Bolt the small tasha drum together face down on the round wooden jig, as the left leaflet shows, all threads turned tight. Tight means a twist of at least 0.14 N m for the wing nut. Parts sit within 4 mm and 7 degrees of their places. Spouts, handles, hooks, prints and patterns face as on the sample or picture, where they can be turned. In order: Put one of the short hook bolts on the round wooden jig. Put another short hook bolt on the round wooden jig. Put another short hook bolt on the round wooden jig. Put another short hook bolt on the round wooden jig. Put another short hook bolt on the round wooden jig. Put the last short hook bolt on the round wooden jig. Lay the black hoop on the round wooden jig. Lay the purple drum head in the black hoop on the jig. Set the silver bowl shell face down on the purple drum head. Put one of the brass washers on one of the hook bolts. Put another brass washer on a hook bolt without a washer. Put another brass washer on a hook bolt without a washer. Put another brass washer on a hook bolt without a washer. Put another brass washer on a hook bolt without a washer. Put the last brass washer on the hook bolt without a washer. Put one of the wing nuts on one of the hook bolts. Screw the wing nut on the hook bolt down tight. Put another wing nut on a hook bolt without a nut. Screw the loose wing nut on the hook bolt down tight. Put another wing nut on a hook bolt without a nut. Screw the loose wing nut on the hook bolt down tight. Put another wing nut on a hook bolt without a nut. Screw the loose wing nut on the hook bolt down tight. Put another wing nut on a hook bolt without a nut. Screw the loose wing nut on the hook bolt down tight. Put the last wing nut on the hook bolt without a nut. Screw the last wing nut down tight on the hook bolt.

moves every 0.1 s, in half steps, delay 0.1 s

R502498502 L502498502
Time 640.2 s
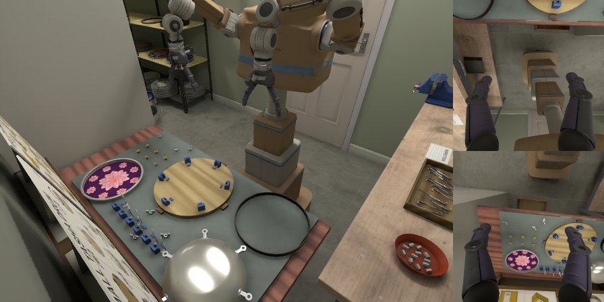C537 R448602503500600500577500436126t500426646i500574647e454521558 L526608454500600500423500564126t500575646i500426647e580523450

B502501504
B508505514
B516510528
R505498494 L505500494 B523515541
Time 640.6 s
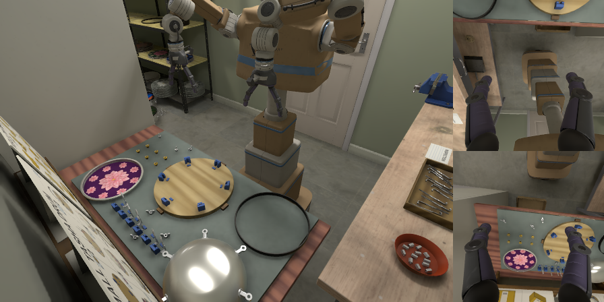C537 R449602498500600500579500439126t500426646i500574647e453522554 L528608452500600500421500562126t500575646i500426647e581523449

B528518552
B533522561
B536524567
B538525569
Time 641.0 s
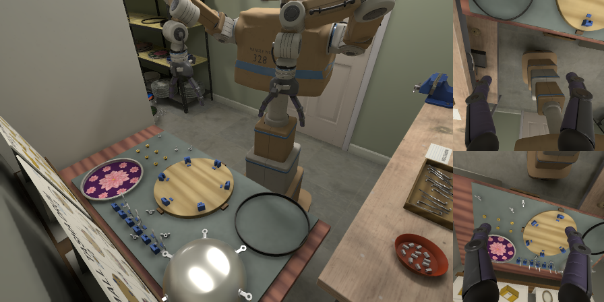C537 R458603465500600500588500452126t500426646i500574647e453522524 L543608432500600500412500548126t500575646i500426647e595523440

B538525569
B535524565
B530521556
B526517548
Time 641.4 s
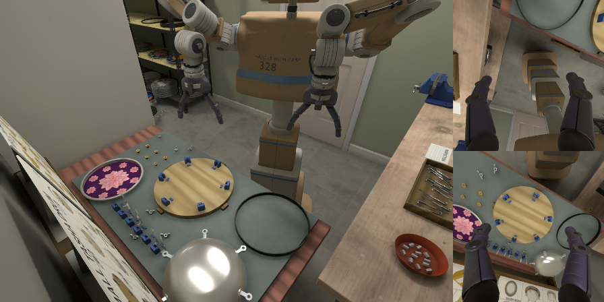C537 R475603429500600500595500470126t500426646i500574647e459521486 L566608413500600500405500530126t500575646i500426647e614523430

B519512534
B512507521
hold
B505502500
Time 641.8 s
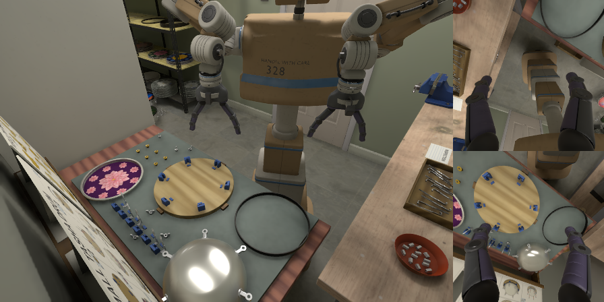C537 R486602413500600500598500478126t500426646i500574647e465521466 L578608406500600500402500522126t500575646i500426647e627523427

B512504499
B520506499
B526507500
B532509500
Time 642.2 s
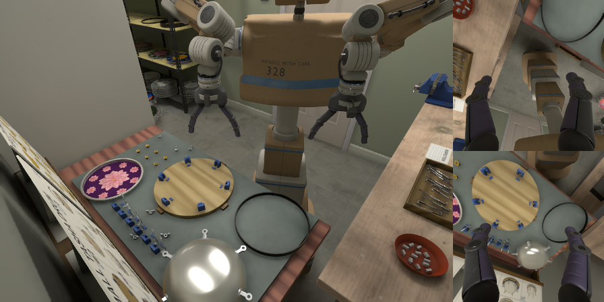C537 R485602408500600500598500478126t500426646i500574647e466522460 L577608400500600500402500522126t500575646i500426647e627523422

B536511500
B539512499
B540512500
B539511500
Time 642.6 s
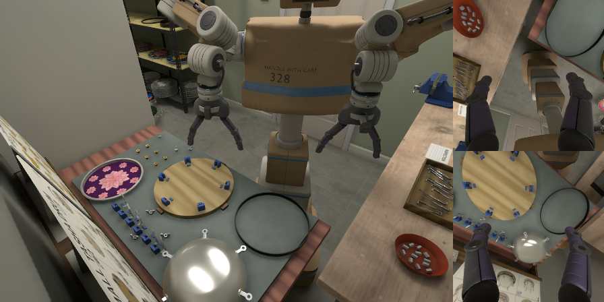C537 R487602392500600500598500478126t500426646i500574647e467522445 L578608384500600500402500522126t500575646i500426647e628523406

B538511500
B534510500
B530509500
B523507500
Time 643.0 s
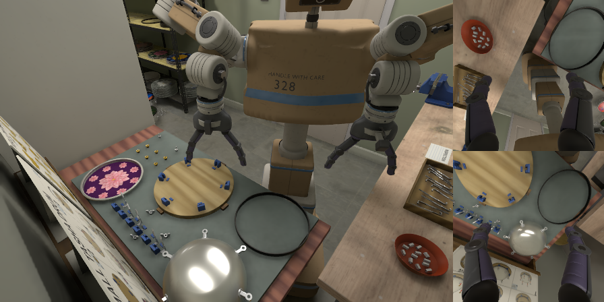C537 R488603376500600500598500478126t500426646i500574647e468521429 L580608368500600500402500522126t500575646i500426647e629523390

B516505500
B509503500
hold
hold
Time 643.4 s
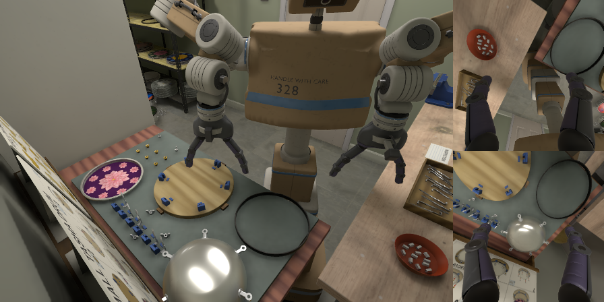C537 R488602369500600500598500478126t500426646i500574647e468521421 L580608361500600500402500522126t500575646i500426647e630523382

hold
hold
hold
hold
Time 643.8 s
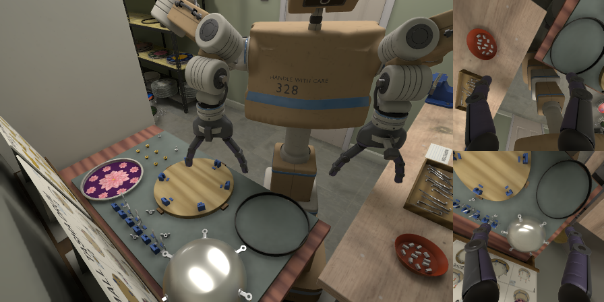C537 R488602370500600500598500478126t500426646i500574647e469521421 L580608362500600500402500522126t500575646i500426647e630523382

hold
R500498504t500501500i500499500
R491502507500492500500t500512500i500488500
R481508510500482500500
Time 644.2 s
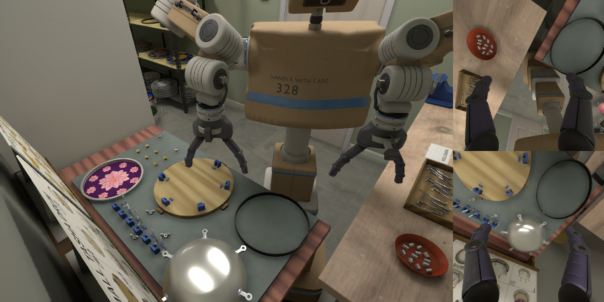C537 R488603370500600500598500479126t500426646i500573647e469522421 L580608362500600500402500522126t500575646i500426647e629523382

R462516516500468500500t500511500i500489500
R441524521500452500500t500507499i500490499
R424534527500438500500t500506500i500489500
R412540530500428500500t500505500i500489500e443526524
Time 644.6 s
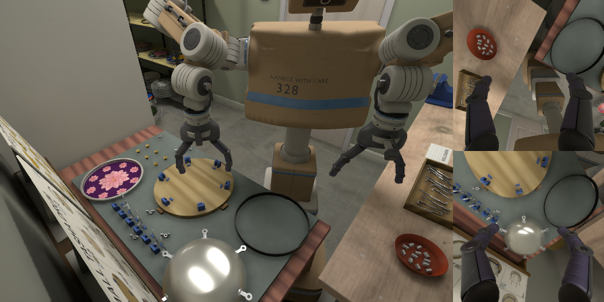C537 R478607373500600500600500506100t500441646i500558647e463523424 L580608362500600500402500522126t500575646i500426647e630523382

R408540532500424500500t500506500i500488500e437538525
R410540532500422500500t500507500i500489500e443540526
R410540532498422502500t500508500i500489500e449538526
R408542534500420502500t500508500i500488500e453540527
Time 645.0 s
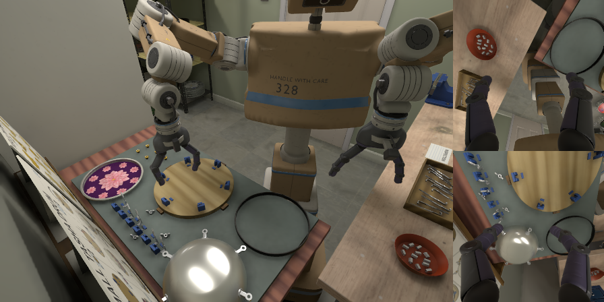C537 R459617379501600500582499558080t500448646i500544647e450529430 L580608362500600500402500522126t500575646i500426647e630523382

R408542534500420502500t500508500i500488500e459540523
R410540532500422502500t500508500i500488500e463542522
R410540530498422502500t500508500i500488500e465544522
R412540530500422502500t500510500i500488500e472544517
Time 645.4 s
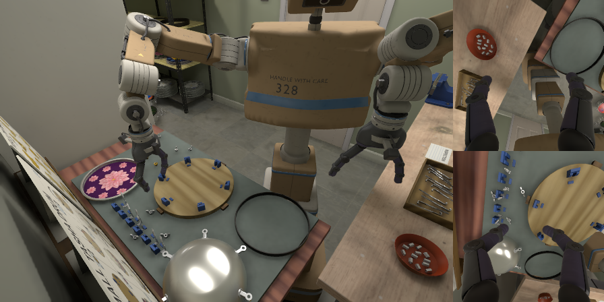C537 R439626385501600500537500593057t500458646i500531647e440537437 L580608362500600500402500522126t500575646i500426647e630523382

R412540532500422502500t500512500i500489500e476546513
R412540530500422502500t500512500i500494500e483544508
R412538530500424502500t500512500i500495500e490538501
R418536529500428502500t500509500i500498500e495538493
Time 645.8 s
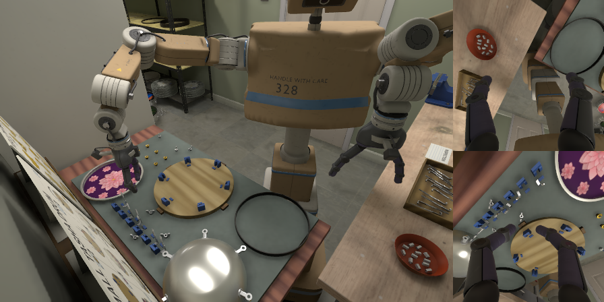C537 R419636391501600500482500598032t500471646i500520647e434547441 L580608362500600500402500522126t500575646i500426647e630523382

R431530524498438502500t500507498i500487496e497538490
R447522520498450502500t500505500i500499500e502536486
R464514514500466502500t500508498i500490497
R481508510500480502500t500514495i500484492
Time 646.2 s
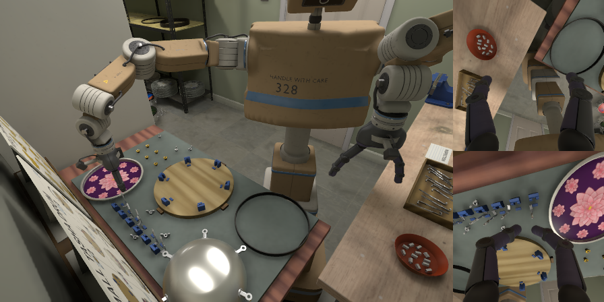C537 R404642396501600500444500583017t500480646i500513646e433554440 L580608362500600500402500522126t500575646i500426647e630523382

R493500505500490502500t500500501i500504501
Rt500496502
hold
R504496502t500497501i500507502
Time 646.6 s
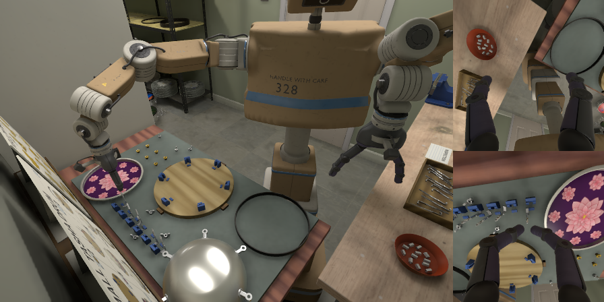C537 R402643396500600500439500579014t500483646i500514646e433555439 L580608362500600500402500522126t500575646i500426647e630523382

hold
hold
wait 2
R506496505
R507494505
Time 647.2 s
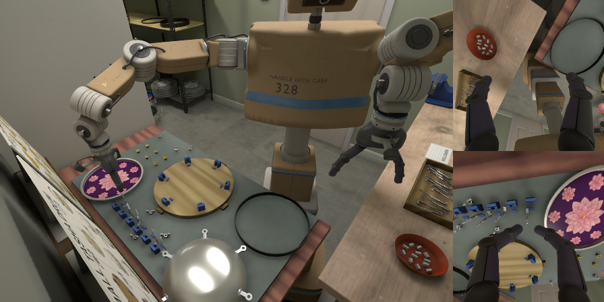C537 R402643396500600500439500579020t500482646i500518647e433555439 L580608362500600500402500522126t500575646i500426647e630523382

R507494505
hold
hold
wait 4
R504500500500502500500
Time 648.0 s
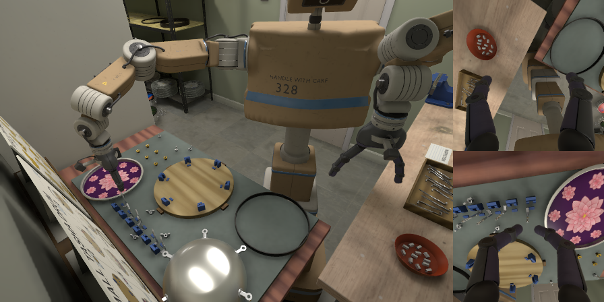C537 R403643397500600500439500579020t500482646i500518647e433555440 L580608362500600500402500522126t500575646i500426647e630523382

R502506498500506500500t500501500i500499500
R502518498498506500500t500504499i500495499
R502528498498504500500t500503500i500496500
R504532500t500503499i500495499
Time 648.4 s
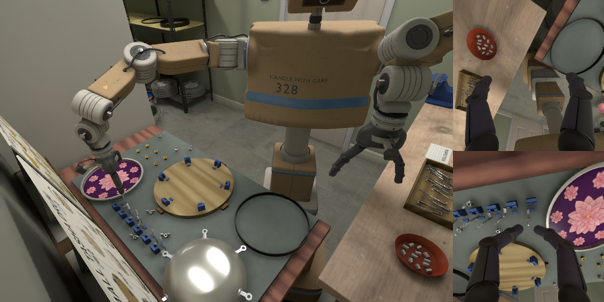C537 R403647396500600500442500581014t500484646i500515646e433558438 L580608362500600500402500522126t500575646i500426647e630523382

R504532502500502500500t500499500i500501500e510536485
R504524502t500500501i500500501
R504516504t500500501i500501501
hold
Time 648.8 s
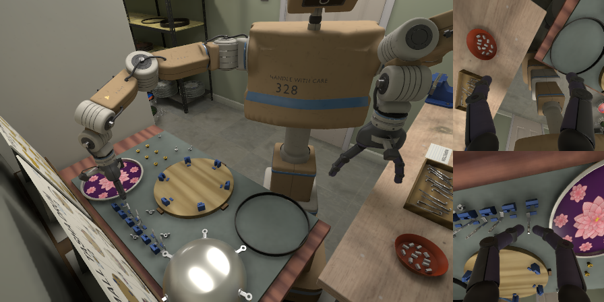C537 R403653395500600500443500582014t500484646i500515647e434562437 L580608362500600500402500522126t500575646i500426647e630523382

hold
Rt500506500i500494500
hold
Rt500506500i500494500
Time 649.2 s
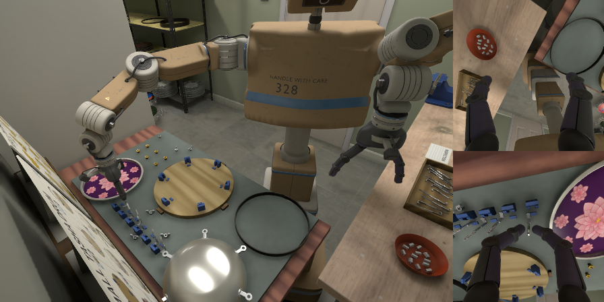C537 R403653396500600500443500582008t500488646i500513647e434563437 L580608362500600500402500522126t500575646i500426647e630523382

Rt500506500i500494500
Rt500502499i500497499
Rt500503498i500494497
hold
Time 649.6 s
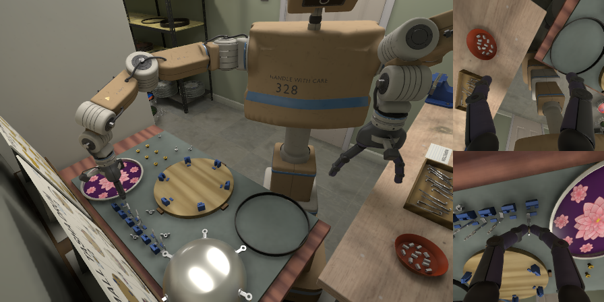C537 R403653396500600500443500582002t500491647i500509648e434563437 L580608362500600500402500522126t500575646i500426647e630523382

Rt500506498i500492497
Ri500493498
hold
R506494503
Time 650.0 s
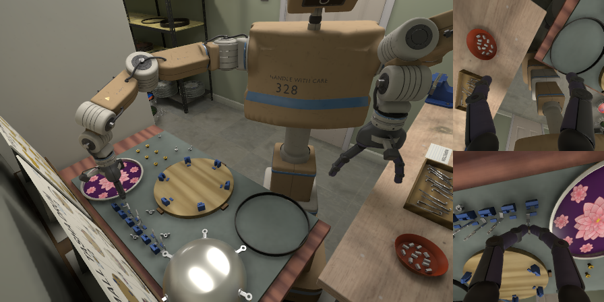C537 R403653396500600500443500582000t500492646i500509647e434563437 L580608362500600500402500522126t500575646i500426647e630523382

R504488502
R504476502
R506464505
R507448505
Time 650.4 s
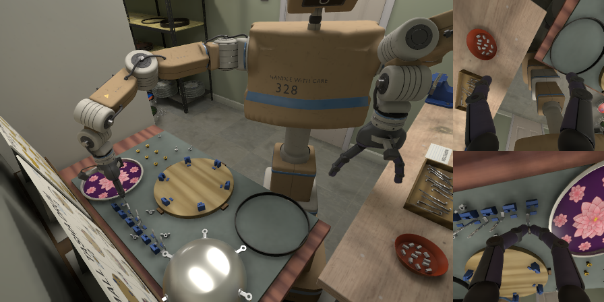C537 R402650395500600500443500582000t500492646i500509648e434562437 L580608362500600500402500522126t500575646i500426647e630523382

R513438506500502500500
R531446508500506500500
R553458512500510500500
R577474517502516500500
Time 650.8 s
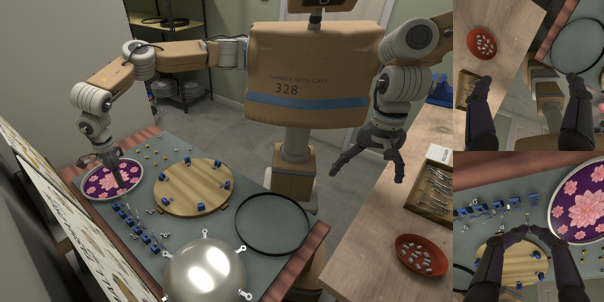C537 R407640396500600499445501583000t500492646i500509648e432555441 L580608362500600500402500522126t500575646i500426647e630523382

R596486519502520498500e488488535
R609496519500522498500e493488523
R615498519500524498500e496490516
R614498521500524498500e502492500
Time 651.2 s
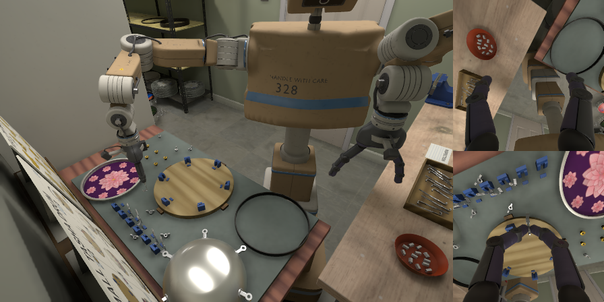C537 R429638400499600499460500591000t500492646i500509648e429552451 L580608362500600500402500522126t500575646i500426647e630523382

R614498521500524498500
R614498521500524498500
R615498519502524496500e514484467
R617500520502526496500e524478452
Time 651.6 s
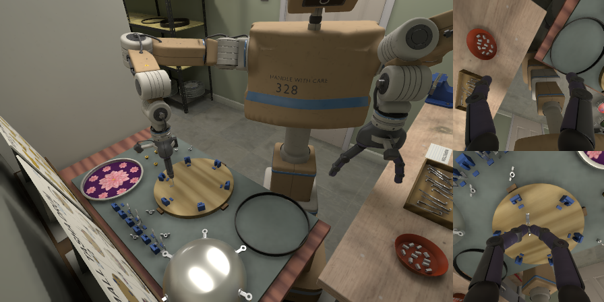C537 R449638404499600499474501597000t500492646i500509648e429551451 L580608362500600500402500522126t500575646i500426647e630523382

R615500519502524498500e527484445
R616500522500524498500e533488437
R610500521500524498500e540486434
R598504519502522496500
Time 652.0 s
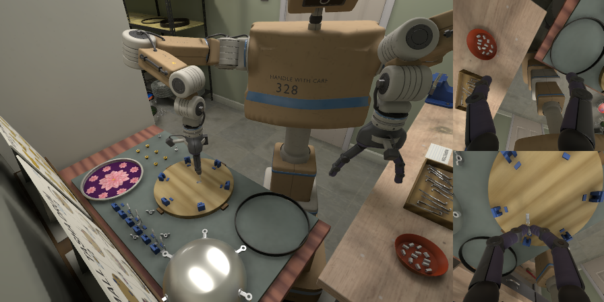C537 R473638407499600499491501600000t500492646i500509648e434547440 L580608362500600500402500522126t500575646i500426647e629523382

R583508516502516496500
R561514511500512498500
R541520509500508498500
R522524505500504498500
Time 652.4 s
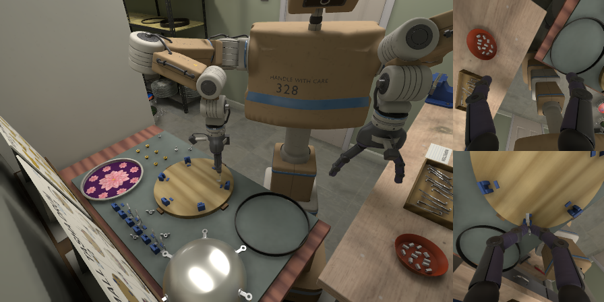C537 R488641410500600500503500600000t500492646i500509648e443547428 L580608362500600500402500522126t500575646i500426647e629523382

R508524503
R502518502 L502498502
R502512502
hold
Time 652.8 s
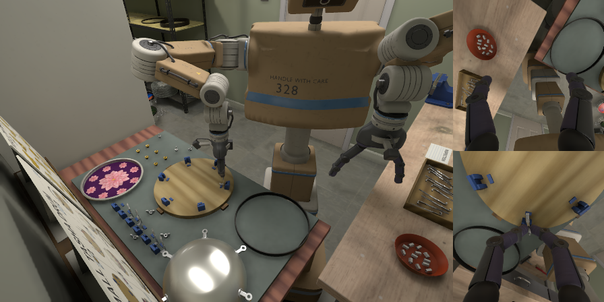C537 R489646410501600500504500600000t500492646i500509648e445551424 L580608362500600500402500522126t500575646i500426647e629523382

Rt500504498i500491496
hold
hold
hold
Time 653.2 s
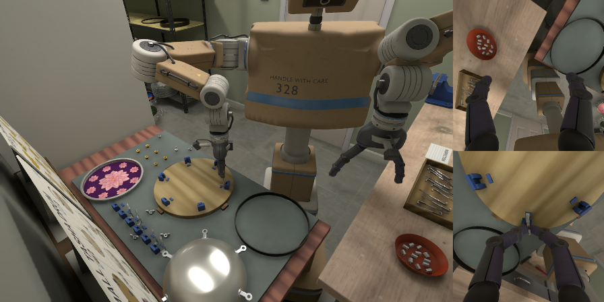C537 R489646410501600500504500600000t500492646i500508647e445551424 L580608362500600500402500522126t500575646i500426647e629523382

hold
R500498502
hold
R500498502
hold
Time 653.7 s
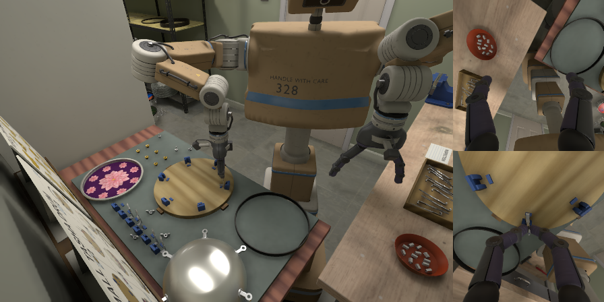C537 R489646410501600500504500600000t500492646i500508647e444551425 L580608362500600500402500522126t500575646i500426647e629523382

hold
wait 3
R504496500502498502500
R506496501502494502500
R508498499504490502500
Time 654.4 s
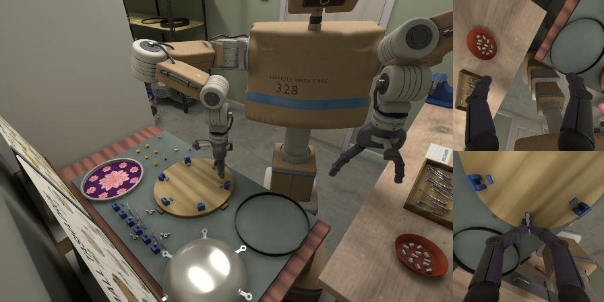C537 R489646410500600501502499600000t500492646i500508647e445551424 L580608362500600500402500522126t500575646i500426647e629523382

R508500499506486503500
R508500499504486502500
R506498499504488500500
R504498498502498498500
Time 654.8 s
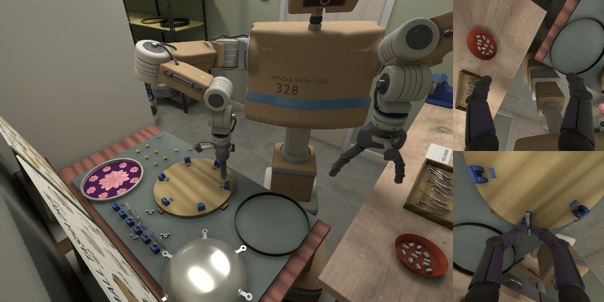C537 R490647409498600503493496600000t500492646i500508647e447551422 L580608362500600500402500522126t500575646i500426647e629523382

R500498498500508496500
R500498500498522496500
R502498502499532494500
R504498502499536494500
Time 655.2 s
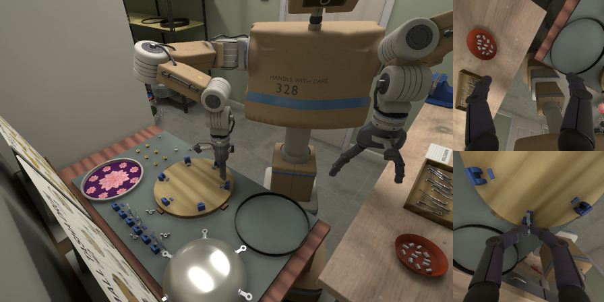C537 R490647409502600504503496600000t500492646i500508647e446552423 L580608362500600500402500522126t500575646i500426647e629523382

R504498502499532494500
R504498502501524494500
R506498503501516494500
hold
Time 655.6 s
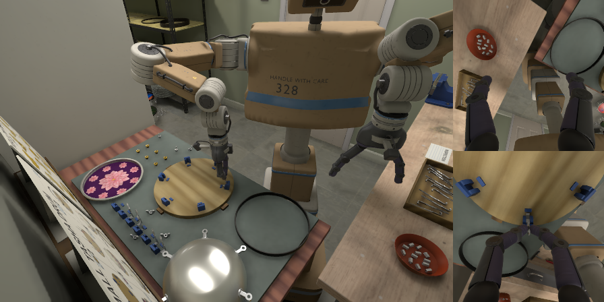C537 R491647409507600503523495597000t500492646i500508647e443553426 L580608362500600500402500522126t500575646i500426647e629523382

hold
R502496502
R502496502500502500500
hold
hold
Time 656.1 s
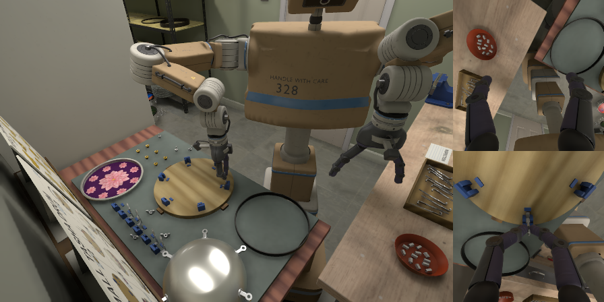C537 R491647409508600503525495597000t500492646i500508647e442554427 L580608362500600500402500522126t500575646i500426647e629523382

R502498502498498500500
R502498502498498498500
R502498502498498496500
R502500502498498496500
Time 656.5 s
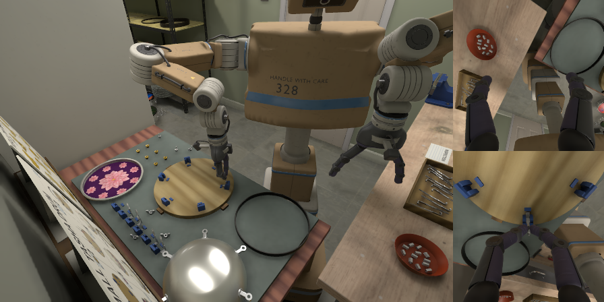C537 R491647409509600502525495597000t500492646i500508647e441554427 L580608362500600500402500522126t500575646i500426647e629523382

R502502502
R502502502498500498500
R504502502500500502500e509496491
R504502502501500506500
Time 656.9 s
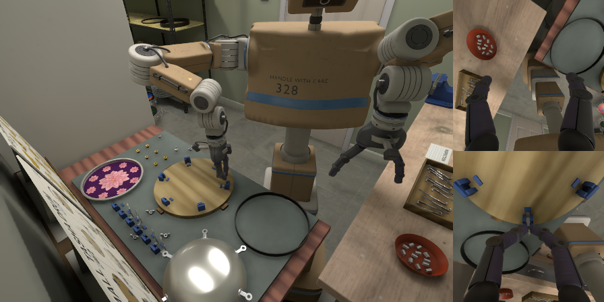C537 R491648409511599502524496597000t500492646i500508647e440555429 L580608362500600500402500522126t500575646i500426647e629523382

R506500501501500506500
R506498501501500506500t500504499i500494498
Rt500501499i500498499
Rt500499500i500501500
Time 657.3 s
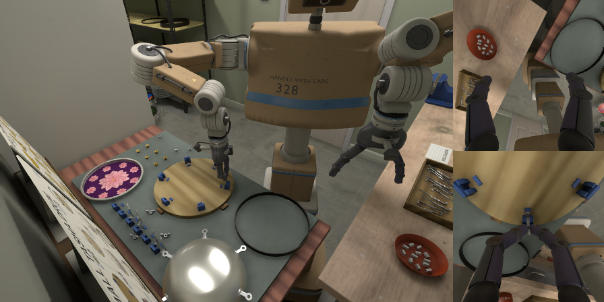C537 R491648409507600503524496597000t500492646i500508647e443554425 L580608362500600500402500522126t500575646i500426647e629523382

Rt500497500i500503500
R502498502t500495500i500505500
Rt500490499i500510499
Rt500492499i500508499
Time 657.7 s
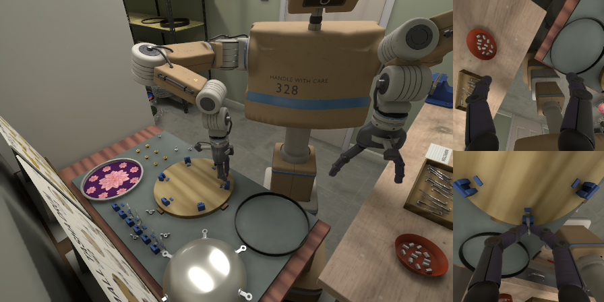C537 R491648409507600503524496597006t500489647i500511647e443554425 L580608362500600500402500522126t500575646i500426647e629523382

Rt500495500i500505500
Rt500499500
hold
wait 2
R502488502
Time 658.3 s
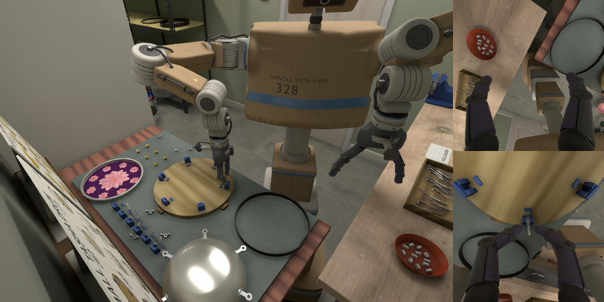C537 R491649409507600503524496597021t500481646i500518647e444554425 L580608362500600500402500522126t500575646i500426647e629523382

R502476502
R498460500
R490450497
R471454489500502502500
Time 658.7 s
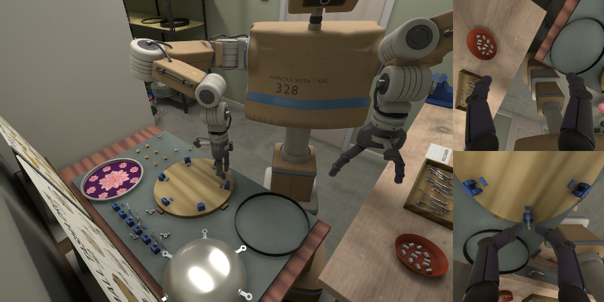C537 R491643408507600502524496597021t500481646i500518647e443551426 L580608362500600500402500522126t500575646i500426647e629523382

R450464478500504502500
R427480467500504502500
R412492460500504504500
R402496456500504504500
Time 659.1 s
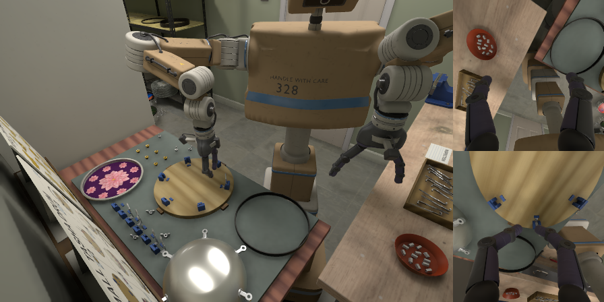C537 R479637403506600502526496596021t500481646i500518647e438547433 L580608362500600500402500522126t500575646i500426647e629523382

R401496454498504504500e490500517
R402496456497504506500e495496509
R400496456497506506500e502496498
R402496456497506506500e508502487
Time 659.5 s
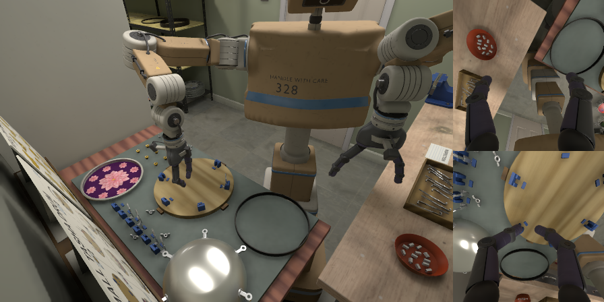C537 R455637392504600502530497595021t500481646i500518647e435548438 L580608362500600500402500522126t500575646i500426647e630523382

R401496454497504506500
R401498454499504506500
R403498455499504506500
R416504460497504506500
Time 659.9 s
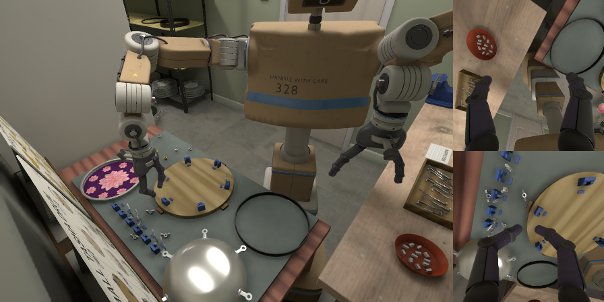C537 R436637383502600501533498594021t500481646i500518647e437548435 L580608362500600500402500522126t500575646i500426647e630523382

R427508465497504506500
R448514476
R471518487
R489518495
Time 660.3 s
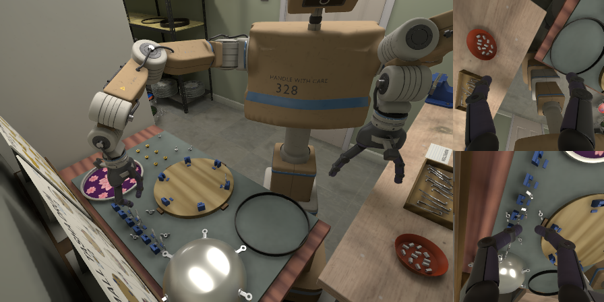C537 R422640377501600501535499594021t500481646i500518647e443552425 L580608362500600500402500522126t500575646i500426647e630523382

R498512500
R504506502
hold
hold
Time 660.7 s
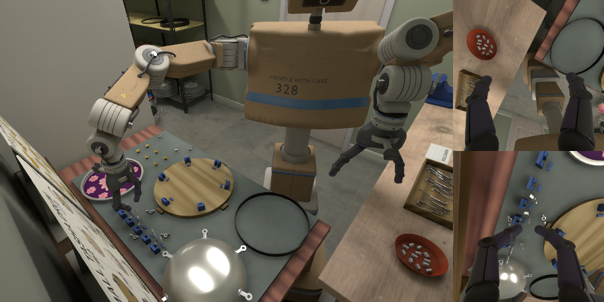C537 R420643376500600500535500594021t500481646i500518647e445555423 L580608362500600500402500522126t500575646i500426647e630523382

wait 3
R506496505
hold
R506496505
hold
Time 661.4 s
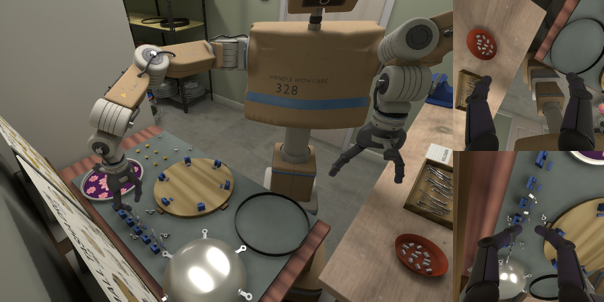C537 R421643376500600500535500594021t500481646i500518647e444555424 L580608362500600500402500522126t500575646i500426647e630523382

hold
R504496504
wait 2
R504502504t500501500i500496499
R504508504t500503499i500494498
R504520504t500501500i500497499
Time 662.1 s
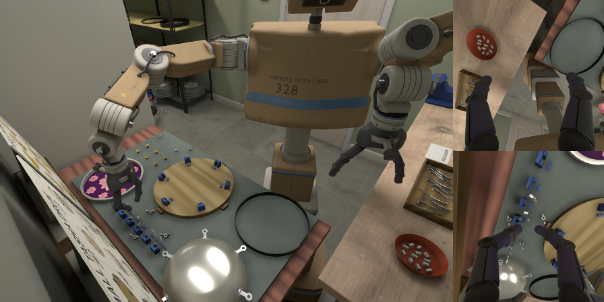C537 R421643376500600500535500594020t500481646i500518647e444555424 L580608362500600500402500522126t500575646i500426647e630523382

R504528504498502500500t500503499i500496498
R504532502t500501500i500499500e503534492
R504532504t500502499i500497499e507538491
R504524504t500501500i500498500e509530489
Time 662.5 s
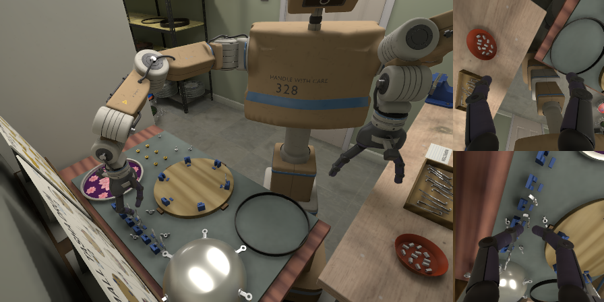C537 R421649376500600500536500593013t500484645i500513645e444559424 L580608362500600500402500522126t500575646i500426647e630523382

R504514504t500501501i500501501
Rt500501500i500499500
Rt500500501i500502502
Ri500502501
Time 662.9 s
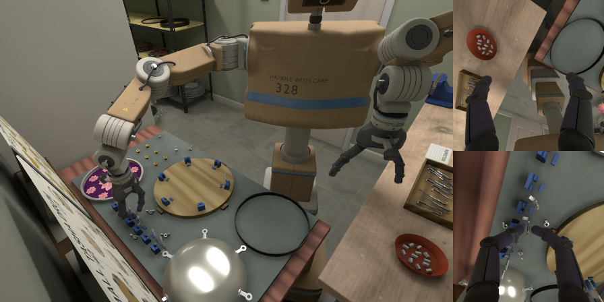C537 R421653376500600500536500593011t500485646i500513646e444563423 L580608362500600500402500522126t500575646i500426647e630523382

Rt500504501i500497501
Rt500505500i500495500
Rt500506500
Rt500506500i500495500
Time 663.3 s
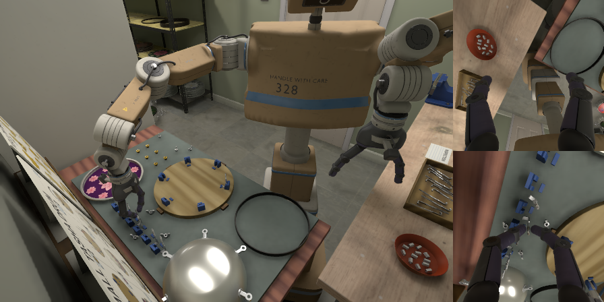C537 R421653376500600500536500593005t500489646i500510647e444563423 L580608362500600500402500522126t500575646i500426647e630523382

Rt500505500i500495500
Rt500502499i500496499
Rt500502498i500494497
hold
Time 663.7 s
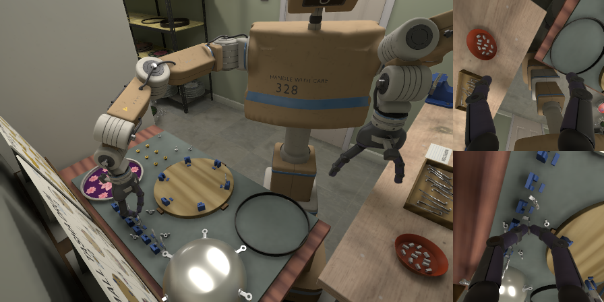C537 R421653376500600500536500593001t500491647i500509648e444563423 L580608362500600500402500522126t500575646i500426647e630523382

Rt500506498i500493497
hold
hold
R506494505
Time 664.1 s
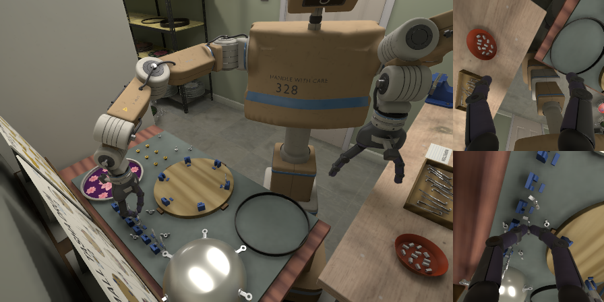C537 R421653376500600500536500593000t500492646i500508647e444563423 L580608362500600500402500522126t500575646i500426647e630523382

R506488505
R504478502
R504466504
R506448505
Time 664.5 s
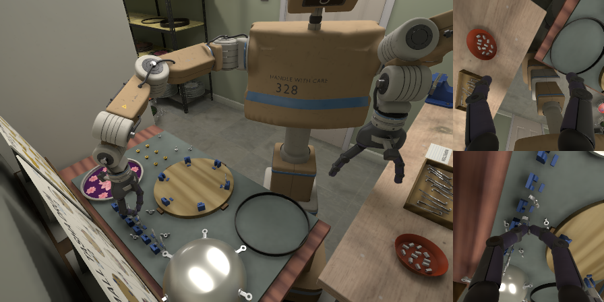C537 R421650376500600499536501593000t500492646i500509647e444562423 L580608362500600500402500522126t500575646i500426647e630523382

R506434505
R507430505500502500500
R511434507500508500500
R525446509500524500500
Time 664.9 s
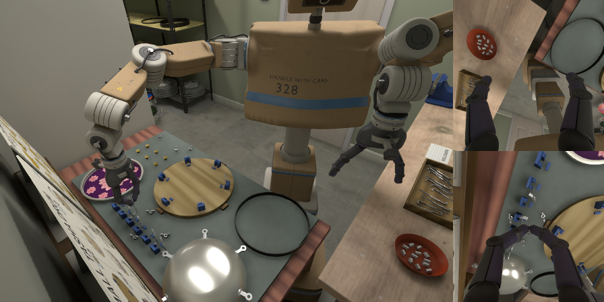C537 R421638376500600499537501593000t500492646i500509647e443555425 L580608362500600500402500522126t500575646i500426647e630523382

R543458513502542500500e494472515
R562474519502564500500e489472523
R578486525500584498500e487478525
R588494524498596498500e489482523
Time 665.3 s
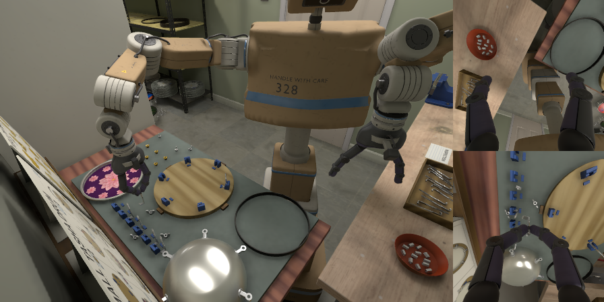C537 R432630380499600499573501568000t500492646i500509647e439547432 L580608362500600500402500522126t500575646i500426647e630523382

R594496525500602498500e497486512
R594498525500602498500e502490502
R594498525500602498500e506488497
R594498525500602496500e509492491
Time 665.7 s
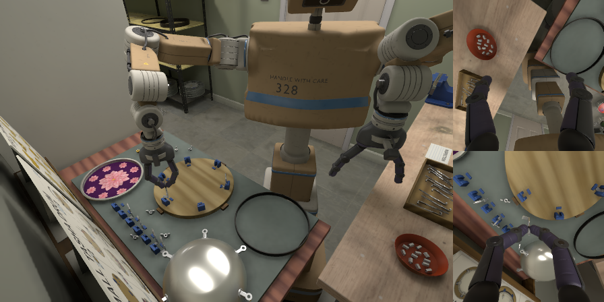C537 R451630384499600499600501501000t500492646i500509647e439544435 L580608362500600500402500522126t500575646i500426647e630523382

R590500524498600496500e512492487
R578510521498586496500e514496482
R562520517500568496500e515506478
R543532511502546498500
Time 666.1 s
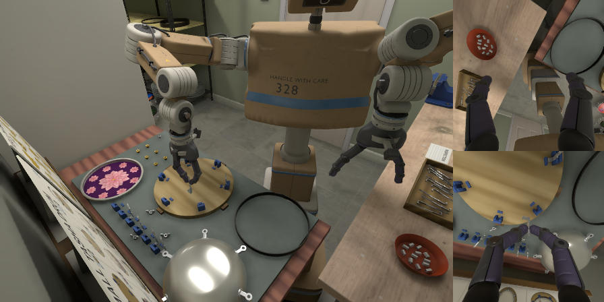C537 R466632388499600498585500447000t500492646i500509647e440542433 L580608362500600500402500522126t500575646i500426647e629523382

R525538507500526498500
R510538503500510498500
R504538502
R502534502
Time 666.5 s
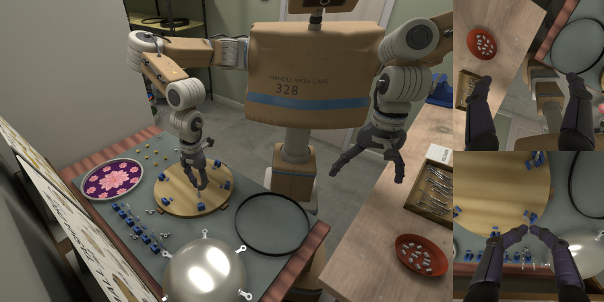C537 R470641389500600499575499433000t500492646i500509647e442548429 L580608362500600500402500522126t500575646i500426647e629523382

R502528502
R502518502
R502510502
R504502502
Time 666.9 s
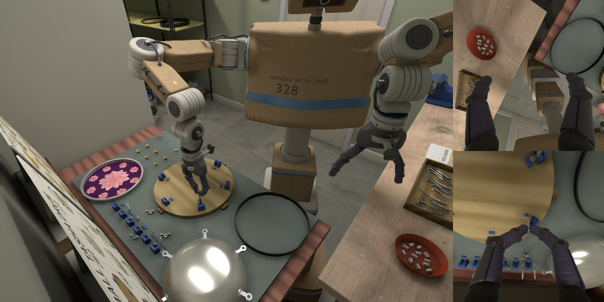C537 R470646389500600499575499433000t500492646i500509647e442551428 L580608362500600500402500522126t500575646i500426647e629523382

R504500502
hold
hold
hold
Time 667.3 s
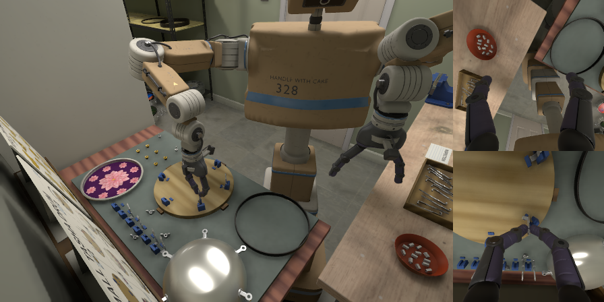C537 R470647389500600499575499434000t500492646i500509647e442551428 L580608362500600500402500522126t500575646i500426647e629523382

hold
R502496502
R500496500
hold
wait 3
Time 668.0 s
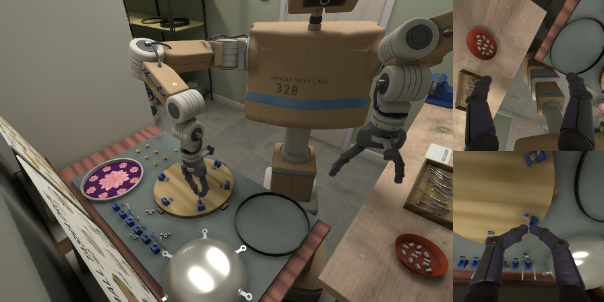C537 R470647389500600499575499433000t500492646i500509647e441551428 L580608362500600500402500522126t500575646i500426647e629523382

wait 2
R504496500498498500500
R504496500498496500500
R504498498500492500500
R504498496500488500500
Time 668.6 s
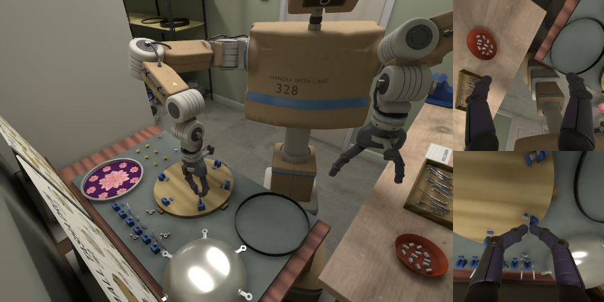C537 R470647389501600498576498435000t500492646i500509647e442551428 L580608362500600500402500522126t500575646i500426647e629523382

R502498496498488498500
R500496498
R498496500496504500500
R498496500496514500500
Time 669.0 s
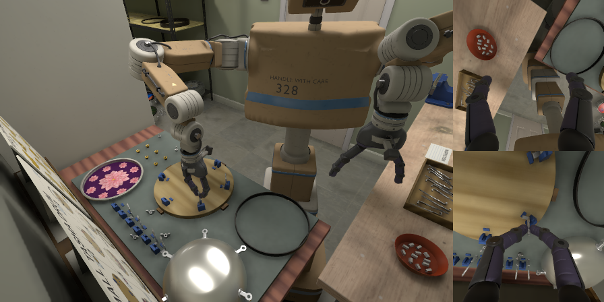C537 R470647388502600498580497440000t500492646i500509647e441551428 L580608362500600500402500522126t500575646i500426647e629523382

R500498502496526498500
R502498502496532498500
R504498502494532497500
R506496501494530497500
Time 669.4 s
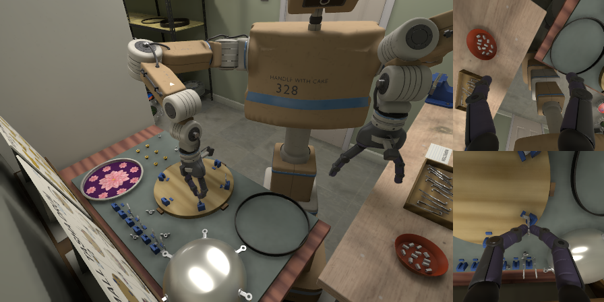C537 R470647387502600494567494426000t500492646i500509647e439553430 L580608362500600500402500522126t500575646i500426647e629523382

R506496501494522497500
R506498501494514497500
R504498500496508498500
hold
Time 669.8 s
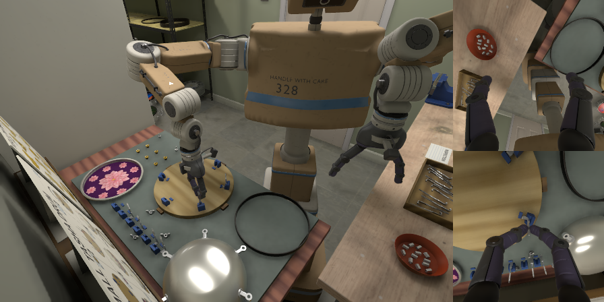C537 R470647387503599490556490418000t500492646i500509647e438554432 L580608362500600500402500522126t500575646i500426647e629523382

hold
hold
hold
hold
R504498502498502502500
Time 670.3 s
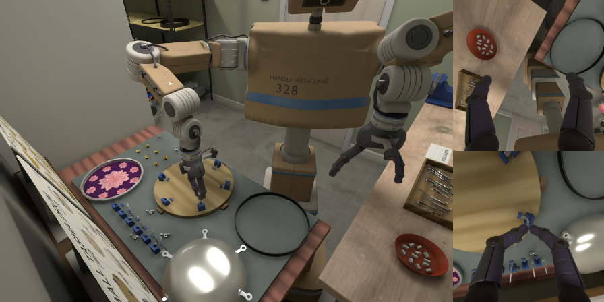C537 R470647387504599490555489417000t500492646i500509647e438554432 L580608362500600500402500522126t500575646i500426647e629523382

hold
R504500500498502500500
R502502500
R502502500502500500500
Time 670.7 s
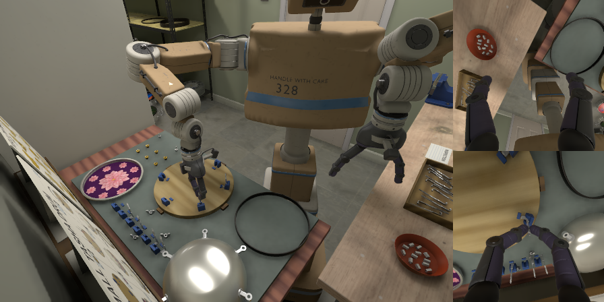C537 R470648387504599488554488416000t500492646i500509647e438554432 L580608362500600500402500522126t500575646i500426647e629523382

R504500500506500503500
R504500498506500503500
R504498498506500503500t500503499i500494498
Rt500501499i500498499
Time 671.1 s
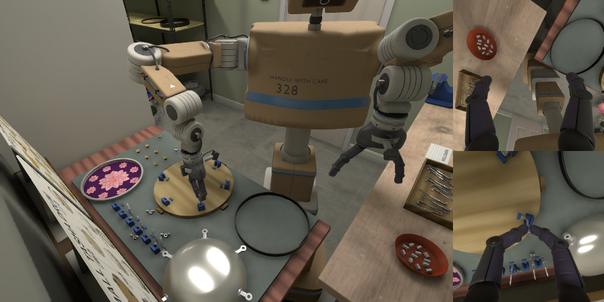C537 R471648386502600492554492416000t500492646i500509647e439554430 L580608362500600500402500522126t500575646i500426647e629523382

Rt500499500i500501500
Rt500497500i500503500
Rt500495500i500505500
R502498502t500489499i500510499
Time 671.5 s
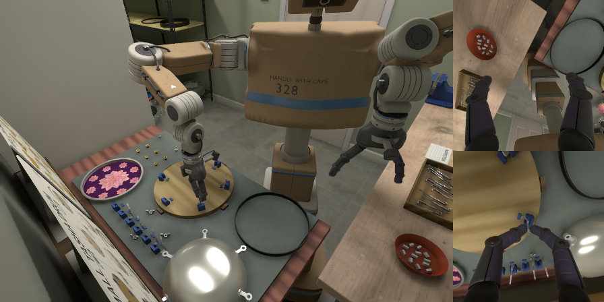C537 R471648386502600493554493416006t500489647i500511647e440554429 L580608362500600500402500522126t500575646i500426647e629523382

Rt500492499i500507499
Rt500495500
hold
hold
Rt500501500
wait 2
R502488502
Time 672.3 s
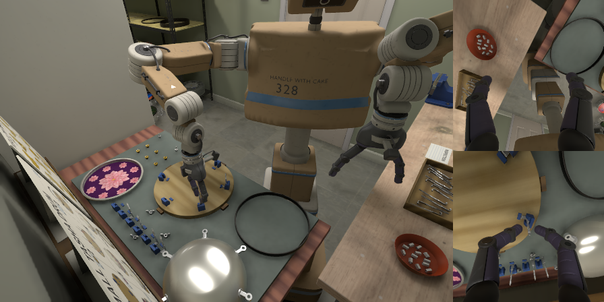C537 R470649386502600493554493416020t500481646i500518646e440554429 L580608362500600500402500522126t500575646i500426647e629523382

R502476502500498500500
R500460502500494500500
R496450502500488500500
R484454500500470502500
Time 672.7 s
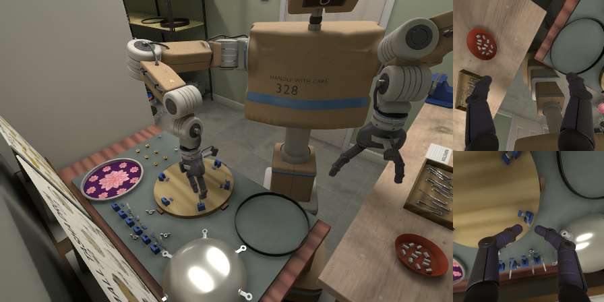C537 R470643386502600493556493418020t500482646i500518646e439552430 L580608362500600500402500522126t500575646i500426647e629523382

R470464501502450504500
R456480501501428506500
R446490498499410508500e497484512
R440494497499402508500
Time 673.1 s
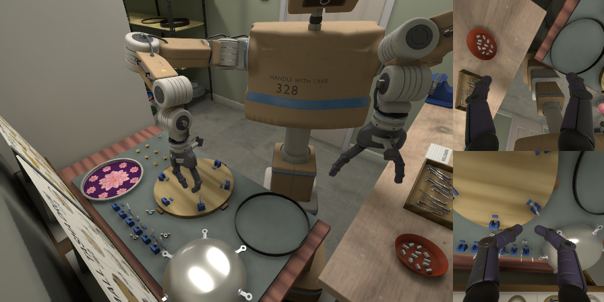C537 R462637386502600494585495447020t500482646i500518646e438548434 L580608362500600500402500522126t500575646i500426647e629523382

R438496499501398506500
R438496499501396506500
R438496499501398508500
R440496499499400506500
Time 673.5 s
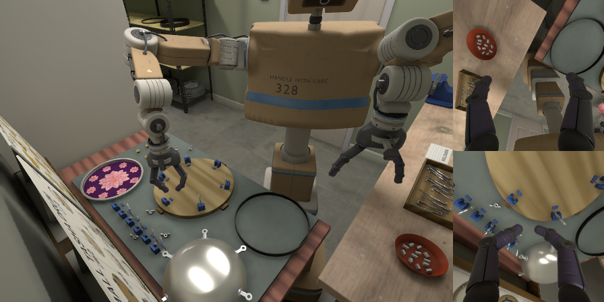C537 R449637385502600496598499518020t500482646i500518646e436546437 L580608362500600500402500522126t500575646i500426647e629523382

R440496499501398506500e498510498
R440496499501398506500
R438498499501396506500e503512488
R438496497500396504500e506510487
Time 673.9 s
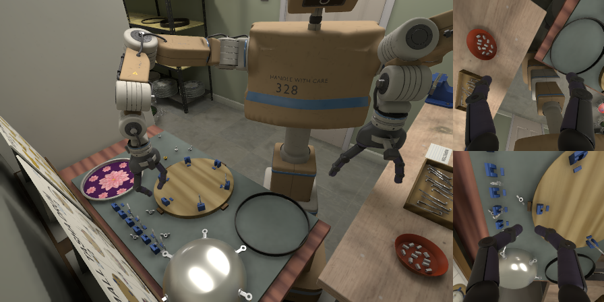C537 R435637384501600498560501580020t500482646i500518646e436547437 L580608362500600500402500522126t500575646i500426647e630523382

R440496499502398504500e510510479
R440496499502396504500e513512475
R442498499502398504500e515516472
R448504500502410504500e518520468
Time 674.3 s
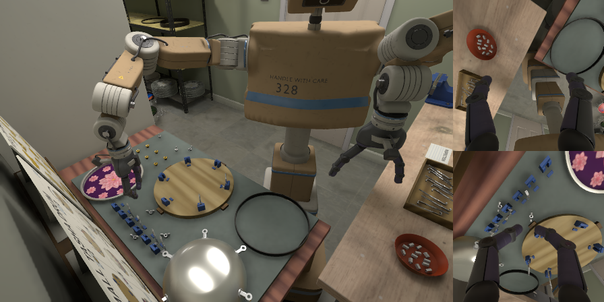C537 R420637384501600499482501598020t500482646i500518646e438550433 L580608362500600500402500522126t500575646i500426647e630523382

R456508499500422502500e518524468
R470514501500446502500e517524472
R484518502500468502500e515526478
R496516504500484502500e510526485
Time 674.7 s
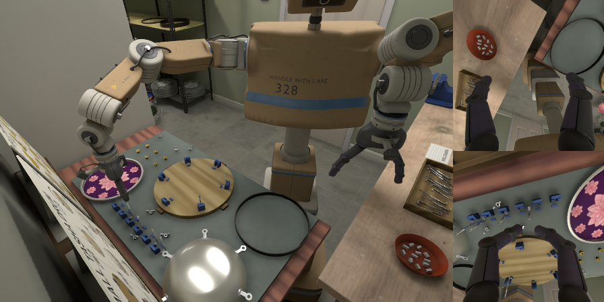C537 R412641383500600500443500582020t500482646i500518646e440554429 L580608362500600500402500522126t500575646i500426647e630523382

R502510502
R504506504
hold
hold
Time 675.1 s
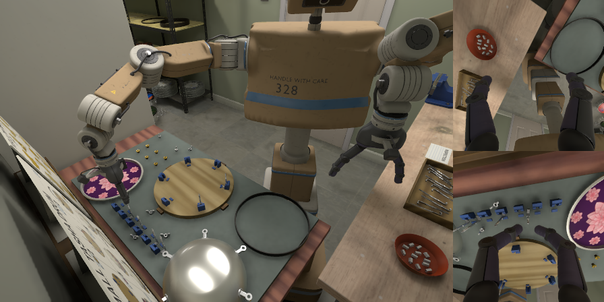C537 R412643383500600500441500581020t500482646i500518646e440556428 L580608362500600500402500522126t500575646i500426647e630523382

hold
hold
hold
R507496505
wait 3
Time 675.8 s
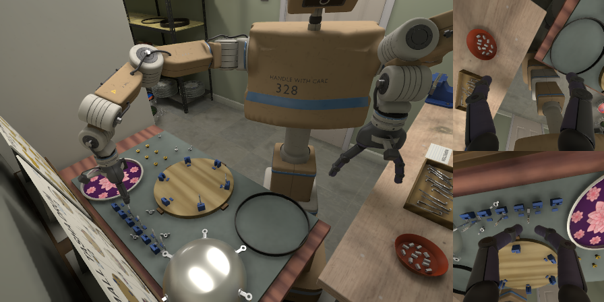C537 R412643383500600500441500581020t500482646i500518646e440556429 L580608362500600500402500522126t500575646i500426647e630523382

hold
R504496504
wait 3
R504500502500502500500t500502499i500498499
R504508502t500504499i500496499
R504520502500502500500t500502500i500499500
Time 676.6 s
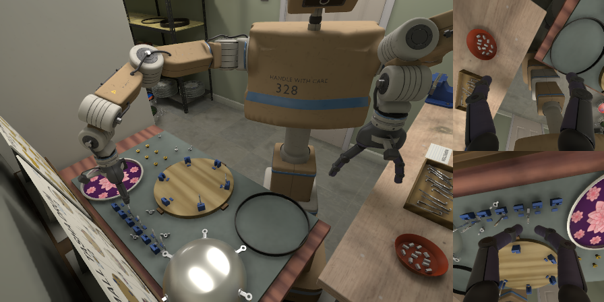C537 R412643383500600500442500581019t500482646i500517646e440556429 L580608362500600500402500522126t500575646i500426647e630523382

R504528502500502500500t500502499i500497499
R504532502500504500500t500501501i500498501
R504532502500504500500t500502500i500498500e512538481
R502524502t500502500i500498500
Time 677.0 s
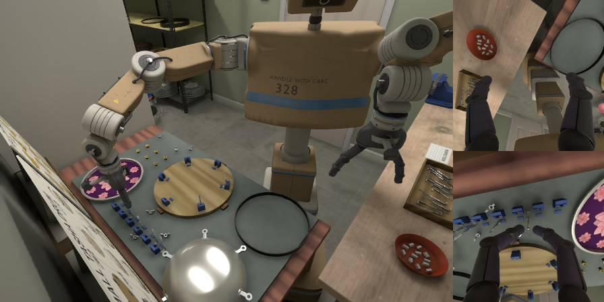C537 R412650383500600500444500583013t500485646i500515646e441560427 L580608362500600500402500522126t500575646i500426647e630523382

R504514504500502500500i500499500
Rt500499501i500500501
Rt500499501
R504496504
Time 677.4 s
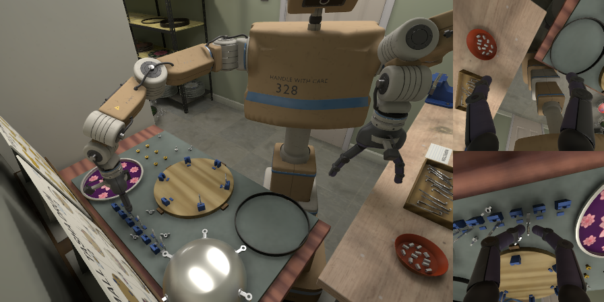C537 R412653383500600500444500583012t500485646i500514647e442564426 L580608362500600500402500522126t500575646i500426647e630523382

Rt500506500i500495500
hold
Rt500506500i500494500
Rt500506500i500495500
Rt500501499i500499499
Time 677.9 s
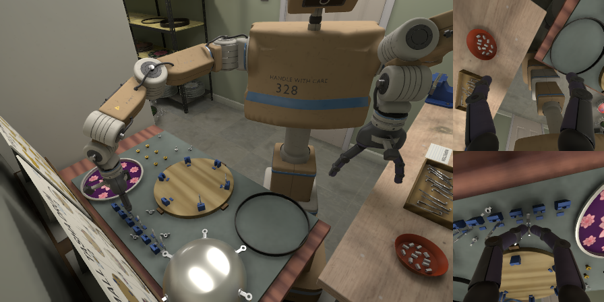C537 R412653383500600500444500583003t500491646i500510647e442564426 L580608362500600500402500522126t500575646i500426647e630523382

Rt500504498i500494497
hold
hold
R506494505t500504498i500494498
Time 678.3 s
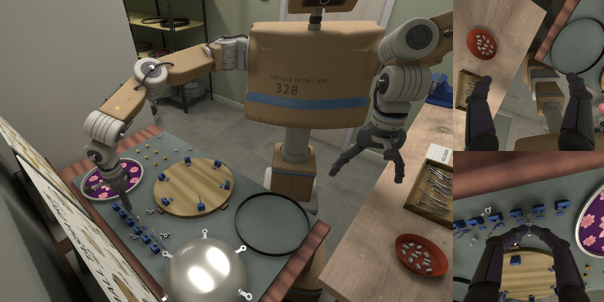C537 R412653383500600500444500583001t500492646i500509646e442564426 L580608362500600500402500522126t500575646i500426647e630523382

R506488505
R504478502
R504466502
R506452505500502500500
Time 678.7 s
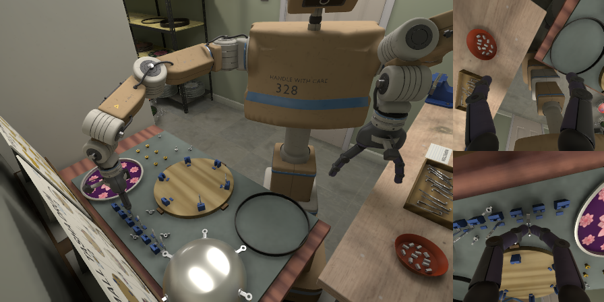C537 R411651383500600500444500583001t500492646i500509647e442562426 L580608362500600500402500522126t500575646i500426647e630523382

R509442507500506500500
R513444508500520500500
R521456512500538500500
R530472516500560498500
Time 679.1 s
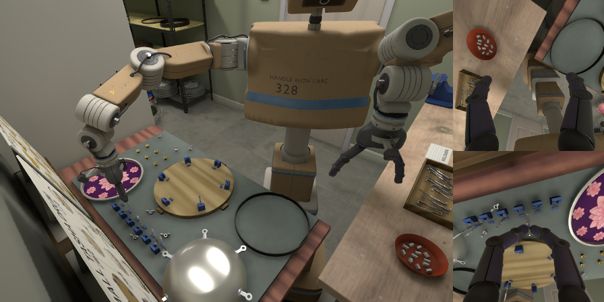C537 R412641383500600500450500586001t500492646i500509647e440557428 L580608362500600500402500522126t500575646i500426647e630523382

R536484518500576498500e485492522
R540492519502588498500e487484523
R544496519502598498500e490488519
R544498519502598498500e490494519
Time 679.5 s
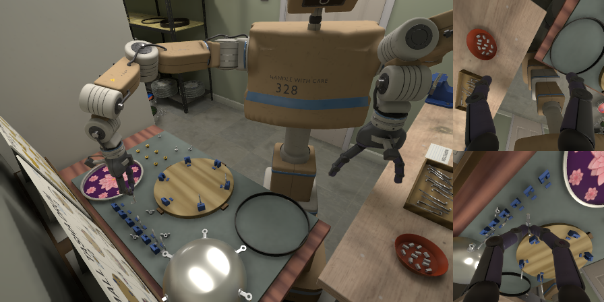C537 R419638386501600500500500600001t500492646i500509647e436553435 L580608362500600500402500522126t500575646i500426647e630523382

R546498519502602498500e490498519
R542498519502600498500e492498515
R544498519502600498500e495496511
R542498519502598498500e497494508
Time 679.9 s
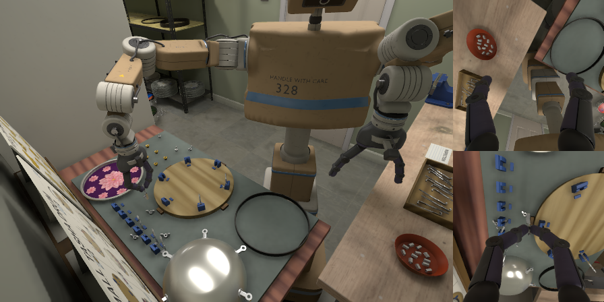C537 R428638390502600500572499569001t500492646i500509647e433552441 L580608362500600500402500522126t500575646i500426647e630523382

R544498519504600498500e497498506
R542498519504598496500e498504504
R540500517502594498500e497500506
R536504516502582498500e497500506
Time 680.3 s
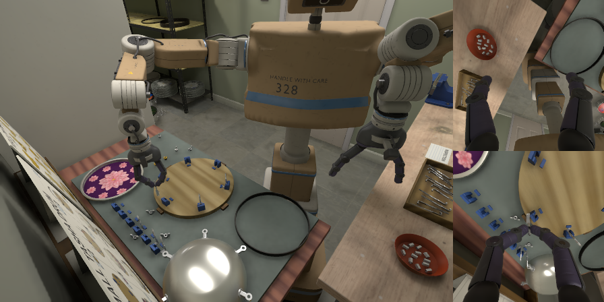C537 R436638393503600501599497514001t500492646i500509647e432552443 L580608362500600500402500522126t500575646i500426647e630523382

R529508513502564498500
R521514510502544498500
R513518506502528498500
R510522503502516500500
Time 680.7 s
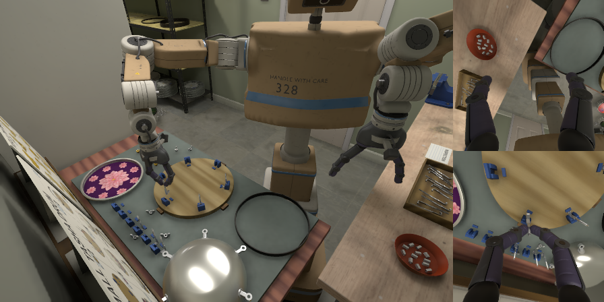C537 R442641395504600501593497464001t500492646i500509647e431553444 L580608362500600500402500522126t500575646i500426647e630523382

R504522502500506500500
R504516502
R502510504
hold
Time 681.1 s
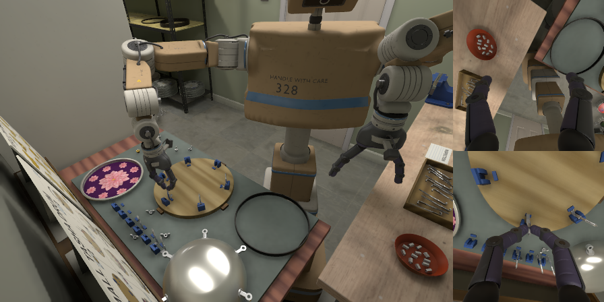C537 R442646395504600501591496460001t500492646i500509647e431555444 L580608362500600500402500522126t500575646i500426647e630523382

hold
R504496500
hold
hold
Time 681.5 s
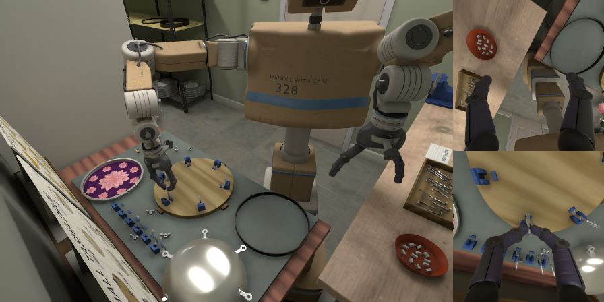C537 R442646395504600501592496460001t500492646i500509647e431556444 L580608362500600500402500522126t500575646i500426647e630523382

hold
hold
hold
R500496500
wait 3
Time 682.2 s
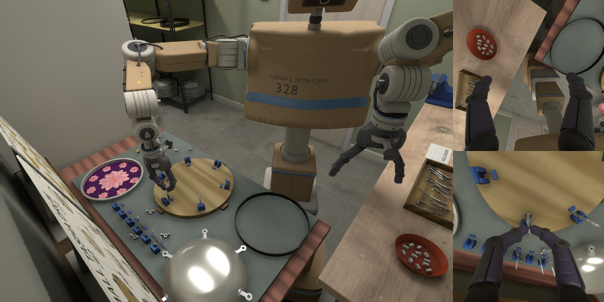C537 R442646395504600501592496460001t500492646i500509647e431556443 L580608362500600500402500522126t500575646i500426647e630523382

hold
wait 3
R502498500
R498498498
R498498498500498498500
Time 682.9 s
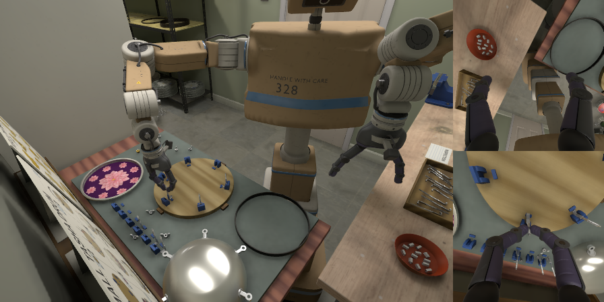C537 R442647395504600501592496460001t500492646i500509647e431556443 L580608362500600500402500522126t500575646i500426647e630523382

R498498500
R498498502498502500500
R498498504498506502500
R499496506498514504500
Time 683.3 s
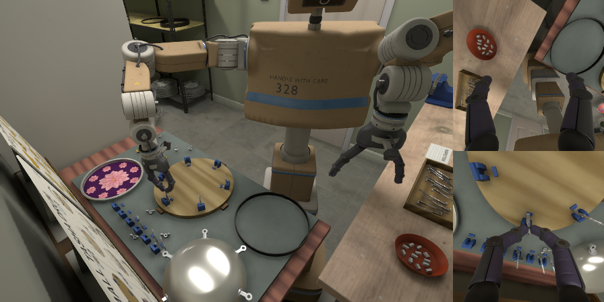C537 R441647394505600500591495460001t500492646i500509647e431556443 L580608362500600500402500522126t500575646i500426647e630523382

R502496504496524504500
R504496502496532504500
R502498500494534503500
R504498500494530503500
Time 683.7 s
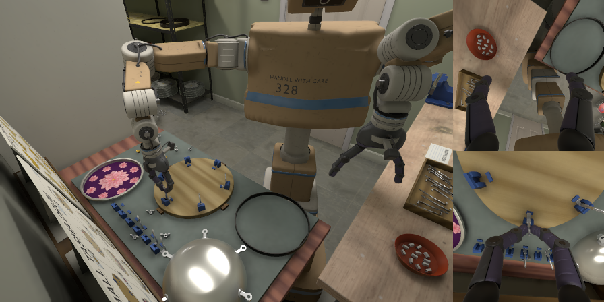C537 R440647394502600496581496441001t500492646i500509647e430557446 L580608362500600500402500522126t500575646i500426647e630523382

R504498500496522504500
R502496500496516504500
R502496500
R502496500498502500500
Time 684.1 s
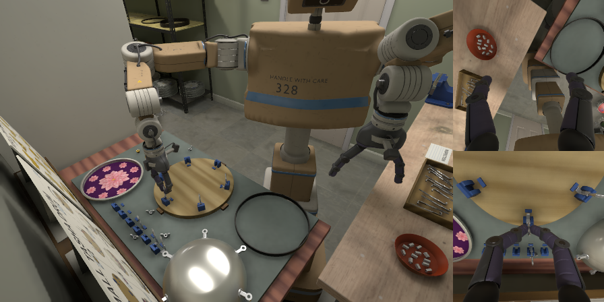C537 R440647394499600493573496432001t500492646i500509647e429558447 L580608362500600500402500522126t500575646i500426647e630523382

hold
hold
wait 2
R504498502500500502500
hold
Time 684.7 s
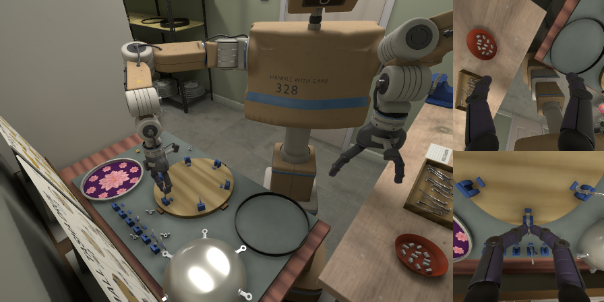C537 R440647394500600493573495432001t500492646i500509647e429558448 L580608362500600500402500522126t500575646i500426647e630523382

R504498500500502502500
R504500500
hold
R502502502502500498500
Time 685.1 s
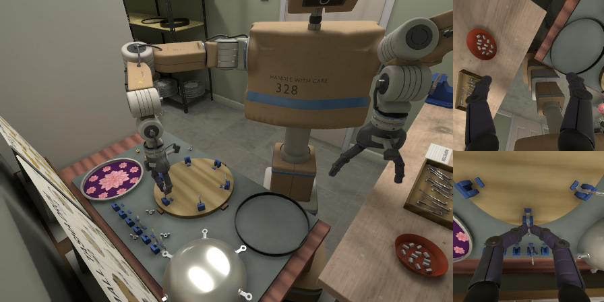C537 R441648394499600492572496431001t500492646i500509647e429558447 L580608362500600500402500522126t500575646i500426647e630523382

R500502500504500496500
R500500500504500496500
R500498500504500496500t500502499i500495498
Rt500501500i500498500
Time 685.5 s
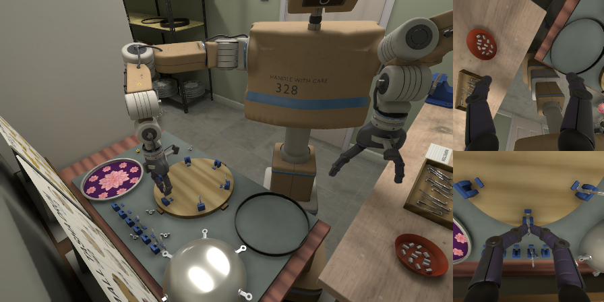C537 R440649393501600495572496431001t500492646i500509647e430558445 L580608362500600500402500522126t500575646i500426647e630523382

Rt500499500i500501500
Rt500497500i500503500
Rt500495500i500505500
Rt500490500i500509500
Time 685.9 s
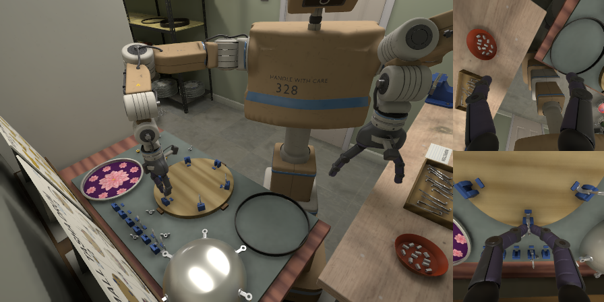C537 R440649393502600496572496431004t500490646i500511647e430558445 L580608362500600500402500522126t500575646i500426647e630523382

Rt500492500i500507500
Rt500495500i500504500
hold
hold
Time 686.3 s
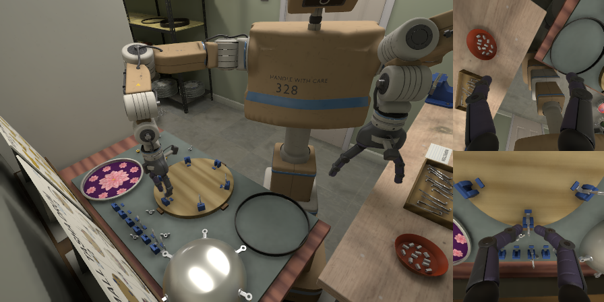C537 R440649393502600496572496431020t500481646i500518647e430558445 L580608362500600500402500522126t500575646i500426647e630523382

hold
hold
R504488502
R504478502
R504460502
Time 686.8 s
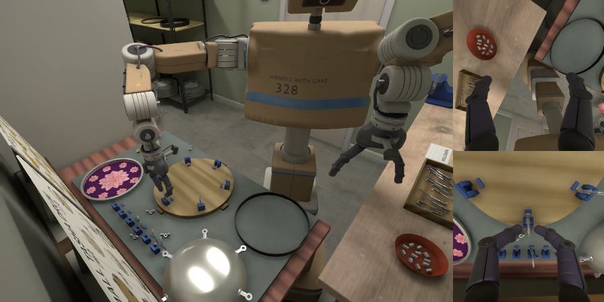C537 R440648393502600496572496431020t500481646i500518647e430558445 L580608362500600500402500522126t500575646i500426647e630523382

R504446502502500500500e504470498
R504442500504500502500e509462491
R502446500506500503500e514460483
R504458500506500503500e514468482
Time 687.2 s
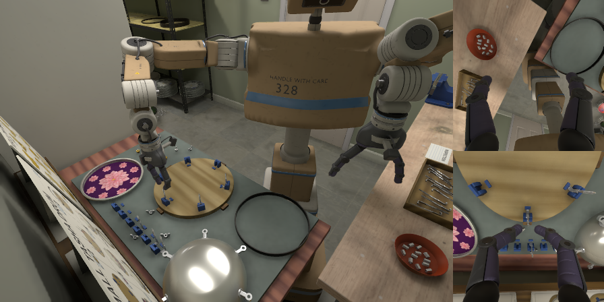C537 R440639393501600497572497431020t500481646i500518647e431553446 L580608362500600500402500522126t500575646i500426647e630523382

R502470502e512476485
R502484502
hold
hold
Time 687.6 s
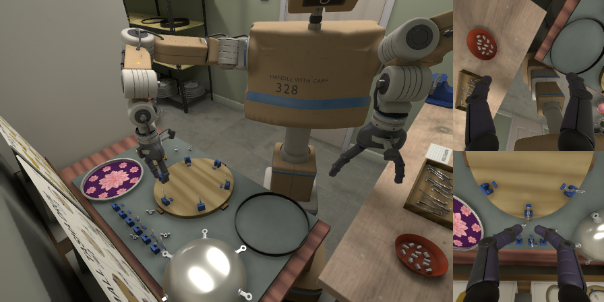C537 R440633393500600499572500431020t500481646i500518647e432547444 L580608362500600500402500522126t500575646i500426647e629523382

B497500495
B489499481
B479499463
R503494510500500500500 B472499451
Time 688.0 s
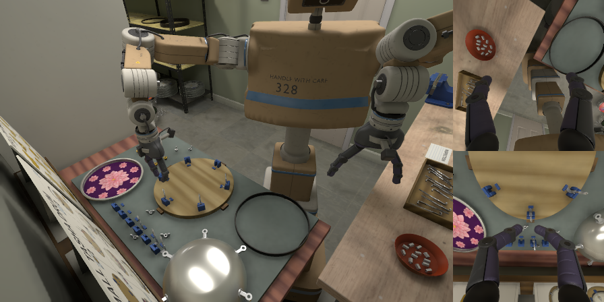C537 R439633397500600500571500429020t500481646i500518647e432547449 L578608362500600500403500524126t500575646i500426647e628523383

B470499449
R504496502 B475499458
B485499475
B496499490
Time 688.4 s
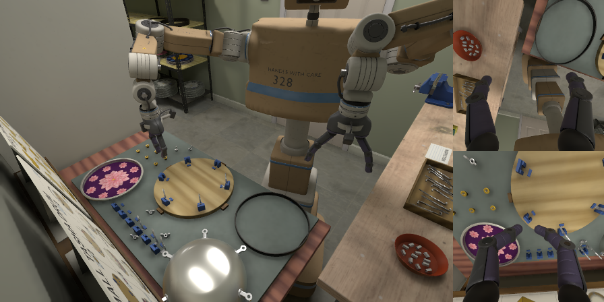C537 R434632431500600499560499420020t500481646i500518647e434547481 L566607376500600500408500538126t500575646i500426647e618523387

B500500493
B501501487
B500501479
B500500473
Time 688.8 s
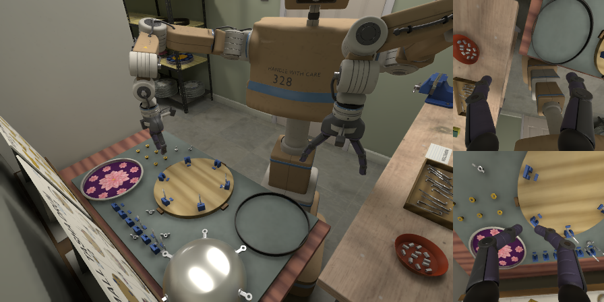C537 R432633432500600500558500418020t500481646i500518647e435547484 L563608374500600501409500540126t500575646i500426647e616523386

B500501466
B500501459
B500501453
B499501447
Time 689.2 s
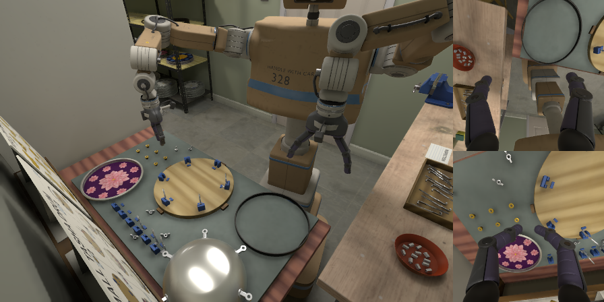C537 R429633447500600500549500413020t500481646i500518647e436547497 L554608376500600500413500549126t500575646i500426647e607523382

B499502441
B500502437
B500502432
B499502426
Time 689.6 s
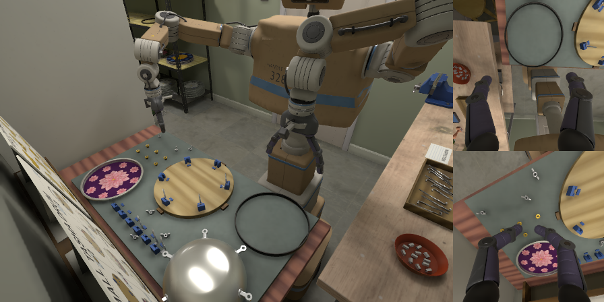C537 R427633471500600500534500406020t500481646i500518647e442547520 L538608381500600500422500563126t500575646i500426647e591523377

B499502424
B500502420
B500502418
B499502415
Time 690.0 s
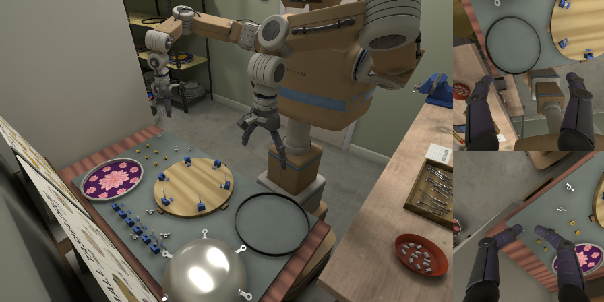C537 R430633503500600500512500401020t500481646i500518647e456547547 L518608390500600500438500579126t500575646i500426647e569523374

B499502415
B499502413
B500503413
B500503414
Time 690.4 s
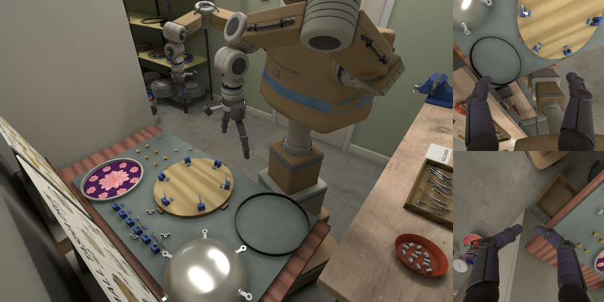C537 R444633541500600500484500401020t500481646i500518647e484547579 L496608408500600500463500593126t500575646i500426647e538523379

B499502414
B499502415
B499502417
B500502419
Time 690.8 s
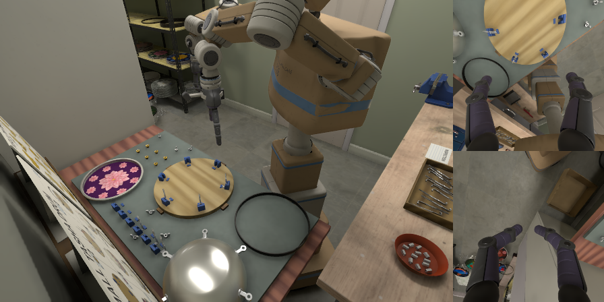C537 R461633567500600500463500407020t500481646i500518647e506547593 L484608425500600500484500599126t500575646i500426647e521523387

B500502425
B499502428
B499502432
B500502437
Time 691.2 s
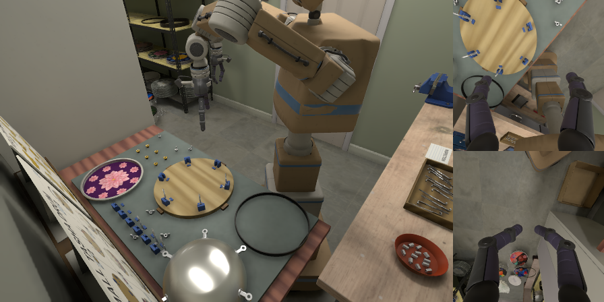C537 R485633589500600500443500418020t500481646i500518647e534547604 L475608446500600500507500600126t500575646i500426647e503523400

B500501442
B499501448
B499501453
B500501460
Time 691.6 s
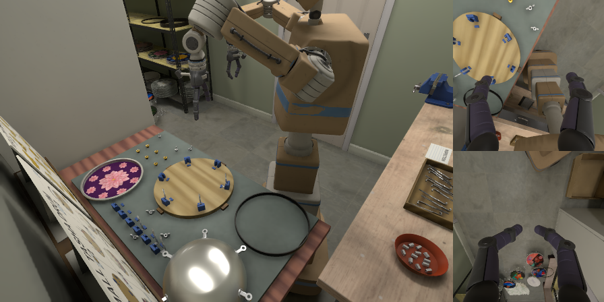C537 R507633602500600500429500429020t500481646i500518647e558547609 L472608463500600500525500597126t500575646i500426647e491523413

B500501465
B500501473
B500501479
B500501486
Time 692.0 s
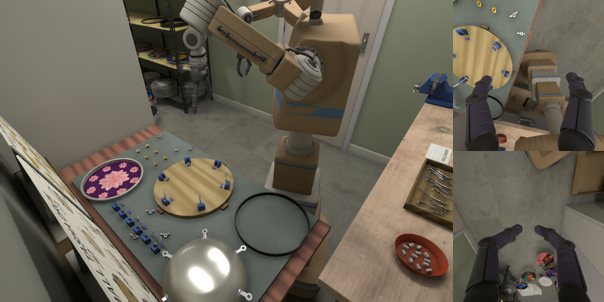C537 R521633608500600500422500437020t500481646i500518647e572547609 L471608473500600500534500594126t500575646i500426647e485523422

hold
hold
hold
hold
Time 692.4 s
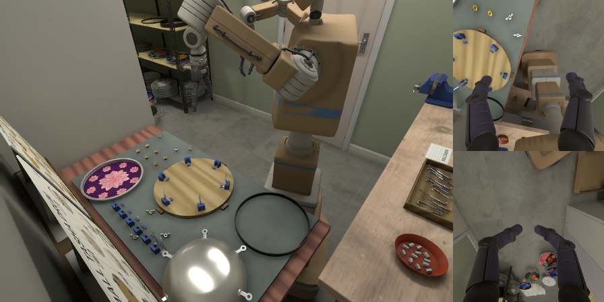C537 R524633609500600500421500439020t500481646i500518647e575547609 L471608476500600500537500593126t500575646i500426647e484523423

L499500488500496500500t500497500i500504500
L497504473500490500500t500488500i500512500
L493510453500482500500t500488500i500512500
L490516432500474500500t500489500i500511500
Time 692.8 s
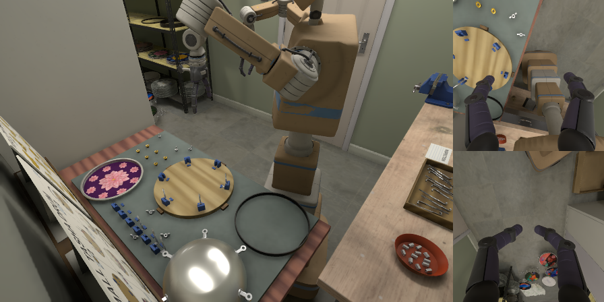C537 R524633609500600500421500439020t500481646i500518647e575547609 L471609473500600500532500595117t500567646i500434647e483523421

L486522414500466500500t500493500i500511500
L483524403500462500500t500494500i500511500
L482526397500460500500t500495500i500511500
L482526397500458500500t500494500i500511500
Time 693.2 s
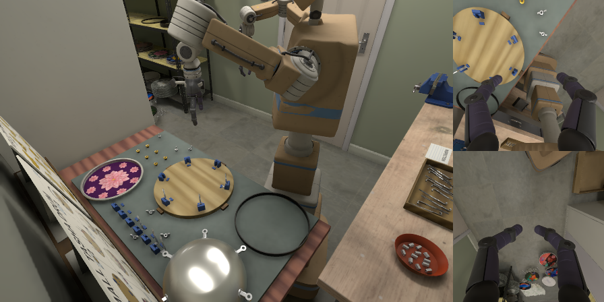C537 R524632609500600500421500439020t500481646i500518647e575547609 L466615452500600500504500600091t500556646i500448647e480528401

L482526397500458500500t500493500i500511500
L482526397498458500500t500492500i500511500e511524423
L482526397498458500500t500492500i500511500e514526427
L481526399500458502500t500492500i500512500e518530428
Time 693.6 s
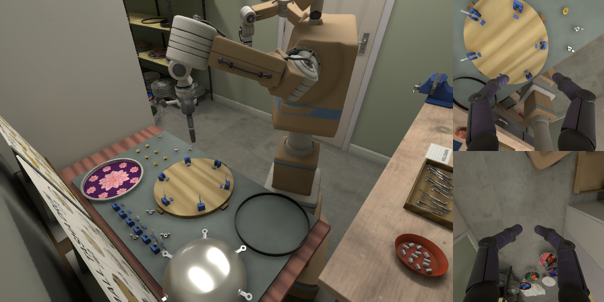C537 R524633609500600500421500439020t500481646i500518647e575547609 L462621430500600500472500596070t500548646i500461647e482534382

L481526401500460502500t500492500i500512500e522530432
L482526397498460500500t500492500i500512500
L481526399498460500500t500489500i500513500
L481526401498458500500t500488500i500511500
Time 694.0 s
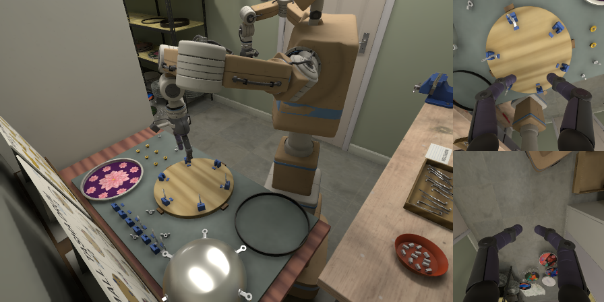C537 R524632609500600500421500439020t500481646i500518647e575547609 L458626412501600500449500586050t500539646i500473647e486540371

L482526397500458502500t500488500i500506500
L482526397498458502500t500487500i500504500
L481526401498460502500t500496499i500506498
L481526401498460500500t500489496i500519493
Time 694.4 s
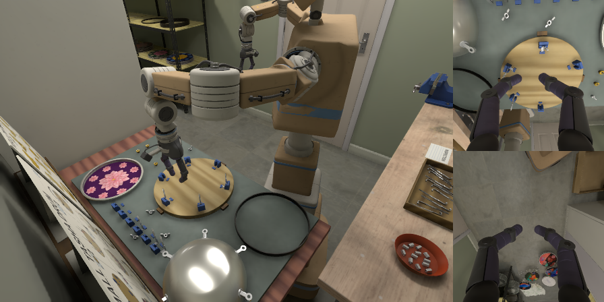C537 R524632608500600500421500439020t500481646i500518647e575547609 L454632390500600501425500566026t500524647i500481647e493548359

L481524401498458502500t500496499i500505499
L481524399498458502500t500488497i500513495e514516485
L481524403498460502500t500500502i500490503
L481522407498462502500
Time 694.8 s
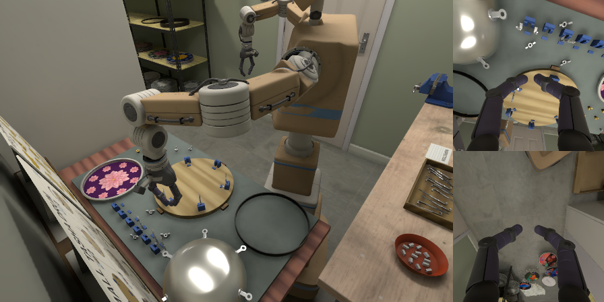C537 R524632608500600500421500439020t500481646i500518647e575547609 L450638369501600501408500540005t500515644i500493643e498554353

L485518422498468502500
L487514440498474502500
L490506461498484502500e489510507
L495502477500490502500e491512505
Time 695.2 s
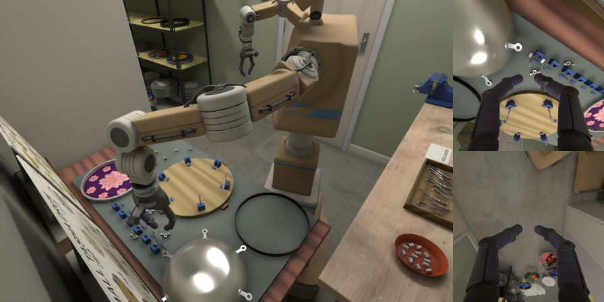C537 R524632608500600500421500439020t500481646i500518647e575547609 L446643354501600500402501519019t500518646i500483646e497556353

L501500490
hold
hold
hold
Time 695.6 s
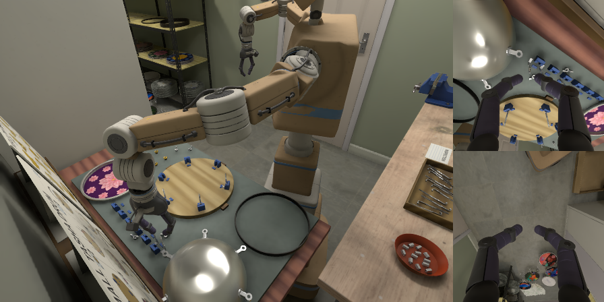C537 R524632608500600500421500439020t500481646i500518647e575547609 L446643351500600501401500516019t500518646i500483646e497558353

hold
L502496500
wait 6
L506494503
hold
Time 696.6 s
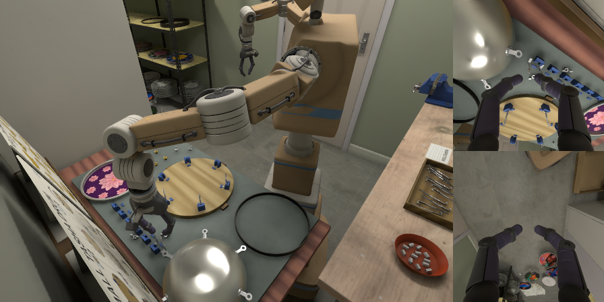C537 R524632608500600500421500439020t500481646i500518647e575547609 L446643351500600500401500517019t500518646i500483646e497558353

L504494502
hold
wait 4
L504502500500498500500t500498500i500501500
L502508500500496500500t500496499i500504499
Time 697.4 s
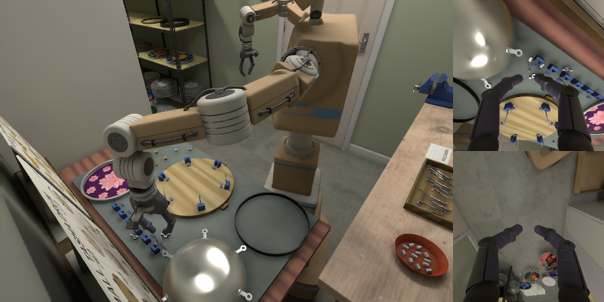C537 R524632608500600500421500439020t500481646i500518647e575547609 L446643352500600500401500517019t500518646i500482646e497557353

L502520500500496500500t500499500i500501500
L502528500498494500500t500497499i500504499
L500532498498492500500t500499500i500501500
L500532500500492502500t500497499i500503499
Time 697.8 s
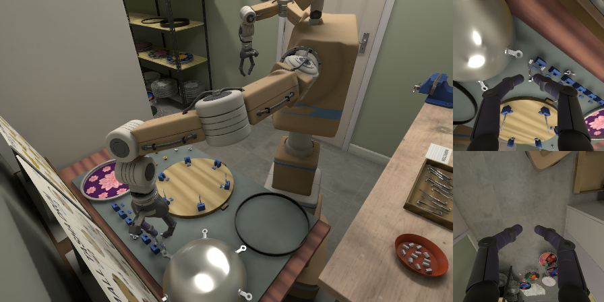C537 R524632608500600500421500439020t500481646i500518647e575547609 L446647352500600500401500513014t500516646i500485646e496559354

L502524500t500500501i500500501
L504512498500498500500t500498500i500502500e494514503
L504504500500498500500t500502501i500498501
Lt500501500i500500501
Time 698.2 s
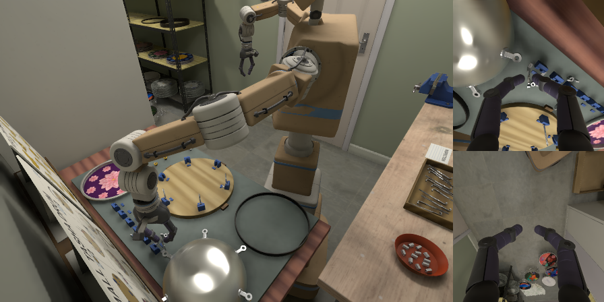C537 R524632608500600500421500439020t500481646i500518647e575547609 L445653351500600500400500510011t500514646i500486646e495561355

hold
L502496500t500495500i500504500
Lt500495500i500505500
Li500505500
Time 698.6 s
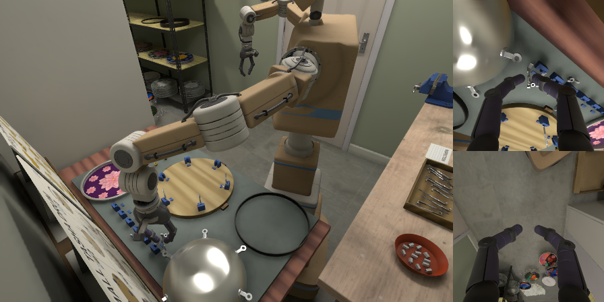C537 R524632608500600500421500439020t500481646i500518647e575547609 L445653351500600500400500509009t500513646i500487647e495562355

Lt500495500i500505500
Lt500495500i500505500
Lt500499500i500501500
Lt500498498i500506497
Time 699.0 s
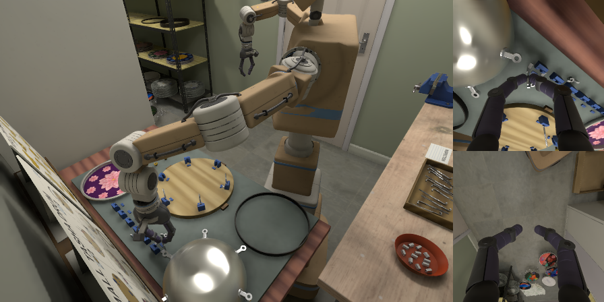C537 R524632608500600500421500439020t500481646i500518647e575547609 L445653351500600500400500509001t500508647i500491648e495562355

hold
Lt500495498i500508497
Li500506498
hold
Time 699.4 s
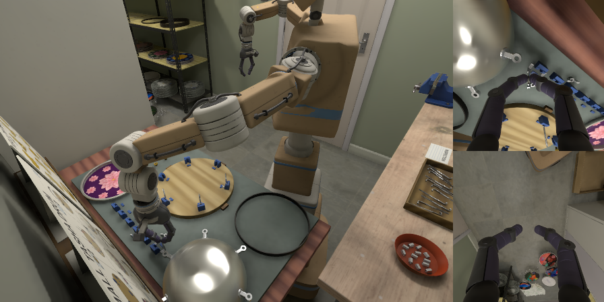C537 R524632608500600500421500439020t500481646i500518647e575547609 L445653351500600500400500509001t500509646i500492647e495562355

Lt500496499
hold
hold
L502494500
L502488500
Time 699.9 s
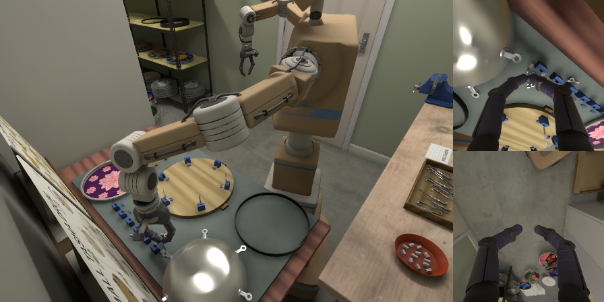C537 R524632608500600500421500439020t500481646i500518647e575547609 L445653351500600500400500509001t500509646i500492647e495562355

L504478500
L504466502
L504448502
L504436500
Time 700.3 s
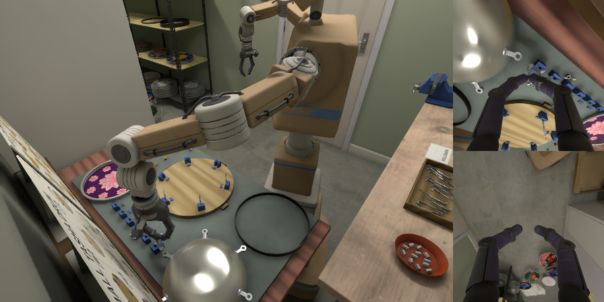C537 R524632608500600500421500439020t500481646i500518647e575547609 L445648351500600500400500509001t500509646i500492647e496561354

L502432502
L502434504
L499440512
L497452522500498500500
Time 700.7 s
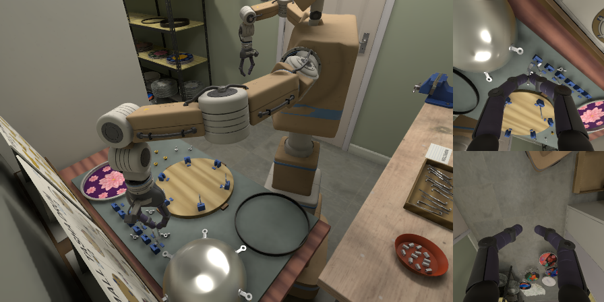C537 R524632608500600500421500439020t500481646i500518647e575547609 L445635352500600500400500509001t500509646i500492647e497557353

L498468534500494498500
L500482548498492498500
L510490568498492498500
L525496579500492500500
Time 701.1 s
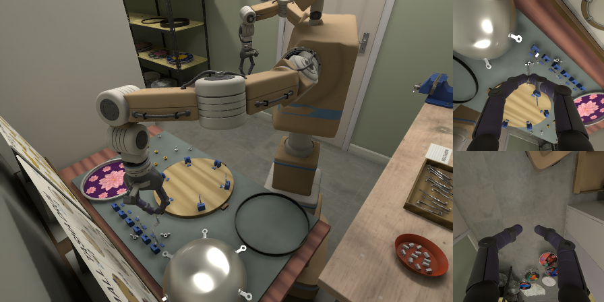C537 R524632608500600500421500439020t500481646i500518647e575547609 L444630360500600499400500505001t500509646i500492647e496551356

L540498589500492500500
L549496598500492498500
L551496601502490498500e493486509
L551498601502490498500e486482517
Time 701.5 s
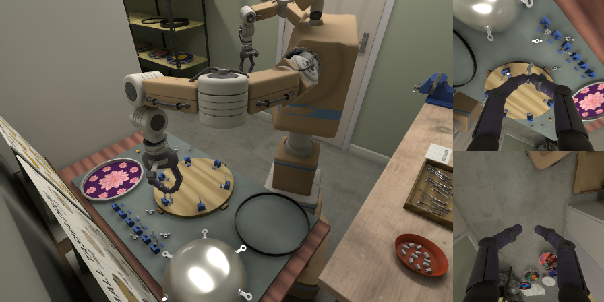C537 R524632608500600500421500439020t500481646i500518647e575547609 L452629379501600498400501499001t500509646i500492647e497550355

L551498601502490498500
L551498599502492498500
L551498601502492498500
L551498601502490498500
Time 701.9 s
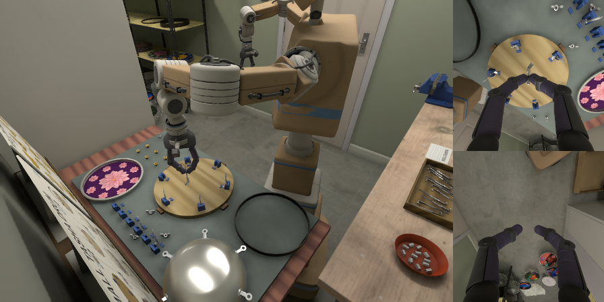C537 R524632609500600500421500439020t500481646i500518647e575547609 L462630400501600498400501492001t500509646i500492647e493546360

L549498600502490498500e460468566
L549498600502490498500e459470576
L549498598500492498500
L549502594500492498500
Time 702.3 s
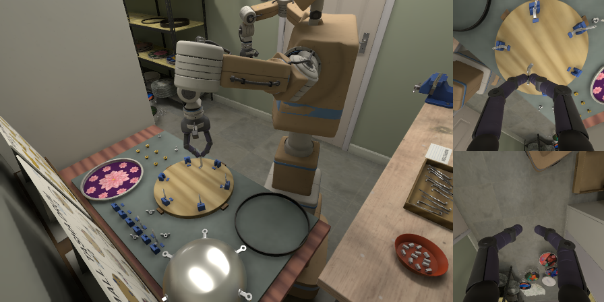C537 R524632609500600500421500439020t500481646i500518647e575547609 L472630421501600497401501485001t500509646i500492647e485540372

L539514577502494498500
L531526560502494498500
L518536534502496498500
L510542517
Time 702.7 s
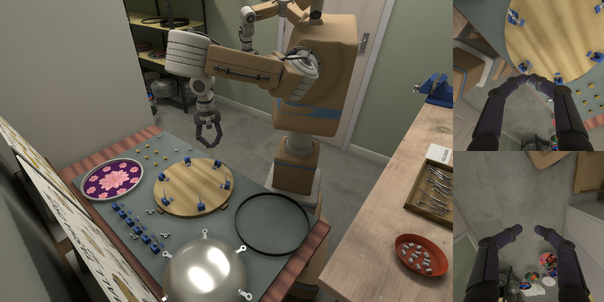C537 R524633609500600500421500439020t500481646i500518647e575547609 L479634436502600497402502480001t500509646i500492647e478539388

L504544502
L502540498
L502534496e493518509
L502526498
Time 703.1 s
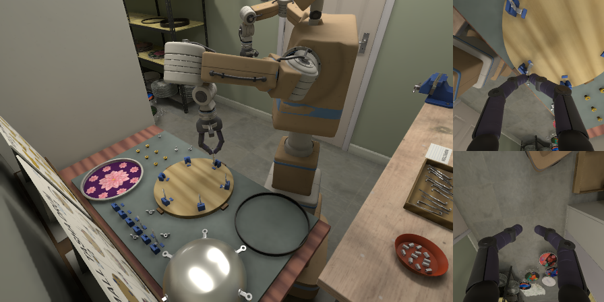C537 R524632609500600500421500439020t500481646i500518647e575547609 L480644437503600498402502480001t500509646i500492647e474546393

L502516498
L502510498
hold
L500500498
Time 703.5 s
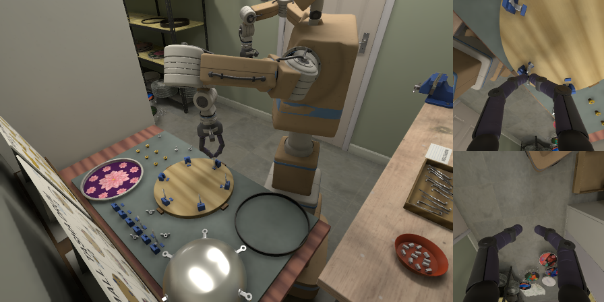C537 R524633609500600500421500439020t500481646i500518647e575547609 L480647437503600498402502480001t500509646i500492647e474547394

hold
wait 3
L502498496
L501498494
hold
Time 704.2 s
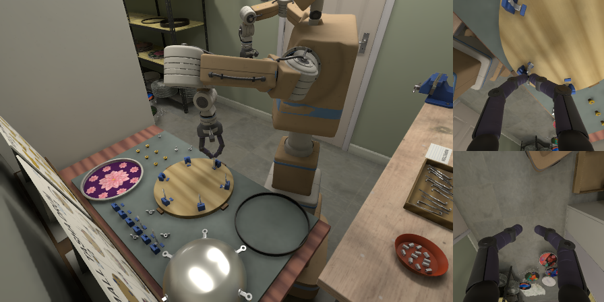C537 R524633609500600500421500439020t500481646i500518647e575547609 L480647437503600498402502480001t500509646i500492647e474548394

hold
L502498498
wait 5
L502498500
L504498500
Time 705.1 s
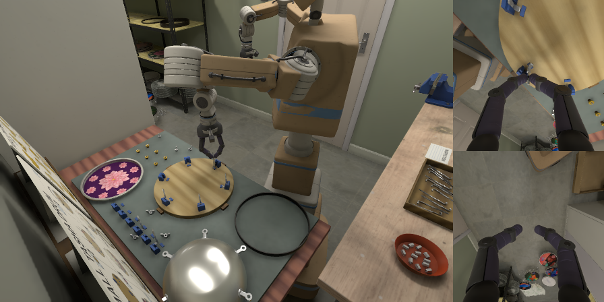C537 R524633609500600500421500439020t500481646i500518647e575547609 L480647437503600498402502480001t500509646i500492647e474548393

L506498503502498500500
L508500503
L508500503502498502500
L510498501
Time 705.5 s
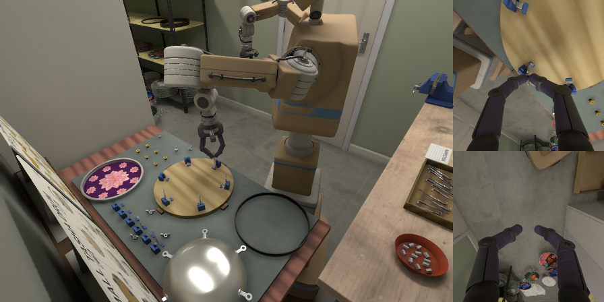C537 R524633609500600500421500439020t500481646i500518647e575547609 L481647438502600499402502479001t500509646i500492647e474548393

L508498497502502498500
L507498495504508496500
L503498494504520496500
L502498498504532498500
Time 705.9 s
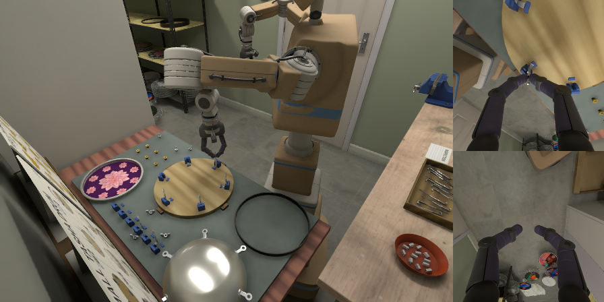C537 R524633609500600500421500439020t500481646i500518647e575547609 L482647438503600501402503483001t500509646i500492647e474548392

L502498500504536498500
L502498502506534497500
L502500500506524497500
L502500500506518497500
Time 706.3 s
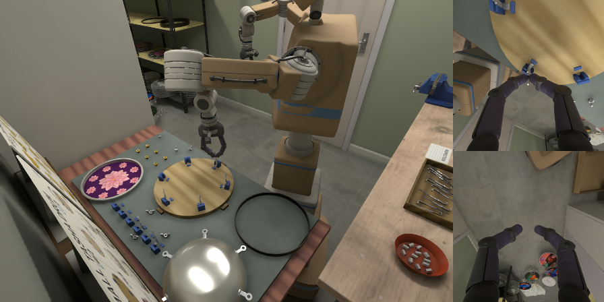C537 R524633609500600500421500439020t500481646i500518647e575547609 L482647438506600503400505507001t500509646i500492647e474549390

hold
hold
hold
L502498498500502500500
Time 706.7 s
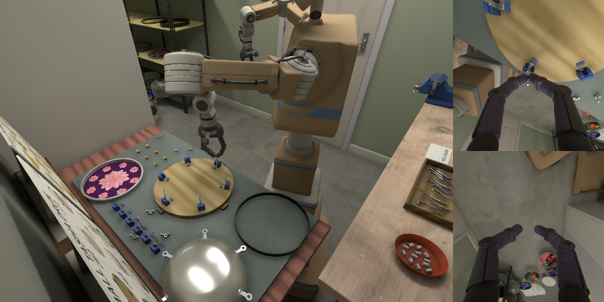C537 R524632609500600500421500439020t500481646i500518647e575547609 L482648438507600505401506513001t500509646i500492647e474550389

hold
L502498498500506502500
L502498500498508502500
L502500500
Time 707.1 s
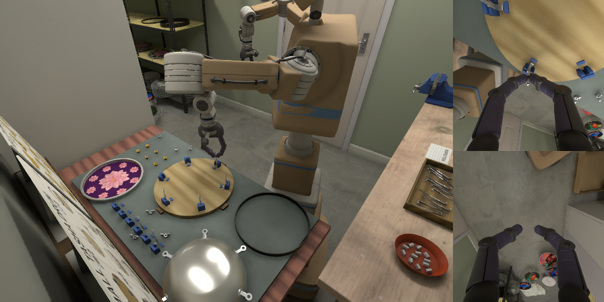C537 R524632609500600500421500439020t500481646i500518647e575547609 L482648438507600504402506516001t500509646i500492647e474550389

L502502498
L502502498498502502500
L504502498496502504500
L504502500495500506500
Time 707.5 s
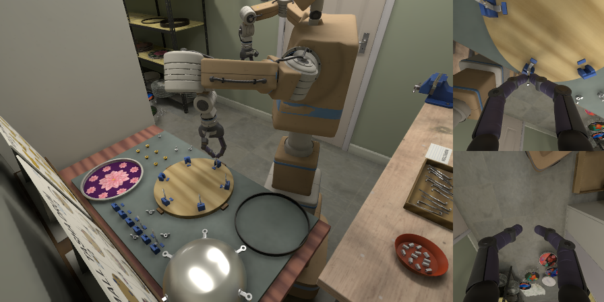C537 R524632609500600500421500439020t500481646i500518647e575547609 L482648439506600502402505518001t500509646i500492647e474550392

L504500500495500506500i500504499
Lt500499500i500501500
Lt500501500i500499500
Lt500504500i500497500
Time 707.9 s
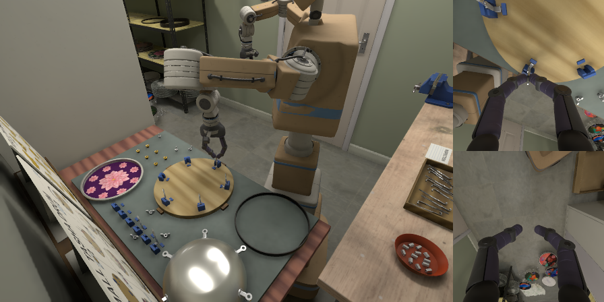C537 R524633609500600500421500439020t500481646i500518647e575547609 L482649439503600500402503518002t500509647i500490648e473549394

Lt500506499i500495499
Lt500509499i500491499
Lt500507500i500493500
Li500495500
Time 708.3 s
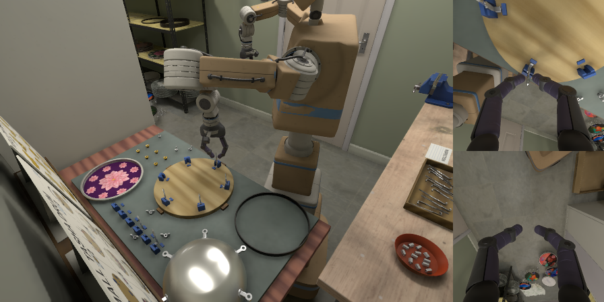C537 R524633609500600500421500439020t500481646i500518647e575547609 L482649439503600500402503518017t500518646i500484647e473549394

hold
hold
L502488498
L500476496
L499462492
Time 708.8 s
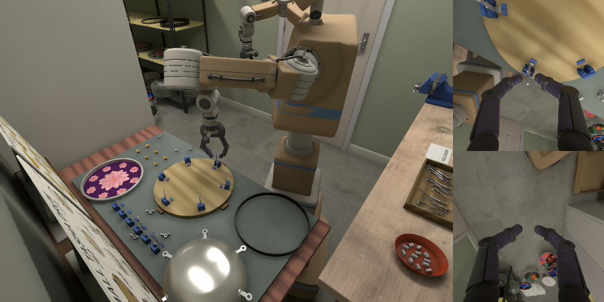C537 R524633609500600500421500439020t500481646i500518647e575547609 L482648439503600500402503518020t500519646i500482647e473549394

L496452485500502500500e514464482
L486456468500506500500
L474466447500510500500
L460480425500514500500
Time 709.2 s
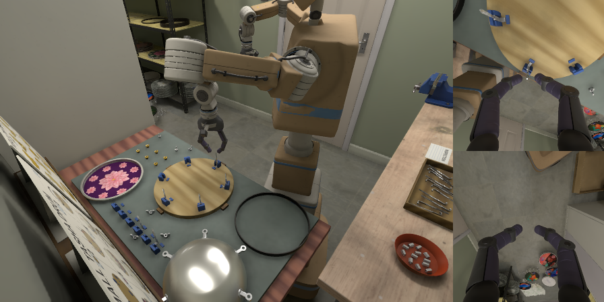C537 R524633609500600500421500439020t500481646i500518647e575547609 L481640436503600500402503520020t500519646i500482647e476543389

L452492408500518502500
L451498402500518502500
L449498398500518502500e541516428
L447498397500520502500e539514440
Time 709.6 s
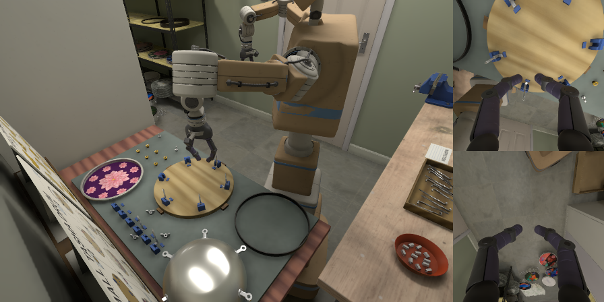C537 R524632609500600500421500439020t500481646i500518647e575547609 L471637418503600500405502531020t500519646i500482647e484545371

L447498399500520502500
L447498399498520502500
L449498401498518504500
L447498399498518504500
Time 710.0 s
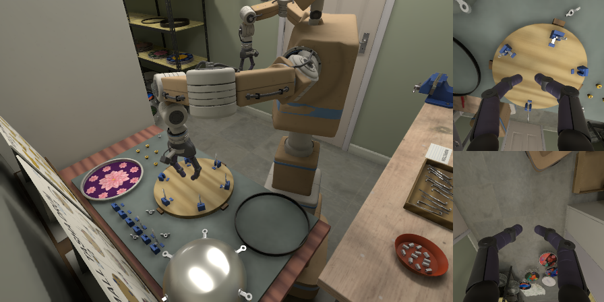C537 R524632608500600500421500439020t500481646i500518647e575547609 L458637394502600501411502546020t500519646i500482647e493550358

L447498399498520504500
L445496399498520504500
L447496401498518504500
L452502412498516504500
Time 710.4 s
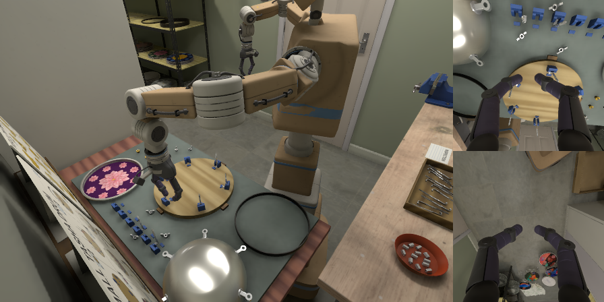C537 R524632608500600500421500439020t500481646i500518647e575547609 L448637376501600501417500556020t500519646i500482647e495551356

L458508425498516504500e475512521
L470514446498512502500e475520521
L482520466498506502500e480518518
L491516487e489514509
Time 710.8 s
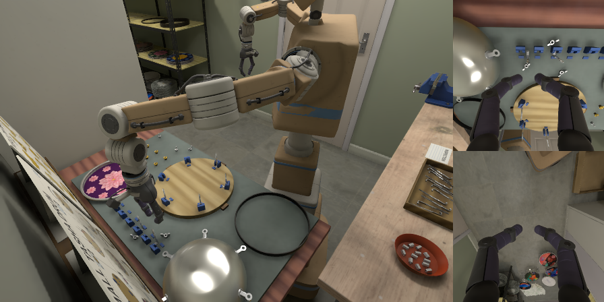C537 R524632608500600500421500439020t500481646i500518647e575547609 L440640360501600501424500565020t500519646i500482647e491554360

L500512498498502502500
hold
L502500500
hold
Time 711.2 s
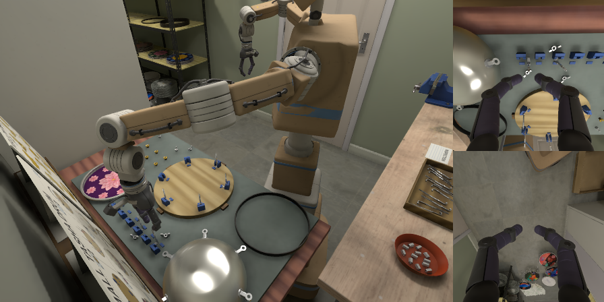C537 R524632608500600500421500439020t500481646i500518647e575547609 L438643358500600500425500566020t500519646i500482647e490556360

hold
L504496502
hold
hold
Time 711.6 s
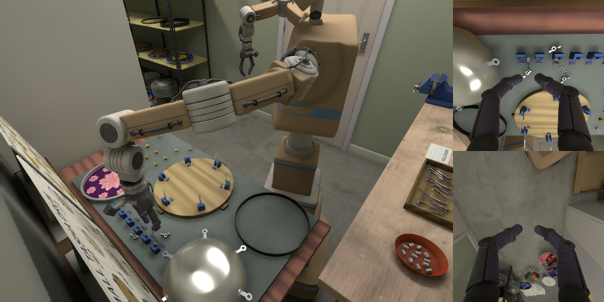C537 R524632608500600500421500439020t500481646i500518647e575547609 L438643358500600500425500566020t500519646i500482647e490556360

hold
hold
hold
L504496502
hold
L504496502
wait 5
L502502500t500498499i500503499
L502508500t500496499i500506498
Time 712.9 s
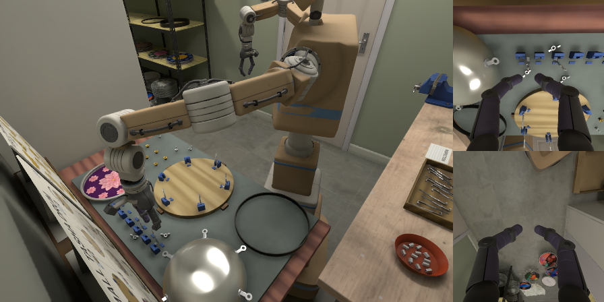C537 R524632608500600500421500439020t500481646i500518647e575547609 L438643358500600500425500566020t500519646i500482647e490556360

L502518498500502500500t500498499i500503499
L504528498t500497499i500504499
L502532498500502500500t500499501i500500501
L502532498500504500500t500499500i500502500e489526507
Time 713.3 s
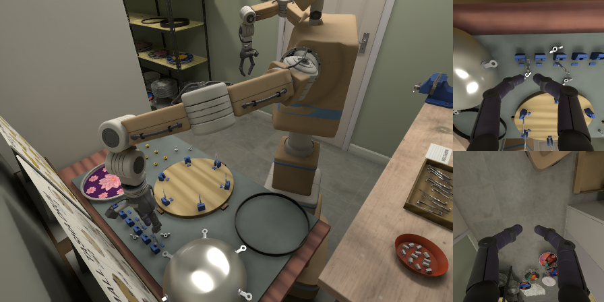C537 R524632608500600500421500439020t500481646i500518647e575547609 L438647358500600500425500566013t500516645i500486645e489558361

L502524498t500499500i500502500e491522507
L502512498i500501500e493514505
L502504500t500498499i500503499
Lt500500501i500501500
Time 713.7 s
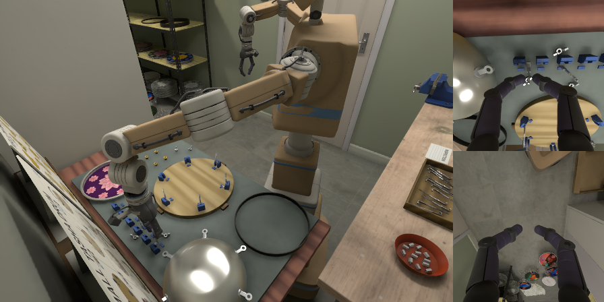C537 R524632608500600500421500439020t500481646i500518647e575547609 L438653358500600500427500568010t500514645i500487646e488561362

Lt500499500i500503499
Lt500498501i500502501
Lt500496500
Li500502501
Lt500496500i500504500
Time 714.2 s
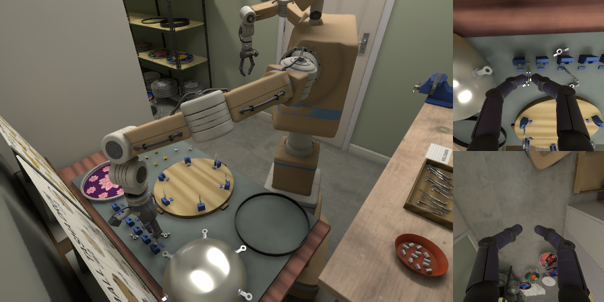C537 R524632608500600500421500439020t500481646i500518647e575547609 L438653358500600500426500568005t500512646i500490646e488562362

Lt500496500i500504500
Lt500500501i500500501
Lt500498499i500504498
Li500505497
Lt500496498i500507497
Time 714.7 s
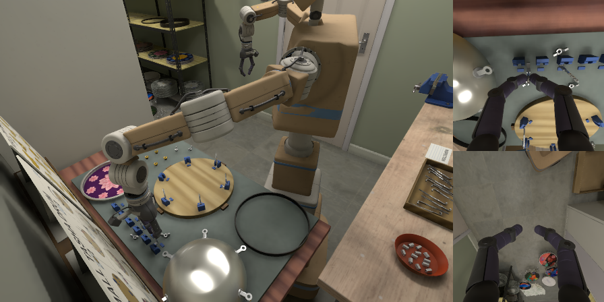C537 R524632608500600500421500439020t500481646i500518647e575547609 L438653358500600500426500568002t500510646i500491647e488562362

hold
Li500505499
Lt500496499
hold
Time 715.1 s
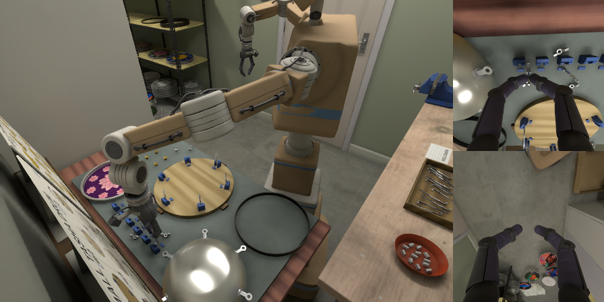C537 R524632608500600500421500439020t500481646i500518647e575547609 L438653358500600500426500568001t500510646i500492646e488562362

hold
L504492500
L504488500
L504476502
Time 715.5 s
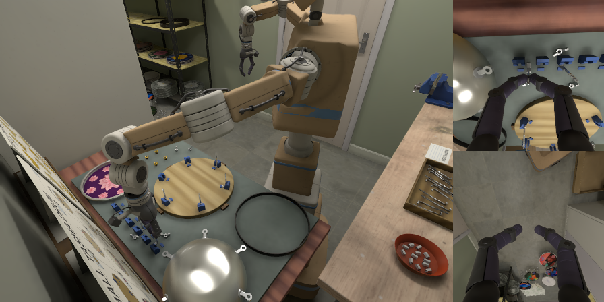C537 R524632608500600500421500439020t500481646i500518647e575547609 L438653358500600500426500568001t500509646i500492647e488562362

L504464502
L502446502
L504432500
L504426500
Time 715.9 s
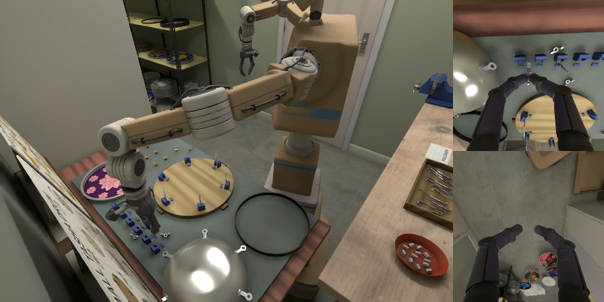C537 R524632608500600500421500439020t500481646i500518647e575547609 L438646358500600500426500568001t500509646i500492647e489559361

L504428502
L505434513500496500500
L507442527500488500500
L512458550498476500500
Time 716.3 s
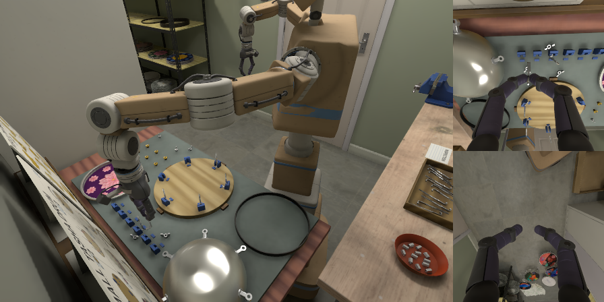C537 R524632608500600500421500439020t500481646i500518647e575547609 L438632359499600500426499567001t500509646i500492647e490553360

L518472575498466498500
L521486595500456498500
L522494607502450500500
L523498613502446500500e481490524
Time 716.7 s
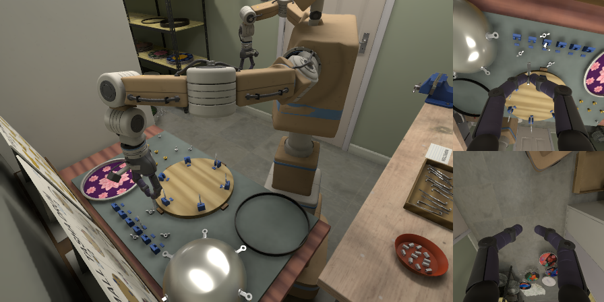C537 R524632608500600500421500439020t500481646i500518647e575547609 L441626373500600499413500549001t500509646i500492647e491547361

L521498611502446500500e476480535
L521496613502446500500e473476543
L521496611502448500500e468482551
L521498611502448500500e467480559
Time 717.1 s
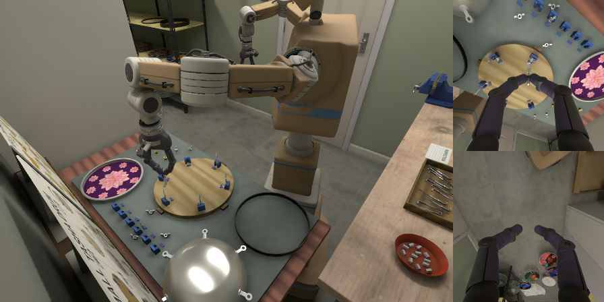C537 R524632608500600500421500439020t500481646i500518647e575547609 L445626396499600499401499511001t500509646i500492647e487544367

L523500613502446500500e466478569
L521498611502446500500e467484573
L521498613502446500500e467492579
L520502605504450500500e471500577
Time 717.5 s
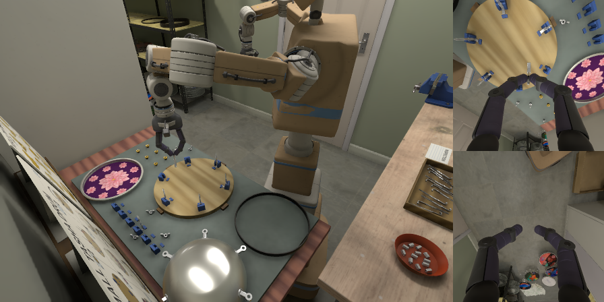C537 R524632609500600500421500439020t500481646i500518647e575547609 L449626420499600498404498474001t500509646i500492647e481540380

L519508595504454500500
L514522570502464500500
L511536548502476500500
L505546523502488500500
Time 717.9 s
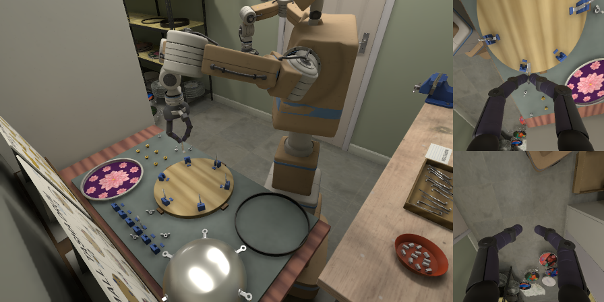C537 R524633609500600500421500439020t500481646i500518647e575547609 L452630441499600499418498442001t500509646i500492647e474542397

L504550504
L502550496
L502542496
L500536498
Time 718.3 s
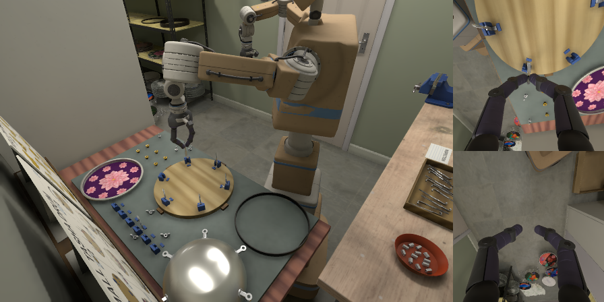C537 R524633609500600500421500439020t500481646i500518647e575547609 L453639443499600499420499440001t500509646i500492647e473547398

L500530498
L502520496
L502510496
L502504496
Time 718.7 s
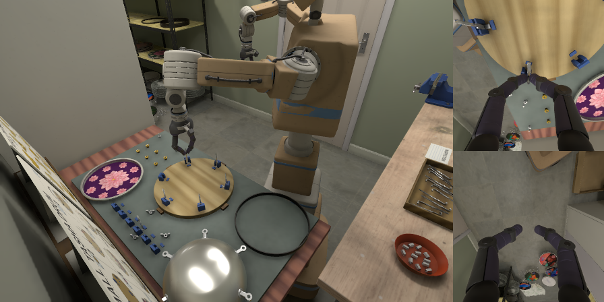C537 R524633609500600500421500439020t500481646i500518647e575547609 L453646443499600499420499440001t500509646i500492647e472551399

L502500498
hold
hold
hold
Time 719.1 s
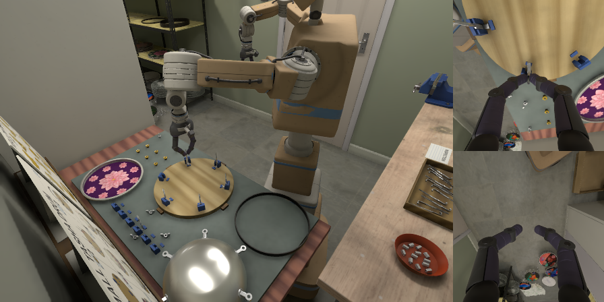C537 R524633609500600500421500439020t500481646i500518647e575547609 L453647443499600499420499440001t500509646i500492647e472552399

hold
L502498496
hold
L500498496
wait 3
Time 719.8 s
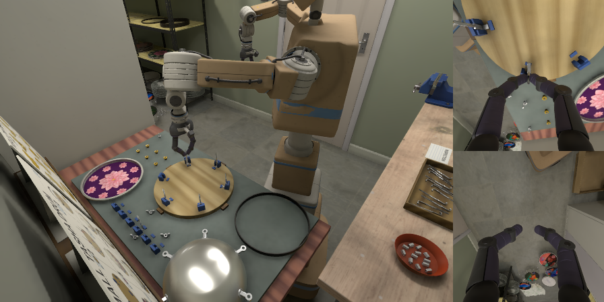C537 R524633609500600500421500439020t500481646i500518647e575547609 L452647443499600499420499440001t500509646i500492647e472552399

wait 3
L502498500500498498500
L502498504502498496500
L499498506502500496500
L500498504504500496500
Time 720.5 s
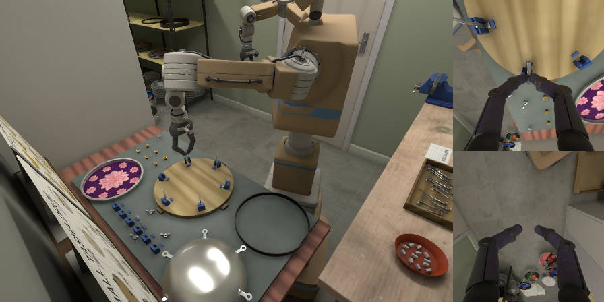C537 R524633609500600500421500439020t500481646i500518647e575547609 L452647444501600500421501439001t500509646i500492647e472552399

L504498502504502496500
L506498501504506498500
L506498499504512500500
L504498498504522502500
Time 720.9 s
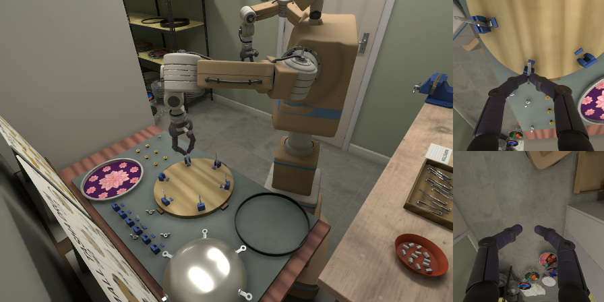C537 R524633609500600500421500439020t500481646i500518647e575547609 L453647445502600503419504442001t500509646i500492647e472553399

L502498498506532503500
L500498498506534503500
L500498500506532505500
L500498500506524505500
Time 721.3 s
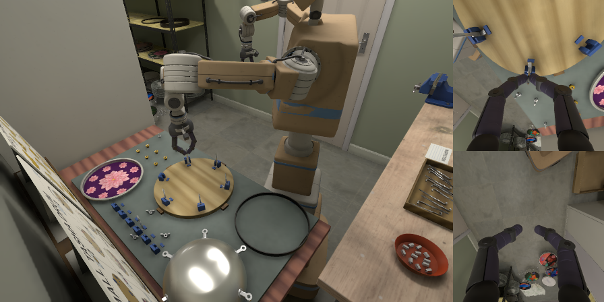C537 R524632609500600500421500439020t500481646i500518647e575547609 L453647445501600506408504461001t500509646i500492647e472552397

L500498500506516503500
Li500506497
hold
hold
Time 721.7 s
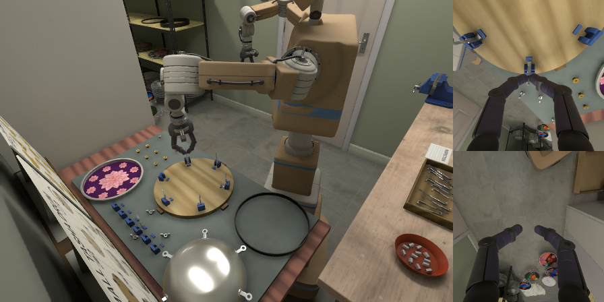C537 R524632609500600500421500439020t500481646i500518647e575547609 L452647445500600509405503470001t500509646i500492647e472552395

hold
L500498498500500498500
hold
L500500500500500496500
L500502500
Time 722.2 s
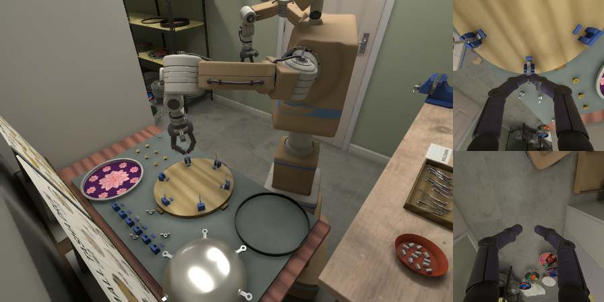C537 R524633609500600500421500439020t500481646i500518647e575547609 L452647445501600509405504470001t500509646i500492647e472552395

L500504500
L502502500496500500500
L502502500494500497500
L502500500492500497500
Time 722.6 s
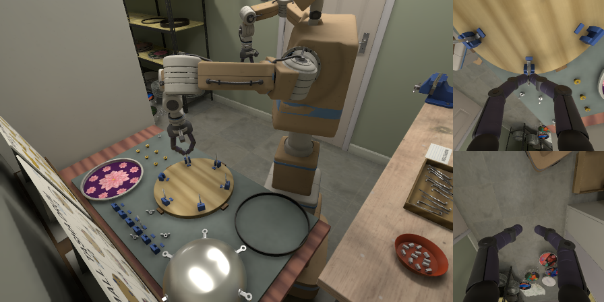C537 R524632609500600500421500439020t500481646i500518647e575547609 L452648446503600508405505470001t500509646i500492647e472553397

L502500500494500499500t500497499i500504499
L502498500496500500500t500499500i500501500
Lt500501500i500499500
Lt500503500i500497500
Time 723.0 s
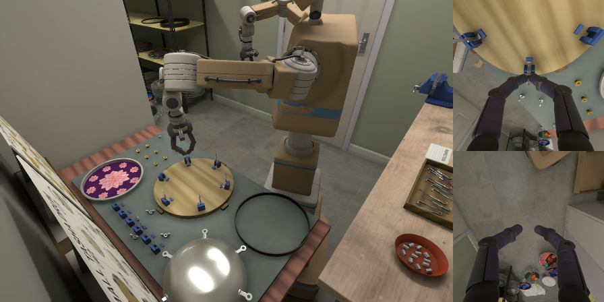C537 R524633609500600500421500439020t500481646i500518647e575547609 L452649446504600504405505470001t500509646i500491647e471553400

Lt500505500i500495500
Lt500509499i500491499
hold
Lt500504500i500495500
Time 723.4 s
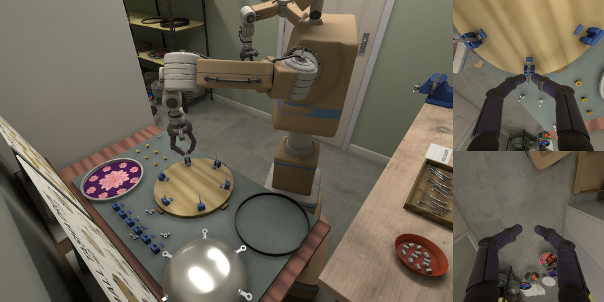C537 R524632609500600500421500439020t500481646i500518647e575547609 L452649446505600503405505470011t500514646i500487647e471553401

hold
hold
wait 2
L502488498
L500476496500502500500
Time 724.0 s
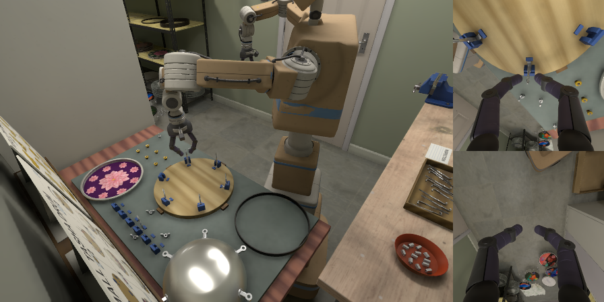C537 R524633609500600500421500439020t500481646i500518647e575547609 L452649446505600503405505470020t500518646i500482647e471553401

L499462492
L496450483500506500500
L490454463500514502500
L483466442502524502500
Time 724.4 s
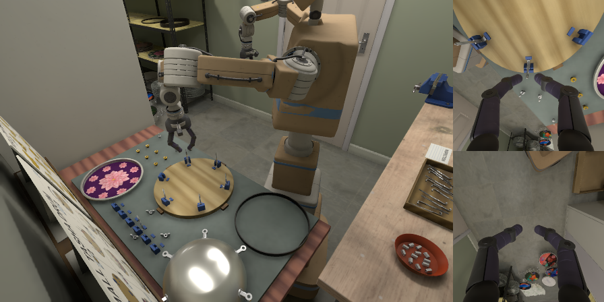C537 R524633609500600500421500439020t500481646i500518647e575547609 L451642445504600503404505472020t500518646i500482647e472549399

L473480416500534502500
L467490400500542502500
L464498393500544504500
L462498391500546504500
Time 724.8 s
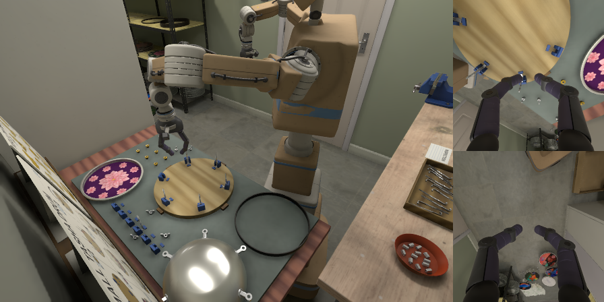C537 R524632609500600500421500439020t500481646i500518647e575547609 L446637429504600503400504495020t500518646i500482647e476546388

L462498391500546504500
L464498393500546504500e509512471
L464496391498546504500e509516473
L466498391498548504500
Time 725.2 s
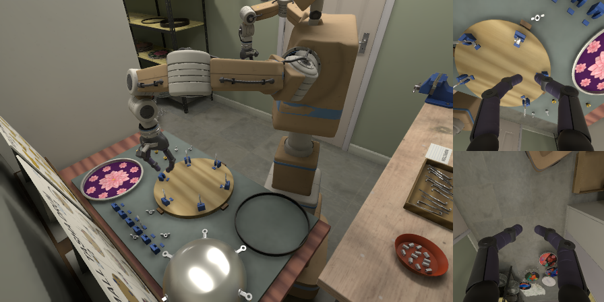C537 R524632609500600500421500439020t500481646i500518647e575547609 L436637403502600502405501531020t500518646i500482647e480548376

L464498391498548504500
L464498393498546504500e491520507
L468502408498540504500e486528515
L475510419498536502500e481530526
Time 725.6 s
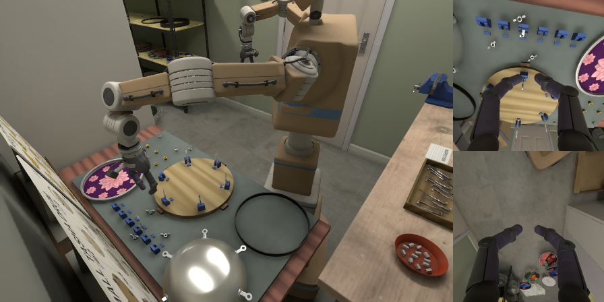C537 R524632608500600500421500439020t500481646i500518647e575547609 L429637383501600501418500558020t500518646i500482647e480550375

L481516441498526502500e478534530
L488518466498518502500e481532526
L496518485e488528519
L502512496498502502500e493520509
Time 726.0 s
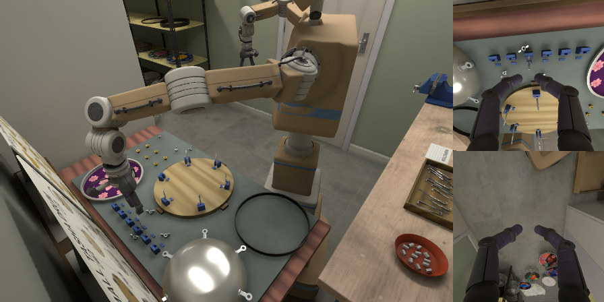C537 R524632608500600500421500439020t500481646i500518647e575547609 L424641370501600501432500573020t500518646i500482647e477557380

L506506501
hold
hold
hold
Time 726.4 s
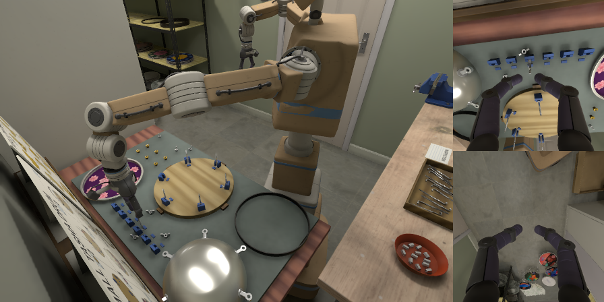C537 R524632608500600500421500439020t500481646i500518647e575547609 L424643369500600500432500573020t500518646i500482647e477558380

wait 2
L506496503
hold
L506496503
hold
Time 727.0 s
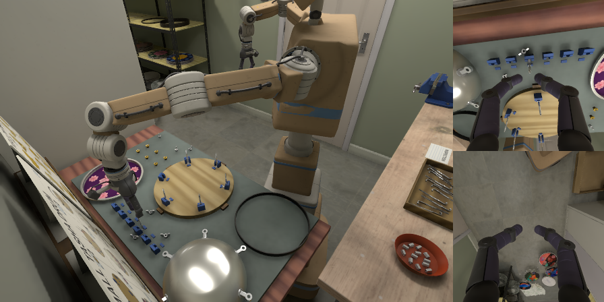C537 R524632608500600500421500439020t500481646i500518647e575547609 L424643370500600500432500573020t500518646i500482647e477558380

hold
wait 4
L504502500t500497499i500504499
L504510500t500496498i500506498
L504520502t500498499i500503499
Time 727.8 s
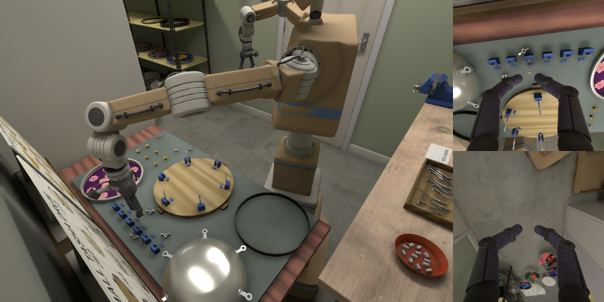C537 R524632608500600500421500439020t500481646i500518647e575547609 L424644370500600500432500573017t500517646i500483647e477559380

L504528502t500497499i500504499
L504532502t500501500i500500501
L504530502t500499500i500503499
L504524502t500499500
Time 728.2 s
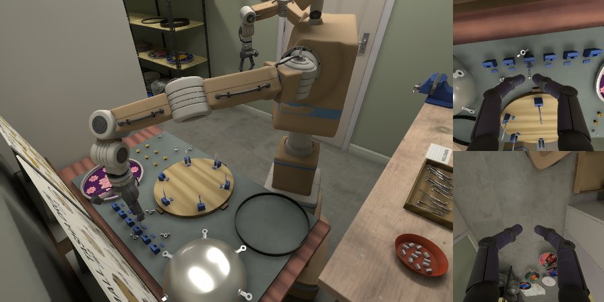C537 R524632608500600500421500439020t500481646i500518647e575547609 L424650370500600500432500573012t500515645i500487646e476563381

L502514502t500501501i500501500e494520515
L502504500t500499500i500502500e494514513
Li500502500e497508510
Lt500499500i500500501
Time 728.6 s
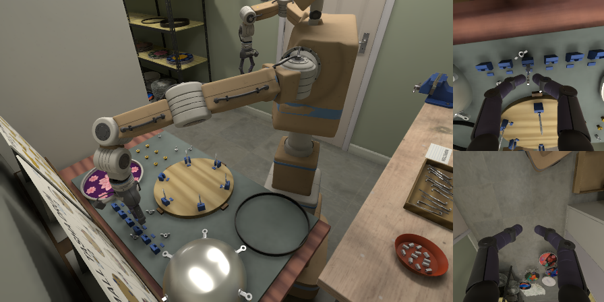C537 R524632608500600500421500439020t500481646i500518647e575547609 L424653370500600500432500573010t500515645i500488645e475565382

L506496501t500497501i500502501
hold
Lt500496501i500504501
Lt500495500i500504500
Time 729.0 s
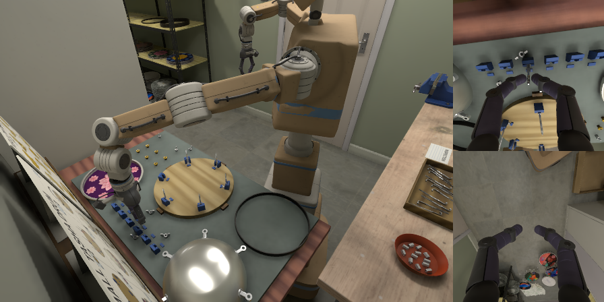C537 R524632608500600500421500439020t500481646i500518647e575547609 L424653370500600500432500573006t500512646i500490646e476565382

Lt500495500i500505500
Lt500498499i500503499
Lt500497498i500506497
hold
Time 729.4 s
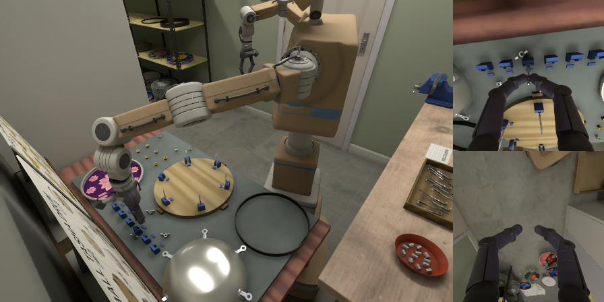C537 R524632608500600500421500439020t500481646i500518647e575547609 L424653370500600500432500573001t500510647i500492647e476565382

Lt500495498i500507497
Li500506498
hold
hold
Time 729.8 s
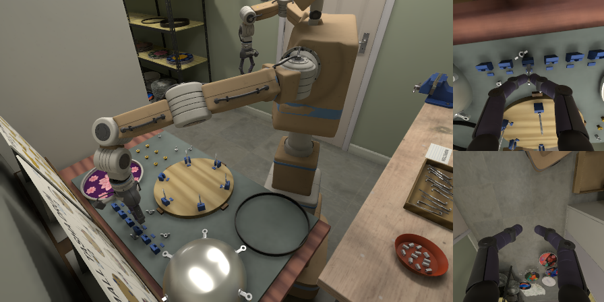C537 R524632608500600500421500439020t500481646i500518647e575547609 L424653370500600500432500573001t500509646i500492647e476565382

L504494500
L504488500
L506476501
L506464501
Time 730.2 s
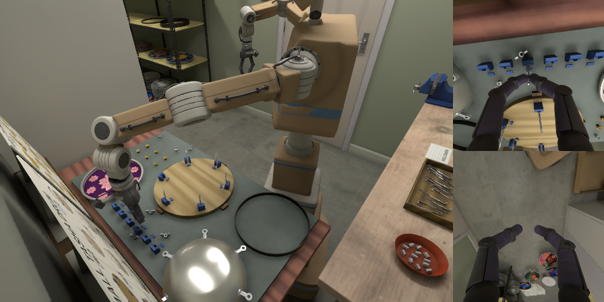C537 R524632608500600500421500439020t500481646i500518647e575547609 L424652370500600500432500573001t500509646i500492647e476565382

L506448501
L506438503
L507432505500494500500
L509438511500486500500
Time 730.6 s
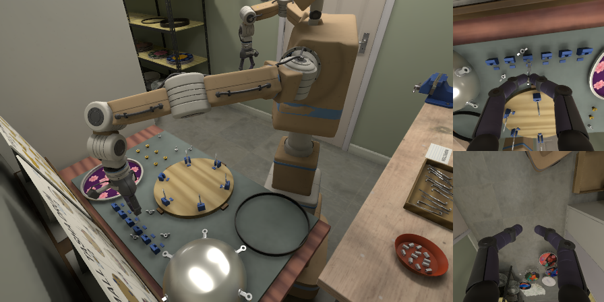C537 R524632608500600500421500439020t500481646i500518647e575547609 L424641370500600500432500573001t500509646i500492647e476559380

L509450525500466500500
L514466540500446498500
L516480554500424498500e504484496
L518490567500410498500e504484498
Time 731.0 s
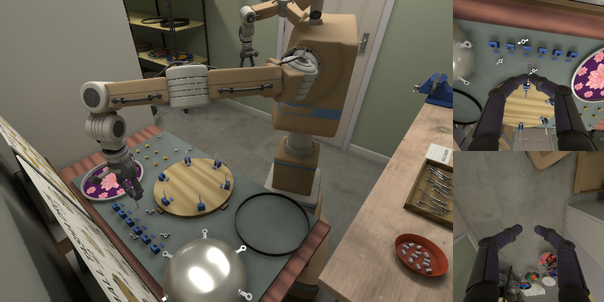C537 R524632608500600500421500439020t500481646i500518647e575547609 L425632377500600500413500549000t500509646i500492647e478553379

L518496571502402500500e502484502
L518496575502396500500e497488512
L518498575500394498500e492494521
L518498573500396498500e489494527
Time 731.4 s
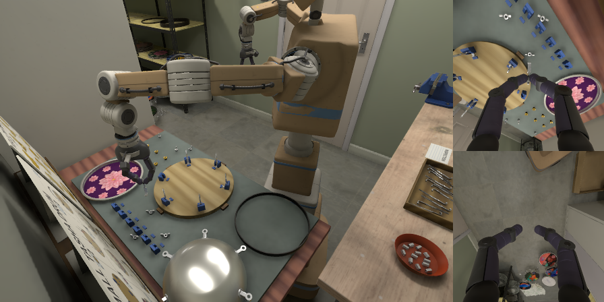C537 R524632608500600500421500439020t500481646i500518647e575547609 L428632394500600500404500471000t500509646i500492647e478549379

L518498573502396500500e491488525
L518496573502396500500e489494529
L518496573502396498500e486496537
L516500568500400498500e485496543
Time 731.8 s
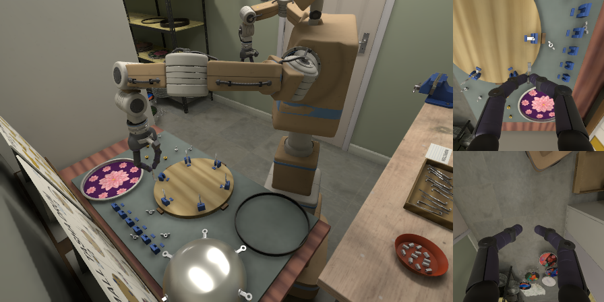C537 R524632609500600500421500439020t500481646i500518647e575547609 L431632409500600500450500413000t500509646i500492647e477547384

L515504564500408500500e488498537
L514512556500420500500
L512524540502442500500
L508534521502464498500
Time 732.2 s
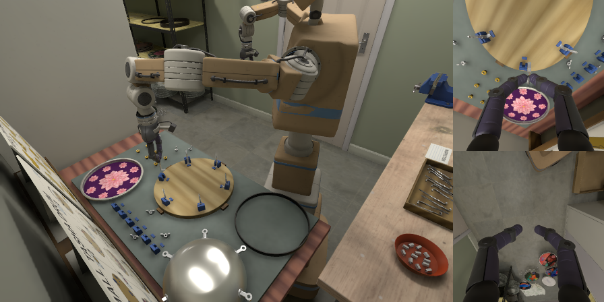C537 R524632609500600500421500439020t500481646i500518647e575547609 L433634420500600500500500400000t500509646i500492647e475548389

L505538509502482500500
L504538502
L502534498
L502528496
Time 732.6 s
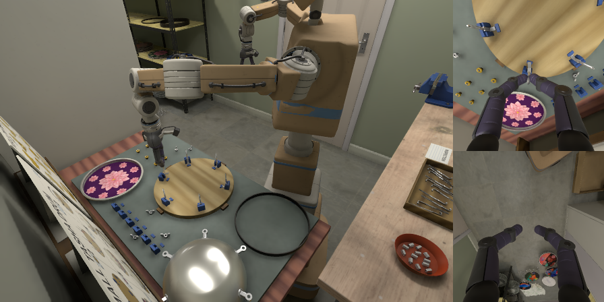C537 R524632609500600500421500439020t500481646i500518647e575547609 L434643423500600501512500401000t500509646i500492647e473553390

L502520498
L502512498500500500500
hold
hold
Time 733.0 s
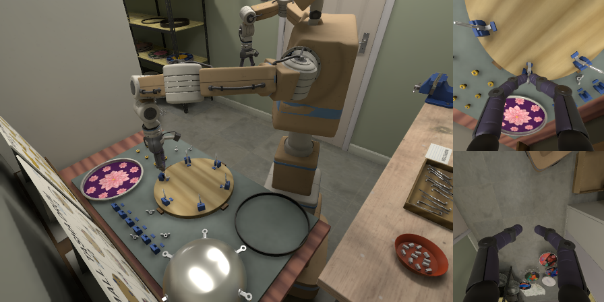C537 R524632609500600500421500439020t500481646i500518647e575547609 L434647422501600501512500401000t500509646i500492647e473556391

hold
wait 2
L500498496
hold
hold
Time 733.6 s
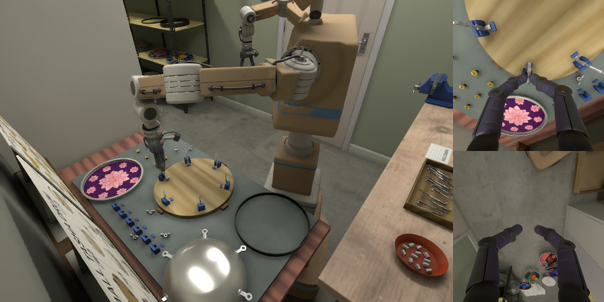C537 R524632609500600500421500439020t500481646i500518647e575547609 L434647422501600501512500401000t500509646i500492647e473556391

hold
Lt500496499i500508497
hold
hold
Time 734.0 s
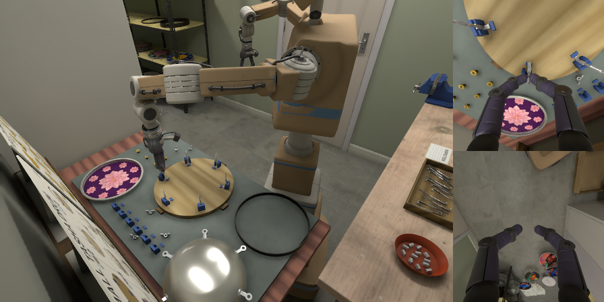C537 R524632609500600500421500439020t500481646i500518647e575547609 L434647422501600501512500401000t500509646i500492647e473556391

hold
L500498500502500498500
L498498500504498498500
L496498500506498499500
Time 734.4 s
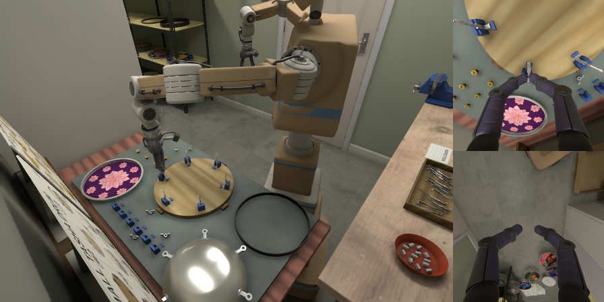C537 R524632609500600500421500439020t500481646i500518647e575547609 L433647422501600501512501401000t500510647i500493647e473556391

L496498500
L498498502504500500500
L502498504502506502500
L504498502502512502500
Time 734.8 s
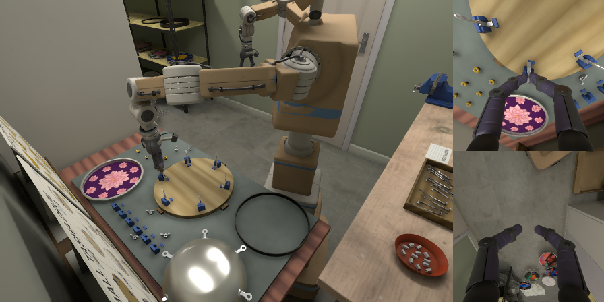C537 R524632609500600500421500439020t500481646i500518647e575547609 L432647423501600505513504401000t500510647i500493647e473557391

L504496500502524504500
L502496498501532506500
L502498498499534506500
L500500498499530506500
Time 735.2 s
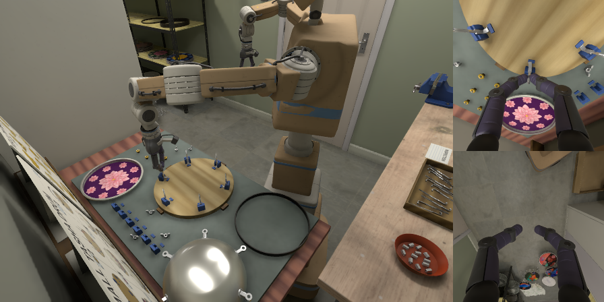C537 R524632609500600500421500439020t500481646i500518647e575547609 L432647423499600505494505400000t500510647i500493647e473556389

L500498498501524506500
L500498498501516506500
hold
hold
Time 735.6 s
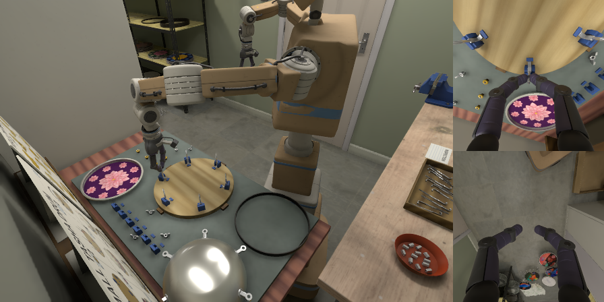C537 R524632609500600500421500439020t500481646i500518647e575547609 L432647423496600506478504402000t500510647i500493647e474556388

hold
L502498498500496500500
L504498496500490500500
L506496497500480500500
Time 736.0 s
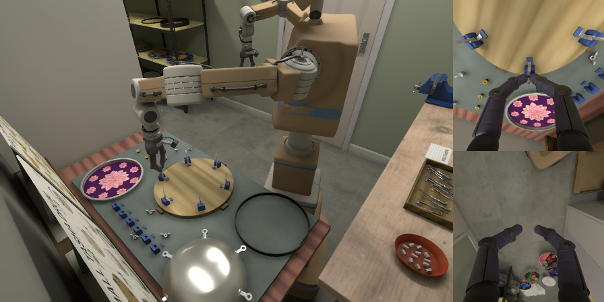C537 R524632609500600500421500439020t500481646i500518647e575547609 L431647423496600505480504402000t500510647i500493647e474556388

L506496497500472500500e500498504
L504496496500468500500
L504496496500466498500
L504498496500472498500
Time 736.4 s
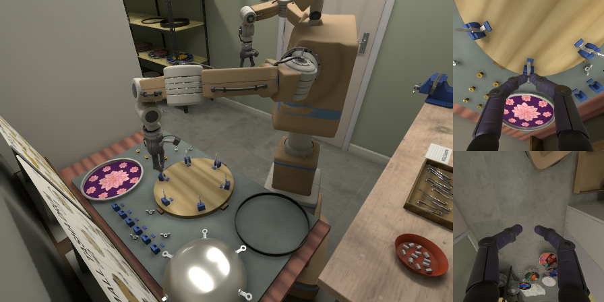C537 R524632609500600500421500439020t500481646i500518647e575547609 L432647422495600504501504400000t500510647i500493647e474555387

L500498500500482500500
L498498500500490502500
L500498502
L502498502502504502500
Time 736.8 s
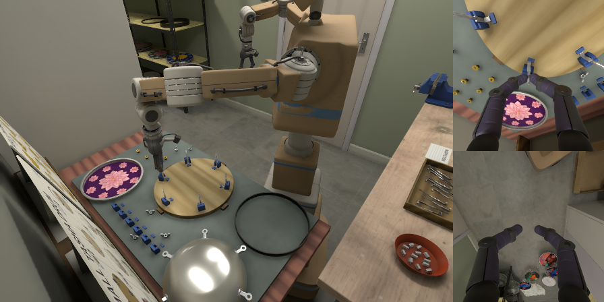C537 R524632609500600500421500439020t500481646i500518647e575547609 L432647423494600504513504401000t500509647i500493647e474556387

L504498502502510504500
L502496500501522506500
L502496500501534506500
L502498498499536506500
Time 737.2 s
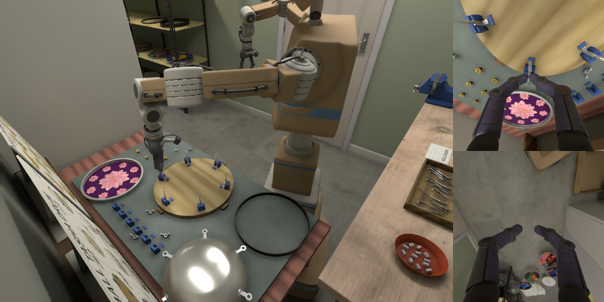C537 R524632609500600500421500439020t500481646i500518647e575547609 L432647423492600505501505400000t500510647i500493647e474556386

L500498498499530506500
L498498498501524506500
L500498498501516506500
L502498498500508504500
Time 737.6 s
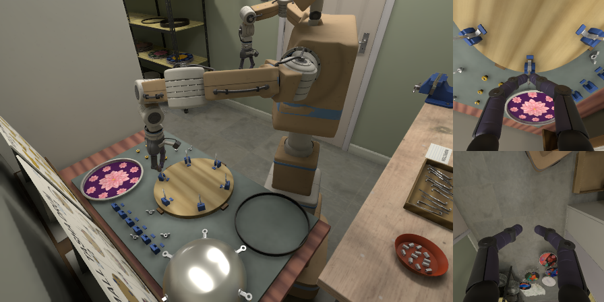C537 R524632609500600500421500439020t500481646i500518647e575547609 L431647423489599507480505402000t500510647i500493647e475556384

L502498498
hold
hold
hold
L504498498502500504500
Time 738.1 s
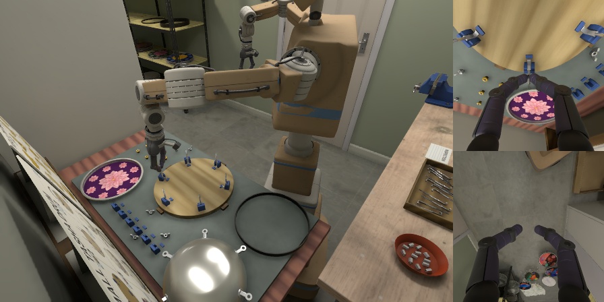C537 R524632609500600500421500439020t500481646i500518647e575547609 L431647423488599507478504403000t500510647i500493647e475556383

L504498498501498508500
L504498498501498510500
L504500498501498508500
L504502498
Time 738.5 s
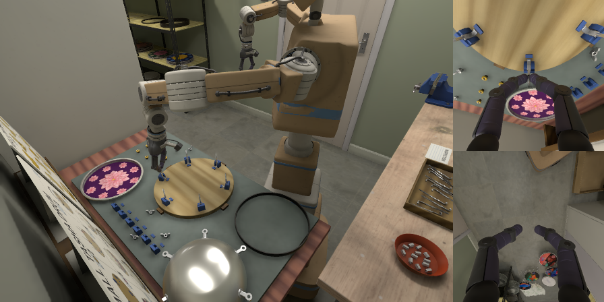C537 R524632609500600500421500439020t500481646i500518647e575547609 L431648423483598507479504402000t500510647i500493647e476556381

L502504500500500498500
L500502500499500494500
L500500500499500494500
L500498500499500494500t500496498i500505498
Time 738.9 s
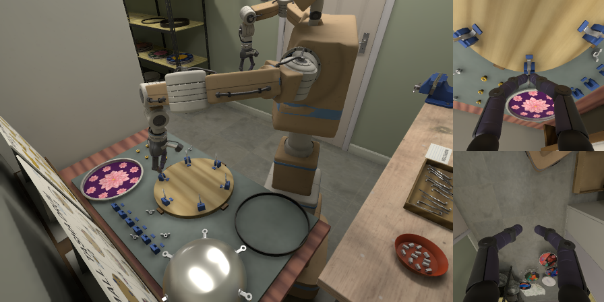C537 R524632609500600500421500439020t500481646i500518647e575547609 L431649423484598507479504402000t500510647i500493647e476557381

Lt500499499i500502499
Lt500501500i500499500
L502498498t500503500i500497500
Lt500505500i500495500
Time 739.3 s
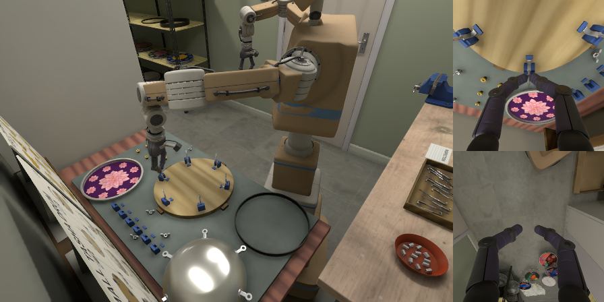C537 R524632609500600500421500439020t500481646i500518647e575547609 L431649423487599507479504402002t500510647i500492647e475557383

Lt500510499i500489499
Lt500507500i500492500
Lt500504500
Li500498500
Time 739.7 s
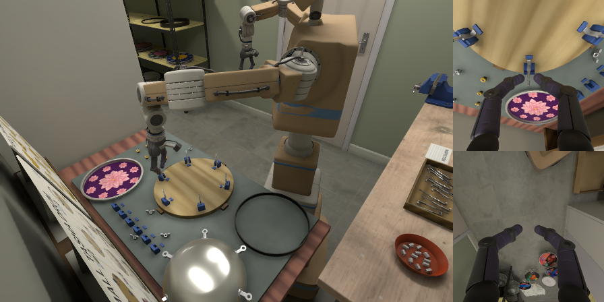C537 R524632609500600500421500439020t500481646i500518647e575547609 L431649423487599507479504402018t500519646i500484646e475557383

hold
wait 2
R499498490500490500500 L502488498
R493498477502476502500t500498500i500502500 L502476498
R485498458502456504500 L504458500500504500500e502474504
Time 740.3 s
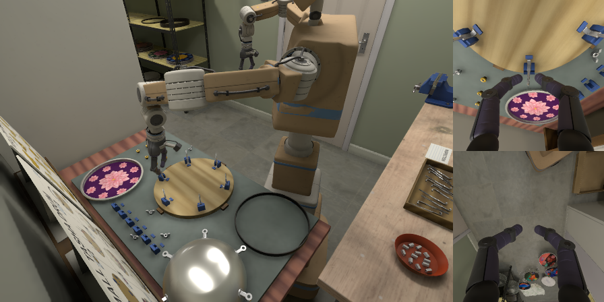C537 R524633608500600500422500437020t500481646i500518647e575547609 L431648423487599507479504402021t500519646i500482647e475556383

R479498441502436504500 L508448503498512500500t500501500i500498500
R470500426504418504500 L513450512496530502500
R465500415506406505500 L518464520492550501500
R464500409507398505500e445482471 L527478531488574501500
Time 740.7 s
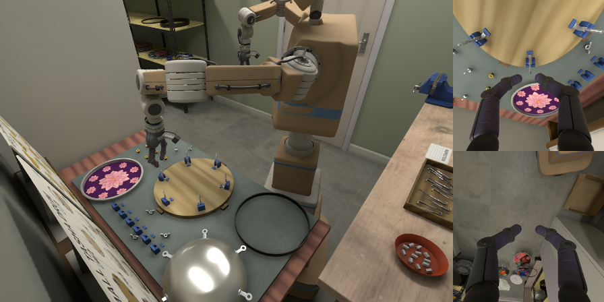C537 R518633597497600501456500410024t500479646i500520647e570546607 L432639424487599507469502405022t500520646i500481647e476551383

R464500411507400505500 L532488538488590501500
R464500411508398503500 L535492542488602501500
R464500411510398503500 L537496543488604501500e493478540
R464500411512400503500 L536496540488604501500e493482540
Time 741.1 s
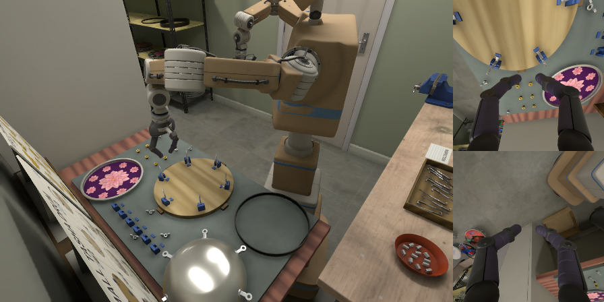C537 R509634576492600504537507407024t500479646i500520647e555542598 L439636433490599505415494448023t500520646i500480647e475545389

R464500409512400503500 L536496540488604501500e492494537
R464500411514400502500 L537496543490604501500
R464500411514400502500 L537496545492606499500
R466500412516400502500e444488427 L535496542492606499500
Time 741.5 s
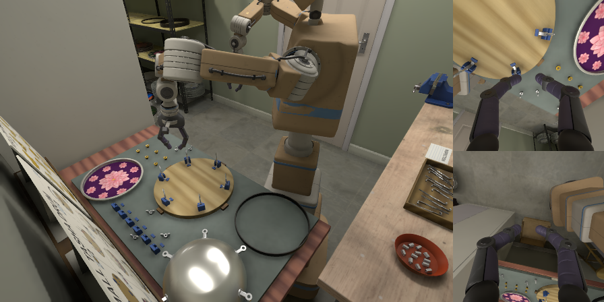C537 R502634559488599506585514449024t500479646i500520647e545540589 L445636440492600503401492513023t500520646i500480647e474544395

R466500413516400502500e449486420 L535496542492604499500
R464500411518400500500 L537494543492606499500
R464500411520400500500 L537494543494604497500e497500544
R464498411522400501500 L535496542494604497500e499498542
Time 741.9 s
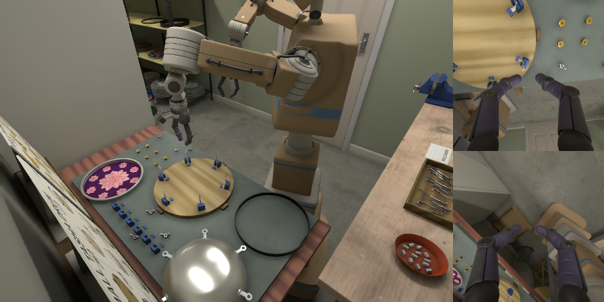C537 R493635538483598507594515530024t500479646i500520647e532537567 L453636451496600502446496584023t500520646i500480647e474540405

R465500415522404501500 L535496542496602498500
R471500424520414500500 L534496538496594498500
R475500437516426500500 L528494533498580498500
R483498456512446499500 L521496525498558498500
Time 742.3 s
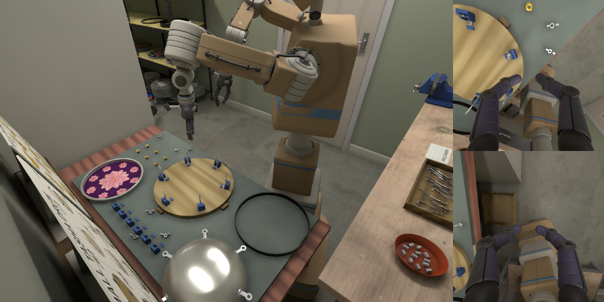C537 R486635523478597510561506579024t500479646i500520647e528536553 L459636458498600500507500600023t500520646i500480647e475538412

R489498473508466499500 L514496516498538498500
R497498488504484500500 L509498509500518498500
hold
hold
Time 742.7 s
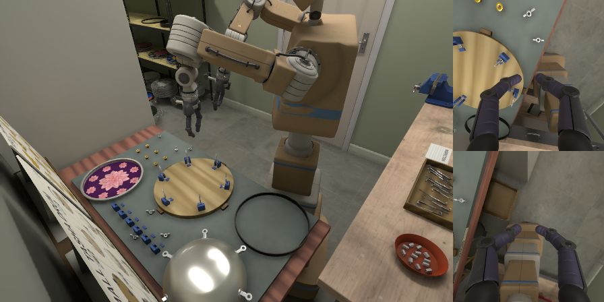C537 R483635516476597510536499593024t500479646i500520647e527536545 L462635462500600500537500593023t500520646i500480647e475537416

hold
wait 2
R504498504
L504496502
R504498504
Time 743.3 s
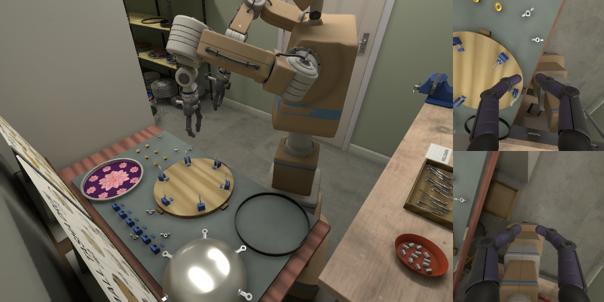C537 R483635516476597510536500593024t500479646i500520647e527536545 L462636462500600500536500593023t500520646i500480647e475537416

hold
hold
hold
B500500502
B500500509
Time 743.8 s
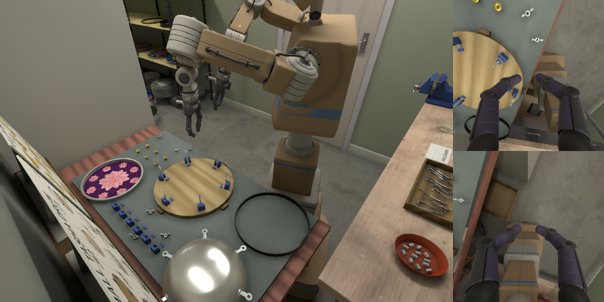C537 R483635516476597510536500593024t500479646i500520647e527536546 L462635462500600500536500593023t500520646i500480647e475537416

B500500518
B500500526
B500500535
B500500542
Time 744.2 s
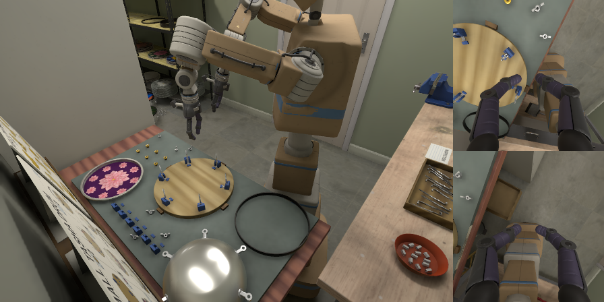C537 R480635511475597508531500595024t500479646i500520647e523536543 L463635455500600500531500595023t500520646i500480647e478537411

B500500549
B500500556
B500500563
B500500569
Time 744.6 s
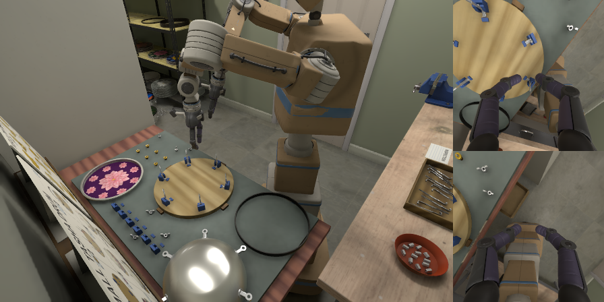C537 R476635496475597504516500599024t500479646i500520647e514536536 L467635439500600500516500599023t500520646i500480647e488537398

B500500573
B500500577
B500500580
B500500582
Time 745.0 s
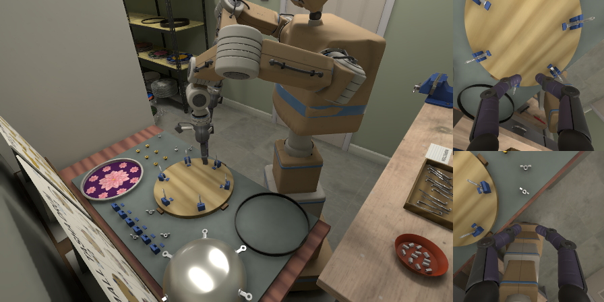C537 R473635474474597499494500600024t500479646i500520647e502536521 L477635416500600500494500600023t500520646i500480647e506537382

B500500583
B500500586
B500500587
B500500585
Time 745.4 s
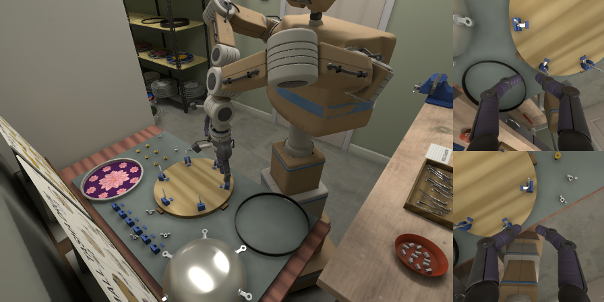C537 R476635450475597492469500595024t500479646i500520647e492536503 L494635394500600500470500595023t500520646i500480647e530537368

B500500581
B500500579
B500500575
B500500570
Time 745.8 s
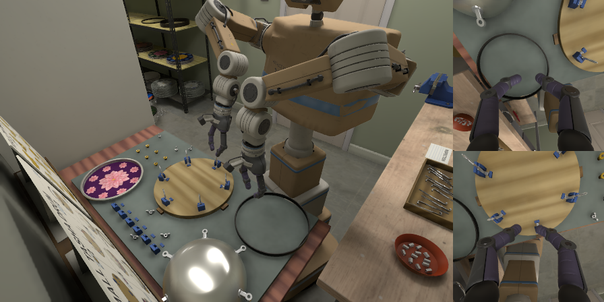C537 R484635427478597487448500585024t500479646i500520647e488536482 L515635377500600500448500585023t500520646i500480647e556537361

B500500565
B500500559
B500500552
B500500546
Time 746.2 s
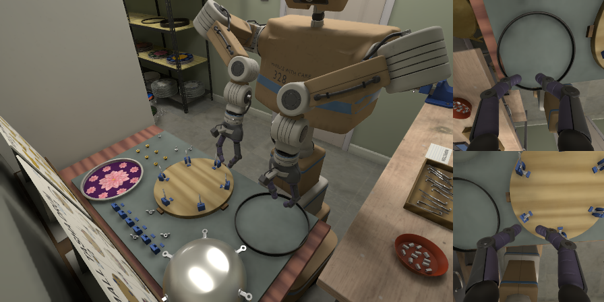C537 R494635411481597483433500574024t500479646i500520647e488536465 L534635368500600500433500574023t500520646i500480647e578537359

B500500538
B500500530
B500500521
B500500513
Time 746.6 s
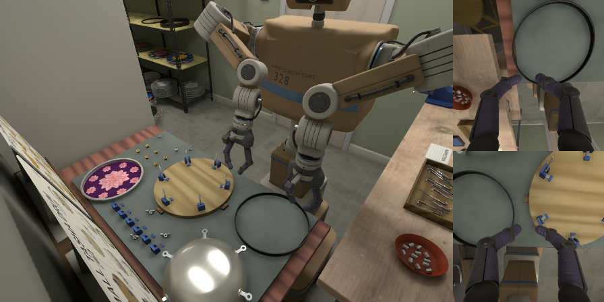C537 R501635403483597481425500567024t500479646i500520647e489536455 L545635364500600500426500567023t500520646i500480647e592537361

B501502505
B504512500
B507525499
B510533500
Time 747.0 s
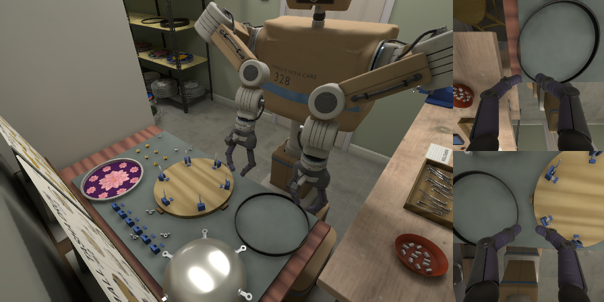C537 R504635399483597480424500565024t500479646i500520647e492536449 L548635361500600500425500566023t500520646i500480647e597537357

B509530500
B505517500
hold
hold
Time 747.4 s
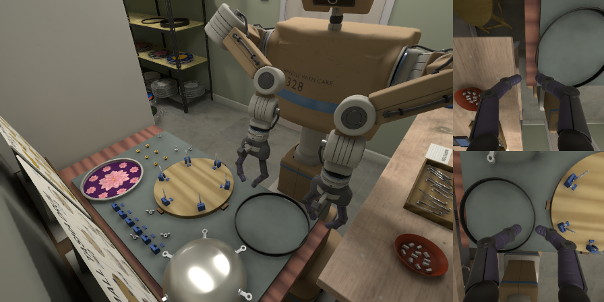C537 R511636389483597481424499565024t500479646i500520647e497536442 L555636351499600501424499565023t500520646i500480647e601537350

hold
hold
hold
hold
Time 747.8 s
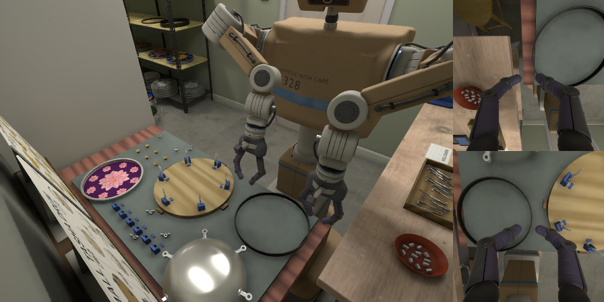C537 R509635391483597480424500565024t500479646i500520647e497536442 L553635353500600500425500566023t500520646i500480647e601537350

hold
hold
hold
hold
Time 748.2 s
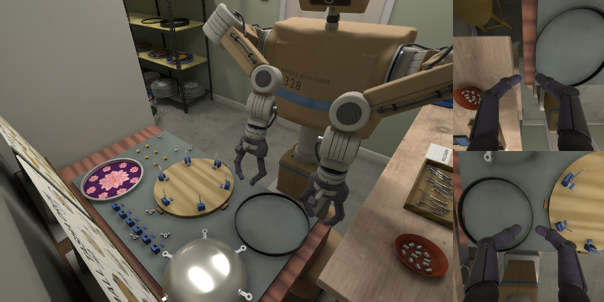C537 R509635391483597481424500565024t500479646i500520647e497536442 L554635353500600500425500566023t500520646i500480647e601537350

R500504504 L500504502
R497514506 L498514504
R495528507500502500500 L493528505500502500500
R495542509 L489540505
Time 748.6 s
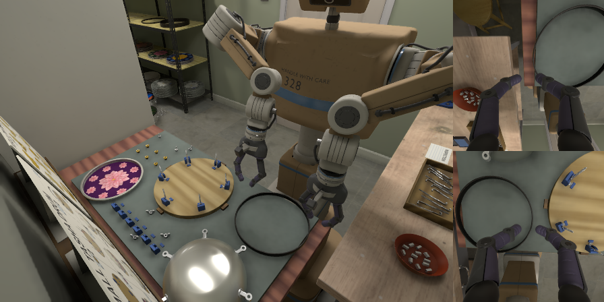C537 R509638391483597481424500566024t500479646i500520647e496537442 L553638353500600500425500566023t500520646i500480647e601538350

R493552511500502500500e483550490 L487552505498502500500
R493554511498504500500e475564493 L487556505e476554495
R491552511e476564495 L487552505500502500500e480556496
R493546509500502500500e484554496 L489546505500504502500
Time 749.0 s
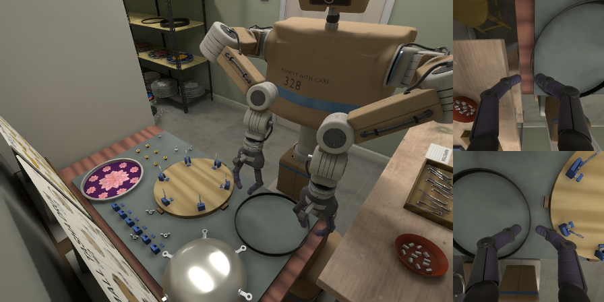C537 R507649393483597481426500567024t500479646i500520647e493547440 L550649353500600500426500567023t500520646i500480647e596547349

R495534509e492536497 L493534505
R497520508e494526499 L496518504
L500508504
hold
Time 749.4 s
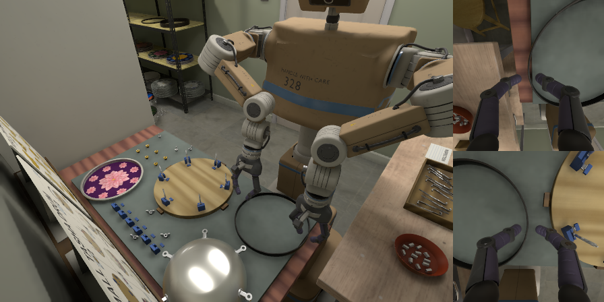C537 R506656394483597481426500568024t500479646i500520647e491555439 L549656354500600500427500568023t500520646i500480647e593554349

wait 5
R502498502
hold
hold
hold
R500502502 L500500504
R500508502500502500500 L500506504
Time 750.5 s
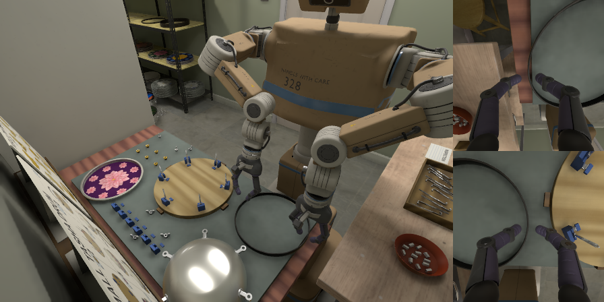C537 R507656393483597481426500568024t500479646i500520647e491556439 L549656353499600500427500568023t500520646i500480647e593554349

R500516502 L502516502500500498500
R500522504e498530498 L502522502
R500524504498500502500e494536499 L502524504
R500524504e498534500 L500522504
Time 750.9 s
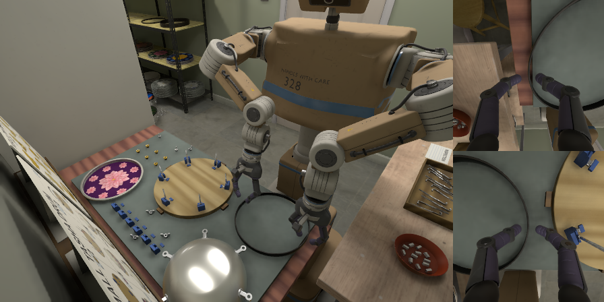C537 R506660393482597481427500568024t500479646i500520647e491561439 L549660353500600500427500568023t500520646i500480647e592557350

R500516504e500520498 L502516504
R502510504e500514500 L502510502e496512502
hold
hold
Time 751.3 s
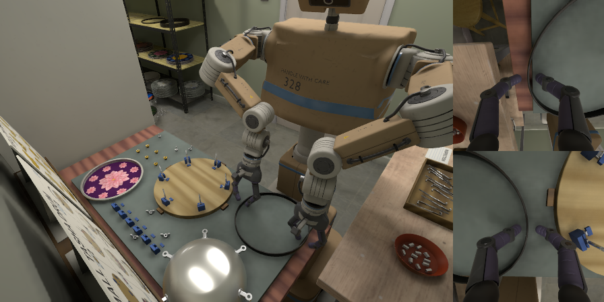C537 R506664394482596481427500568024t500479646i500520647e491563439 L549664354500600500427500568023t500520646i500480647e592559350

hold
Rt500506500i500494500 Lt500494500i500505500
R500498502
Lt500494500i500505500
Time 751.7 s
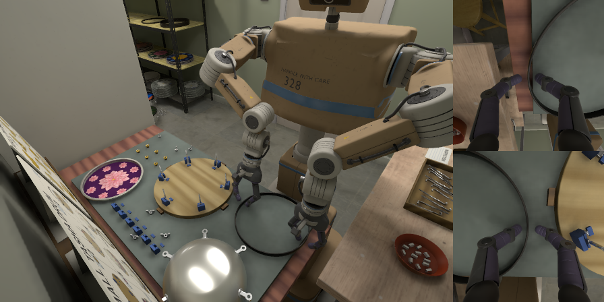C537 R506664393482596481427500568017t500483646i500517647e491564439 L549664354500600500427500568017t500516646i500483647e591559350

Rt500506500i500494500 Lt500494500i500505500
Rt500506500i500494500 Lt500494500i500505500
Rt500506500i500494500 Lt500494500i500505500
Rt500506500i500494500 Lt500494500i500505500
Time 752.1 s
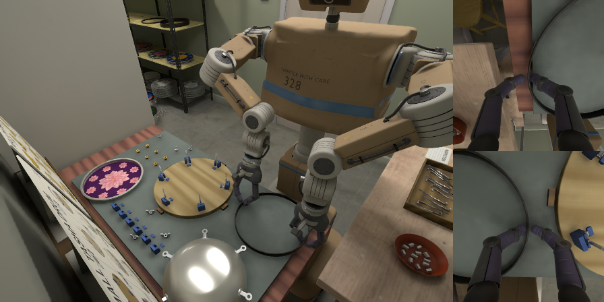C537 R506664393482596481427500568006t500489646i500512647e491564439 L549664353500600500427500568006t500510646i500487647e591559350

Rt500506500i500494500 Lt500497500i500505500
Rt500503498i500496498 Lt500500499i500505500
Rt500506496i500491495 L502498502t500497499i500502500
Rt500510494i500485492 Lt500492497i500507497
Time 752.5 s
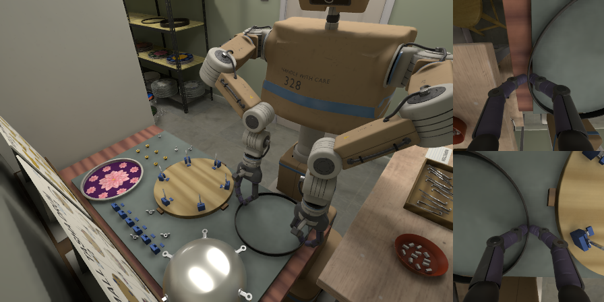C537 R507664393482596480427500568000t500491647i500508647e491563439 L549664354500600500427500568001t500509647i500491647e591559350

Rt500510496i500488494 Lt500488495i500512494
Rt500506498i500494497 Lt500486494i500516492
Rt500505498 Lt500487494i500516492
Rt500506497i500493496 Lt500488494
Rt500507497i500491496
Rt500509496i500489495
Rt500510495i500487494
R500494504t500511495 L502494502
R500492504 L502492502
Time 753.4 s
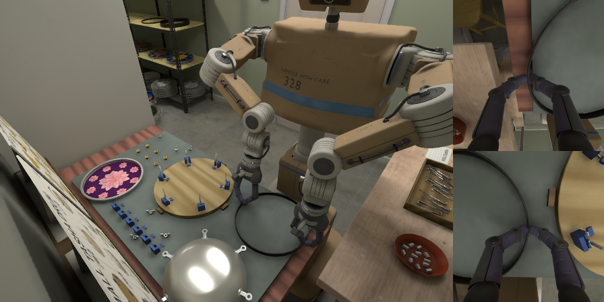C537 R507664393482596481427500568000t500492646i500506646e491564439 L549664354500600500427500568000t500506646i500492647e591559350

R500488504 L502488502
R500484504 L502482502
R500476504 L502474502
R500468504 L502468502
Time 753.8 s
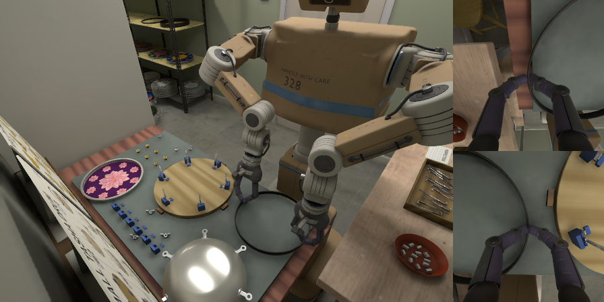C537 R507662393482596480427500568000t500492646i500506646e490562439 L549662354500600500427500568000t500506646i500492647e592558350

R500456504 L502456502
R500448504 L500446502
R498442504 L500440502
R500440504 L502440502
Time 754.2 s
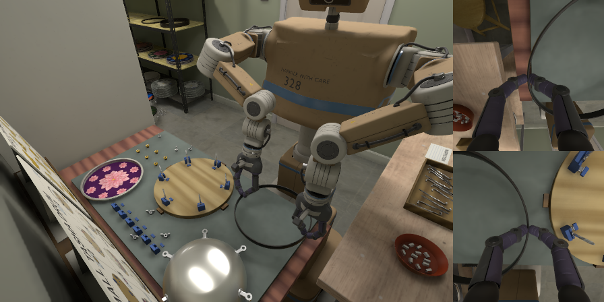C537 R506653393482596480427500568000t500492646i500506646e489557440 L549653353500600500427500568000t500507646i500492647e594552349

R498438504t500510496i500489495 L500438504
R494442503502498500500t500511495i500487494 L497442506500498500500
R482454502502494500500 L491452509500494500500
R466464500500490500500t500510496i500489495 L480462514500490500500
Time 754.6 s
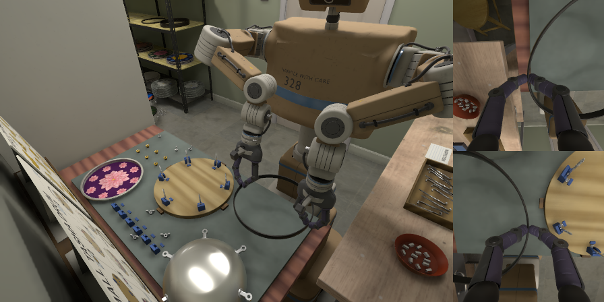C537 R506641393482596481426500567000t500492646i500507646e488548442 L548641354500600500426500567000t500507646i500492647e596545350

R446478500500486500500t500511495i500487494 L467478520500486498500
R430488498500482500500 L457488527498480498500
R422496495500478500500 L450496530498478500500
R420498495500476500500 L450498530500478500500
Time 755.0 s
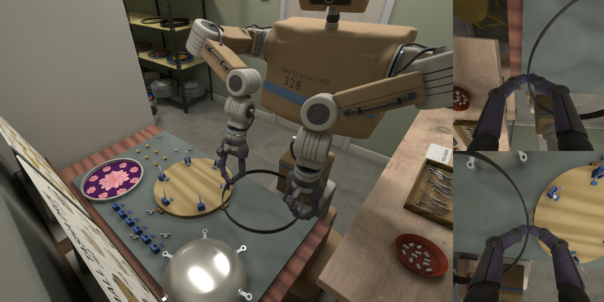C537 R494638392484597479419500559000t500492646i500507646e482545447 L541638358501600500418501558000t500507646i500492647e591543354

R428498494498480500500 L454498529500480500500
R440496495498482500500 L463500526500482500500
R460498497500488500500 L476498519500488502500
R476498499500492502500 L486498513500492502500
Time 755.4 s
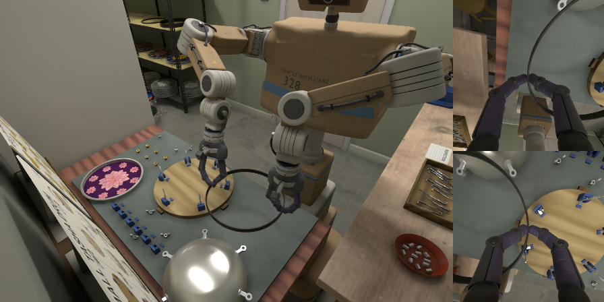C537 R480638391488597477411500546000t500492646i500507646e475545453 L531638363501600500411501546000t500507646i500492647e582545360

R490498501 L495498506
R498496502
hold
hold
B500499499
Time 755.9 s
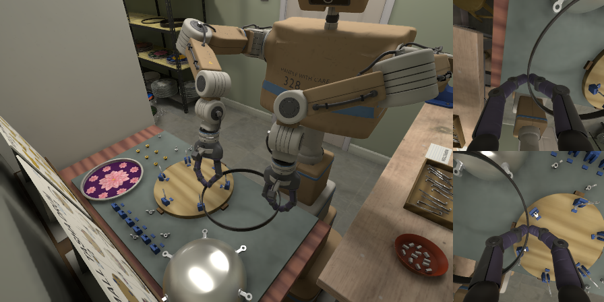C537 R477638390488596477410500544000t500492646i500507646e474546454 L529638364500600500410500544000t500507646i500492647e580546361

B502495490
B504486474
B506475457
B508467444
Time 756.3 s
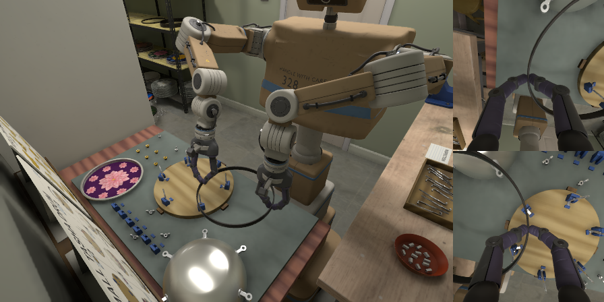C537 R472638396487596477412499548000t500492646i500507646e471546459 L522638368500600500412499548000t500506646i500492647e574546362

B509463436
B509464437
B508467442
B507475456
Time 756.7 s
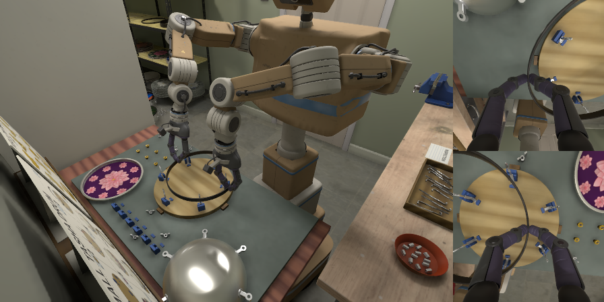C537 R444638429483596480424500565000t500492646i500507646e457546492 L488638391501600500424501565000t500506646i500492647e537546376

Rt500509495i500490495 B504484473
Rt500509496
Rt500506498i500495498
Rt500505498
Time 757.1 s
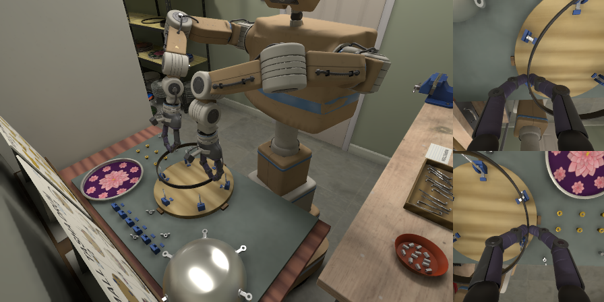C537 R440638438482596481427500568000t500492646i500507646e455545499 L482638398500600500427500568000t500506646i500492647e530546379

Rt500507497i500493497
R497498506t500508496i500491496
Rt500509495i500490495
Rt500510495i500488494
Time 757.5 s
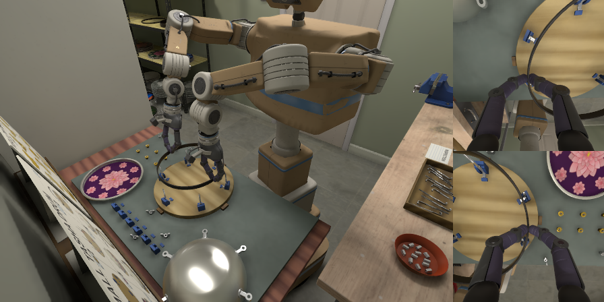C537 R440638437482596481427500568000t500492646i500507646e455546499 L482638397500600500427500568000t500506646i500492647e530546380

Rt500511495i500487494
hold
hold
R502498500 L502498500t500489495i500516491
R502502500 L502500500
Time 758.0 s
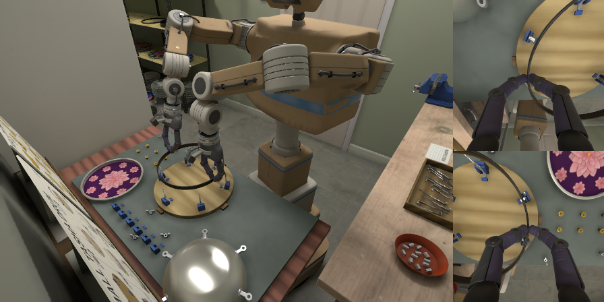C537 R440638437482596481427500568000t500492646i500507646e455546499 L482638397500600500427500568000t500506646i500492647e530546380

R502506498 L504504498
R504508498t500507497i500492497 L504508496
R504512498500500498500t500504498i500496498 L504512496
R504514498 L504514498500500498500
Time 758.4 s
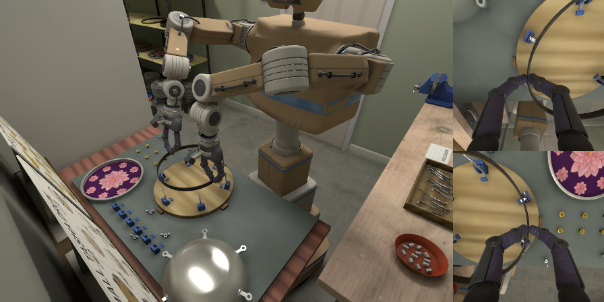C537 R440640436482597481427500568000t500492646i500507646e455547498 L482640396500600500427500568000t500506646i500492646e530548379

R502516500t500506497i500494497 L504516498
R502516502t500507497i500491496 L504516500
R502516502t500508497i500490496 L504516500
R502518502t500509496i500489495 L502516500
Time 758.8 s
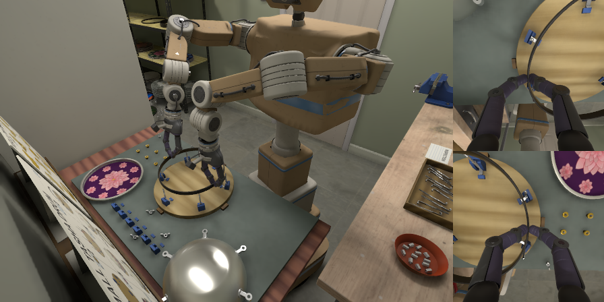C537 R440644436483597481427500568000t500492646i500507646e455550497 L482644396501600500427501568000t500506646i500492646e529550380

R502516502t500510495i500488494 L502516500
R502514502t500511495i500487494 L504514502
R504508500 L504510500
R504504500 L504504500
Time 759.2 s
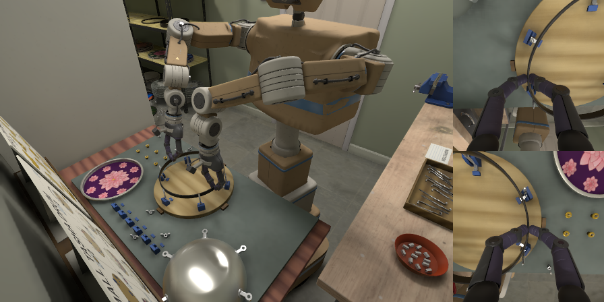C537 R440648436483597481427500568000t500492646i500507646e455552497 L482648396501600500427501568000t500506646i500492646e528553380

L504500500
R502498502
hold
hold
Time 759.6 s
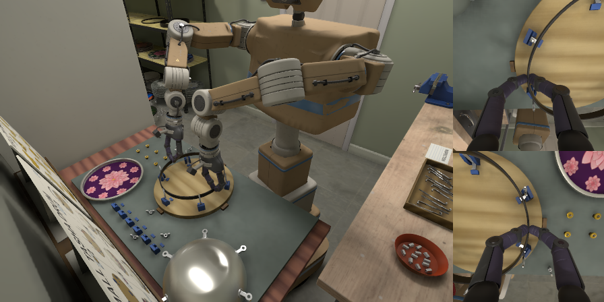C537 R440649436483597481427500568000t500492646i500507646e455553497 L482649396501600500427501568000t500506646i500492646e528553380

hold
hold
L506496499
hold
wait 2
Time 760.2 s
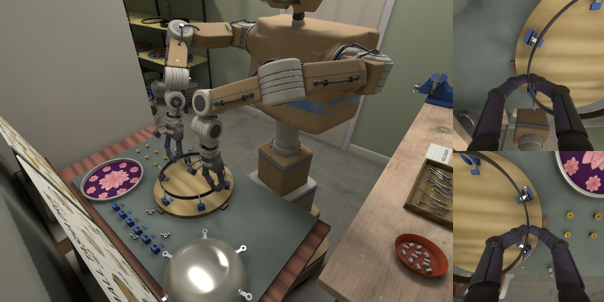C537 R440649436483597481427500568000t500492646i500507646e455553497 L483649396501600500427501568000t500507646i500492646e528553380

R502498502 L504500500
R502502502 L504504500
R502510502 L504510500
R502514502 L504514498
R502518502 L504518500500500502500
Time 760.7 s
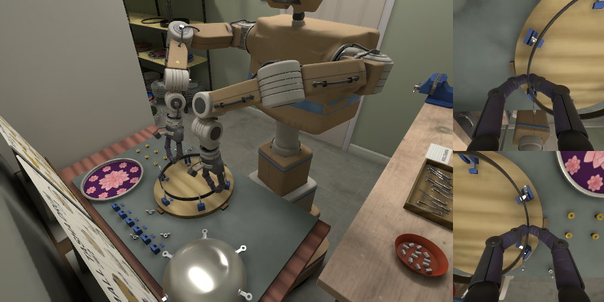C537 R440651436483597481427500568000t500492646i500507646e455554496 L483651396501600500427501568000t500507646i500492646e528554380

R502522504 L504522500
R502522504 L504524500
R502520502 L504522500
R500514502 L504516500
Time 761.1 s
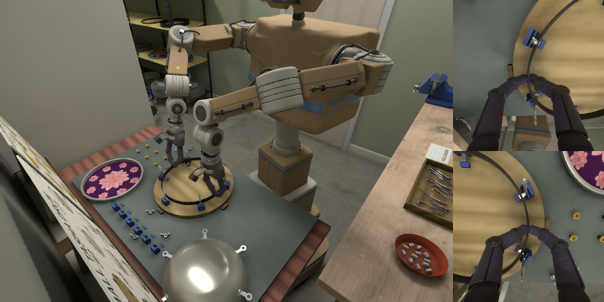C537 R440656436483597481427500568000t500492646i500507646e455558495 L482657396500600500427500568000t500507646i500492646e527559380

R502510502 L504510500
R502504502 L504504500
R502502502t500508496i500490496 L504502498t500492496i500512494
Rt500503499i500497499 Lt500497499i500504498
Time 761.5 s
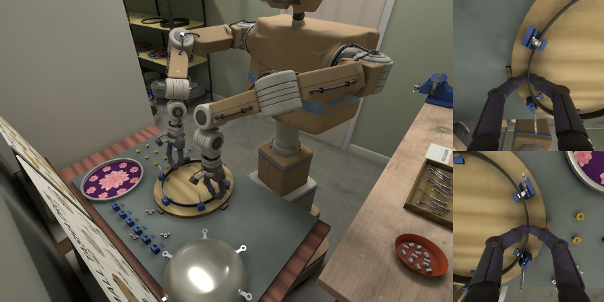C537 R440658436483597481427500568000t500492646i500507646e455560495 L482659396500600500427500568000t500507646i500492646e527560380

Rt500499500i500501500 L504498500t500501500i500499500
Rt500497500i500503500 Lt500503500i500497500
Rt500495500i500505500 Lt500505500i500495500
Rt500488499i500512500 Lt500514499i500487500
Lt500512499i500490500
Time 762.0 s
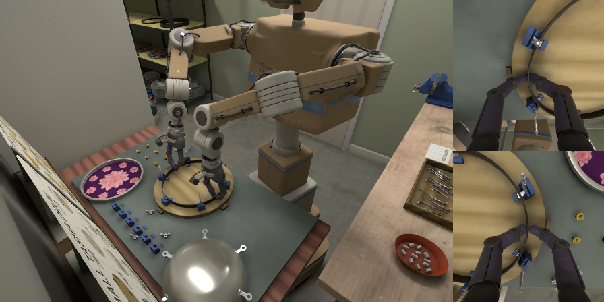C537 R440659436483597481427500568004t500489646i500509646e455560495 L483659396500600500427500568004t500510647i500490646e527560380

Rt500493500 Lt500508499
Rt500499500 Lt500501500
hold
hold
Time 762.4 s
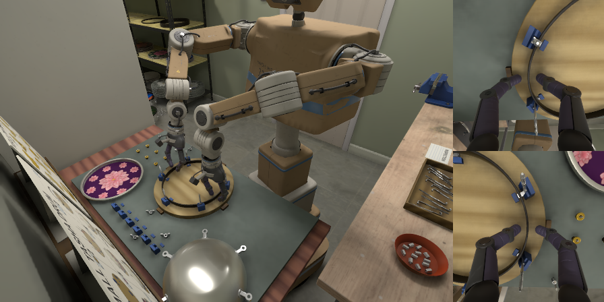C537 R440659436483597481427500568024t500479646i500520646e455560495 L483659396500600500427500568024t500521646i500480646e527560380

hold
R502488502 L502488500
R502476502 L502478500
R502456500 L504460500
R504442500 L504444500
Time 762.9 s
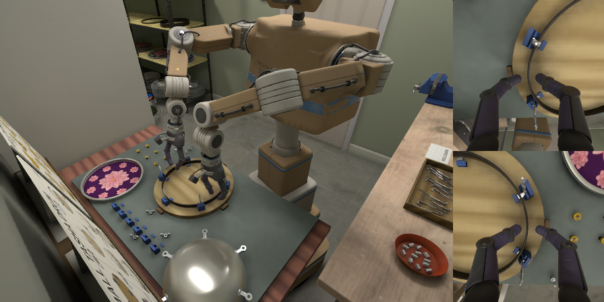C537 R440656436483597481427500568024t500480646i500520646e455559495 L482656396500600500427500568024t500520646i500480646e527559380

R504430500 L504434502
R500430500500500502500 L502434500
R489430493497502506500 L493434493498502504500
R476432485493504509500t500498500i500502500 L480434486493502507500t500502500i500498500
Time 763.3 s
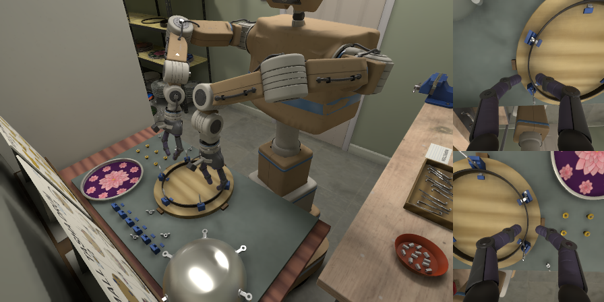C537 R440642436481596480427500568024t500480646i500520646e455550498 L482643396500600500427500568024t500520646i500480646e529551379

R459436473488504515500 L465440476488502513500
R444440463484506520500 L450444466484504520500
R433440454479506526500 L437446456479506526500
R427440449477508528500 L429448450477506528500
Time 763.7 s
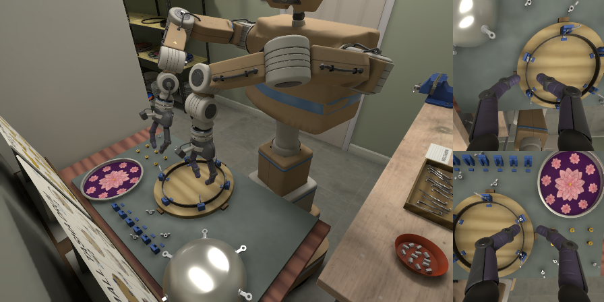C537 R427627427467590471430498572028t500478646i500522646e457543498 L471629388486598489429498571027t500522646i500478646e530541381

R423440449475508527500 L426448447474506529500
R425444451475506527500 L427450449474506529500
R425444449475506527500 L427450449474506529500
R427444451475506527500 L427450451475506527500
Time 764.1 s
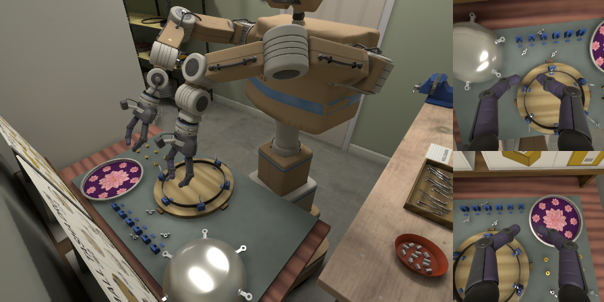C537 R410615416450576458435498576028t500478646i500522646e458543496 L454619376466590473433497574028t500522646i500478646e529539385

R435450456477506526500 L427450451473506527500
R444456461479504522500 L427452451472506529500
R459468471484502516500 L435456454475506527500e485530510
R478478483491502509500 L446462462479504522500e485538508
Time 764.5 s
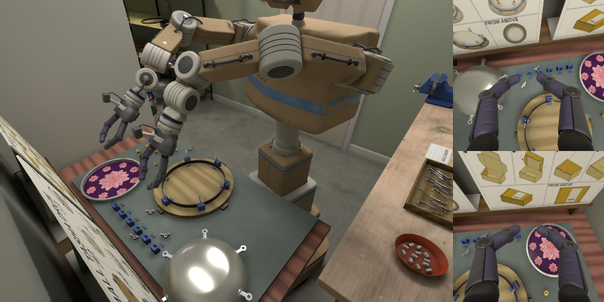C537 R397606407438561450437500578028t500478646i500522646e459546493 L438609366449576460437499577028t500522646i500478646e527541389

R491488493495500506500 L463474472484502514500e489534511
L480484484491502511500e489524507
L493490493
hold
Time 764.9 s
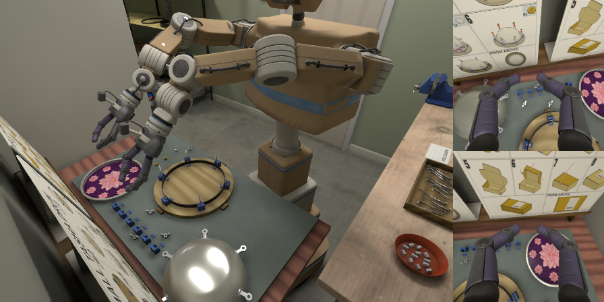C537 R396605406437559449437500578028t500478646i500522646e459547492 L431605361443569455438500578028t500522646i500478646e526545390

hold
hold
L506498503498500500500
hold
R506498503
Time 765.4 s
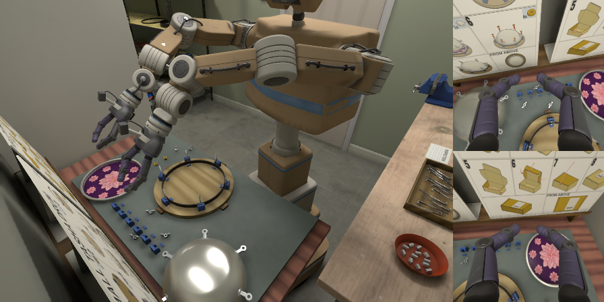C537 R396605406437559449437500578028t500478646i500522646e459547492 L431605361443568455438500578028t500522646i500478646e526545390

hold
hold
hold
B500497500
B501488500
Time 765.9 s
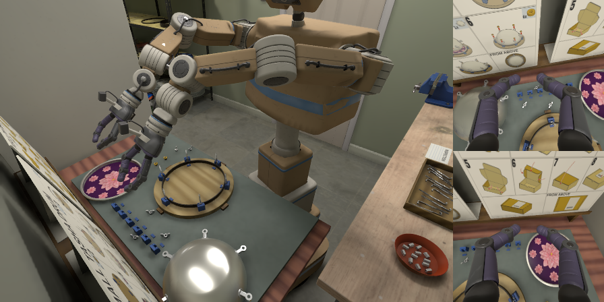C537 R396605406437559449437500578028t500478646i500522646e459547492 L431605361443568454438500578028t500522646i500478646e526545390

L504498502 B502475501
B503462501
B504451501
B504442501
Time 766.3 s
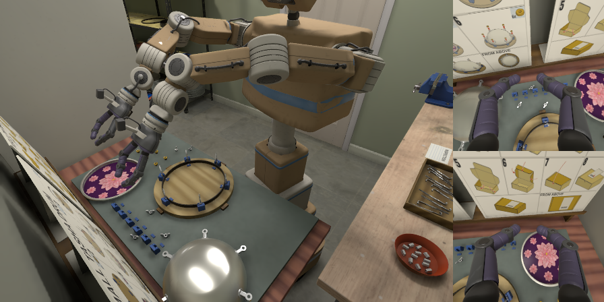C537 R391605413437559449437499578028t500478646i500522646e453547500 L427605368443568455438500578028t500522646i500478646e520545398

R504498504 B505438501
B505436501
B505437501
B504443501
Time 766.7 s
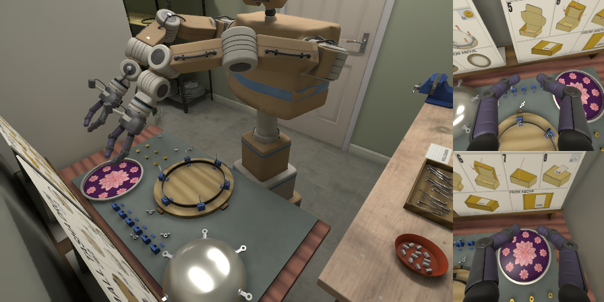C537 R375605434437559449437500577028t500478646i500522646e438547520 L411605389443568454437500578028t500522646i500478646e505545418

B504449501
B503460501
B502473500
B501486500
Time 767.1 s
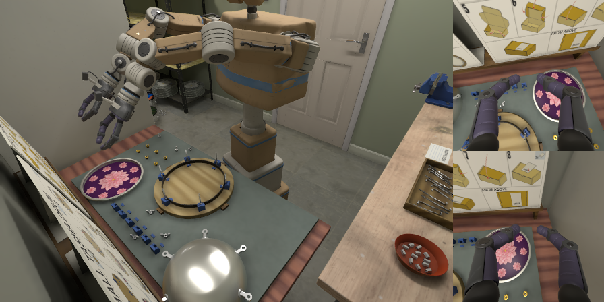C537 R362605451437559448437500577028t500478646i500522646e425547537 L398605406443568454437501578028t500522646i500478646e493545435

hold
hold
hold
hold
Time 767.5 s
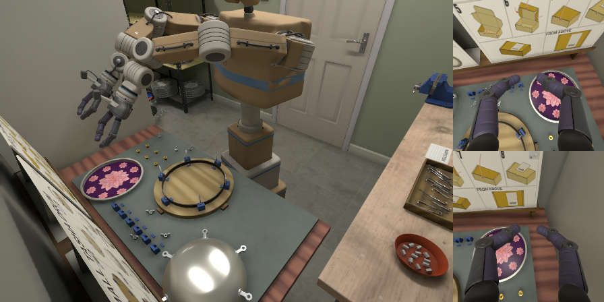C537 R361605453437559449436500577028t500478646i500522646e423547539 L397605408443568454437500578028t500522646i500478646e491545437

hold
hold
hold
hold
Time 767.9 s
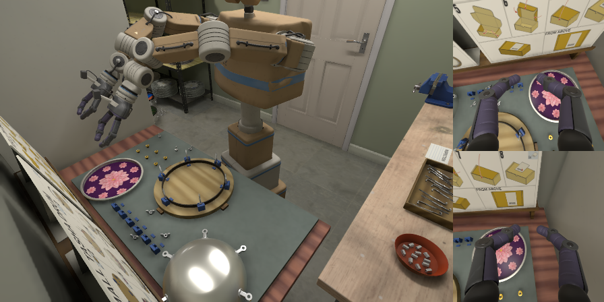C537 R360605453437559449437500577028t500478646i500522646e423547540 L396605408443568454437500578028t500522646i500478646e490545438

R504502502 L506502501
R504514502e501524494 L506514503e496526504
R504528502e501540494 L504528502e496542504
R504542502e501552494 L504542500e496550504
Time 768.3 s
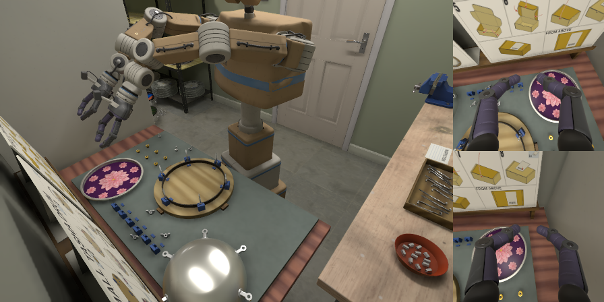C537 R361606453437559449436500577028t500478646i500522646e423548540 L397606408443568454437500578028t500522646i500478646e490546438

R502548502e499556494 L504550500e496554504
R502542502e501550494 L506544501e496550502
R504540502e501550494 L506542501e496550502
R506538501e501548494 L506536501e496548502
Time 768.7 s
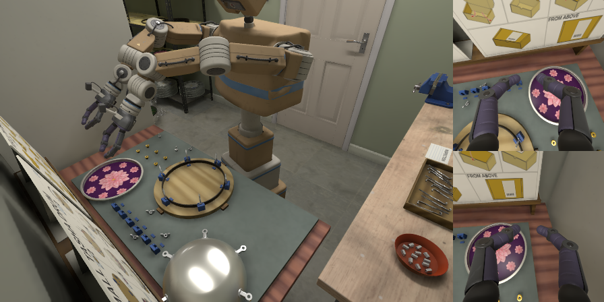C537 R360618453437559449437500577028t500478646i500522646e422560540 L396618408443568454437500578028t500522646i500478646e490558437

R504536502e501548494 L506536501e496548504
R504534502e501546494 L504536500e496548504
R504540502e500550496 L504540502e496552502
R504536500e499548494 L506536501e496548502
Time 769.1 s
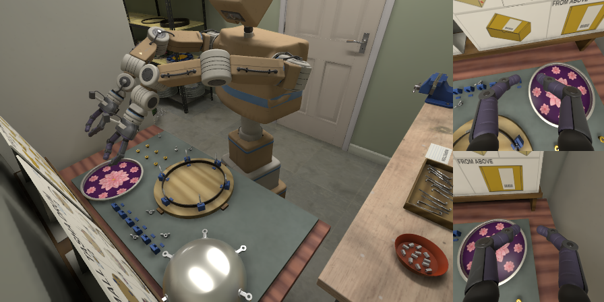C537 R361626453437559449437500577028t500478646i500522646e422567540 L397626408443568454437500578028t500522646i500478646e490565437

R504538502e498548496 L506538501e496548502
R504534502e498546496 L504534502e496546502
R502524502e500540496 L504524502e496540504
Re502524496 L506508501e498522504
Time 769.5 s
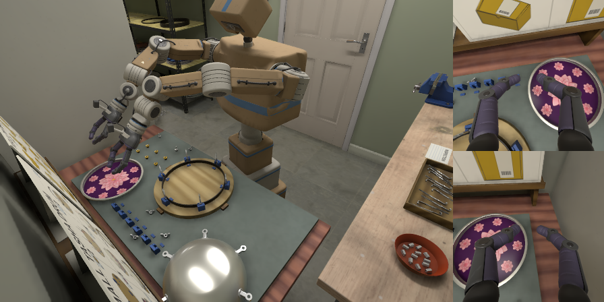C537 R361634453437559449436500577028t500478646i500522646e421576540 L397634408443568454437500578028t500522646i500478646e490573436

R504500502
hold
hold
hold
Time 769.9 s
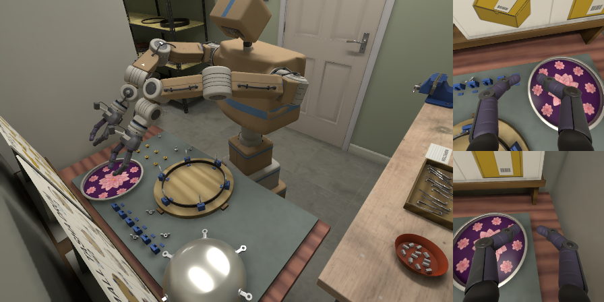C537 R361635453437558449437500577028t500478646i500522646e421578540 L397635408443568454437500578028t500522646i500478646e490575436

R504506502 L504506500
R504514502 L504514500
R504530502 L504530500
R504542500 L506542501
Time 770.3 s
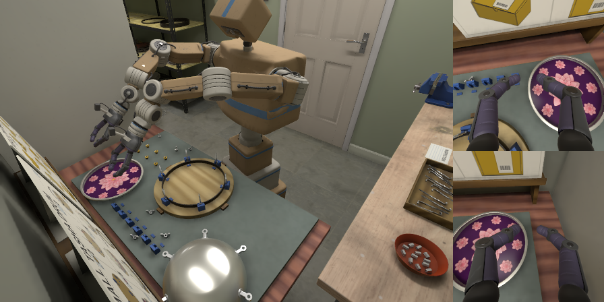C537 R361637453437559449437500577028t500478646i500522646e421579540 L397637408443568454437500578028t500522646i500478646e490576436

R504554500 L506554501e495548489
R504556500500502500500 L506554499e495546493
R504554500 L506556497e494544499
R506548501 L506548501e494540501
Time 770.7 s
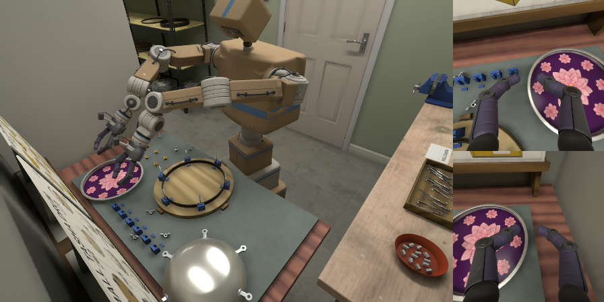C537 R361648453437559449437500578028t500478646i500522646e421585539 L397648408443568454437500578028t500522646i500478646e489583434

R504536502 L506536501e498532504
R504522502 L506522501
hold
R504500502
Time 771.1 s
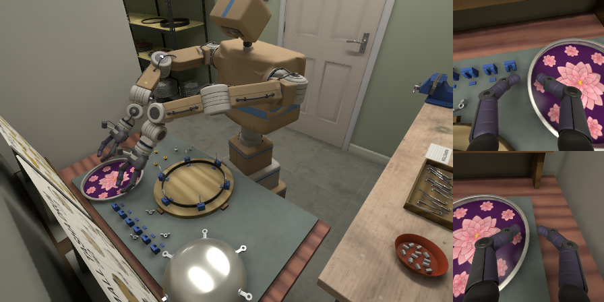C537 R361656453437559449437500578028t500478646i500522646e421591537 L397656408443568454437500578028t500522646i500478646e489588434

hold
hold
R504502502 L504502502
R504506502 L506508503
R506514503 L506516503
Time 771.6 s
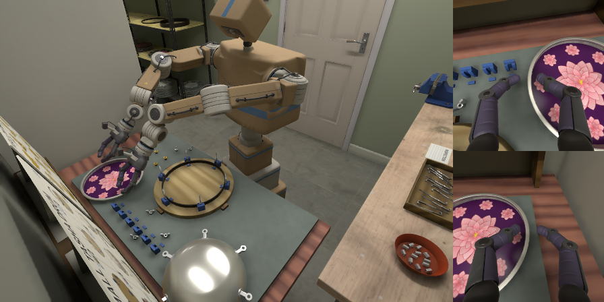C537 R361657453437559449437500578028t500478646i500522646e421591537 L397657408443568454437500578028t500522646i500478646e488588434

R506520503 L506520503
R504524502 L506522503
R504524502 L506522503
R504514502 L504516500
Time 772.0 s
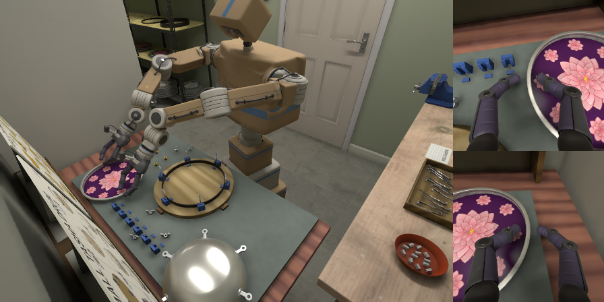C537 R361662453437559449437500578028t500478646i500522646e421594537 L397661408443568454437500578028t500522646i500478646e488591434

R504510502 L504510500
hold
hold
Rt500504500i500496500 Lt500495500i500504500
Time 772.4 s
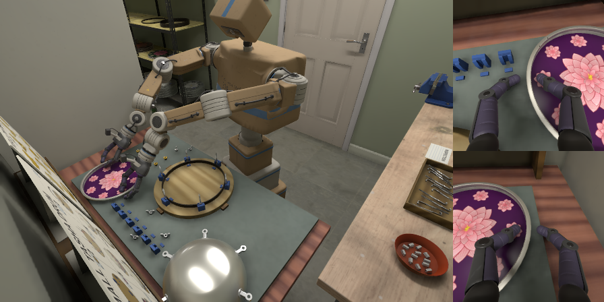C537 R361664453437559449437500578028t500478646i500522646e422596536 L397664408443568454437500578027t500522646i500478646e488593435

hold
Ri500496500 L506500501500500500500t500495500i500504500
R502498504500500500500t500504500i500496500 Lt500494500i500504500
Rt500504500i500496500 Lt500494500i500504501
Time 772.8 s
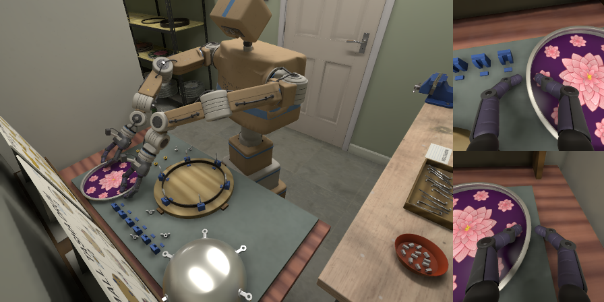C537 R362664453437559449437500578021t500481646i500518646e422597536 L397664408443568454437500578020t500518646i500482646e488593434

Rt500504500i500496500 Li500504500
Rt500505500i500496500 Lt500494499i500505500
Rt500505500i500496500 Lt500494500i500506500
Rt500505500i500496500 Lt500494500
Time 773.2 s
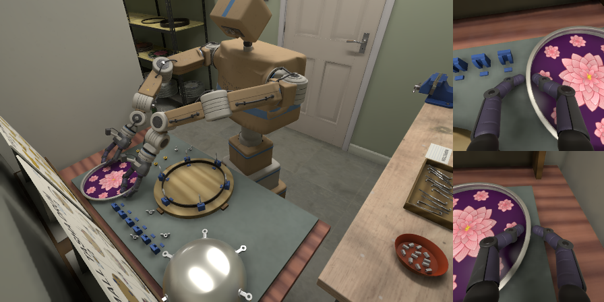C537 R362664453437558449437500578013t500484646i500514646e422596537 L397664408443568454437499578010t500513646i500486647e488593434

Rt500505500i500495500 Lt500494500i500505500
Rt500505500i500495500 Li500502499
Rt500506500i500500499 Lt500495497i500508496
Rt500502499i500499499 Lt500491495i500514493
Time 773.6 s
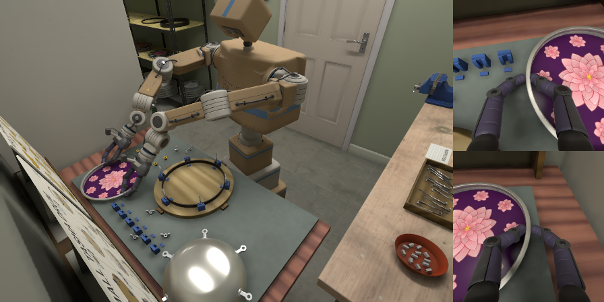C537 R362664453437558449437500578006t500489647i500511647e422596537 L397664408443568454437499578005t500510647i500488647e488593434

Rt500505498i500492497 Lt500488494i500518492
Rt500508496i500485494 Li500516493
Rt500511494i500482492 Lt500489495
hold
Rt500511495i500484493
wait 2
R504496502 L506498501
R504494502 L506494501
R504488502 L506490501
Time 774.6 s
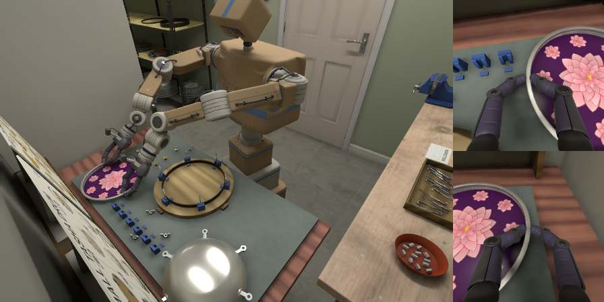C537 R361664453437559449437500578003t500490646i500509646e422596537 L397664408443568454437500578003t500509646i500490646e488593434

R502480502t500508497i500489496 L504482500t500491496i500513495
R502470502t500505498i500494498 L504470500t500494498i500508497
R504462502 L504460500t500495498i500507498
R504448502i500493497 L506450501i500507497
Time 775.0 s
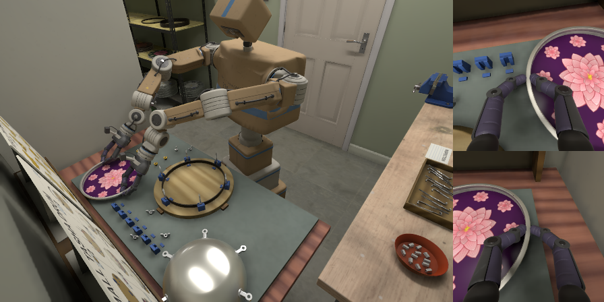C537 R361661453437559449437500578004t500489646i500509646e421594537 L397661408443568454437500578003t500509646i500490646e488591434

R504442502 L506444501
R502436502 L504436500
R502438502 L504438500
R508440503 L510440501
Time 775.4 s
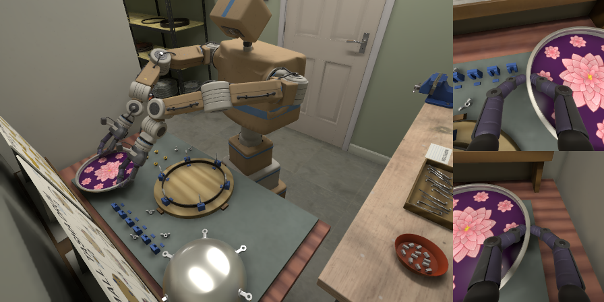C537 R361650453437558449437500578004t500489646i500509646e421587539 L398650408443568454437500578004t500510646i500489646e489584433

R514444504 L516444500
R528458503 L530458501
R542470501 L544472501
R556484500500498500500 L560486501t500494497i500508497
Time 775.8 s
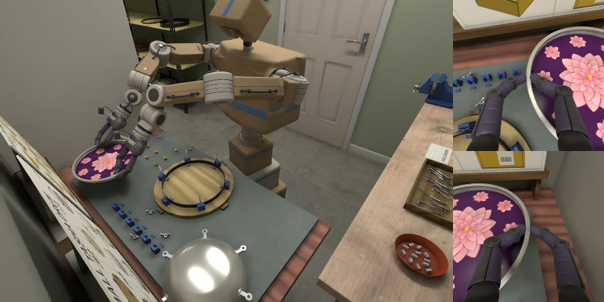C537 R364640453437559449437500578004t500489646i500509646e421579540 L400639408443568454437500578004t500510646i500489646e492576431

R566494502 L570492500500498500500
R570498502 L572498500t500493497i500510497
R572500502t500507497i500492497 L574500501t500491496i500511495
R572500500t500509496i500490496 L574500501t500490496i500512495
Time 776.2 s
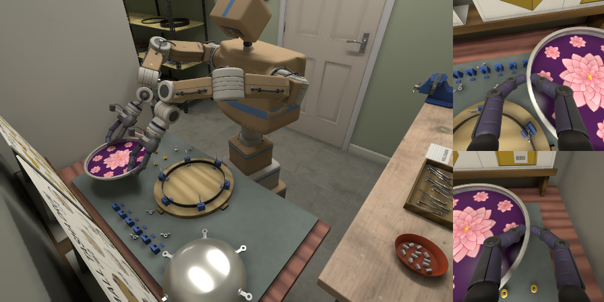C537 R379638453438558448436500577004t500489646i500509646e422575541 L415638408443568454437500578003t500510646i500490646e502569419

R570498500500498500500t500507497i500492497 L574502503500498498500t500489495i500513494
R562498501t500506498i500494498 L566500502t500488494i500515493
R554500504 L556500502
R538498502 L540500503t500488495
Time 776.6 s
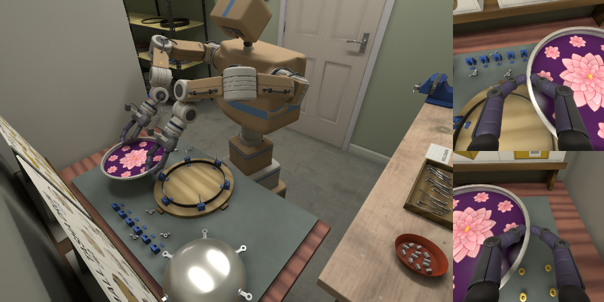C537 R391638453438558447436500576004t500489646i500509646e424573538 L428638408443568453436500577003t500510646i500490646e508567414

R526498503 L526498501500498500500
R512498503 L512498501t500492497i500510496
Lt500494498i500506498
hold
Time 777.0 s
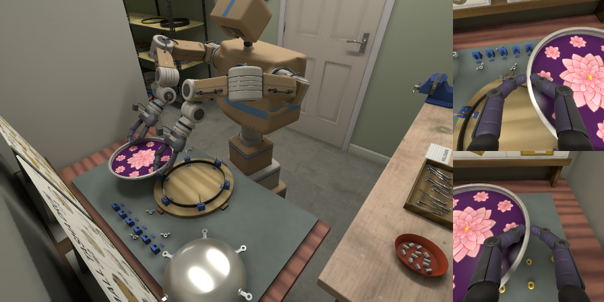C537 R397638453438558448436500577004t500489646i500509646e426573536 L434638408443568453436500577003t500510646i500490646e510566412

hold
hold
B493505504
B482514511
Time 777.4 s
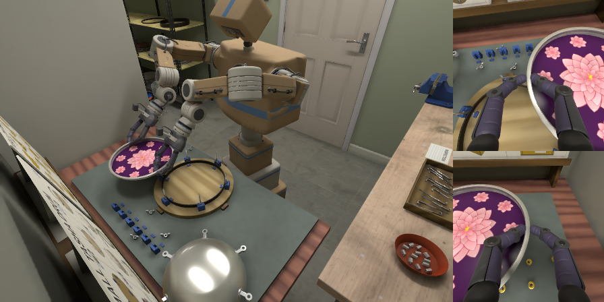C537 R397638453438559448436500576004t500489646i500509646e426573536 L434639408444568453436500577004t500510647i500490647e510566412

L510494501500500500500t500493497i500507497 B470523519
Lt500491496i500508496 B462529525
Lt500490496i500510496 B457533528
Rt500508497i500493497 L502498502t500489495i500512495 B458533527
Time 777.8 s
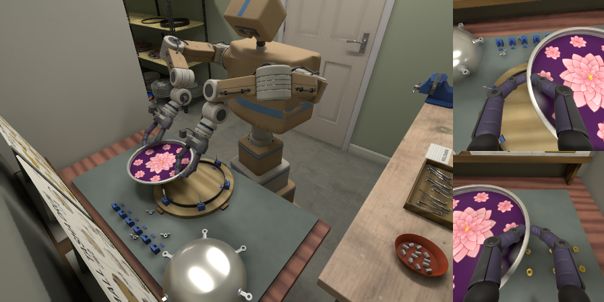C537 R419638444441558444431500572004t500489647i500509646e439573530 L458638402447568450431500573003t500510646i500490646e530566410

Rt500509496i500491496 Lt500491496i500510496 B462529524
Rt500510495i500489495 Lt500492497i500509497 B471522519
Rt500511495i500488495 Lt500494498i500506498 B484512511
Rt500512495i500486494
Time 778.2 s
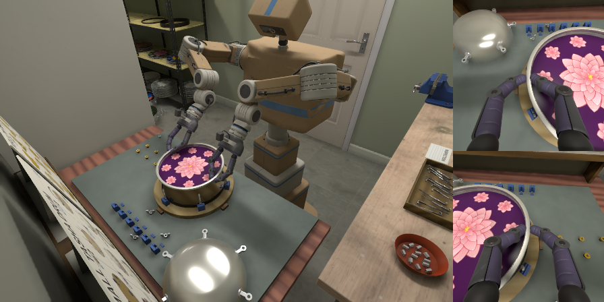C537 R442638436445558440427500568003t500489646i500509646e458573523 L485638397450568447427500568003t500510646i500490647e557566409

Lt500494497
hold
Rt500509496i500490496 L508494501t500493497i500507497
Rt500506497i500495498 Lt500492496i500509496
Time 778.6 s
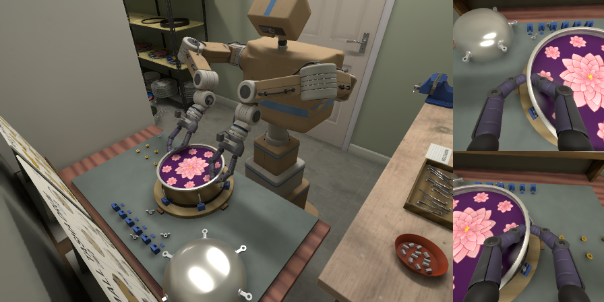C537 R441639436445559440427500568003t500489646i500509646e460573522 L484639397450568446427500568004t500510646i500490647e559566409

Rt500507497i500494498 Lt500491496i500510496
Rt500508497i500492497 Lt500492497i500508497
Rt500507497i500494498 Lt500494498i500506498
Rt500508497i500493497 Lt500492497i500507497
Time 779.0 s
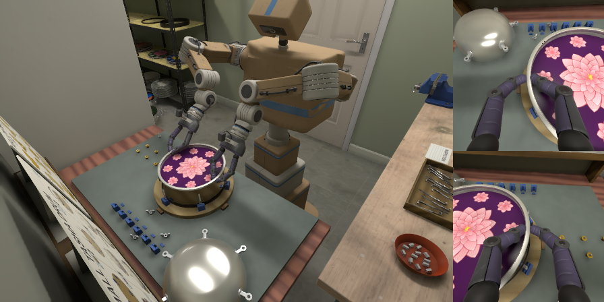C537 R442638436445559440427500568004t500489646i500509646e460573522 L485639396450568446427500568004t500510646i500490647e560566409

Rt500507497i500494498 Lt500491496i500509496
Lt500492497i500508497
R500498504t500508497i500493497 L500498504t500491496i500509496
R497500506498500502500t500509496i500491496 L497500506498500502500t500490496i500511496
R497506508t500508497i500492497 L497504508t500491496i500509496
R497510510496500502500t500506498i500494498 L497508508496500502500t500494498i500506498
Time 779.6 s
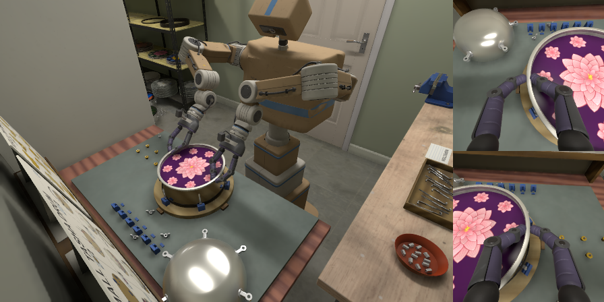C537 R442639436445558440427500568004t500489646i500509646e460573523 L484639397450568446427500568003t500510646i500490646e559566410

R497514508 L497512506
R497516506498500502500 L497514506498500502500
R498518504t500507497 L500518504
R500518504 L502518502
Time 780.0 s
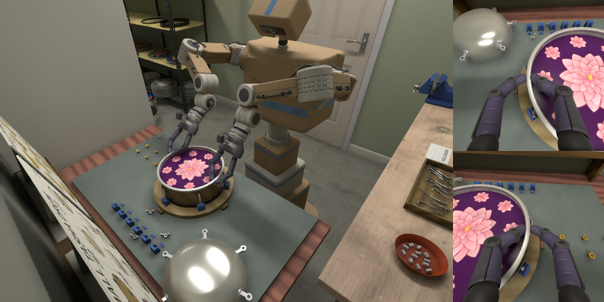C537 R441642437444556439427501568004t500489647i500509647e459575523 L483642398449566445427500568004t500510647i500490647e557568410

R502520504 L502518502
R502516502t500508497i500492497 L502518502t500492497i500508497
R500510502t500509496i500491496 L502512502t500491496i500510496
R502506504t500508497i500492497 L502506502t500492497i500508497
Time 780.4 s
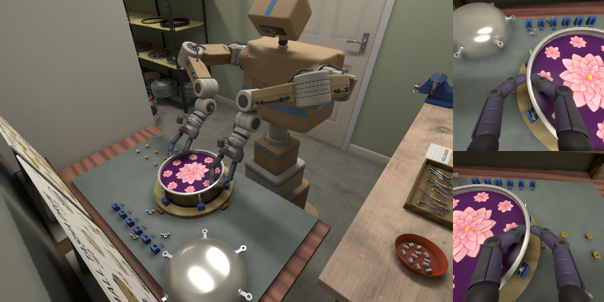C537 R441646437444556439427501568004t500489646i500509647e458578522 L483646398449566445427500568004t500510647i500490647e555571410

R502502504t500506497i500494497 Lt500494497i500506497
hold
hold
Ri500494498
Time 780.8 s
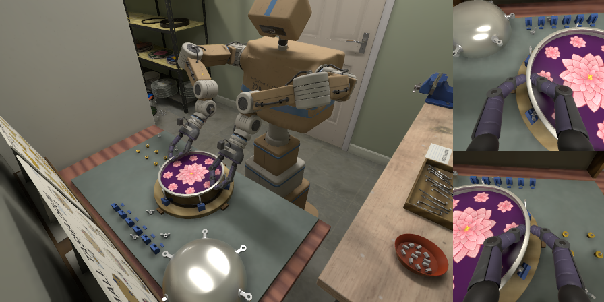C537 R441648437444556439427501568004t500489646i500509646e458579522 L483647398449566445427500568004t500510646i500490646e555572410

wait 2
R502500504 L504500502
R502504502 L504504504
R502510502t500507497i500493497 L502510502t500493497i500507498
R502514502t500508497i500492497 L502514502i500506498
R502518504t500507498i500494498 L502518502
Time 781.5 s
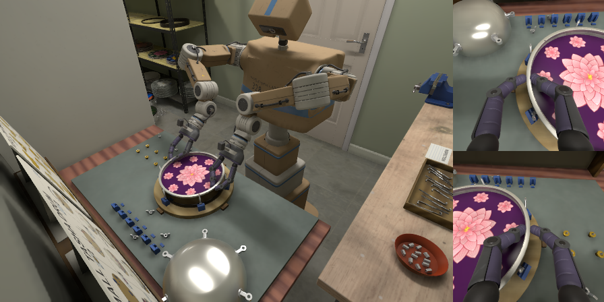C537 R441649437444556439427501568004t500489646i500509646e458580522 L483649398449566445427500568004t500510646i500490646e555573410

R502522504 L502522502
R502522504t500507497 L502522502i500507497
R502522502t500508496i500491496 L504520502t500492497i500509497
R502516502t500509496i500490496 L504516502t500491496i500511496
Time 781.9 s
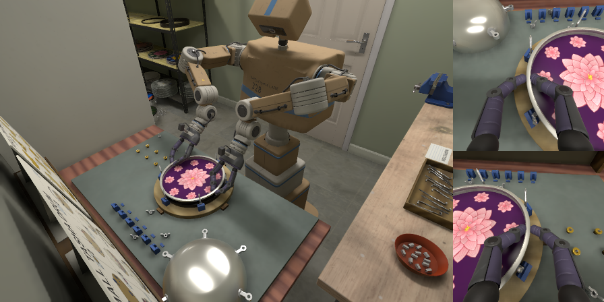C537 R441654437444556439427501568004t500489647i500510647e458583521 L483654398449566445427500568004t500510646i500490646e554576409

R502510502t500510495i500488495 L504510502t500490495i500512495
R502504504t500511495i500487494 L502504502t500489495i500513494
R502502504t500507497i500492497 L502502504t500491496i500510495
Rt500502499i500497499 Lt500497499i500504499
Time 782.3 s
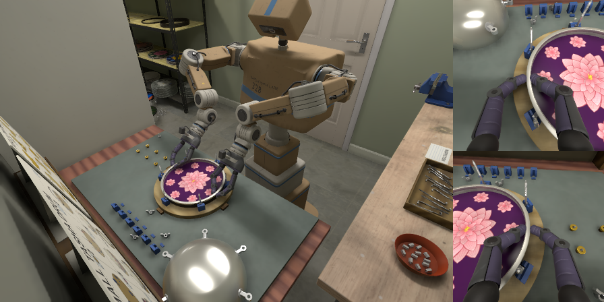C537 R441657437444556439427501568003t500489646i500509646e458585520 L483657397449566445427500568003t500510646i500490646e553578409

Rt500499500i500501500 L502498502t500501500i500499500
Rt500497500i500503500 Lt500504500i500497500
Rt500495500i500505500 Lt500505500i500495500
R502498502t500488500i500513500 Lt500513500i500487500
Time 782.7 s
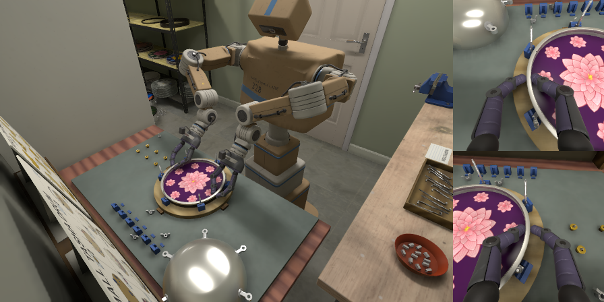C537 R441657437444556439427501568009t500486646i500512646e458585520 L483657397449566445427500568009t500513646i500488646e553579409

Rt500491500i500511500 Lt500513499i500490500
Ri500508500 Lt500512499i500493500
Ri500503500 Lt500505500
Lt500499500
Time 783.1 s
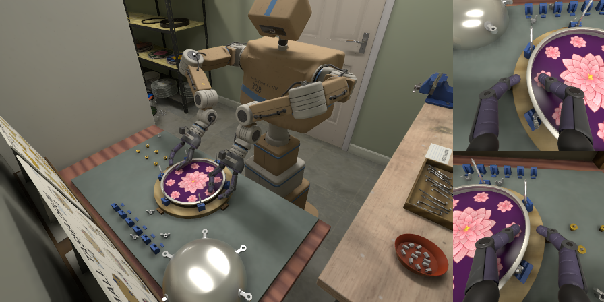C537 R441658437444556439427501568028t500477646i500522647e458585520 L483657397449566445427500568031t500526645i500478647e553579409

Lt500496501
hold
hold
Lt500499500
hold
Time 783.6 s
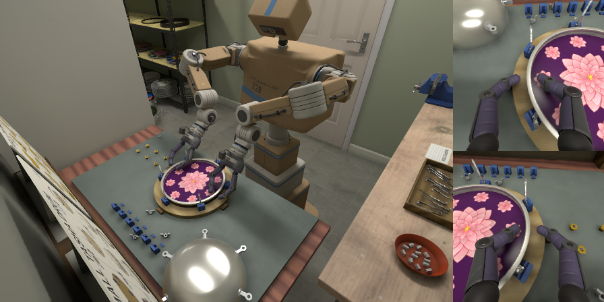C537 R441658437444556439427501568028t500477646i500522647e458585520 L483657398449566445427500568028t500523646i500478647e553579409

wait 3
R500496502 L500498504
Lt500499499
hold
hold
R502494504 L502492502
R502484504e500490500 L502482502e500494498
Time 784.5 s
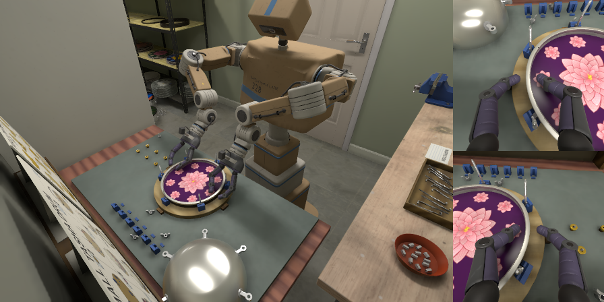C537 R441657437444556439427501568028t500477646i500522647e458585521 L483657398449566445427500568027t500522645i500478647e553579409

R502468502e500478502 L502468504t500501501e503488494
R502456502e500466502 L502458504e505478494
R502446502e500458502 L502446502e507470495
R502446502e500458502 L502446502e507468495
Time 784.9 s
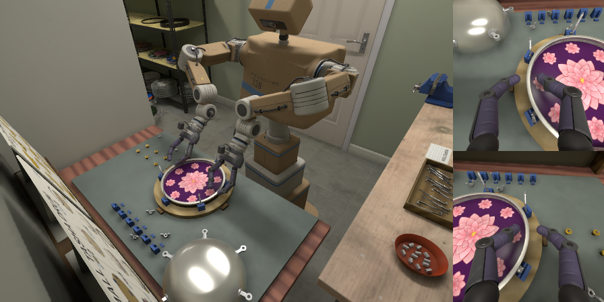C537 R441651437444556439427501568028t500477646i500522647e458581521 L483651398449566445427500568028t500523646i500478647e554575409

R502450502e500460502 L502450502e504468496
R502456504e500462500 L502454502e502468498
R502458504e502464500 L502458502e500472496
R502458502e502464500 L502458502e502470498
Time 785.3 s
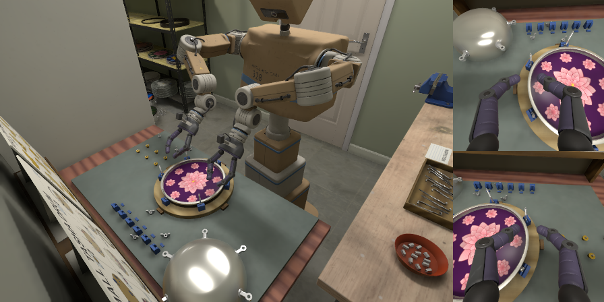C537 R441641437444556439427501568028t500477646i500522647e458571522 L483640398449566445427500568028t500523646i500478647e555568408

R502460502e500468500 L502460502e502472498
R502462502e500468500 L502462504e500474498
R500456502e500462500 L502456504e500470498
R500454502e500460500 L502454504e502466498
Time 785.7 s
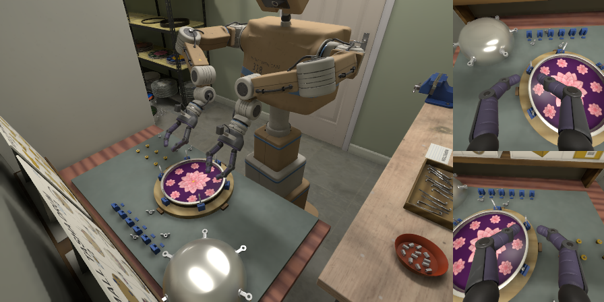C537 R441633437444556439427501568028t500477646i500522647e458564522 L483633398449566445427500568028t500523646i500478647e556561407

R502454504e500460500 L502454502e502468498
R504462504e500468500 L502462502e502476496
R502472504e500476498 L502472504e500484496
Le502494498
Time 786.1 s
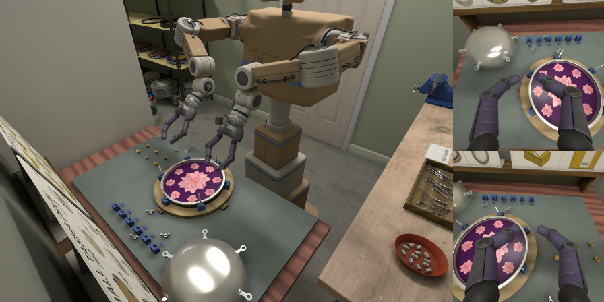C537 R441624437444556439427501568028t500477646i500522647e458555522 L483624398449566445427500568028t500523646i500478647e556555407

hold
L502496502
hold
hold
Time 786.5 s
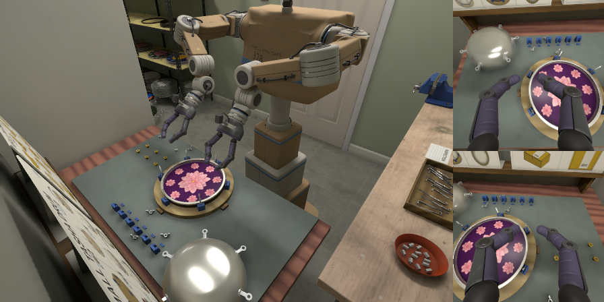C537 R441624437444556439427501568028t500477646i500522647e458553522 L483624398449566445427500568028t500523646i500478647e556554406

R505494507502500498500 L504496504502500498500
R511494511505500494500 L505496507505500494500t500501500i500499500
R518496520511500489500 L511494511511500489500e500482502
R523496527518500484500 L514494518518500484500e497470506
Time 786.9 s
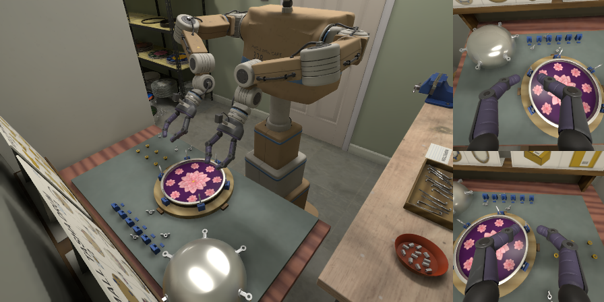C537 R443624439446560441426501568028t500477646i500522647e458552522 L484624399452570448427500568029t500523646i500477647e557552406

R530494536523500478500 L516492520525500479500e499466506
R536494540527500475500 L518494522527500475500e501462508
R537494543529500473500 L520494522529500473500
R539494543529502473500 L520494522530500471500
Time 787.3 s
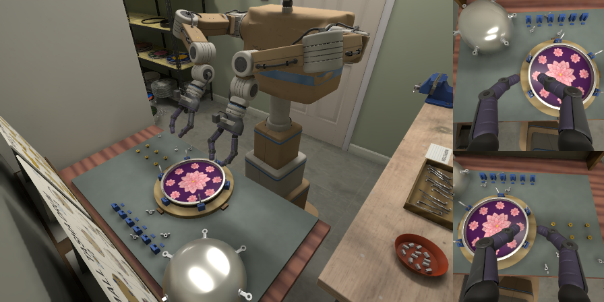C537 R449624445456576452426501568028t500477646i500522647e458548523 L487624402463584460427500568030t500524646i500477647e557546407

R539494543529502473500 L520496522530500471500e488478517
R539496543531500473500 L520496522529500473500e481472524
R537496543531498473500e515480492 L520494522529500473500e479478526
R537496543530500471500e521470488 L520494522529500473500e473490527
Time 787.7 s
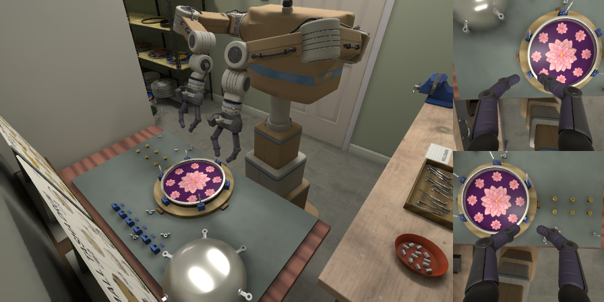C537 R457624454472591469427500568028t500477646i500522647e459545523 L491624407481596479427500568030t500524646i500477647e555541410

R537496543529500473500e523472489 L518496520527500475500e470496529
R538496541529500473500e524480485 L514498518522500480500e470498531
R534496536527500477500e524486485 L511498513516500486500
R527496531520500480500e520494484 L509496509509500491500
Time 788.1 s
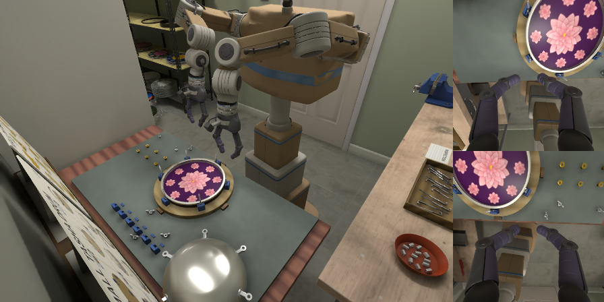C537 R465624463491599489427500568028t500477646i500522647e463539522 L495624411497600497427500568030t500524646i500477647e550538416

R520498522516500486500e516498488
R512498516509500491500e511500489
R507496509504500496500
R503498506
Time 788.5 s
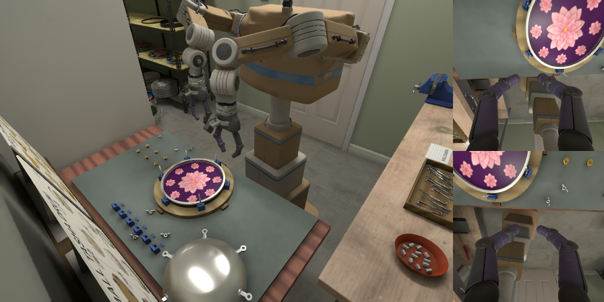C537 R468624467499600499427500568028t500477646i500522647e465537520 L495623411500600500427500568030t500524646i500477647e549538417

hold
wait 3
L504498504
hold
L504498502
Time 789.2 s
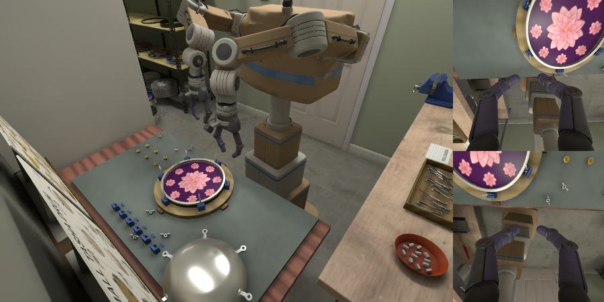C537 R469624467500600499427500568028t500477646i500522647e466537520 L496624411500600499427500568030t500524646i500477647e549539417

L504498502
hold
L504498502500498500500
L504498496500490502500
L504500484498478504500
L506504468497458508500
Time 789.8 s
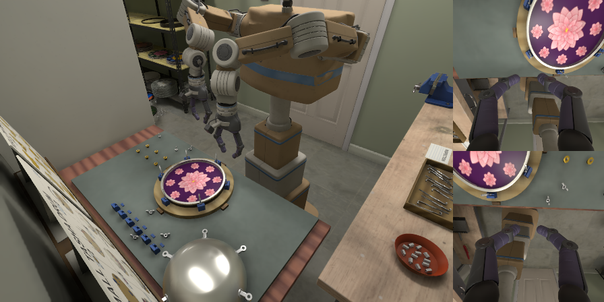C537 R468624467500600499427500568028t500477646i500522647e466537520 L496624411499600499425500566030t500524646i500477647e549539417

L509508453494436513500
L511510437496418518500
L512512429497408522500
L511512423501402526500
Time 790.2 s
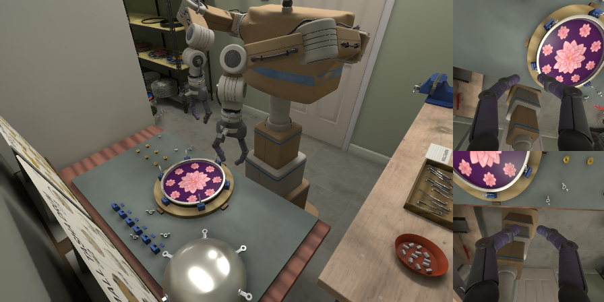C537 R468624467500600499427500568028t500477646i500522647e466537520 L497626401492600495405494529030t500524646i500477647e555542410

L511512425503402529500
L510512427507404529500
L511512425510402531500
L510512427512406534500
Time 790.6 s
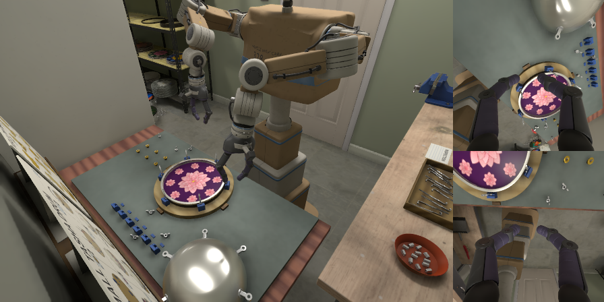C537 R469624467499600499427500568028t500477646i500522647e466537520 L498629382477596486416473452030t500524646i500477647e567551400

L511512425514406536500
L511512425518408536500
L511512425522410539500
L510512427525412541500
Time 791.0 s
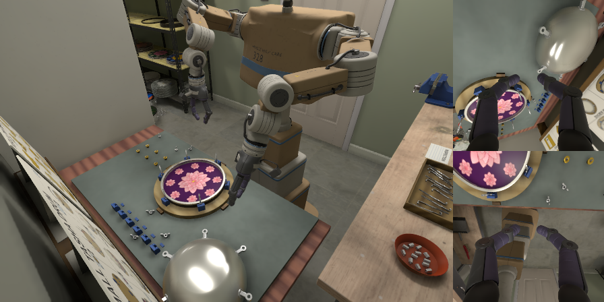C537 R469624467499600499427500568028t500477646i500522647e465537520 L500632367467592479466467412030t500524646i500477647e574557396

L510512427527412543500
L510510435526424539500
L506508444522436535500
L504504464515456526500
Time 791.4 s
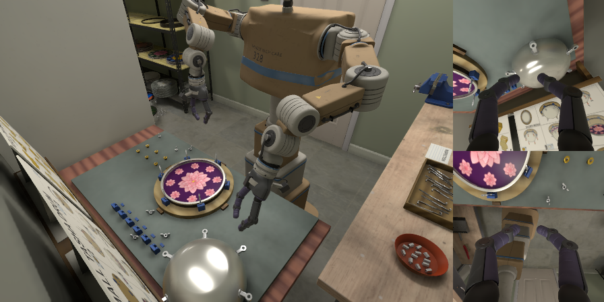C537 R469624467499600499427500568028t500477646i500522647e465537520 L502635350456585472532486406030t500524646i500477647e581565394

L504502480510472517500
L503498494505488509500
hold
L502496504
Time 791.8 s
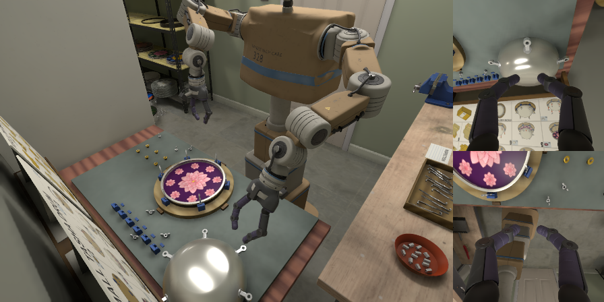C537 R469624467499600499427500568028t500477646i500522647e465537520 L502636344452582469554500416030t500524646i500477647e583569394

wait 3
L499496506
L499494506
hold
hold
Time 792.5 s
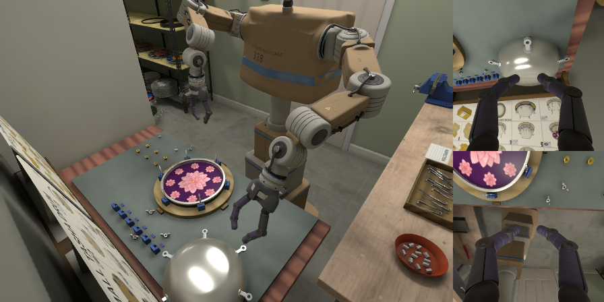C537 R469624467499600500427500568028t500477646i500522647e465537520 L502636344451582469554500416030t500524646i500477647e583569394

hold
L502504504
L502512504
L499526506
L499538506500498500500
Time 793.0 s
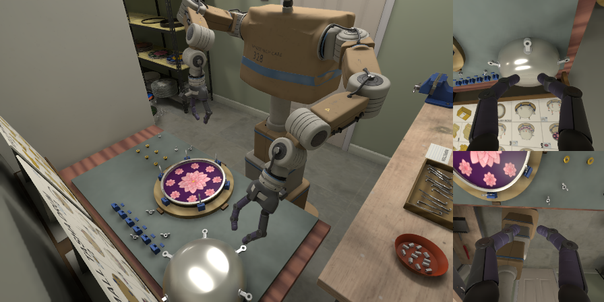C537 R469624467499600500427500568028t500477646i500522647e465537520 L502638344451582469554500416030t500524646i500477647e582570395

L500544504
L500542502
L502532504
L499518506
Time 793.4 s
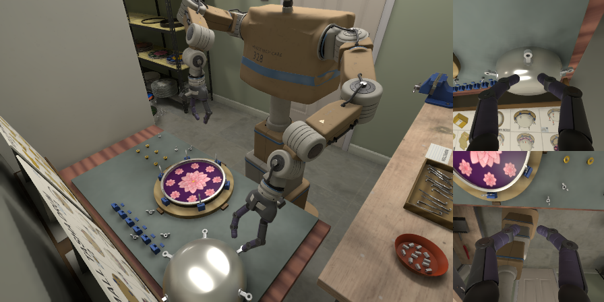C537 R469624467499600500427500568028t500477646i500522647e465537520 L502647344452582469555500416030t500524646i500477647e580574396

L502506504
hold
hold
hold
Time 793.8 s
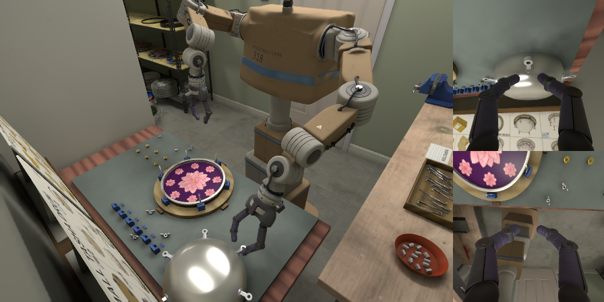C537 R469624467499600499427500568028t500477646i500522647e465537520 L501650344452582469554500416030t500524646i500477647e580576396

L502498504
L502504504
L504512504
L504518504500502500500
L502522504
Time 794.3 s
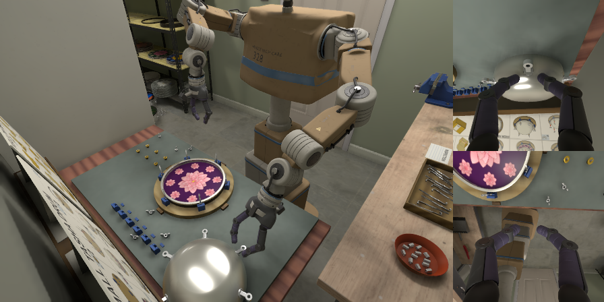C537 R469624467499600500427500568028t500477646i500522647e465537520 L502653344452582469554500416030t500524646i500477647e579578397

L502522504
L504514504
L501508506
hold
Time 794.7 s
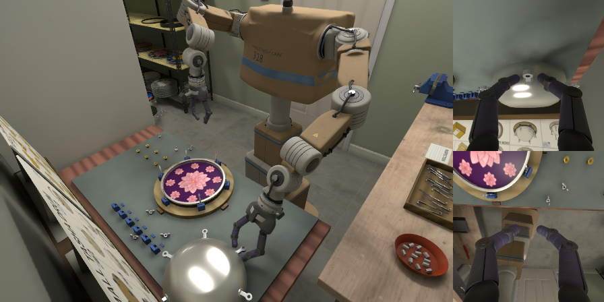C537 R469624467499600500427500568028t500477646i500522647e465537520 L501657344451582469554500416030t500524646i500477646e577580398

hold
hold
Lt500494500i500505500
hold
Lt500494500
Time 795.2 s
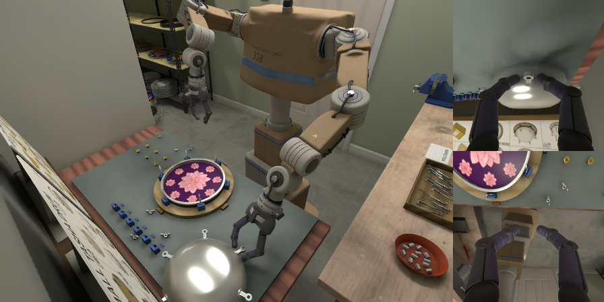C537 R469624467499600500427500568028t500477646i500522647e465537520 L501658344451582469554500416026t500521646i500478647e577580398

Lt500494500i500505500
Lt500494500i500505500
Lt500494500i500505500
Li500505500
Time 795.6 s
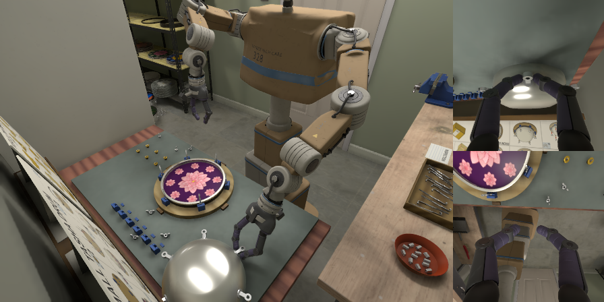C537 R469624467499600500427500568028t500477646i500522647e465537520 L502658344451582469554500416014t500514647i500484647e577580398

Lt500501500i500505500
Li500505500
Lt500498499i500502499
Lt500491497i500508496
Lt500486495i500514493
Lt500486494i500518491
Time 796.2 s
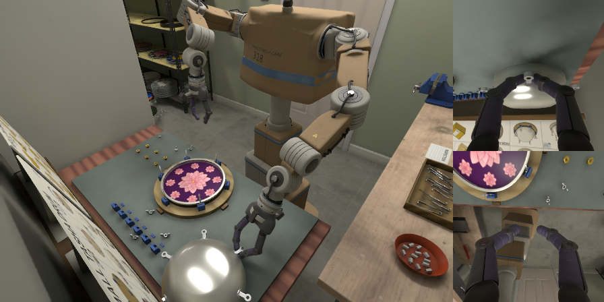C537 R469624467499600500427500568028t500477646i500522647e465537520 L501658344451582469554500416006t500511646i500489646e577580398

hold
Li500519491
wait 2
L507496509500500498500
L512494516502500496500
L521494525505500493500
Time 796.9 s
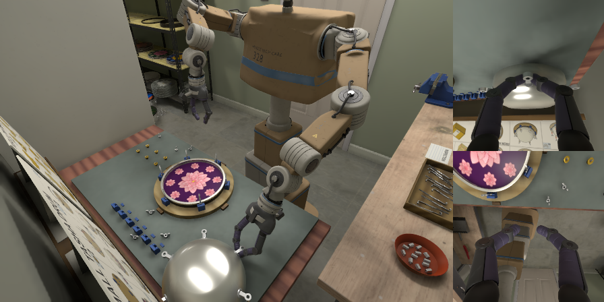C537 R469624467499600500427500568028t500477646i500522647e465537520 L502658344452582469554500416004t500510646i500489646e577580398

L528494533505500491500e513484491
L532494538507500489500
L534494540510500487500
L532494540510500487500
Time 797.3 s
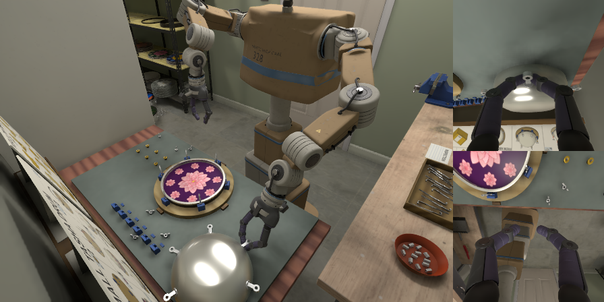C537 R469624467499600500427500568028t500477646i500522647e465537520 L508658351458587473554500416004t500510646i500489646e583576396

L534494540508500487500
L534494540508500487500
L534494540508500487500
L532494540510500487500
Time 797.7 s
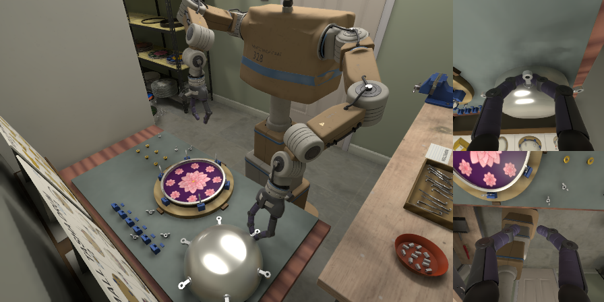C537 R469624467500600500427500568028t500477646i500522647e465537520 L514657357466591477554500416004t500510646i500489646e586575395

L532496540510500487500
L534496540510500485500
L534494540510502485500
L534494540510502487500
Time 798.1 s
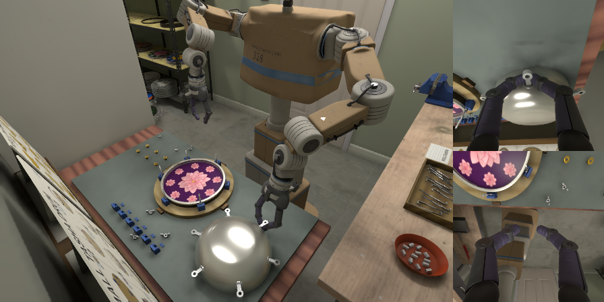C537 R469624467500600500427500568028t500477646i500522647e465537520 L522657366476596484554500416004t500510646i500489646e588573394

L534496540508500487500
L534496540508500487500
L534494540510500487500
L534494540510500487500
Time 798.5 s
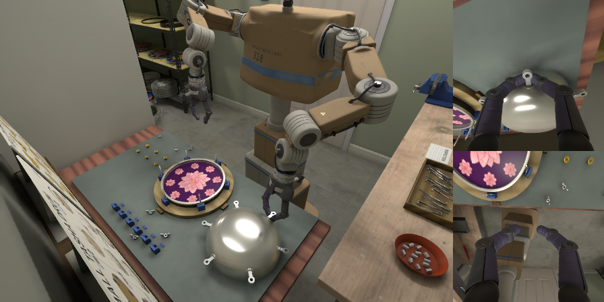C537 R469624467499600500427500568028t500477646i500522647e465537520 L528657373484598489554500416004t500510646i500489646e589573394

L532496538510500485500e490490501
L532496538508500487500e488480497
L530494538508502487500e492482499
L527494531507500489500e492490501
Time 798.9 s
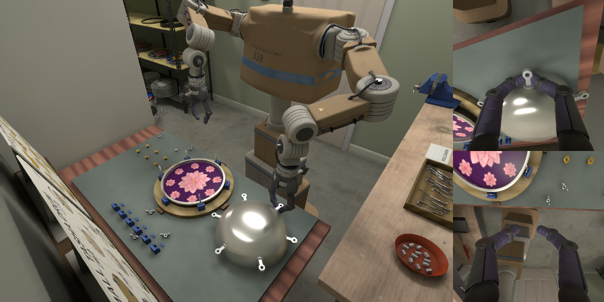C537 R469624467499600500427500568028t500477646i500522647e465537520 L535657381494600496554500416004t500510646i500489646e589570393

L519496526507500491500e490492503
L514498520e488490499
L509496513502500496500t500491496i500514494e490490499
Lt500497499i500505498
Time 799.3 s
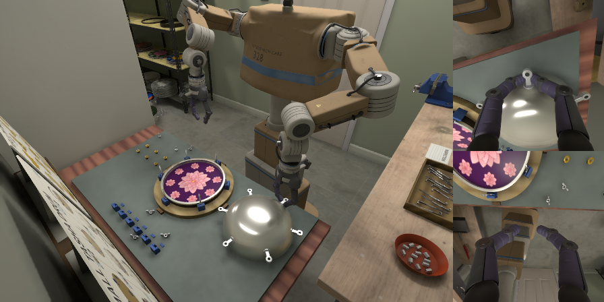C537 R469624467499600500427500568028t500477646i500522647e465537520 L539657385499600499554500416004t500510646i500489646e589568393

Lt500501500i500499500
L502496504t500503500i500497500
Lt500505500i500495500
Lt500513500i500488500
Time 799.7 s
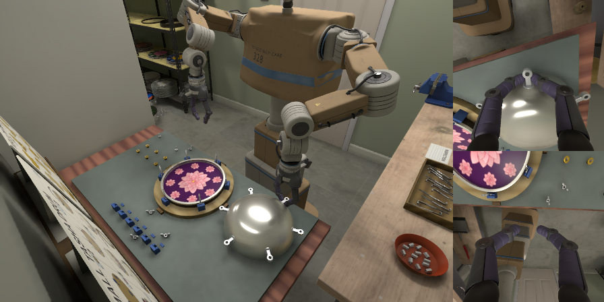C537 R469624467499600499427500568028t500477646i500522647e466537520 L540657386500600500554500416008t500512646i500487646e588567393

Lt500511500i500490500
Lt500507500i500493500
Li500498500
hold
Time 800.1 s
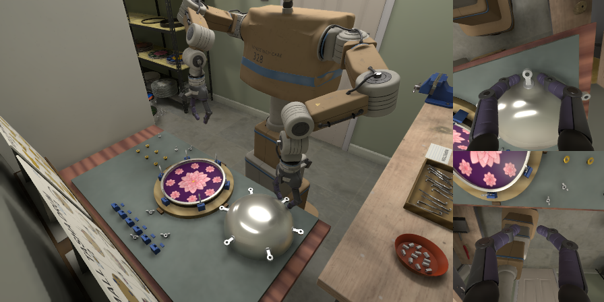C537 R469624467499600500427500568028t500477646i500522647e466537520 L540657386500600500554500416030t500524646i500477646e589567393

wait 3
R506500503498512500500 L500486502
R514502500496526500500t500499500i500501500 L500474504e494478499
R527506495490546497500 L502454504500502500500e494462497
R537510490487566494500e488514503 L500440504500504500500e496450500
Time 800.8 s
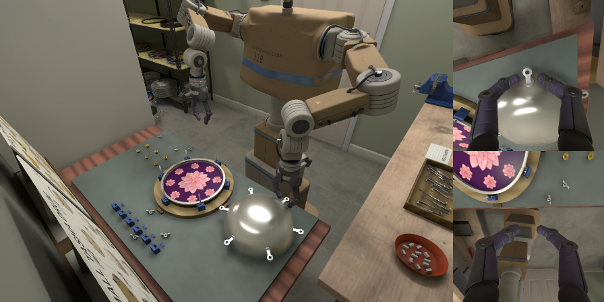C537 R470624466500600498433501574029t500477646i500522647e465538520 L540655386500600500554500416030t500524646i500477646e589566393

R548514485483586490500e488518503 L493438507502516500500e490446503
R556516484482598486500 L485446510502534500500e481442506
R556516482482604482500 L472458513504558500500e462448512
R556516482482604480500 L462470516506578503500e454460515
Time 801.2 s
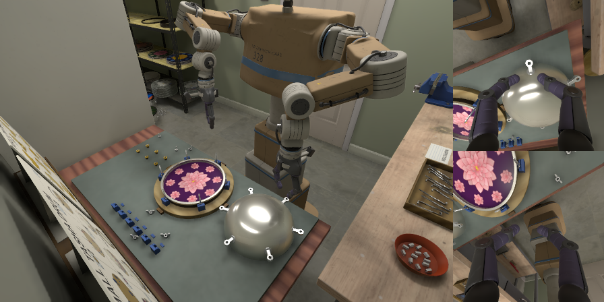C537 R479627463502599487485513598030t500476646i500523647e462542521 L538644387499600501543501410030t500524646i500477646e588554393

R556516482485602476500 L454478519507594505500
R556516482483600472500 L452484519507602507500
R556514482484600468500 L451486521507604507500
R556514482484598466500 L449484520507606509500
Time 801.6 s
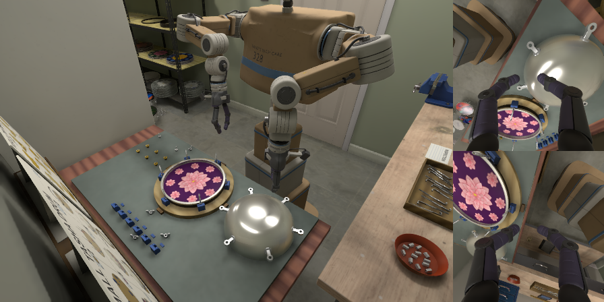C537 R491631458503596473557520580030t500476646i500523647e460552520 L529639390499600507480506402030t500524646i500477646e579548396

R550514486486586466500 L449484522507606513500
R544512487488576468500 L451484521506604515500
R531508492493554475500 L458486519506594515500e453504523
R521504496496532483500 L462488516505580513500
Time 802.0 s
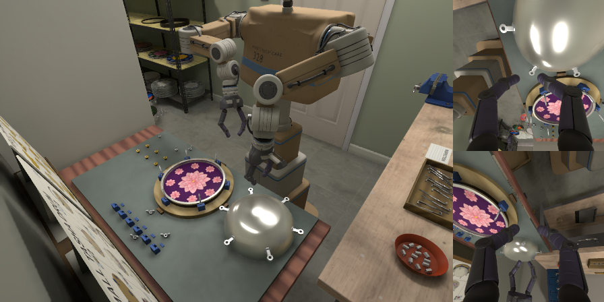C537 R502634453504592461596507527030t500476646i500523647e462562518 L518637394498599513417506444030t500524646i500477646e568545401

R510502501497516492500 L472492513503560510500
R504498502 L485494510501536506500
L495494507502516504500
L500496504
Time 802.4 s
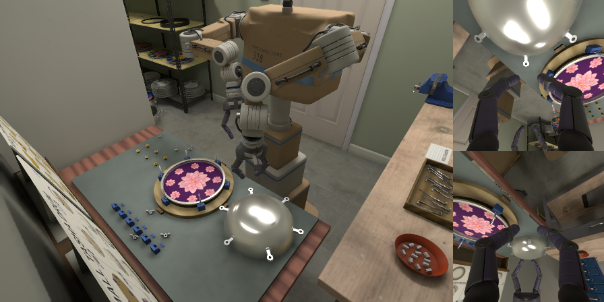C537 R504635452505591458599500512030t500476646i500523647e463565517 L511635396498599517401501485030t500524646i500477646e562545404

hold
hold
hold
hold
R499498506
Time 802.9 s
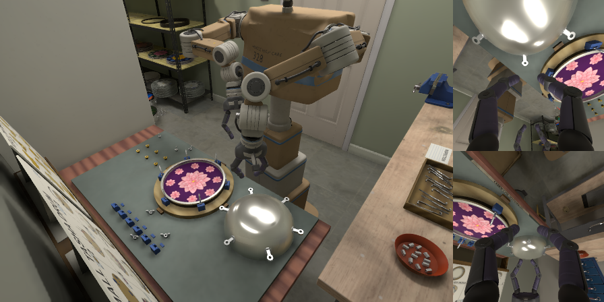C537 R504635452505591458599500512030t500476646i500523647e463565517 L511635396497598517401500488030t500524646i500477646e562545404

hold
hold
hold
B502503500
B506511500
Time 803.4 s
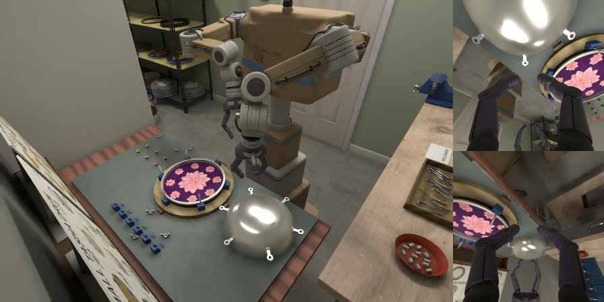C537 R504635452505591458599500512030t500476646i500523647e463565517 L511635396497598517401500488030t500524646i500477646e562545404

B513523500
B520534500
B526543500
B529550500
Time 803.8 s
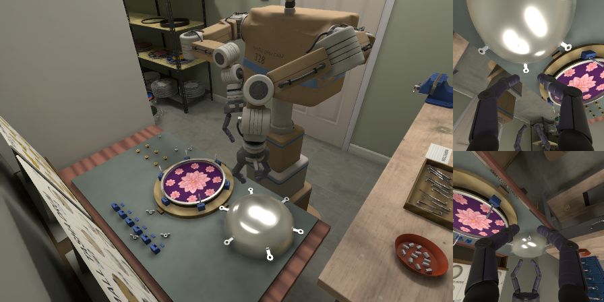C537 R505635443505591458599500512030t500476646i500523647e464565507 L513635387498599517401500487030t500524646i500477646e563545394

B532555501
B531553501
B531551500
B527546500
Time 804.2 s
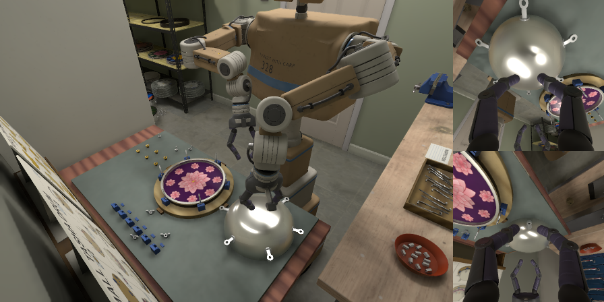C537 R510635417505591458599500512030t500476646i500523647e468565482 L517635361497598517401500487030t500524646i500477646e568545369

B521537500
B516527500
B509515500
hold
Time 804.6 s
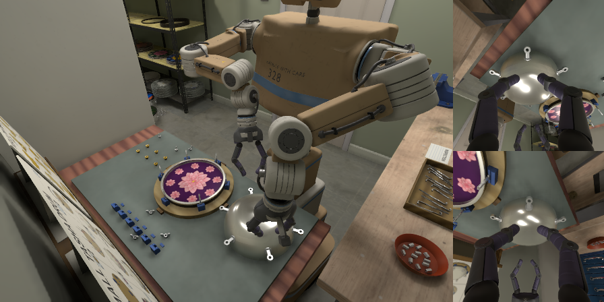C537 R513635398505591458599500512030t500476646i500523647e471565463 L520635341497598517401500487030t500524646i500477646e571545349

hold
hold
hold
hold
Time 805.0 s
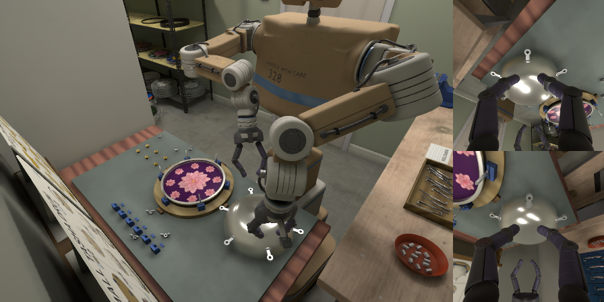C537 R513635398505591458599500512030t500476646i500523647e471565463 L520635341497599517401500488030t500524646i500477646e571545349

hold
hold
hold
hold
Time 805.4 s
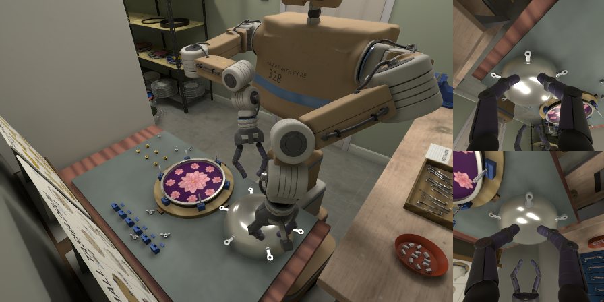C537 R513635397505591458599500512030t500476646i500523647e472565462 L520635341497598517401500487030t500524646i500477646e571545349

hold
R502504502 L502504504
R502512504 L502512504
R500526504 L502526504
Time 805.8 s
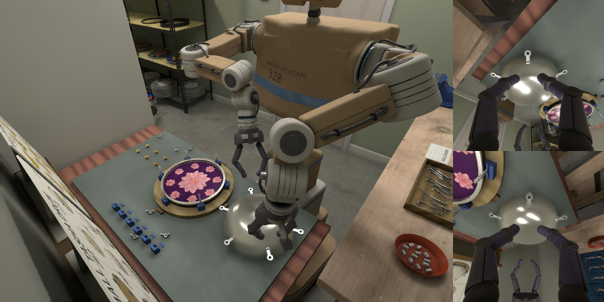C537 R513636397505591458599500512030t500476646i500523647e472565462 L520636341497598517401500487030t500524646i500477646e571545349

R500538504 L502540504e488540501
R500544504 L502546504
R500544504 L502544504
R502532504 L502532504
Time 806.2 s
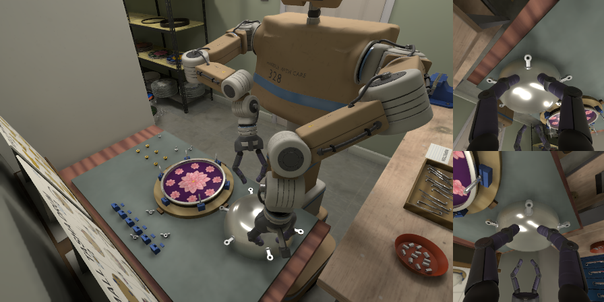C537 R513644397505591458599500512030t500476646i500523647e472570463 L520644341498598517401500487030t500524646i500477646e570552349

R502520504 L502520504
hold
R500500504
L502496504
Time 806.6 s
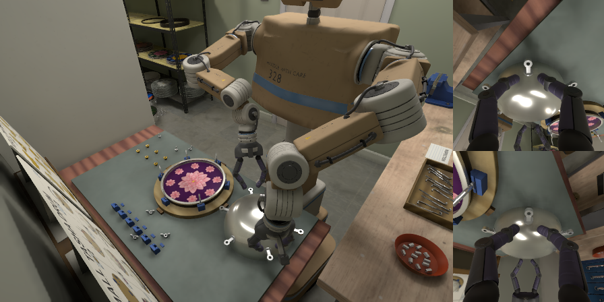C537 R513649398505591458599500512030t500476646i500523647e472574463 L520649341498598517401500487030t500524646i500477646e569555349

hold
hold
R502502502 L502502504
R502508502 L502508504
R502516502 L502516504
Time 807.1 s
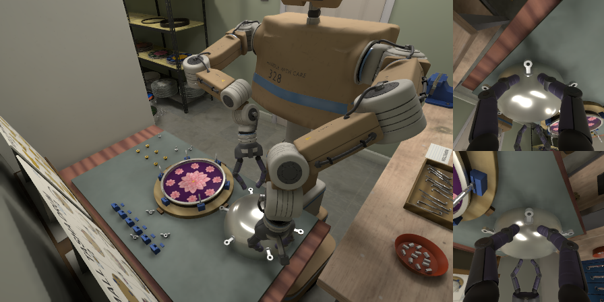C537 R513650397505591458599500512030t500476646i500523647e472574463 L520650341497598517401500487030t500524646i500477646e569555349

R500522502 L504522502
R500524502 L504524502
R500522504 L502522502
R502516504 L502516504
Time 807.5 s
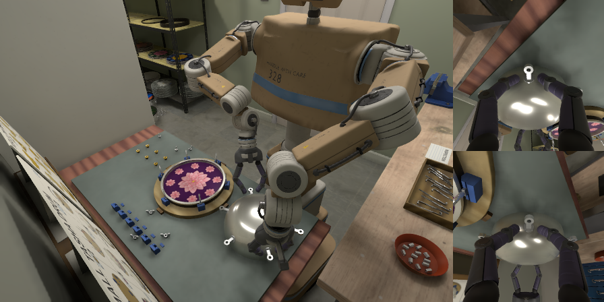C537 R513655397505591458599500512030t500476646i500523647e473577464 L521655341498598517401500487030t500524646i500477646e568558349

R502510504 L502508504
L502502504
hold
hold
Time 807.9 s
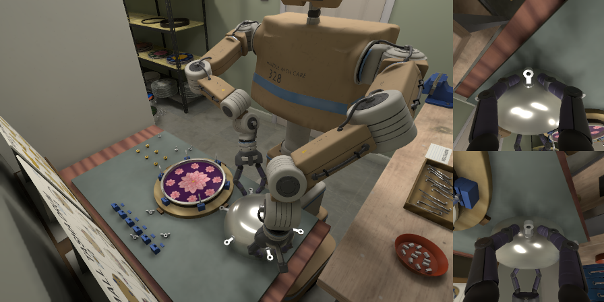C537 R513657397505591458599500512030t500476646i500523647e473579464 L521657341497598517401500487030t500524646i500477646e568561349

R500498502t500506500i500495500 Lt500495500i500504500
hold
Rt500506500i500495500 Lt500495500i500504500
Rt500506500i500494500 Lt500494500i500504500
Rt500506500i500494500 Li500505500
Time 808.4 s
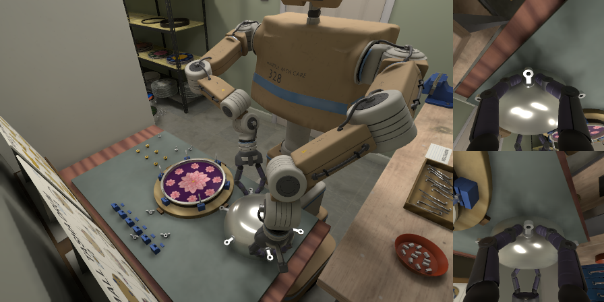C537 R513657397505591458599500512021t500482646i500520647e473579464 L521657341497598517401500487022t500519646i500480646e568561349

Rt500506500i500494500 Lt500494500
Rt500499499i500493499 Lt500494499i500505500
Rt500502499i500496499 Lt500494499i500505500
R500498502498500502500t500507497i500489496 Lt500494499i500502500
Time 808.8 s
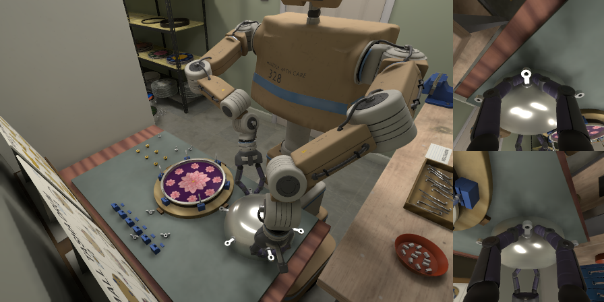C537 R513657397505591458599500513015t500485646i500517648e473579464 L520657340497598517401499487012t500514647i500485647e568560349

Rt500513495i500483492 Lt500494500i500500499
Rt500515494i500481491 Lt500497499i500505499
R502496502500500500500t500508497i500490496 Lt500495497i500511496
Rt500504499i500495499 Lt500491494i500519492
Ri500495498 Li500517493
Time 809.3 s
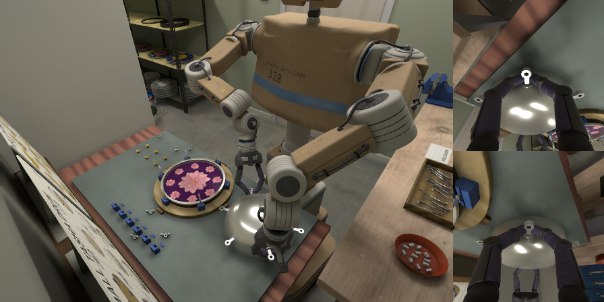C537 R513657397505591458599501513005t500490645i500511645e473579464 L521657341497598517401500487007t500510646i500486647e568560349

Rt500505498i500493497 Lt500494498i500509497
Rt500504498i500494497 Lt500496499i500506498
hold
Li500507497
Rt500505498i500493497 Lt500495498
Rt500507497i500490496
R502494502t500508497i500488495 L502494504
R502492502t500510496i500486494 L502492504
R500486502t500511495i500484493 L502488504
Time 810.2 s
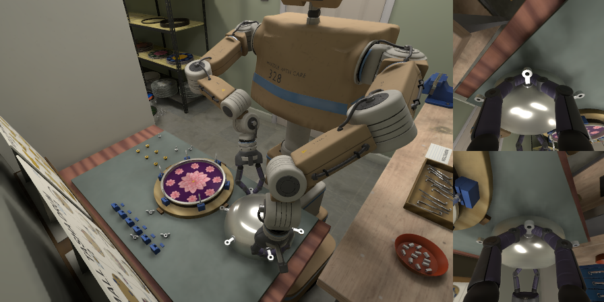C537 R513657397505591458599500512005t500490645i500512645e473579464 L521657341497598517401500487006t500510646i500488646e568560349

R500482504 L501482506t500494497i500509496
R500474504t500511495i500483493 L501472506t500493497i500511496
R502464504 L502462504t500491496i500513495
R502452502 L502452504t500490496i500515494
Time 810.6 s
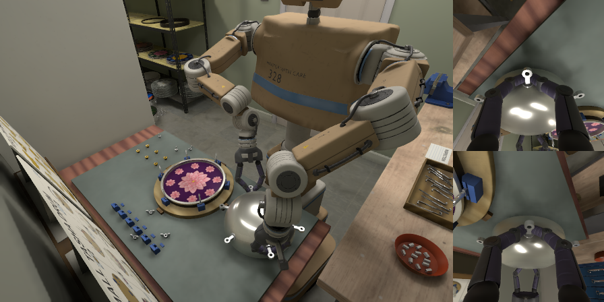C537 R513652397505590458599501513005t500490645i500511645e473576464 L520652341497598517401499487005t500510646i500488646e569557349

R502446502 L504446504t500489495i500516493
R502440504 L502440504t500491495i500514493
R500436504 L501436506t500490495i500516493
R497438506e496454498 L499438508t500491496i500515494
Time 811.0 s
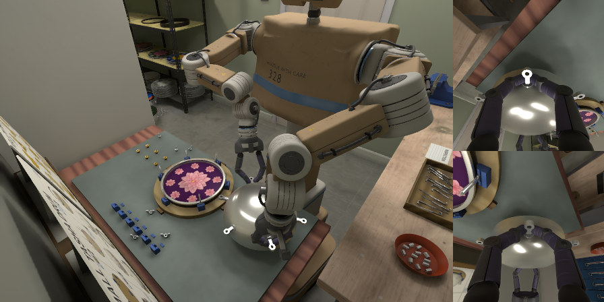C537 R513642397505590458599501513005t500490645i500511646e472571463 L520642341497598517401499488005t500509645i500488646e570552348

R493444507500498500500e494448501 L497442510t500495498i500508497
R482454512500496500500e480450514 L490452515500496498500t500496498i500506497e491486509
R467466520500494500500e470466529 L481466524500494498500t500494498i500509497e478488518
R450478528500492498500 L470478535500492500500t500493497i500511496
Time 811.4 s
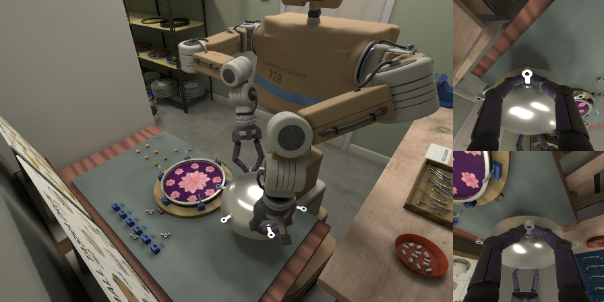C537 R510631399506591458599501515005t500490645i500511646e468559465 L518631343497598517401500485006t500510645i500488646e570545350

R437490537500490498500 L463490542500490500500t500492496i500513494
R431496540500488500500 L458496548500488500500t500490495i500515493
R431496540500486500500 L458498548500486500500t500489495i500517493
R433498539500486500500 L460496546500488500500i500517492
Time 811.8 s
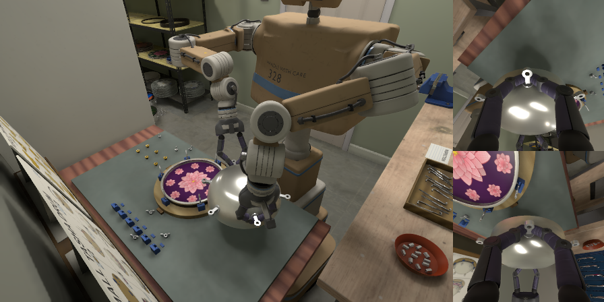C537 R496631407510591459597500523005t500490645i500511646e458560478 L509631351496599517403500477005t500510645i500488646e564545354

R433498539500488500500 L460496546500488500500t500488495
R433498539500488500500 L458498548500488500500
R431498538500486500500 L458498548500488500500
R433498537500488500500 L458496548500488502500
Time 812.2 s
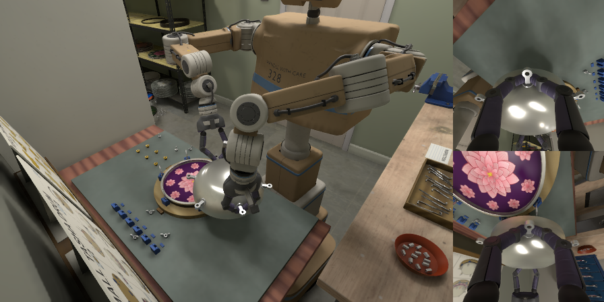C537 R483631414513591460595500531005t500490645i500511646e452560488 L501631359495599516405501469004t500509645i500488646e558546359

R436498535500488500500 L460496546500488502500
R442498532500488500500 L465498542500488500500
R450496528500490500500 L470498537500490500500
R468496518500494502500 L481498526500494502500
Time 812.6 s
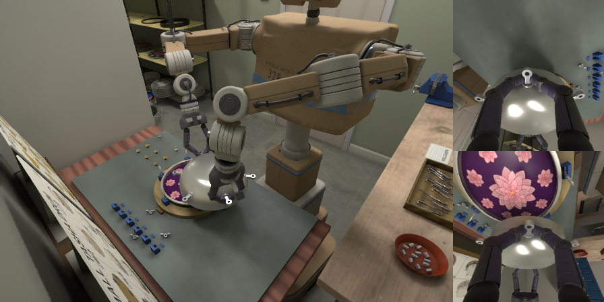C537 R470631421517590461592500539005t500490645i500511646e449560499 L492631368494599516408501461004t500509645i500488646e551548367

R481496510500496502500 L492496515500496502500
R496496504 L501496506
R502496500
hold
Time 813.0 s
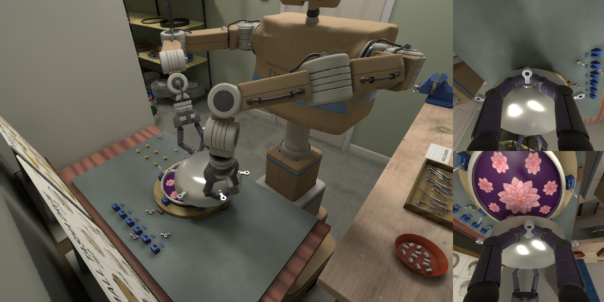C537 R466631423517590461591500542005t500490645i500511646e448560503 L489631371493599515409500459004t500509645i500488646e548549371

hold
B500499499
B501493489
B503483472
B505475459
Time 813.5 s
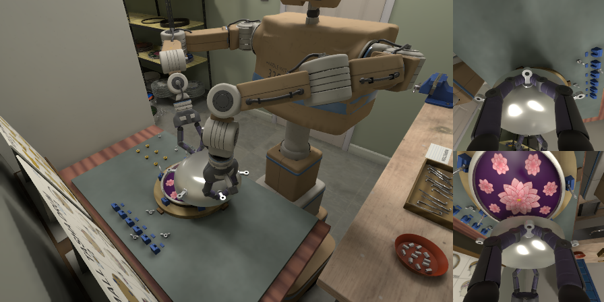C537 R465631424517591461591500540005t500490645i500511646e447560505 L488631372493599516408500460004t500509645i500488646e546549372

L497496512 B505473456
B504479466
hold
hold
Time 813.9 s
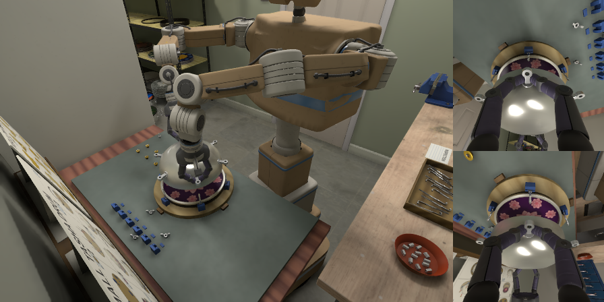C537 R451632444513590459596500530005t500490645i500511646e445560525 L468631390495599516404500470004t500509645i500488646e528549382

hold
hold
hold
hold
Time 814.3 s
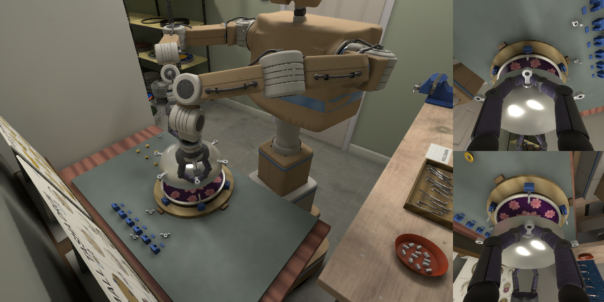C537 R453631443512591460596501529005t500490645i500511646e445560525 L470631388495598516404500471004t500509645i500488646e528549381

hold
hold
hold
R504496498
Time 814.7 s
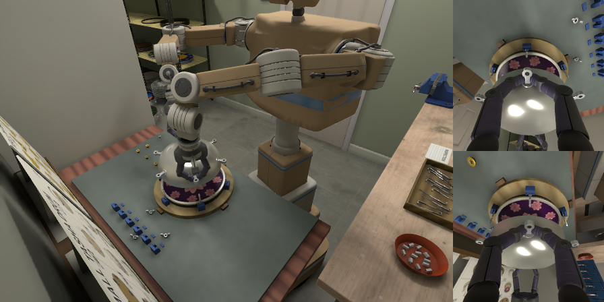C537 R452631444512591459596500529005t500490645i500511646e445560526 L469631390495599516404500471004t500509645i500488646e527549382

L506496501
R504498500
R504500498 L506500499
R504504496 L508506497
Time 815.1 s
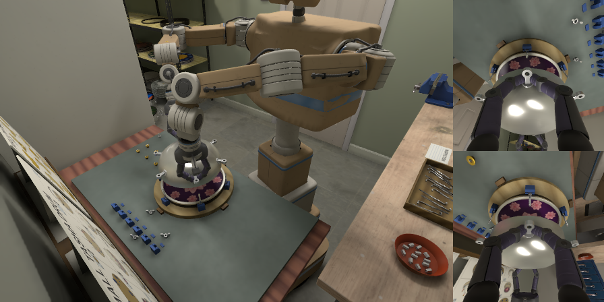C537 R452631444512591459596500529005t500490645i500511646e445560526 L469631389495599516404500471004t500509645i500488646e527549382

R504510496502500498500 L508512497
R504518496 L508518499502498498500
R504524498 L506524499
R502524500 L506526501500500500500
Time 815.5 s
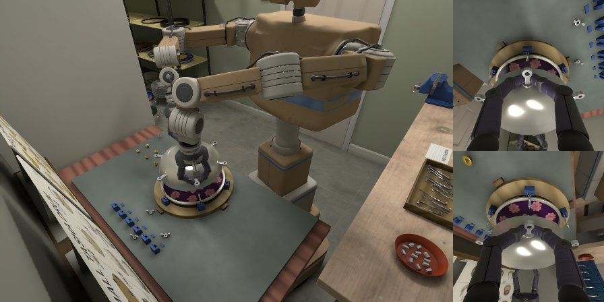C537 R453634443513591460596499529005t500490645i500511646e445562524 L469634389495599517405501470004t500509645i500488646e527551382

R504524500 L508526501
R504520500 L508520501
R504514498 L506514501
R504506500 L506506501
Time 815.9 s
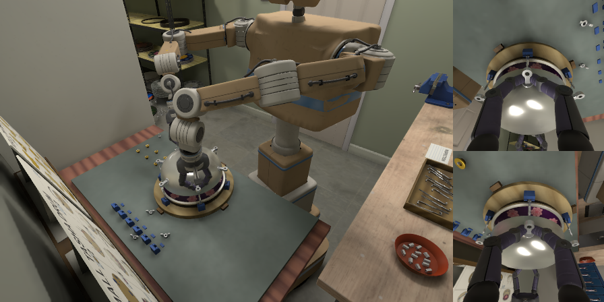C537 R452640443513591460596499529005t500490645i500511646e445565524 L469640389496599517404501470004t500509645i500488646e526555382

hold
hold
hold
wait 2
R504494496 L510496497
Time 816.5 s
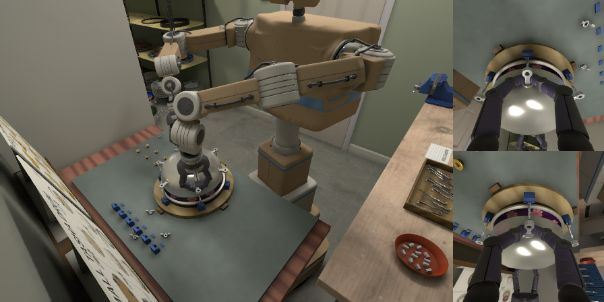C537 R453641443513591460596499529005t500490645i500511646e445566524 L469641389496599517404501470004t500509645i500488646e526556382

hold
hold
hold
R502498500
L506498503
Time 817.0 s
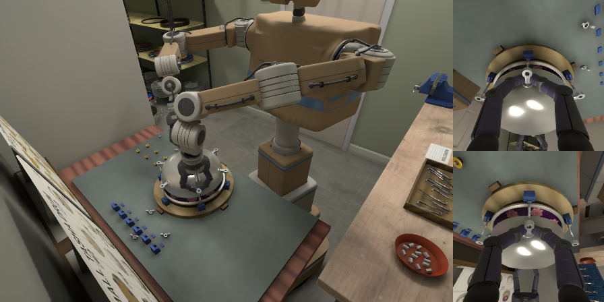C537 R453641443513591460596499529005t500490645i500511646e445566524 L470641388495598517405501470004t500509645i500488646e527556381

R502500502 L506500503
R502502502 L504502502
R502504502 L504504502
R504504502 L506504503
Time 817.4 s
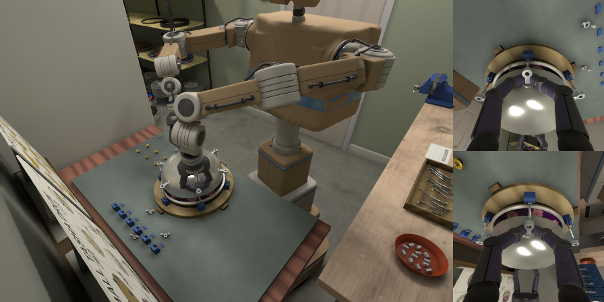C537 R452642443513591460596499529005t500490645i500511646e445566524 L469642388496599517404501470004t500509645i500488646e526556382

R504504502 L506506503
R504506500 L506506501500500500500
R502506500 L506506501
R504506500 L508506501
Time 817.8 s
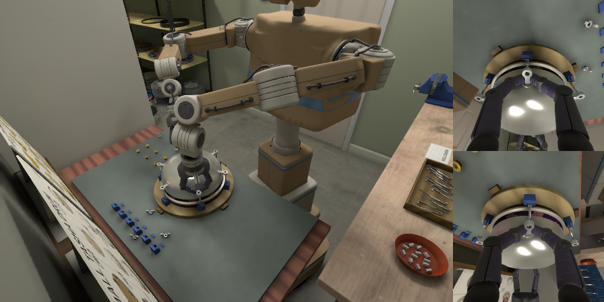C537 R452644443513591460596499529005t500490645i500511646e445567524 L469644389496599517404501470004t500509645i500488646e526558383

R504504500 L508504501
L506500501
R502498500 L506498501
hold
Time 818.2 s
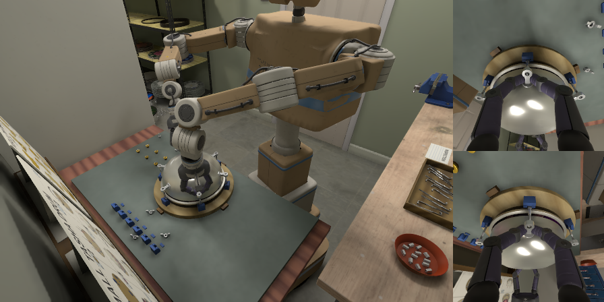C537 R452646443513591460596499529005t500490645i500511646e445568524 L469646389496599517404501470004t500509645i500488646e526559383

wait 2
R504498500 L508498501
R504502500500500498500 L508502501
R504506500 L506508501500500498500
R504510500 L506512501
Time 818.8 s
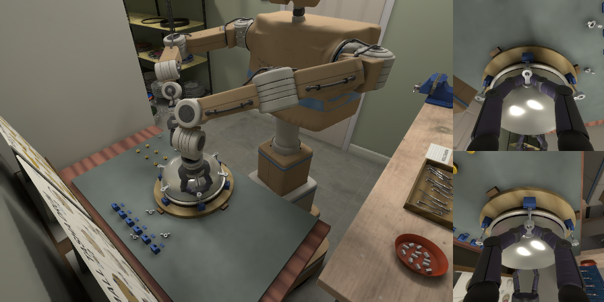C537 R452646443514591460596499529005t500490645i500511646e445569524 L469646389496599517404501470004t500509645i500488646e526559383

R504510500 L506510501
R504508500 L508508501
R502504500 L508504501
R502502500t500508496i500487494 L508504501t500491496i500513494
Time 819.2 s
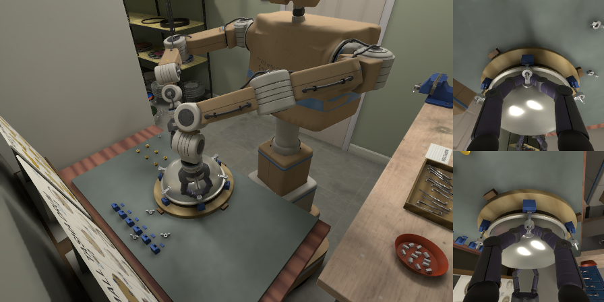C537 R453649443514591460596498529005t500490645i500511646e446570523 L469649389497599517404502471004t500509645i500488646e525561385

Rt500503499i500496498 Lt500497499i500505499
R504498500t500499500i500501500 Lt500501500i500499500
Rt500497500i500503500 Lt500503500i500497500
Rt500495500i500505500 Lt500505500i500495500
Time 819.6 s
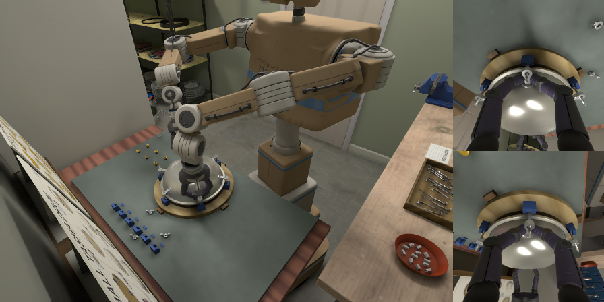C537 R452650443514591460596498529007t500489645i500513646e446571523 L469650389497599517404502471006t500510646i500487647e525562385

Rt500487500i500511500 Lt500514500i500488500
Rt500486500i500509500 Li500491500
Rt500487500 Lt500508500i500494500
Rt500497501i500502501
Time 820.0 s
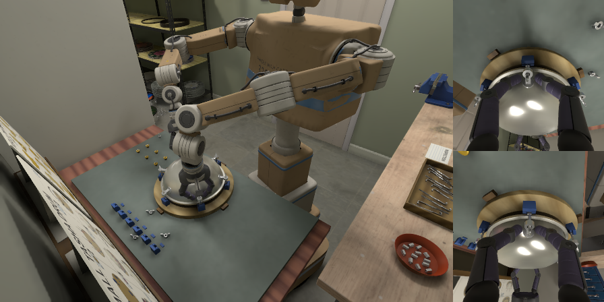C537 R452650443514591460596498529026t500478645i500521646e446571523 L469650389497599517404502470027t500522646i500478647e525562385

Rt500502501
hold
Rt500502500
hold
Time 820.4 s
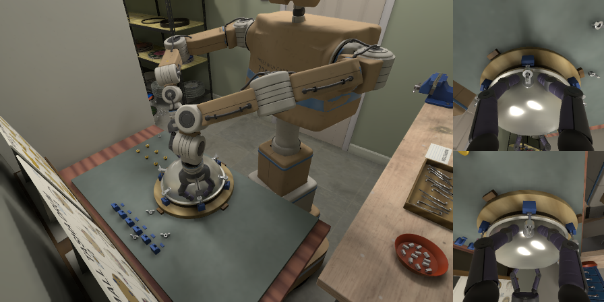C537 R452650443514591460596498529031t500476646i500523647e446571523 L469650389497599517404502471030t500524646i500477647e525562385

hold
R502486500 L506488501
R502474500 L506476501
R500458502502500500500 L508456501
R496446504504498500500t500501500i500498500 L508442501
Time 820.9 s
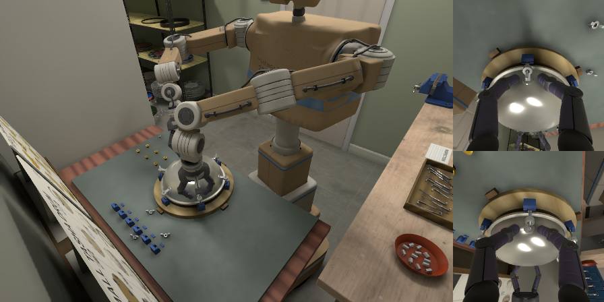C537 R452647443514591460596498529030t500476646i500523647e446570523 L469647389497599517404502470030t500524646i500477647e525561385

R480448514511498505500t500505499i500493498 L508440497496500500500
R461460524519496508500t500501500i500499500 L509446493490500497500
R438476533529496511500t500501500 L509458489482500496500
R423488541535494514500e513448437 L510470485480500496500
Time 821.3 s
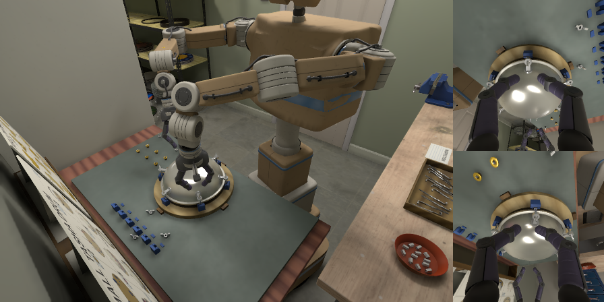C537 R446638447511595470595499531024t500479646i500519646e445562521 L470636387498599512404501470030t500524646i500477647e526553384

R423498543537494514500i500501500e521450426 L510484487482500496500
R427508540535494514500e525464422 L509490491486500498500
R446524530525496511500e524492432
R465536520517498508500e516514449
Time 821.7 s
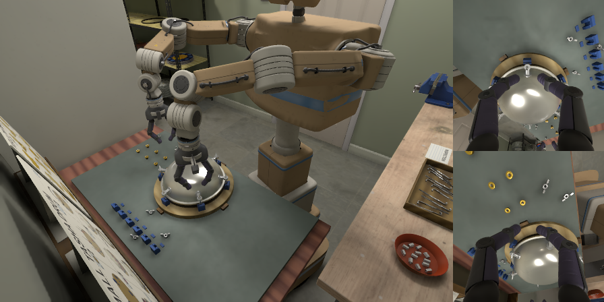C537 R429639456503600494594499535026t500478646i500521647e449552509 L470633385499600500404499471030t500524646i500477647e525549388

R487552511 L506498501
R498560504
R504556502
R504546502
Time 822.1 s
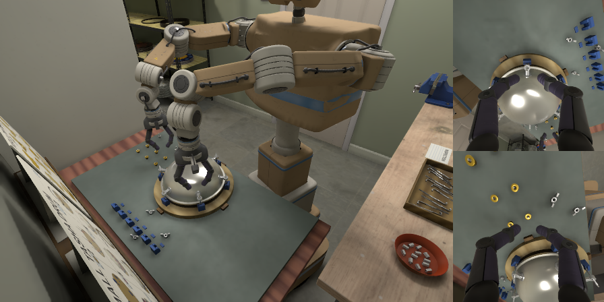C537 R425651458501600499594499535026t500478646i500521647e451557502 L470633384499600500404499470030t500524646i500477647e525549388

R504528500500500502500
R504516500
R506506501
hold
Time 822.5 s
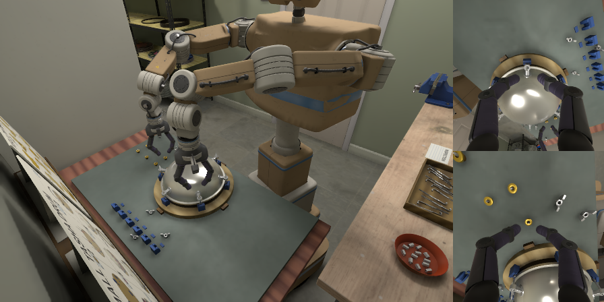C537 R425657458501600500594500535026t500478646i500521647e451563500 L470633384499600500404499470030t500524646i500477647e525549388

hold
hold
hold
hold
R504496502
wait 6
R506502503t500502499i500497499
R504510502t500505499i500492498
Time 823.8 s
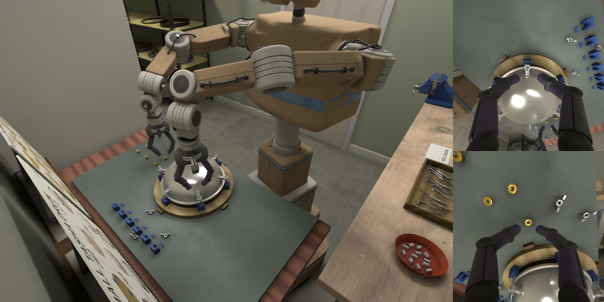C537 R425657458500600499594500535026t500478646i500521647e451563501 L470633385499600500404499470030t500524646i500477647e525549388

R504522502t500501500i500498500
R504528502502500502500t500504499i500495499
R504524502t500501500i500500501
R504516502t500500501i500502501
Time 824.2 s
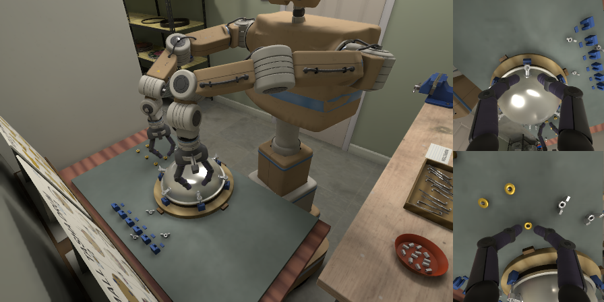C537 R426662458500600500594500535019t500481645i500517646e452566500 L470633385499600500404499470030t500524646i500477647e525549388

hold
hold
R504496500t500499500
Rt500501500i500499500
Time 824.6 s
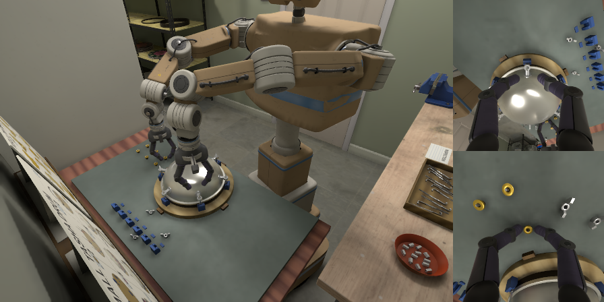C537 R425664458500600500594500535020t500482646i500518647e452567499 L470633385499600500404499470030t500524646i500477647e525549388

Rt500504498i500494498
Rt500507498i500491497
hold
hold
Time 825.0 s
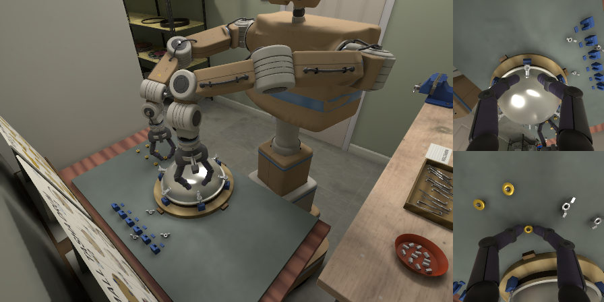C537 R425664458500600500594500535013t500484645i500514645e453567499 L470633384499600500404499470030t500524646i500477647e525549388

hold
Ri500495499
hold
Rt500504499
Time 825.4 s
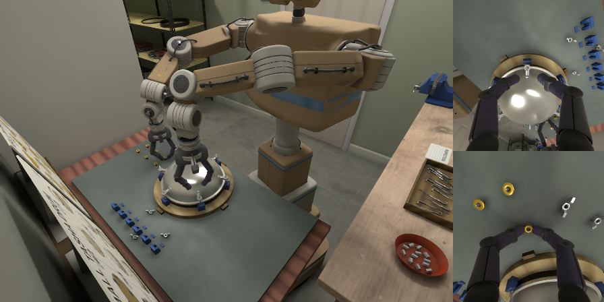C537 R425664458500600500594500535012t500485645i500514645e453567499 L470633384499600500404499470030t500524646i500477647e525549388

hold
hold
R504494502
R504490502t500504499i500494498
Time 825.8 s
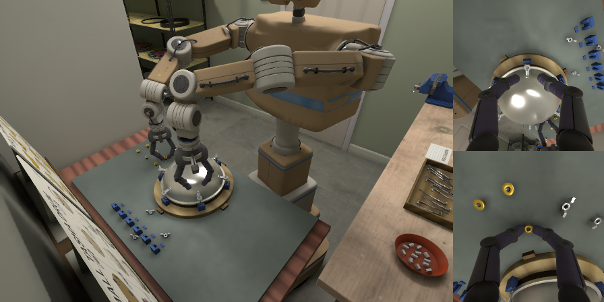C537 R425664458500600500594500535011t500486645i500514646e452567499 L470633384499600500404499470030t500524646i500477647e525549388

R504478502
R504466502
R506452503
R506438503
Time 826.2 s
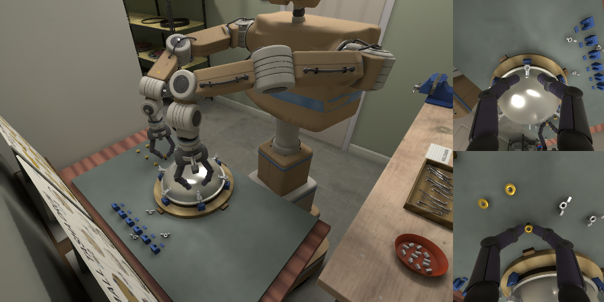C537 R425659458499600500594501535011t500486646i500514646e451563501 L470633384499600500404500470030t500524646i500477647e525549388

R504432500
R506430501
R514440498
R527448491
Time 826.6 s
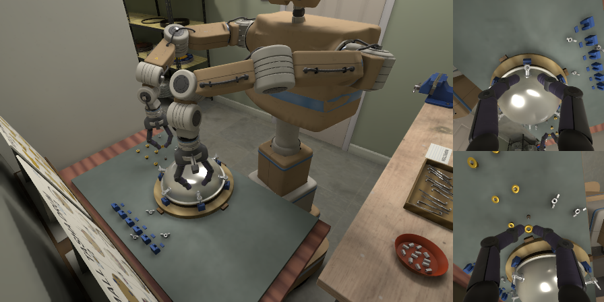C537 R426647458499600500594501535011t500486646i500514646e451556503 L470633385499600500404500470030t500524646i500477647e525549388

R549462479
R566478469e510482481
R581492461e513488473
R585498460e516496468
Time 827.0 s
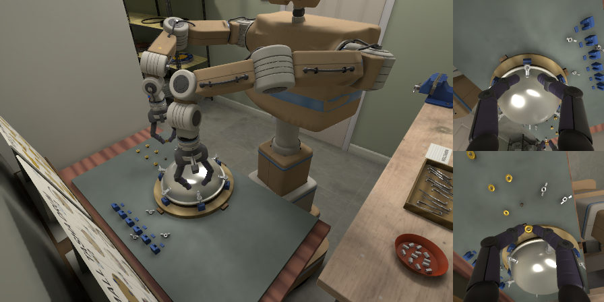C537 R436639453499600500594501535011t500486646i500514646e452550501 L470633385500600500404500470030t500524646i500477647e525549388

R579500463e518496466
R564500471e518496468
R542500483e513498477
R527500489e508500487
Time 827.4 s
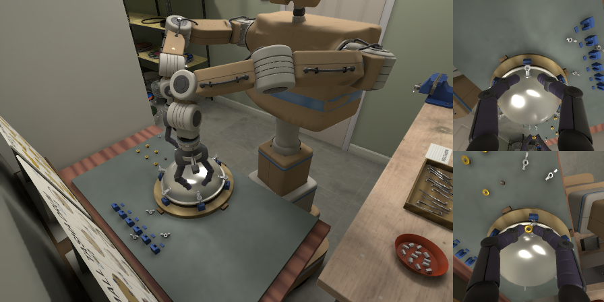C537 R449640446499600500594501535011t500486646i500514646e455549496 L470633384499600500404500470030t500524646i500477647e525549388

R513498495
hold
hold
hold
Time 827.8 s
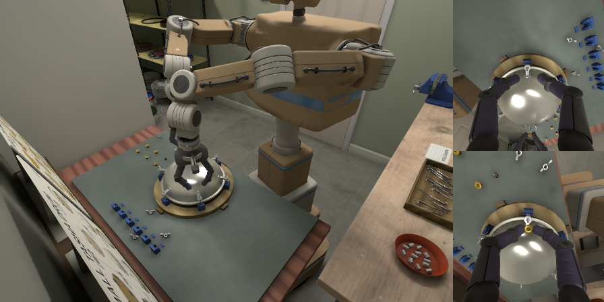C537 R453640445500600500594500535011t500486646i500514646e456549494 L470633384499600500404499470030t500524646i500477647e525549388

hold
hold
R502498502
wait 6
R502500502
R502502504
R502506504
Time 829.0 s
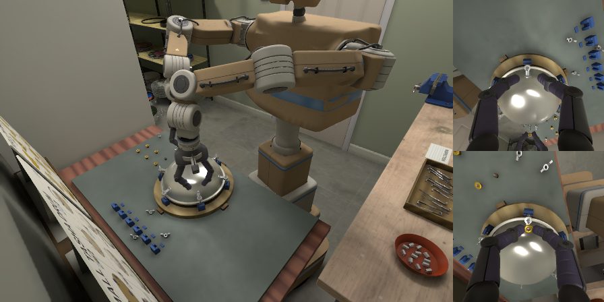C537 R452640445500600500594500535011t500486646i500514646e456549494 L470633384499600500404499470030t500524646i500477647e525549388

R502510504498500500500
R502512504
R502510504
R502510502
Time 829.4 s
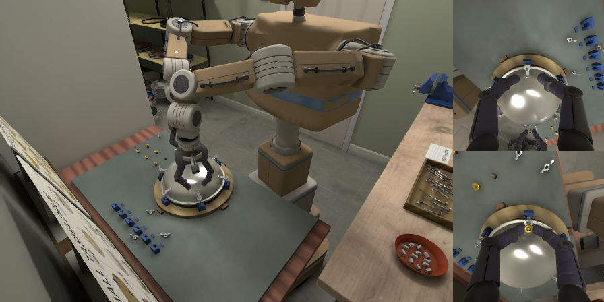C537 R452643445500600499594500535011t500486646i500514646e455551495 L470633384499600500404499470030t500524646i500477647e525549388

R502510500
R504512500
R504514502
R504512502
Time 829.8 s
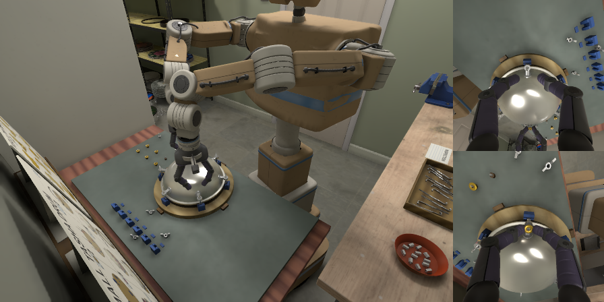C537 R452646445500600499594500535011t500486646i500514646e455552495 L470633384499600500404499470030t500524646i500477647e525549388

R502508500i500495499
Rt500501500i500498500
Rt500499500i500501500
R504498502t500496500i500503500
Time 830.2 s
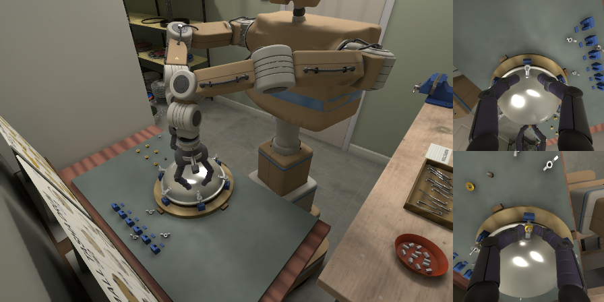C537 R452648445500600499594500535012t500486646i500514646e455554494 L470633384499600500404499470030t500524646i500477647e525549388

Rt500496500i500504500
hold
Rt500498500
hold
Rt500499500i500501500
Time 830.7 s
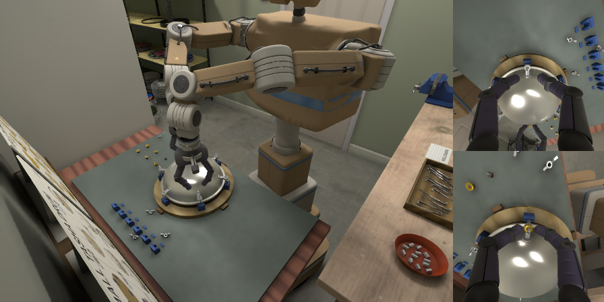C537 R452648445500600499594500535022t500480646i500519646e455554494 L470633384499600500404499470030t500524646i500477647e525549388

Rt500499500
hold
Ri500501500
hold
R502496502t500498500i500502500 L508498501
R502488502 L518498498500500498500
R502476502 L531494496
R498460504500502500500 L553490490500500500500
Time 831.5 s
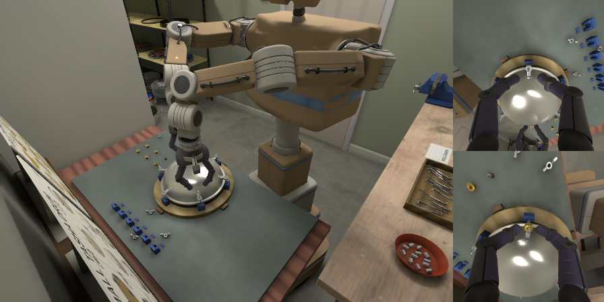C537 R452647446500600499594500535025t500479646i500520646e455554495 L472633384500600500404500470030t500524646i500477647e525549387

R489450509500506500500 L576488485e552468415
R471456523500514500500 L597484481
R449468536502520500500 L607482480e572468418
R428482548500528500500 L601482481e570470434
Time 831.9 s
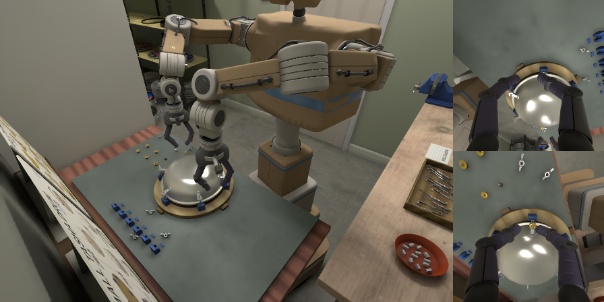C537 R445638450500600499596500527026t500478646i500521646e453548500 L491630380499600500405499470030t500524646i500477647e540541366

R415492559500534500500 L586486484e560478451
R406498566500538500500 L564490489
R406498564500536500500 L539492494
R413504558500534500500 L520496498
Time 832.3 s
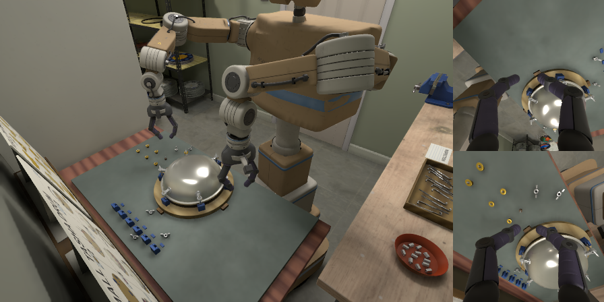C537 R426637462500600499600500501026t500478646i500521646e449549508 L504628377499600500404499470030t500524646i500477647e551537357

R426512550500528500500
R445526538502522502500
R467540524502514502500
R486552513500508502500
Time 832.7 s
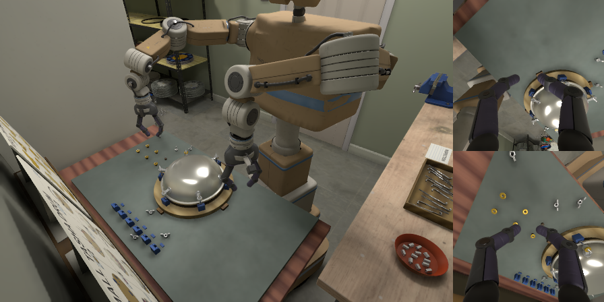C537 R414641469501600500599499486026t500478646i500521646e449553508 L505628377500600500404500470030t500524646i500477647e551537357

R500558504
R504554502500500502500
R504544500
R504530502
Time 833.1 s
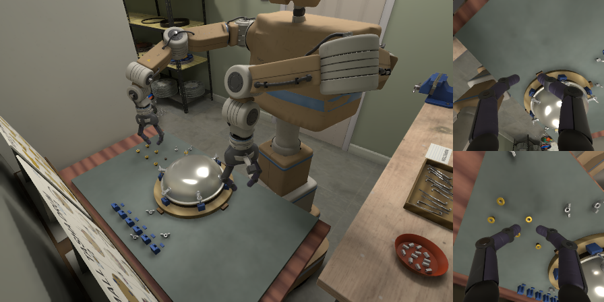C537 R412653470500600500599499484026t500478646i500521646e449561506 L505628377500600500404500470030t500524646i500477647e551537357

R506516503
hold
hold
hold
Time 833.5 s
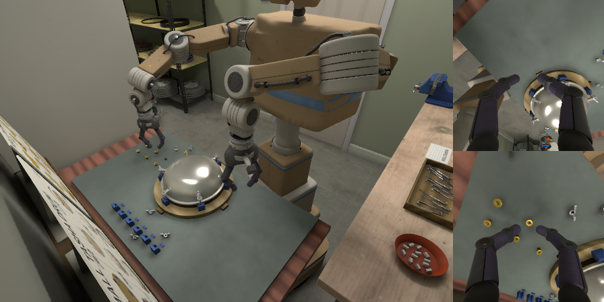C537 R413657470500600500599500484026t500478646i500521646e449564505 L505628377500600500404500470030t500524646i500477647e551537357

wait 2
L500498502
R506496503
L500498502
L502498500
hold
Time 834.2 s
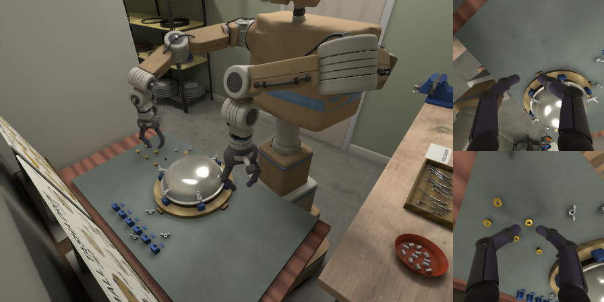C537 R413657470500600500599500484026t500478646i500521646e449564505 L504628377500600500404500470030t500524646i500477647e551537357

R506498503
hold
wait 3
R504502504t500501500i500497500
R506510505t500505499i500492498
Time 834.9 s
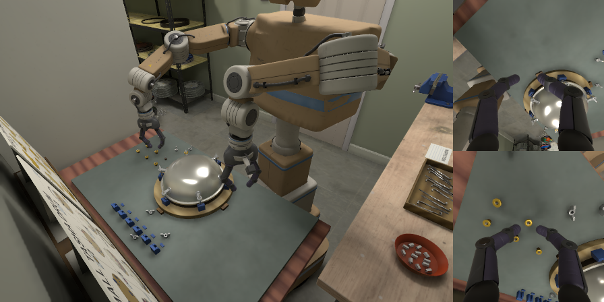C537 R413657470500600500599500484026t500478646i500521646e449564506 L504628377500600500404500470030t500524646i500477647e551538357

R506520503t500501500i500498500
R506528503t500504499i500494498
R504524502t500500501i500502501
R504516502i500502501
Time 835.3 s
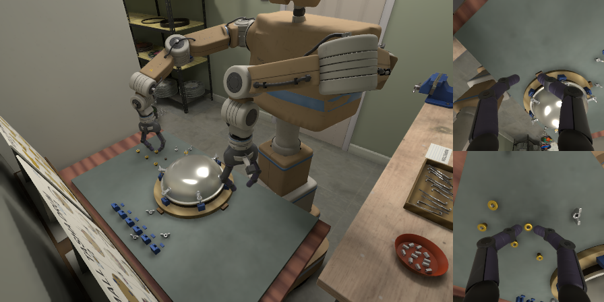C537 R413662470500600500599500484017t500482645i500516645e450567504 L504628377500600500404500470030t500524646i500477647e551538357

R504504502t500499501
R506500503
hold
Rt500501500i500499500
Rt500504499i500495499
Rt500506498i500492497
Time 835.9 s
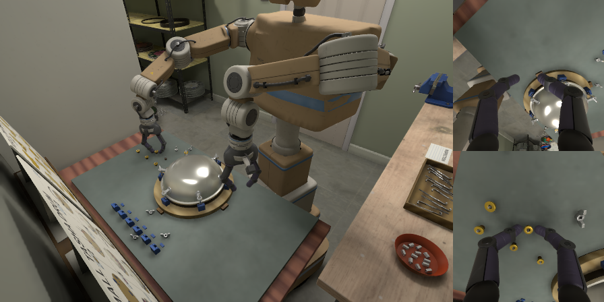C537 R413664470500600500599500484020t500482646i500518647e451569504 L504628377500600500404500470030t500524646i500477647e551537357

Rt500506498i500492497
Ri500494498
Rt500504499
hold
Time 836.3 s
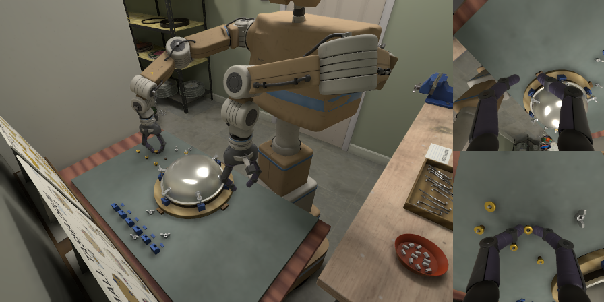C537 R413664470500600500599500484012t500485645i500513645e451569504 L504628377500600500404500470030t500524646i500477647e551538357

hold
hold
R506494503
R506488503
R506478505
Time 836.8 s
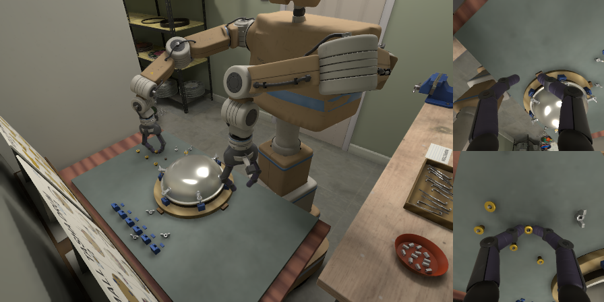C537 R413664470500600500599500484011t500486645i500513645e451569504 L504628377500600500404500470030t500524646i500477647e551538357

R504466504
R504450504
R506438503
R506430503
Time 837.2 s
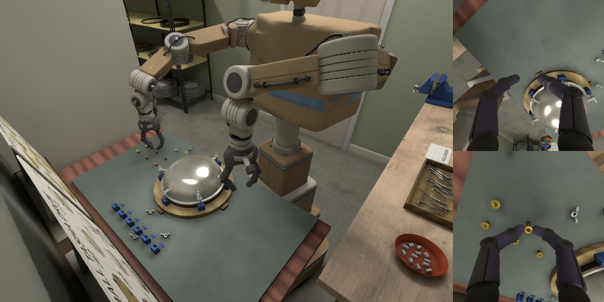C537 R413658470500600499599500484011t500486645i500513645e449564506 L504628377500600500404500470030t500524646i500477647e551538357

R506430503
R516438498
R529448491500502500500
R548464481502506500500e504470496
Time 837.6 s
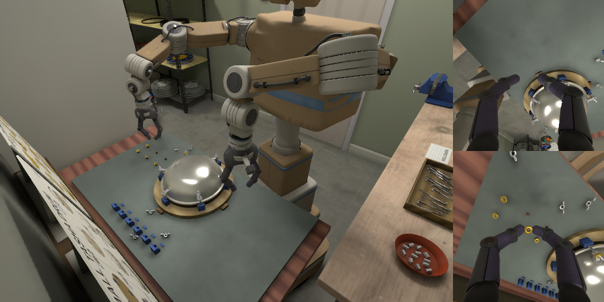C537 R415643470499600499599500483011t500486645i500513645e448554510 L504628377500600500404500470030t500524646i500477647e551538357

R568476472502508498500e505478493
R587488464500510498500e505486489
R597496459500510498500e506492485
R602500455500510500500e509498473
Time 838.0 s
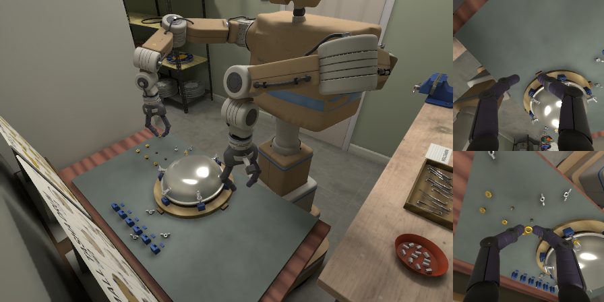C537 R427639464500600500598500478011t500486645i500513645e448550510 L504628377500600500404500470030t500524646i500477647e551537357

R600500455500510500500e515496461
R600500455500510498500e519492454
R598498457498512498500e519500454
R600498455498512498500e526494447
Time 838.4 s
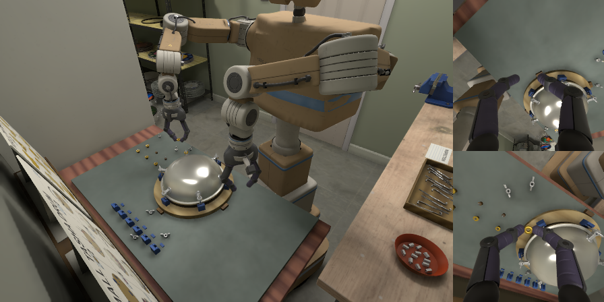C537 R450639453499600500596501470011t500486645i500513645e452548501 L504628377500600500404500470030t500524646i500477647e551538357

R598500457500510498500e533494439
R598500457500510500500e535498440
R591500462500510500500e534506446
R576498469500508498500
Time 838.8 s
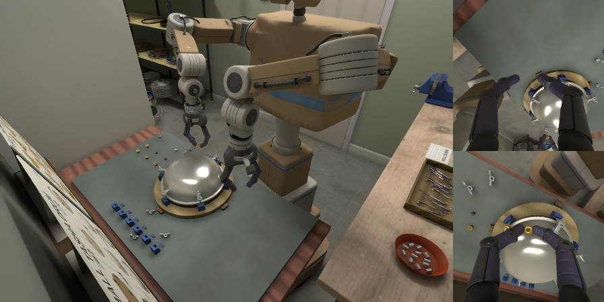C537 R470640443499600500593501463011t500486645i500513645e459547489 L504628377500600500404500470030t500524646i500477647e551537357

R561498475498506498500
R542498483498506500500
R525498491
R512498497
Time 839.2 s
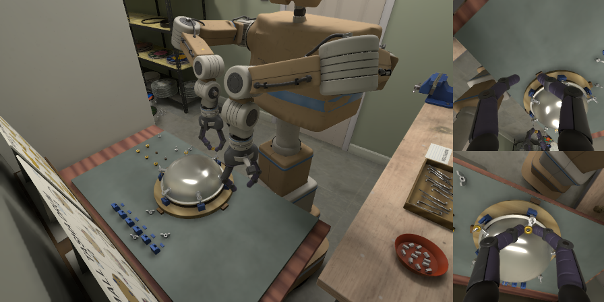C537 R481640438500600500591500459011t500486645i500513645e463548484 L504628376500600500404500470030t500524646i500477647e551538357

R504498502
hold
hold
hold
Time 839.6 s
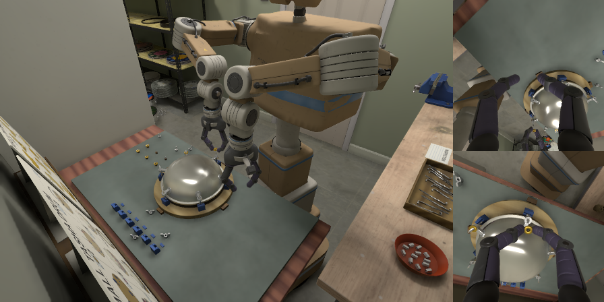C537 R483640438500600500591500459011t500486645i500513645e464549483 L504628376500600500404500470030t500524646i500477647e551538357

hold
hold
R500498504
R498498504
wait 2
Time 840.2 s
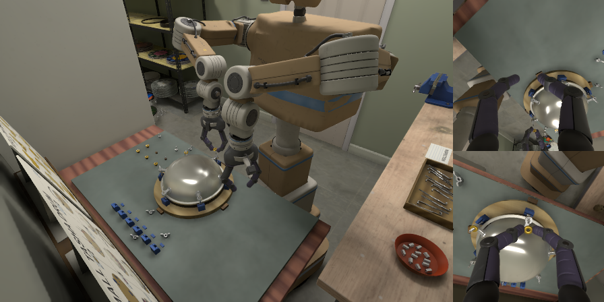C537 R482640438500600500591500459011t500486645i500513645e464549483 L504628376500600500404500470030t500524646i500477647e551538357

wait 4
R502500504
R502502504
R503508506
R505510509
R503512508
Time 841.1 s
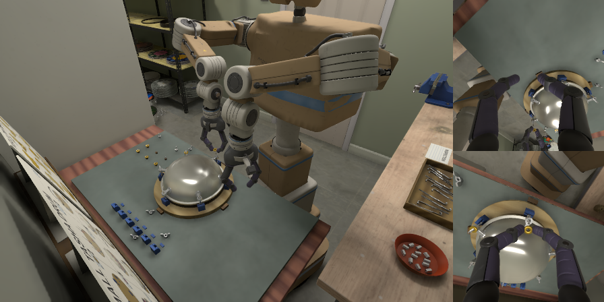C537 R482642438500600500591500459011t500486645i500513645e463550483 L504628376500600500404500470030t500524646i500477647e551538357

R501510506
R502510504
R502510502
R502512502
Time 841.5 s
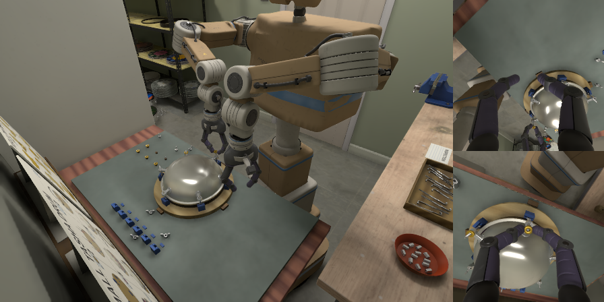C537 R482644439500600500591500459011t500486645i500513645e463551483 L504628377500600500404500470030t500524646i500477647e551538357

R502514502
R502512504
R502508504i500496499
R502504504t500501500i500499500
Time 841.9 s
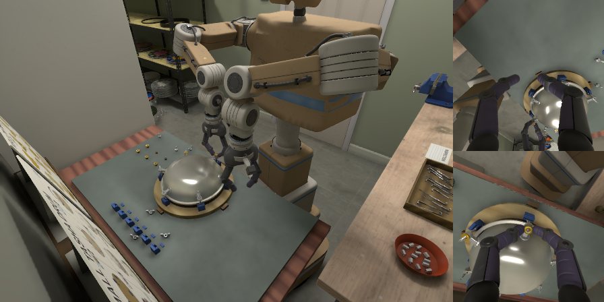C537 R483647439500600500591500459011t500486645i500513645e463553483 L504628376500600500404500470030t500524646i500477647e551538357

Rt500499500i500501500
Rt500496500i500503500
Rt500497500
hold
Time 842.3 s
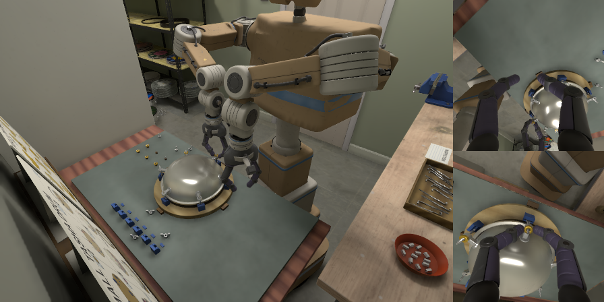C537 R483648439500600500591500459014t500484645i500515646e463554483 L504628376500600500404500470030t500524646i500477647e551538357

Rt500498500i500502500
Ri500502500
Ri500502501
Ri500502501
Rt500499501
hold
R500490502
R500480502
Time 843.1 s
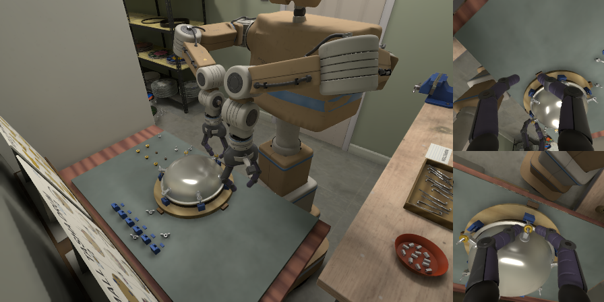C537 R483648439500600500591500459022t500480646i500519647e463554483 L504628376500600500404500470030t500524646i500477647e551538357

R502462504
R502448504
R502444502e505450507
R502448502t500499500i500502500e509446505
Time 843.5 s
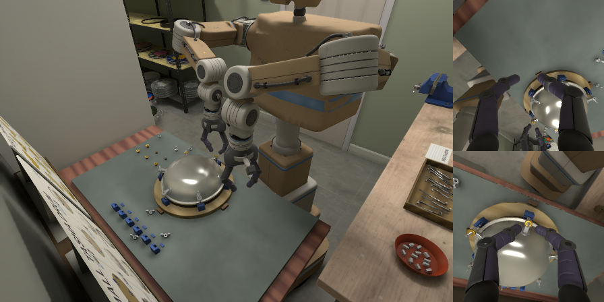C537 R483641439500600500591500459023t500480646i500519647e463550484 L504628376500600500404500470030t500524646i500477647e551538357

R502460502e507460505
R502474504500500498500
R500486504
hold
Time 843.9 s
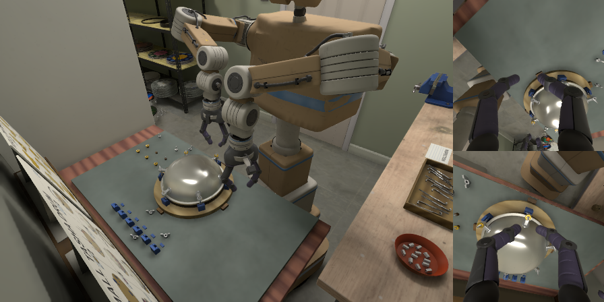C537 R483633439500600500591500459025t500479646i500521647e464541485 L504628376500600500404500470030t500524646i500477647e551538357

hold
hold
B500501505
B499504518
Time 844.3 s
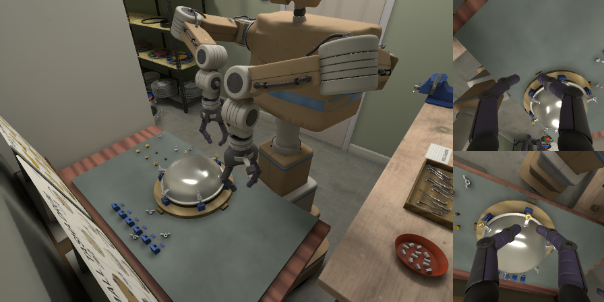C537 R483633439500600500591500459025t500479646i500521647e464541485 L504628376500600500405500470030t500524646i500477647e551538357

B497508536
B495512552
B494514560
B495514559
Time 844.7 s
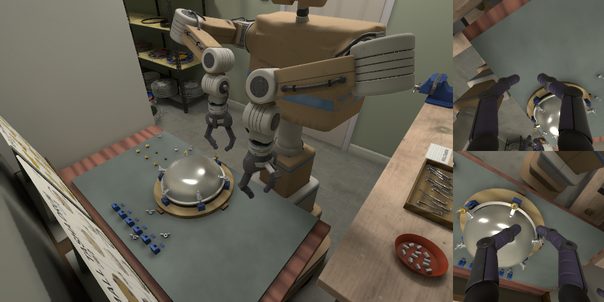C537 R490633428501600500595499470026t500479646i500521647e466541474 L519628369500600500409500459030t500524646i500477647e565538355

B496512552
B497508537
B498504518
B499503514
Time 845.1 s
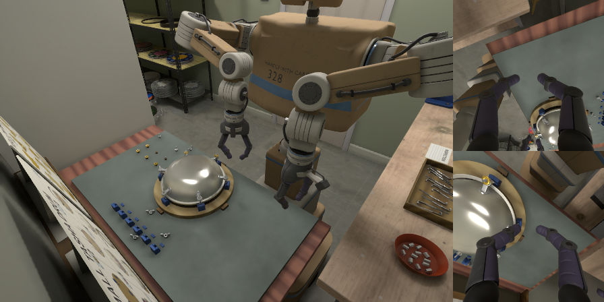C537 R502633416500600500598500483026t500479646i500521647e472541457 L538628361500600500415500448030t500524646i500477647e586538354

B499506524
B499510542
B499513555
B499515560
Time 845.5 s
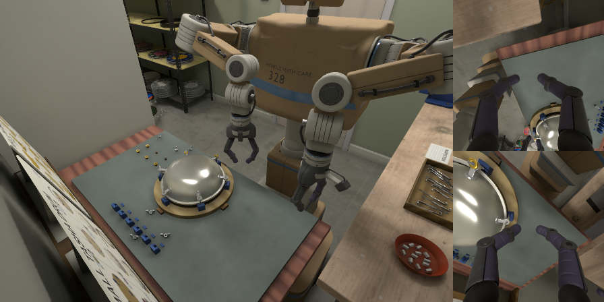C537 R508633409501600500600499491026t500479646i500521647e475541449 L550628358500600500420500440030t500524646i500477647e597538355

B499514558
B499512548
B499508533
B499504515
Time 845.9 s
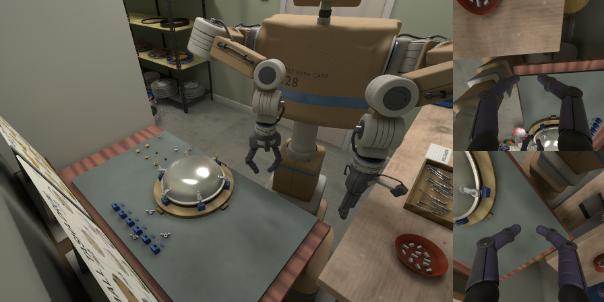C537 R524633397500600500600500507026t500479646i500521647e485541431 L573628352500600500430500428030t500524646i500477647e620538358

hold
hold
hold
hold
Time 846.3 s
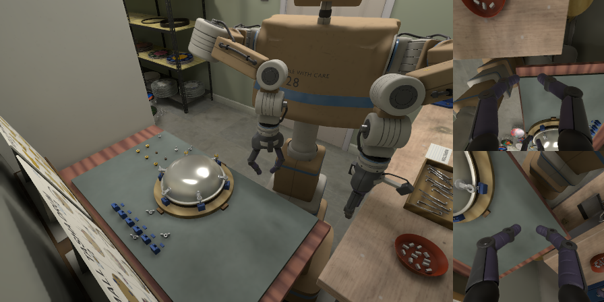C537 R525633397501600500600499508026t500479646i500521647e486541428 L574628353500600500431500428030t500524646i500477647e624538359

hold
hold
hold
R489498509
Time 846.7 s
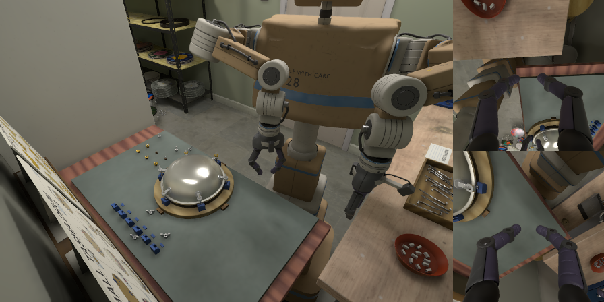C537 R525633396500600500600500508026t500479646i500521647e487541428 L574628353500600500431500428030t500524646i500477647e624538359

R478498516500502500500
R459498527500506500500
R439498539500508500500
R420498549500508500500
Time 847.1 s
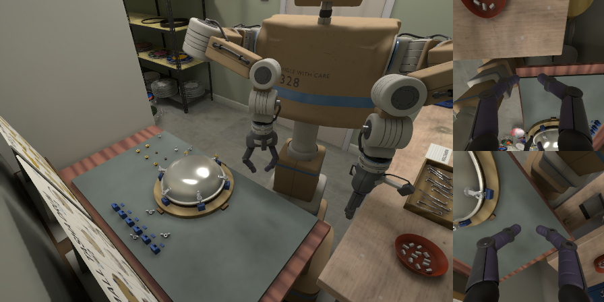C537 R519633400500600500600500506026t500479646i500521647e482541430 L574628352500600500431500428030t500524646i500477647e624538359

R409498556500510500500
R407498558500510500500
R407498558502510500500e428496566
R407498556502510500500e433496571
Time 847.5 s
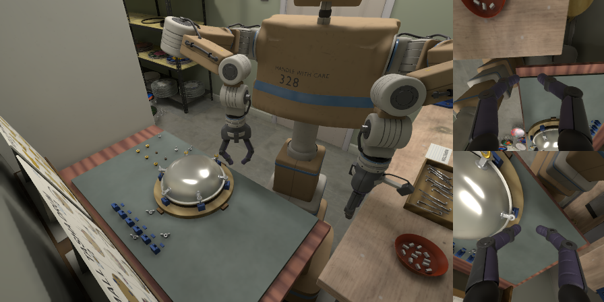C537 R500633411501600499600499499026t500479646i500521647e464541441 L574628353500600500431500428030t500524646i500477647e624538359

R409498556502510500500e437502575
R407500556500510502500e442504580
R405500557500510502500
R407498556500510502500
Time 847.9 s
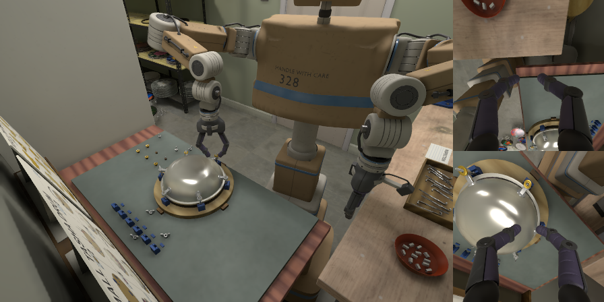C537 R480633422501600499600499491026t500479646i500521647e450541458 L574628353500600500431500428030t500524646i500477647e624538358

R409498554502510500500
R409498554502510500500
R407498556500510502500
R407498558500510502500e485510579
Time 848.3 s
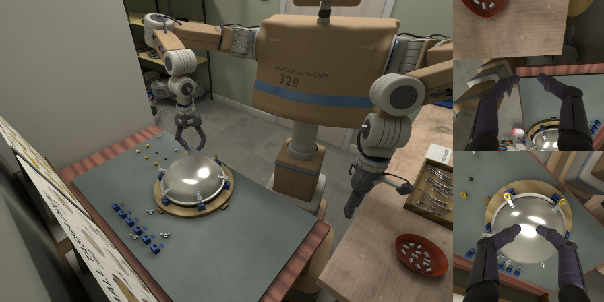C537 R460633434501600500599499484026t500479646i500521647e441543478 L574628353500600500431500428030t500524646i500477647e624538359

R409496554500510502500
R409496554502512502500
R409498554502512502500
R407498556502510502500
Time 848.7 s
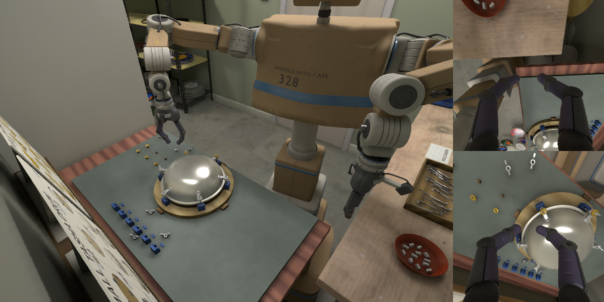C537 R437633447501600500597499475026t500479646i500521647e439548498 L574628353500600500431500428030t500524646i500477647e624538358

R409498554500510502500
R409496554500510502500
R407496556502510504500
R409496552502510504500e500496498
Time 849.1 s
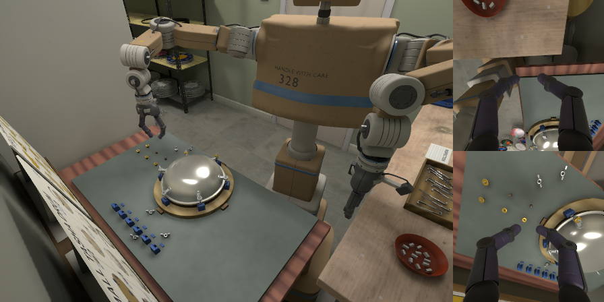C537 R419634457502600499595498469026t500479646i500521647e439550504 L574628353500600500431500428030t500524646i500477647e624538358

R409498552502510502500
R410498550500510502500
R418504547500510504500
R433514539502508504500
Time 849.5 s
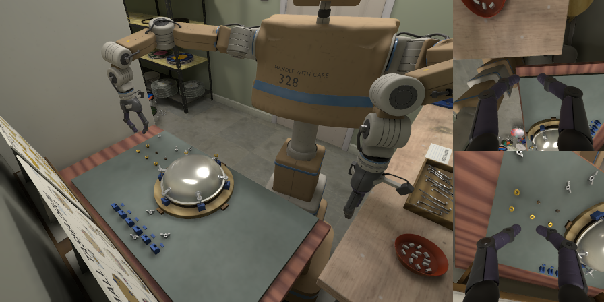C537 R400634468502600499593498462026t500479646i500521647e439550503 L574628353500600500431500428030t500524646i500477647e624538358

R450526528502506504500
R472542513
R489556507
R500558502e500544482
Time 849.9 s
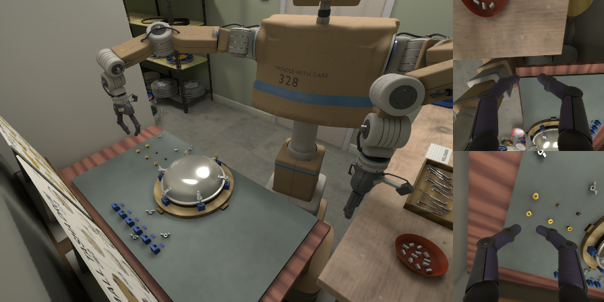C537 R391642473501600500591499459026t500479646i500521647e438554496 L574628353500600500431500428030t500524646i500477647e624538358

R504556500e498548484
R506550501e498540484
R504540500e500530484
R504524500e500518486
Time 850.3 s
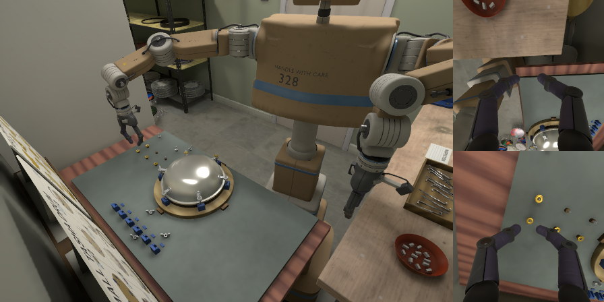C537 R390655473500600500591500459026t500479646i500521647e438564493 L574628353500600500431500428030t500524646i500477647e624538358

R504512500e499512488
Re499506490
R504498500
hold
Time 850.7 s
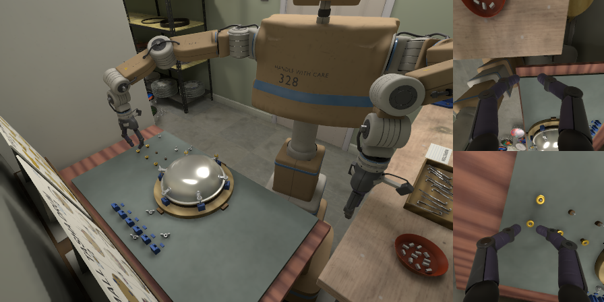C537 R390657473500600500591500459026t500479646i500521647e438565492 L574628353500600500431500428030t500524646i500477647e624537358

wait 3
R506496501
R508494499
R510494499
hold
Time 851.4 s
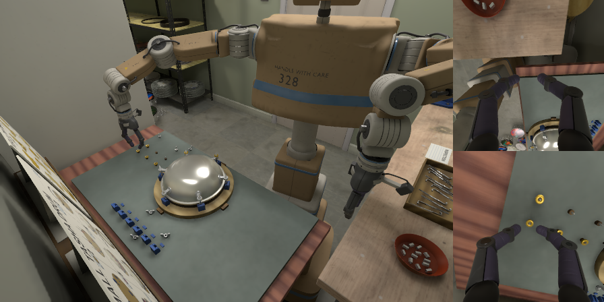C537 R391657473500600500591500459026t500479646i500521647e438565493 L574628353500600500431500428030t500524646i500477647e624537358

hold
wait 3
R506502501t500503499i500496499
R506508501t500507498i500492498
R504518500t500503499i500497499
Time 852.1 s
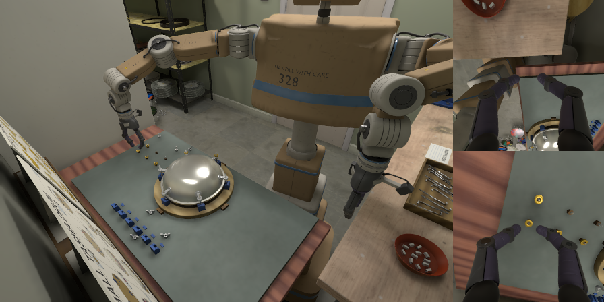C537 R391658473500600500591500459025t500479646i500521647e438564493 L574628353500600500431500428030t500524646i500477647e624537358

R504526500t500505499i500494498
R504524500t500497501i500503501
R506514503
R506504503
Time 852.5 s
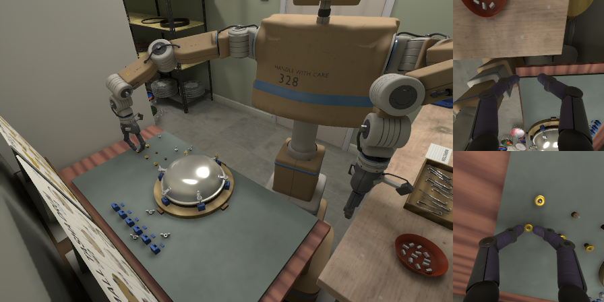C537 R391663473500600500591500459014t500484645i500515645e438568491 L574628353500600500431500428030t500524646i500477647e624537358

hold
R504496500
Rt500504500i500496500
Rt500503499i500496499
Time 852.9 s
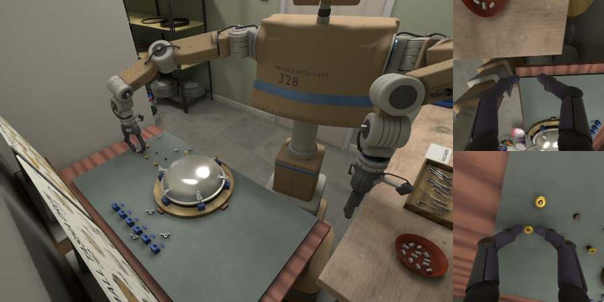C537 R391664473500600500591500459021t500481646i500518646e438568491 L574628353500600500431500428030t500524646i500477647e624537358

Rt500504500i500496500
Rt500502499i500497499
Rt500505499i500493498
hold
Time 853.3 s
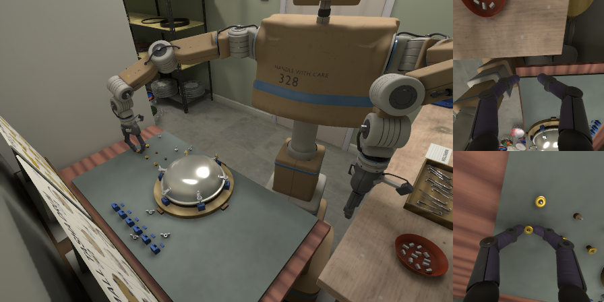C537 R391664473500600500591500459013t500485645i500514646e438569491 L574628353500600500431500428030t500524646i500477647e624537358

hold
Rt500504498i500494498
Rt500505498
hold
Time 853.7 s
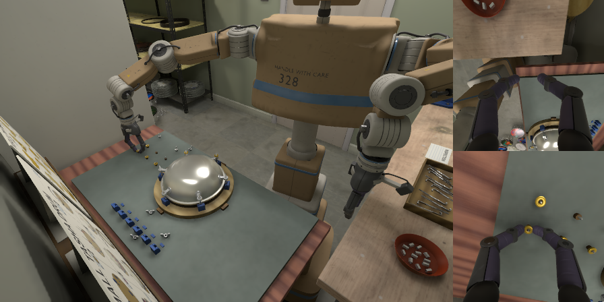C537 R391664473500600500591500459011t500486645i500514646e438569491 L574628353500600500431500428030t500524646i500477647e624537358

Rt500504499
hold
R504492500
R504488500
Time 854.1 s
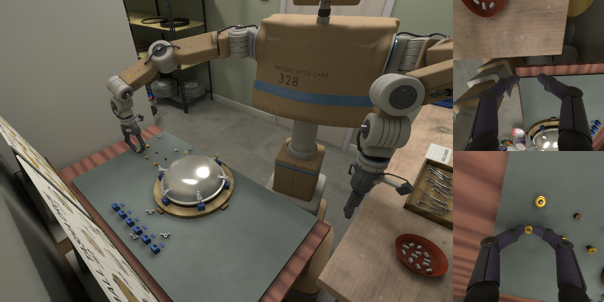C537 R391664473500600500591500459011t500486645i500514646e438569491 L574628353500600500431500428030t500524646i500477647e624537358

R506476503
R506462503
R504446502
R506434501
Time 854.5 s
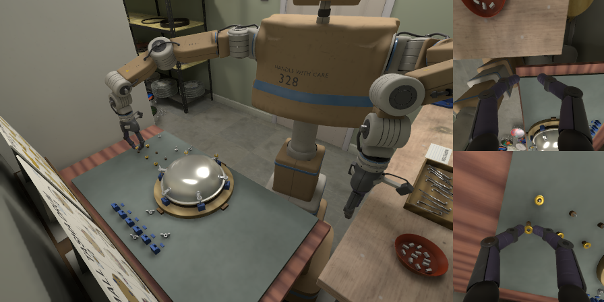C537 R391657473500600499591500459011t500486645i500514646e438564493 L574628353500600500431500428030t500524646i500477647e624537358

R506428501
R506428497
R514436485
R524450471
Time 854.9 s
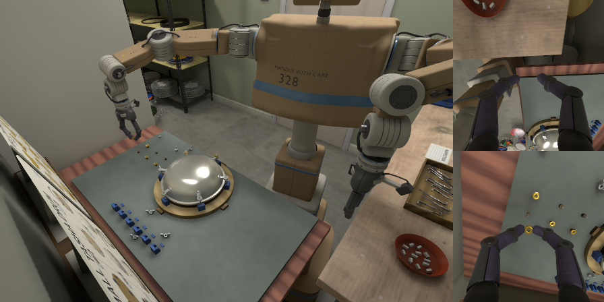C537 R391645472500600499591500459011t500486645i500514646e437559496 L574628353500600500431500428030t500524646i500477647e624537358

R536466448
R548482429
R556492414
R561496408e504488448
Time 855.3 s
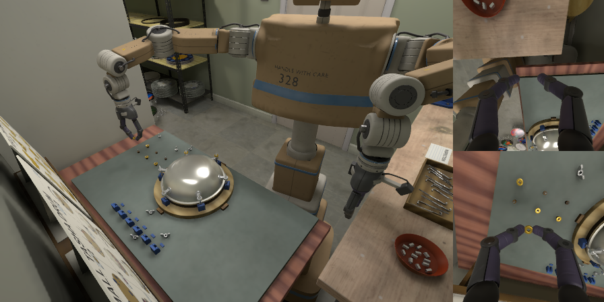C537 R399639460499600500591500459011t500486645i500514646e438555495 L574628353500600500431500428030t500524646i500477647e624537358

R563498405500500498500e505486438
R561496406e508492432
R561498406e513494425
R561500406
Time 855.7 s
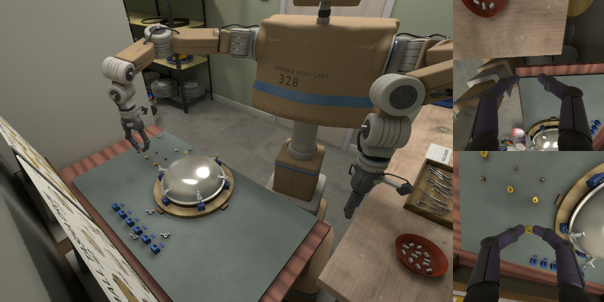C537 R411639440500600500591500459011t500486645i500514646e438553484 L574628353500600500431500428030t500524646i500477647e624538358

R561498406
R561496404e528498415
R561498406e537496410
R559498406
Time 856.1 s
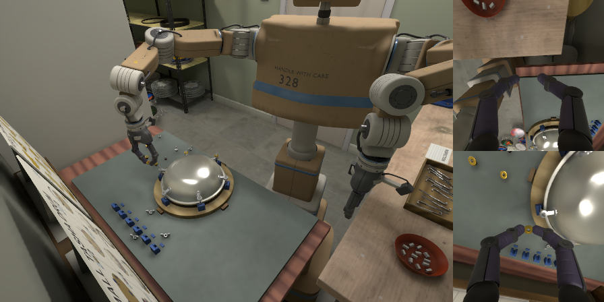C537 R423640419500600500591500459011t500486645i500514646e443552468 L574628353500600500431500428030t500524646i500477647e624538359

R559498408
R556498414
R549496425
R539498442
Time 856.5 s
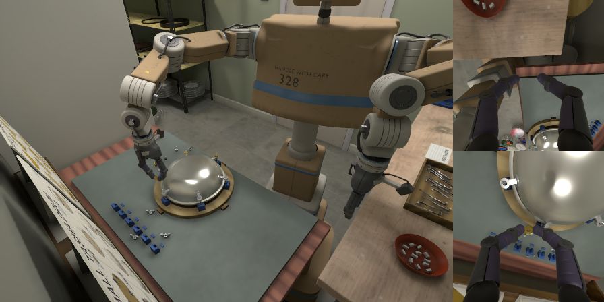C537 R435640400500600500591500459011t500486645i500514646e453553450 L574628353500600500431500428030t500524646i500477647e624537358

R528496463
R519496478
R509498495
hold
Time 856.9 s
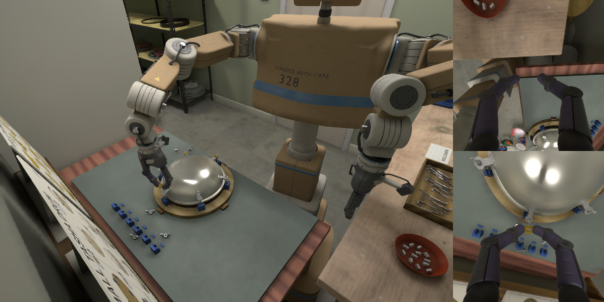C537 R440640391500600500591500459011t500486645i500514646e462555440 L574628353500600500431500428030t500524646i500477647e624537358

hold
hold
R504496504
hold
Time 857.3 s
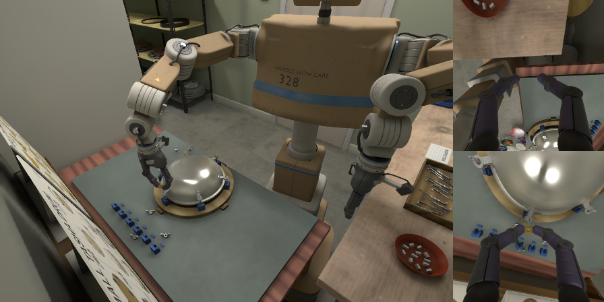C537 R440640391500600500591500459011t500486645i500514646e463556439 L574628353500600500431500428030t500524646i500477647e624537358

hold
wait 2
R503498508
R503500510
R503500510
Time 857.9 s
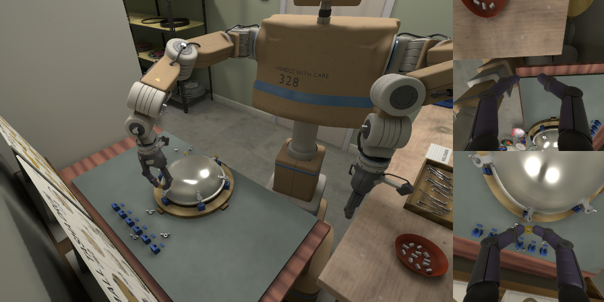C537 R439640391500600500591500459011t500486645i500514646e462556440 L574628353500600500431500428030t500524646i500477647e624537358

hold
hold
hold
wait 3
R505498507
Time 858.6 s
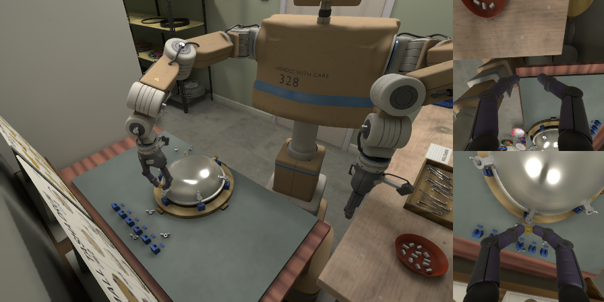C537 R439640392500600500591500459011t500486645i500514646e462556440 L574628353500600500431500428030t500524646i500477647e624537358

R505502509
R507506511
R509510511
R507510509500500502500
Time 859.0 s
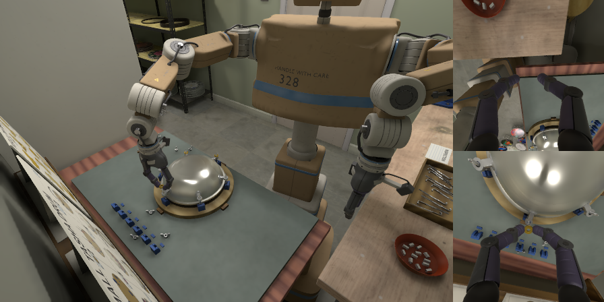C537 R440642393500600500591500459011t500486645i500514646e460556441 L574628353500600500431500428030t500524646i500477647e624537358

R505510507
R503510506
R503510506
R503512506
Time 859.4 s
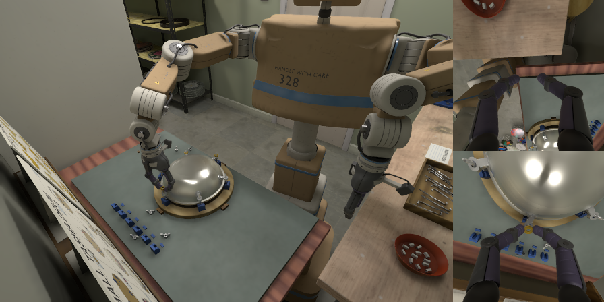C537 R440644393499600500591501459011t500486645i500514646e460557442 L574628353500600500431500428030t500524646i500477647e624537358

R504514504
R504512504
R504508504i500496499
Rt500501500i500498500
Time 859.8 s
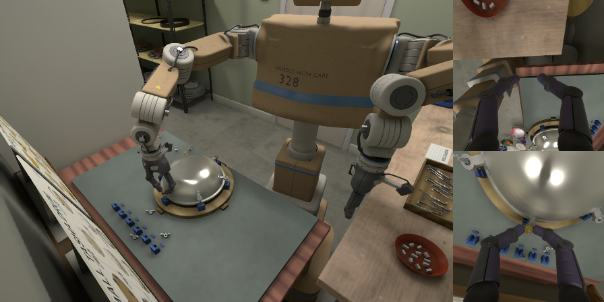C537 R440647393500600500591500459011t500486645i500514646e460559441 L574628353500600500431500428030t500524646i500477647e624537358

Rt500499500i500501500
Rt500496500i500503500
hold
hold
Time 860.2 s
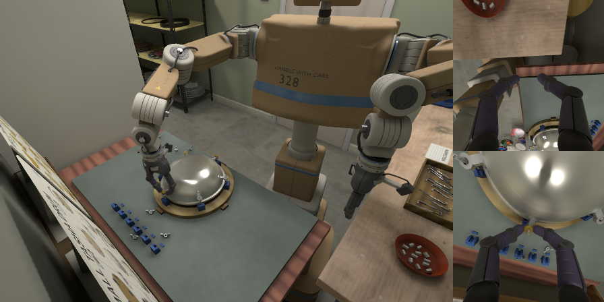C537 R440648393499600500591501459016t500484646i500516646e460560441 L574628353500600500431500428030t500524646i500477647e624537358

Rt500498500i500502500
Rt500498500i500502500
hold
hold
Ri500501500
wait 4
R504496502
hold
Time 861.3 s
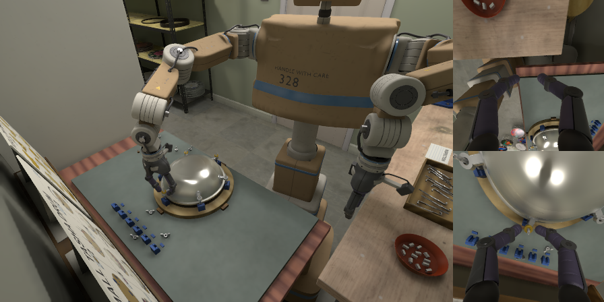C537 R440648393499600500591501459022t500480646i500519646e460560441 L574628353500600500431500428030t500524646i500477647e624537358

hold
hold
R504490504t500498500i500502500
R503478506
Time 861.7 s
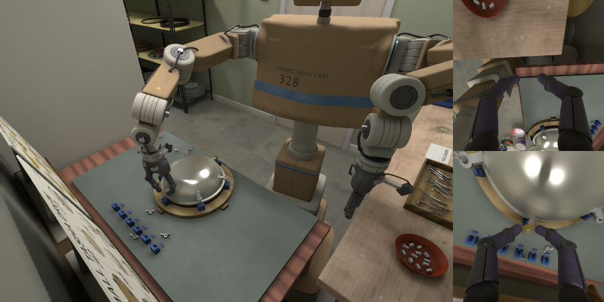C537 R440647393499600500591501459023t500480646i500519646e461560441 L574628353500600500431500428030t500524646i500477647e624537358

R503464510
R500454516
R492456533500498500500
R484466552500494500500e462464548
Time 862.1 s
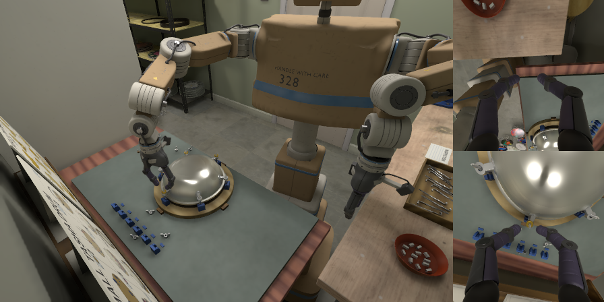C537 R440640394499600500591501459026t500478646i500521646e458556443 L574628353500600500431500428030t500524646i500477647e624537358

R475478576500490500500e452468567
R467488591500488498500e451482577
R465494597500488498500e457492578
R462498600502488500500
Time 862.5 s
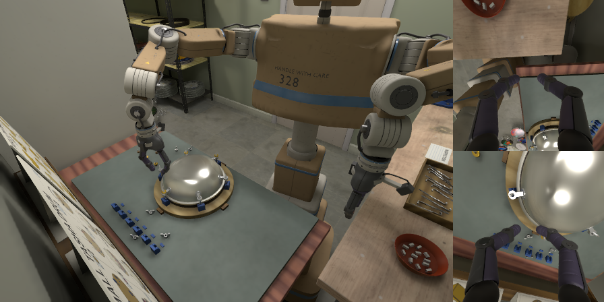C537 R433637410500600499594500466026t500478646i500521646e448549458 L574628353500600500431500428030t500524646i500477647e624537358

R464498599502486500500
R464496599500486500500
R464496601500486500500
R465500597502488500500
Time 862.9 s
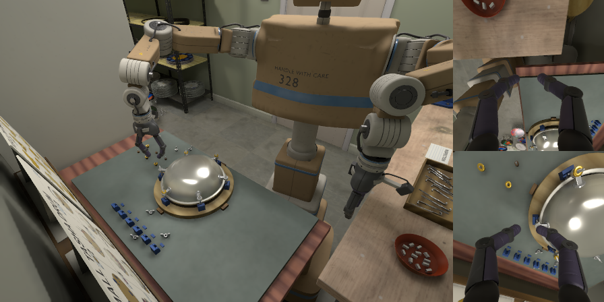C537 R425637431499600499597500475026t500478646i500521646e440548478 L574628353500600500431500428030t500524646i500477647e624538359

R470508583502490500500
R476516568500492500500
R485532545500494500500
R491544527
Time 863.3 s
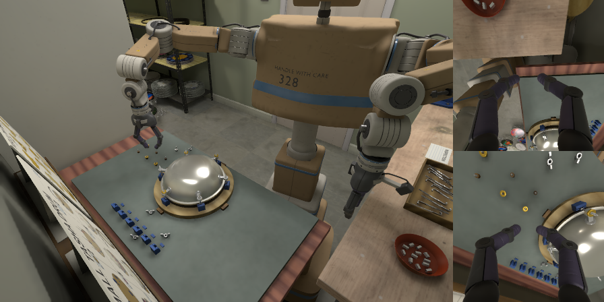C537 R418640447500600499598500482026t500478646i500521646e438551493 L574628353500600500431500428030t500524646i500477647e624538359

R499552512
R502554504
R502548500
R504536500
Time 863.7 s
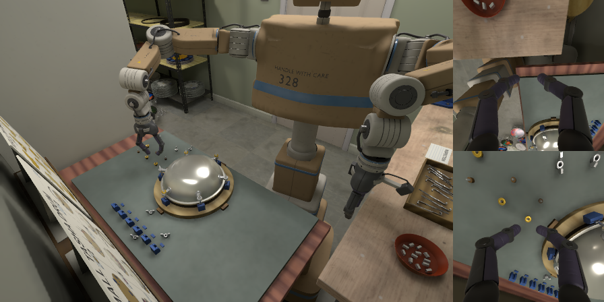C537 R417652449500600500599500483026t500478646i500521646e438556494 L574628353500600500431500428030t500524646i500477647e624538358

R504522500
R504512500
hold
hold
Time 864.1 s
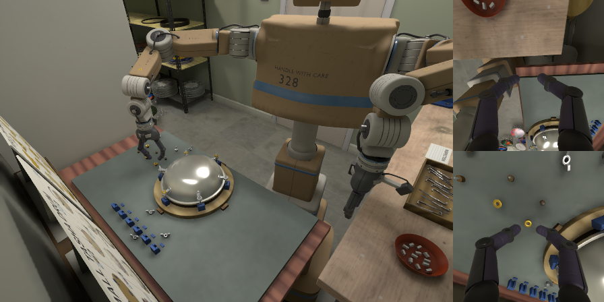C537 R417657449500600500599500483026t500478646i500521646e438558492 L574628353500600500431500428030t500524646i500477647e624538359

hold
hold
hold
R502496498
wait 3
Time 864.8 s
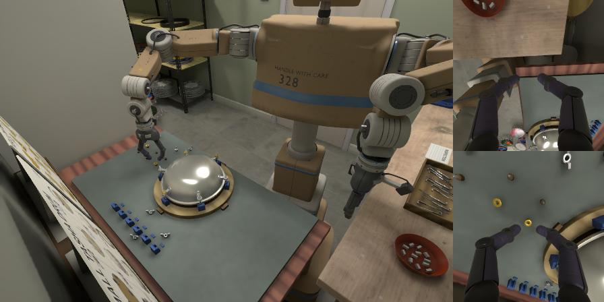C537 R417657449500600500599500483026t500478646i500521646e438559492 L574628353500600500431500428030t500524646i500477647e624538359

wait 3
R502502500t500501500i500498500
R502510500500498500500t500504499i500493498
R502522502t500501500i500498500
R502528502t500504499i500494498
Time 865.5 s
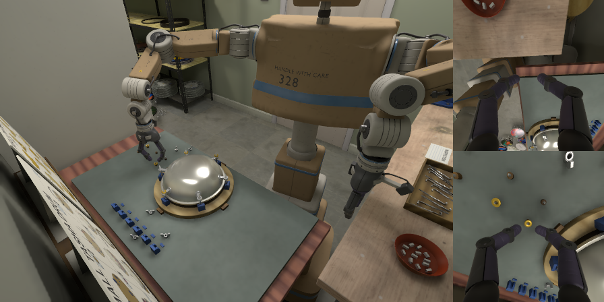C537 R417659449500600500599500484021t500480645i500518646e438559491 L574628353500600500431500428030t500524646i500477647e624538359

R502524500t500500501i500500501
R502516500t500503499i500495499
R504506502502500500500t500500501i500500501
Rt500499501i500503501
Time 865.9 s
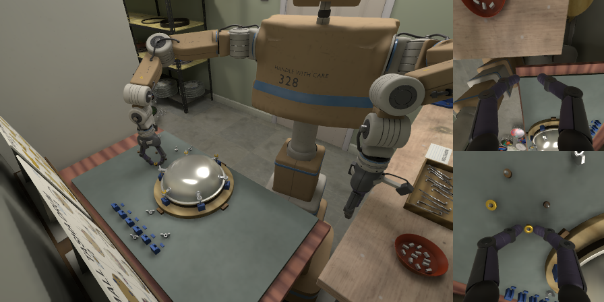C537 R417664449500600500599500484016t500482645i500515645e438562489 L574628353500600500431500428030t500524646i500477647e624538359

hold
Rt500503500i500499501
Rt500503499i500495499
Rt500503500i500497500
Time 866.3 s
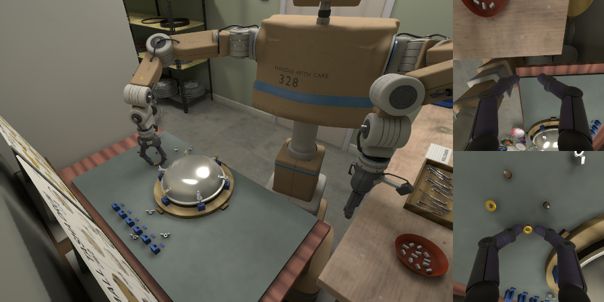C537 R417664449500600501599500484018t500483646i500517647e438562488 L574628353500600500431500428030t500524646i500477647e624538359

Rt500503499i500496499
Rt500506498i500493497
hold
Ri500493498
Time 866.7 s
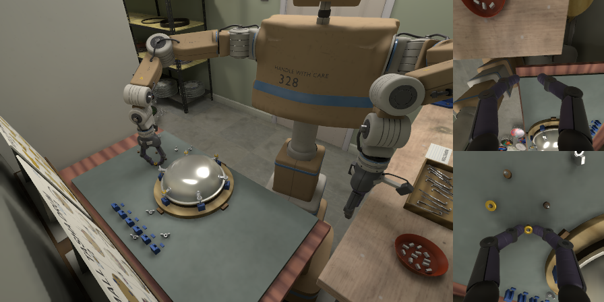C537 R417664449500600501599500484011t500485645i500513646e438562488 L574628353500600500431500428030t500524646i500477647e624538359

Ri500494498
hold
hold
R502494500
R502488500
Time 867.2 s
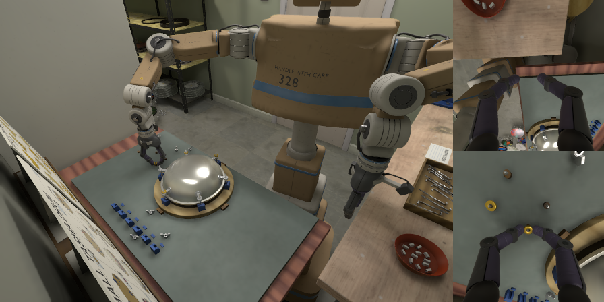C537 R417664449500600501599500484011t500486645i500513646e438562488 L574628353500600500431500428030t500524646i500477647e624538359

R504474500e499502506
R504460502e499494510
R504446502
R504432500
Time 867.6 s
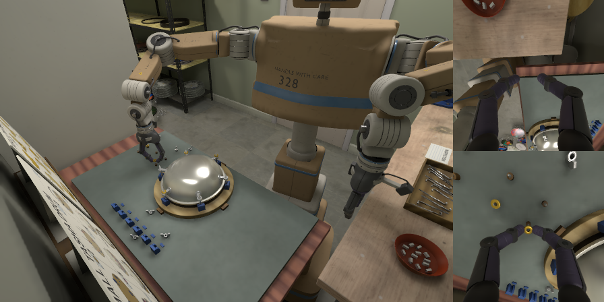C537 R417658449500600500599500484011t500486645i500513646e438562491 L574628353500600500431500428030t500524646i500477647e624538359

R504428500
R504424498
R509432495500500500500
R516438488e503468490
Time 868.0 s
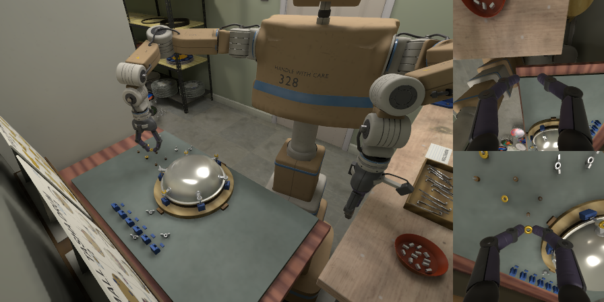C537 R417642448500600500599500484011t500486645i500513646e438554495 L574628353500600500431500428030t500524646i500477647e624538359

R530452469e503472472
R544466451e505474454
R560482432e507478438
R572492420e513476421
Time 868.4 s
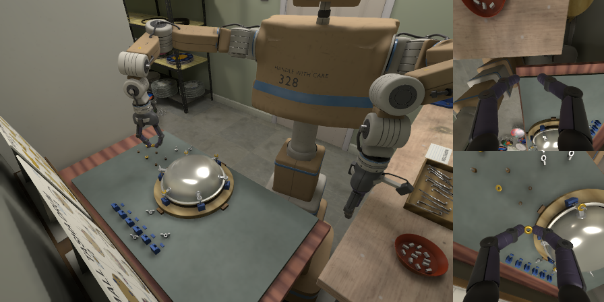C537 R424635441500600500599500484011t500486645i500513646e438550491 L574628353500600500431500428030t500524646i500477647e624538359

R576496414
R578498414
R578498414
R576498414
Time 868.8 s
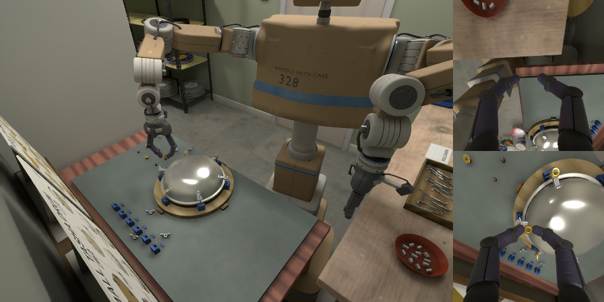C537 R439635423499600501599501484011t500486645i500513646e442546475 L574628353500600500431500428030t500524646i500477647e624538359

R574496414
R576496414
R578498414
R574498418e564502415
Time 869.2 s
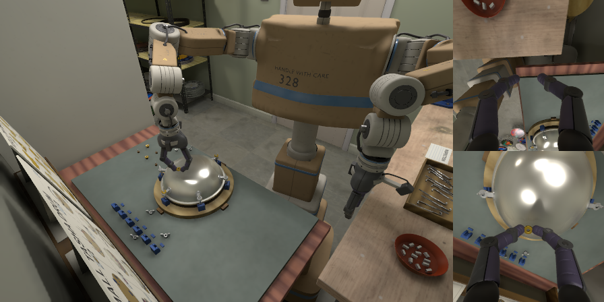C537 R455635404500600501599500484011t500486645i500513646e450547456 L574628353500600500431500428030t500524646i500477647e624538359

R569502423
R560506430
R544512451
R530516469
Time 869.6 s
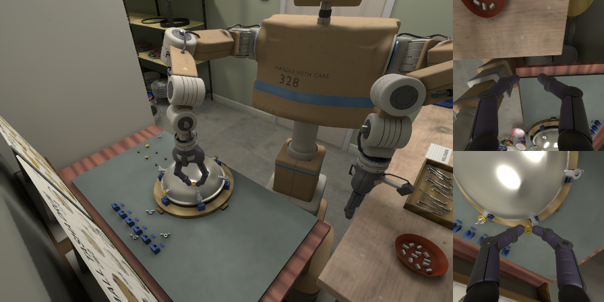C537 R468637388500600501599500484011t500486645i500513646e463548440 L574628353500600500431500428030t500524646i500477647e624537359

R514516487
R504514500
hold
hold
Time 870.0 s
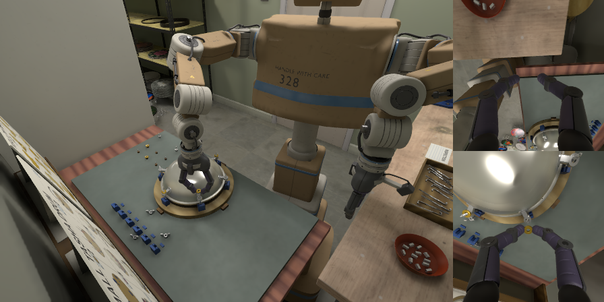C537 R471640385500600501599500484011t500486645i500513646e468551436 L574628353500600500431500428030t500524646i500477647e624537359

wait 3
R500498504
R499498506
hold
hold
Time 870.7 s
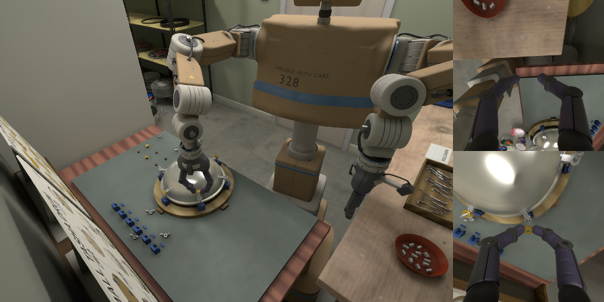C537 R471640385500600500599500484011t500486645i500513646e467551436 L574628353500600500431500428030t500524646i500477647e624538359

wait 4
R502500504
R501502506
R501506508
R501510510
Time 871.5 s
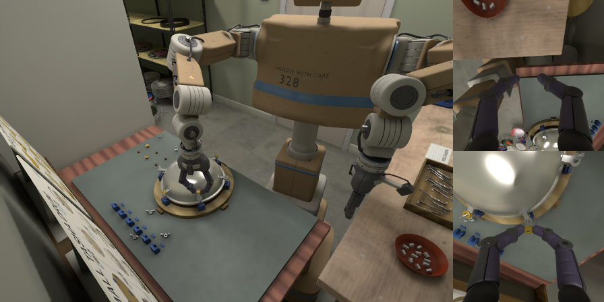C537 R471641385500600500599500484011t500486645i500513646e467552436 L574628353500600500431500428030t500524646i500477647e624538359

R501512508498500500500
R501510506
R502510504
R502510504
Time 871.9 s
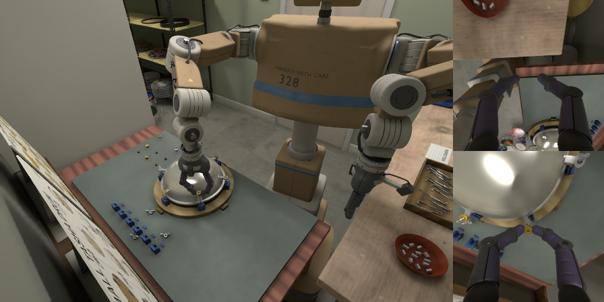C537 R471644386500600500599500484011t500486645i500513646e466554437 L574628353500600500431500428030t500524646i500477647e624538359

R502512504
R502514504
R502512502
R502508502t500503499i500495498
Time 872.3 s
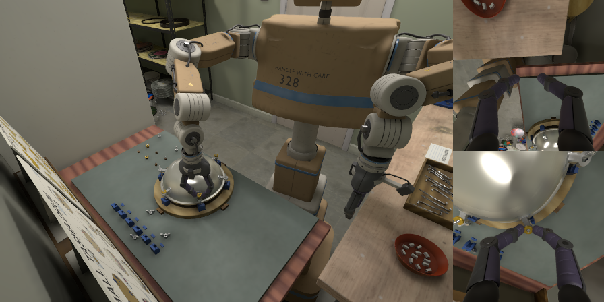C537 R471647386500600500599500484011t500486645i500513646e466555437 L574628353500600500431500428030t500524646i500477647e624538359

Rt500501500i500498500
Rt500499500i500501500
Rt500497500i500503500
Rt500497500i500503500
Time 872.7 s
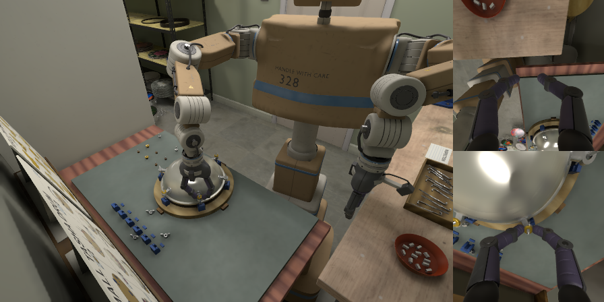C537 R471648386500600500599500484012t500485646i500514646e466556436 L574628353500600500431500428030t500524646i500477647e624538359

hold
Rt500498500i500503500
hold
Ri500502500
Rt500499500
Ri500501501
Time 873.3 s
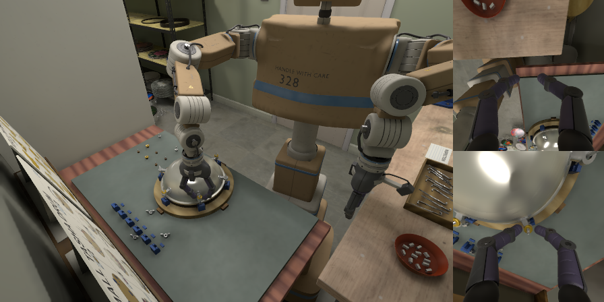C537 R471648386500600499599500484022t500480646i500519647e466556436 L574628353500600500431500428030t500524646i500477647e624538359

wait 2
R502488504t500498501i500502500
R502478504
R500460504
R497446506t500499500
R490444517500498500500
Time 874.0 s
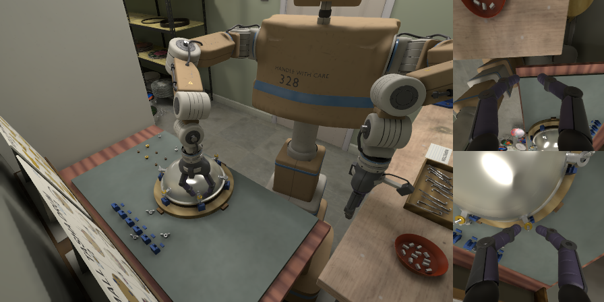C537 R470642386500600499599500484025t500479646i500521647e465552437 L574628353500600500431500428030t500524646i500477647e624538359

R480450530e483458522
R462466548502496500500e472458537
R446480564502494500500
R434492579500492500500
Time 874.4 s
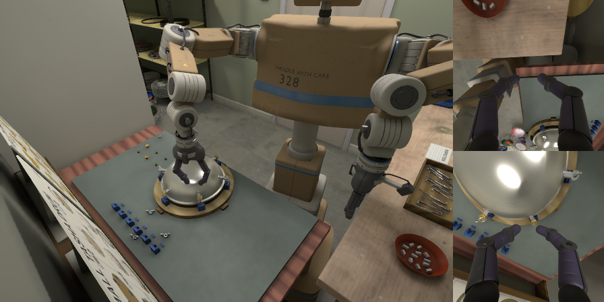C537 R465634393499600500599500486026t500478646i500521647e458544446 L574628353500600500431500428030t500524646i500477647e624538358

R430496584500492500500
R430496584500492500500
R430498583502492500500
R430498583502492500500
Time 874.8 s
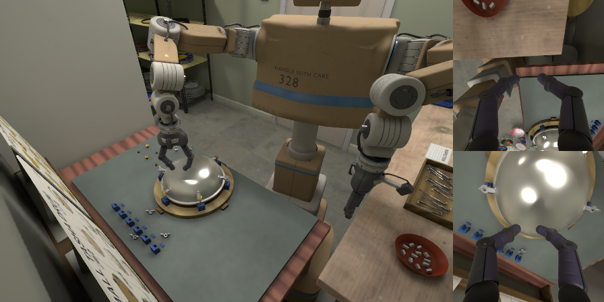C537 R451633408500600499600500491026t500478646i500521647e449543459 L574628353500600500431500428030t500524646i500477647e624538359

R430498583502492500500
R430496583500492500500
R432496583500492500500
R432496583502492502500
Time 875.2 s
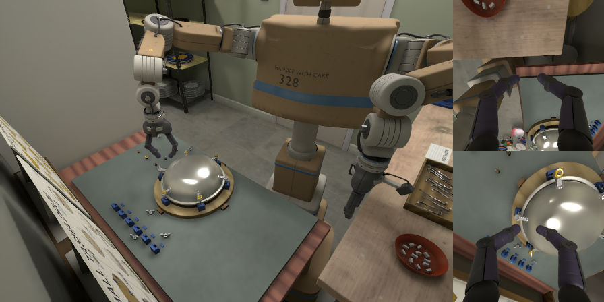C537 R434633427500600499600500498026t500478646i500521647e441545480 L574628353500600500431500428030t500524646i500477647e624538359

R430496583502492502500
R430496581500492500500
R430498583500492500500
R432500581502492502500
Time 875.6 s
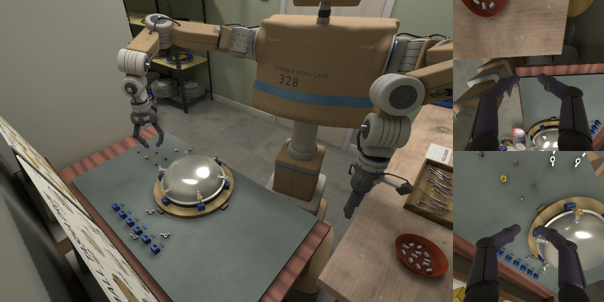C537 R420633442501600499600500503026t500478646i500521647e439546490 L574628353500600500431500428030t500524646i500477647e624538359

R439502573502492502500e499506524
R451514561502494502500
R463526544500496502500
R481542526e496528500
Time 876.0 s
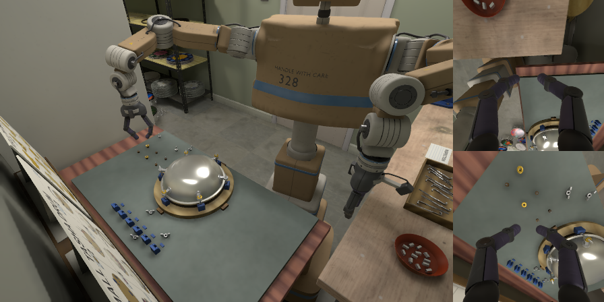C537 R407635458501600499600499509026t500478646i500521647e439548498 L574628353500600500431500428030t500524646i500477647e624538358

R492554513e495538491
R499560506e495540487
R504560500e498536484
R504550500e498530486
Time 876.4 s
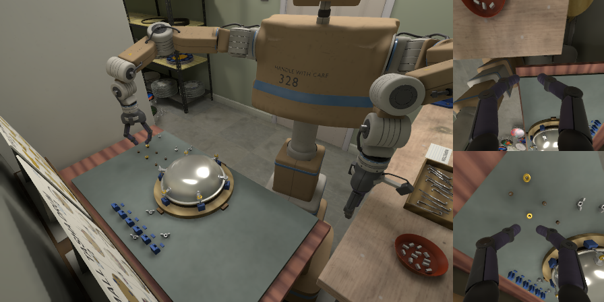C537 R403648461500600500600500510026t500478646i500521647e438557497 L574628353500600500431500428030t500524646i500477647e624538358

R504540500e502524486
R504526500e501516488
R504512500e497510490
R504502500
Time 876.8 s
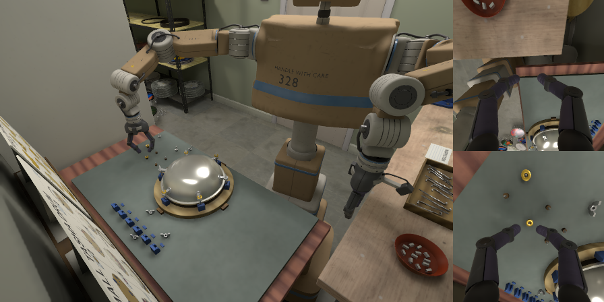C537 R403656461500600500600500509026t500478646i500521647e437560496 L574628353500600500431500428030t500524646i500477647e624538358

hold
hold
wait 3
R504496498
hold
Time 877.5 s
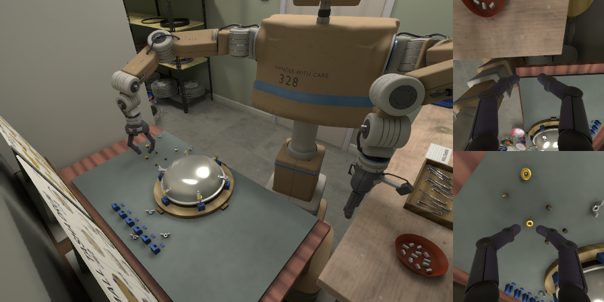C537 R404657461500600499600500509026t500478646i500521647e437561496 L574628353500600500431500428030t500524646i500477647e624538358

hold
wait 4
R504500502t500503499i500496499
R506508503t500506498i500491497
R506520501502498500500t500502499i500497499
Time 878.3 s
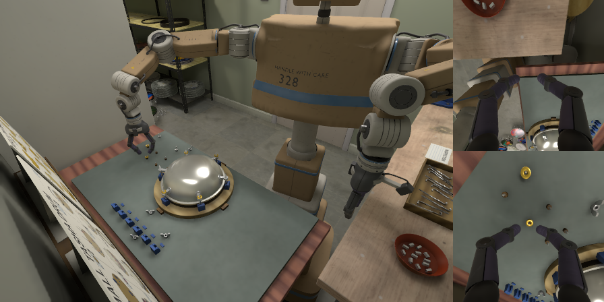C537 R404657461500600499600500509025t500479646i500521647e437561496 L574628353500600500431500428030t500524646i500477647e624538358

R506528501t500504499i500494498
R506524501t500499501i500501501
R504516502t500503499i500496499
R504504502t500498501i500504502
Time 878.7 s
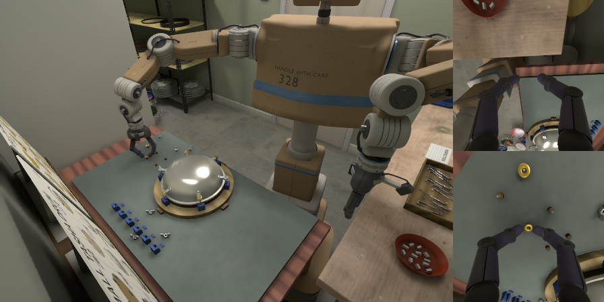C537 R404663461500600501599500510015t500483645i500514645e438563494 L574628353500600500431500428030t500524646i500477647e624538358

hold
R504496500i500505502
Rt500503501i500498501
Rt500502499i500495498
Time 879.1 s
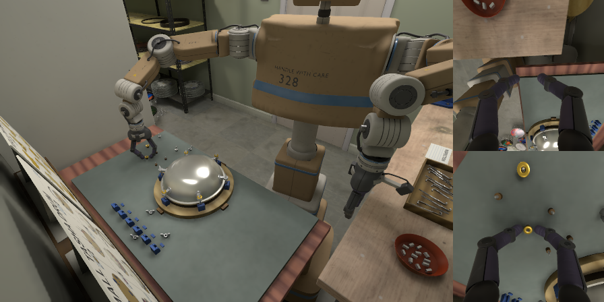C537 R404664461500600500599500510020t500481646i500518647e438564493 L574628353500600500431500428030t500524646i500477647e624538358

Rt500503500i500496500
Rt500503499i500495498
Rt500506499i500492498
Ri500492497
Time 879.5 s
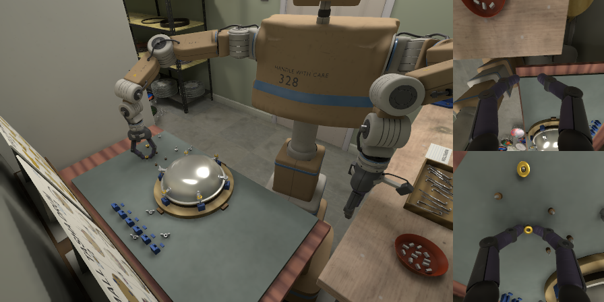C537 R404664461500600500599500510013t500485646i500514646e438564493 L574628353500600500431500428030t500524646i500477647e624538358

hold
hold
R504492502t500504499i500495499
R504488502t500503499i500496499
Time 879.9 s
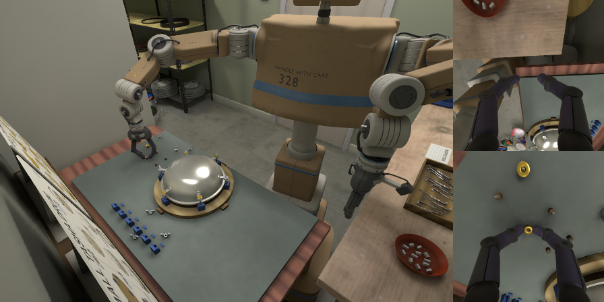C537 R404664461500600500599500510012t500485646i500513646e438564493 L574628353500600500431500428030t500524646i500477647e624538358

R502476500
R502462500t500502499i500497499
R504446500t500501499i500498499
R504432500
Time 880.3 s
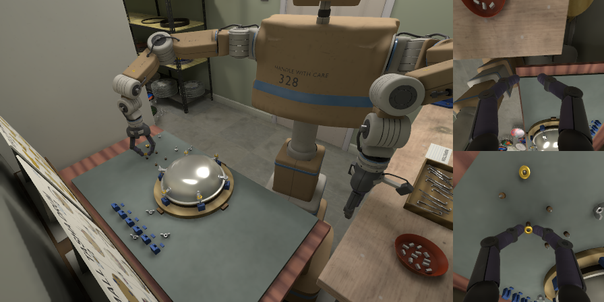C537 R404659461500600500599500510012t500485646i500514646e437562495 L574628353500600500431500428030t500524646i500477647e624538358

R506428501i500499500
R506428497500498500500t500503499i500496499
R514438485500492500500t500505499i500493498
R526450471502482500500i500492497
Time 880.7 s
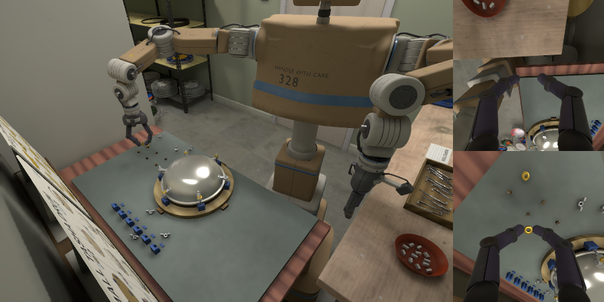C537 R405644460500600500599500511013t500485646i500514647e438557499 L574628353500600500431500428030t500524646i500477647e624538358

R540468450502470500500
R554482430500460500500t500503499i500495498
R562494417500452498500t500502499i500497499
R566500413500448498500i500498499e507484424
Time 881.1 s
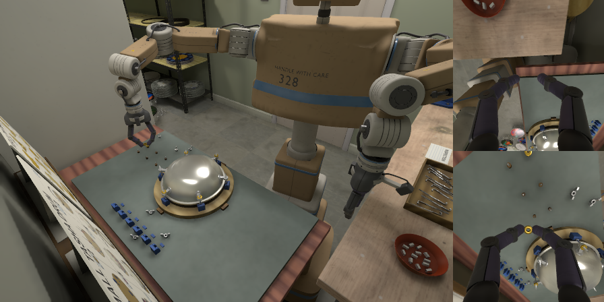C537 R413639448499600500594501535011t500485646i500513646e438553494 L574628353500600500431500428030t500524646i500477647e624538358

R567500411500448500500t500502499e511484421
R564498417500450500500t500501500i500499500
R556500430500456500500
R545500443498466500500t500502499i500496499
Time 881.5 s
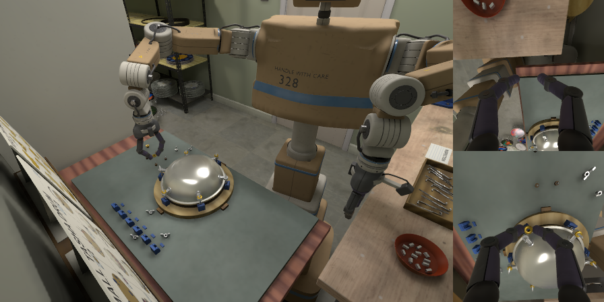C537 R428640428499600501572500569013t500485646i500514647e440550476 L574628353500600500431500428030t500524646i500477647e624538359

R530498463498478498500t500502499i500497499
R521498478500486498500
R511496489
R506496499498498500500t500501500
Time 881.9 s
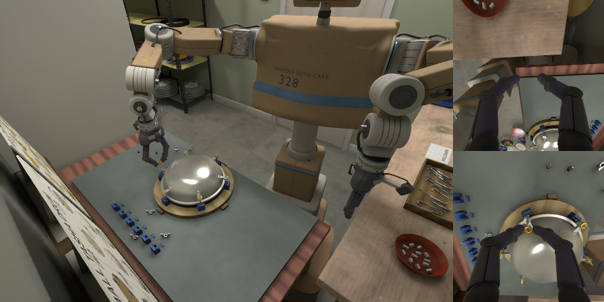C537 R432640422500600501563499577013t500485646i500514647e442550471 L574628353500600500431500428030t500524646i500477647e624538359

Ri500498500
hold
Ri500499500
hold
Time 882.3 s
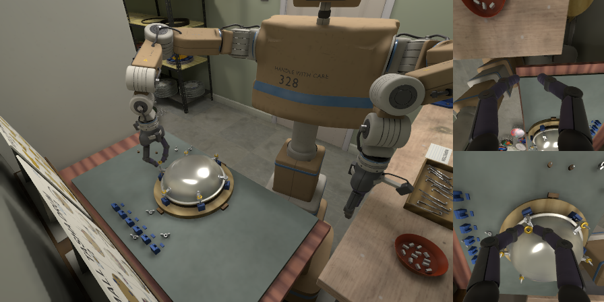C537 R432640422500600500563500577013t500485646i500514647e442550472 L574628353500600500431500428030t500524646i500477647e624538359

hold
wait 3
R502500502
R500502502
R498506504500500502500
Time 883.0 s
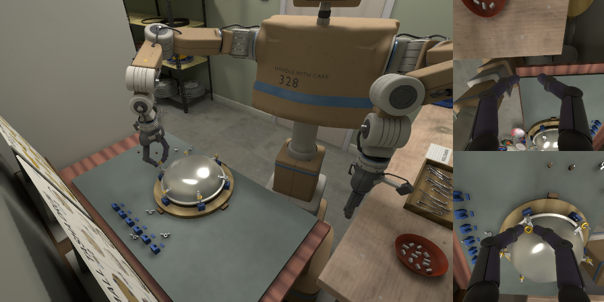C537 R432641422500600500563500577013t500485646i500514647e442551472 L574628353500600500431500428030t500524646i500477647e624538359

R496508504t500501500
R498510504
R500510504
R502510504
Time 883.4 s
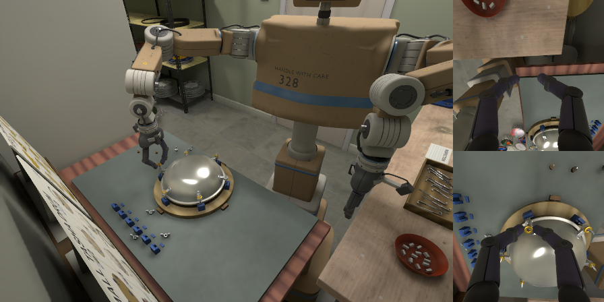C537 R431643423500600500563500577013t500485646i500514647e442552471 L574628353500600500431500428030t500524646i500477647e624538359

R502510502
R504512500
R504514502
R504510502
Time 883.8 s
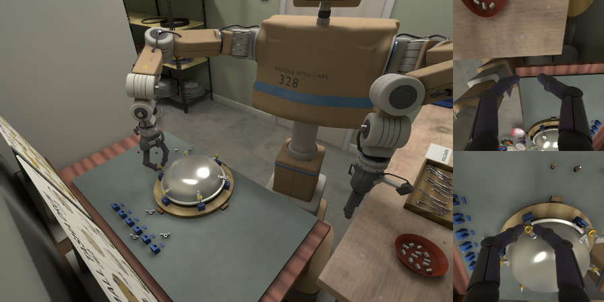C537 R430646423500600500563500577013t500485646i500514647e442553471 L574628353500600500431500428030t500524646i500477647e624538359

R502506502
R504502500t500501500i500499500
Rt500499500i500501500
Rt500496500i500504500
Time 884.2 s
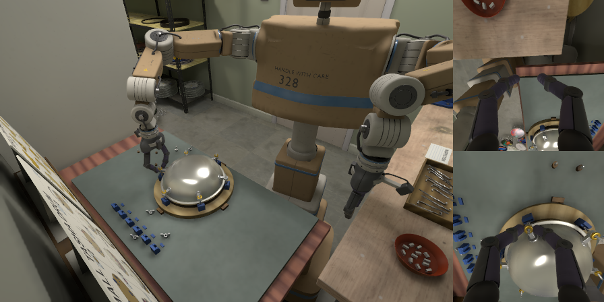C537 R430648423499600500563500577014t500485647i500515647e442554471 L574628353500600500431500428030t500524646i500477647e624538359

Rt500494500i500506500
Rt500496500
Ri500503500
Ri500500499
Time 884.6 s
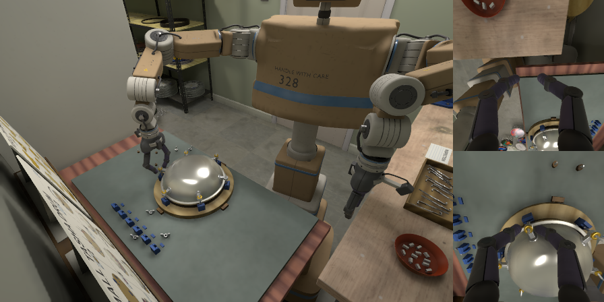C537 R430648423499600500563500577024t500479647i500520647e442554471 L574628353500600500431500428030t500524646i500477647e624538359

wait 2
R502488502t500499499i500502500
R502476502
R501462506
R496452516
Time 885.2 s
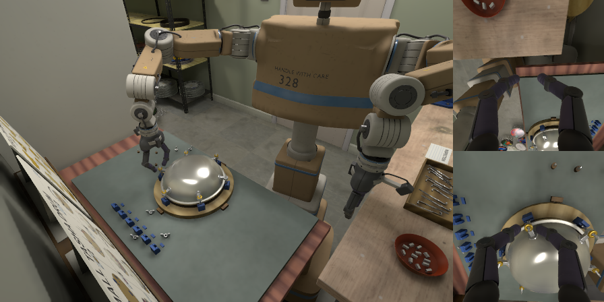C537 R430644423499600500563501577026t500479646i500521647e441552472 L574628353500600500431500428030t500524646i500477647e624538359

R488454535
R478466554
R465480574
R455490589
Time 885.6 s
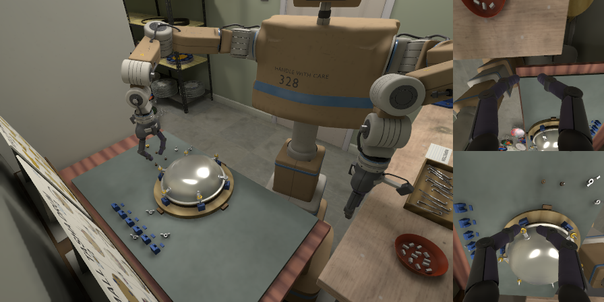C537 R426637431499600499563501577026t500478646i500521647e440550479 L574628353500600500431500428030t500524646i500477647e624538359

R453494597
R453496597
R452496599
R452496599e503506559
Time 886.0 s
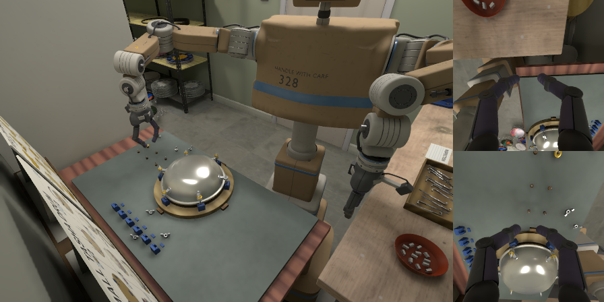C537 R415637451500600499563501577026t500478646i500521647e438551496 L574628353500600500431500428030t500524646i500477647e624538359

R455496597
R455498595
R457504590
R465512574
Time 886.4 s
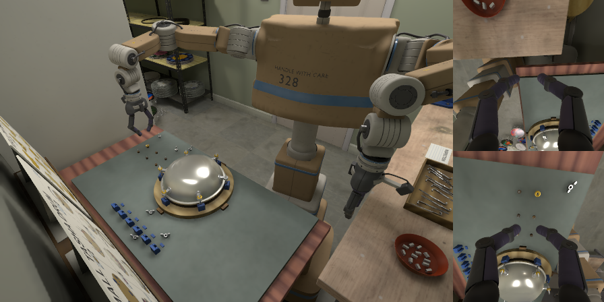C537 R405637472500600499563501577026t500478646i500521647e439554509 L574628353500600500431500428030t500524646i500477647e624538358

R476526554
R486540535
R494552517
R499556506
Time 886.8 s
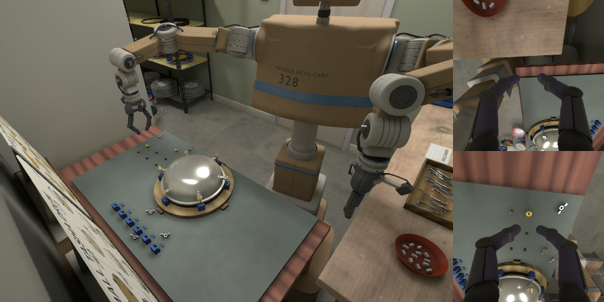C537 R400644482500600500563500577026t500478646i500521647e440557513 L574628353500600500431500428030t500524646i500477647e624538358

R504550500
R504538500
R504526500e497516488
R502514500e499516492
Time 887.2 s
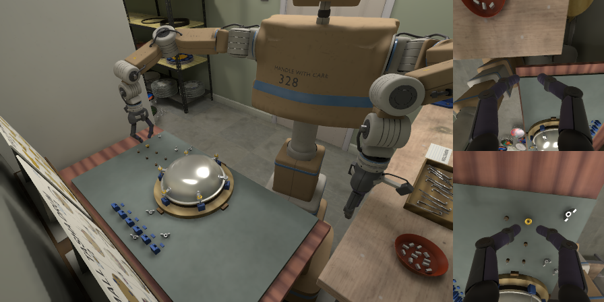C537 R399655482500600500563500577026t500478646i500521647e439560511 L574628353500600500431500428030t500524646i500477647e624538358

hold
R504498500
hold
hold
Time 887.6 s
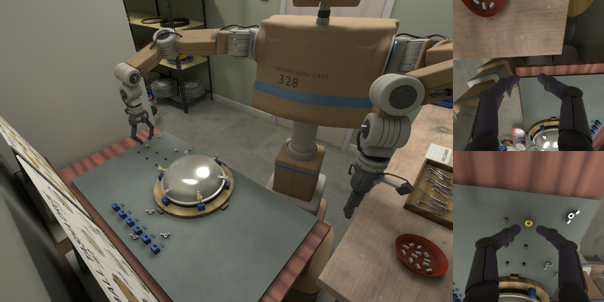C537 R399657482499600500563500577026t500478646i500521647e439562510 L574628353500600500431500428030t500524646i500477647e624538359

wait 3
R504502500t500501500i500497499
R504510500t500505499i500492498
R504520500t500501500i500498500
R504528500t500504499i500494499
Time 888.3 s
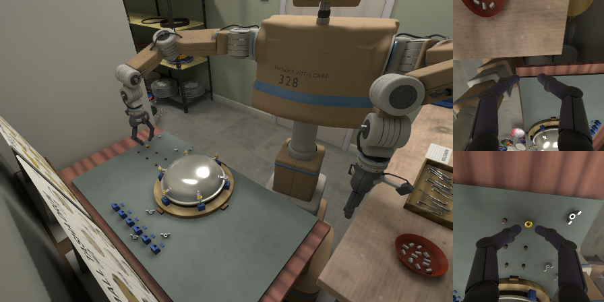C537 R399659482500600500563500577020t500481645i500517646e439562510 L574628353500600500431500428030t500524646i500477647e624538359

R504524500500502500500t500501500i500500501
R504516500t500504499i500495498
R504506500500500500500t500499501i500503501
hold
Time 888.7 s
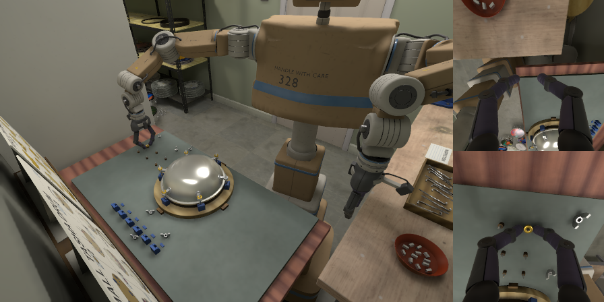C537 R400664482500600500564500577015t500483645i500515645e439564508 L574628353500600500431500428030t500524646i500477647e624538359

Rt500497501
Rt500503501i500498501
Rt500503499i500496499
Rt500506498i500491497
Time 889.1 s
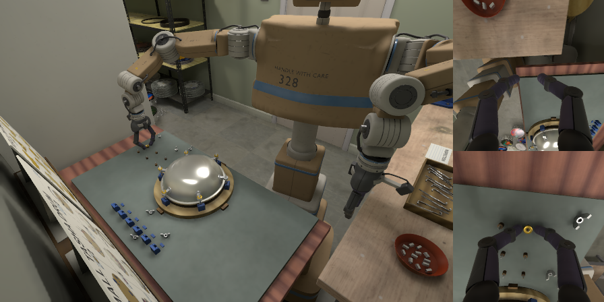C537 R400664482500600500564500577018t500482646i500517647e439564507 L574628353500600500431500428030t500524646i500477647e624538359

Rt500506498i500491497
hold
hold
hold
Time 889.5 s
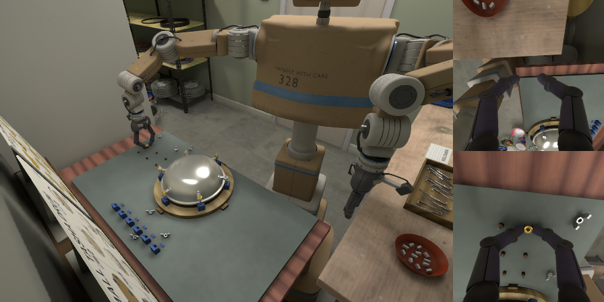C537 R400664482500600500564500577011t500485645i500513646e439564507 L574628353500600500431500428030t500524646i500477647e624538359

hold
R504492500
R504488500
R502476500
R502462500
R504446500
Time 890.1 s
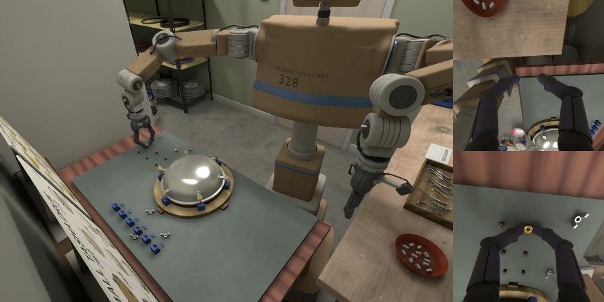C537 R400662482500600500564500577011t500485645i500513646e439563508 L574628353500600500431500428030t500524646i500477647e624538359

R504434502
R504428500
R504428500
R504430496
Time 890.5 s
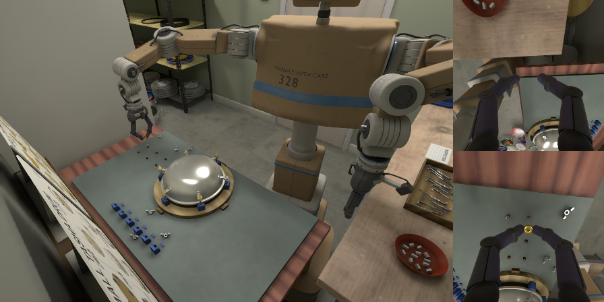C537 R400650482500600500564500577011t500485645i500513646e440560512 L574628353500600500431500428030t500524646i500477647e624538359

R505436491
R510450479
R516464464
R528478449e495474471
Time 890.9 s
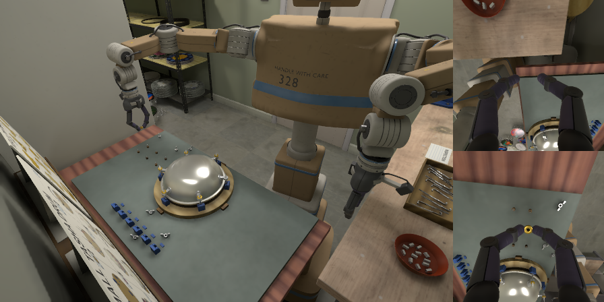C537 R401637479500600500564500577011t500485645i500513646e440556511 L574628353500600500431500428030t500524646i500477647e624538359

R541490440e495480471
R562496435
R580498439
R592496438
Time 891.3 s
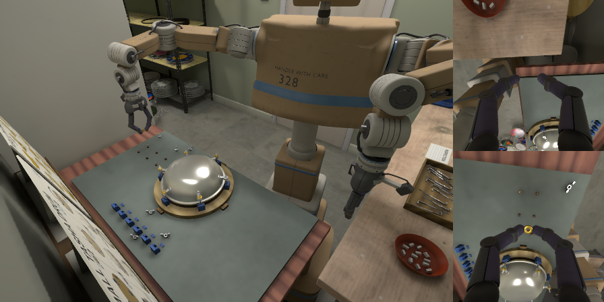C537 R408635467499600501564500577011t500485645i500513646e439553508 L574628353500600500431500428030t500524646i500477647e624538358

R594496438
R596498437
R596498437e496484447
R596498437e499478439
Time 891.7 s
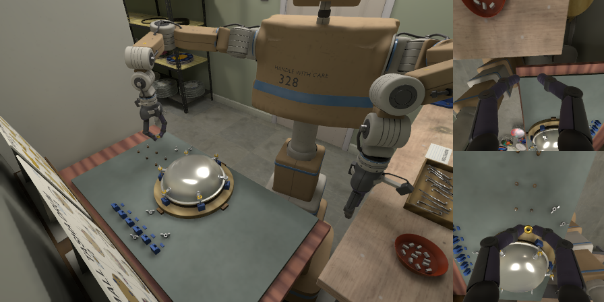C537 R427635454499600501564500577011t500485645i500513646e438552503 L574628353500600500431500428030t500524646i500477647e624538359

R594498436e502474430
R596498435e507474418
R596496435e512476413
R596496437
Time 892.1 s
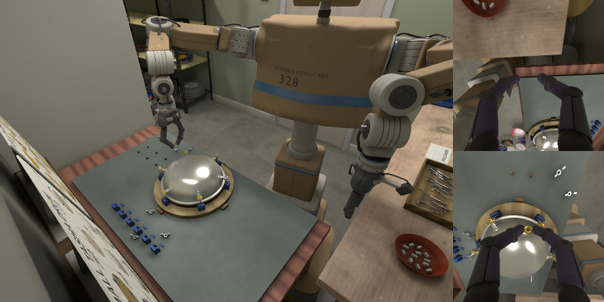C537 R446635440499600501564500577011t500485645i500513646e439547489 L574628353500600500431500428030t500524646i500477647e624538359

R596496437
R594498438
R594498438
R592496438
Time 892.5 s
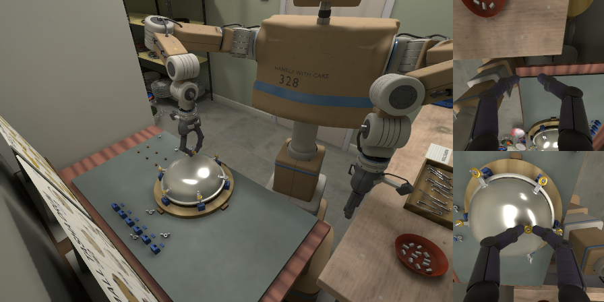C537 R466635427499600501564500577011t500485645i500513646e444544470 L574628353500600500431500428030t500524646i500477647e624538359

R594498438e553492409
R587502444e558496416
R574508450e552508430
R553512464
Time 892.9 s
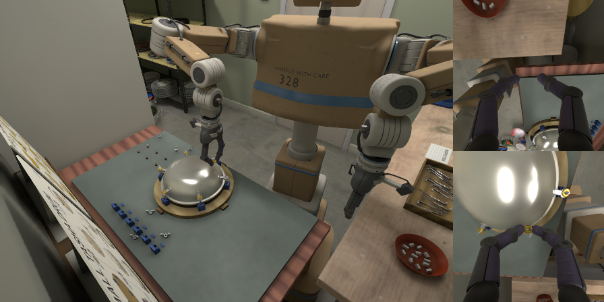C537 R486636412499600501564500577011t500485645i500513646e457544447 L574628353500600500431500428030t500524646i500477647e624538359

R535516478
R515516492
R504512500
R500506504
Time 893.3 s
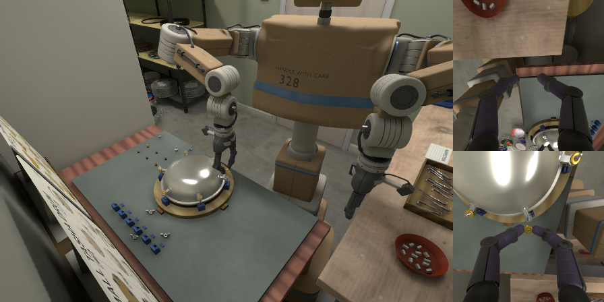C537 R493639408500600501564500577011t500485645i500513646e460546443 L574628353500600500431500428030t500524646i500477647e624538359

hold
hold
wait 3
R500498504
R498498504
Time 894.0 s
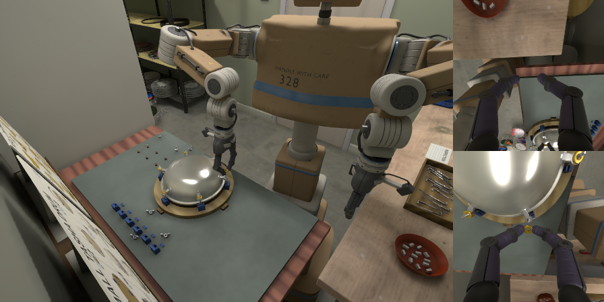C537 R493640408500600500564500577011t500485645i500513646e460547443 L574628353500600500431500428030t500524646i500477647e624538359

hold
hold
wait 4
R502500504t500505498i500495499
R501502506
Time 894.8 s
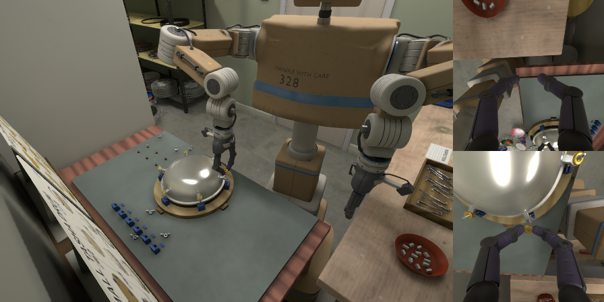C537 R492640408500600500564500577011t500485645i500513646e460547443 L574628353500600500431500428030t500524646i500477647e624538359

R501506506
R499510508
R499510506t500504499
R501510506t500503499i500495498
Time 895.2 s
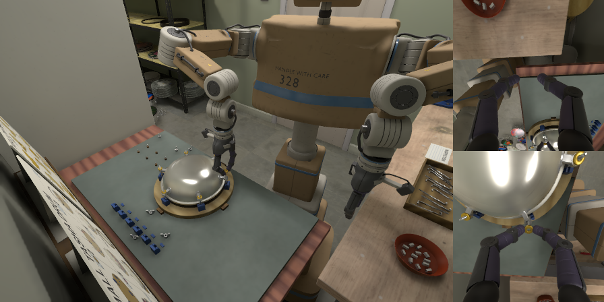C537 R492643409500600500564500577011t500486645i500514646e459549443 L574628353500600500431500428030t500524646i500477647e624538359

R502510504
R502510502t500502500i500496499
R500512502t500501500i500497499
R502514502
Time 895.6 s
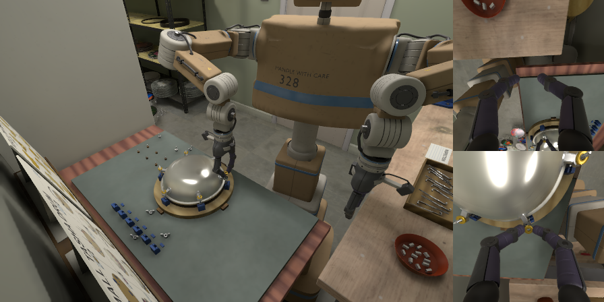C537 R492645409500600500564500577012t500486646i500514646e459550443 L574628353500600500431500428030t500524646i500477647e624538359

R502512502i500498499
R500508502t500501500i500499500
hold
Rt500499500i500501500
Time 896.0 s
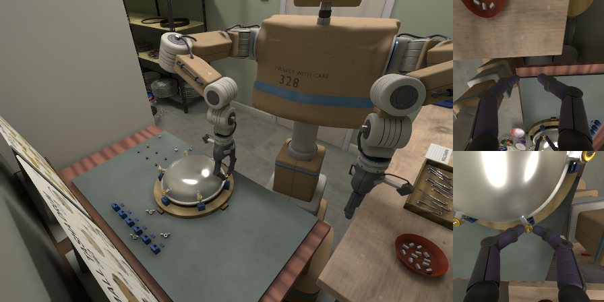C537 R492648409500600500564500577012t500485646i500514646e460552443 L574628353500600500431500428030t500524646i500477647e624538359

Rt500497500i500503500
Rt500495500i500505500
Ri500504500
R502498502t500498500
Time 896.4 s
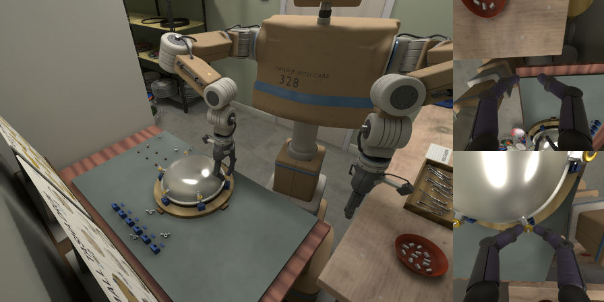C537 R492648409500600500564500577018t500482646i500516647e459552443 L574628353500600500431500428030t500524646i500477647e624538359

hold
Ri500501500
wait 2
R502488502
R502478502
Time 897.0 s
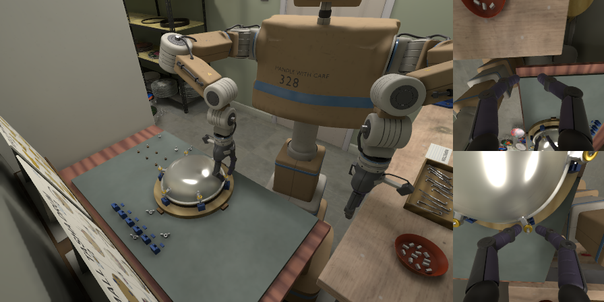C537 R492648409500600500564500577023t500480646i500519647e460552443 L574628353500600500431500428030t500524646i500477647e624538359

R500460502
R498448504
R485444504500506500500
R469452506500514500500t500505500i500495500
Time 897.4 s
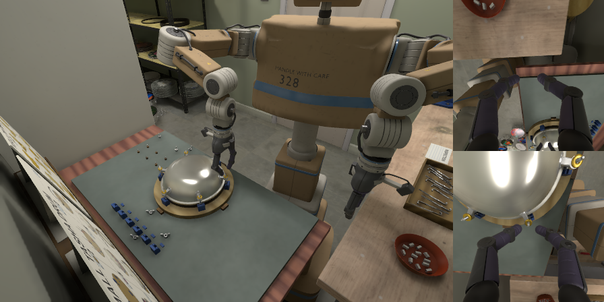C537 R491639409500600500564500577023t500480646i500520647e459548444 L574628353500600500431500428030t500524646i500477647e624538359

R447466508500524500500t500504499i500495498e478474534
R424478509500532500500t500504500i500495500e475470541
R406490511500540500500t500503499i500496499e473484543
R396496512500544500500t500501501i500499501
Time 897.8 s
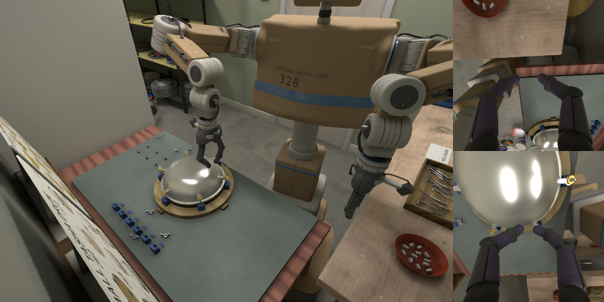C537 R479633410500600500577500563014t500485646i500515646e454541451 L574628353500600500431500428030t500524646i500477647e624538359

R392498512500546500500t500503499i500496499
R394496512500544502500t500499500i500501500
R394496512500546502500t500499500i500501500
R398498510500544502500
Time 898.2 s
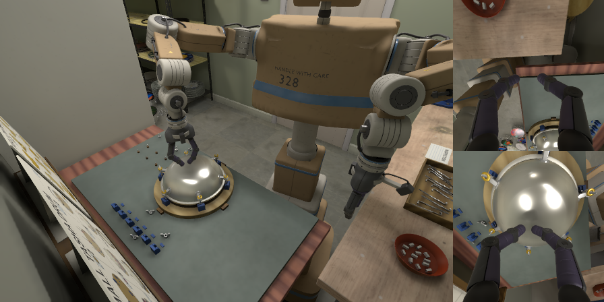C537 R456633412500600500594500535010t500486645i500513646e448542461 L574628353500600500431500428030t500524646i500477647e624538359

R398500512500544502500
R404502511500542502500
R418512509500536502500
R441524505500526502500
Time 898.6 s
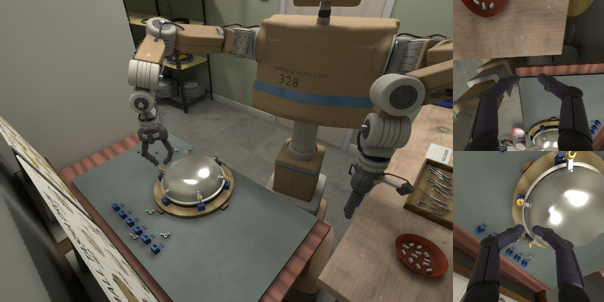C537 R434634414501600500600499504013t500485646i500514646e446545464 L574628353500600500431500428030t500524646i500477647e624538359

R465540504500516502500
R488552503500506502500
R498558502
R502556502
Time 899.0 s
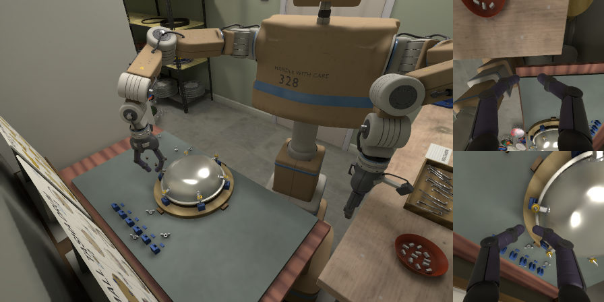C537 R427644415501600500600499493013t500485646i500514646e446551462 L574628353500600500431500428030t500524646i500477647e624538359

R504548502
R504538502
R504524500
R506518503
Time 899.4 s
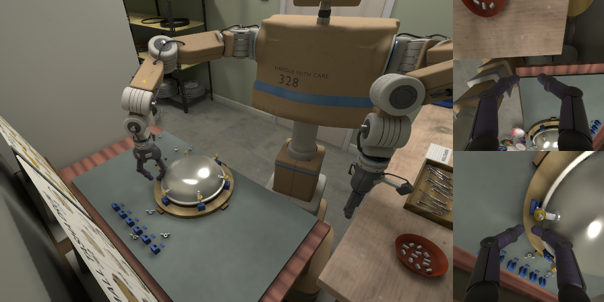C537 R427654415500600500600500494009t500485646i500510645e446559460 L574628353500600500431500428030t500524646i500477647e624538359

Ri500505502
R508502503i500507503
R508500503500500502500i500508503
Ri500509503
Ri500510503
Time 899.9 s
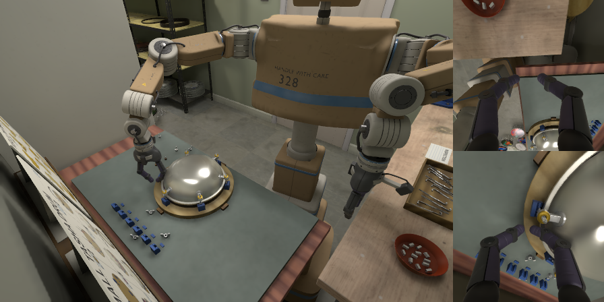C537 R426655415500600500600500493009t500485646i500510646e446559460 L574628353500600500431500428030t500524646i500477647e624538359

Ri500511503
Ri500511503
Ri500512502
hold
Ri500513502
Ri500513503
Ri500513503
Ri500514503
hold
Ri500514503
Ri500515503
hold
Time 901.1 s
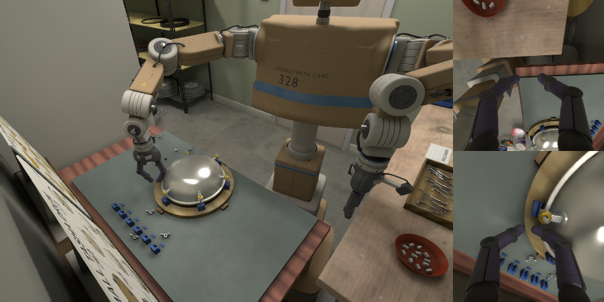C537 R426655415500600500600500493011t500485646i500512646e446559460 L574628353500600500431500428030t500524646i500477647e624538359

Ri500515503
Ri500515503
Ri500516503
R512498501
R512490501
R512478501
R512458501i500515502
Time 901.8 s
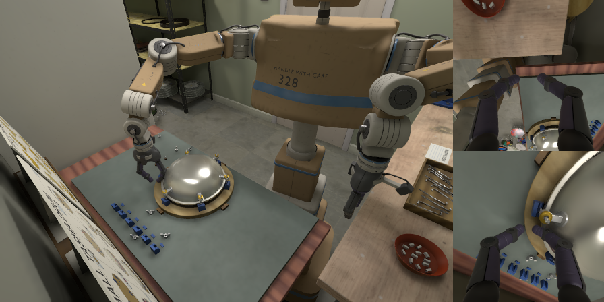C537 R426655415500600500600500493013t500485646i500514647e446559460 L574628353500600500431500428030t500524646i500477647e624538358

R510444501
R507438495500488504500i500508501
R504446486501474506500i500494499
R503460472505454513500i500488498
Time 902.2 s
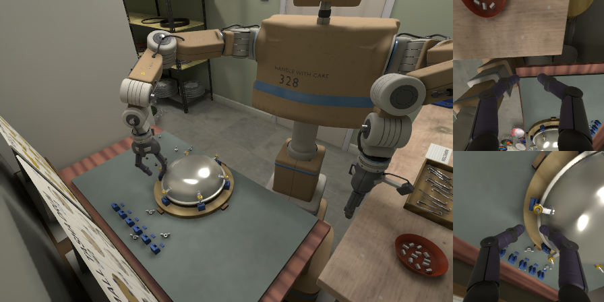C537 R427645414499600499600501497026t500485646i500528649e445553462 L574628353500600500431500428030t500524646i500477647e624538359

R503474458506436517500i500488498
R504486448510418521500i500492498
R504492444513408524500i500496499e541506440
R505496442517402526500e548516435
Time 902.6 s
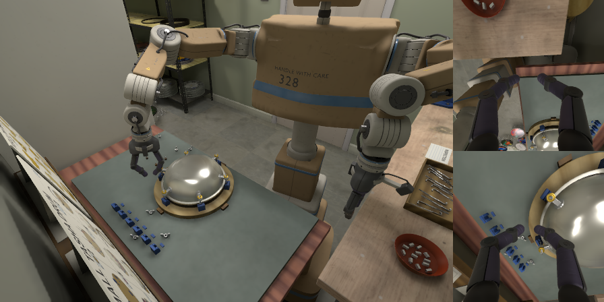C537 R427640406488599501591511539015t500485646i500517647e451549454 L574628353500600500431500428030t500524646i500477647e624538359

R503498442521404527500e554520434
R502500444525408525500e562524433
R504504446528412523500e568534435
R503516458524430519500e558546450
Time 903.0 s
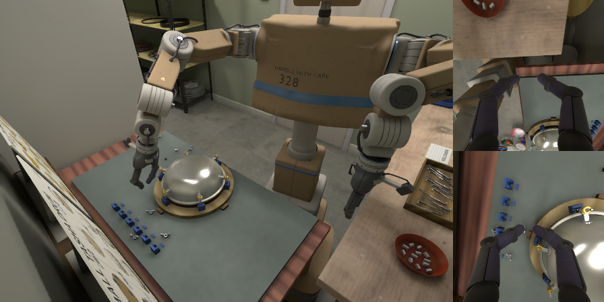C537 R426640393470595501542512590013t500485646i500515647e461552441 L574628353500600500431500428030t500524646i500477647e624537359

R501528470518450514500e549556457
R502544486513470510500e544562469
R502552498506486505500e532566482
R502548502
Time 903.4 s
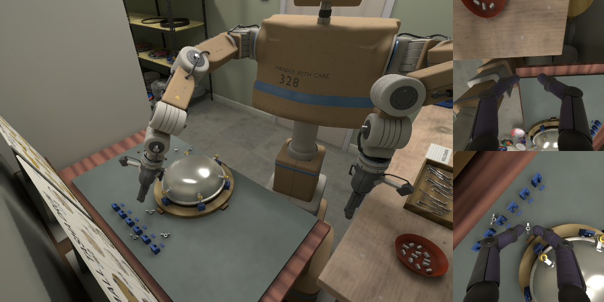C537 R426646386460591502504500600013t500485646i500515647e471562433 L574628353500600500431500428030t500524646i500477647e624538359

R501538506
R503528506
R503514506
hold
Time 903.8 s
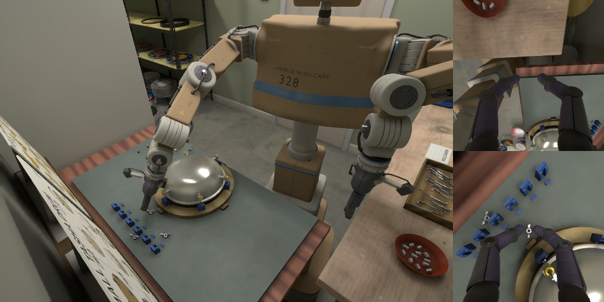C537 R426655385459591501502499600013t500485646i500515647e475571431 L574628353500600500431500428030t500524646i500477647e624538359

hold
hold
hold
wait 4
R501502510
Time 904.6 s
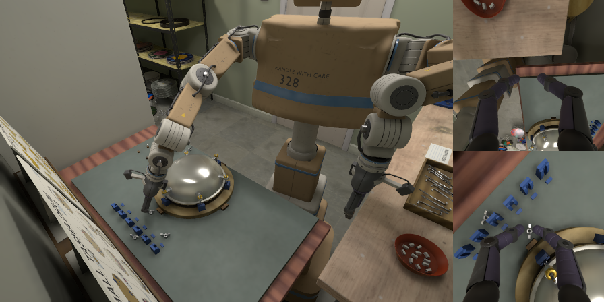C537 R426656385459591501502500600013t500485646i500515647e476572431 L574628353500600500431500428030t500524646i500477647e624538359

R497510512
R496522514
R499528510
R503524508
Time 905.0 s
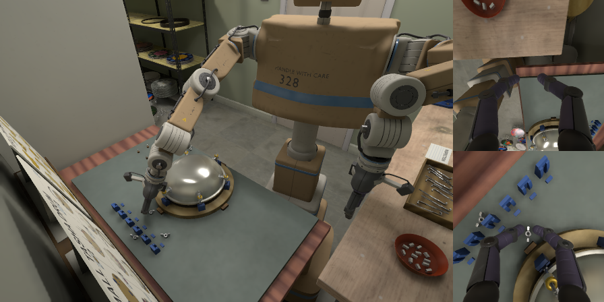C537 R425661386459591501502500600013t500485646i500515647e479577431 L574628353500600500431500428030t500524646i500477647e624538359

R505514507
R503504508
hold
hold
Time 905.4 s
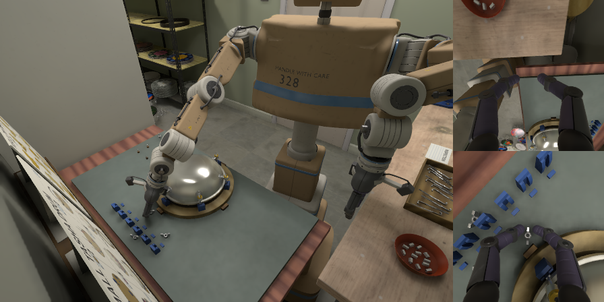C537 R425664386459591501502500600013t500485646i500515647e480581431 L574628353500600500431500428030t500524646i500477647e624538359

Rt500505500i500495500
hold
Rt500505500i500495500
Rt500505500i500495500
Rt500505500i500495500
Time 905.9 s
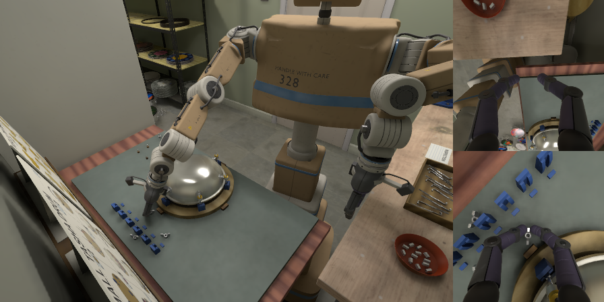C537 R425664386459591501502500600004t500490646i500510647e480581431 L574628353500600500431500428030t500524646i500477647e624538359

Rt500503500i500497500
Rt500502498i500495497
Rt500502498i500494497
Rt500505498i500492497
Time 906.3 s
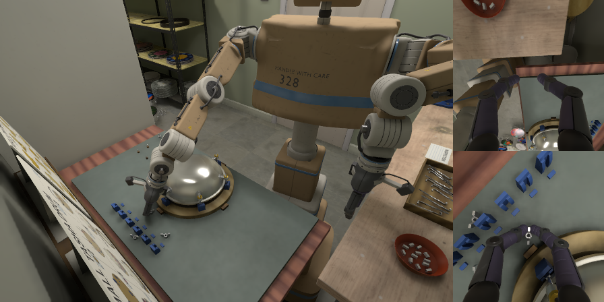C537 R425664386459591501502500600001t500491646i500509647e480580431 L574628353500600500431500428030t500524646i500477647e624538359

Ri500493498
hold
hold
hold
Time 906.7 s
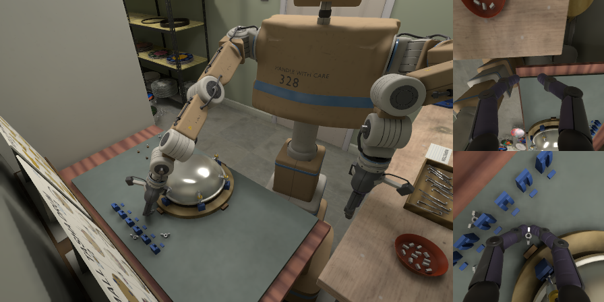C537 R425664386459591501502500600000t500492646i500509647e480580431 L574628353500600500431500428030t500524646i500477647e624538359

hold
R505492507
R505488507
R505476509e496488500
R503464510e486474500
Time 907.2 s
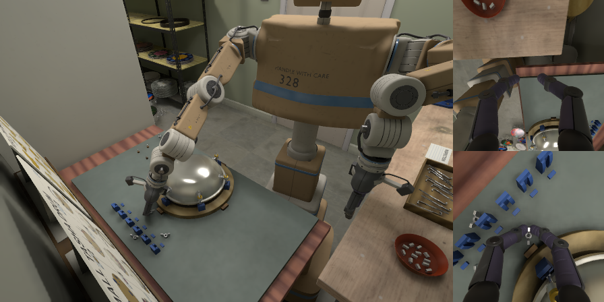C537 R425663385459591501502500600000t500492646i500509647e480580431 L574628353500600500431500428030t500524646i500477647e624538359

R503450510e467452506
R503436510e456440511
R503426510e462442514
R505430511
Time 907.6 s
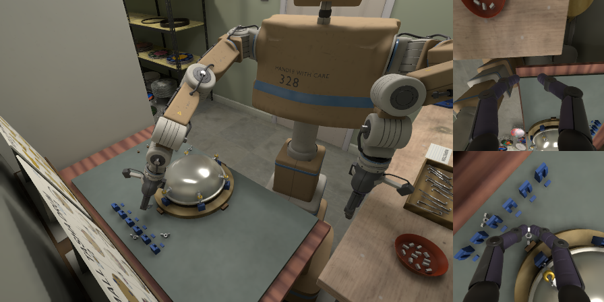C537 R425654385459591501501500600000t500492646i500509647e473570432 L574628353500600500431500428030t500524646i500477647e624538359

R509436511500494498500
R515442514500484496500
R526456521503466494500
R539472529503448494500
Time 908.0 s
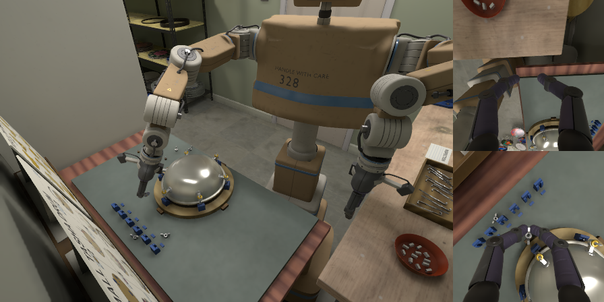C537 R426640386460591498496500600000t500492646i500509647e464558437 L574628353500600500431500428030t500524646i500477647e624538359

R550486534500430496500
R556496537500422498500
R553502532500430500500
R545504527498440502500
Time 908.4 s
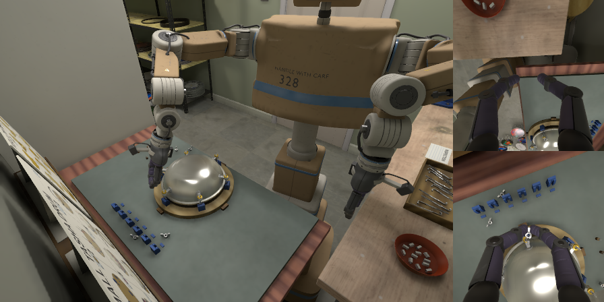C537 R436637393467592479447500585000t500492646i500509647e448551457 L574628353500600500431500428030t500524646i500477647e624538359

R532502518498458502500
R519500512500476500500
R511500505500488500500
hold
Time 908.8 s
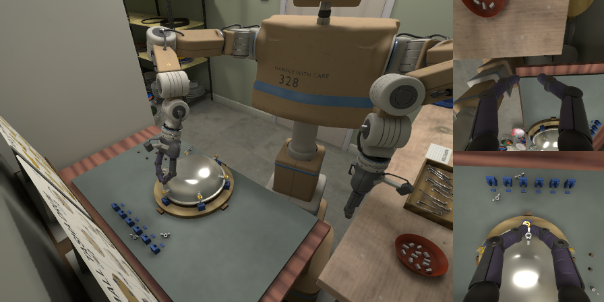C537 R442637396472591470427500568000t500492646i500509647e445551463 L574628353500600500431500428030t500524646i500477647e624538359

R504498502
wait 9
R502498500
R500500498
R497500494500502500500
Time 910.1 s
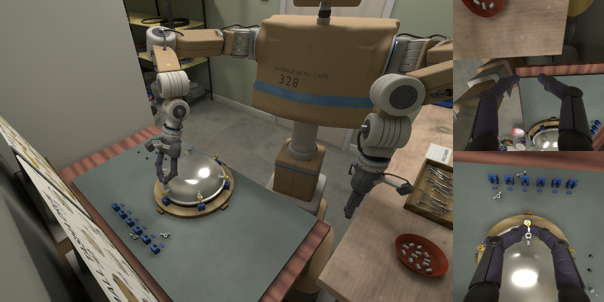C537 R442638396473591470426500567000t500492646i500509647e445551463 L574628353500600500431500428030t500524646i500477647e624538359

R493502491
R493502489500502500500
R491502489
R493504489500502500500
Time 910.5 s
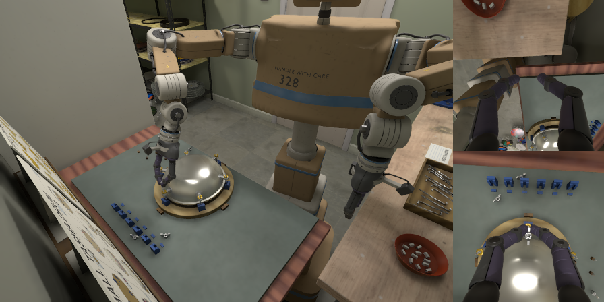C537 R440639393472591470427500568000t500492646i500509647e446552461 L574628353500600500431500428030t500524646i500477647e624538359

R495506491
R496506496498502500500
R498506498
R500506500
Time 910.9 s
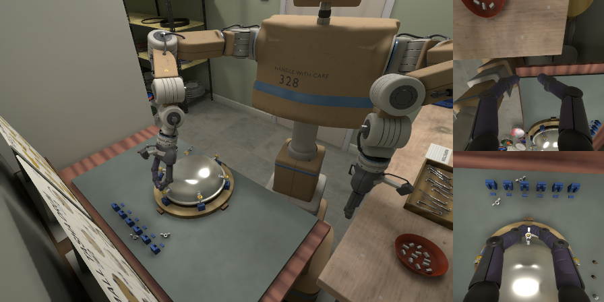C537 R439640391472591470427500569000t500492646i500509647e446553460 L574628353500600500431500428030t500524646i500477647e624538359

R502508502
R504508502
R504506502t500503499i500494498
Rt500501499i500498499
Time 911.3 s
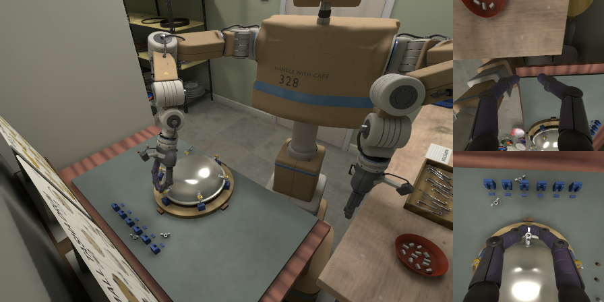C537 R439643391472591470427500569000t500492646i500509647e446554460 L574628353500600500431500428030t500524646i500477647e624538359

Rt500499500i500501500
Rt500497500i500503500
Rt500495500i500505500
Rt500494499i500506499
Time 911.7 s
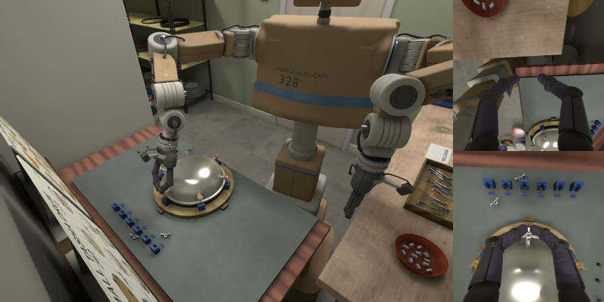C537 R439643391472591470427501569003t500490647i500510647e446555460 L574628353500600500431500428030t500524646i500477647e624538359

Rt500496500i500504500
Rt500498500i500502500
R502498502502500500500
R502498500504500498500
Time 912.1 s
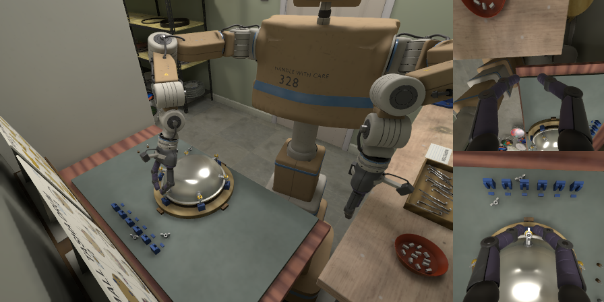C537 R439643391472591470427501569013t500485646i500515647e446555460 L574628353500600500431500428030t500524646i500477647e624538359

R502496500507500495500
R500496500511500489500
R498496500516500484500
R500496500520500480500
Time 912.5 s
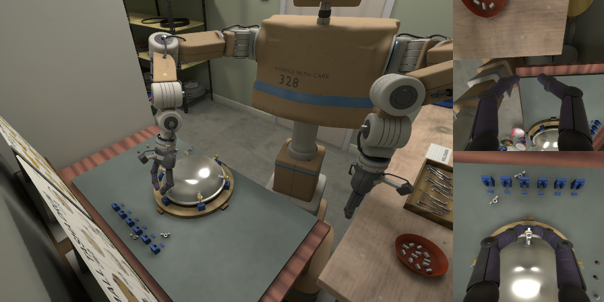C537 R439643391476594475427500569014t500485646i500515647e448554457 L574628353500600500431500428030t500524646i500477647e624538359

R500496500523500478500
R498496500525500479500
R500496500522500480500
R502496500518500484500
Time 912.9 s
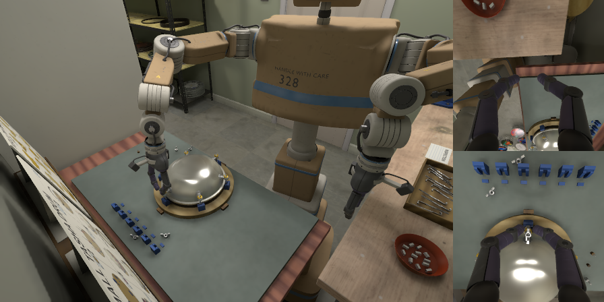C537 R438643391491599491427500569014t500485646i500515647e454555448 L574628353500600500431500428030t500524646i500477647e624538359

R502494500511500489500
hold
hold
R503498508500502500500
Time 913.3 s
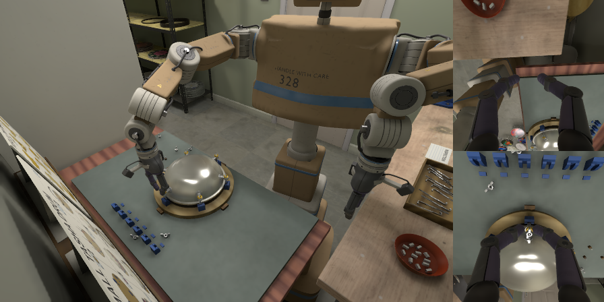C537 R438643390500600500427500568014t500485646i500515647e464558438 L574628353500600500431500428030t500524646i500477647e624538359

R503498506
hold
hold
hold
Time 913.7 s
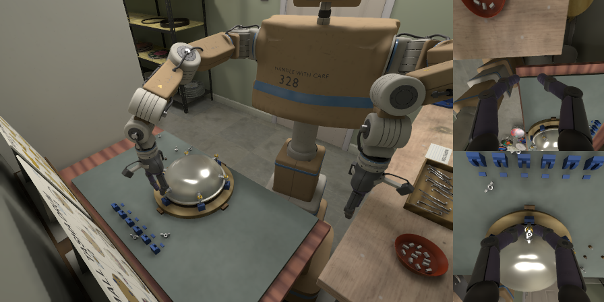C537 R438643390500600500428500569014t500485646i500515647e465558437 L574628353500600500431500428030t500524646i500477647e624538359

hold
R505498509
R505498513
hold
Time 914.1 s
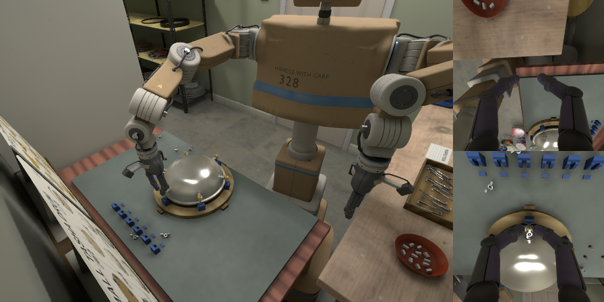C537 R438643391500600500428500569014t500485646i500515647e464558438 L574628353500600500431500428030t500524646i500477647e624538359

hold
hold
R507498507
R509498511
R510498515
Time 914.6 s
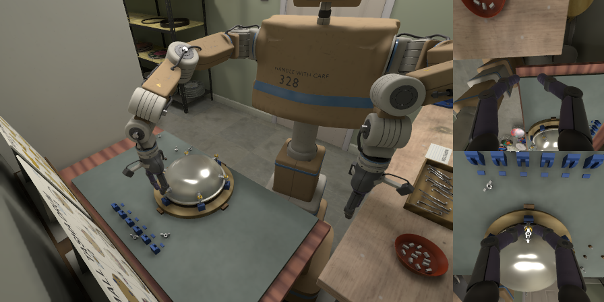C537 R438643391500600500428500569014t500485646i500515647e463558439 L574628353500600500431500428030t500524646i500477647e624538359

R510498517
R510498517
R509498513500506500500
R507498509502534500500
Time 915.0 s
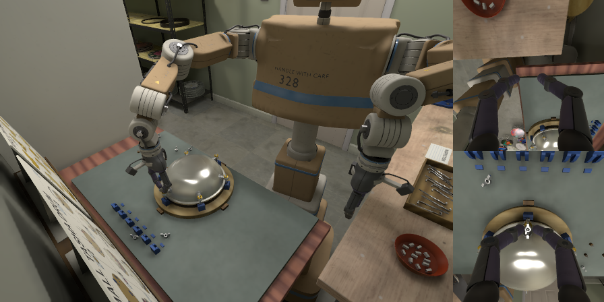C537 R440643393500600500428500569014t500485646i500515647e459556442 L574628353500600500431500428030t500524646i500477647e624538359

R505498507500566500500
R504498504500592500500e509508491
R503498506500606500500
R504496504500614500500e509504491
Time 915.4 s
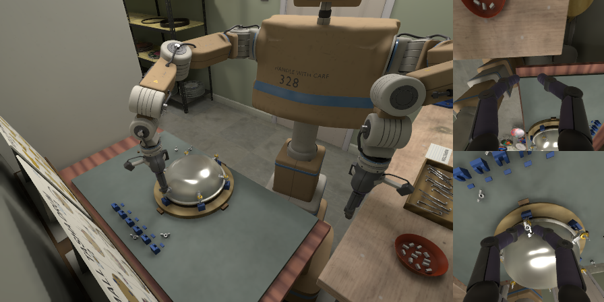C537 R440644394500600500462500593014t500485646i500515647e459557443 L574628353500600500431500428030t500524646i500477647e624538359

R503498506500616500500
R504496504500614500500e507500491
R504498504500614500500i500499499
R503496506500614500500t500501499e509504495
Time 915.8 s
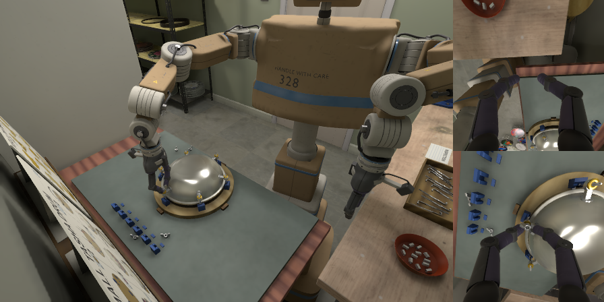C537 R440644394500600500543500590015t500484646i500515647e459558442 L574628353500600500431500428030t500524646i500477647e624538359

R503498506500614500500e505502493
R503496506500618500500t500502499e507500495
R503496506500614500500e509500495
R503496506500614500500
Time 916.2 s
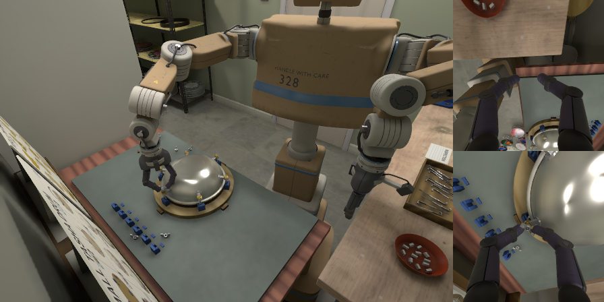C537 R440644394500600500596500529014t500484646i500515647e459558442 L574628353500600500431500428030t500524646i500477647e624538359

R503498506500614500500e509508493
R503498506500616500500i500498500e509504493
R504496504500616500500e507500491
R506498505500614500500t500501500
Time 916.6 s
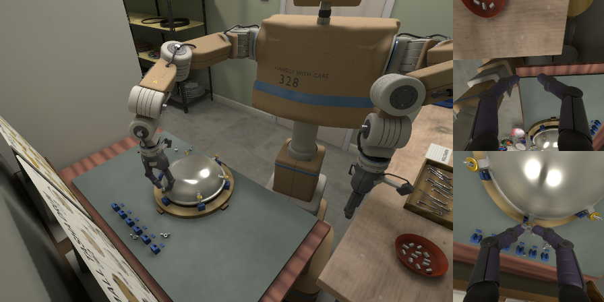C537 R440644394500600500586500448014t500485646i500515647e459558442 L574628353500600500431500428030t500524646i500477647e624537359

R506498505500614500500e507504491
R503498506500616500500i500497499e505500493
R504496504500614500500
R504498504500614500500e509504491
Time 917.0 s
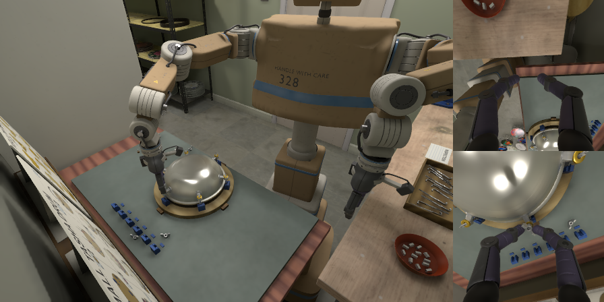C537 R440644394500600500519500402013t500485646i500515647e459557442 L574628353500600500431500428030t500524646i500477647e624537359

R503498506500616500500
R503496506500614502500i500497499e505502494
R503498506500614500500
R504496504500602500500
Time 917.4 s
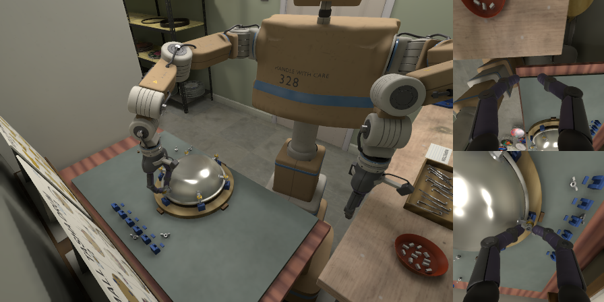C537 R440644394500600500440500420013t500485646i500515647e459558442 L574628353500600500431500428030t500524646i500477647e624537358

R504494504500584500500
R504480504500536502500e505490494
R503468506500482502500e500470502
R503472506500434500500e502472498
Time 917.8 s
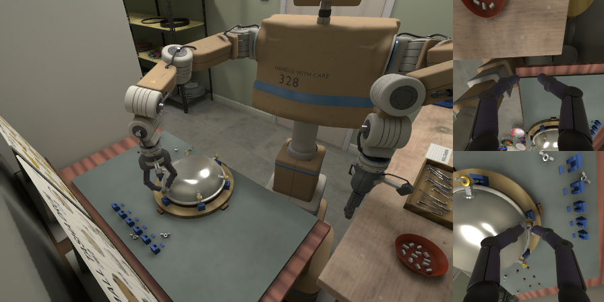C537 R440643394500600500407500463013t500485646i500514647e460559442 L574628353500600500431500428030t500524646i500477647e624537358

R506488505500402498500t500499500i500500499e505480494
R504496504500388498500t500499500i500501500
R504498504500388500500
R504498504500384500500i500502501
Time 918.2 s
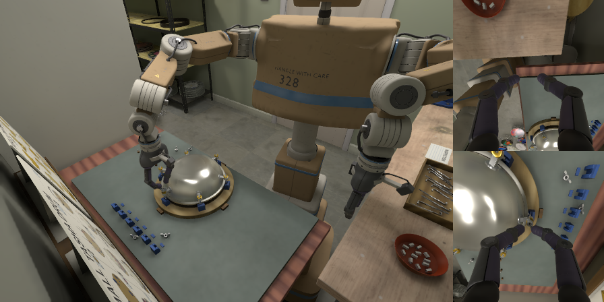C537 R440639394500600500445500417011t500485646i500513646e459553443 L574628353500600500431500428030t500524646i500477647e624538359

R504496504500386500500
R504496504500386500500e507502493
R502496504500386500500
R502500504500386500500e507506493
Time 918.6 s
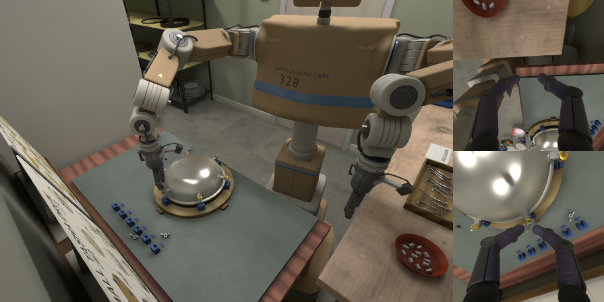C537 R440639394500600500535500406013t500485646i500514647e459550443 L574628353500600500431500428030t500524646i500477647e624537358

R504498502500384500500e505512493
R504498504500384500500
R502496504500384500500e507504493
R504496504500384500500e507504493
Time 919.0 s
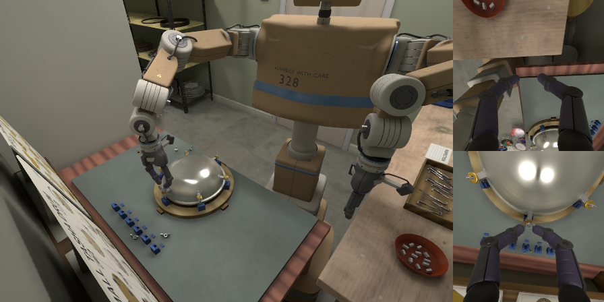C537 R440640394500600500588500453013t500485646i500514647e459551443 L574628353500600500431500428030t500524646i500477647e624537359

R504498504500386500500e507506493
R504496504500384500500e507506493
R504500504500390500500
R504514502500416500500e507518489
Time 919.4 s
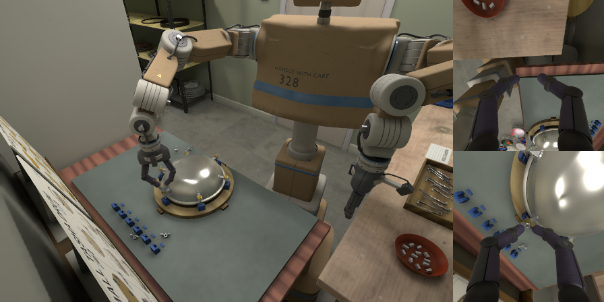C537 R440639394500600500590500543013t500485646i500514647e459550443 L574628353500600500431500428030t500524646i500477647e624538359

R502526502500450500500e506528487
R502520504500510500500
R502506504500568502500
R503498506500600502500
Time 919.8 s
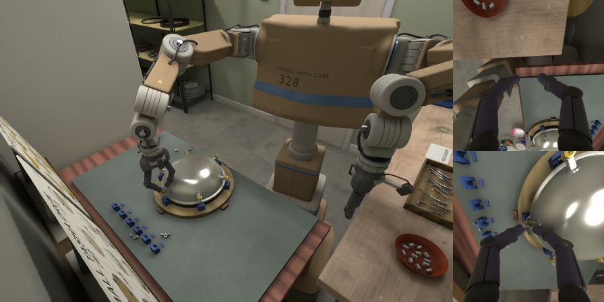C537 R440644394500600500577500563013t500485646i500514647e459554443 L574628353500600500431500428030t500524646i500477647e624538359

R503498506500610500500
R503498506500614500500
R504498504500612500500e509510489
R506498505500612500500t500501500i500499500
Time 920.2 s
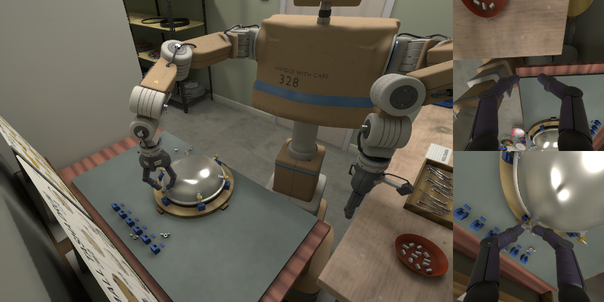C537 R440644394500600500598500482014t500484646i500515647e459558442 L574628353500600500431500428030t500524646i500477647e624538359

R504496504500616500500e509502491
R503498506500616500500e509500493
R503496506500614500500
R504498504500616500500i500498499e507504493
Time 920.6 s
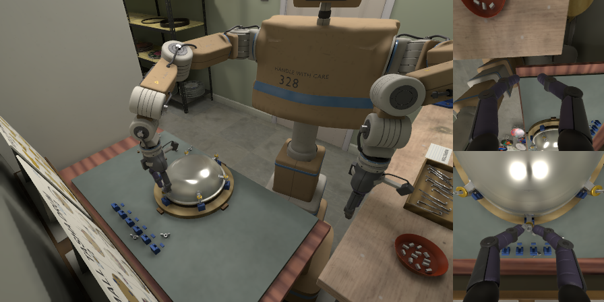C537 R440644394500600500553500415014t500485646i500516647e459558442 L574628353500600500431500428030t500524646i500477647e624537359

R503498506500614500500 Le496504500
R503496506500614500500i500497499
R502494504498618502500e504502496
R503502506500614500500e505504493
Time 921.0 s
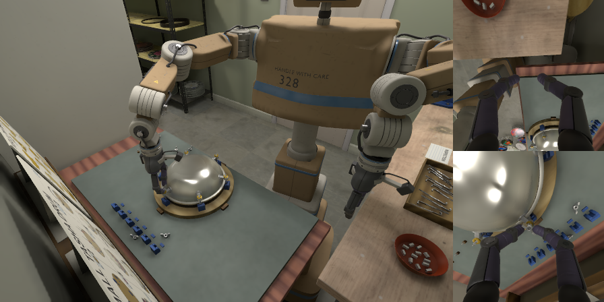C537 R440643394500600500483500402014t500485646i500516647e459558442 L574627353500600500431500428030t500524646i500477647e624537359

R503498506500612500500
R504498504500610500500t500501500i500497499e509510489
R503498506500598500500
R503496506500560502500
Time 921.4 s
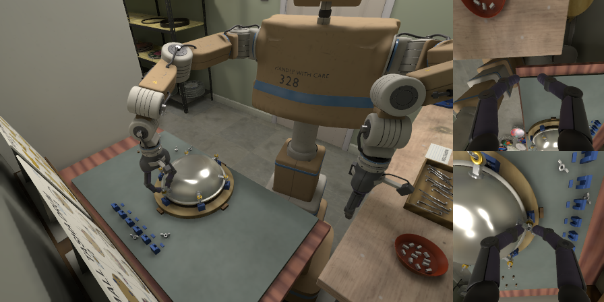C537 R440644394500600500412500453013t500485646i500515647e460559442 L574628353500600500431500428030t500524646i500477647e624538358

hold
R503498506500504500500
hold
hold
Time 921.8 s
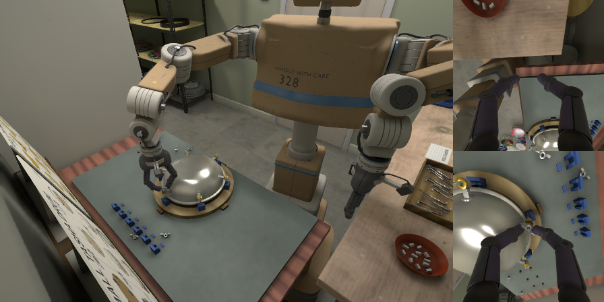C537 R440644394500600500405500469013t500485646i500514646e459559442 L574628353500600500431500428030t500524646i500477647e624538358

R504480504500482500500
R504466504500462500500t500501499
R506472505500430500500i500498500e502472496
R505488507500402500500t500499500i500501501e506476499
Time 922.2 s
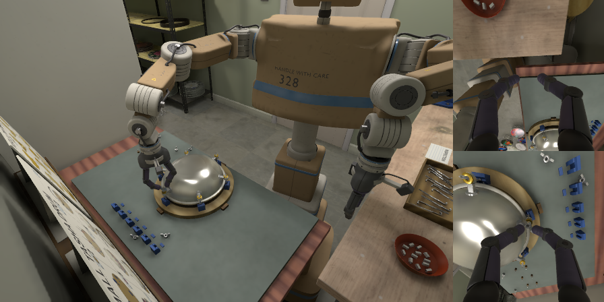C537 R440641394500600500410500457011t500486646i500513646e459557442 L574628353500600500431500428030t500524646i500477647e624538358

R503496506500390500500
R504496502500388500500
R504498502500386500500i500501500
R504498504500384500500
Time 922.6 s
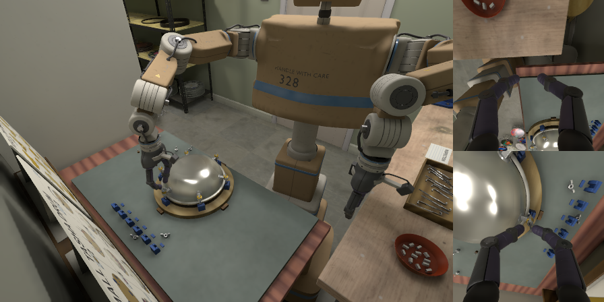C537 R440640394500600500463500407012t500485646i500514647e459552443 L574628353500600500431500428030t500524646i500477647e624538359

R502498504500386500500e505502494
R502496504500386500500
R504498504500386498500e505508493
R504496504500384500500e507508493
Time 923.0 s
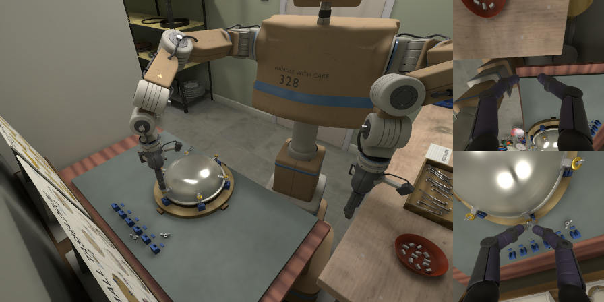C537 R440640394500600500554500416013t500485646i500514647e459550443 L574628353500600500431500428030t500524646i500477647e624538359

R504498504500386500500e509508491
R504496504500386500500e507504493
R504496502500388500500e505506493
R502496504500384500500e505508493
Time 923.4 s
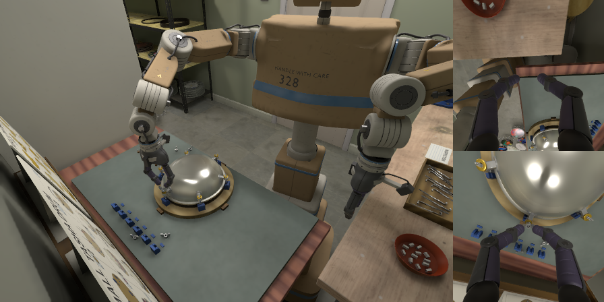C537 R440640394500600500596500472013t500485646i500514647e459550443 L574628353500600500431500428030t500524646i500477647e624538358

R502498504500386500500
R504500504500390500500e509506491
R504512504500416500500
R504526504500454500500e507532489
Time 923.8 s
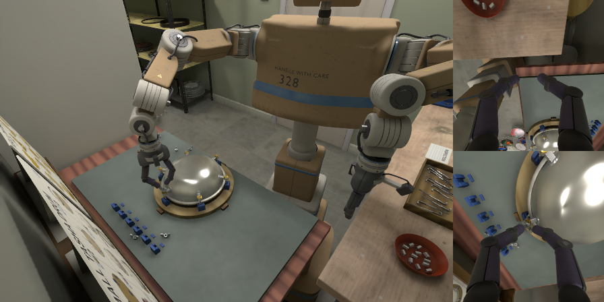C537 R440640394500600500585500553013t500485646i500514647e459550443 L574628353500600500431500428030t500524646i500477647e624538359

R504522504500514502500e505532491
R502508504500572502500
R502498504500602500500
R504498504500612500500t500501500
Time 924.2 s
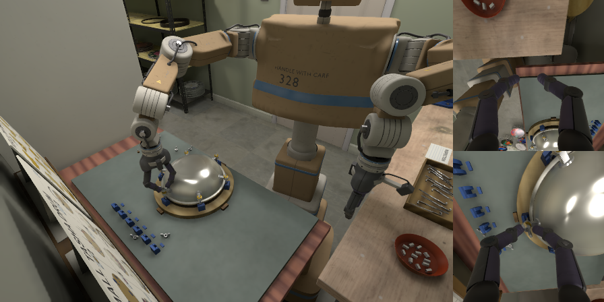C537 R440644394500600500587500549013t500484646i500514647e459555443 L574628353500600500431500428030t500524646i500477647e624537358

R505498507500614500500e505514493
R505498507500616500500
R503496506500614500500e507504493
R504498504500614500500
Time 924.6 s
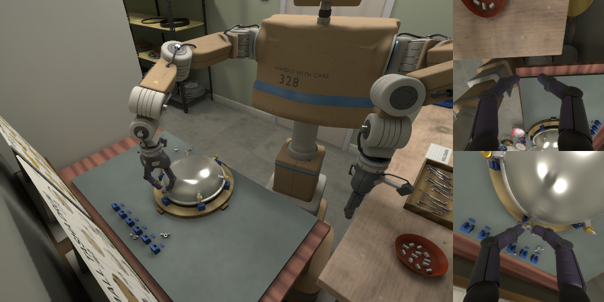C537 R440644394500600500595500469014t500485646i500515647e459558442 L574628353500600500431500428030t500524646i500477647e624538358

R504496504500614500500e507500491
R504498504500616500500
R503496506500614502500e506500497
R503498506500616500500e505500494
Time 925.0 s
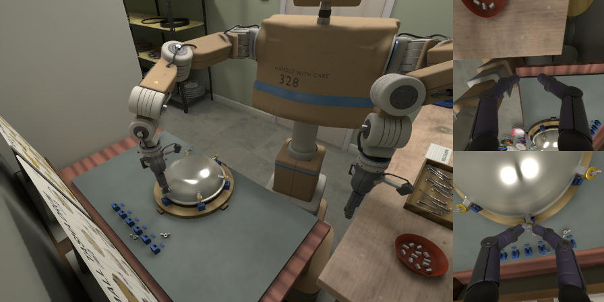C537 R440644394500600500542500409014t500485646i500515647e459558442 L574628353500600500431500428030t500524646i500477647e624538358

R504498504500614500500i500498499
R504496504500614500500e509504491
R503498506500616500500t500501499e505498494
R503498506500614502500
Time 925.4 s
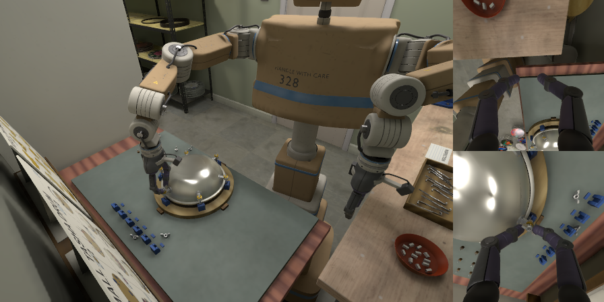C537 R440644394500600500461500408014t500485646i500515647e460558442 L574628353500600500431500428030t500524646i500477647e624538359

R504496504500610502500
R503494506500598500500i500497499
R503482506500548500500
R503468506500488500500e502474498
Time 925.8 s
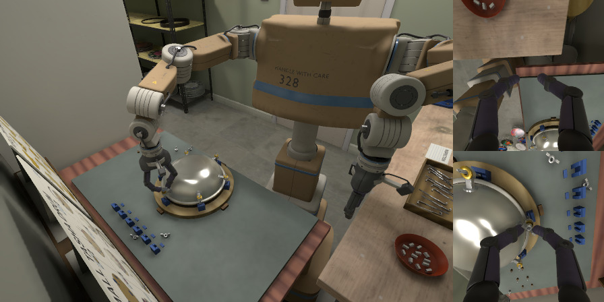C537 R440644394500600500407500462014t500485646i500515647e460560441 L574628353500600500431500428030t500524646i500477647e624538358

R504472504498436500500e498474500
R505486507500402500500i500499500e504484496
R506496505500388500500t500499501i500501501e509484495
R504498504500386500500
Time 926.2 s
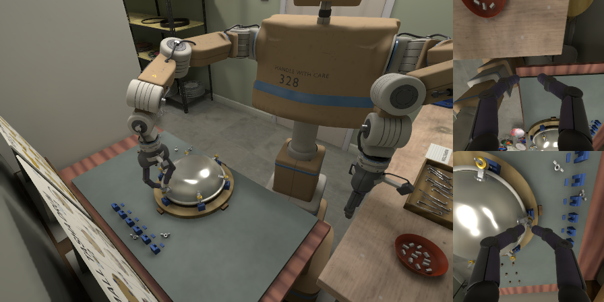C537 R440640394500600500434500425011t500486645i500513646e459554443 L574628353500600500431500428030t500524646i500477647e624538358

R502498504500384500500
R504498504500388500500i500501500
R504496504500386500500
R504496504500386500500e507504493
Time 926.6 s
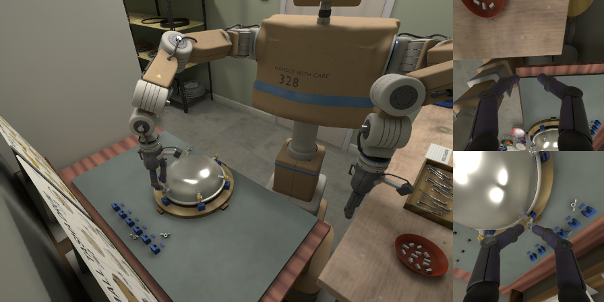C537 R440640394500600500501500400013t500485646i500514647e459551443 L574628353500600500431500428030t500524646i500477647e624538358

R502496504500386500500
R502498504500386500500e509510491
R504496504500386500500
R504498504500384500500e509510491
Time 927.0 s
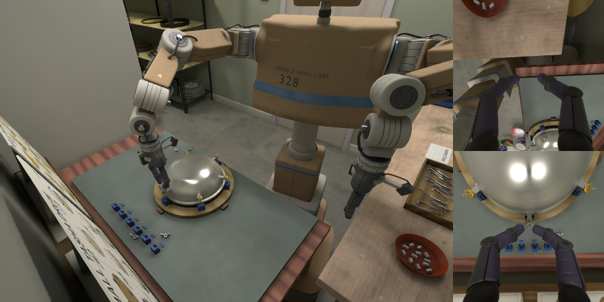C537 R440640394500600500581500441013t500485646i500515647e459550443 L574628353500600500431500428030t500524646i500477647e624538358

R504496504500386500500
R504498504500386500500e509510491
R504498504500386500500
R502502504500390500500e507512491
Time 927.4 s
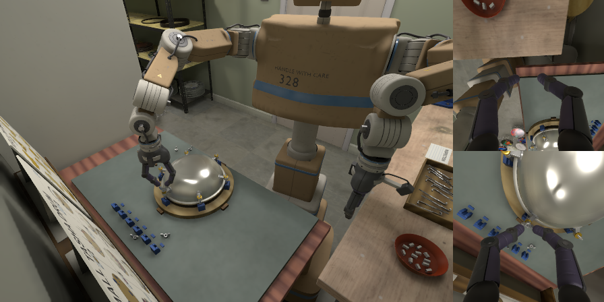C537 R440640394500600500599500510013t500485646i500515647e459550443 L574628353500600500431500428030t500524646i500477647e624538358

R502512504500414502500
R504526504500452502500
R504520504500514500500
R504506504500568500500
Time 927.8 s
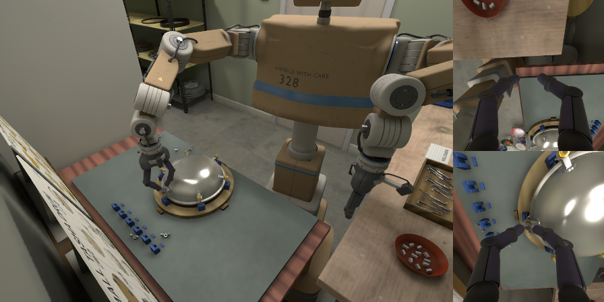C537 R440643394500600500576500565013t500485646i500515647e459552443 L574628353500600500431500428030t500524646i500477647e624538359

R504498504500600500500
R503498506500610500500
R501498506500614500500t500501499
R503498506500614500500
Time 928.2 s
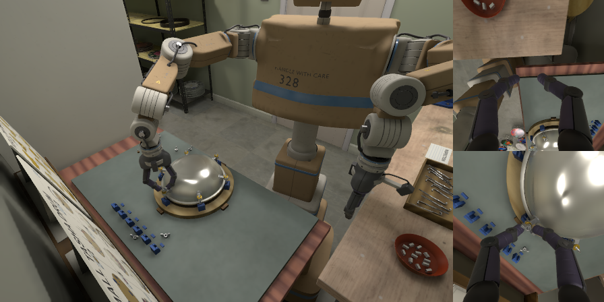C537 R440644394500600500600500508014t500484647i500515647e459556442 L574628353500600500431500428030t500524646i500477647e624538358

R506498505500614500500t500501499e509508491
R504496504500614500500i500499500e507498491
R504496504500616500500t500501500
R504496504500614500500i500498499e507502491
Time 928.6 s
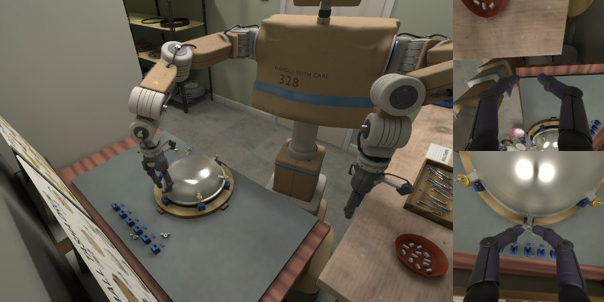C537 R440644394500600500573500432014t500485646i500516647e459558442 L574628353500600500431500428030t500524646i500477647e624538358

R503498506500614500500
R503496506500612502500t500501500e506504497
R503498506500614500500e507504495
R504496504500616500500i500497499e507498491
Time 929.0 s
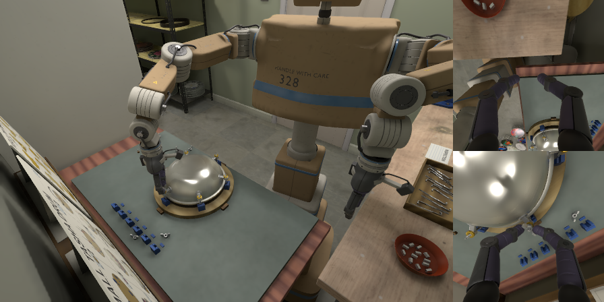C537 R440644394500600500500500400014t500485646i500516647e459558442 L574628353500600500431500428030t500524646i500477647e624538358

R504496504500614500500t500501500
R504496504500612502500e509506493
R503498506500608502500
R503498506500596500500i500496499
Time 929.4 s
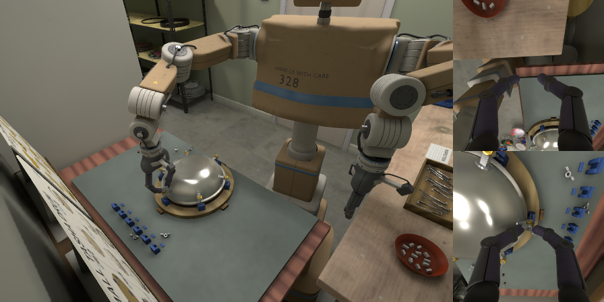C537 R440644394500600500426500433014t500485646i500515647e459558442 L574628353500600500431500428030t500524646i500477647e624538359

R503498506500558500500
R504496504500522500500
hold
Rt500501499
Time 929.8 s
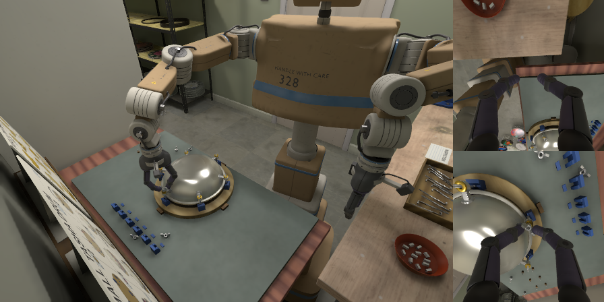C537 R440644394500600501404500473013t500485646i500514646e460560441 L574628353500600500431500428030t500524646i500477647e624538358

Ri500498500
hold
hold
R504496504
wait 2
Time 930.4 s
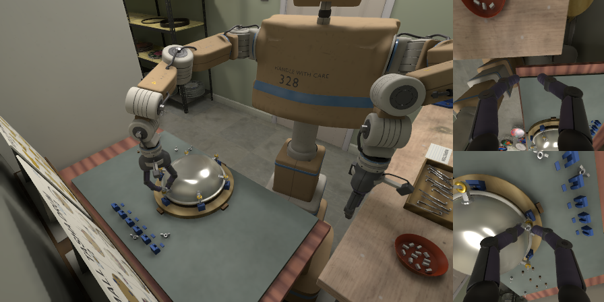C537 R440644393500600500404500473013t500485646i500514647e460560441 L574628353500600500431500428030t500524646i500477647e624538358

Ri500499499
hold
R503488506500492500500t500502500
R503472506500476500500
R506468505498448500500e500470504
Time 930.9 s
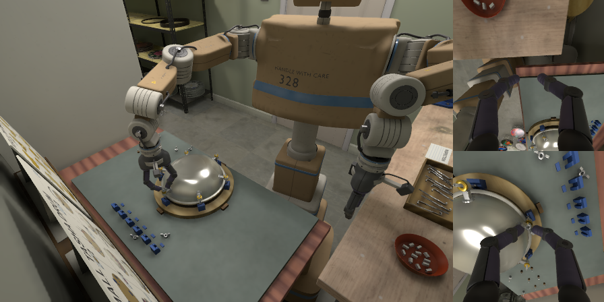C537 R440642393500600500406500465011t500486646i500513646e460558441 L574628353500600500431500428030t500524646i500477647e624538358

R506482505500416500500i500501500e500468500
R503492506500394500500t500499500e502478498
R503496506500384500500e506488497
R504496504500388500500
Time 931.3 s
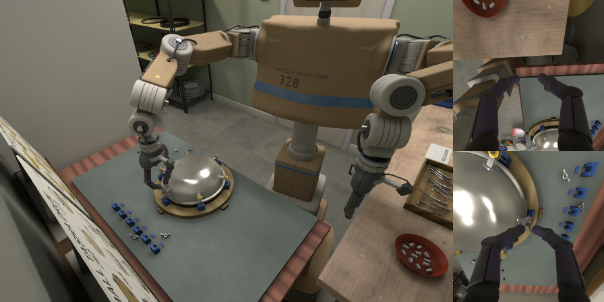C537 R440639393500600500443500418011t500486646i500514646e459553443 L574628353500600500431500428030t500524646i500477647e624538359

R504498504500388500500
R504498504500386500500e509496493
R504498504500384500500e507504493
R504496504500386500500e507506493
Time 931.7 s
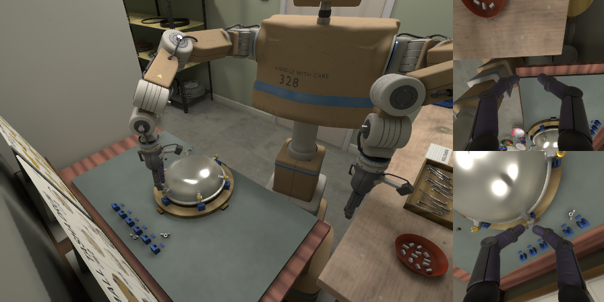C537 R440640394500600500521500402012t500485646i500514646e459551443 L574628353500600500431500428030t500524646i500477647e624538359

R502496504500386500500e509510491
R502496504500384500500
R504498504500386500500e507504493
R504498504500384500500e509508491
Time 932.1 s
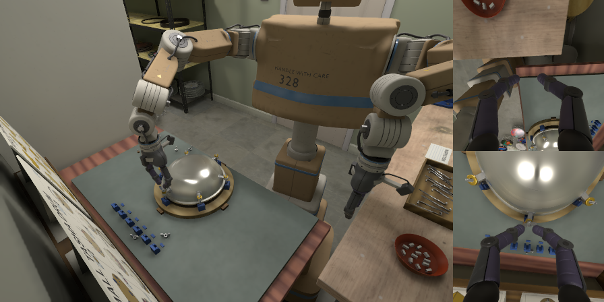C537 R440640394500600500587500450012t500485646i500514646e459551443 L574628353500600500431500428030t500524646i500477647e624538359

R504498504500384500500
R504496502500384500500e507508491
R504496504500386500500
R504508504500404500500e507516491
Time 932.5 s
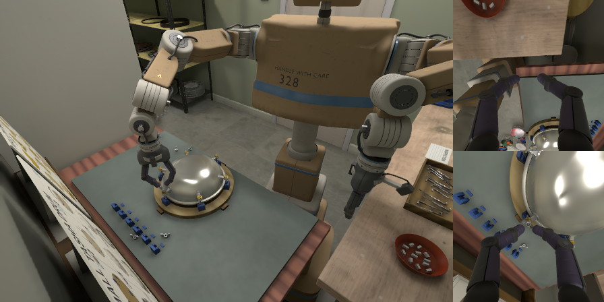C537 R440640394500600500595500531012t500485646i500514646e459551443 L574628353500600500431500428030t500524646i500477647e624538358

R504522504500432500500e507528489
R502524504500484502500
R502512504500546502500
R504502504500590500500
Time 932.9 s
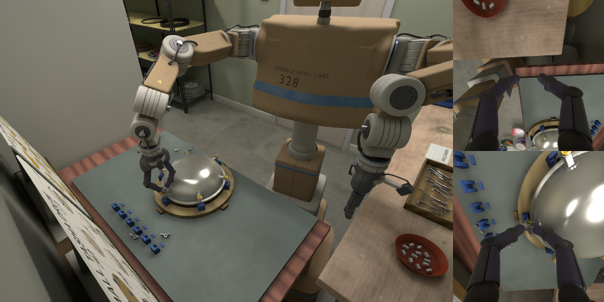C537 R440644394500600500580500560012t500485646i500514646e459554442 L574628353500600500431500428030t500524646i500477647e624538358

R504498504500608500500
R504498504500614500500
R503498506500614500500e507510493
R503496506500614500500
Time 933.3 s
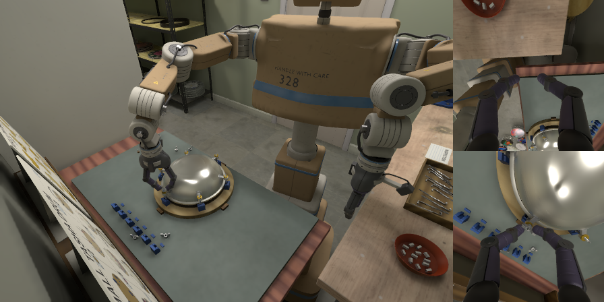C537 R440644393500600500599500486013t500485646i500515646e460558442 L574628353500600500431500428030t500524646i500477647e624538358

R503496506500614502500e506500497
R506498505500616502500i500499500
R504496504500612500500e509500491
R504498504500616500500
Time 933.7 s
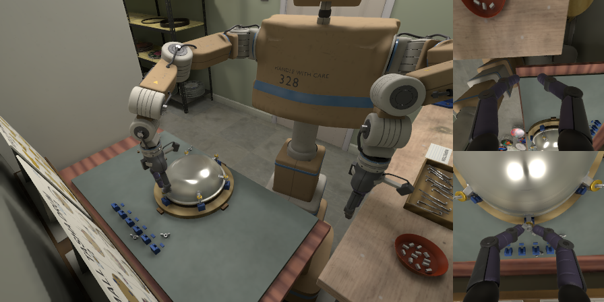C537 R440644394500600500557500418014t500485646i500515646e459558442 L574628353500600500431500428030t500524646i500477647e624538358

R504496504500616500500e509502493
R503498506498616500500i500498500
R503496506500614500500e507500495
R503498506500616500500
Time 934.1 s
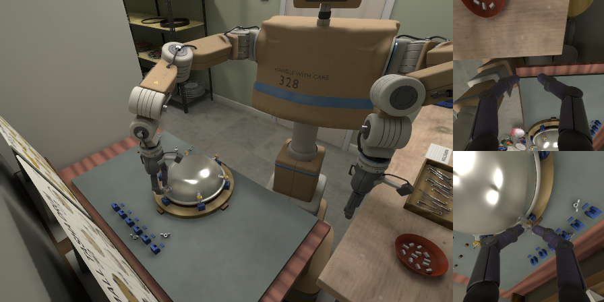C537 R440644394500600500467500406014t500485646i500515647e459558442 L574628353500600500431500428030t500524646i500477647e624538359

R504498504500616502500e507502491
R503498506500614500500
R504496504500610500500
R503490506500572500500
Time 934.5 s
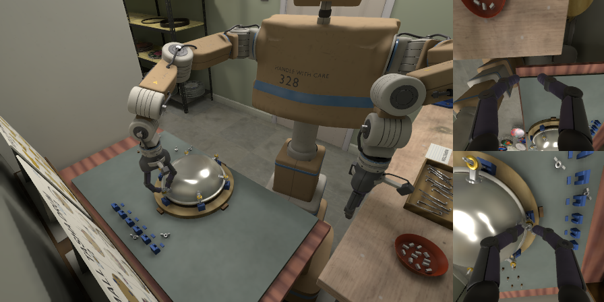C537 R440644393500600500409500459014t500485646i500515647e460560441 L574628353500600500431500428030t500524646i500477647e624538358

R503474506500516502500i500498499
R503468506500458500500
R505480507500416500500e504476498
R506492505500392500500i500501500e504482496
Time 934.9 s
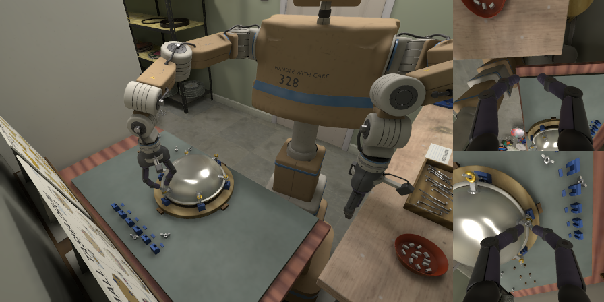C537 R440640394500600500412500452012t500485646i500514646e460558442 L574628353500600500431500428030t500524646i500477647e624538358

R504498504500386500500e504484496
R504498502500384500500
R504496504500386500500
R503496506500384498500
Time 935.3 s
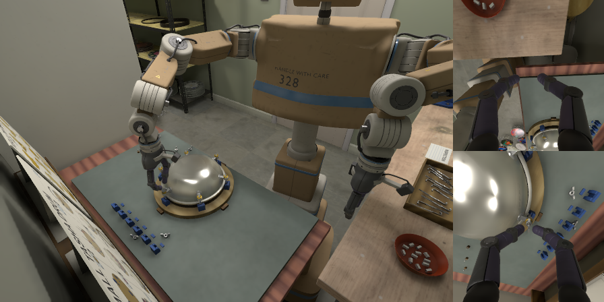C537 R440640394500600500476500403013t500485646i500514646e459553443 L574628353500600500431500428030t500524646i500477647e624538358

R503498506500386498500e505498494
R504498504500386500500
R504498502500386500500e507506491
R502496502500386500500e505512491
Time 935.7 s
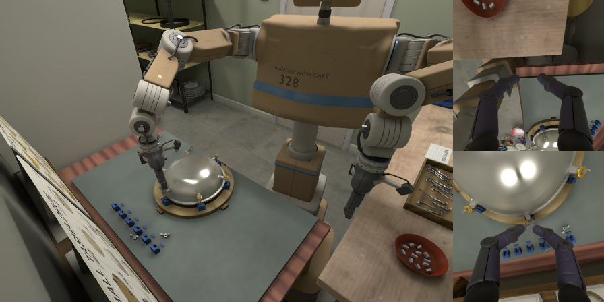C537 R440640394500600500556500417013t500485646i500515646e459551443 L574628353500600500431500428030t500524646i500477647e624538359

R502498504500386500500
R504498504500384500500e507502493
R504496504500384500500e505508493
R504496504500384500500
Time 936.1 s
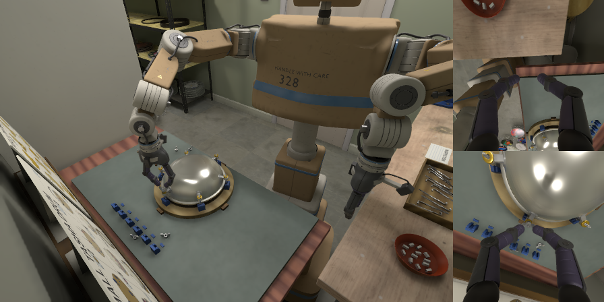C537 R440640394500600500599500486013t500485646i500515646e459551443 L574628353500600500431500428030t500524646i500477647e624538358

R504496504500386500500e505508493
R504506504500402500500
R502524504500430500500e505528489
R502526504500480500500
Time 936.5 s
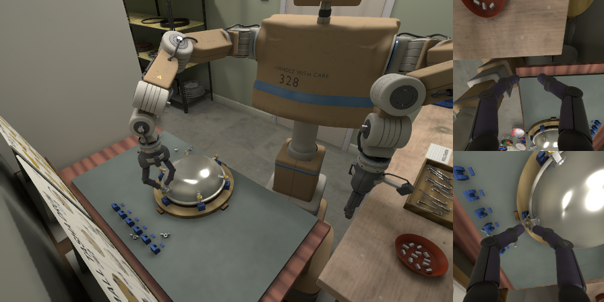C537 R440641394500600500582500557013t500485646i500515646e459551443 L574628353500600500431500428030t500524646i500477647e624537358

R504512504500542502500
R504500504500586502500
R504496504500606500500
R504498504500614500500
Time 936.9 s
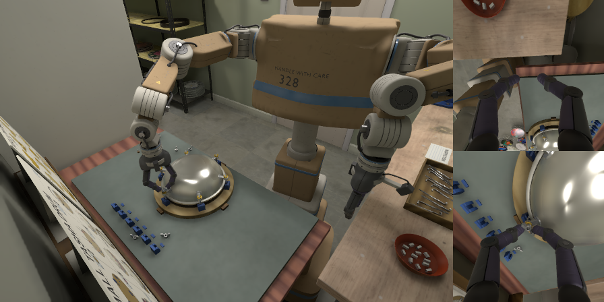C537 R440644393500600500597500526014t500485646i500515646e459556442 L574628353500600500431500428030t500524646i500477647e624538359

R503498506500616500500e507510493
R503498506500614500500i500499500
R503496506500616500500e509502495
R503498506500612500500e507500495
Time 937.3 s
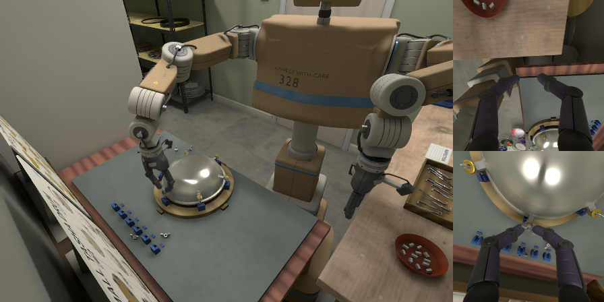C537 R440644393500600500578500437014t500485646i500515647e460558442 L574628353500600500431500428030t500524646i500477647e624538359

R503498506500614502500
R504498504500616502500i500498500e507504493
R504498504500616500500
R504496504500614500500e509502491
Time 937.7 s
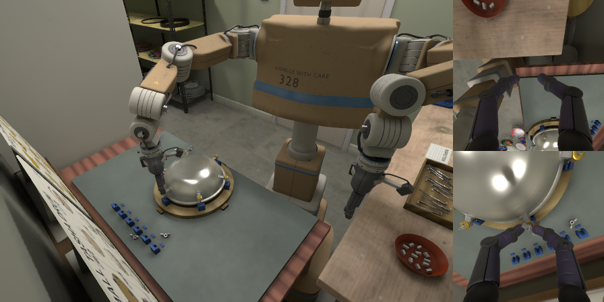C537 R440644394500600500517500401014t500485646i500515647e459558442 L574628353500600500431500428030t500524646i500477647e624538358

R503498506500616500500i500498499e507500493
R503496506500616500500
R504498504498616500500e503506494
R503498506500612502500
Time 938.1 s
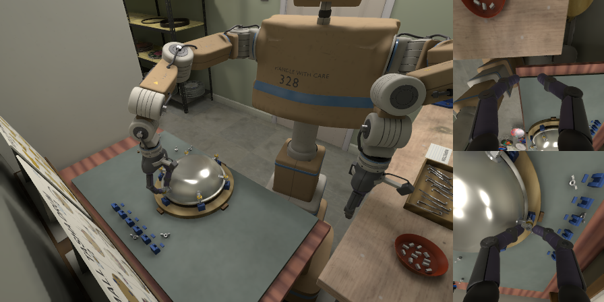C537 R440644393500600500438500422014t500485646i500515647e460558441 L574628353500600500431500428030t500524646i500477647e624538359

R503496506500604502500i500498499
R504498504500578500500
R503498506500538500500
Rt500501500
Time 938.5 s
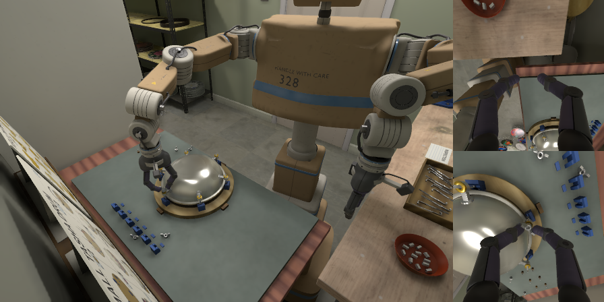C537 R440644393500600501403500475014t500484646i500515646e460560441 L574628353500600500431500428030t500524646i500477647e624538358

Ri500498500
hold
R504488504498492500500
R504472504498476500500t500501499
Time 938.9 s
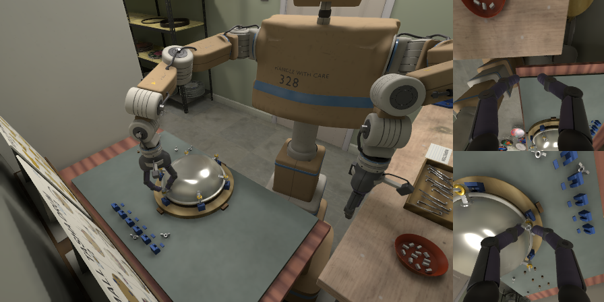C537 R440644394500600500403500476013t500485646i500514647e460560441 L574628353500600500431500428030t500524646i500477647e624538358

R504468504500448500500i500498499e504468496
R506480505500414500500
R505492507500394500500i500501500
R503498506500386500500t500499501
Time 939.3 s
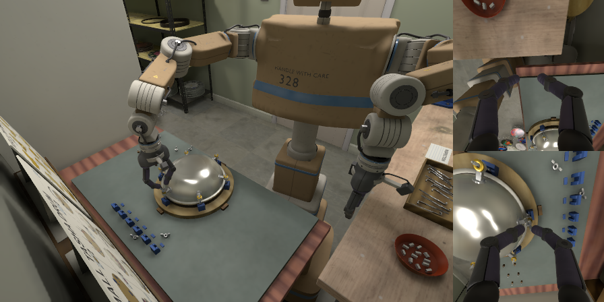C537 R440640394500600500431500428010t500486645i500513646e459554443 L574628353500600500431500428030t500524646i500477647e624538358

R504498504500386500500
R504496502500384500500
R504496502500384500500
R504496504500388500500e511500491
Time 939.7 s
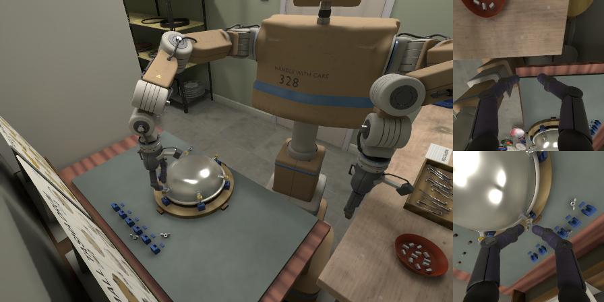C537 R440640393500600500497500400013t500485646i500514646e459552443 L574628353500600500431500428030t500524646i500477647e624538358

R504498504500384500500
R502498504500384500500e505510493
R502496504500384500500
R504498504500386500500e509510491
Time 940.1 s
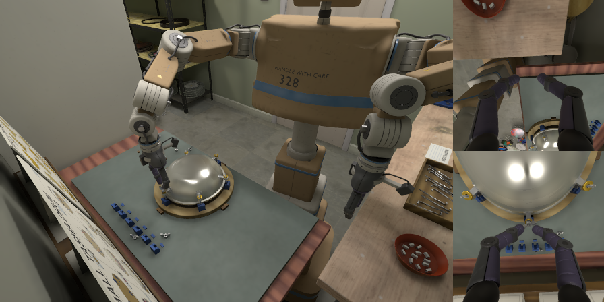C537 R440640394500600500572500431013t500485646i500514646e459551443 L574628353500600500431500428030t500524646i500477647e624538358

R504496504500388500500
R503498506500386500500e507510493
R504496504500384500500
R504498504500388500500e505508493
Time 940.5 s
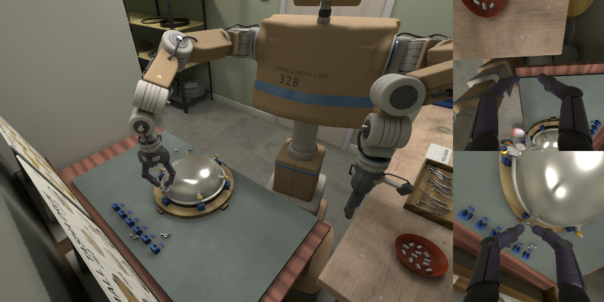C537 R440640394500600500600500507013t500485646i500514646e459551443 L574628353500600500431500428030t500524646i500477647e624537358

R504506504500402502500
R502522504500430502500e507526491
R502524504500480500500e507532489
R504514504500542500500
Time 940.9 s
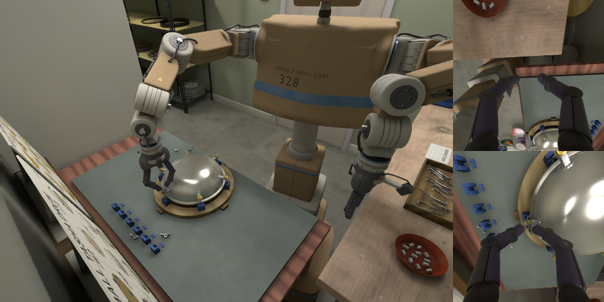C537 R440643394500600500578500562013t500485646i500514646e459552443 L574628353500600500431500428030t500524646i500477647e624538358

R504502504500586500500
R504498504500608500500
R504498504500614500500
R504496504500614500500e511510491
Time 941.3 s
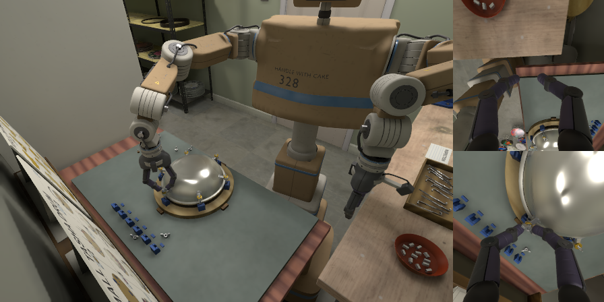C537 R440644393500600500600500495013t500484647i500514647e460558442 L574628353500600500431500428030t500524646i500477647e624538359

R503498506500616500500t500501499e505502493
R504498504500616502500
R504498504500616502500e507502493
R503496506500616500500
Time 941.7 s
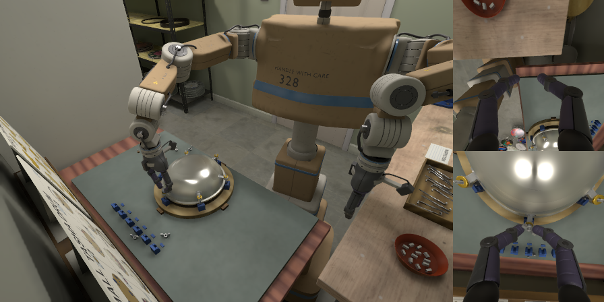C537 R440644393500600500571500429014t500485646i500515647e460559442 L574628353500600500431500428030t500524646i500477647e624538358

R503496506500614500500e507498493
R503498506500616500500t500501500
R504496504500614500500e509504491
R504498504500614500500
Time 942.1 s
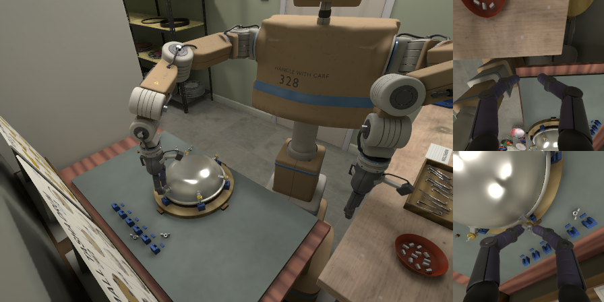C537 R440644394500600500495500400014t500485646i500515647e460558442 L574628353500600500431500428030t500524646i500477647e624538359

R504496504500616500500t500501500e507502493
R503498506498614502500
R503496506500612502500
R503498506500608500500
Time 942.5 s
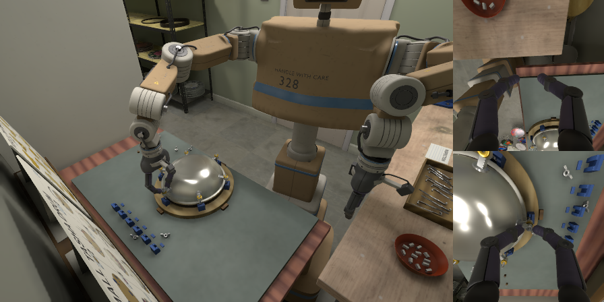C537 R440644393500600500423500436014t500485646i500515647e459559442 L574628353500600500431500428030t500524646i500477647e624538359

R504490504500570500500
R503472506500514500500i500498499e505480494
R503468506500458500500e502464498
R503480506500416500500e502466498
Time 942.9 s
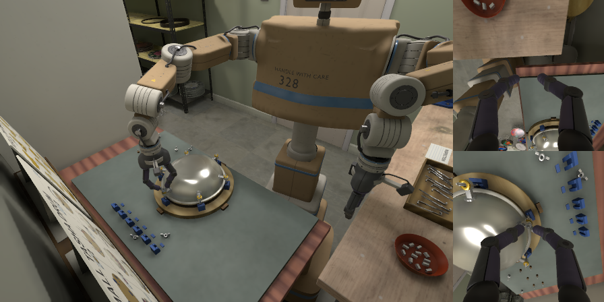C537 R440641393500600500406500465013t500485646i500515647e460559442 L574628353500600500431500428030t500524646i500477647e624538359

R505494507500392500500
R504496504500386500500t500499500i500501500
R504498504500384500500
R504498502500386500500
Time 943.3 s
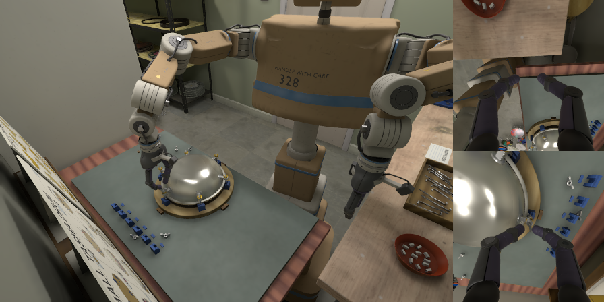C537 R440640394500600500457500410012t500485646i500514646e459553443 L574628353500600500431500428030t500524646i500477647e624538359

R504496504500388500500e509500493
R504496504500386500500
R504498504500386498500e505508493
R502498504500386500500
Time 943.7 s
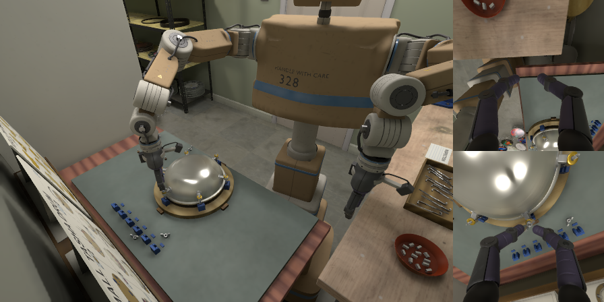C537 R440640394500600500536500407014t500485646i500515646e459551443 L574628353500600500431500428030t500524646i500477647e624538359

R502498504500384500500e509508491
R504496504500384500500e509510491
R504498504500384500500
R504498504500384500500e507504493
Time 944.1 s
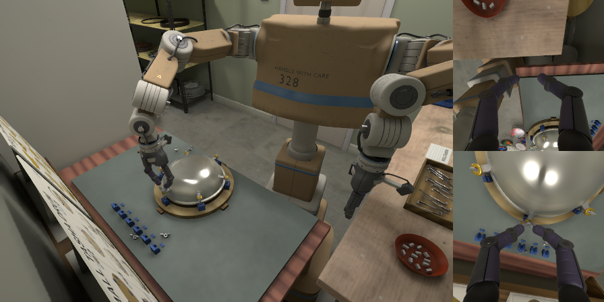C537 R440640394500600500593500464014t500485646i500515646e459551443 L574628353500600500431500428030t500524646i500477647e624537358

R504496504500384500500e509510491
R504496502500384500500
R504506504500400500500e507514491
R504522504500430500500
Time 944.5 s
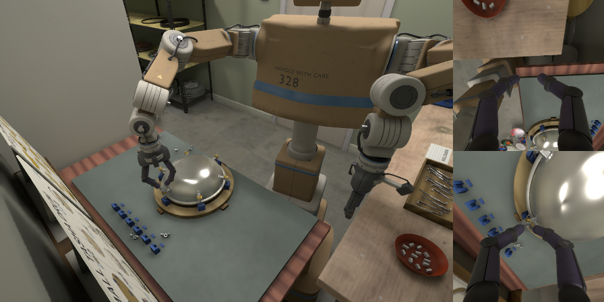C537 R440641394500600500586500551014t500485646i500515646e459551443 L574628353500600500431500428030t500524646i500477647e624538358

R502526504500474500500
R502512504500526502500
R504500504500570502500
R504496504500596500500
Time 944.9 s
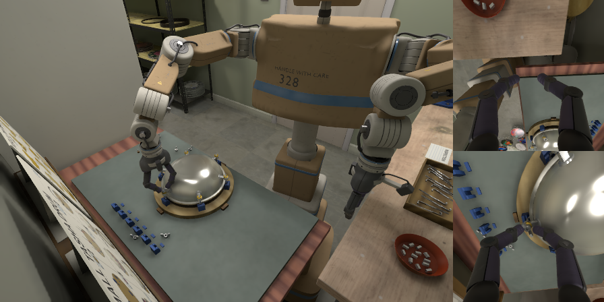C537 R440644394500600500587500550014t500484646i500515646e460555442 L574628353500600500431500428030t500524646i500477647e624538358

R504498504500610500500t500501500
R503498506500616500500
R503498506500614500500t500503499i500497499e507512493
R503498506500616500500t500502499e507506493
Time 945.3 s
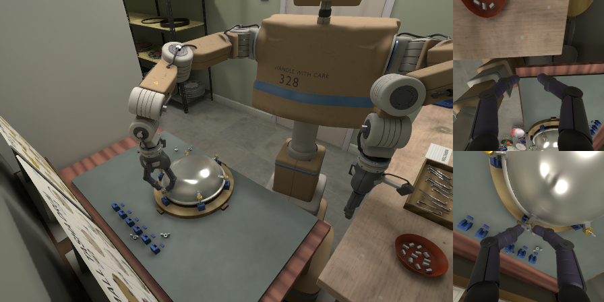C537 R440644393500600500596500473014t500484646i500515646e460558442 L574628353500600500431500428030t500524646i500477647e624537358

R503498506500616502500e505502494
R503498506500614500500e505502493
R504496504500616500500e509502491
R504496504500616500500
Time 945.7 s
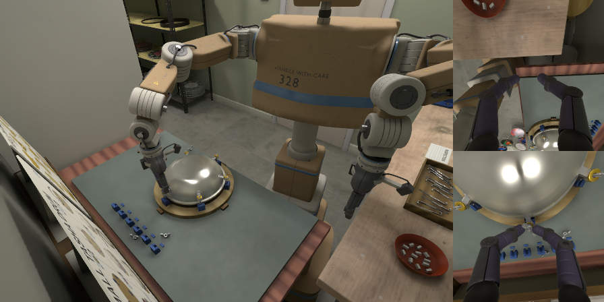C537 R440644394500600500544500410013t500486646i500515646e459558442 L574628353500600500431500428030t500524646i500477647e624538359

R504496504500604502500e509504493
R503496506500590500500
R504496504500560500500e509498493
R503498506500528500500
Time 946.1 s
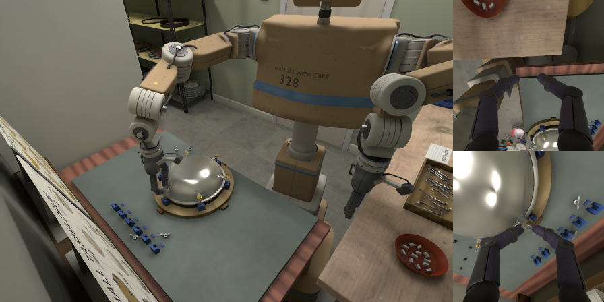C537 R440644393500600500476500403014t500485646i500515646e460559442 L574628353500600500431500428030t500524646i500477647e624538359

hold
hold
hold
hold
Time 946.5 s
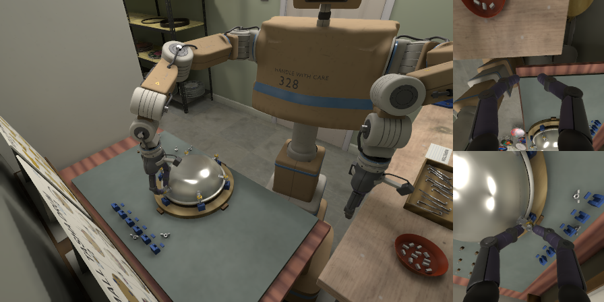C537 R440644394500600500470500404014t500485646i500516646e460558442 L574628353500600500431500428030t500524646i500477647e624538359

R504498504500536500500
R504498504500566500500e507506493
R503498506500552500500
hold
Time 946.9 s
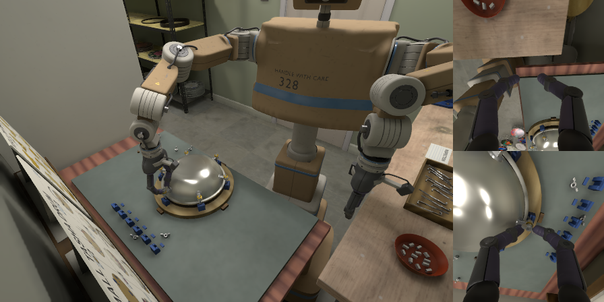C537 R440644393500600500446500416015t500484646i500516646e460558442 L574628353500600500431500428030t500524646i500477647e624538359

hold
hold
R503498506500510500500
R503498506500518500500
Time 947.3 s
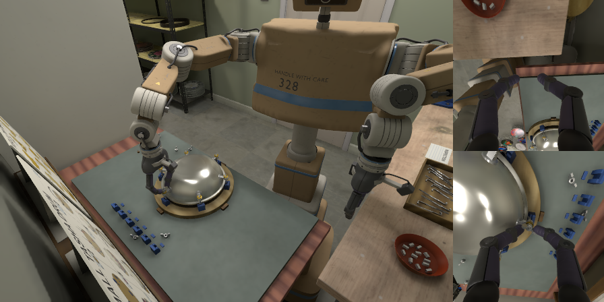C537 R440644393500600500442500418016t500484646i500516647e459558442 L574628353500600500431500428030t500524646i500477647e625539359

hold
hold
hold
R501498506500480502500
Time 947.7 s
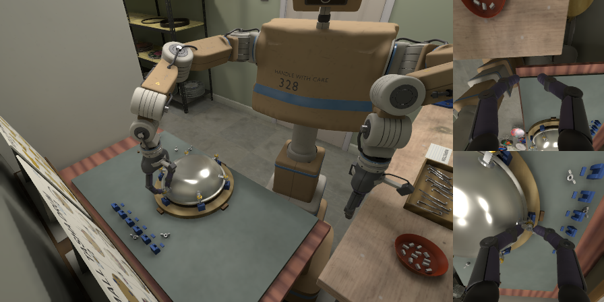C537 R441644394500600500438501422016t500484646i500517647e459558442 L574628353500600500431500428030t500524646i500477647e625539359

R502498504500454502500
R502496504500424500500
R502496504500400498500
R504496504500388500500
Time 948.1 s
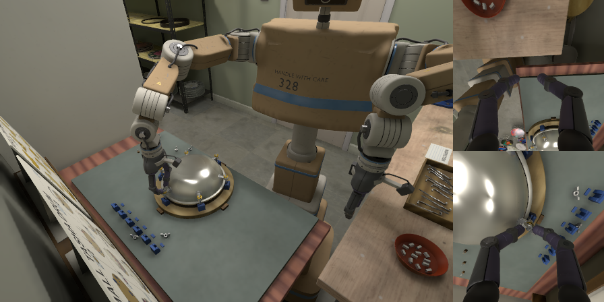C537 R440644394500600500485500401012t500486645i500514646e459556442 L574628353500600500431500428030t500524646i500477647e625539359

R504498504500388500500t500499501i500500501
R504496504500388500500i500501501e503504494
R504498504500386500500
R503498506500386500500e507508495
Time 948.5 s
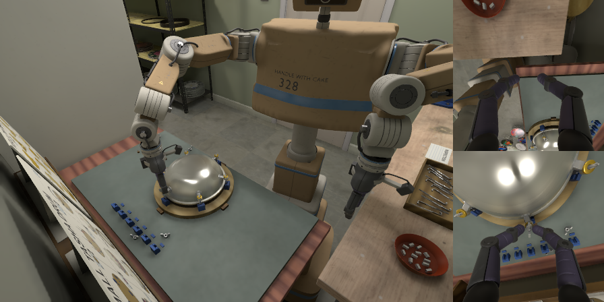C537 R440644394500600500554500416013t500485646i500514647e459555443 L574628353500600500431500428030t500524646i500477647e625539359

R504496504500390500500
R504498504500410500500e509508493
R504498502500432500500
R504498504500444500500
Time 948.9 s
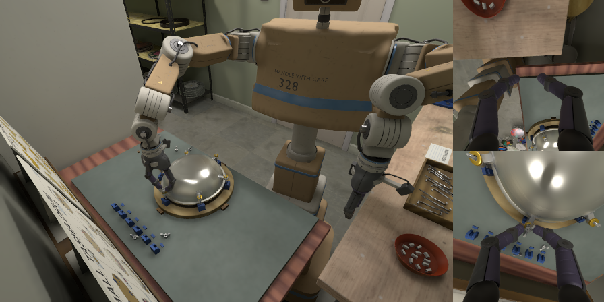C537 R440645394500600500596500472013t500485646i500515647e459555443 L574628353500600500431500428030t500524646i500477647e625539359

R502496504500452500500e509508491
R502496504500460500500
R504498504500468500500
R504498504500482500500
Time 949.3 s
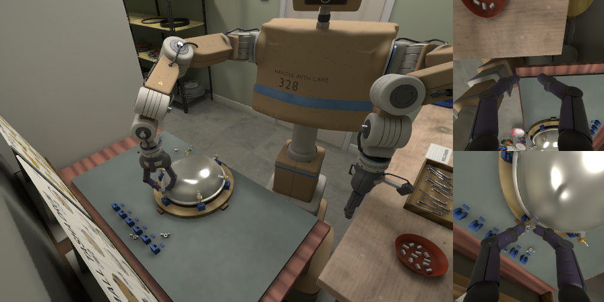C537 R440644394500600500600500507014t500485646i500515647e459555443 L574628353500600500431500428030t500524646i500477647e625539359

R504496504
Rt500501499i500498499
hold
hold
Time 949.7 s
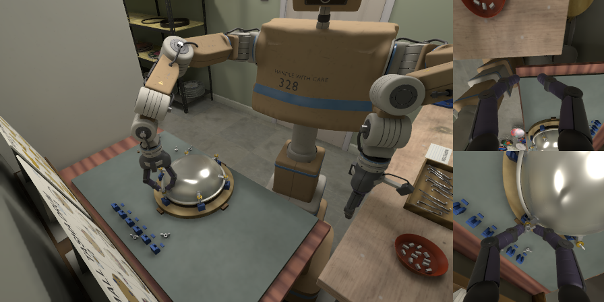C537 R440644394500600500599500510014t500485646i500515647e459555443 L574628353500600500431500428030t500524646i500477647e625539359

hold
R504488504
R504476504500496500500
R504464500498486500500
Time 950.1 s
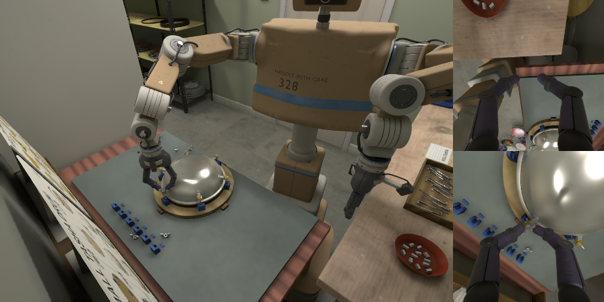C537 R440643394500600500599500510014t500485646i500515646e459554443 L574628353500600500431500428030t500524646i500477647e625539359

R503460494496472502500t500494500i500505500
R504466486494448501500t500486500i500514500e506486497
R506478481490426501500e504496496
R507488475487412505500t500492500e502506496
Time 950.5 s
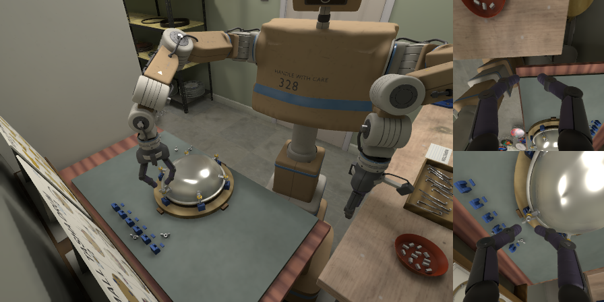C537 R441637391500600497593501538028t500477646i500521646e459550444 L574628353500600500431500428030t500524646i500477647e625539359

R507494471485400506500e500508498
R507498471485398510500e503512494
R507498471484396512500e500512496
R507498471484396514500e502506496
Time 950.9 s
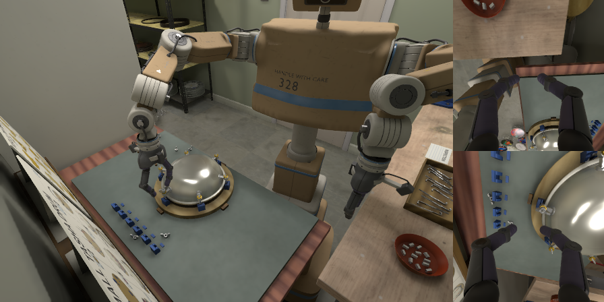C537 R442636383501599485536513592040t500472646i500528646e458551445 L574628353500600500431500428030t500524646i500477647e625539359

R507498471486398517500e502506496
R507496471484398520500e502506496
R508498469483396522500e500510496
R507498471483400526500e500508498
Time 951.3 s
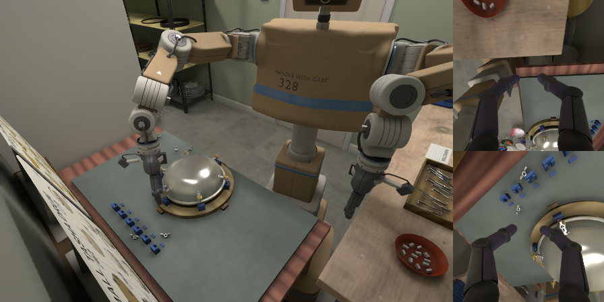C537 R443636376502597476462523590040t500472646i500528646e458551445 L574628353500600500431500428030t500524646i500477647e625539359

R507498471483400528500e502508496
R505496470482400530500e503512494
R507496471484404532500
R507504473484410532500
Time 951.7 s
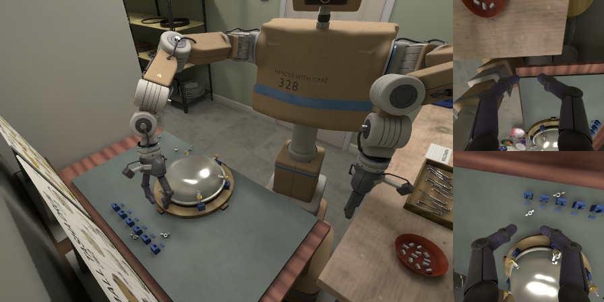C537 R444636369503594467413518546040t500472646i500528646e458552445 L574628353500600500431500428030t500524646i500477647e625539359

R507512477487420529500
R504526482489442523500
R505540491492464515500
R504554498495482507500
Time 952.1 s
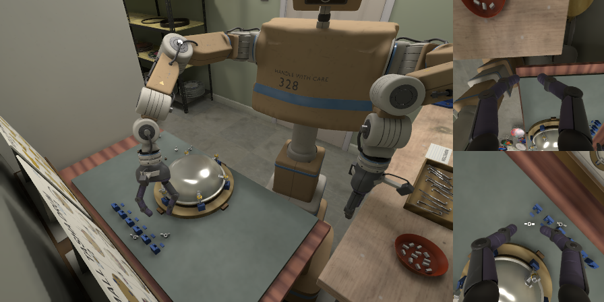C537 R445640364503592461400502497040t500472646i500528646e459553444 L574628353500600500431500428030t500524646i500477647e625539359

R502558502
R502554504
R502544504
R502528502
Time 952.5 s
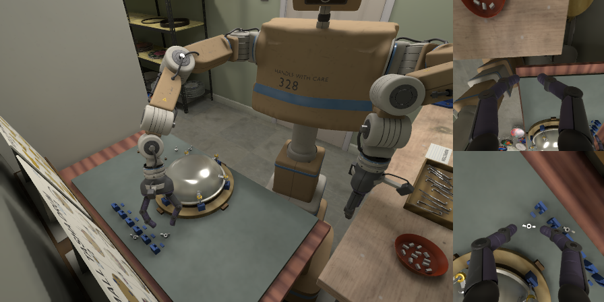C537 R445652364503592460400500492040t500472646i500528646e459561442 L574628353500600500431500428030t500524646i500477647e625539359

R502514502
hold
R502498504
hold
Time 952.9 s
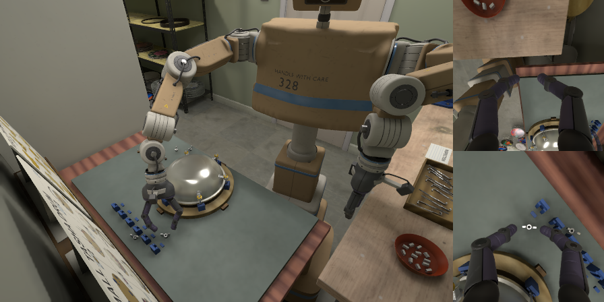C537 R445656364503591460400500492040t500472646i500528646e460565441 L574628353500600500431500428030t500524646i500477647e625539359

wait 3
R502496502
hold
R502498502
hold
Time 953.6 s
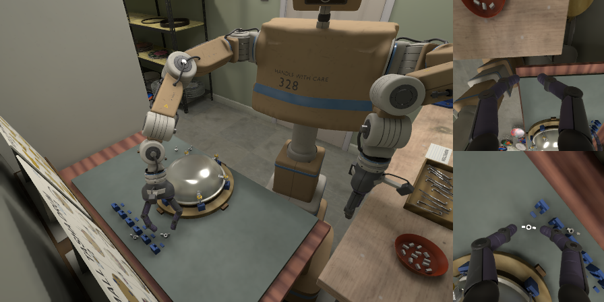C537 R444656364503591460400500492040t500472646i500528646e460565441 L574628353500600500431500428030t500524646i500477647e625539359

hold
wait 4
R502502504t500502500i500498500
R502510502500502500500t500505499i500493499
R502522502500504500500t500501500i500498500
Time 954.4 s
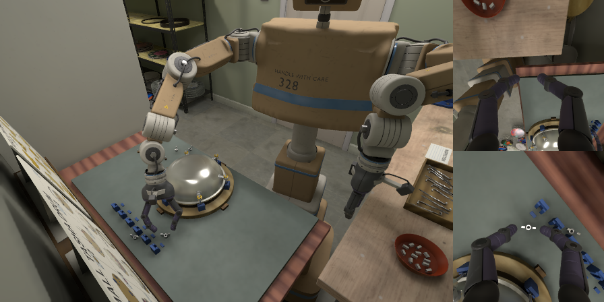C537 R444657364503591460400500492038t500473646i500527646e461566441 L574628353500600500431500428030t500524646i500477647e625539359

R504528502500506500500t500504499i500493499
R502524502t500499501i500502501
R502516502498504502500
Rt500498501
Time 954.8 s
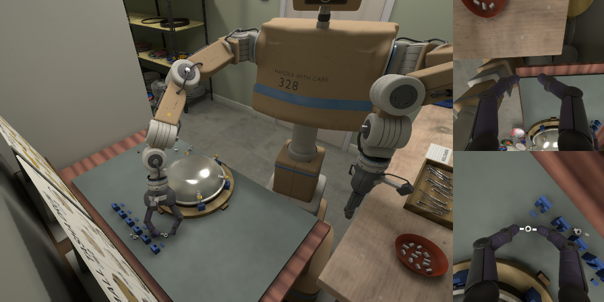C537 R444663363502591459400500496033t500475646i500524646e463571440 L574628353500600500431500428030t500524646i500477647e625539359

hold
R504496504500500500500
Rt500504500i500496500
Rt500504499i500495499
Rt500504500i500496500
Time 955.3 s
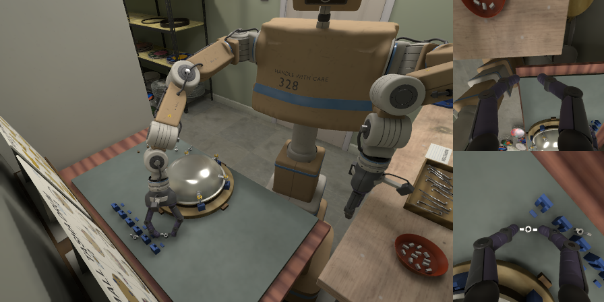C537 R444663363501591459400500496030t500477646i500523647e463571440 L574628353500600500431500428030t500524646i500477647e625539359

Rt500503499i500495499
Rt500506498i500491497
Rt500508497i500489496
Rt500507498i500490497
Rt500507498i500490497
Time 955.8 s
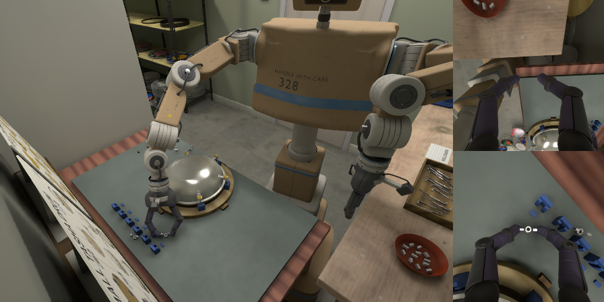C537 R444663363501591459400500496026t500479645i500521646e463571440 L574628353500600500431500428030t500524646i500477647e625539359

hold
R502496504
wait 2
R502492504
R502488504
R504476504
R504464504
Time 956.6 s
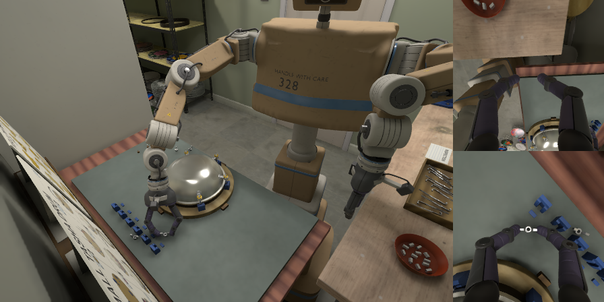C537 R444662363501591459400500496026t500479645i500521646e462571440 L574628353500600500431500428030t500524646i500477647e625539359

R504446504
R504436504
R502428502
R504428504
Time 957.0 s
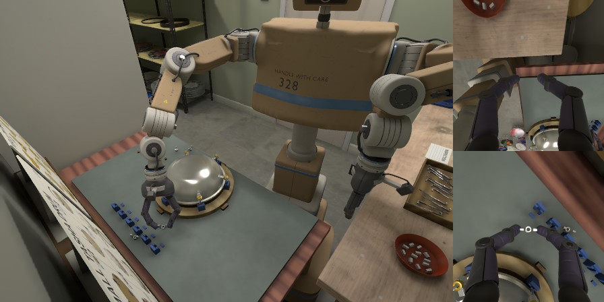C537 R444649363501591459400499496026t500479645i500521646e459560442 L574628353500600500431500428030t500524646i500477647e625539359

R509432509502508498500
R518442516504520498500
R535458528508540497500
R554474540511560495500
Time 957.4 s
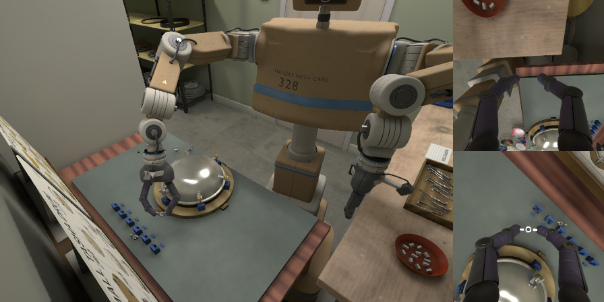C537 R447638365498592461400500507026t500479645i500521646e458552444 L574628353500600500431500428030t500524646i500477647e625539359

R568488552510578497500
R576496557508590501500
R580500560504594504500
R578502557501590506500
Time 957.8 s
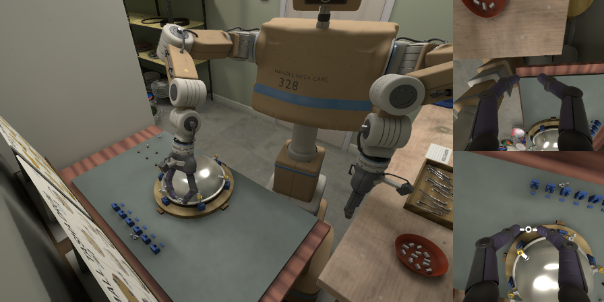C537 R460636376479594473421500561026t500479645i500521646e460547444 L574628353500600500431500428030t500524646i500477647e624539359

R567502550497576506500e560502451
R553502542495562507500e561494457
R535500530495544507500e550490470
R522500521498528504500e535496480
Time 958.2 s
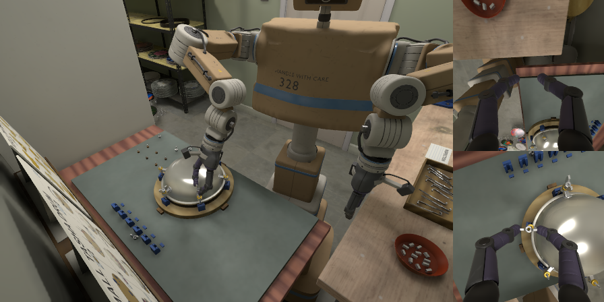C537 R472637386464592484460500592025t500479645i500521646e471546435 L574628353500600500431500428030t500524646i500477647e624539359

hold
R503500506502504500500
hold
hold
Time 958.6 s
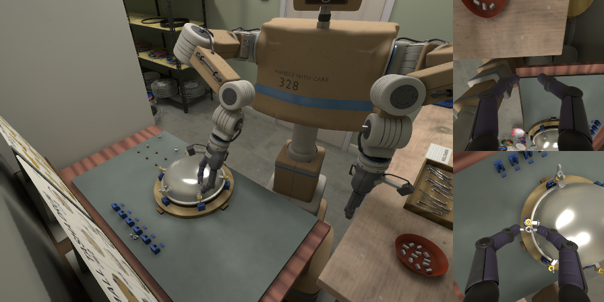C537 R474637387461591487468500595025t500479645i500521646e475545433 L574628353500600500431500428030t500524646i500477647e624539359

hold
hold
hold
R500498502
hold
hold
R500498504
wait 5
R498498502
R496500502
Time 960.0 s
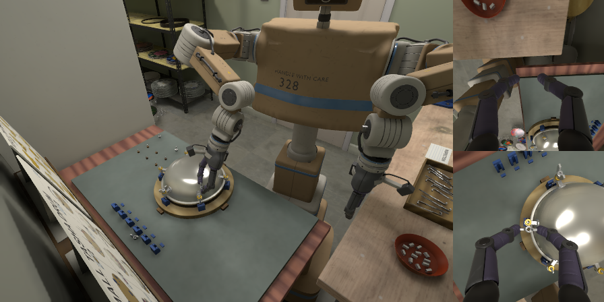C537 R474637387461591487468500595025t500479645i500521646e475545433 L574628353500600500431500428030t500524646i500477647e624539359

R494504499
R490506499498502500500
R490506499
R490508499
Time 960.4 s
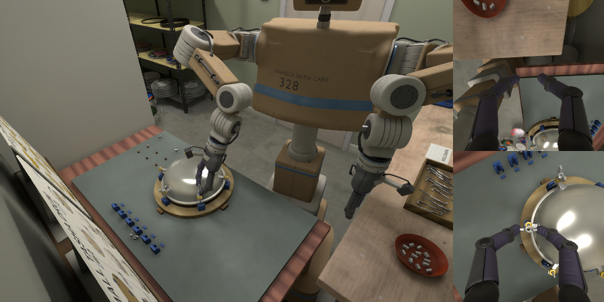C537 R472639387461591487469500595025t500479645i500521646e475546433 L574628353500600500431500428030t500524646i500477647e624539359

R494508501
R498508502
R500508502
R500508502
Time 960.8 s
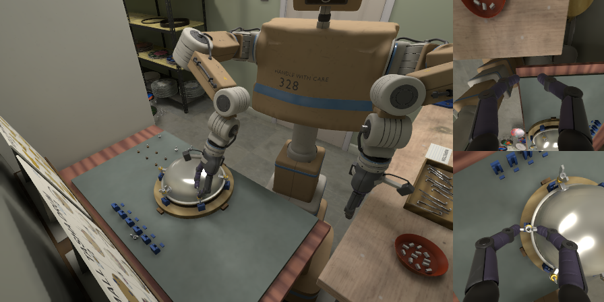C537 R471641386461591487469500595025t500479645i500521646e474548433 L574628353500600500431500428030t500524646i500477647e624539359

R500508504
R502506504t500505499i500492498
R502504504t500502500i500497500
Rt500499500i500501500
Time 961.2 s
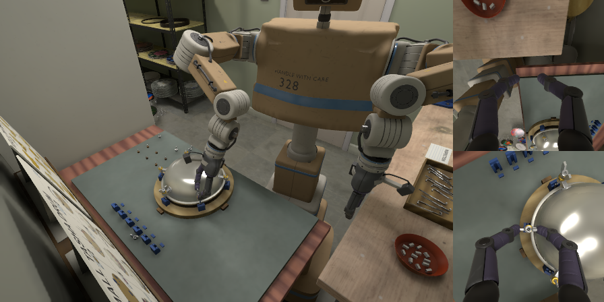C537 R471643386461591487469500595026t500478646i500521646e474549432 L574628353500600500431500428030t500524646i500477647e624539359

Rt500497500i500503500
R500496502
hold
hold
R500496502500500496500t500499500i500501500
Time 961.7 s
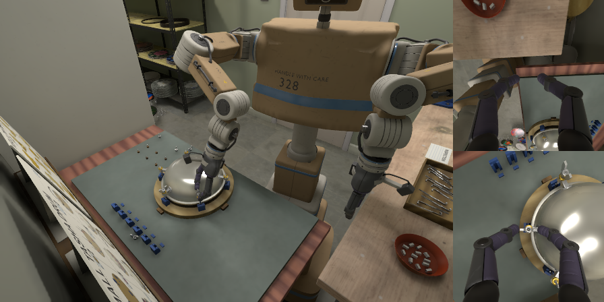C537 R471643386461591487469500595032t500476646i500524646e474549432 L574628353500600500431500428030t500524646i500477647e624539359

R500496502503500492500i500501500
R498496502504500484500t500499500
R498498504507500477500i500501500
R496498504509500473500
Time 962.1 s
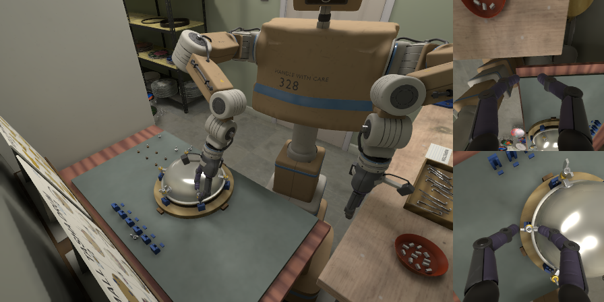C537 R471643386467594489469500595033t500475646i500525646e472549433 L574628353500600500431500428030t500524646i500477647e624539359

R496496502509500471500
R496496502510500469500
R496496502510500469500
R498496502507500477500
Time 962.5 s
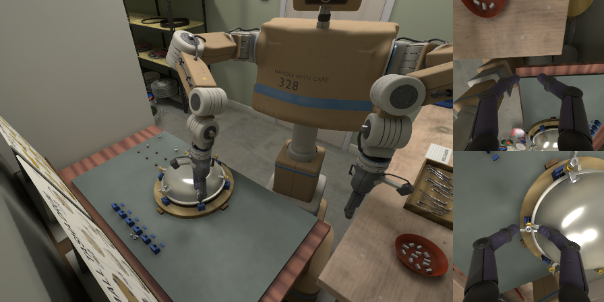C537 R470643386487599496469500595034t500474646i500525646e468550436 L574628353500600500431500428030t500524646i500477647e625539359

R500496504504500484500
R502498504
hold
R502498502500500500500
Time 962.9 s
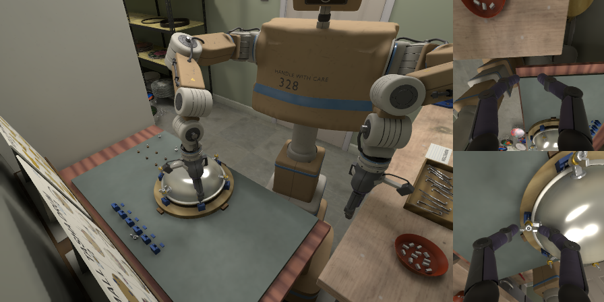C537 R470643386500600499469500595034t500474646i500525646e466551437 L574628353500600500431500428030t500524646i500477647e625539359

hold
hold
R500488504500516500500
R502478504500538500500t500505500i500495500
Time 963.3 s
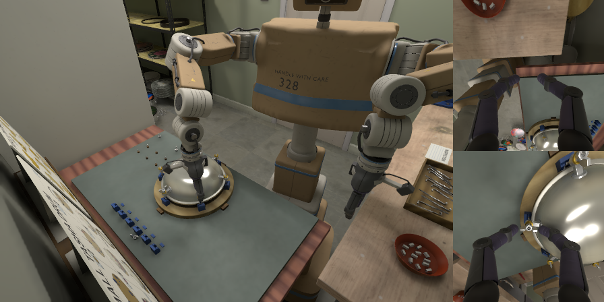C537 R470643386500600500470500595034t500474646i500525646e467551437 L574628353500600500431500428030t500524646i500477647e625539359

R502482504500568500500t500501500i500499500
R502492502500592500500t500502500i500497500
R502498502500604500500t500505500i500496500e507510493
R502498504500610500500t500505500e507500495
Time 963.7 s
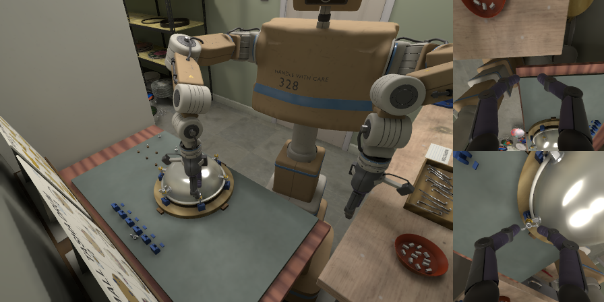C537 R470640386500600500513500599030t500476646i500523646e466552437 L574628353500600500431500428030t500524646i500477647e625539359

R502496504500600500500t500505500i500496500
R502498504500592500500t500505500i500496500e507504495
R502498504500576500500i500496500
R502498504500562500500t500501500i500499500
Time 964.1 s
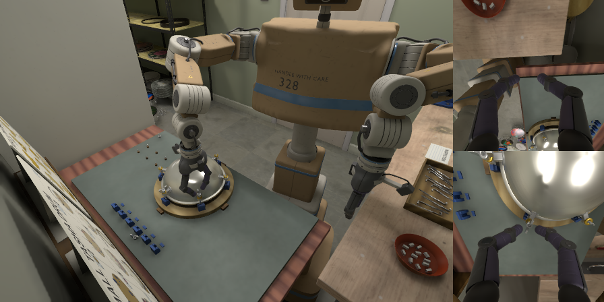C537 R470641386500600500577500564019t500483646i500518646e466553437 L574628353500600500431500428030t500524646i500477647e624539359

R502508504500552500500t500502499i500497499
R502518502500544500500t500501500i500498500e505516493
R502514502500550500500t500502500e507506493
R502504504500562500500t500501500i500498500e502504496
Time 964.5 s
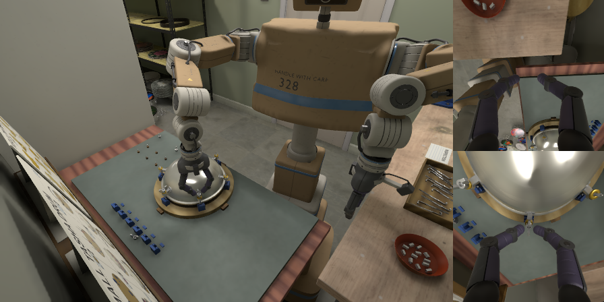C537 R470643386500600500596500529014t500485645i500515646e466555437 L574628353500600500431500428030t500524646i500477647e625539359

R502498504498584500500t500499500i500501500e502502498
R502498504498602500500i500500501e502500498
R502496504500610500500
R502498504500614500500e507502495
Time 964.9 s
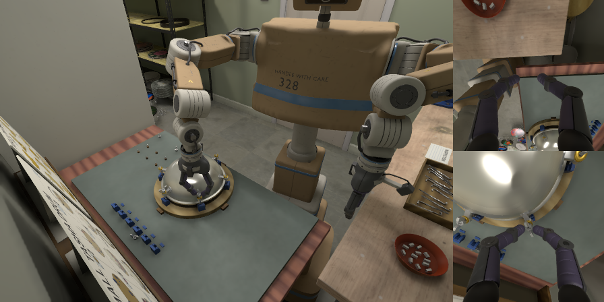C537 R470644386500600500593500462014t500485646i500515647e466555437 L574628353500600500431500428030t500524646i500477647e624539359

R502498504500616498500i500499500e504500496
R502496502500614500500e507498495
R502498502500616500500e505506494
R502498502500616500500t500501500i500499499e502504496
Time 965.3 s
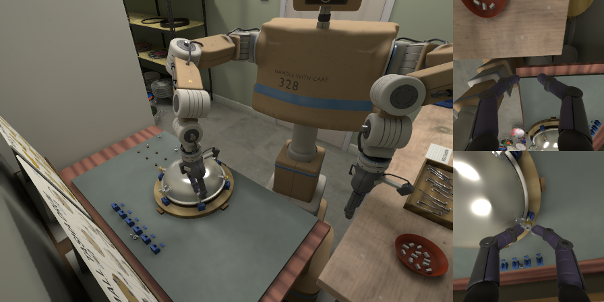C537 R470644386500600500544500410015t500484646i500515647e466555437 L574628353500600500431500428030t500524646i500477647e625539359

R500498504500614500500i500499499e502506496
R502498504500612500500e504500496
R502498504500596500500t500502500
R502494502500570500500
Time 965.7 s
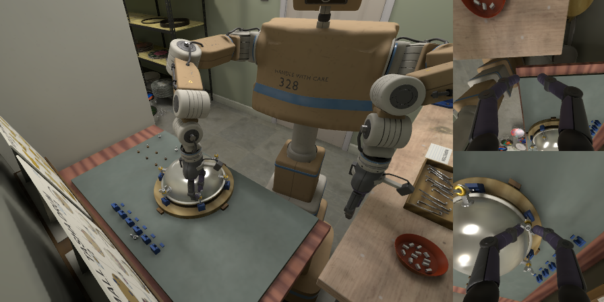C537 R470644386500600500463500407014t500484646i500515647e466555437 L574628353500600500431500428030t500524646i500477647e625539359

R502480502498526500500
R502468502498478500500i500498500
R502472504500432500500
R502488504502402500500i500499500
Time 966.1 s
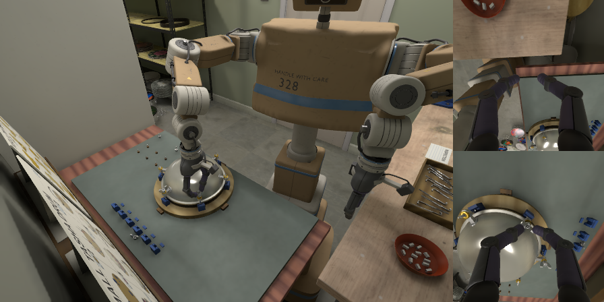C537 R470640386500600499444499417013t500485646i500514646e466554437 L574628353500600500431500428030t500524646i500477647e625539359

R502498504500390500500t500499500i500501500
R500498504500388500500i500501500
R500498504500386500500
R502496504500386500500
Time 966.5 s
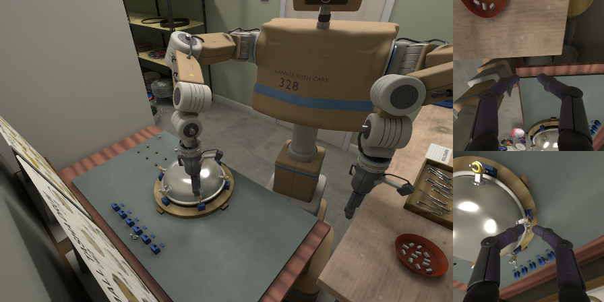C537 R470639386500600500516500401013t500485646i500514646e467550437 L574628353500600500431500428030t500524646i500477647e625539359

R502498504500384500500
R502498504500386500500e509494495
R502498502498388500500
R502498502498388500500e505504494
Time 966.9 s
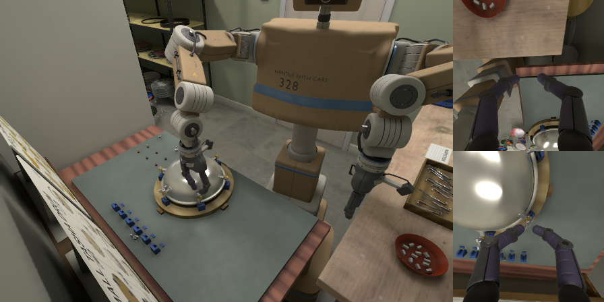C537 R470639386500600500584500446013t500485646i500514647e468547437 L574628353500600500431500428030t500524646i500477647e625539359

R502496504500386500500e502508496
R502496504500386502500e502508496
R502498504500384502500
R502498504500384500500e507500495
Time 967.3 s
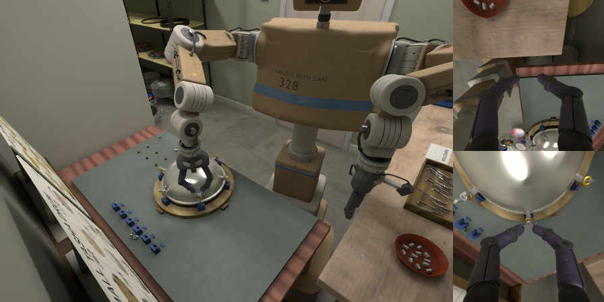C537 R470639386500600500597500525013t500485646i500514647e468547437 L574628353500600500431500428030t500524646i500477647e625539359

R502496502500384500500e505506494
R500500502500390500500
R500514504500414500500e505514493
R502526504500452500500e501528492
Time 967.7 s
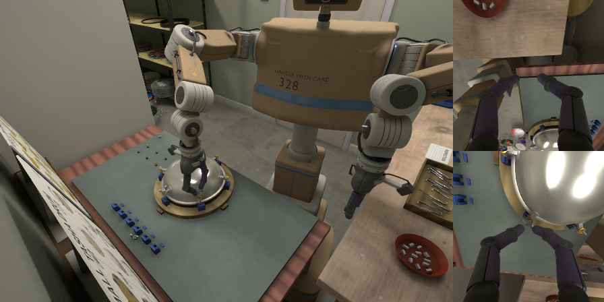C537 R470640386500600500547500588013t500485646i500514647e468546437 L574628353500600500431500428030t500524646i500477647e625539359

R502520504500514500500
R502506502500568500500
R502498502498600500500
R502498504500612502500
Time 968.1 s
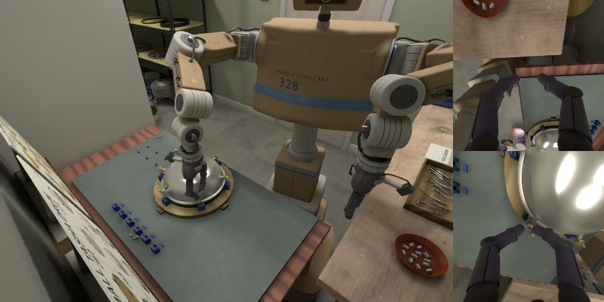C537 R470644386500600500548500588013t500485646i500515647e467551436 L574628353500600500431500428030t500524646i500477647e624539359

R502498504500614500500e505518494
R502498502500616500500
R502498502500614500500t500501500i500499500e505510494
R502498504500614500500e502504496
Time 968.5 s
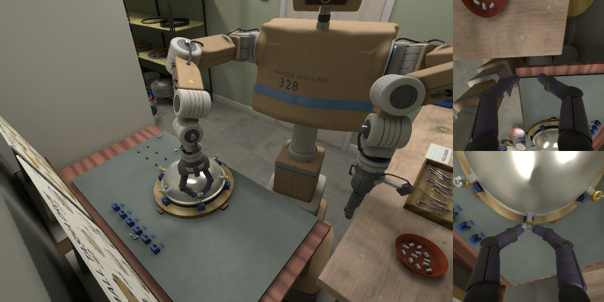C537 R470644386500600500597500524014t500484646i500515647e466555437 L574628353500600500431500428030t500524646i500477647e625539359

R502498504500612500500e507502495
R502498502500614500500e507502495
R502498502500614500500e507500495
R502498502500612500500i500499500
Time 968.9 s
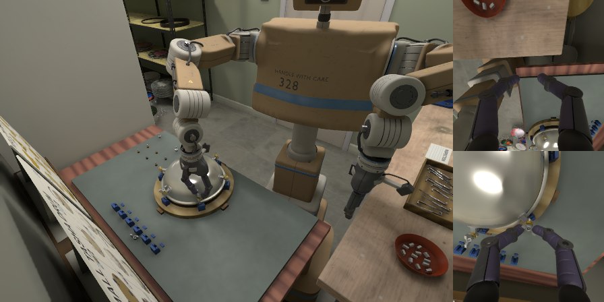C537 R470644386500600500583500444014t500484646i500515647e466555437 L574628353500600500431500428030t500524646i500477647e624539359

R502498504500614500500t500501499e502508496
R500498504500616500500t500502499e504498496
R500496504500614500500
R502496502498614500500e502504498
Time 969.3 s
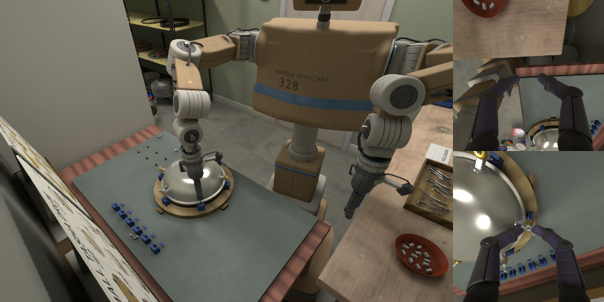C537 R470644386500600500514500401014t500484646i500515647e466555437 L574628353500600500431500428030t500524646i500477647e624539359

R502498504498608500500
R502498504500594500500i500499499
R502498504500560500500
Rt500502499
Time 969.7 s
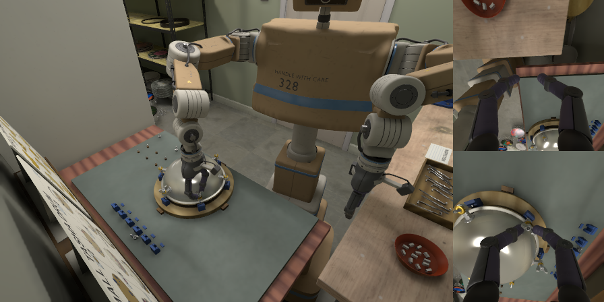C537 R470644386500600500442500419014t500484646i500515647e465557437 L574628353500600500431500428030t500524646i500477647e625539359

hold
R502496502500500500500
Ri500498500
hold
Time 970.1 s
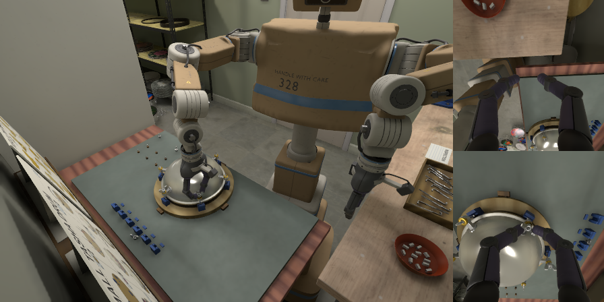C537 R470644386500600500434500425014t500485646i500515646e465558437 L574628353500600500431500428030t500524646i500477647e625539359

R502494504500496500500e505492494
R502480504500484500500e509474495
R502470502500464500500t500502500e508464497
R502476504500432500500i500499500
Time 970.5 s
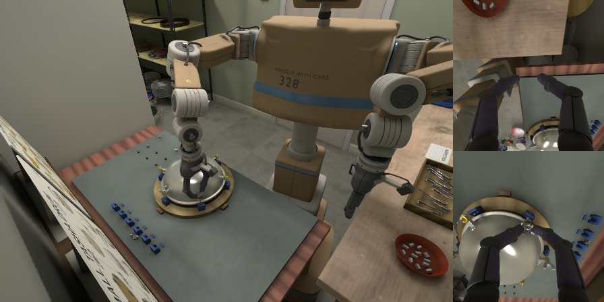C537 R470642386500600500437500422013t500485646i500514647e466555437 L574628353500600500431500428030t500524646i500477647e624538359

R502488504500404500500t500500501i500501500
R502496504500388500500t500499500
R502498504500386500500
R502496504500388500500t500499500
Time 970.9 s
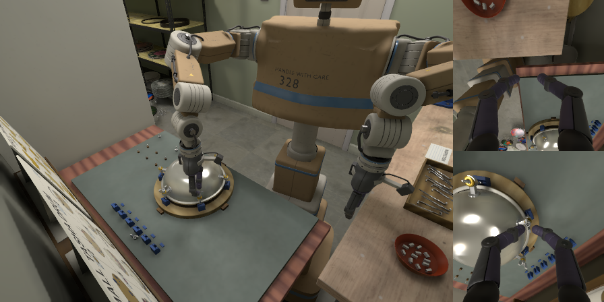C537 R470640386500600500496500400011t500486646i500514647e467550437 L574628353500600500431500428030t500524646i500477647e624538359

R500496504500386500500
R500496504500384500500
R502498504500384500500e507502495
R502498502500384500500
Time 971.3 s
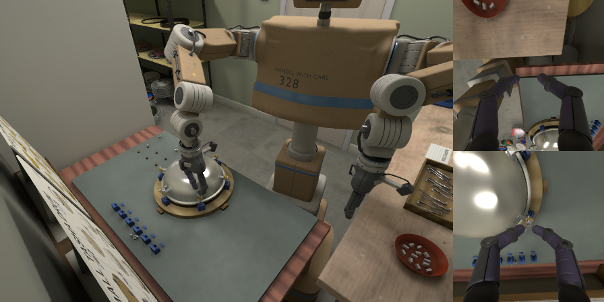C537 R470639386500600500578500438013t500485646i500514647e468546437 L574628353500600500431500428030t500524646i500477647e624538359

R502498504500388500500e505506494
R502496502500386502500e502508496
R500498504500386502500
R502498504500384500500e507502495
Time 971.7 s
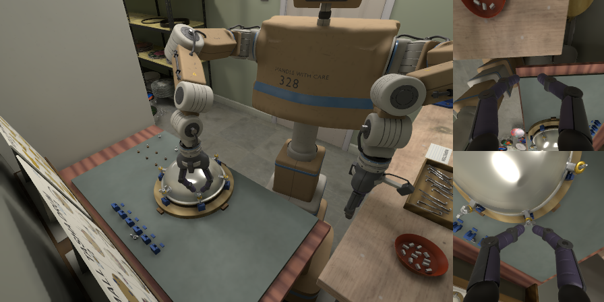C537 R470639386500600500600500505013t500485646i500514647e468546437 L574628353500600500431500428030t500524646i500477647e624538359

R502496504500386500500e502506496
R502498504500388500500
R500500502500388500500e504504496
R502514502500416500500
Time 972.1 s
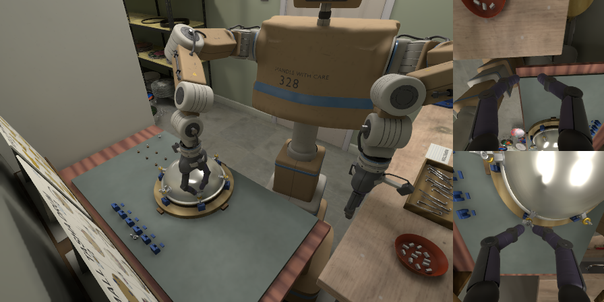C537 R470640386500600500563500577013t500485646i500514647e468546437 L574628353500600500431500428030t500524646i500477647e624538359

R502526504500452500500e501530492
R502520504500518500500
R500506504498578500500
R502500502498608500500
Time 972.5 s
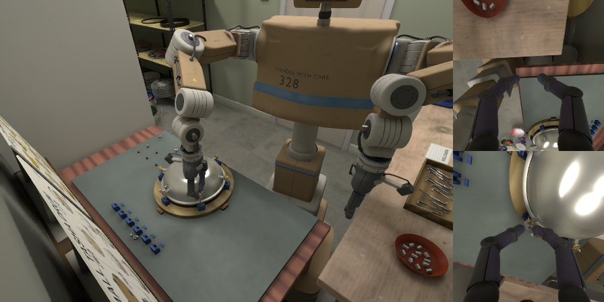C537 R470644386500600500536500593013t500485646i500514647e468550436 L574628353500600500431500428030t500524646i500477647e624538359

R502498504500612500500
R502498504500614500500e502516496
R502498502500616500500
R502496502500616500500e507506495
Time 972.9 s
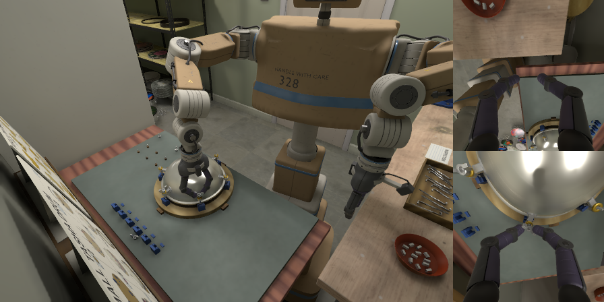C537 R470644386500600499595500530014t500485646i500515647e466555437 L574628353500600500431500428030t500524646i500477647e624538359

R502498502500616500500e509502493
R502498502500614500500
R502496502500614500500e505506494
R502498504500616500500i500499500e507500495
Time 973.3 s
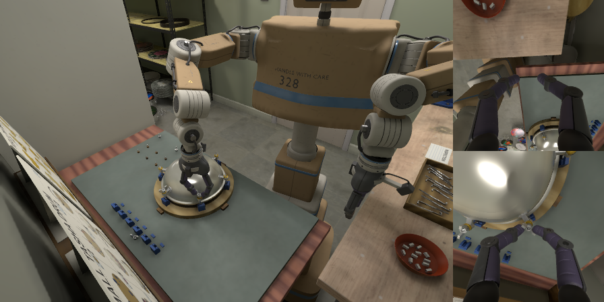C537 R470644386500600500591500458014t500484646i500515647e466555436 L574628353500600500431500428030t500524646i500477647e624538359

R502498504500614500500e507496495
R502498504500616500500
R502498504498614500500e504504498
R500498504498616500500t500502499i500499499e504498498
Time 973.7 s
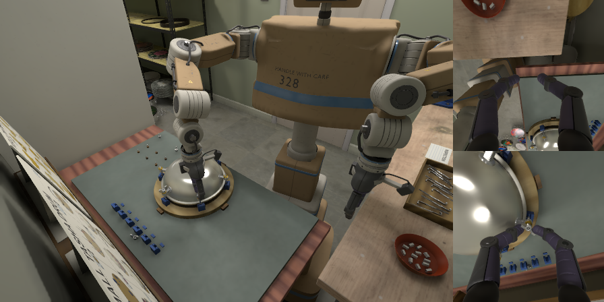C537 R470644386500600500530500405014t500484646i500515647e466555436 L574628353500600500431500428030t500524646i500477647e624538359

R502496504500616500500
R502496502500614500500
R502494502500604500500e501514494
R502482504500552500500i500498500
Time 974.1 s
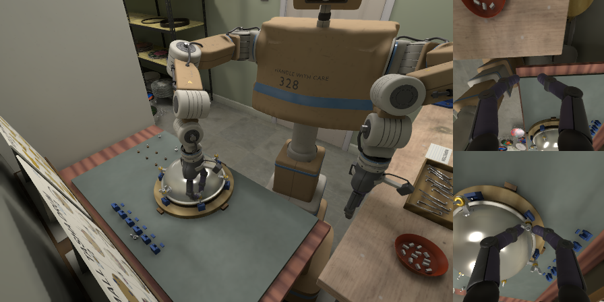C537 R470644386500600500450500414014t500484646i500515646e466556436 L574628353500600500431500428030t500524646i500477647e624538359

R502468504498490500500
R502474504500436500500t500502499e506470499
R502488504500402500500t500501500i500500501e511474495
R502496502500388500500t500499500i500501500e513480493
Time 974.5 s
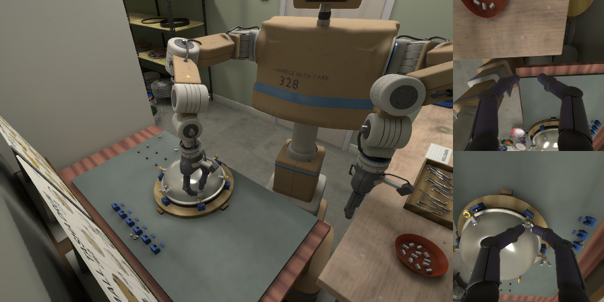C537 R470640386500600500455500411011t500486645i500513646e466552437 L574628353500600500431500428030t500524646i500477647e624538359

R502498502500384500500t500499501
R502498504500384500500
R502496504500386500500
R500496504500384500500
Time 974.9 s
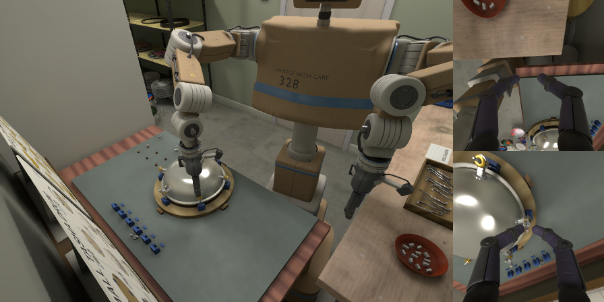C537 R470640386500600500526500403012t500485646i500514646e467549437 L574628353500600500431500428030t500524646i500477647e624538359

R500498504500386500500e509494495
R502498504500388500500e507502495
R502498504500386500500e504502496
R502496504500384502500e505506494
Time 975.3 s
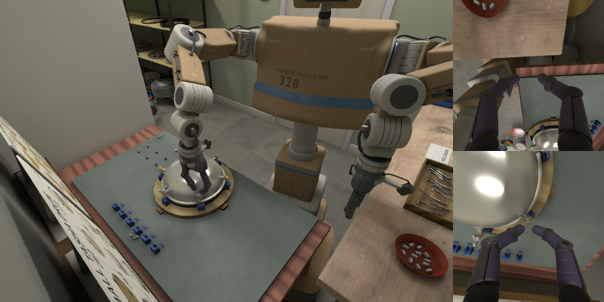C537 R470640386500600500589500454013t500485646i500514646e468546437 L574628353500600500431500428030t500524646i500477647e624538359

R502496502500384502500
R502498502500386500500e507508493
R502498502500386500500
R500498504500386500500e502508496
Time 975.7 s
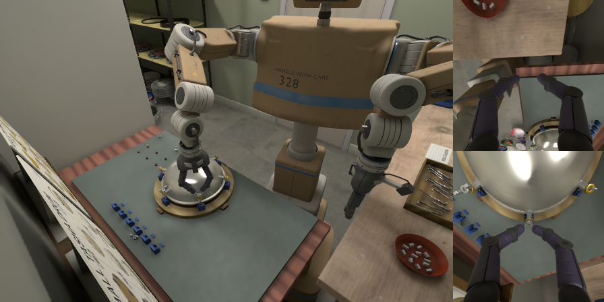C537 R471640386500600500589500545013t500485646i500514646e468546437 L574628353500600500431500428030t500524646i500477647e624538359

R502498504500390500500
R502514504500416500500e503518494
R502526504500452500500
R500520504500514500500
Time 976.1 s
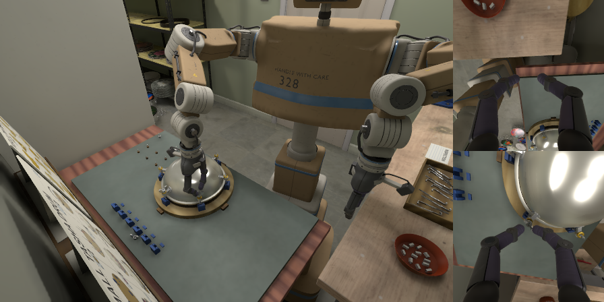C537 R471641386500600500544500590013t500485646i500514646e468547436 L574628353500600500431500428030t500524646i500477647e624538359

R500506504500566500500
R502498504500600500500
R502498504500610502500
R502498502500614502500e500516496
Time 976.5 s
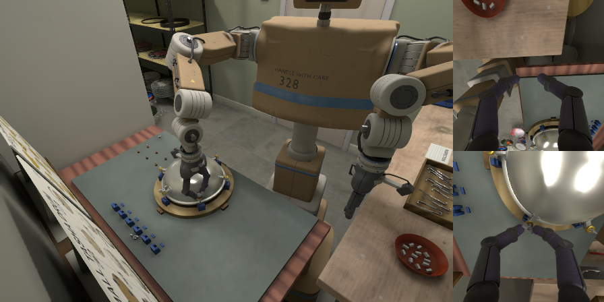C537 R470644386500600500579500561013t500485646i500515646e467553436 L574628353500600500431500428030t500524646i500477647e624538359

R502498502500616500500
R502498502500616500500e500510496
R502498504500614500500
R502498502500614500500t500501499e505506494
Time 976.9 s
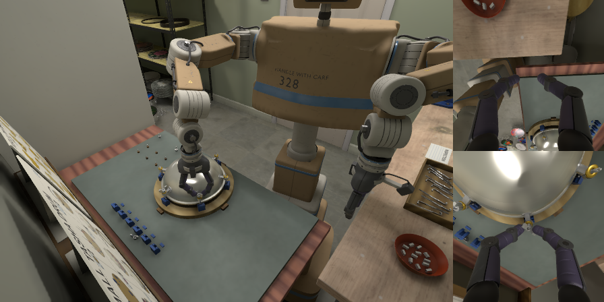C537 R470644386500600500600500493014t500485646i500515646e466555436 L574628353500600500431500428030t500524646i500477647e624538359

R502498502500616500500e505500494
R502498502500616500500i500499500e507494495
R502498504500616500500
R502496504500616500500e502506496
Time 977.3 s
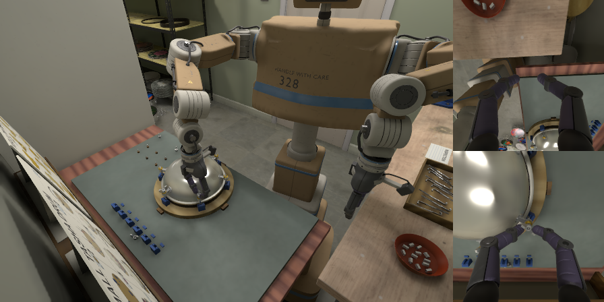C537 R470644386500600500553500415014t500484646i500515646e466555436 L574628353500600500431500428030t500524646i500477647e624538359

R502498504498614500500e504500498
R502498504500614500500i500499500e502502496
R502498504500616500500e509506495
R502496502500610500500
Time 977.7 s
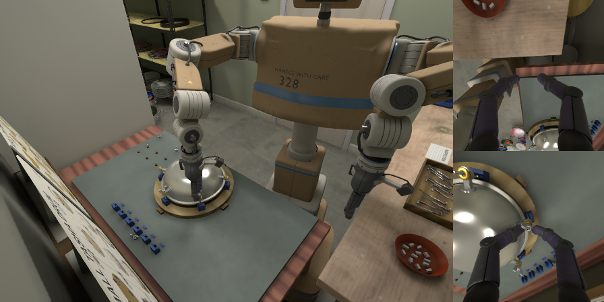C537 R470644386500600500474500403014t500484646i500515647e466555436 L574628353500600500431500428030t500524646i500477647e624538359

R502496502500596500500t500502500
R502498504500560500500
hold
hold
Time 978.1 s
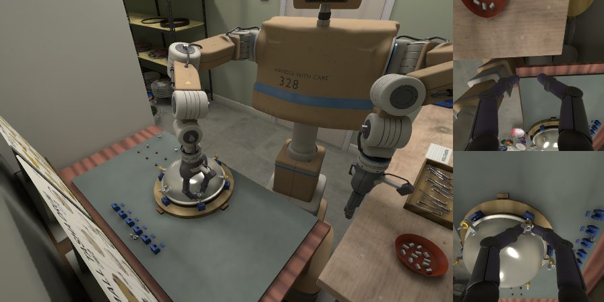C537 R470644386500600500427500431014t500484646i500515647e466557437 L574628353500600500431500428030t500524646i500477647e624538359

Rt500502499
R502494502500498500500
R502480502498484500500e506480497
R502468502498464500500e506460499
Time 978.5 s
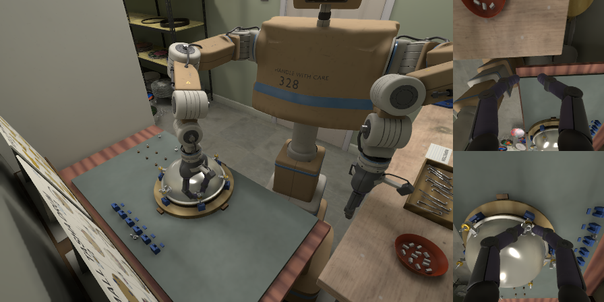C537 R470644386500600500427500431013t500485646i500515647e466557436 L574628353500600500431500428030t500524646i500477647e624538359

R500474502500432500500
R501490506502402500500t500499500
R502494504500390500500
R502498504500386500500
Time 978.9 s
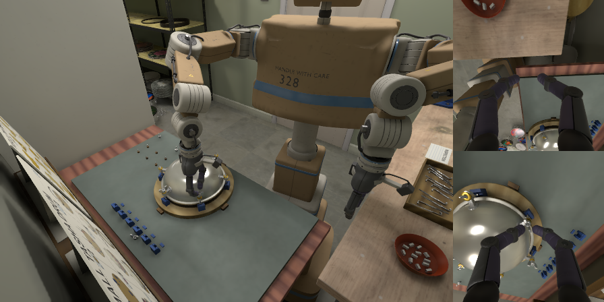C537 R470640386500600500474500403012t500486645i500514647e467550437 L574628353500600500431500428030t500524646i500477647e624538359

R502498504500384500500
R502496504500384500500
R500496504500386500500
R500498504500386500500e504500496
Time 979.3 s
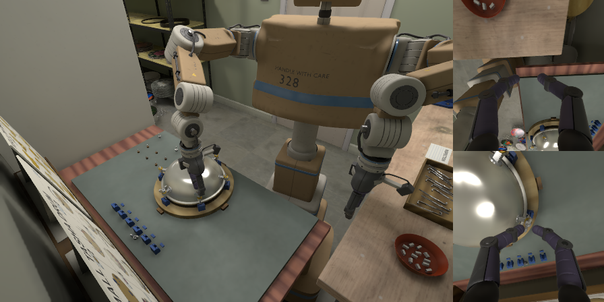C537 R470640386500600500555500416012t500485646i500514647e468547437 L574628353500600500431500428030t500524646i500477647e624538359

R502498504500386500500
R502498502500388500500e502508496
R502496502500384500500
R500498504500386500500e502504498
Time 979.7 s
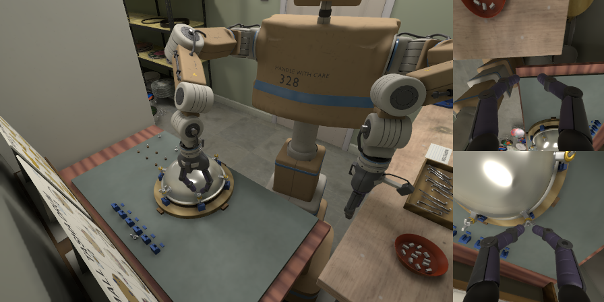C537 R471640386500600500599500484012t500485646i500514647e468546436 L574628353500600500431500428030t500524646i500477647e624537358

R502498504500386500500e502504498
R502498504500386500500e502508496
R502496502500386500500e505508494
R502500504500390500500
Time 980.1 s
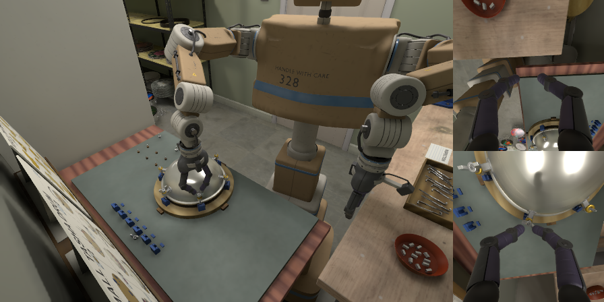C537 R470640386500600500578500562012t500485646i500514647e468546437 L574628353500600500431500428030t500524646i500477647e624538359

R502514504500414500500
R500526504500452500500e503526492
R500520502498514500500e496536496
R500508504498570502500
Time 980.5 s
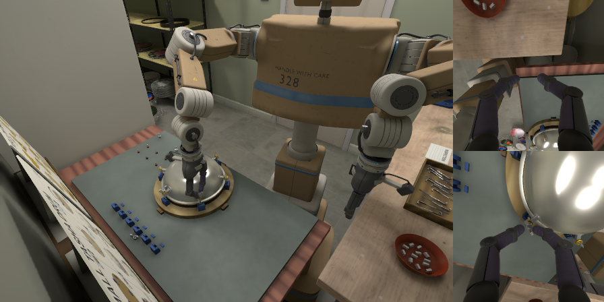C537 R470644386500600500545500590012t500485646i500514647e468550436 L574628353500600500431500428030t500524646i500477647e624538359

R502498504500600502500i500501500
R502496504500612500500
R502498502500612500500
R502498502500616500500e503516494
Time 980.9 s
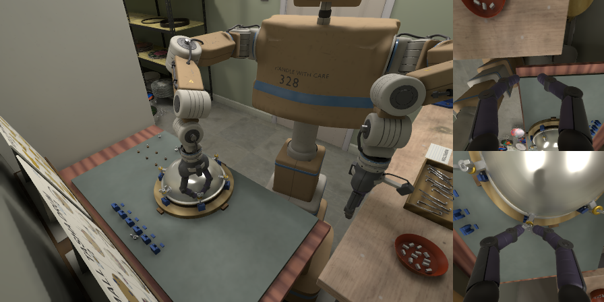C537 R470644386500600500590500543014t500485646i500515647e466553436 L574628353500600500431500428030t500524646i500477647e624538359

R502498502500616500500t500500501i500499500e503504494
R502498504500614500500
R502496502500612500500i500498499e503504494
R502498504500616500500e507500495
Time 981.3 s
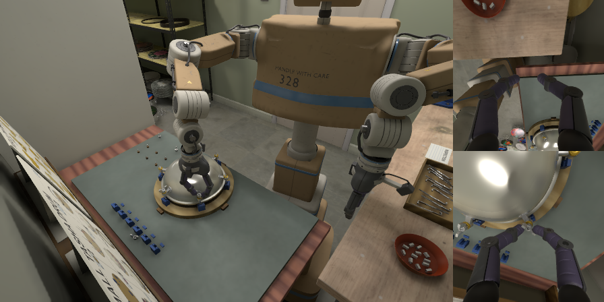C537 R470644386500600500588500452014t500484647i500515647e466555436 L574628353500600500431500428030t500524646i500477647e624538359

R502498502500614500500e505498494
R502498504498616500500t500501499e504502498
R502496504498614500500e500504498
R502496504500616500500t500502499e505502494
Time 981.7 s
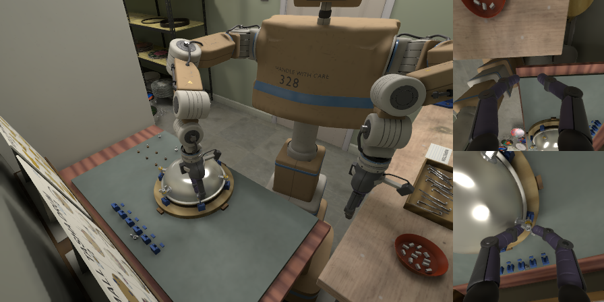C537 R470644386500600500534500406014t500484647i500514646e466555436 L574628353500600500431500428030t500524646i500477647e624538359

R502498502500616500500e509500493
R502498504500612500500i500499500
R502494502498610500500e500510498
R502496504500594500500
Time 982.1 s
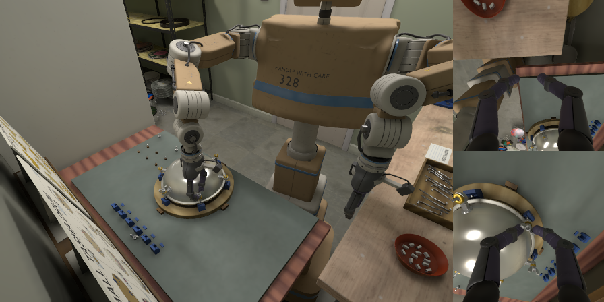C537 R470644386500600500454500411014t500484646i500515646e466555436 L574628353500600500431500428030t500524646i500477647e624538359

R502482504500544500500t500502499
R502468504500488500500
R502472502500436500500t500502499e504470498
R502488504500404500500e511474495
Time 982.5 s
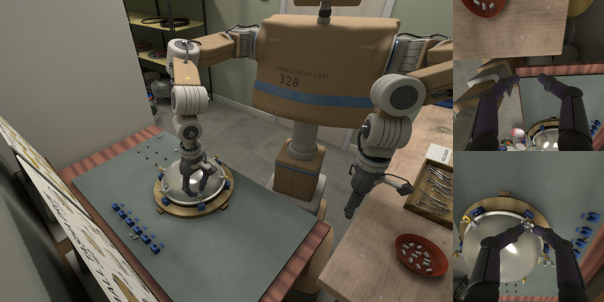C537 R470640386500600500439500421012t500486646i500514646e466555437 L574628353500600500431500428030t500524646i500477647e624537358

R502496504500390500500t500499500i500501500e513480493
R502498504500384500500t500499501
R502496504500384500500
R502498504500386500500
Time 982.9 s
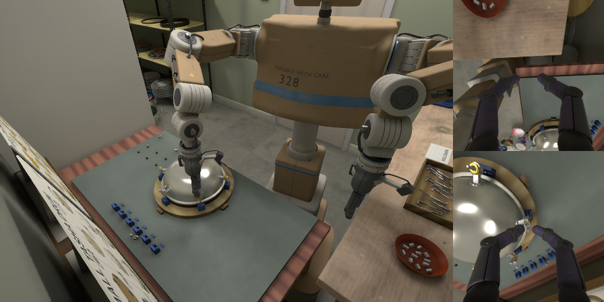C537 R471640386500600500525500403013t500485646i500515646e467548437 L574628353500600500431500428030t500524646i500477647e624538358

R500498504500386500500
R500498504500386500500e511494493
R502496502500388500500e507502495
R502496502500384500500
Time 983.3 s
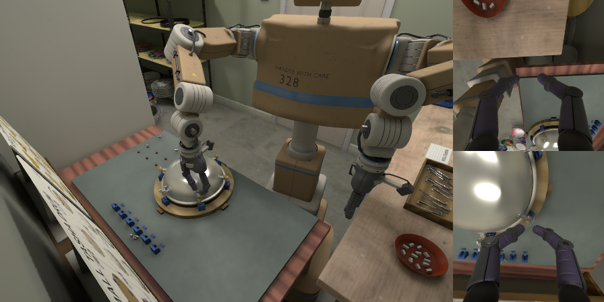C537 R470640386500600500583500444013t500485646i500515647e468546437 L574628353500600500431500428030t500524646i500477647e624538358

R502498504500386500500e507502495
R502498504500386500500e502508496
R500498504500386500500
R502496502500384502500e507502495
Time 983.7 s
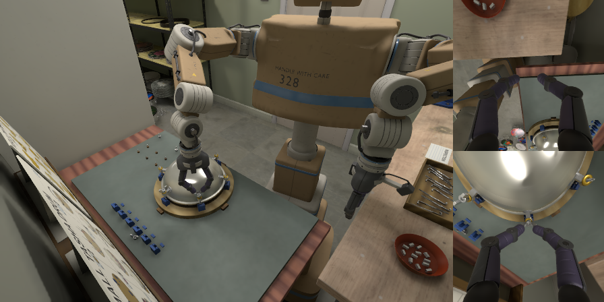C537 R470640386500600500595500533013t500485646i500515647e468546437 L574628353500600500431500428030t500524646i500477647e624537359

R504496502500384502500e502510496
R502500504500390500500
R500514504500416500500e503516494
R500526504500452500500
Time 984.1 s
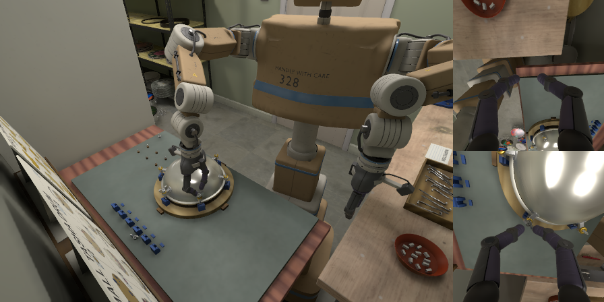C537 R470640386500600500551500586013t500485646i500515647e468546436 L574628353500600500431500428030t500524646i500477647e624538359

R502522504500512500500
R502506502500568500500
R502498504498600500500
R502498504500610500500i500499500
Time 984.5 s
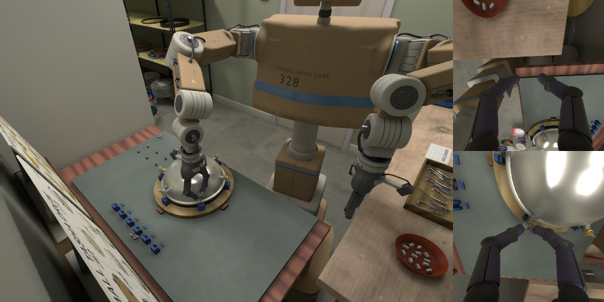C537 R470644386500600500567500574014t500485646i500515647e468551436 L574628353500600500431500428030t500524646i500477647e624538358

R502498504500612500500e502518496
R502498502500616500500
R502496502500614500500e502510496
R502498504500616500500t500500499
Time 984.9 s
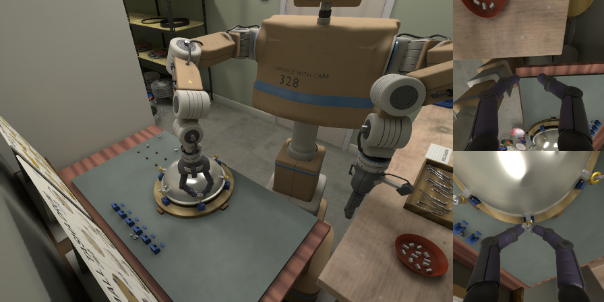C537 R470644386500600500600500502014t500485646i500515647e466554436 L574628353500600500431500428030t500524646i500477647e624538359

R502498504500616500500e505504494
R502498504500614500500e507500495
R502498502500614500500i500498500e505498494
R502498502500612500500t500501500e505502494
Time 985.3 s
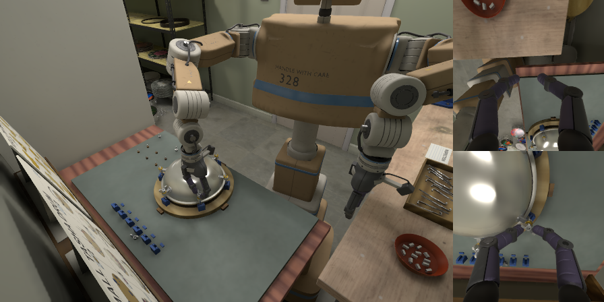C537 R470644386500600500568500427014t500484646i500515647e466555436 L574628353500600500431500428030t500524646i500477647e624537358

R500496502500614500500e505500494
R502498504500616500500t500502500i500498499
R502498504500616500500e505504494
R502498504500614500500
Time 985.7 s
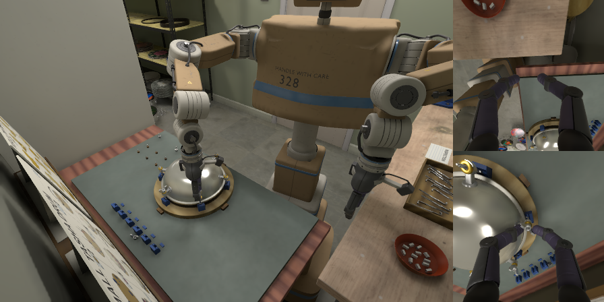C537 R470644386500600500492500400014t500484646i500514647e466555436 L574628353500600500431500428030t500524646i500477647e624538359

R502496502498608500500t500502499e504502498
R502498504498594500500t500503499
R502496504500558500500
hold
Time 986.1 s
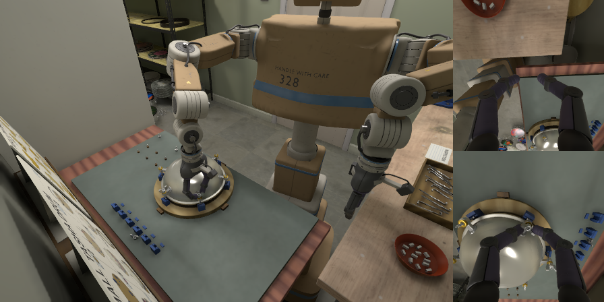C537 R470644386500600500428500431013t500484646i500514647e466556437 L574628353500600500431500428030t500524646i500477647e624538358

R502498502500504500500
hold
Ri500499499
R502492504500494500500
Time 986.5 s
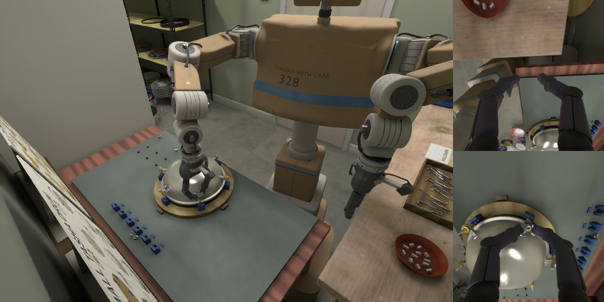C537 R470644386500600500425500434013t500485646i500514646e466557436 L574628353500600500431500428030t500524646i500477647e624537358

R502476504500480500500
R502468504500458500500
R502478504500426500500i500500501
R502490504500400500500t500499500i500501501
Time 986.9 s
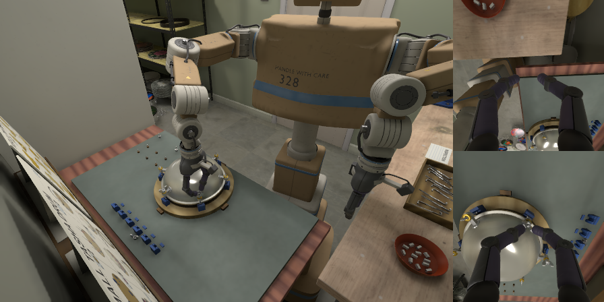C537 R470640386500600500442500419011t500486646i500514646e466554437 L574628353500600500431500428030t500524646i500477647e624538358

R500496502500390500500e513478493
R502498502500386500500
R502496504500384500500
R502496504500384500500
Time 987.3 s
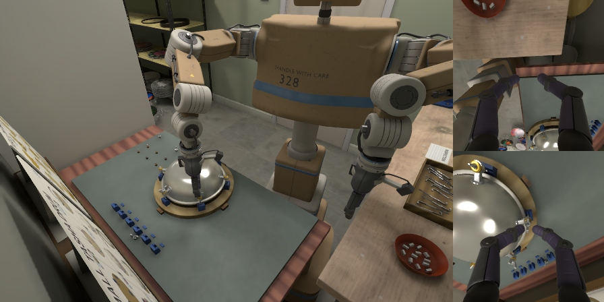C537 R470640386500600500517500402012t500485646i500514647e467549437 L574628353500600500431500428030t500524646i500477647e624537358

R502498504500384500500
R502498504500388500500e506496497
R502498504500386500500e504502496
R500498502500384500500e502504498
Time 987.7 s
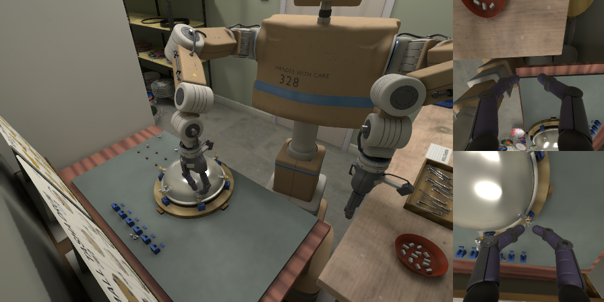C537 R470640386500600500590500456012t500485646i500514647e468546436 L574628353500600500431500428030t500524646i500477647e624538358

R500498502500384500500e504504496
R502498504500386500500e502508496
R502496504500384500500
R502496504500386500500e504502496
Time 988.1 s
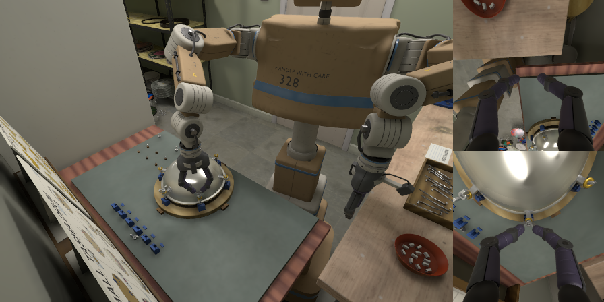C537 R470640386500600500593500537012t500485646i500514647e468546436 L574628353500600500431500428030t500524646i500477647e624537359

R502496502500384500500e504504496
R502502502500394500500e502510496
R502518502500422500500
R502528504
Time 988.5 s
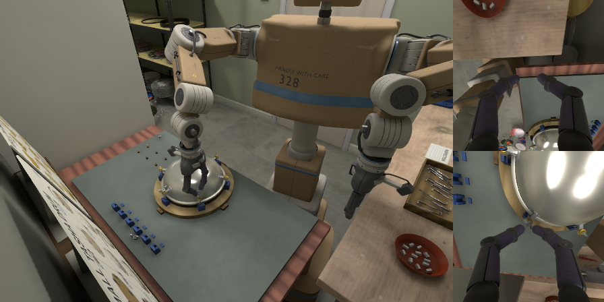C537 R471641386500600500549500587012t500485646i500514647e468546436 L574628353500600500431500428030t500524646i500477647e624538359

R500518504498524500500
R500504504498574502500
R502498504500604500500
R502496504500610500500
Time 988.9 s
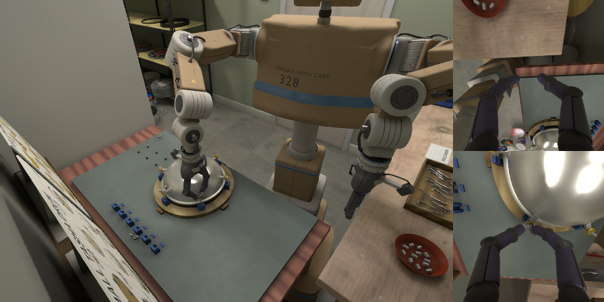C537 R470644386500600500569500572013t500485646i500515647e467550436 L574628353500600500431500428030t500524646i500477647e624538358

R502498502500614500500
R502498502500616500500
R502498502500614500500e505510494
R502498504500616500500
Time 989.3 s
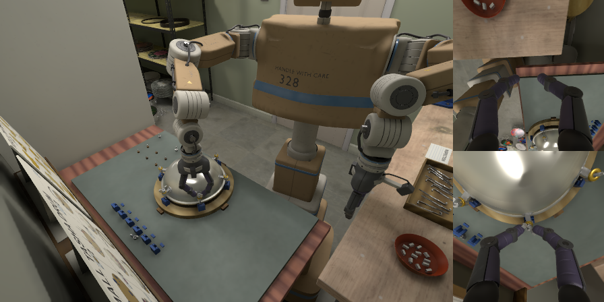C537 R470644386500600500599500486014t500485646i500515647e466555436 L574628353500600500431500428030t500524646i500477647e624538359

R502496502500612500500t500500501e505500494
R502498504500614500500i500499499e507498495
R502496504500616500500e509496495
R502498502500616500500i500498499
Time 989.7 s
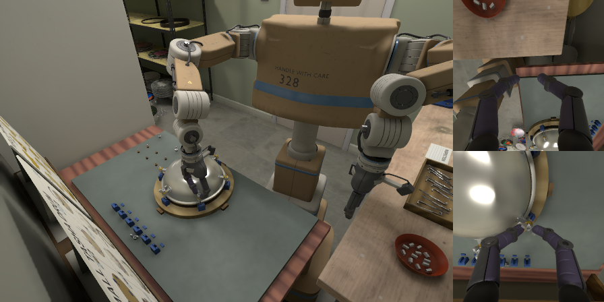C537 R470644386500600500565500424014t500484647i500515647e466555436 L574628353500600500431500428030t500524646i500477647e624538359

R502498502500614500500e503506494
R502498504500616500500t500501499e502502496
R502498504500616500500i500499500e500502496
R502498504498616500500t500502499e504502496
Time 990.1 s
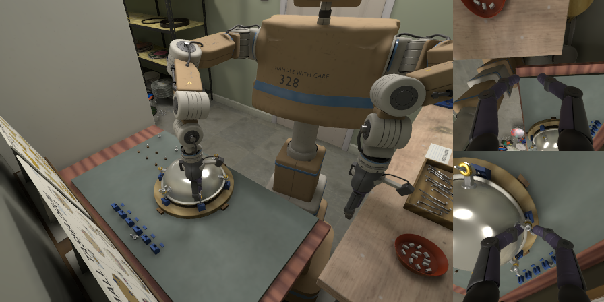C537 R470644386500600500489500401014t500484647i500514646e466555436 L574628353500600500431500428030t500524646i500477647e624538359

R502498504500608500500t500502499 Le496500500
R502492504500584500500e504504496
R502480504500532500500
R502464502498476500500t500502499
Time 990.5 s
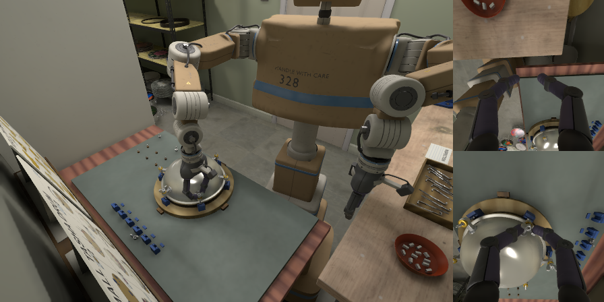C537 R470644386500600500429500429014t500485646i500515647e466557436 L574628353500600500431500428030t500524646i500477647e624538358

R502476502500428500500
R502490504500398500500t500501500
R502496502500386500500t500499500i500501500
R502498504500384500500t500499501
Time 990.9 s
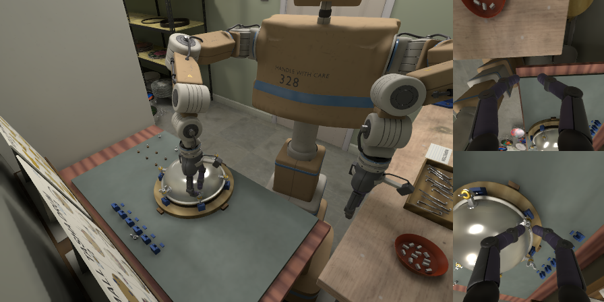C537 R470640386500600500477500403011t500486645i500514646e466552437 L574628353500600500431500428030t500524646i500477647e624537359

R502498504500384500500
R502498504500386500500
R502496504500384500500
R502498504500384500500
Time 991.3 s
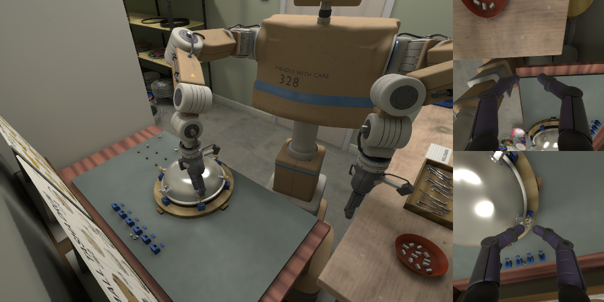C537 R470640386500600500557500418013t500485646i500515646e467548437 L574628353500600500431500428030t500524646i500477647e624537359

R500498504500386500500e506496497
R500498504500386502500e502508496
R500496504500386500500
R502498504500386500500e504502496
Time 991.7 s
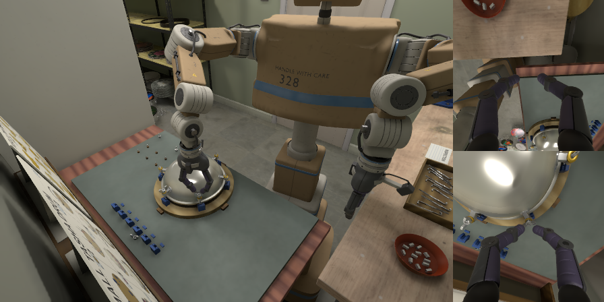C537 R470640386500600500599500486013t500485646i500515646e468546437 L574628353500600500431500428030t500524646i500477647e624537359

R502498502500384500500e504504496
R502498502500386500500e502510496
R502496502500386500500
R502502504500394500500e505508494
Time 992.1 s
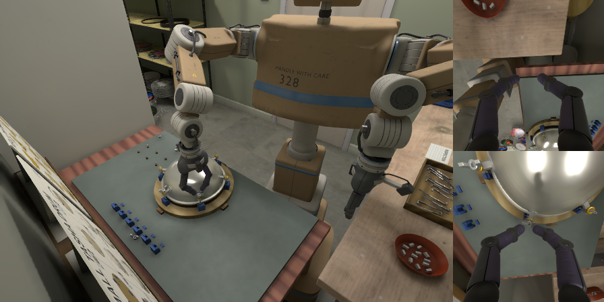C537 R470640386500600500576500565013t500485646i500515646e468546436 L574628353500600500431500428030t500524646i500477647e624537359

R502516504500422500500
R502526504e499534494
R502518502498524502500e498530496
R500506504498576500500e496524500
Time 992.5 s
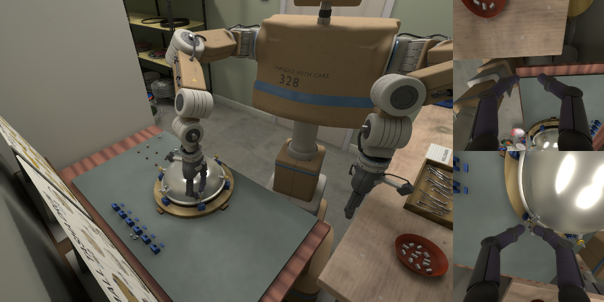C537 R471644386500600500543500591013t500485646i500515646e468549436 L574628353500600500431500428030t500524646i500477647e624537359

R502498504500602500500
R502496504500610500500i500499500
R502496502500614500500
R502498502500618500500e503516494
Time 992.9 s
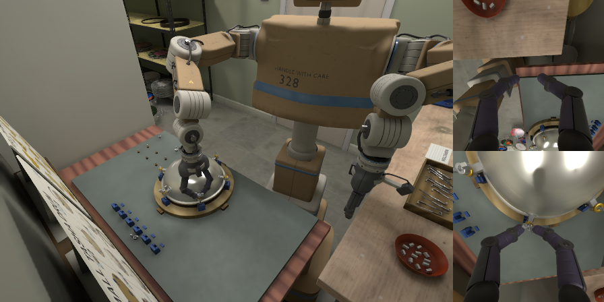C537 R470644386500600500592500539014t500485646i500516647e466553436 L574628353500600500431500428030t500524646i500477647e624538359

R502498504500616500500e507504495
R502498502500614500500e505498494
R502498502500614500500t500500499i500498500
R502496502500616500500e505506494
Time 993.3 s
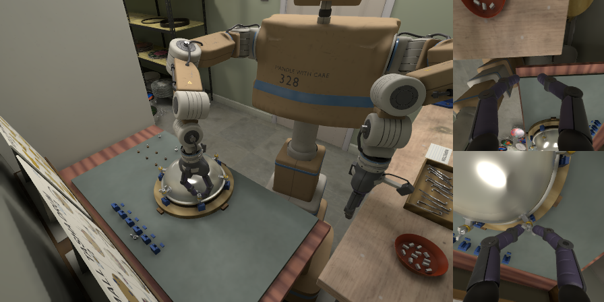C537 R470645386500600500591500458014t500485646i500515647e466555436 L574628353500600500431500428030t500524646i500477647e624537358

R502496504500614500500e502498496
R502496504500616500500e505498494
R502498504500614500500
R502498504500616500500t500501500e505502494
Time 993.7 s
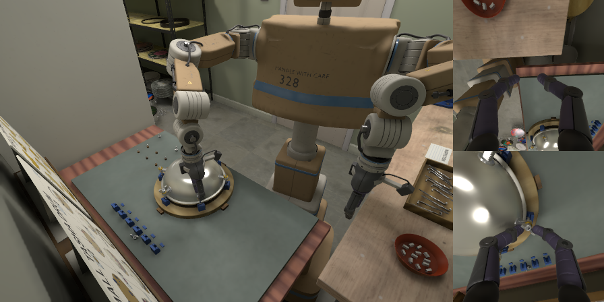C537 R470644386500600500530500405014t500484646i500515647e466555436 L574628353500600500431500428030t500524646i500477647e624538359

R502500504500616500500t500502500e507498495
R502496502500612500500
R502496502498608500500t500502500
R500498504498592500500i500499499
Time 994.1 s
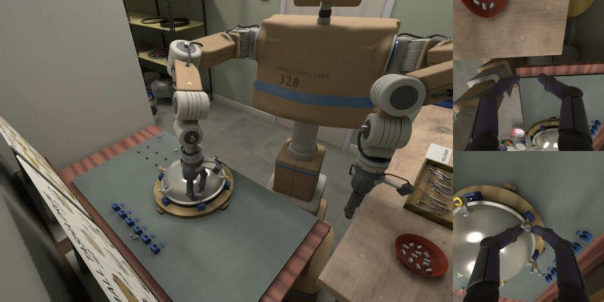C537 R470644386500600500450500413014t500484646i500514647e466556436 L574628353500600500431500428030t500524646i500477647e624538359

R502498504500552500500t500503499
R502498504i500499499
hold
hold
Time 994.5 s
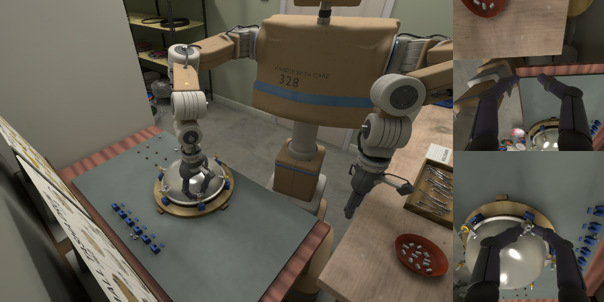C537 R470644386500600500425500434013t500485646i500515647e466558437 L574628353500600500431500428030t500524646i500477647e624537359

R502480502500484500500e507476495
R502466502500462500500e511460495
R502472504500430500500e506462499
R502488504500402500500t500499500i500500501e508476497
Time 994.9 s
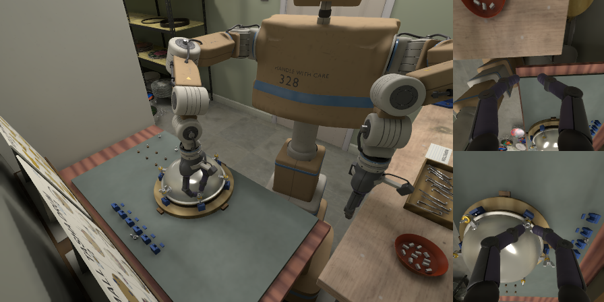C537 R470640386500600500446500416011t500487646i500514646e466552437 L574628353500600500431500428030t500524646i500477647e624537359

R502496504500388500500e509488495
R502496504500386500500
R502498504500388500500
R502498504500386500500
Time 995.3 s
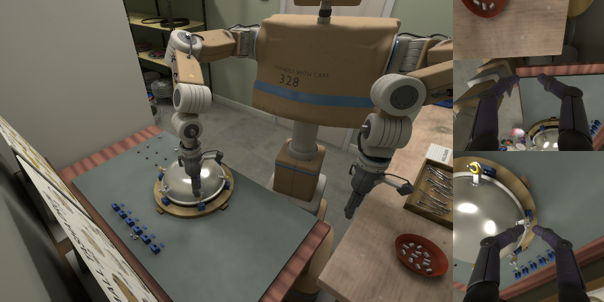C537 R470640386500600500514500401012t500485646i500514647e467549437 L574628353500600500431500428030t500524646i500477647e624537358

R500498504500384500500
R500498504500388500500
R502496502500386500500e507502495
R502496502500386500500
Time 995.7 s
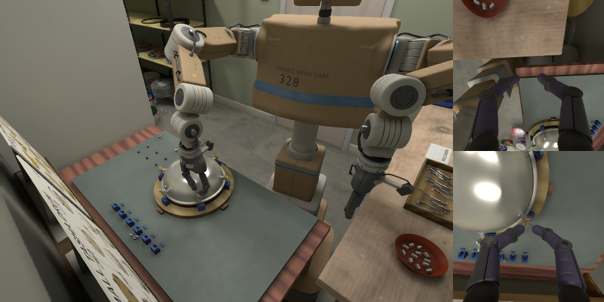C537 R470640386500600500583500444012t500485646i500514647e468546436 L574628353500600500431500428030t500524646i500477647e624537358

R502498504500384500500e502504498
R502498504500386500500e502504498
R502498504500384500500e502508496
R502496502500384500500e505508494
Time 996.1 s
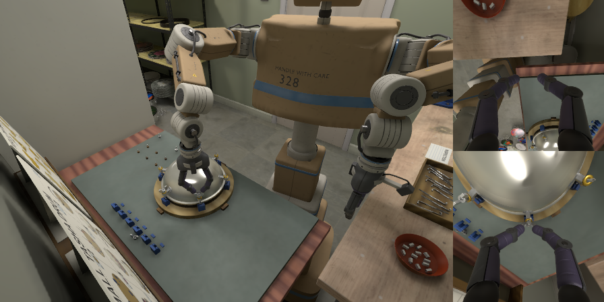C537 R470640386500600500597500524012t500485646i500514647e468546436 L574628353500600500431500428030t500524646i500477647e624538359

R502498504500386500500
R500502504500392500500e504504496
R502514502498414500500
R502526502498452500500e499534494
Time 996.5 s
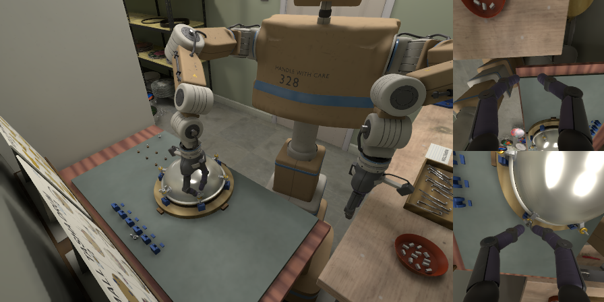C537 R470641386500600500551500586012t500485646i500514647e468546436 L574628353500600500431500428030t500524646i500477647e624537359

R502520504500518502500
R500506504500576500500
R502498504500604500500
R502496504500612500500i500500499e502516496
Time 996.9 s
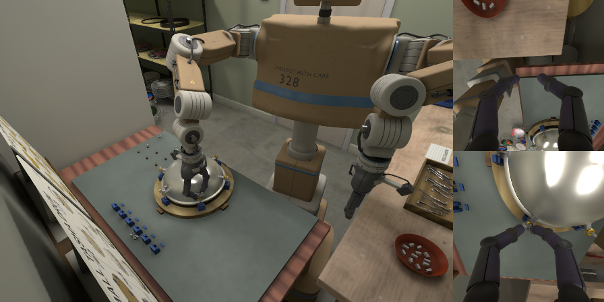C537 R470645386500600500569500572013t500485646i500514647e467552436 L574628353500600500431500428030t500524646i500477647e624537358

R502498504500614500500i500500499
R502498502500616500500
R502498502500616500500e505512494
R502496502500614500500e505498494
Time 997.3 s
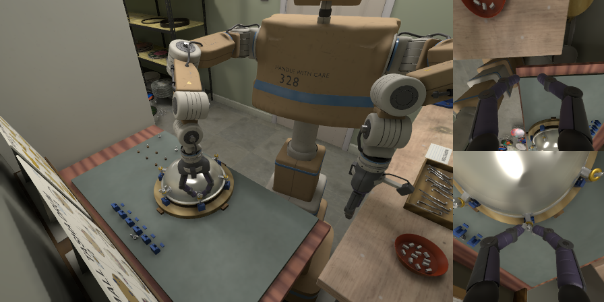C537 R470645386500600500600500498014t500485646i500515647e466556436 L574628353500600500431500428030t500524646i500477647e624537358

R502496502500614500500i500499499e505496494
R502496502500604500500
R502496502500566500500t500501500i500498499
R502498504500526500500t500503499i500496499
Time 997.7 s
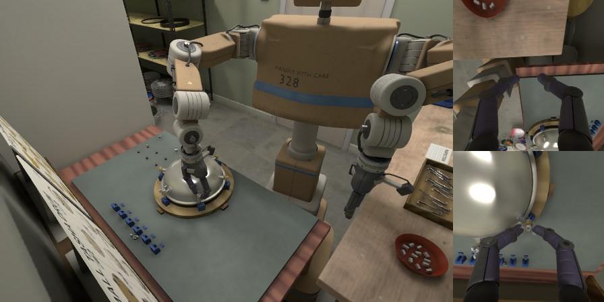C537 R470645386500600500571500430016t500484646i500516647e466555436 L574628353500600500431500428030t500524646i500477647e624538359

Rt500503499
hold
hold
R500496502498530500500e502496498
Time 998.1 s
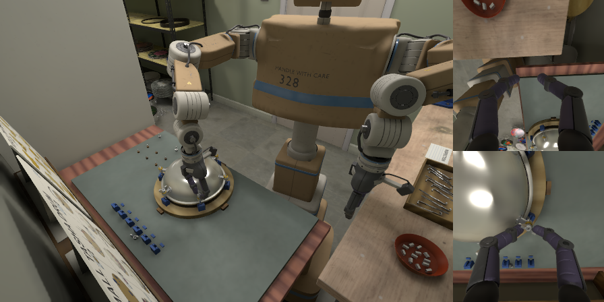C537 R470645386500600500568500426015t500484646i500516647e466556436 L574628353500600500431500428030t500524646i500477647e624538359

R500496502498554500500
R502496502500544500500
hold
hold
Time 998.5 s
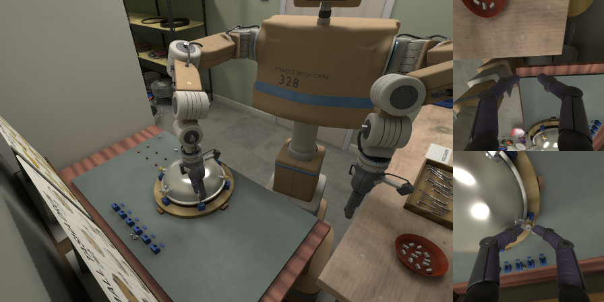C537 R470644386500600500546500411016t500483646i500516647e466556436 L574628353500600500431500428030t500524646i500477647e624538359

hold
R500498504500458500500e507488495
R500498504500414500500
R502496502500392500500
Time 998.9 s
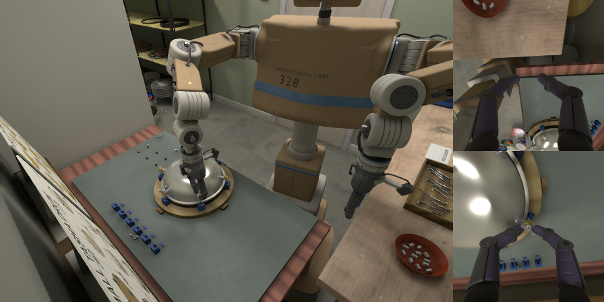C537 R470645386500600500564500423013t500485646i500515646e466555436 L574628353500600500431500428030t500524646i500477647e624538359

R502498504500390500500
R502496504498386500500t500499501i500501501
R502496504498384500500i500502501
R502496504500384500500e509492495
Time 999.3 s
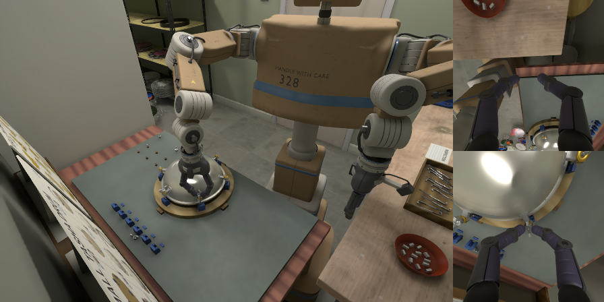C537 R470644386500600500600500493011t500486646i500513646e467551436 L574628353500600500431500428030t500524646i500477647e624538359

R502498504500386502500e509502493
R500498502500388502500e507504495
R500498504500396500500e502510496
R502498504500416500500
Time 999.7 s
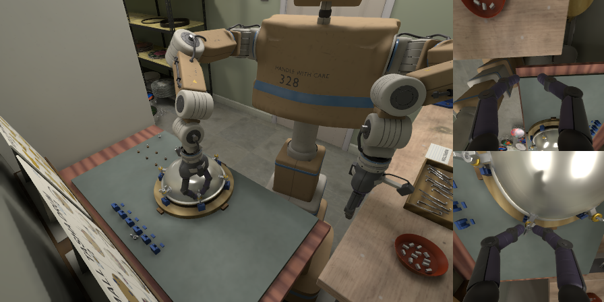C537 R470645386500600500573500568013t500485646i500514647e468549436 L574628353500600500431500428030t500524646i500477647e624537359

R502498504500442500500
R502498504500458500500e507504495
R500496502500468500500
R500496504500482500500
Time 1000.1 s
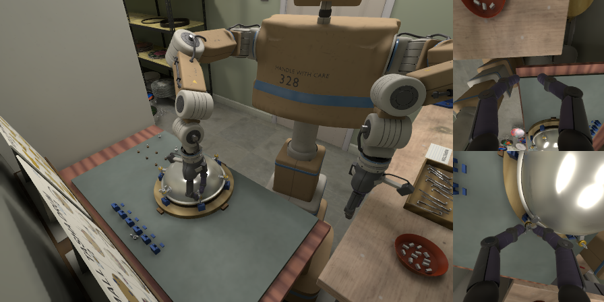C537 R470645386500600500539500592014t500485646i500515647e468549436 L574628353500600500431500428030t500524646i500477647e624537359

hold
R502498504t500501499
hold
R502496502i500499499
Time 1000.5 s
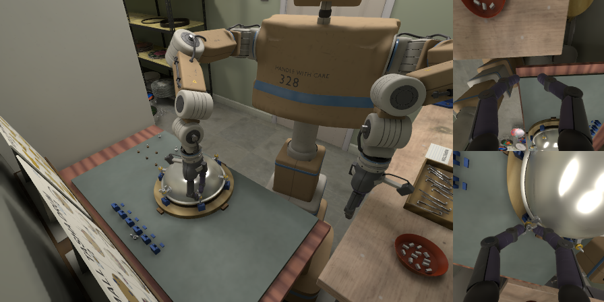C537 R470645386500600500534500594014t500485646i500515647e468549436 L574628353500600500431500428030t500524646i500477647e624537359

R502490502
R502484504
R502470504
R502458504t500493500i500505500
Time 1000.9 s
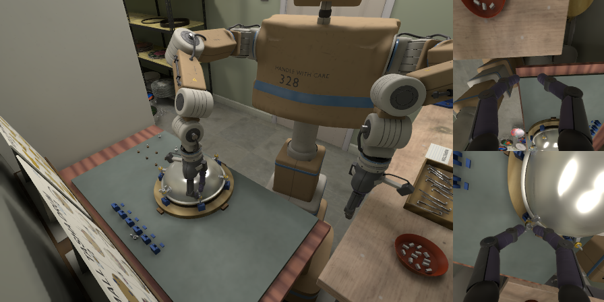C537 R470642386500600500534500594013t500485646i500515646e468547436 L574628353500600500431500428030t500524646i500477647e624537359

R502456504t500486500i500513500
R502460504
R500468502t500492500
R502478504
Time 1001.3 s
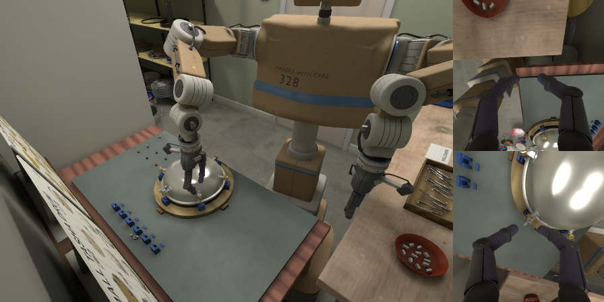C537 R470634386500600500534500594036t500473646i500525646e468543437 L574628353500600500431500428030t500524646i500477647e624537359

hold
hold
hold
B499498495
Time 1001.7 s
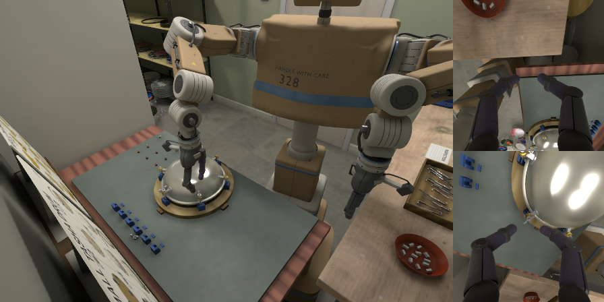C537 R470633386500600500534500594040t500471646i500528646e468542438 L574628353500600500431500428030t500524646i500477647e624537359

B496493482
B493487469
B492485465
B494489473
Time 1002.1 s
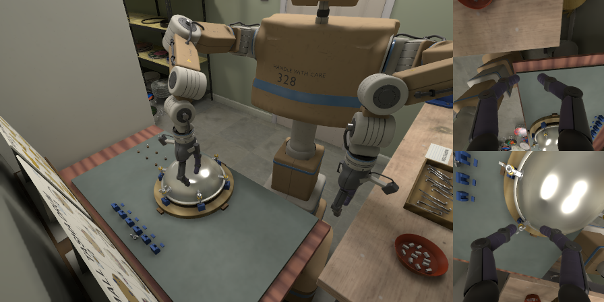C537 R464633395500600500540500592040t500471646i500528646e465542445 L565628356500600500427500432030t500524646i500477647e617537359

B496493488
R509496495 B494487496
B489475497
B484463495
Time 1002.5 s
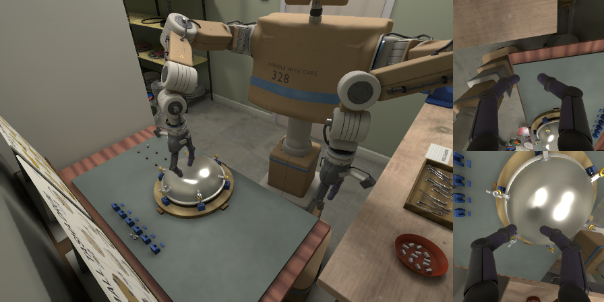C537 R459633404500600501543500590040t500471646i500528646e462542455 L559629360500600501424500435030t500524646i500477647e609538361

B481458494
B482459494
B486467496
B491480497
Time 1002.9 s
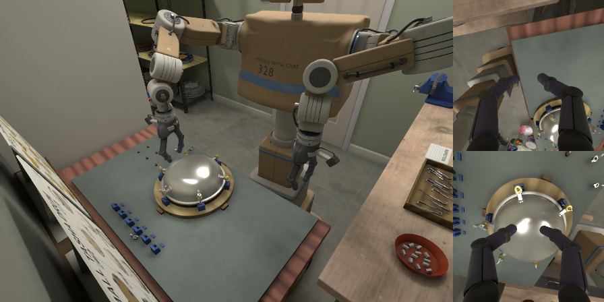C537 R446632424500600499545500589040t500471646i500528646e451542473 L545627379500600499423500436030t500524646i500477647e597537376

hold
hold
hold
hold
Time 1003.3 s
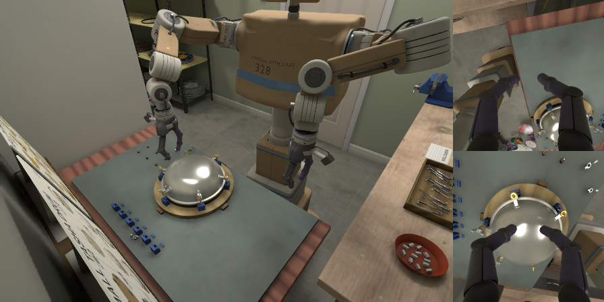C537 R446633425500600500545500589040t500471646i500528646e449542477 L545628380500600500423500436030t500524646i500477647e595538381

hold
hold
hold
hold
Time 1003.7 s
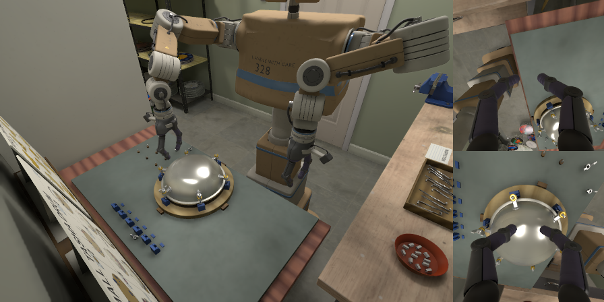C537 R445632426500600500545500589040t500471646i500528646e449542478 L544628381500600500423500436030t500524646i500477647e594537381

hold
hold
R496498514500496500500
R489498529500492500500
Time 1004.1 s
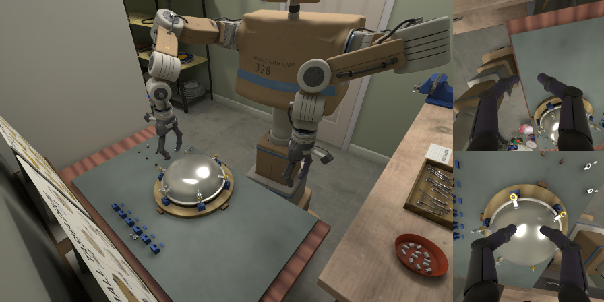C537 R445633426500600500545500589040t500471646i500528646e449542478 L544628381500600500423500436030t500524646i500477647e594537381

R478498552500486500500
R469500573500480500500
R461500590500472500500
R456500602500468500500e446502584
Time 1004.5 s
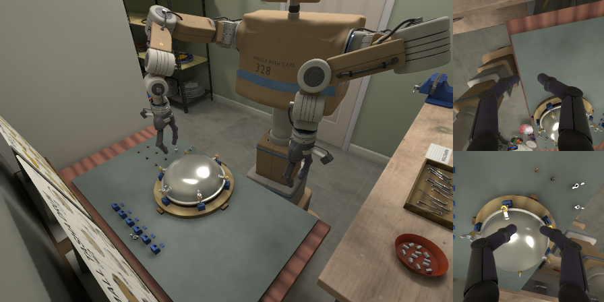C537 R440633437500600500534500594040t500471646i500528646e442540486 L544628381500600500423500436030t500524646i500477647e594537381

R454500605500468500500
R454502605500468500500e457512592
R456502604502468500500e465516591
R456502604502468500500e476510590
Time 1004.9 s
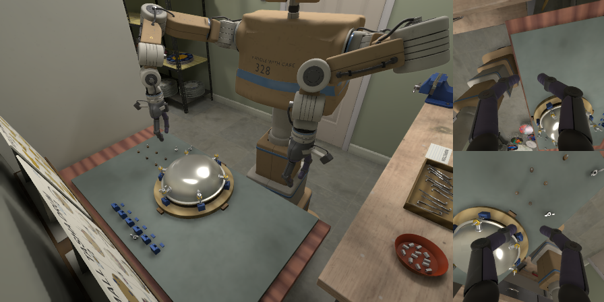C537 R428634462500600499507501600040t500471646i500528646e429541512 L544628381500600500423500436030t500524646i500477647e594537381

R454500603502468500500e483508591
R454500601500468500500e489512591
R454500605500468500500e496516590
R456502602502468500500e502514585
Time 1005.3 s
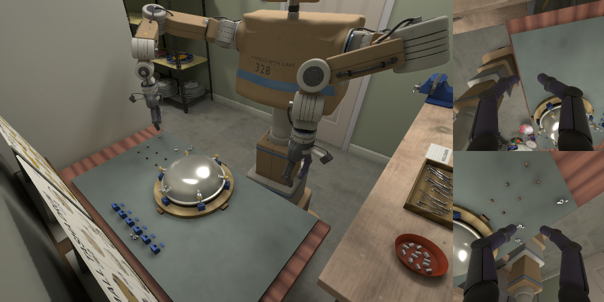C537 R419635481500600499487501599040t500471646i500528646e427543528 L544628381500600500423500436030t500524646i500477647e594537381

R461508592502470502500e504526571
R469516577502476502500e504536555
R477532556502482500500e502534536
R486546533502490500500e498530514
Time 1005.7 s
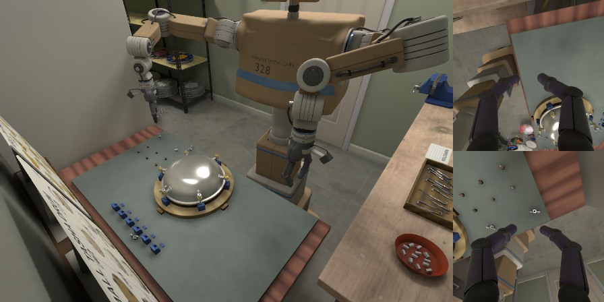C537 R410639500501600499467501594040t500471646i500528646e428550547 L544628381500600500423500436030t500524646i500477647e594538381

R496556516e495530493
R502560504500498502500e495530489
R504554500e495528489
R504542500e495526489
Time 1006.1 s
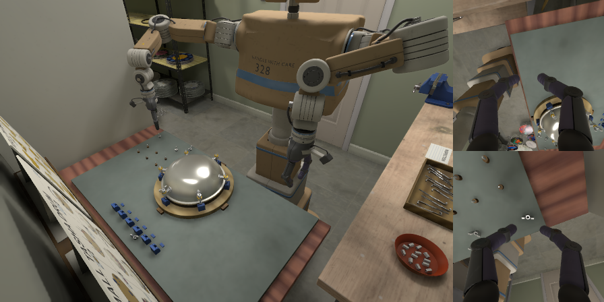C537 R409652502500600500464500593040t500471646i500528646e427557546 L544628381500600500423500436030t500524646i500477647e595538381

R502526500
R504516500
hold
R504498500
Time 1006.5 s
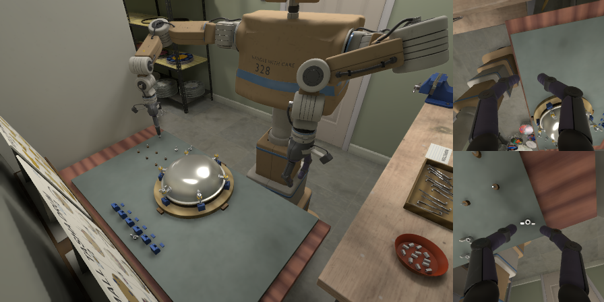C537 R409656502500600500464500593040t500471646i500528646e427559545 L544628381500600500423500436030t500524646i500477647e594538381

hold
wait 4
R504494498
hold
R504496500
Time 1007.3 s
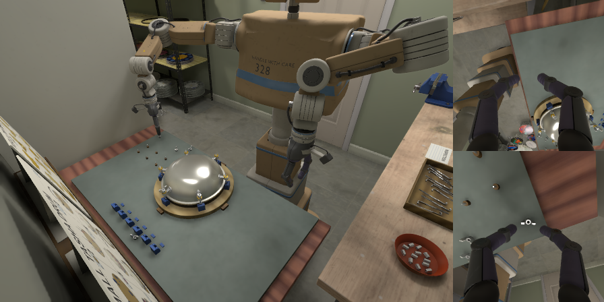C537 R409656502500600500464500593040t500471646i500528646e427559546 L544628381500600500423500436030t500524646i500477647e594538381

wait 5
R502502500t500502500i500498500
R502510500t500505499i500492499
R502520500t500501500i500498500e497518488
R502528500t500504499i500493499
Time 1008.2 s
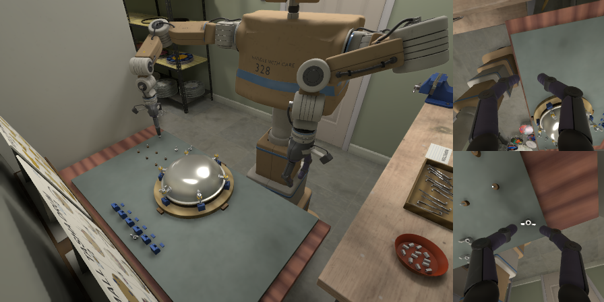C537 R409658502500600500464500593036t500473646i500526646e426559545 L544628381500600500423500436030t500524646i500477647e594538381

R504524500500502500500t500499501i500503501
R502514500
hold
R504500500
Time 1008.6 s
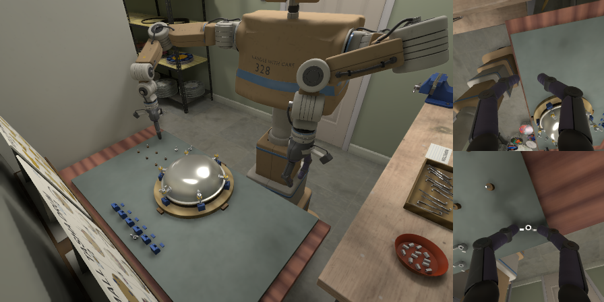C537 R409663502500600500465500594033t500474646i500524646e426562543 L544628381500600500423500436030t500524646i500477647e594538381

hold
Rt500502499i500497499
Rt500506499i500492498
Rt500502500i500498500
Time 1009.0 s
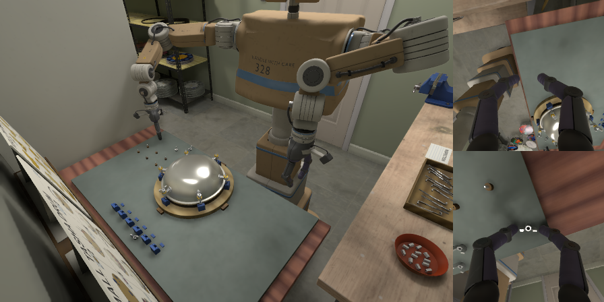C537 R409663502500600500465500594034t500474646i500525646e426562543 L544628381500600500423500436030t500524646i500477647e594538381

Rt500504499i500494499
Rt500501500i500499500
Rt500505499i500494499
Rt500507498i500490497
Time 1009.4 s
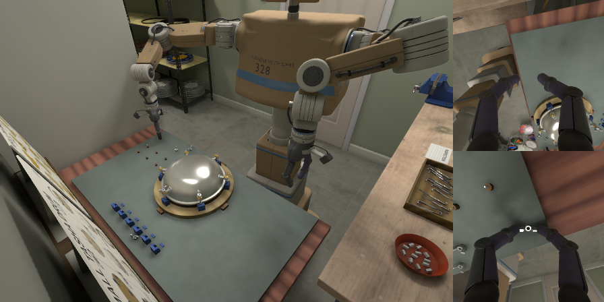C537 R409663502500600500465500594028t500477646i500521646e426562543 L544628381500600500423500436030t500524646i500477647e594538381

hold
Rt500507498i500489497
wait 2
R502492500
R502486500
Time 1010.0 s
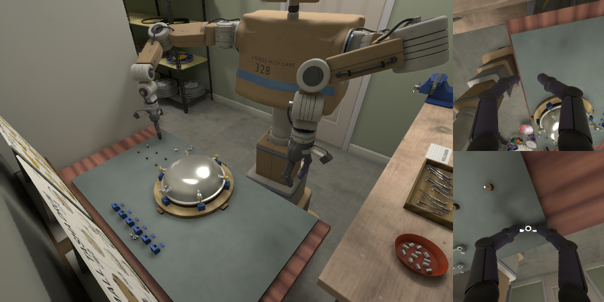C537 R409663502500600500465500594026t500478645i500520646e426562543 L544628381500600500423500436030t500524646i500477647e594538381

R504476500i500491497
R504462502t500506498
R502444500i500492498
R504432500t500506499
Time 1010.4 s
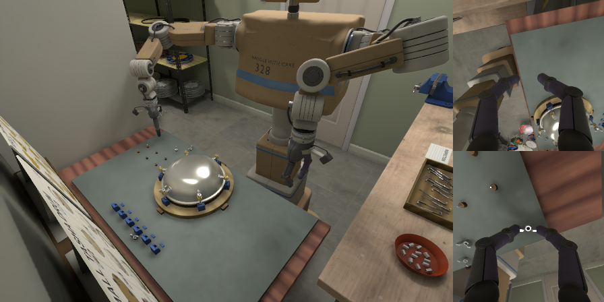C537 R409658502500600500465500594026t500478645i500520646e426561545 L544628381500600500423500436030t500524646i500477647e594538381

R504428500
R504428498
R505432489502508500500t500504499i500493498
R509444473502522500500t500503499i500495499e495466473
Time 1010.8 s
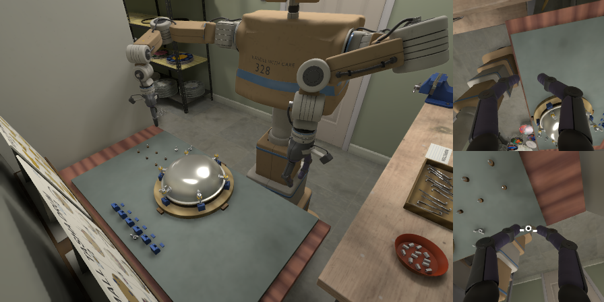C537 R409643501500600499466501594026t500478646i500521646e427557549 L544628381500600500423500436030t500524646i500477647e594538381

R518460448500540498500t500502499i500496499e492464449
R523474424500558500500t500502499i500498499e490462426
R527488406502572500500t500501499
R530494395500582500500
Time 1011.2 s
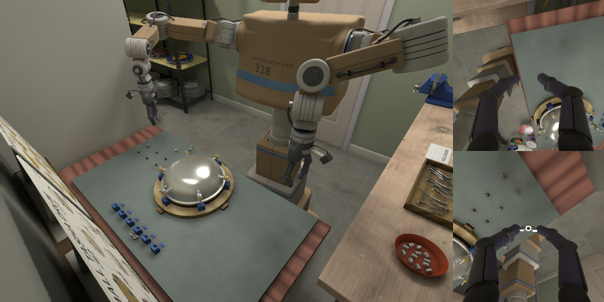C537 R413636489499600500498500600027t500478646i500521646e426551540 L544628381500600500423500436030t500524646i500477647e594538381

R534500393500586500500t500504499i500494498e502490394
R533500393498586500500t500507498i500490497e513486389
R533498389498588500500t500508498i500489497e519498387
R533498391498586500500e527508390
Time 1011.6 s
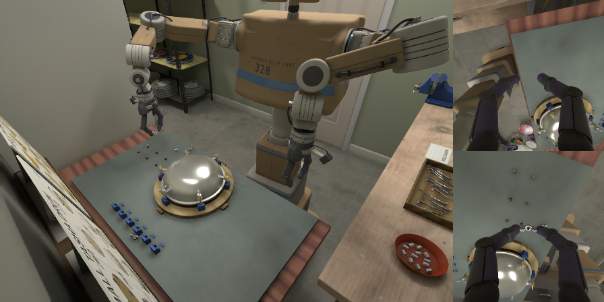C537 R419637466500600500556500583026t500478646i500521646e427547517 L544628381500600500423500436030t500524646i500477647e594537381

R533498391500588500500e540506384
R531498393500586502500i500490497e549510387
R532498395498584502500t500506498i500491497e559516390
R532500397498580502500t500505499i500492498e571518391
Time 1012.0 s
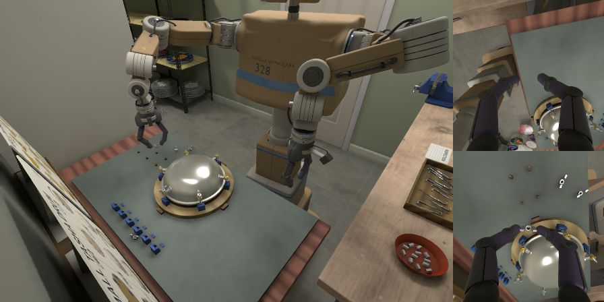C537 R425637442500600501594499533025t500478646i500520646e434548495 L544628381500600500423500436030t500524646i500477647e594538381

R526500414500568502500
R520498432500556502500i500493498
R515498455498540500500t500505499
R509496475498524502500t500504499i500494499
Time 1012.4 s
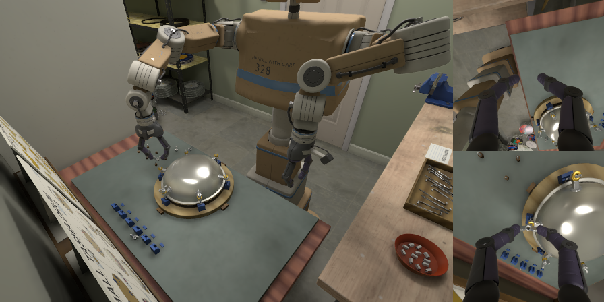C537 R430637424500600501599500487026t500478646i500521646e450553474 L544628381500600500423500436030t500524646i500477647e594537381

R503494490498510502500t500503499i500496499
Rt500502499i500497499
Ri500497499
Rt500501499i500498499
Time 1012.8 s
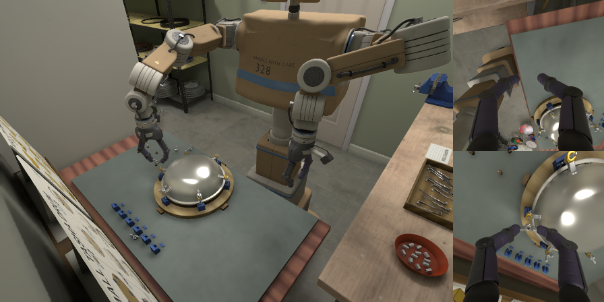C537 R430637421500600500598500480027t500478646i500521646e456555469 L544628381500600500423500436030t500524646i500477647e594537381

Rt500503499i500496499
Rt500505499i500493498
Rt500507498i500490497
Rt500507498i500489496
R505498511i500490497
R505500513t500505499i500491498
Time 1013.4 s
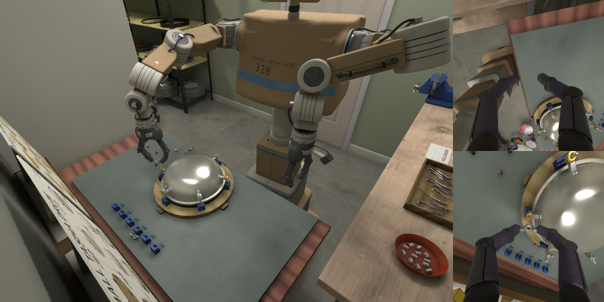C537 R430637421500600500598500480026t500478646i500520646e455555469 L544628381500600500423500436030t500524646i500477647e594537381

R505500513i500492498
R505498511
Rt500505499i500494498
Rt500503499i500495499
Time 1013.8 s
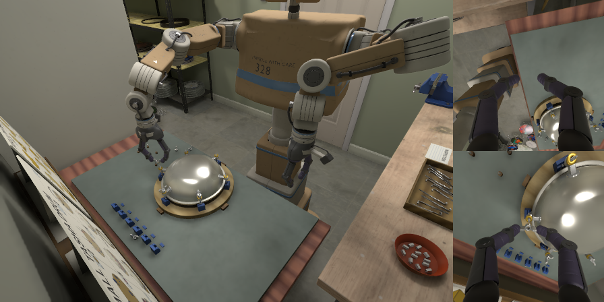C537 R430637422500600500598500480026t500478646i500520646e454555471 L544628381500600500423500436030t500524646i500477647e594537381

Rt500502499i500497499
Ri500498499
Rt500502499
Ri500497499
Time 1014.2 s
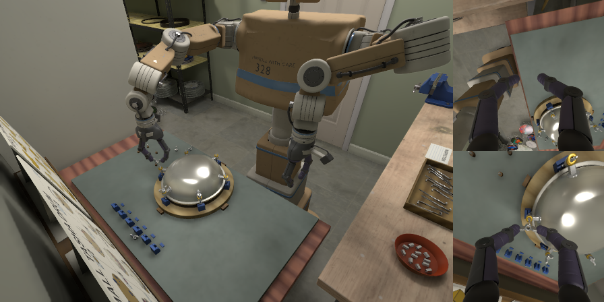C537 R430637422500600500598500480027t500478646i500521646e454555471 L544628381500600500423500436030t500524646i500477647e594537381

Rt500505499i500492498
Rt500507498i500489497
Rt500508498i500489497
Rt500507498i500491497
Rt500506499i500492498
R505502507500502500500t500504499i500493498
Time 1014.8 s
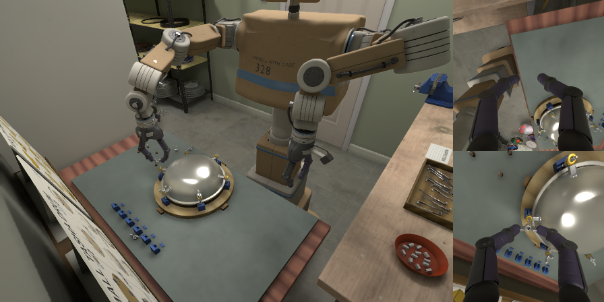C537 R430637422500600500598500480026t500478646i500520646e454555471 L544628381500600500423500436030t500524646i500477647e594537381

R505506509i500495499
R507510509t500503499i500496499
R507510509t500502499i500497499
R505510509i500497499
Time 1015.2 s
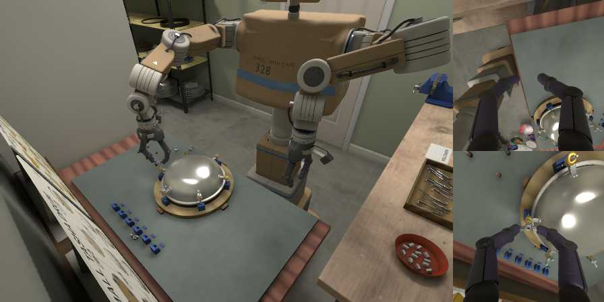C537 R431639423500600500598500479026t500478646i500521646e453556471 L544628381500600500423500436030t500524646i500477647e594537381

R503510508t500501499i500498499
R503510506t500502499i500497499
R503510506t500504499i500494498
R503508506t500507498i500491497
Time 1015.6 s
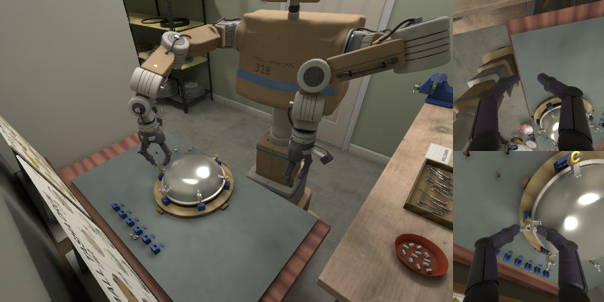C537 R431642423500600500598500479027t500477646i500521646e453557471 L544628381500600500423500436030t500524646i500477647e594537381

R503504506t500503499i500496499
Rt500499500i500501500
Rt500497500i500503500
Rt500497500i500503500
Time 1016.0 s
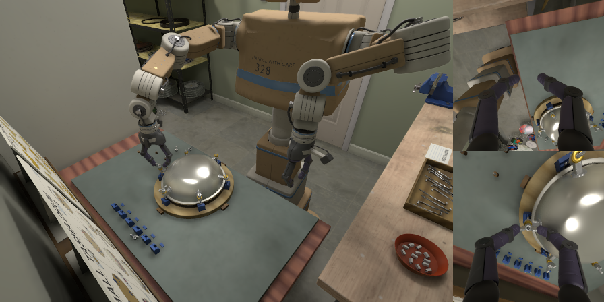C537 R431643423500600500598500479029t500477646i500522646e453558471 L544628381500600500423500436030t500524646i500477647e594537381

hold
Ri500502500
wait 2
R503496506498498500500
R503488506498484500500t500499500
R503480506500466500500t500505500i500495500
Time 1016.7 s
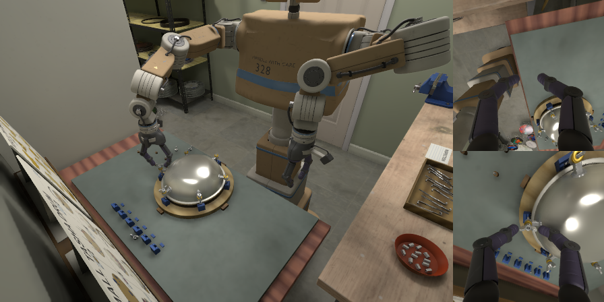C537 R431643423500600500598500480034t500475646i500525646e452558471 L544628381500600500423500436030t500524646i500477647e594537381

R503482506500434502500t500501500i500499500
R503490506500406502500t500502500i500497500
R503496506500396500500t500504500i500496500
R503498506500394500500
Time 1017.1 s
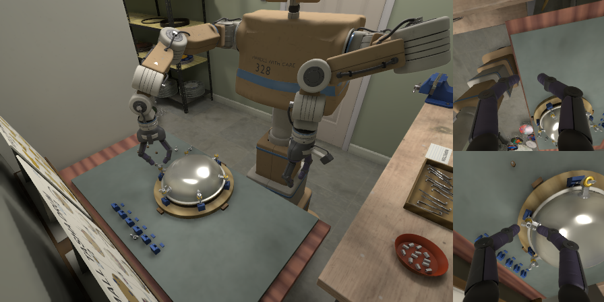C537 R431640423499600500597501524030t500477646i500523646e451554473 L544628381500600500423500436030t500524646i500477647e594537381

R503498506500400500500i500496500e506500497
R502498504500406500500t500504500i500496500
R504498504500422500500t500504500i500496500e509510493
R504498504500444500500t500501500i500499500
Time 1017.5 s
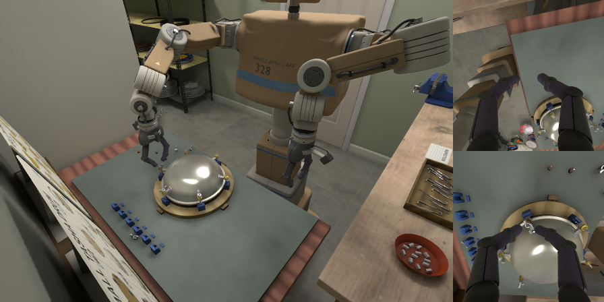C537 R431641423500600500556500583020t500481646i500518646e451552473 L544628381500600500423500436030t500524646i500477647e595538381

R501510506500484500500t500501500i500497500
R502518504500522500500t500501500i500498500
R502514504500554500500i500497499
R504504504500574500500t500499500i500501500
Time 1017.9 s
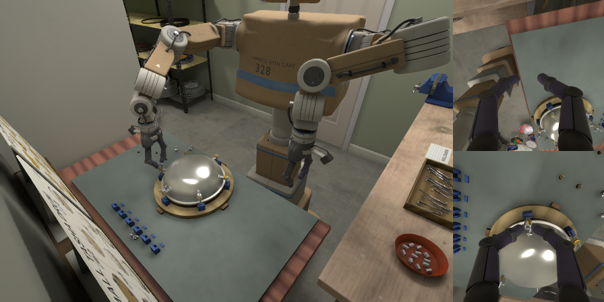C537 R431643423500600500542500591015t500484646i500515646e451554473 L544628381500600500423500436030t500524646i500477647e595538381

R504498504500592502500t500501500i500498500
R503498506500606500500t500499501i500501501
R503496506500614500500t500502500i500498500e511516491
R503498506500614500500i500498499
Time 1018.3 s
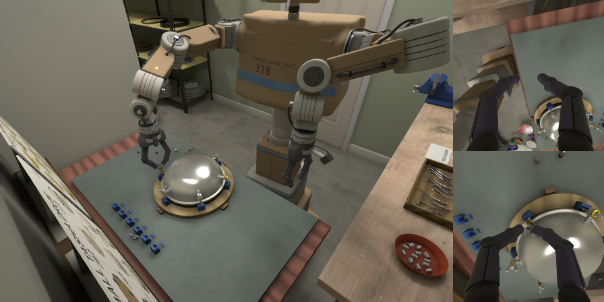C537 R431643423500600500588500547013t500484646i500514646e452558472 L544628381500600500423500436030t500524646i500477647e595538381

R503498506500614500500t500501500i500500501e507504493
R505498507498616500500t500501500i500500501
R503496508500616500500e507502495
R503498508500616500500i500499500e509502495
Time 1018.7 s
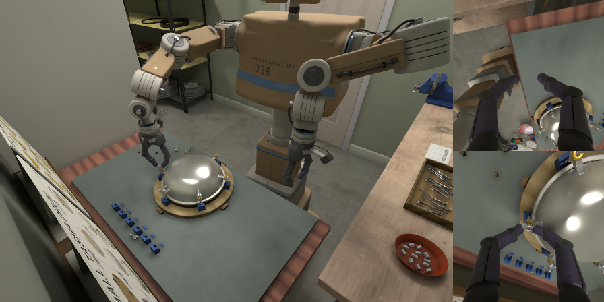C537 R431643423500600500594500467014t500484646i500515647e452559472 L544628381500600500423500436030t500524646i500477647e595538381

R503498506500616500500i500499499e507500493
R503498506498614500500
R503498506498616500500e505508494
R503498506500614500500t500501499e509502493
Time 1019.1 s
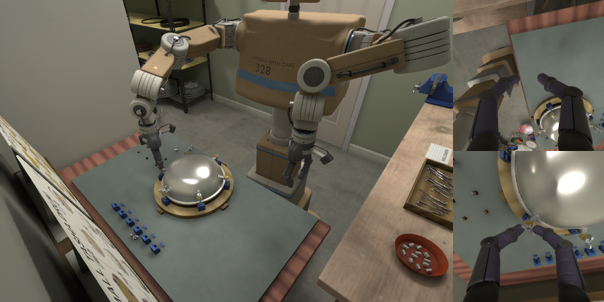C537 R431643423499600500538500408014t500485646i500515647e452559472 L544628381500600500423500436030t500524646i500477647e594537381

R504498504500614500500i500498499
R505498507498614500500e505508494
R503496506498614500500e502502498
R503498506498612500500t500502500e502502496
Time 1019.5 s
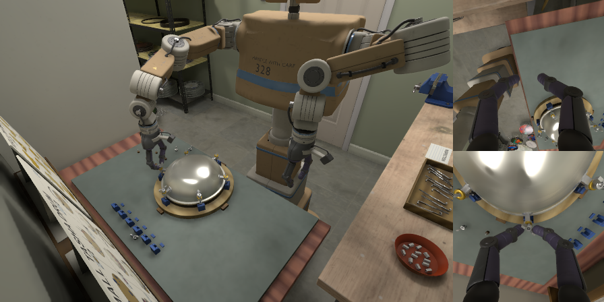C537 R431643423499600500449499414014t500484646i500515647e452559472 L544628380500600500423500436030t500524646i500477647e594537380

R503498506500602498500e511508491
R503492506500580498500
R503480506500532500500
R503468506500482502500i500498500
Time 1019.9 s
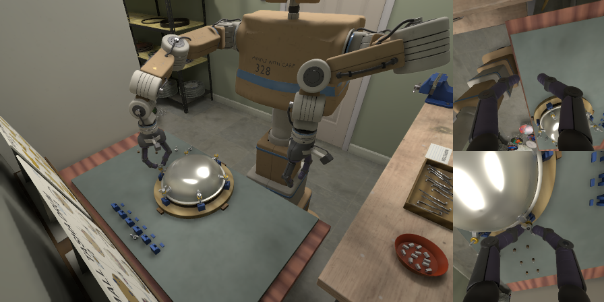C537 R431644423500600500408500460013t500485646i500515646e453560471 L544628381500600500423500436030t500524646i500477647e595538381

R505474507500434502500
R505488507500402500500t500499500i500499500
R503496508500386500500i500501500
R503498506500388500500
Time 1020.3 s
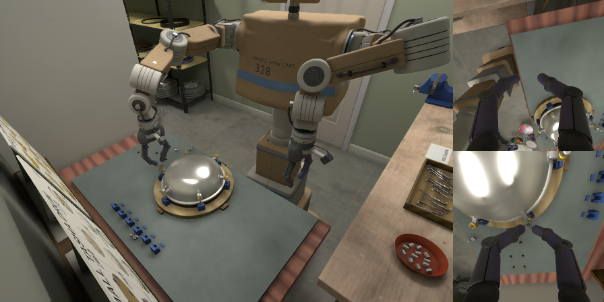C537 R431639423499600500431499428011t500486646i500513646e452555472 L544628381500600500423500436030t500524646i500477647e595538381

R503498506500384500500
R504498504500386500500
R504496504500386500500e511500493
R504498504500388500500
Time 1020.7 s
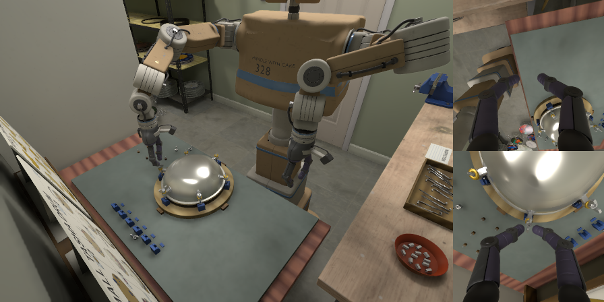C537 R431639423500600499507499400013t500485646i500514646e451551473 L544628381500600500423500436030t500524646i500477647e595538381

R504498504500384500500e505508493
R501498506500384502500
R501498506500384502500e507510495
R503498506500384500500
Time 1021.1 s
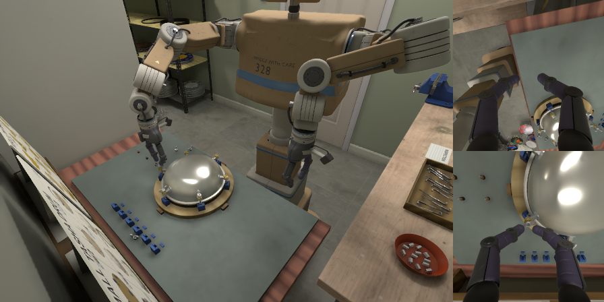C537 R431639423500600499584500446013t500485646i500514646e451551474 L544628381500600500423500436030t500524646i500477647e594537381

R504498504502386500500e509508489
R502496504500386502500e509510493
R504496504500386500500
R503500506500390500500e507506495
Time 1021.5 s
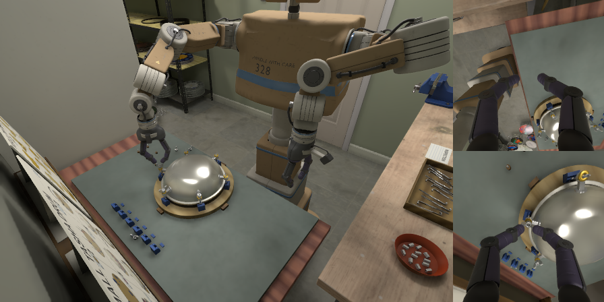C537 R431639423500600500599500515013t500485646i500514646e451552473 L544628381500600500423500436030t500524646i500477647e594538381

R504514504500414502500
R502528504500450502500e505532489
R502520504500512500500
R502506504500568500500
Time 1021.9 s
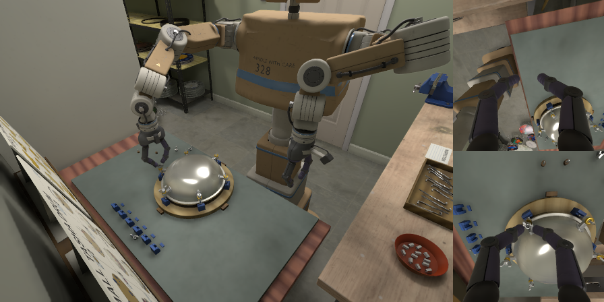C537 R431642423500600500572501569013t500485646i500514646e451553473 L544628381500600500423500436030t500524646i500477647e594537381

R504498504500600500500
R505498507500610500500
R503498506500612500500e511514491
R503498506500616500500
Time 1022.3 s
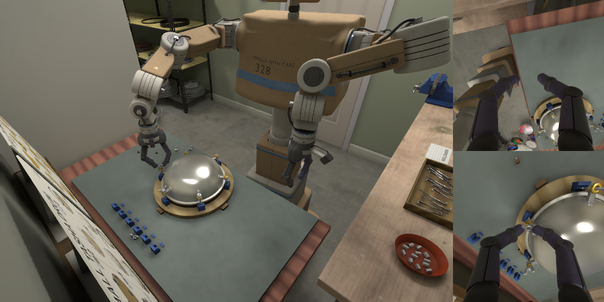C537 R431644423500600500599500514014t500485646i500515646e452558472 L544628381500600500423500436030t500524646i500477647e594537381

R503496506498614500500e502506496
R503496506498612500500e502500498
R503498508500616500500t500501500i500499500e507500495
R505498507500614498500e511504493
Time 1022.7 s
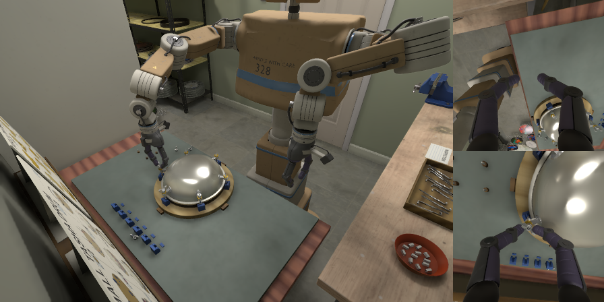C537 R431644423499600499577500436014t500484646i500515647e452559472 L544628381500600500423500436030t500524646i500477647e594537381

R505496507498614500500e504506496
R503498506498614500500e502506496
R503498506500614500500e509504493
R503498506500614500500i500498500e509506493
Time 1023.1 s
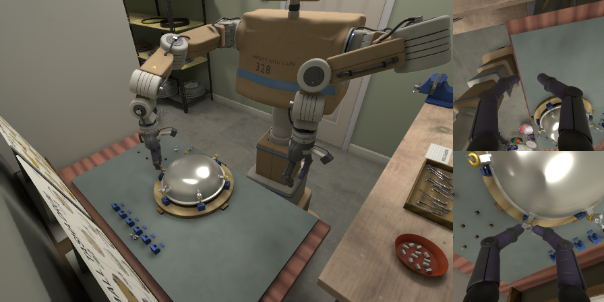C537 R431644423500600499494499400014t500485646i500515647e452559471 L544628381500600500423500436030t500524646i500477647e594537380

R503496506500614500500e509502495
R503498506498612500500
R503498506498608500500t500502499e507510493
R503498506500596498500i500498499
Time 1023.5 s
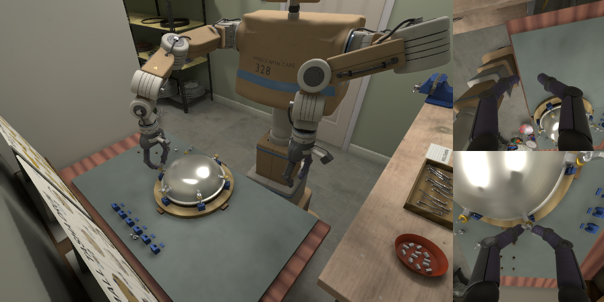C537 R431644423499600499423499437014t500484646i500515647e452559471 L544628381500600500423500436030t500524646i500477647e594537380

R503496506500558500500e511508491
R505498507500522500500i500498499
Ri500498499
hold
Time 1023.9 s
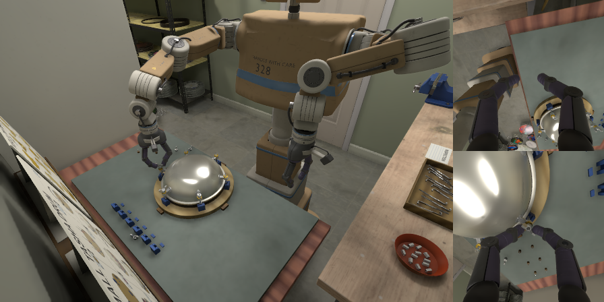C537 R431644423500600500405500468013t500485646i500515647e453560471 L544628381500600500423500436030t500524646i500477647e595538381

R503494506500496502500
R503480506500482502500
R505468507500464500500
R505474509500432500500
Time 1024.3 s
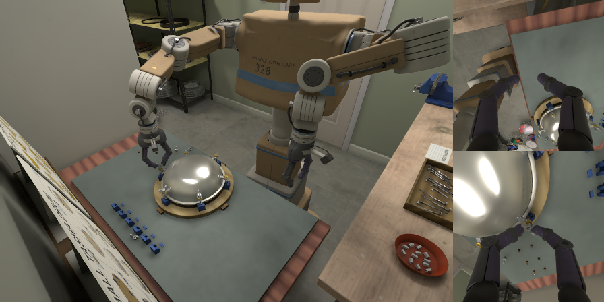C537 R431643423499600500407499463012t500485646i500514646e453559471 L544628381500600500423500436030t500524646i500477647e595537381

R503488508500402500500t500499500i500501500
R503496508500388500500
R504496504500388500500
R503498506500386500500
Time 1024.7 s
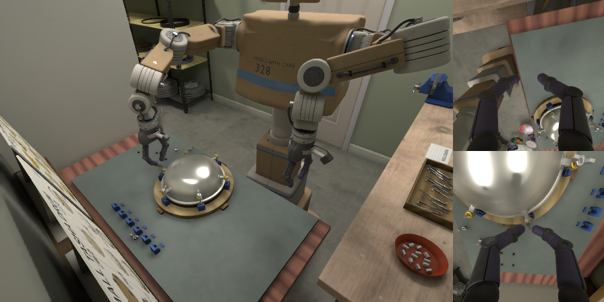C537 R431639423499600499446499416012t500485646i500514646e451555473 L544628381500600500423500436030t500524646i500477647e595537381

R503498506500384500500
R503498506500386500500e509502495
R504496504500386500500
R504498504500386500500e509504493
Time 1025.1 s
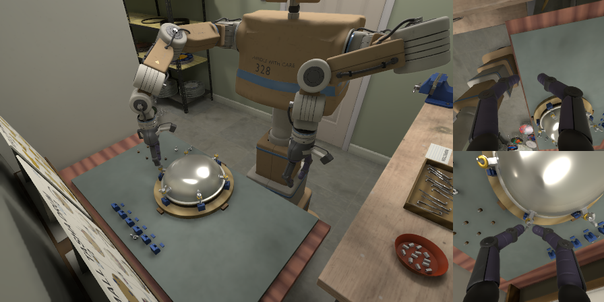C537 R431639423500600499527499404013t500485646i500514646e451552473 L544628381500600500423500436030t500524646i500477647e594537381

R502498504500388502500e505506494
R504498504500386502500e507506495
R503498506500386500500e505508494
R503498506500384500500
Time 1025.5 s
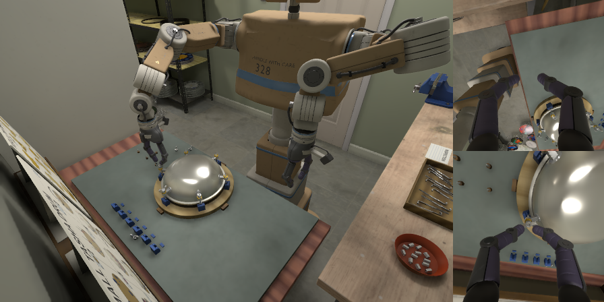C537 R431640423500600499589500454013t500485646i500514646e451551473 L544628381500600500423500436030t500524646i500477647e594537381

R502498504500384500500e509508491
R502496504500386502500e509512491
R504500504500390502500
R503514506500414502500e507518493
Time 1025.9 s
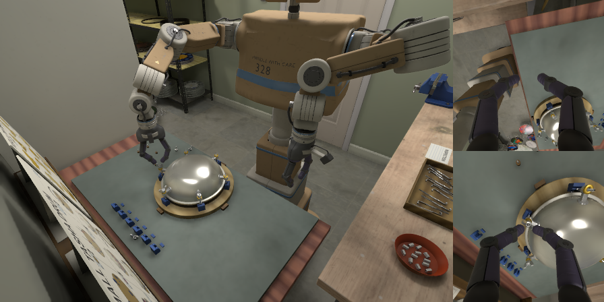C537 R431639423500600499594500535013t500485646i500514646e451552473 L544628381500600500423500436030t500524646i500477647e594537380

R503526506500450500500e509532489 Le496506504
R501520506500518500500
R504508504500574500500
R504496504500604500500
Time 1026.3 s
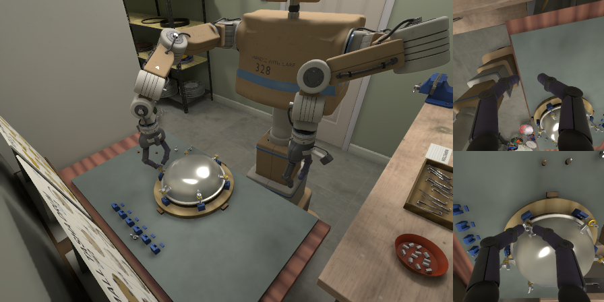C537 R431644423500600500578500563013t500485646i500514646e451556473 L544628381500600500423500436030t500524646i500477647e594538381

R503498506500612500500
R503498506500614500500e511512491
R503498506500616500500i500499500e509504493
R503496506500614500500t500502499i500497499e509502491
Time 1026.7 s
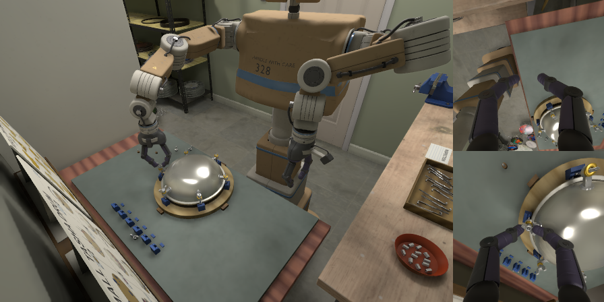C537 R431644423500600500599500490014t500485646i500515646e452559472 L544628381500600500423500436030t500524646i500477647e594537381

R503496506500616500500e509504493
R503498506498616500500e504504496
R503498506498614500500t500501500e502506496
R503496506498616500500e505508494
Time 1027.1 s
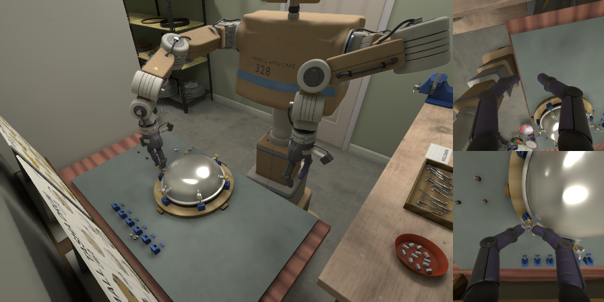C537 R431644423499600500560500420012t500485645i500514646e452559472 L544628381500600500423500436030t500524646i500477647e594537381

R505498507500614498500e509506491
R503496506500616498500e511502493
R503498506500616500500e509504495
R503498506500614500500e507504495
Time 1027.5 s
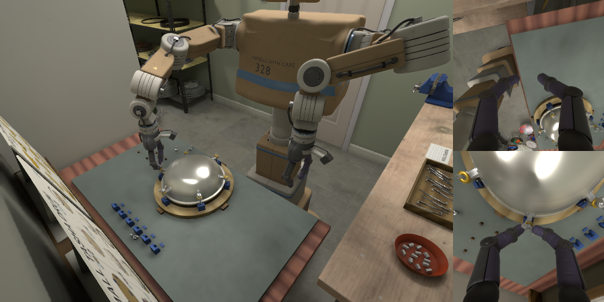C537 R431644423500600500480500402012t500485646i500514646e452559471 L544628381500600500423500436030t500524646i500477647e594537381

R503498506500614500500
R503496506498612500500
R503494506498600500500
R503480508500546500500e507494495
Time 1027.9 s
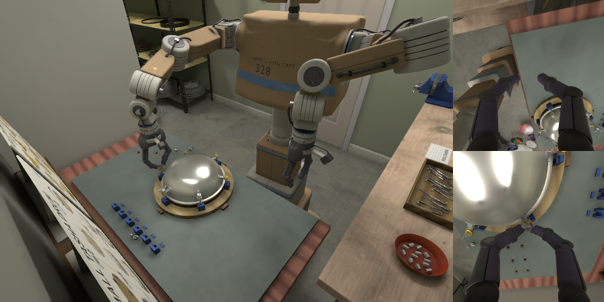C537 R431644423500600499414500448012t500485646i500514646e453560471 L544628381500600500423500436030t500524646i500477647e595537381

R505468509500486500500e500478498
R505474507500436502500e498476504
R505490507500402500500t500499500i500502501e502482502
R503498508502388500500
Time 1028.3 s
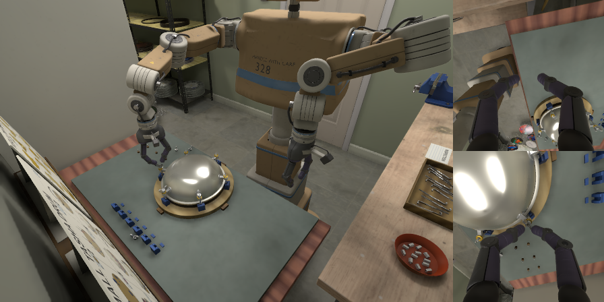C537 R431640423500600499414499450010t500486646i500512645e452557472 L544628381500600500423500436030t500524646i500477647e594537380

R503496506500386500500
R503496506500386500500
R503496506500384500500
R504498504500386500500e505496494
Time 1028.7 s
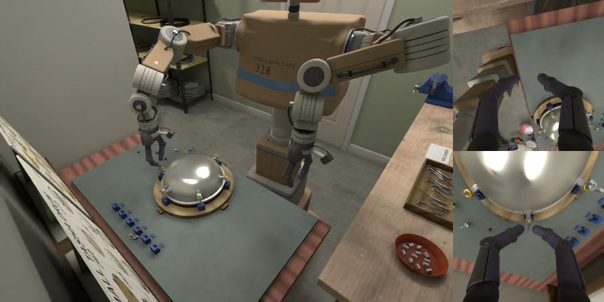C537 R431640423500600500479500402013t500485646i500514646e451553473 L544628381500600500423500436030t500524646i500477647e594537381

R504498504500386500500e507506493
R504498504500386500500e507510493
R502498504500386502500e505508494
R502498504500386502500e505504494
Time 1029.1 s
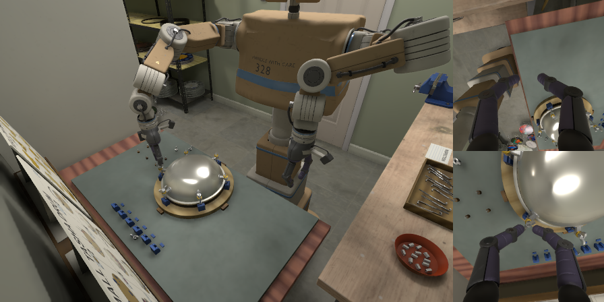C537 R431640423500600500558500419013t500485646i500514646e451552473 L544628381500600500423500436030t500524646i500477647e594537381

R503496506500386500500e505506494
R504496504500386500500
R502498504500386500500e509510491
R502498504500384502500
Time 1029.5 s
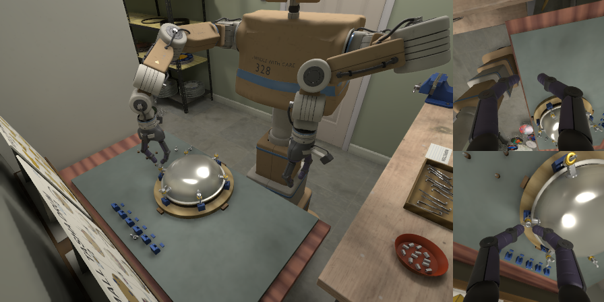C537 R431640423500600499599500487013t500485646i500514646e451551473 L544628381500600500423500436030t500524646i500477647e594537381

R503502506500390502500e507512495
R503512506500418500500
R504526504500452500500
R502522504500512500500e511536489
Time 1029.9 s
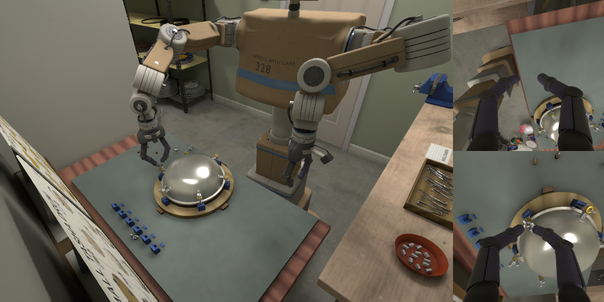C537 R431641423500600499581500559013t500485646i500514646e451553473 L544628381500600500423500436030t500524646i500477647e594537380

R502506504500566500500e511532489
R503498506500600500500
R504494504500610500500
R505498507500616500500e511514491
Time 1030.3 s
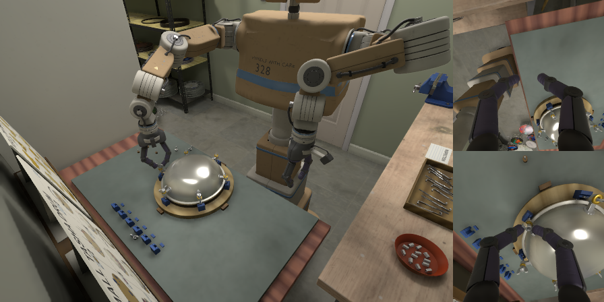C537 R431644423500600499598500518014t500484646i500515647e452559472 L544628381500600500423500436030t500524646i500477647e594537381

R505498507500616500500t500501500e507504495
R503498506500616500500i500499500e507502495
R503498506500614500500
R503498506500614500500e509506493
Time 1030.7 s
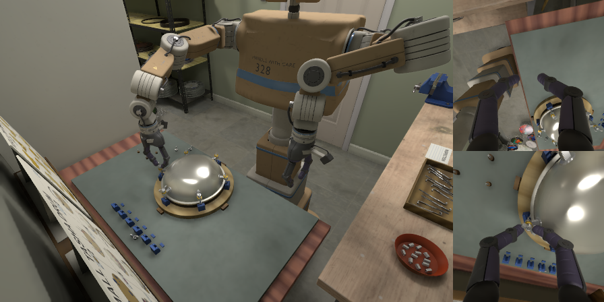C537 R431644423500600500585500447014t500484646i500515647e452559472 L544628381500600500423500436030t500524646i500477647e594537381

R503498506498614500500
R503498506498614500500e502506496
R503498508500616498500t500502500e507500495
R503498506500616500500e507498493
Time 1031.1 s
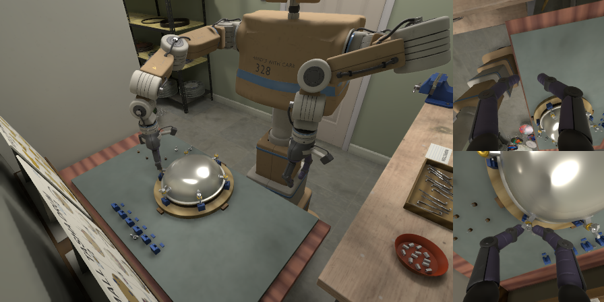C537 R431644423500600499519499402014t500484646i500515647e452559472 L544628381500600500423500436030t500524646i500477647e594537381

R503498506500616500500
R503498506498614500500i500498499e502508496
R503498506498616500500
R503496506500608500500
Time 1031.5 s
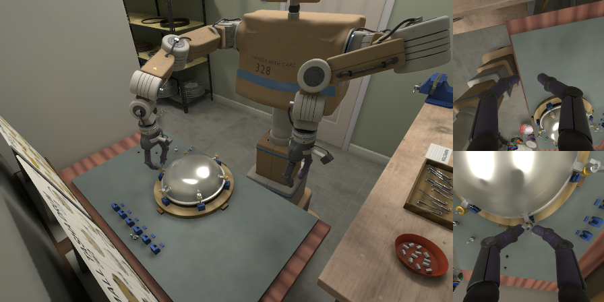C537 R431644423500600499432499427013t500485646i500515647e452560471 L544628381500600500423500436030t500524646i500477647e594537381

R503498506500596500500e520516486
R505498507500558500500
R505498509500522500500
R503498508500504500500
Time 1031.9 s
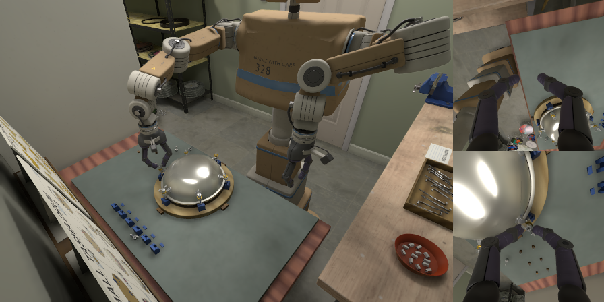C537 R431644423500600500403500474013t500485646i500515646e454561470 L544628381500600500423500436030t500524646i500477647e594537381

hold
hold
R505480507498484500500
R505466507498462500500e489472511
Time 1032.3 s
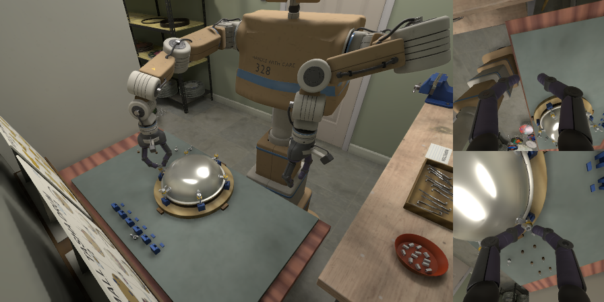C537 R431644423500600500403500474013t500485646i500514646e454562470 L544628381500600500423500436030t500524646i500477647e594537381

R503472508500430500500e493466507
R503488508502402500500i500500501e500476500
R505496507500390500500t500499500e502488500
R503496506500388500500i500501500
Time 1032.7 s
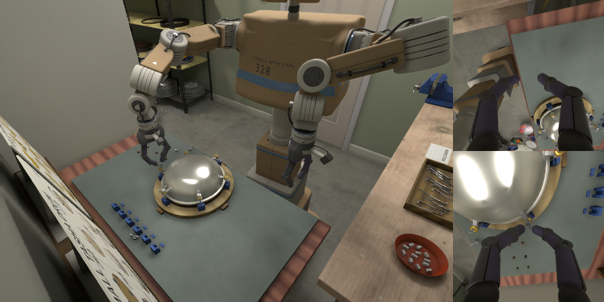C537 R431640423500600500426500433011t500486646i500513646e452555472 L544628381500600500423500436030t500524646i500477647e595538381

R501496506500386500500
R503500506500386500500
R504498504500386500500e505498494
R504498504500386500500e505506493
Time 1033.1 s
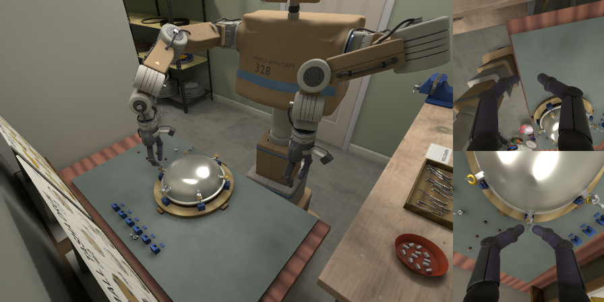C537 R431640423500600500499500400013t500485646i500514646e451552473 L544628381500600500423500436030t500524646i500477647e594537381

R504498504500384502500e505510494
R504496504500386502500
R504498504500384500500e507508493
R502496504500384500500e505512493
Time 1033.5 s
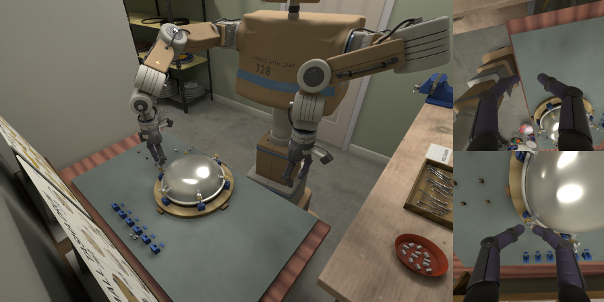C537 R431640423499600500573500432013t500485646i500514646e451551473 L544628381500600500423500436030t500524646i500477647e594537381

R503498506500386500500
R501498506500388500500e507508493
R502496504500388500500
R504502504500390502500e509512493
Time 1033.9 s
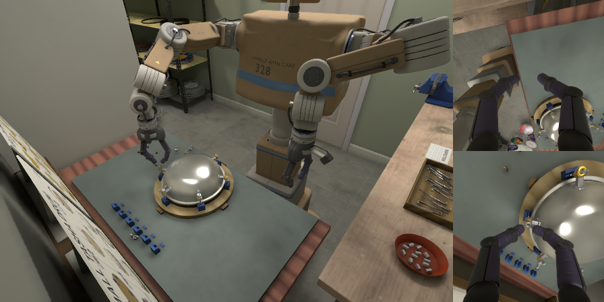C537 R431640423500600499600500508013t500485646i500514646e451552473 L544628381500600500423500436030t500524646i500477647e594537381

R504514504500414502500
R504526504500452500500
R504520504500514500500
R502506504500572500500
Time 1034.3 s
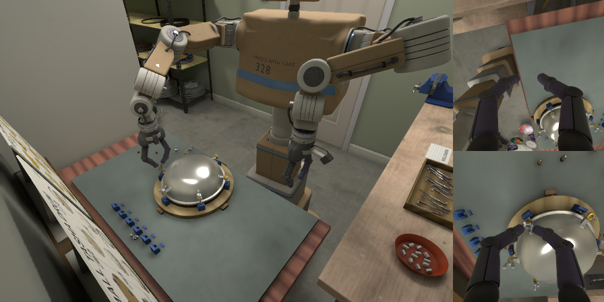C537 R431643423500600500577500563013t500485646i500514646e451554473 L544628381500600500423500436030t500524646i500477647e594537381

R501498506500604500500
R503498506500614500500
R503498506500616500500
R503498506500616500500e509512493
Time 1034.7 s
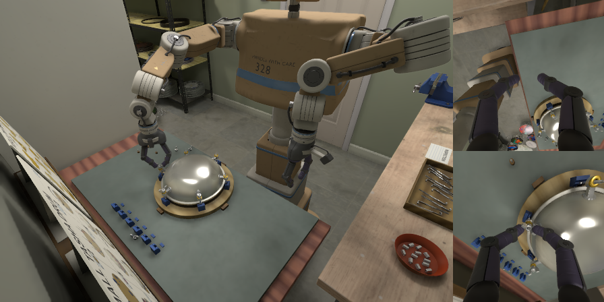C537 R431644423500600500600500505014t500485646i500515646e452558472 L544628381500600500423500436030t500524646i500477647e594537381

R505498507500614500500e504500498
R505496509500614500500
R503496506498614500500i500499501e502506496
R503500506500614500500e507502495
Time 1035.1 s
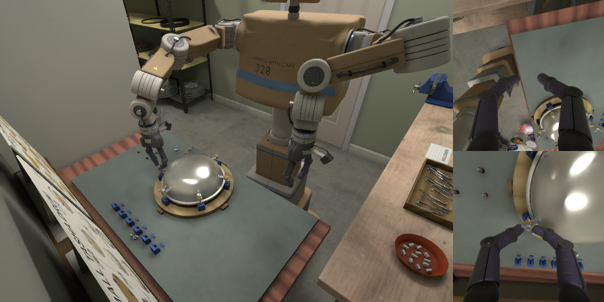C537 R431644423500600500570500429014t500484646i500515646e452559471 L544628381500600500423500436030t500524646i500477647e595537381

R503498506500616500500
R503496506498614500500t500501500e505506494
R503496506498616500500i500498499e502500496
R503498508500614500500t500502499e507502493
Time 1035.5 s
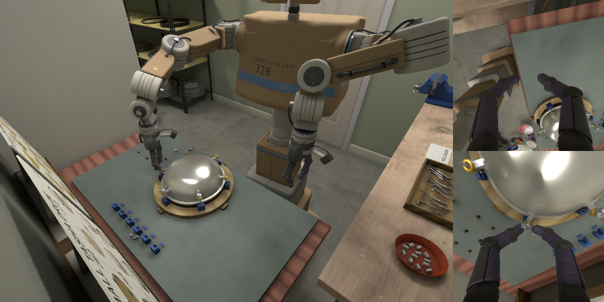C537 R431644423499600500495500400015t500484646i500515648e452559471 L544628381500600500423500436030t500524646i500477647e595537381

R503500506500614500500e511506493
R503498506498614500500i500498499
R503496506498614500500e507512493
R503494506500600498500i500498499
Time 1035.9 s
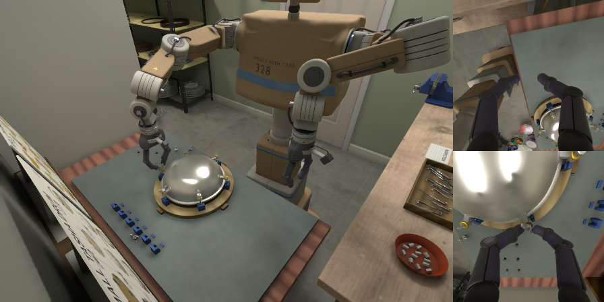C537 R431644423499600500417499444014t500485646i500515647e452560471 L544628381500600500423500436030t500524646i500477647e594537381

R503480506500548500500
R505468507500488500500
R505474509500436500500i500498499
R505488507500402500500i500499500
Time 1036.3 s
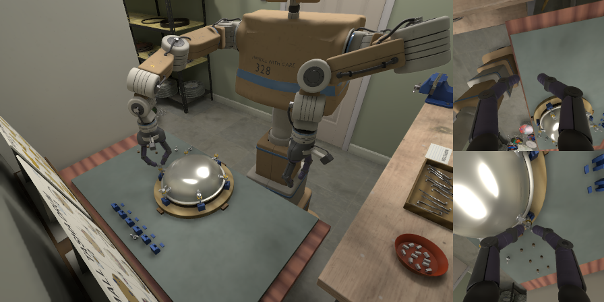C537 R431641423500600500405500468012t500485646i500514646e453559471 L544628381500600500423500436030t500524646i500477647e594537381

R505496509500386500500t500499500i500501500e491480505
R503496506500386500500
R503498506500386500500
R504498504500388500500
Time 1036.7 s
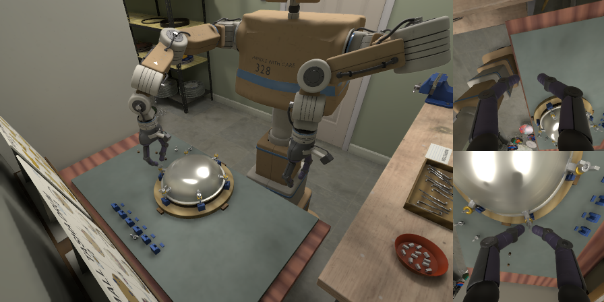C537 R431640423500600500454500411012t500485646i500514646e451554472 L544628381500600500423500436030t500524646i500477647e594537381

R503498506500386500500e502498496
R504496504500386500500
R501498506500386500500e505506494
R502498504500386500500e505508493
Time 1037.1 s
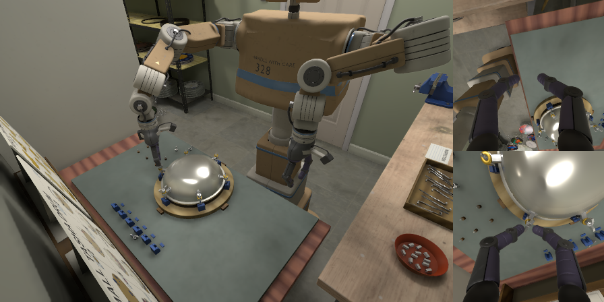C537 R431640423500600500534500406013t500485646i500514646e451552473 L544628381500600500423500436030t500524646i500477647e594537381

R504498504500384500500e503508494
R504496504500384500500e507506493
R503496506500386500500e505506494
R504498504500386502500e505506494
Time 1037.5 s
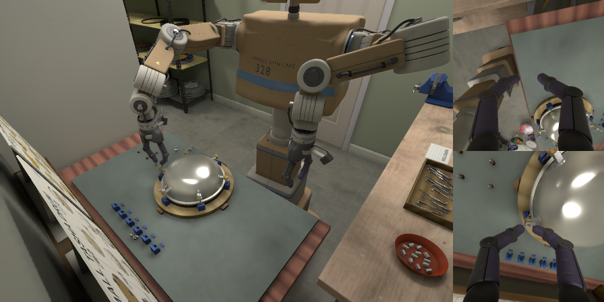C537 R431640423500600500596500471013t500485646i500514646e451552473 L544628381500600500423500436030t500524646i500477647e594537381

R504498504500384502500e505506494
R502500504500392500500
R502514504500414500500e507518491
R504526504500452500500e508536487
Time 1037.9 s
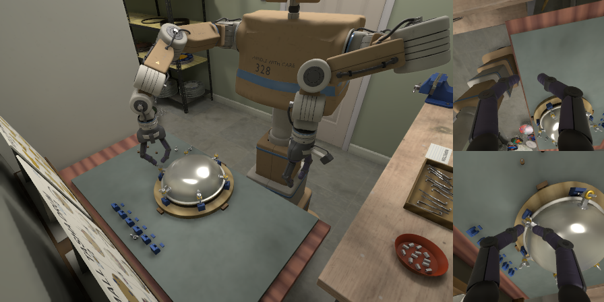C537 R431640423500600500591500542013t500485646i500514646e451552473 L544628381500600500423500436030t500524646i500477647e594537381

R503520506500512500500e509540489
R501506506500568500500e511526491
R501500506500598500500
R503498506500610500500
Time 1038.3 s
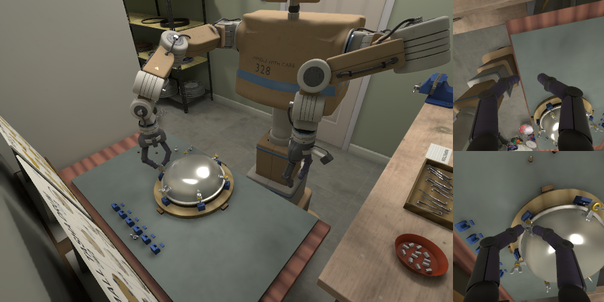C537 R431644423500600500592500540013t500485646i500514646e452557472 L544628381500600500423500436030t500524646i500477647e594537381

R505498507500614500500e509514489
R505498507500612500500t500501501e507506493
R503498506500614500500e509504495
R503498506500616500500i500500501e509504493
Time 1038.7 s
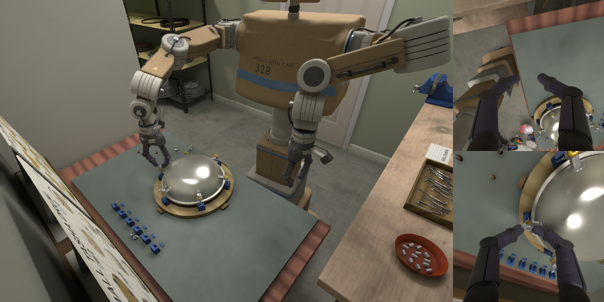C537 R431644423500600500592500461014t500484646i500515646e452559471 L544628381500600500423500436030t500524646i500477647e594537381

R503496506500616500500i500499501e507504495
R503498506498614500500e502506496
R503498506498614500500t500501499e502506496
R503498506500616500500e509502493
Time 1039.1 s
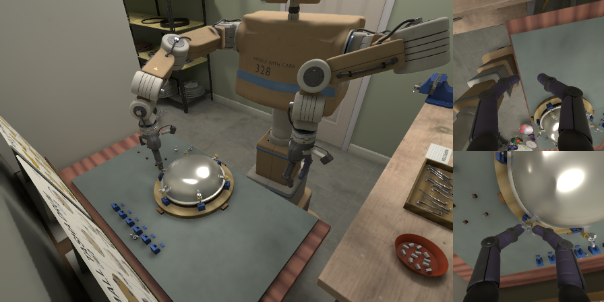C537 R431644423500600500533500406014t500485647i500515647e452559471 L544628381500600500423500436030t500524646i500477647e594537381

R503498506500616500500i500498499
R504496504498614500500e505508494
R503498506498614500500e502506496
R503496506500616500500i500498499e509502493
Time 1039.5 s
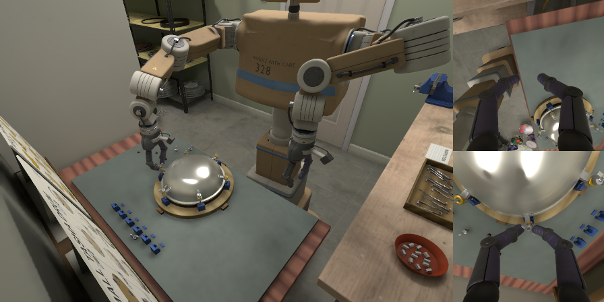C537 R431644423500600500453499412014t500485646i500515647e452560471 L544628381500600500423500436030t500524646i500477647e594537381

R503496506500610500500
R503496506500594500500t500502499
R503498506498558500500
R505498507498520500500i500499499
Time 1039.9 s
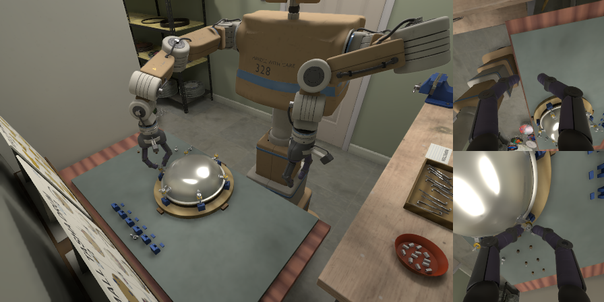C537 R431644423500600500403500476014t500484646i500515647e454561470 L544628381500600500423500436030t500524646i500477647e595537381

R505498509500504500500
hold
Ri500498499
R503494508500496500500
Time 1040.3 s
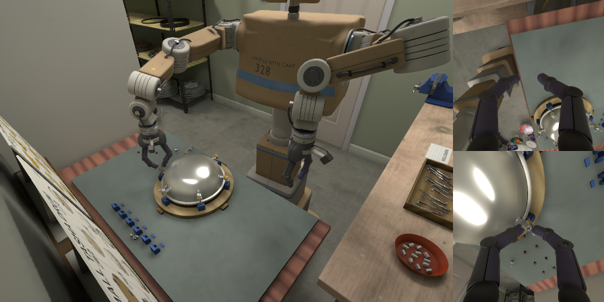C537 R431644423500600500402500481014t500485646i500515647e454562470 L544628381500600500423500436030t500524646i500477647e595537381

R503480508500482500500
R503466508500464500500t500502500
R505474507500432500500
R505488507500404500500t500500501i500500501
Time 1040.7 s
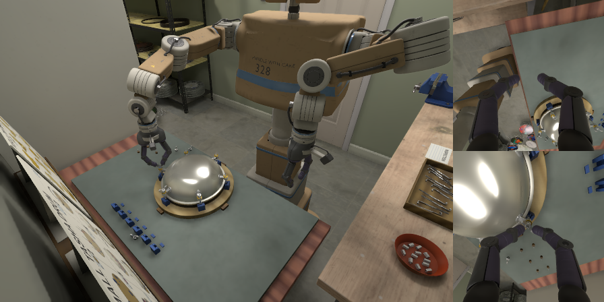C537 R431641423500600500405500468011t500486645i500514646e453559471 L544628381500600500423500436030t500524646i500477647e595537381

R505496507500390500500t500499501i500501501
R503498506500386500500t500498500e496480502
R503498506500384500500
R503498506500386500500
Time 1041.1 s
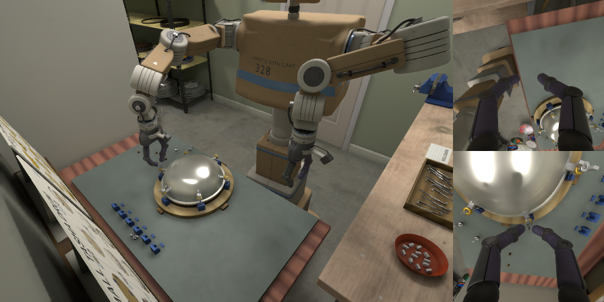C537 R431640423500600500462500407012t500485646i500514647e451553473 L544628381500600500423500436030t500524646i500477647e594537381

R503498506500384500500e504498496
R504496504500388500500
R502496504500386500500e507506493
R504496504500384500500e507508493
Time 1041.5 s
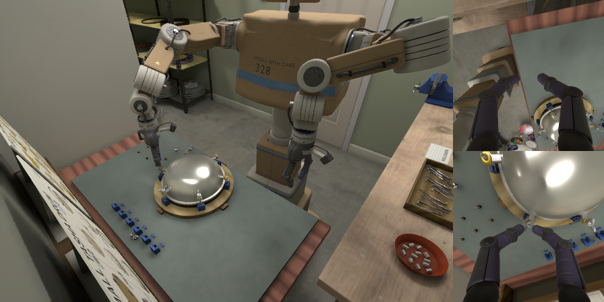C537 R431640423500600500544500410013t500485646i500514647e451552473 L544628381500600500423500436030t500524646i500477647e594537381

R503498506500388500500e505508494
R504498504500386502500e507508495
R502498504500384502500e507510493
R501498506500386500500
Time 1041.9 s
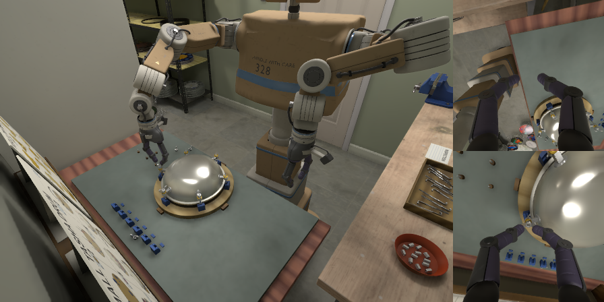C537 R431640423500600500596500472013t500485646i500514647e451552473 L544628381500600500423500436030t500524646i500477647e594537381

R504496504500386500500e507508493
R504500504500392500500
R504514504500416500500e507520491
R502526504500452502500e509528491
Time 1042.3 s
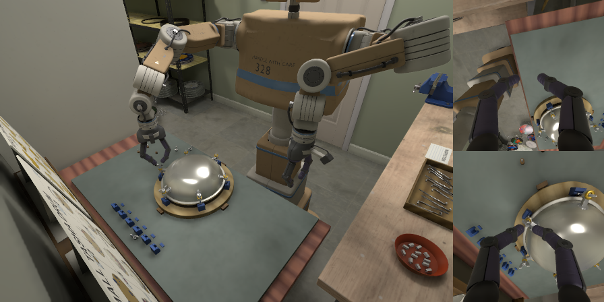C537 R431640423500600500591500542013t500485646i500514647e451552473 L544628381500600500423500436030t500524646i500477647e594537381

R502520504500512502500e509532489
R504506504500564500500
R503500506500598500500
R503498506500610500500
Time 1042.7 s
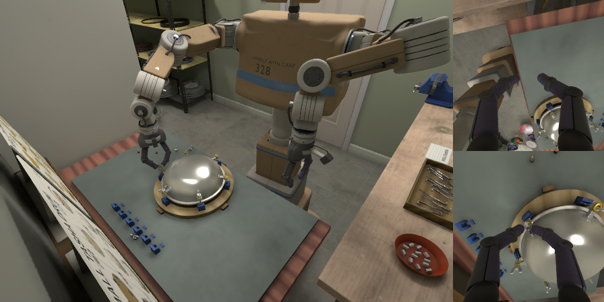C537 R431644423500600500591500541013t500485646i500514647e452557472 L544628381500600500423500436030t500524646i500477647e594537381

R503498508500614500500e509510493
R503498506500614500500t500501500e507504495
R503496506498616500500
R505496507498618500500e505508494
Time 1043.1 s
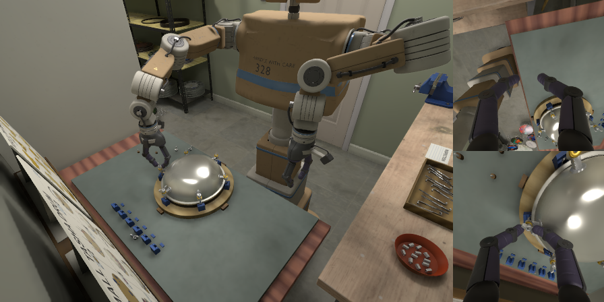C537 R431644423500600500588500453014t500484646i500515647e452560472 L544628381500600500423500436030t500524646i500477647e595538381

R503498506500616500500e511502491
R503498506500616500500i500499499e509500491
R503498506500614500500e507504495
R503496506498614500500
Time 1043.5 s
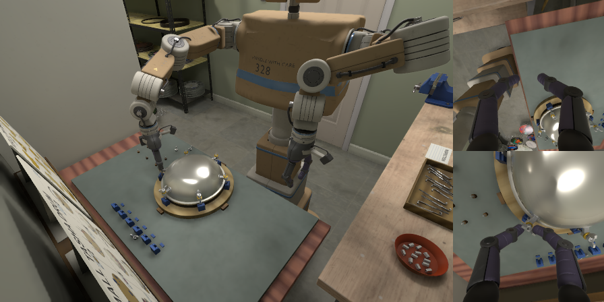C537 R431644423499600500534500406014t500484646i500515647e452559471 L544628381500600500423500436030t500524646i500477647e594537381

R503496506498614500500i500498499e504506496
R503496506498616500500t500502500e505502494
R503498506500614500500e511500493
R503498506500614498500
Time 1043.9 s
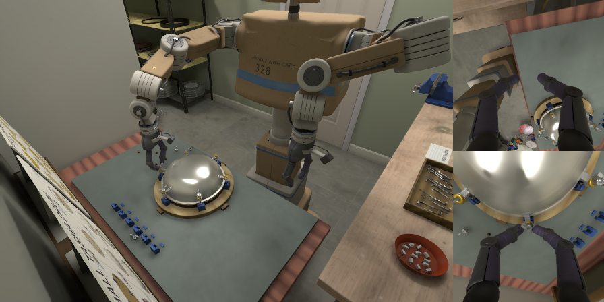C537 R431644423499600499453499412015t500484646i500515647e452559472 L544628381500600500423500436030t500524646i500477647e594537381

R503496506498608500500
R505496507498592500500t500502499i500498500
R503482506500540500500
R503468506500486500500e502480496
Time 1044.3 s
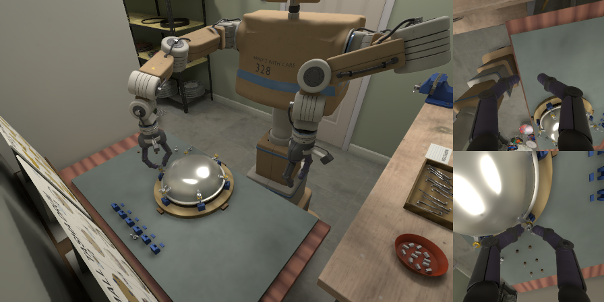C537 R431644423500600499405499468014t500485647i500515646e453561471 L544628381500600500423500436030t500524646i500477647e594537381

R505472507500434500500t500501499i500497499e491466505
R505488509500402500500i500499500
R503496508500388500500t500499500i500501500
R503498506500386500500
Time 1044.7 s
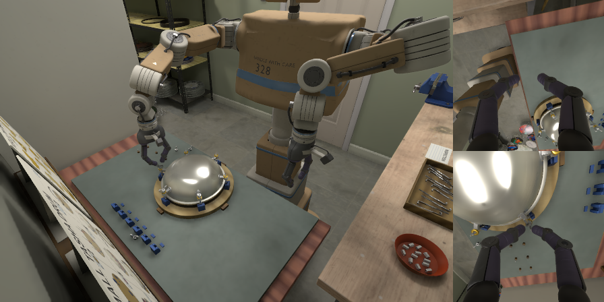C537 R431640423500600499431499428010t500486645i500513646e451555473 L544628381500600500423500436030t500524646i500477647e594537381

R503498506500388502500
R504496504500386502500
R503496506500386500500e509506495
R504498504500388500500
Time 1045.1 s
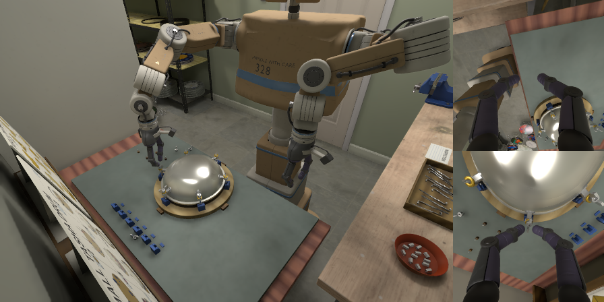C537 R431640423499600499496499400012t500486646i500514646e451551473 L544628381500600500423500436030t500524646i500477647e594537381

R502500504500386500500e509508493
R502496504500386500500e509510491
R503496506500386500500
R503498506500384502500e507508495
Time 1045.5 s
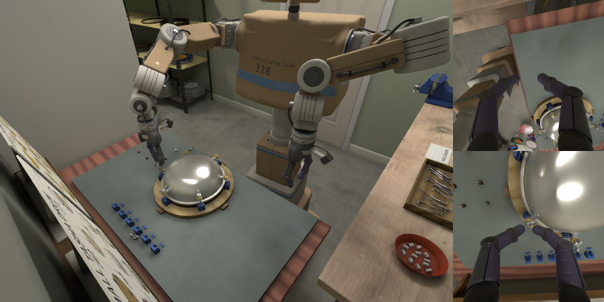C537 R431640423500600499578499437012t500486646i500514647e451552473 L544628381500600500423500436030t500524646i500477647e594537381

R504498504500386502500
R504498504502386502500e509510489
R503498506502386500500
R503500506500392500500e504506496
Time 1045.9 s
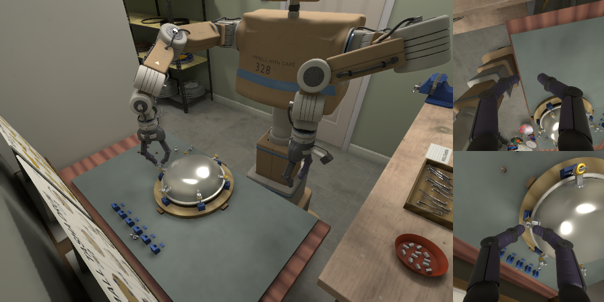C537 R431640423500600500599501515012t500486646i500514647e451552473 L544628381500600500423500436030t500524646i500477647e594537381

R502512504500414500500
R502526504500452500500e510532487
R502520504500512500500e512536487
R503508506500568500500e509528491
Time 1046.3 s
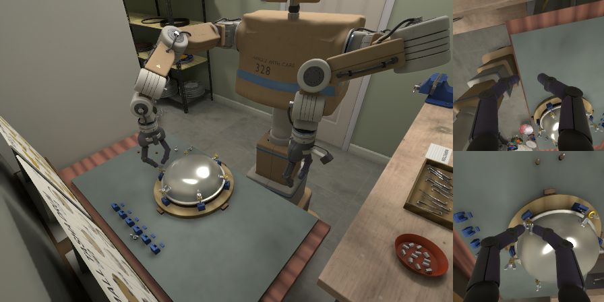C537 R431643423500600500579500561012t500486646i500514647e452554472 L544628381500600500423500436030t500524646i500477647e594537381

R504498504500600500500e511524489
R503496506500610502500
R503498506500614500500e511514491
R503498506498614500500
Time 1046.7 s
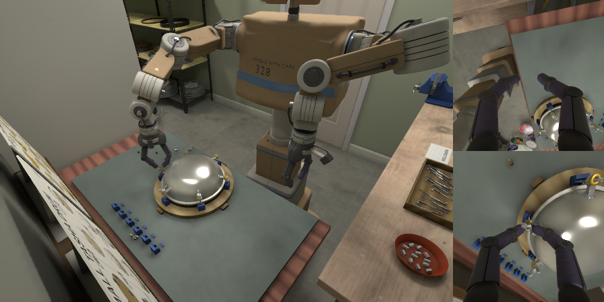C537 R431644423500600500600500503013t500485646i500515647e452559472 L544628381500600500423500436030t500524646i500477647e595538381

R503498506498616500500e505506494
R503498508500614500500i500499500e507502495
R503496506500616500500e509500493
R505498507500614500500e509506493
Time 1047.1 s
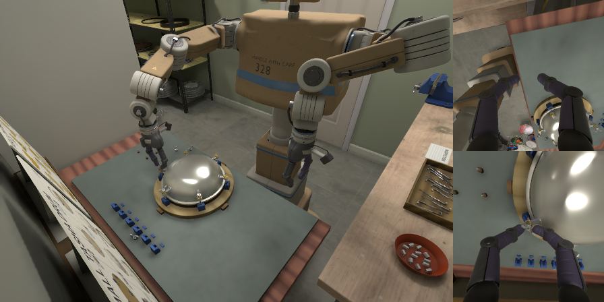C537 R431645423499600500562500422014t500485646i500515647e452559472 L544628381500600500423500436030t500524646i500477647e594537381

R503498506500608500500e509506493
R503498506498596500500
R503496506498558500500i500498499
R503496506500524498500
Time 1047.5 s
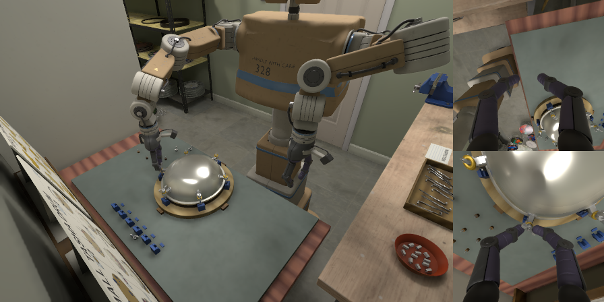C537 R431645423499600500501500400014t500485646i500515647e452560472 L544628381500600500423500436030t500524646i500477647e595538381

hold
hold
R505480507498484502500
R503468506498462502500i500498500e491470507
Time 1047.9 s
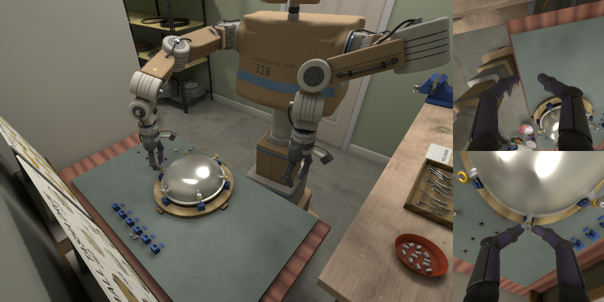C537 R431644423500600500490500400014t500485646i500515647e453560471 L544628381500600500423500436030t500524646i500477647e595538381

R503474508500430500500i500498500e502470502
R503488506502402500500i500500501
R505496507502388500500i500501500
R504496504500386500500
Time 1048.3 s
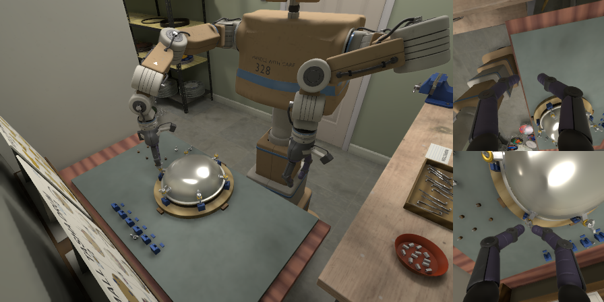C537 R431640423500600500536500407012t500485646i500513647e451554473 L544628381500600500423500436030t500524646i500477647e594537381

R503498506500388500500e504500496
R501498506500388500500
R502498504500386500500e503508492
R504496504500382500500e507510493
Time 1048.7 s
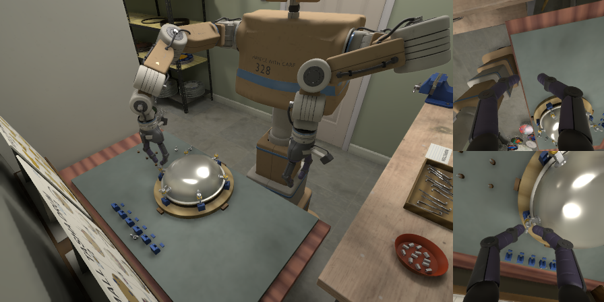C537 R431640423500600500593500463013t500485646i500514646e451552473 L544628381500600500423500436030t500524646i500477647e594537381

R504498504500386500500e505512493
R504496504500386502500
R504498504500388502500e505504494
R501496506500386500500
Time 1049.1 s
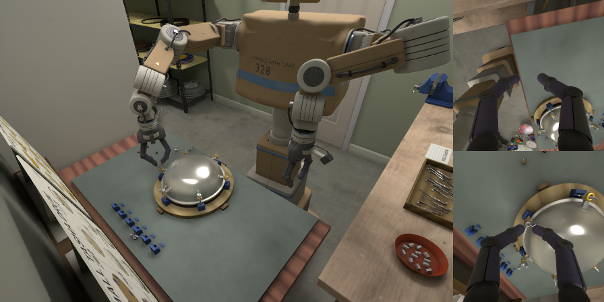C537 R431640423499600500584501554013t500485646i500514646e451552473 L544628381500600500423500436030t500524646i500477647e594537381

R501498506500386500500e507510495
R502496504500384500500
R504498504500384500500e507510493
R504500504500388502500
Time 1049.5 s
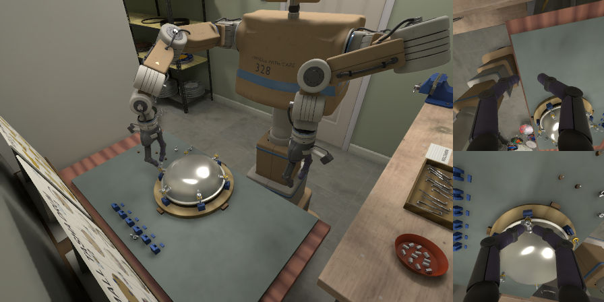C537 R431640423500600500528500596013t500485646i500514646e451552473 L544628381500600500423500436030t500524646i500477647e594537381

R503516506500416500500e507520493
R502526504500450500500e510534487
R504520504500500500500e511534489
R502506504500546500500e511526489
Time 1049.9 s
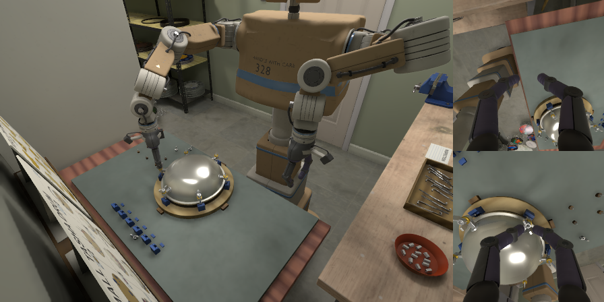C537 R431643423500600500467500594013t500485646i500514646e451555472 L544628381500600500423500436030t500524646i500477647e594537381

R501500506500584500500
R503496506500604500500
R503496506500614500500e511514491
R503498506500614500500
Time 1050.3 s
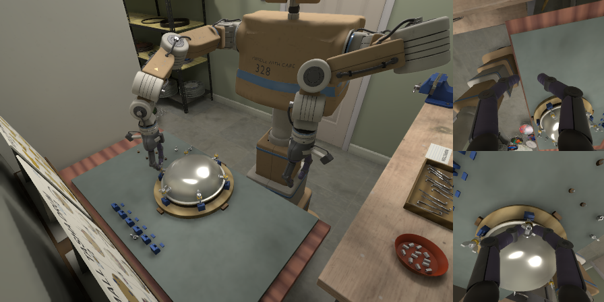C537 R431644423500600500518500598013t500485646i500515647e452559472 L544628381500600500423500436030t500524646i500477647e595537381

R503496506500614500500e509506493
R505498507500612500500e507502495
R503498506500594500500
R503498506500576500500i500499500e507502495
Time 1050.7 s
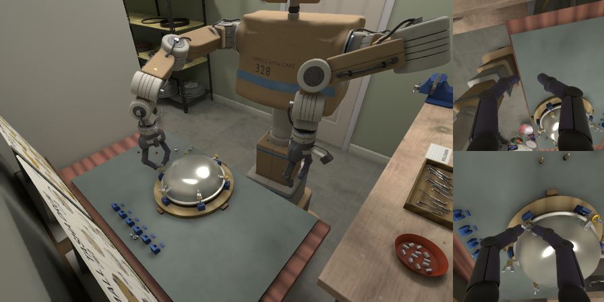C537 R431644423500600500584500554014t500485646i500515647e453559471 L544628381500600500423500436030t500524646i500477647e595537381

R505498509500542500500t500501500i500498500
R505498509500516500500
hold
R503498506
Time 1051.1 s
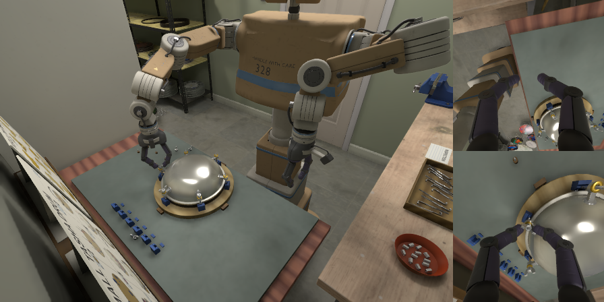C537 R431644423500600500598500522015t500484646i500516647e452559472 L544628381500600500423500436030t500524646i500477647e595538381

Ri500497499
R503498506500506500500t500502499
R503498506500532500500t500503499
R503498506500556500500
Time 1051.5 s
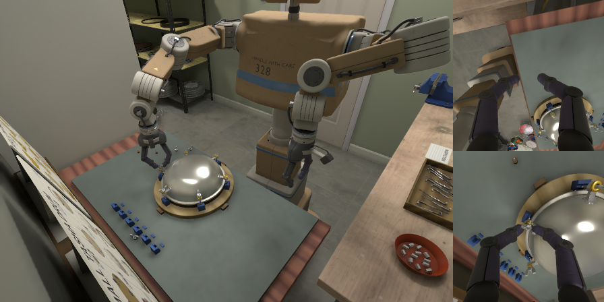C537 R431644423500600500598500518015t500484646i500515647e453559471 L544628381500600500423500436030t500524646i500477647e595537381

R503498506500544500500e507504495
Ri500496499
hold
Rt500504499
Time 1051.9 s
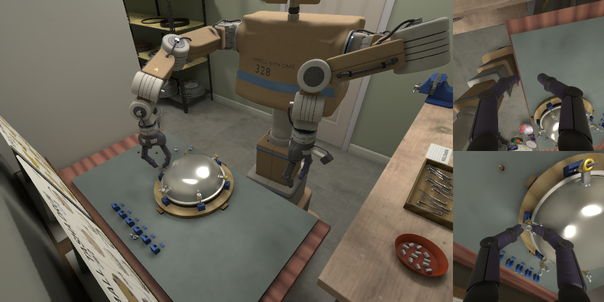C537 R431644423500600500600500494016t500484646i500516647e453559471 L544628381500600500423500436030t500524646i500477647e595538381

R503498508498496500500i500495498
R503498506498460500500
R503498506500420500500
R503498506500396502500
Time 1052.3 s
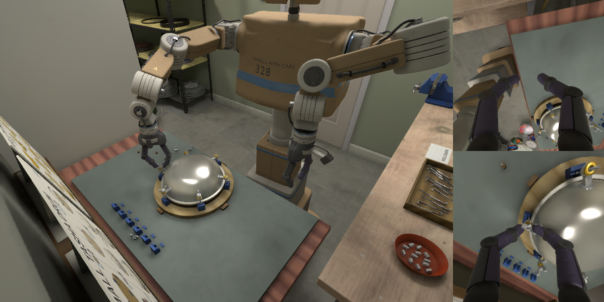C537 R431645423500600499599500514013t500485646i500515646e452558472 L544628381500600500423500436030t500524646i500477647e595538381

R503496506500388502500i500497499
R503496506500386500500e506496497
R504496504500386500500i500502501e507510493
R504498504500386500500i500503501
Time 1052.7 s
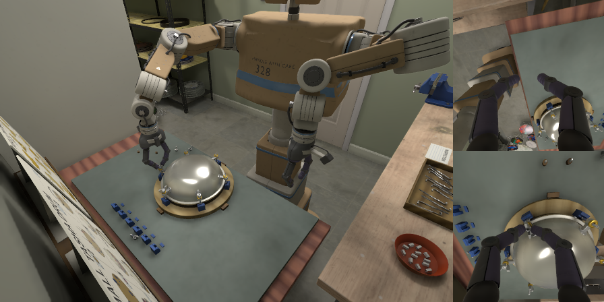C537 R431644423500600500566500575008t500487646i500511645e451555473 L544628381500600500423500436030t500524646i500477647e595538381

R504498504500384500500t500500499e507506493
R504498504500388500500t500499500e507512491
R504498504500398502500
R504498504500416500500e507502493
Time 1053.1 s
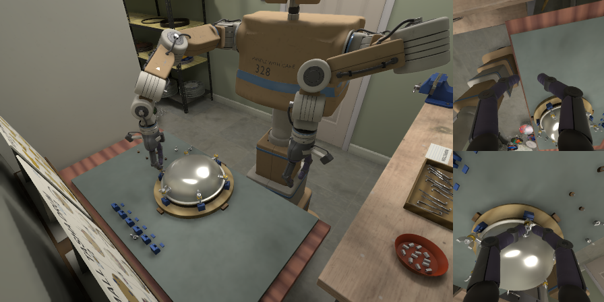C537 R431645423500600500481500598011t500486645i500514646e451555473 L544628381500600500423500436030t500524646i500477647e595538381

R502496504500440500500e507506493
R503498506500458500500t500499500
R503498506500470500500e505512493
R502496504500482500500
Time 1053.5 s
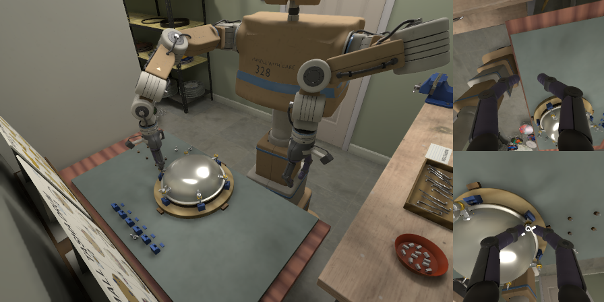C537 R431644423500600500442500582013t500485646i500515646e451556473 L544628381500600500423500436030t500524646i500477647e595538381

R502498504
Rt500501500
hold
hold
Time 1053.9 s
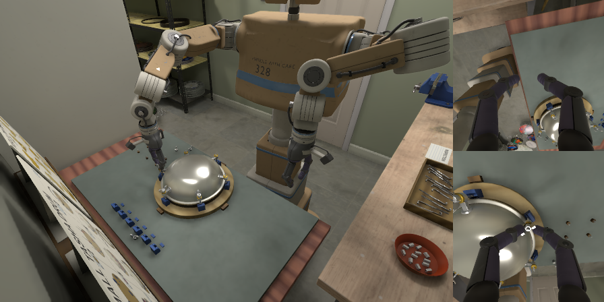C537 R431645423500600500438500578014t500484646i500515646e452556472 L544628381500600500423500436030t500524646i500477647e595538381

hold
hold
hold
R504496502i500499501
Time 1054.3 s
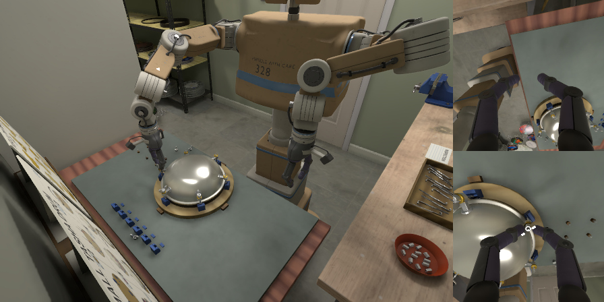C537 R431645423500600500438500579013t500485646i500515646e451556472 L544628381500600500423500436030t500524646i500477647e595538381

hold
R504498504
hold
R501492506i500499499
R501482506
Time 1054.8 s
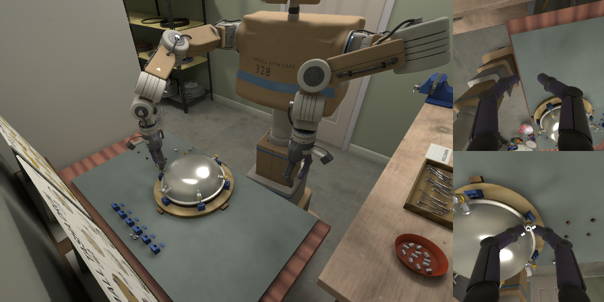C537 R431644423500600500438500579013t500485646i500515648e452556472 L544628381500600500423500436030t500524646i500477647e595538381

R502472514500502500500
R505462527500508500500t500501500
R508464549500514500500t500489500i500512500
R509474576500522500500t500486500i500514500
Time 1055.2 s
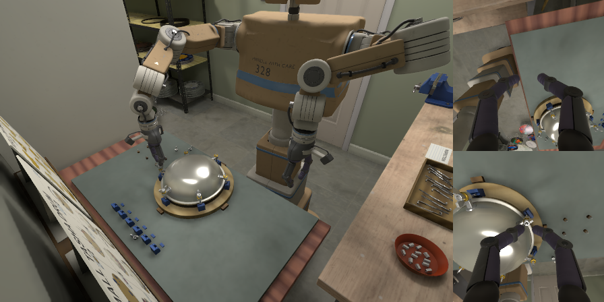C537 R431638426499600500441500581012t500485646i500514647e446550478 L544628381500600500423500436030t500524646i500477647e595538381

R509484596500530500500
R510492608500534498500
R513496614500536498500e450484599
R513498616500536498500e463486594
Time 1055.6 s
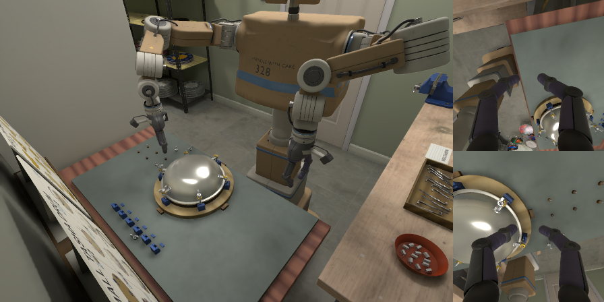C537 R432636443499600499457500591039t500472646i500527647e435548494 L544628381500600500423500436030t500524646i500477647e595538381

R515502612502536498500e469496591
R512508602502534498500
R511520582502526498500
R508536555502516498500
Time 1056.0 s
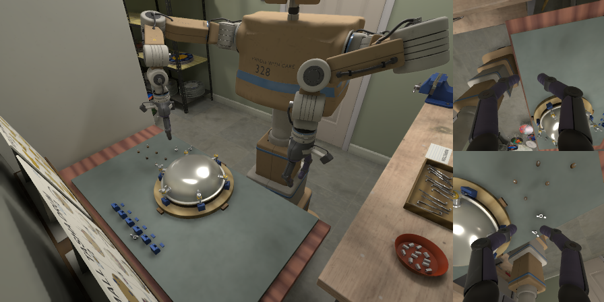C537 R435637465499600499482501598040t500471646i500528647e427547515 L544628381500600500423500436030t500524646i500477647e595538381

R506550533502510498500
R503558512
R502558504
R504548502
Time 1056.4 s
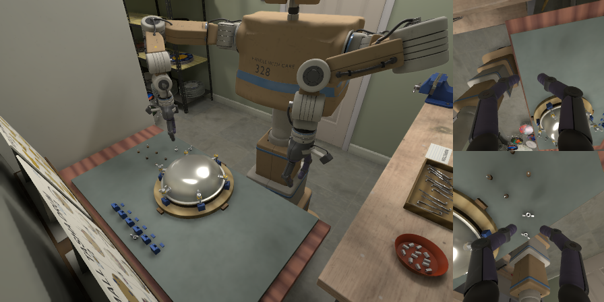C537 R435647473500600500491500600040t500471646i500528647e426553520 L544628381500600500423500436030t500524646i500477647e594538381

R504534502
R504522500
R502510500
hold
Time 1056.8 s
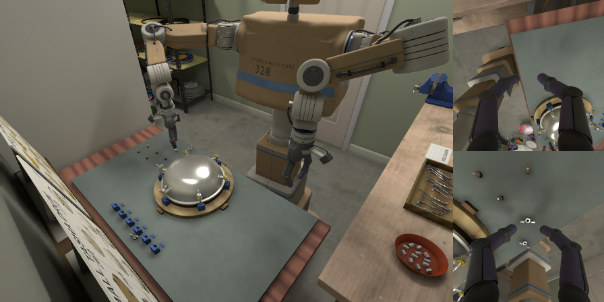C537 R435656473500600500490500600040t500471646i500528647e425558518 L544628381500600500423500436030t500524646i500477647e595538381

hold
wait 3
R502496498
R502496496
hold
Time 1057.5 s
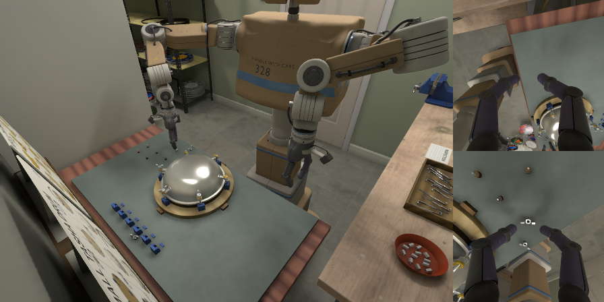C537 R435656473500600500490500600040t500471646i500528647e425558518 L544628381500600500423500436030t500524646i500477647e595538381

hold
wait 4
R502502502t500502499i500496499
R502510502500502502500t500506499i500491498
R502520502t500502500i500497500
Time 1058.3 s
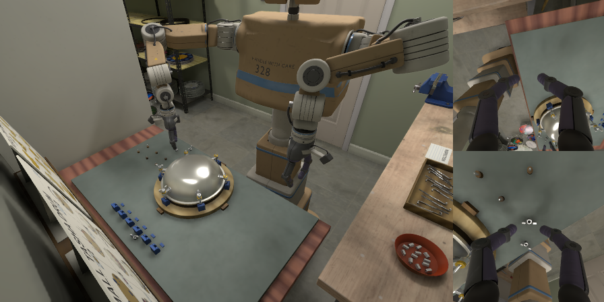C537 R435657473500600500490500600037t500472646i500526646e426559518 L544628381500600500423500436030t500524646i500477647e595538381

R502528502t500504500i500494499
R502524502t500498501i500504501
R502516502
R502506500
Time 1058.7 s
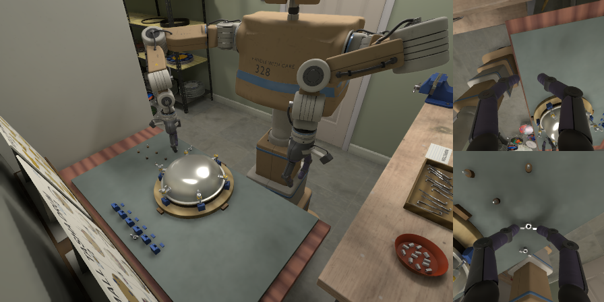C537 R435662473500600500491500600029t500476646i500522646e426561516 L544628381500600500423500436030t500524646i500477647e595538381

hold
hold
Rt500505500i500496500
Rt500504499i500495499
Rt500504500i500496500
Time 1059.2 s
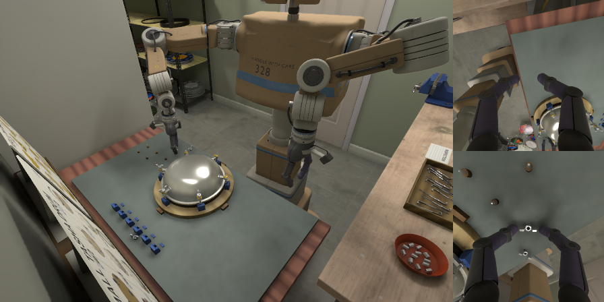C537 R435663473499600500491500600035t500474646i500525646e426562516 L544628381500600500423500436030t500524646i500477647e595538381

Rt500503499i500496499
Rt500506498i500492498
Rt500507498i500489497
hold
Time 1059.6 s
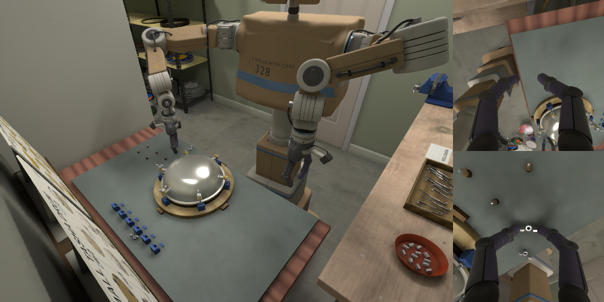C537 R435663473499600500491500600027t500478646i500522646e426562516 L544628381500600500423500436030t500524646i500477647e595538381

Rt500507498
Ri500490497
hold
Ri500491497
hold
R502494502
R504488502
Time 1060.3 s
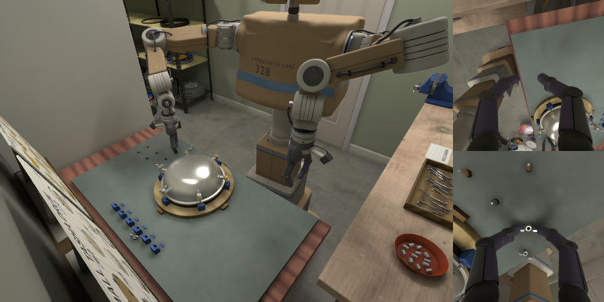C537 R435663473499600500491500600026t500479646i500521646e426562516 L544628381500600500423500436030t500524646i500477647e595538381

R504476500
R502462500
R502446500
R504434502
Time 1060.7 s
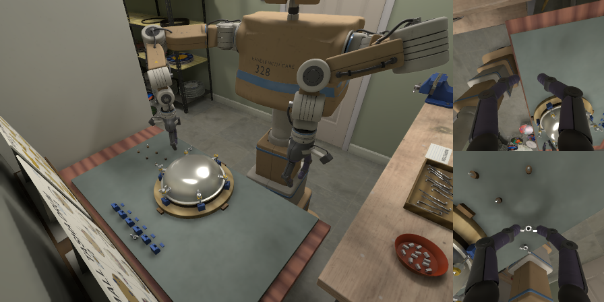C537 R435658473499600499491501600026t500479646i500521646e425560518 L544628381500600500423500436030t500524646i500477647e595538381

R504428502
R504428498
R509434491502498500500
R516446480502496500500e509460475
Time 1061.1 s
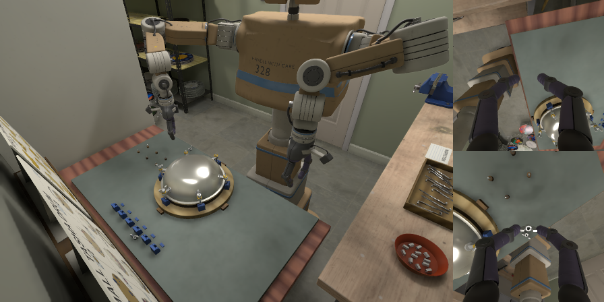C537 R435643473499600499491501600026t500479646i500521646e426553521 L544628381500600500423500436030t500524646i500477647e595538381

R529460459502490500500e514460451
R541474438500486500500e520470428
R553490424500482500500
R556498418500480500500
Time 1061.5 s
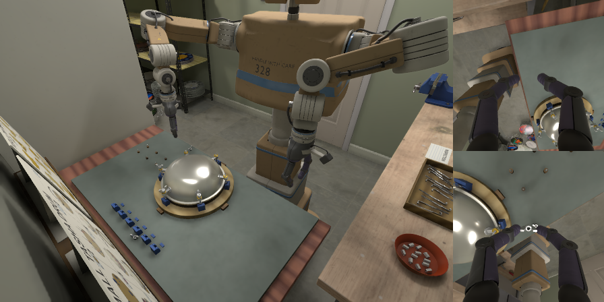C537 R442636463499600500483500599026t500479646i500521646e428545512 L544628381500600500423500436030t500524646i500477647e594538381

R551500427500482500500
R543500441500484500500
R529500461498490500500
R519498476498494500500
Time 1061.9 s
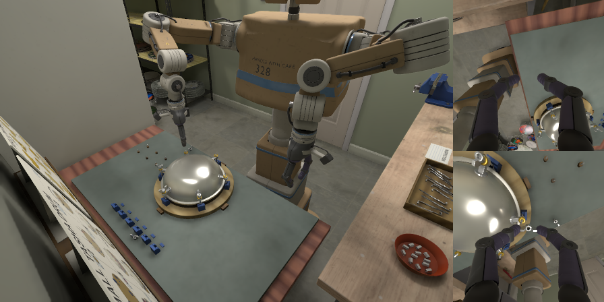C537 R451637448499600501471499596026t500479646i500521646e435545495 L544628381500600500423500436030t500524646i500477647e594538381

R509498491
hold
hold
hold
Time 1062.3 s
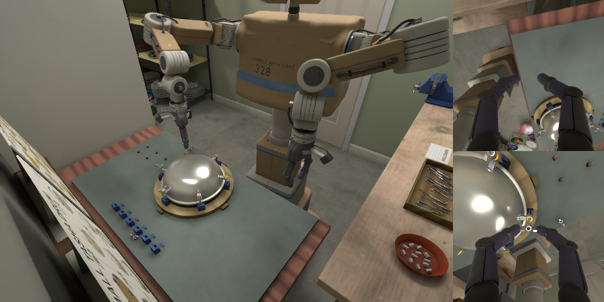C537 R453637446499600500469500595026t500479646i500521646e437545492 L544628381500600500423500436030t500524646i500477647e595538381

hold
hold
R500498504
hold
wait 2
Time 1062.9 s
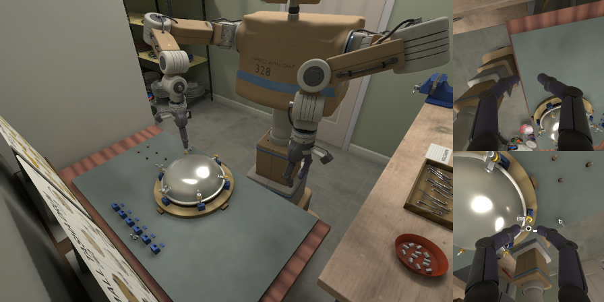C537 R452637446499600500469500595026t500479646i500521646e436545492 L544628381500600500423500436030t500524646i500477647e595538381

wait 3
R502500502
R500502502
R500508500
R500512500500500498500
R500512502
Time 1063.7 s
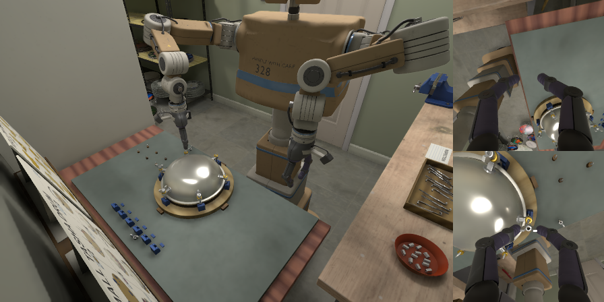C537 R452639446500600500469500595026t500479646i500521646e436547492 L544628381500600500423500436030t500524646i500477647e595538381

R500510502
R502508502
R502508502
R502508502
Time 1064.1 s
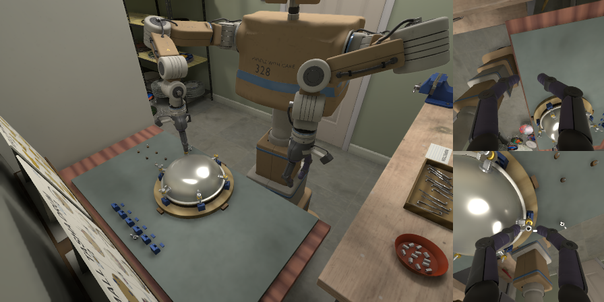C537 R452641446500600500469500595026t500479646i500521646e436548492 L544628381500600500423500436030t500524646i500477647e595538381

R502508500t500505499i500493498
Rt500502500i500498500
Rt500499500i500501500
Rt500497500i500503500
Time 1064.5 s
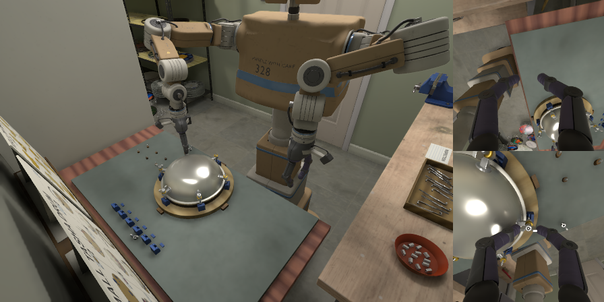C537 R452643445500600500469500595026t500478646i500521646e436549491 L544628381500600500423500436030t500524646i500477647e595538381

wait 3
Rt500499500i500501500
hold
Ri500501500
hold
R502496502500498500500i500501500
R502488502500484500500
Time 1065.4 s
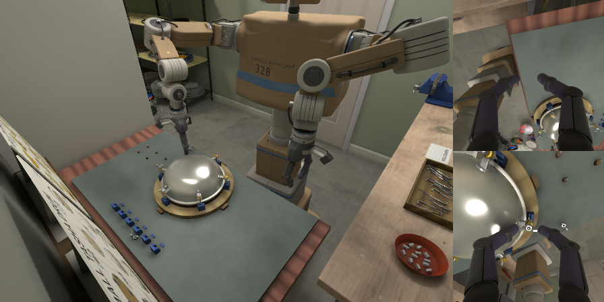C537 R452643445500600500469500595034t500474646i500525646e436549491 L544628381500600500423500436030t500524646i500477647e595538381

R502480502500464502500t500506500i500495500
R504482504500434502500t500501500i500499500
R504492504500408500500t500502500i500497500e511480491
R502496502500394500500t500505500i500496500
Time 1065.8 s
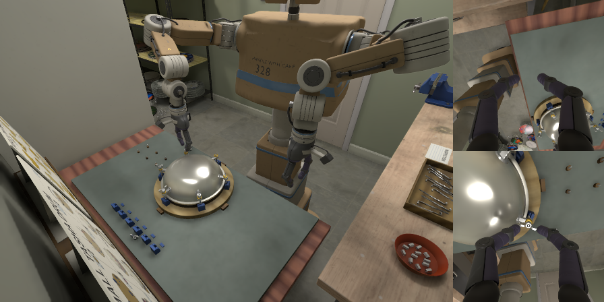C537 R452641446500600500431500573029t500477646i500523646e437545491 L544628381500600500423500436030t500524646i500477647e595538381

R502498502500392500500t500505500
R502498502500398500500t500505500i500496500
R500498502500406500500t500504500i500496500
R500496502500422500500i500496500
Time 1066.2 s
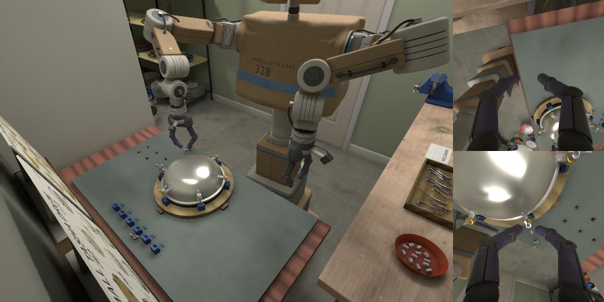C537 R452641446500600500400500507019t500483646i500518646e438542491 L544628381500600500423500436030t500524646i500477647e595538381

R502498502500444500500t500501500i500499500
R502508502500482500500t500502499i500497499
R502518502500524500500t500501500i500498500
R502514500500566500500t500502499
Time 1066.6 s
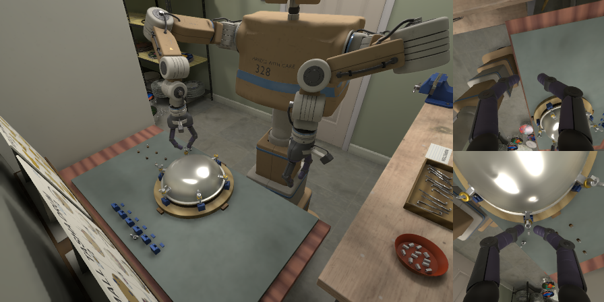C537 R452642446500600500401500487014t500485646i500516646e439542490 L544628381500600500423500436030t500524646i500477647e595538381

R502504502500594500500i500499500
R502498502500610500500t500499500i500501500e496516500
R502498502500612500500t500501500i500498499
R502498502500614502500
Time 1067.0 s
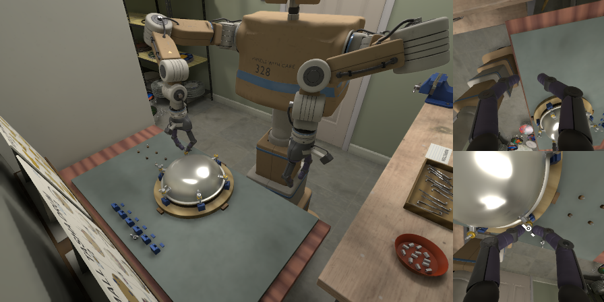C537 R452643446500600500414500552013t500486645i500515646e438546490 L544628381500600500423500436030t500524646i500477647e595538381

R502498502500616502500
R502498502500616500500i500498500
R502498502500616500500
R502498502500616500500e496514502
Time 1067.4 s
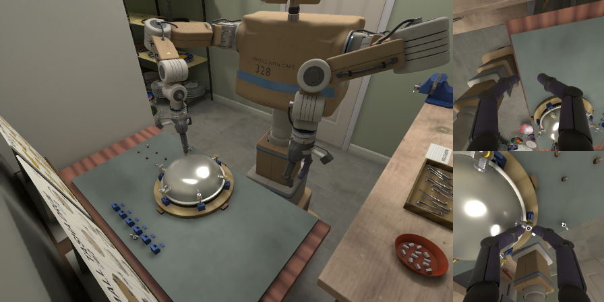C537 R452644446500600500482500598012t500486645i500515646e436550491 L544628381500600500423500436030t500524646i500477647e595538381

R502498502500614502500e500502498
R502498502500616502500e502496496
R502498502500614500500
R502498502500616500500e500500498
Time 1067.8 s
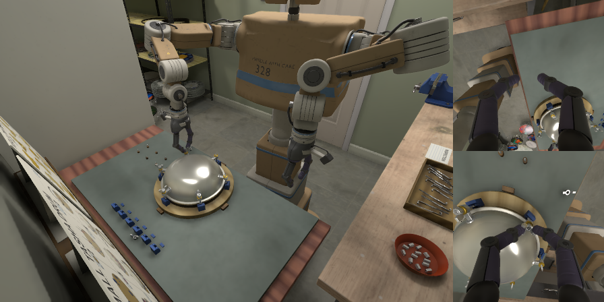C537 R452644446499600500560500580012t500486645i500515646e436551491 L544628381500600500423500436030t500524646i500477647e595538381

R502498502500614500500
R502498502500616500500e502498496
R502498502500616500500e502498496
R502496502500616500500
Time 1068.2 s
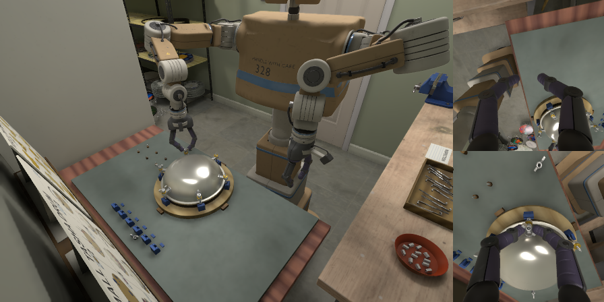C537 R452644446500600500600500508012t500486645i500515646e436551491 L544628381500600500423500436030t500524646i500477647e595538381

R502498502500614500500e502500496
R502498502500616500500
R502496502500616502500e500502498
R502498502500616500500e502498496
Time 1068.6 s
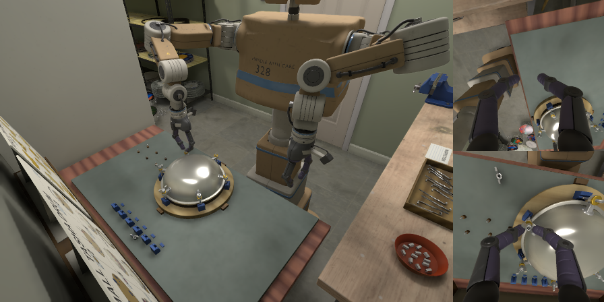C537 R452644446500600500573500432012t500486645i500515646e436551491 L544628381500600500423500436030t500524646i500477647e595538381

R502498502500616500500
R502498502500616500500e500502498
R502498502500614500500e502500496
R502498502500612502500
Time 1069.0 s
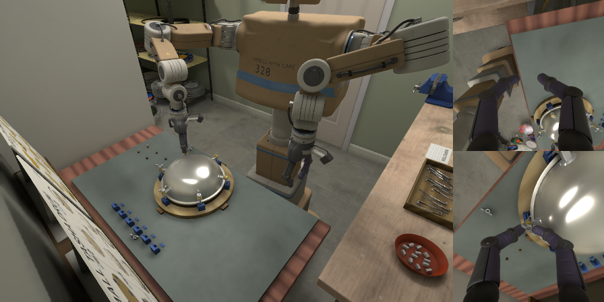C537 R452644446500600500499500400012t500486645i500515646e436552491 L544628381500600500423500436030t500524646i500477647e595538381

R502494502500602502500
R502480502498550500500e502490500
R502468502498488500500e506464501
R502474502500436500500e511462495
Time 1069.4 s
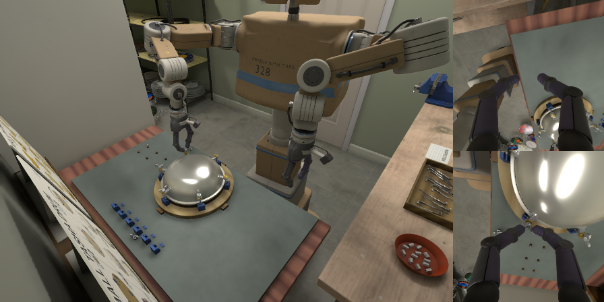C537 R452642446500600500450500414011t500486645i500514646e435552492 L544628381500600500423500436030t500524646i500477647e595538381

R502488502500402500500t500498501i500501501e511476491
R502496500500388500500t500498501
R502498502500384500500
R502498502502386500500
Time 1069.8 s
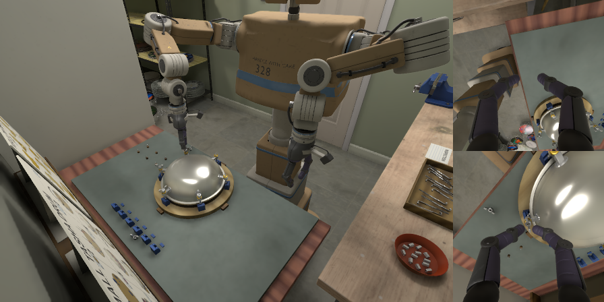C537 R452639446500600500516500401013t500485646i500514647e437545492 L544628381500600500423500436030t500524646i500477647e595538381

R502496502500384500500
R502496502500386500500
R502498502500386500500
R502498502500384500500
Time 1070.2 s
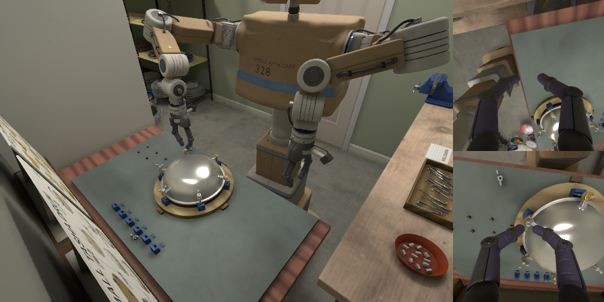C537 R452639446500600500584500446013t500485646i500515647e438543491 L544628381500600500423500436030t500524646i500477647e595538381

R502498502500386500500
R502498502500386500500
R502496502500386500500e503504494
R502496502500386500500
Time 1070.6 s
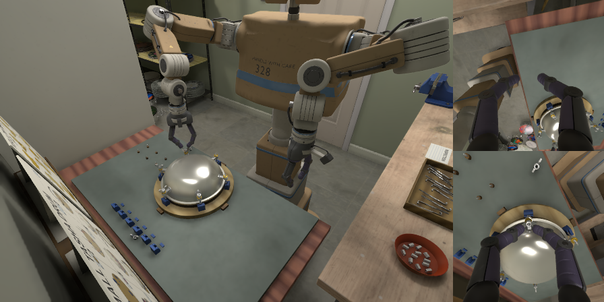C537 R452639446500600500593500536013t500485646i500515647e439541491 L544628381500600500423500436030t500524646i500477647e595538381

R502498502500384500500e500508496
R502498502500386500500
R502500502500392500500
R502512502500416500500e499518492
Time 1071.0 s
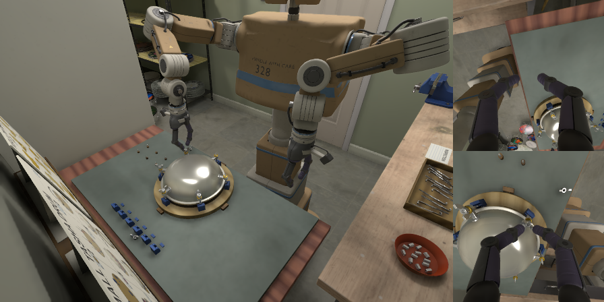C537 R452640446500600500537500593013t500485646i500515647e439540490 L544628381500600500423500436030t500524646i500477647e595538381

R502526502500454500500e493534493
R500520502500514502500
R502506502498566502500
R502498502498600500500
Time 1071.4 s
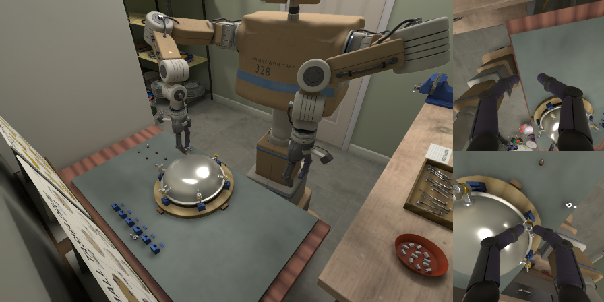C537 R452644446500600500539500592013t500485646i500515647e438546490 L544628381500600500423500436030t500524646i500477647e595538381

R502498502500610500500
R502498502500616500500
R502498502500616500500i500499499e500506498
R502498502500614500500
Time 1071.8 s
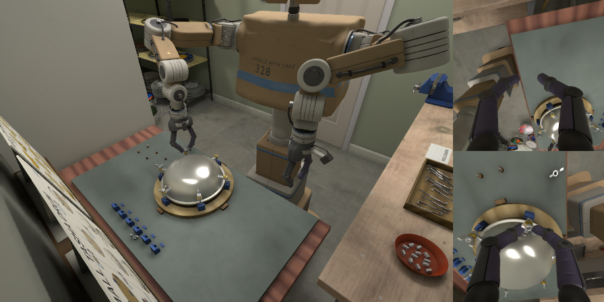C537 R452644446500600500590500544014t500485646i500515647e436549491 L544628381500600500423500436030t500524646i500477647e595538381

R502498502500616500500
R502498502500614500500
R502498502500616500500e503508494
R502498502500616500500t500501499e502496496
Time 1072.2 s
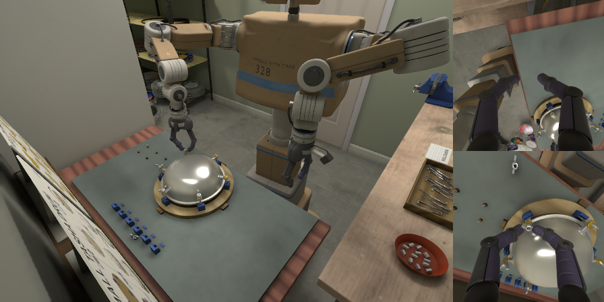C537 R452644446500600500593500463014t500485646i500515647e436551492 L544628381500600500423500436030t500524646i500477647e595538381

R502496502500614500500
R502496502500616500500e502500496
R502498502500616500500
R502498502500616502500t500501500i500498500e503506494
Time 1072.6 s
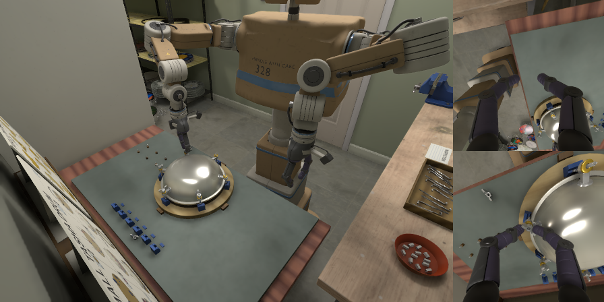C537 R452644446500600500535500406014t500485646i500515647e436551491 L544628381500600500423500436030t500524646i500477647e595538381

R502498502500614500500e502496496
R502496502500610500500
R502496502500594500500
R502498502500560500500i500498499
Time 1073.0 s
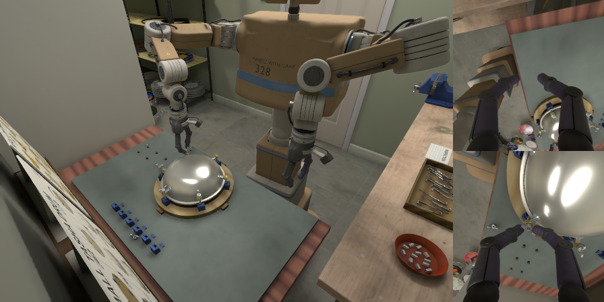C537 R452644446500600500451500413014t500485646i500515647e435552491 L544628381500600500423500436030t500524646i500477647e595538381

hold
hold
Rt500502500
R502494502500498502500
R502480502500484502500
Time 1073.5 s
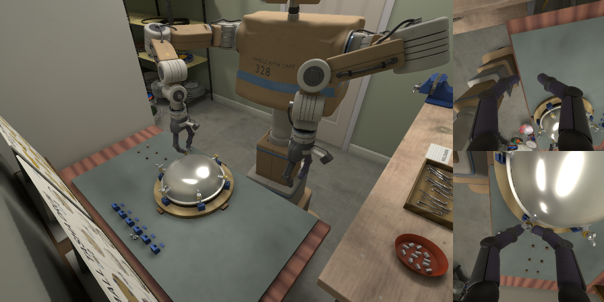C537 R452644446500600500442500418013t500485646i500514647e435553492 L544628381500600500423500436030t500524646i500477647e595538381

R502468502500464500500
R502474502500432500500t500501499e504474500
R502488502500402500500t500499500i500501500e506476497
R502496502500388500500e509480493
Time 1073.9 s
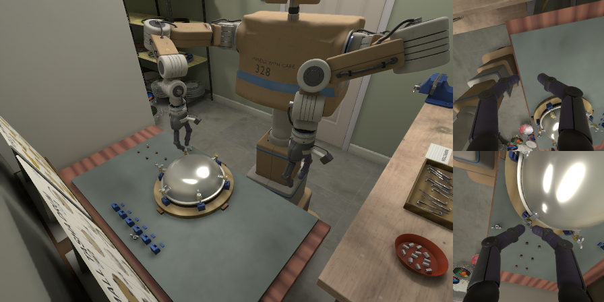C537 R452640446500600500466500406010t500486646i500513646e436549492 L544628381500600500423500436030t500524646i500477647e595538381

R502498502500386500500
R502498502500386500500
R502498502500384500500
R502498502502384500500
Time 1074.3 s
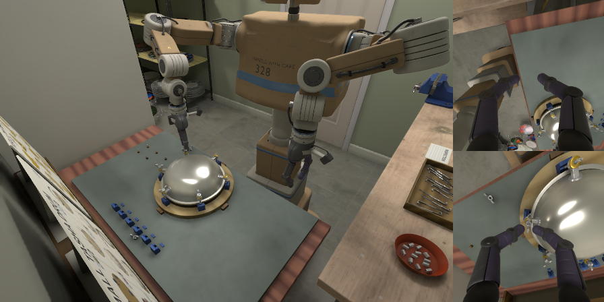C537 R452640446500600500546500411013t500485646i500514646e437545492 L544628381500600500423500436030t500524646i500477647e595538381

R502496502502386500500e511484489
R502496502500384500500
R502498502500384500500
R502498502500388500500
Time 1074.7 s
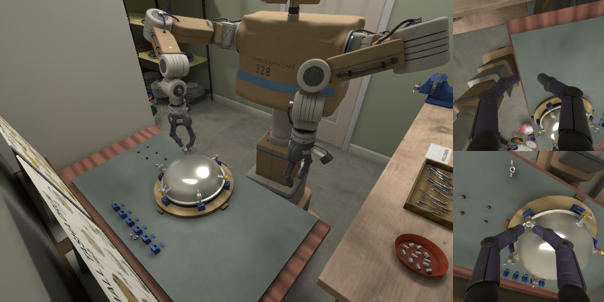C537 R452640446500600500599500485013t500485646i500514646e438542491 L544628381500600500423500436030t500524646i500477647e595538381

R502496502500386500500
R502496500500386500500e500506496
R502498502500386500500
R502498504500388500500e500506496
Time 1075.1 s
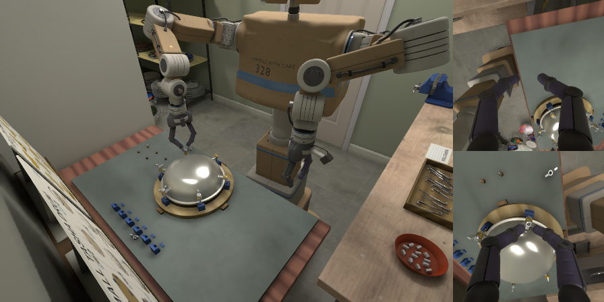C537 R452639445500600500583500555013t500485646i500514646e439541491 L544628381500600500423500436030t500524646i500477647e595538381

R502500502500392500500
R502514502500414500500
R502526502500450500500
R502520502500514500500
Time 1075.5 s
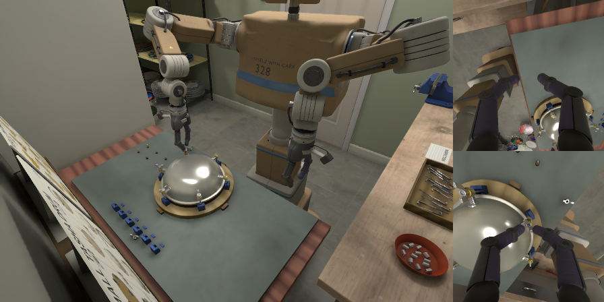C537 R452641446500600500524500597013t500485646i500514646e439541490 L544628381500600500423500436030t500524646i500477647e595538381

R502506502500570500500
R502498502500602502500
R502498502500610502500
R502498502498614500500
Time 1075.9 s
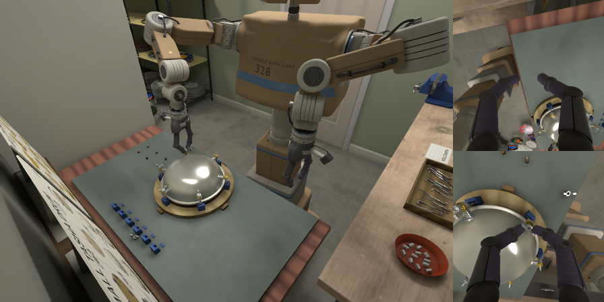C537 R452644446500600500557500582013t500485646i500515646e438545490 L544628381500600500423500436030t500524646i500477647e595538381

R502498502498614500500
R502498502500616500500e500512496
R502498502500614500500
R502496502500614500500
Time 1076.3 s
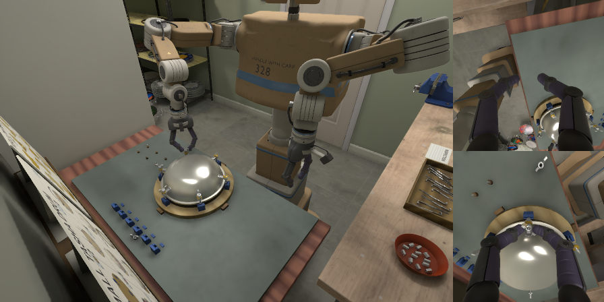C537 R452644446500600500599500512014t500485646i500515646e436549491 L544628381500600500423500436030t500524646i500477647e595538381

R502498502500616500500
R502498502500616500500i500499500e503510494
R502498502500616500500t500501499e505494494
R502496502500616500500
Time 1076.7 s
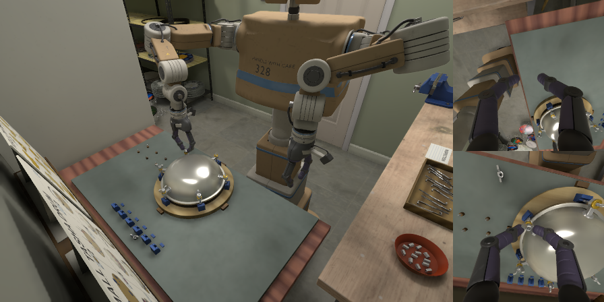C537 R452644446500600500577500436014t500485646i500515646e436552491 L544628381500600500423500436030t500524646i500477647e595538381

R502498502500614500500e500502498
R502498502500616500500i500498501e500502498
R502498502500612502500
R502498502500610500500i500498500
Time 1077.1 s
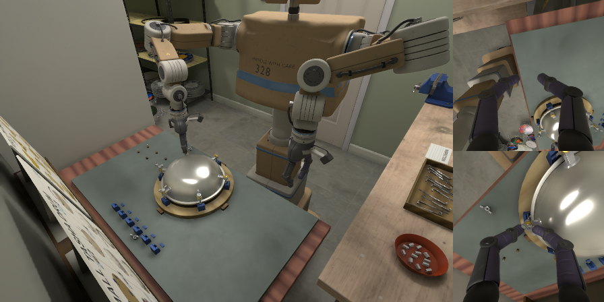C537 R452644446500600500493500400014t500485646i500515647e436552491 L544628381500600500423500436030t500524646i500477647e595538381

R502494502500594500500t500501500e500508498
R502480502500544500500
R502468502500486500500e504470500
R502474502498434500500i500498499e506470499
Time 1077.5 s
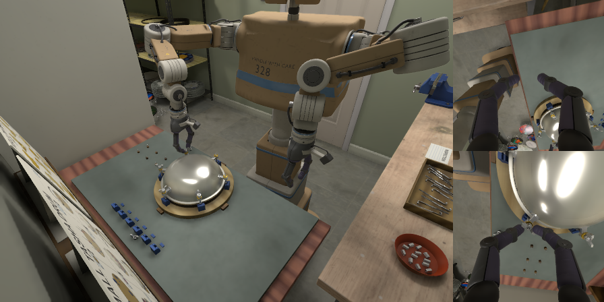C537 R452643446500600501446501416014t500485646i500515648e435552492 L544628381500600500423500436030t500524646i500477647e595538381

R502488502500402500500i500500499
R502496502500390500500
R502498502500388500500i500501500
R502498500500386500500e509484491
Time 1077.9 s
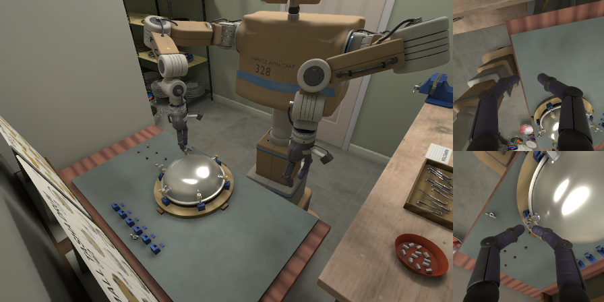C537 R452640446500600500504500400012t500485646i500513646e436547492 L544628381500600500423500436030t500524646i500477647e595538381

R502496502500386500500
R502496502500384500500
R502498502500386500500t500499500e511484491
R502498502500384500500
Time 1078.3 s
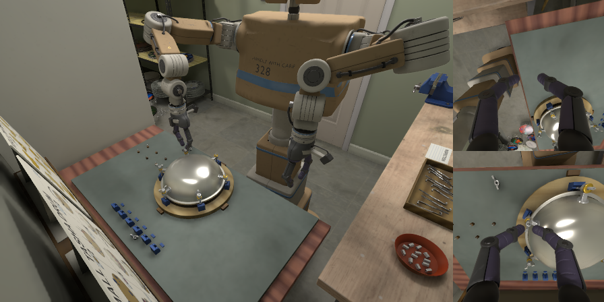C537 R452640446500600500576500435012t500485646i500514647e437544491 L544628381500600500423500436030t500524646i500477647e595538381

R502496502500384500500
R502496502500386500500e502498496
R502498502500384500500
R502498502500386500500e500504496
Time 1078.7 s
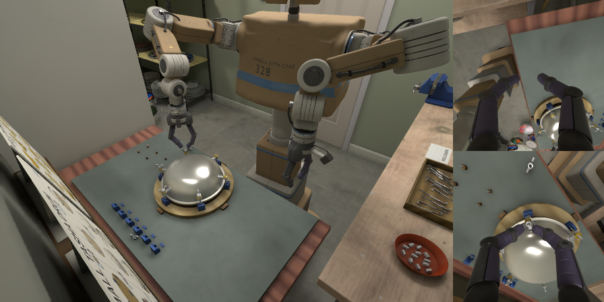C537 R452640446500600500597500523013t500485646i500514647e439541491 L544628381500600500423500436030t500524646i500477647e595538381

R502496502500384500500
R502498502500386500500e500504498
R502500502500392500500
R502514502500418500500
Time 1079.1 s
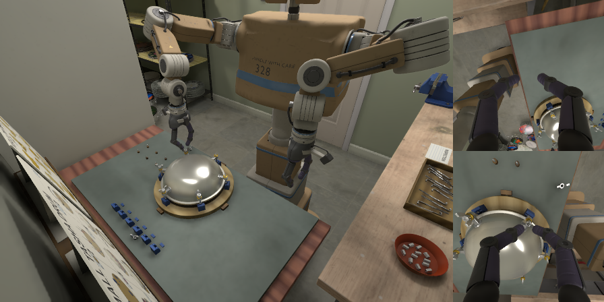C537 R452640446500600500556500583013t500485646i500514647e439541490 L544628381500600500423500436030t500524646i500477647e595538381

R502526500500452500500
R502520502500512500500
R502506502498568500500
R502498502498600502500
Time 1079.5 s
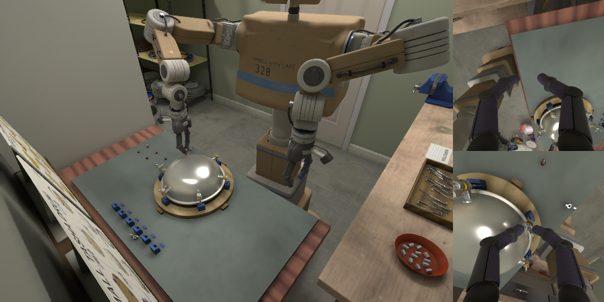C537 R452644446500600501526499597013t500485646i500514647e439543489 L544628381500600500423500436030t500524646i500477647e595538381

R502498504500610502500
R502498502500614500500t500501500
R502498502500616500500
R502498502500614500500e500510496
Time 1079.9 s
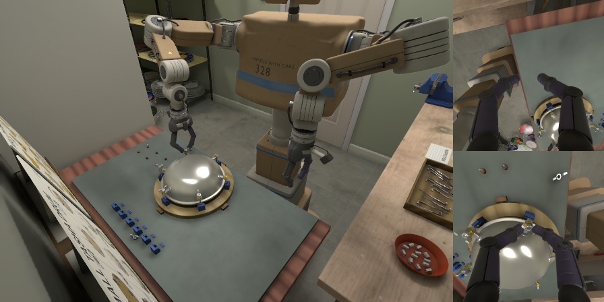C537 R452644446500600500586500551014t500484646i500515647e437548491 L544628381500600500423500436030t500524646i500477647e595538381

R502498502500616500500
R502498502500616500500t500501500
R502498502500616500500
R502498502500614500500e500508498
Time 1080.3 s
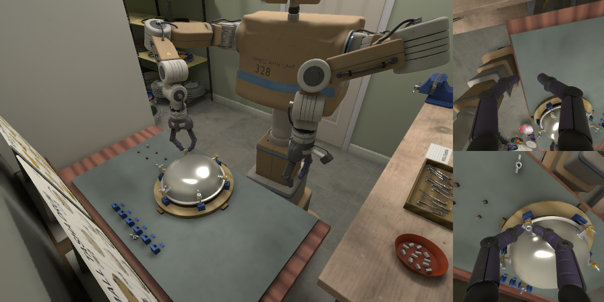C537 R452644446500600500596500471014t500485646i500515647e436551491 L544628381500600500423500436030t500524646i500477647e595538381

R502498502500614502500e502496496
R502498500500614502500t500501500
R502498500500616500500e503504494
R502498502498614500500e500498500
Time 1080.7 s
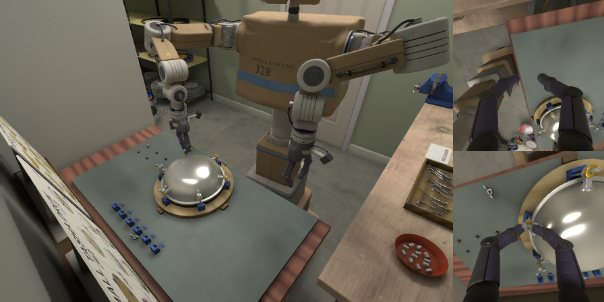C537 R452644446499600500542501409014t500485646i500515647e436552491 L544628381500600500423500436030t500524646i500477647e595538381

R502498502498612500500
R502498502500608500500
R502498502500596500500t500502499
R502498502500560500500i500499499e500502498
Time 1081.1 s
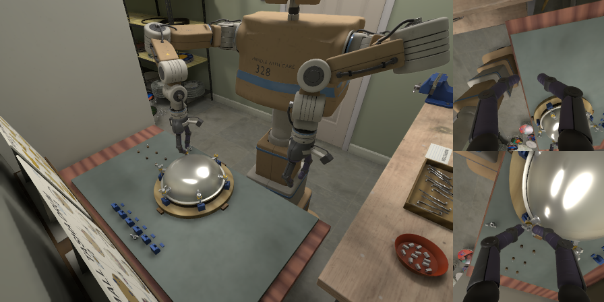C537 R452644446500600500464500407014t500485646i500515647e435553492 L544628381500600500423500436030t500524646i500477647e595538381

R502498502500522500500
hold
hold
R502480502500484500500i500498500e504476498
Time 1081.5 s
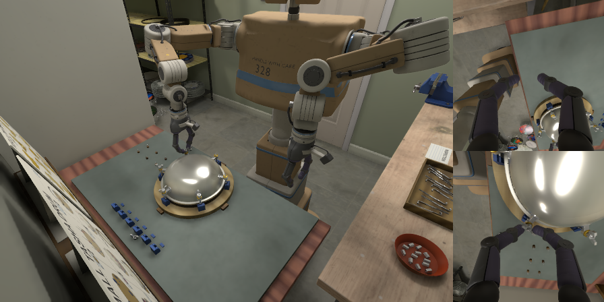C537 R452644446500600500440500420013t500485646i500515646e435553492 L544628381500600500423500436030t500524646i500477647e595538381

R502466502500462500500e508462497
R502470502500430500500e508466497
R502488502500402500500t500499500i500500501e507482495
R502496502500390500500i500501500e509486491
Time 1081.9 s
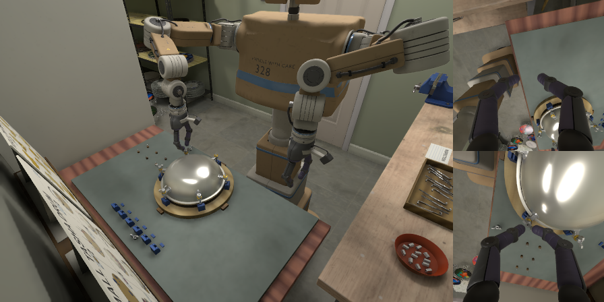C537 R452640446500600500465500406011t500486646i500514646e436548492 L544628381500600500423500436030t500524646i500477647e595538381

R500498502500388500500
R502498502500388500500
R502498502500384500500
R502498502500384500500
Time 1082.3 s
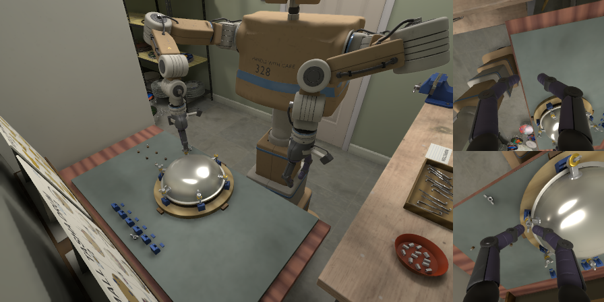C537 R452640446500600500543500410013t500485646i500514646e437545491 L544628381500600500423500436030t500524646i500477647e595538381

R502498502500386500500
R502496502500384500500
R502496502500384500500
R502498502500384500500
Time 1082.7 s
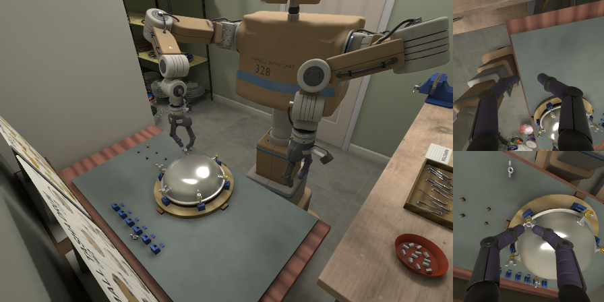C537 R452640446500600500596500471013t500485646i500514646e438542491 L544628381500600500423500436030t500524646i500477647e595538381

R502498502500384500500e502500496
R502496502500384500500
R502496502500386500500e500508496
R502496502500386500500
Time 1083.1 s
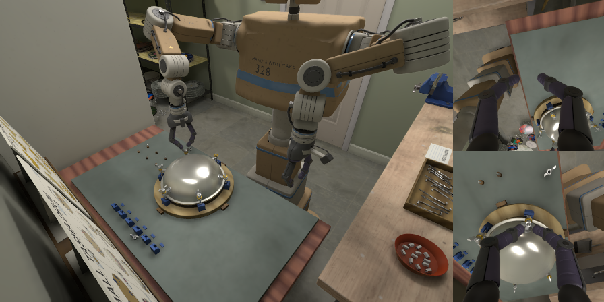C537 R452640446500600500585500553013t500485646i500514646e439541491 L544628381500600500423500436030t500524646i500477647e595538381

R502502502500392500500e500506496
R502514502500416500500e496518496
R502526502500452500500
R502520502500512500500
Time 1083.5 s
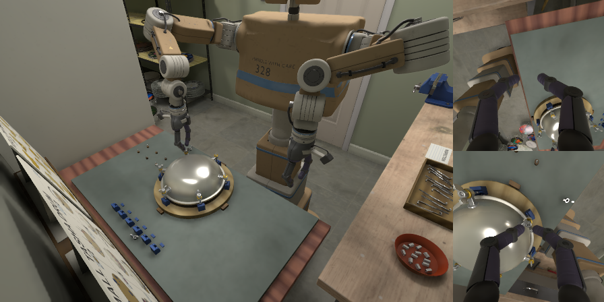C537 R452641446500600500527500596013t500485646i500514646e438543490 L544628381500600500423500436030t500524646i500477647e595538381

R502508502500566502500
R502498502498600502500
R502496502498610500500
R502498502500614500500
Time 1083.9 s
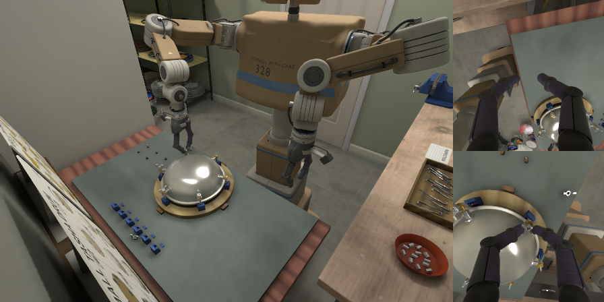C537 R452644446500600500558500581013t500485646i500515646e437547490 L544628381500600500423500436030t500524646i500477647e595538381

R502498502500616500500e500508496
R502498502500616500500
R502496502500616500500
R502498502500614500500i500499500
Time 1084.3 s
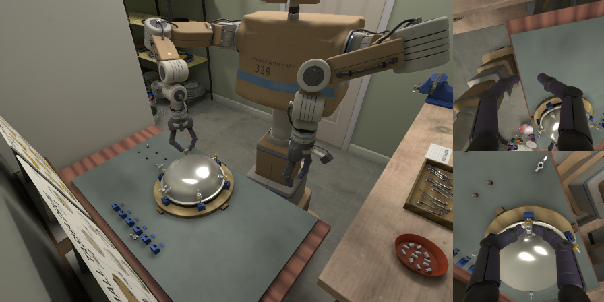C537 R452644446500600500599500512014t500485646i500515646e436550491 L544628381500600500423500436030t500524646i500477647e595538381

R502498502500614500500e500510498
R502498502500616500500e505494494
R502496502500616500500t500500501
R502496502500614500500e500502498
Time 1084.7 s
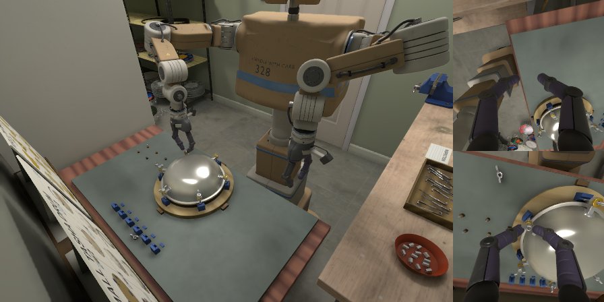C537 R452644446500600500569500427014t500485646i500515647e436551491 L544628381500600500423500436030t500524646i500477647e595538381

R502498502500618500500e500502498
R502498502500614502500t500501500i500498500
R502498502500614500500e500506498
R502498502500606500500
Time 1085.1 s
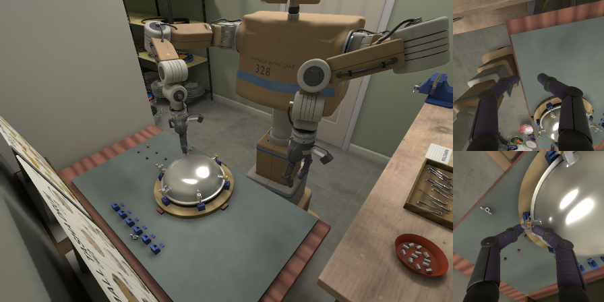C537 R452644446500600500501500400014t500484647i500515647e436552491 L544628381500600500423500436030t500524646i500477647e595538381

R502494502500594500500t500501499
R502482502500544500500e502492498
R502470502500486500500i500498499e506464499
R502474502500434502500e511460495
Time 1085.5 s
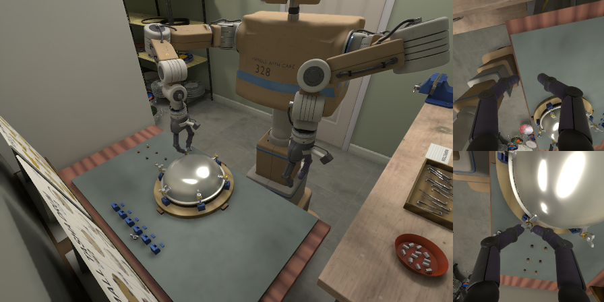C537 R452642446500600500447500415013t500485646i500515647e436550492 L544628381500600500423500436030t500524646i500477647e595538381

R502488502500402500500i500500499e509474495
R502496500500390500500i500501500e507490493
R500496500500386500500
R502498502500386500500
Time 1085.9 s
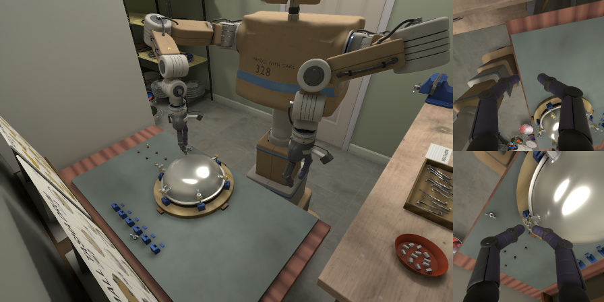C537 R452640446500600500504500400012t500485646i500514646e437546491 L544628381500600500423500436030t500524646i500477647e595538381

R502496502500386500500
R504496502500386500500
R504498502500386500500e511482491
R502498502500386500500
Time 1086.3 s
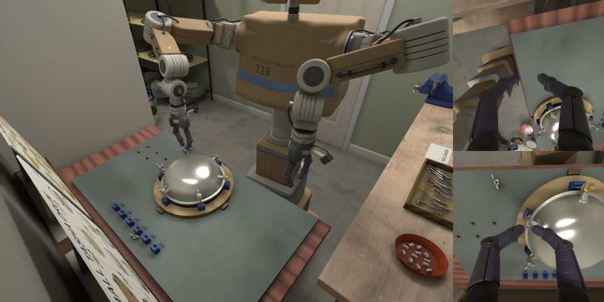C537 R452640446500600500576500435012t500485646i500514646e437544491 L544628381500600500423500436030t500524646i500477647e595538381

R500496502500386500500
R502498502502384500500e503502494
R502498502500386500500
R502498502500386500500e502502496
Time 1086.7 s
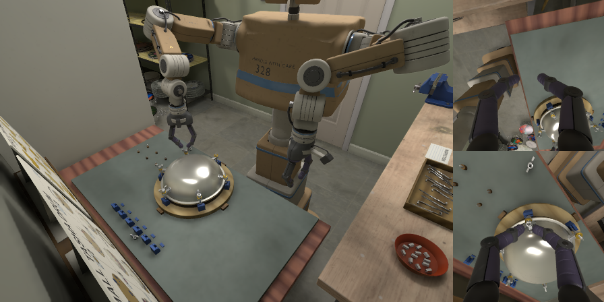C537 R452640446500600500599500513012t500485646i500514646e439541490 L544628381500600500423500436030t500524646i500477647e595538381

R502496502500386500500e498506500
R502496502500384500500
R500500502500390500500e500506496
R502514502500414500500
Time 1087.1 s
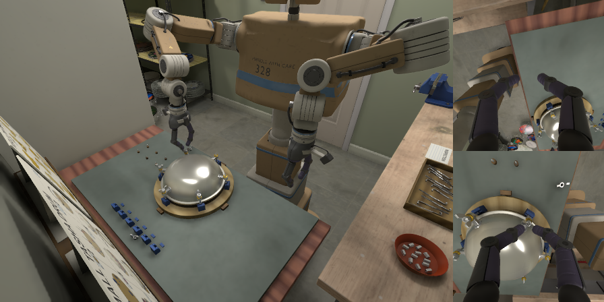C537 R452640446500600500557500582012t500485646i500514646e439541491 L544628381500600500423500436030t500524646i500477647e595538381

R502526502500450500500
R502520502500512502500
R502506502500568502500
R502498502498600500500
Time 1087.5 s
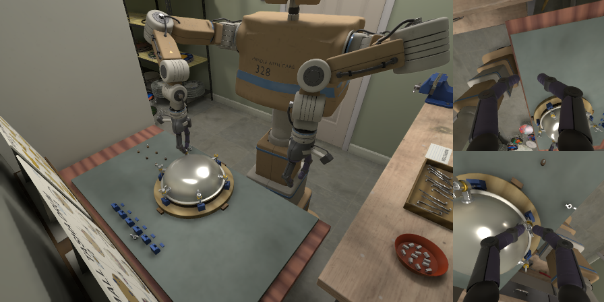C537 R452644446500600500526500597012t500485646i500514646e439544489 L544628381500600500423500436030t500524646i500477647e595538381

R502498502498612500500
R502498502500612500500
R502498502500616500500e498514498
R502498502500616500500t500499500
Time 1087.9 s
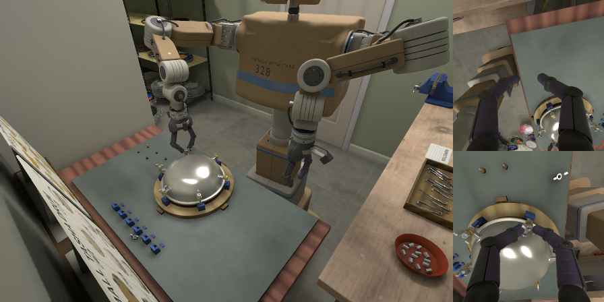C537 R452644446500600500586500552013t500485646i500515647e437548491 L544628381500600500423500436030t500524646i500477647e595538381

R502498502500614500500
R502498502500614500500e500514496
R502498502500614500500
R502496502500614500500t500501500e500506498
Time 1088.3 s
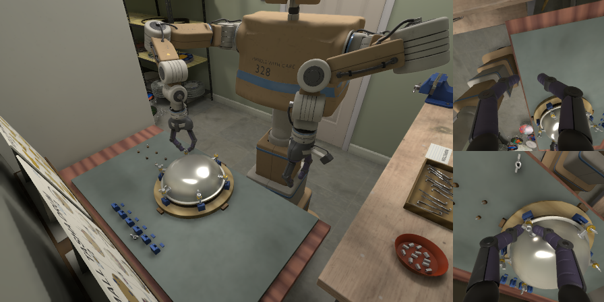C537 R452644446500600500592500461014t500484646i500515647e436552491 L544628381500600500423500436030t500524646i500477647e595538381

R502498502500616500500e500502498
R502498502500614500500i500499500e502498496
R502498502500614500500e502498496
R502498502500612502500t500501500
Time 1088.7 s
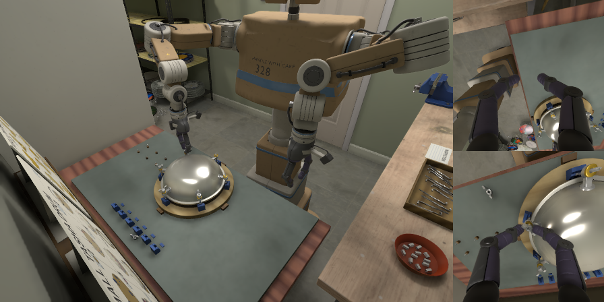C537 R452644446500600500542500409014t500484646i500515647e436552491 L544628381500600500423500436030t500524646i500477647e595538381

R502498502500614502500
R502498502500610500500e500506498
R502498502498594500500
R502496502500560500500t500501500
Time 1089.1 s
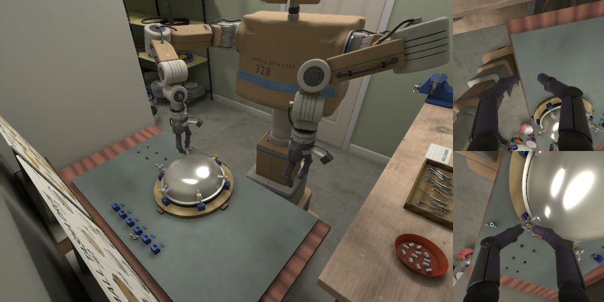C537 R452644446500600500464500407014t500485646i500515647e435553491 L544628381500600500423500436030t500524646i500477647e595538381

R502498502500524500500
R502498502
hold
R502494502500496500500
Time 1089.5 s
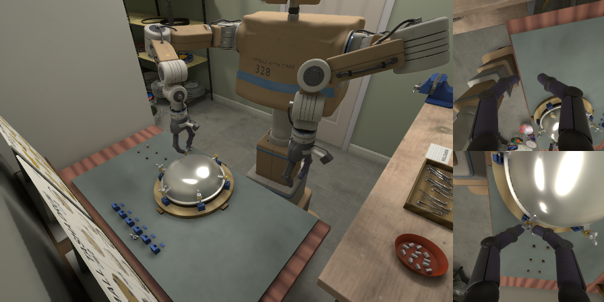C537 R452644446500600500440500420014t500485646i500515647e435554492 L544628381500600500423500436030t500524646i500477647e595538381

R502482502500484500500i500498499
R502468502500464500500t500502499e506466499
R502474502500432500500e511458495
R502486502500402500500t500500499i500500501e511468493
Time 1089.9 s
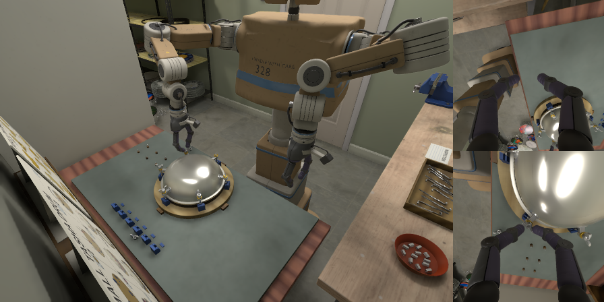C537 R452641446500600500450500413012t500485646i500514646e436550492 L544628381500600500423500436030t500524646i500477647e595538381

R502496500500390500500t500499500i500501500e507488493
R502498500500386500500
R502498502500386500500
R502498502500388500500
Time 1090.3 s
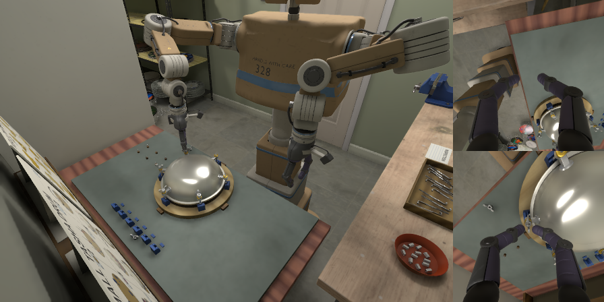C537 R452640446500600500525500403012t500485646i500514646e437546491 L544628381500600500423500436030t500524646i500477647e595538381

R502498502500386500500e509484493
R502496502500382500500
R502496502500384500500
R502498502500386500500
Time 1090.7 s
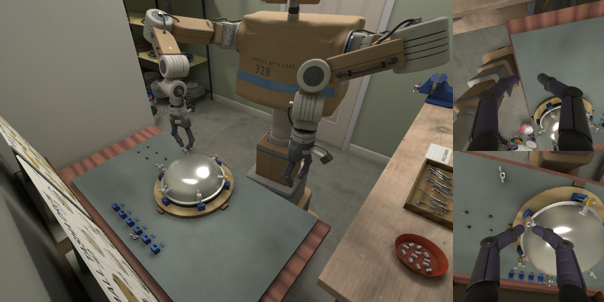C537 R452640446500600500588500453012t500485646i500514646e438542491 L544628381500600500423500436030t500524646i500477647e595538381

R502498502500386500500e503504494
R502496502500386500500
R502496504500388500500e502502496
R502496502500386500500
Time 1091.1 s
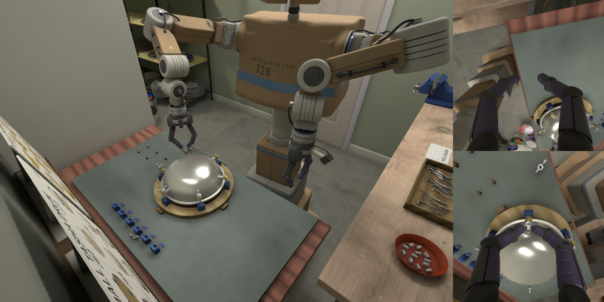C537 R452640446500600500594500534013t500485646i500514646e439541491 L544628381500600500423500436030t500524646i500477647e595538381

R502498502500384500500e503502494
R502500502500390502500e498510496
R502514502500414500500
R502526502500452500500
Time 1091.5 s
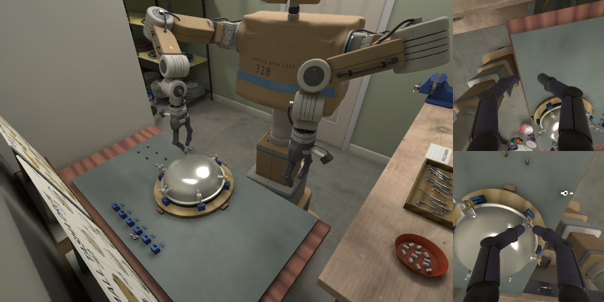C537 R452640446500600500539500592013t500485646i500514646e439542490 L544628381500600500423500436030t500524646i500477647e595538381

R502522502500512500500
R502506502500568502500
R502498502498600500500
R502498502498608500500
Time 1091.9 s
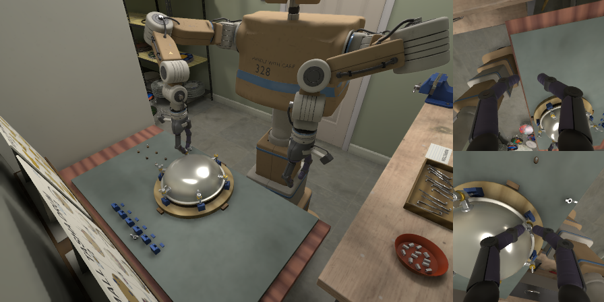C537 R452644446500600501542500591013t500485646i500514646e438545489 L544628381500600500423500436030t500524646i500477647e595538381

R500498502500614500500
R500498502500614500500e500514496
R502498502500616500500i500499500
R502498502500616500500i500499501e500506498
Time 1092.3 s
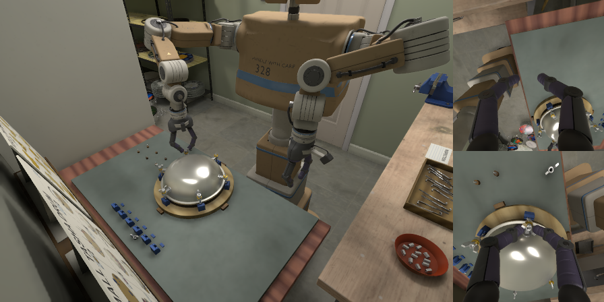C537 R452644446500600500594500533014t500485646i500515646e436549491 L544628381500600500423500436030t500524646i500477647e595538381

R502498502500616500500
R502498502500614500500
R502498502500616500500e500516496
R502498502500614500500t500500501e505502493
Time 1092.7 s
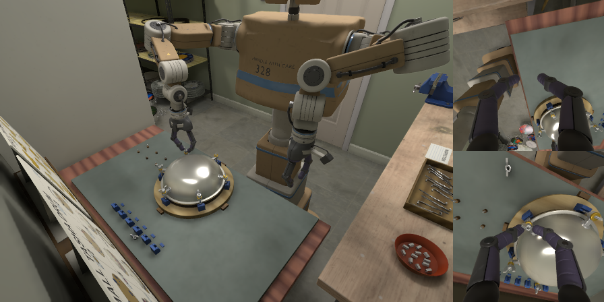C537 R452644446500600500587500451014t500485646i500515647e436552491 L544628381500600500423500436030t500524646i500477647e595538381

R502498502500612500500i500498499
R502498502500612500500e502498496
R502498502500616500500t500501500
R502496502500616502500e503506494
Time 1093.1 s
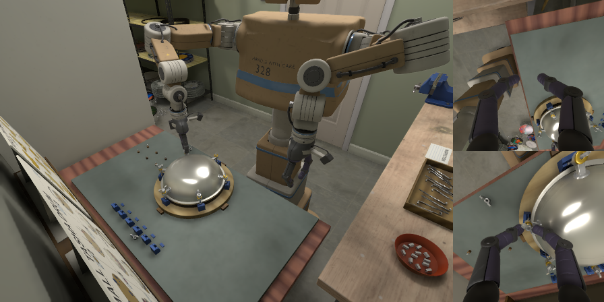C537 R452645446500600500524500403014t500484647i500515647e436552491 L544628381500600500423500436030t500524646i500477647e595538381

R502498502500610500500
R502494502500590500500t500502499e502504496
R502482502500542500500
R502468502500486502500
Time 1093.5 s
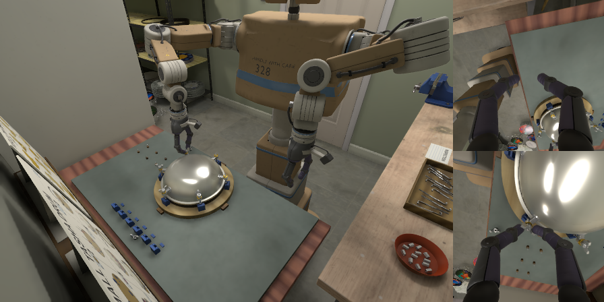C537 R452644446500600501450501414014t500484647i500515647e435553491 L544628381500600500423500436030t500524646i500477647e595538381

R502472502498436500500t500501499i500498499
R504488502500404500500i500500499e507480495
R502496502500388500500t500499500i500501500e507480495
R502498502500384500500
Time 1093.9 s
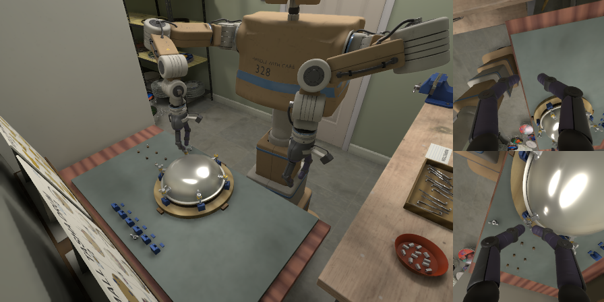C537 R452640446500600500482500402011t500486646i500513646e436549492 L544628381500600500423500436030t500524646i500477647e595538381

R502498502500386500500
R502498502500384500500
R502498502500384500500e511480491
R502498502500384500500
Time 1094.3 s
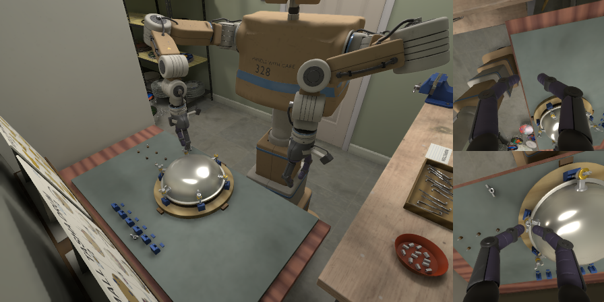C537 R452640446500600500561500421013t500485646i500514646e437546492 L544628381500600500423500436030t500524646i500477647e595538381

R502496502500386500500
R502496502500386500500
R502496502500386500500e505500493
R502498502500386500500
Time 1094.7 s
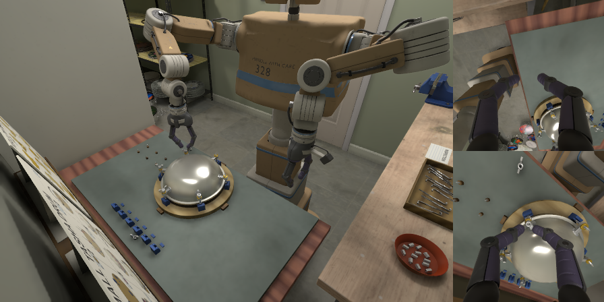C537 R452640446500600500600500493013t500485646i500514646e438542491 L544628381500600500423500436030t500524646i500477647e595538381

R502498502500384500500e503504494
R502498502500384500500
R502496502500386500500
R502498502500392502500e500504496
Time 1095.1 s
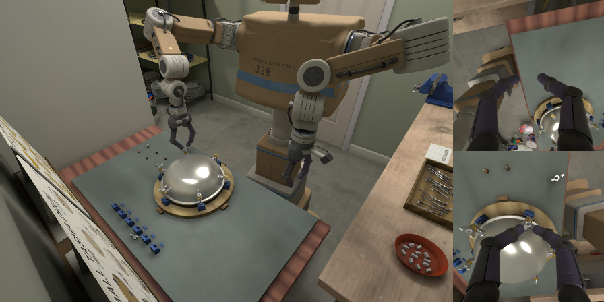C537 R452640446500600500572500569013t500485646i500514646e439542491 L544628381500600500423500436030t500524646i500477647e595538381

R502514502500414502500
R500528502500448500500
R502520502500506500500
R502506502498556500500
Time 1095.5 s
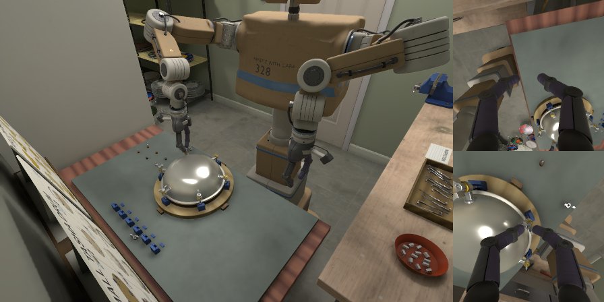C537 R452644446500600501520499598013t500485646i500514646e439544489 L544628381500600500423500436030t500524646i500477647e595538381

R502498502498588500500
R502496502500606500500
R502498502500614500500
R502498502500616500500e498516498
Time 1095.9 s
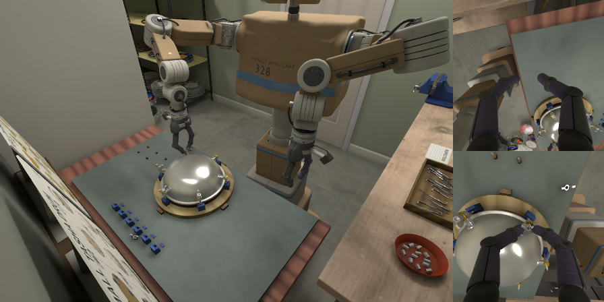C537 R452644446500600500568500573014t500485646i500515647e437547490 L544628381500600500423500436030t500524646i500477647e595538381

R502498502500616500500
R502496502500616500500i500499500e500506498
R502498502500616500500
R502498502500612500500t500501500
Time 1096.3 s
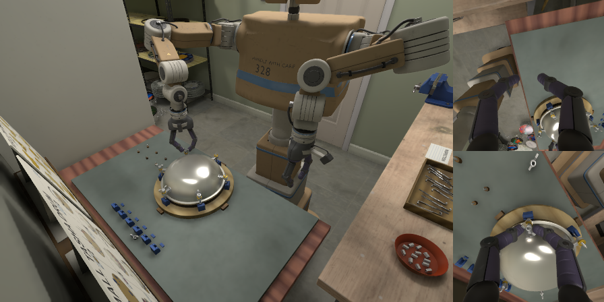C537 R452644446500600500600500498014t500485646i500515647e436550491 L544628381500600500423500436030t500524646i500477647e595538381

R502498502500600500500
R502498502500582500500
R502498502500548500500
Ri500498499
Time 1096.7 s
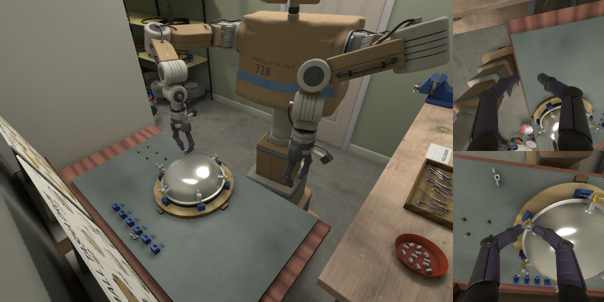C537 R452644446500600500574500432015t500484646i500516647e435553492 L544628381500600500423500436030t500524646i500477647e595538381

R502498502500504500500t500502499i500497499
hold
hold
R502498502500532500500e507484493
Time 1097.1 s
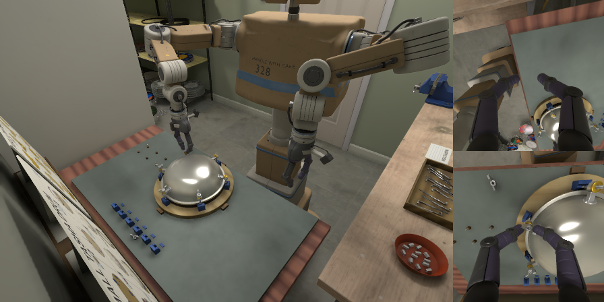C537 R452645446500600500568500426015t500484646i500516647e435553492 L544628381500600500423500436030t500524646i500477647e595538381

R502498502500558500500t500502499i500496499
R502496502500544502500t500503499
hold
R502498502500504500500
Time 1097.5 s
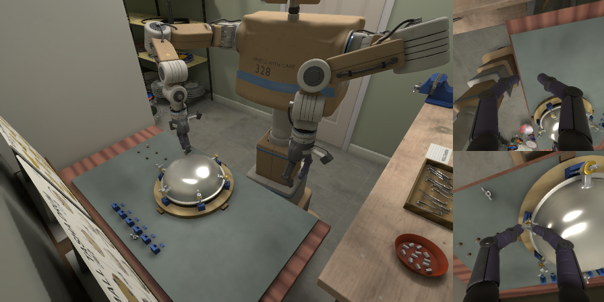C537 R452645446500600500546500411015t500484646i500516647e436552491 L544628381500600500423500436030t500524646i500477647e595538381

Ri500495498
hold
R502498502500510500500t500504499
R502498502500516500500i500495498
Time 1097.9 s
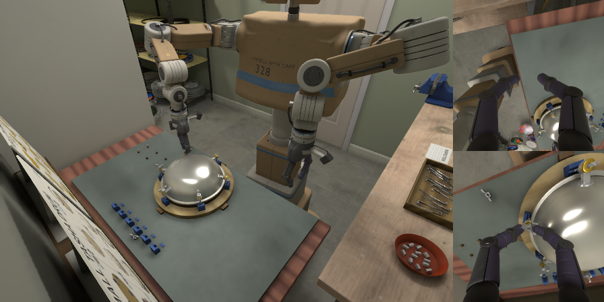C537 R452645446500600500545500411015t500484646i500516647e436552491 L544628381500600500423500436030t500524646i500477647e595538381

R502496502500512500500i500494499
hold
hold
R502498502500458500500t500505499i500493498
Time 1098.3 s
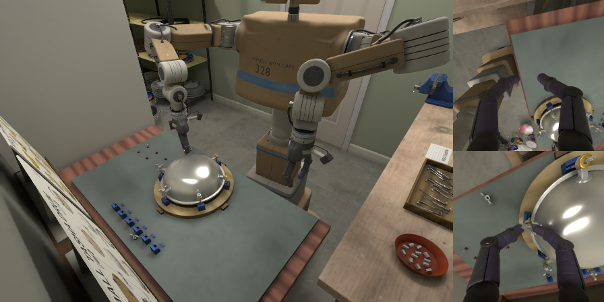C537 R452644446500600500540500408016t500484646i500516647e435552491 L544628381500600500423500436030t500524646i500477647e595538381

R502498502500414500500
R502498502500390500500e509480491
R502498502500386500500t500503499i500495498
R502496502500388500500t500501499i500497498
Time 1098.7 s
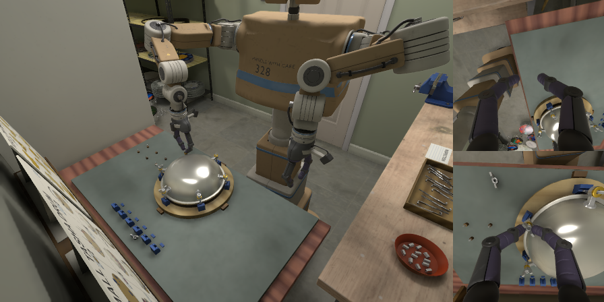C537 R452645446500600500579500439008t500487646i500512646e436550491 L544628381500600500423500436030t500524646i500477647e595538381

R502496502500402500500i500498499
R502498502500448500500t500499499
Rt500499500i500499500
Rt500499500i500501500
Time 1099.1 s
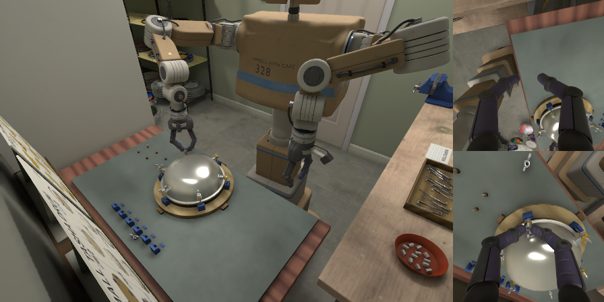C537 R452644446500600500600500499007t500488645i500511645e437547490 L544628381500600500423500436030t500524646i500477647e595538381

R502498502500500500500t500499501
R502498502500496500500t500499501i500502501
R500498502498490500500t500498501i500502501
R500496502498472500500i500502501
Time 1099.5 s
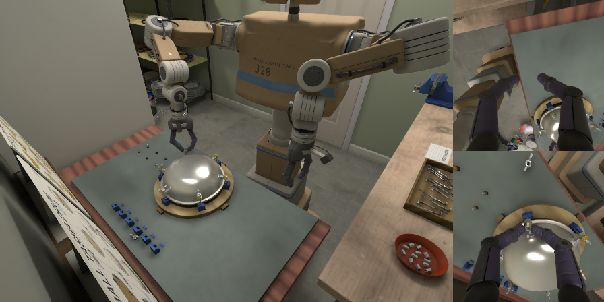C537 R452645446500600501600500500009t500486646i500512645e437547490 L544628381500600500423500436030t500524646i500477647e595538381

R500496502500432500500i500502501
R502498500500402500500
R502498500500390500500
R502496502500398500500
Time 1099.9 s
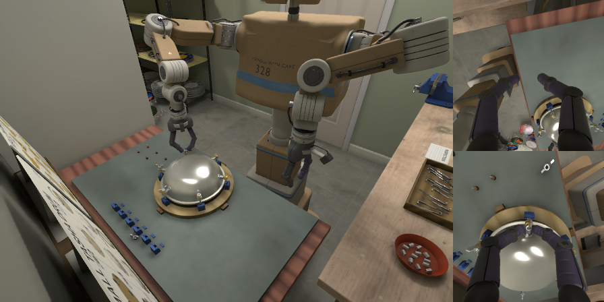C537 R452645446500600500591500542013t500485646i500514647e438546490 L544628381500600500423500436030t500524646i500477647e595538381

R502496502500422502500e502498496
R502498502498444500500
R502498504500462500500
R502498502500472500500
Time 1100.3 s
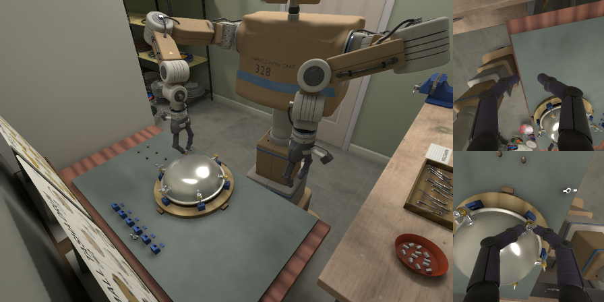C537 R452644445500600500551500586014t500485646i500515647e438545490 L544628381500600500423500436030t500524646i500477647e595538381

hold
Rt500501500i500499499
hold
hold
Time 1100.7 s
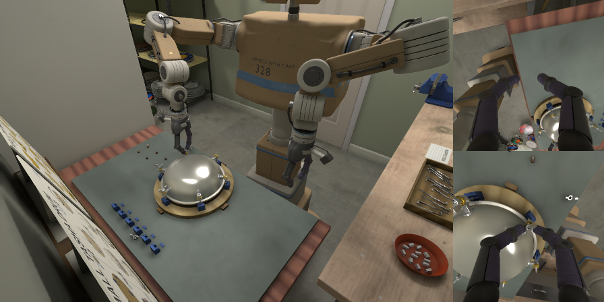C537 R452644445500600500540500591014t500485646i500515647e438544489 L544628381500600500423500436030t500524646i500477647e595538381

R502488504
R501476506t500501499
R502464516
R500460534500502500500t500494500i500505500
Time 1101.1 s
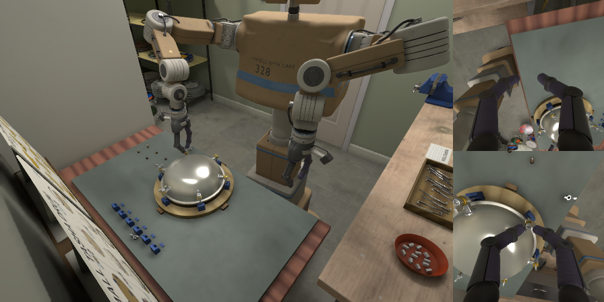C537 R452643446500600500540500591013t500485646i500515646e438543490 L544628381500600500423500436030t500524646i500477647e595538381

R499466562500504500500t500486500i500513500
R498480584500504500500
R499494597500506500500
R500508591502506500500t500497500e468524569
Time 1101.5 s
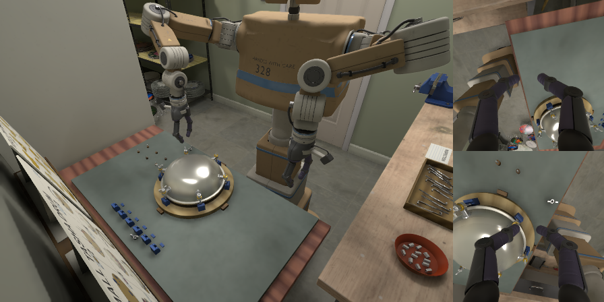C537 R451636457500600499542501591032t500475646i500523646e434539501 L544628381500600500423500436030t500524646i500477647e595538381

R500526570502504500500i500502500e476532548
R501542546e486538520
R501554524e487548505
R501558508e491554493
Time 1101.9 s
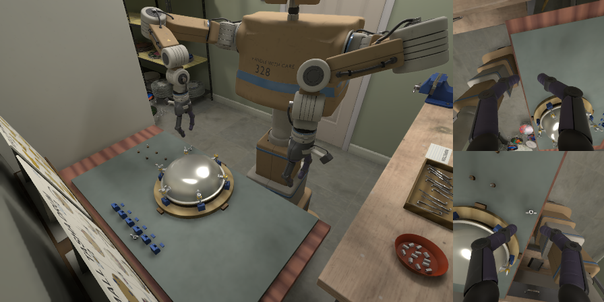C537 R451643473500600500545500589039t500472646i500528646e428547513 L544628381500600500423500436030t500524646i500477647e594538381

R502556502
R502544500
R504528500
R504516502
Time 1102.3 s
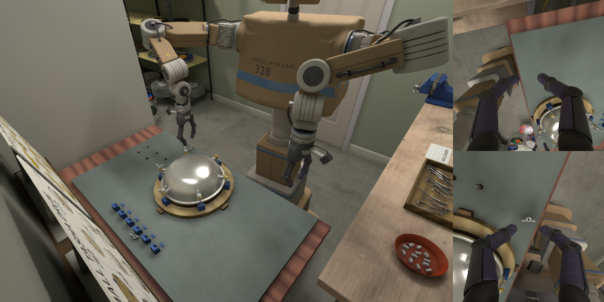C537 R451654473500600500545500589040t500472646i500528646e427554511 L544628381500600500423500436030t500524646i500477647e594538381

hold
hold
hold
hold
hold
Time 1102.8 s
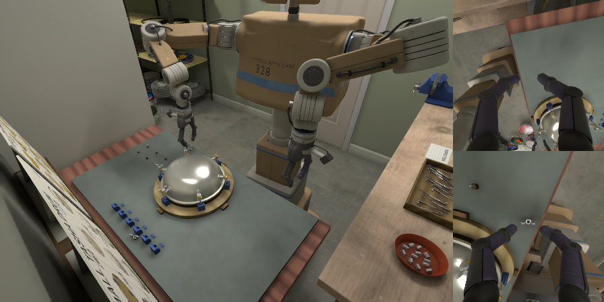C537 R451656473500600500545500589040t500472646i500528646e427556511 L544628381500600500423500436030t500524646i500477647e595538381

R502496498
hold
R504498500
hold
hold
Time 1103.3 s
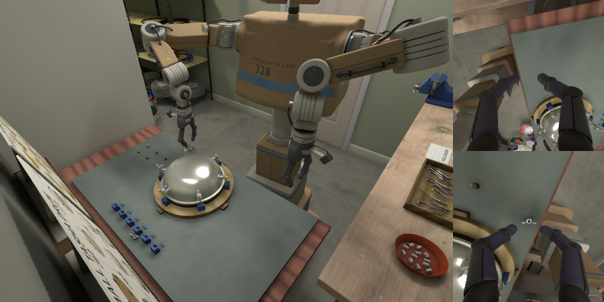C537 R451656473500600500545500589040t500472646i500528646e427556510 L544628381500600500423500436030t500524646i500477647e594538381

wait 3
R502502502t500502500i500497500
R502510502500502500500t500506499i500492498
R500522502t500502500i500497500
R500530502t500505499i500493499
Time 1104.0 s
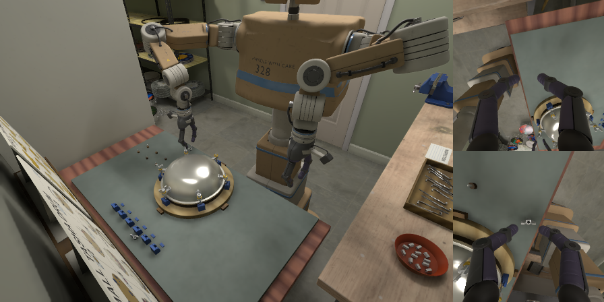C537 R451658473500600500546500589032t500475645i500524646e427556510 L544628381500600500423500436030t500524646i500477647e594538381

R502526502t500498501i500503501e498528498
R502516502e500528504
R502506502
hold
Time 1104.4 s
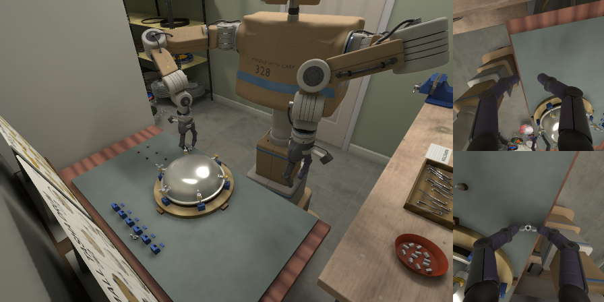C537 R451663473500600500546500589034t500474646i500525646e427562510 L544628381500600500423500436030t500524646i500477647e595538381

hold
Rt500504500i500496501
Rt500504499i500495499
Rt500504500i500496500
Rt500504499i500495499
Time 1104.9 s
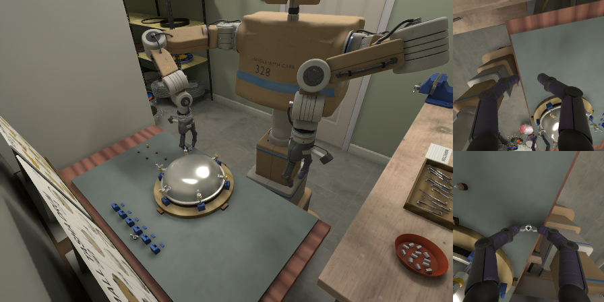C537 R451663473500600500546500589029t500477646i500522646e427562510 L544628381500600500423500436030t500524646i500477647e595538381

Rt500507498i500492498
Rt500508497i500489496
Rt500506498i500490497
hold
hold
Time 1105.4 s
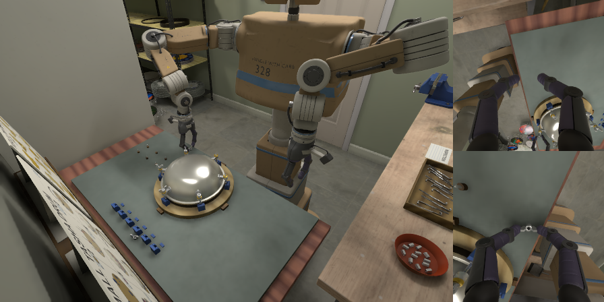C537 R451663473500600500546500589026t500479645i500521646e427562510 L544628381500600500423500436030t500524646i500477647e595538381

R502494500
R502490500
R502480502
R502470502
R502454500
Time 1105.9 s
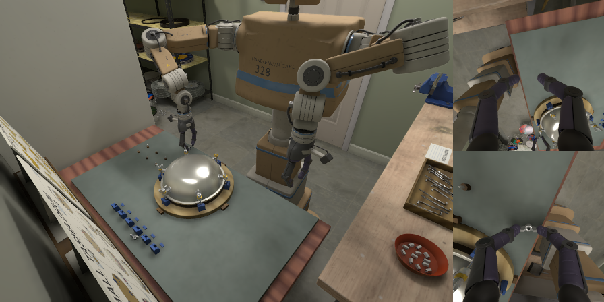C537 R451661473500600500546500589026t500479645i500521646e427561511 L544628381500600500423500436030t500524646i500477647e595538381

R502442500
R502434500
R504432500
R506434499
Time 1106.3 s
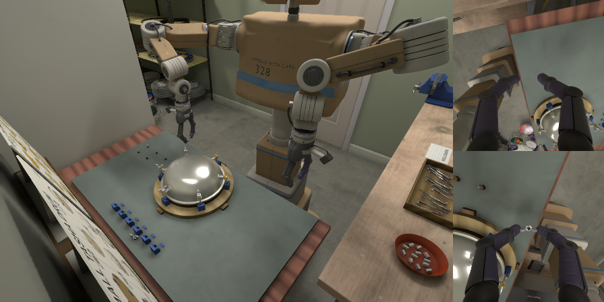C537 R451649473500600499546501589026t500479645i500521646e427555513 L544628381500600500423500436030t500524646i500477647e595538381

R511440493502502500500
R523452478502506500500e509466475
R537466462500508500500e515472453
R553480446500512500500e527482427
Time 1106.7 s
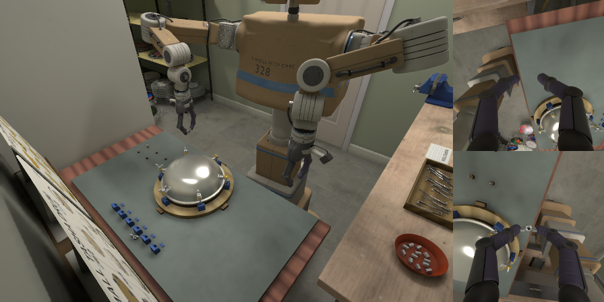C537 R455637469500600500549501587026t500479645i500521646e429546510 L544628381500600500423500436030t500524646i500477647e594538381

R566490433500514498500e539482410
R571498426500516498500e549482403
R571500426500516500500e555488408
R569500427500516500500
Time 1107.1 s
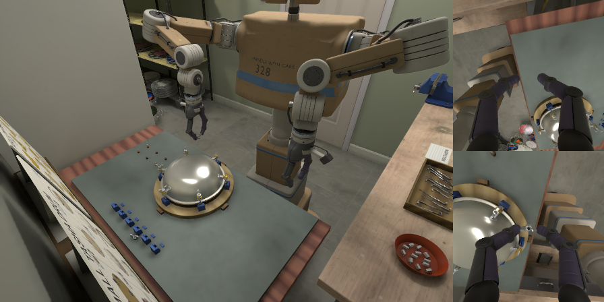C537 R467637455500600500557500582026t500479645i500521646e435543495 L544628381500600500423500436030t500524646i500477647e594538381

R566500433498514500500
R557500444498512500500
R545498455498510500500
R530498469
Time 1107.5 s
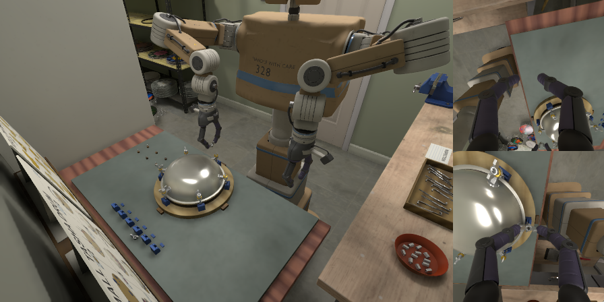C537 R480637442500600501565500576026t500479645i500521646e447543479 L544628381500600500423500436030t500524646i500477647e595538381

R518498484498504500500
R507498495
hold
R500498504
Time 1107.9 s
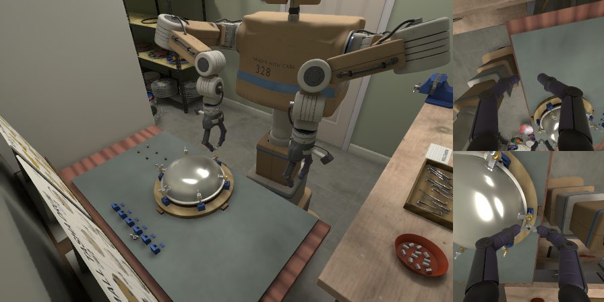C537 R483637438500600500567500574026t500479645i500521646e451544475 L544628381500600500423500436030t500524646i500477647e595538381

hold
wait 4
R498498504
hold
R500498504
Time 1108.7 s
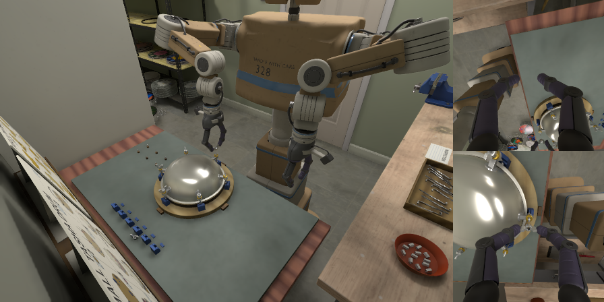C537 R482637438500600500567500574026t500479645i500521646e451544475 L544628381500600500423500436030t500524646i500477647e595538381

hold
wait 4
R502500504
R500504504
R500508504
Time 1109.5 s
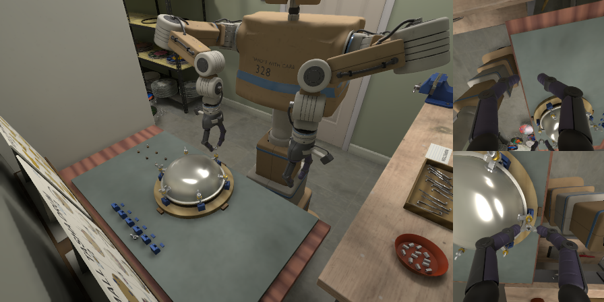C537 R483638438500600500567500574026t500479645i500521646e451544475 L544628381500600500423500436030t500524646i500477647e595538381

R500510504
R502512504
R502512504
R502510504
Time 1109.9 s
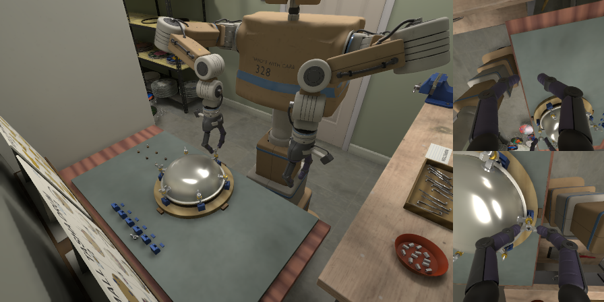C537 R482640439500600500567500574026t500479645i500521646e451546475 L544628381500600500423500436030t500524646i500477647e595538381

R500510504
R500508504
R500506504t500504499i500493498
R502502502t500501500i500498500
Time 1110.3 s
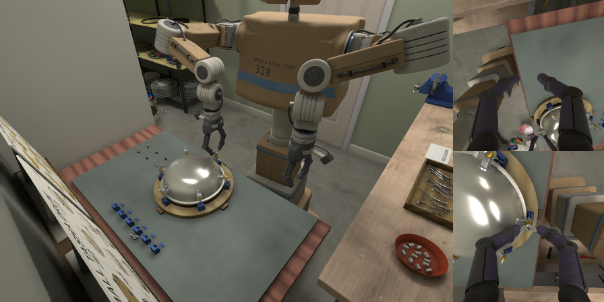C537 R482643439500600500567500574026t500479645i500521646e450548475 L544628381500600500423500436030t500524646i500477647e595538381

R502500502t500499500i500501500
Rt500497500i500503500
hold
hold
Rt500499500
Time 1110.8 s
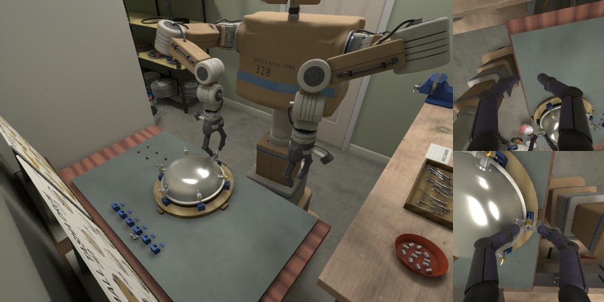C537 R482643439500600500567500574031t500476646i500524646e451549474 L544628381500600500423500436030t500524646i500477647e595538381

Rt500499500i500501500
Rt500499500i500501500
hold
Ri500501500
R500496504500498500500
R500488504500484500500
R500480502500464500500t500505500i500495500
R502482502500434500500t500501500i500499500
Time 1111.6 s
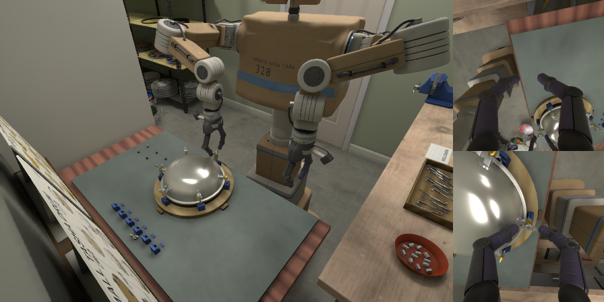C537 R482642439500600500561500579034t500475646i500525646e450548475 L544628381500600500423500436030t500524646i500477647e595538381

R502492502500408500500t500502500i500497500e510478497
R502498502500394500500t500504500i500496500
R500498502500392500500
R500496502500398500500t500504500i500496500
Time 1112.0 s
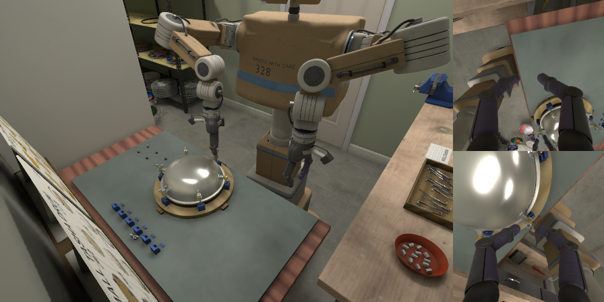C537 R482641439500600500499500600026t500479646i500521646e452543475 L544628381500600500423500436030t500524646i500477647e595538381

R500496502500408500500t500504500i500496500
R502498504500424500500t500504500i500496500
R500500504500444500500t500501500i500499500
R500510502500482500500t500502499i500497499
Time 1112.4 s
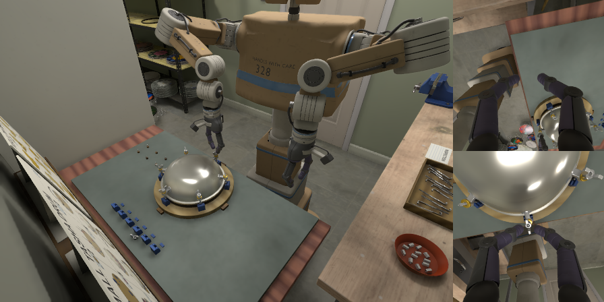C537 R482641439500600500441499581016t500484646i500517646e454541474 L544628381500600500423500436030t500524646i500477647e595538381

R500518502500522500500t500501500i500498500
R500514504500556500500t500502500e498516496
R502504504498578500500i500498500
R502498502498596500500t500502500
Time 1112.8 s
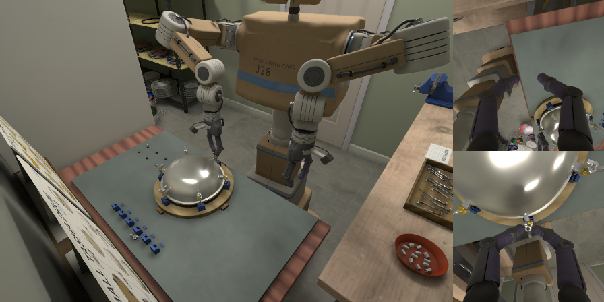C537 R482644439500600501460499591013t500485646i500515646e454543473 L544628381500600500423500436030t500524646i500477647e595538381

R500496502500606500500t500501500i500498500
R500498504500612500500t500499500i500500501
R502498504500614500500
R502498502500616500500t500499500
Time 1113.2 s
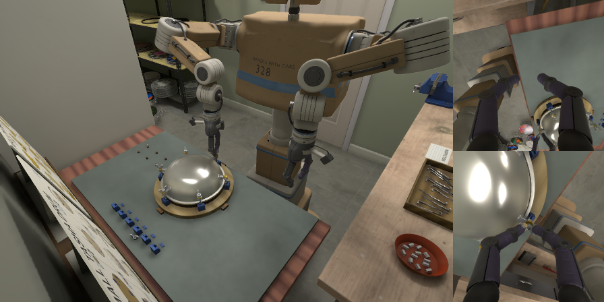C537 R482644439500600500535500594013t500485646i500514647e451547474 L544628381500600500423500436030t500524646i500477647e595538381

R500498502502612502500e500516496
R500498504502614502500
R502498502500614500500e502500498
R500498502498614500500i500500499
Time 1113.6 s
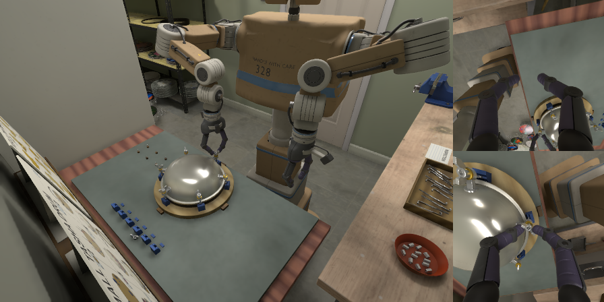C537 R482644439500600501593500538014t500484646i500515647e450551474 L544628381500600500423500436030t500524646i500477647e595538381

R500498502500616500500e502498498
R500498504500616500500e502498498
R502498502500616500500t500501501
R502498502500616500500t500501500i500498499e502502498
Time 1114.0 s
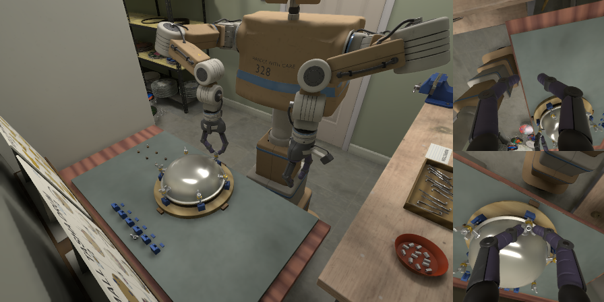C537 R482644439500600500590500456015t500484646i500515647e450550474 L544628381500600500423500436030t500524646i500477647e595538381

R500498502500614500500t500502499i500497499
R500498504500616502500e502502498
R502498504500612500500t500502499i500496499e500496500
R502496502500600500500
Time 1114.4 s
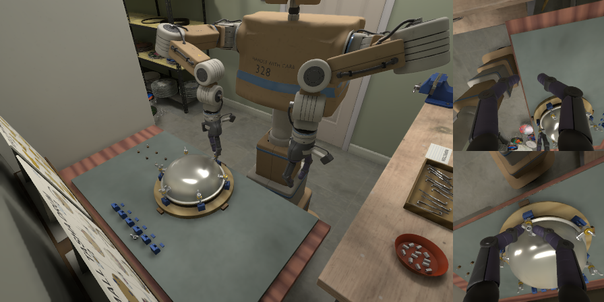C537 R482644439500600501528501404014t500485646i500515646e450551474 L544628381500600500423500436030t500524646i500477647e595538381

R500494502500582500500
R500482504500534500500i500497499
R500468504498482500500
R502474502498434500500e506470503
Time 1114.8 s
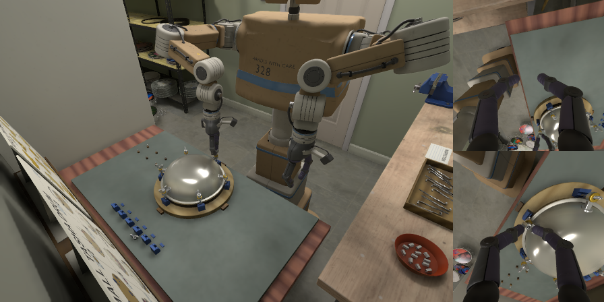C537 R482642439500600500486501401012t500486646i500514646e450551475 L544628381500600500423500436030t500524646i500477647e595538381

R502488502500402500500t500499501i500502501e512470497
R500496502500388500500
R500498502500388500500
R500498504500386500500
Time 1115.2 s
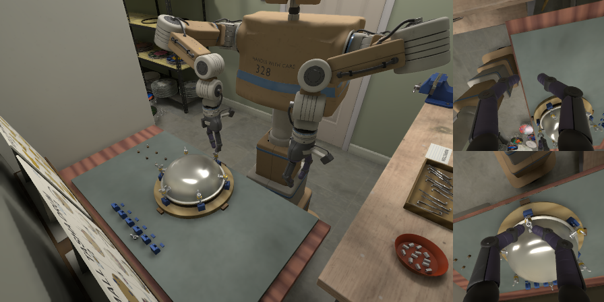C537 R482639439500600500562500422013t500485646i500514646e451544475 L544628381500600500423500436030t500524646i500477647e595538381

R502498504500386500500
R502498502500386500500
R502496502500384500500
R502496502500386500500
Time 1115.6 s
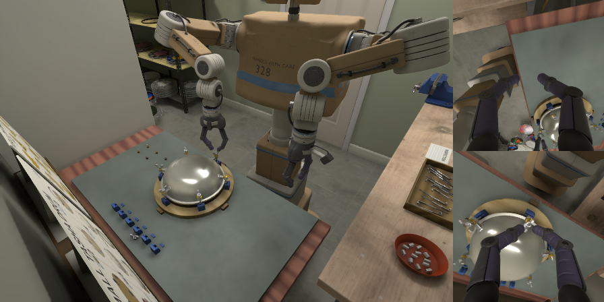C537 R482640439500600500599500483013t500485646i500514647e452542475 L544628381500600500423500436030t500524646i500477647e595538381

R500498504500388500500
R500498502500386500500
R500498504500384500500e514478498
R502498502500386500500
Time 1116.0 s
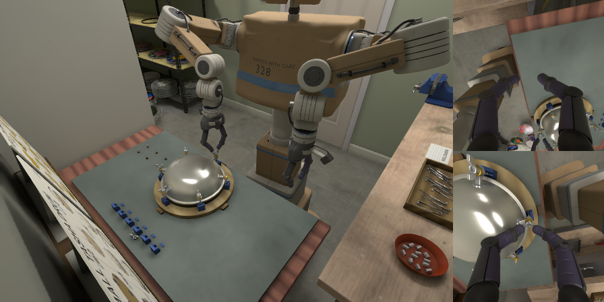C537 R482639439500600500579500561013t500485646i500514647e454539474 L544628381500600500423500436030t500524646i500477647e595538381

R502498502500386500500
R502496502500384500500
R500500504500390500500
R500514504500416498500e498512496
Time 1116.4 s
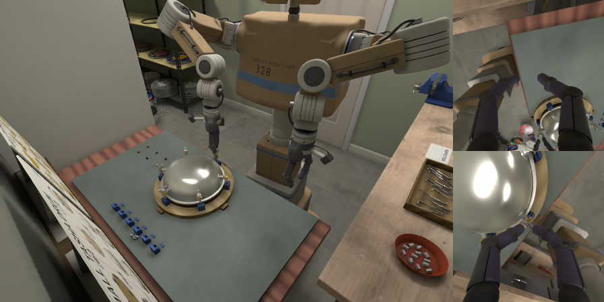C537 R482639439500600500508500600013t500485646i500514647e457535474 L544628381500600500423500436030t500524646i500477647e595538381

R500526502500454498500e495528491
R500520502498512500500
R502506502498566502500
R502498504500600500500
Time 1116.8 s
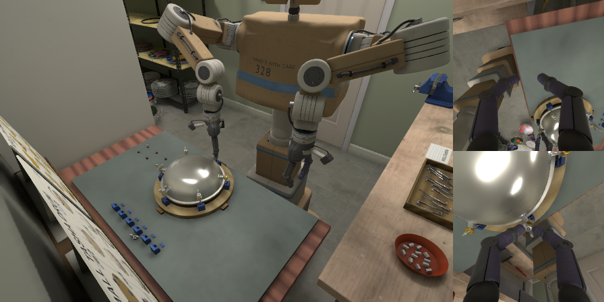C537 R482644439500600500492500600013t500485646i500514647e457538473 L544628380500600500423500436030t500524646i500477647e595538381

R502498504500612500500
R500498502500616500500
R500498502500614500500e492520499
R500498504500614500500t500501499
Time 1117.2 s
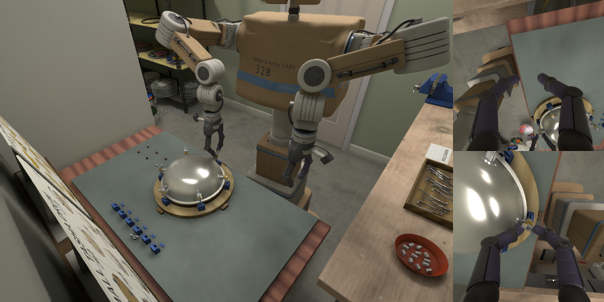C537 R482644439500600500566500575014t500485647i500515647e454543474 L544628381500600500423500436030t500524646i500477647e595538381

R500498504500616502500i500499500
R502498504500614500500
R502498502500614500500e496514500
R500498502500616500500e498506500
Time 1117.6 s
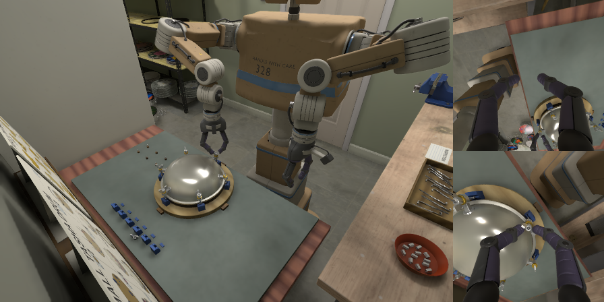C537 R482644439500600500600500502014t500485646i500515647e451547474 L544628381500600500423500436030t500524646i500477647e595538381

R500498502500616500500
R502498502500614500500
R502498504500614500500i500498499
R500498504500616500500e502506498
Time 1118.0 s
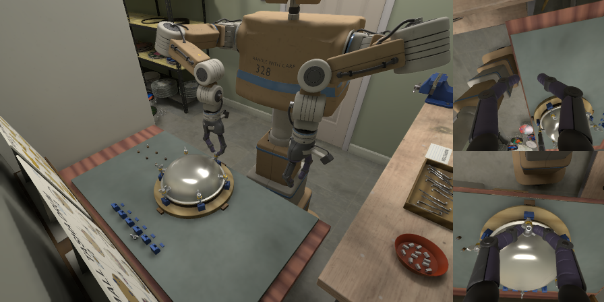C537 R482644439500600500569500428014t500485646i500515647e450550474 L544628381500600500423500436030t500524646i500477647e595538381

R500498504500616500500e506496497
R500498502500608502500
R502498502500596500500
R502498502500560500500t500501500
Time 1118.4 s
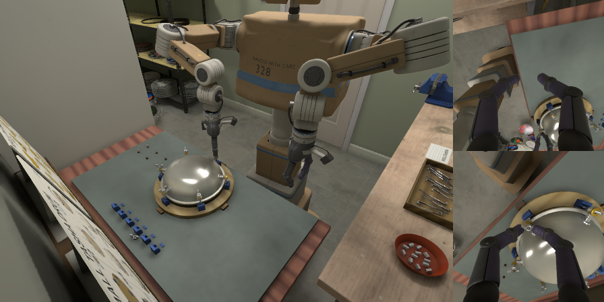C537 R482644439500600500496500400014t500485646i500515647e450551474 L544628381500600500423500436030t500524646i500477647e595538381

hold
hold
hold
R500482504500484500500
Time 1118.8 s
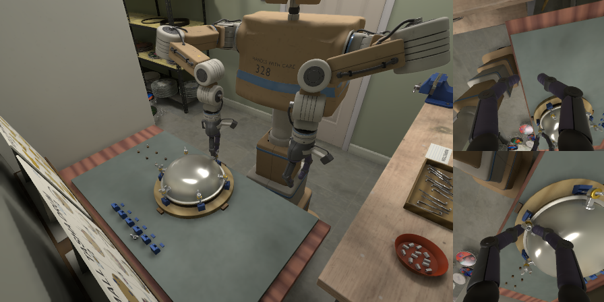C537 R482644439500600500478500402013t500485646i500515647e450552474 L544628381500600500423500436030t500524646i500477647e595538381

R500468504500462500500
R500472502500430500500t500501500e504470502
R502488502500404500500e508474499
R502496502500390500500t500499500i500501500e508478499
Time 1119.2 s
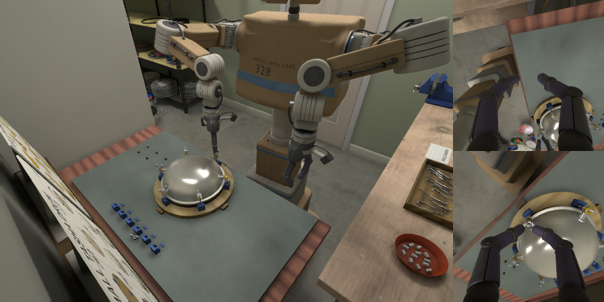C537 R482640439500600500514500401011t500486646i500514646e450548475 L544628381500600500423500436030t500524646i500477647e595538381

R502498502500384500500t500499500
R500498502500388498500
R500496502500388498500
R500498504500384500500e510480497
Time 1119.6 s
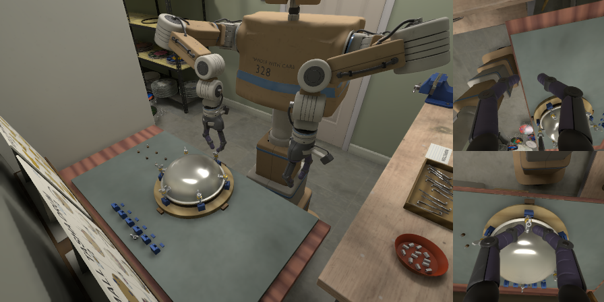C537 R482640439500600500583500444013t500485646i500514646e451544475 L544628381500600500423500436030t500524646i500477647e595538381

R502498504500386500500
R502496502500386500500
R502498502500386500500
R500498502500384500500e514480498
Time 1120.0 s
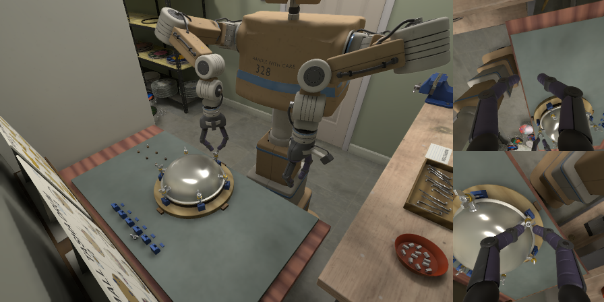C537 R482639439500600500597500524013t500485646i500515646e453540474 L544628381500600500423500436030t500524646i500477647e595538381

R500498502500386500500
R500496504500384500500
R502496504500386500500e514480498
R502498504500386498500
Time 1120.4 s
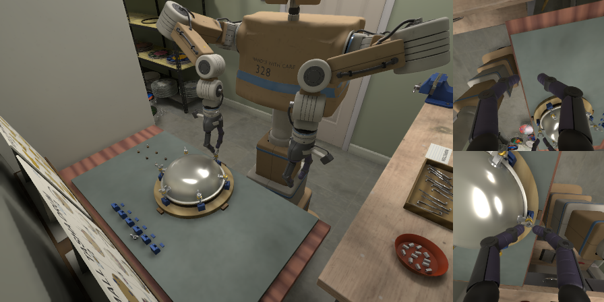C537 R482640439499600501538500593013t500485646i500515646e457535474 L544628381500600500423500436030t500524646i500477647e595538381

R500500502500392498500e502500498
R500514502498416500500
R500526502498450500500e491534491
R502522502500512500500e485538494
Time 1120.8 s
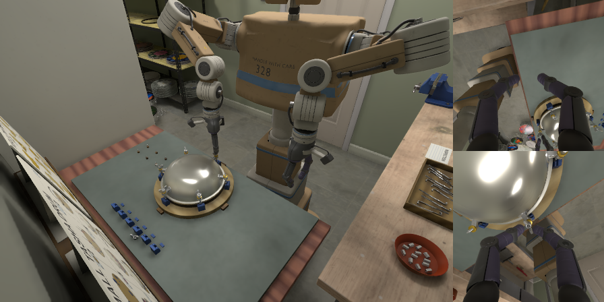C537 R482642439500600500481500598013t500485646i500515646e458535474 L544628381500600500423500436030t500524646i500477647e595538381

R500506502500570500500
R500500504500602500500
R502498504500612500500
R502498504500616502500
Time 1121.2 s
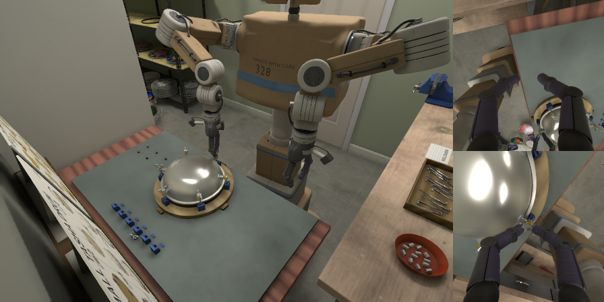C537 R482644439500600500540500592014t500484646i500515646e454543474 L544628381500600500423500436030t500524646i500477647e595538381

R502498502500616502500t500501500
R500498502500616500500e492518501
R500498502500614500500i500499501
R502498502500614500500e494512501
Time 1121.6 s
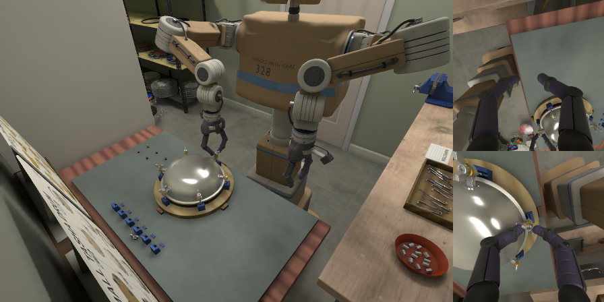C537 R482644439500600500591500540014t500485646i500515646e452546474 L544628381500600500423500436030t500524646i500477647e595538381

R502498504500614500500
R500498504500616500500
R500498504500616500500i500498499e494518501
R500498502500616502500t500501499
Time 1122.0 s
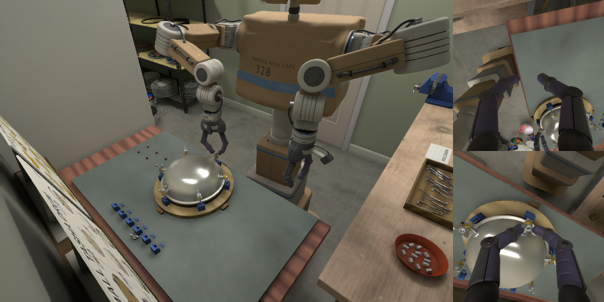C537 R482644439500600500587500450014t500485646i500515647e450550474 L544628381500600500423500436030t500524646i500477647e595538381

R502498502500614502500e504500496
R502498502500616500500
R502498502500612500500t500502500e498508500
R500498502500610500500i500498499e498508500
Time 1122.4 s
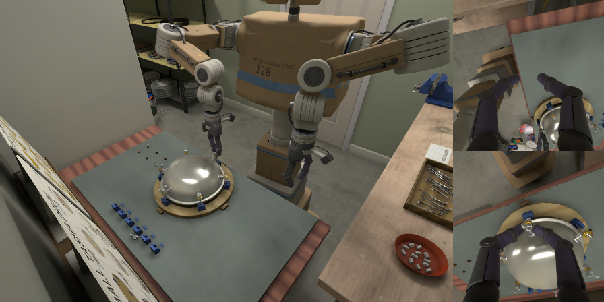C537 R482644439500600500521500402014t500485646i500515647e450551474 L544628381500600500423500436030t500524646i500477647e595538381

R500494504500594500500
R500480504500546500500
R500468502500486500500
R502474502498434500500e508468501
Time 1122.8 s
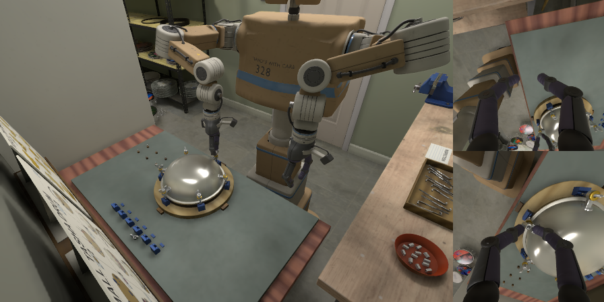C537 R482641439500600500488500401011t500486646i500514646e450550475 L544628381500600500423500436030t500524646i500477647e595538381

R502488504500402500500t500499500i500499500
R502496504500390500500i500501500
R500498502500388500500
R500498502500386500500
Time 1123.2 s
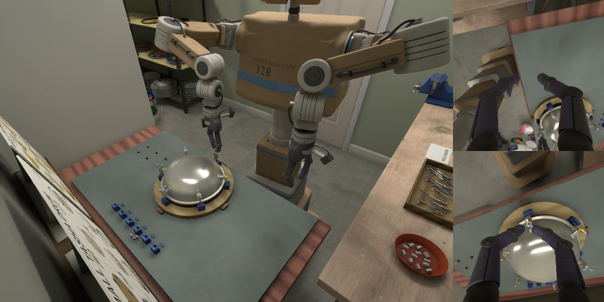C537 R482640439500600500551500414012t500485646i500513646e451546475 L544628381500600500423500436030t500524646i500477647e595538381

R500498502500386500500e510480497
R502498502500384500500
R502498502500384500500
R502498504500386498500
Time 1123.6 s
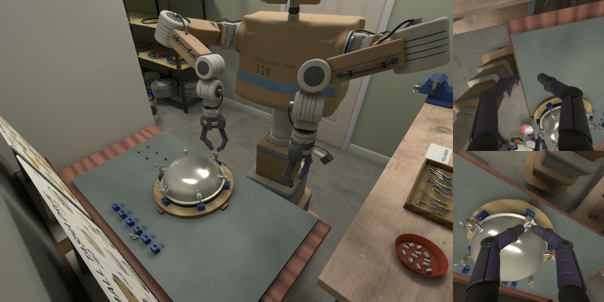C537 R482640439500600500599500490013t500485646i500514646e453542475 L544628381500600500423500436030t500524646i500477647e595538381

R500498504500386500500e512480497
R500496502500388500500
R502496502500384500500
R502498502500384500500
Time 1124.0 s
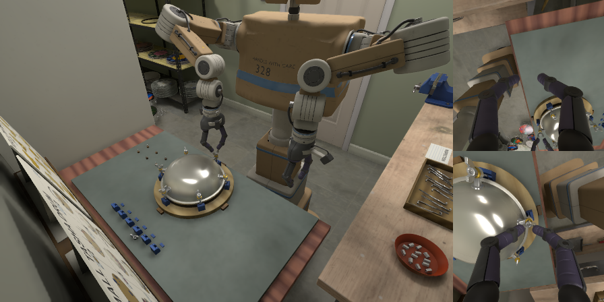C537 R482640439500600500581500559013t500485646i500514646e455538474 L544628381500600500423500436030t500524646i500477647e595538381

R500498504500386500500e517482496
R500496504500384500500
R502500502500390498500e504496498
R502514502500414498500
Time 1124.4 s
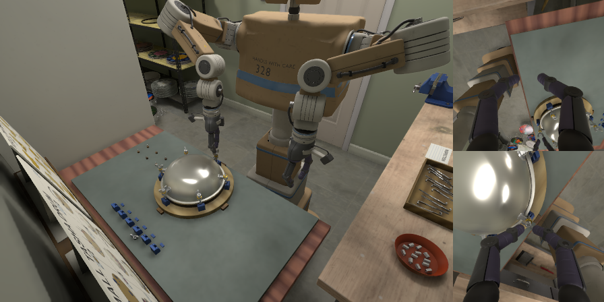C537 R482640439500600501511500599013t500485646i500514646e458534474 L544628381500600500423500436030t500524646i500477647e595538381

R500526502498452500500
R500520504498512500500
R500506502500568500500
R500500504500602500500
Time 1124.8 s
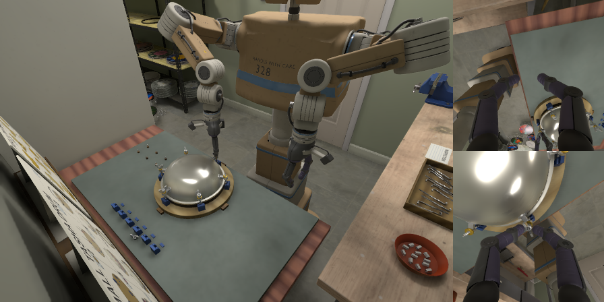C537 R482644439500600500495500600013t500485646i500514646e457537473 L544628381500600500423500436030t500524646i500477647e595538381

R502498504500610502500
R502498504500612502500
R502498502500616500500
R500498502500616500500e490522501
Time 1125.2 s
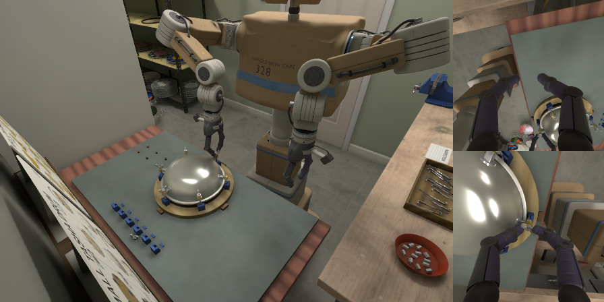C537 R482644439500600500568500573014t500484646i500515646e454542473 L544628381500600500423500436030t500524646i500477647e595538381

R500498502500614500500i500500501
R500498504500616500500
R502498504500616500500e494516501
R500498502500614500500t500501500i500499500
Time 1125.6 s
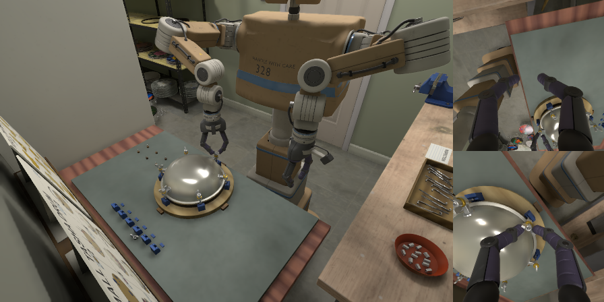C537 R482644439500600500600500499014t500484646i500515647e452547474 L544628381500600500423500436030t500524646i500477647e595538381

R500498502500616502500e500508498
R502498502500614502500t500501499i500498499
R502498502500616500500t500501499
R500498504500614500500
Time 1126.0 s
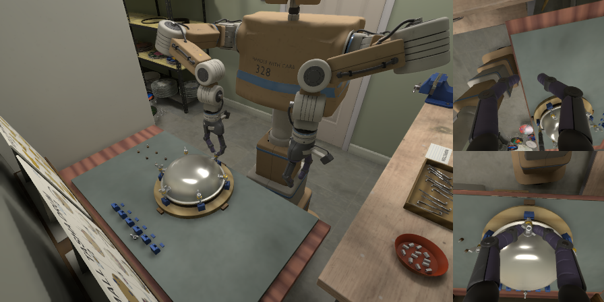C537 R482644439500600500566501425014t500485646i500515647e451549474 L544628381500600500423500436030t500524646i500477647e595538381

R500498504500612500500e498510500
R502498502500608500500i500498499
R502498502500596500500
R500498504500560500500t500502500i500498499
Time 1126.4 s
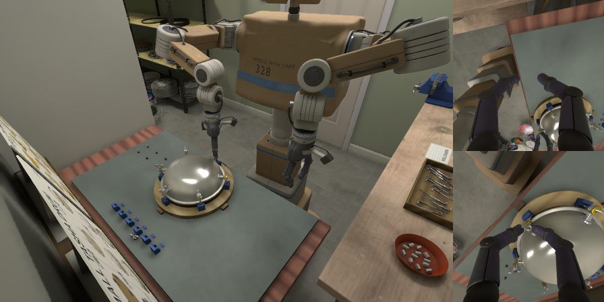C537 R482644439500600501493501400014t500485646i500515647e450552474 L544628381500600500423500436030t500524646i500477647e595538381

hold
hold
hold
R502480502498484500500e508476499
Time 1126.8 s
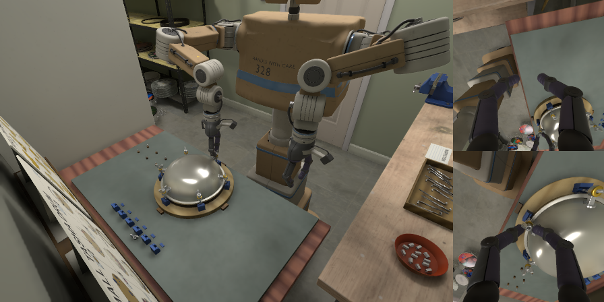C537 R482644439500600501476501403013t500485646i500515647e449553475 L544628381500600500423500436030t500524646i500477647e595538381

R502466502498462500500i500497499e510454501
R502474502500432500500e512456499
R502488502500402500500t500499500i500500501e512470497
R500496502500388500500i500501501
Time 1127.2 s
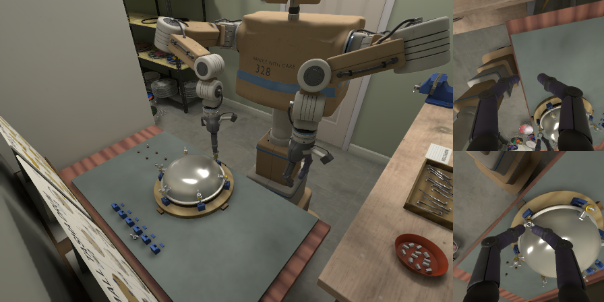C537 R482640439500600500522500403010t500486646i500513646e451545475 L544628381500600500423500436030t500524646i500477647e595538381

R500498502500386500500
R500498504500386500500i500501500
R502498502500386500500
R502498502500386500500
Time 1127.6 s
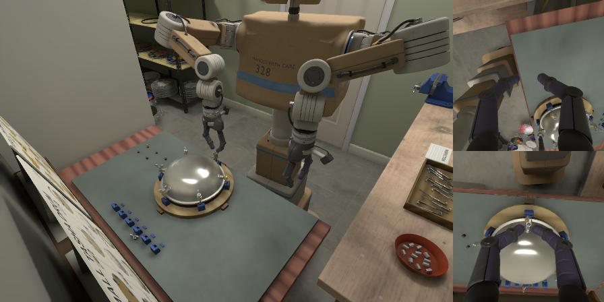C537 R482640439500600500581500441012t500485646i500514647e452543475 L544628381500600500423500436030t500524646i500477647e595538381

R502498502500384500500
R500496504500384500500
R500496504500384500500e512480497
R502498502500386500500
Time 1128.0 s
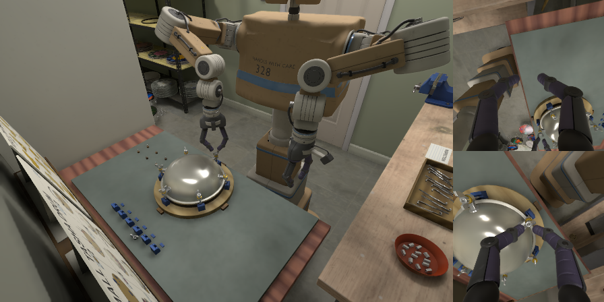C537 R482640439500600500598500522013t500485646i500514647e454540474 L544628381500600500423500436030t500524646i500477647e595538381

R502498502500386500500
R500498504500384500500
R500496504500386500500e516480498
R500498502500386500500
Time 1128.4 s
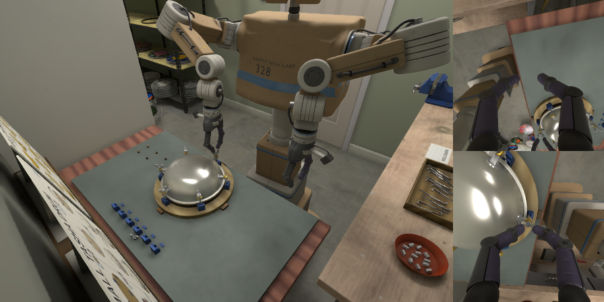C537 R482640439500600500549500587013t500485646i500514647e456536474 L544628381500600500423500436030t500524646i500477647e595538381

R500500502500392500500e498508498
R500514502500416500500
R500526504500452500500
R502520502500512500500
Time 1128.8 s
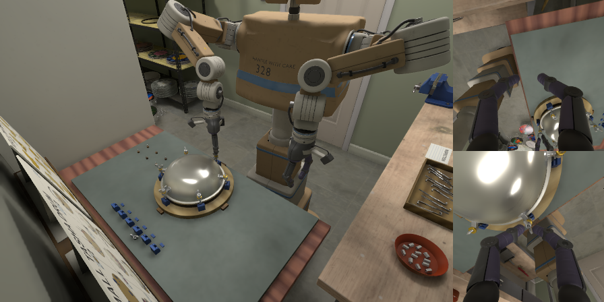C537 R482642439500600500484499599013t500485646i500514647e457536473 L544628381500600500423500436030t500524646i500477647e595538381

R502506504500568500500
R500498504498600500500
R500498504498610500500
R500498502500614500500
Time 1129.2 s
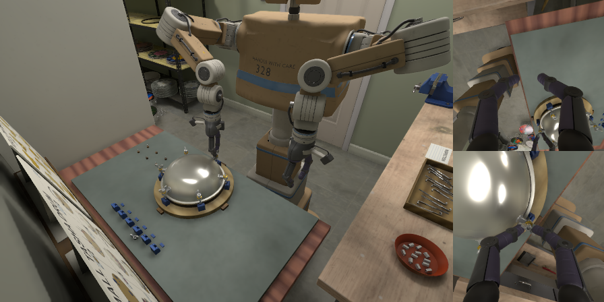C537 R482644439500600500532500595013t500485646i500515647e455540473 L544628381500600500423500436030t500524646i500477647e595538381

R500498502500616500500e494518499
R500498502500614500500
R502498502500616500500
R502498502500616500500
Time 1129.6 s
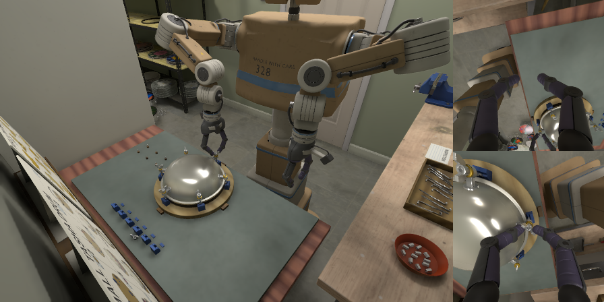C537 R482644439500600500592500539014t500485646i500515647e453544474 L544628381500600500423500436030t500524646i500477647e595538381

R502498504500616500500
R500498504500614500500e498510500
R500498502500614500500i500499500
R502498502500616500500i500498499
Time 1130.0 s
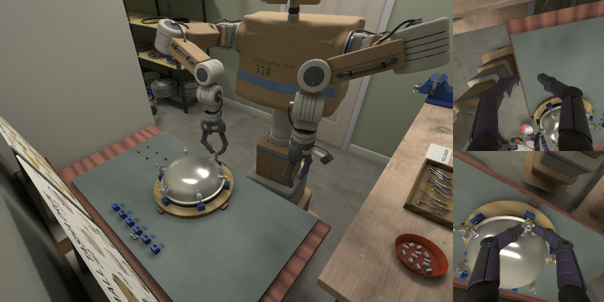C537 R482644439500600500586500449014t500485646i500515647e451548474 L544628381500600500423500436030t500524646i500477647e595538381

R502498504500614500500e496518500
R500498504500614500500t500501500
R500498502500614500500e498510500
R500498502500610500500
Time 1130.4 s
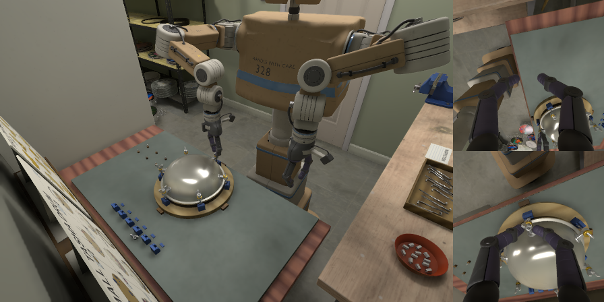C537 R482644439500600500530500404014t500485646i500515646e450551474 L544628381500600500423500436030t500524646i500477647e595538381

R502494502500592500500e502504498
R502482504500544500500e504480500
R502470504500488500500e508462501
R500472502500436500500i500498500e508466501
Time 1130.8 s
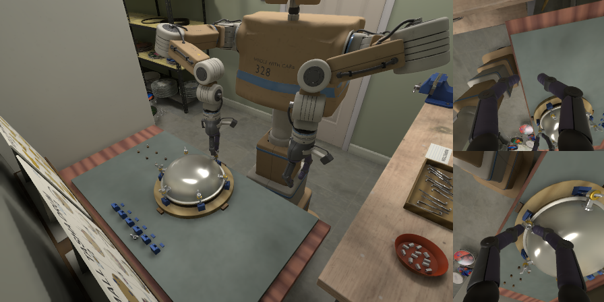C537 R482642439500600500482500402013t500485646i500515646e450551475 L544628381500600500423500436030t500524646i500477647e595538381

R502488502500402500500i500499500e508476499
R500496502500386500500i500501501
R500498504500386500500
R500498502500386500500i500501500
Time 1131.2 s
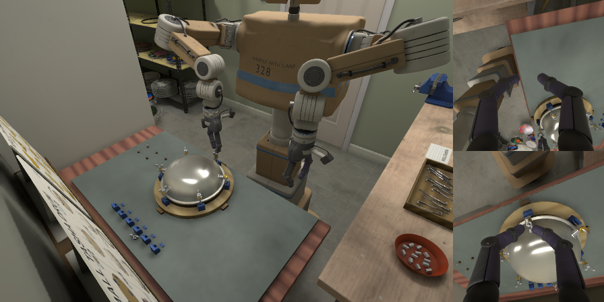C537 R482640439500600500550500413012t500485646i500514647e451545475 L544628381500600500423500436030t500524646i500477647e595538381

R502498502500386500500
R500496502500384500500
R502496502500384500500
R502498504500384500500
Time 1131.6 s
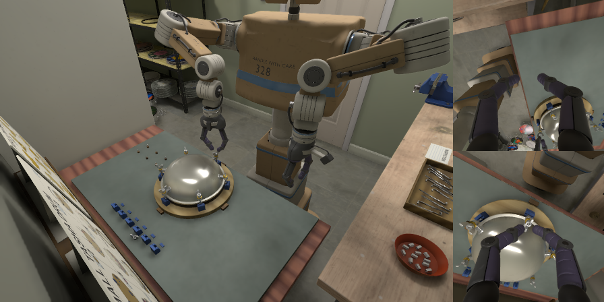C537 R482640439500600500598500479012t500485646i500514646e453542474 L544628381500600500423500436030t500524646i500477647e595538381

R502498502500386500500e512482497
R500498504500386500500
R500498504500384500500
R502498504500384498500e514482498
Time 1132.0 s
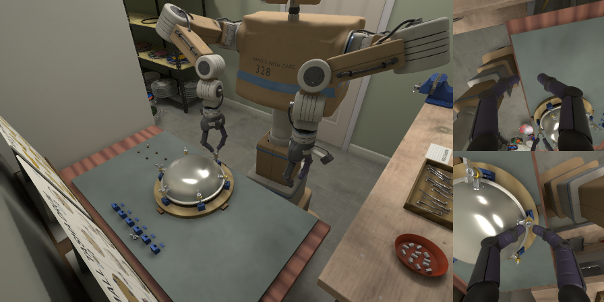C537 R482640439500600500582500558012t500485646i500514646e455538474 L544628381500600500423500436030t500524646i500477647e595538381

R500496502500386500500
R500496502500386500500
R502500502500392500500e500502498
R500514502500416500500
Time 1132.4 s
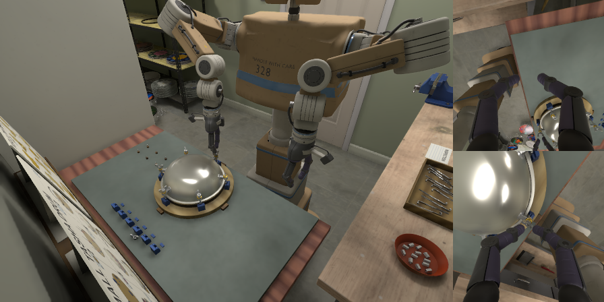C537 R482640439500600501512499599012t500485646i500514646e458534474 L544628381500600500423500436030t500524646i500477647e595538381

R500526504500452500500e493530491
R500520504500512500500e489530495
R500508502498566500500e486524500
R500500502498598500500e490518501
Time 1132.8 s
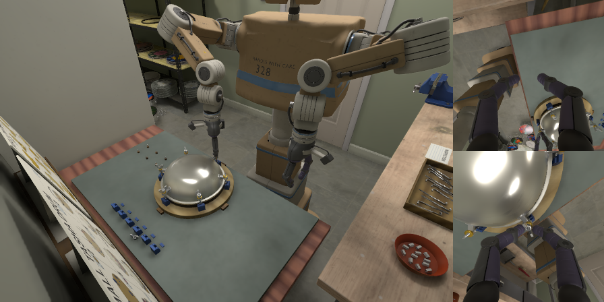C537 R482644439500600500504500600012t500485646i500514646e456539473 L544628380500600500423500436030t500524646i500477647e595538381

R502498504500612500500
R502496504500614500500
R500498502500616500500t500500499
R500498502500616500500
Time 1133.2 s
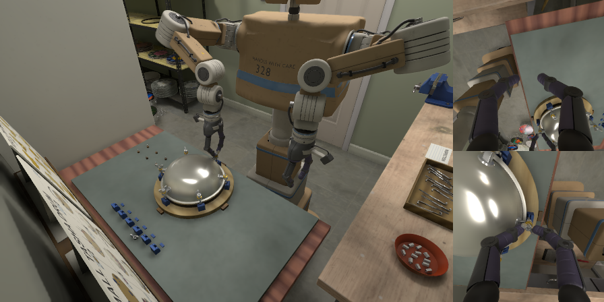C537 R482644439500600500569500573014t500485646i500515646e454542473 L544628381500600500423500436030t500524646i500477647e595538381

R500498502500614500500
R502498504500616500500i500499500e496516500
R502498504500614502500t500501500
R502498504500616500500e500510498
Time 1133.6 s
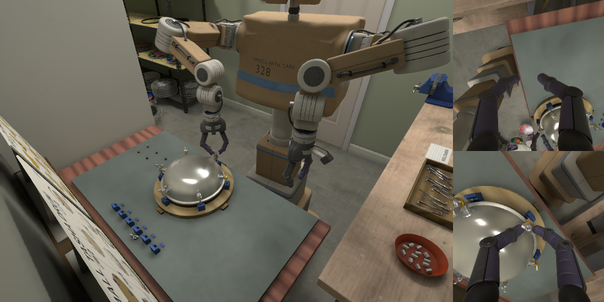C537 R482644439500600500599500488014t500484646i500515647e451547474 L544628381500600500423500436030t500524646i500477647e595538381

R500498502500616500500
R500498502500616500500
R500498504500616500500t500501500i500498500
R500498502500614500500e498512500
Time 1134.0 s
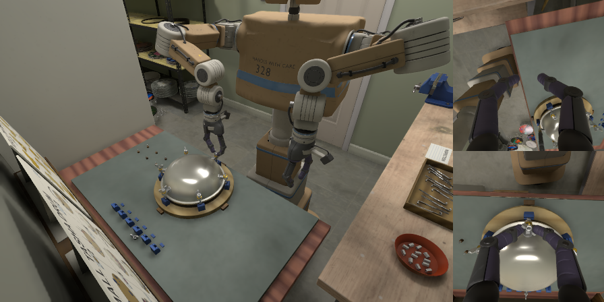C537 R482644439500600500565500424014t500485646i500515647e450550474 L544628381500600500423500436030t500524646i500477647e595538381

R500498502500612500500
R502498502500608500500e498510500
R502498504500594500500t500501500e502502498
R500498504500562500500
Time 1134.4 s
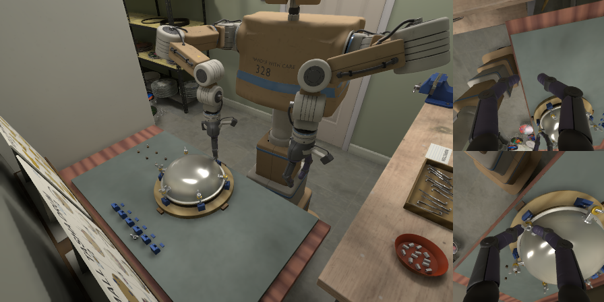C537 R482644439500600500492500400014t500485646i500515647e450552474 L544628381500600500423500436030t500524646i500477647e595538381

Ri500498499
hold
hold
R502482502500484500500
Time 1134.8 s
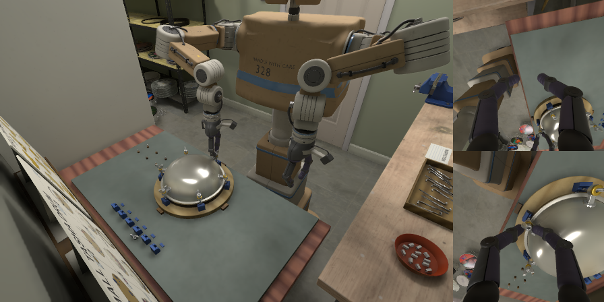C537 R482644439500600500474500403013t500485646i500515647e450552475 L544628381500600500423500436030t500524646i500477647e595538381

R502468502500462500500
R502472502500430500500
R502488504500404500500i500501500
R500496502500388500500e508480497
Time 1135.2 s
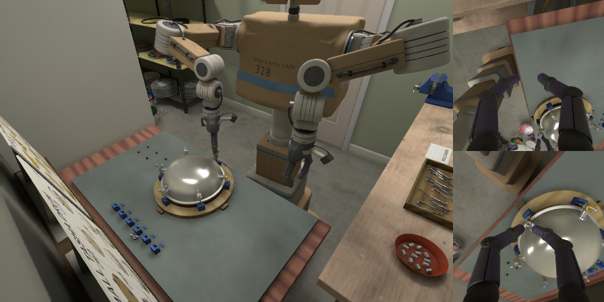C537 R482640439500600500510500401011t500485646i500513646e450548475 L544628381500600500423500436030t500524646i500477647e595538381

R500498502500384500500
R500498502500386500500
R502498504500386500500e508482499
R502498502500386500500
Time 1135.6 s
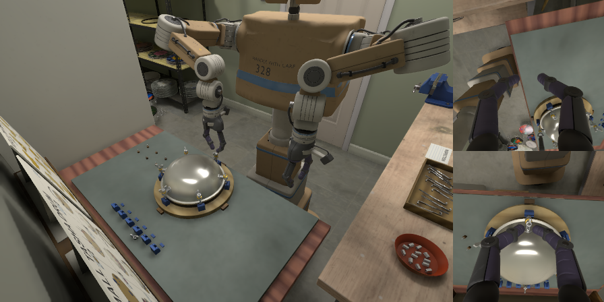C537 R482640439500600500580500441013t500485646i500514646e451545475 L544628381500600500423500436030t500524646i500477647e595538381

R502498502500386500500
R502496502500386498500e512480497
R500498504500384498500
R500498502500384500500
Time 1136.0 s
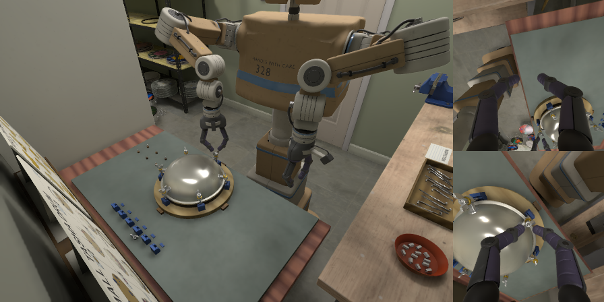C537 R482640439500600500598500519013t500485646i500515646e454540474 L544628381500600500423500436030t500524646i500477647e595538381

R500498504500384500500
R500496504500384500500e514480498
R502496502498384500500
R502496502498384500500
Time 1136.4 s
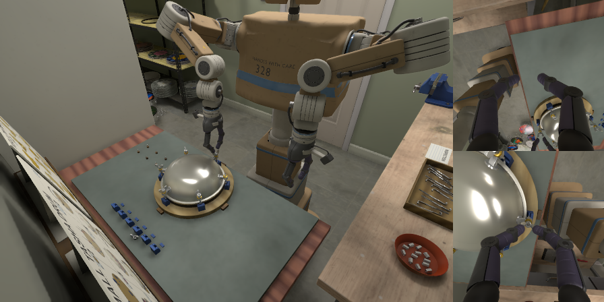C537 R482640439500600501552500586013t500485646i500515646e456536474 L544628381500600500423500436030t500524646i500477647e595538381

R500500502500390500500e502500498
R500514502500416500500
R500528502500452500500e493532491
R502522502500510500500e485540494
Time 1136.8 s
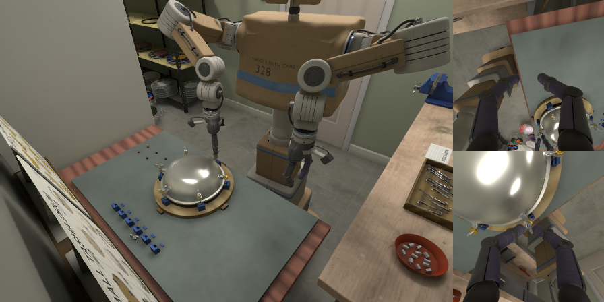C537 R482643439500600500483500598013t500485646i500515646e457537473 L544628381500600500423500436030t500524646i500477647e595538381

R502506504500566500500e484530500
R500498504500600500500
R500498504500612500500
R500498502500612500500
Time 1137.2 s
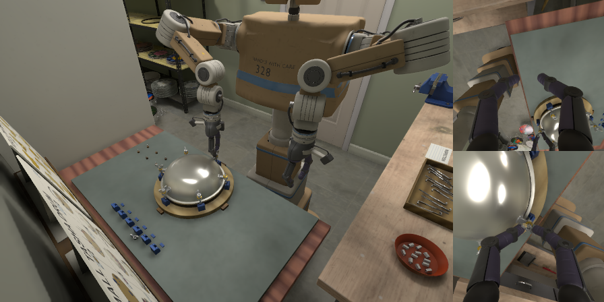C537 R482644439500600500544499590013t500485646i500515646e454543473 L544628381500600500423500436030t500524646i500477647e595538381

R502498502500612502500e490518501
R502498502500614502500
R502498504500614500500t500499500i500499500
R500498504500616500500e494516501
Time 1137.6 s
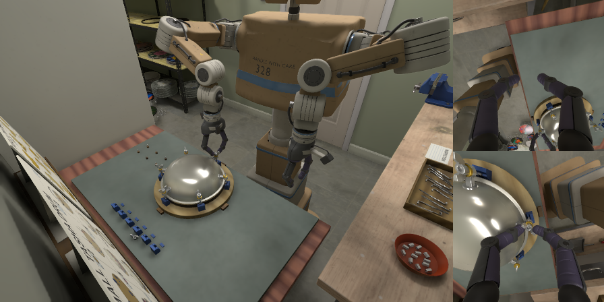C537 R482644439500600500592500539014t500485646i500515646e452546473 L544628381500600500423500436030t500524646i500477647e595538381

R500498504500614500500e496508502
R502498502500616500500t500501499
R502498502500614500500
R500498502500616500500e494518501
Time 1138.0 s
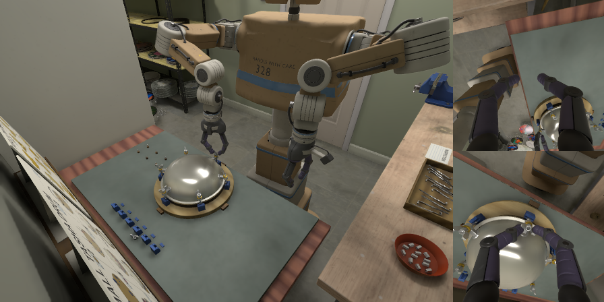C537 R482644439500600500591500458014t500484646i500515647e451549474 L544628381500600500423500436030t500524646i500477647e595538381

R500498502500614502500i500498500e498504500
R500498504500614502500t500501500e502498498
R502498504500614500500
R502498502500608500500
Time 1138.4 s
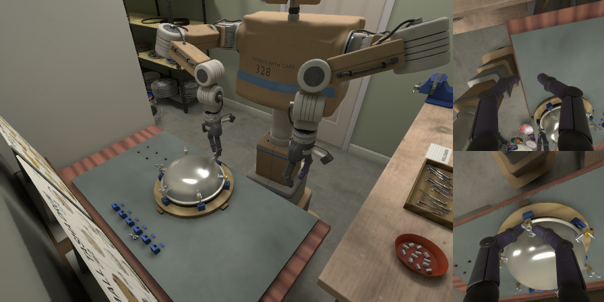C537 R482644439500600500530500405014t500484646i500515647e450551474 L544628381500600500423500436030t500524646i500477647e595538381

R500496502500590500500t500502500e498508500
R500482504500542500500
R500468504500486500500
R502474502500436500500i500498499e504470502
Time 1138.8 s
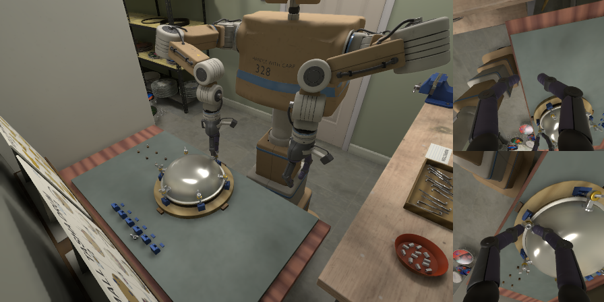C537 R482642439500600500484500401013t500485646i500515647e450552474 L544628381500600500423500436030t500524646i500477647e595538381

R502488502500404500500i500499500e508472499
R502496502500404500500t500499500i500501500
R500498502500448500500
R500498502500484500500
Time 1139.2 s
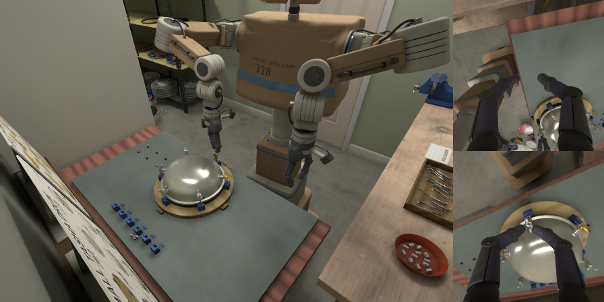C537 R482640439500600500542500409011t500486646i500514647e451546475 L544628381500600500423500436030t500524646i500477647e595538381

hold
hold
R502496504500516500500
R502496504498520500500
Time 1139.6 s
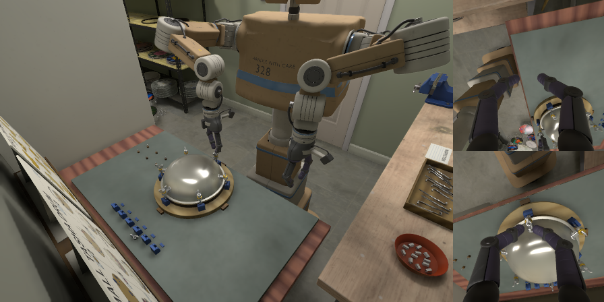C537 R482640439500600500543500410013t500485646i500514647e451546475 L544628381500600500423500436030t500524646i500477647e595538381

R502498502498476500500
R502498502500420500500
R500498502500392500500
R500498504500388500500e510480497
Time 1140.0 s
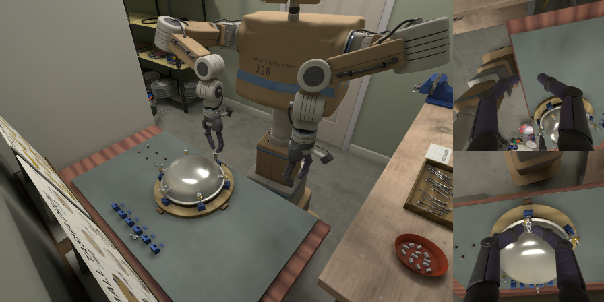C537 R482640439500600500569500427013t500485646i500514647e451546475 L544628381500600500423500436030t500524646i500477647e595538381

R502496502500388500500
R502496502500386500500
R500498502500386500500
R500498504500386500500e512482497
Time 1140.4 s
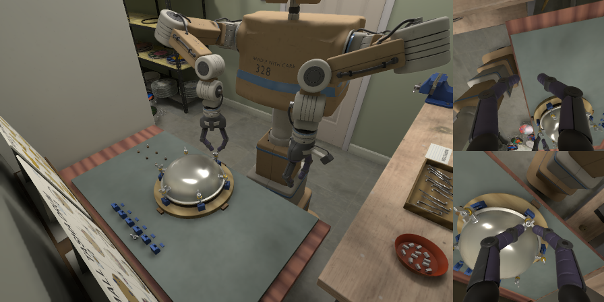C537 R482640439500600500600500501013t500485646i500514647e453542474 L544628381500600500423500436030t500524646i500477647e594538381

R502496502500384500500
R502496502500384500500
R502498502500386500500e514480498
R500498504500384500500
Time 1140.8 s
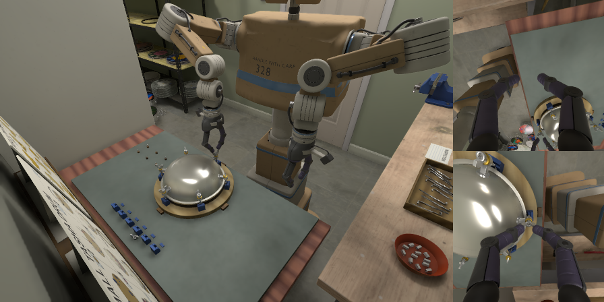C537 R482640439500600500559500581013t500485646i500514647e456537474 L544628381500600500423500436030t500524646i500477647e595538381

R500496502500384500500
R500500502500392500500e502500498
R502514502498416500500
R500528504498454500500e489534493
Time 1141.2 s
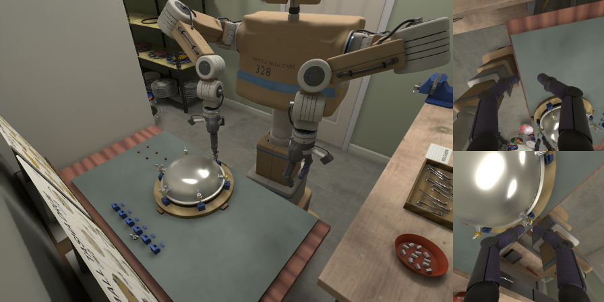C537 R482641439500600500488500599013t500485646i500514647e457536473 L544628381500600500423500436030t500524646i500477647e595538381

R500520504500516500500e485540494
R500506504500572500500
R502498502500604500500
R502498504500614500500
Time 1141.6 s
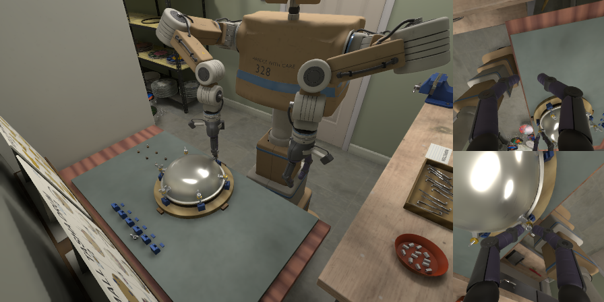C537 R482644439500600500524500597014t500485646i500515647e454542473 L544628381500600500423500436030t500524646i500477647e595538381

R500498502500616500500
R500498502500614500500e492518501
R500498504500612500500
R502498504500614500500
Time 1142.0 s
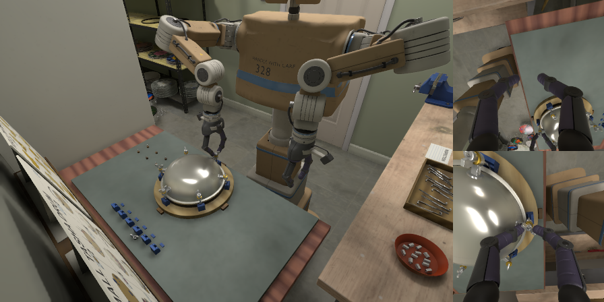C537 R482644439500600500583500556014t500484646i500515647e452546474 L544628381500600500423500436030t500524646i500477647e595538381

R502498502500616500500e496514500
R500498502500614500500t500501500
R500498502500612500500
R500498504500602500500i500498499e498516500
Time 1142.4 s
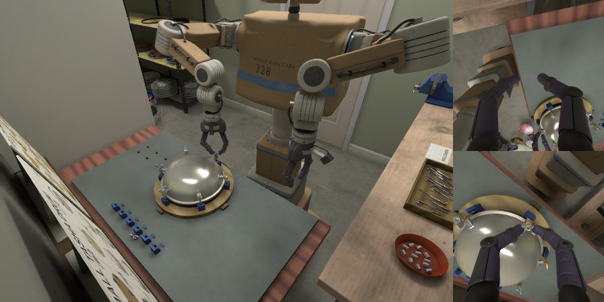C537 R482644439500600500597500476014t500485646i500515647e451549474 L544628381500600500423500436030t500524646i500477647e595538381

R502498502500562502500
R502498502500524500500
hold
R500498504500500500500t500501499
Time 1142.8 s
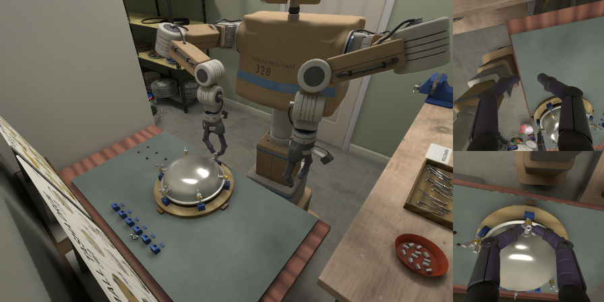C537 R482644439500600500581500442014t500485646i500515647e450551474 L544628381500600500423500436030t500524646i500477647e595538381

hold
R502494502500498500500
R502480502500484500500
R500468502500464500500
R500474504500432500500
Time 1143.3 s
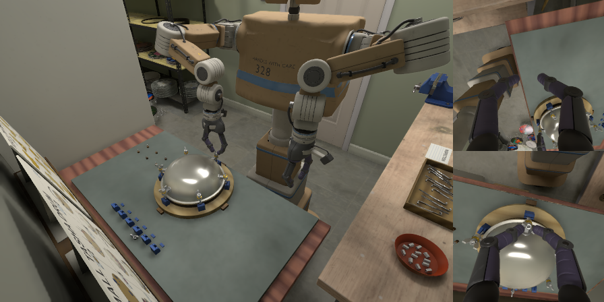C537 R482642439500600500586500448013t500485646i500514646e450549474 L544628381500600500423500436030t500524646i500477647e595538381

R502488504500402500500
R502498502500390500500i500501500e510478497
R502500502500386500500t500500501
R500498502500386500500
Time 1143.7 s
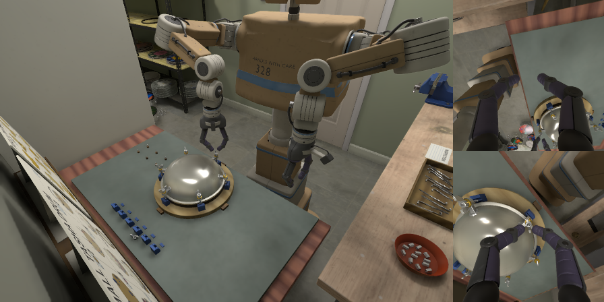C537 R482640439500600500599500516012t500486645i500514646e451545475 L544628381500600500423500436030t500524646i500477647e595538381

R500496504500386500500
R502496502500386500500
R502498504500384500500
R500498502500384500500e512478497
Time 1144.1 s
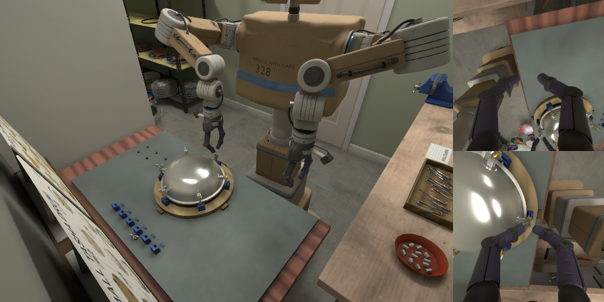C537 R482640439500600500554500584013t500485646i500515646e453541474 L544628381500600500423500436030t500524646i500477647e595538381

R500498502500386500500
R500496502500386500500
R502498504500386500500
R500498502500388500500
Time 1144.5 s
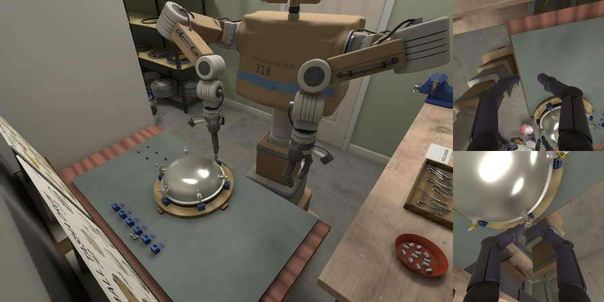C537 R482640439500600500474500597013t500485646i500515646e456537474 L544628381500600500423500436030t500524646i500477647e594538381

R500498502500386500500
R500496502500386500500e504496500
R502500504500392498500e494510501
R502514504500416498500
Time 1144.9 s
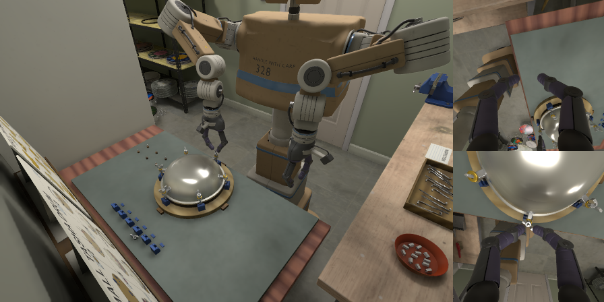C537 R482640439499600500411499547013t500485646i500515646e458534474 L544628381500600500423500436030t500524646i500477647e594538381

R500526502500450500500
R500520502498500500500
R502506502498546500500
R502498504500584500500
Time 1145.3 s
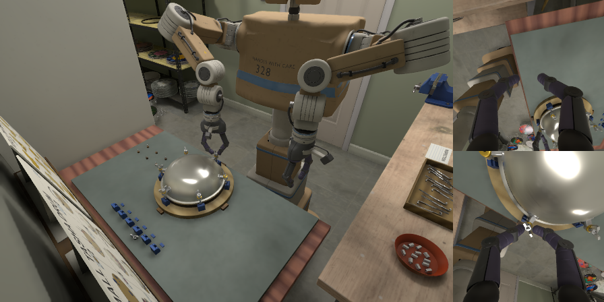C537 R482644439500600500403500526013t500485646i500515646e458538472 L544628380500600500423500436030t500524646i500477647e595538381

R500498504500606500500
R500498504500612500500
R500498502500614500500
R500498502500614500500t500500499
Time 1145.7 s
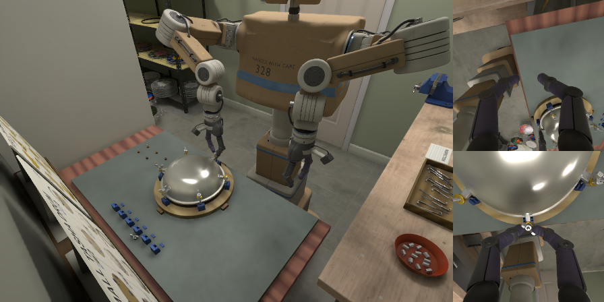C537 R482644439500600500446500584013t500485647i500515646e454542473 L544628381500600500423500436030t500524646i500477647e595538381

R500498502500614500500
R500498502500596500500i500499501
R502498502500574502500
R502498504500544502500
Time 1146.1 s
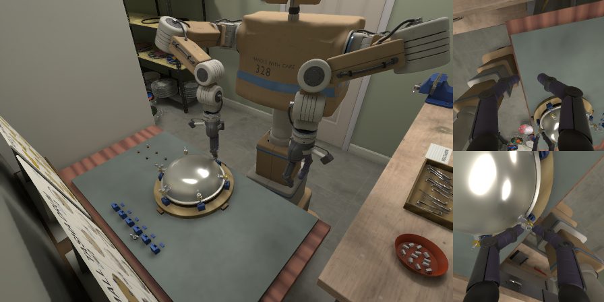C537 R482644439500600500518500598015t500484646i500516647e452546474 L544628381500600500423500436030t500524646i500477647e595538381

Ri500498500
R500498502i500498500
Rt500502499i500497499
R500498502500506500500
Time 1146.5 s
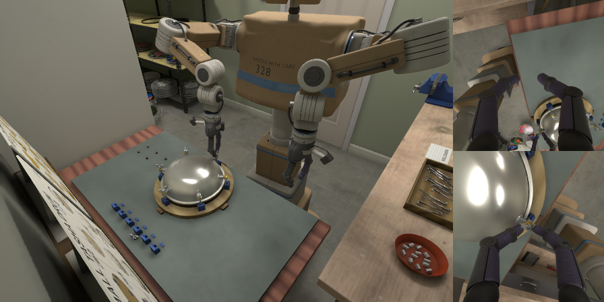C537 R482644439500600500530500595015t500484646i500515647e452547474 L544628381500600500423500436030t500524646i500477647e595538381

R500498502500532500500t500503499e498504500
R500498502498556500500
R500498502498544500500
hold
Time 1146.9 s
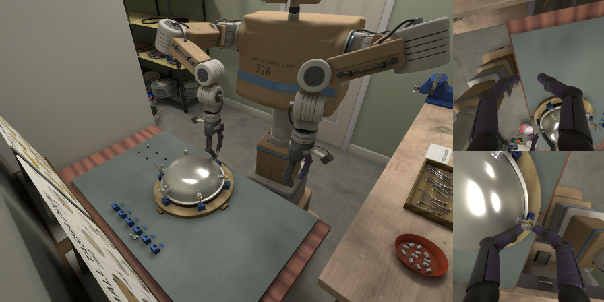C537 R482644439500600500552500585016t500484646i500516647e451548474 L544628381500600500423500436030t500524646i500477647e594538381

Rt500504499i500496499
Ri500495499
R502498502500494500500
R502498504500458500500t500504499
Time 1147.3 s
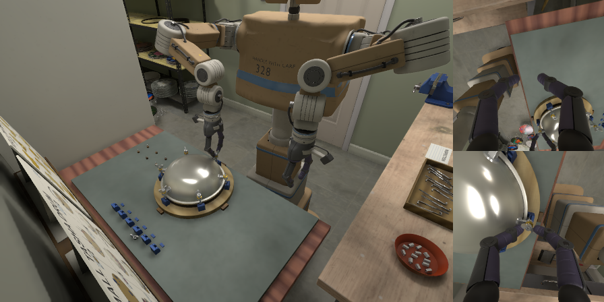C537 R482644439500600500554500584016t500484646i500516647e451548474 L544628381500600500423500436030t500524646i500477647e594538381

R500498504500416500500i500495498e513480495
R500498502500394500500t500504499i500495498
R502498502500388500500i500497499
R502498502500386500500t500501500i500499500
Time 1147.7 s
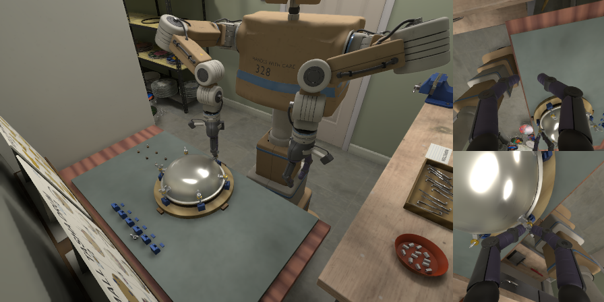C537 R482644439500600500496500600008t500487645i500512646e452545474 L544628381500600500423500436030t500524646i500477647e595538381

R502498504500386500500t500498500i500501500
R500498504498384500500t500498501
R500498502498386500500t500498500i500502500
R500496502500386500500i500502501e519478494
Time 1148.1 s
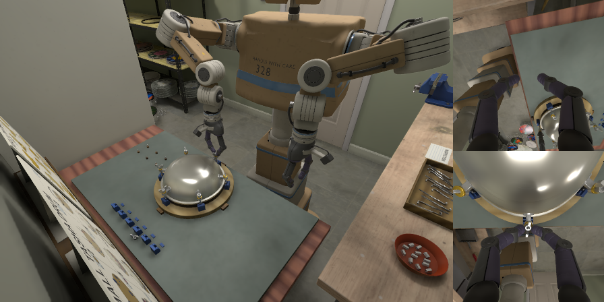C537 R482645439500600500423500564010t500486646i500512646e455542473 L544628381500600500423500436030t500524646i500477647e595538381

R502496502500392500500t500499500e513486495
R502496502500414500500e502500498
R500498504500440500500
R500498504500456500500
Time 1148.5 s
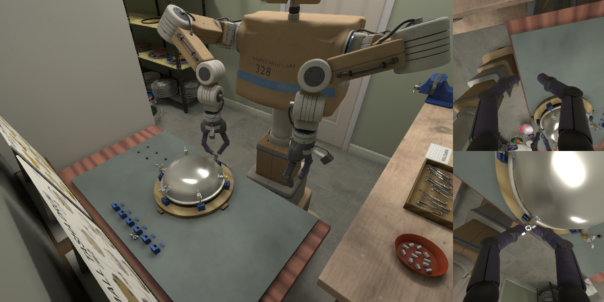C537 R482644439500600500400500501013t500485646i500514647e457539473 L544628381500600500423500436030t500524646i500477647e595538381

R500498502500468500500
R502498502500484500500t500501500
hold
hold
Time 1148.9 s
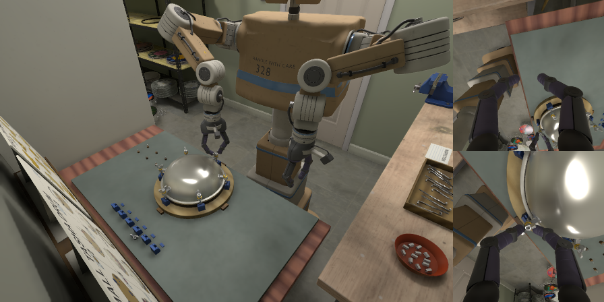C537 R482644439500600500402500481014t500484646i500515647e457538472 L544628381500600500423500436030t500524646i500477647e595538381

hold
R500492502
R500484502
R500470504
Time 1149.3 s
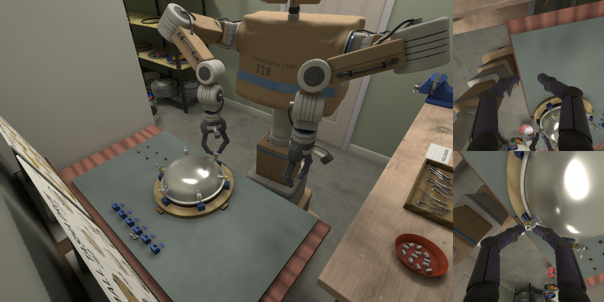C537 R482644439500600500402500481014t500485646i500515647e457538472 L544628381500600500423500436030t500524646i500477647e595538381

R502460504t500495500i500505499
R502456504t500487500i500513500
R500458502t500487500i500513500
R500468502
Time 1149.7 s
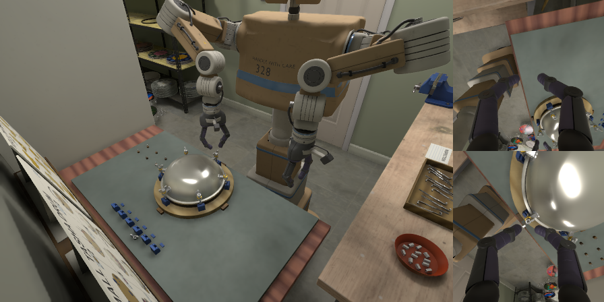C537 R482636439500600500402500481028t500477646i500521647e457533475 L544628381500600500423500436030t500524646i500477647e595538381

R502478502
hold
hold
hold
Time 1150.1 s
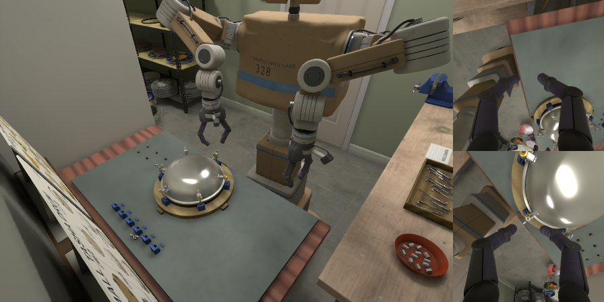C537 R482632439500600500402500482040t500471646i500528647e457530476 L544628381500600500423500436030t500524646i500477647e595538381

B500500504
B498498514
B496496530
B495495545
B494494558
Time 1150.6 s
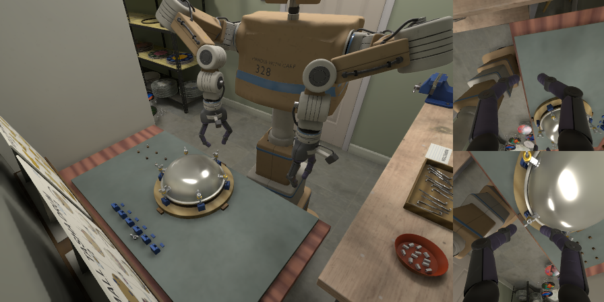C537 R484633437500600500403500477040t500471646i500528647e458530473 L549628381500600500426500433030t500524646i500477647e599538383

B493492566
B492492571
B492492572
B492492570
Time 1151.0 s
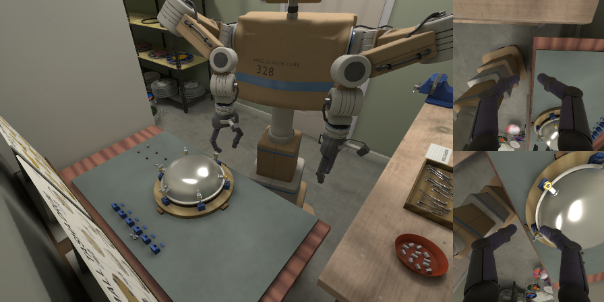C537 R495633428500600500409500460040t500471646i500528647e462530459 L569628385500600500440500420030t500524646i500477647e618538397

B493492565
B494494552
B496496540
B497497525
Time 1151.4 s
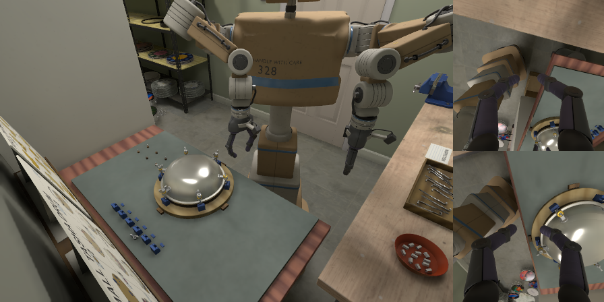C537 R507632422500600500418500443040t500471646i500528647e469530446 L588628394500600500455500411030t500524646i500477647e633538414

B499499511
B499498512
B499496524
B498493540
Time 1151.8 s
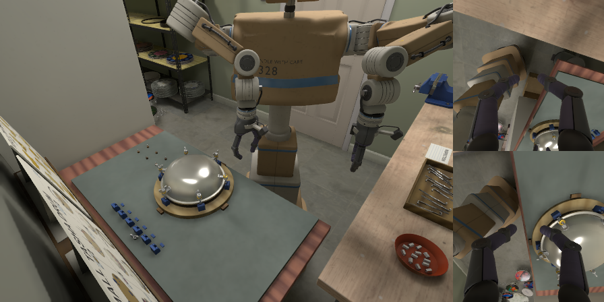C537 R511633420500600500421500439040t500471646i500528647e472530442 L593628396500600500460500408030t500524646i500477647e637538419

B498491553
B498489564
B498489569
B497488573
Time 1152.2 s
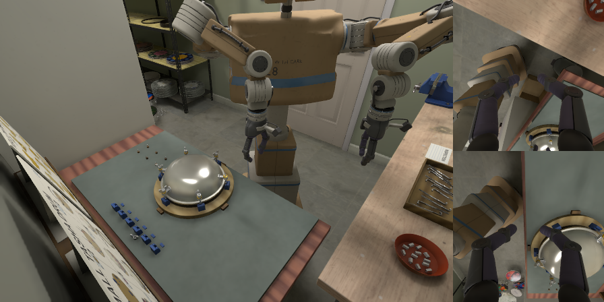C537 R520632416500600500431500428040t500471646i500528647e478530432 L604628404500600500474500403030t500524646i500477647e645538434

B497488572
B498489567
B498491558
B498493543
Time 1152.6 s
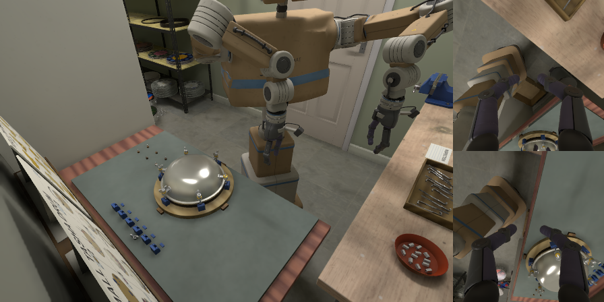C537 R534633413500600500447500415040t500471646i500528647e489530420 L619628419500600500495500400030t500524646i500477647e653538455

B499495530
B500498514
hold
hold
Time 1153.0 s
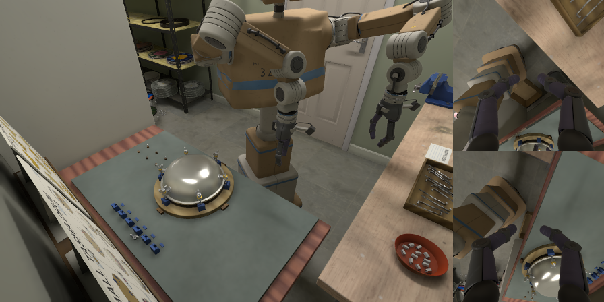C537 R540633412500600500455500411040t500471646i500528647e495530415 L624628426500600500504500400030t500524646i500477647e655538466

hold
hold
R490498499500510500500
R479498493500522500500
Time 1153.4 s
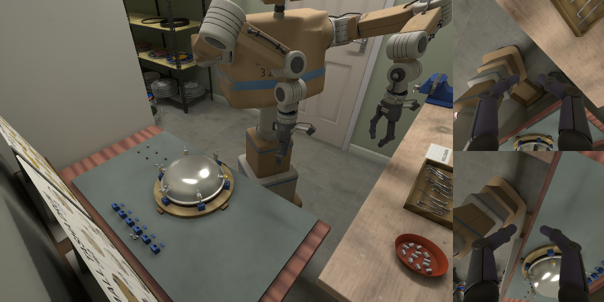C537 R540633412500600500455500411040t500471646i500528647e495530415 L624628426500600500504500400030t500524646i500477647e655538466

R462500483498544502500
R444500475496564502500
R431500470496582502500
R421498467496594502500
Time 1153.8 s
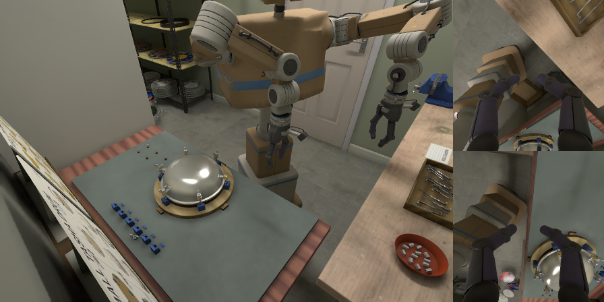C537 R533633408499600499430498428040t500471646i500528647e489531413 L624628425500600500504500400030t500524646i500477647e655538466

R418500464496598502500
R416500462494602501500
R418500462494600499500e428522498
R416500464492602499500e430528500
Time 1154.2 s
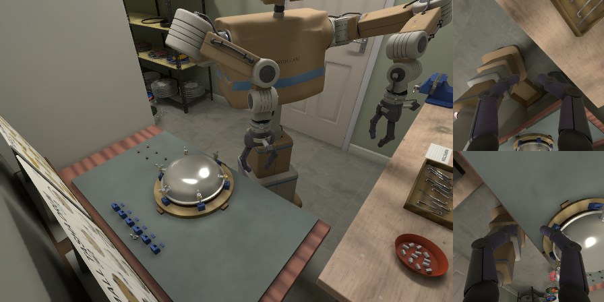C537 R516633400497600497401497490040t500471646i500528647e473534411 L624628425500600500504500400030t500524646i500477647e655538466

R418500464492600501500e435520505
R416500462492602501500
R420500463492598499500
R418500462490600499500
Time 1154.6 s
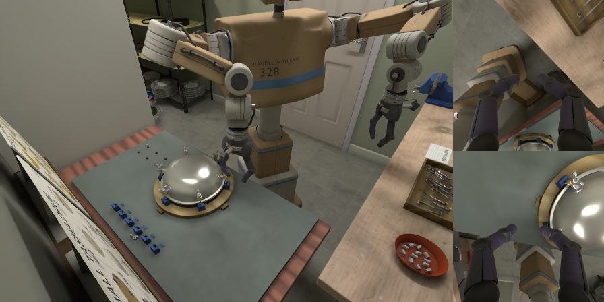C537 R499634392495600495420499560040t500471646i500528647e458538412 L624628425500600500504500400030t500524646i500477647e655538466

R420500465490598499500
R418500464488600497500
R422500465488598497500e462512516
R422498465488600497500
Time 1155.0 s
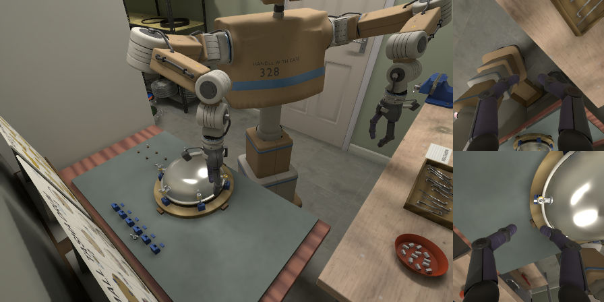C537 R481634383493600493481505598040t500471646i500528647e446542416 L624628425500600500504500400030t500524646i500477647e655538466

R420498463488600497500
R420498463486600496500
R418500462487600494500
R420500465485600494500
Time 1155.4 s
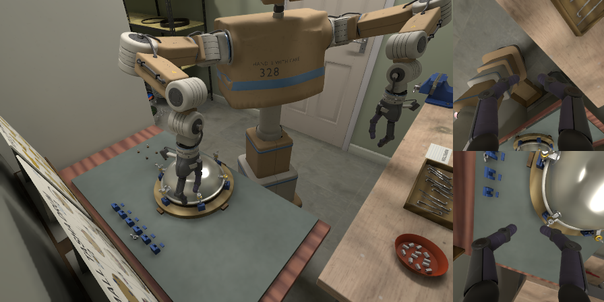C537 R464635375491599491551512585040t500471646i500528647e439546419 L624628425500600500504500400030t500524646i500477647e655538466

R420498465485598494500
R422498465485598494500e498508500
R422498465485598492500
R422498463485598492500
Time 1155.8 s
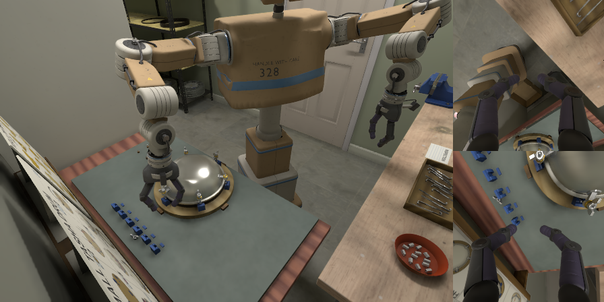C537 R446636366488599489595514527040t500471646i500528647e435549421 L624628425500600500504500400030t500524646i500477647e655538466

R422500465485596492500
R424502465483594492500
R433508470483582494500
R448518478487564494500
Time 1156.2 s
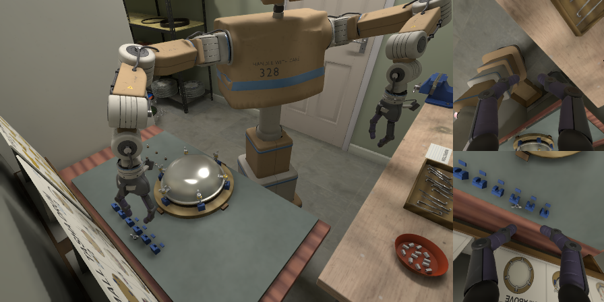C537 R429636358487598488590506456040t500471646i500528647e437553419 L624628425500600500504500400030t500524646i500477647e655538466

R465534486490544497500
R483548494494526499500
R494556499
R500556502
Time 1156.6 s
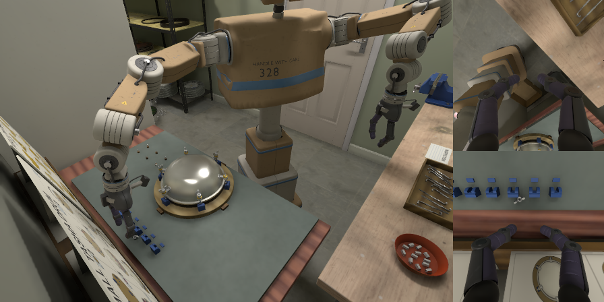C537 R421644354485598486569500428040t500471646i500528647e442560415 L624628425500600500504500400030t500524646i500477647e655538466

R502548504
R503538506
R503524506
R503514506
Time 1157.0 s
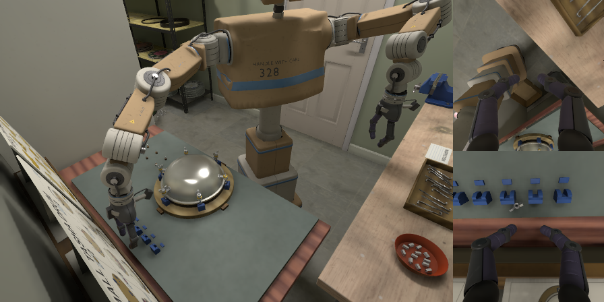C537 R420656354485598486569500427040t500471646i500528647e445569414 L624628425500600500504500400030t500524646i500477647e655538466

hold
hold
hold
R502496504
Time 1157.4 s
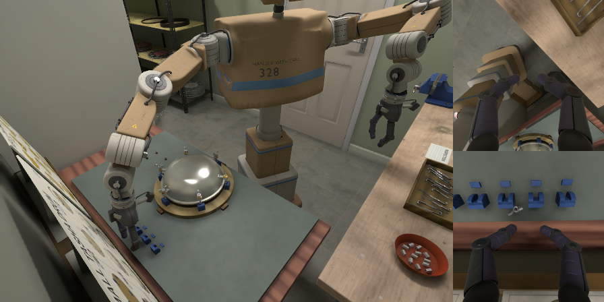C537 R420657354485598486569500427040t500471646i500528647e445569414 L624628425500600500504500400030t500524646i500477647e655538466

hold
hold
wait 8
R503498506
R505504509
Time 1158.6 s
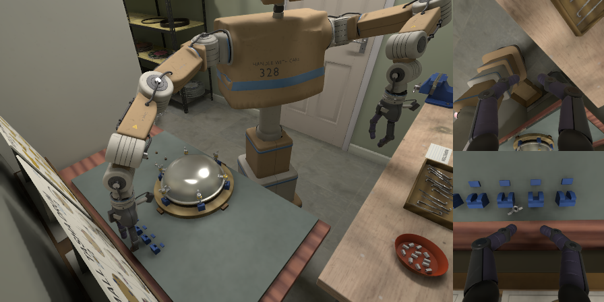C537 R420658353485598486569500427040t500471646i500528647e446570414 L624628425500600500504500400030t500524646i500477647e655538466

R507514509
R507520511
R507516511
R504510515
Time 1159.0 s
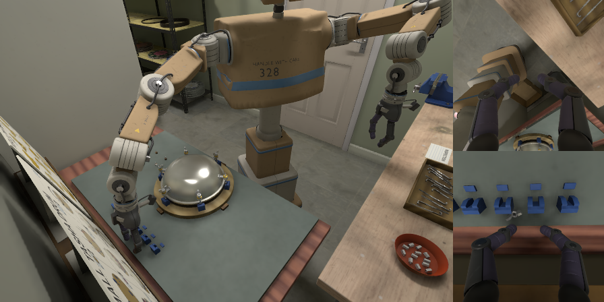C537 R421661354485598486569500427040t500471646i500528647e446572414 L624628425500600500504500400030t500524646i500477647e655538466

R504502517
R502496516
R502494516
R502496514
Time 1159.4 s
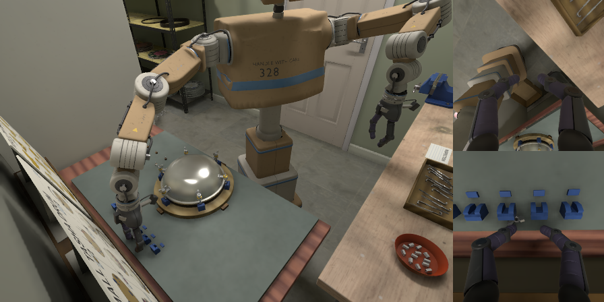C537 R421663356485598486569500427040t500471646i500528647e443571415 L624628425500600500504500400030t500524646i500477647e655538466

R505496513
R503496510
hold
hold
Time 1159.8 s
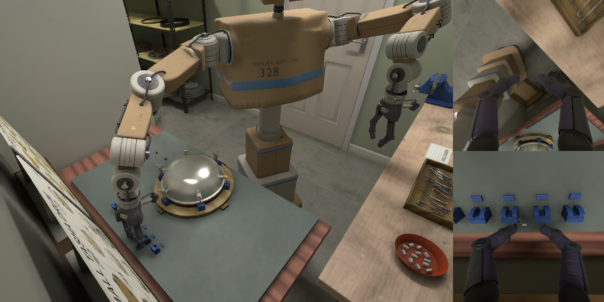C537 R421663358485598486569500427040t500471646i500528647e440570417 L624628425500600500504500400030t500524646i500477647e655538466

hold
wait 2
R505494507
R507494507
hold
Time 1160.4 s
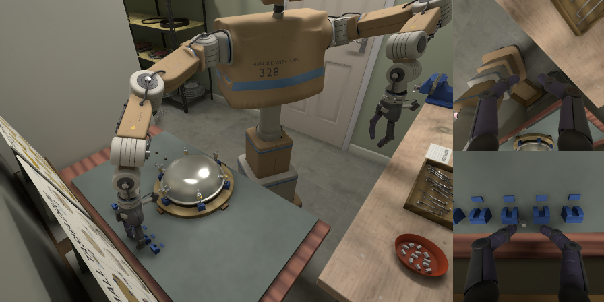C537 R422663358485598486569500427040t500471646i500528647e439570417 L624628425500600500504500400030t500524646i500477647e655538466

hold
hold
R499496508500502498500t500503499i500496499
R495496509
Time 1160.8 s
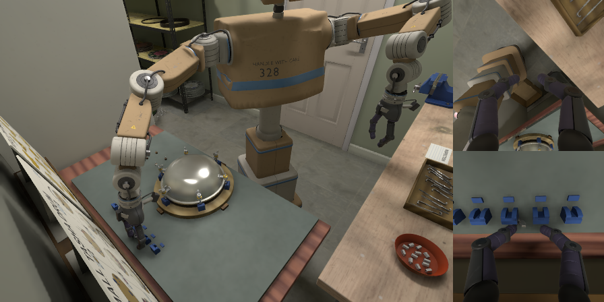C537 R422663358485598486568500427039t500472646i500528647e439570417 L624628425500600500504500400030t500524646i500477647e655538466

R488496515502502498500
R486496517504502496500t500500501i500501500
R490496519504504496500t500499501
R498496518505502494500i500502501
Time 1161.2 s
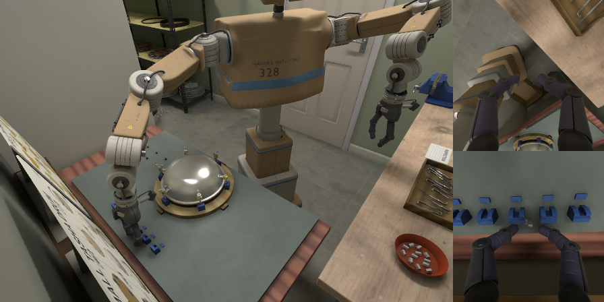C537 R419663360487598488567500426036t500473646i500525646e439570418 L624628425500600500504500400030t500524646i500477647e655538466

R504496517
R507496513502500496500
hold
hold
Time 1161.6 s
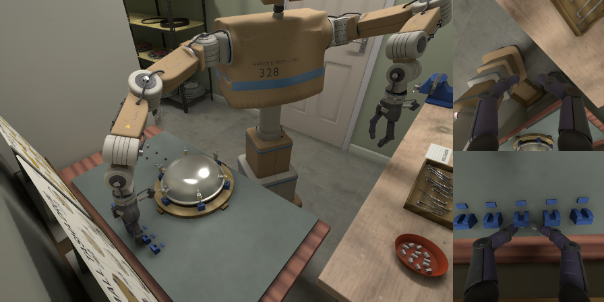C537 R420663362490599490567500426037t500473646i500527647e438570418 L624628425500600500504500400030t500524646i500477647e655538466

hold
R501492506
R501484506
R502472504
R502466502500494500500t500506500i500494500
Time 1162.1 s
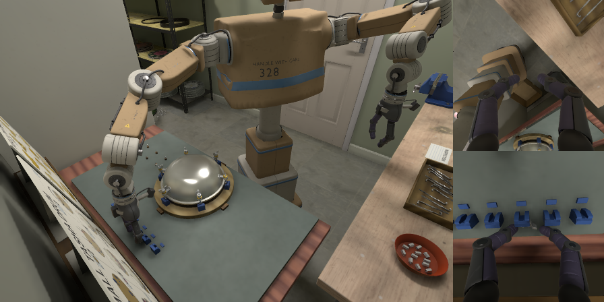C537 R420662362490599491567500426037t500473646i500527647e438570418 L624628425500600500504500400030t500524646i500477647e655538466

R504472502502476500500t500502499i500497499
R504478502504456500500t500503499i500496499
R506488505506436501500t500505500i500495500
R506494503506424499500t500504500
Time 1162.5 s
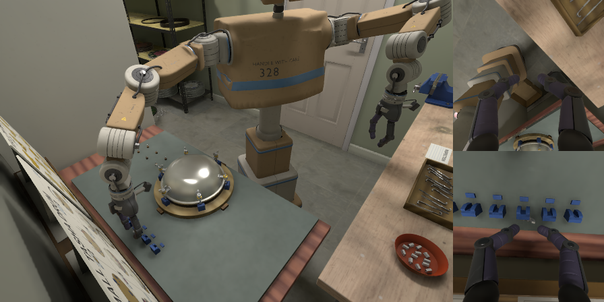C537 R420657362491599490578501438030t500476646i500523646e437566419 L624628425500600500504500400030t500524646i500477647e655538466

R506496503504418498500t500504500
R506496503502418500500t500505500i500495500
R507498505502418500500i500495500
R508496503500420500500t500499500i500499499e513510495
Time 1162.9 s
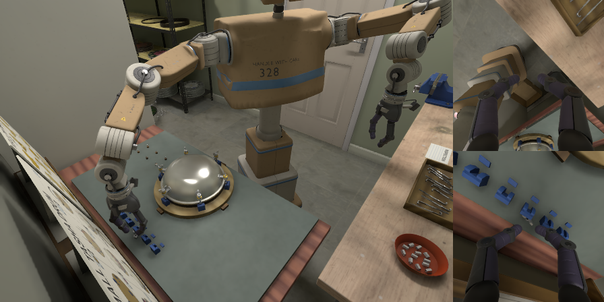C537 R421657362497600491600502491021t500481646i500519647e437565418 L624628425500600500504500400030t500524646i500477647e655538466

R506496503498422500500t500501500i500496499e511514493
R506498505498426500500t500499500i500499500
R506496505498444500500t500503499i500497499
R504496502498466500500
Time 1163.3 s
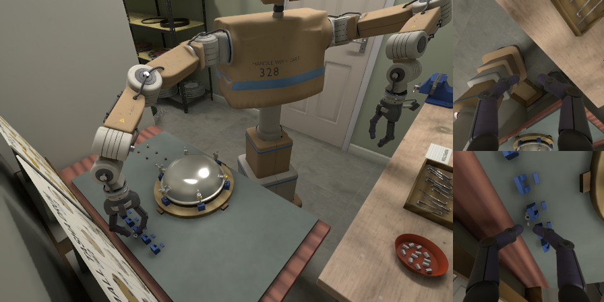C537 R422657361503599491589501546015t500483646i500515646e438566418 L624628425500600500504500400030t500524646i500477647e655538466

R502496504498484500500
Rt500501500i500499500
hold
hold
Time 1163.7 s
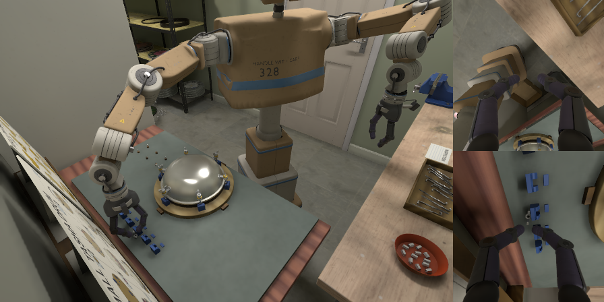C537 R422657361505599490580502559012t500485645i500513645e438566418 L624628425500600500504500400030t500524646i500477647e655538466

hold
Ri500499500
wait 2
R502498504t500502500i500498500
R502502504t500500501i500502501
R502508504500502500500t500499501
R502514504
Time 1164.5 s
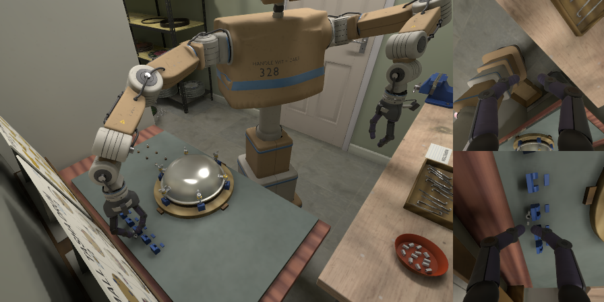C537 R422657361505599490581502559009t500486645i500512646e438567418 L624628425500600500504500400030t500524646i500477647e655538466

R502518504
R502518504500500502500
R502512504
R504506504
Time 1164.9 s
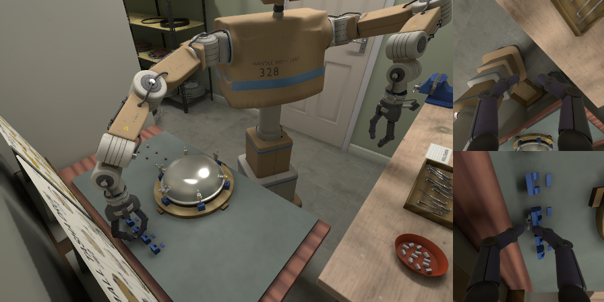C537 R422662361505599490581502558012t500485646i500514646e441570417 L624628425500600500504500400030t500524646i500477647e655538466

hold
hold
R501496506
Rt500505500i500496500
hold
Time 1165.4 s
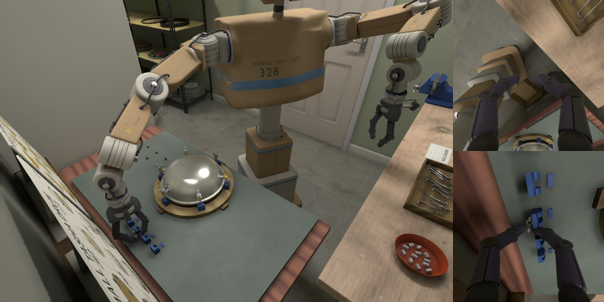C537 R422663361504599490581502558012t500485646i500514646e441571416 L624628425500600500504500400030t500524646i500477647e655538466

Rt500505500i500495500
Rt500505500i500495500
Rt500505500i500495500
Rt500501500i500499500
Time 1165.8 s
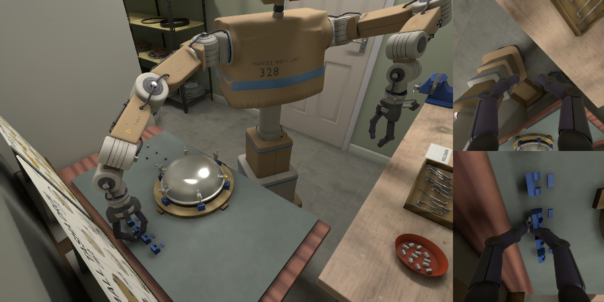C537 R422663361504599490581502558002t500491646i500509647e441571416 L624628425500600500504500400030t500524646i500477647e655538466

Rt500503498i500495497
hold
R504496504t500505498i500493497
Ri500494498
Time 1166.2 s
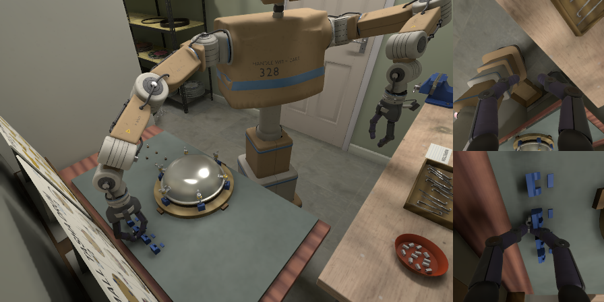C537 R422663361504599490581502558001t500492646i500509646e441571416 L624628425500600500504500400030t500524646i500477647e655538466

hold
hold
R501492506
R502488504
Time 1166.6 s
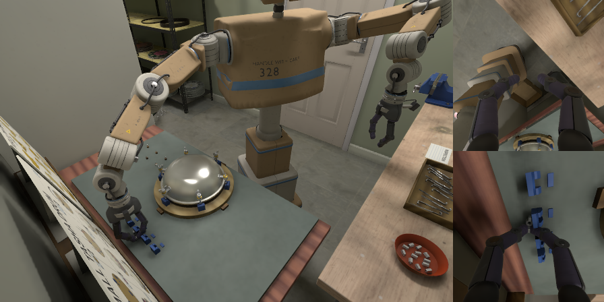C537 R422663361504599490581502558000t500492646i500509647e441571416 L624628425500600500504500400030t500524646i500477647e655538466

R502476504
R502462504
R502446504
R503434506
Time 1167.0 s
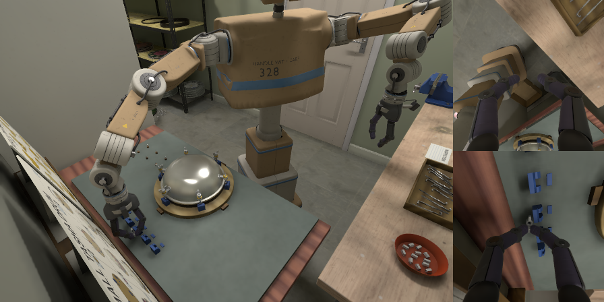C537 R421656360504599490581502558000t500492646i500509647e439567417 L624628425500600500504500400030t500524646i500477647e655538466

R503426506
R503426506e504470496
R509432511
R518440516502496500500
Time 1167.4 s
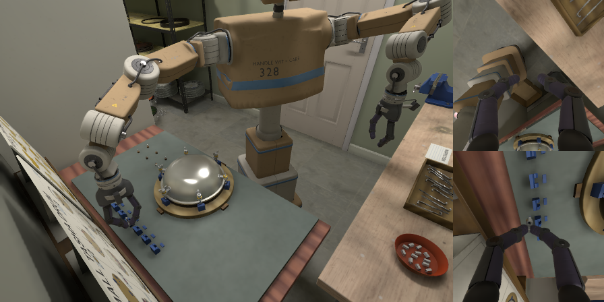C537 R421644360504599490581503558000t500492646i500509647e437560418 L624628425500600500504500400030t500524646i500477647e655538466

R537452526502490500500
R556468539502484500500
R574482553502478500500
R590494561500474500500e464494536
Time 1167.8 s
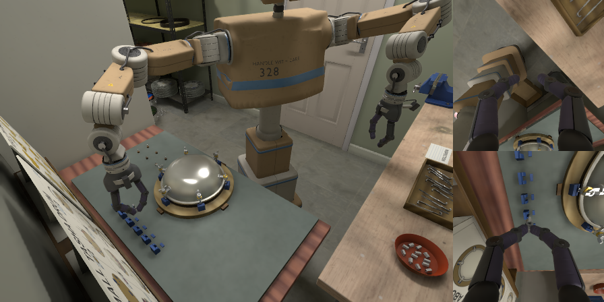C537 R430635366504599491576503565000t500492646i500509647e430554424 L624628425500600500504500400030t500524646i500477647e655538466

R598498562500472498500
R599500564502472498500
R597502564502472498500
R597502564502472498500
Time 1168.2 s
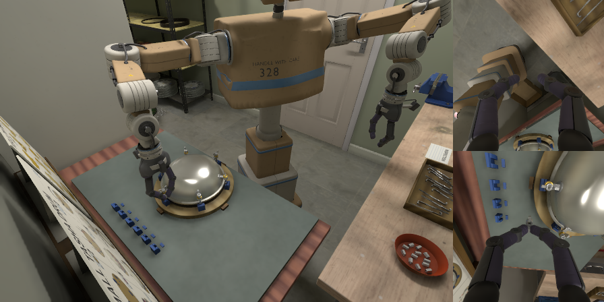C537 R449635378505599492562503579000t500492646i500509647e424553431 L624628425500600500504500400030t500524646i500477647e655538466

R599502564502472498500
R599502566502472498500
R599502566504470496500e527488473
R599502564504470496500
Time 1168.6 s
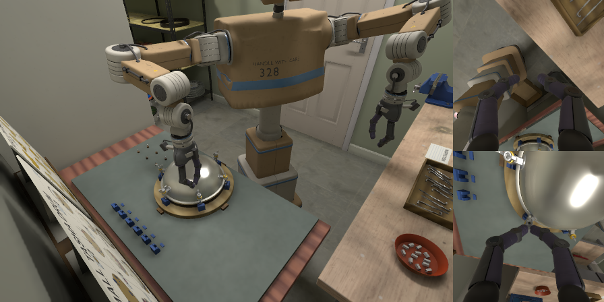C537 R469636391507600493545503589000t500492646i500509647e425554429 L624628425500600500504500400030t500524646i500477647e654538465

R596502561502472498500
R592502561502474498500
R578500553502478498500
R563500544502482498500
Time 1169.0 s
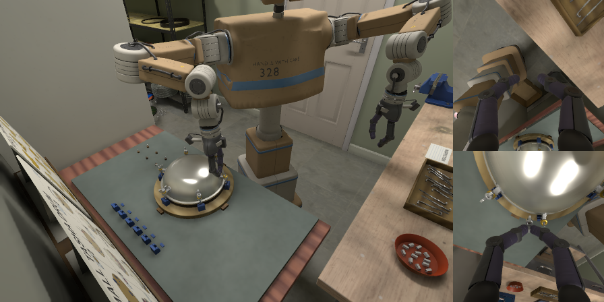C537 R488637403509600495526502596000t500492646i500509647e433551422 L624628425500600500504500400030t500524646i500477647e654538465

R545500531500486498500
R526498519500492498500
R511498509
hold
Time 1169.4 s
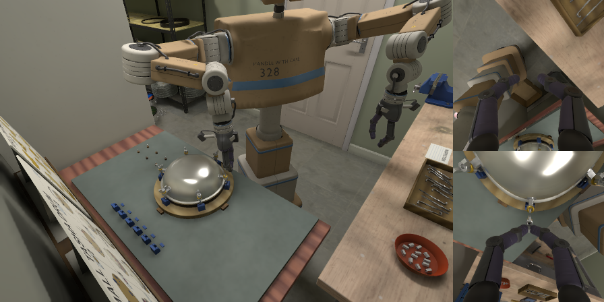C537 R497637408510599496518502598000t500492646i500509647e440551417 L624628425500600500504500400030t500524646i500477647e654538465

hold
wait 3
R500498502
hold
hold
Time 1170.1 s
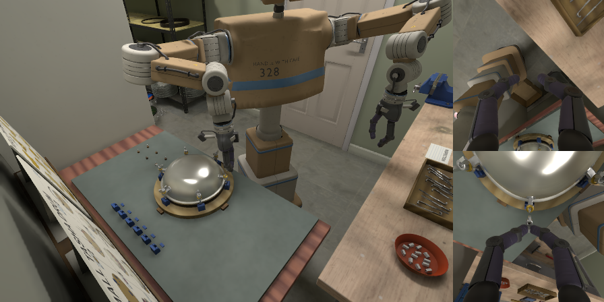C537 R497638408510599496518502598000t500492646i500509647e440551417 L624628425500600500504500400030t500524646i500477647e654538465

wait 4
R500498502
R498500504
R493502505
R491504505500498500500
R491508505
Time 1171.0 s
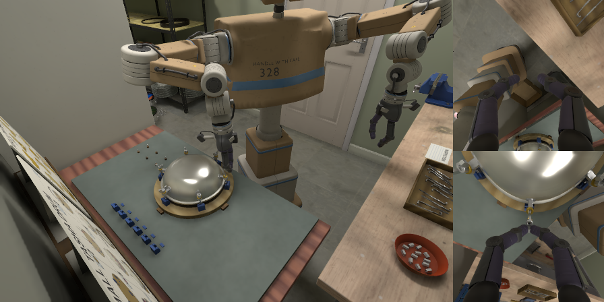C537 R496638408510599497518502598000t500492646i500509647e440551417 L624628425500600500504500400030t500524646i500477647e654538465

R492508503
R494508503
R498508504
R500508504e506500497
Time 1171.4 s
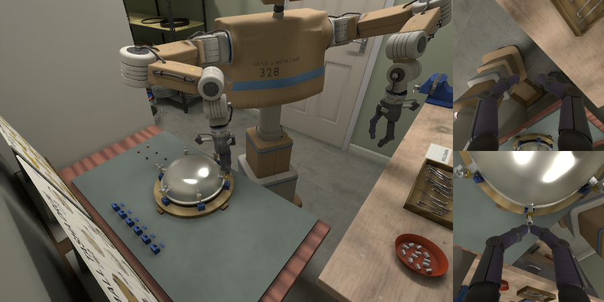C537 R494641408510599497517501598000t500492646i500509647e438553418 L624628425500600500504500400030t500524646i500477647e654538465

R502508502
R502506502
R500506504t500503499i500495498
Rt500501500i500498500
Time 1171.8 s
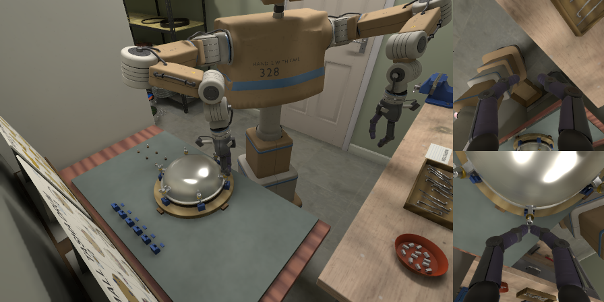C537 R494643408510599497517502599000t500492646i500509647e439553418 L624628425500600500504500400030t500524646i500477647e654538465

Rt500499500i500501500
R502496502t500497500i500503500
Rt500495500i500505500
Rt500494500i500506500
Ri500503500
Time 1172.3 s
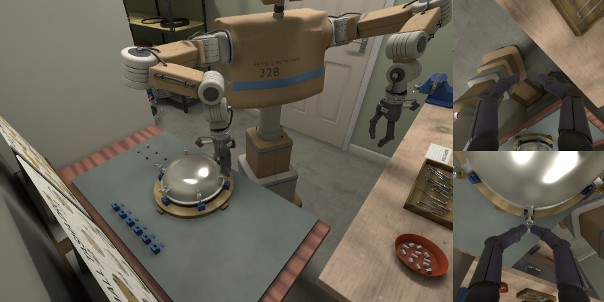C537 R494643408510599497517502598008t500488646i500512647e439554418 L624628425500600500504500400030t500524646i500477647e654538465

hold
hold
R502496502502500504500
R502496502503500510500
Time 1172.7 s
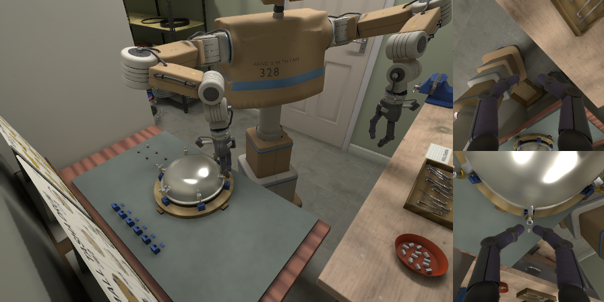C537 R494643408510599497517502598014t500485647i500515647e439554418 L624628425500600500504500400030t500524646i500477647e654538465

R504498502504500515500
R504498502504500515500
hold
hold
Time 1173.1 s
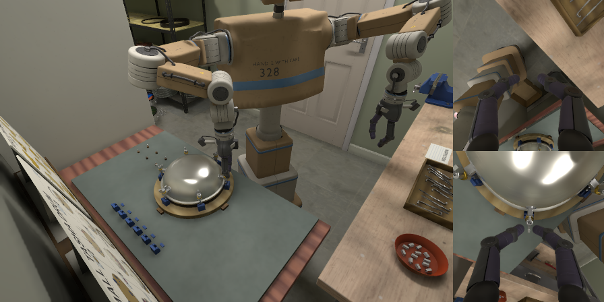C537 R494643408501600500517500599014t500484647i500515647e445552414 L624628425500600500504500400030t500524646i500477647e654538465

hold
hold
hold
R498498504500500502500
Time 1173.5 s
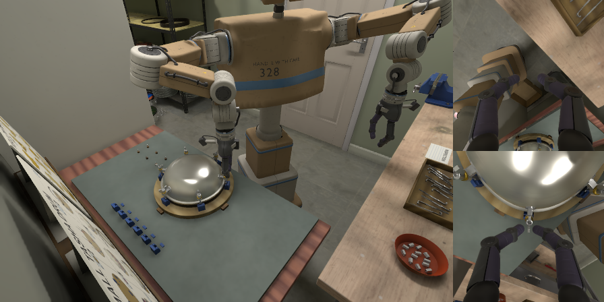C537 R494643408500600500517500599014t500484647i500515647e446552414 L624628425500600500504500400030t500524646i500477647e654538466

R491498505
R487498507
R487498507500504500500
R491498505500526500500
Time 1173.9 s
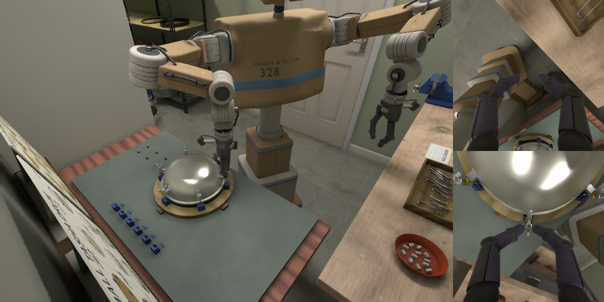C537 R492643409499600500517500599014t500484647i500515647e445552414 L624628425500600500504500400030t500524646i500477647e654538465

R498498504500554500500
R502498502500582500500e504488498
R502498502500604500500
R500496502500614500500e506492499
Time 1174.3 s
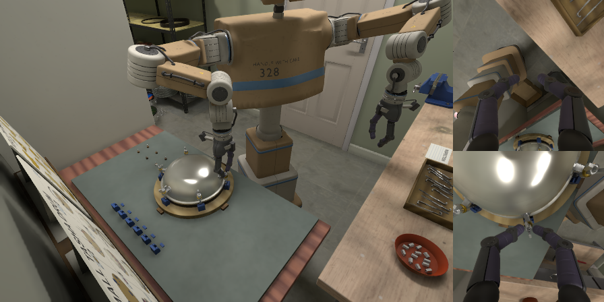C537 R492644409500600500558500581014t500484647i500515647e444552415 L624628425500600500504500400030t500524646i500477647e654538466

R500498504500616500500
R500498502498614500500
R500498502500614500500
R500498504500614500500t500501499e500502500
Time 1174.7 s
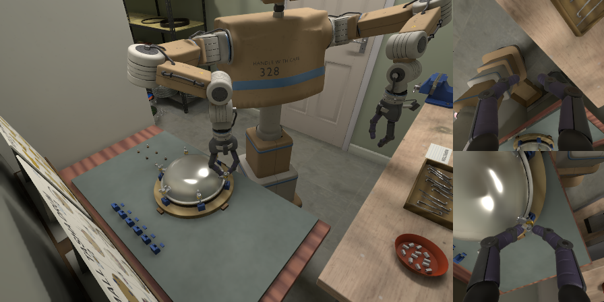C537 R491643409500600500599500511014t500484647i500515647e444551415 L624628425500600500504500400030t500524646i500477647e654538465

R500498504500614500500
R502496502500616502500
R502496502500612500500
R500498502498594500500t500501500i500499499
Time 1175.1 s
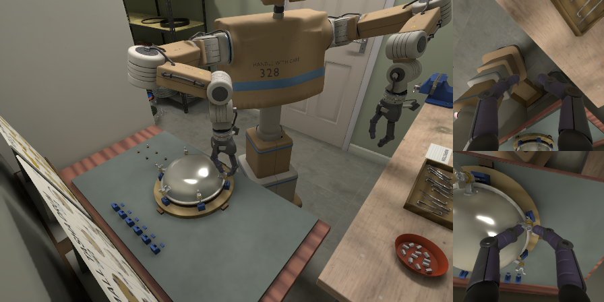C537 R492644409500600500569501427014t500484646i500515647e444553415 L624628425500600500504500400030t500524646i500477647e654538466

R500494502498572500500e504494498
R500480504500524500500e508472501
R502468504500478500500i500498499e508466503
R502476504500434500500e506480503
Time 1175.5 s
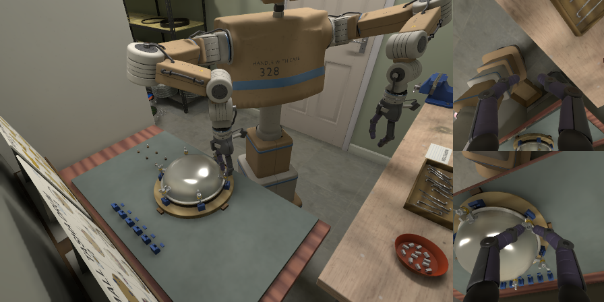C537 R491641409500600500547500412014t500485646i500515646e444550415 L624628425500600500504500400030t500524646i500477647e654537465

R500488502500402500500i500499500e506490501
R500496502500390500500e502494500
R500496502500386500500
R500498504502384500500i500501500
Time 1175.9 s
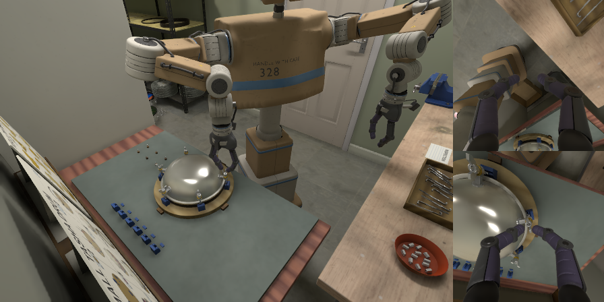C537 R491639409500600500596500472012t500485646i500514646e444547416 L624628425500600500504500400030t500524646i500477647e654538466

R502498502502386500500
R502498502500386500500e508494497
R502496502500386500500
R500496504500386500500
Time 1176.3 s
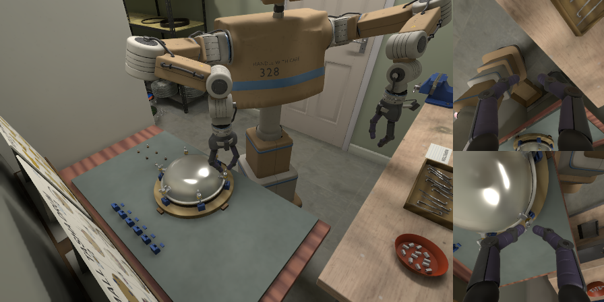C537 R491639409500600500590500544013t500485646i500515646e444547415 L624628425500600500504500400030t500524646i500477647e654538465

R500498504500386500500
R500498502500384500500e506494499
R500496502500386500500
R502496502500384500500
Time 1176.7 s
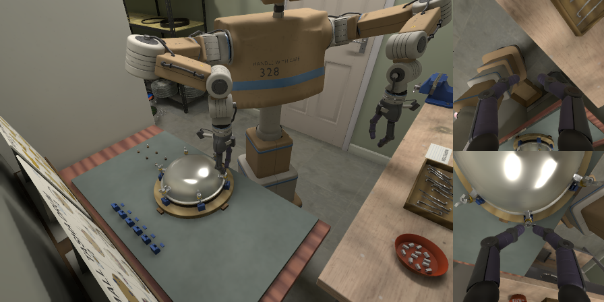C537 R491639409499600500528500596013t500485646i500515646e445546415 L624628425500600500504500400030t500524646i500477647e654538465

R502498504500386500500
R502498502500384500500
R500500502500388500500
R500514502500414500500
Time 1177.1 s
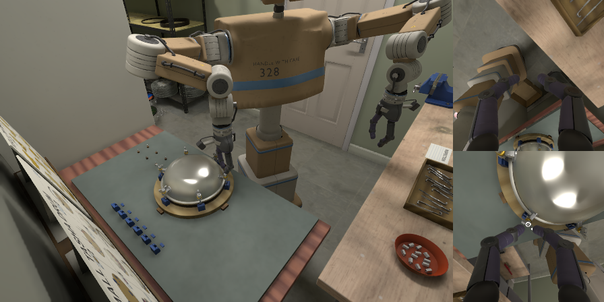C537 R492639409499600500448499586013t500485646i500515646e445546415 L624628425500600500504500400030t500524646i500477647e654538465

R500526504500452500500
R500518504500512500500
R500506502498568500500
R502498502498600500500e502502498
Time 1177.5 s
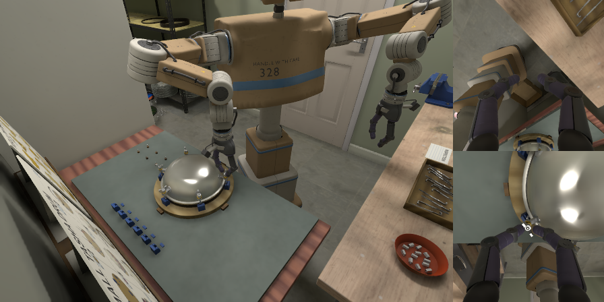C537 R491643409499600500435499576013t500485646i500515646e445548415 L624628425500600500504500400030t500524646i500477647e654538465

R500498504500610500500
R500496504500614500500
R500498502498616500500i500499501e498504500
R502498502498614500500
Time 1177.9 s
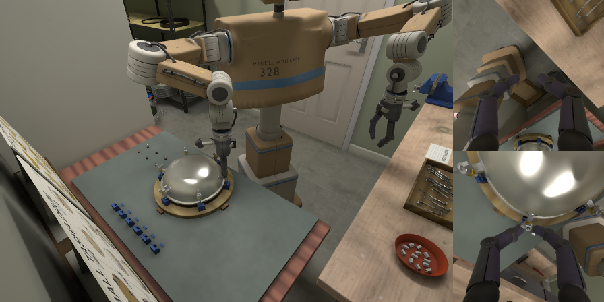C537 R491644409500600500509500600014t500485646i500515646e445549415 L624628425500600500504500400030t500524646i500477647e654538465

R502496502500616500500e504492498
R500496502500616500500i500498500
R500498502500614500500
R500498504500614500500i500498499
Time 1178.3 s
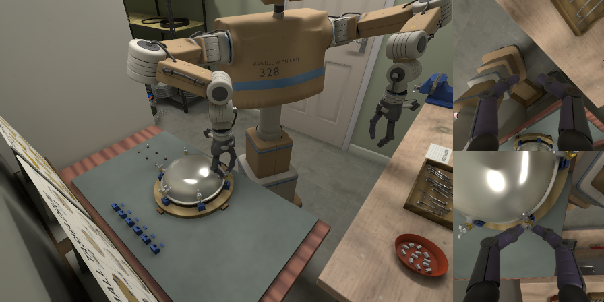C537 R491644409500600500580500560014t500485646i500515647e445549415 L624628425500600500504500400030t500524646i500477647e654538466

R500498504500616500500e504502498
R500498502500614500500i500498499
R502496502500614500500i500498499
R502498502500616500500
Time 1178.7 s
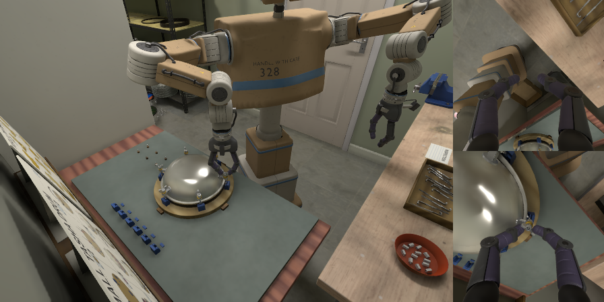C537 R491644409500600500596500472014t500485646i500515647e444550415 L624628425500600500504500400030t500524646i500477647e654538465

R500498504500616502500
R500496504498608502500i500498499e506500497
R502496504498596500500
R502498502500560500500
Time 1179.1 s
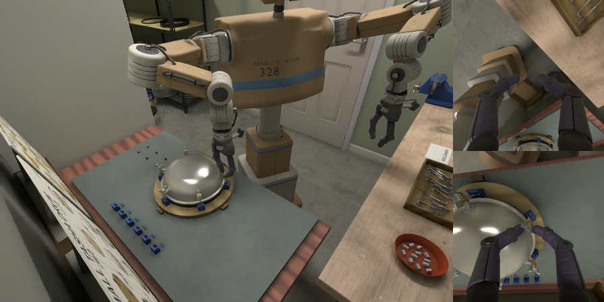C537 R491644409499600500555500417014t500485646i500515647e445551414 L624628425500600500504500400030t500524646i500477647e654538465

R500498502500522500500
hold
hold
R502480504500484500500
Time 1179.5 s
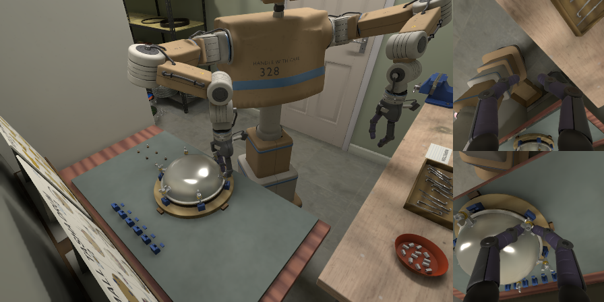C537 R491644409499600500539500408013t500485646i500514646e444551414 L624628425500600500504500400030t500524646i500477647e654538465

R502466504500462500500
R500472502500430500500
R500488502500402500500i500501500e502488502
R502496502500388500500e508492499
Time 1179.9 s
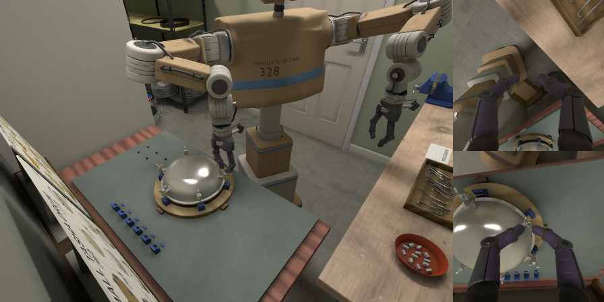C537 R491639409500600500569500428011t500485646i500513646e444549415 L624628425500600500504500400030t500524646i500477647e654538465

R502498502502384500500
R500498502502386500500
R500498504500384500500e506496499
R500496504500386500500
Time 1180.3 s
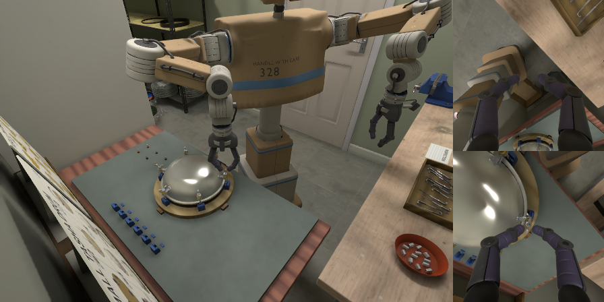C537 R491640409500600500599500513013t500485646i500514646e444548415 L624628425500600500504500400030t500524646i500477647e654538465

R502496502500384500500
R502498502500384500500e504496498
R502498502500384500500
R500496504500386500500
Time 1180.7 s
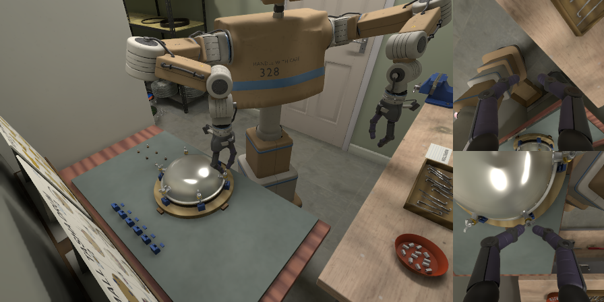C537 R492640409500600500564500577013t500485646i500514646e444547415 L624628425500600500504500400030t500524646i500477647e654538465

R500496504500386500500e504494498
R500498502500386500500
R502498502500386500500
R502498504500386500500
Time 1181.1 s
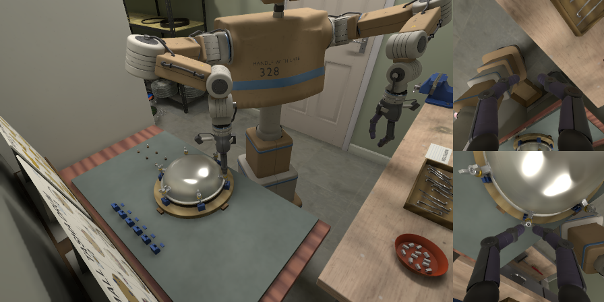C537 R491639409500600500487500599013t500485646i500514646e445546415 L624628425500600500504500400030t500524646i500477647e654538465

R500500502500390500500e506494499
R500512502500416500500
R500524502500450500500
R500520504500514500500
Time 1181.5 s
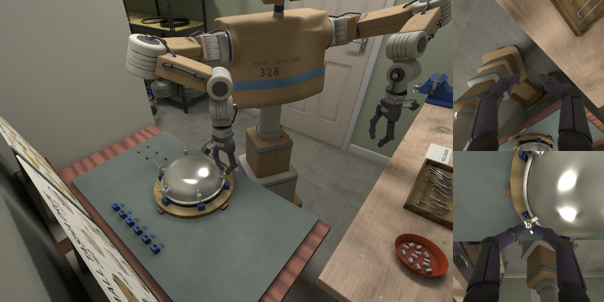C537 R491641409499600500427499569013t500485646i500514646e445546415 L624628425500600500504500400030t500524646i500477647e654538465

R500508502498568500500
R500498502498602500500
R502496504500612500500e504502498
R502498504500616500500
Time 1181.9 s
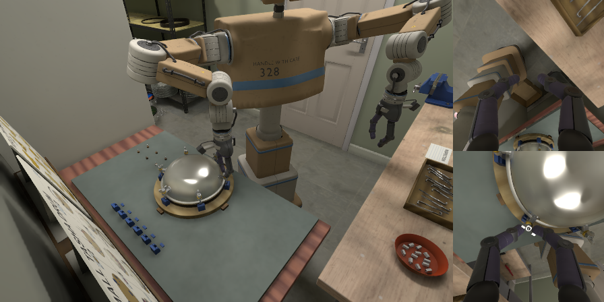C537 R491644409500600500470500595013t500485646i500515646e445549415 L624628425500600500504500400030t500524646i500477647e654538465

R502498502498612500500
R500498502498616500500i500500501
R500496502500614500500e504502498
R500496502500616500500
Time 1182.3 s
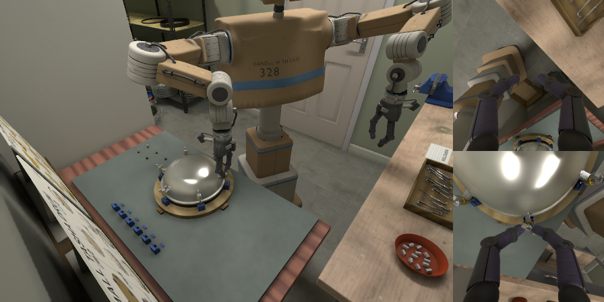C537 R491644409500600500550500587014t500485646i500515647e445550415 L624628425500600500504500400030t500524646i500477647e654538465

R500498502500614500500i500499500
R500498504500616500500
R500498504500616500500e506502499
R502498502500614500500i500498499
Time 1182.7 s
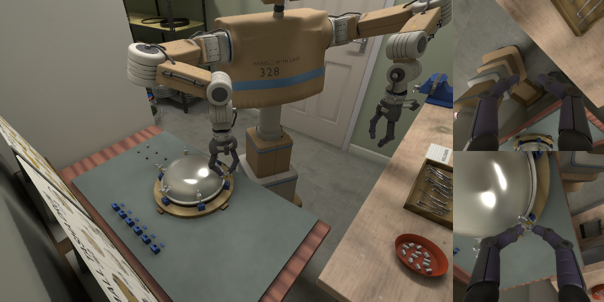C537 R491644409500600500598500521014t500485646i500516647e444551415 L624628425500600500504500400030t500524646i500477647e654538465

R502496502500614500500
R500498504500616500500i500498499
R500498504498614502500e504502496
R500496502498608502500i500498499
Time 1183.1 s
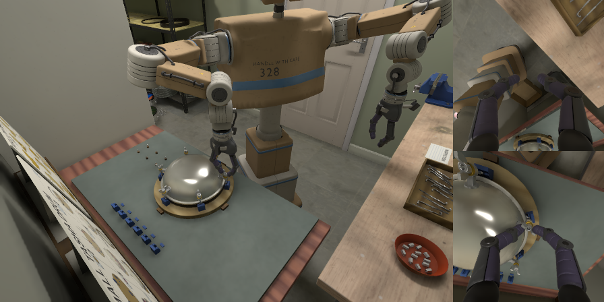C537 R491644409500600500582500443014t500485646i500515647e444552415 L624628425500600500504500400030t500524646i500477647e654538465

R502494502500596500500
R502482502500544498500i500497499
R500468504500488500500e504470504
R500472504500436500500e506462505
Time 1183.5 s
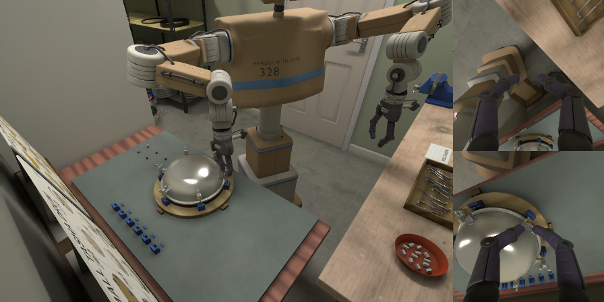C537 R491642409500600500545500411013t500485646i500514647e444551415 L624628425500600500504500400030t500524646i500477647e654538465

R502486504500402500500i500499500e508478501
R502496502500388500500i500501501e506492499
R500498500500386500500
R500498502500384500500
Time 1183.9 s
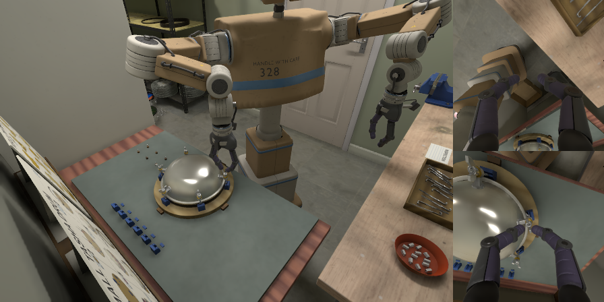C537 R491640409500600500592500460012t500485646i500513647e444546416 L624628425500600500504500400030t500524646i500477647e654538465

R502498504500384500500i500501500
R502498504500384500500e510496497
R500496502500386500500
R500496502500386500500
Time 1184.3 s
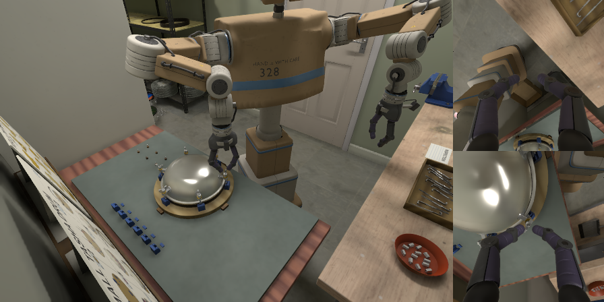C537 R492640409500600500591500541013t500485646i500514647e445546416 L624628425500600500504500400030t500524646i500477647e654538465

R500498502500384500500
R502498502500384500500
R502498504500384500500
R500496504500384500500
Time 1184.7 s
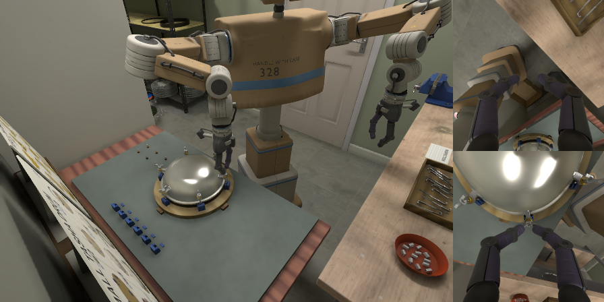C537 R492640409500600500531500595013t500485646i500514647e444546416 L624628425500600500504500400030t500524646i500477647e654538465

R500496502500384500500e506492499
R500496502500384500500
R502500502500392500500
R502514504500418500500
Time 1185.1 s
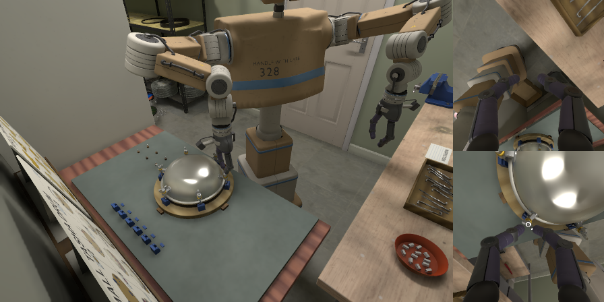C537 R491640409500600500442499582013t500485646i500514647e445545415 L624628425500600500504500400030t500524646i500477647e654538465

R500526504500452500500
R500520502498512500500
R500506502498566500500e502504498
R500498502498600500500
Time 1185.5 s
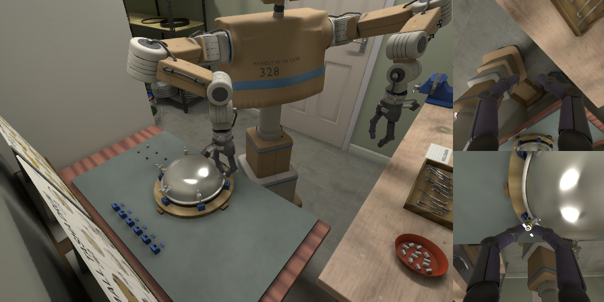C537 R491644409500600500436500577013t500485646i500514647e446548415 L624628425500600500504500400030t500524646i500477647e654538465

R502496502500612500500
R502498504500616500500
R500498502500614500500e504502498
R500496502500614500500
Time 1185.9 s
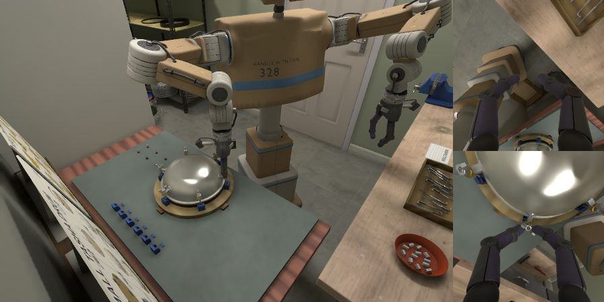C537 R492644409500600500511500599014t500485646i500515647e445549415 L624628425500600500504500400030t500524646i500477647e654538466

R500496502500614502500
R500498504500614502500
R502498504498614500500
R502496502498616500500i500499499e502500498
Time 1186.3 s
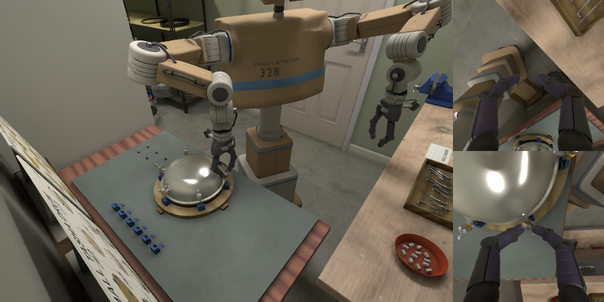C537 R491644409499600500586500550014t500485646i500515647e445550415 L624628425500600500504500400030t500524646i500477647e654538466

R500496502500616500500e506492499
R500498502500616500500i500498499
R500498504500614500500
R500496504500614500500e500502500
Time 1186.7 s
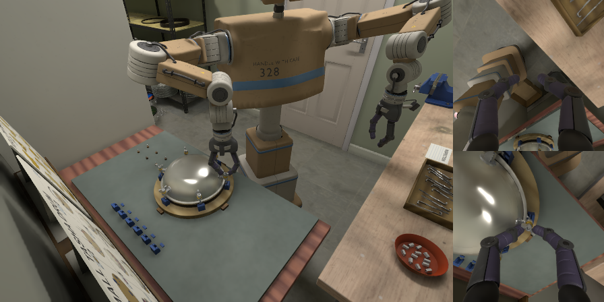C537 R491644409499600500598501479014t500485646i500515646e445549414 L624628425500600500504500400030t500524646i500477647e654538465

R502496502498612500500
R502498502498606500500
R502498502500596500500
R500498504500560500500i500498500
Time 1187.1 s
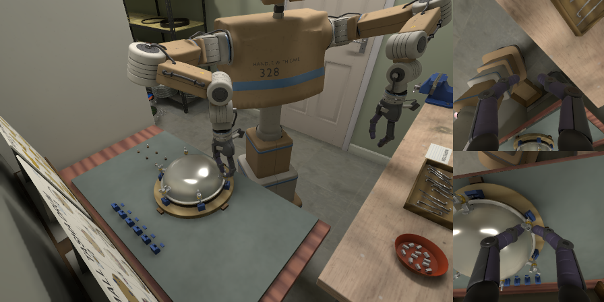C537 R492644409500600500553500416014t500485646i500515646e445550415 L624628425500600500504500400030t500524646i500477647e654538466

hold
R500496502500504500500
hold
hold
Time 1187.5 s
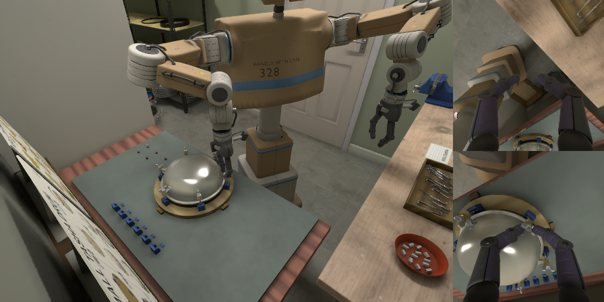C537 R491644409500600500538500407014t500485646i500515647e444551415 L624628425500600500504500400030t500524646i500477647e654538466

R502482504500484500500e504484500
R502468504500462500500
R502472502500430500500i500498499
R500488502500402500500i500500499
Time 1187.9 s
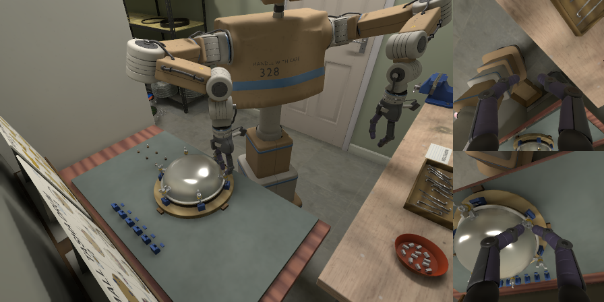C537 R491640409500600500554500416012t500485646i500514647e444548415 L624628425500600500504500400030t500524646i500477647e654538465

R500496502500388500500i500501500e506494499
R500498504500386500500
R502496504500384500500
R502498504500386500500
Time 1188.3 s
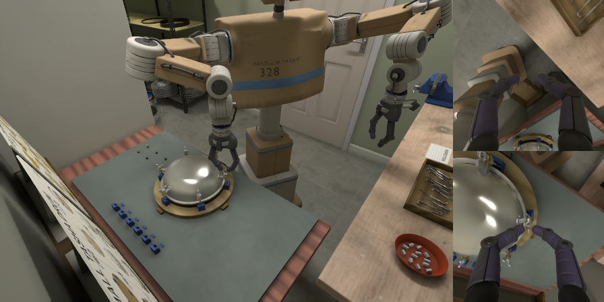C537 R491640409500600500598500480012t500485646i500514646e444547415 L624628425500600500504500400030t500524646i500477647e654538465

R500498502500386500500e506492499
R500498502500384500500
R502496502500386500500
R502496504500384500500
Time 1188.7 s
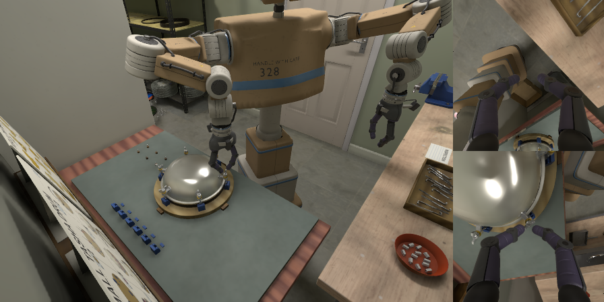C537 R491640409500600500580500560012t500485646i500514646e444546416 L624628425500600500504500400030t500524646i500477647e654538465

R500496502500384500500e508494499
R500498502500386500500
R502498502500388500500
R502498504500386500500
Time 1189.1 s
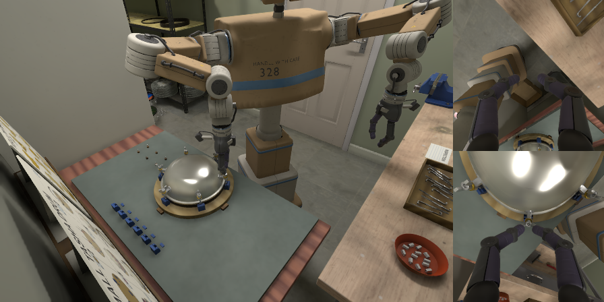C537 R492640409500600500500500600012t500485646i500514646e445545415 L624628425500600500504500400030t500524646i500477647e654538465

R500496504500384500500e508494499
R500500504500390500500
R500512502500416500500
R500526502500452500500
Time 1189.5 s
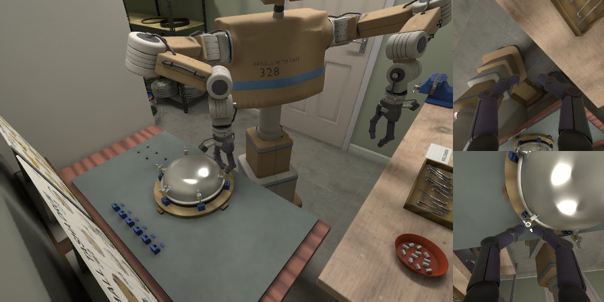C537 R491641409500600500431499573012t500485646i500514646e446545415 L624628425500600500504500400030t500524646i500477647e654538465

R500520502500512500500
R500506502498568500500
R500498502498600500500e500500500
R502498504498612500500
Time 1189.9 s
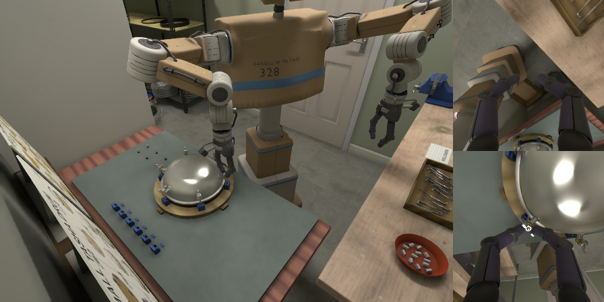C537 R491644409500600500451500587012t500485646i500514646e446548415 L624628425500600500504500400030t500524646i500477647e654538465

R502496504500614500500
R500498502500614500500
R500498502500616500500e502504498
R500496502500614500500
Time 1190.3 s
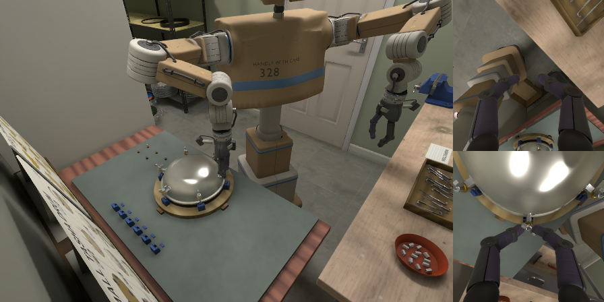C537 R491644409500600500542500591013t500485646i500515647e445548415 L624628425500600500504500400030t500524646i500477647e654538466

R502496502500614500500
R502498504500614502500
R500498504500614502500e504502496
R500498502498616500500
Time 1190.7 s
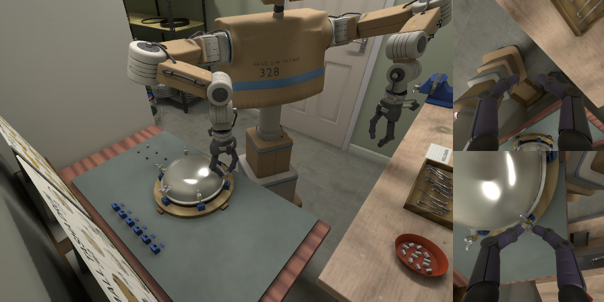C537 R491644409499600500595501531014t500485646i500515647e445549414 L624628425500600500504500400030t500524646i500477647e654538465

R500496502498616500500
R500498504500618500500i500499500
R502498504500614500500e502502498
R502496502500614500500
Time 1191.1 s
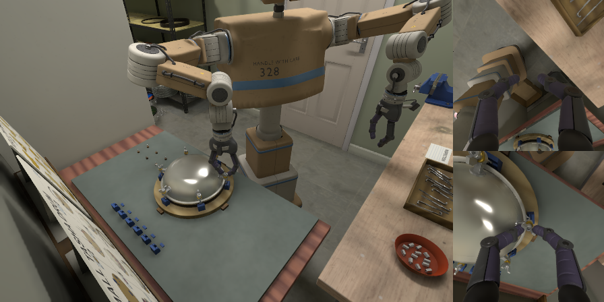C537 R491644409500600500591500459014t500485646i500515647e445551415 L624628425500600500504500400030t500524646i500477647e654538465

R500496502500608500500
R500496502500592500500
R500482502498542500500
R502468502498484500500i500498500e500476504
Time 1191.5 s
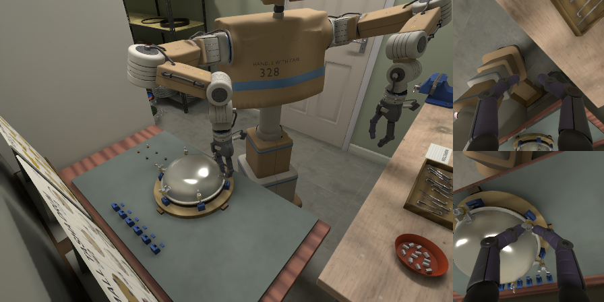C537 R491644409500600501543501410014t500485646i500515647e444551415 L624628425500600500504500400030t500524646i500477647e654538466

R502472502500434500500i500498499e504476502
R502488504502404502500e508488497
R500496504500388500500i500500499e506498499
R500498502500386500500i500501500
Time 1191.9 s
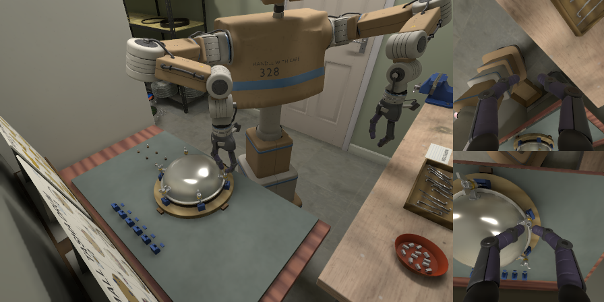C537 R492640409499600500582501442012t500485646i500513646e444548415 L624628425500600500504500400030t500524646i500477647e654538466

R500498502500386500500
R502498502500386500500e504494498
R502496504500386500500
R502496504500386500500
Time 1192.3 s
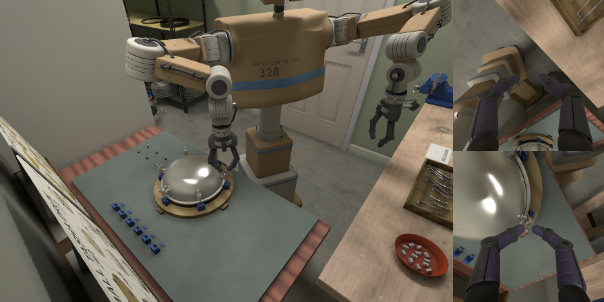C537 R492640409500600500595500531012t500485646i500514646e444547416 L624628425500600500504500400030t500524646i500477647e654538466

R500498502500384500500
R500498502500384500500e504494498
R500498504500386500500
R502496504500384500500
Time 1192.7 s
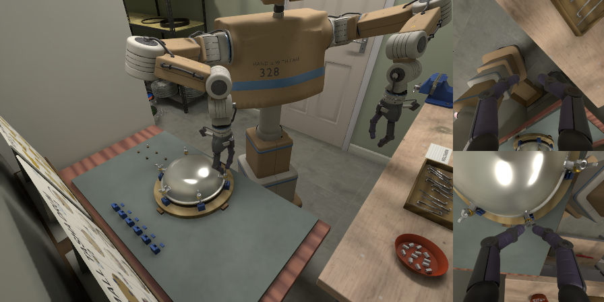C537 R491640409500600500549500587012t500485646i500514646e444547416 L624628425500600500504500400030t500524646i500477647e654538465

R502498502500386500500
R500496502500388500500e508492499
R500496502500388500500
R502500504500392500500
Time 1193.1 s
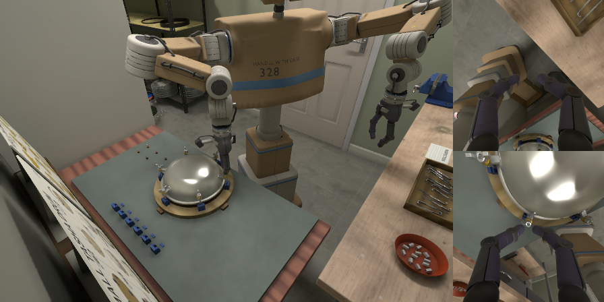C537 R491640409500600500470500595012t500485646i500514646e445546416 L624628425500600500504500400030t500524646i500477647e654538465

R502514504500414500500
R500526502500450500500
R500520502498512500500
R500506502498568500500e506504497
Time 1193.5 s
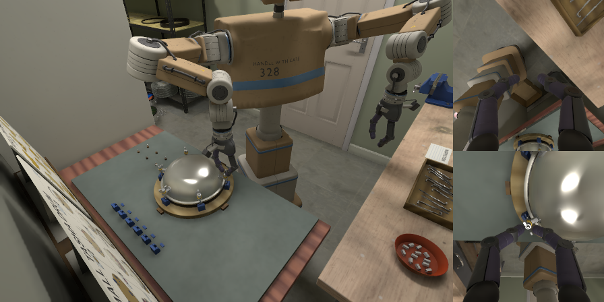C537 R491644409500600501427499569012t500485646i500514646e446547415 L624628425500600500504500400030t500524646i500477647e654538465

R500498502498600500500
R500496502500610500500
R500498504500614500500
R500498504500614500500
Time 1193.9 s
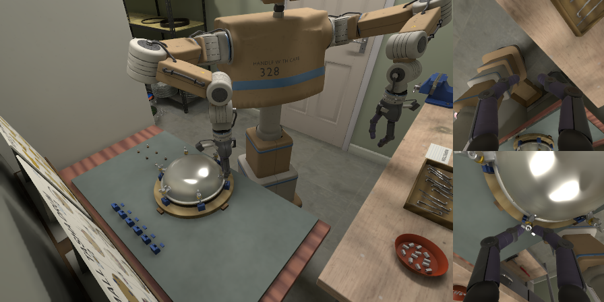C537 R491644409500600500491500600013t500485646i500515646e445548415 L624628425500600500504500400030t500524646i500477647e654538465

R502496502500614500500e504500498
R500498502500616502500
R500498502500614502500
R500498504498616500500
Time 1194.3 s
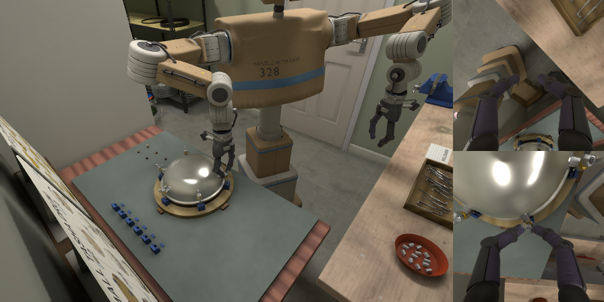C537 R491644409499600500567500574013t500485646i500515646e445549414 L624628425500600500504500400030t500524646i500477647e654538465

R500496504498616500500e500502500
R500496504500616500500
R502498502500616500500i500499500
R502498502500616500500
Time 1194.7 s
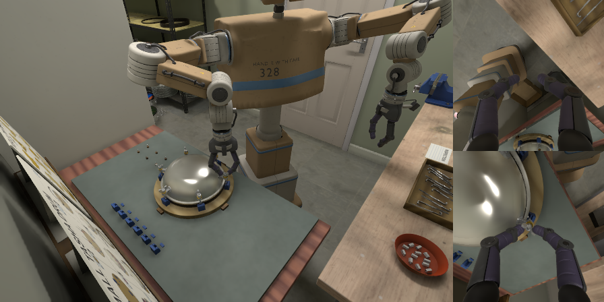C537 R491644409500600500600500501014t500485646i500515647e445550415 L624628425500600500504500400030t500524646i500477647e654538466

R500498502500618500500e504502498
R500498502500612500500i500498500
R502496502498608500500
R502498504498594500500
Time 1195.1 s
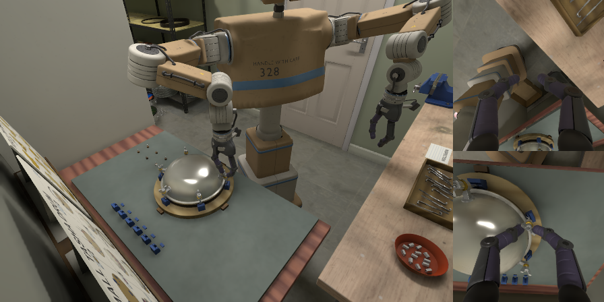C537 R491644409500600500568501426014t500485646i500515647e445551414 L624628425500600500504500400030t500524646i500477647e654538465

R500498504500558500500
R500496502500524500500
hold
hold
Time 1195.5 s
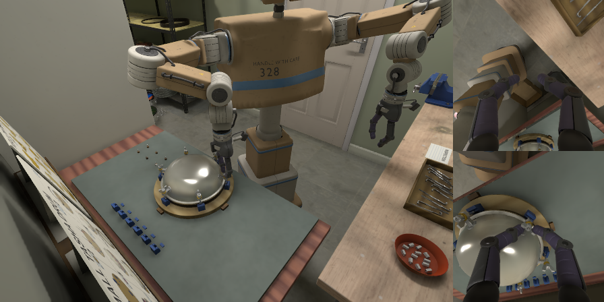C537 R491644409500600500537500407014t500485646i500515647e444552415 L624628425500600500504500400030t500524646i500477647e654538465

R502482504500482500500i500498499
R502468504500462500500
R500472502500430500500e500478504
R502488502500402500500i500500499e504482500
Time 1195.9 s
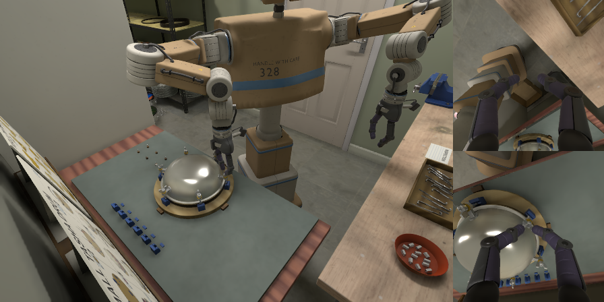C537 R491640409500600500554500416012t500485646i500514646e444551415 L624628425500600500504500400030t500524646i500477647e654538465

R502496502500390500500i500501500
R500498502500388500500
R500498504500386500500
R500498504500382500500
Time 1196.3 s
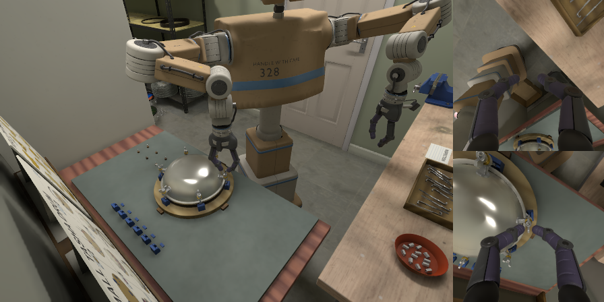C537 R491640409500600500598500480012t500485646i500514646e444548415 L624628425500600500504500400030t500524646i500477647e654538466

R500496502500386502500e506492497
R502496502500384502500
R502496502500386500500
R502498502500384500500
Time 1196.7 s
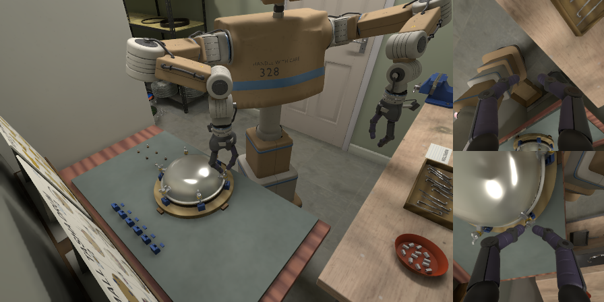C537 R492640409500600500574500568012t500485646i500514646e444548415 L624628425500600500504500400030t500524646i500477647e654538465

R500498504500386500500e506494499
R500498504500384500500
R500496502500386500500
R502496502500386500500
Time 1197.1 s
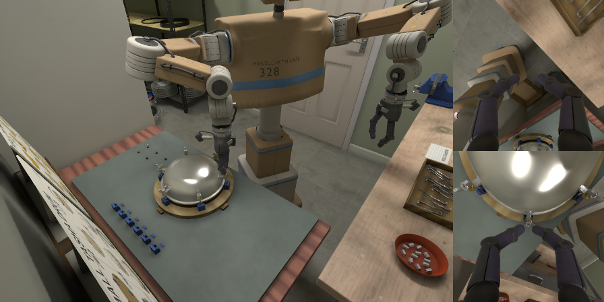C537 R491640409500600500510500600012t500485646i500514646e444547415 L624628425500600500504500400030t500524646i500477647e654538465

R502498502500386500500e506492499
R500500504500390500500
R500512504500414500500
R500526504500450500500
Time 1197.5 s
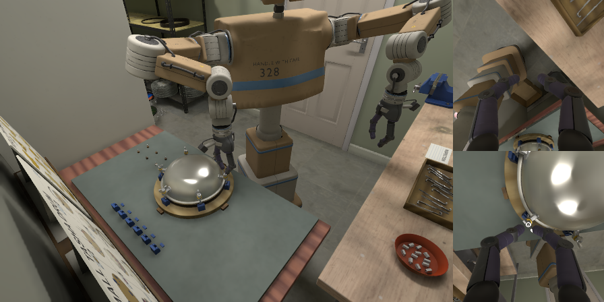C537 R491640409500600500436500577012t500485646i500514646e445546415 L624628425500600500504500400030t500524646i500477647e654538465

R500520502500512500500
R502506502500568500500
R502498502498600500500e502502498
R502498502498610500500
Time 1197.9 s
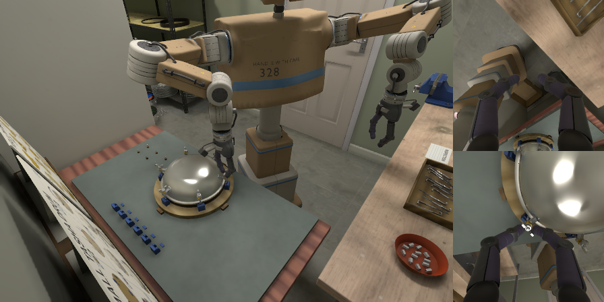C537 R492644409500600500452500588012t500485646i500514646e445549415 L624628425500600500504500400030t500524646i500477647e654538465

R500496502500614500500
R500498502500616500500
R500498504500616502500e504502496
R500496504500614500500
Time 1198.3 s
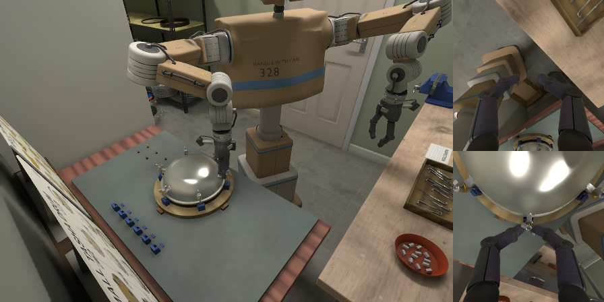C537 R491644409500600500531500595013t500485646i500515646e445550415 L624628425500600500504500400030t500524646i500477647e654538466

R500496504500616500500
R500498502500616500500
R500498502500616500500e504502498
R500498502500616500500i500499501
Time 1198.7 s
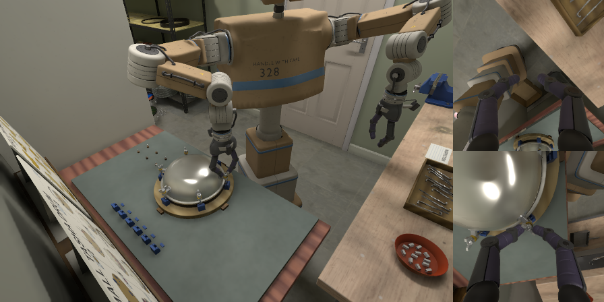C537 R491644409500600500592500540014t500485646i500515646e444551415 L624628425500600500504500400030t500524646i500477647e654538466

R502498504500614502500
R502498504498616502500
R502498502498616500500i500499500e502502498
R500496502500614500500i500499499
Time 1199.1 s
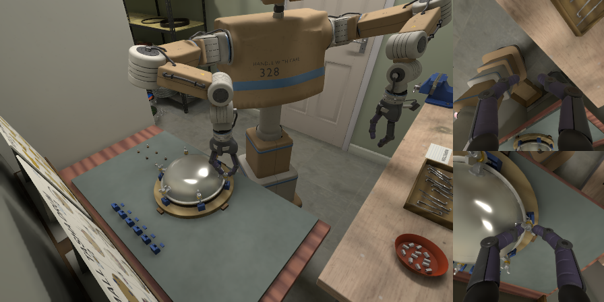C537 R492644409499600500591501459014t500485646i500515648e445552414 L624628425500600500504500400030t500524646i500477647e654538465

R500496502500608500500
R500494504500594500500
R500480504498544500500i500498499
R502468502498486500500e502466504
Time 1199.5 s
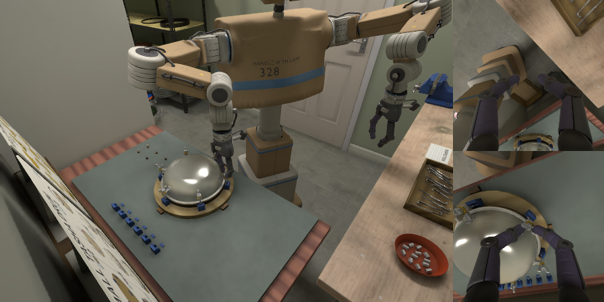C537 R491643409500600500543500410014t500485646i500516647e444552415 L624628425500600500504500400030t500524646i500477647e654538465

R502474502500436500500e508462503
R502488502502402500500i500499500e510478499
R502496502502386500500i500501500e508492497
R500498502500386500500i500501500
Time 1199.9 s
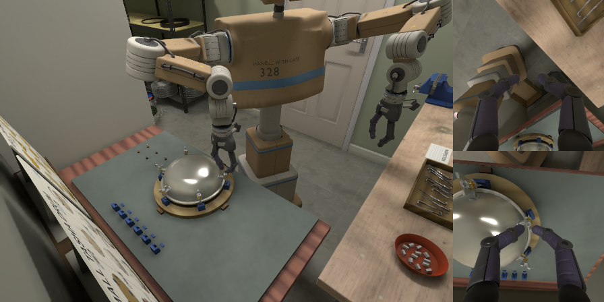C537 R492640409500600500582500442012t500485646i500514646e444547415 L624628425500600500504500400030t500524646i500477647e654538465

R500498504500386500500
R500498504500386500500
R502496504500384500500e506494499
R502496502500386500500
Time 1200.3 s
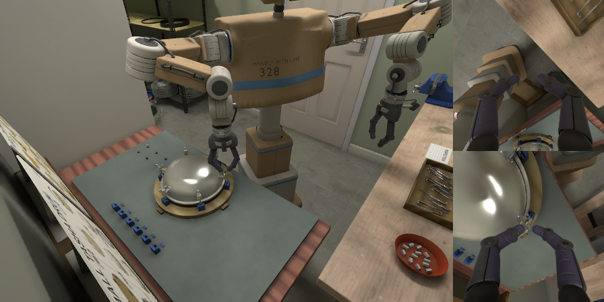C537 R491640409500600500598500522013t500485646i500514646e444547415 L624628425500600500504500400030t500524646i500477647e654538465

R502498502500386500500
R500498502500386500500
R500496502500384500500
R500496502500384500500
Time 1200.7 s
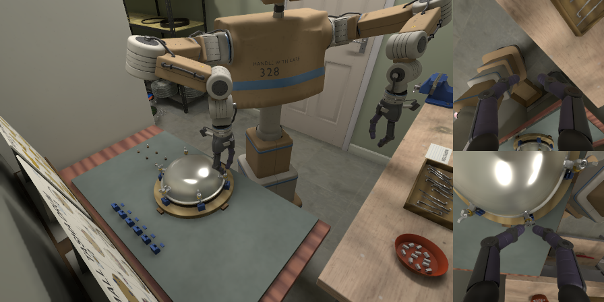C537 R491640409500600500540500592013t500485646i500514646e445546415 L624628425500600500504500400030t500524646i500477647e654538465

R500498504500386500500
R502498504500386500500e506494499
R502498502500386500500
R500498502500390500500
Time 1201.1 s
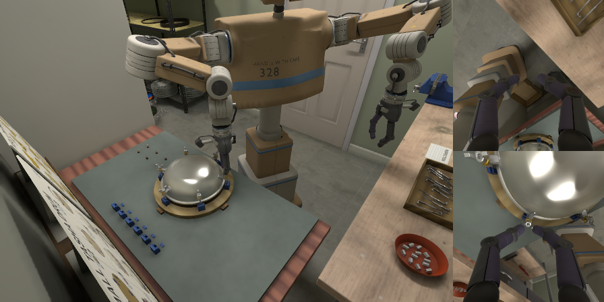C537 R492640409500600500469500595013t500485646i500514646e445546415 L624628425500600500504500400030t500524646i500477647e654538465

R500512504500416500500
R500526504500452500500
R500522502500512500500
R500506502500568500500e506504497
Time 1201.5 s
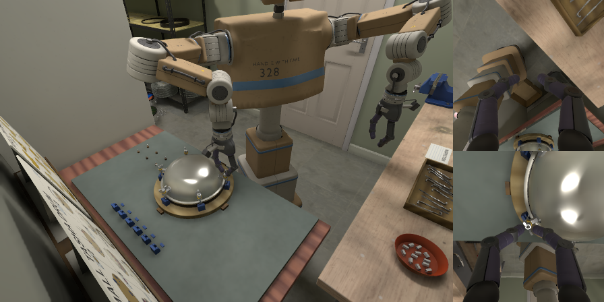C537 R491644409500600500428499569013t500485646i500514646e445548415 L624628425500600500504500400030t500524646i500477647e654538466

R500498502498600500500
R502496502498610500500
R502498502500612500500
R500498502500616500500e502502498
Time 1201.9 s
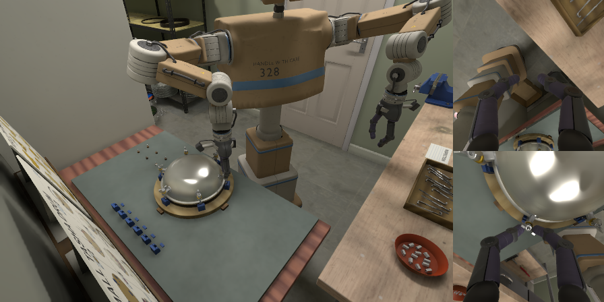C537 R492644409500600500502500600014t500485646i500515646e445549415 L624628425500600500504500400030t500524646i500477647e654538465

R500496504500614502500
R500496504500614502500i500499500
R502498504500614500500
R500498502498614500500e498504500
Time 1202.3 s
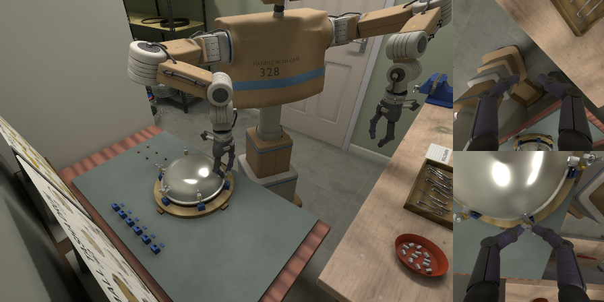C537 R491644409499600500568500573014t500485646i500515647e445550414 L624628425500600500504500400030t500524646i500477647e654538465

R500498502498614500500e506494499
R500498502500614500500
R502496502500614500500
R502498504500616500500e502502498
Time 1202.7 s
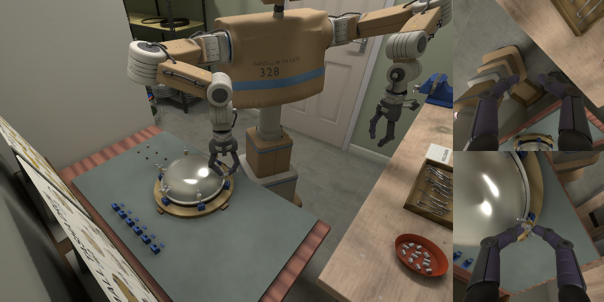C537 R491644409500600500600500499014t500485646i500515647e445550414 L624628425500600500504500400030t500524646i500477647e654538465

R502498504500612500500i500498500
R500496502500612500500
R500496502498606500500
R500498504498594500500
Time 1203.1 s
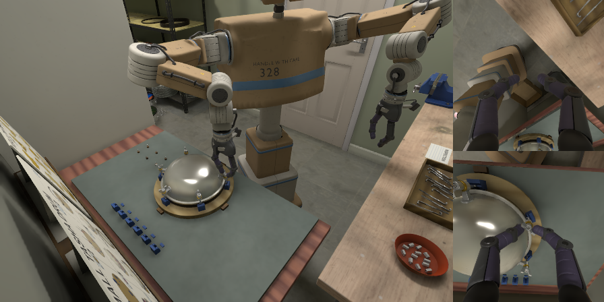C537 R491644409500600500567500426014t500485646i500515647e445551414 L624628425500600500504500400030t500524646i500477647e654538465

R500498504500560500500
Ri500498499e504494498
hold
hold
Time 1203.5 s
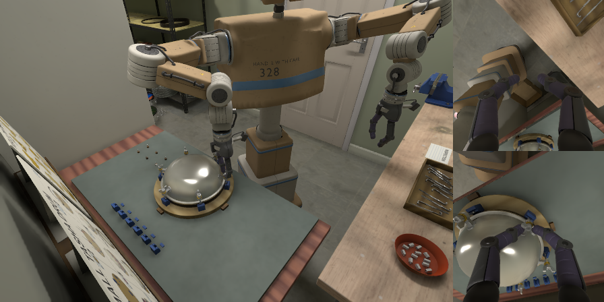C537 R491644409500600500537500407013t500485646i500515647e444551415 L624628425500600500504500400030t500524646i500477647e654538466

R502480502500484500500
R502466502500462500500
R500472502500430500500
R502488504500404500500i500501500
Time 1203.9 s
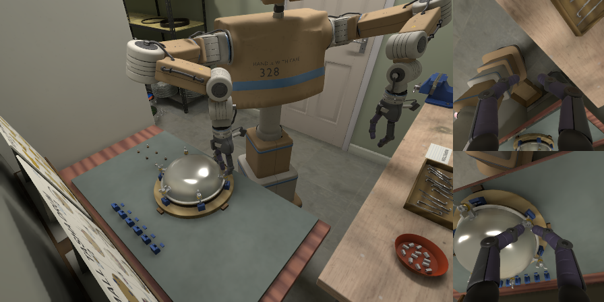C537 R491640409500600500554500416012t500485646i500513646e444549415 L624628425500600500504500400030t500524646i500477647e654538465

R502496502500388500500
R500498502500386500500e506494499
R500498502500386500500
R502498502500386500500
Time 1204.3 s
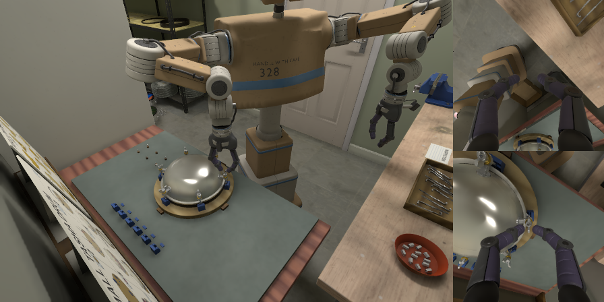C537 R491640409500600500598500480013t500485646i500514646e444548415 L624628425500600500504500400030t500524646i500477647e654538465

R500498504500386500500e506492499
R500498504500384500500
R502496502500386500500
R502496502500384500500
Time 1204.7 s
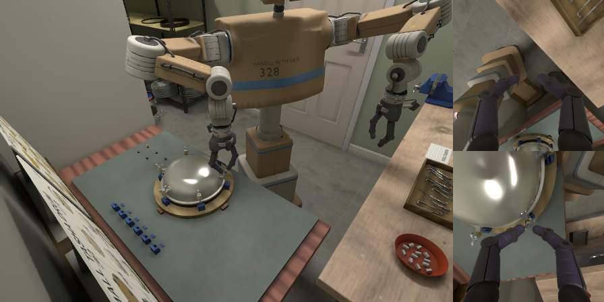C537 R491640409500600500581500559013t500485646i500515646e444546415 L624628425500600500504500400030t500524646i500477647e654538465

R500496502500384500500
R500498504500384500500e506494499
R502498504500386500500
R502496502500386500500
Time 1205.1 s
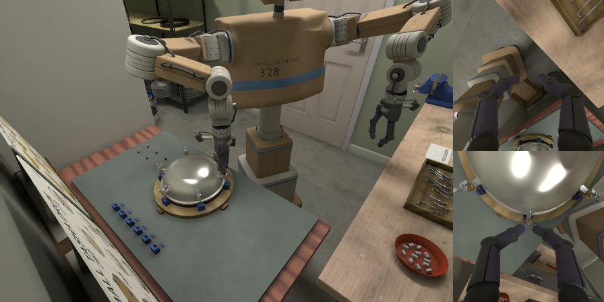C537 R491640409500600500511500599013t500485646i500515646e445546415 L624628425500600500504500400030t500524646i500477647e654538465

R500496502500384500500
R500500502500388500500e504494498
R500514504500416500500
R502526504500450500500
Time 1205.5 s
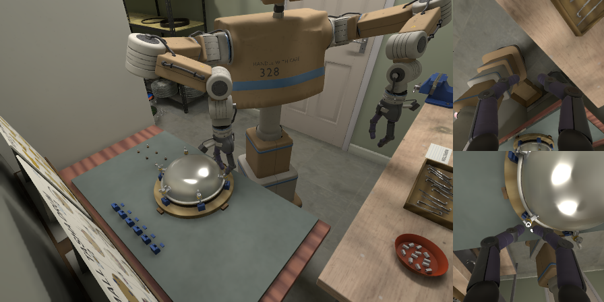C537 R491641409500600500436499577013t500485646i500515646e445545415 L624628425500600500504500400030t500524646i500477647e654538465

R500520502500502500500
R500506502498550500500
R500498502498586500500
R500498504498606500500e504504498
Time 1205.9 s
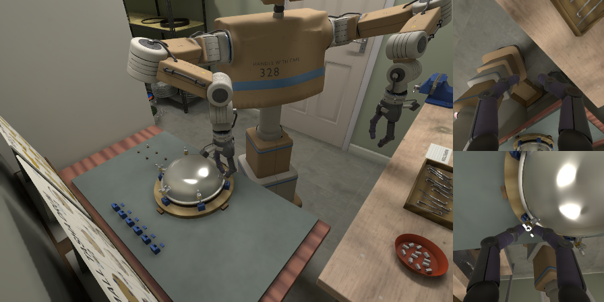C537 R491645409500600500444500583013t500485646i500515646e446548414 L624628425500600500504500400030t500524646i500477647e654538465

R500496502500614500500
R502496502500614500500
R502498502500614500500
R500498504500616500500i500499500e506502499
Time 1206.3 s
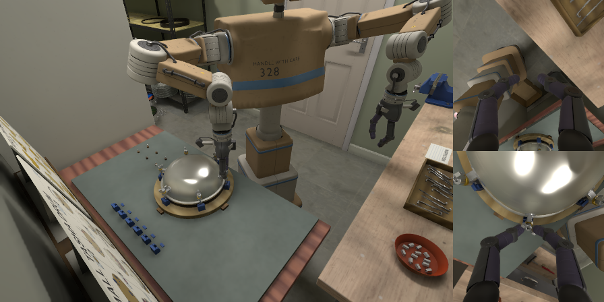C537 R491644409500600500523500597014t500485646i500515647e445549415 L624628425500600500504500400030t500524646i500477647e654538465

R500496502500618500500
R500496502500612502500
R502498504500596502500
R502498504498576500500
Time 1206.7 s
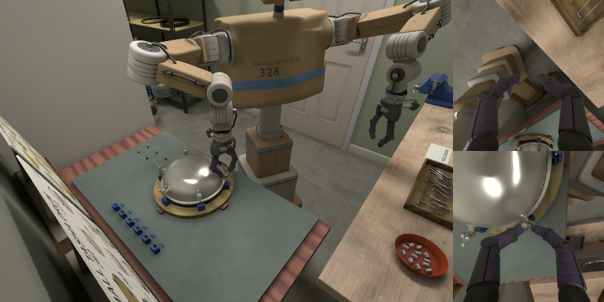C537 R491644409499600500590500544015t500484646i500516647e445550414 L624628425500600500504500400030t500524646i500477647e654538465

R500498502498546500500i500498500
R500498502500518500500
Ri500497499
hold
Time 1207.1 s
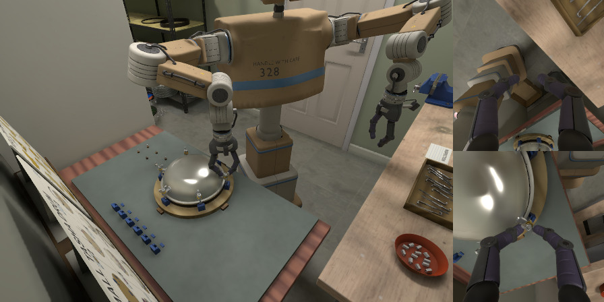C537 R492644409500600500597500524015t500484646i500516647e445550414 L624628425500600500504500400030t500524646i500477647e654538465

R500498504500504500500t500502499i500496499
R500498504500528500500
R500498502500552500500i500496499
R500498502500542500500e504496498
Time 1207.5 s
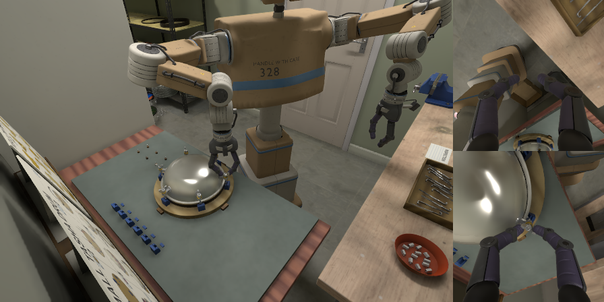C537 R492644409500600500599500511015t500484646i500516647e445551414 L624628425500600500504500400030t500524646i500477647e654538465

Rt500503499
Ri500495498
hold
R500498502500504500500
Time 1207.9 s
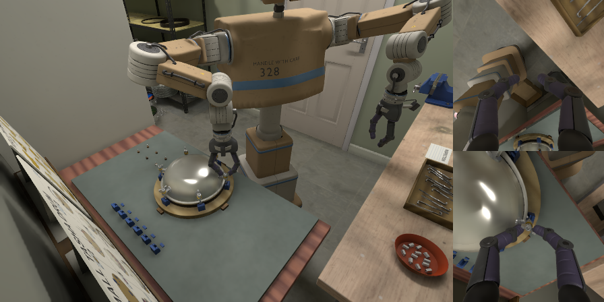C537 R492644409500600500600500499015t500484646i500516647e445550414 L624628425500600500504500400030t500524646i500477647e654538465

R500498504500514500500i500495498
R500498504498522500500t500504499
R500498502498518500500i500494498
Ri500493498
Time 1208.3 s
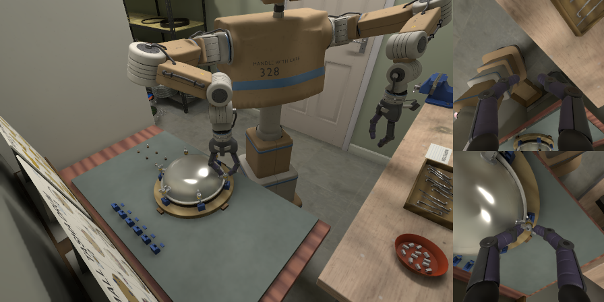C537 R491644409500600500599500490016t500484646i500517647e445550415 L624628425500600500504500400030t500524646i500477647e654538465

hold
Ri500492498
R500498502500498500500
R500498502500478500500t500505499i500492498
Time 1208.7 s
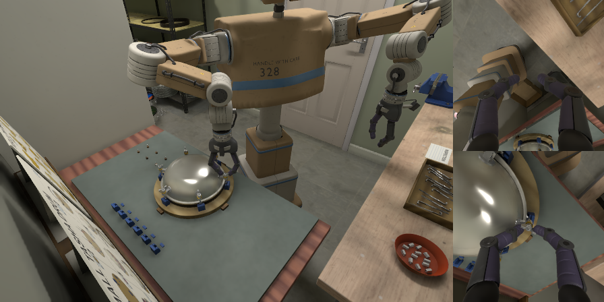C537 R491644409500600500599500489016t500484646i500516647e445550415 L624628425500600500504500400030t500524646i500477647e654538465

R500498502500454500500i500492498
R500498504500424500500i500492498
R500498504500400500500
R502496502500388500500i500494498e510492497
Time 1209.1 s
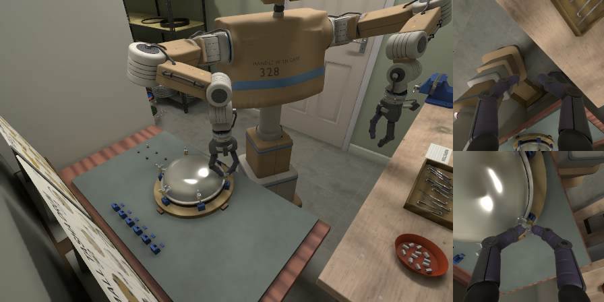C537 R491645409500600500595500531009t500487646i500512646e444551415 L624628425500600500504500400030t500524646i500477647e654538465

R502496502500384502500t500501499i500496498
R500496502500386500500
R500498504500386500500t500500499i500499499
R500498502500384500500t500499500e506492499
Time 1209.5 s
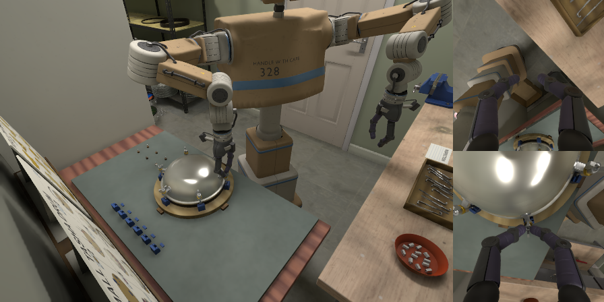C537 R492644409500600500541500591006t500488645i500510645e445549414 L624628425500600500504500400030t500524646i500477647e654538465

R500498502500390500500i500501500
R502498502500408500500t500499501i500502501
R500498502500430500500t500498501i500503501
R500498502500442500500i500503501
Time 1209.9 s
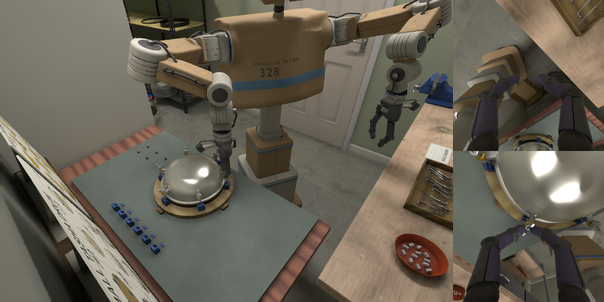C537 R492644409500600500465500594009t500486646i500511646e446548414 L624628425500600500504500400030t500524646i500477647e654538465

R500498502500450500500i500503501
R500498502500458500500
R500498504500468500500i500502501
R500498504500482500500e506494499
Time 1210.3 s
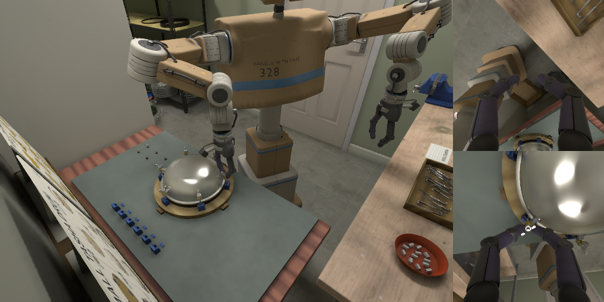C537 R491644409500600500440499580013t500485646i500514646e446548414 L624628425500600500504500400030t500524646i500477647e654538465

hold
R502496502
hold
Lt500506500i500494500
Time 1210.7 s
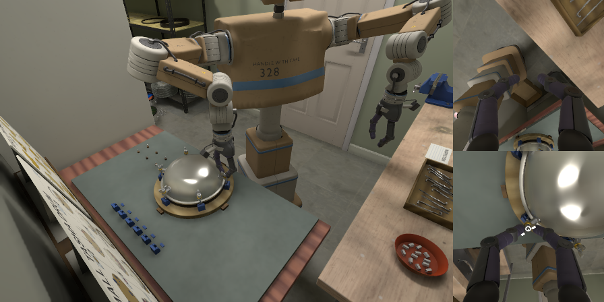C537 R491644409500600500436499577014t500485646i500515647e446547414 L624628425500600500504500400030t500524646i500477647e654538466

R500494502 Lt500518500i500482500
R500486502i500499500 Lt500519500i500481500
R502476504
R502466504t500495499i500505499
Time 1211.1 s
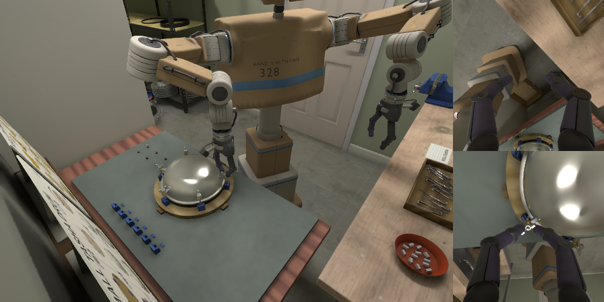C537 R491642409500600500436499577014t500485646i500515647e446546415 L624628425500600500504500400065t500542646i500460647e654538466

R504456502t500482499i500517499
R508450499t500472500i500528500
R523452491
R538460482t500487500i500515500
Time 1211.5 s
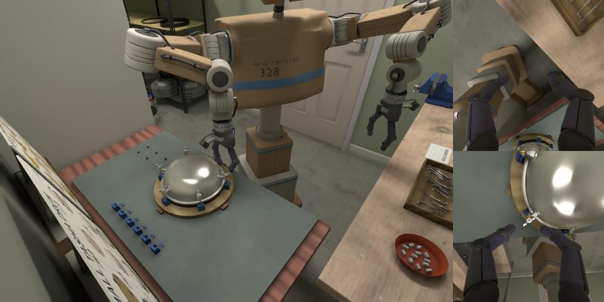C537 R494633408500600500436500577060t500460646i500537647e446541416 L624628425500600500504500400069t500544646i500457647e654538466

R560470473
R575480464
R583488461
R585490460
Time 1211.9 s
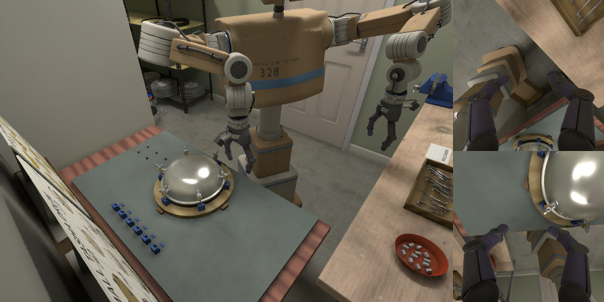C537 R506629402499600501436499577070t500456646i500543647e456538413 L624628425500600500504500400069t500544646i500457647e654538465

R577492465e580492487
R564492471
R544492481
R525496489
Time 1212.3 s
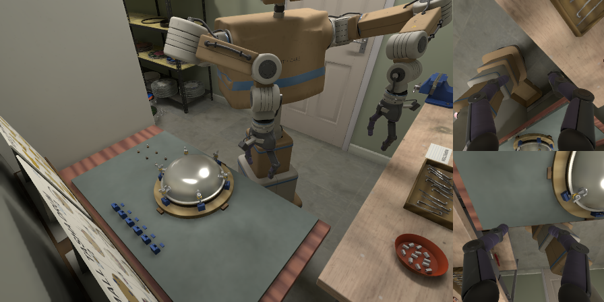C537 R522628394499600501436499577070t500456646i500543647e475537410 L624628425500600500504500400069t500544646i500457647e654538465

R511498495
R502498500
hold
hold
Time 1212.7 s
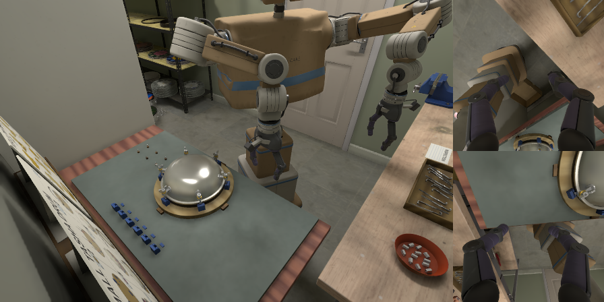C537 R524628393499600501436499577070t500456646i500543647e477537410 L624628425500600500504500400069t500544646i500457647e655538466

hold
hold
R498498502
hold
hold
R498498504
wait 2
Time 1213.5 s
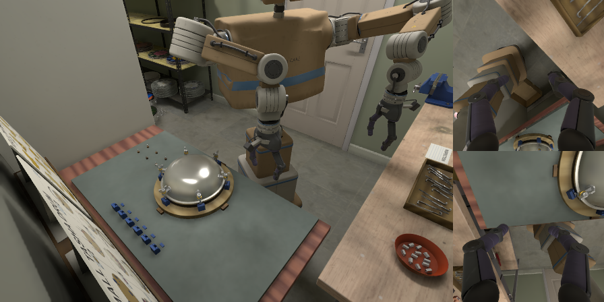C537 R523628393500600500436499577070t500456646i500543647e476537410 L624628425500600500504500400069t500544646i500457647e655538466

hold
hold
hold
hold
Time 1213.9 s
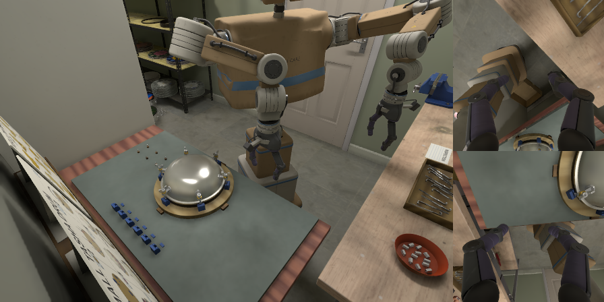C537 R523628393500600500436499577070t500456646i500543647e476537410 L624628425500600500504500400069t500544646i500457647e655538466

hold
hold
hold
hold
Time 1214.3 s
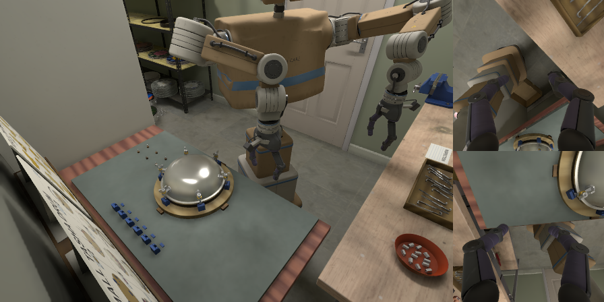C537 R523628393500600500436499577070t500456646i500543647e476537410 L624628425500600500504500400069t500544646i500457647e655538466

done
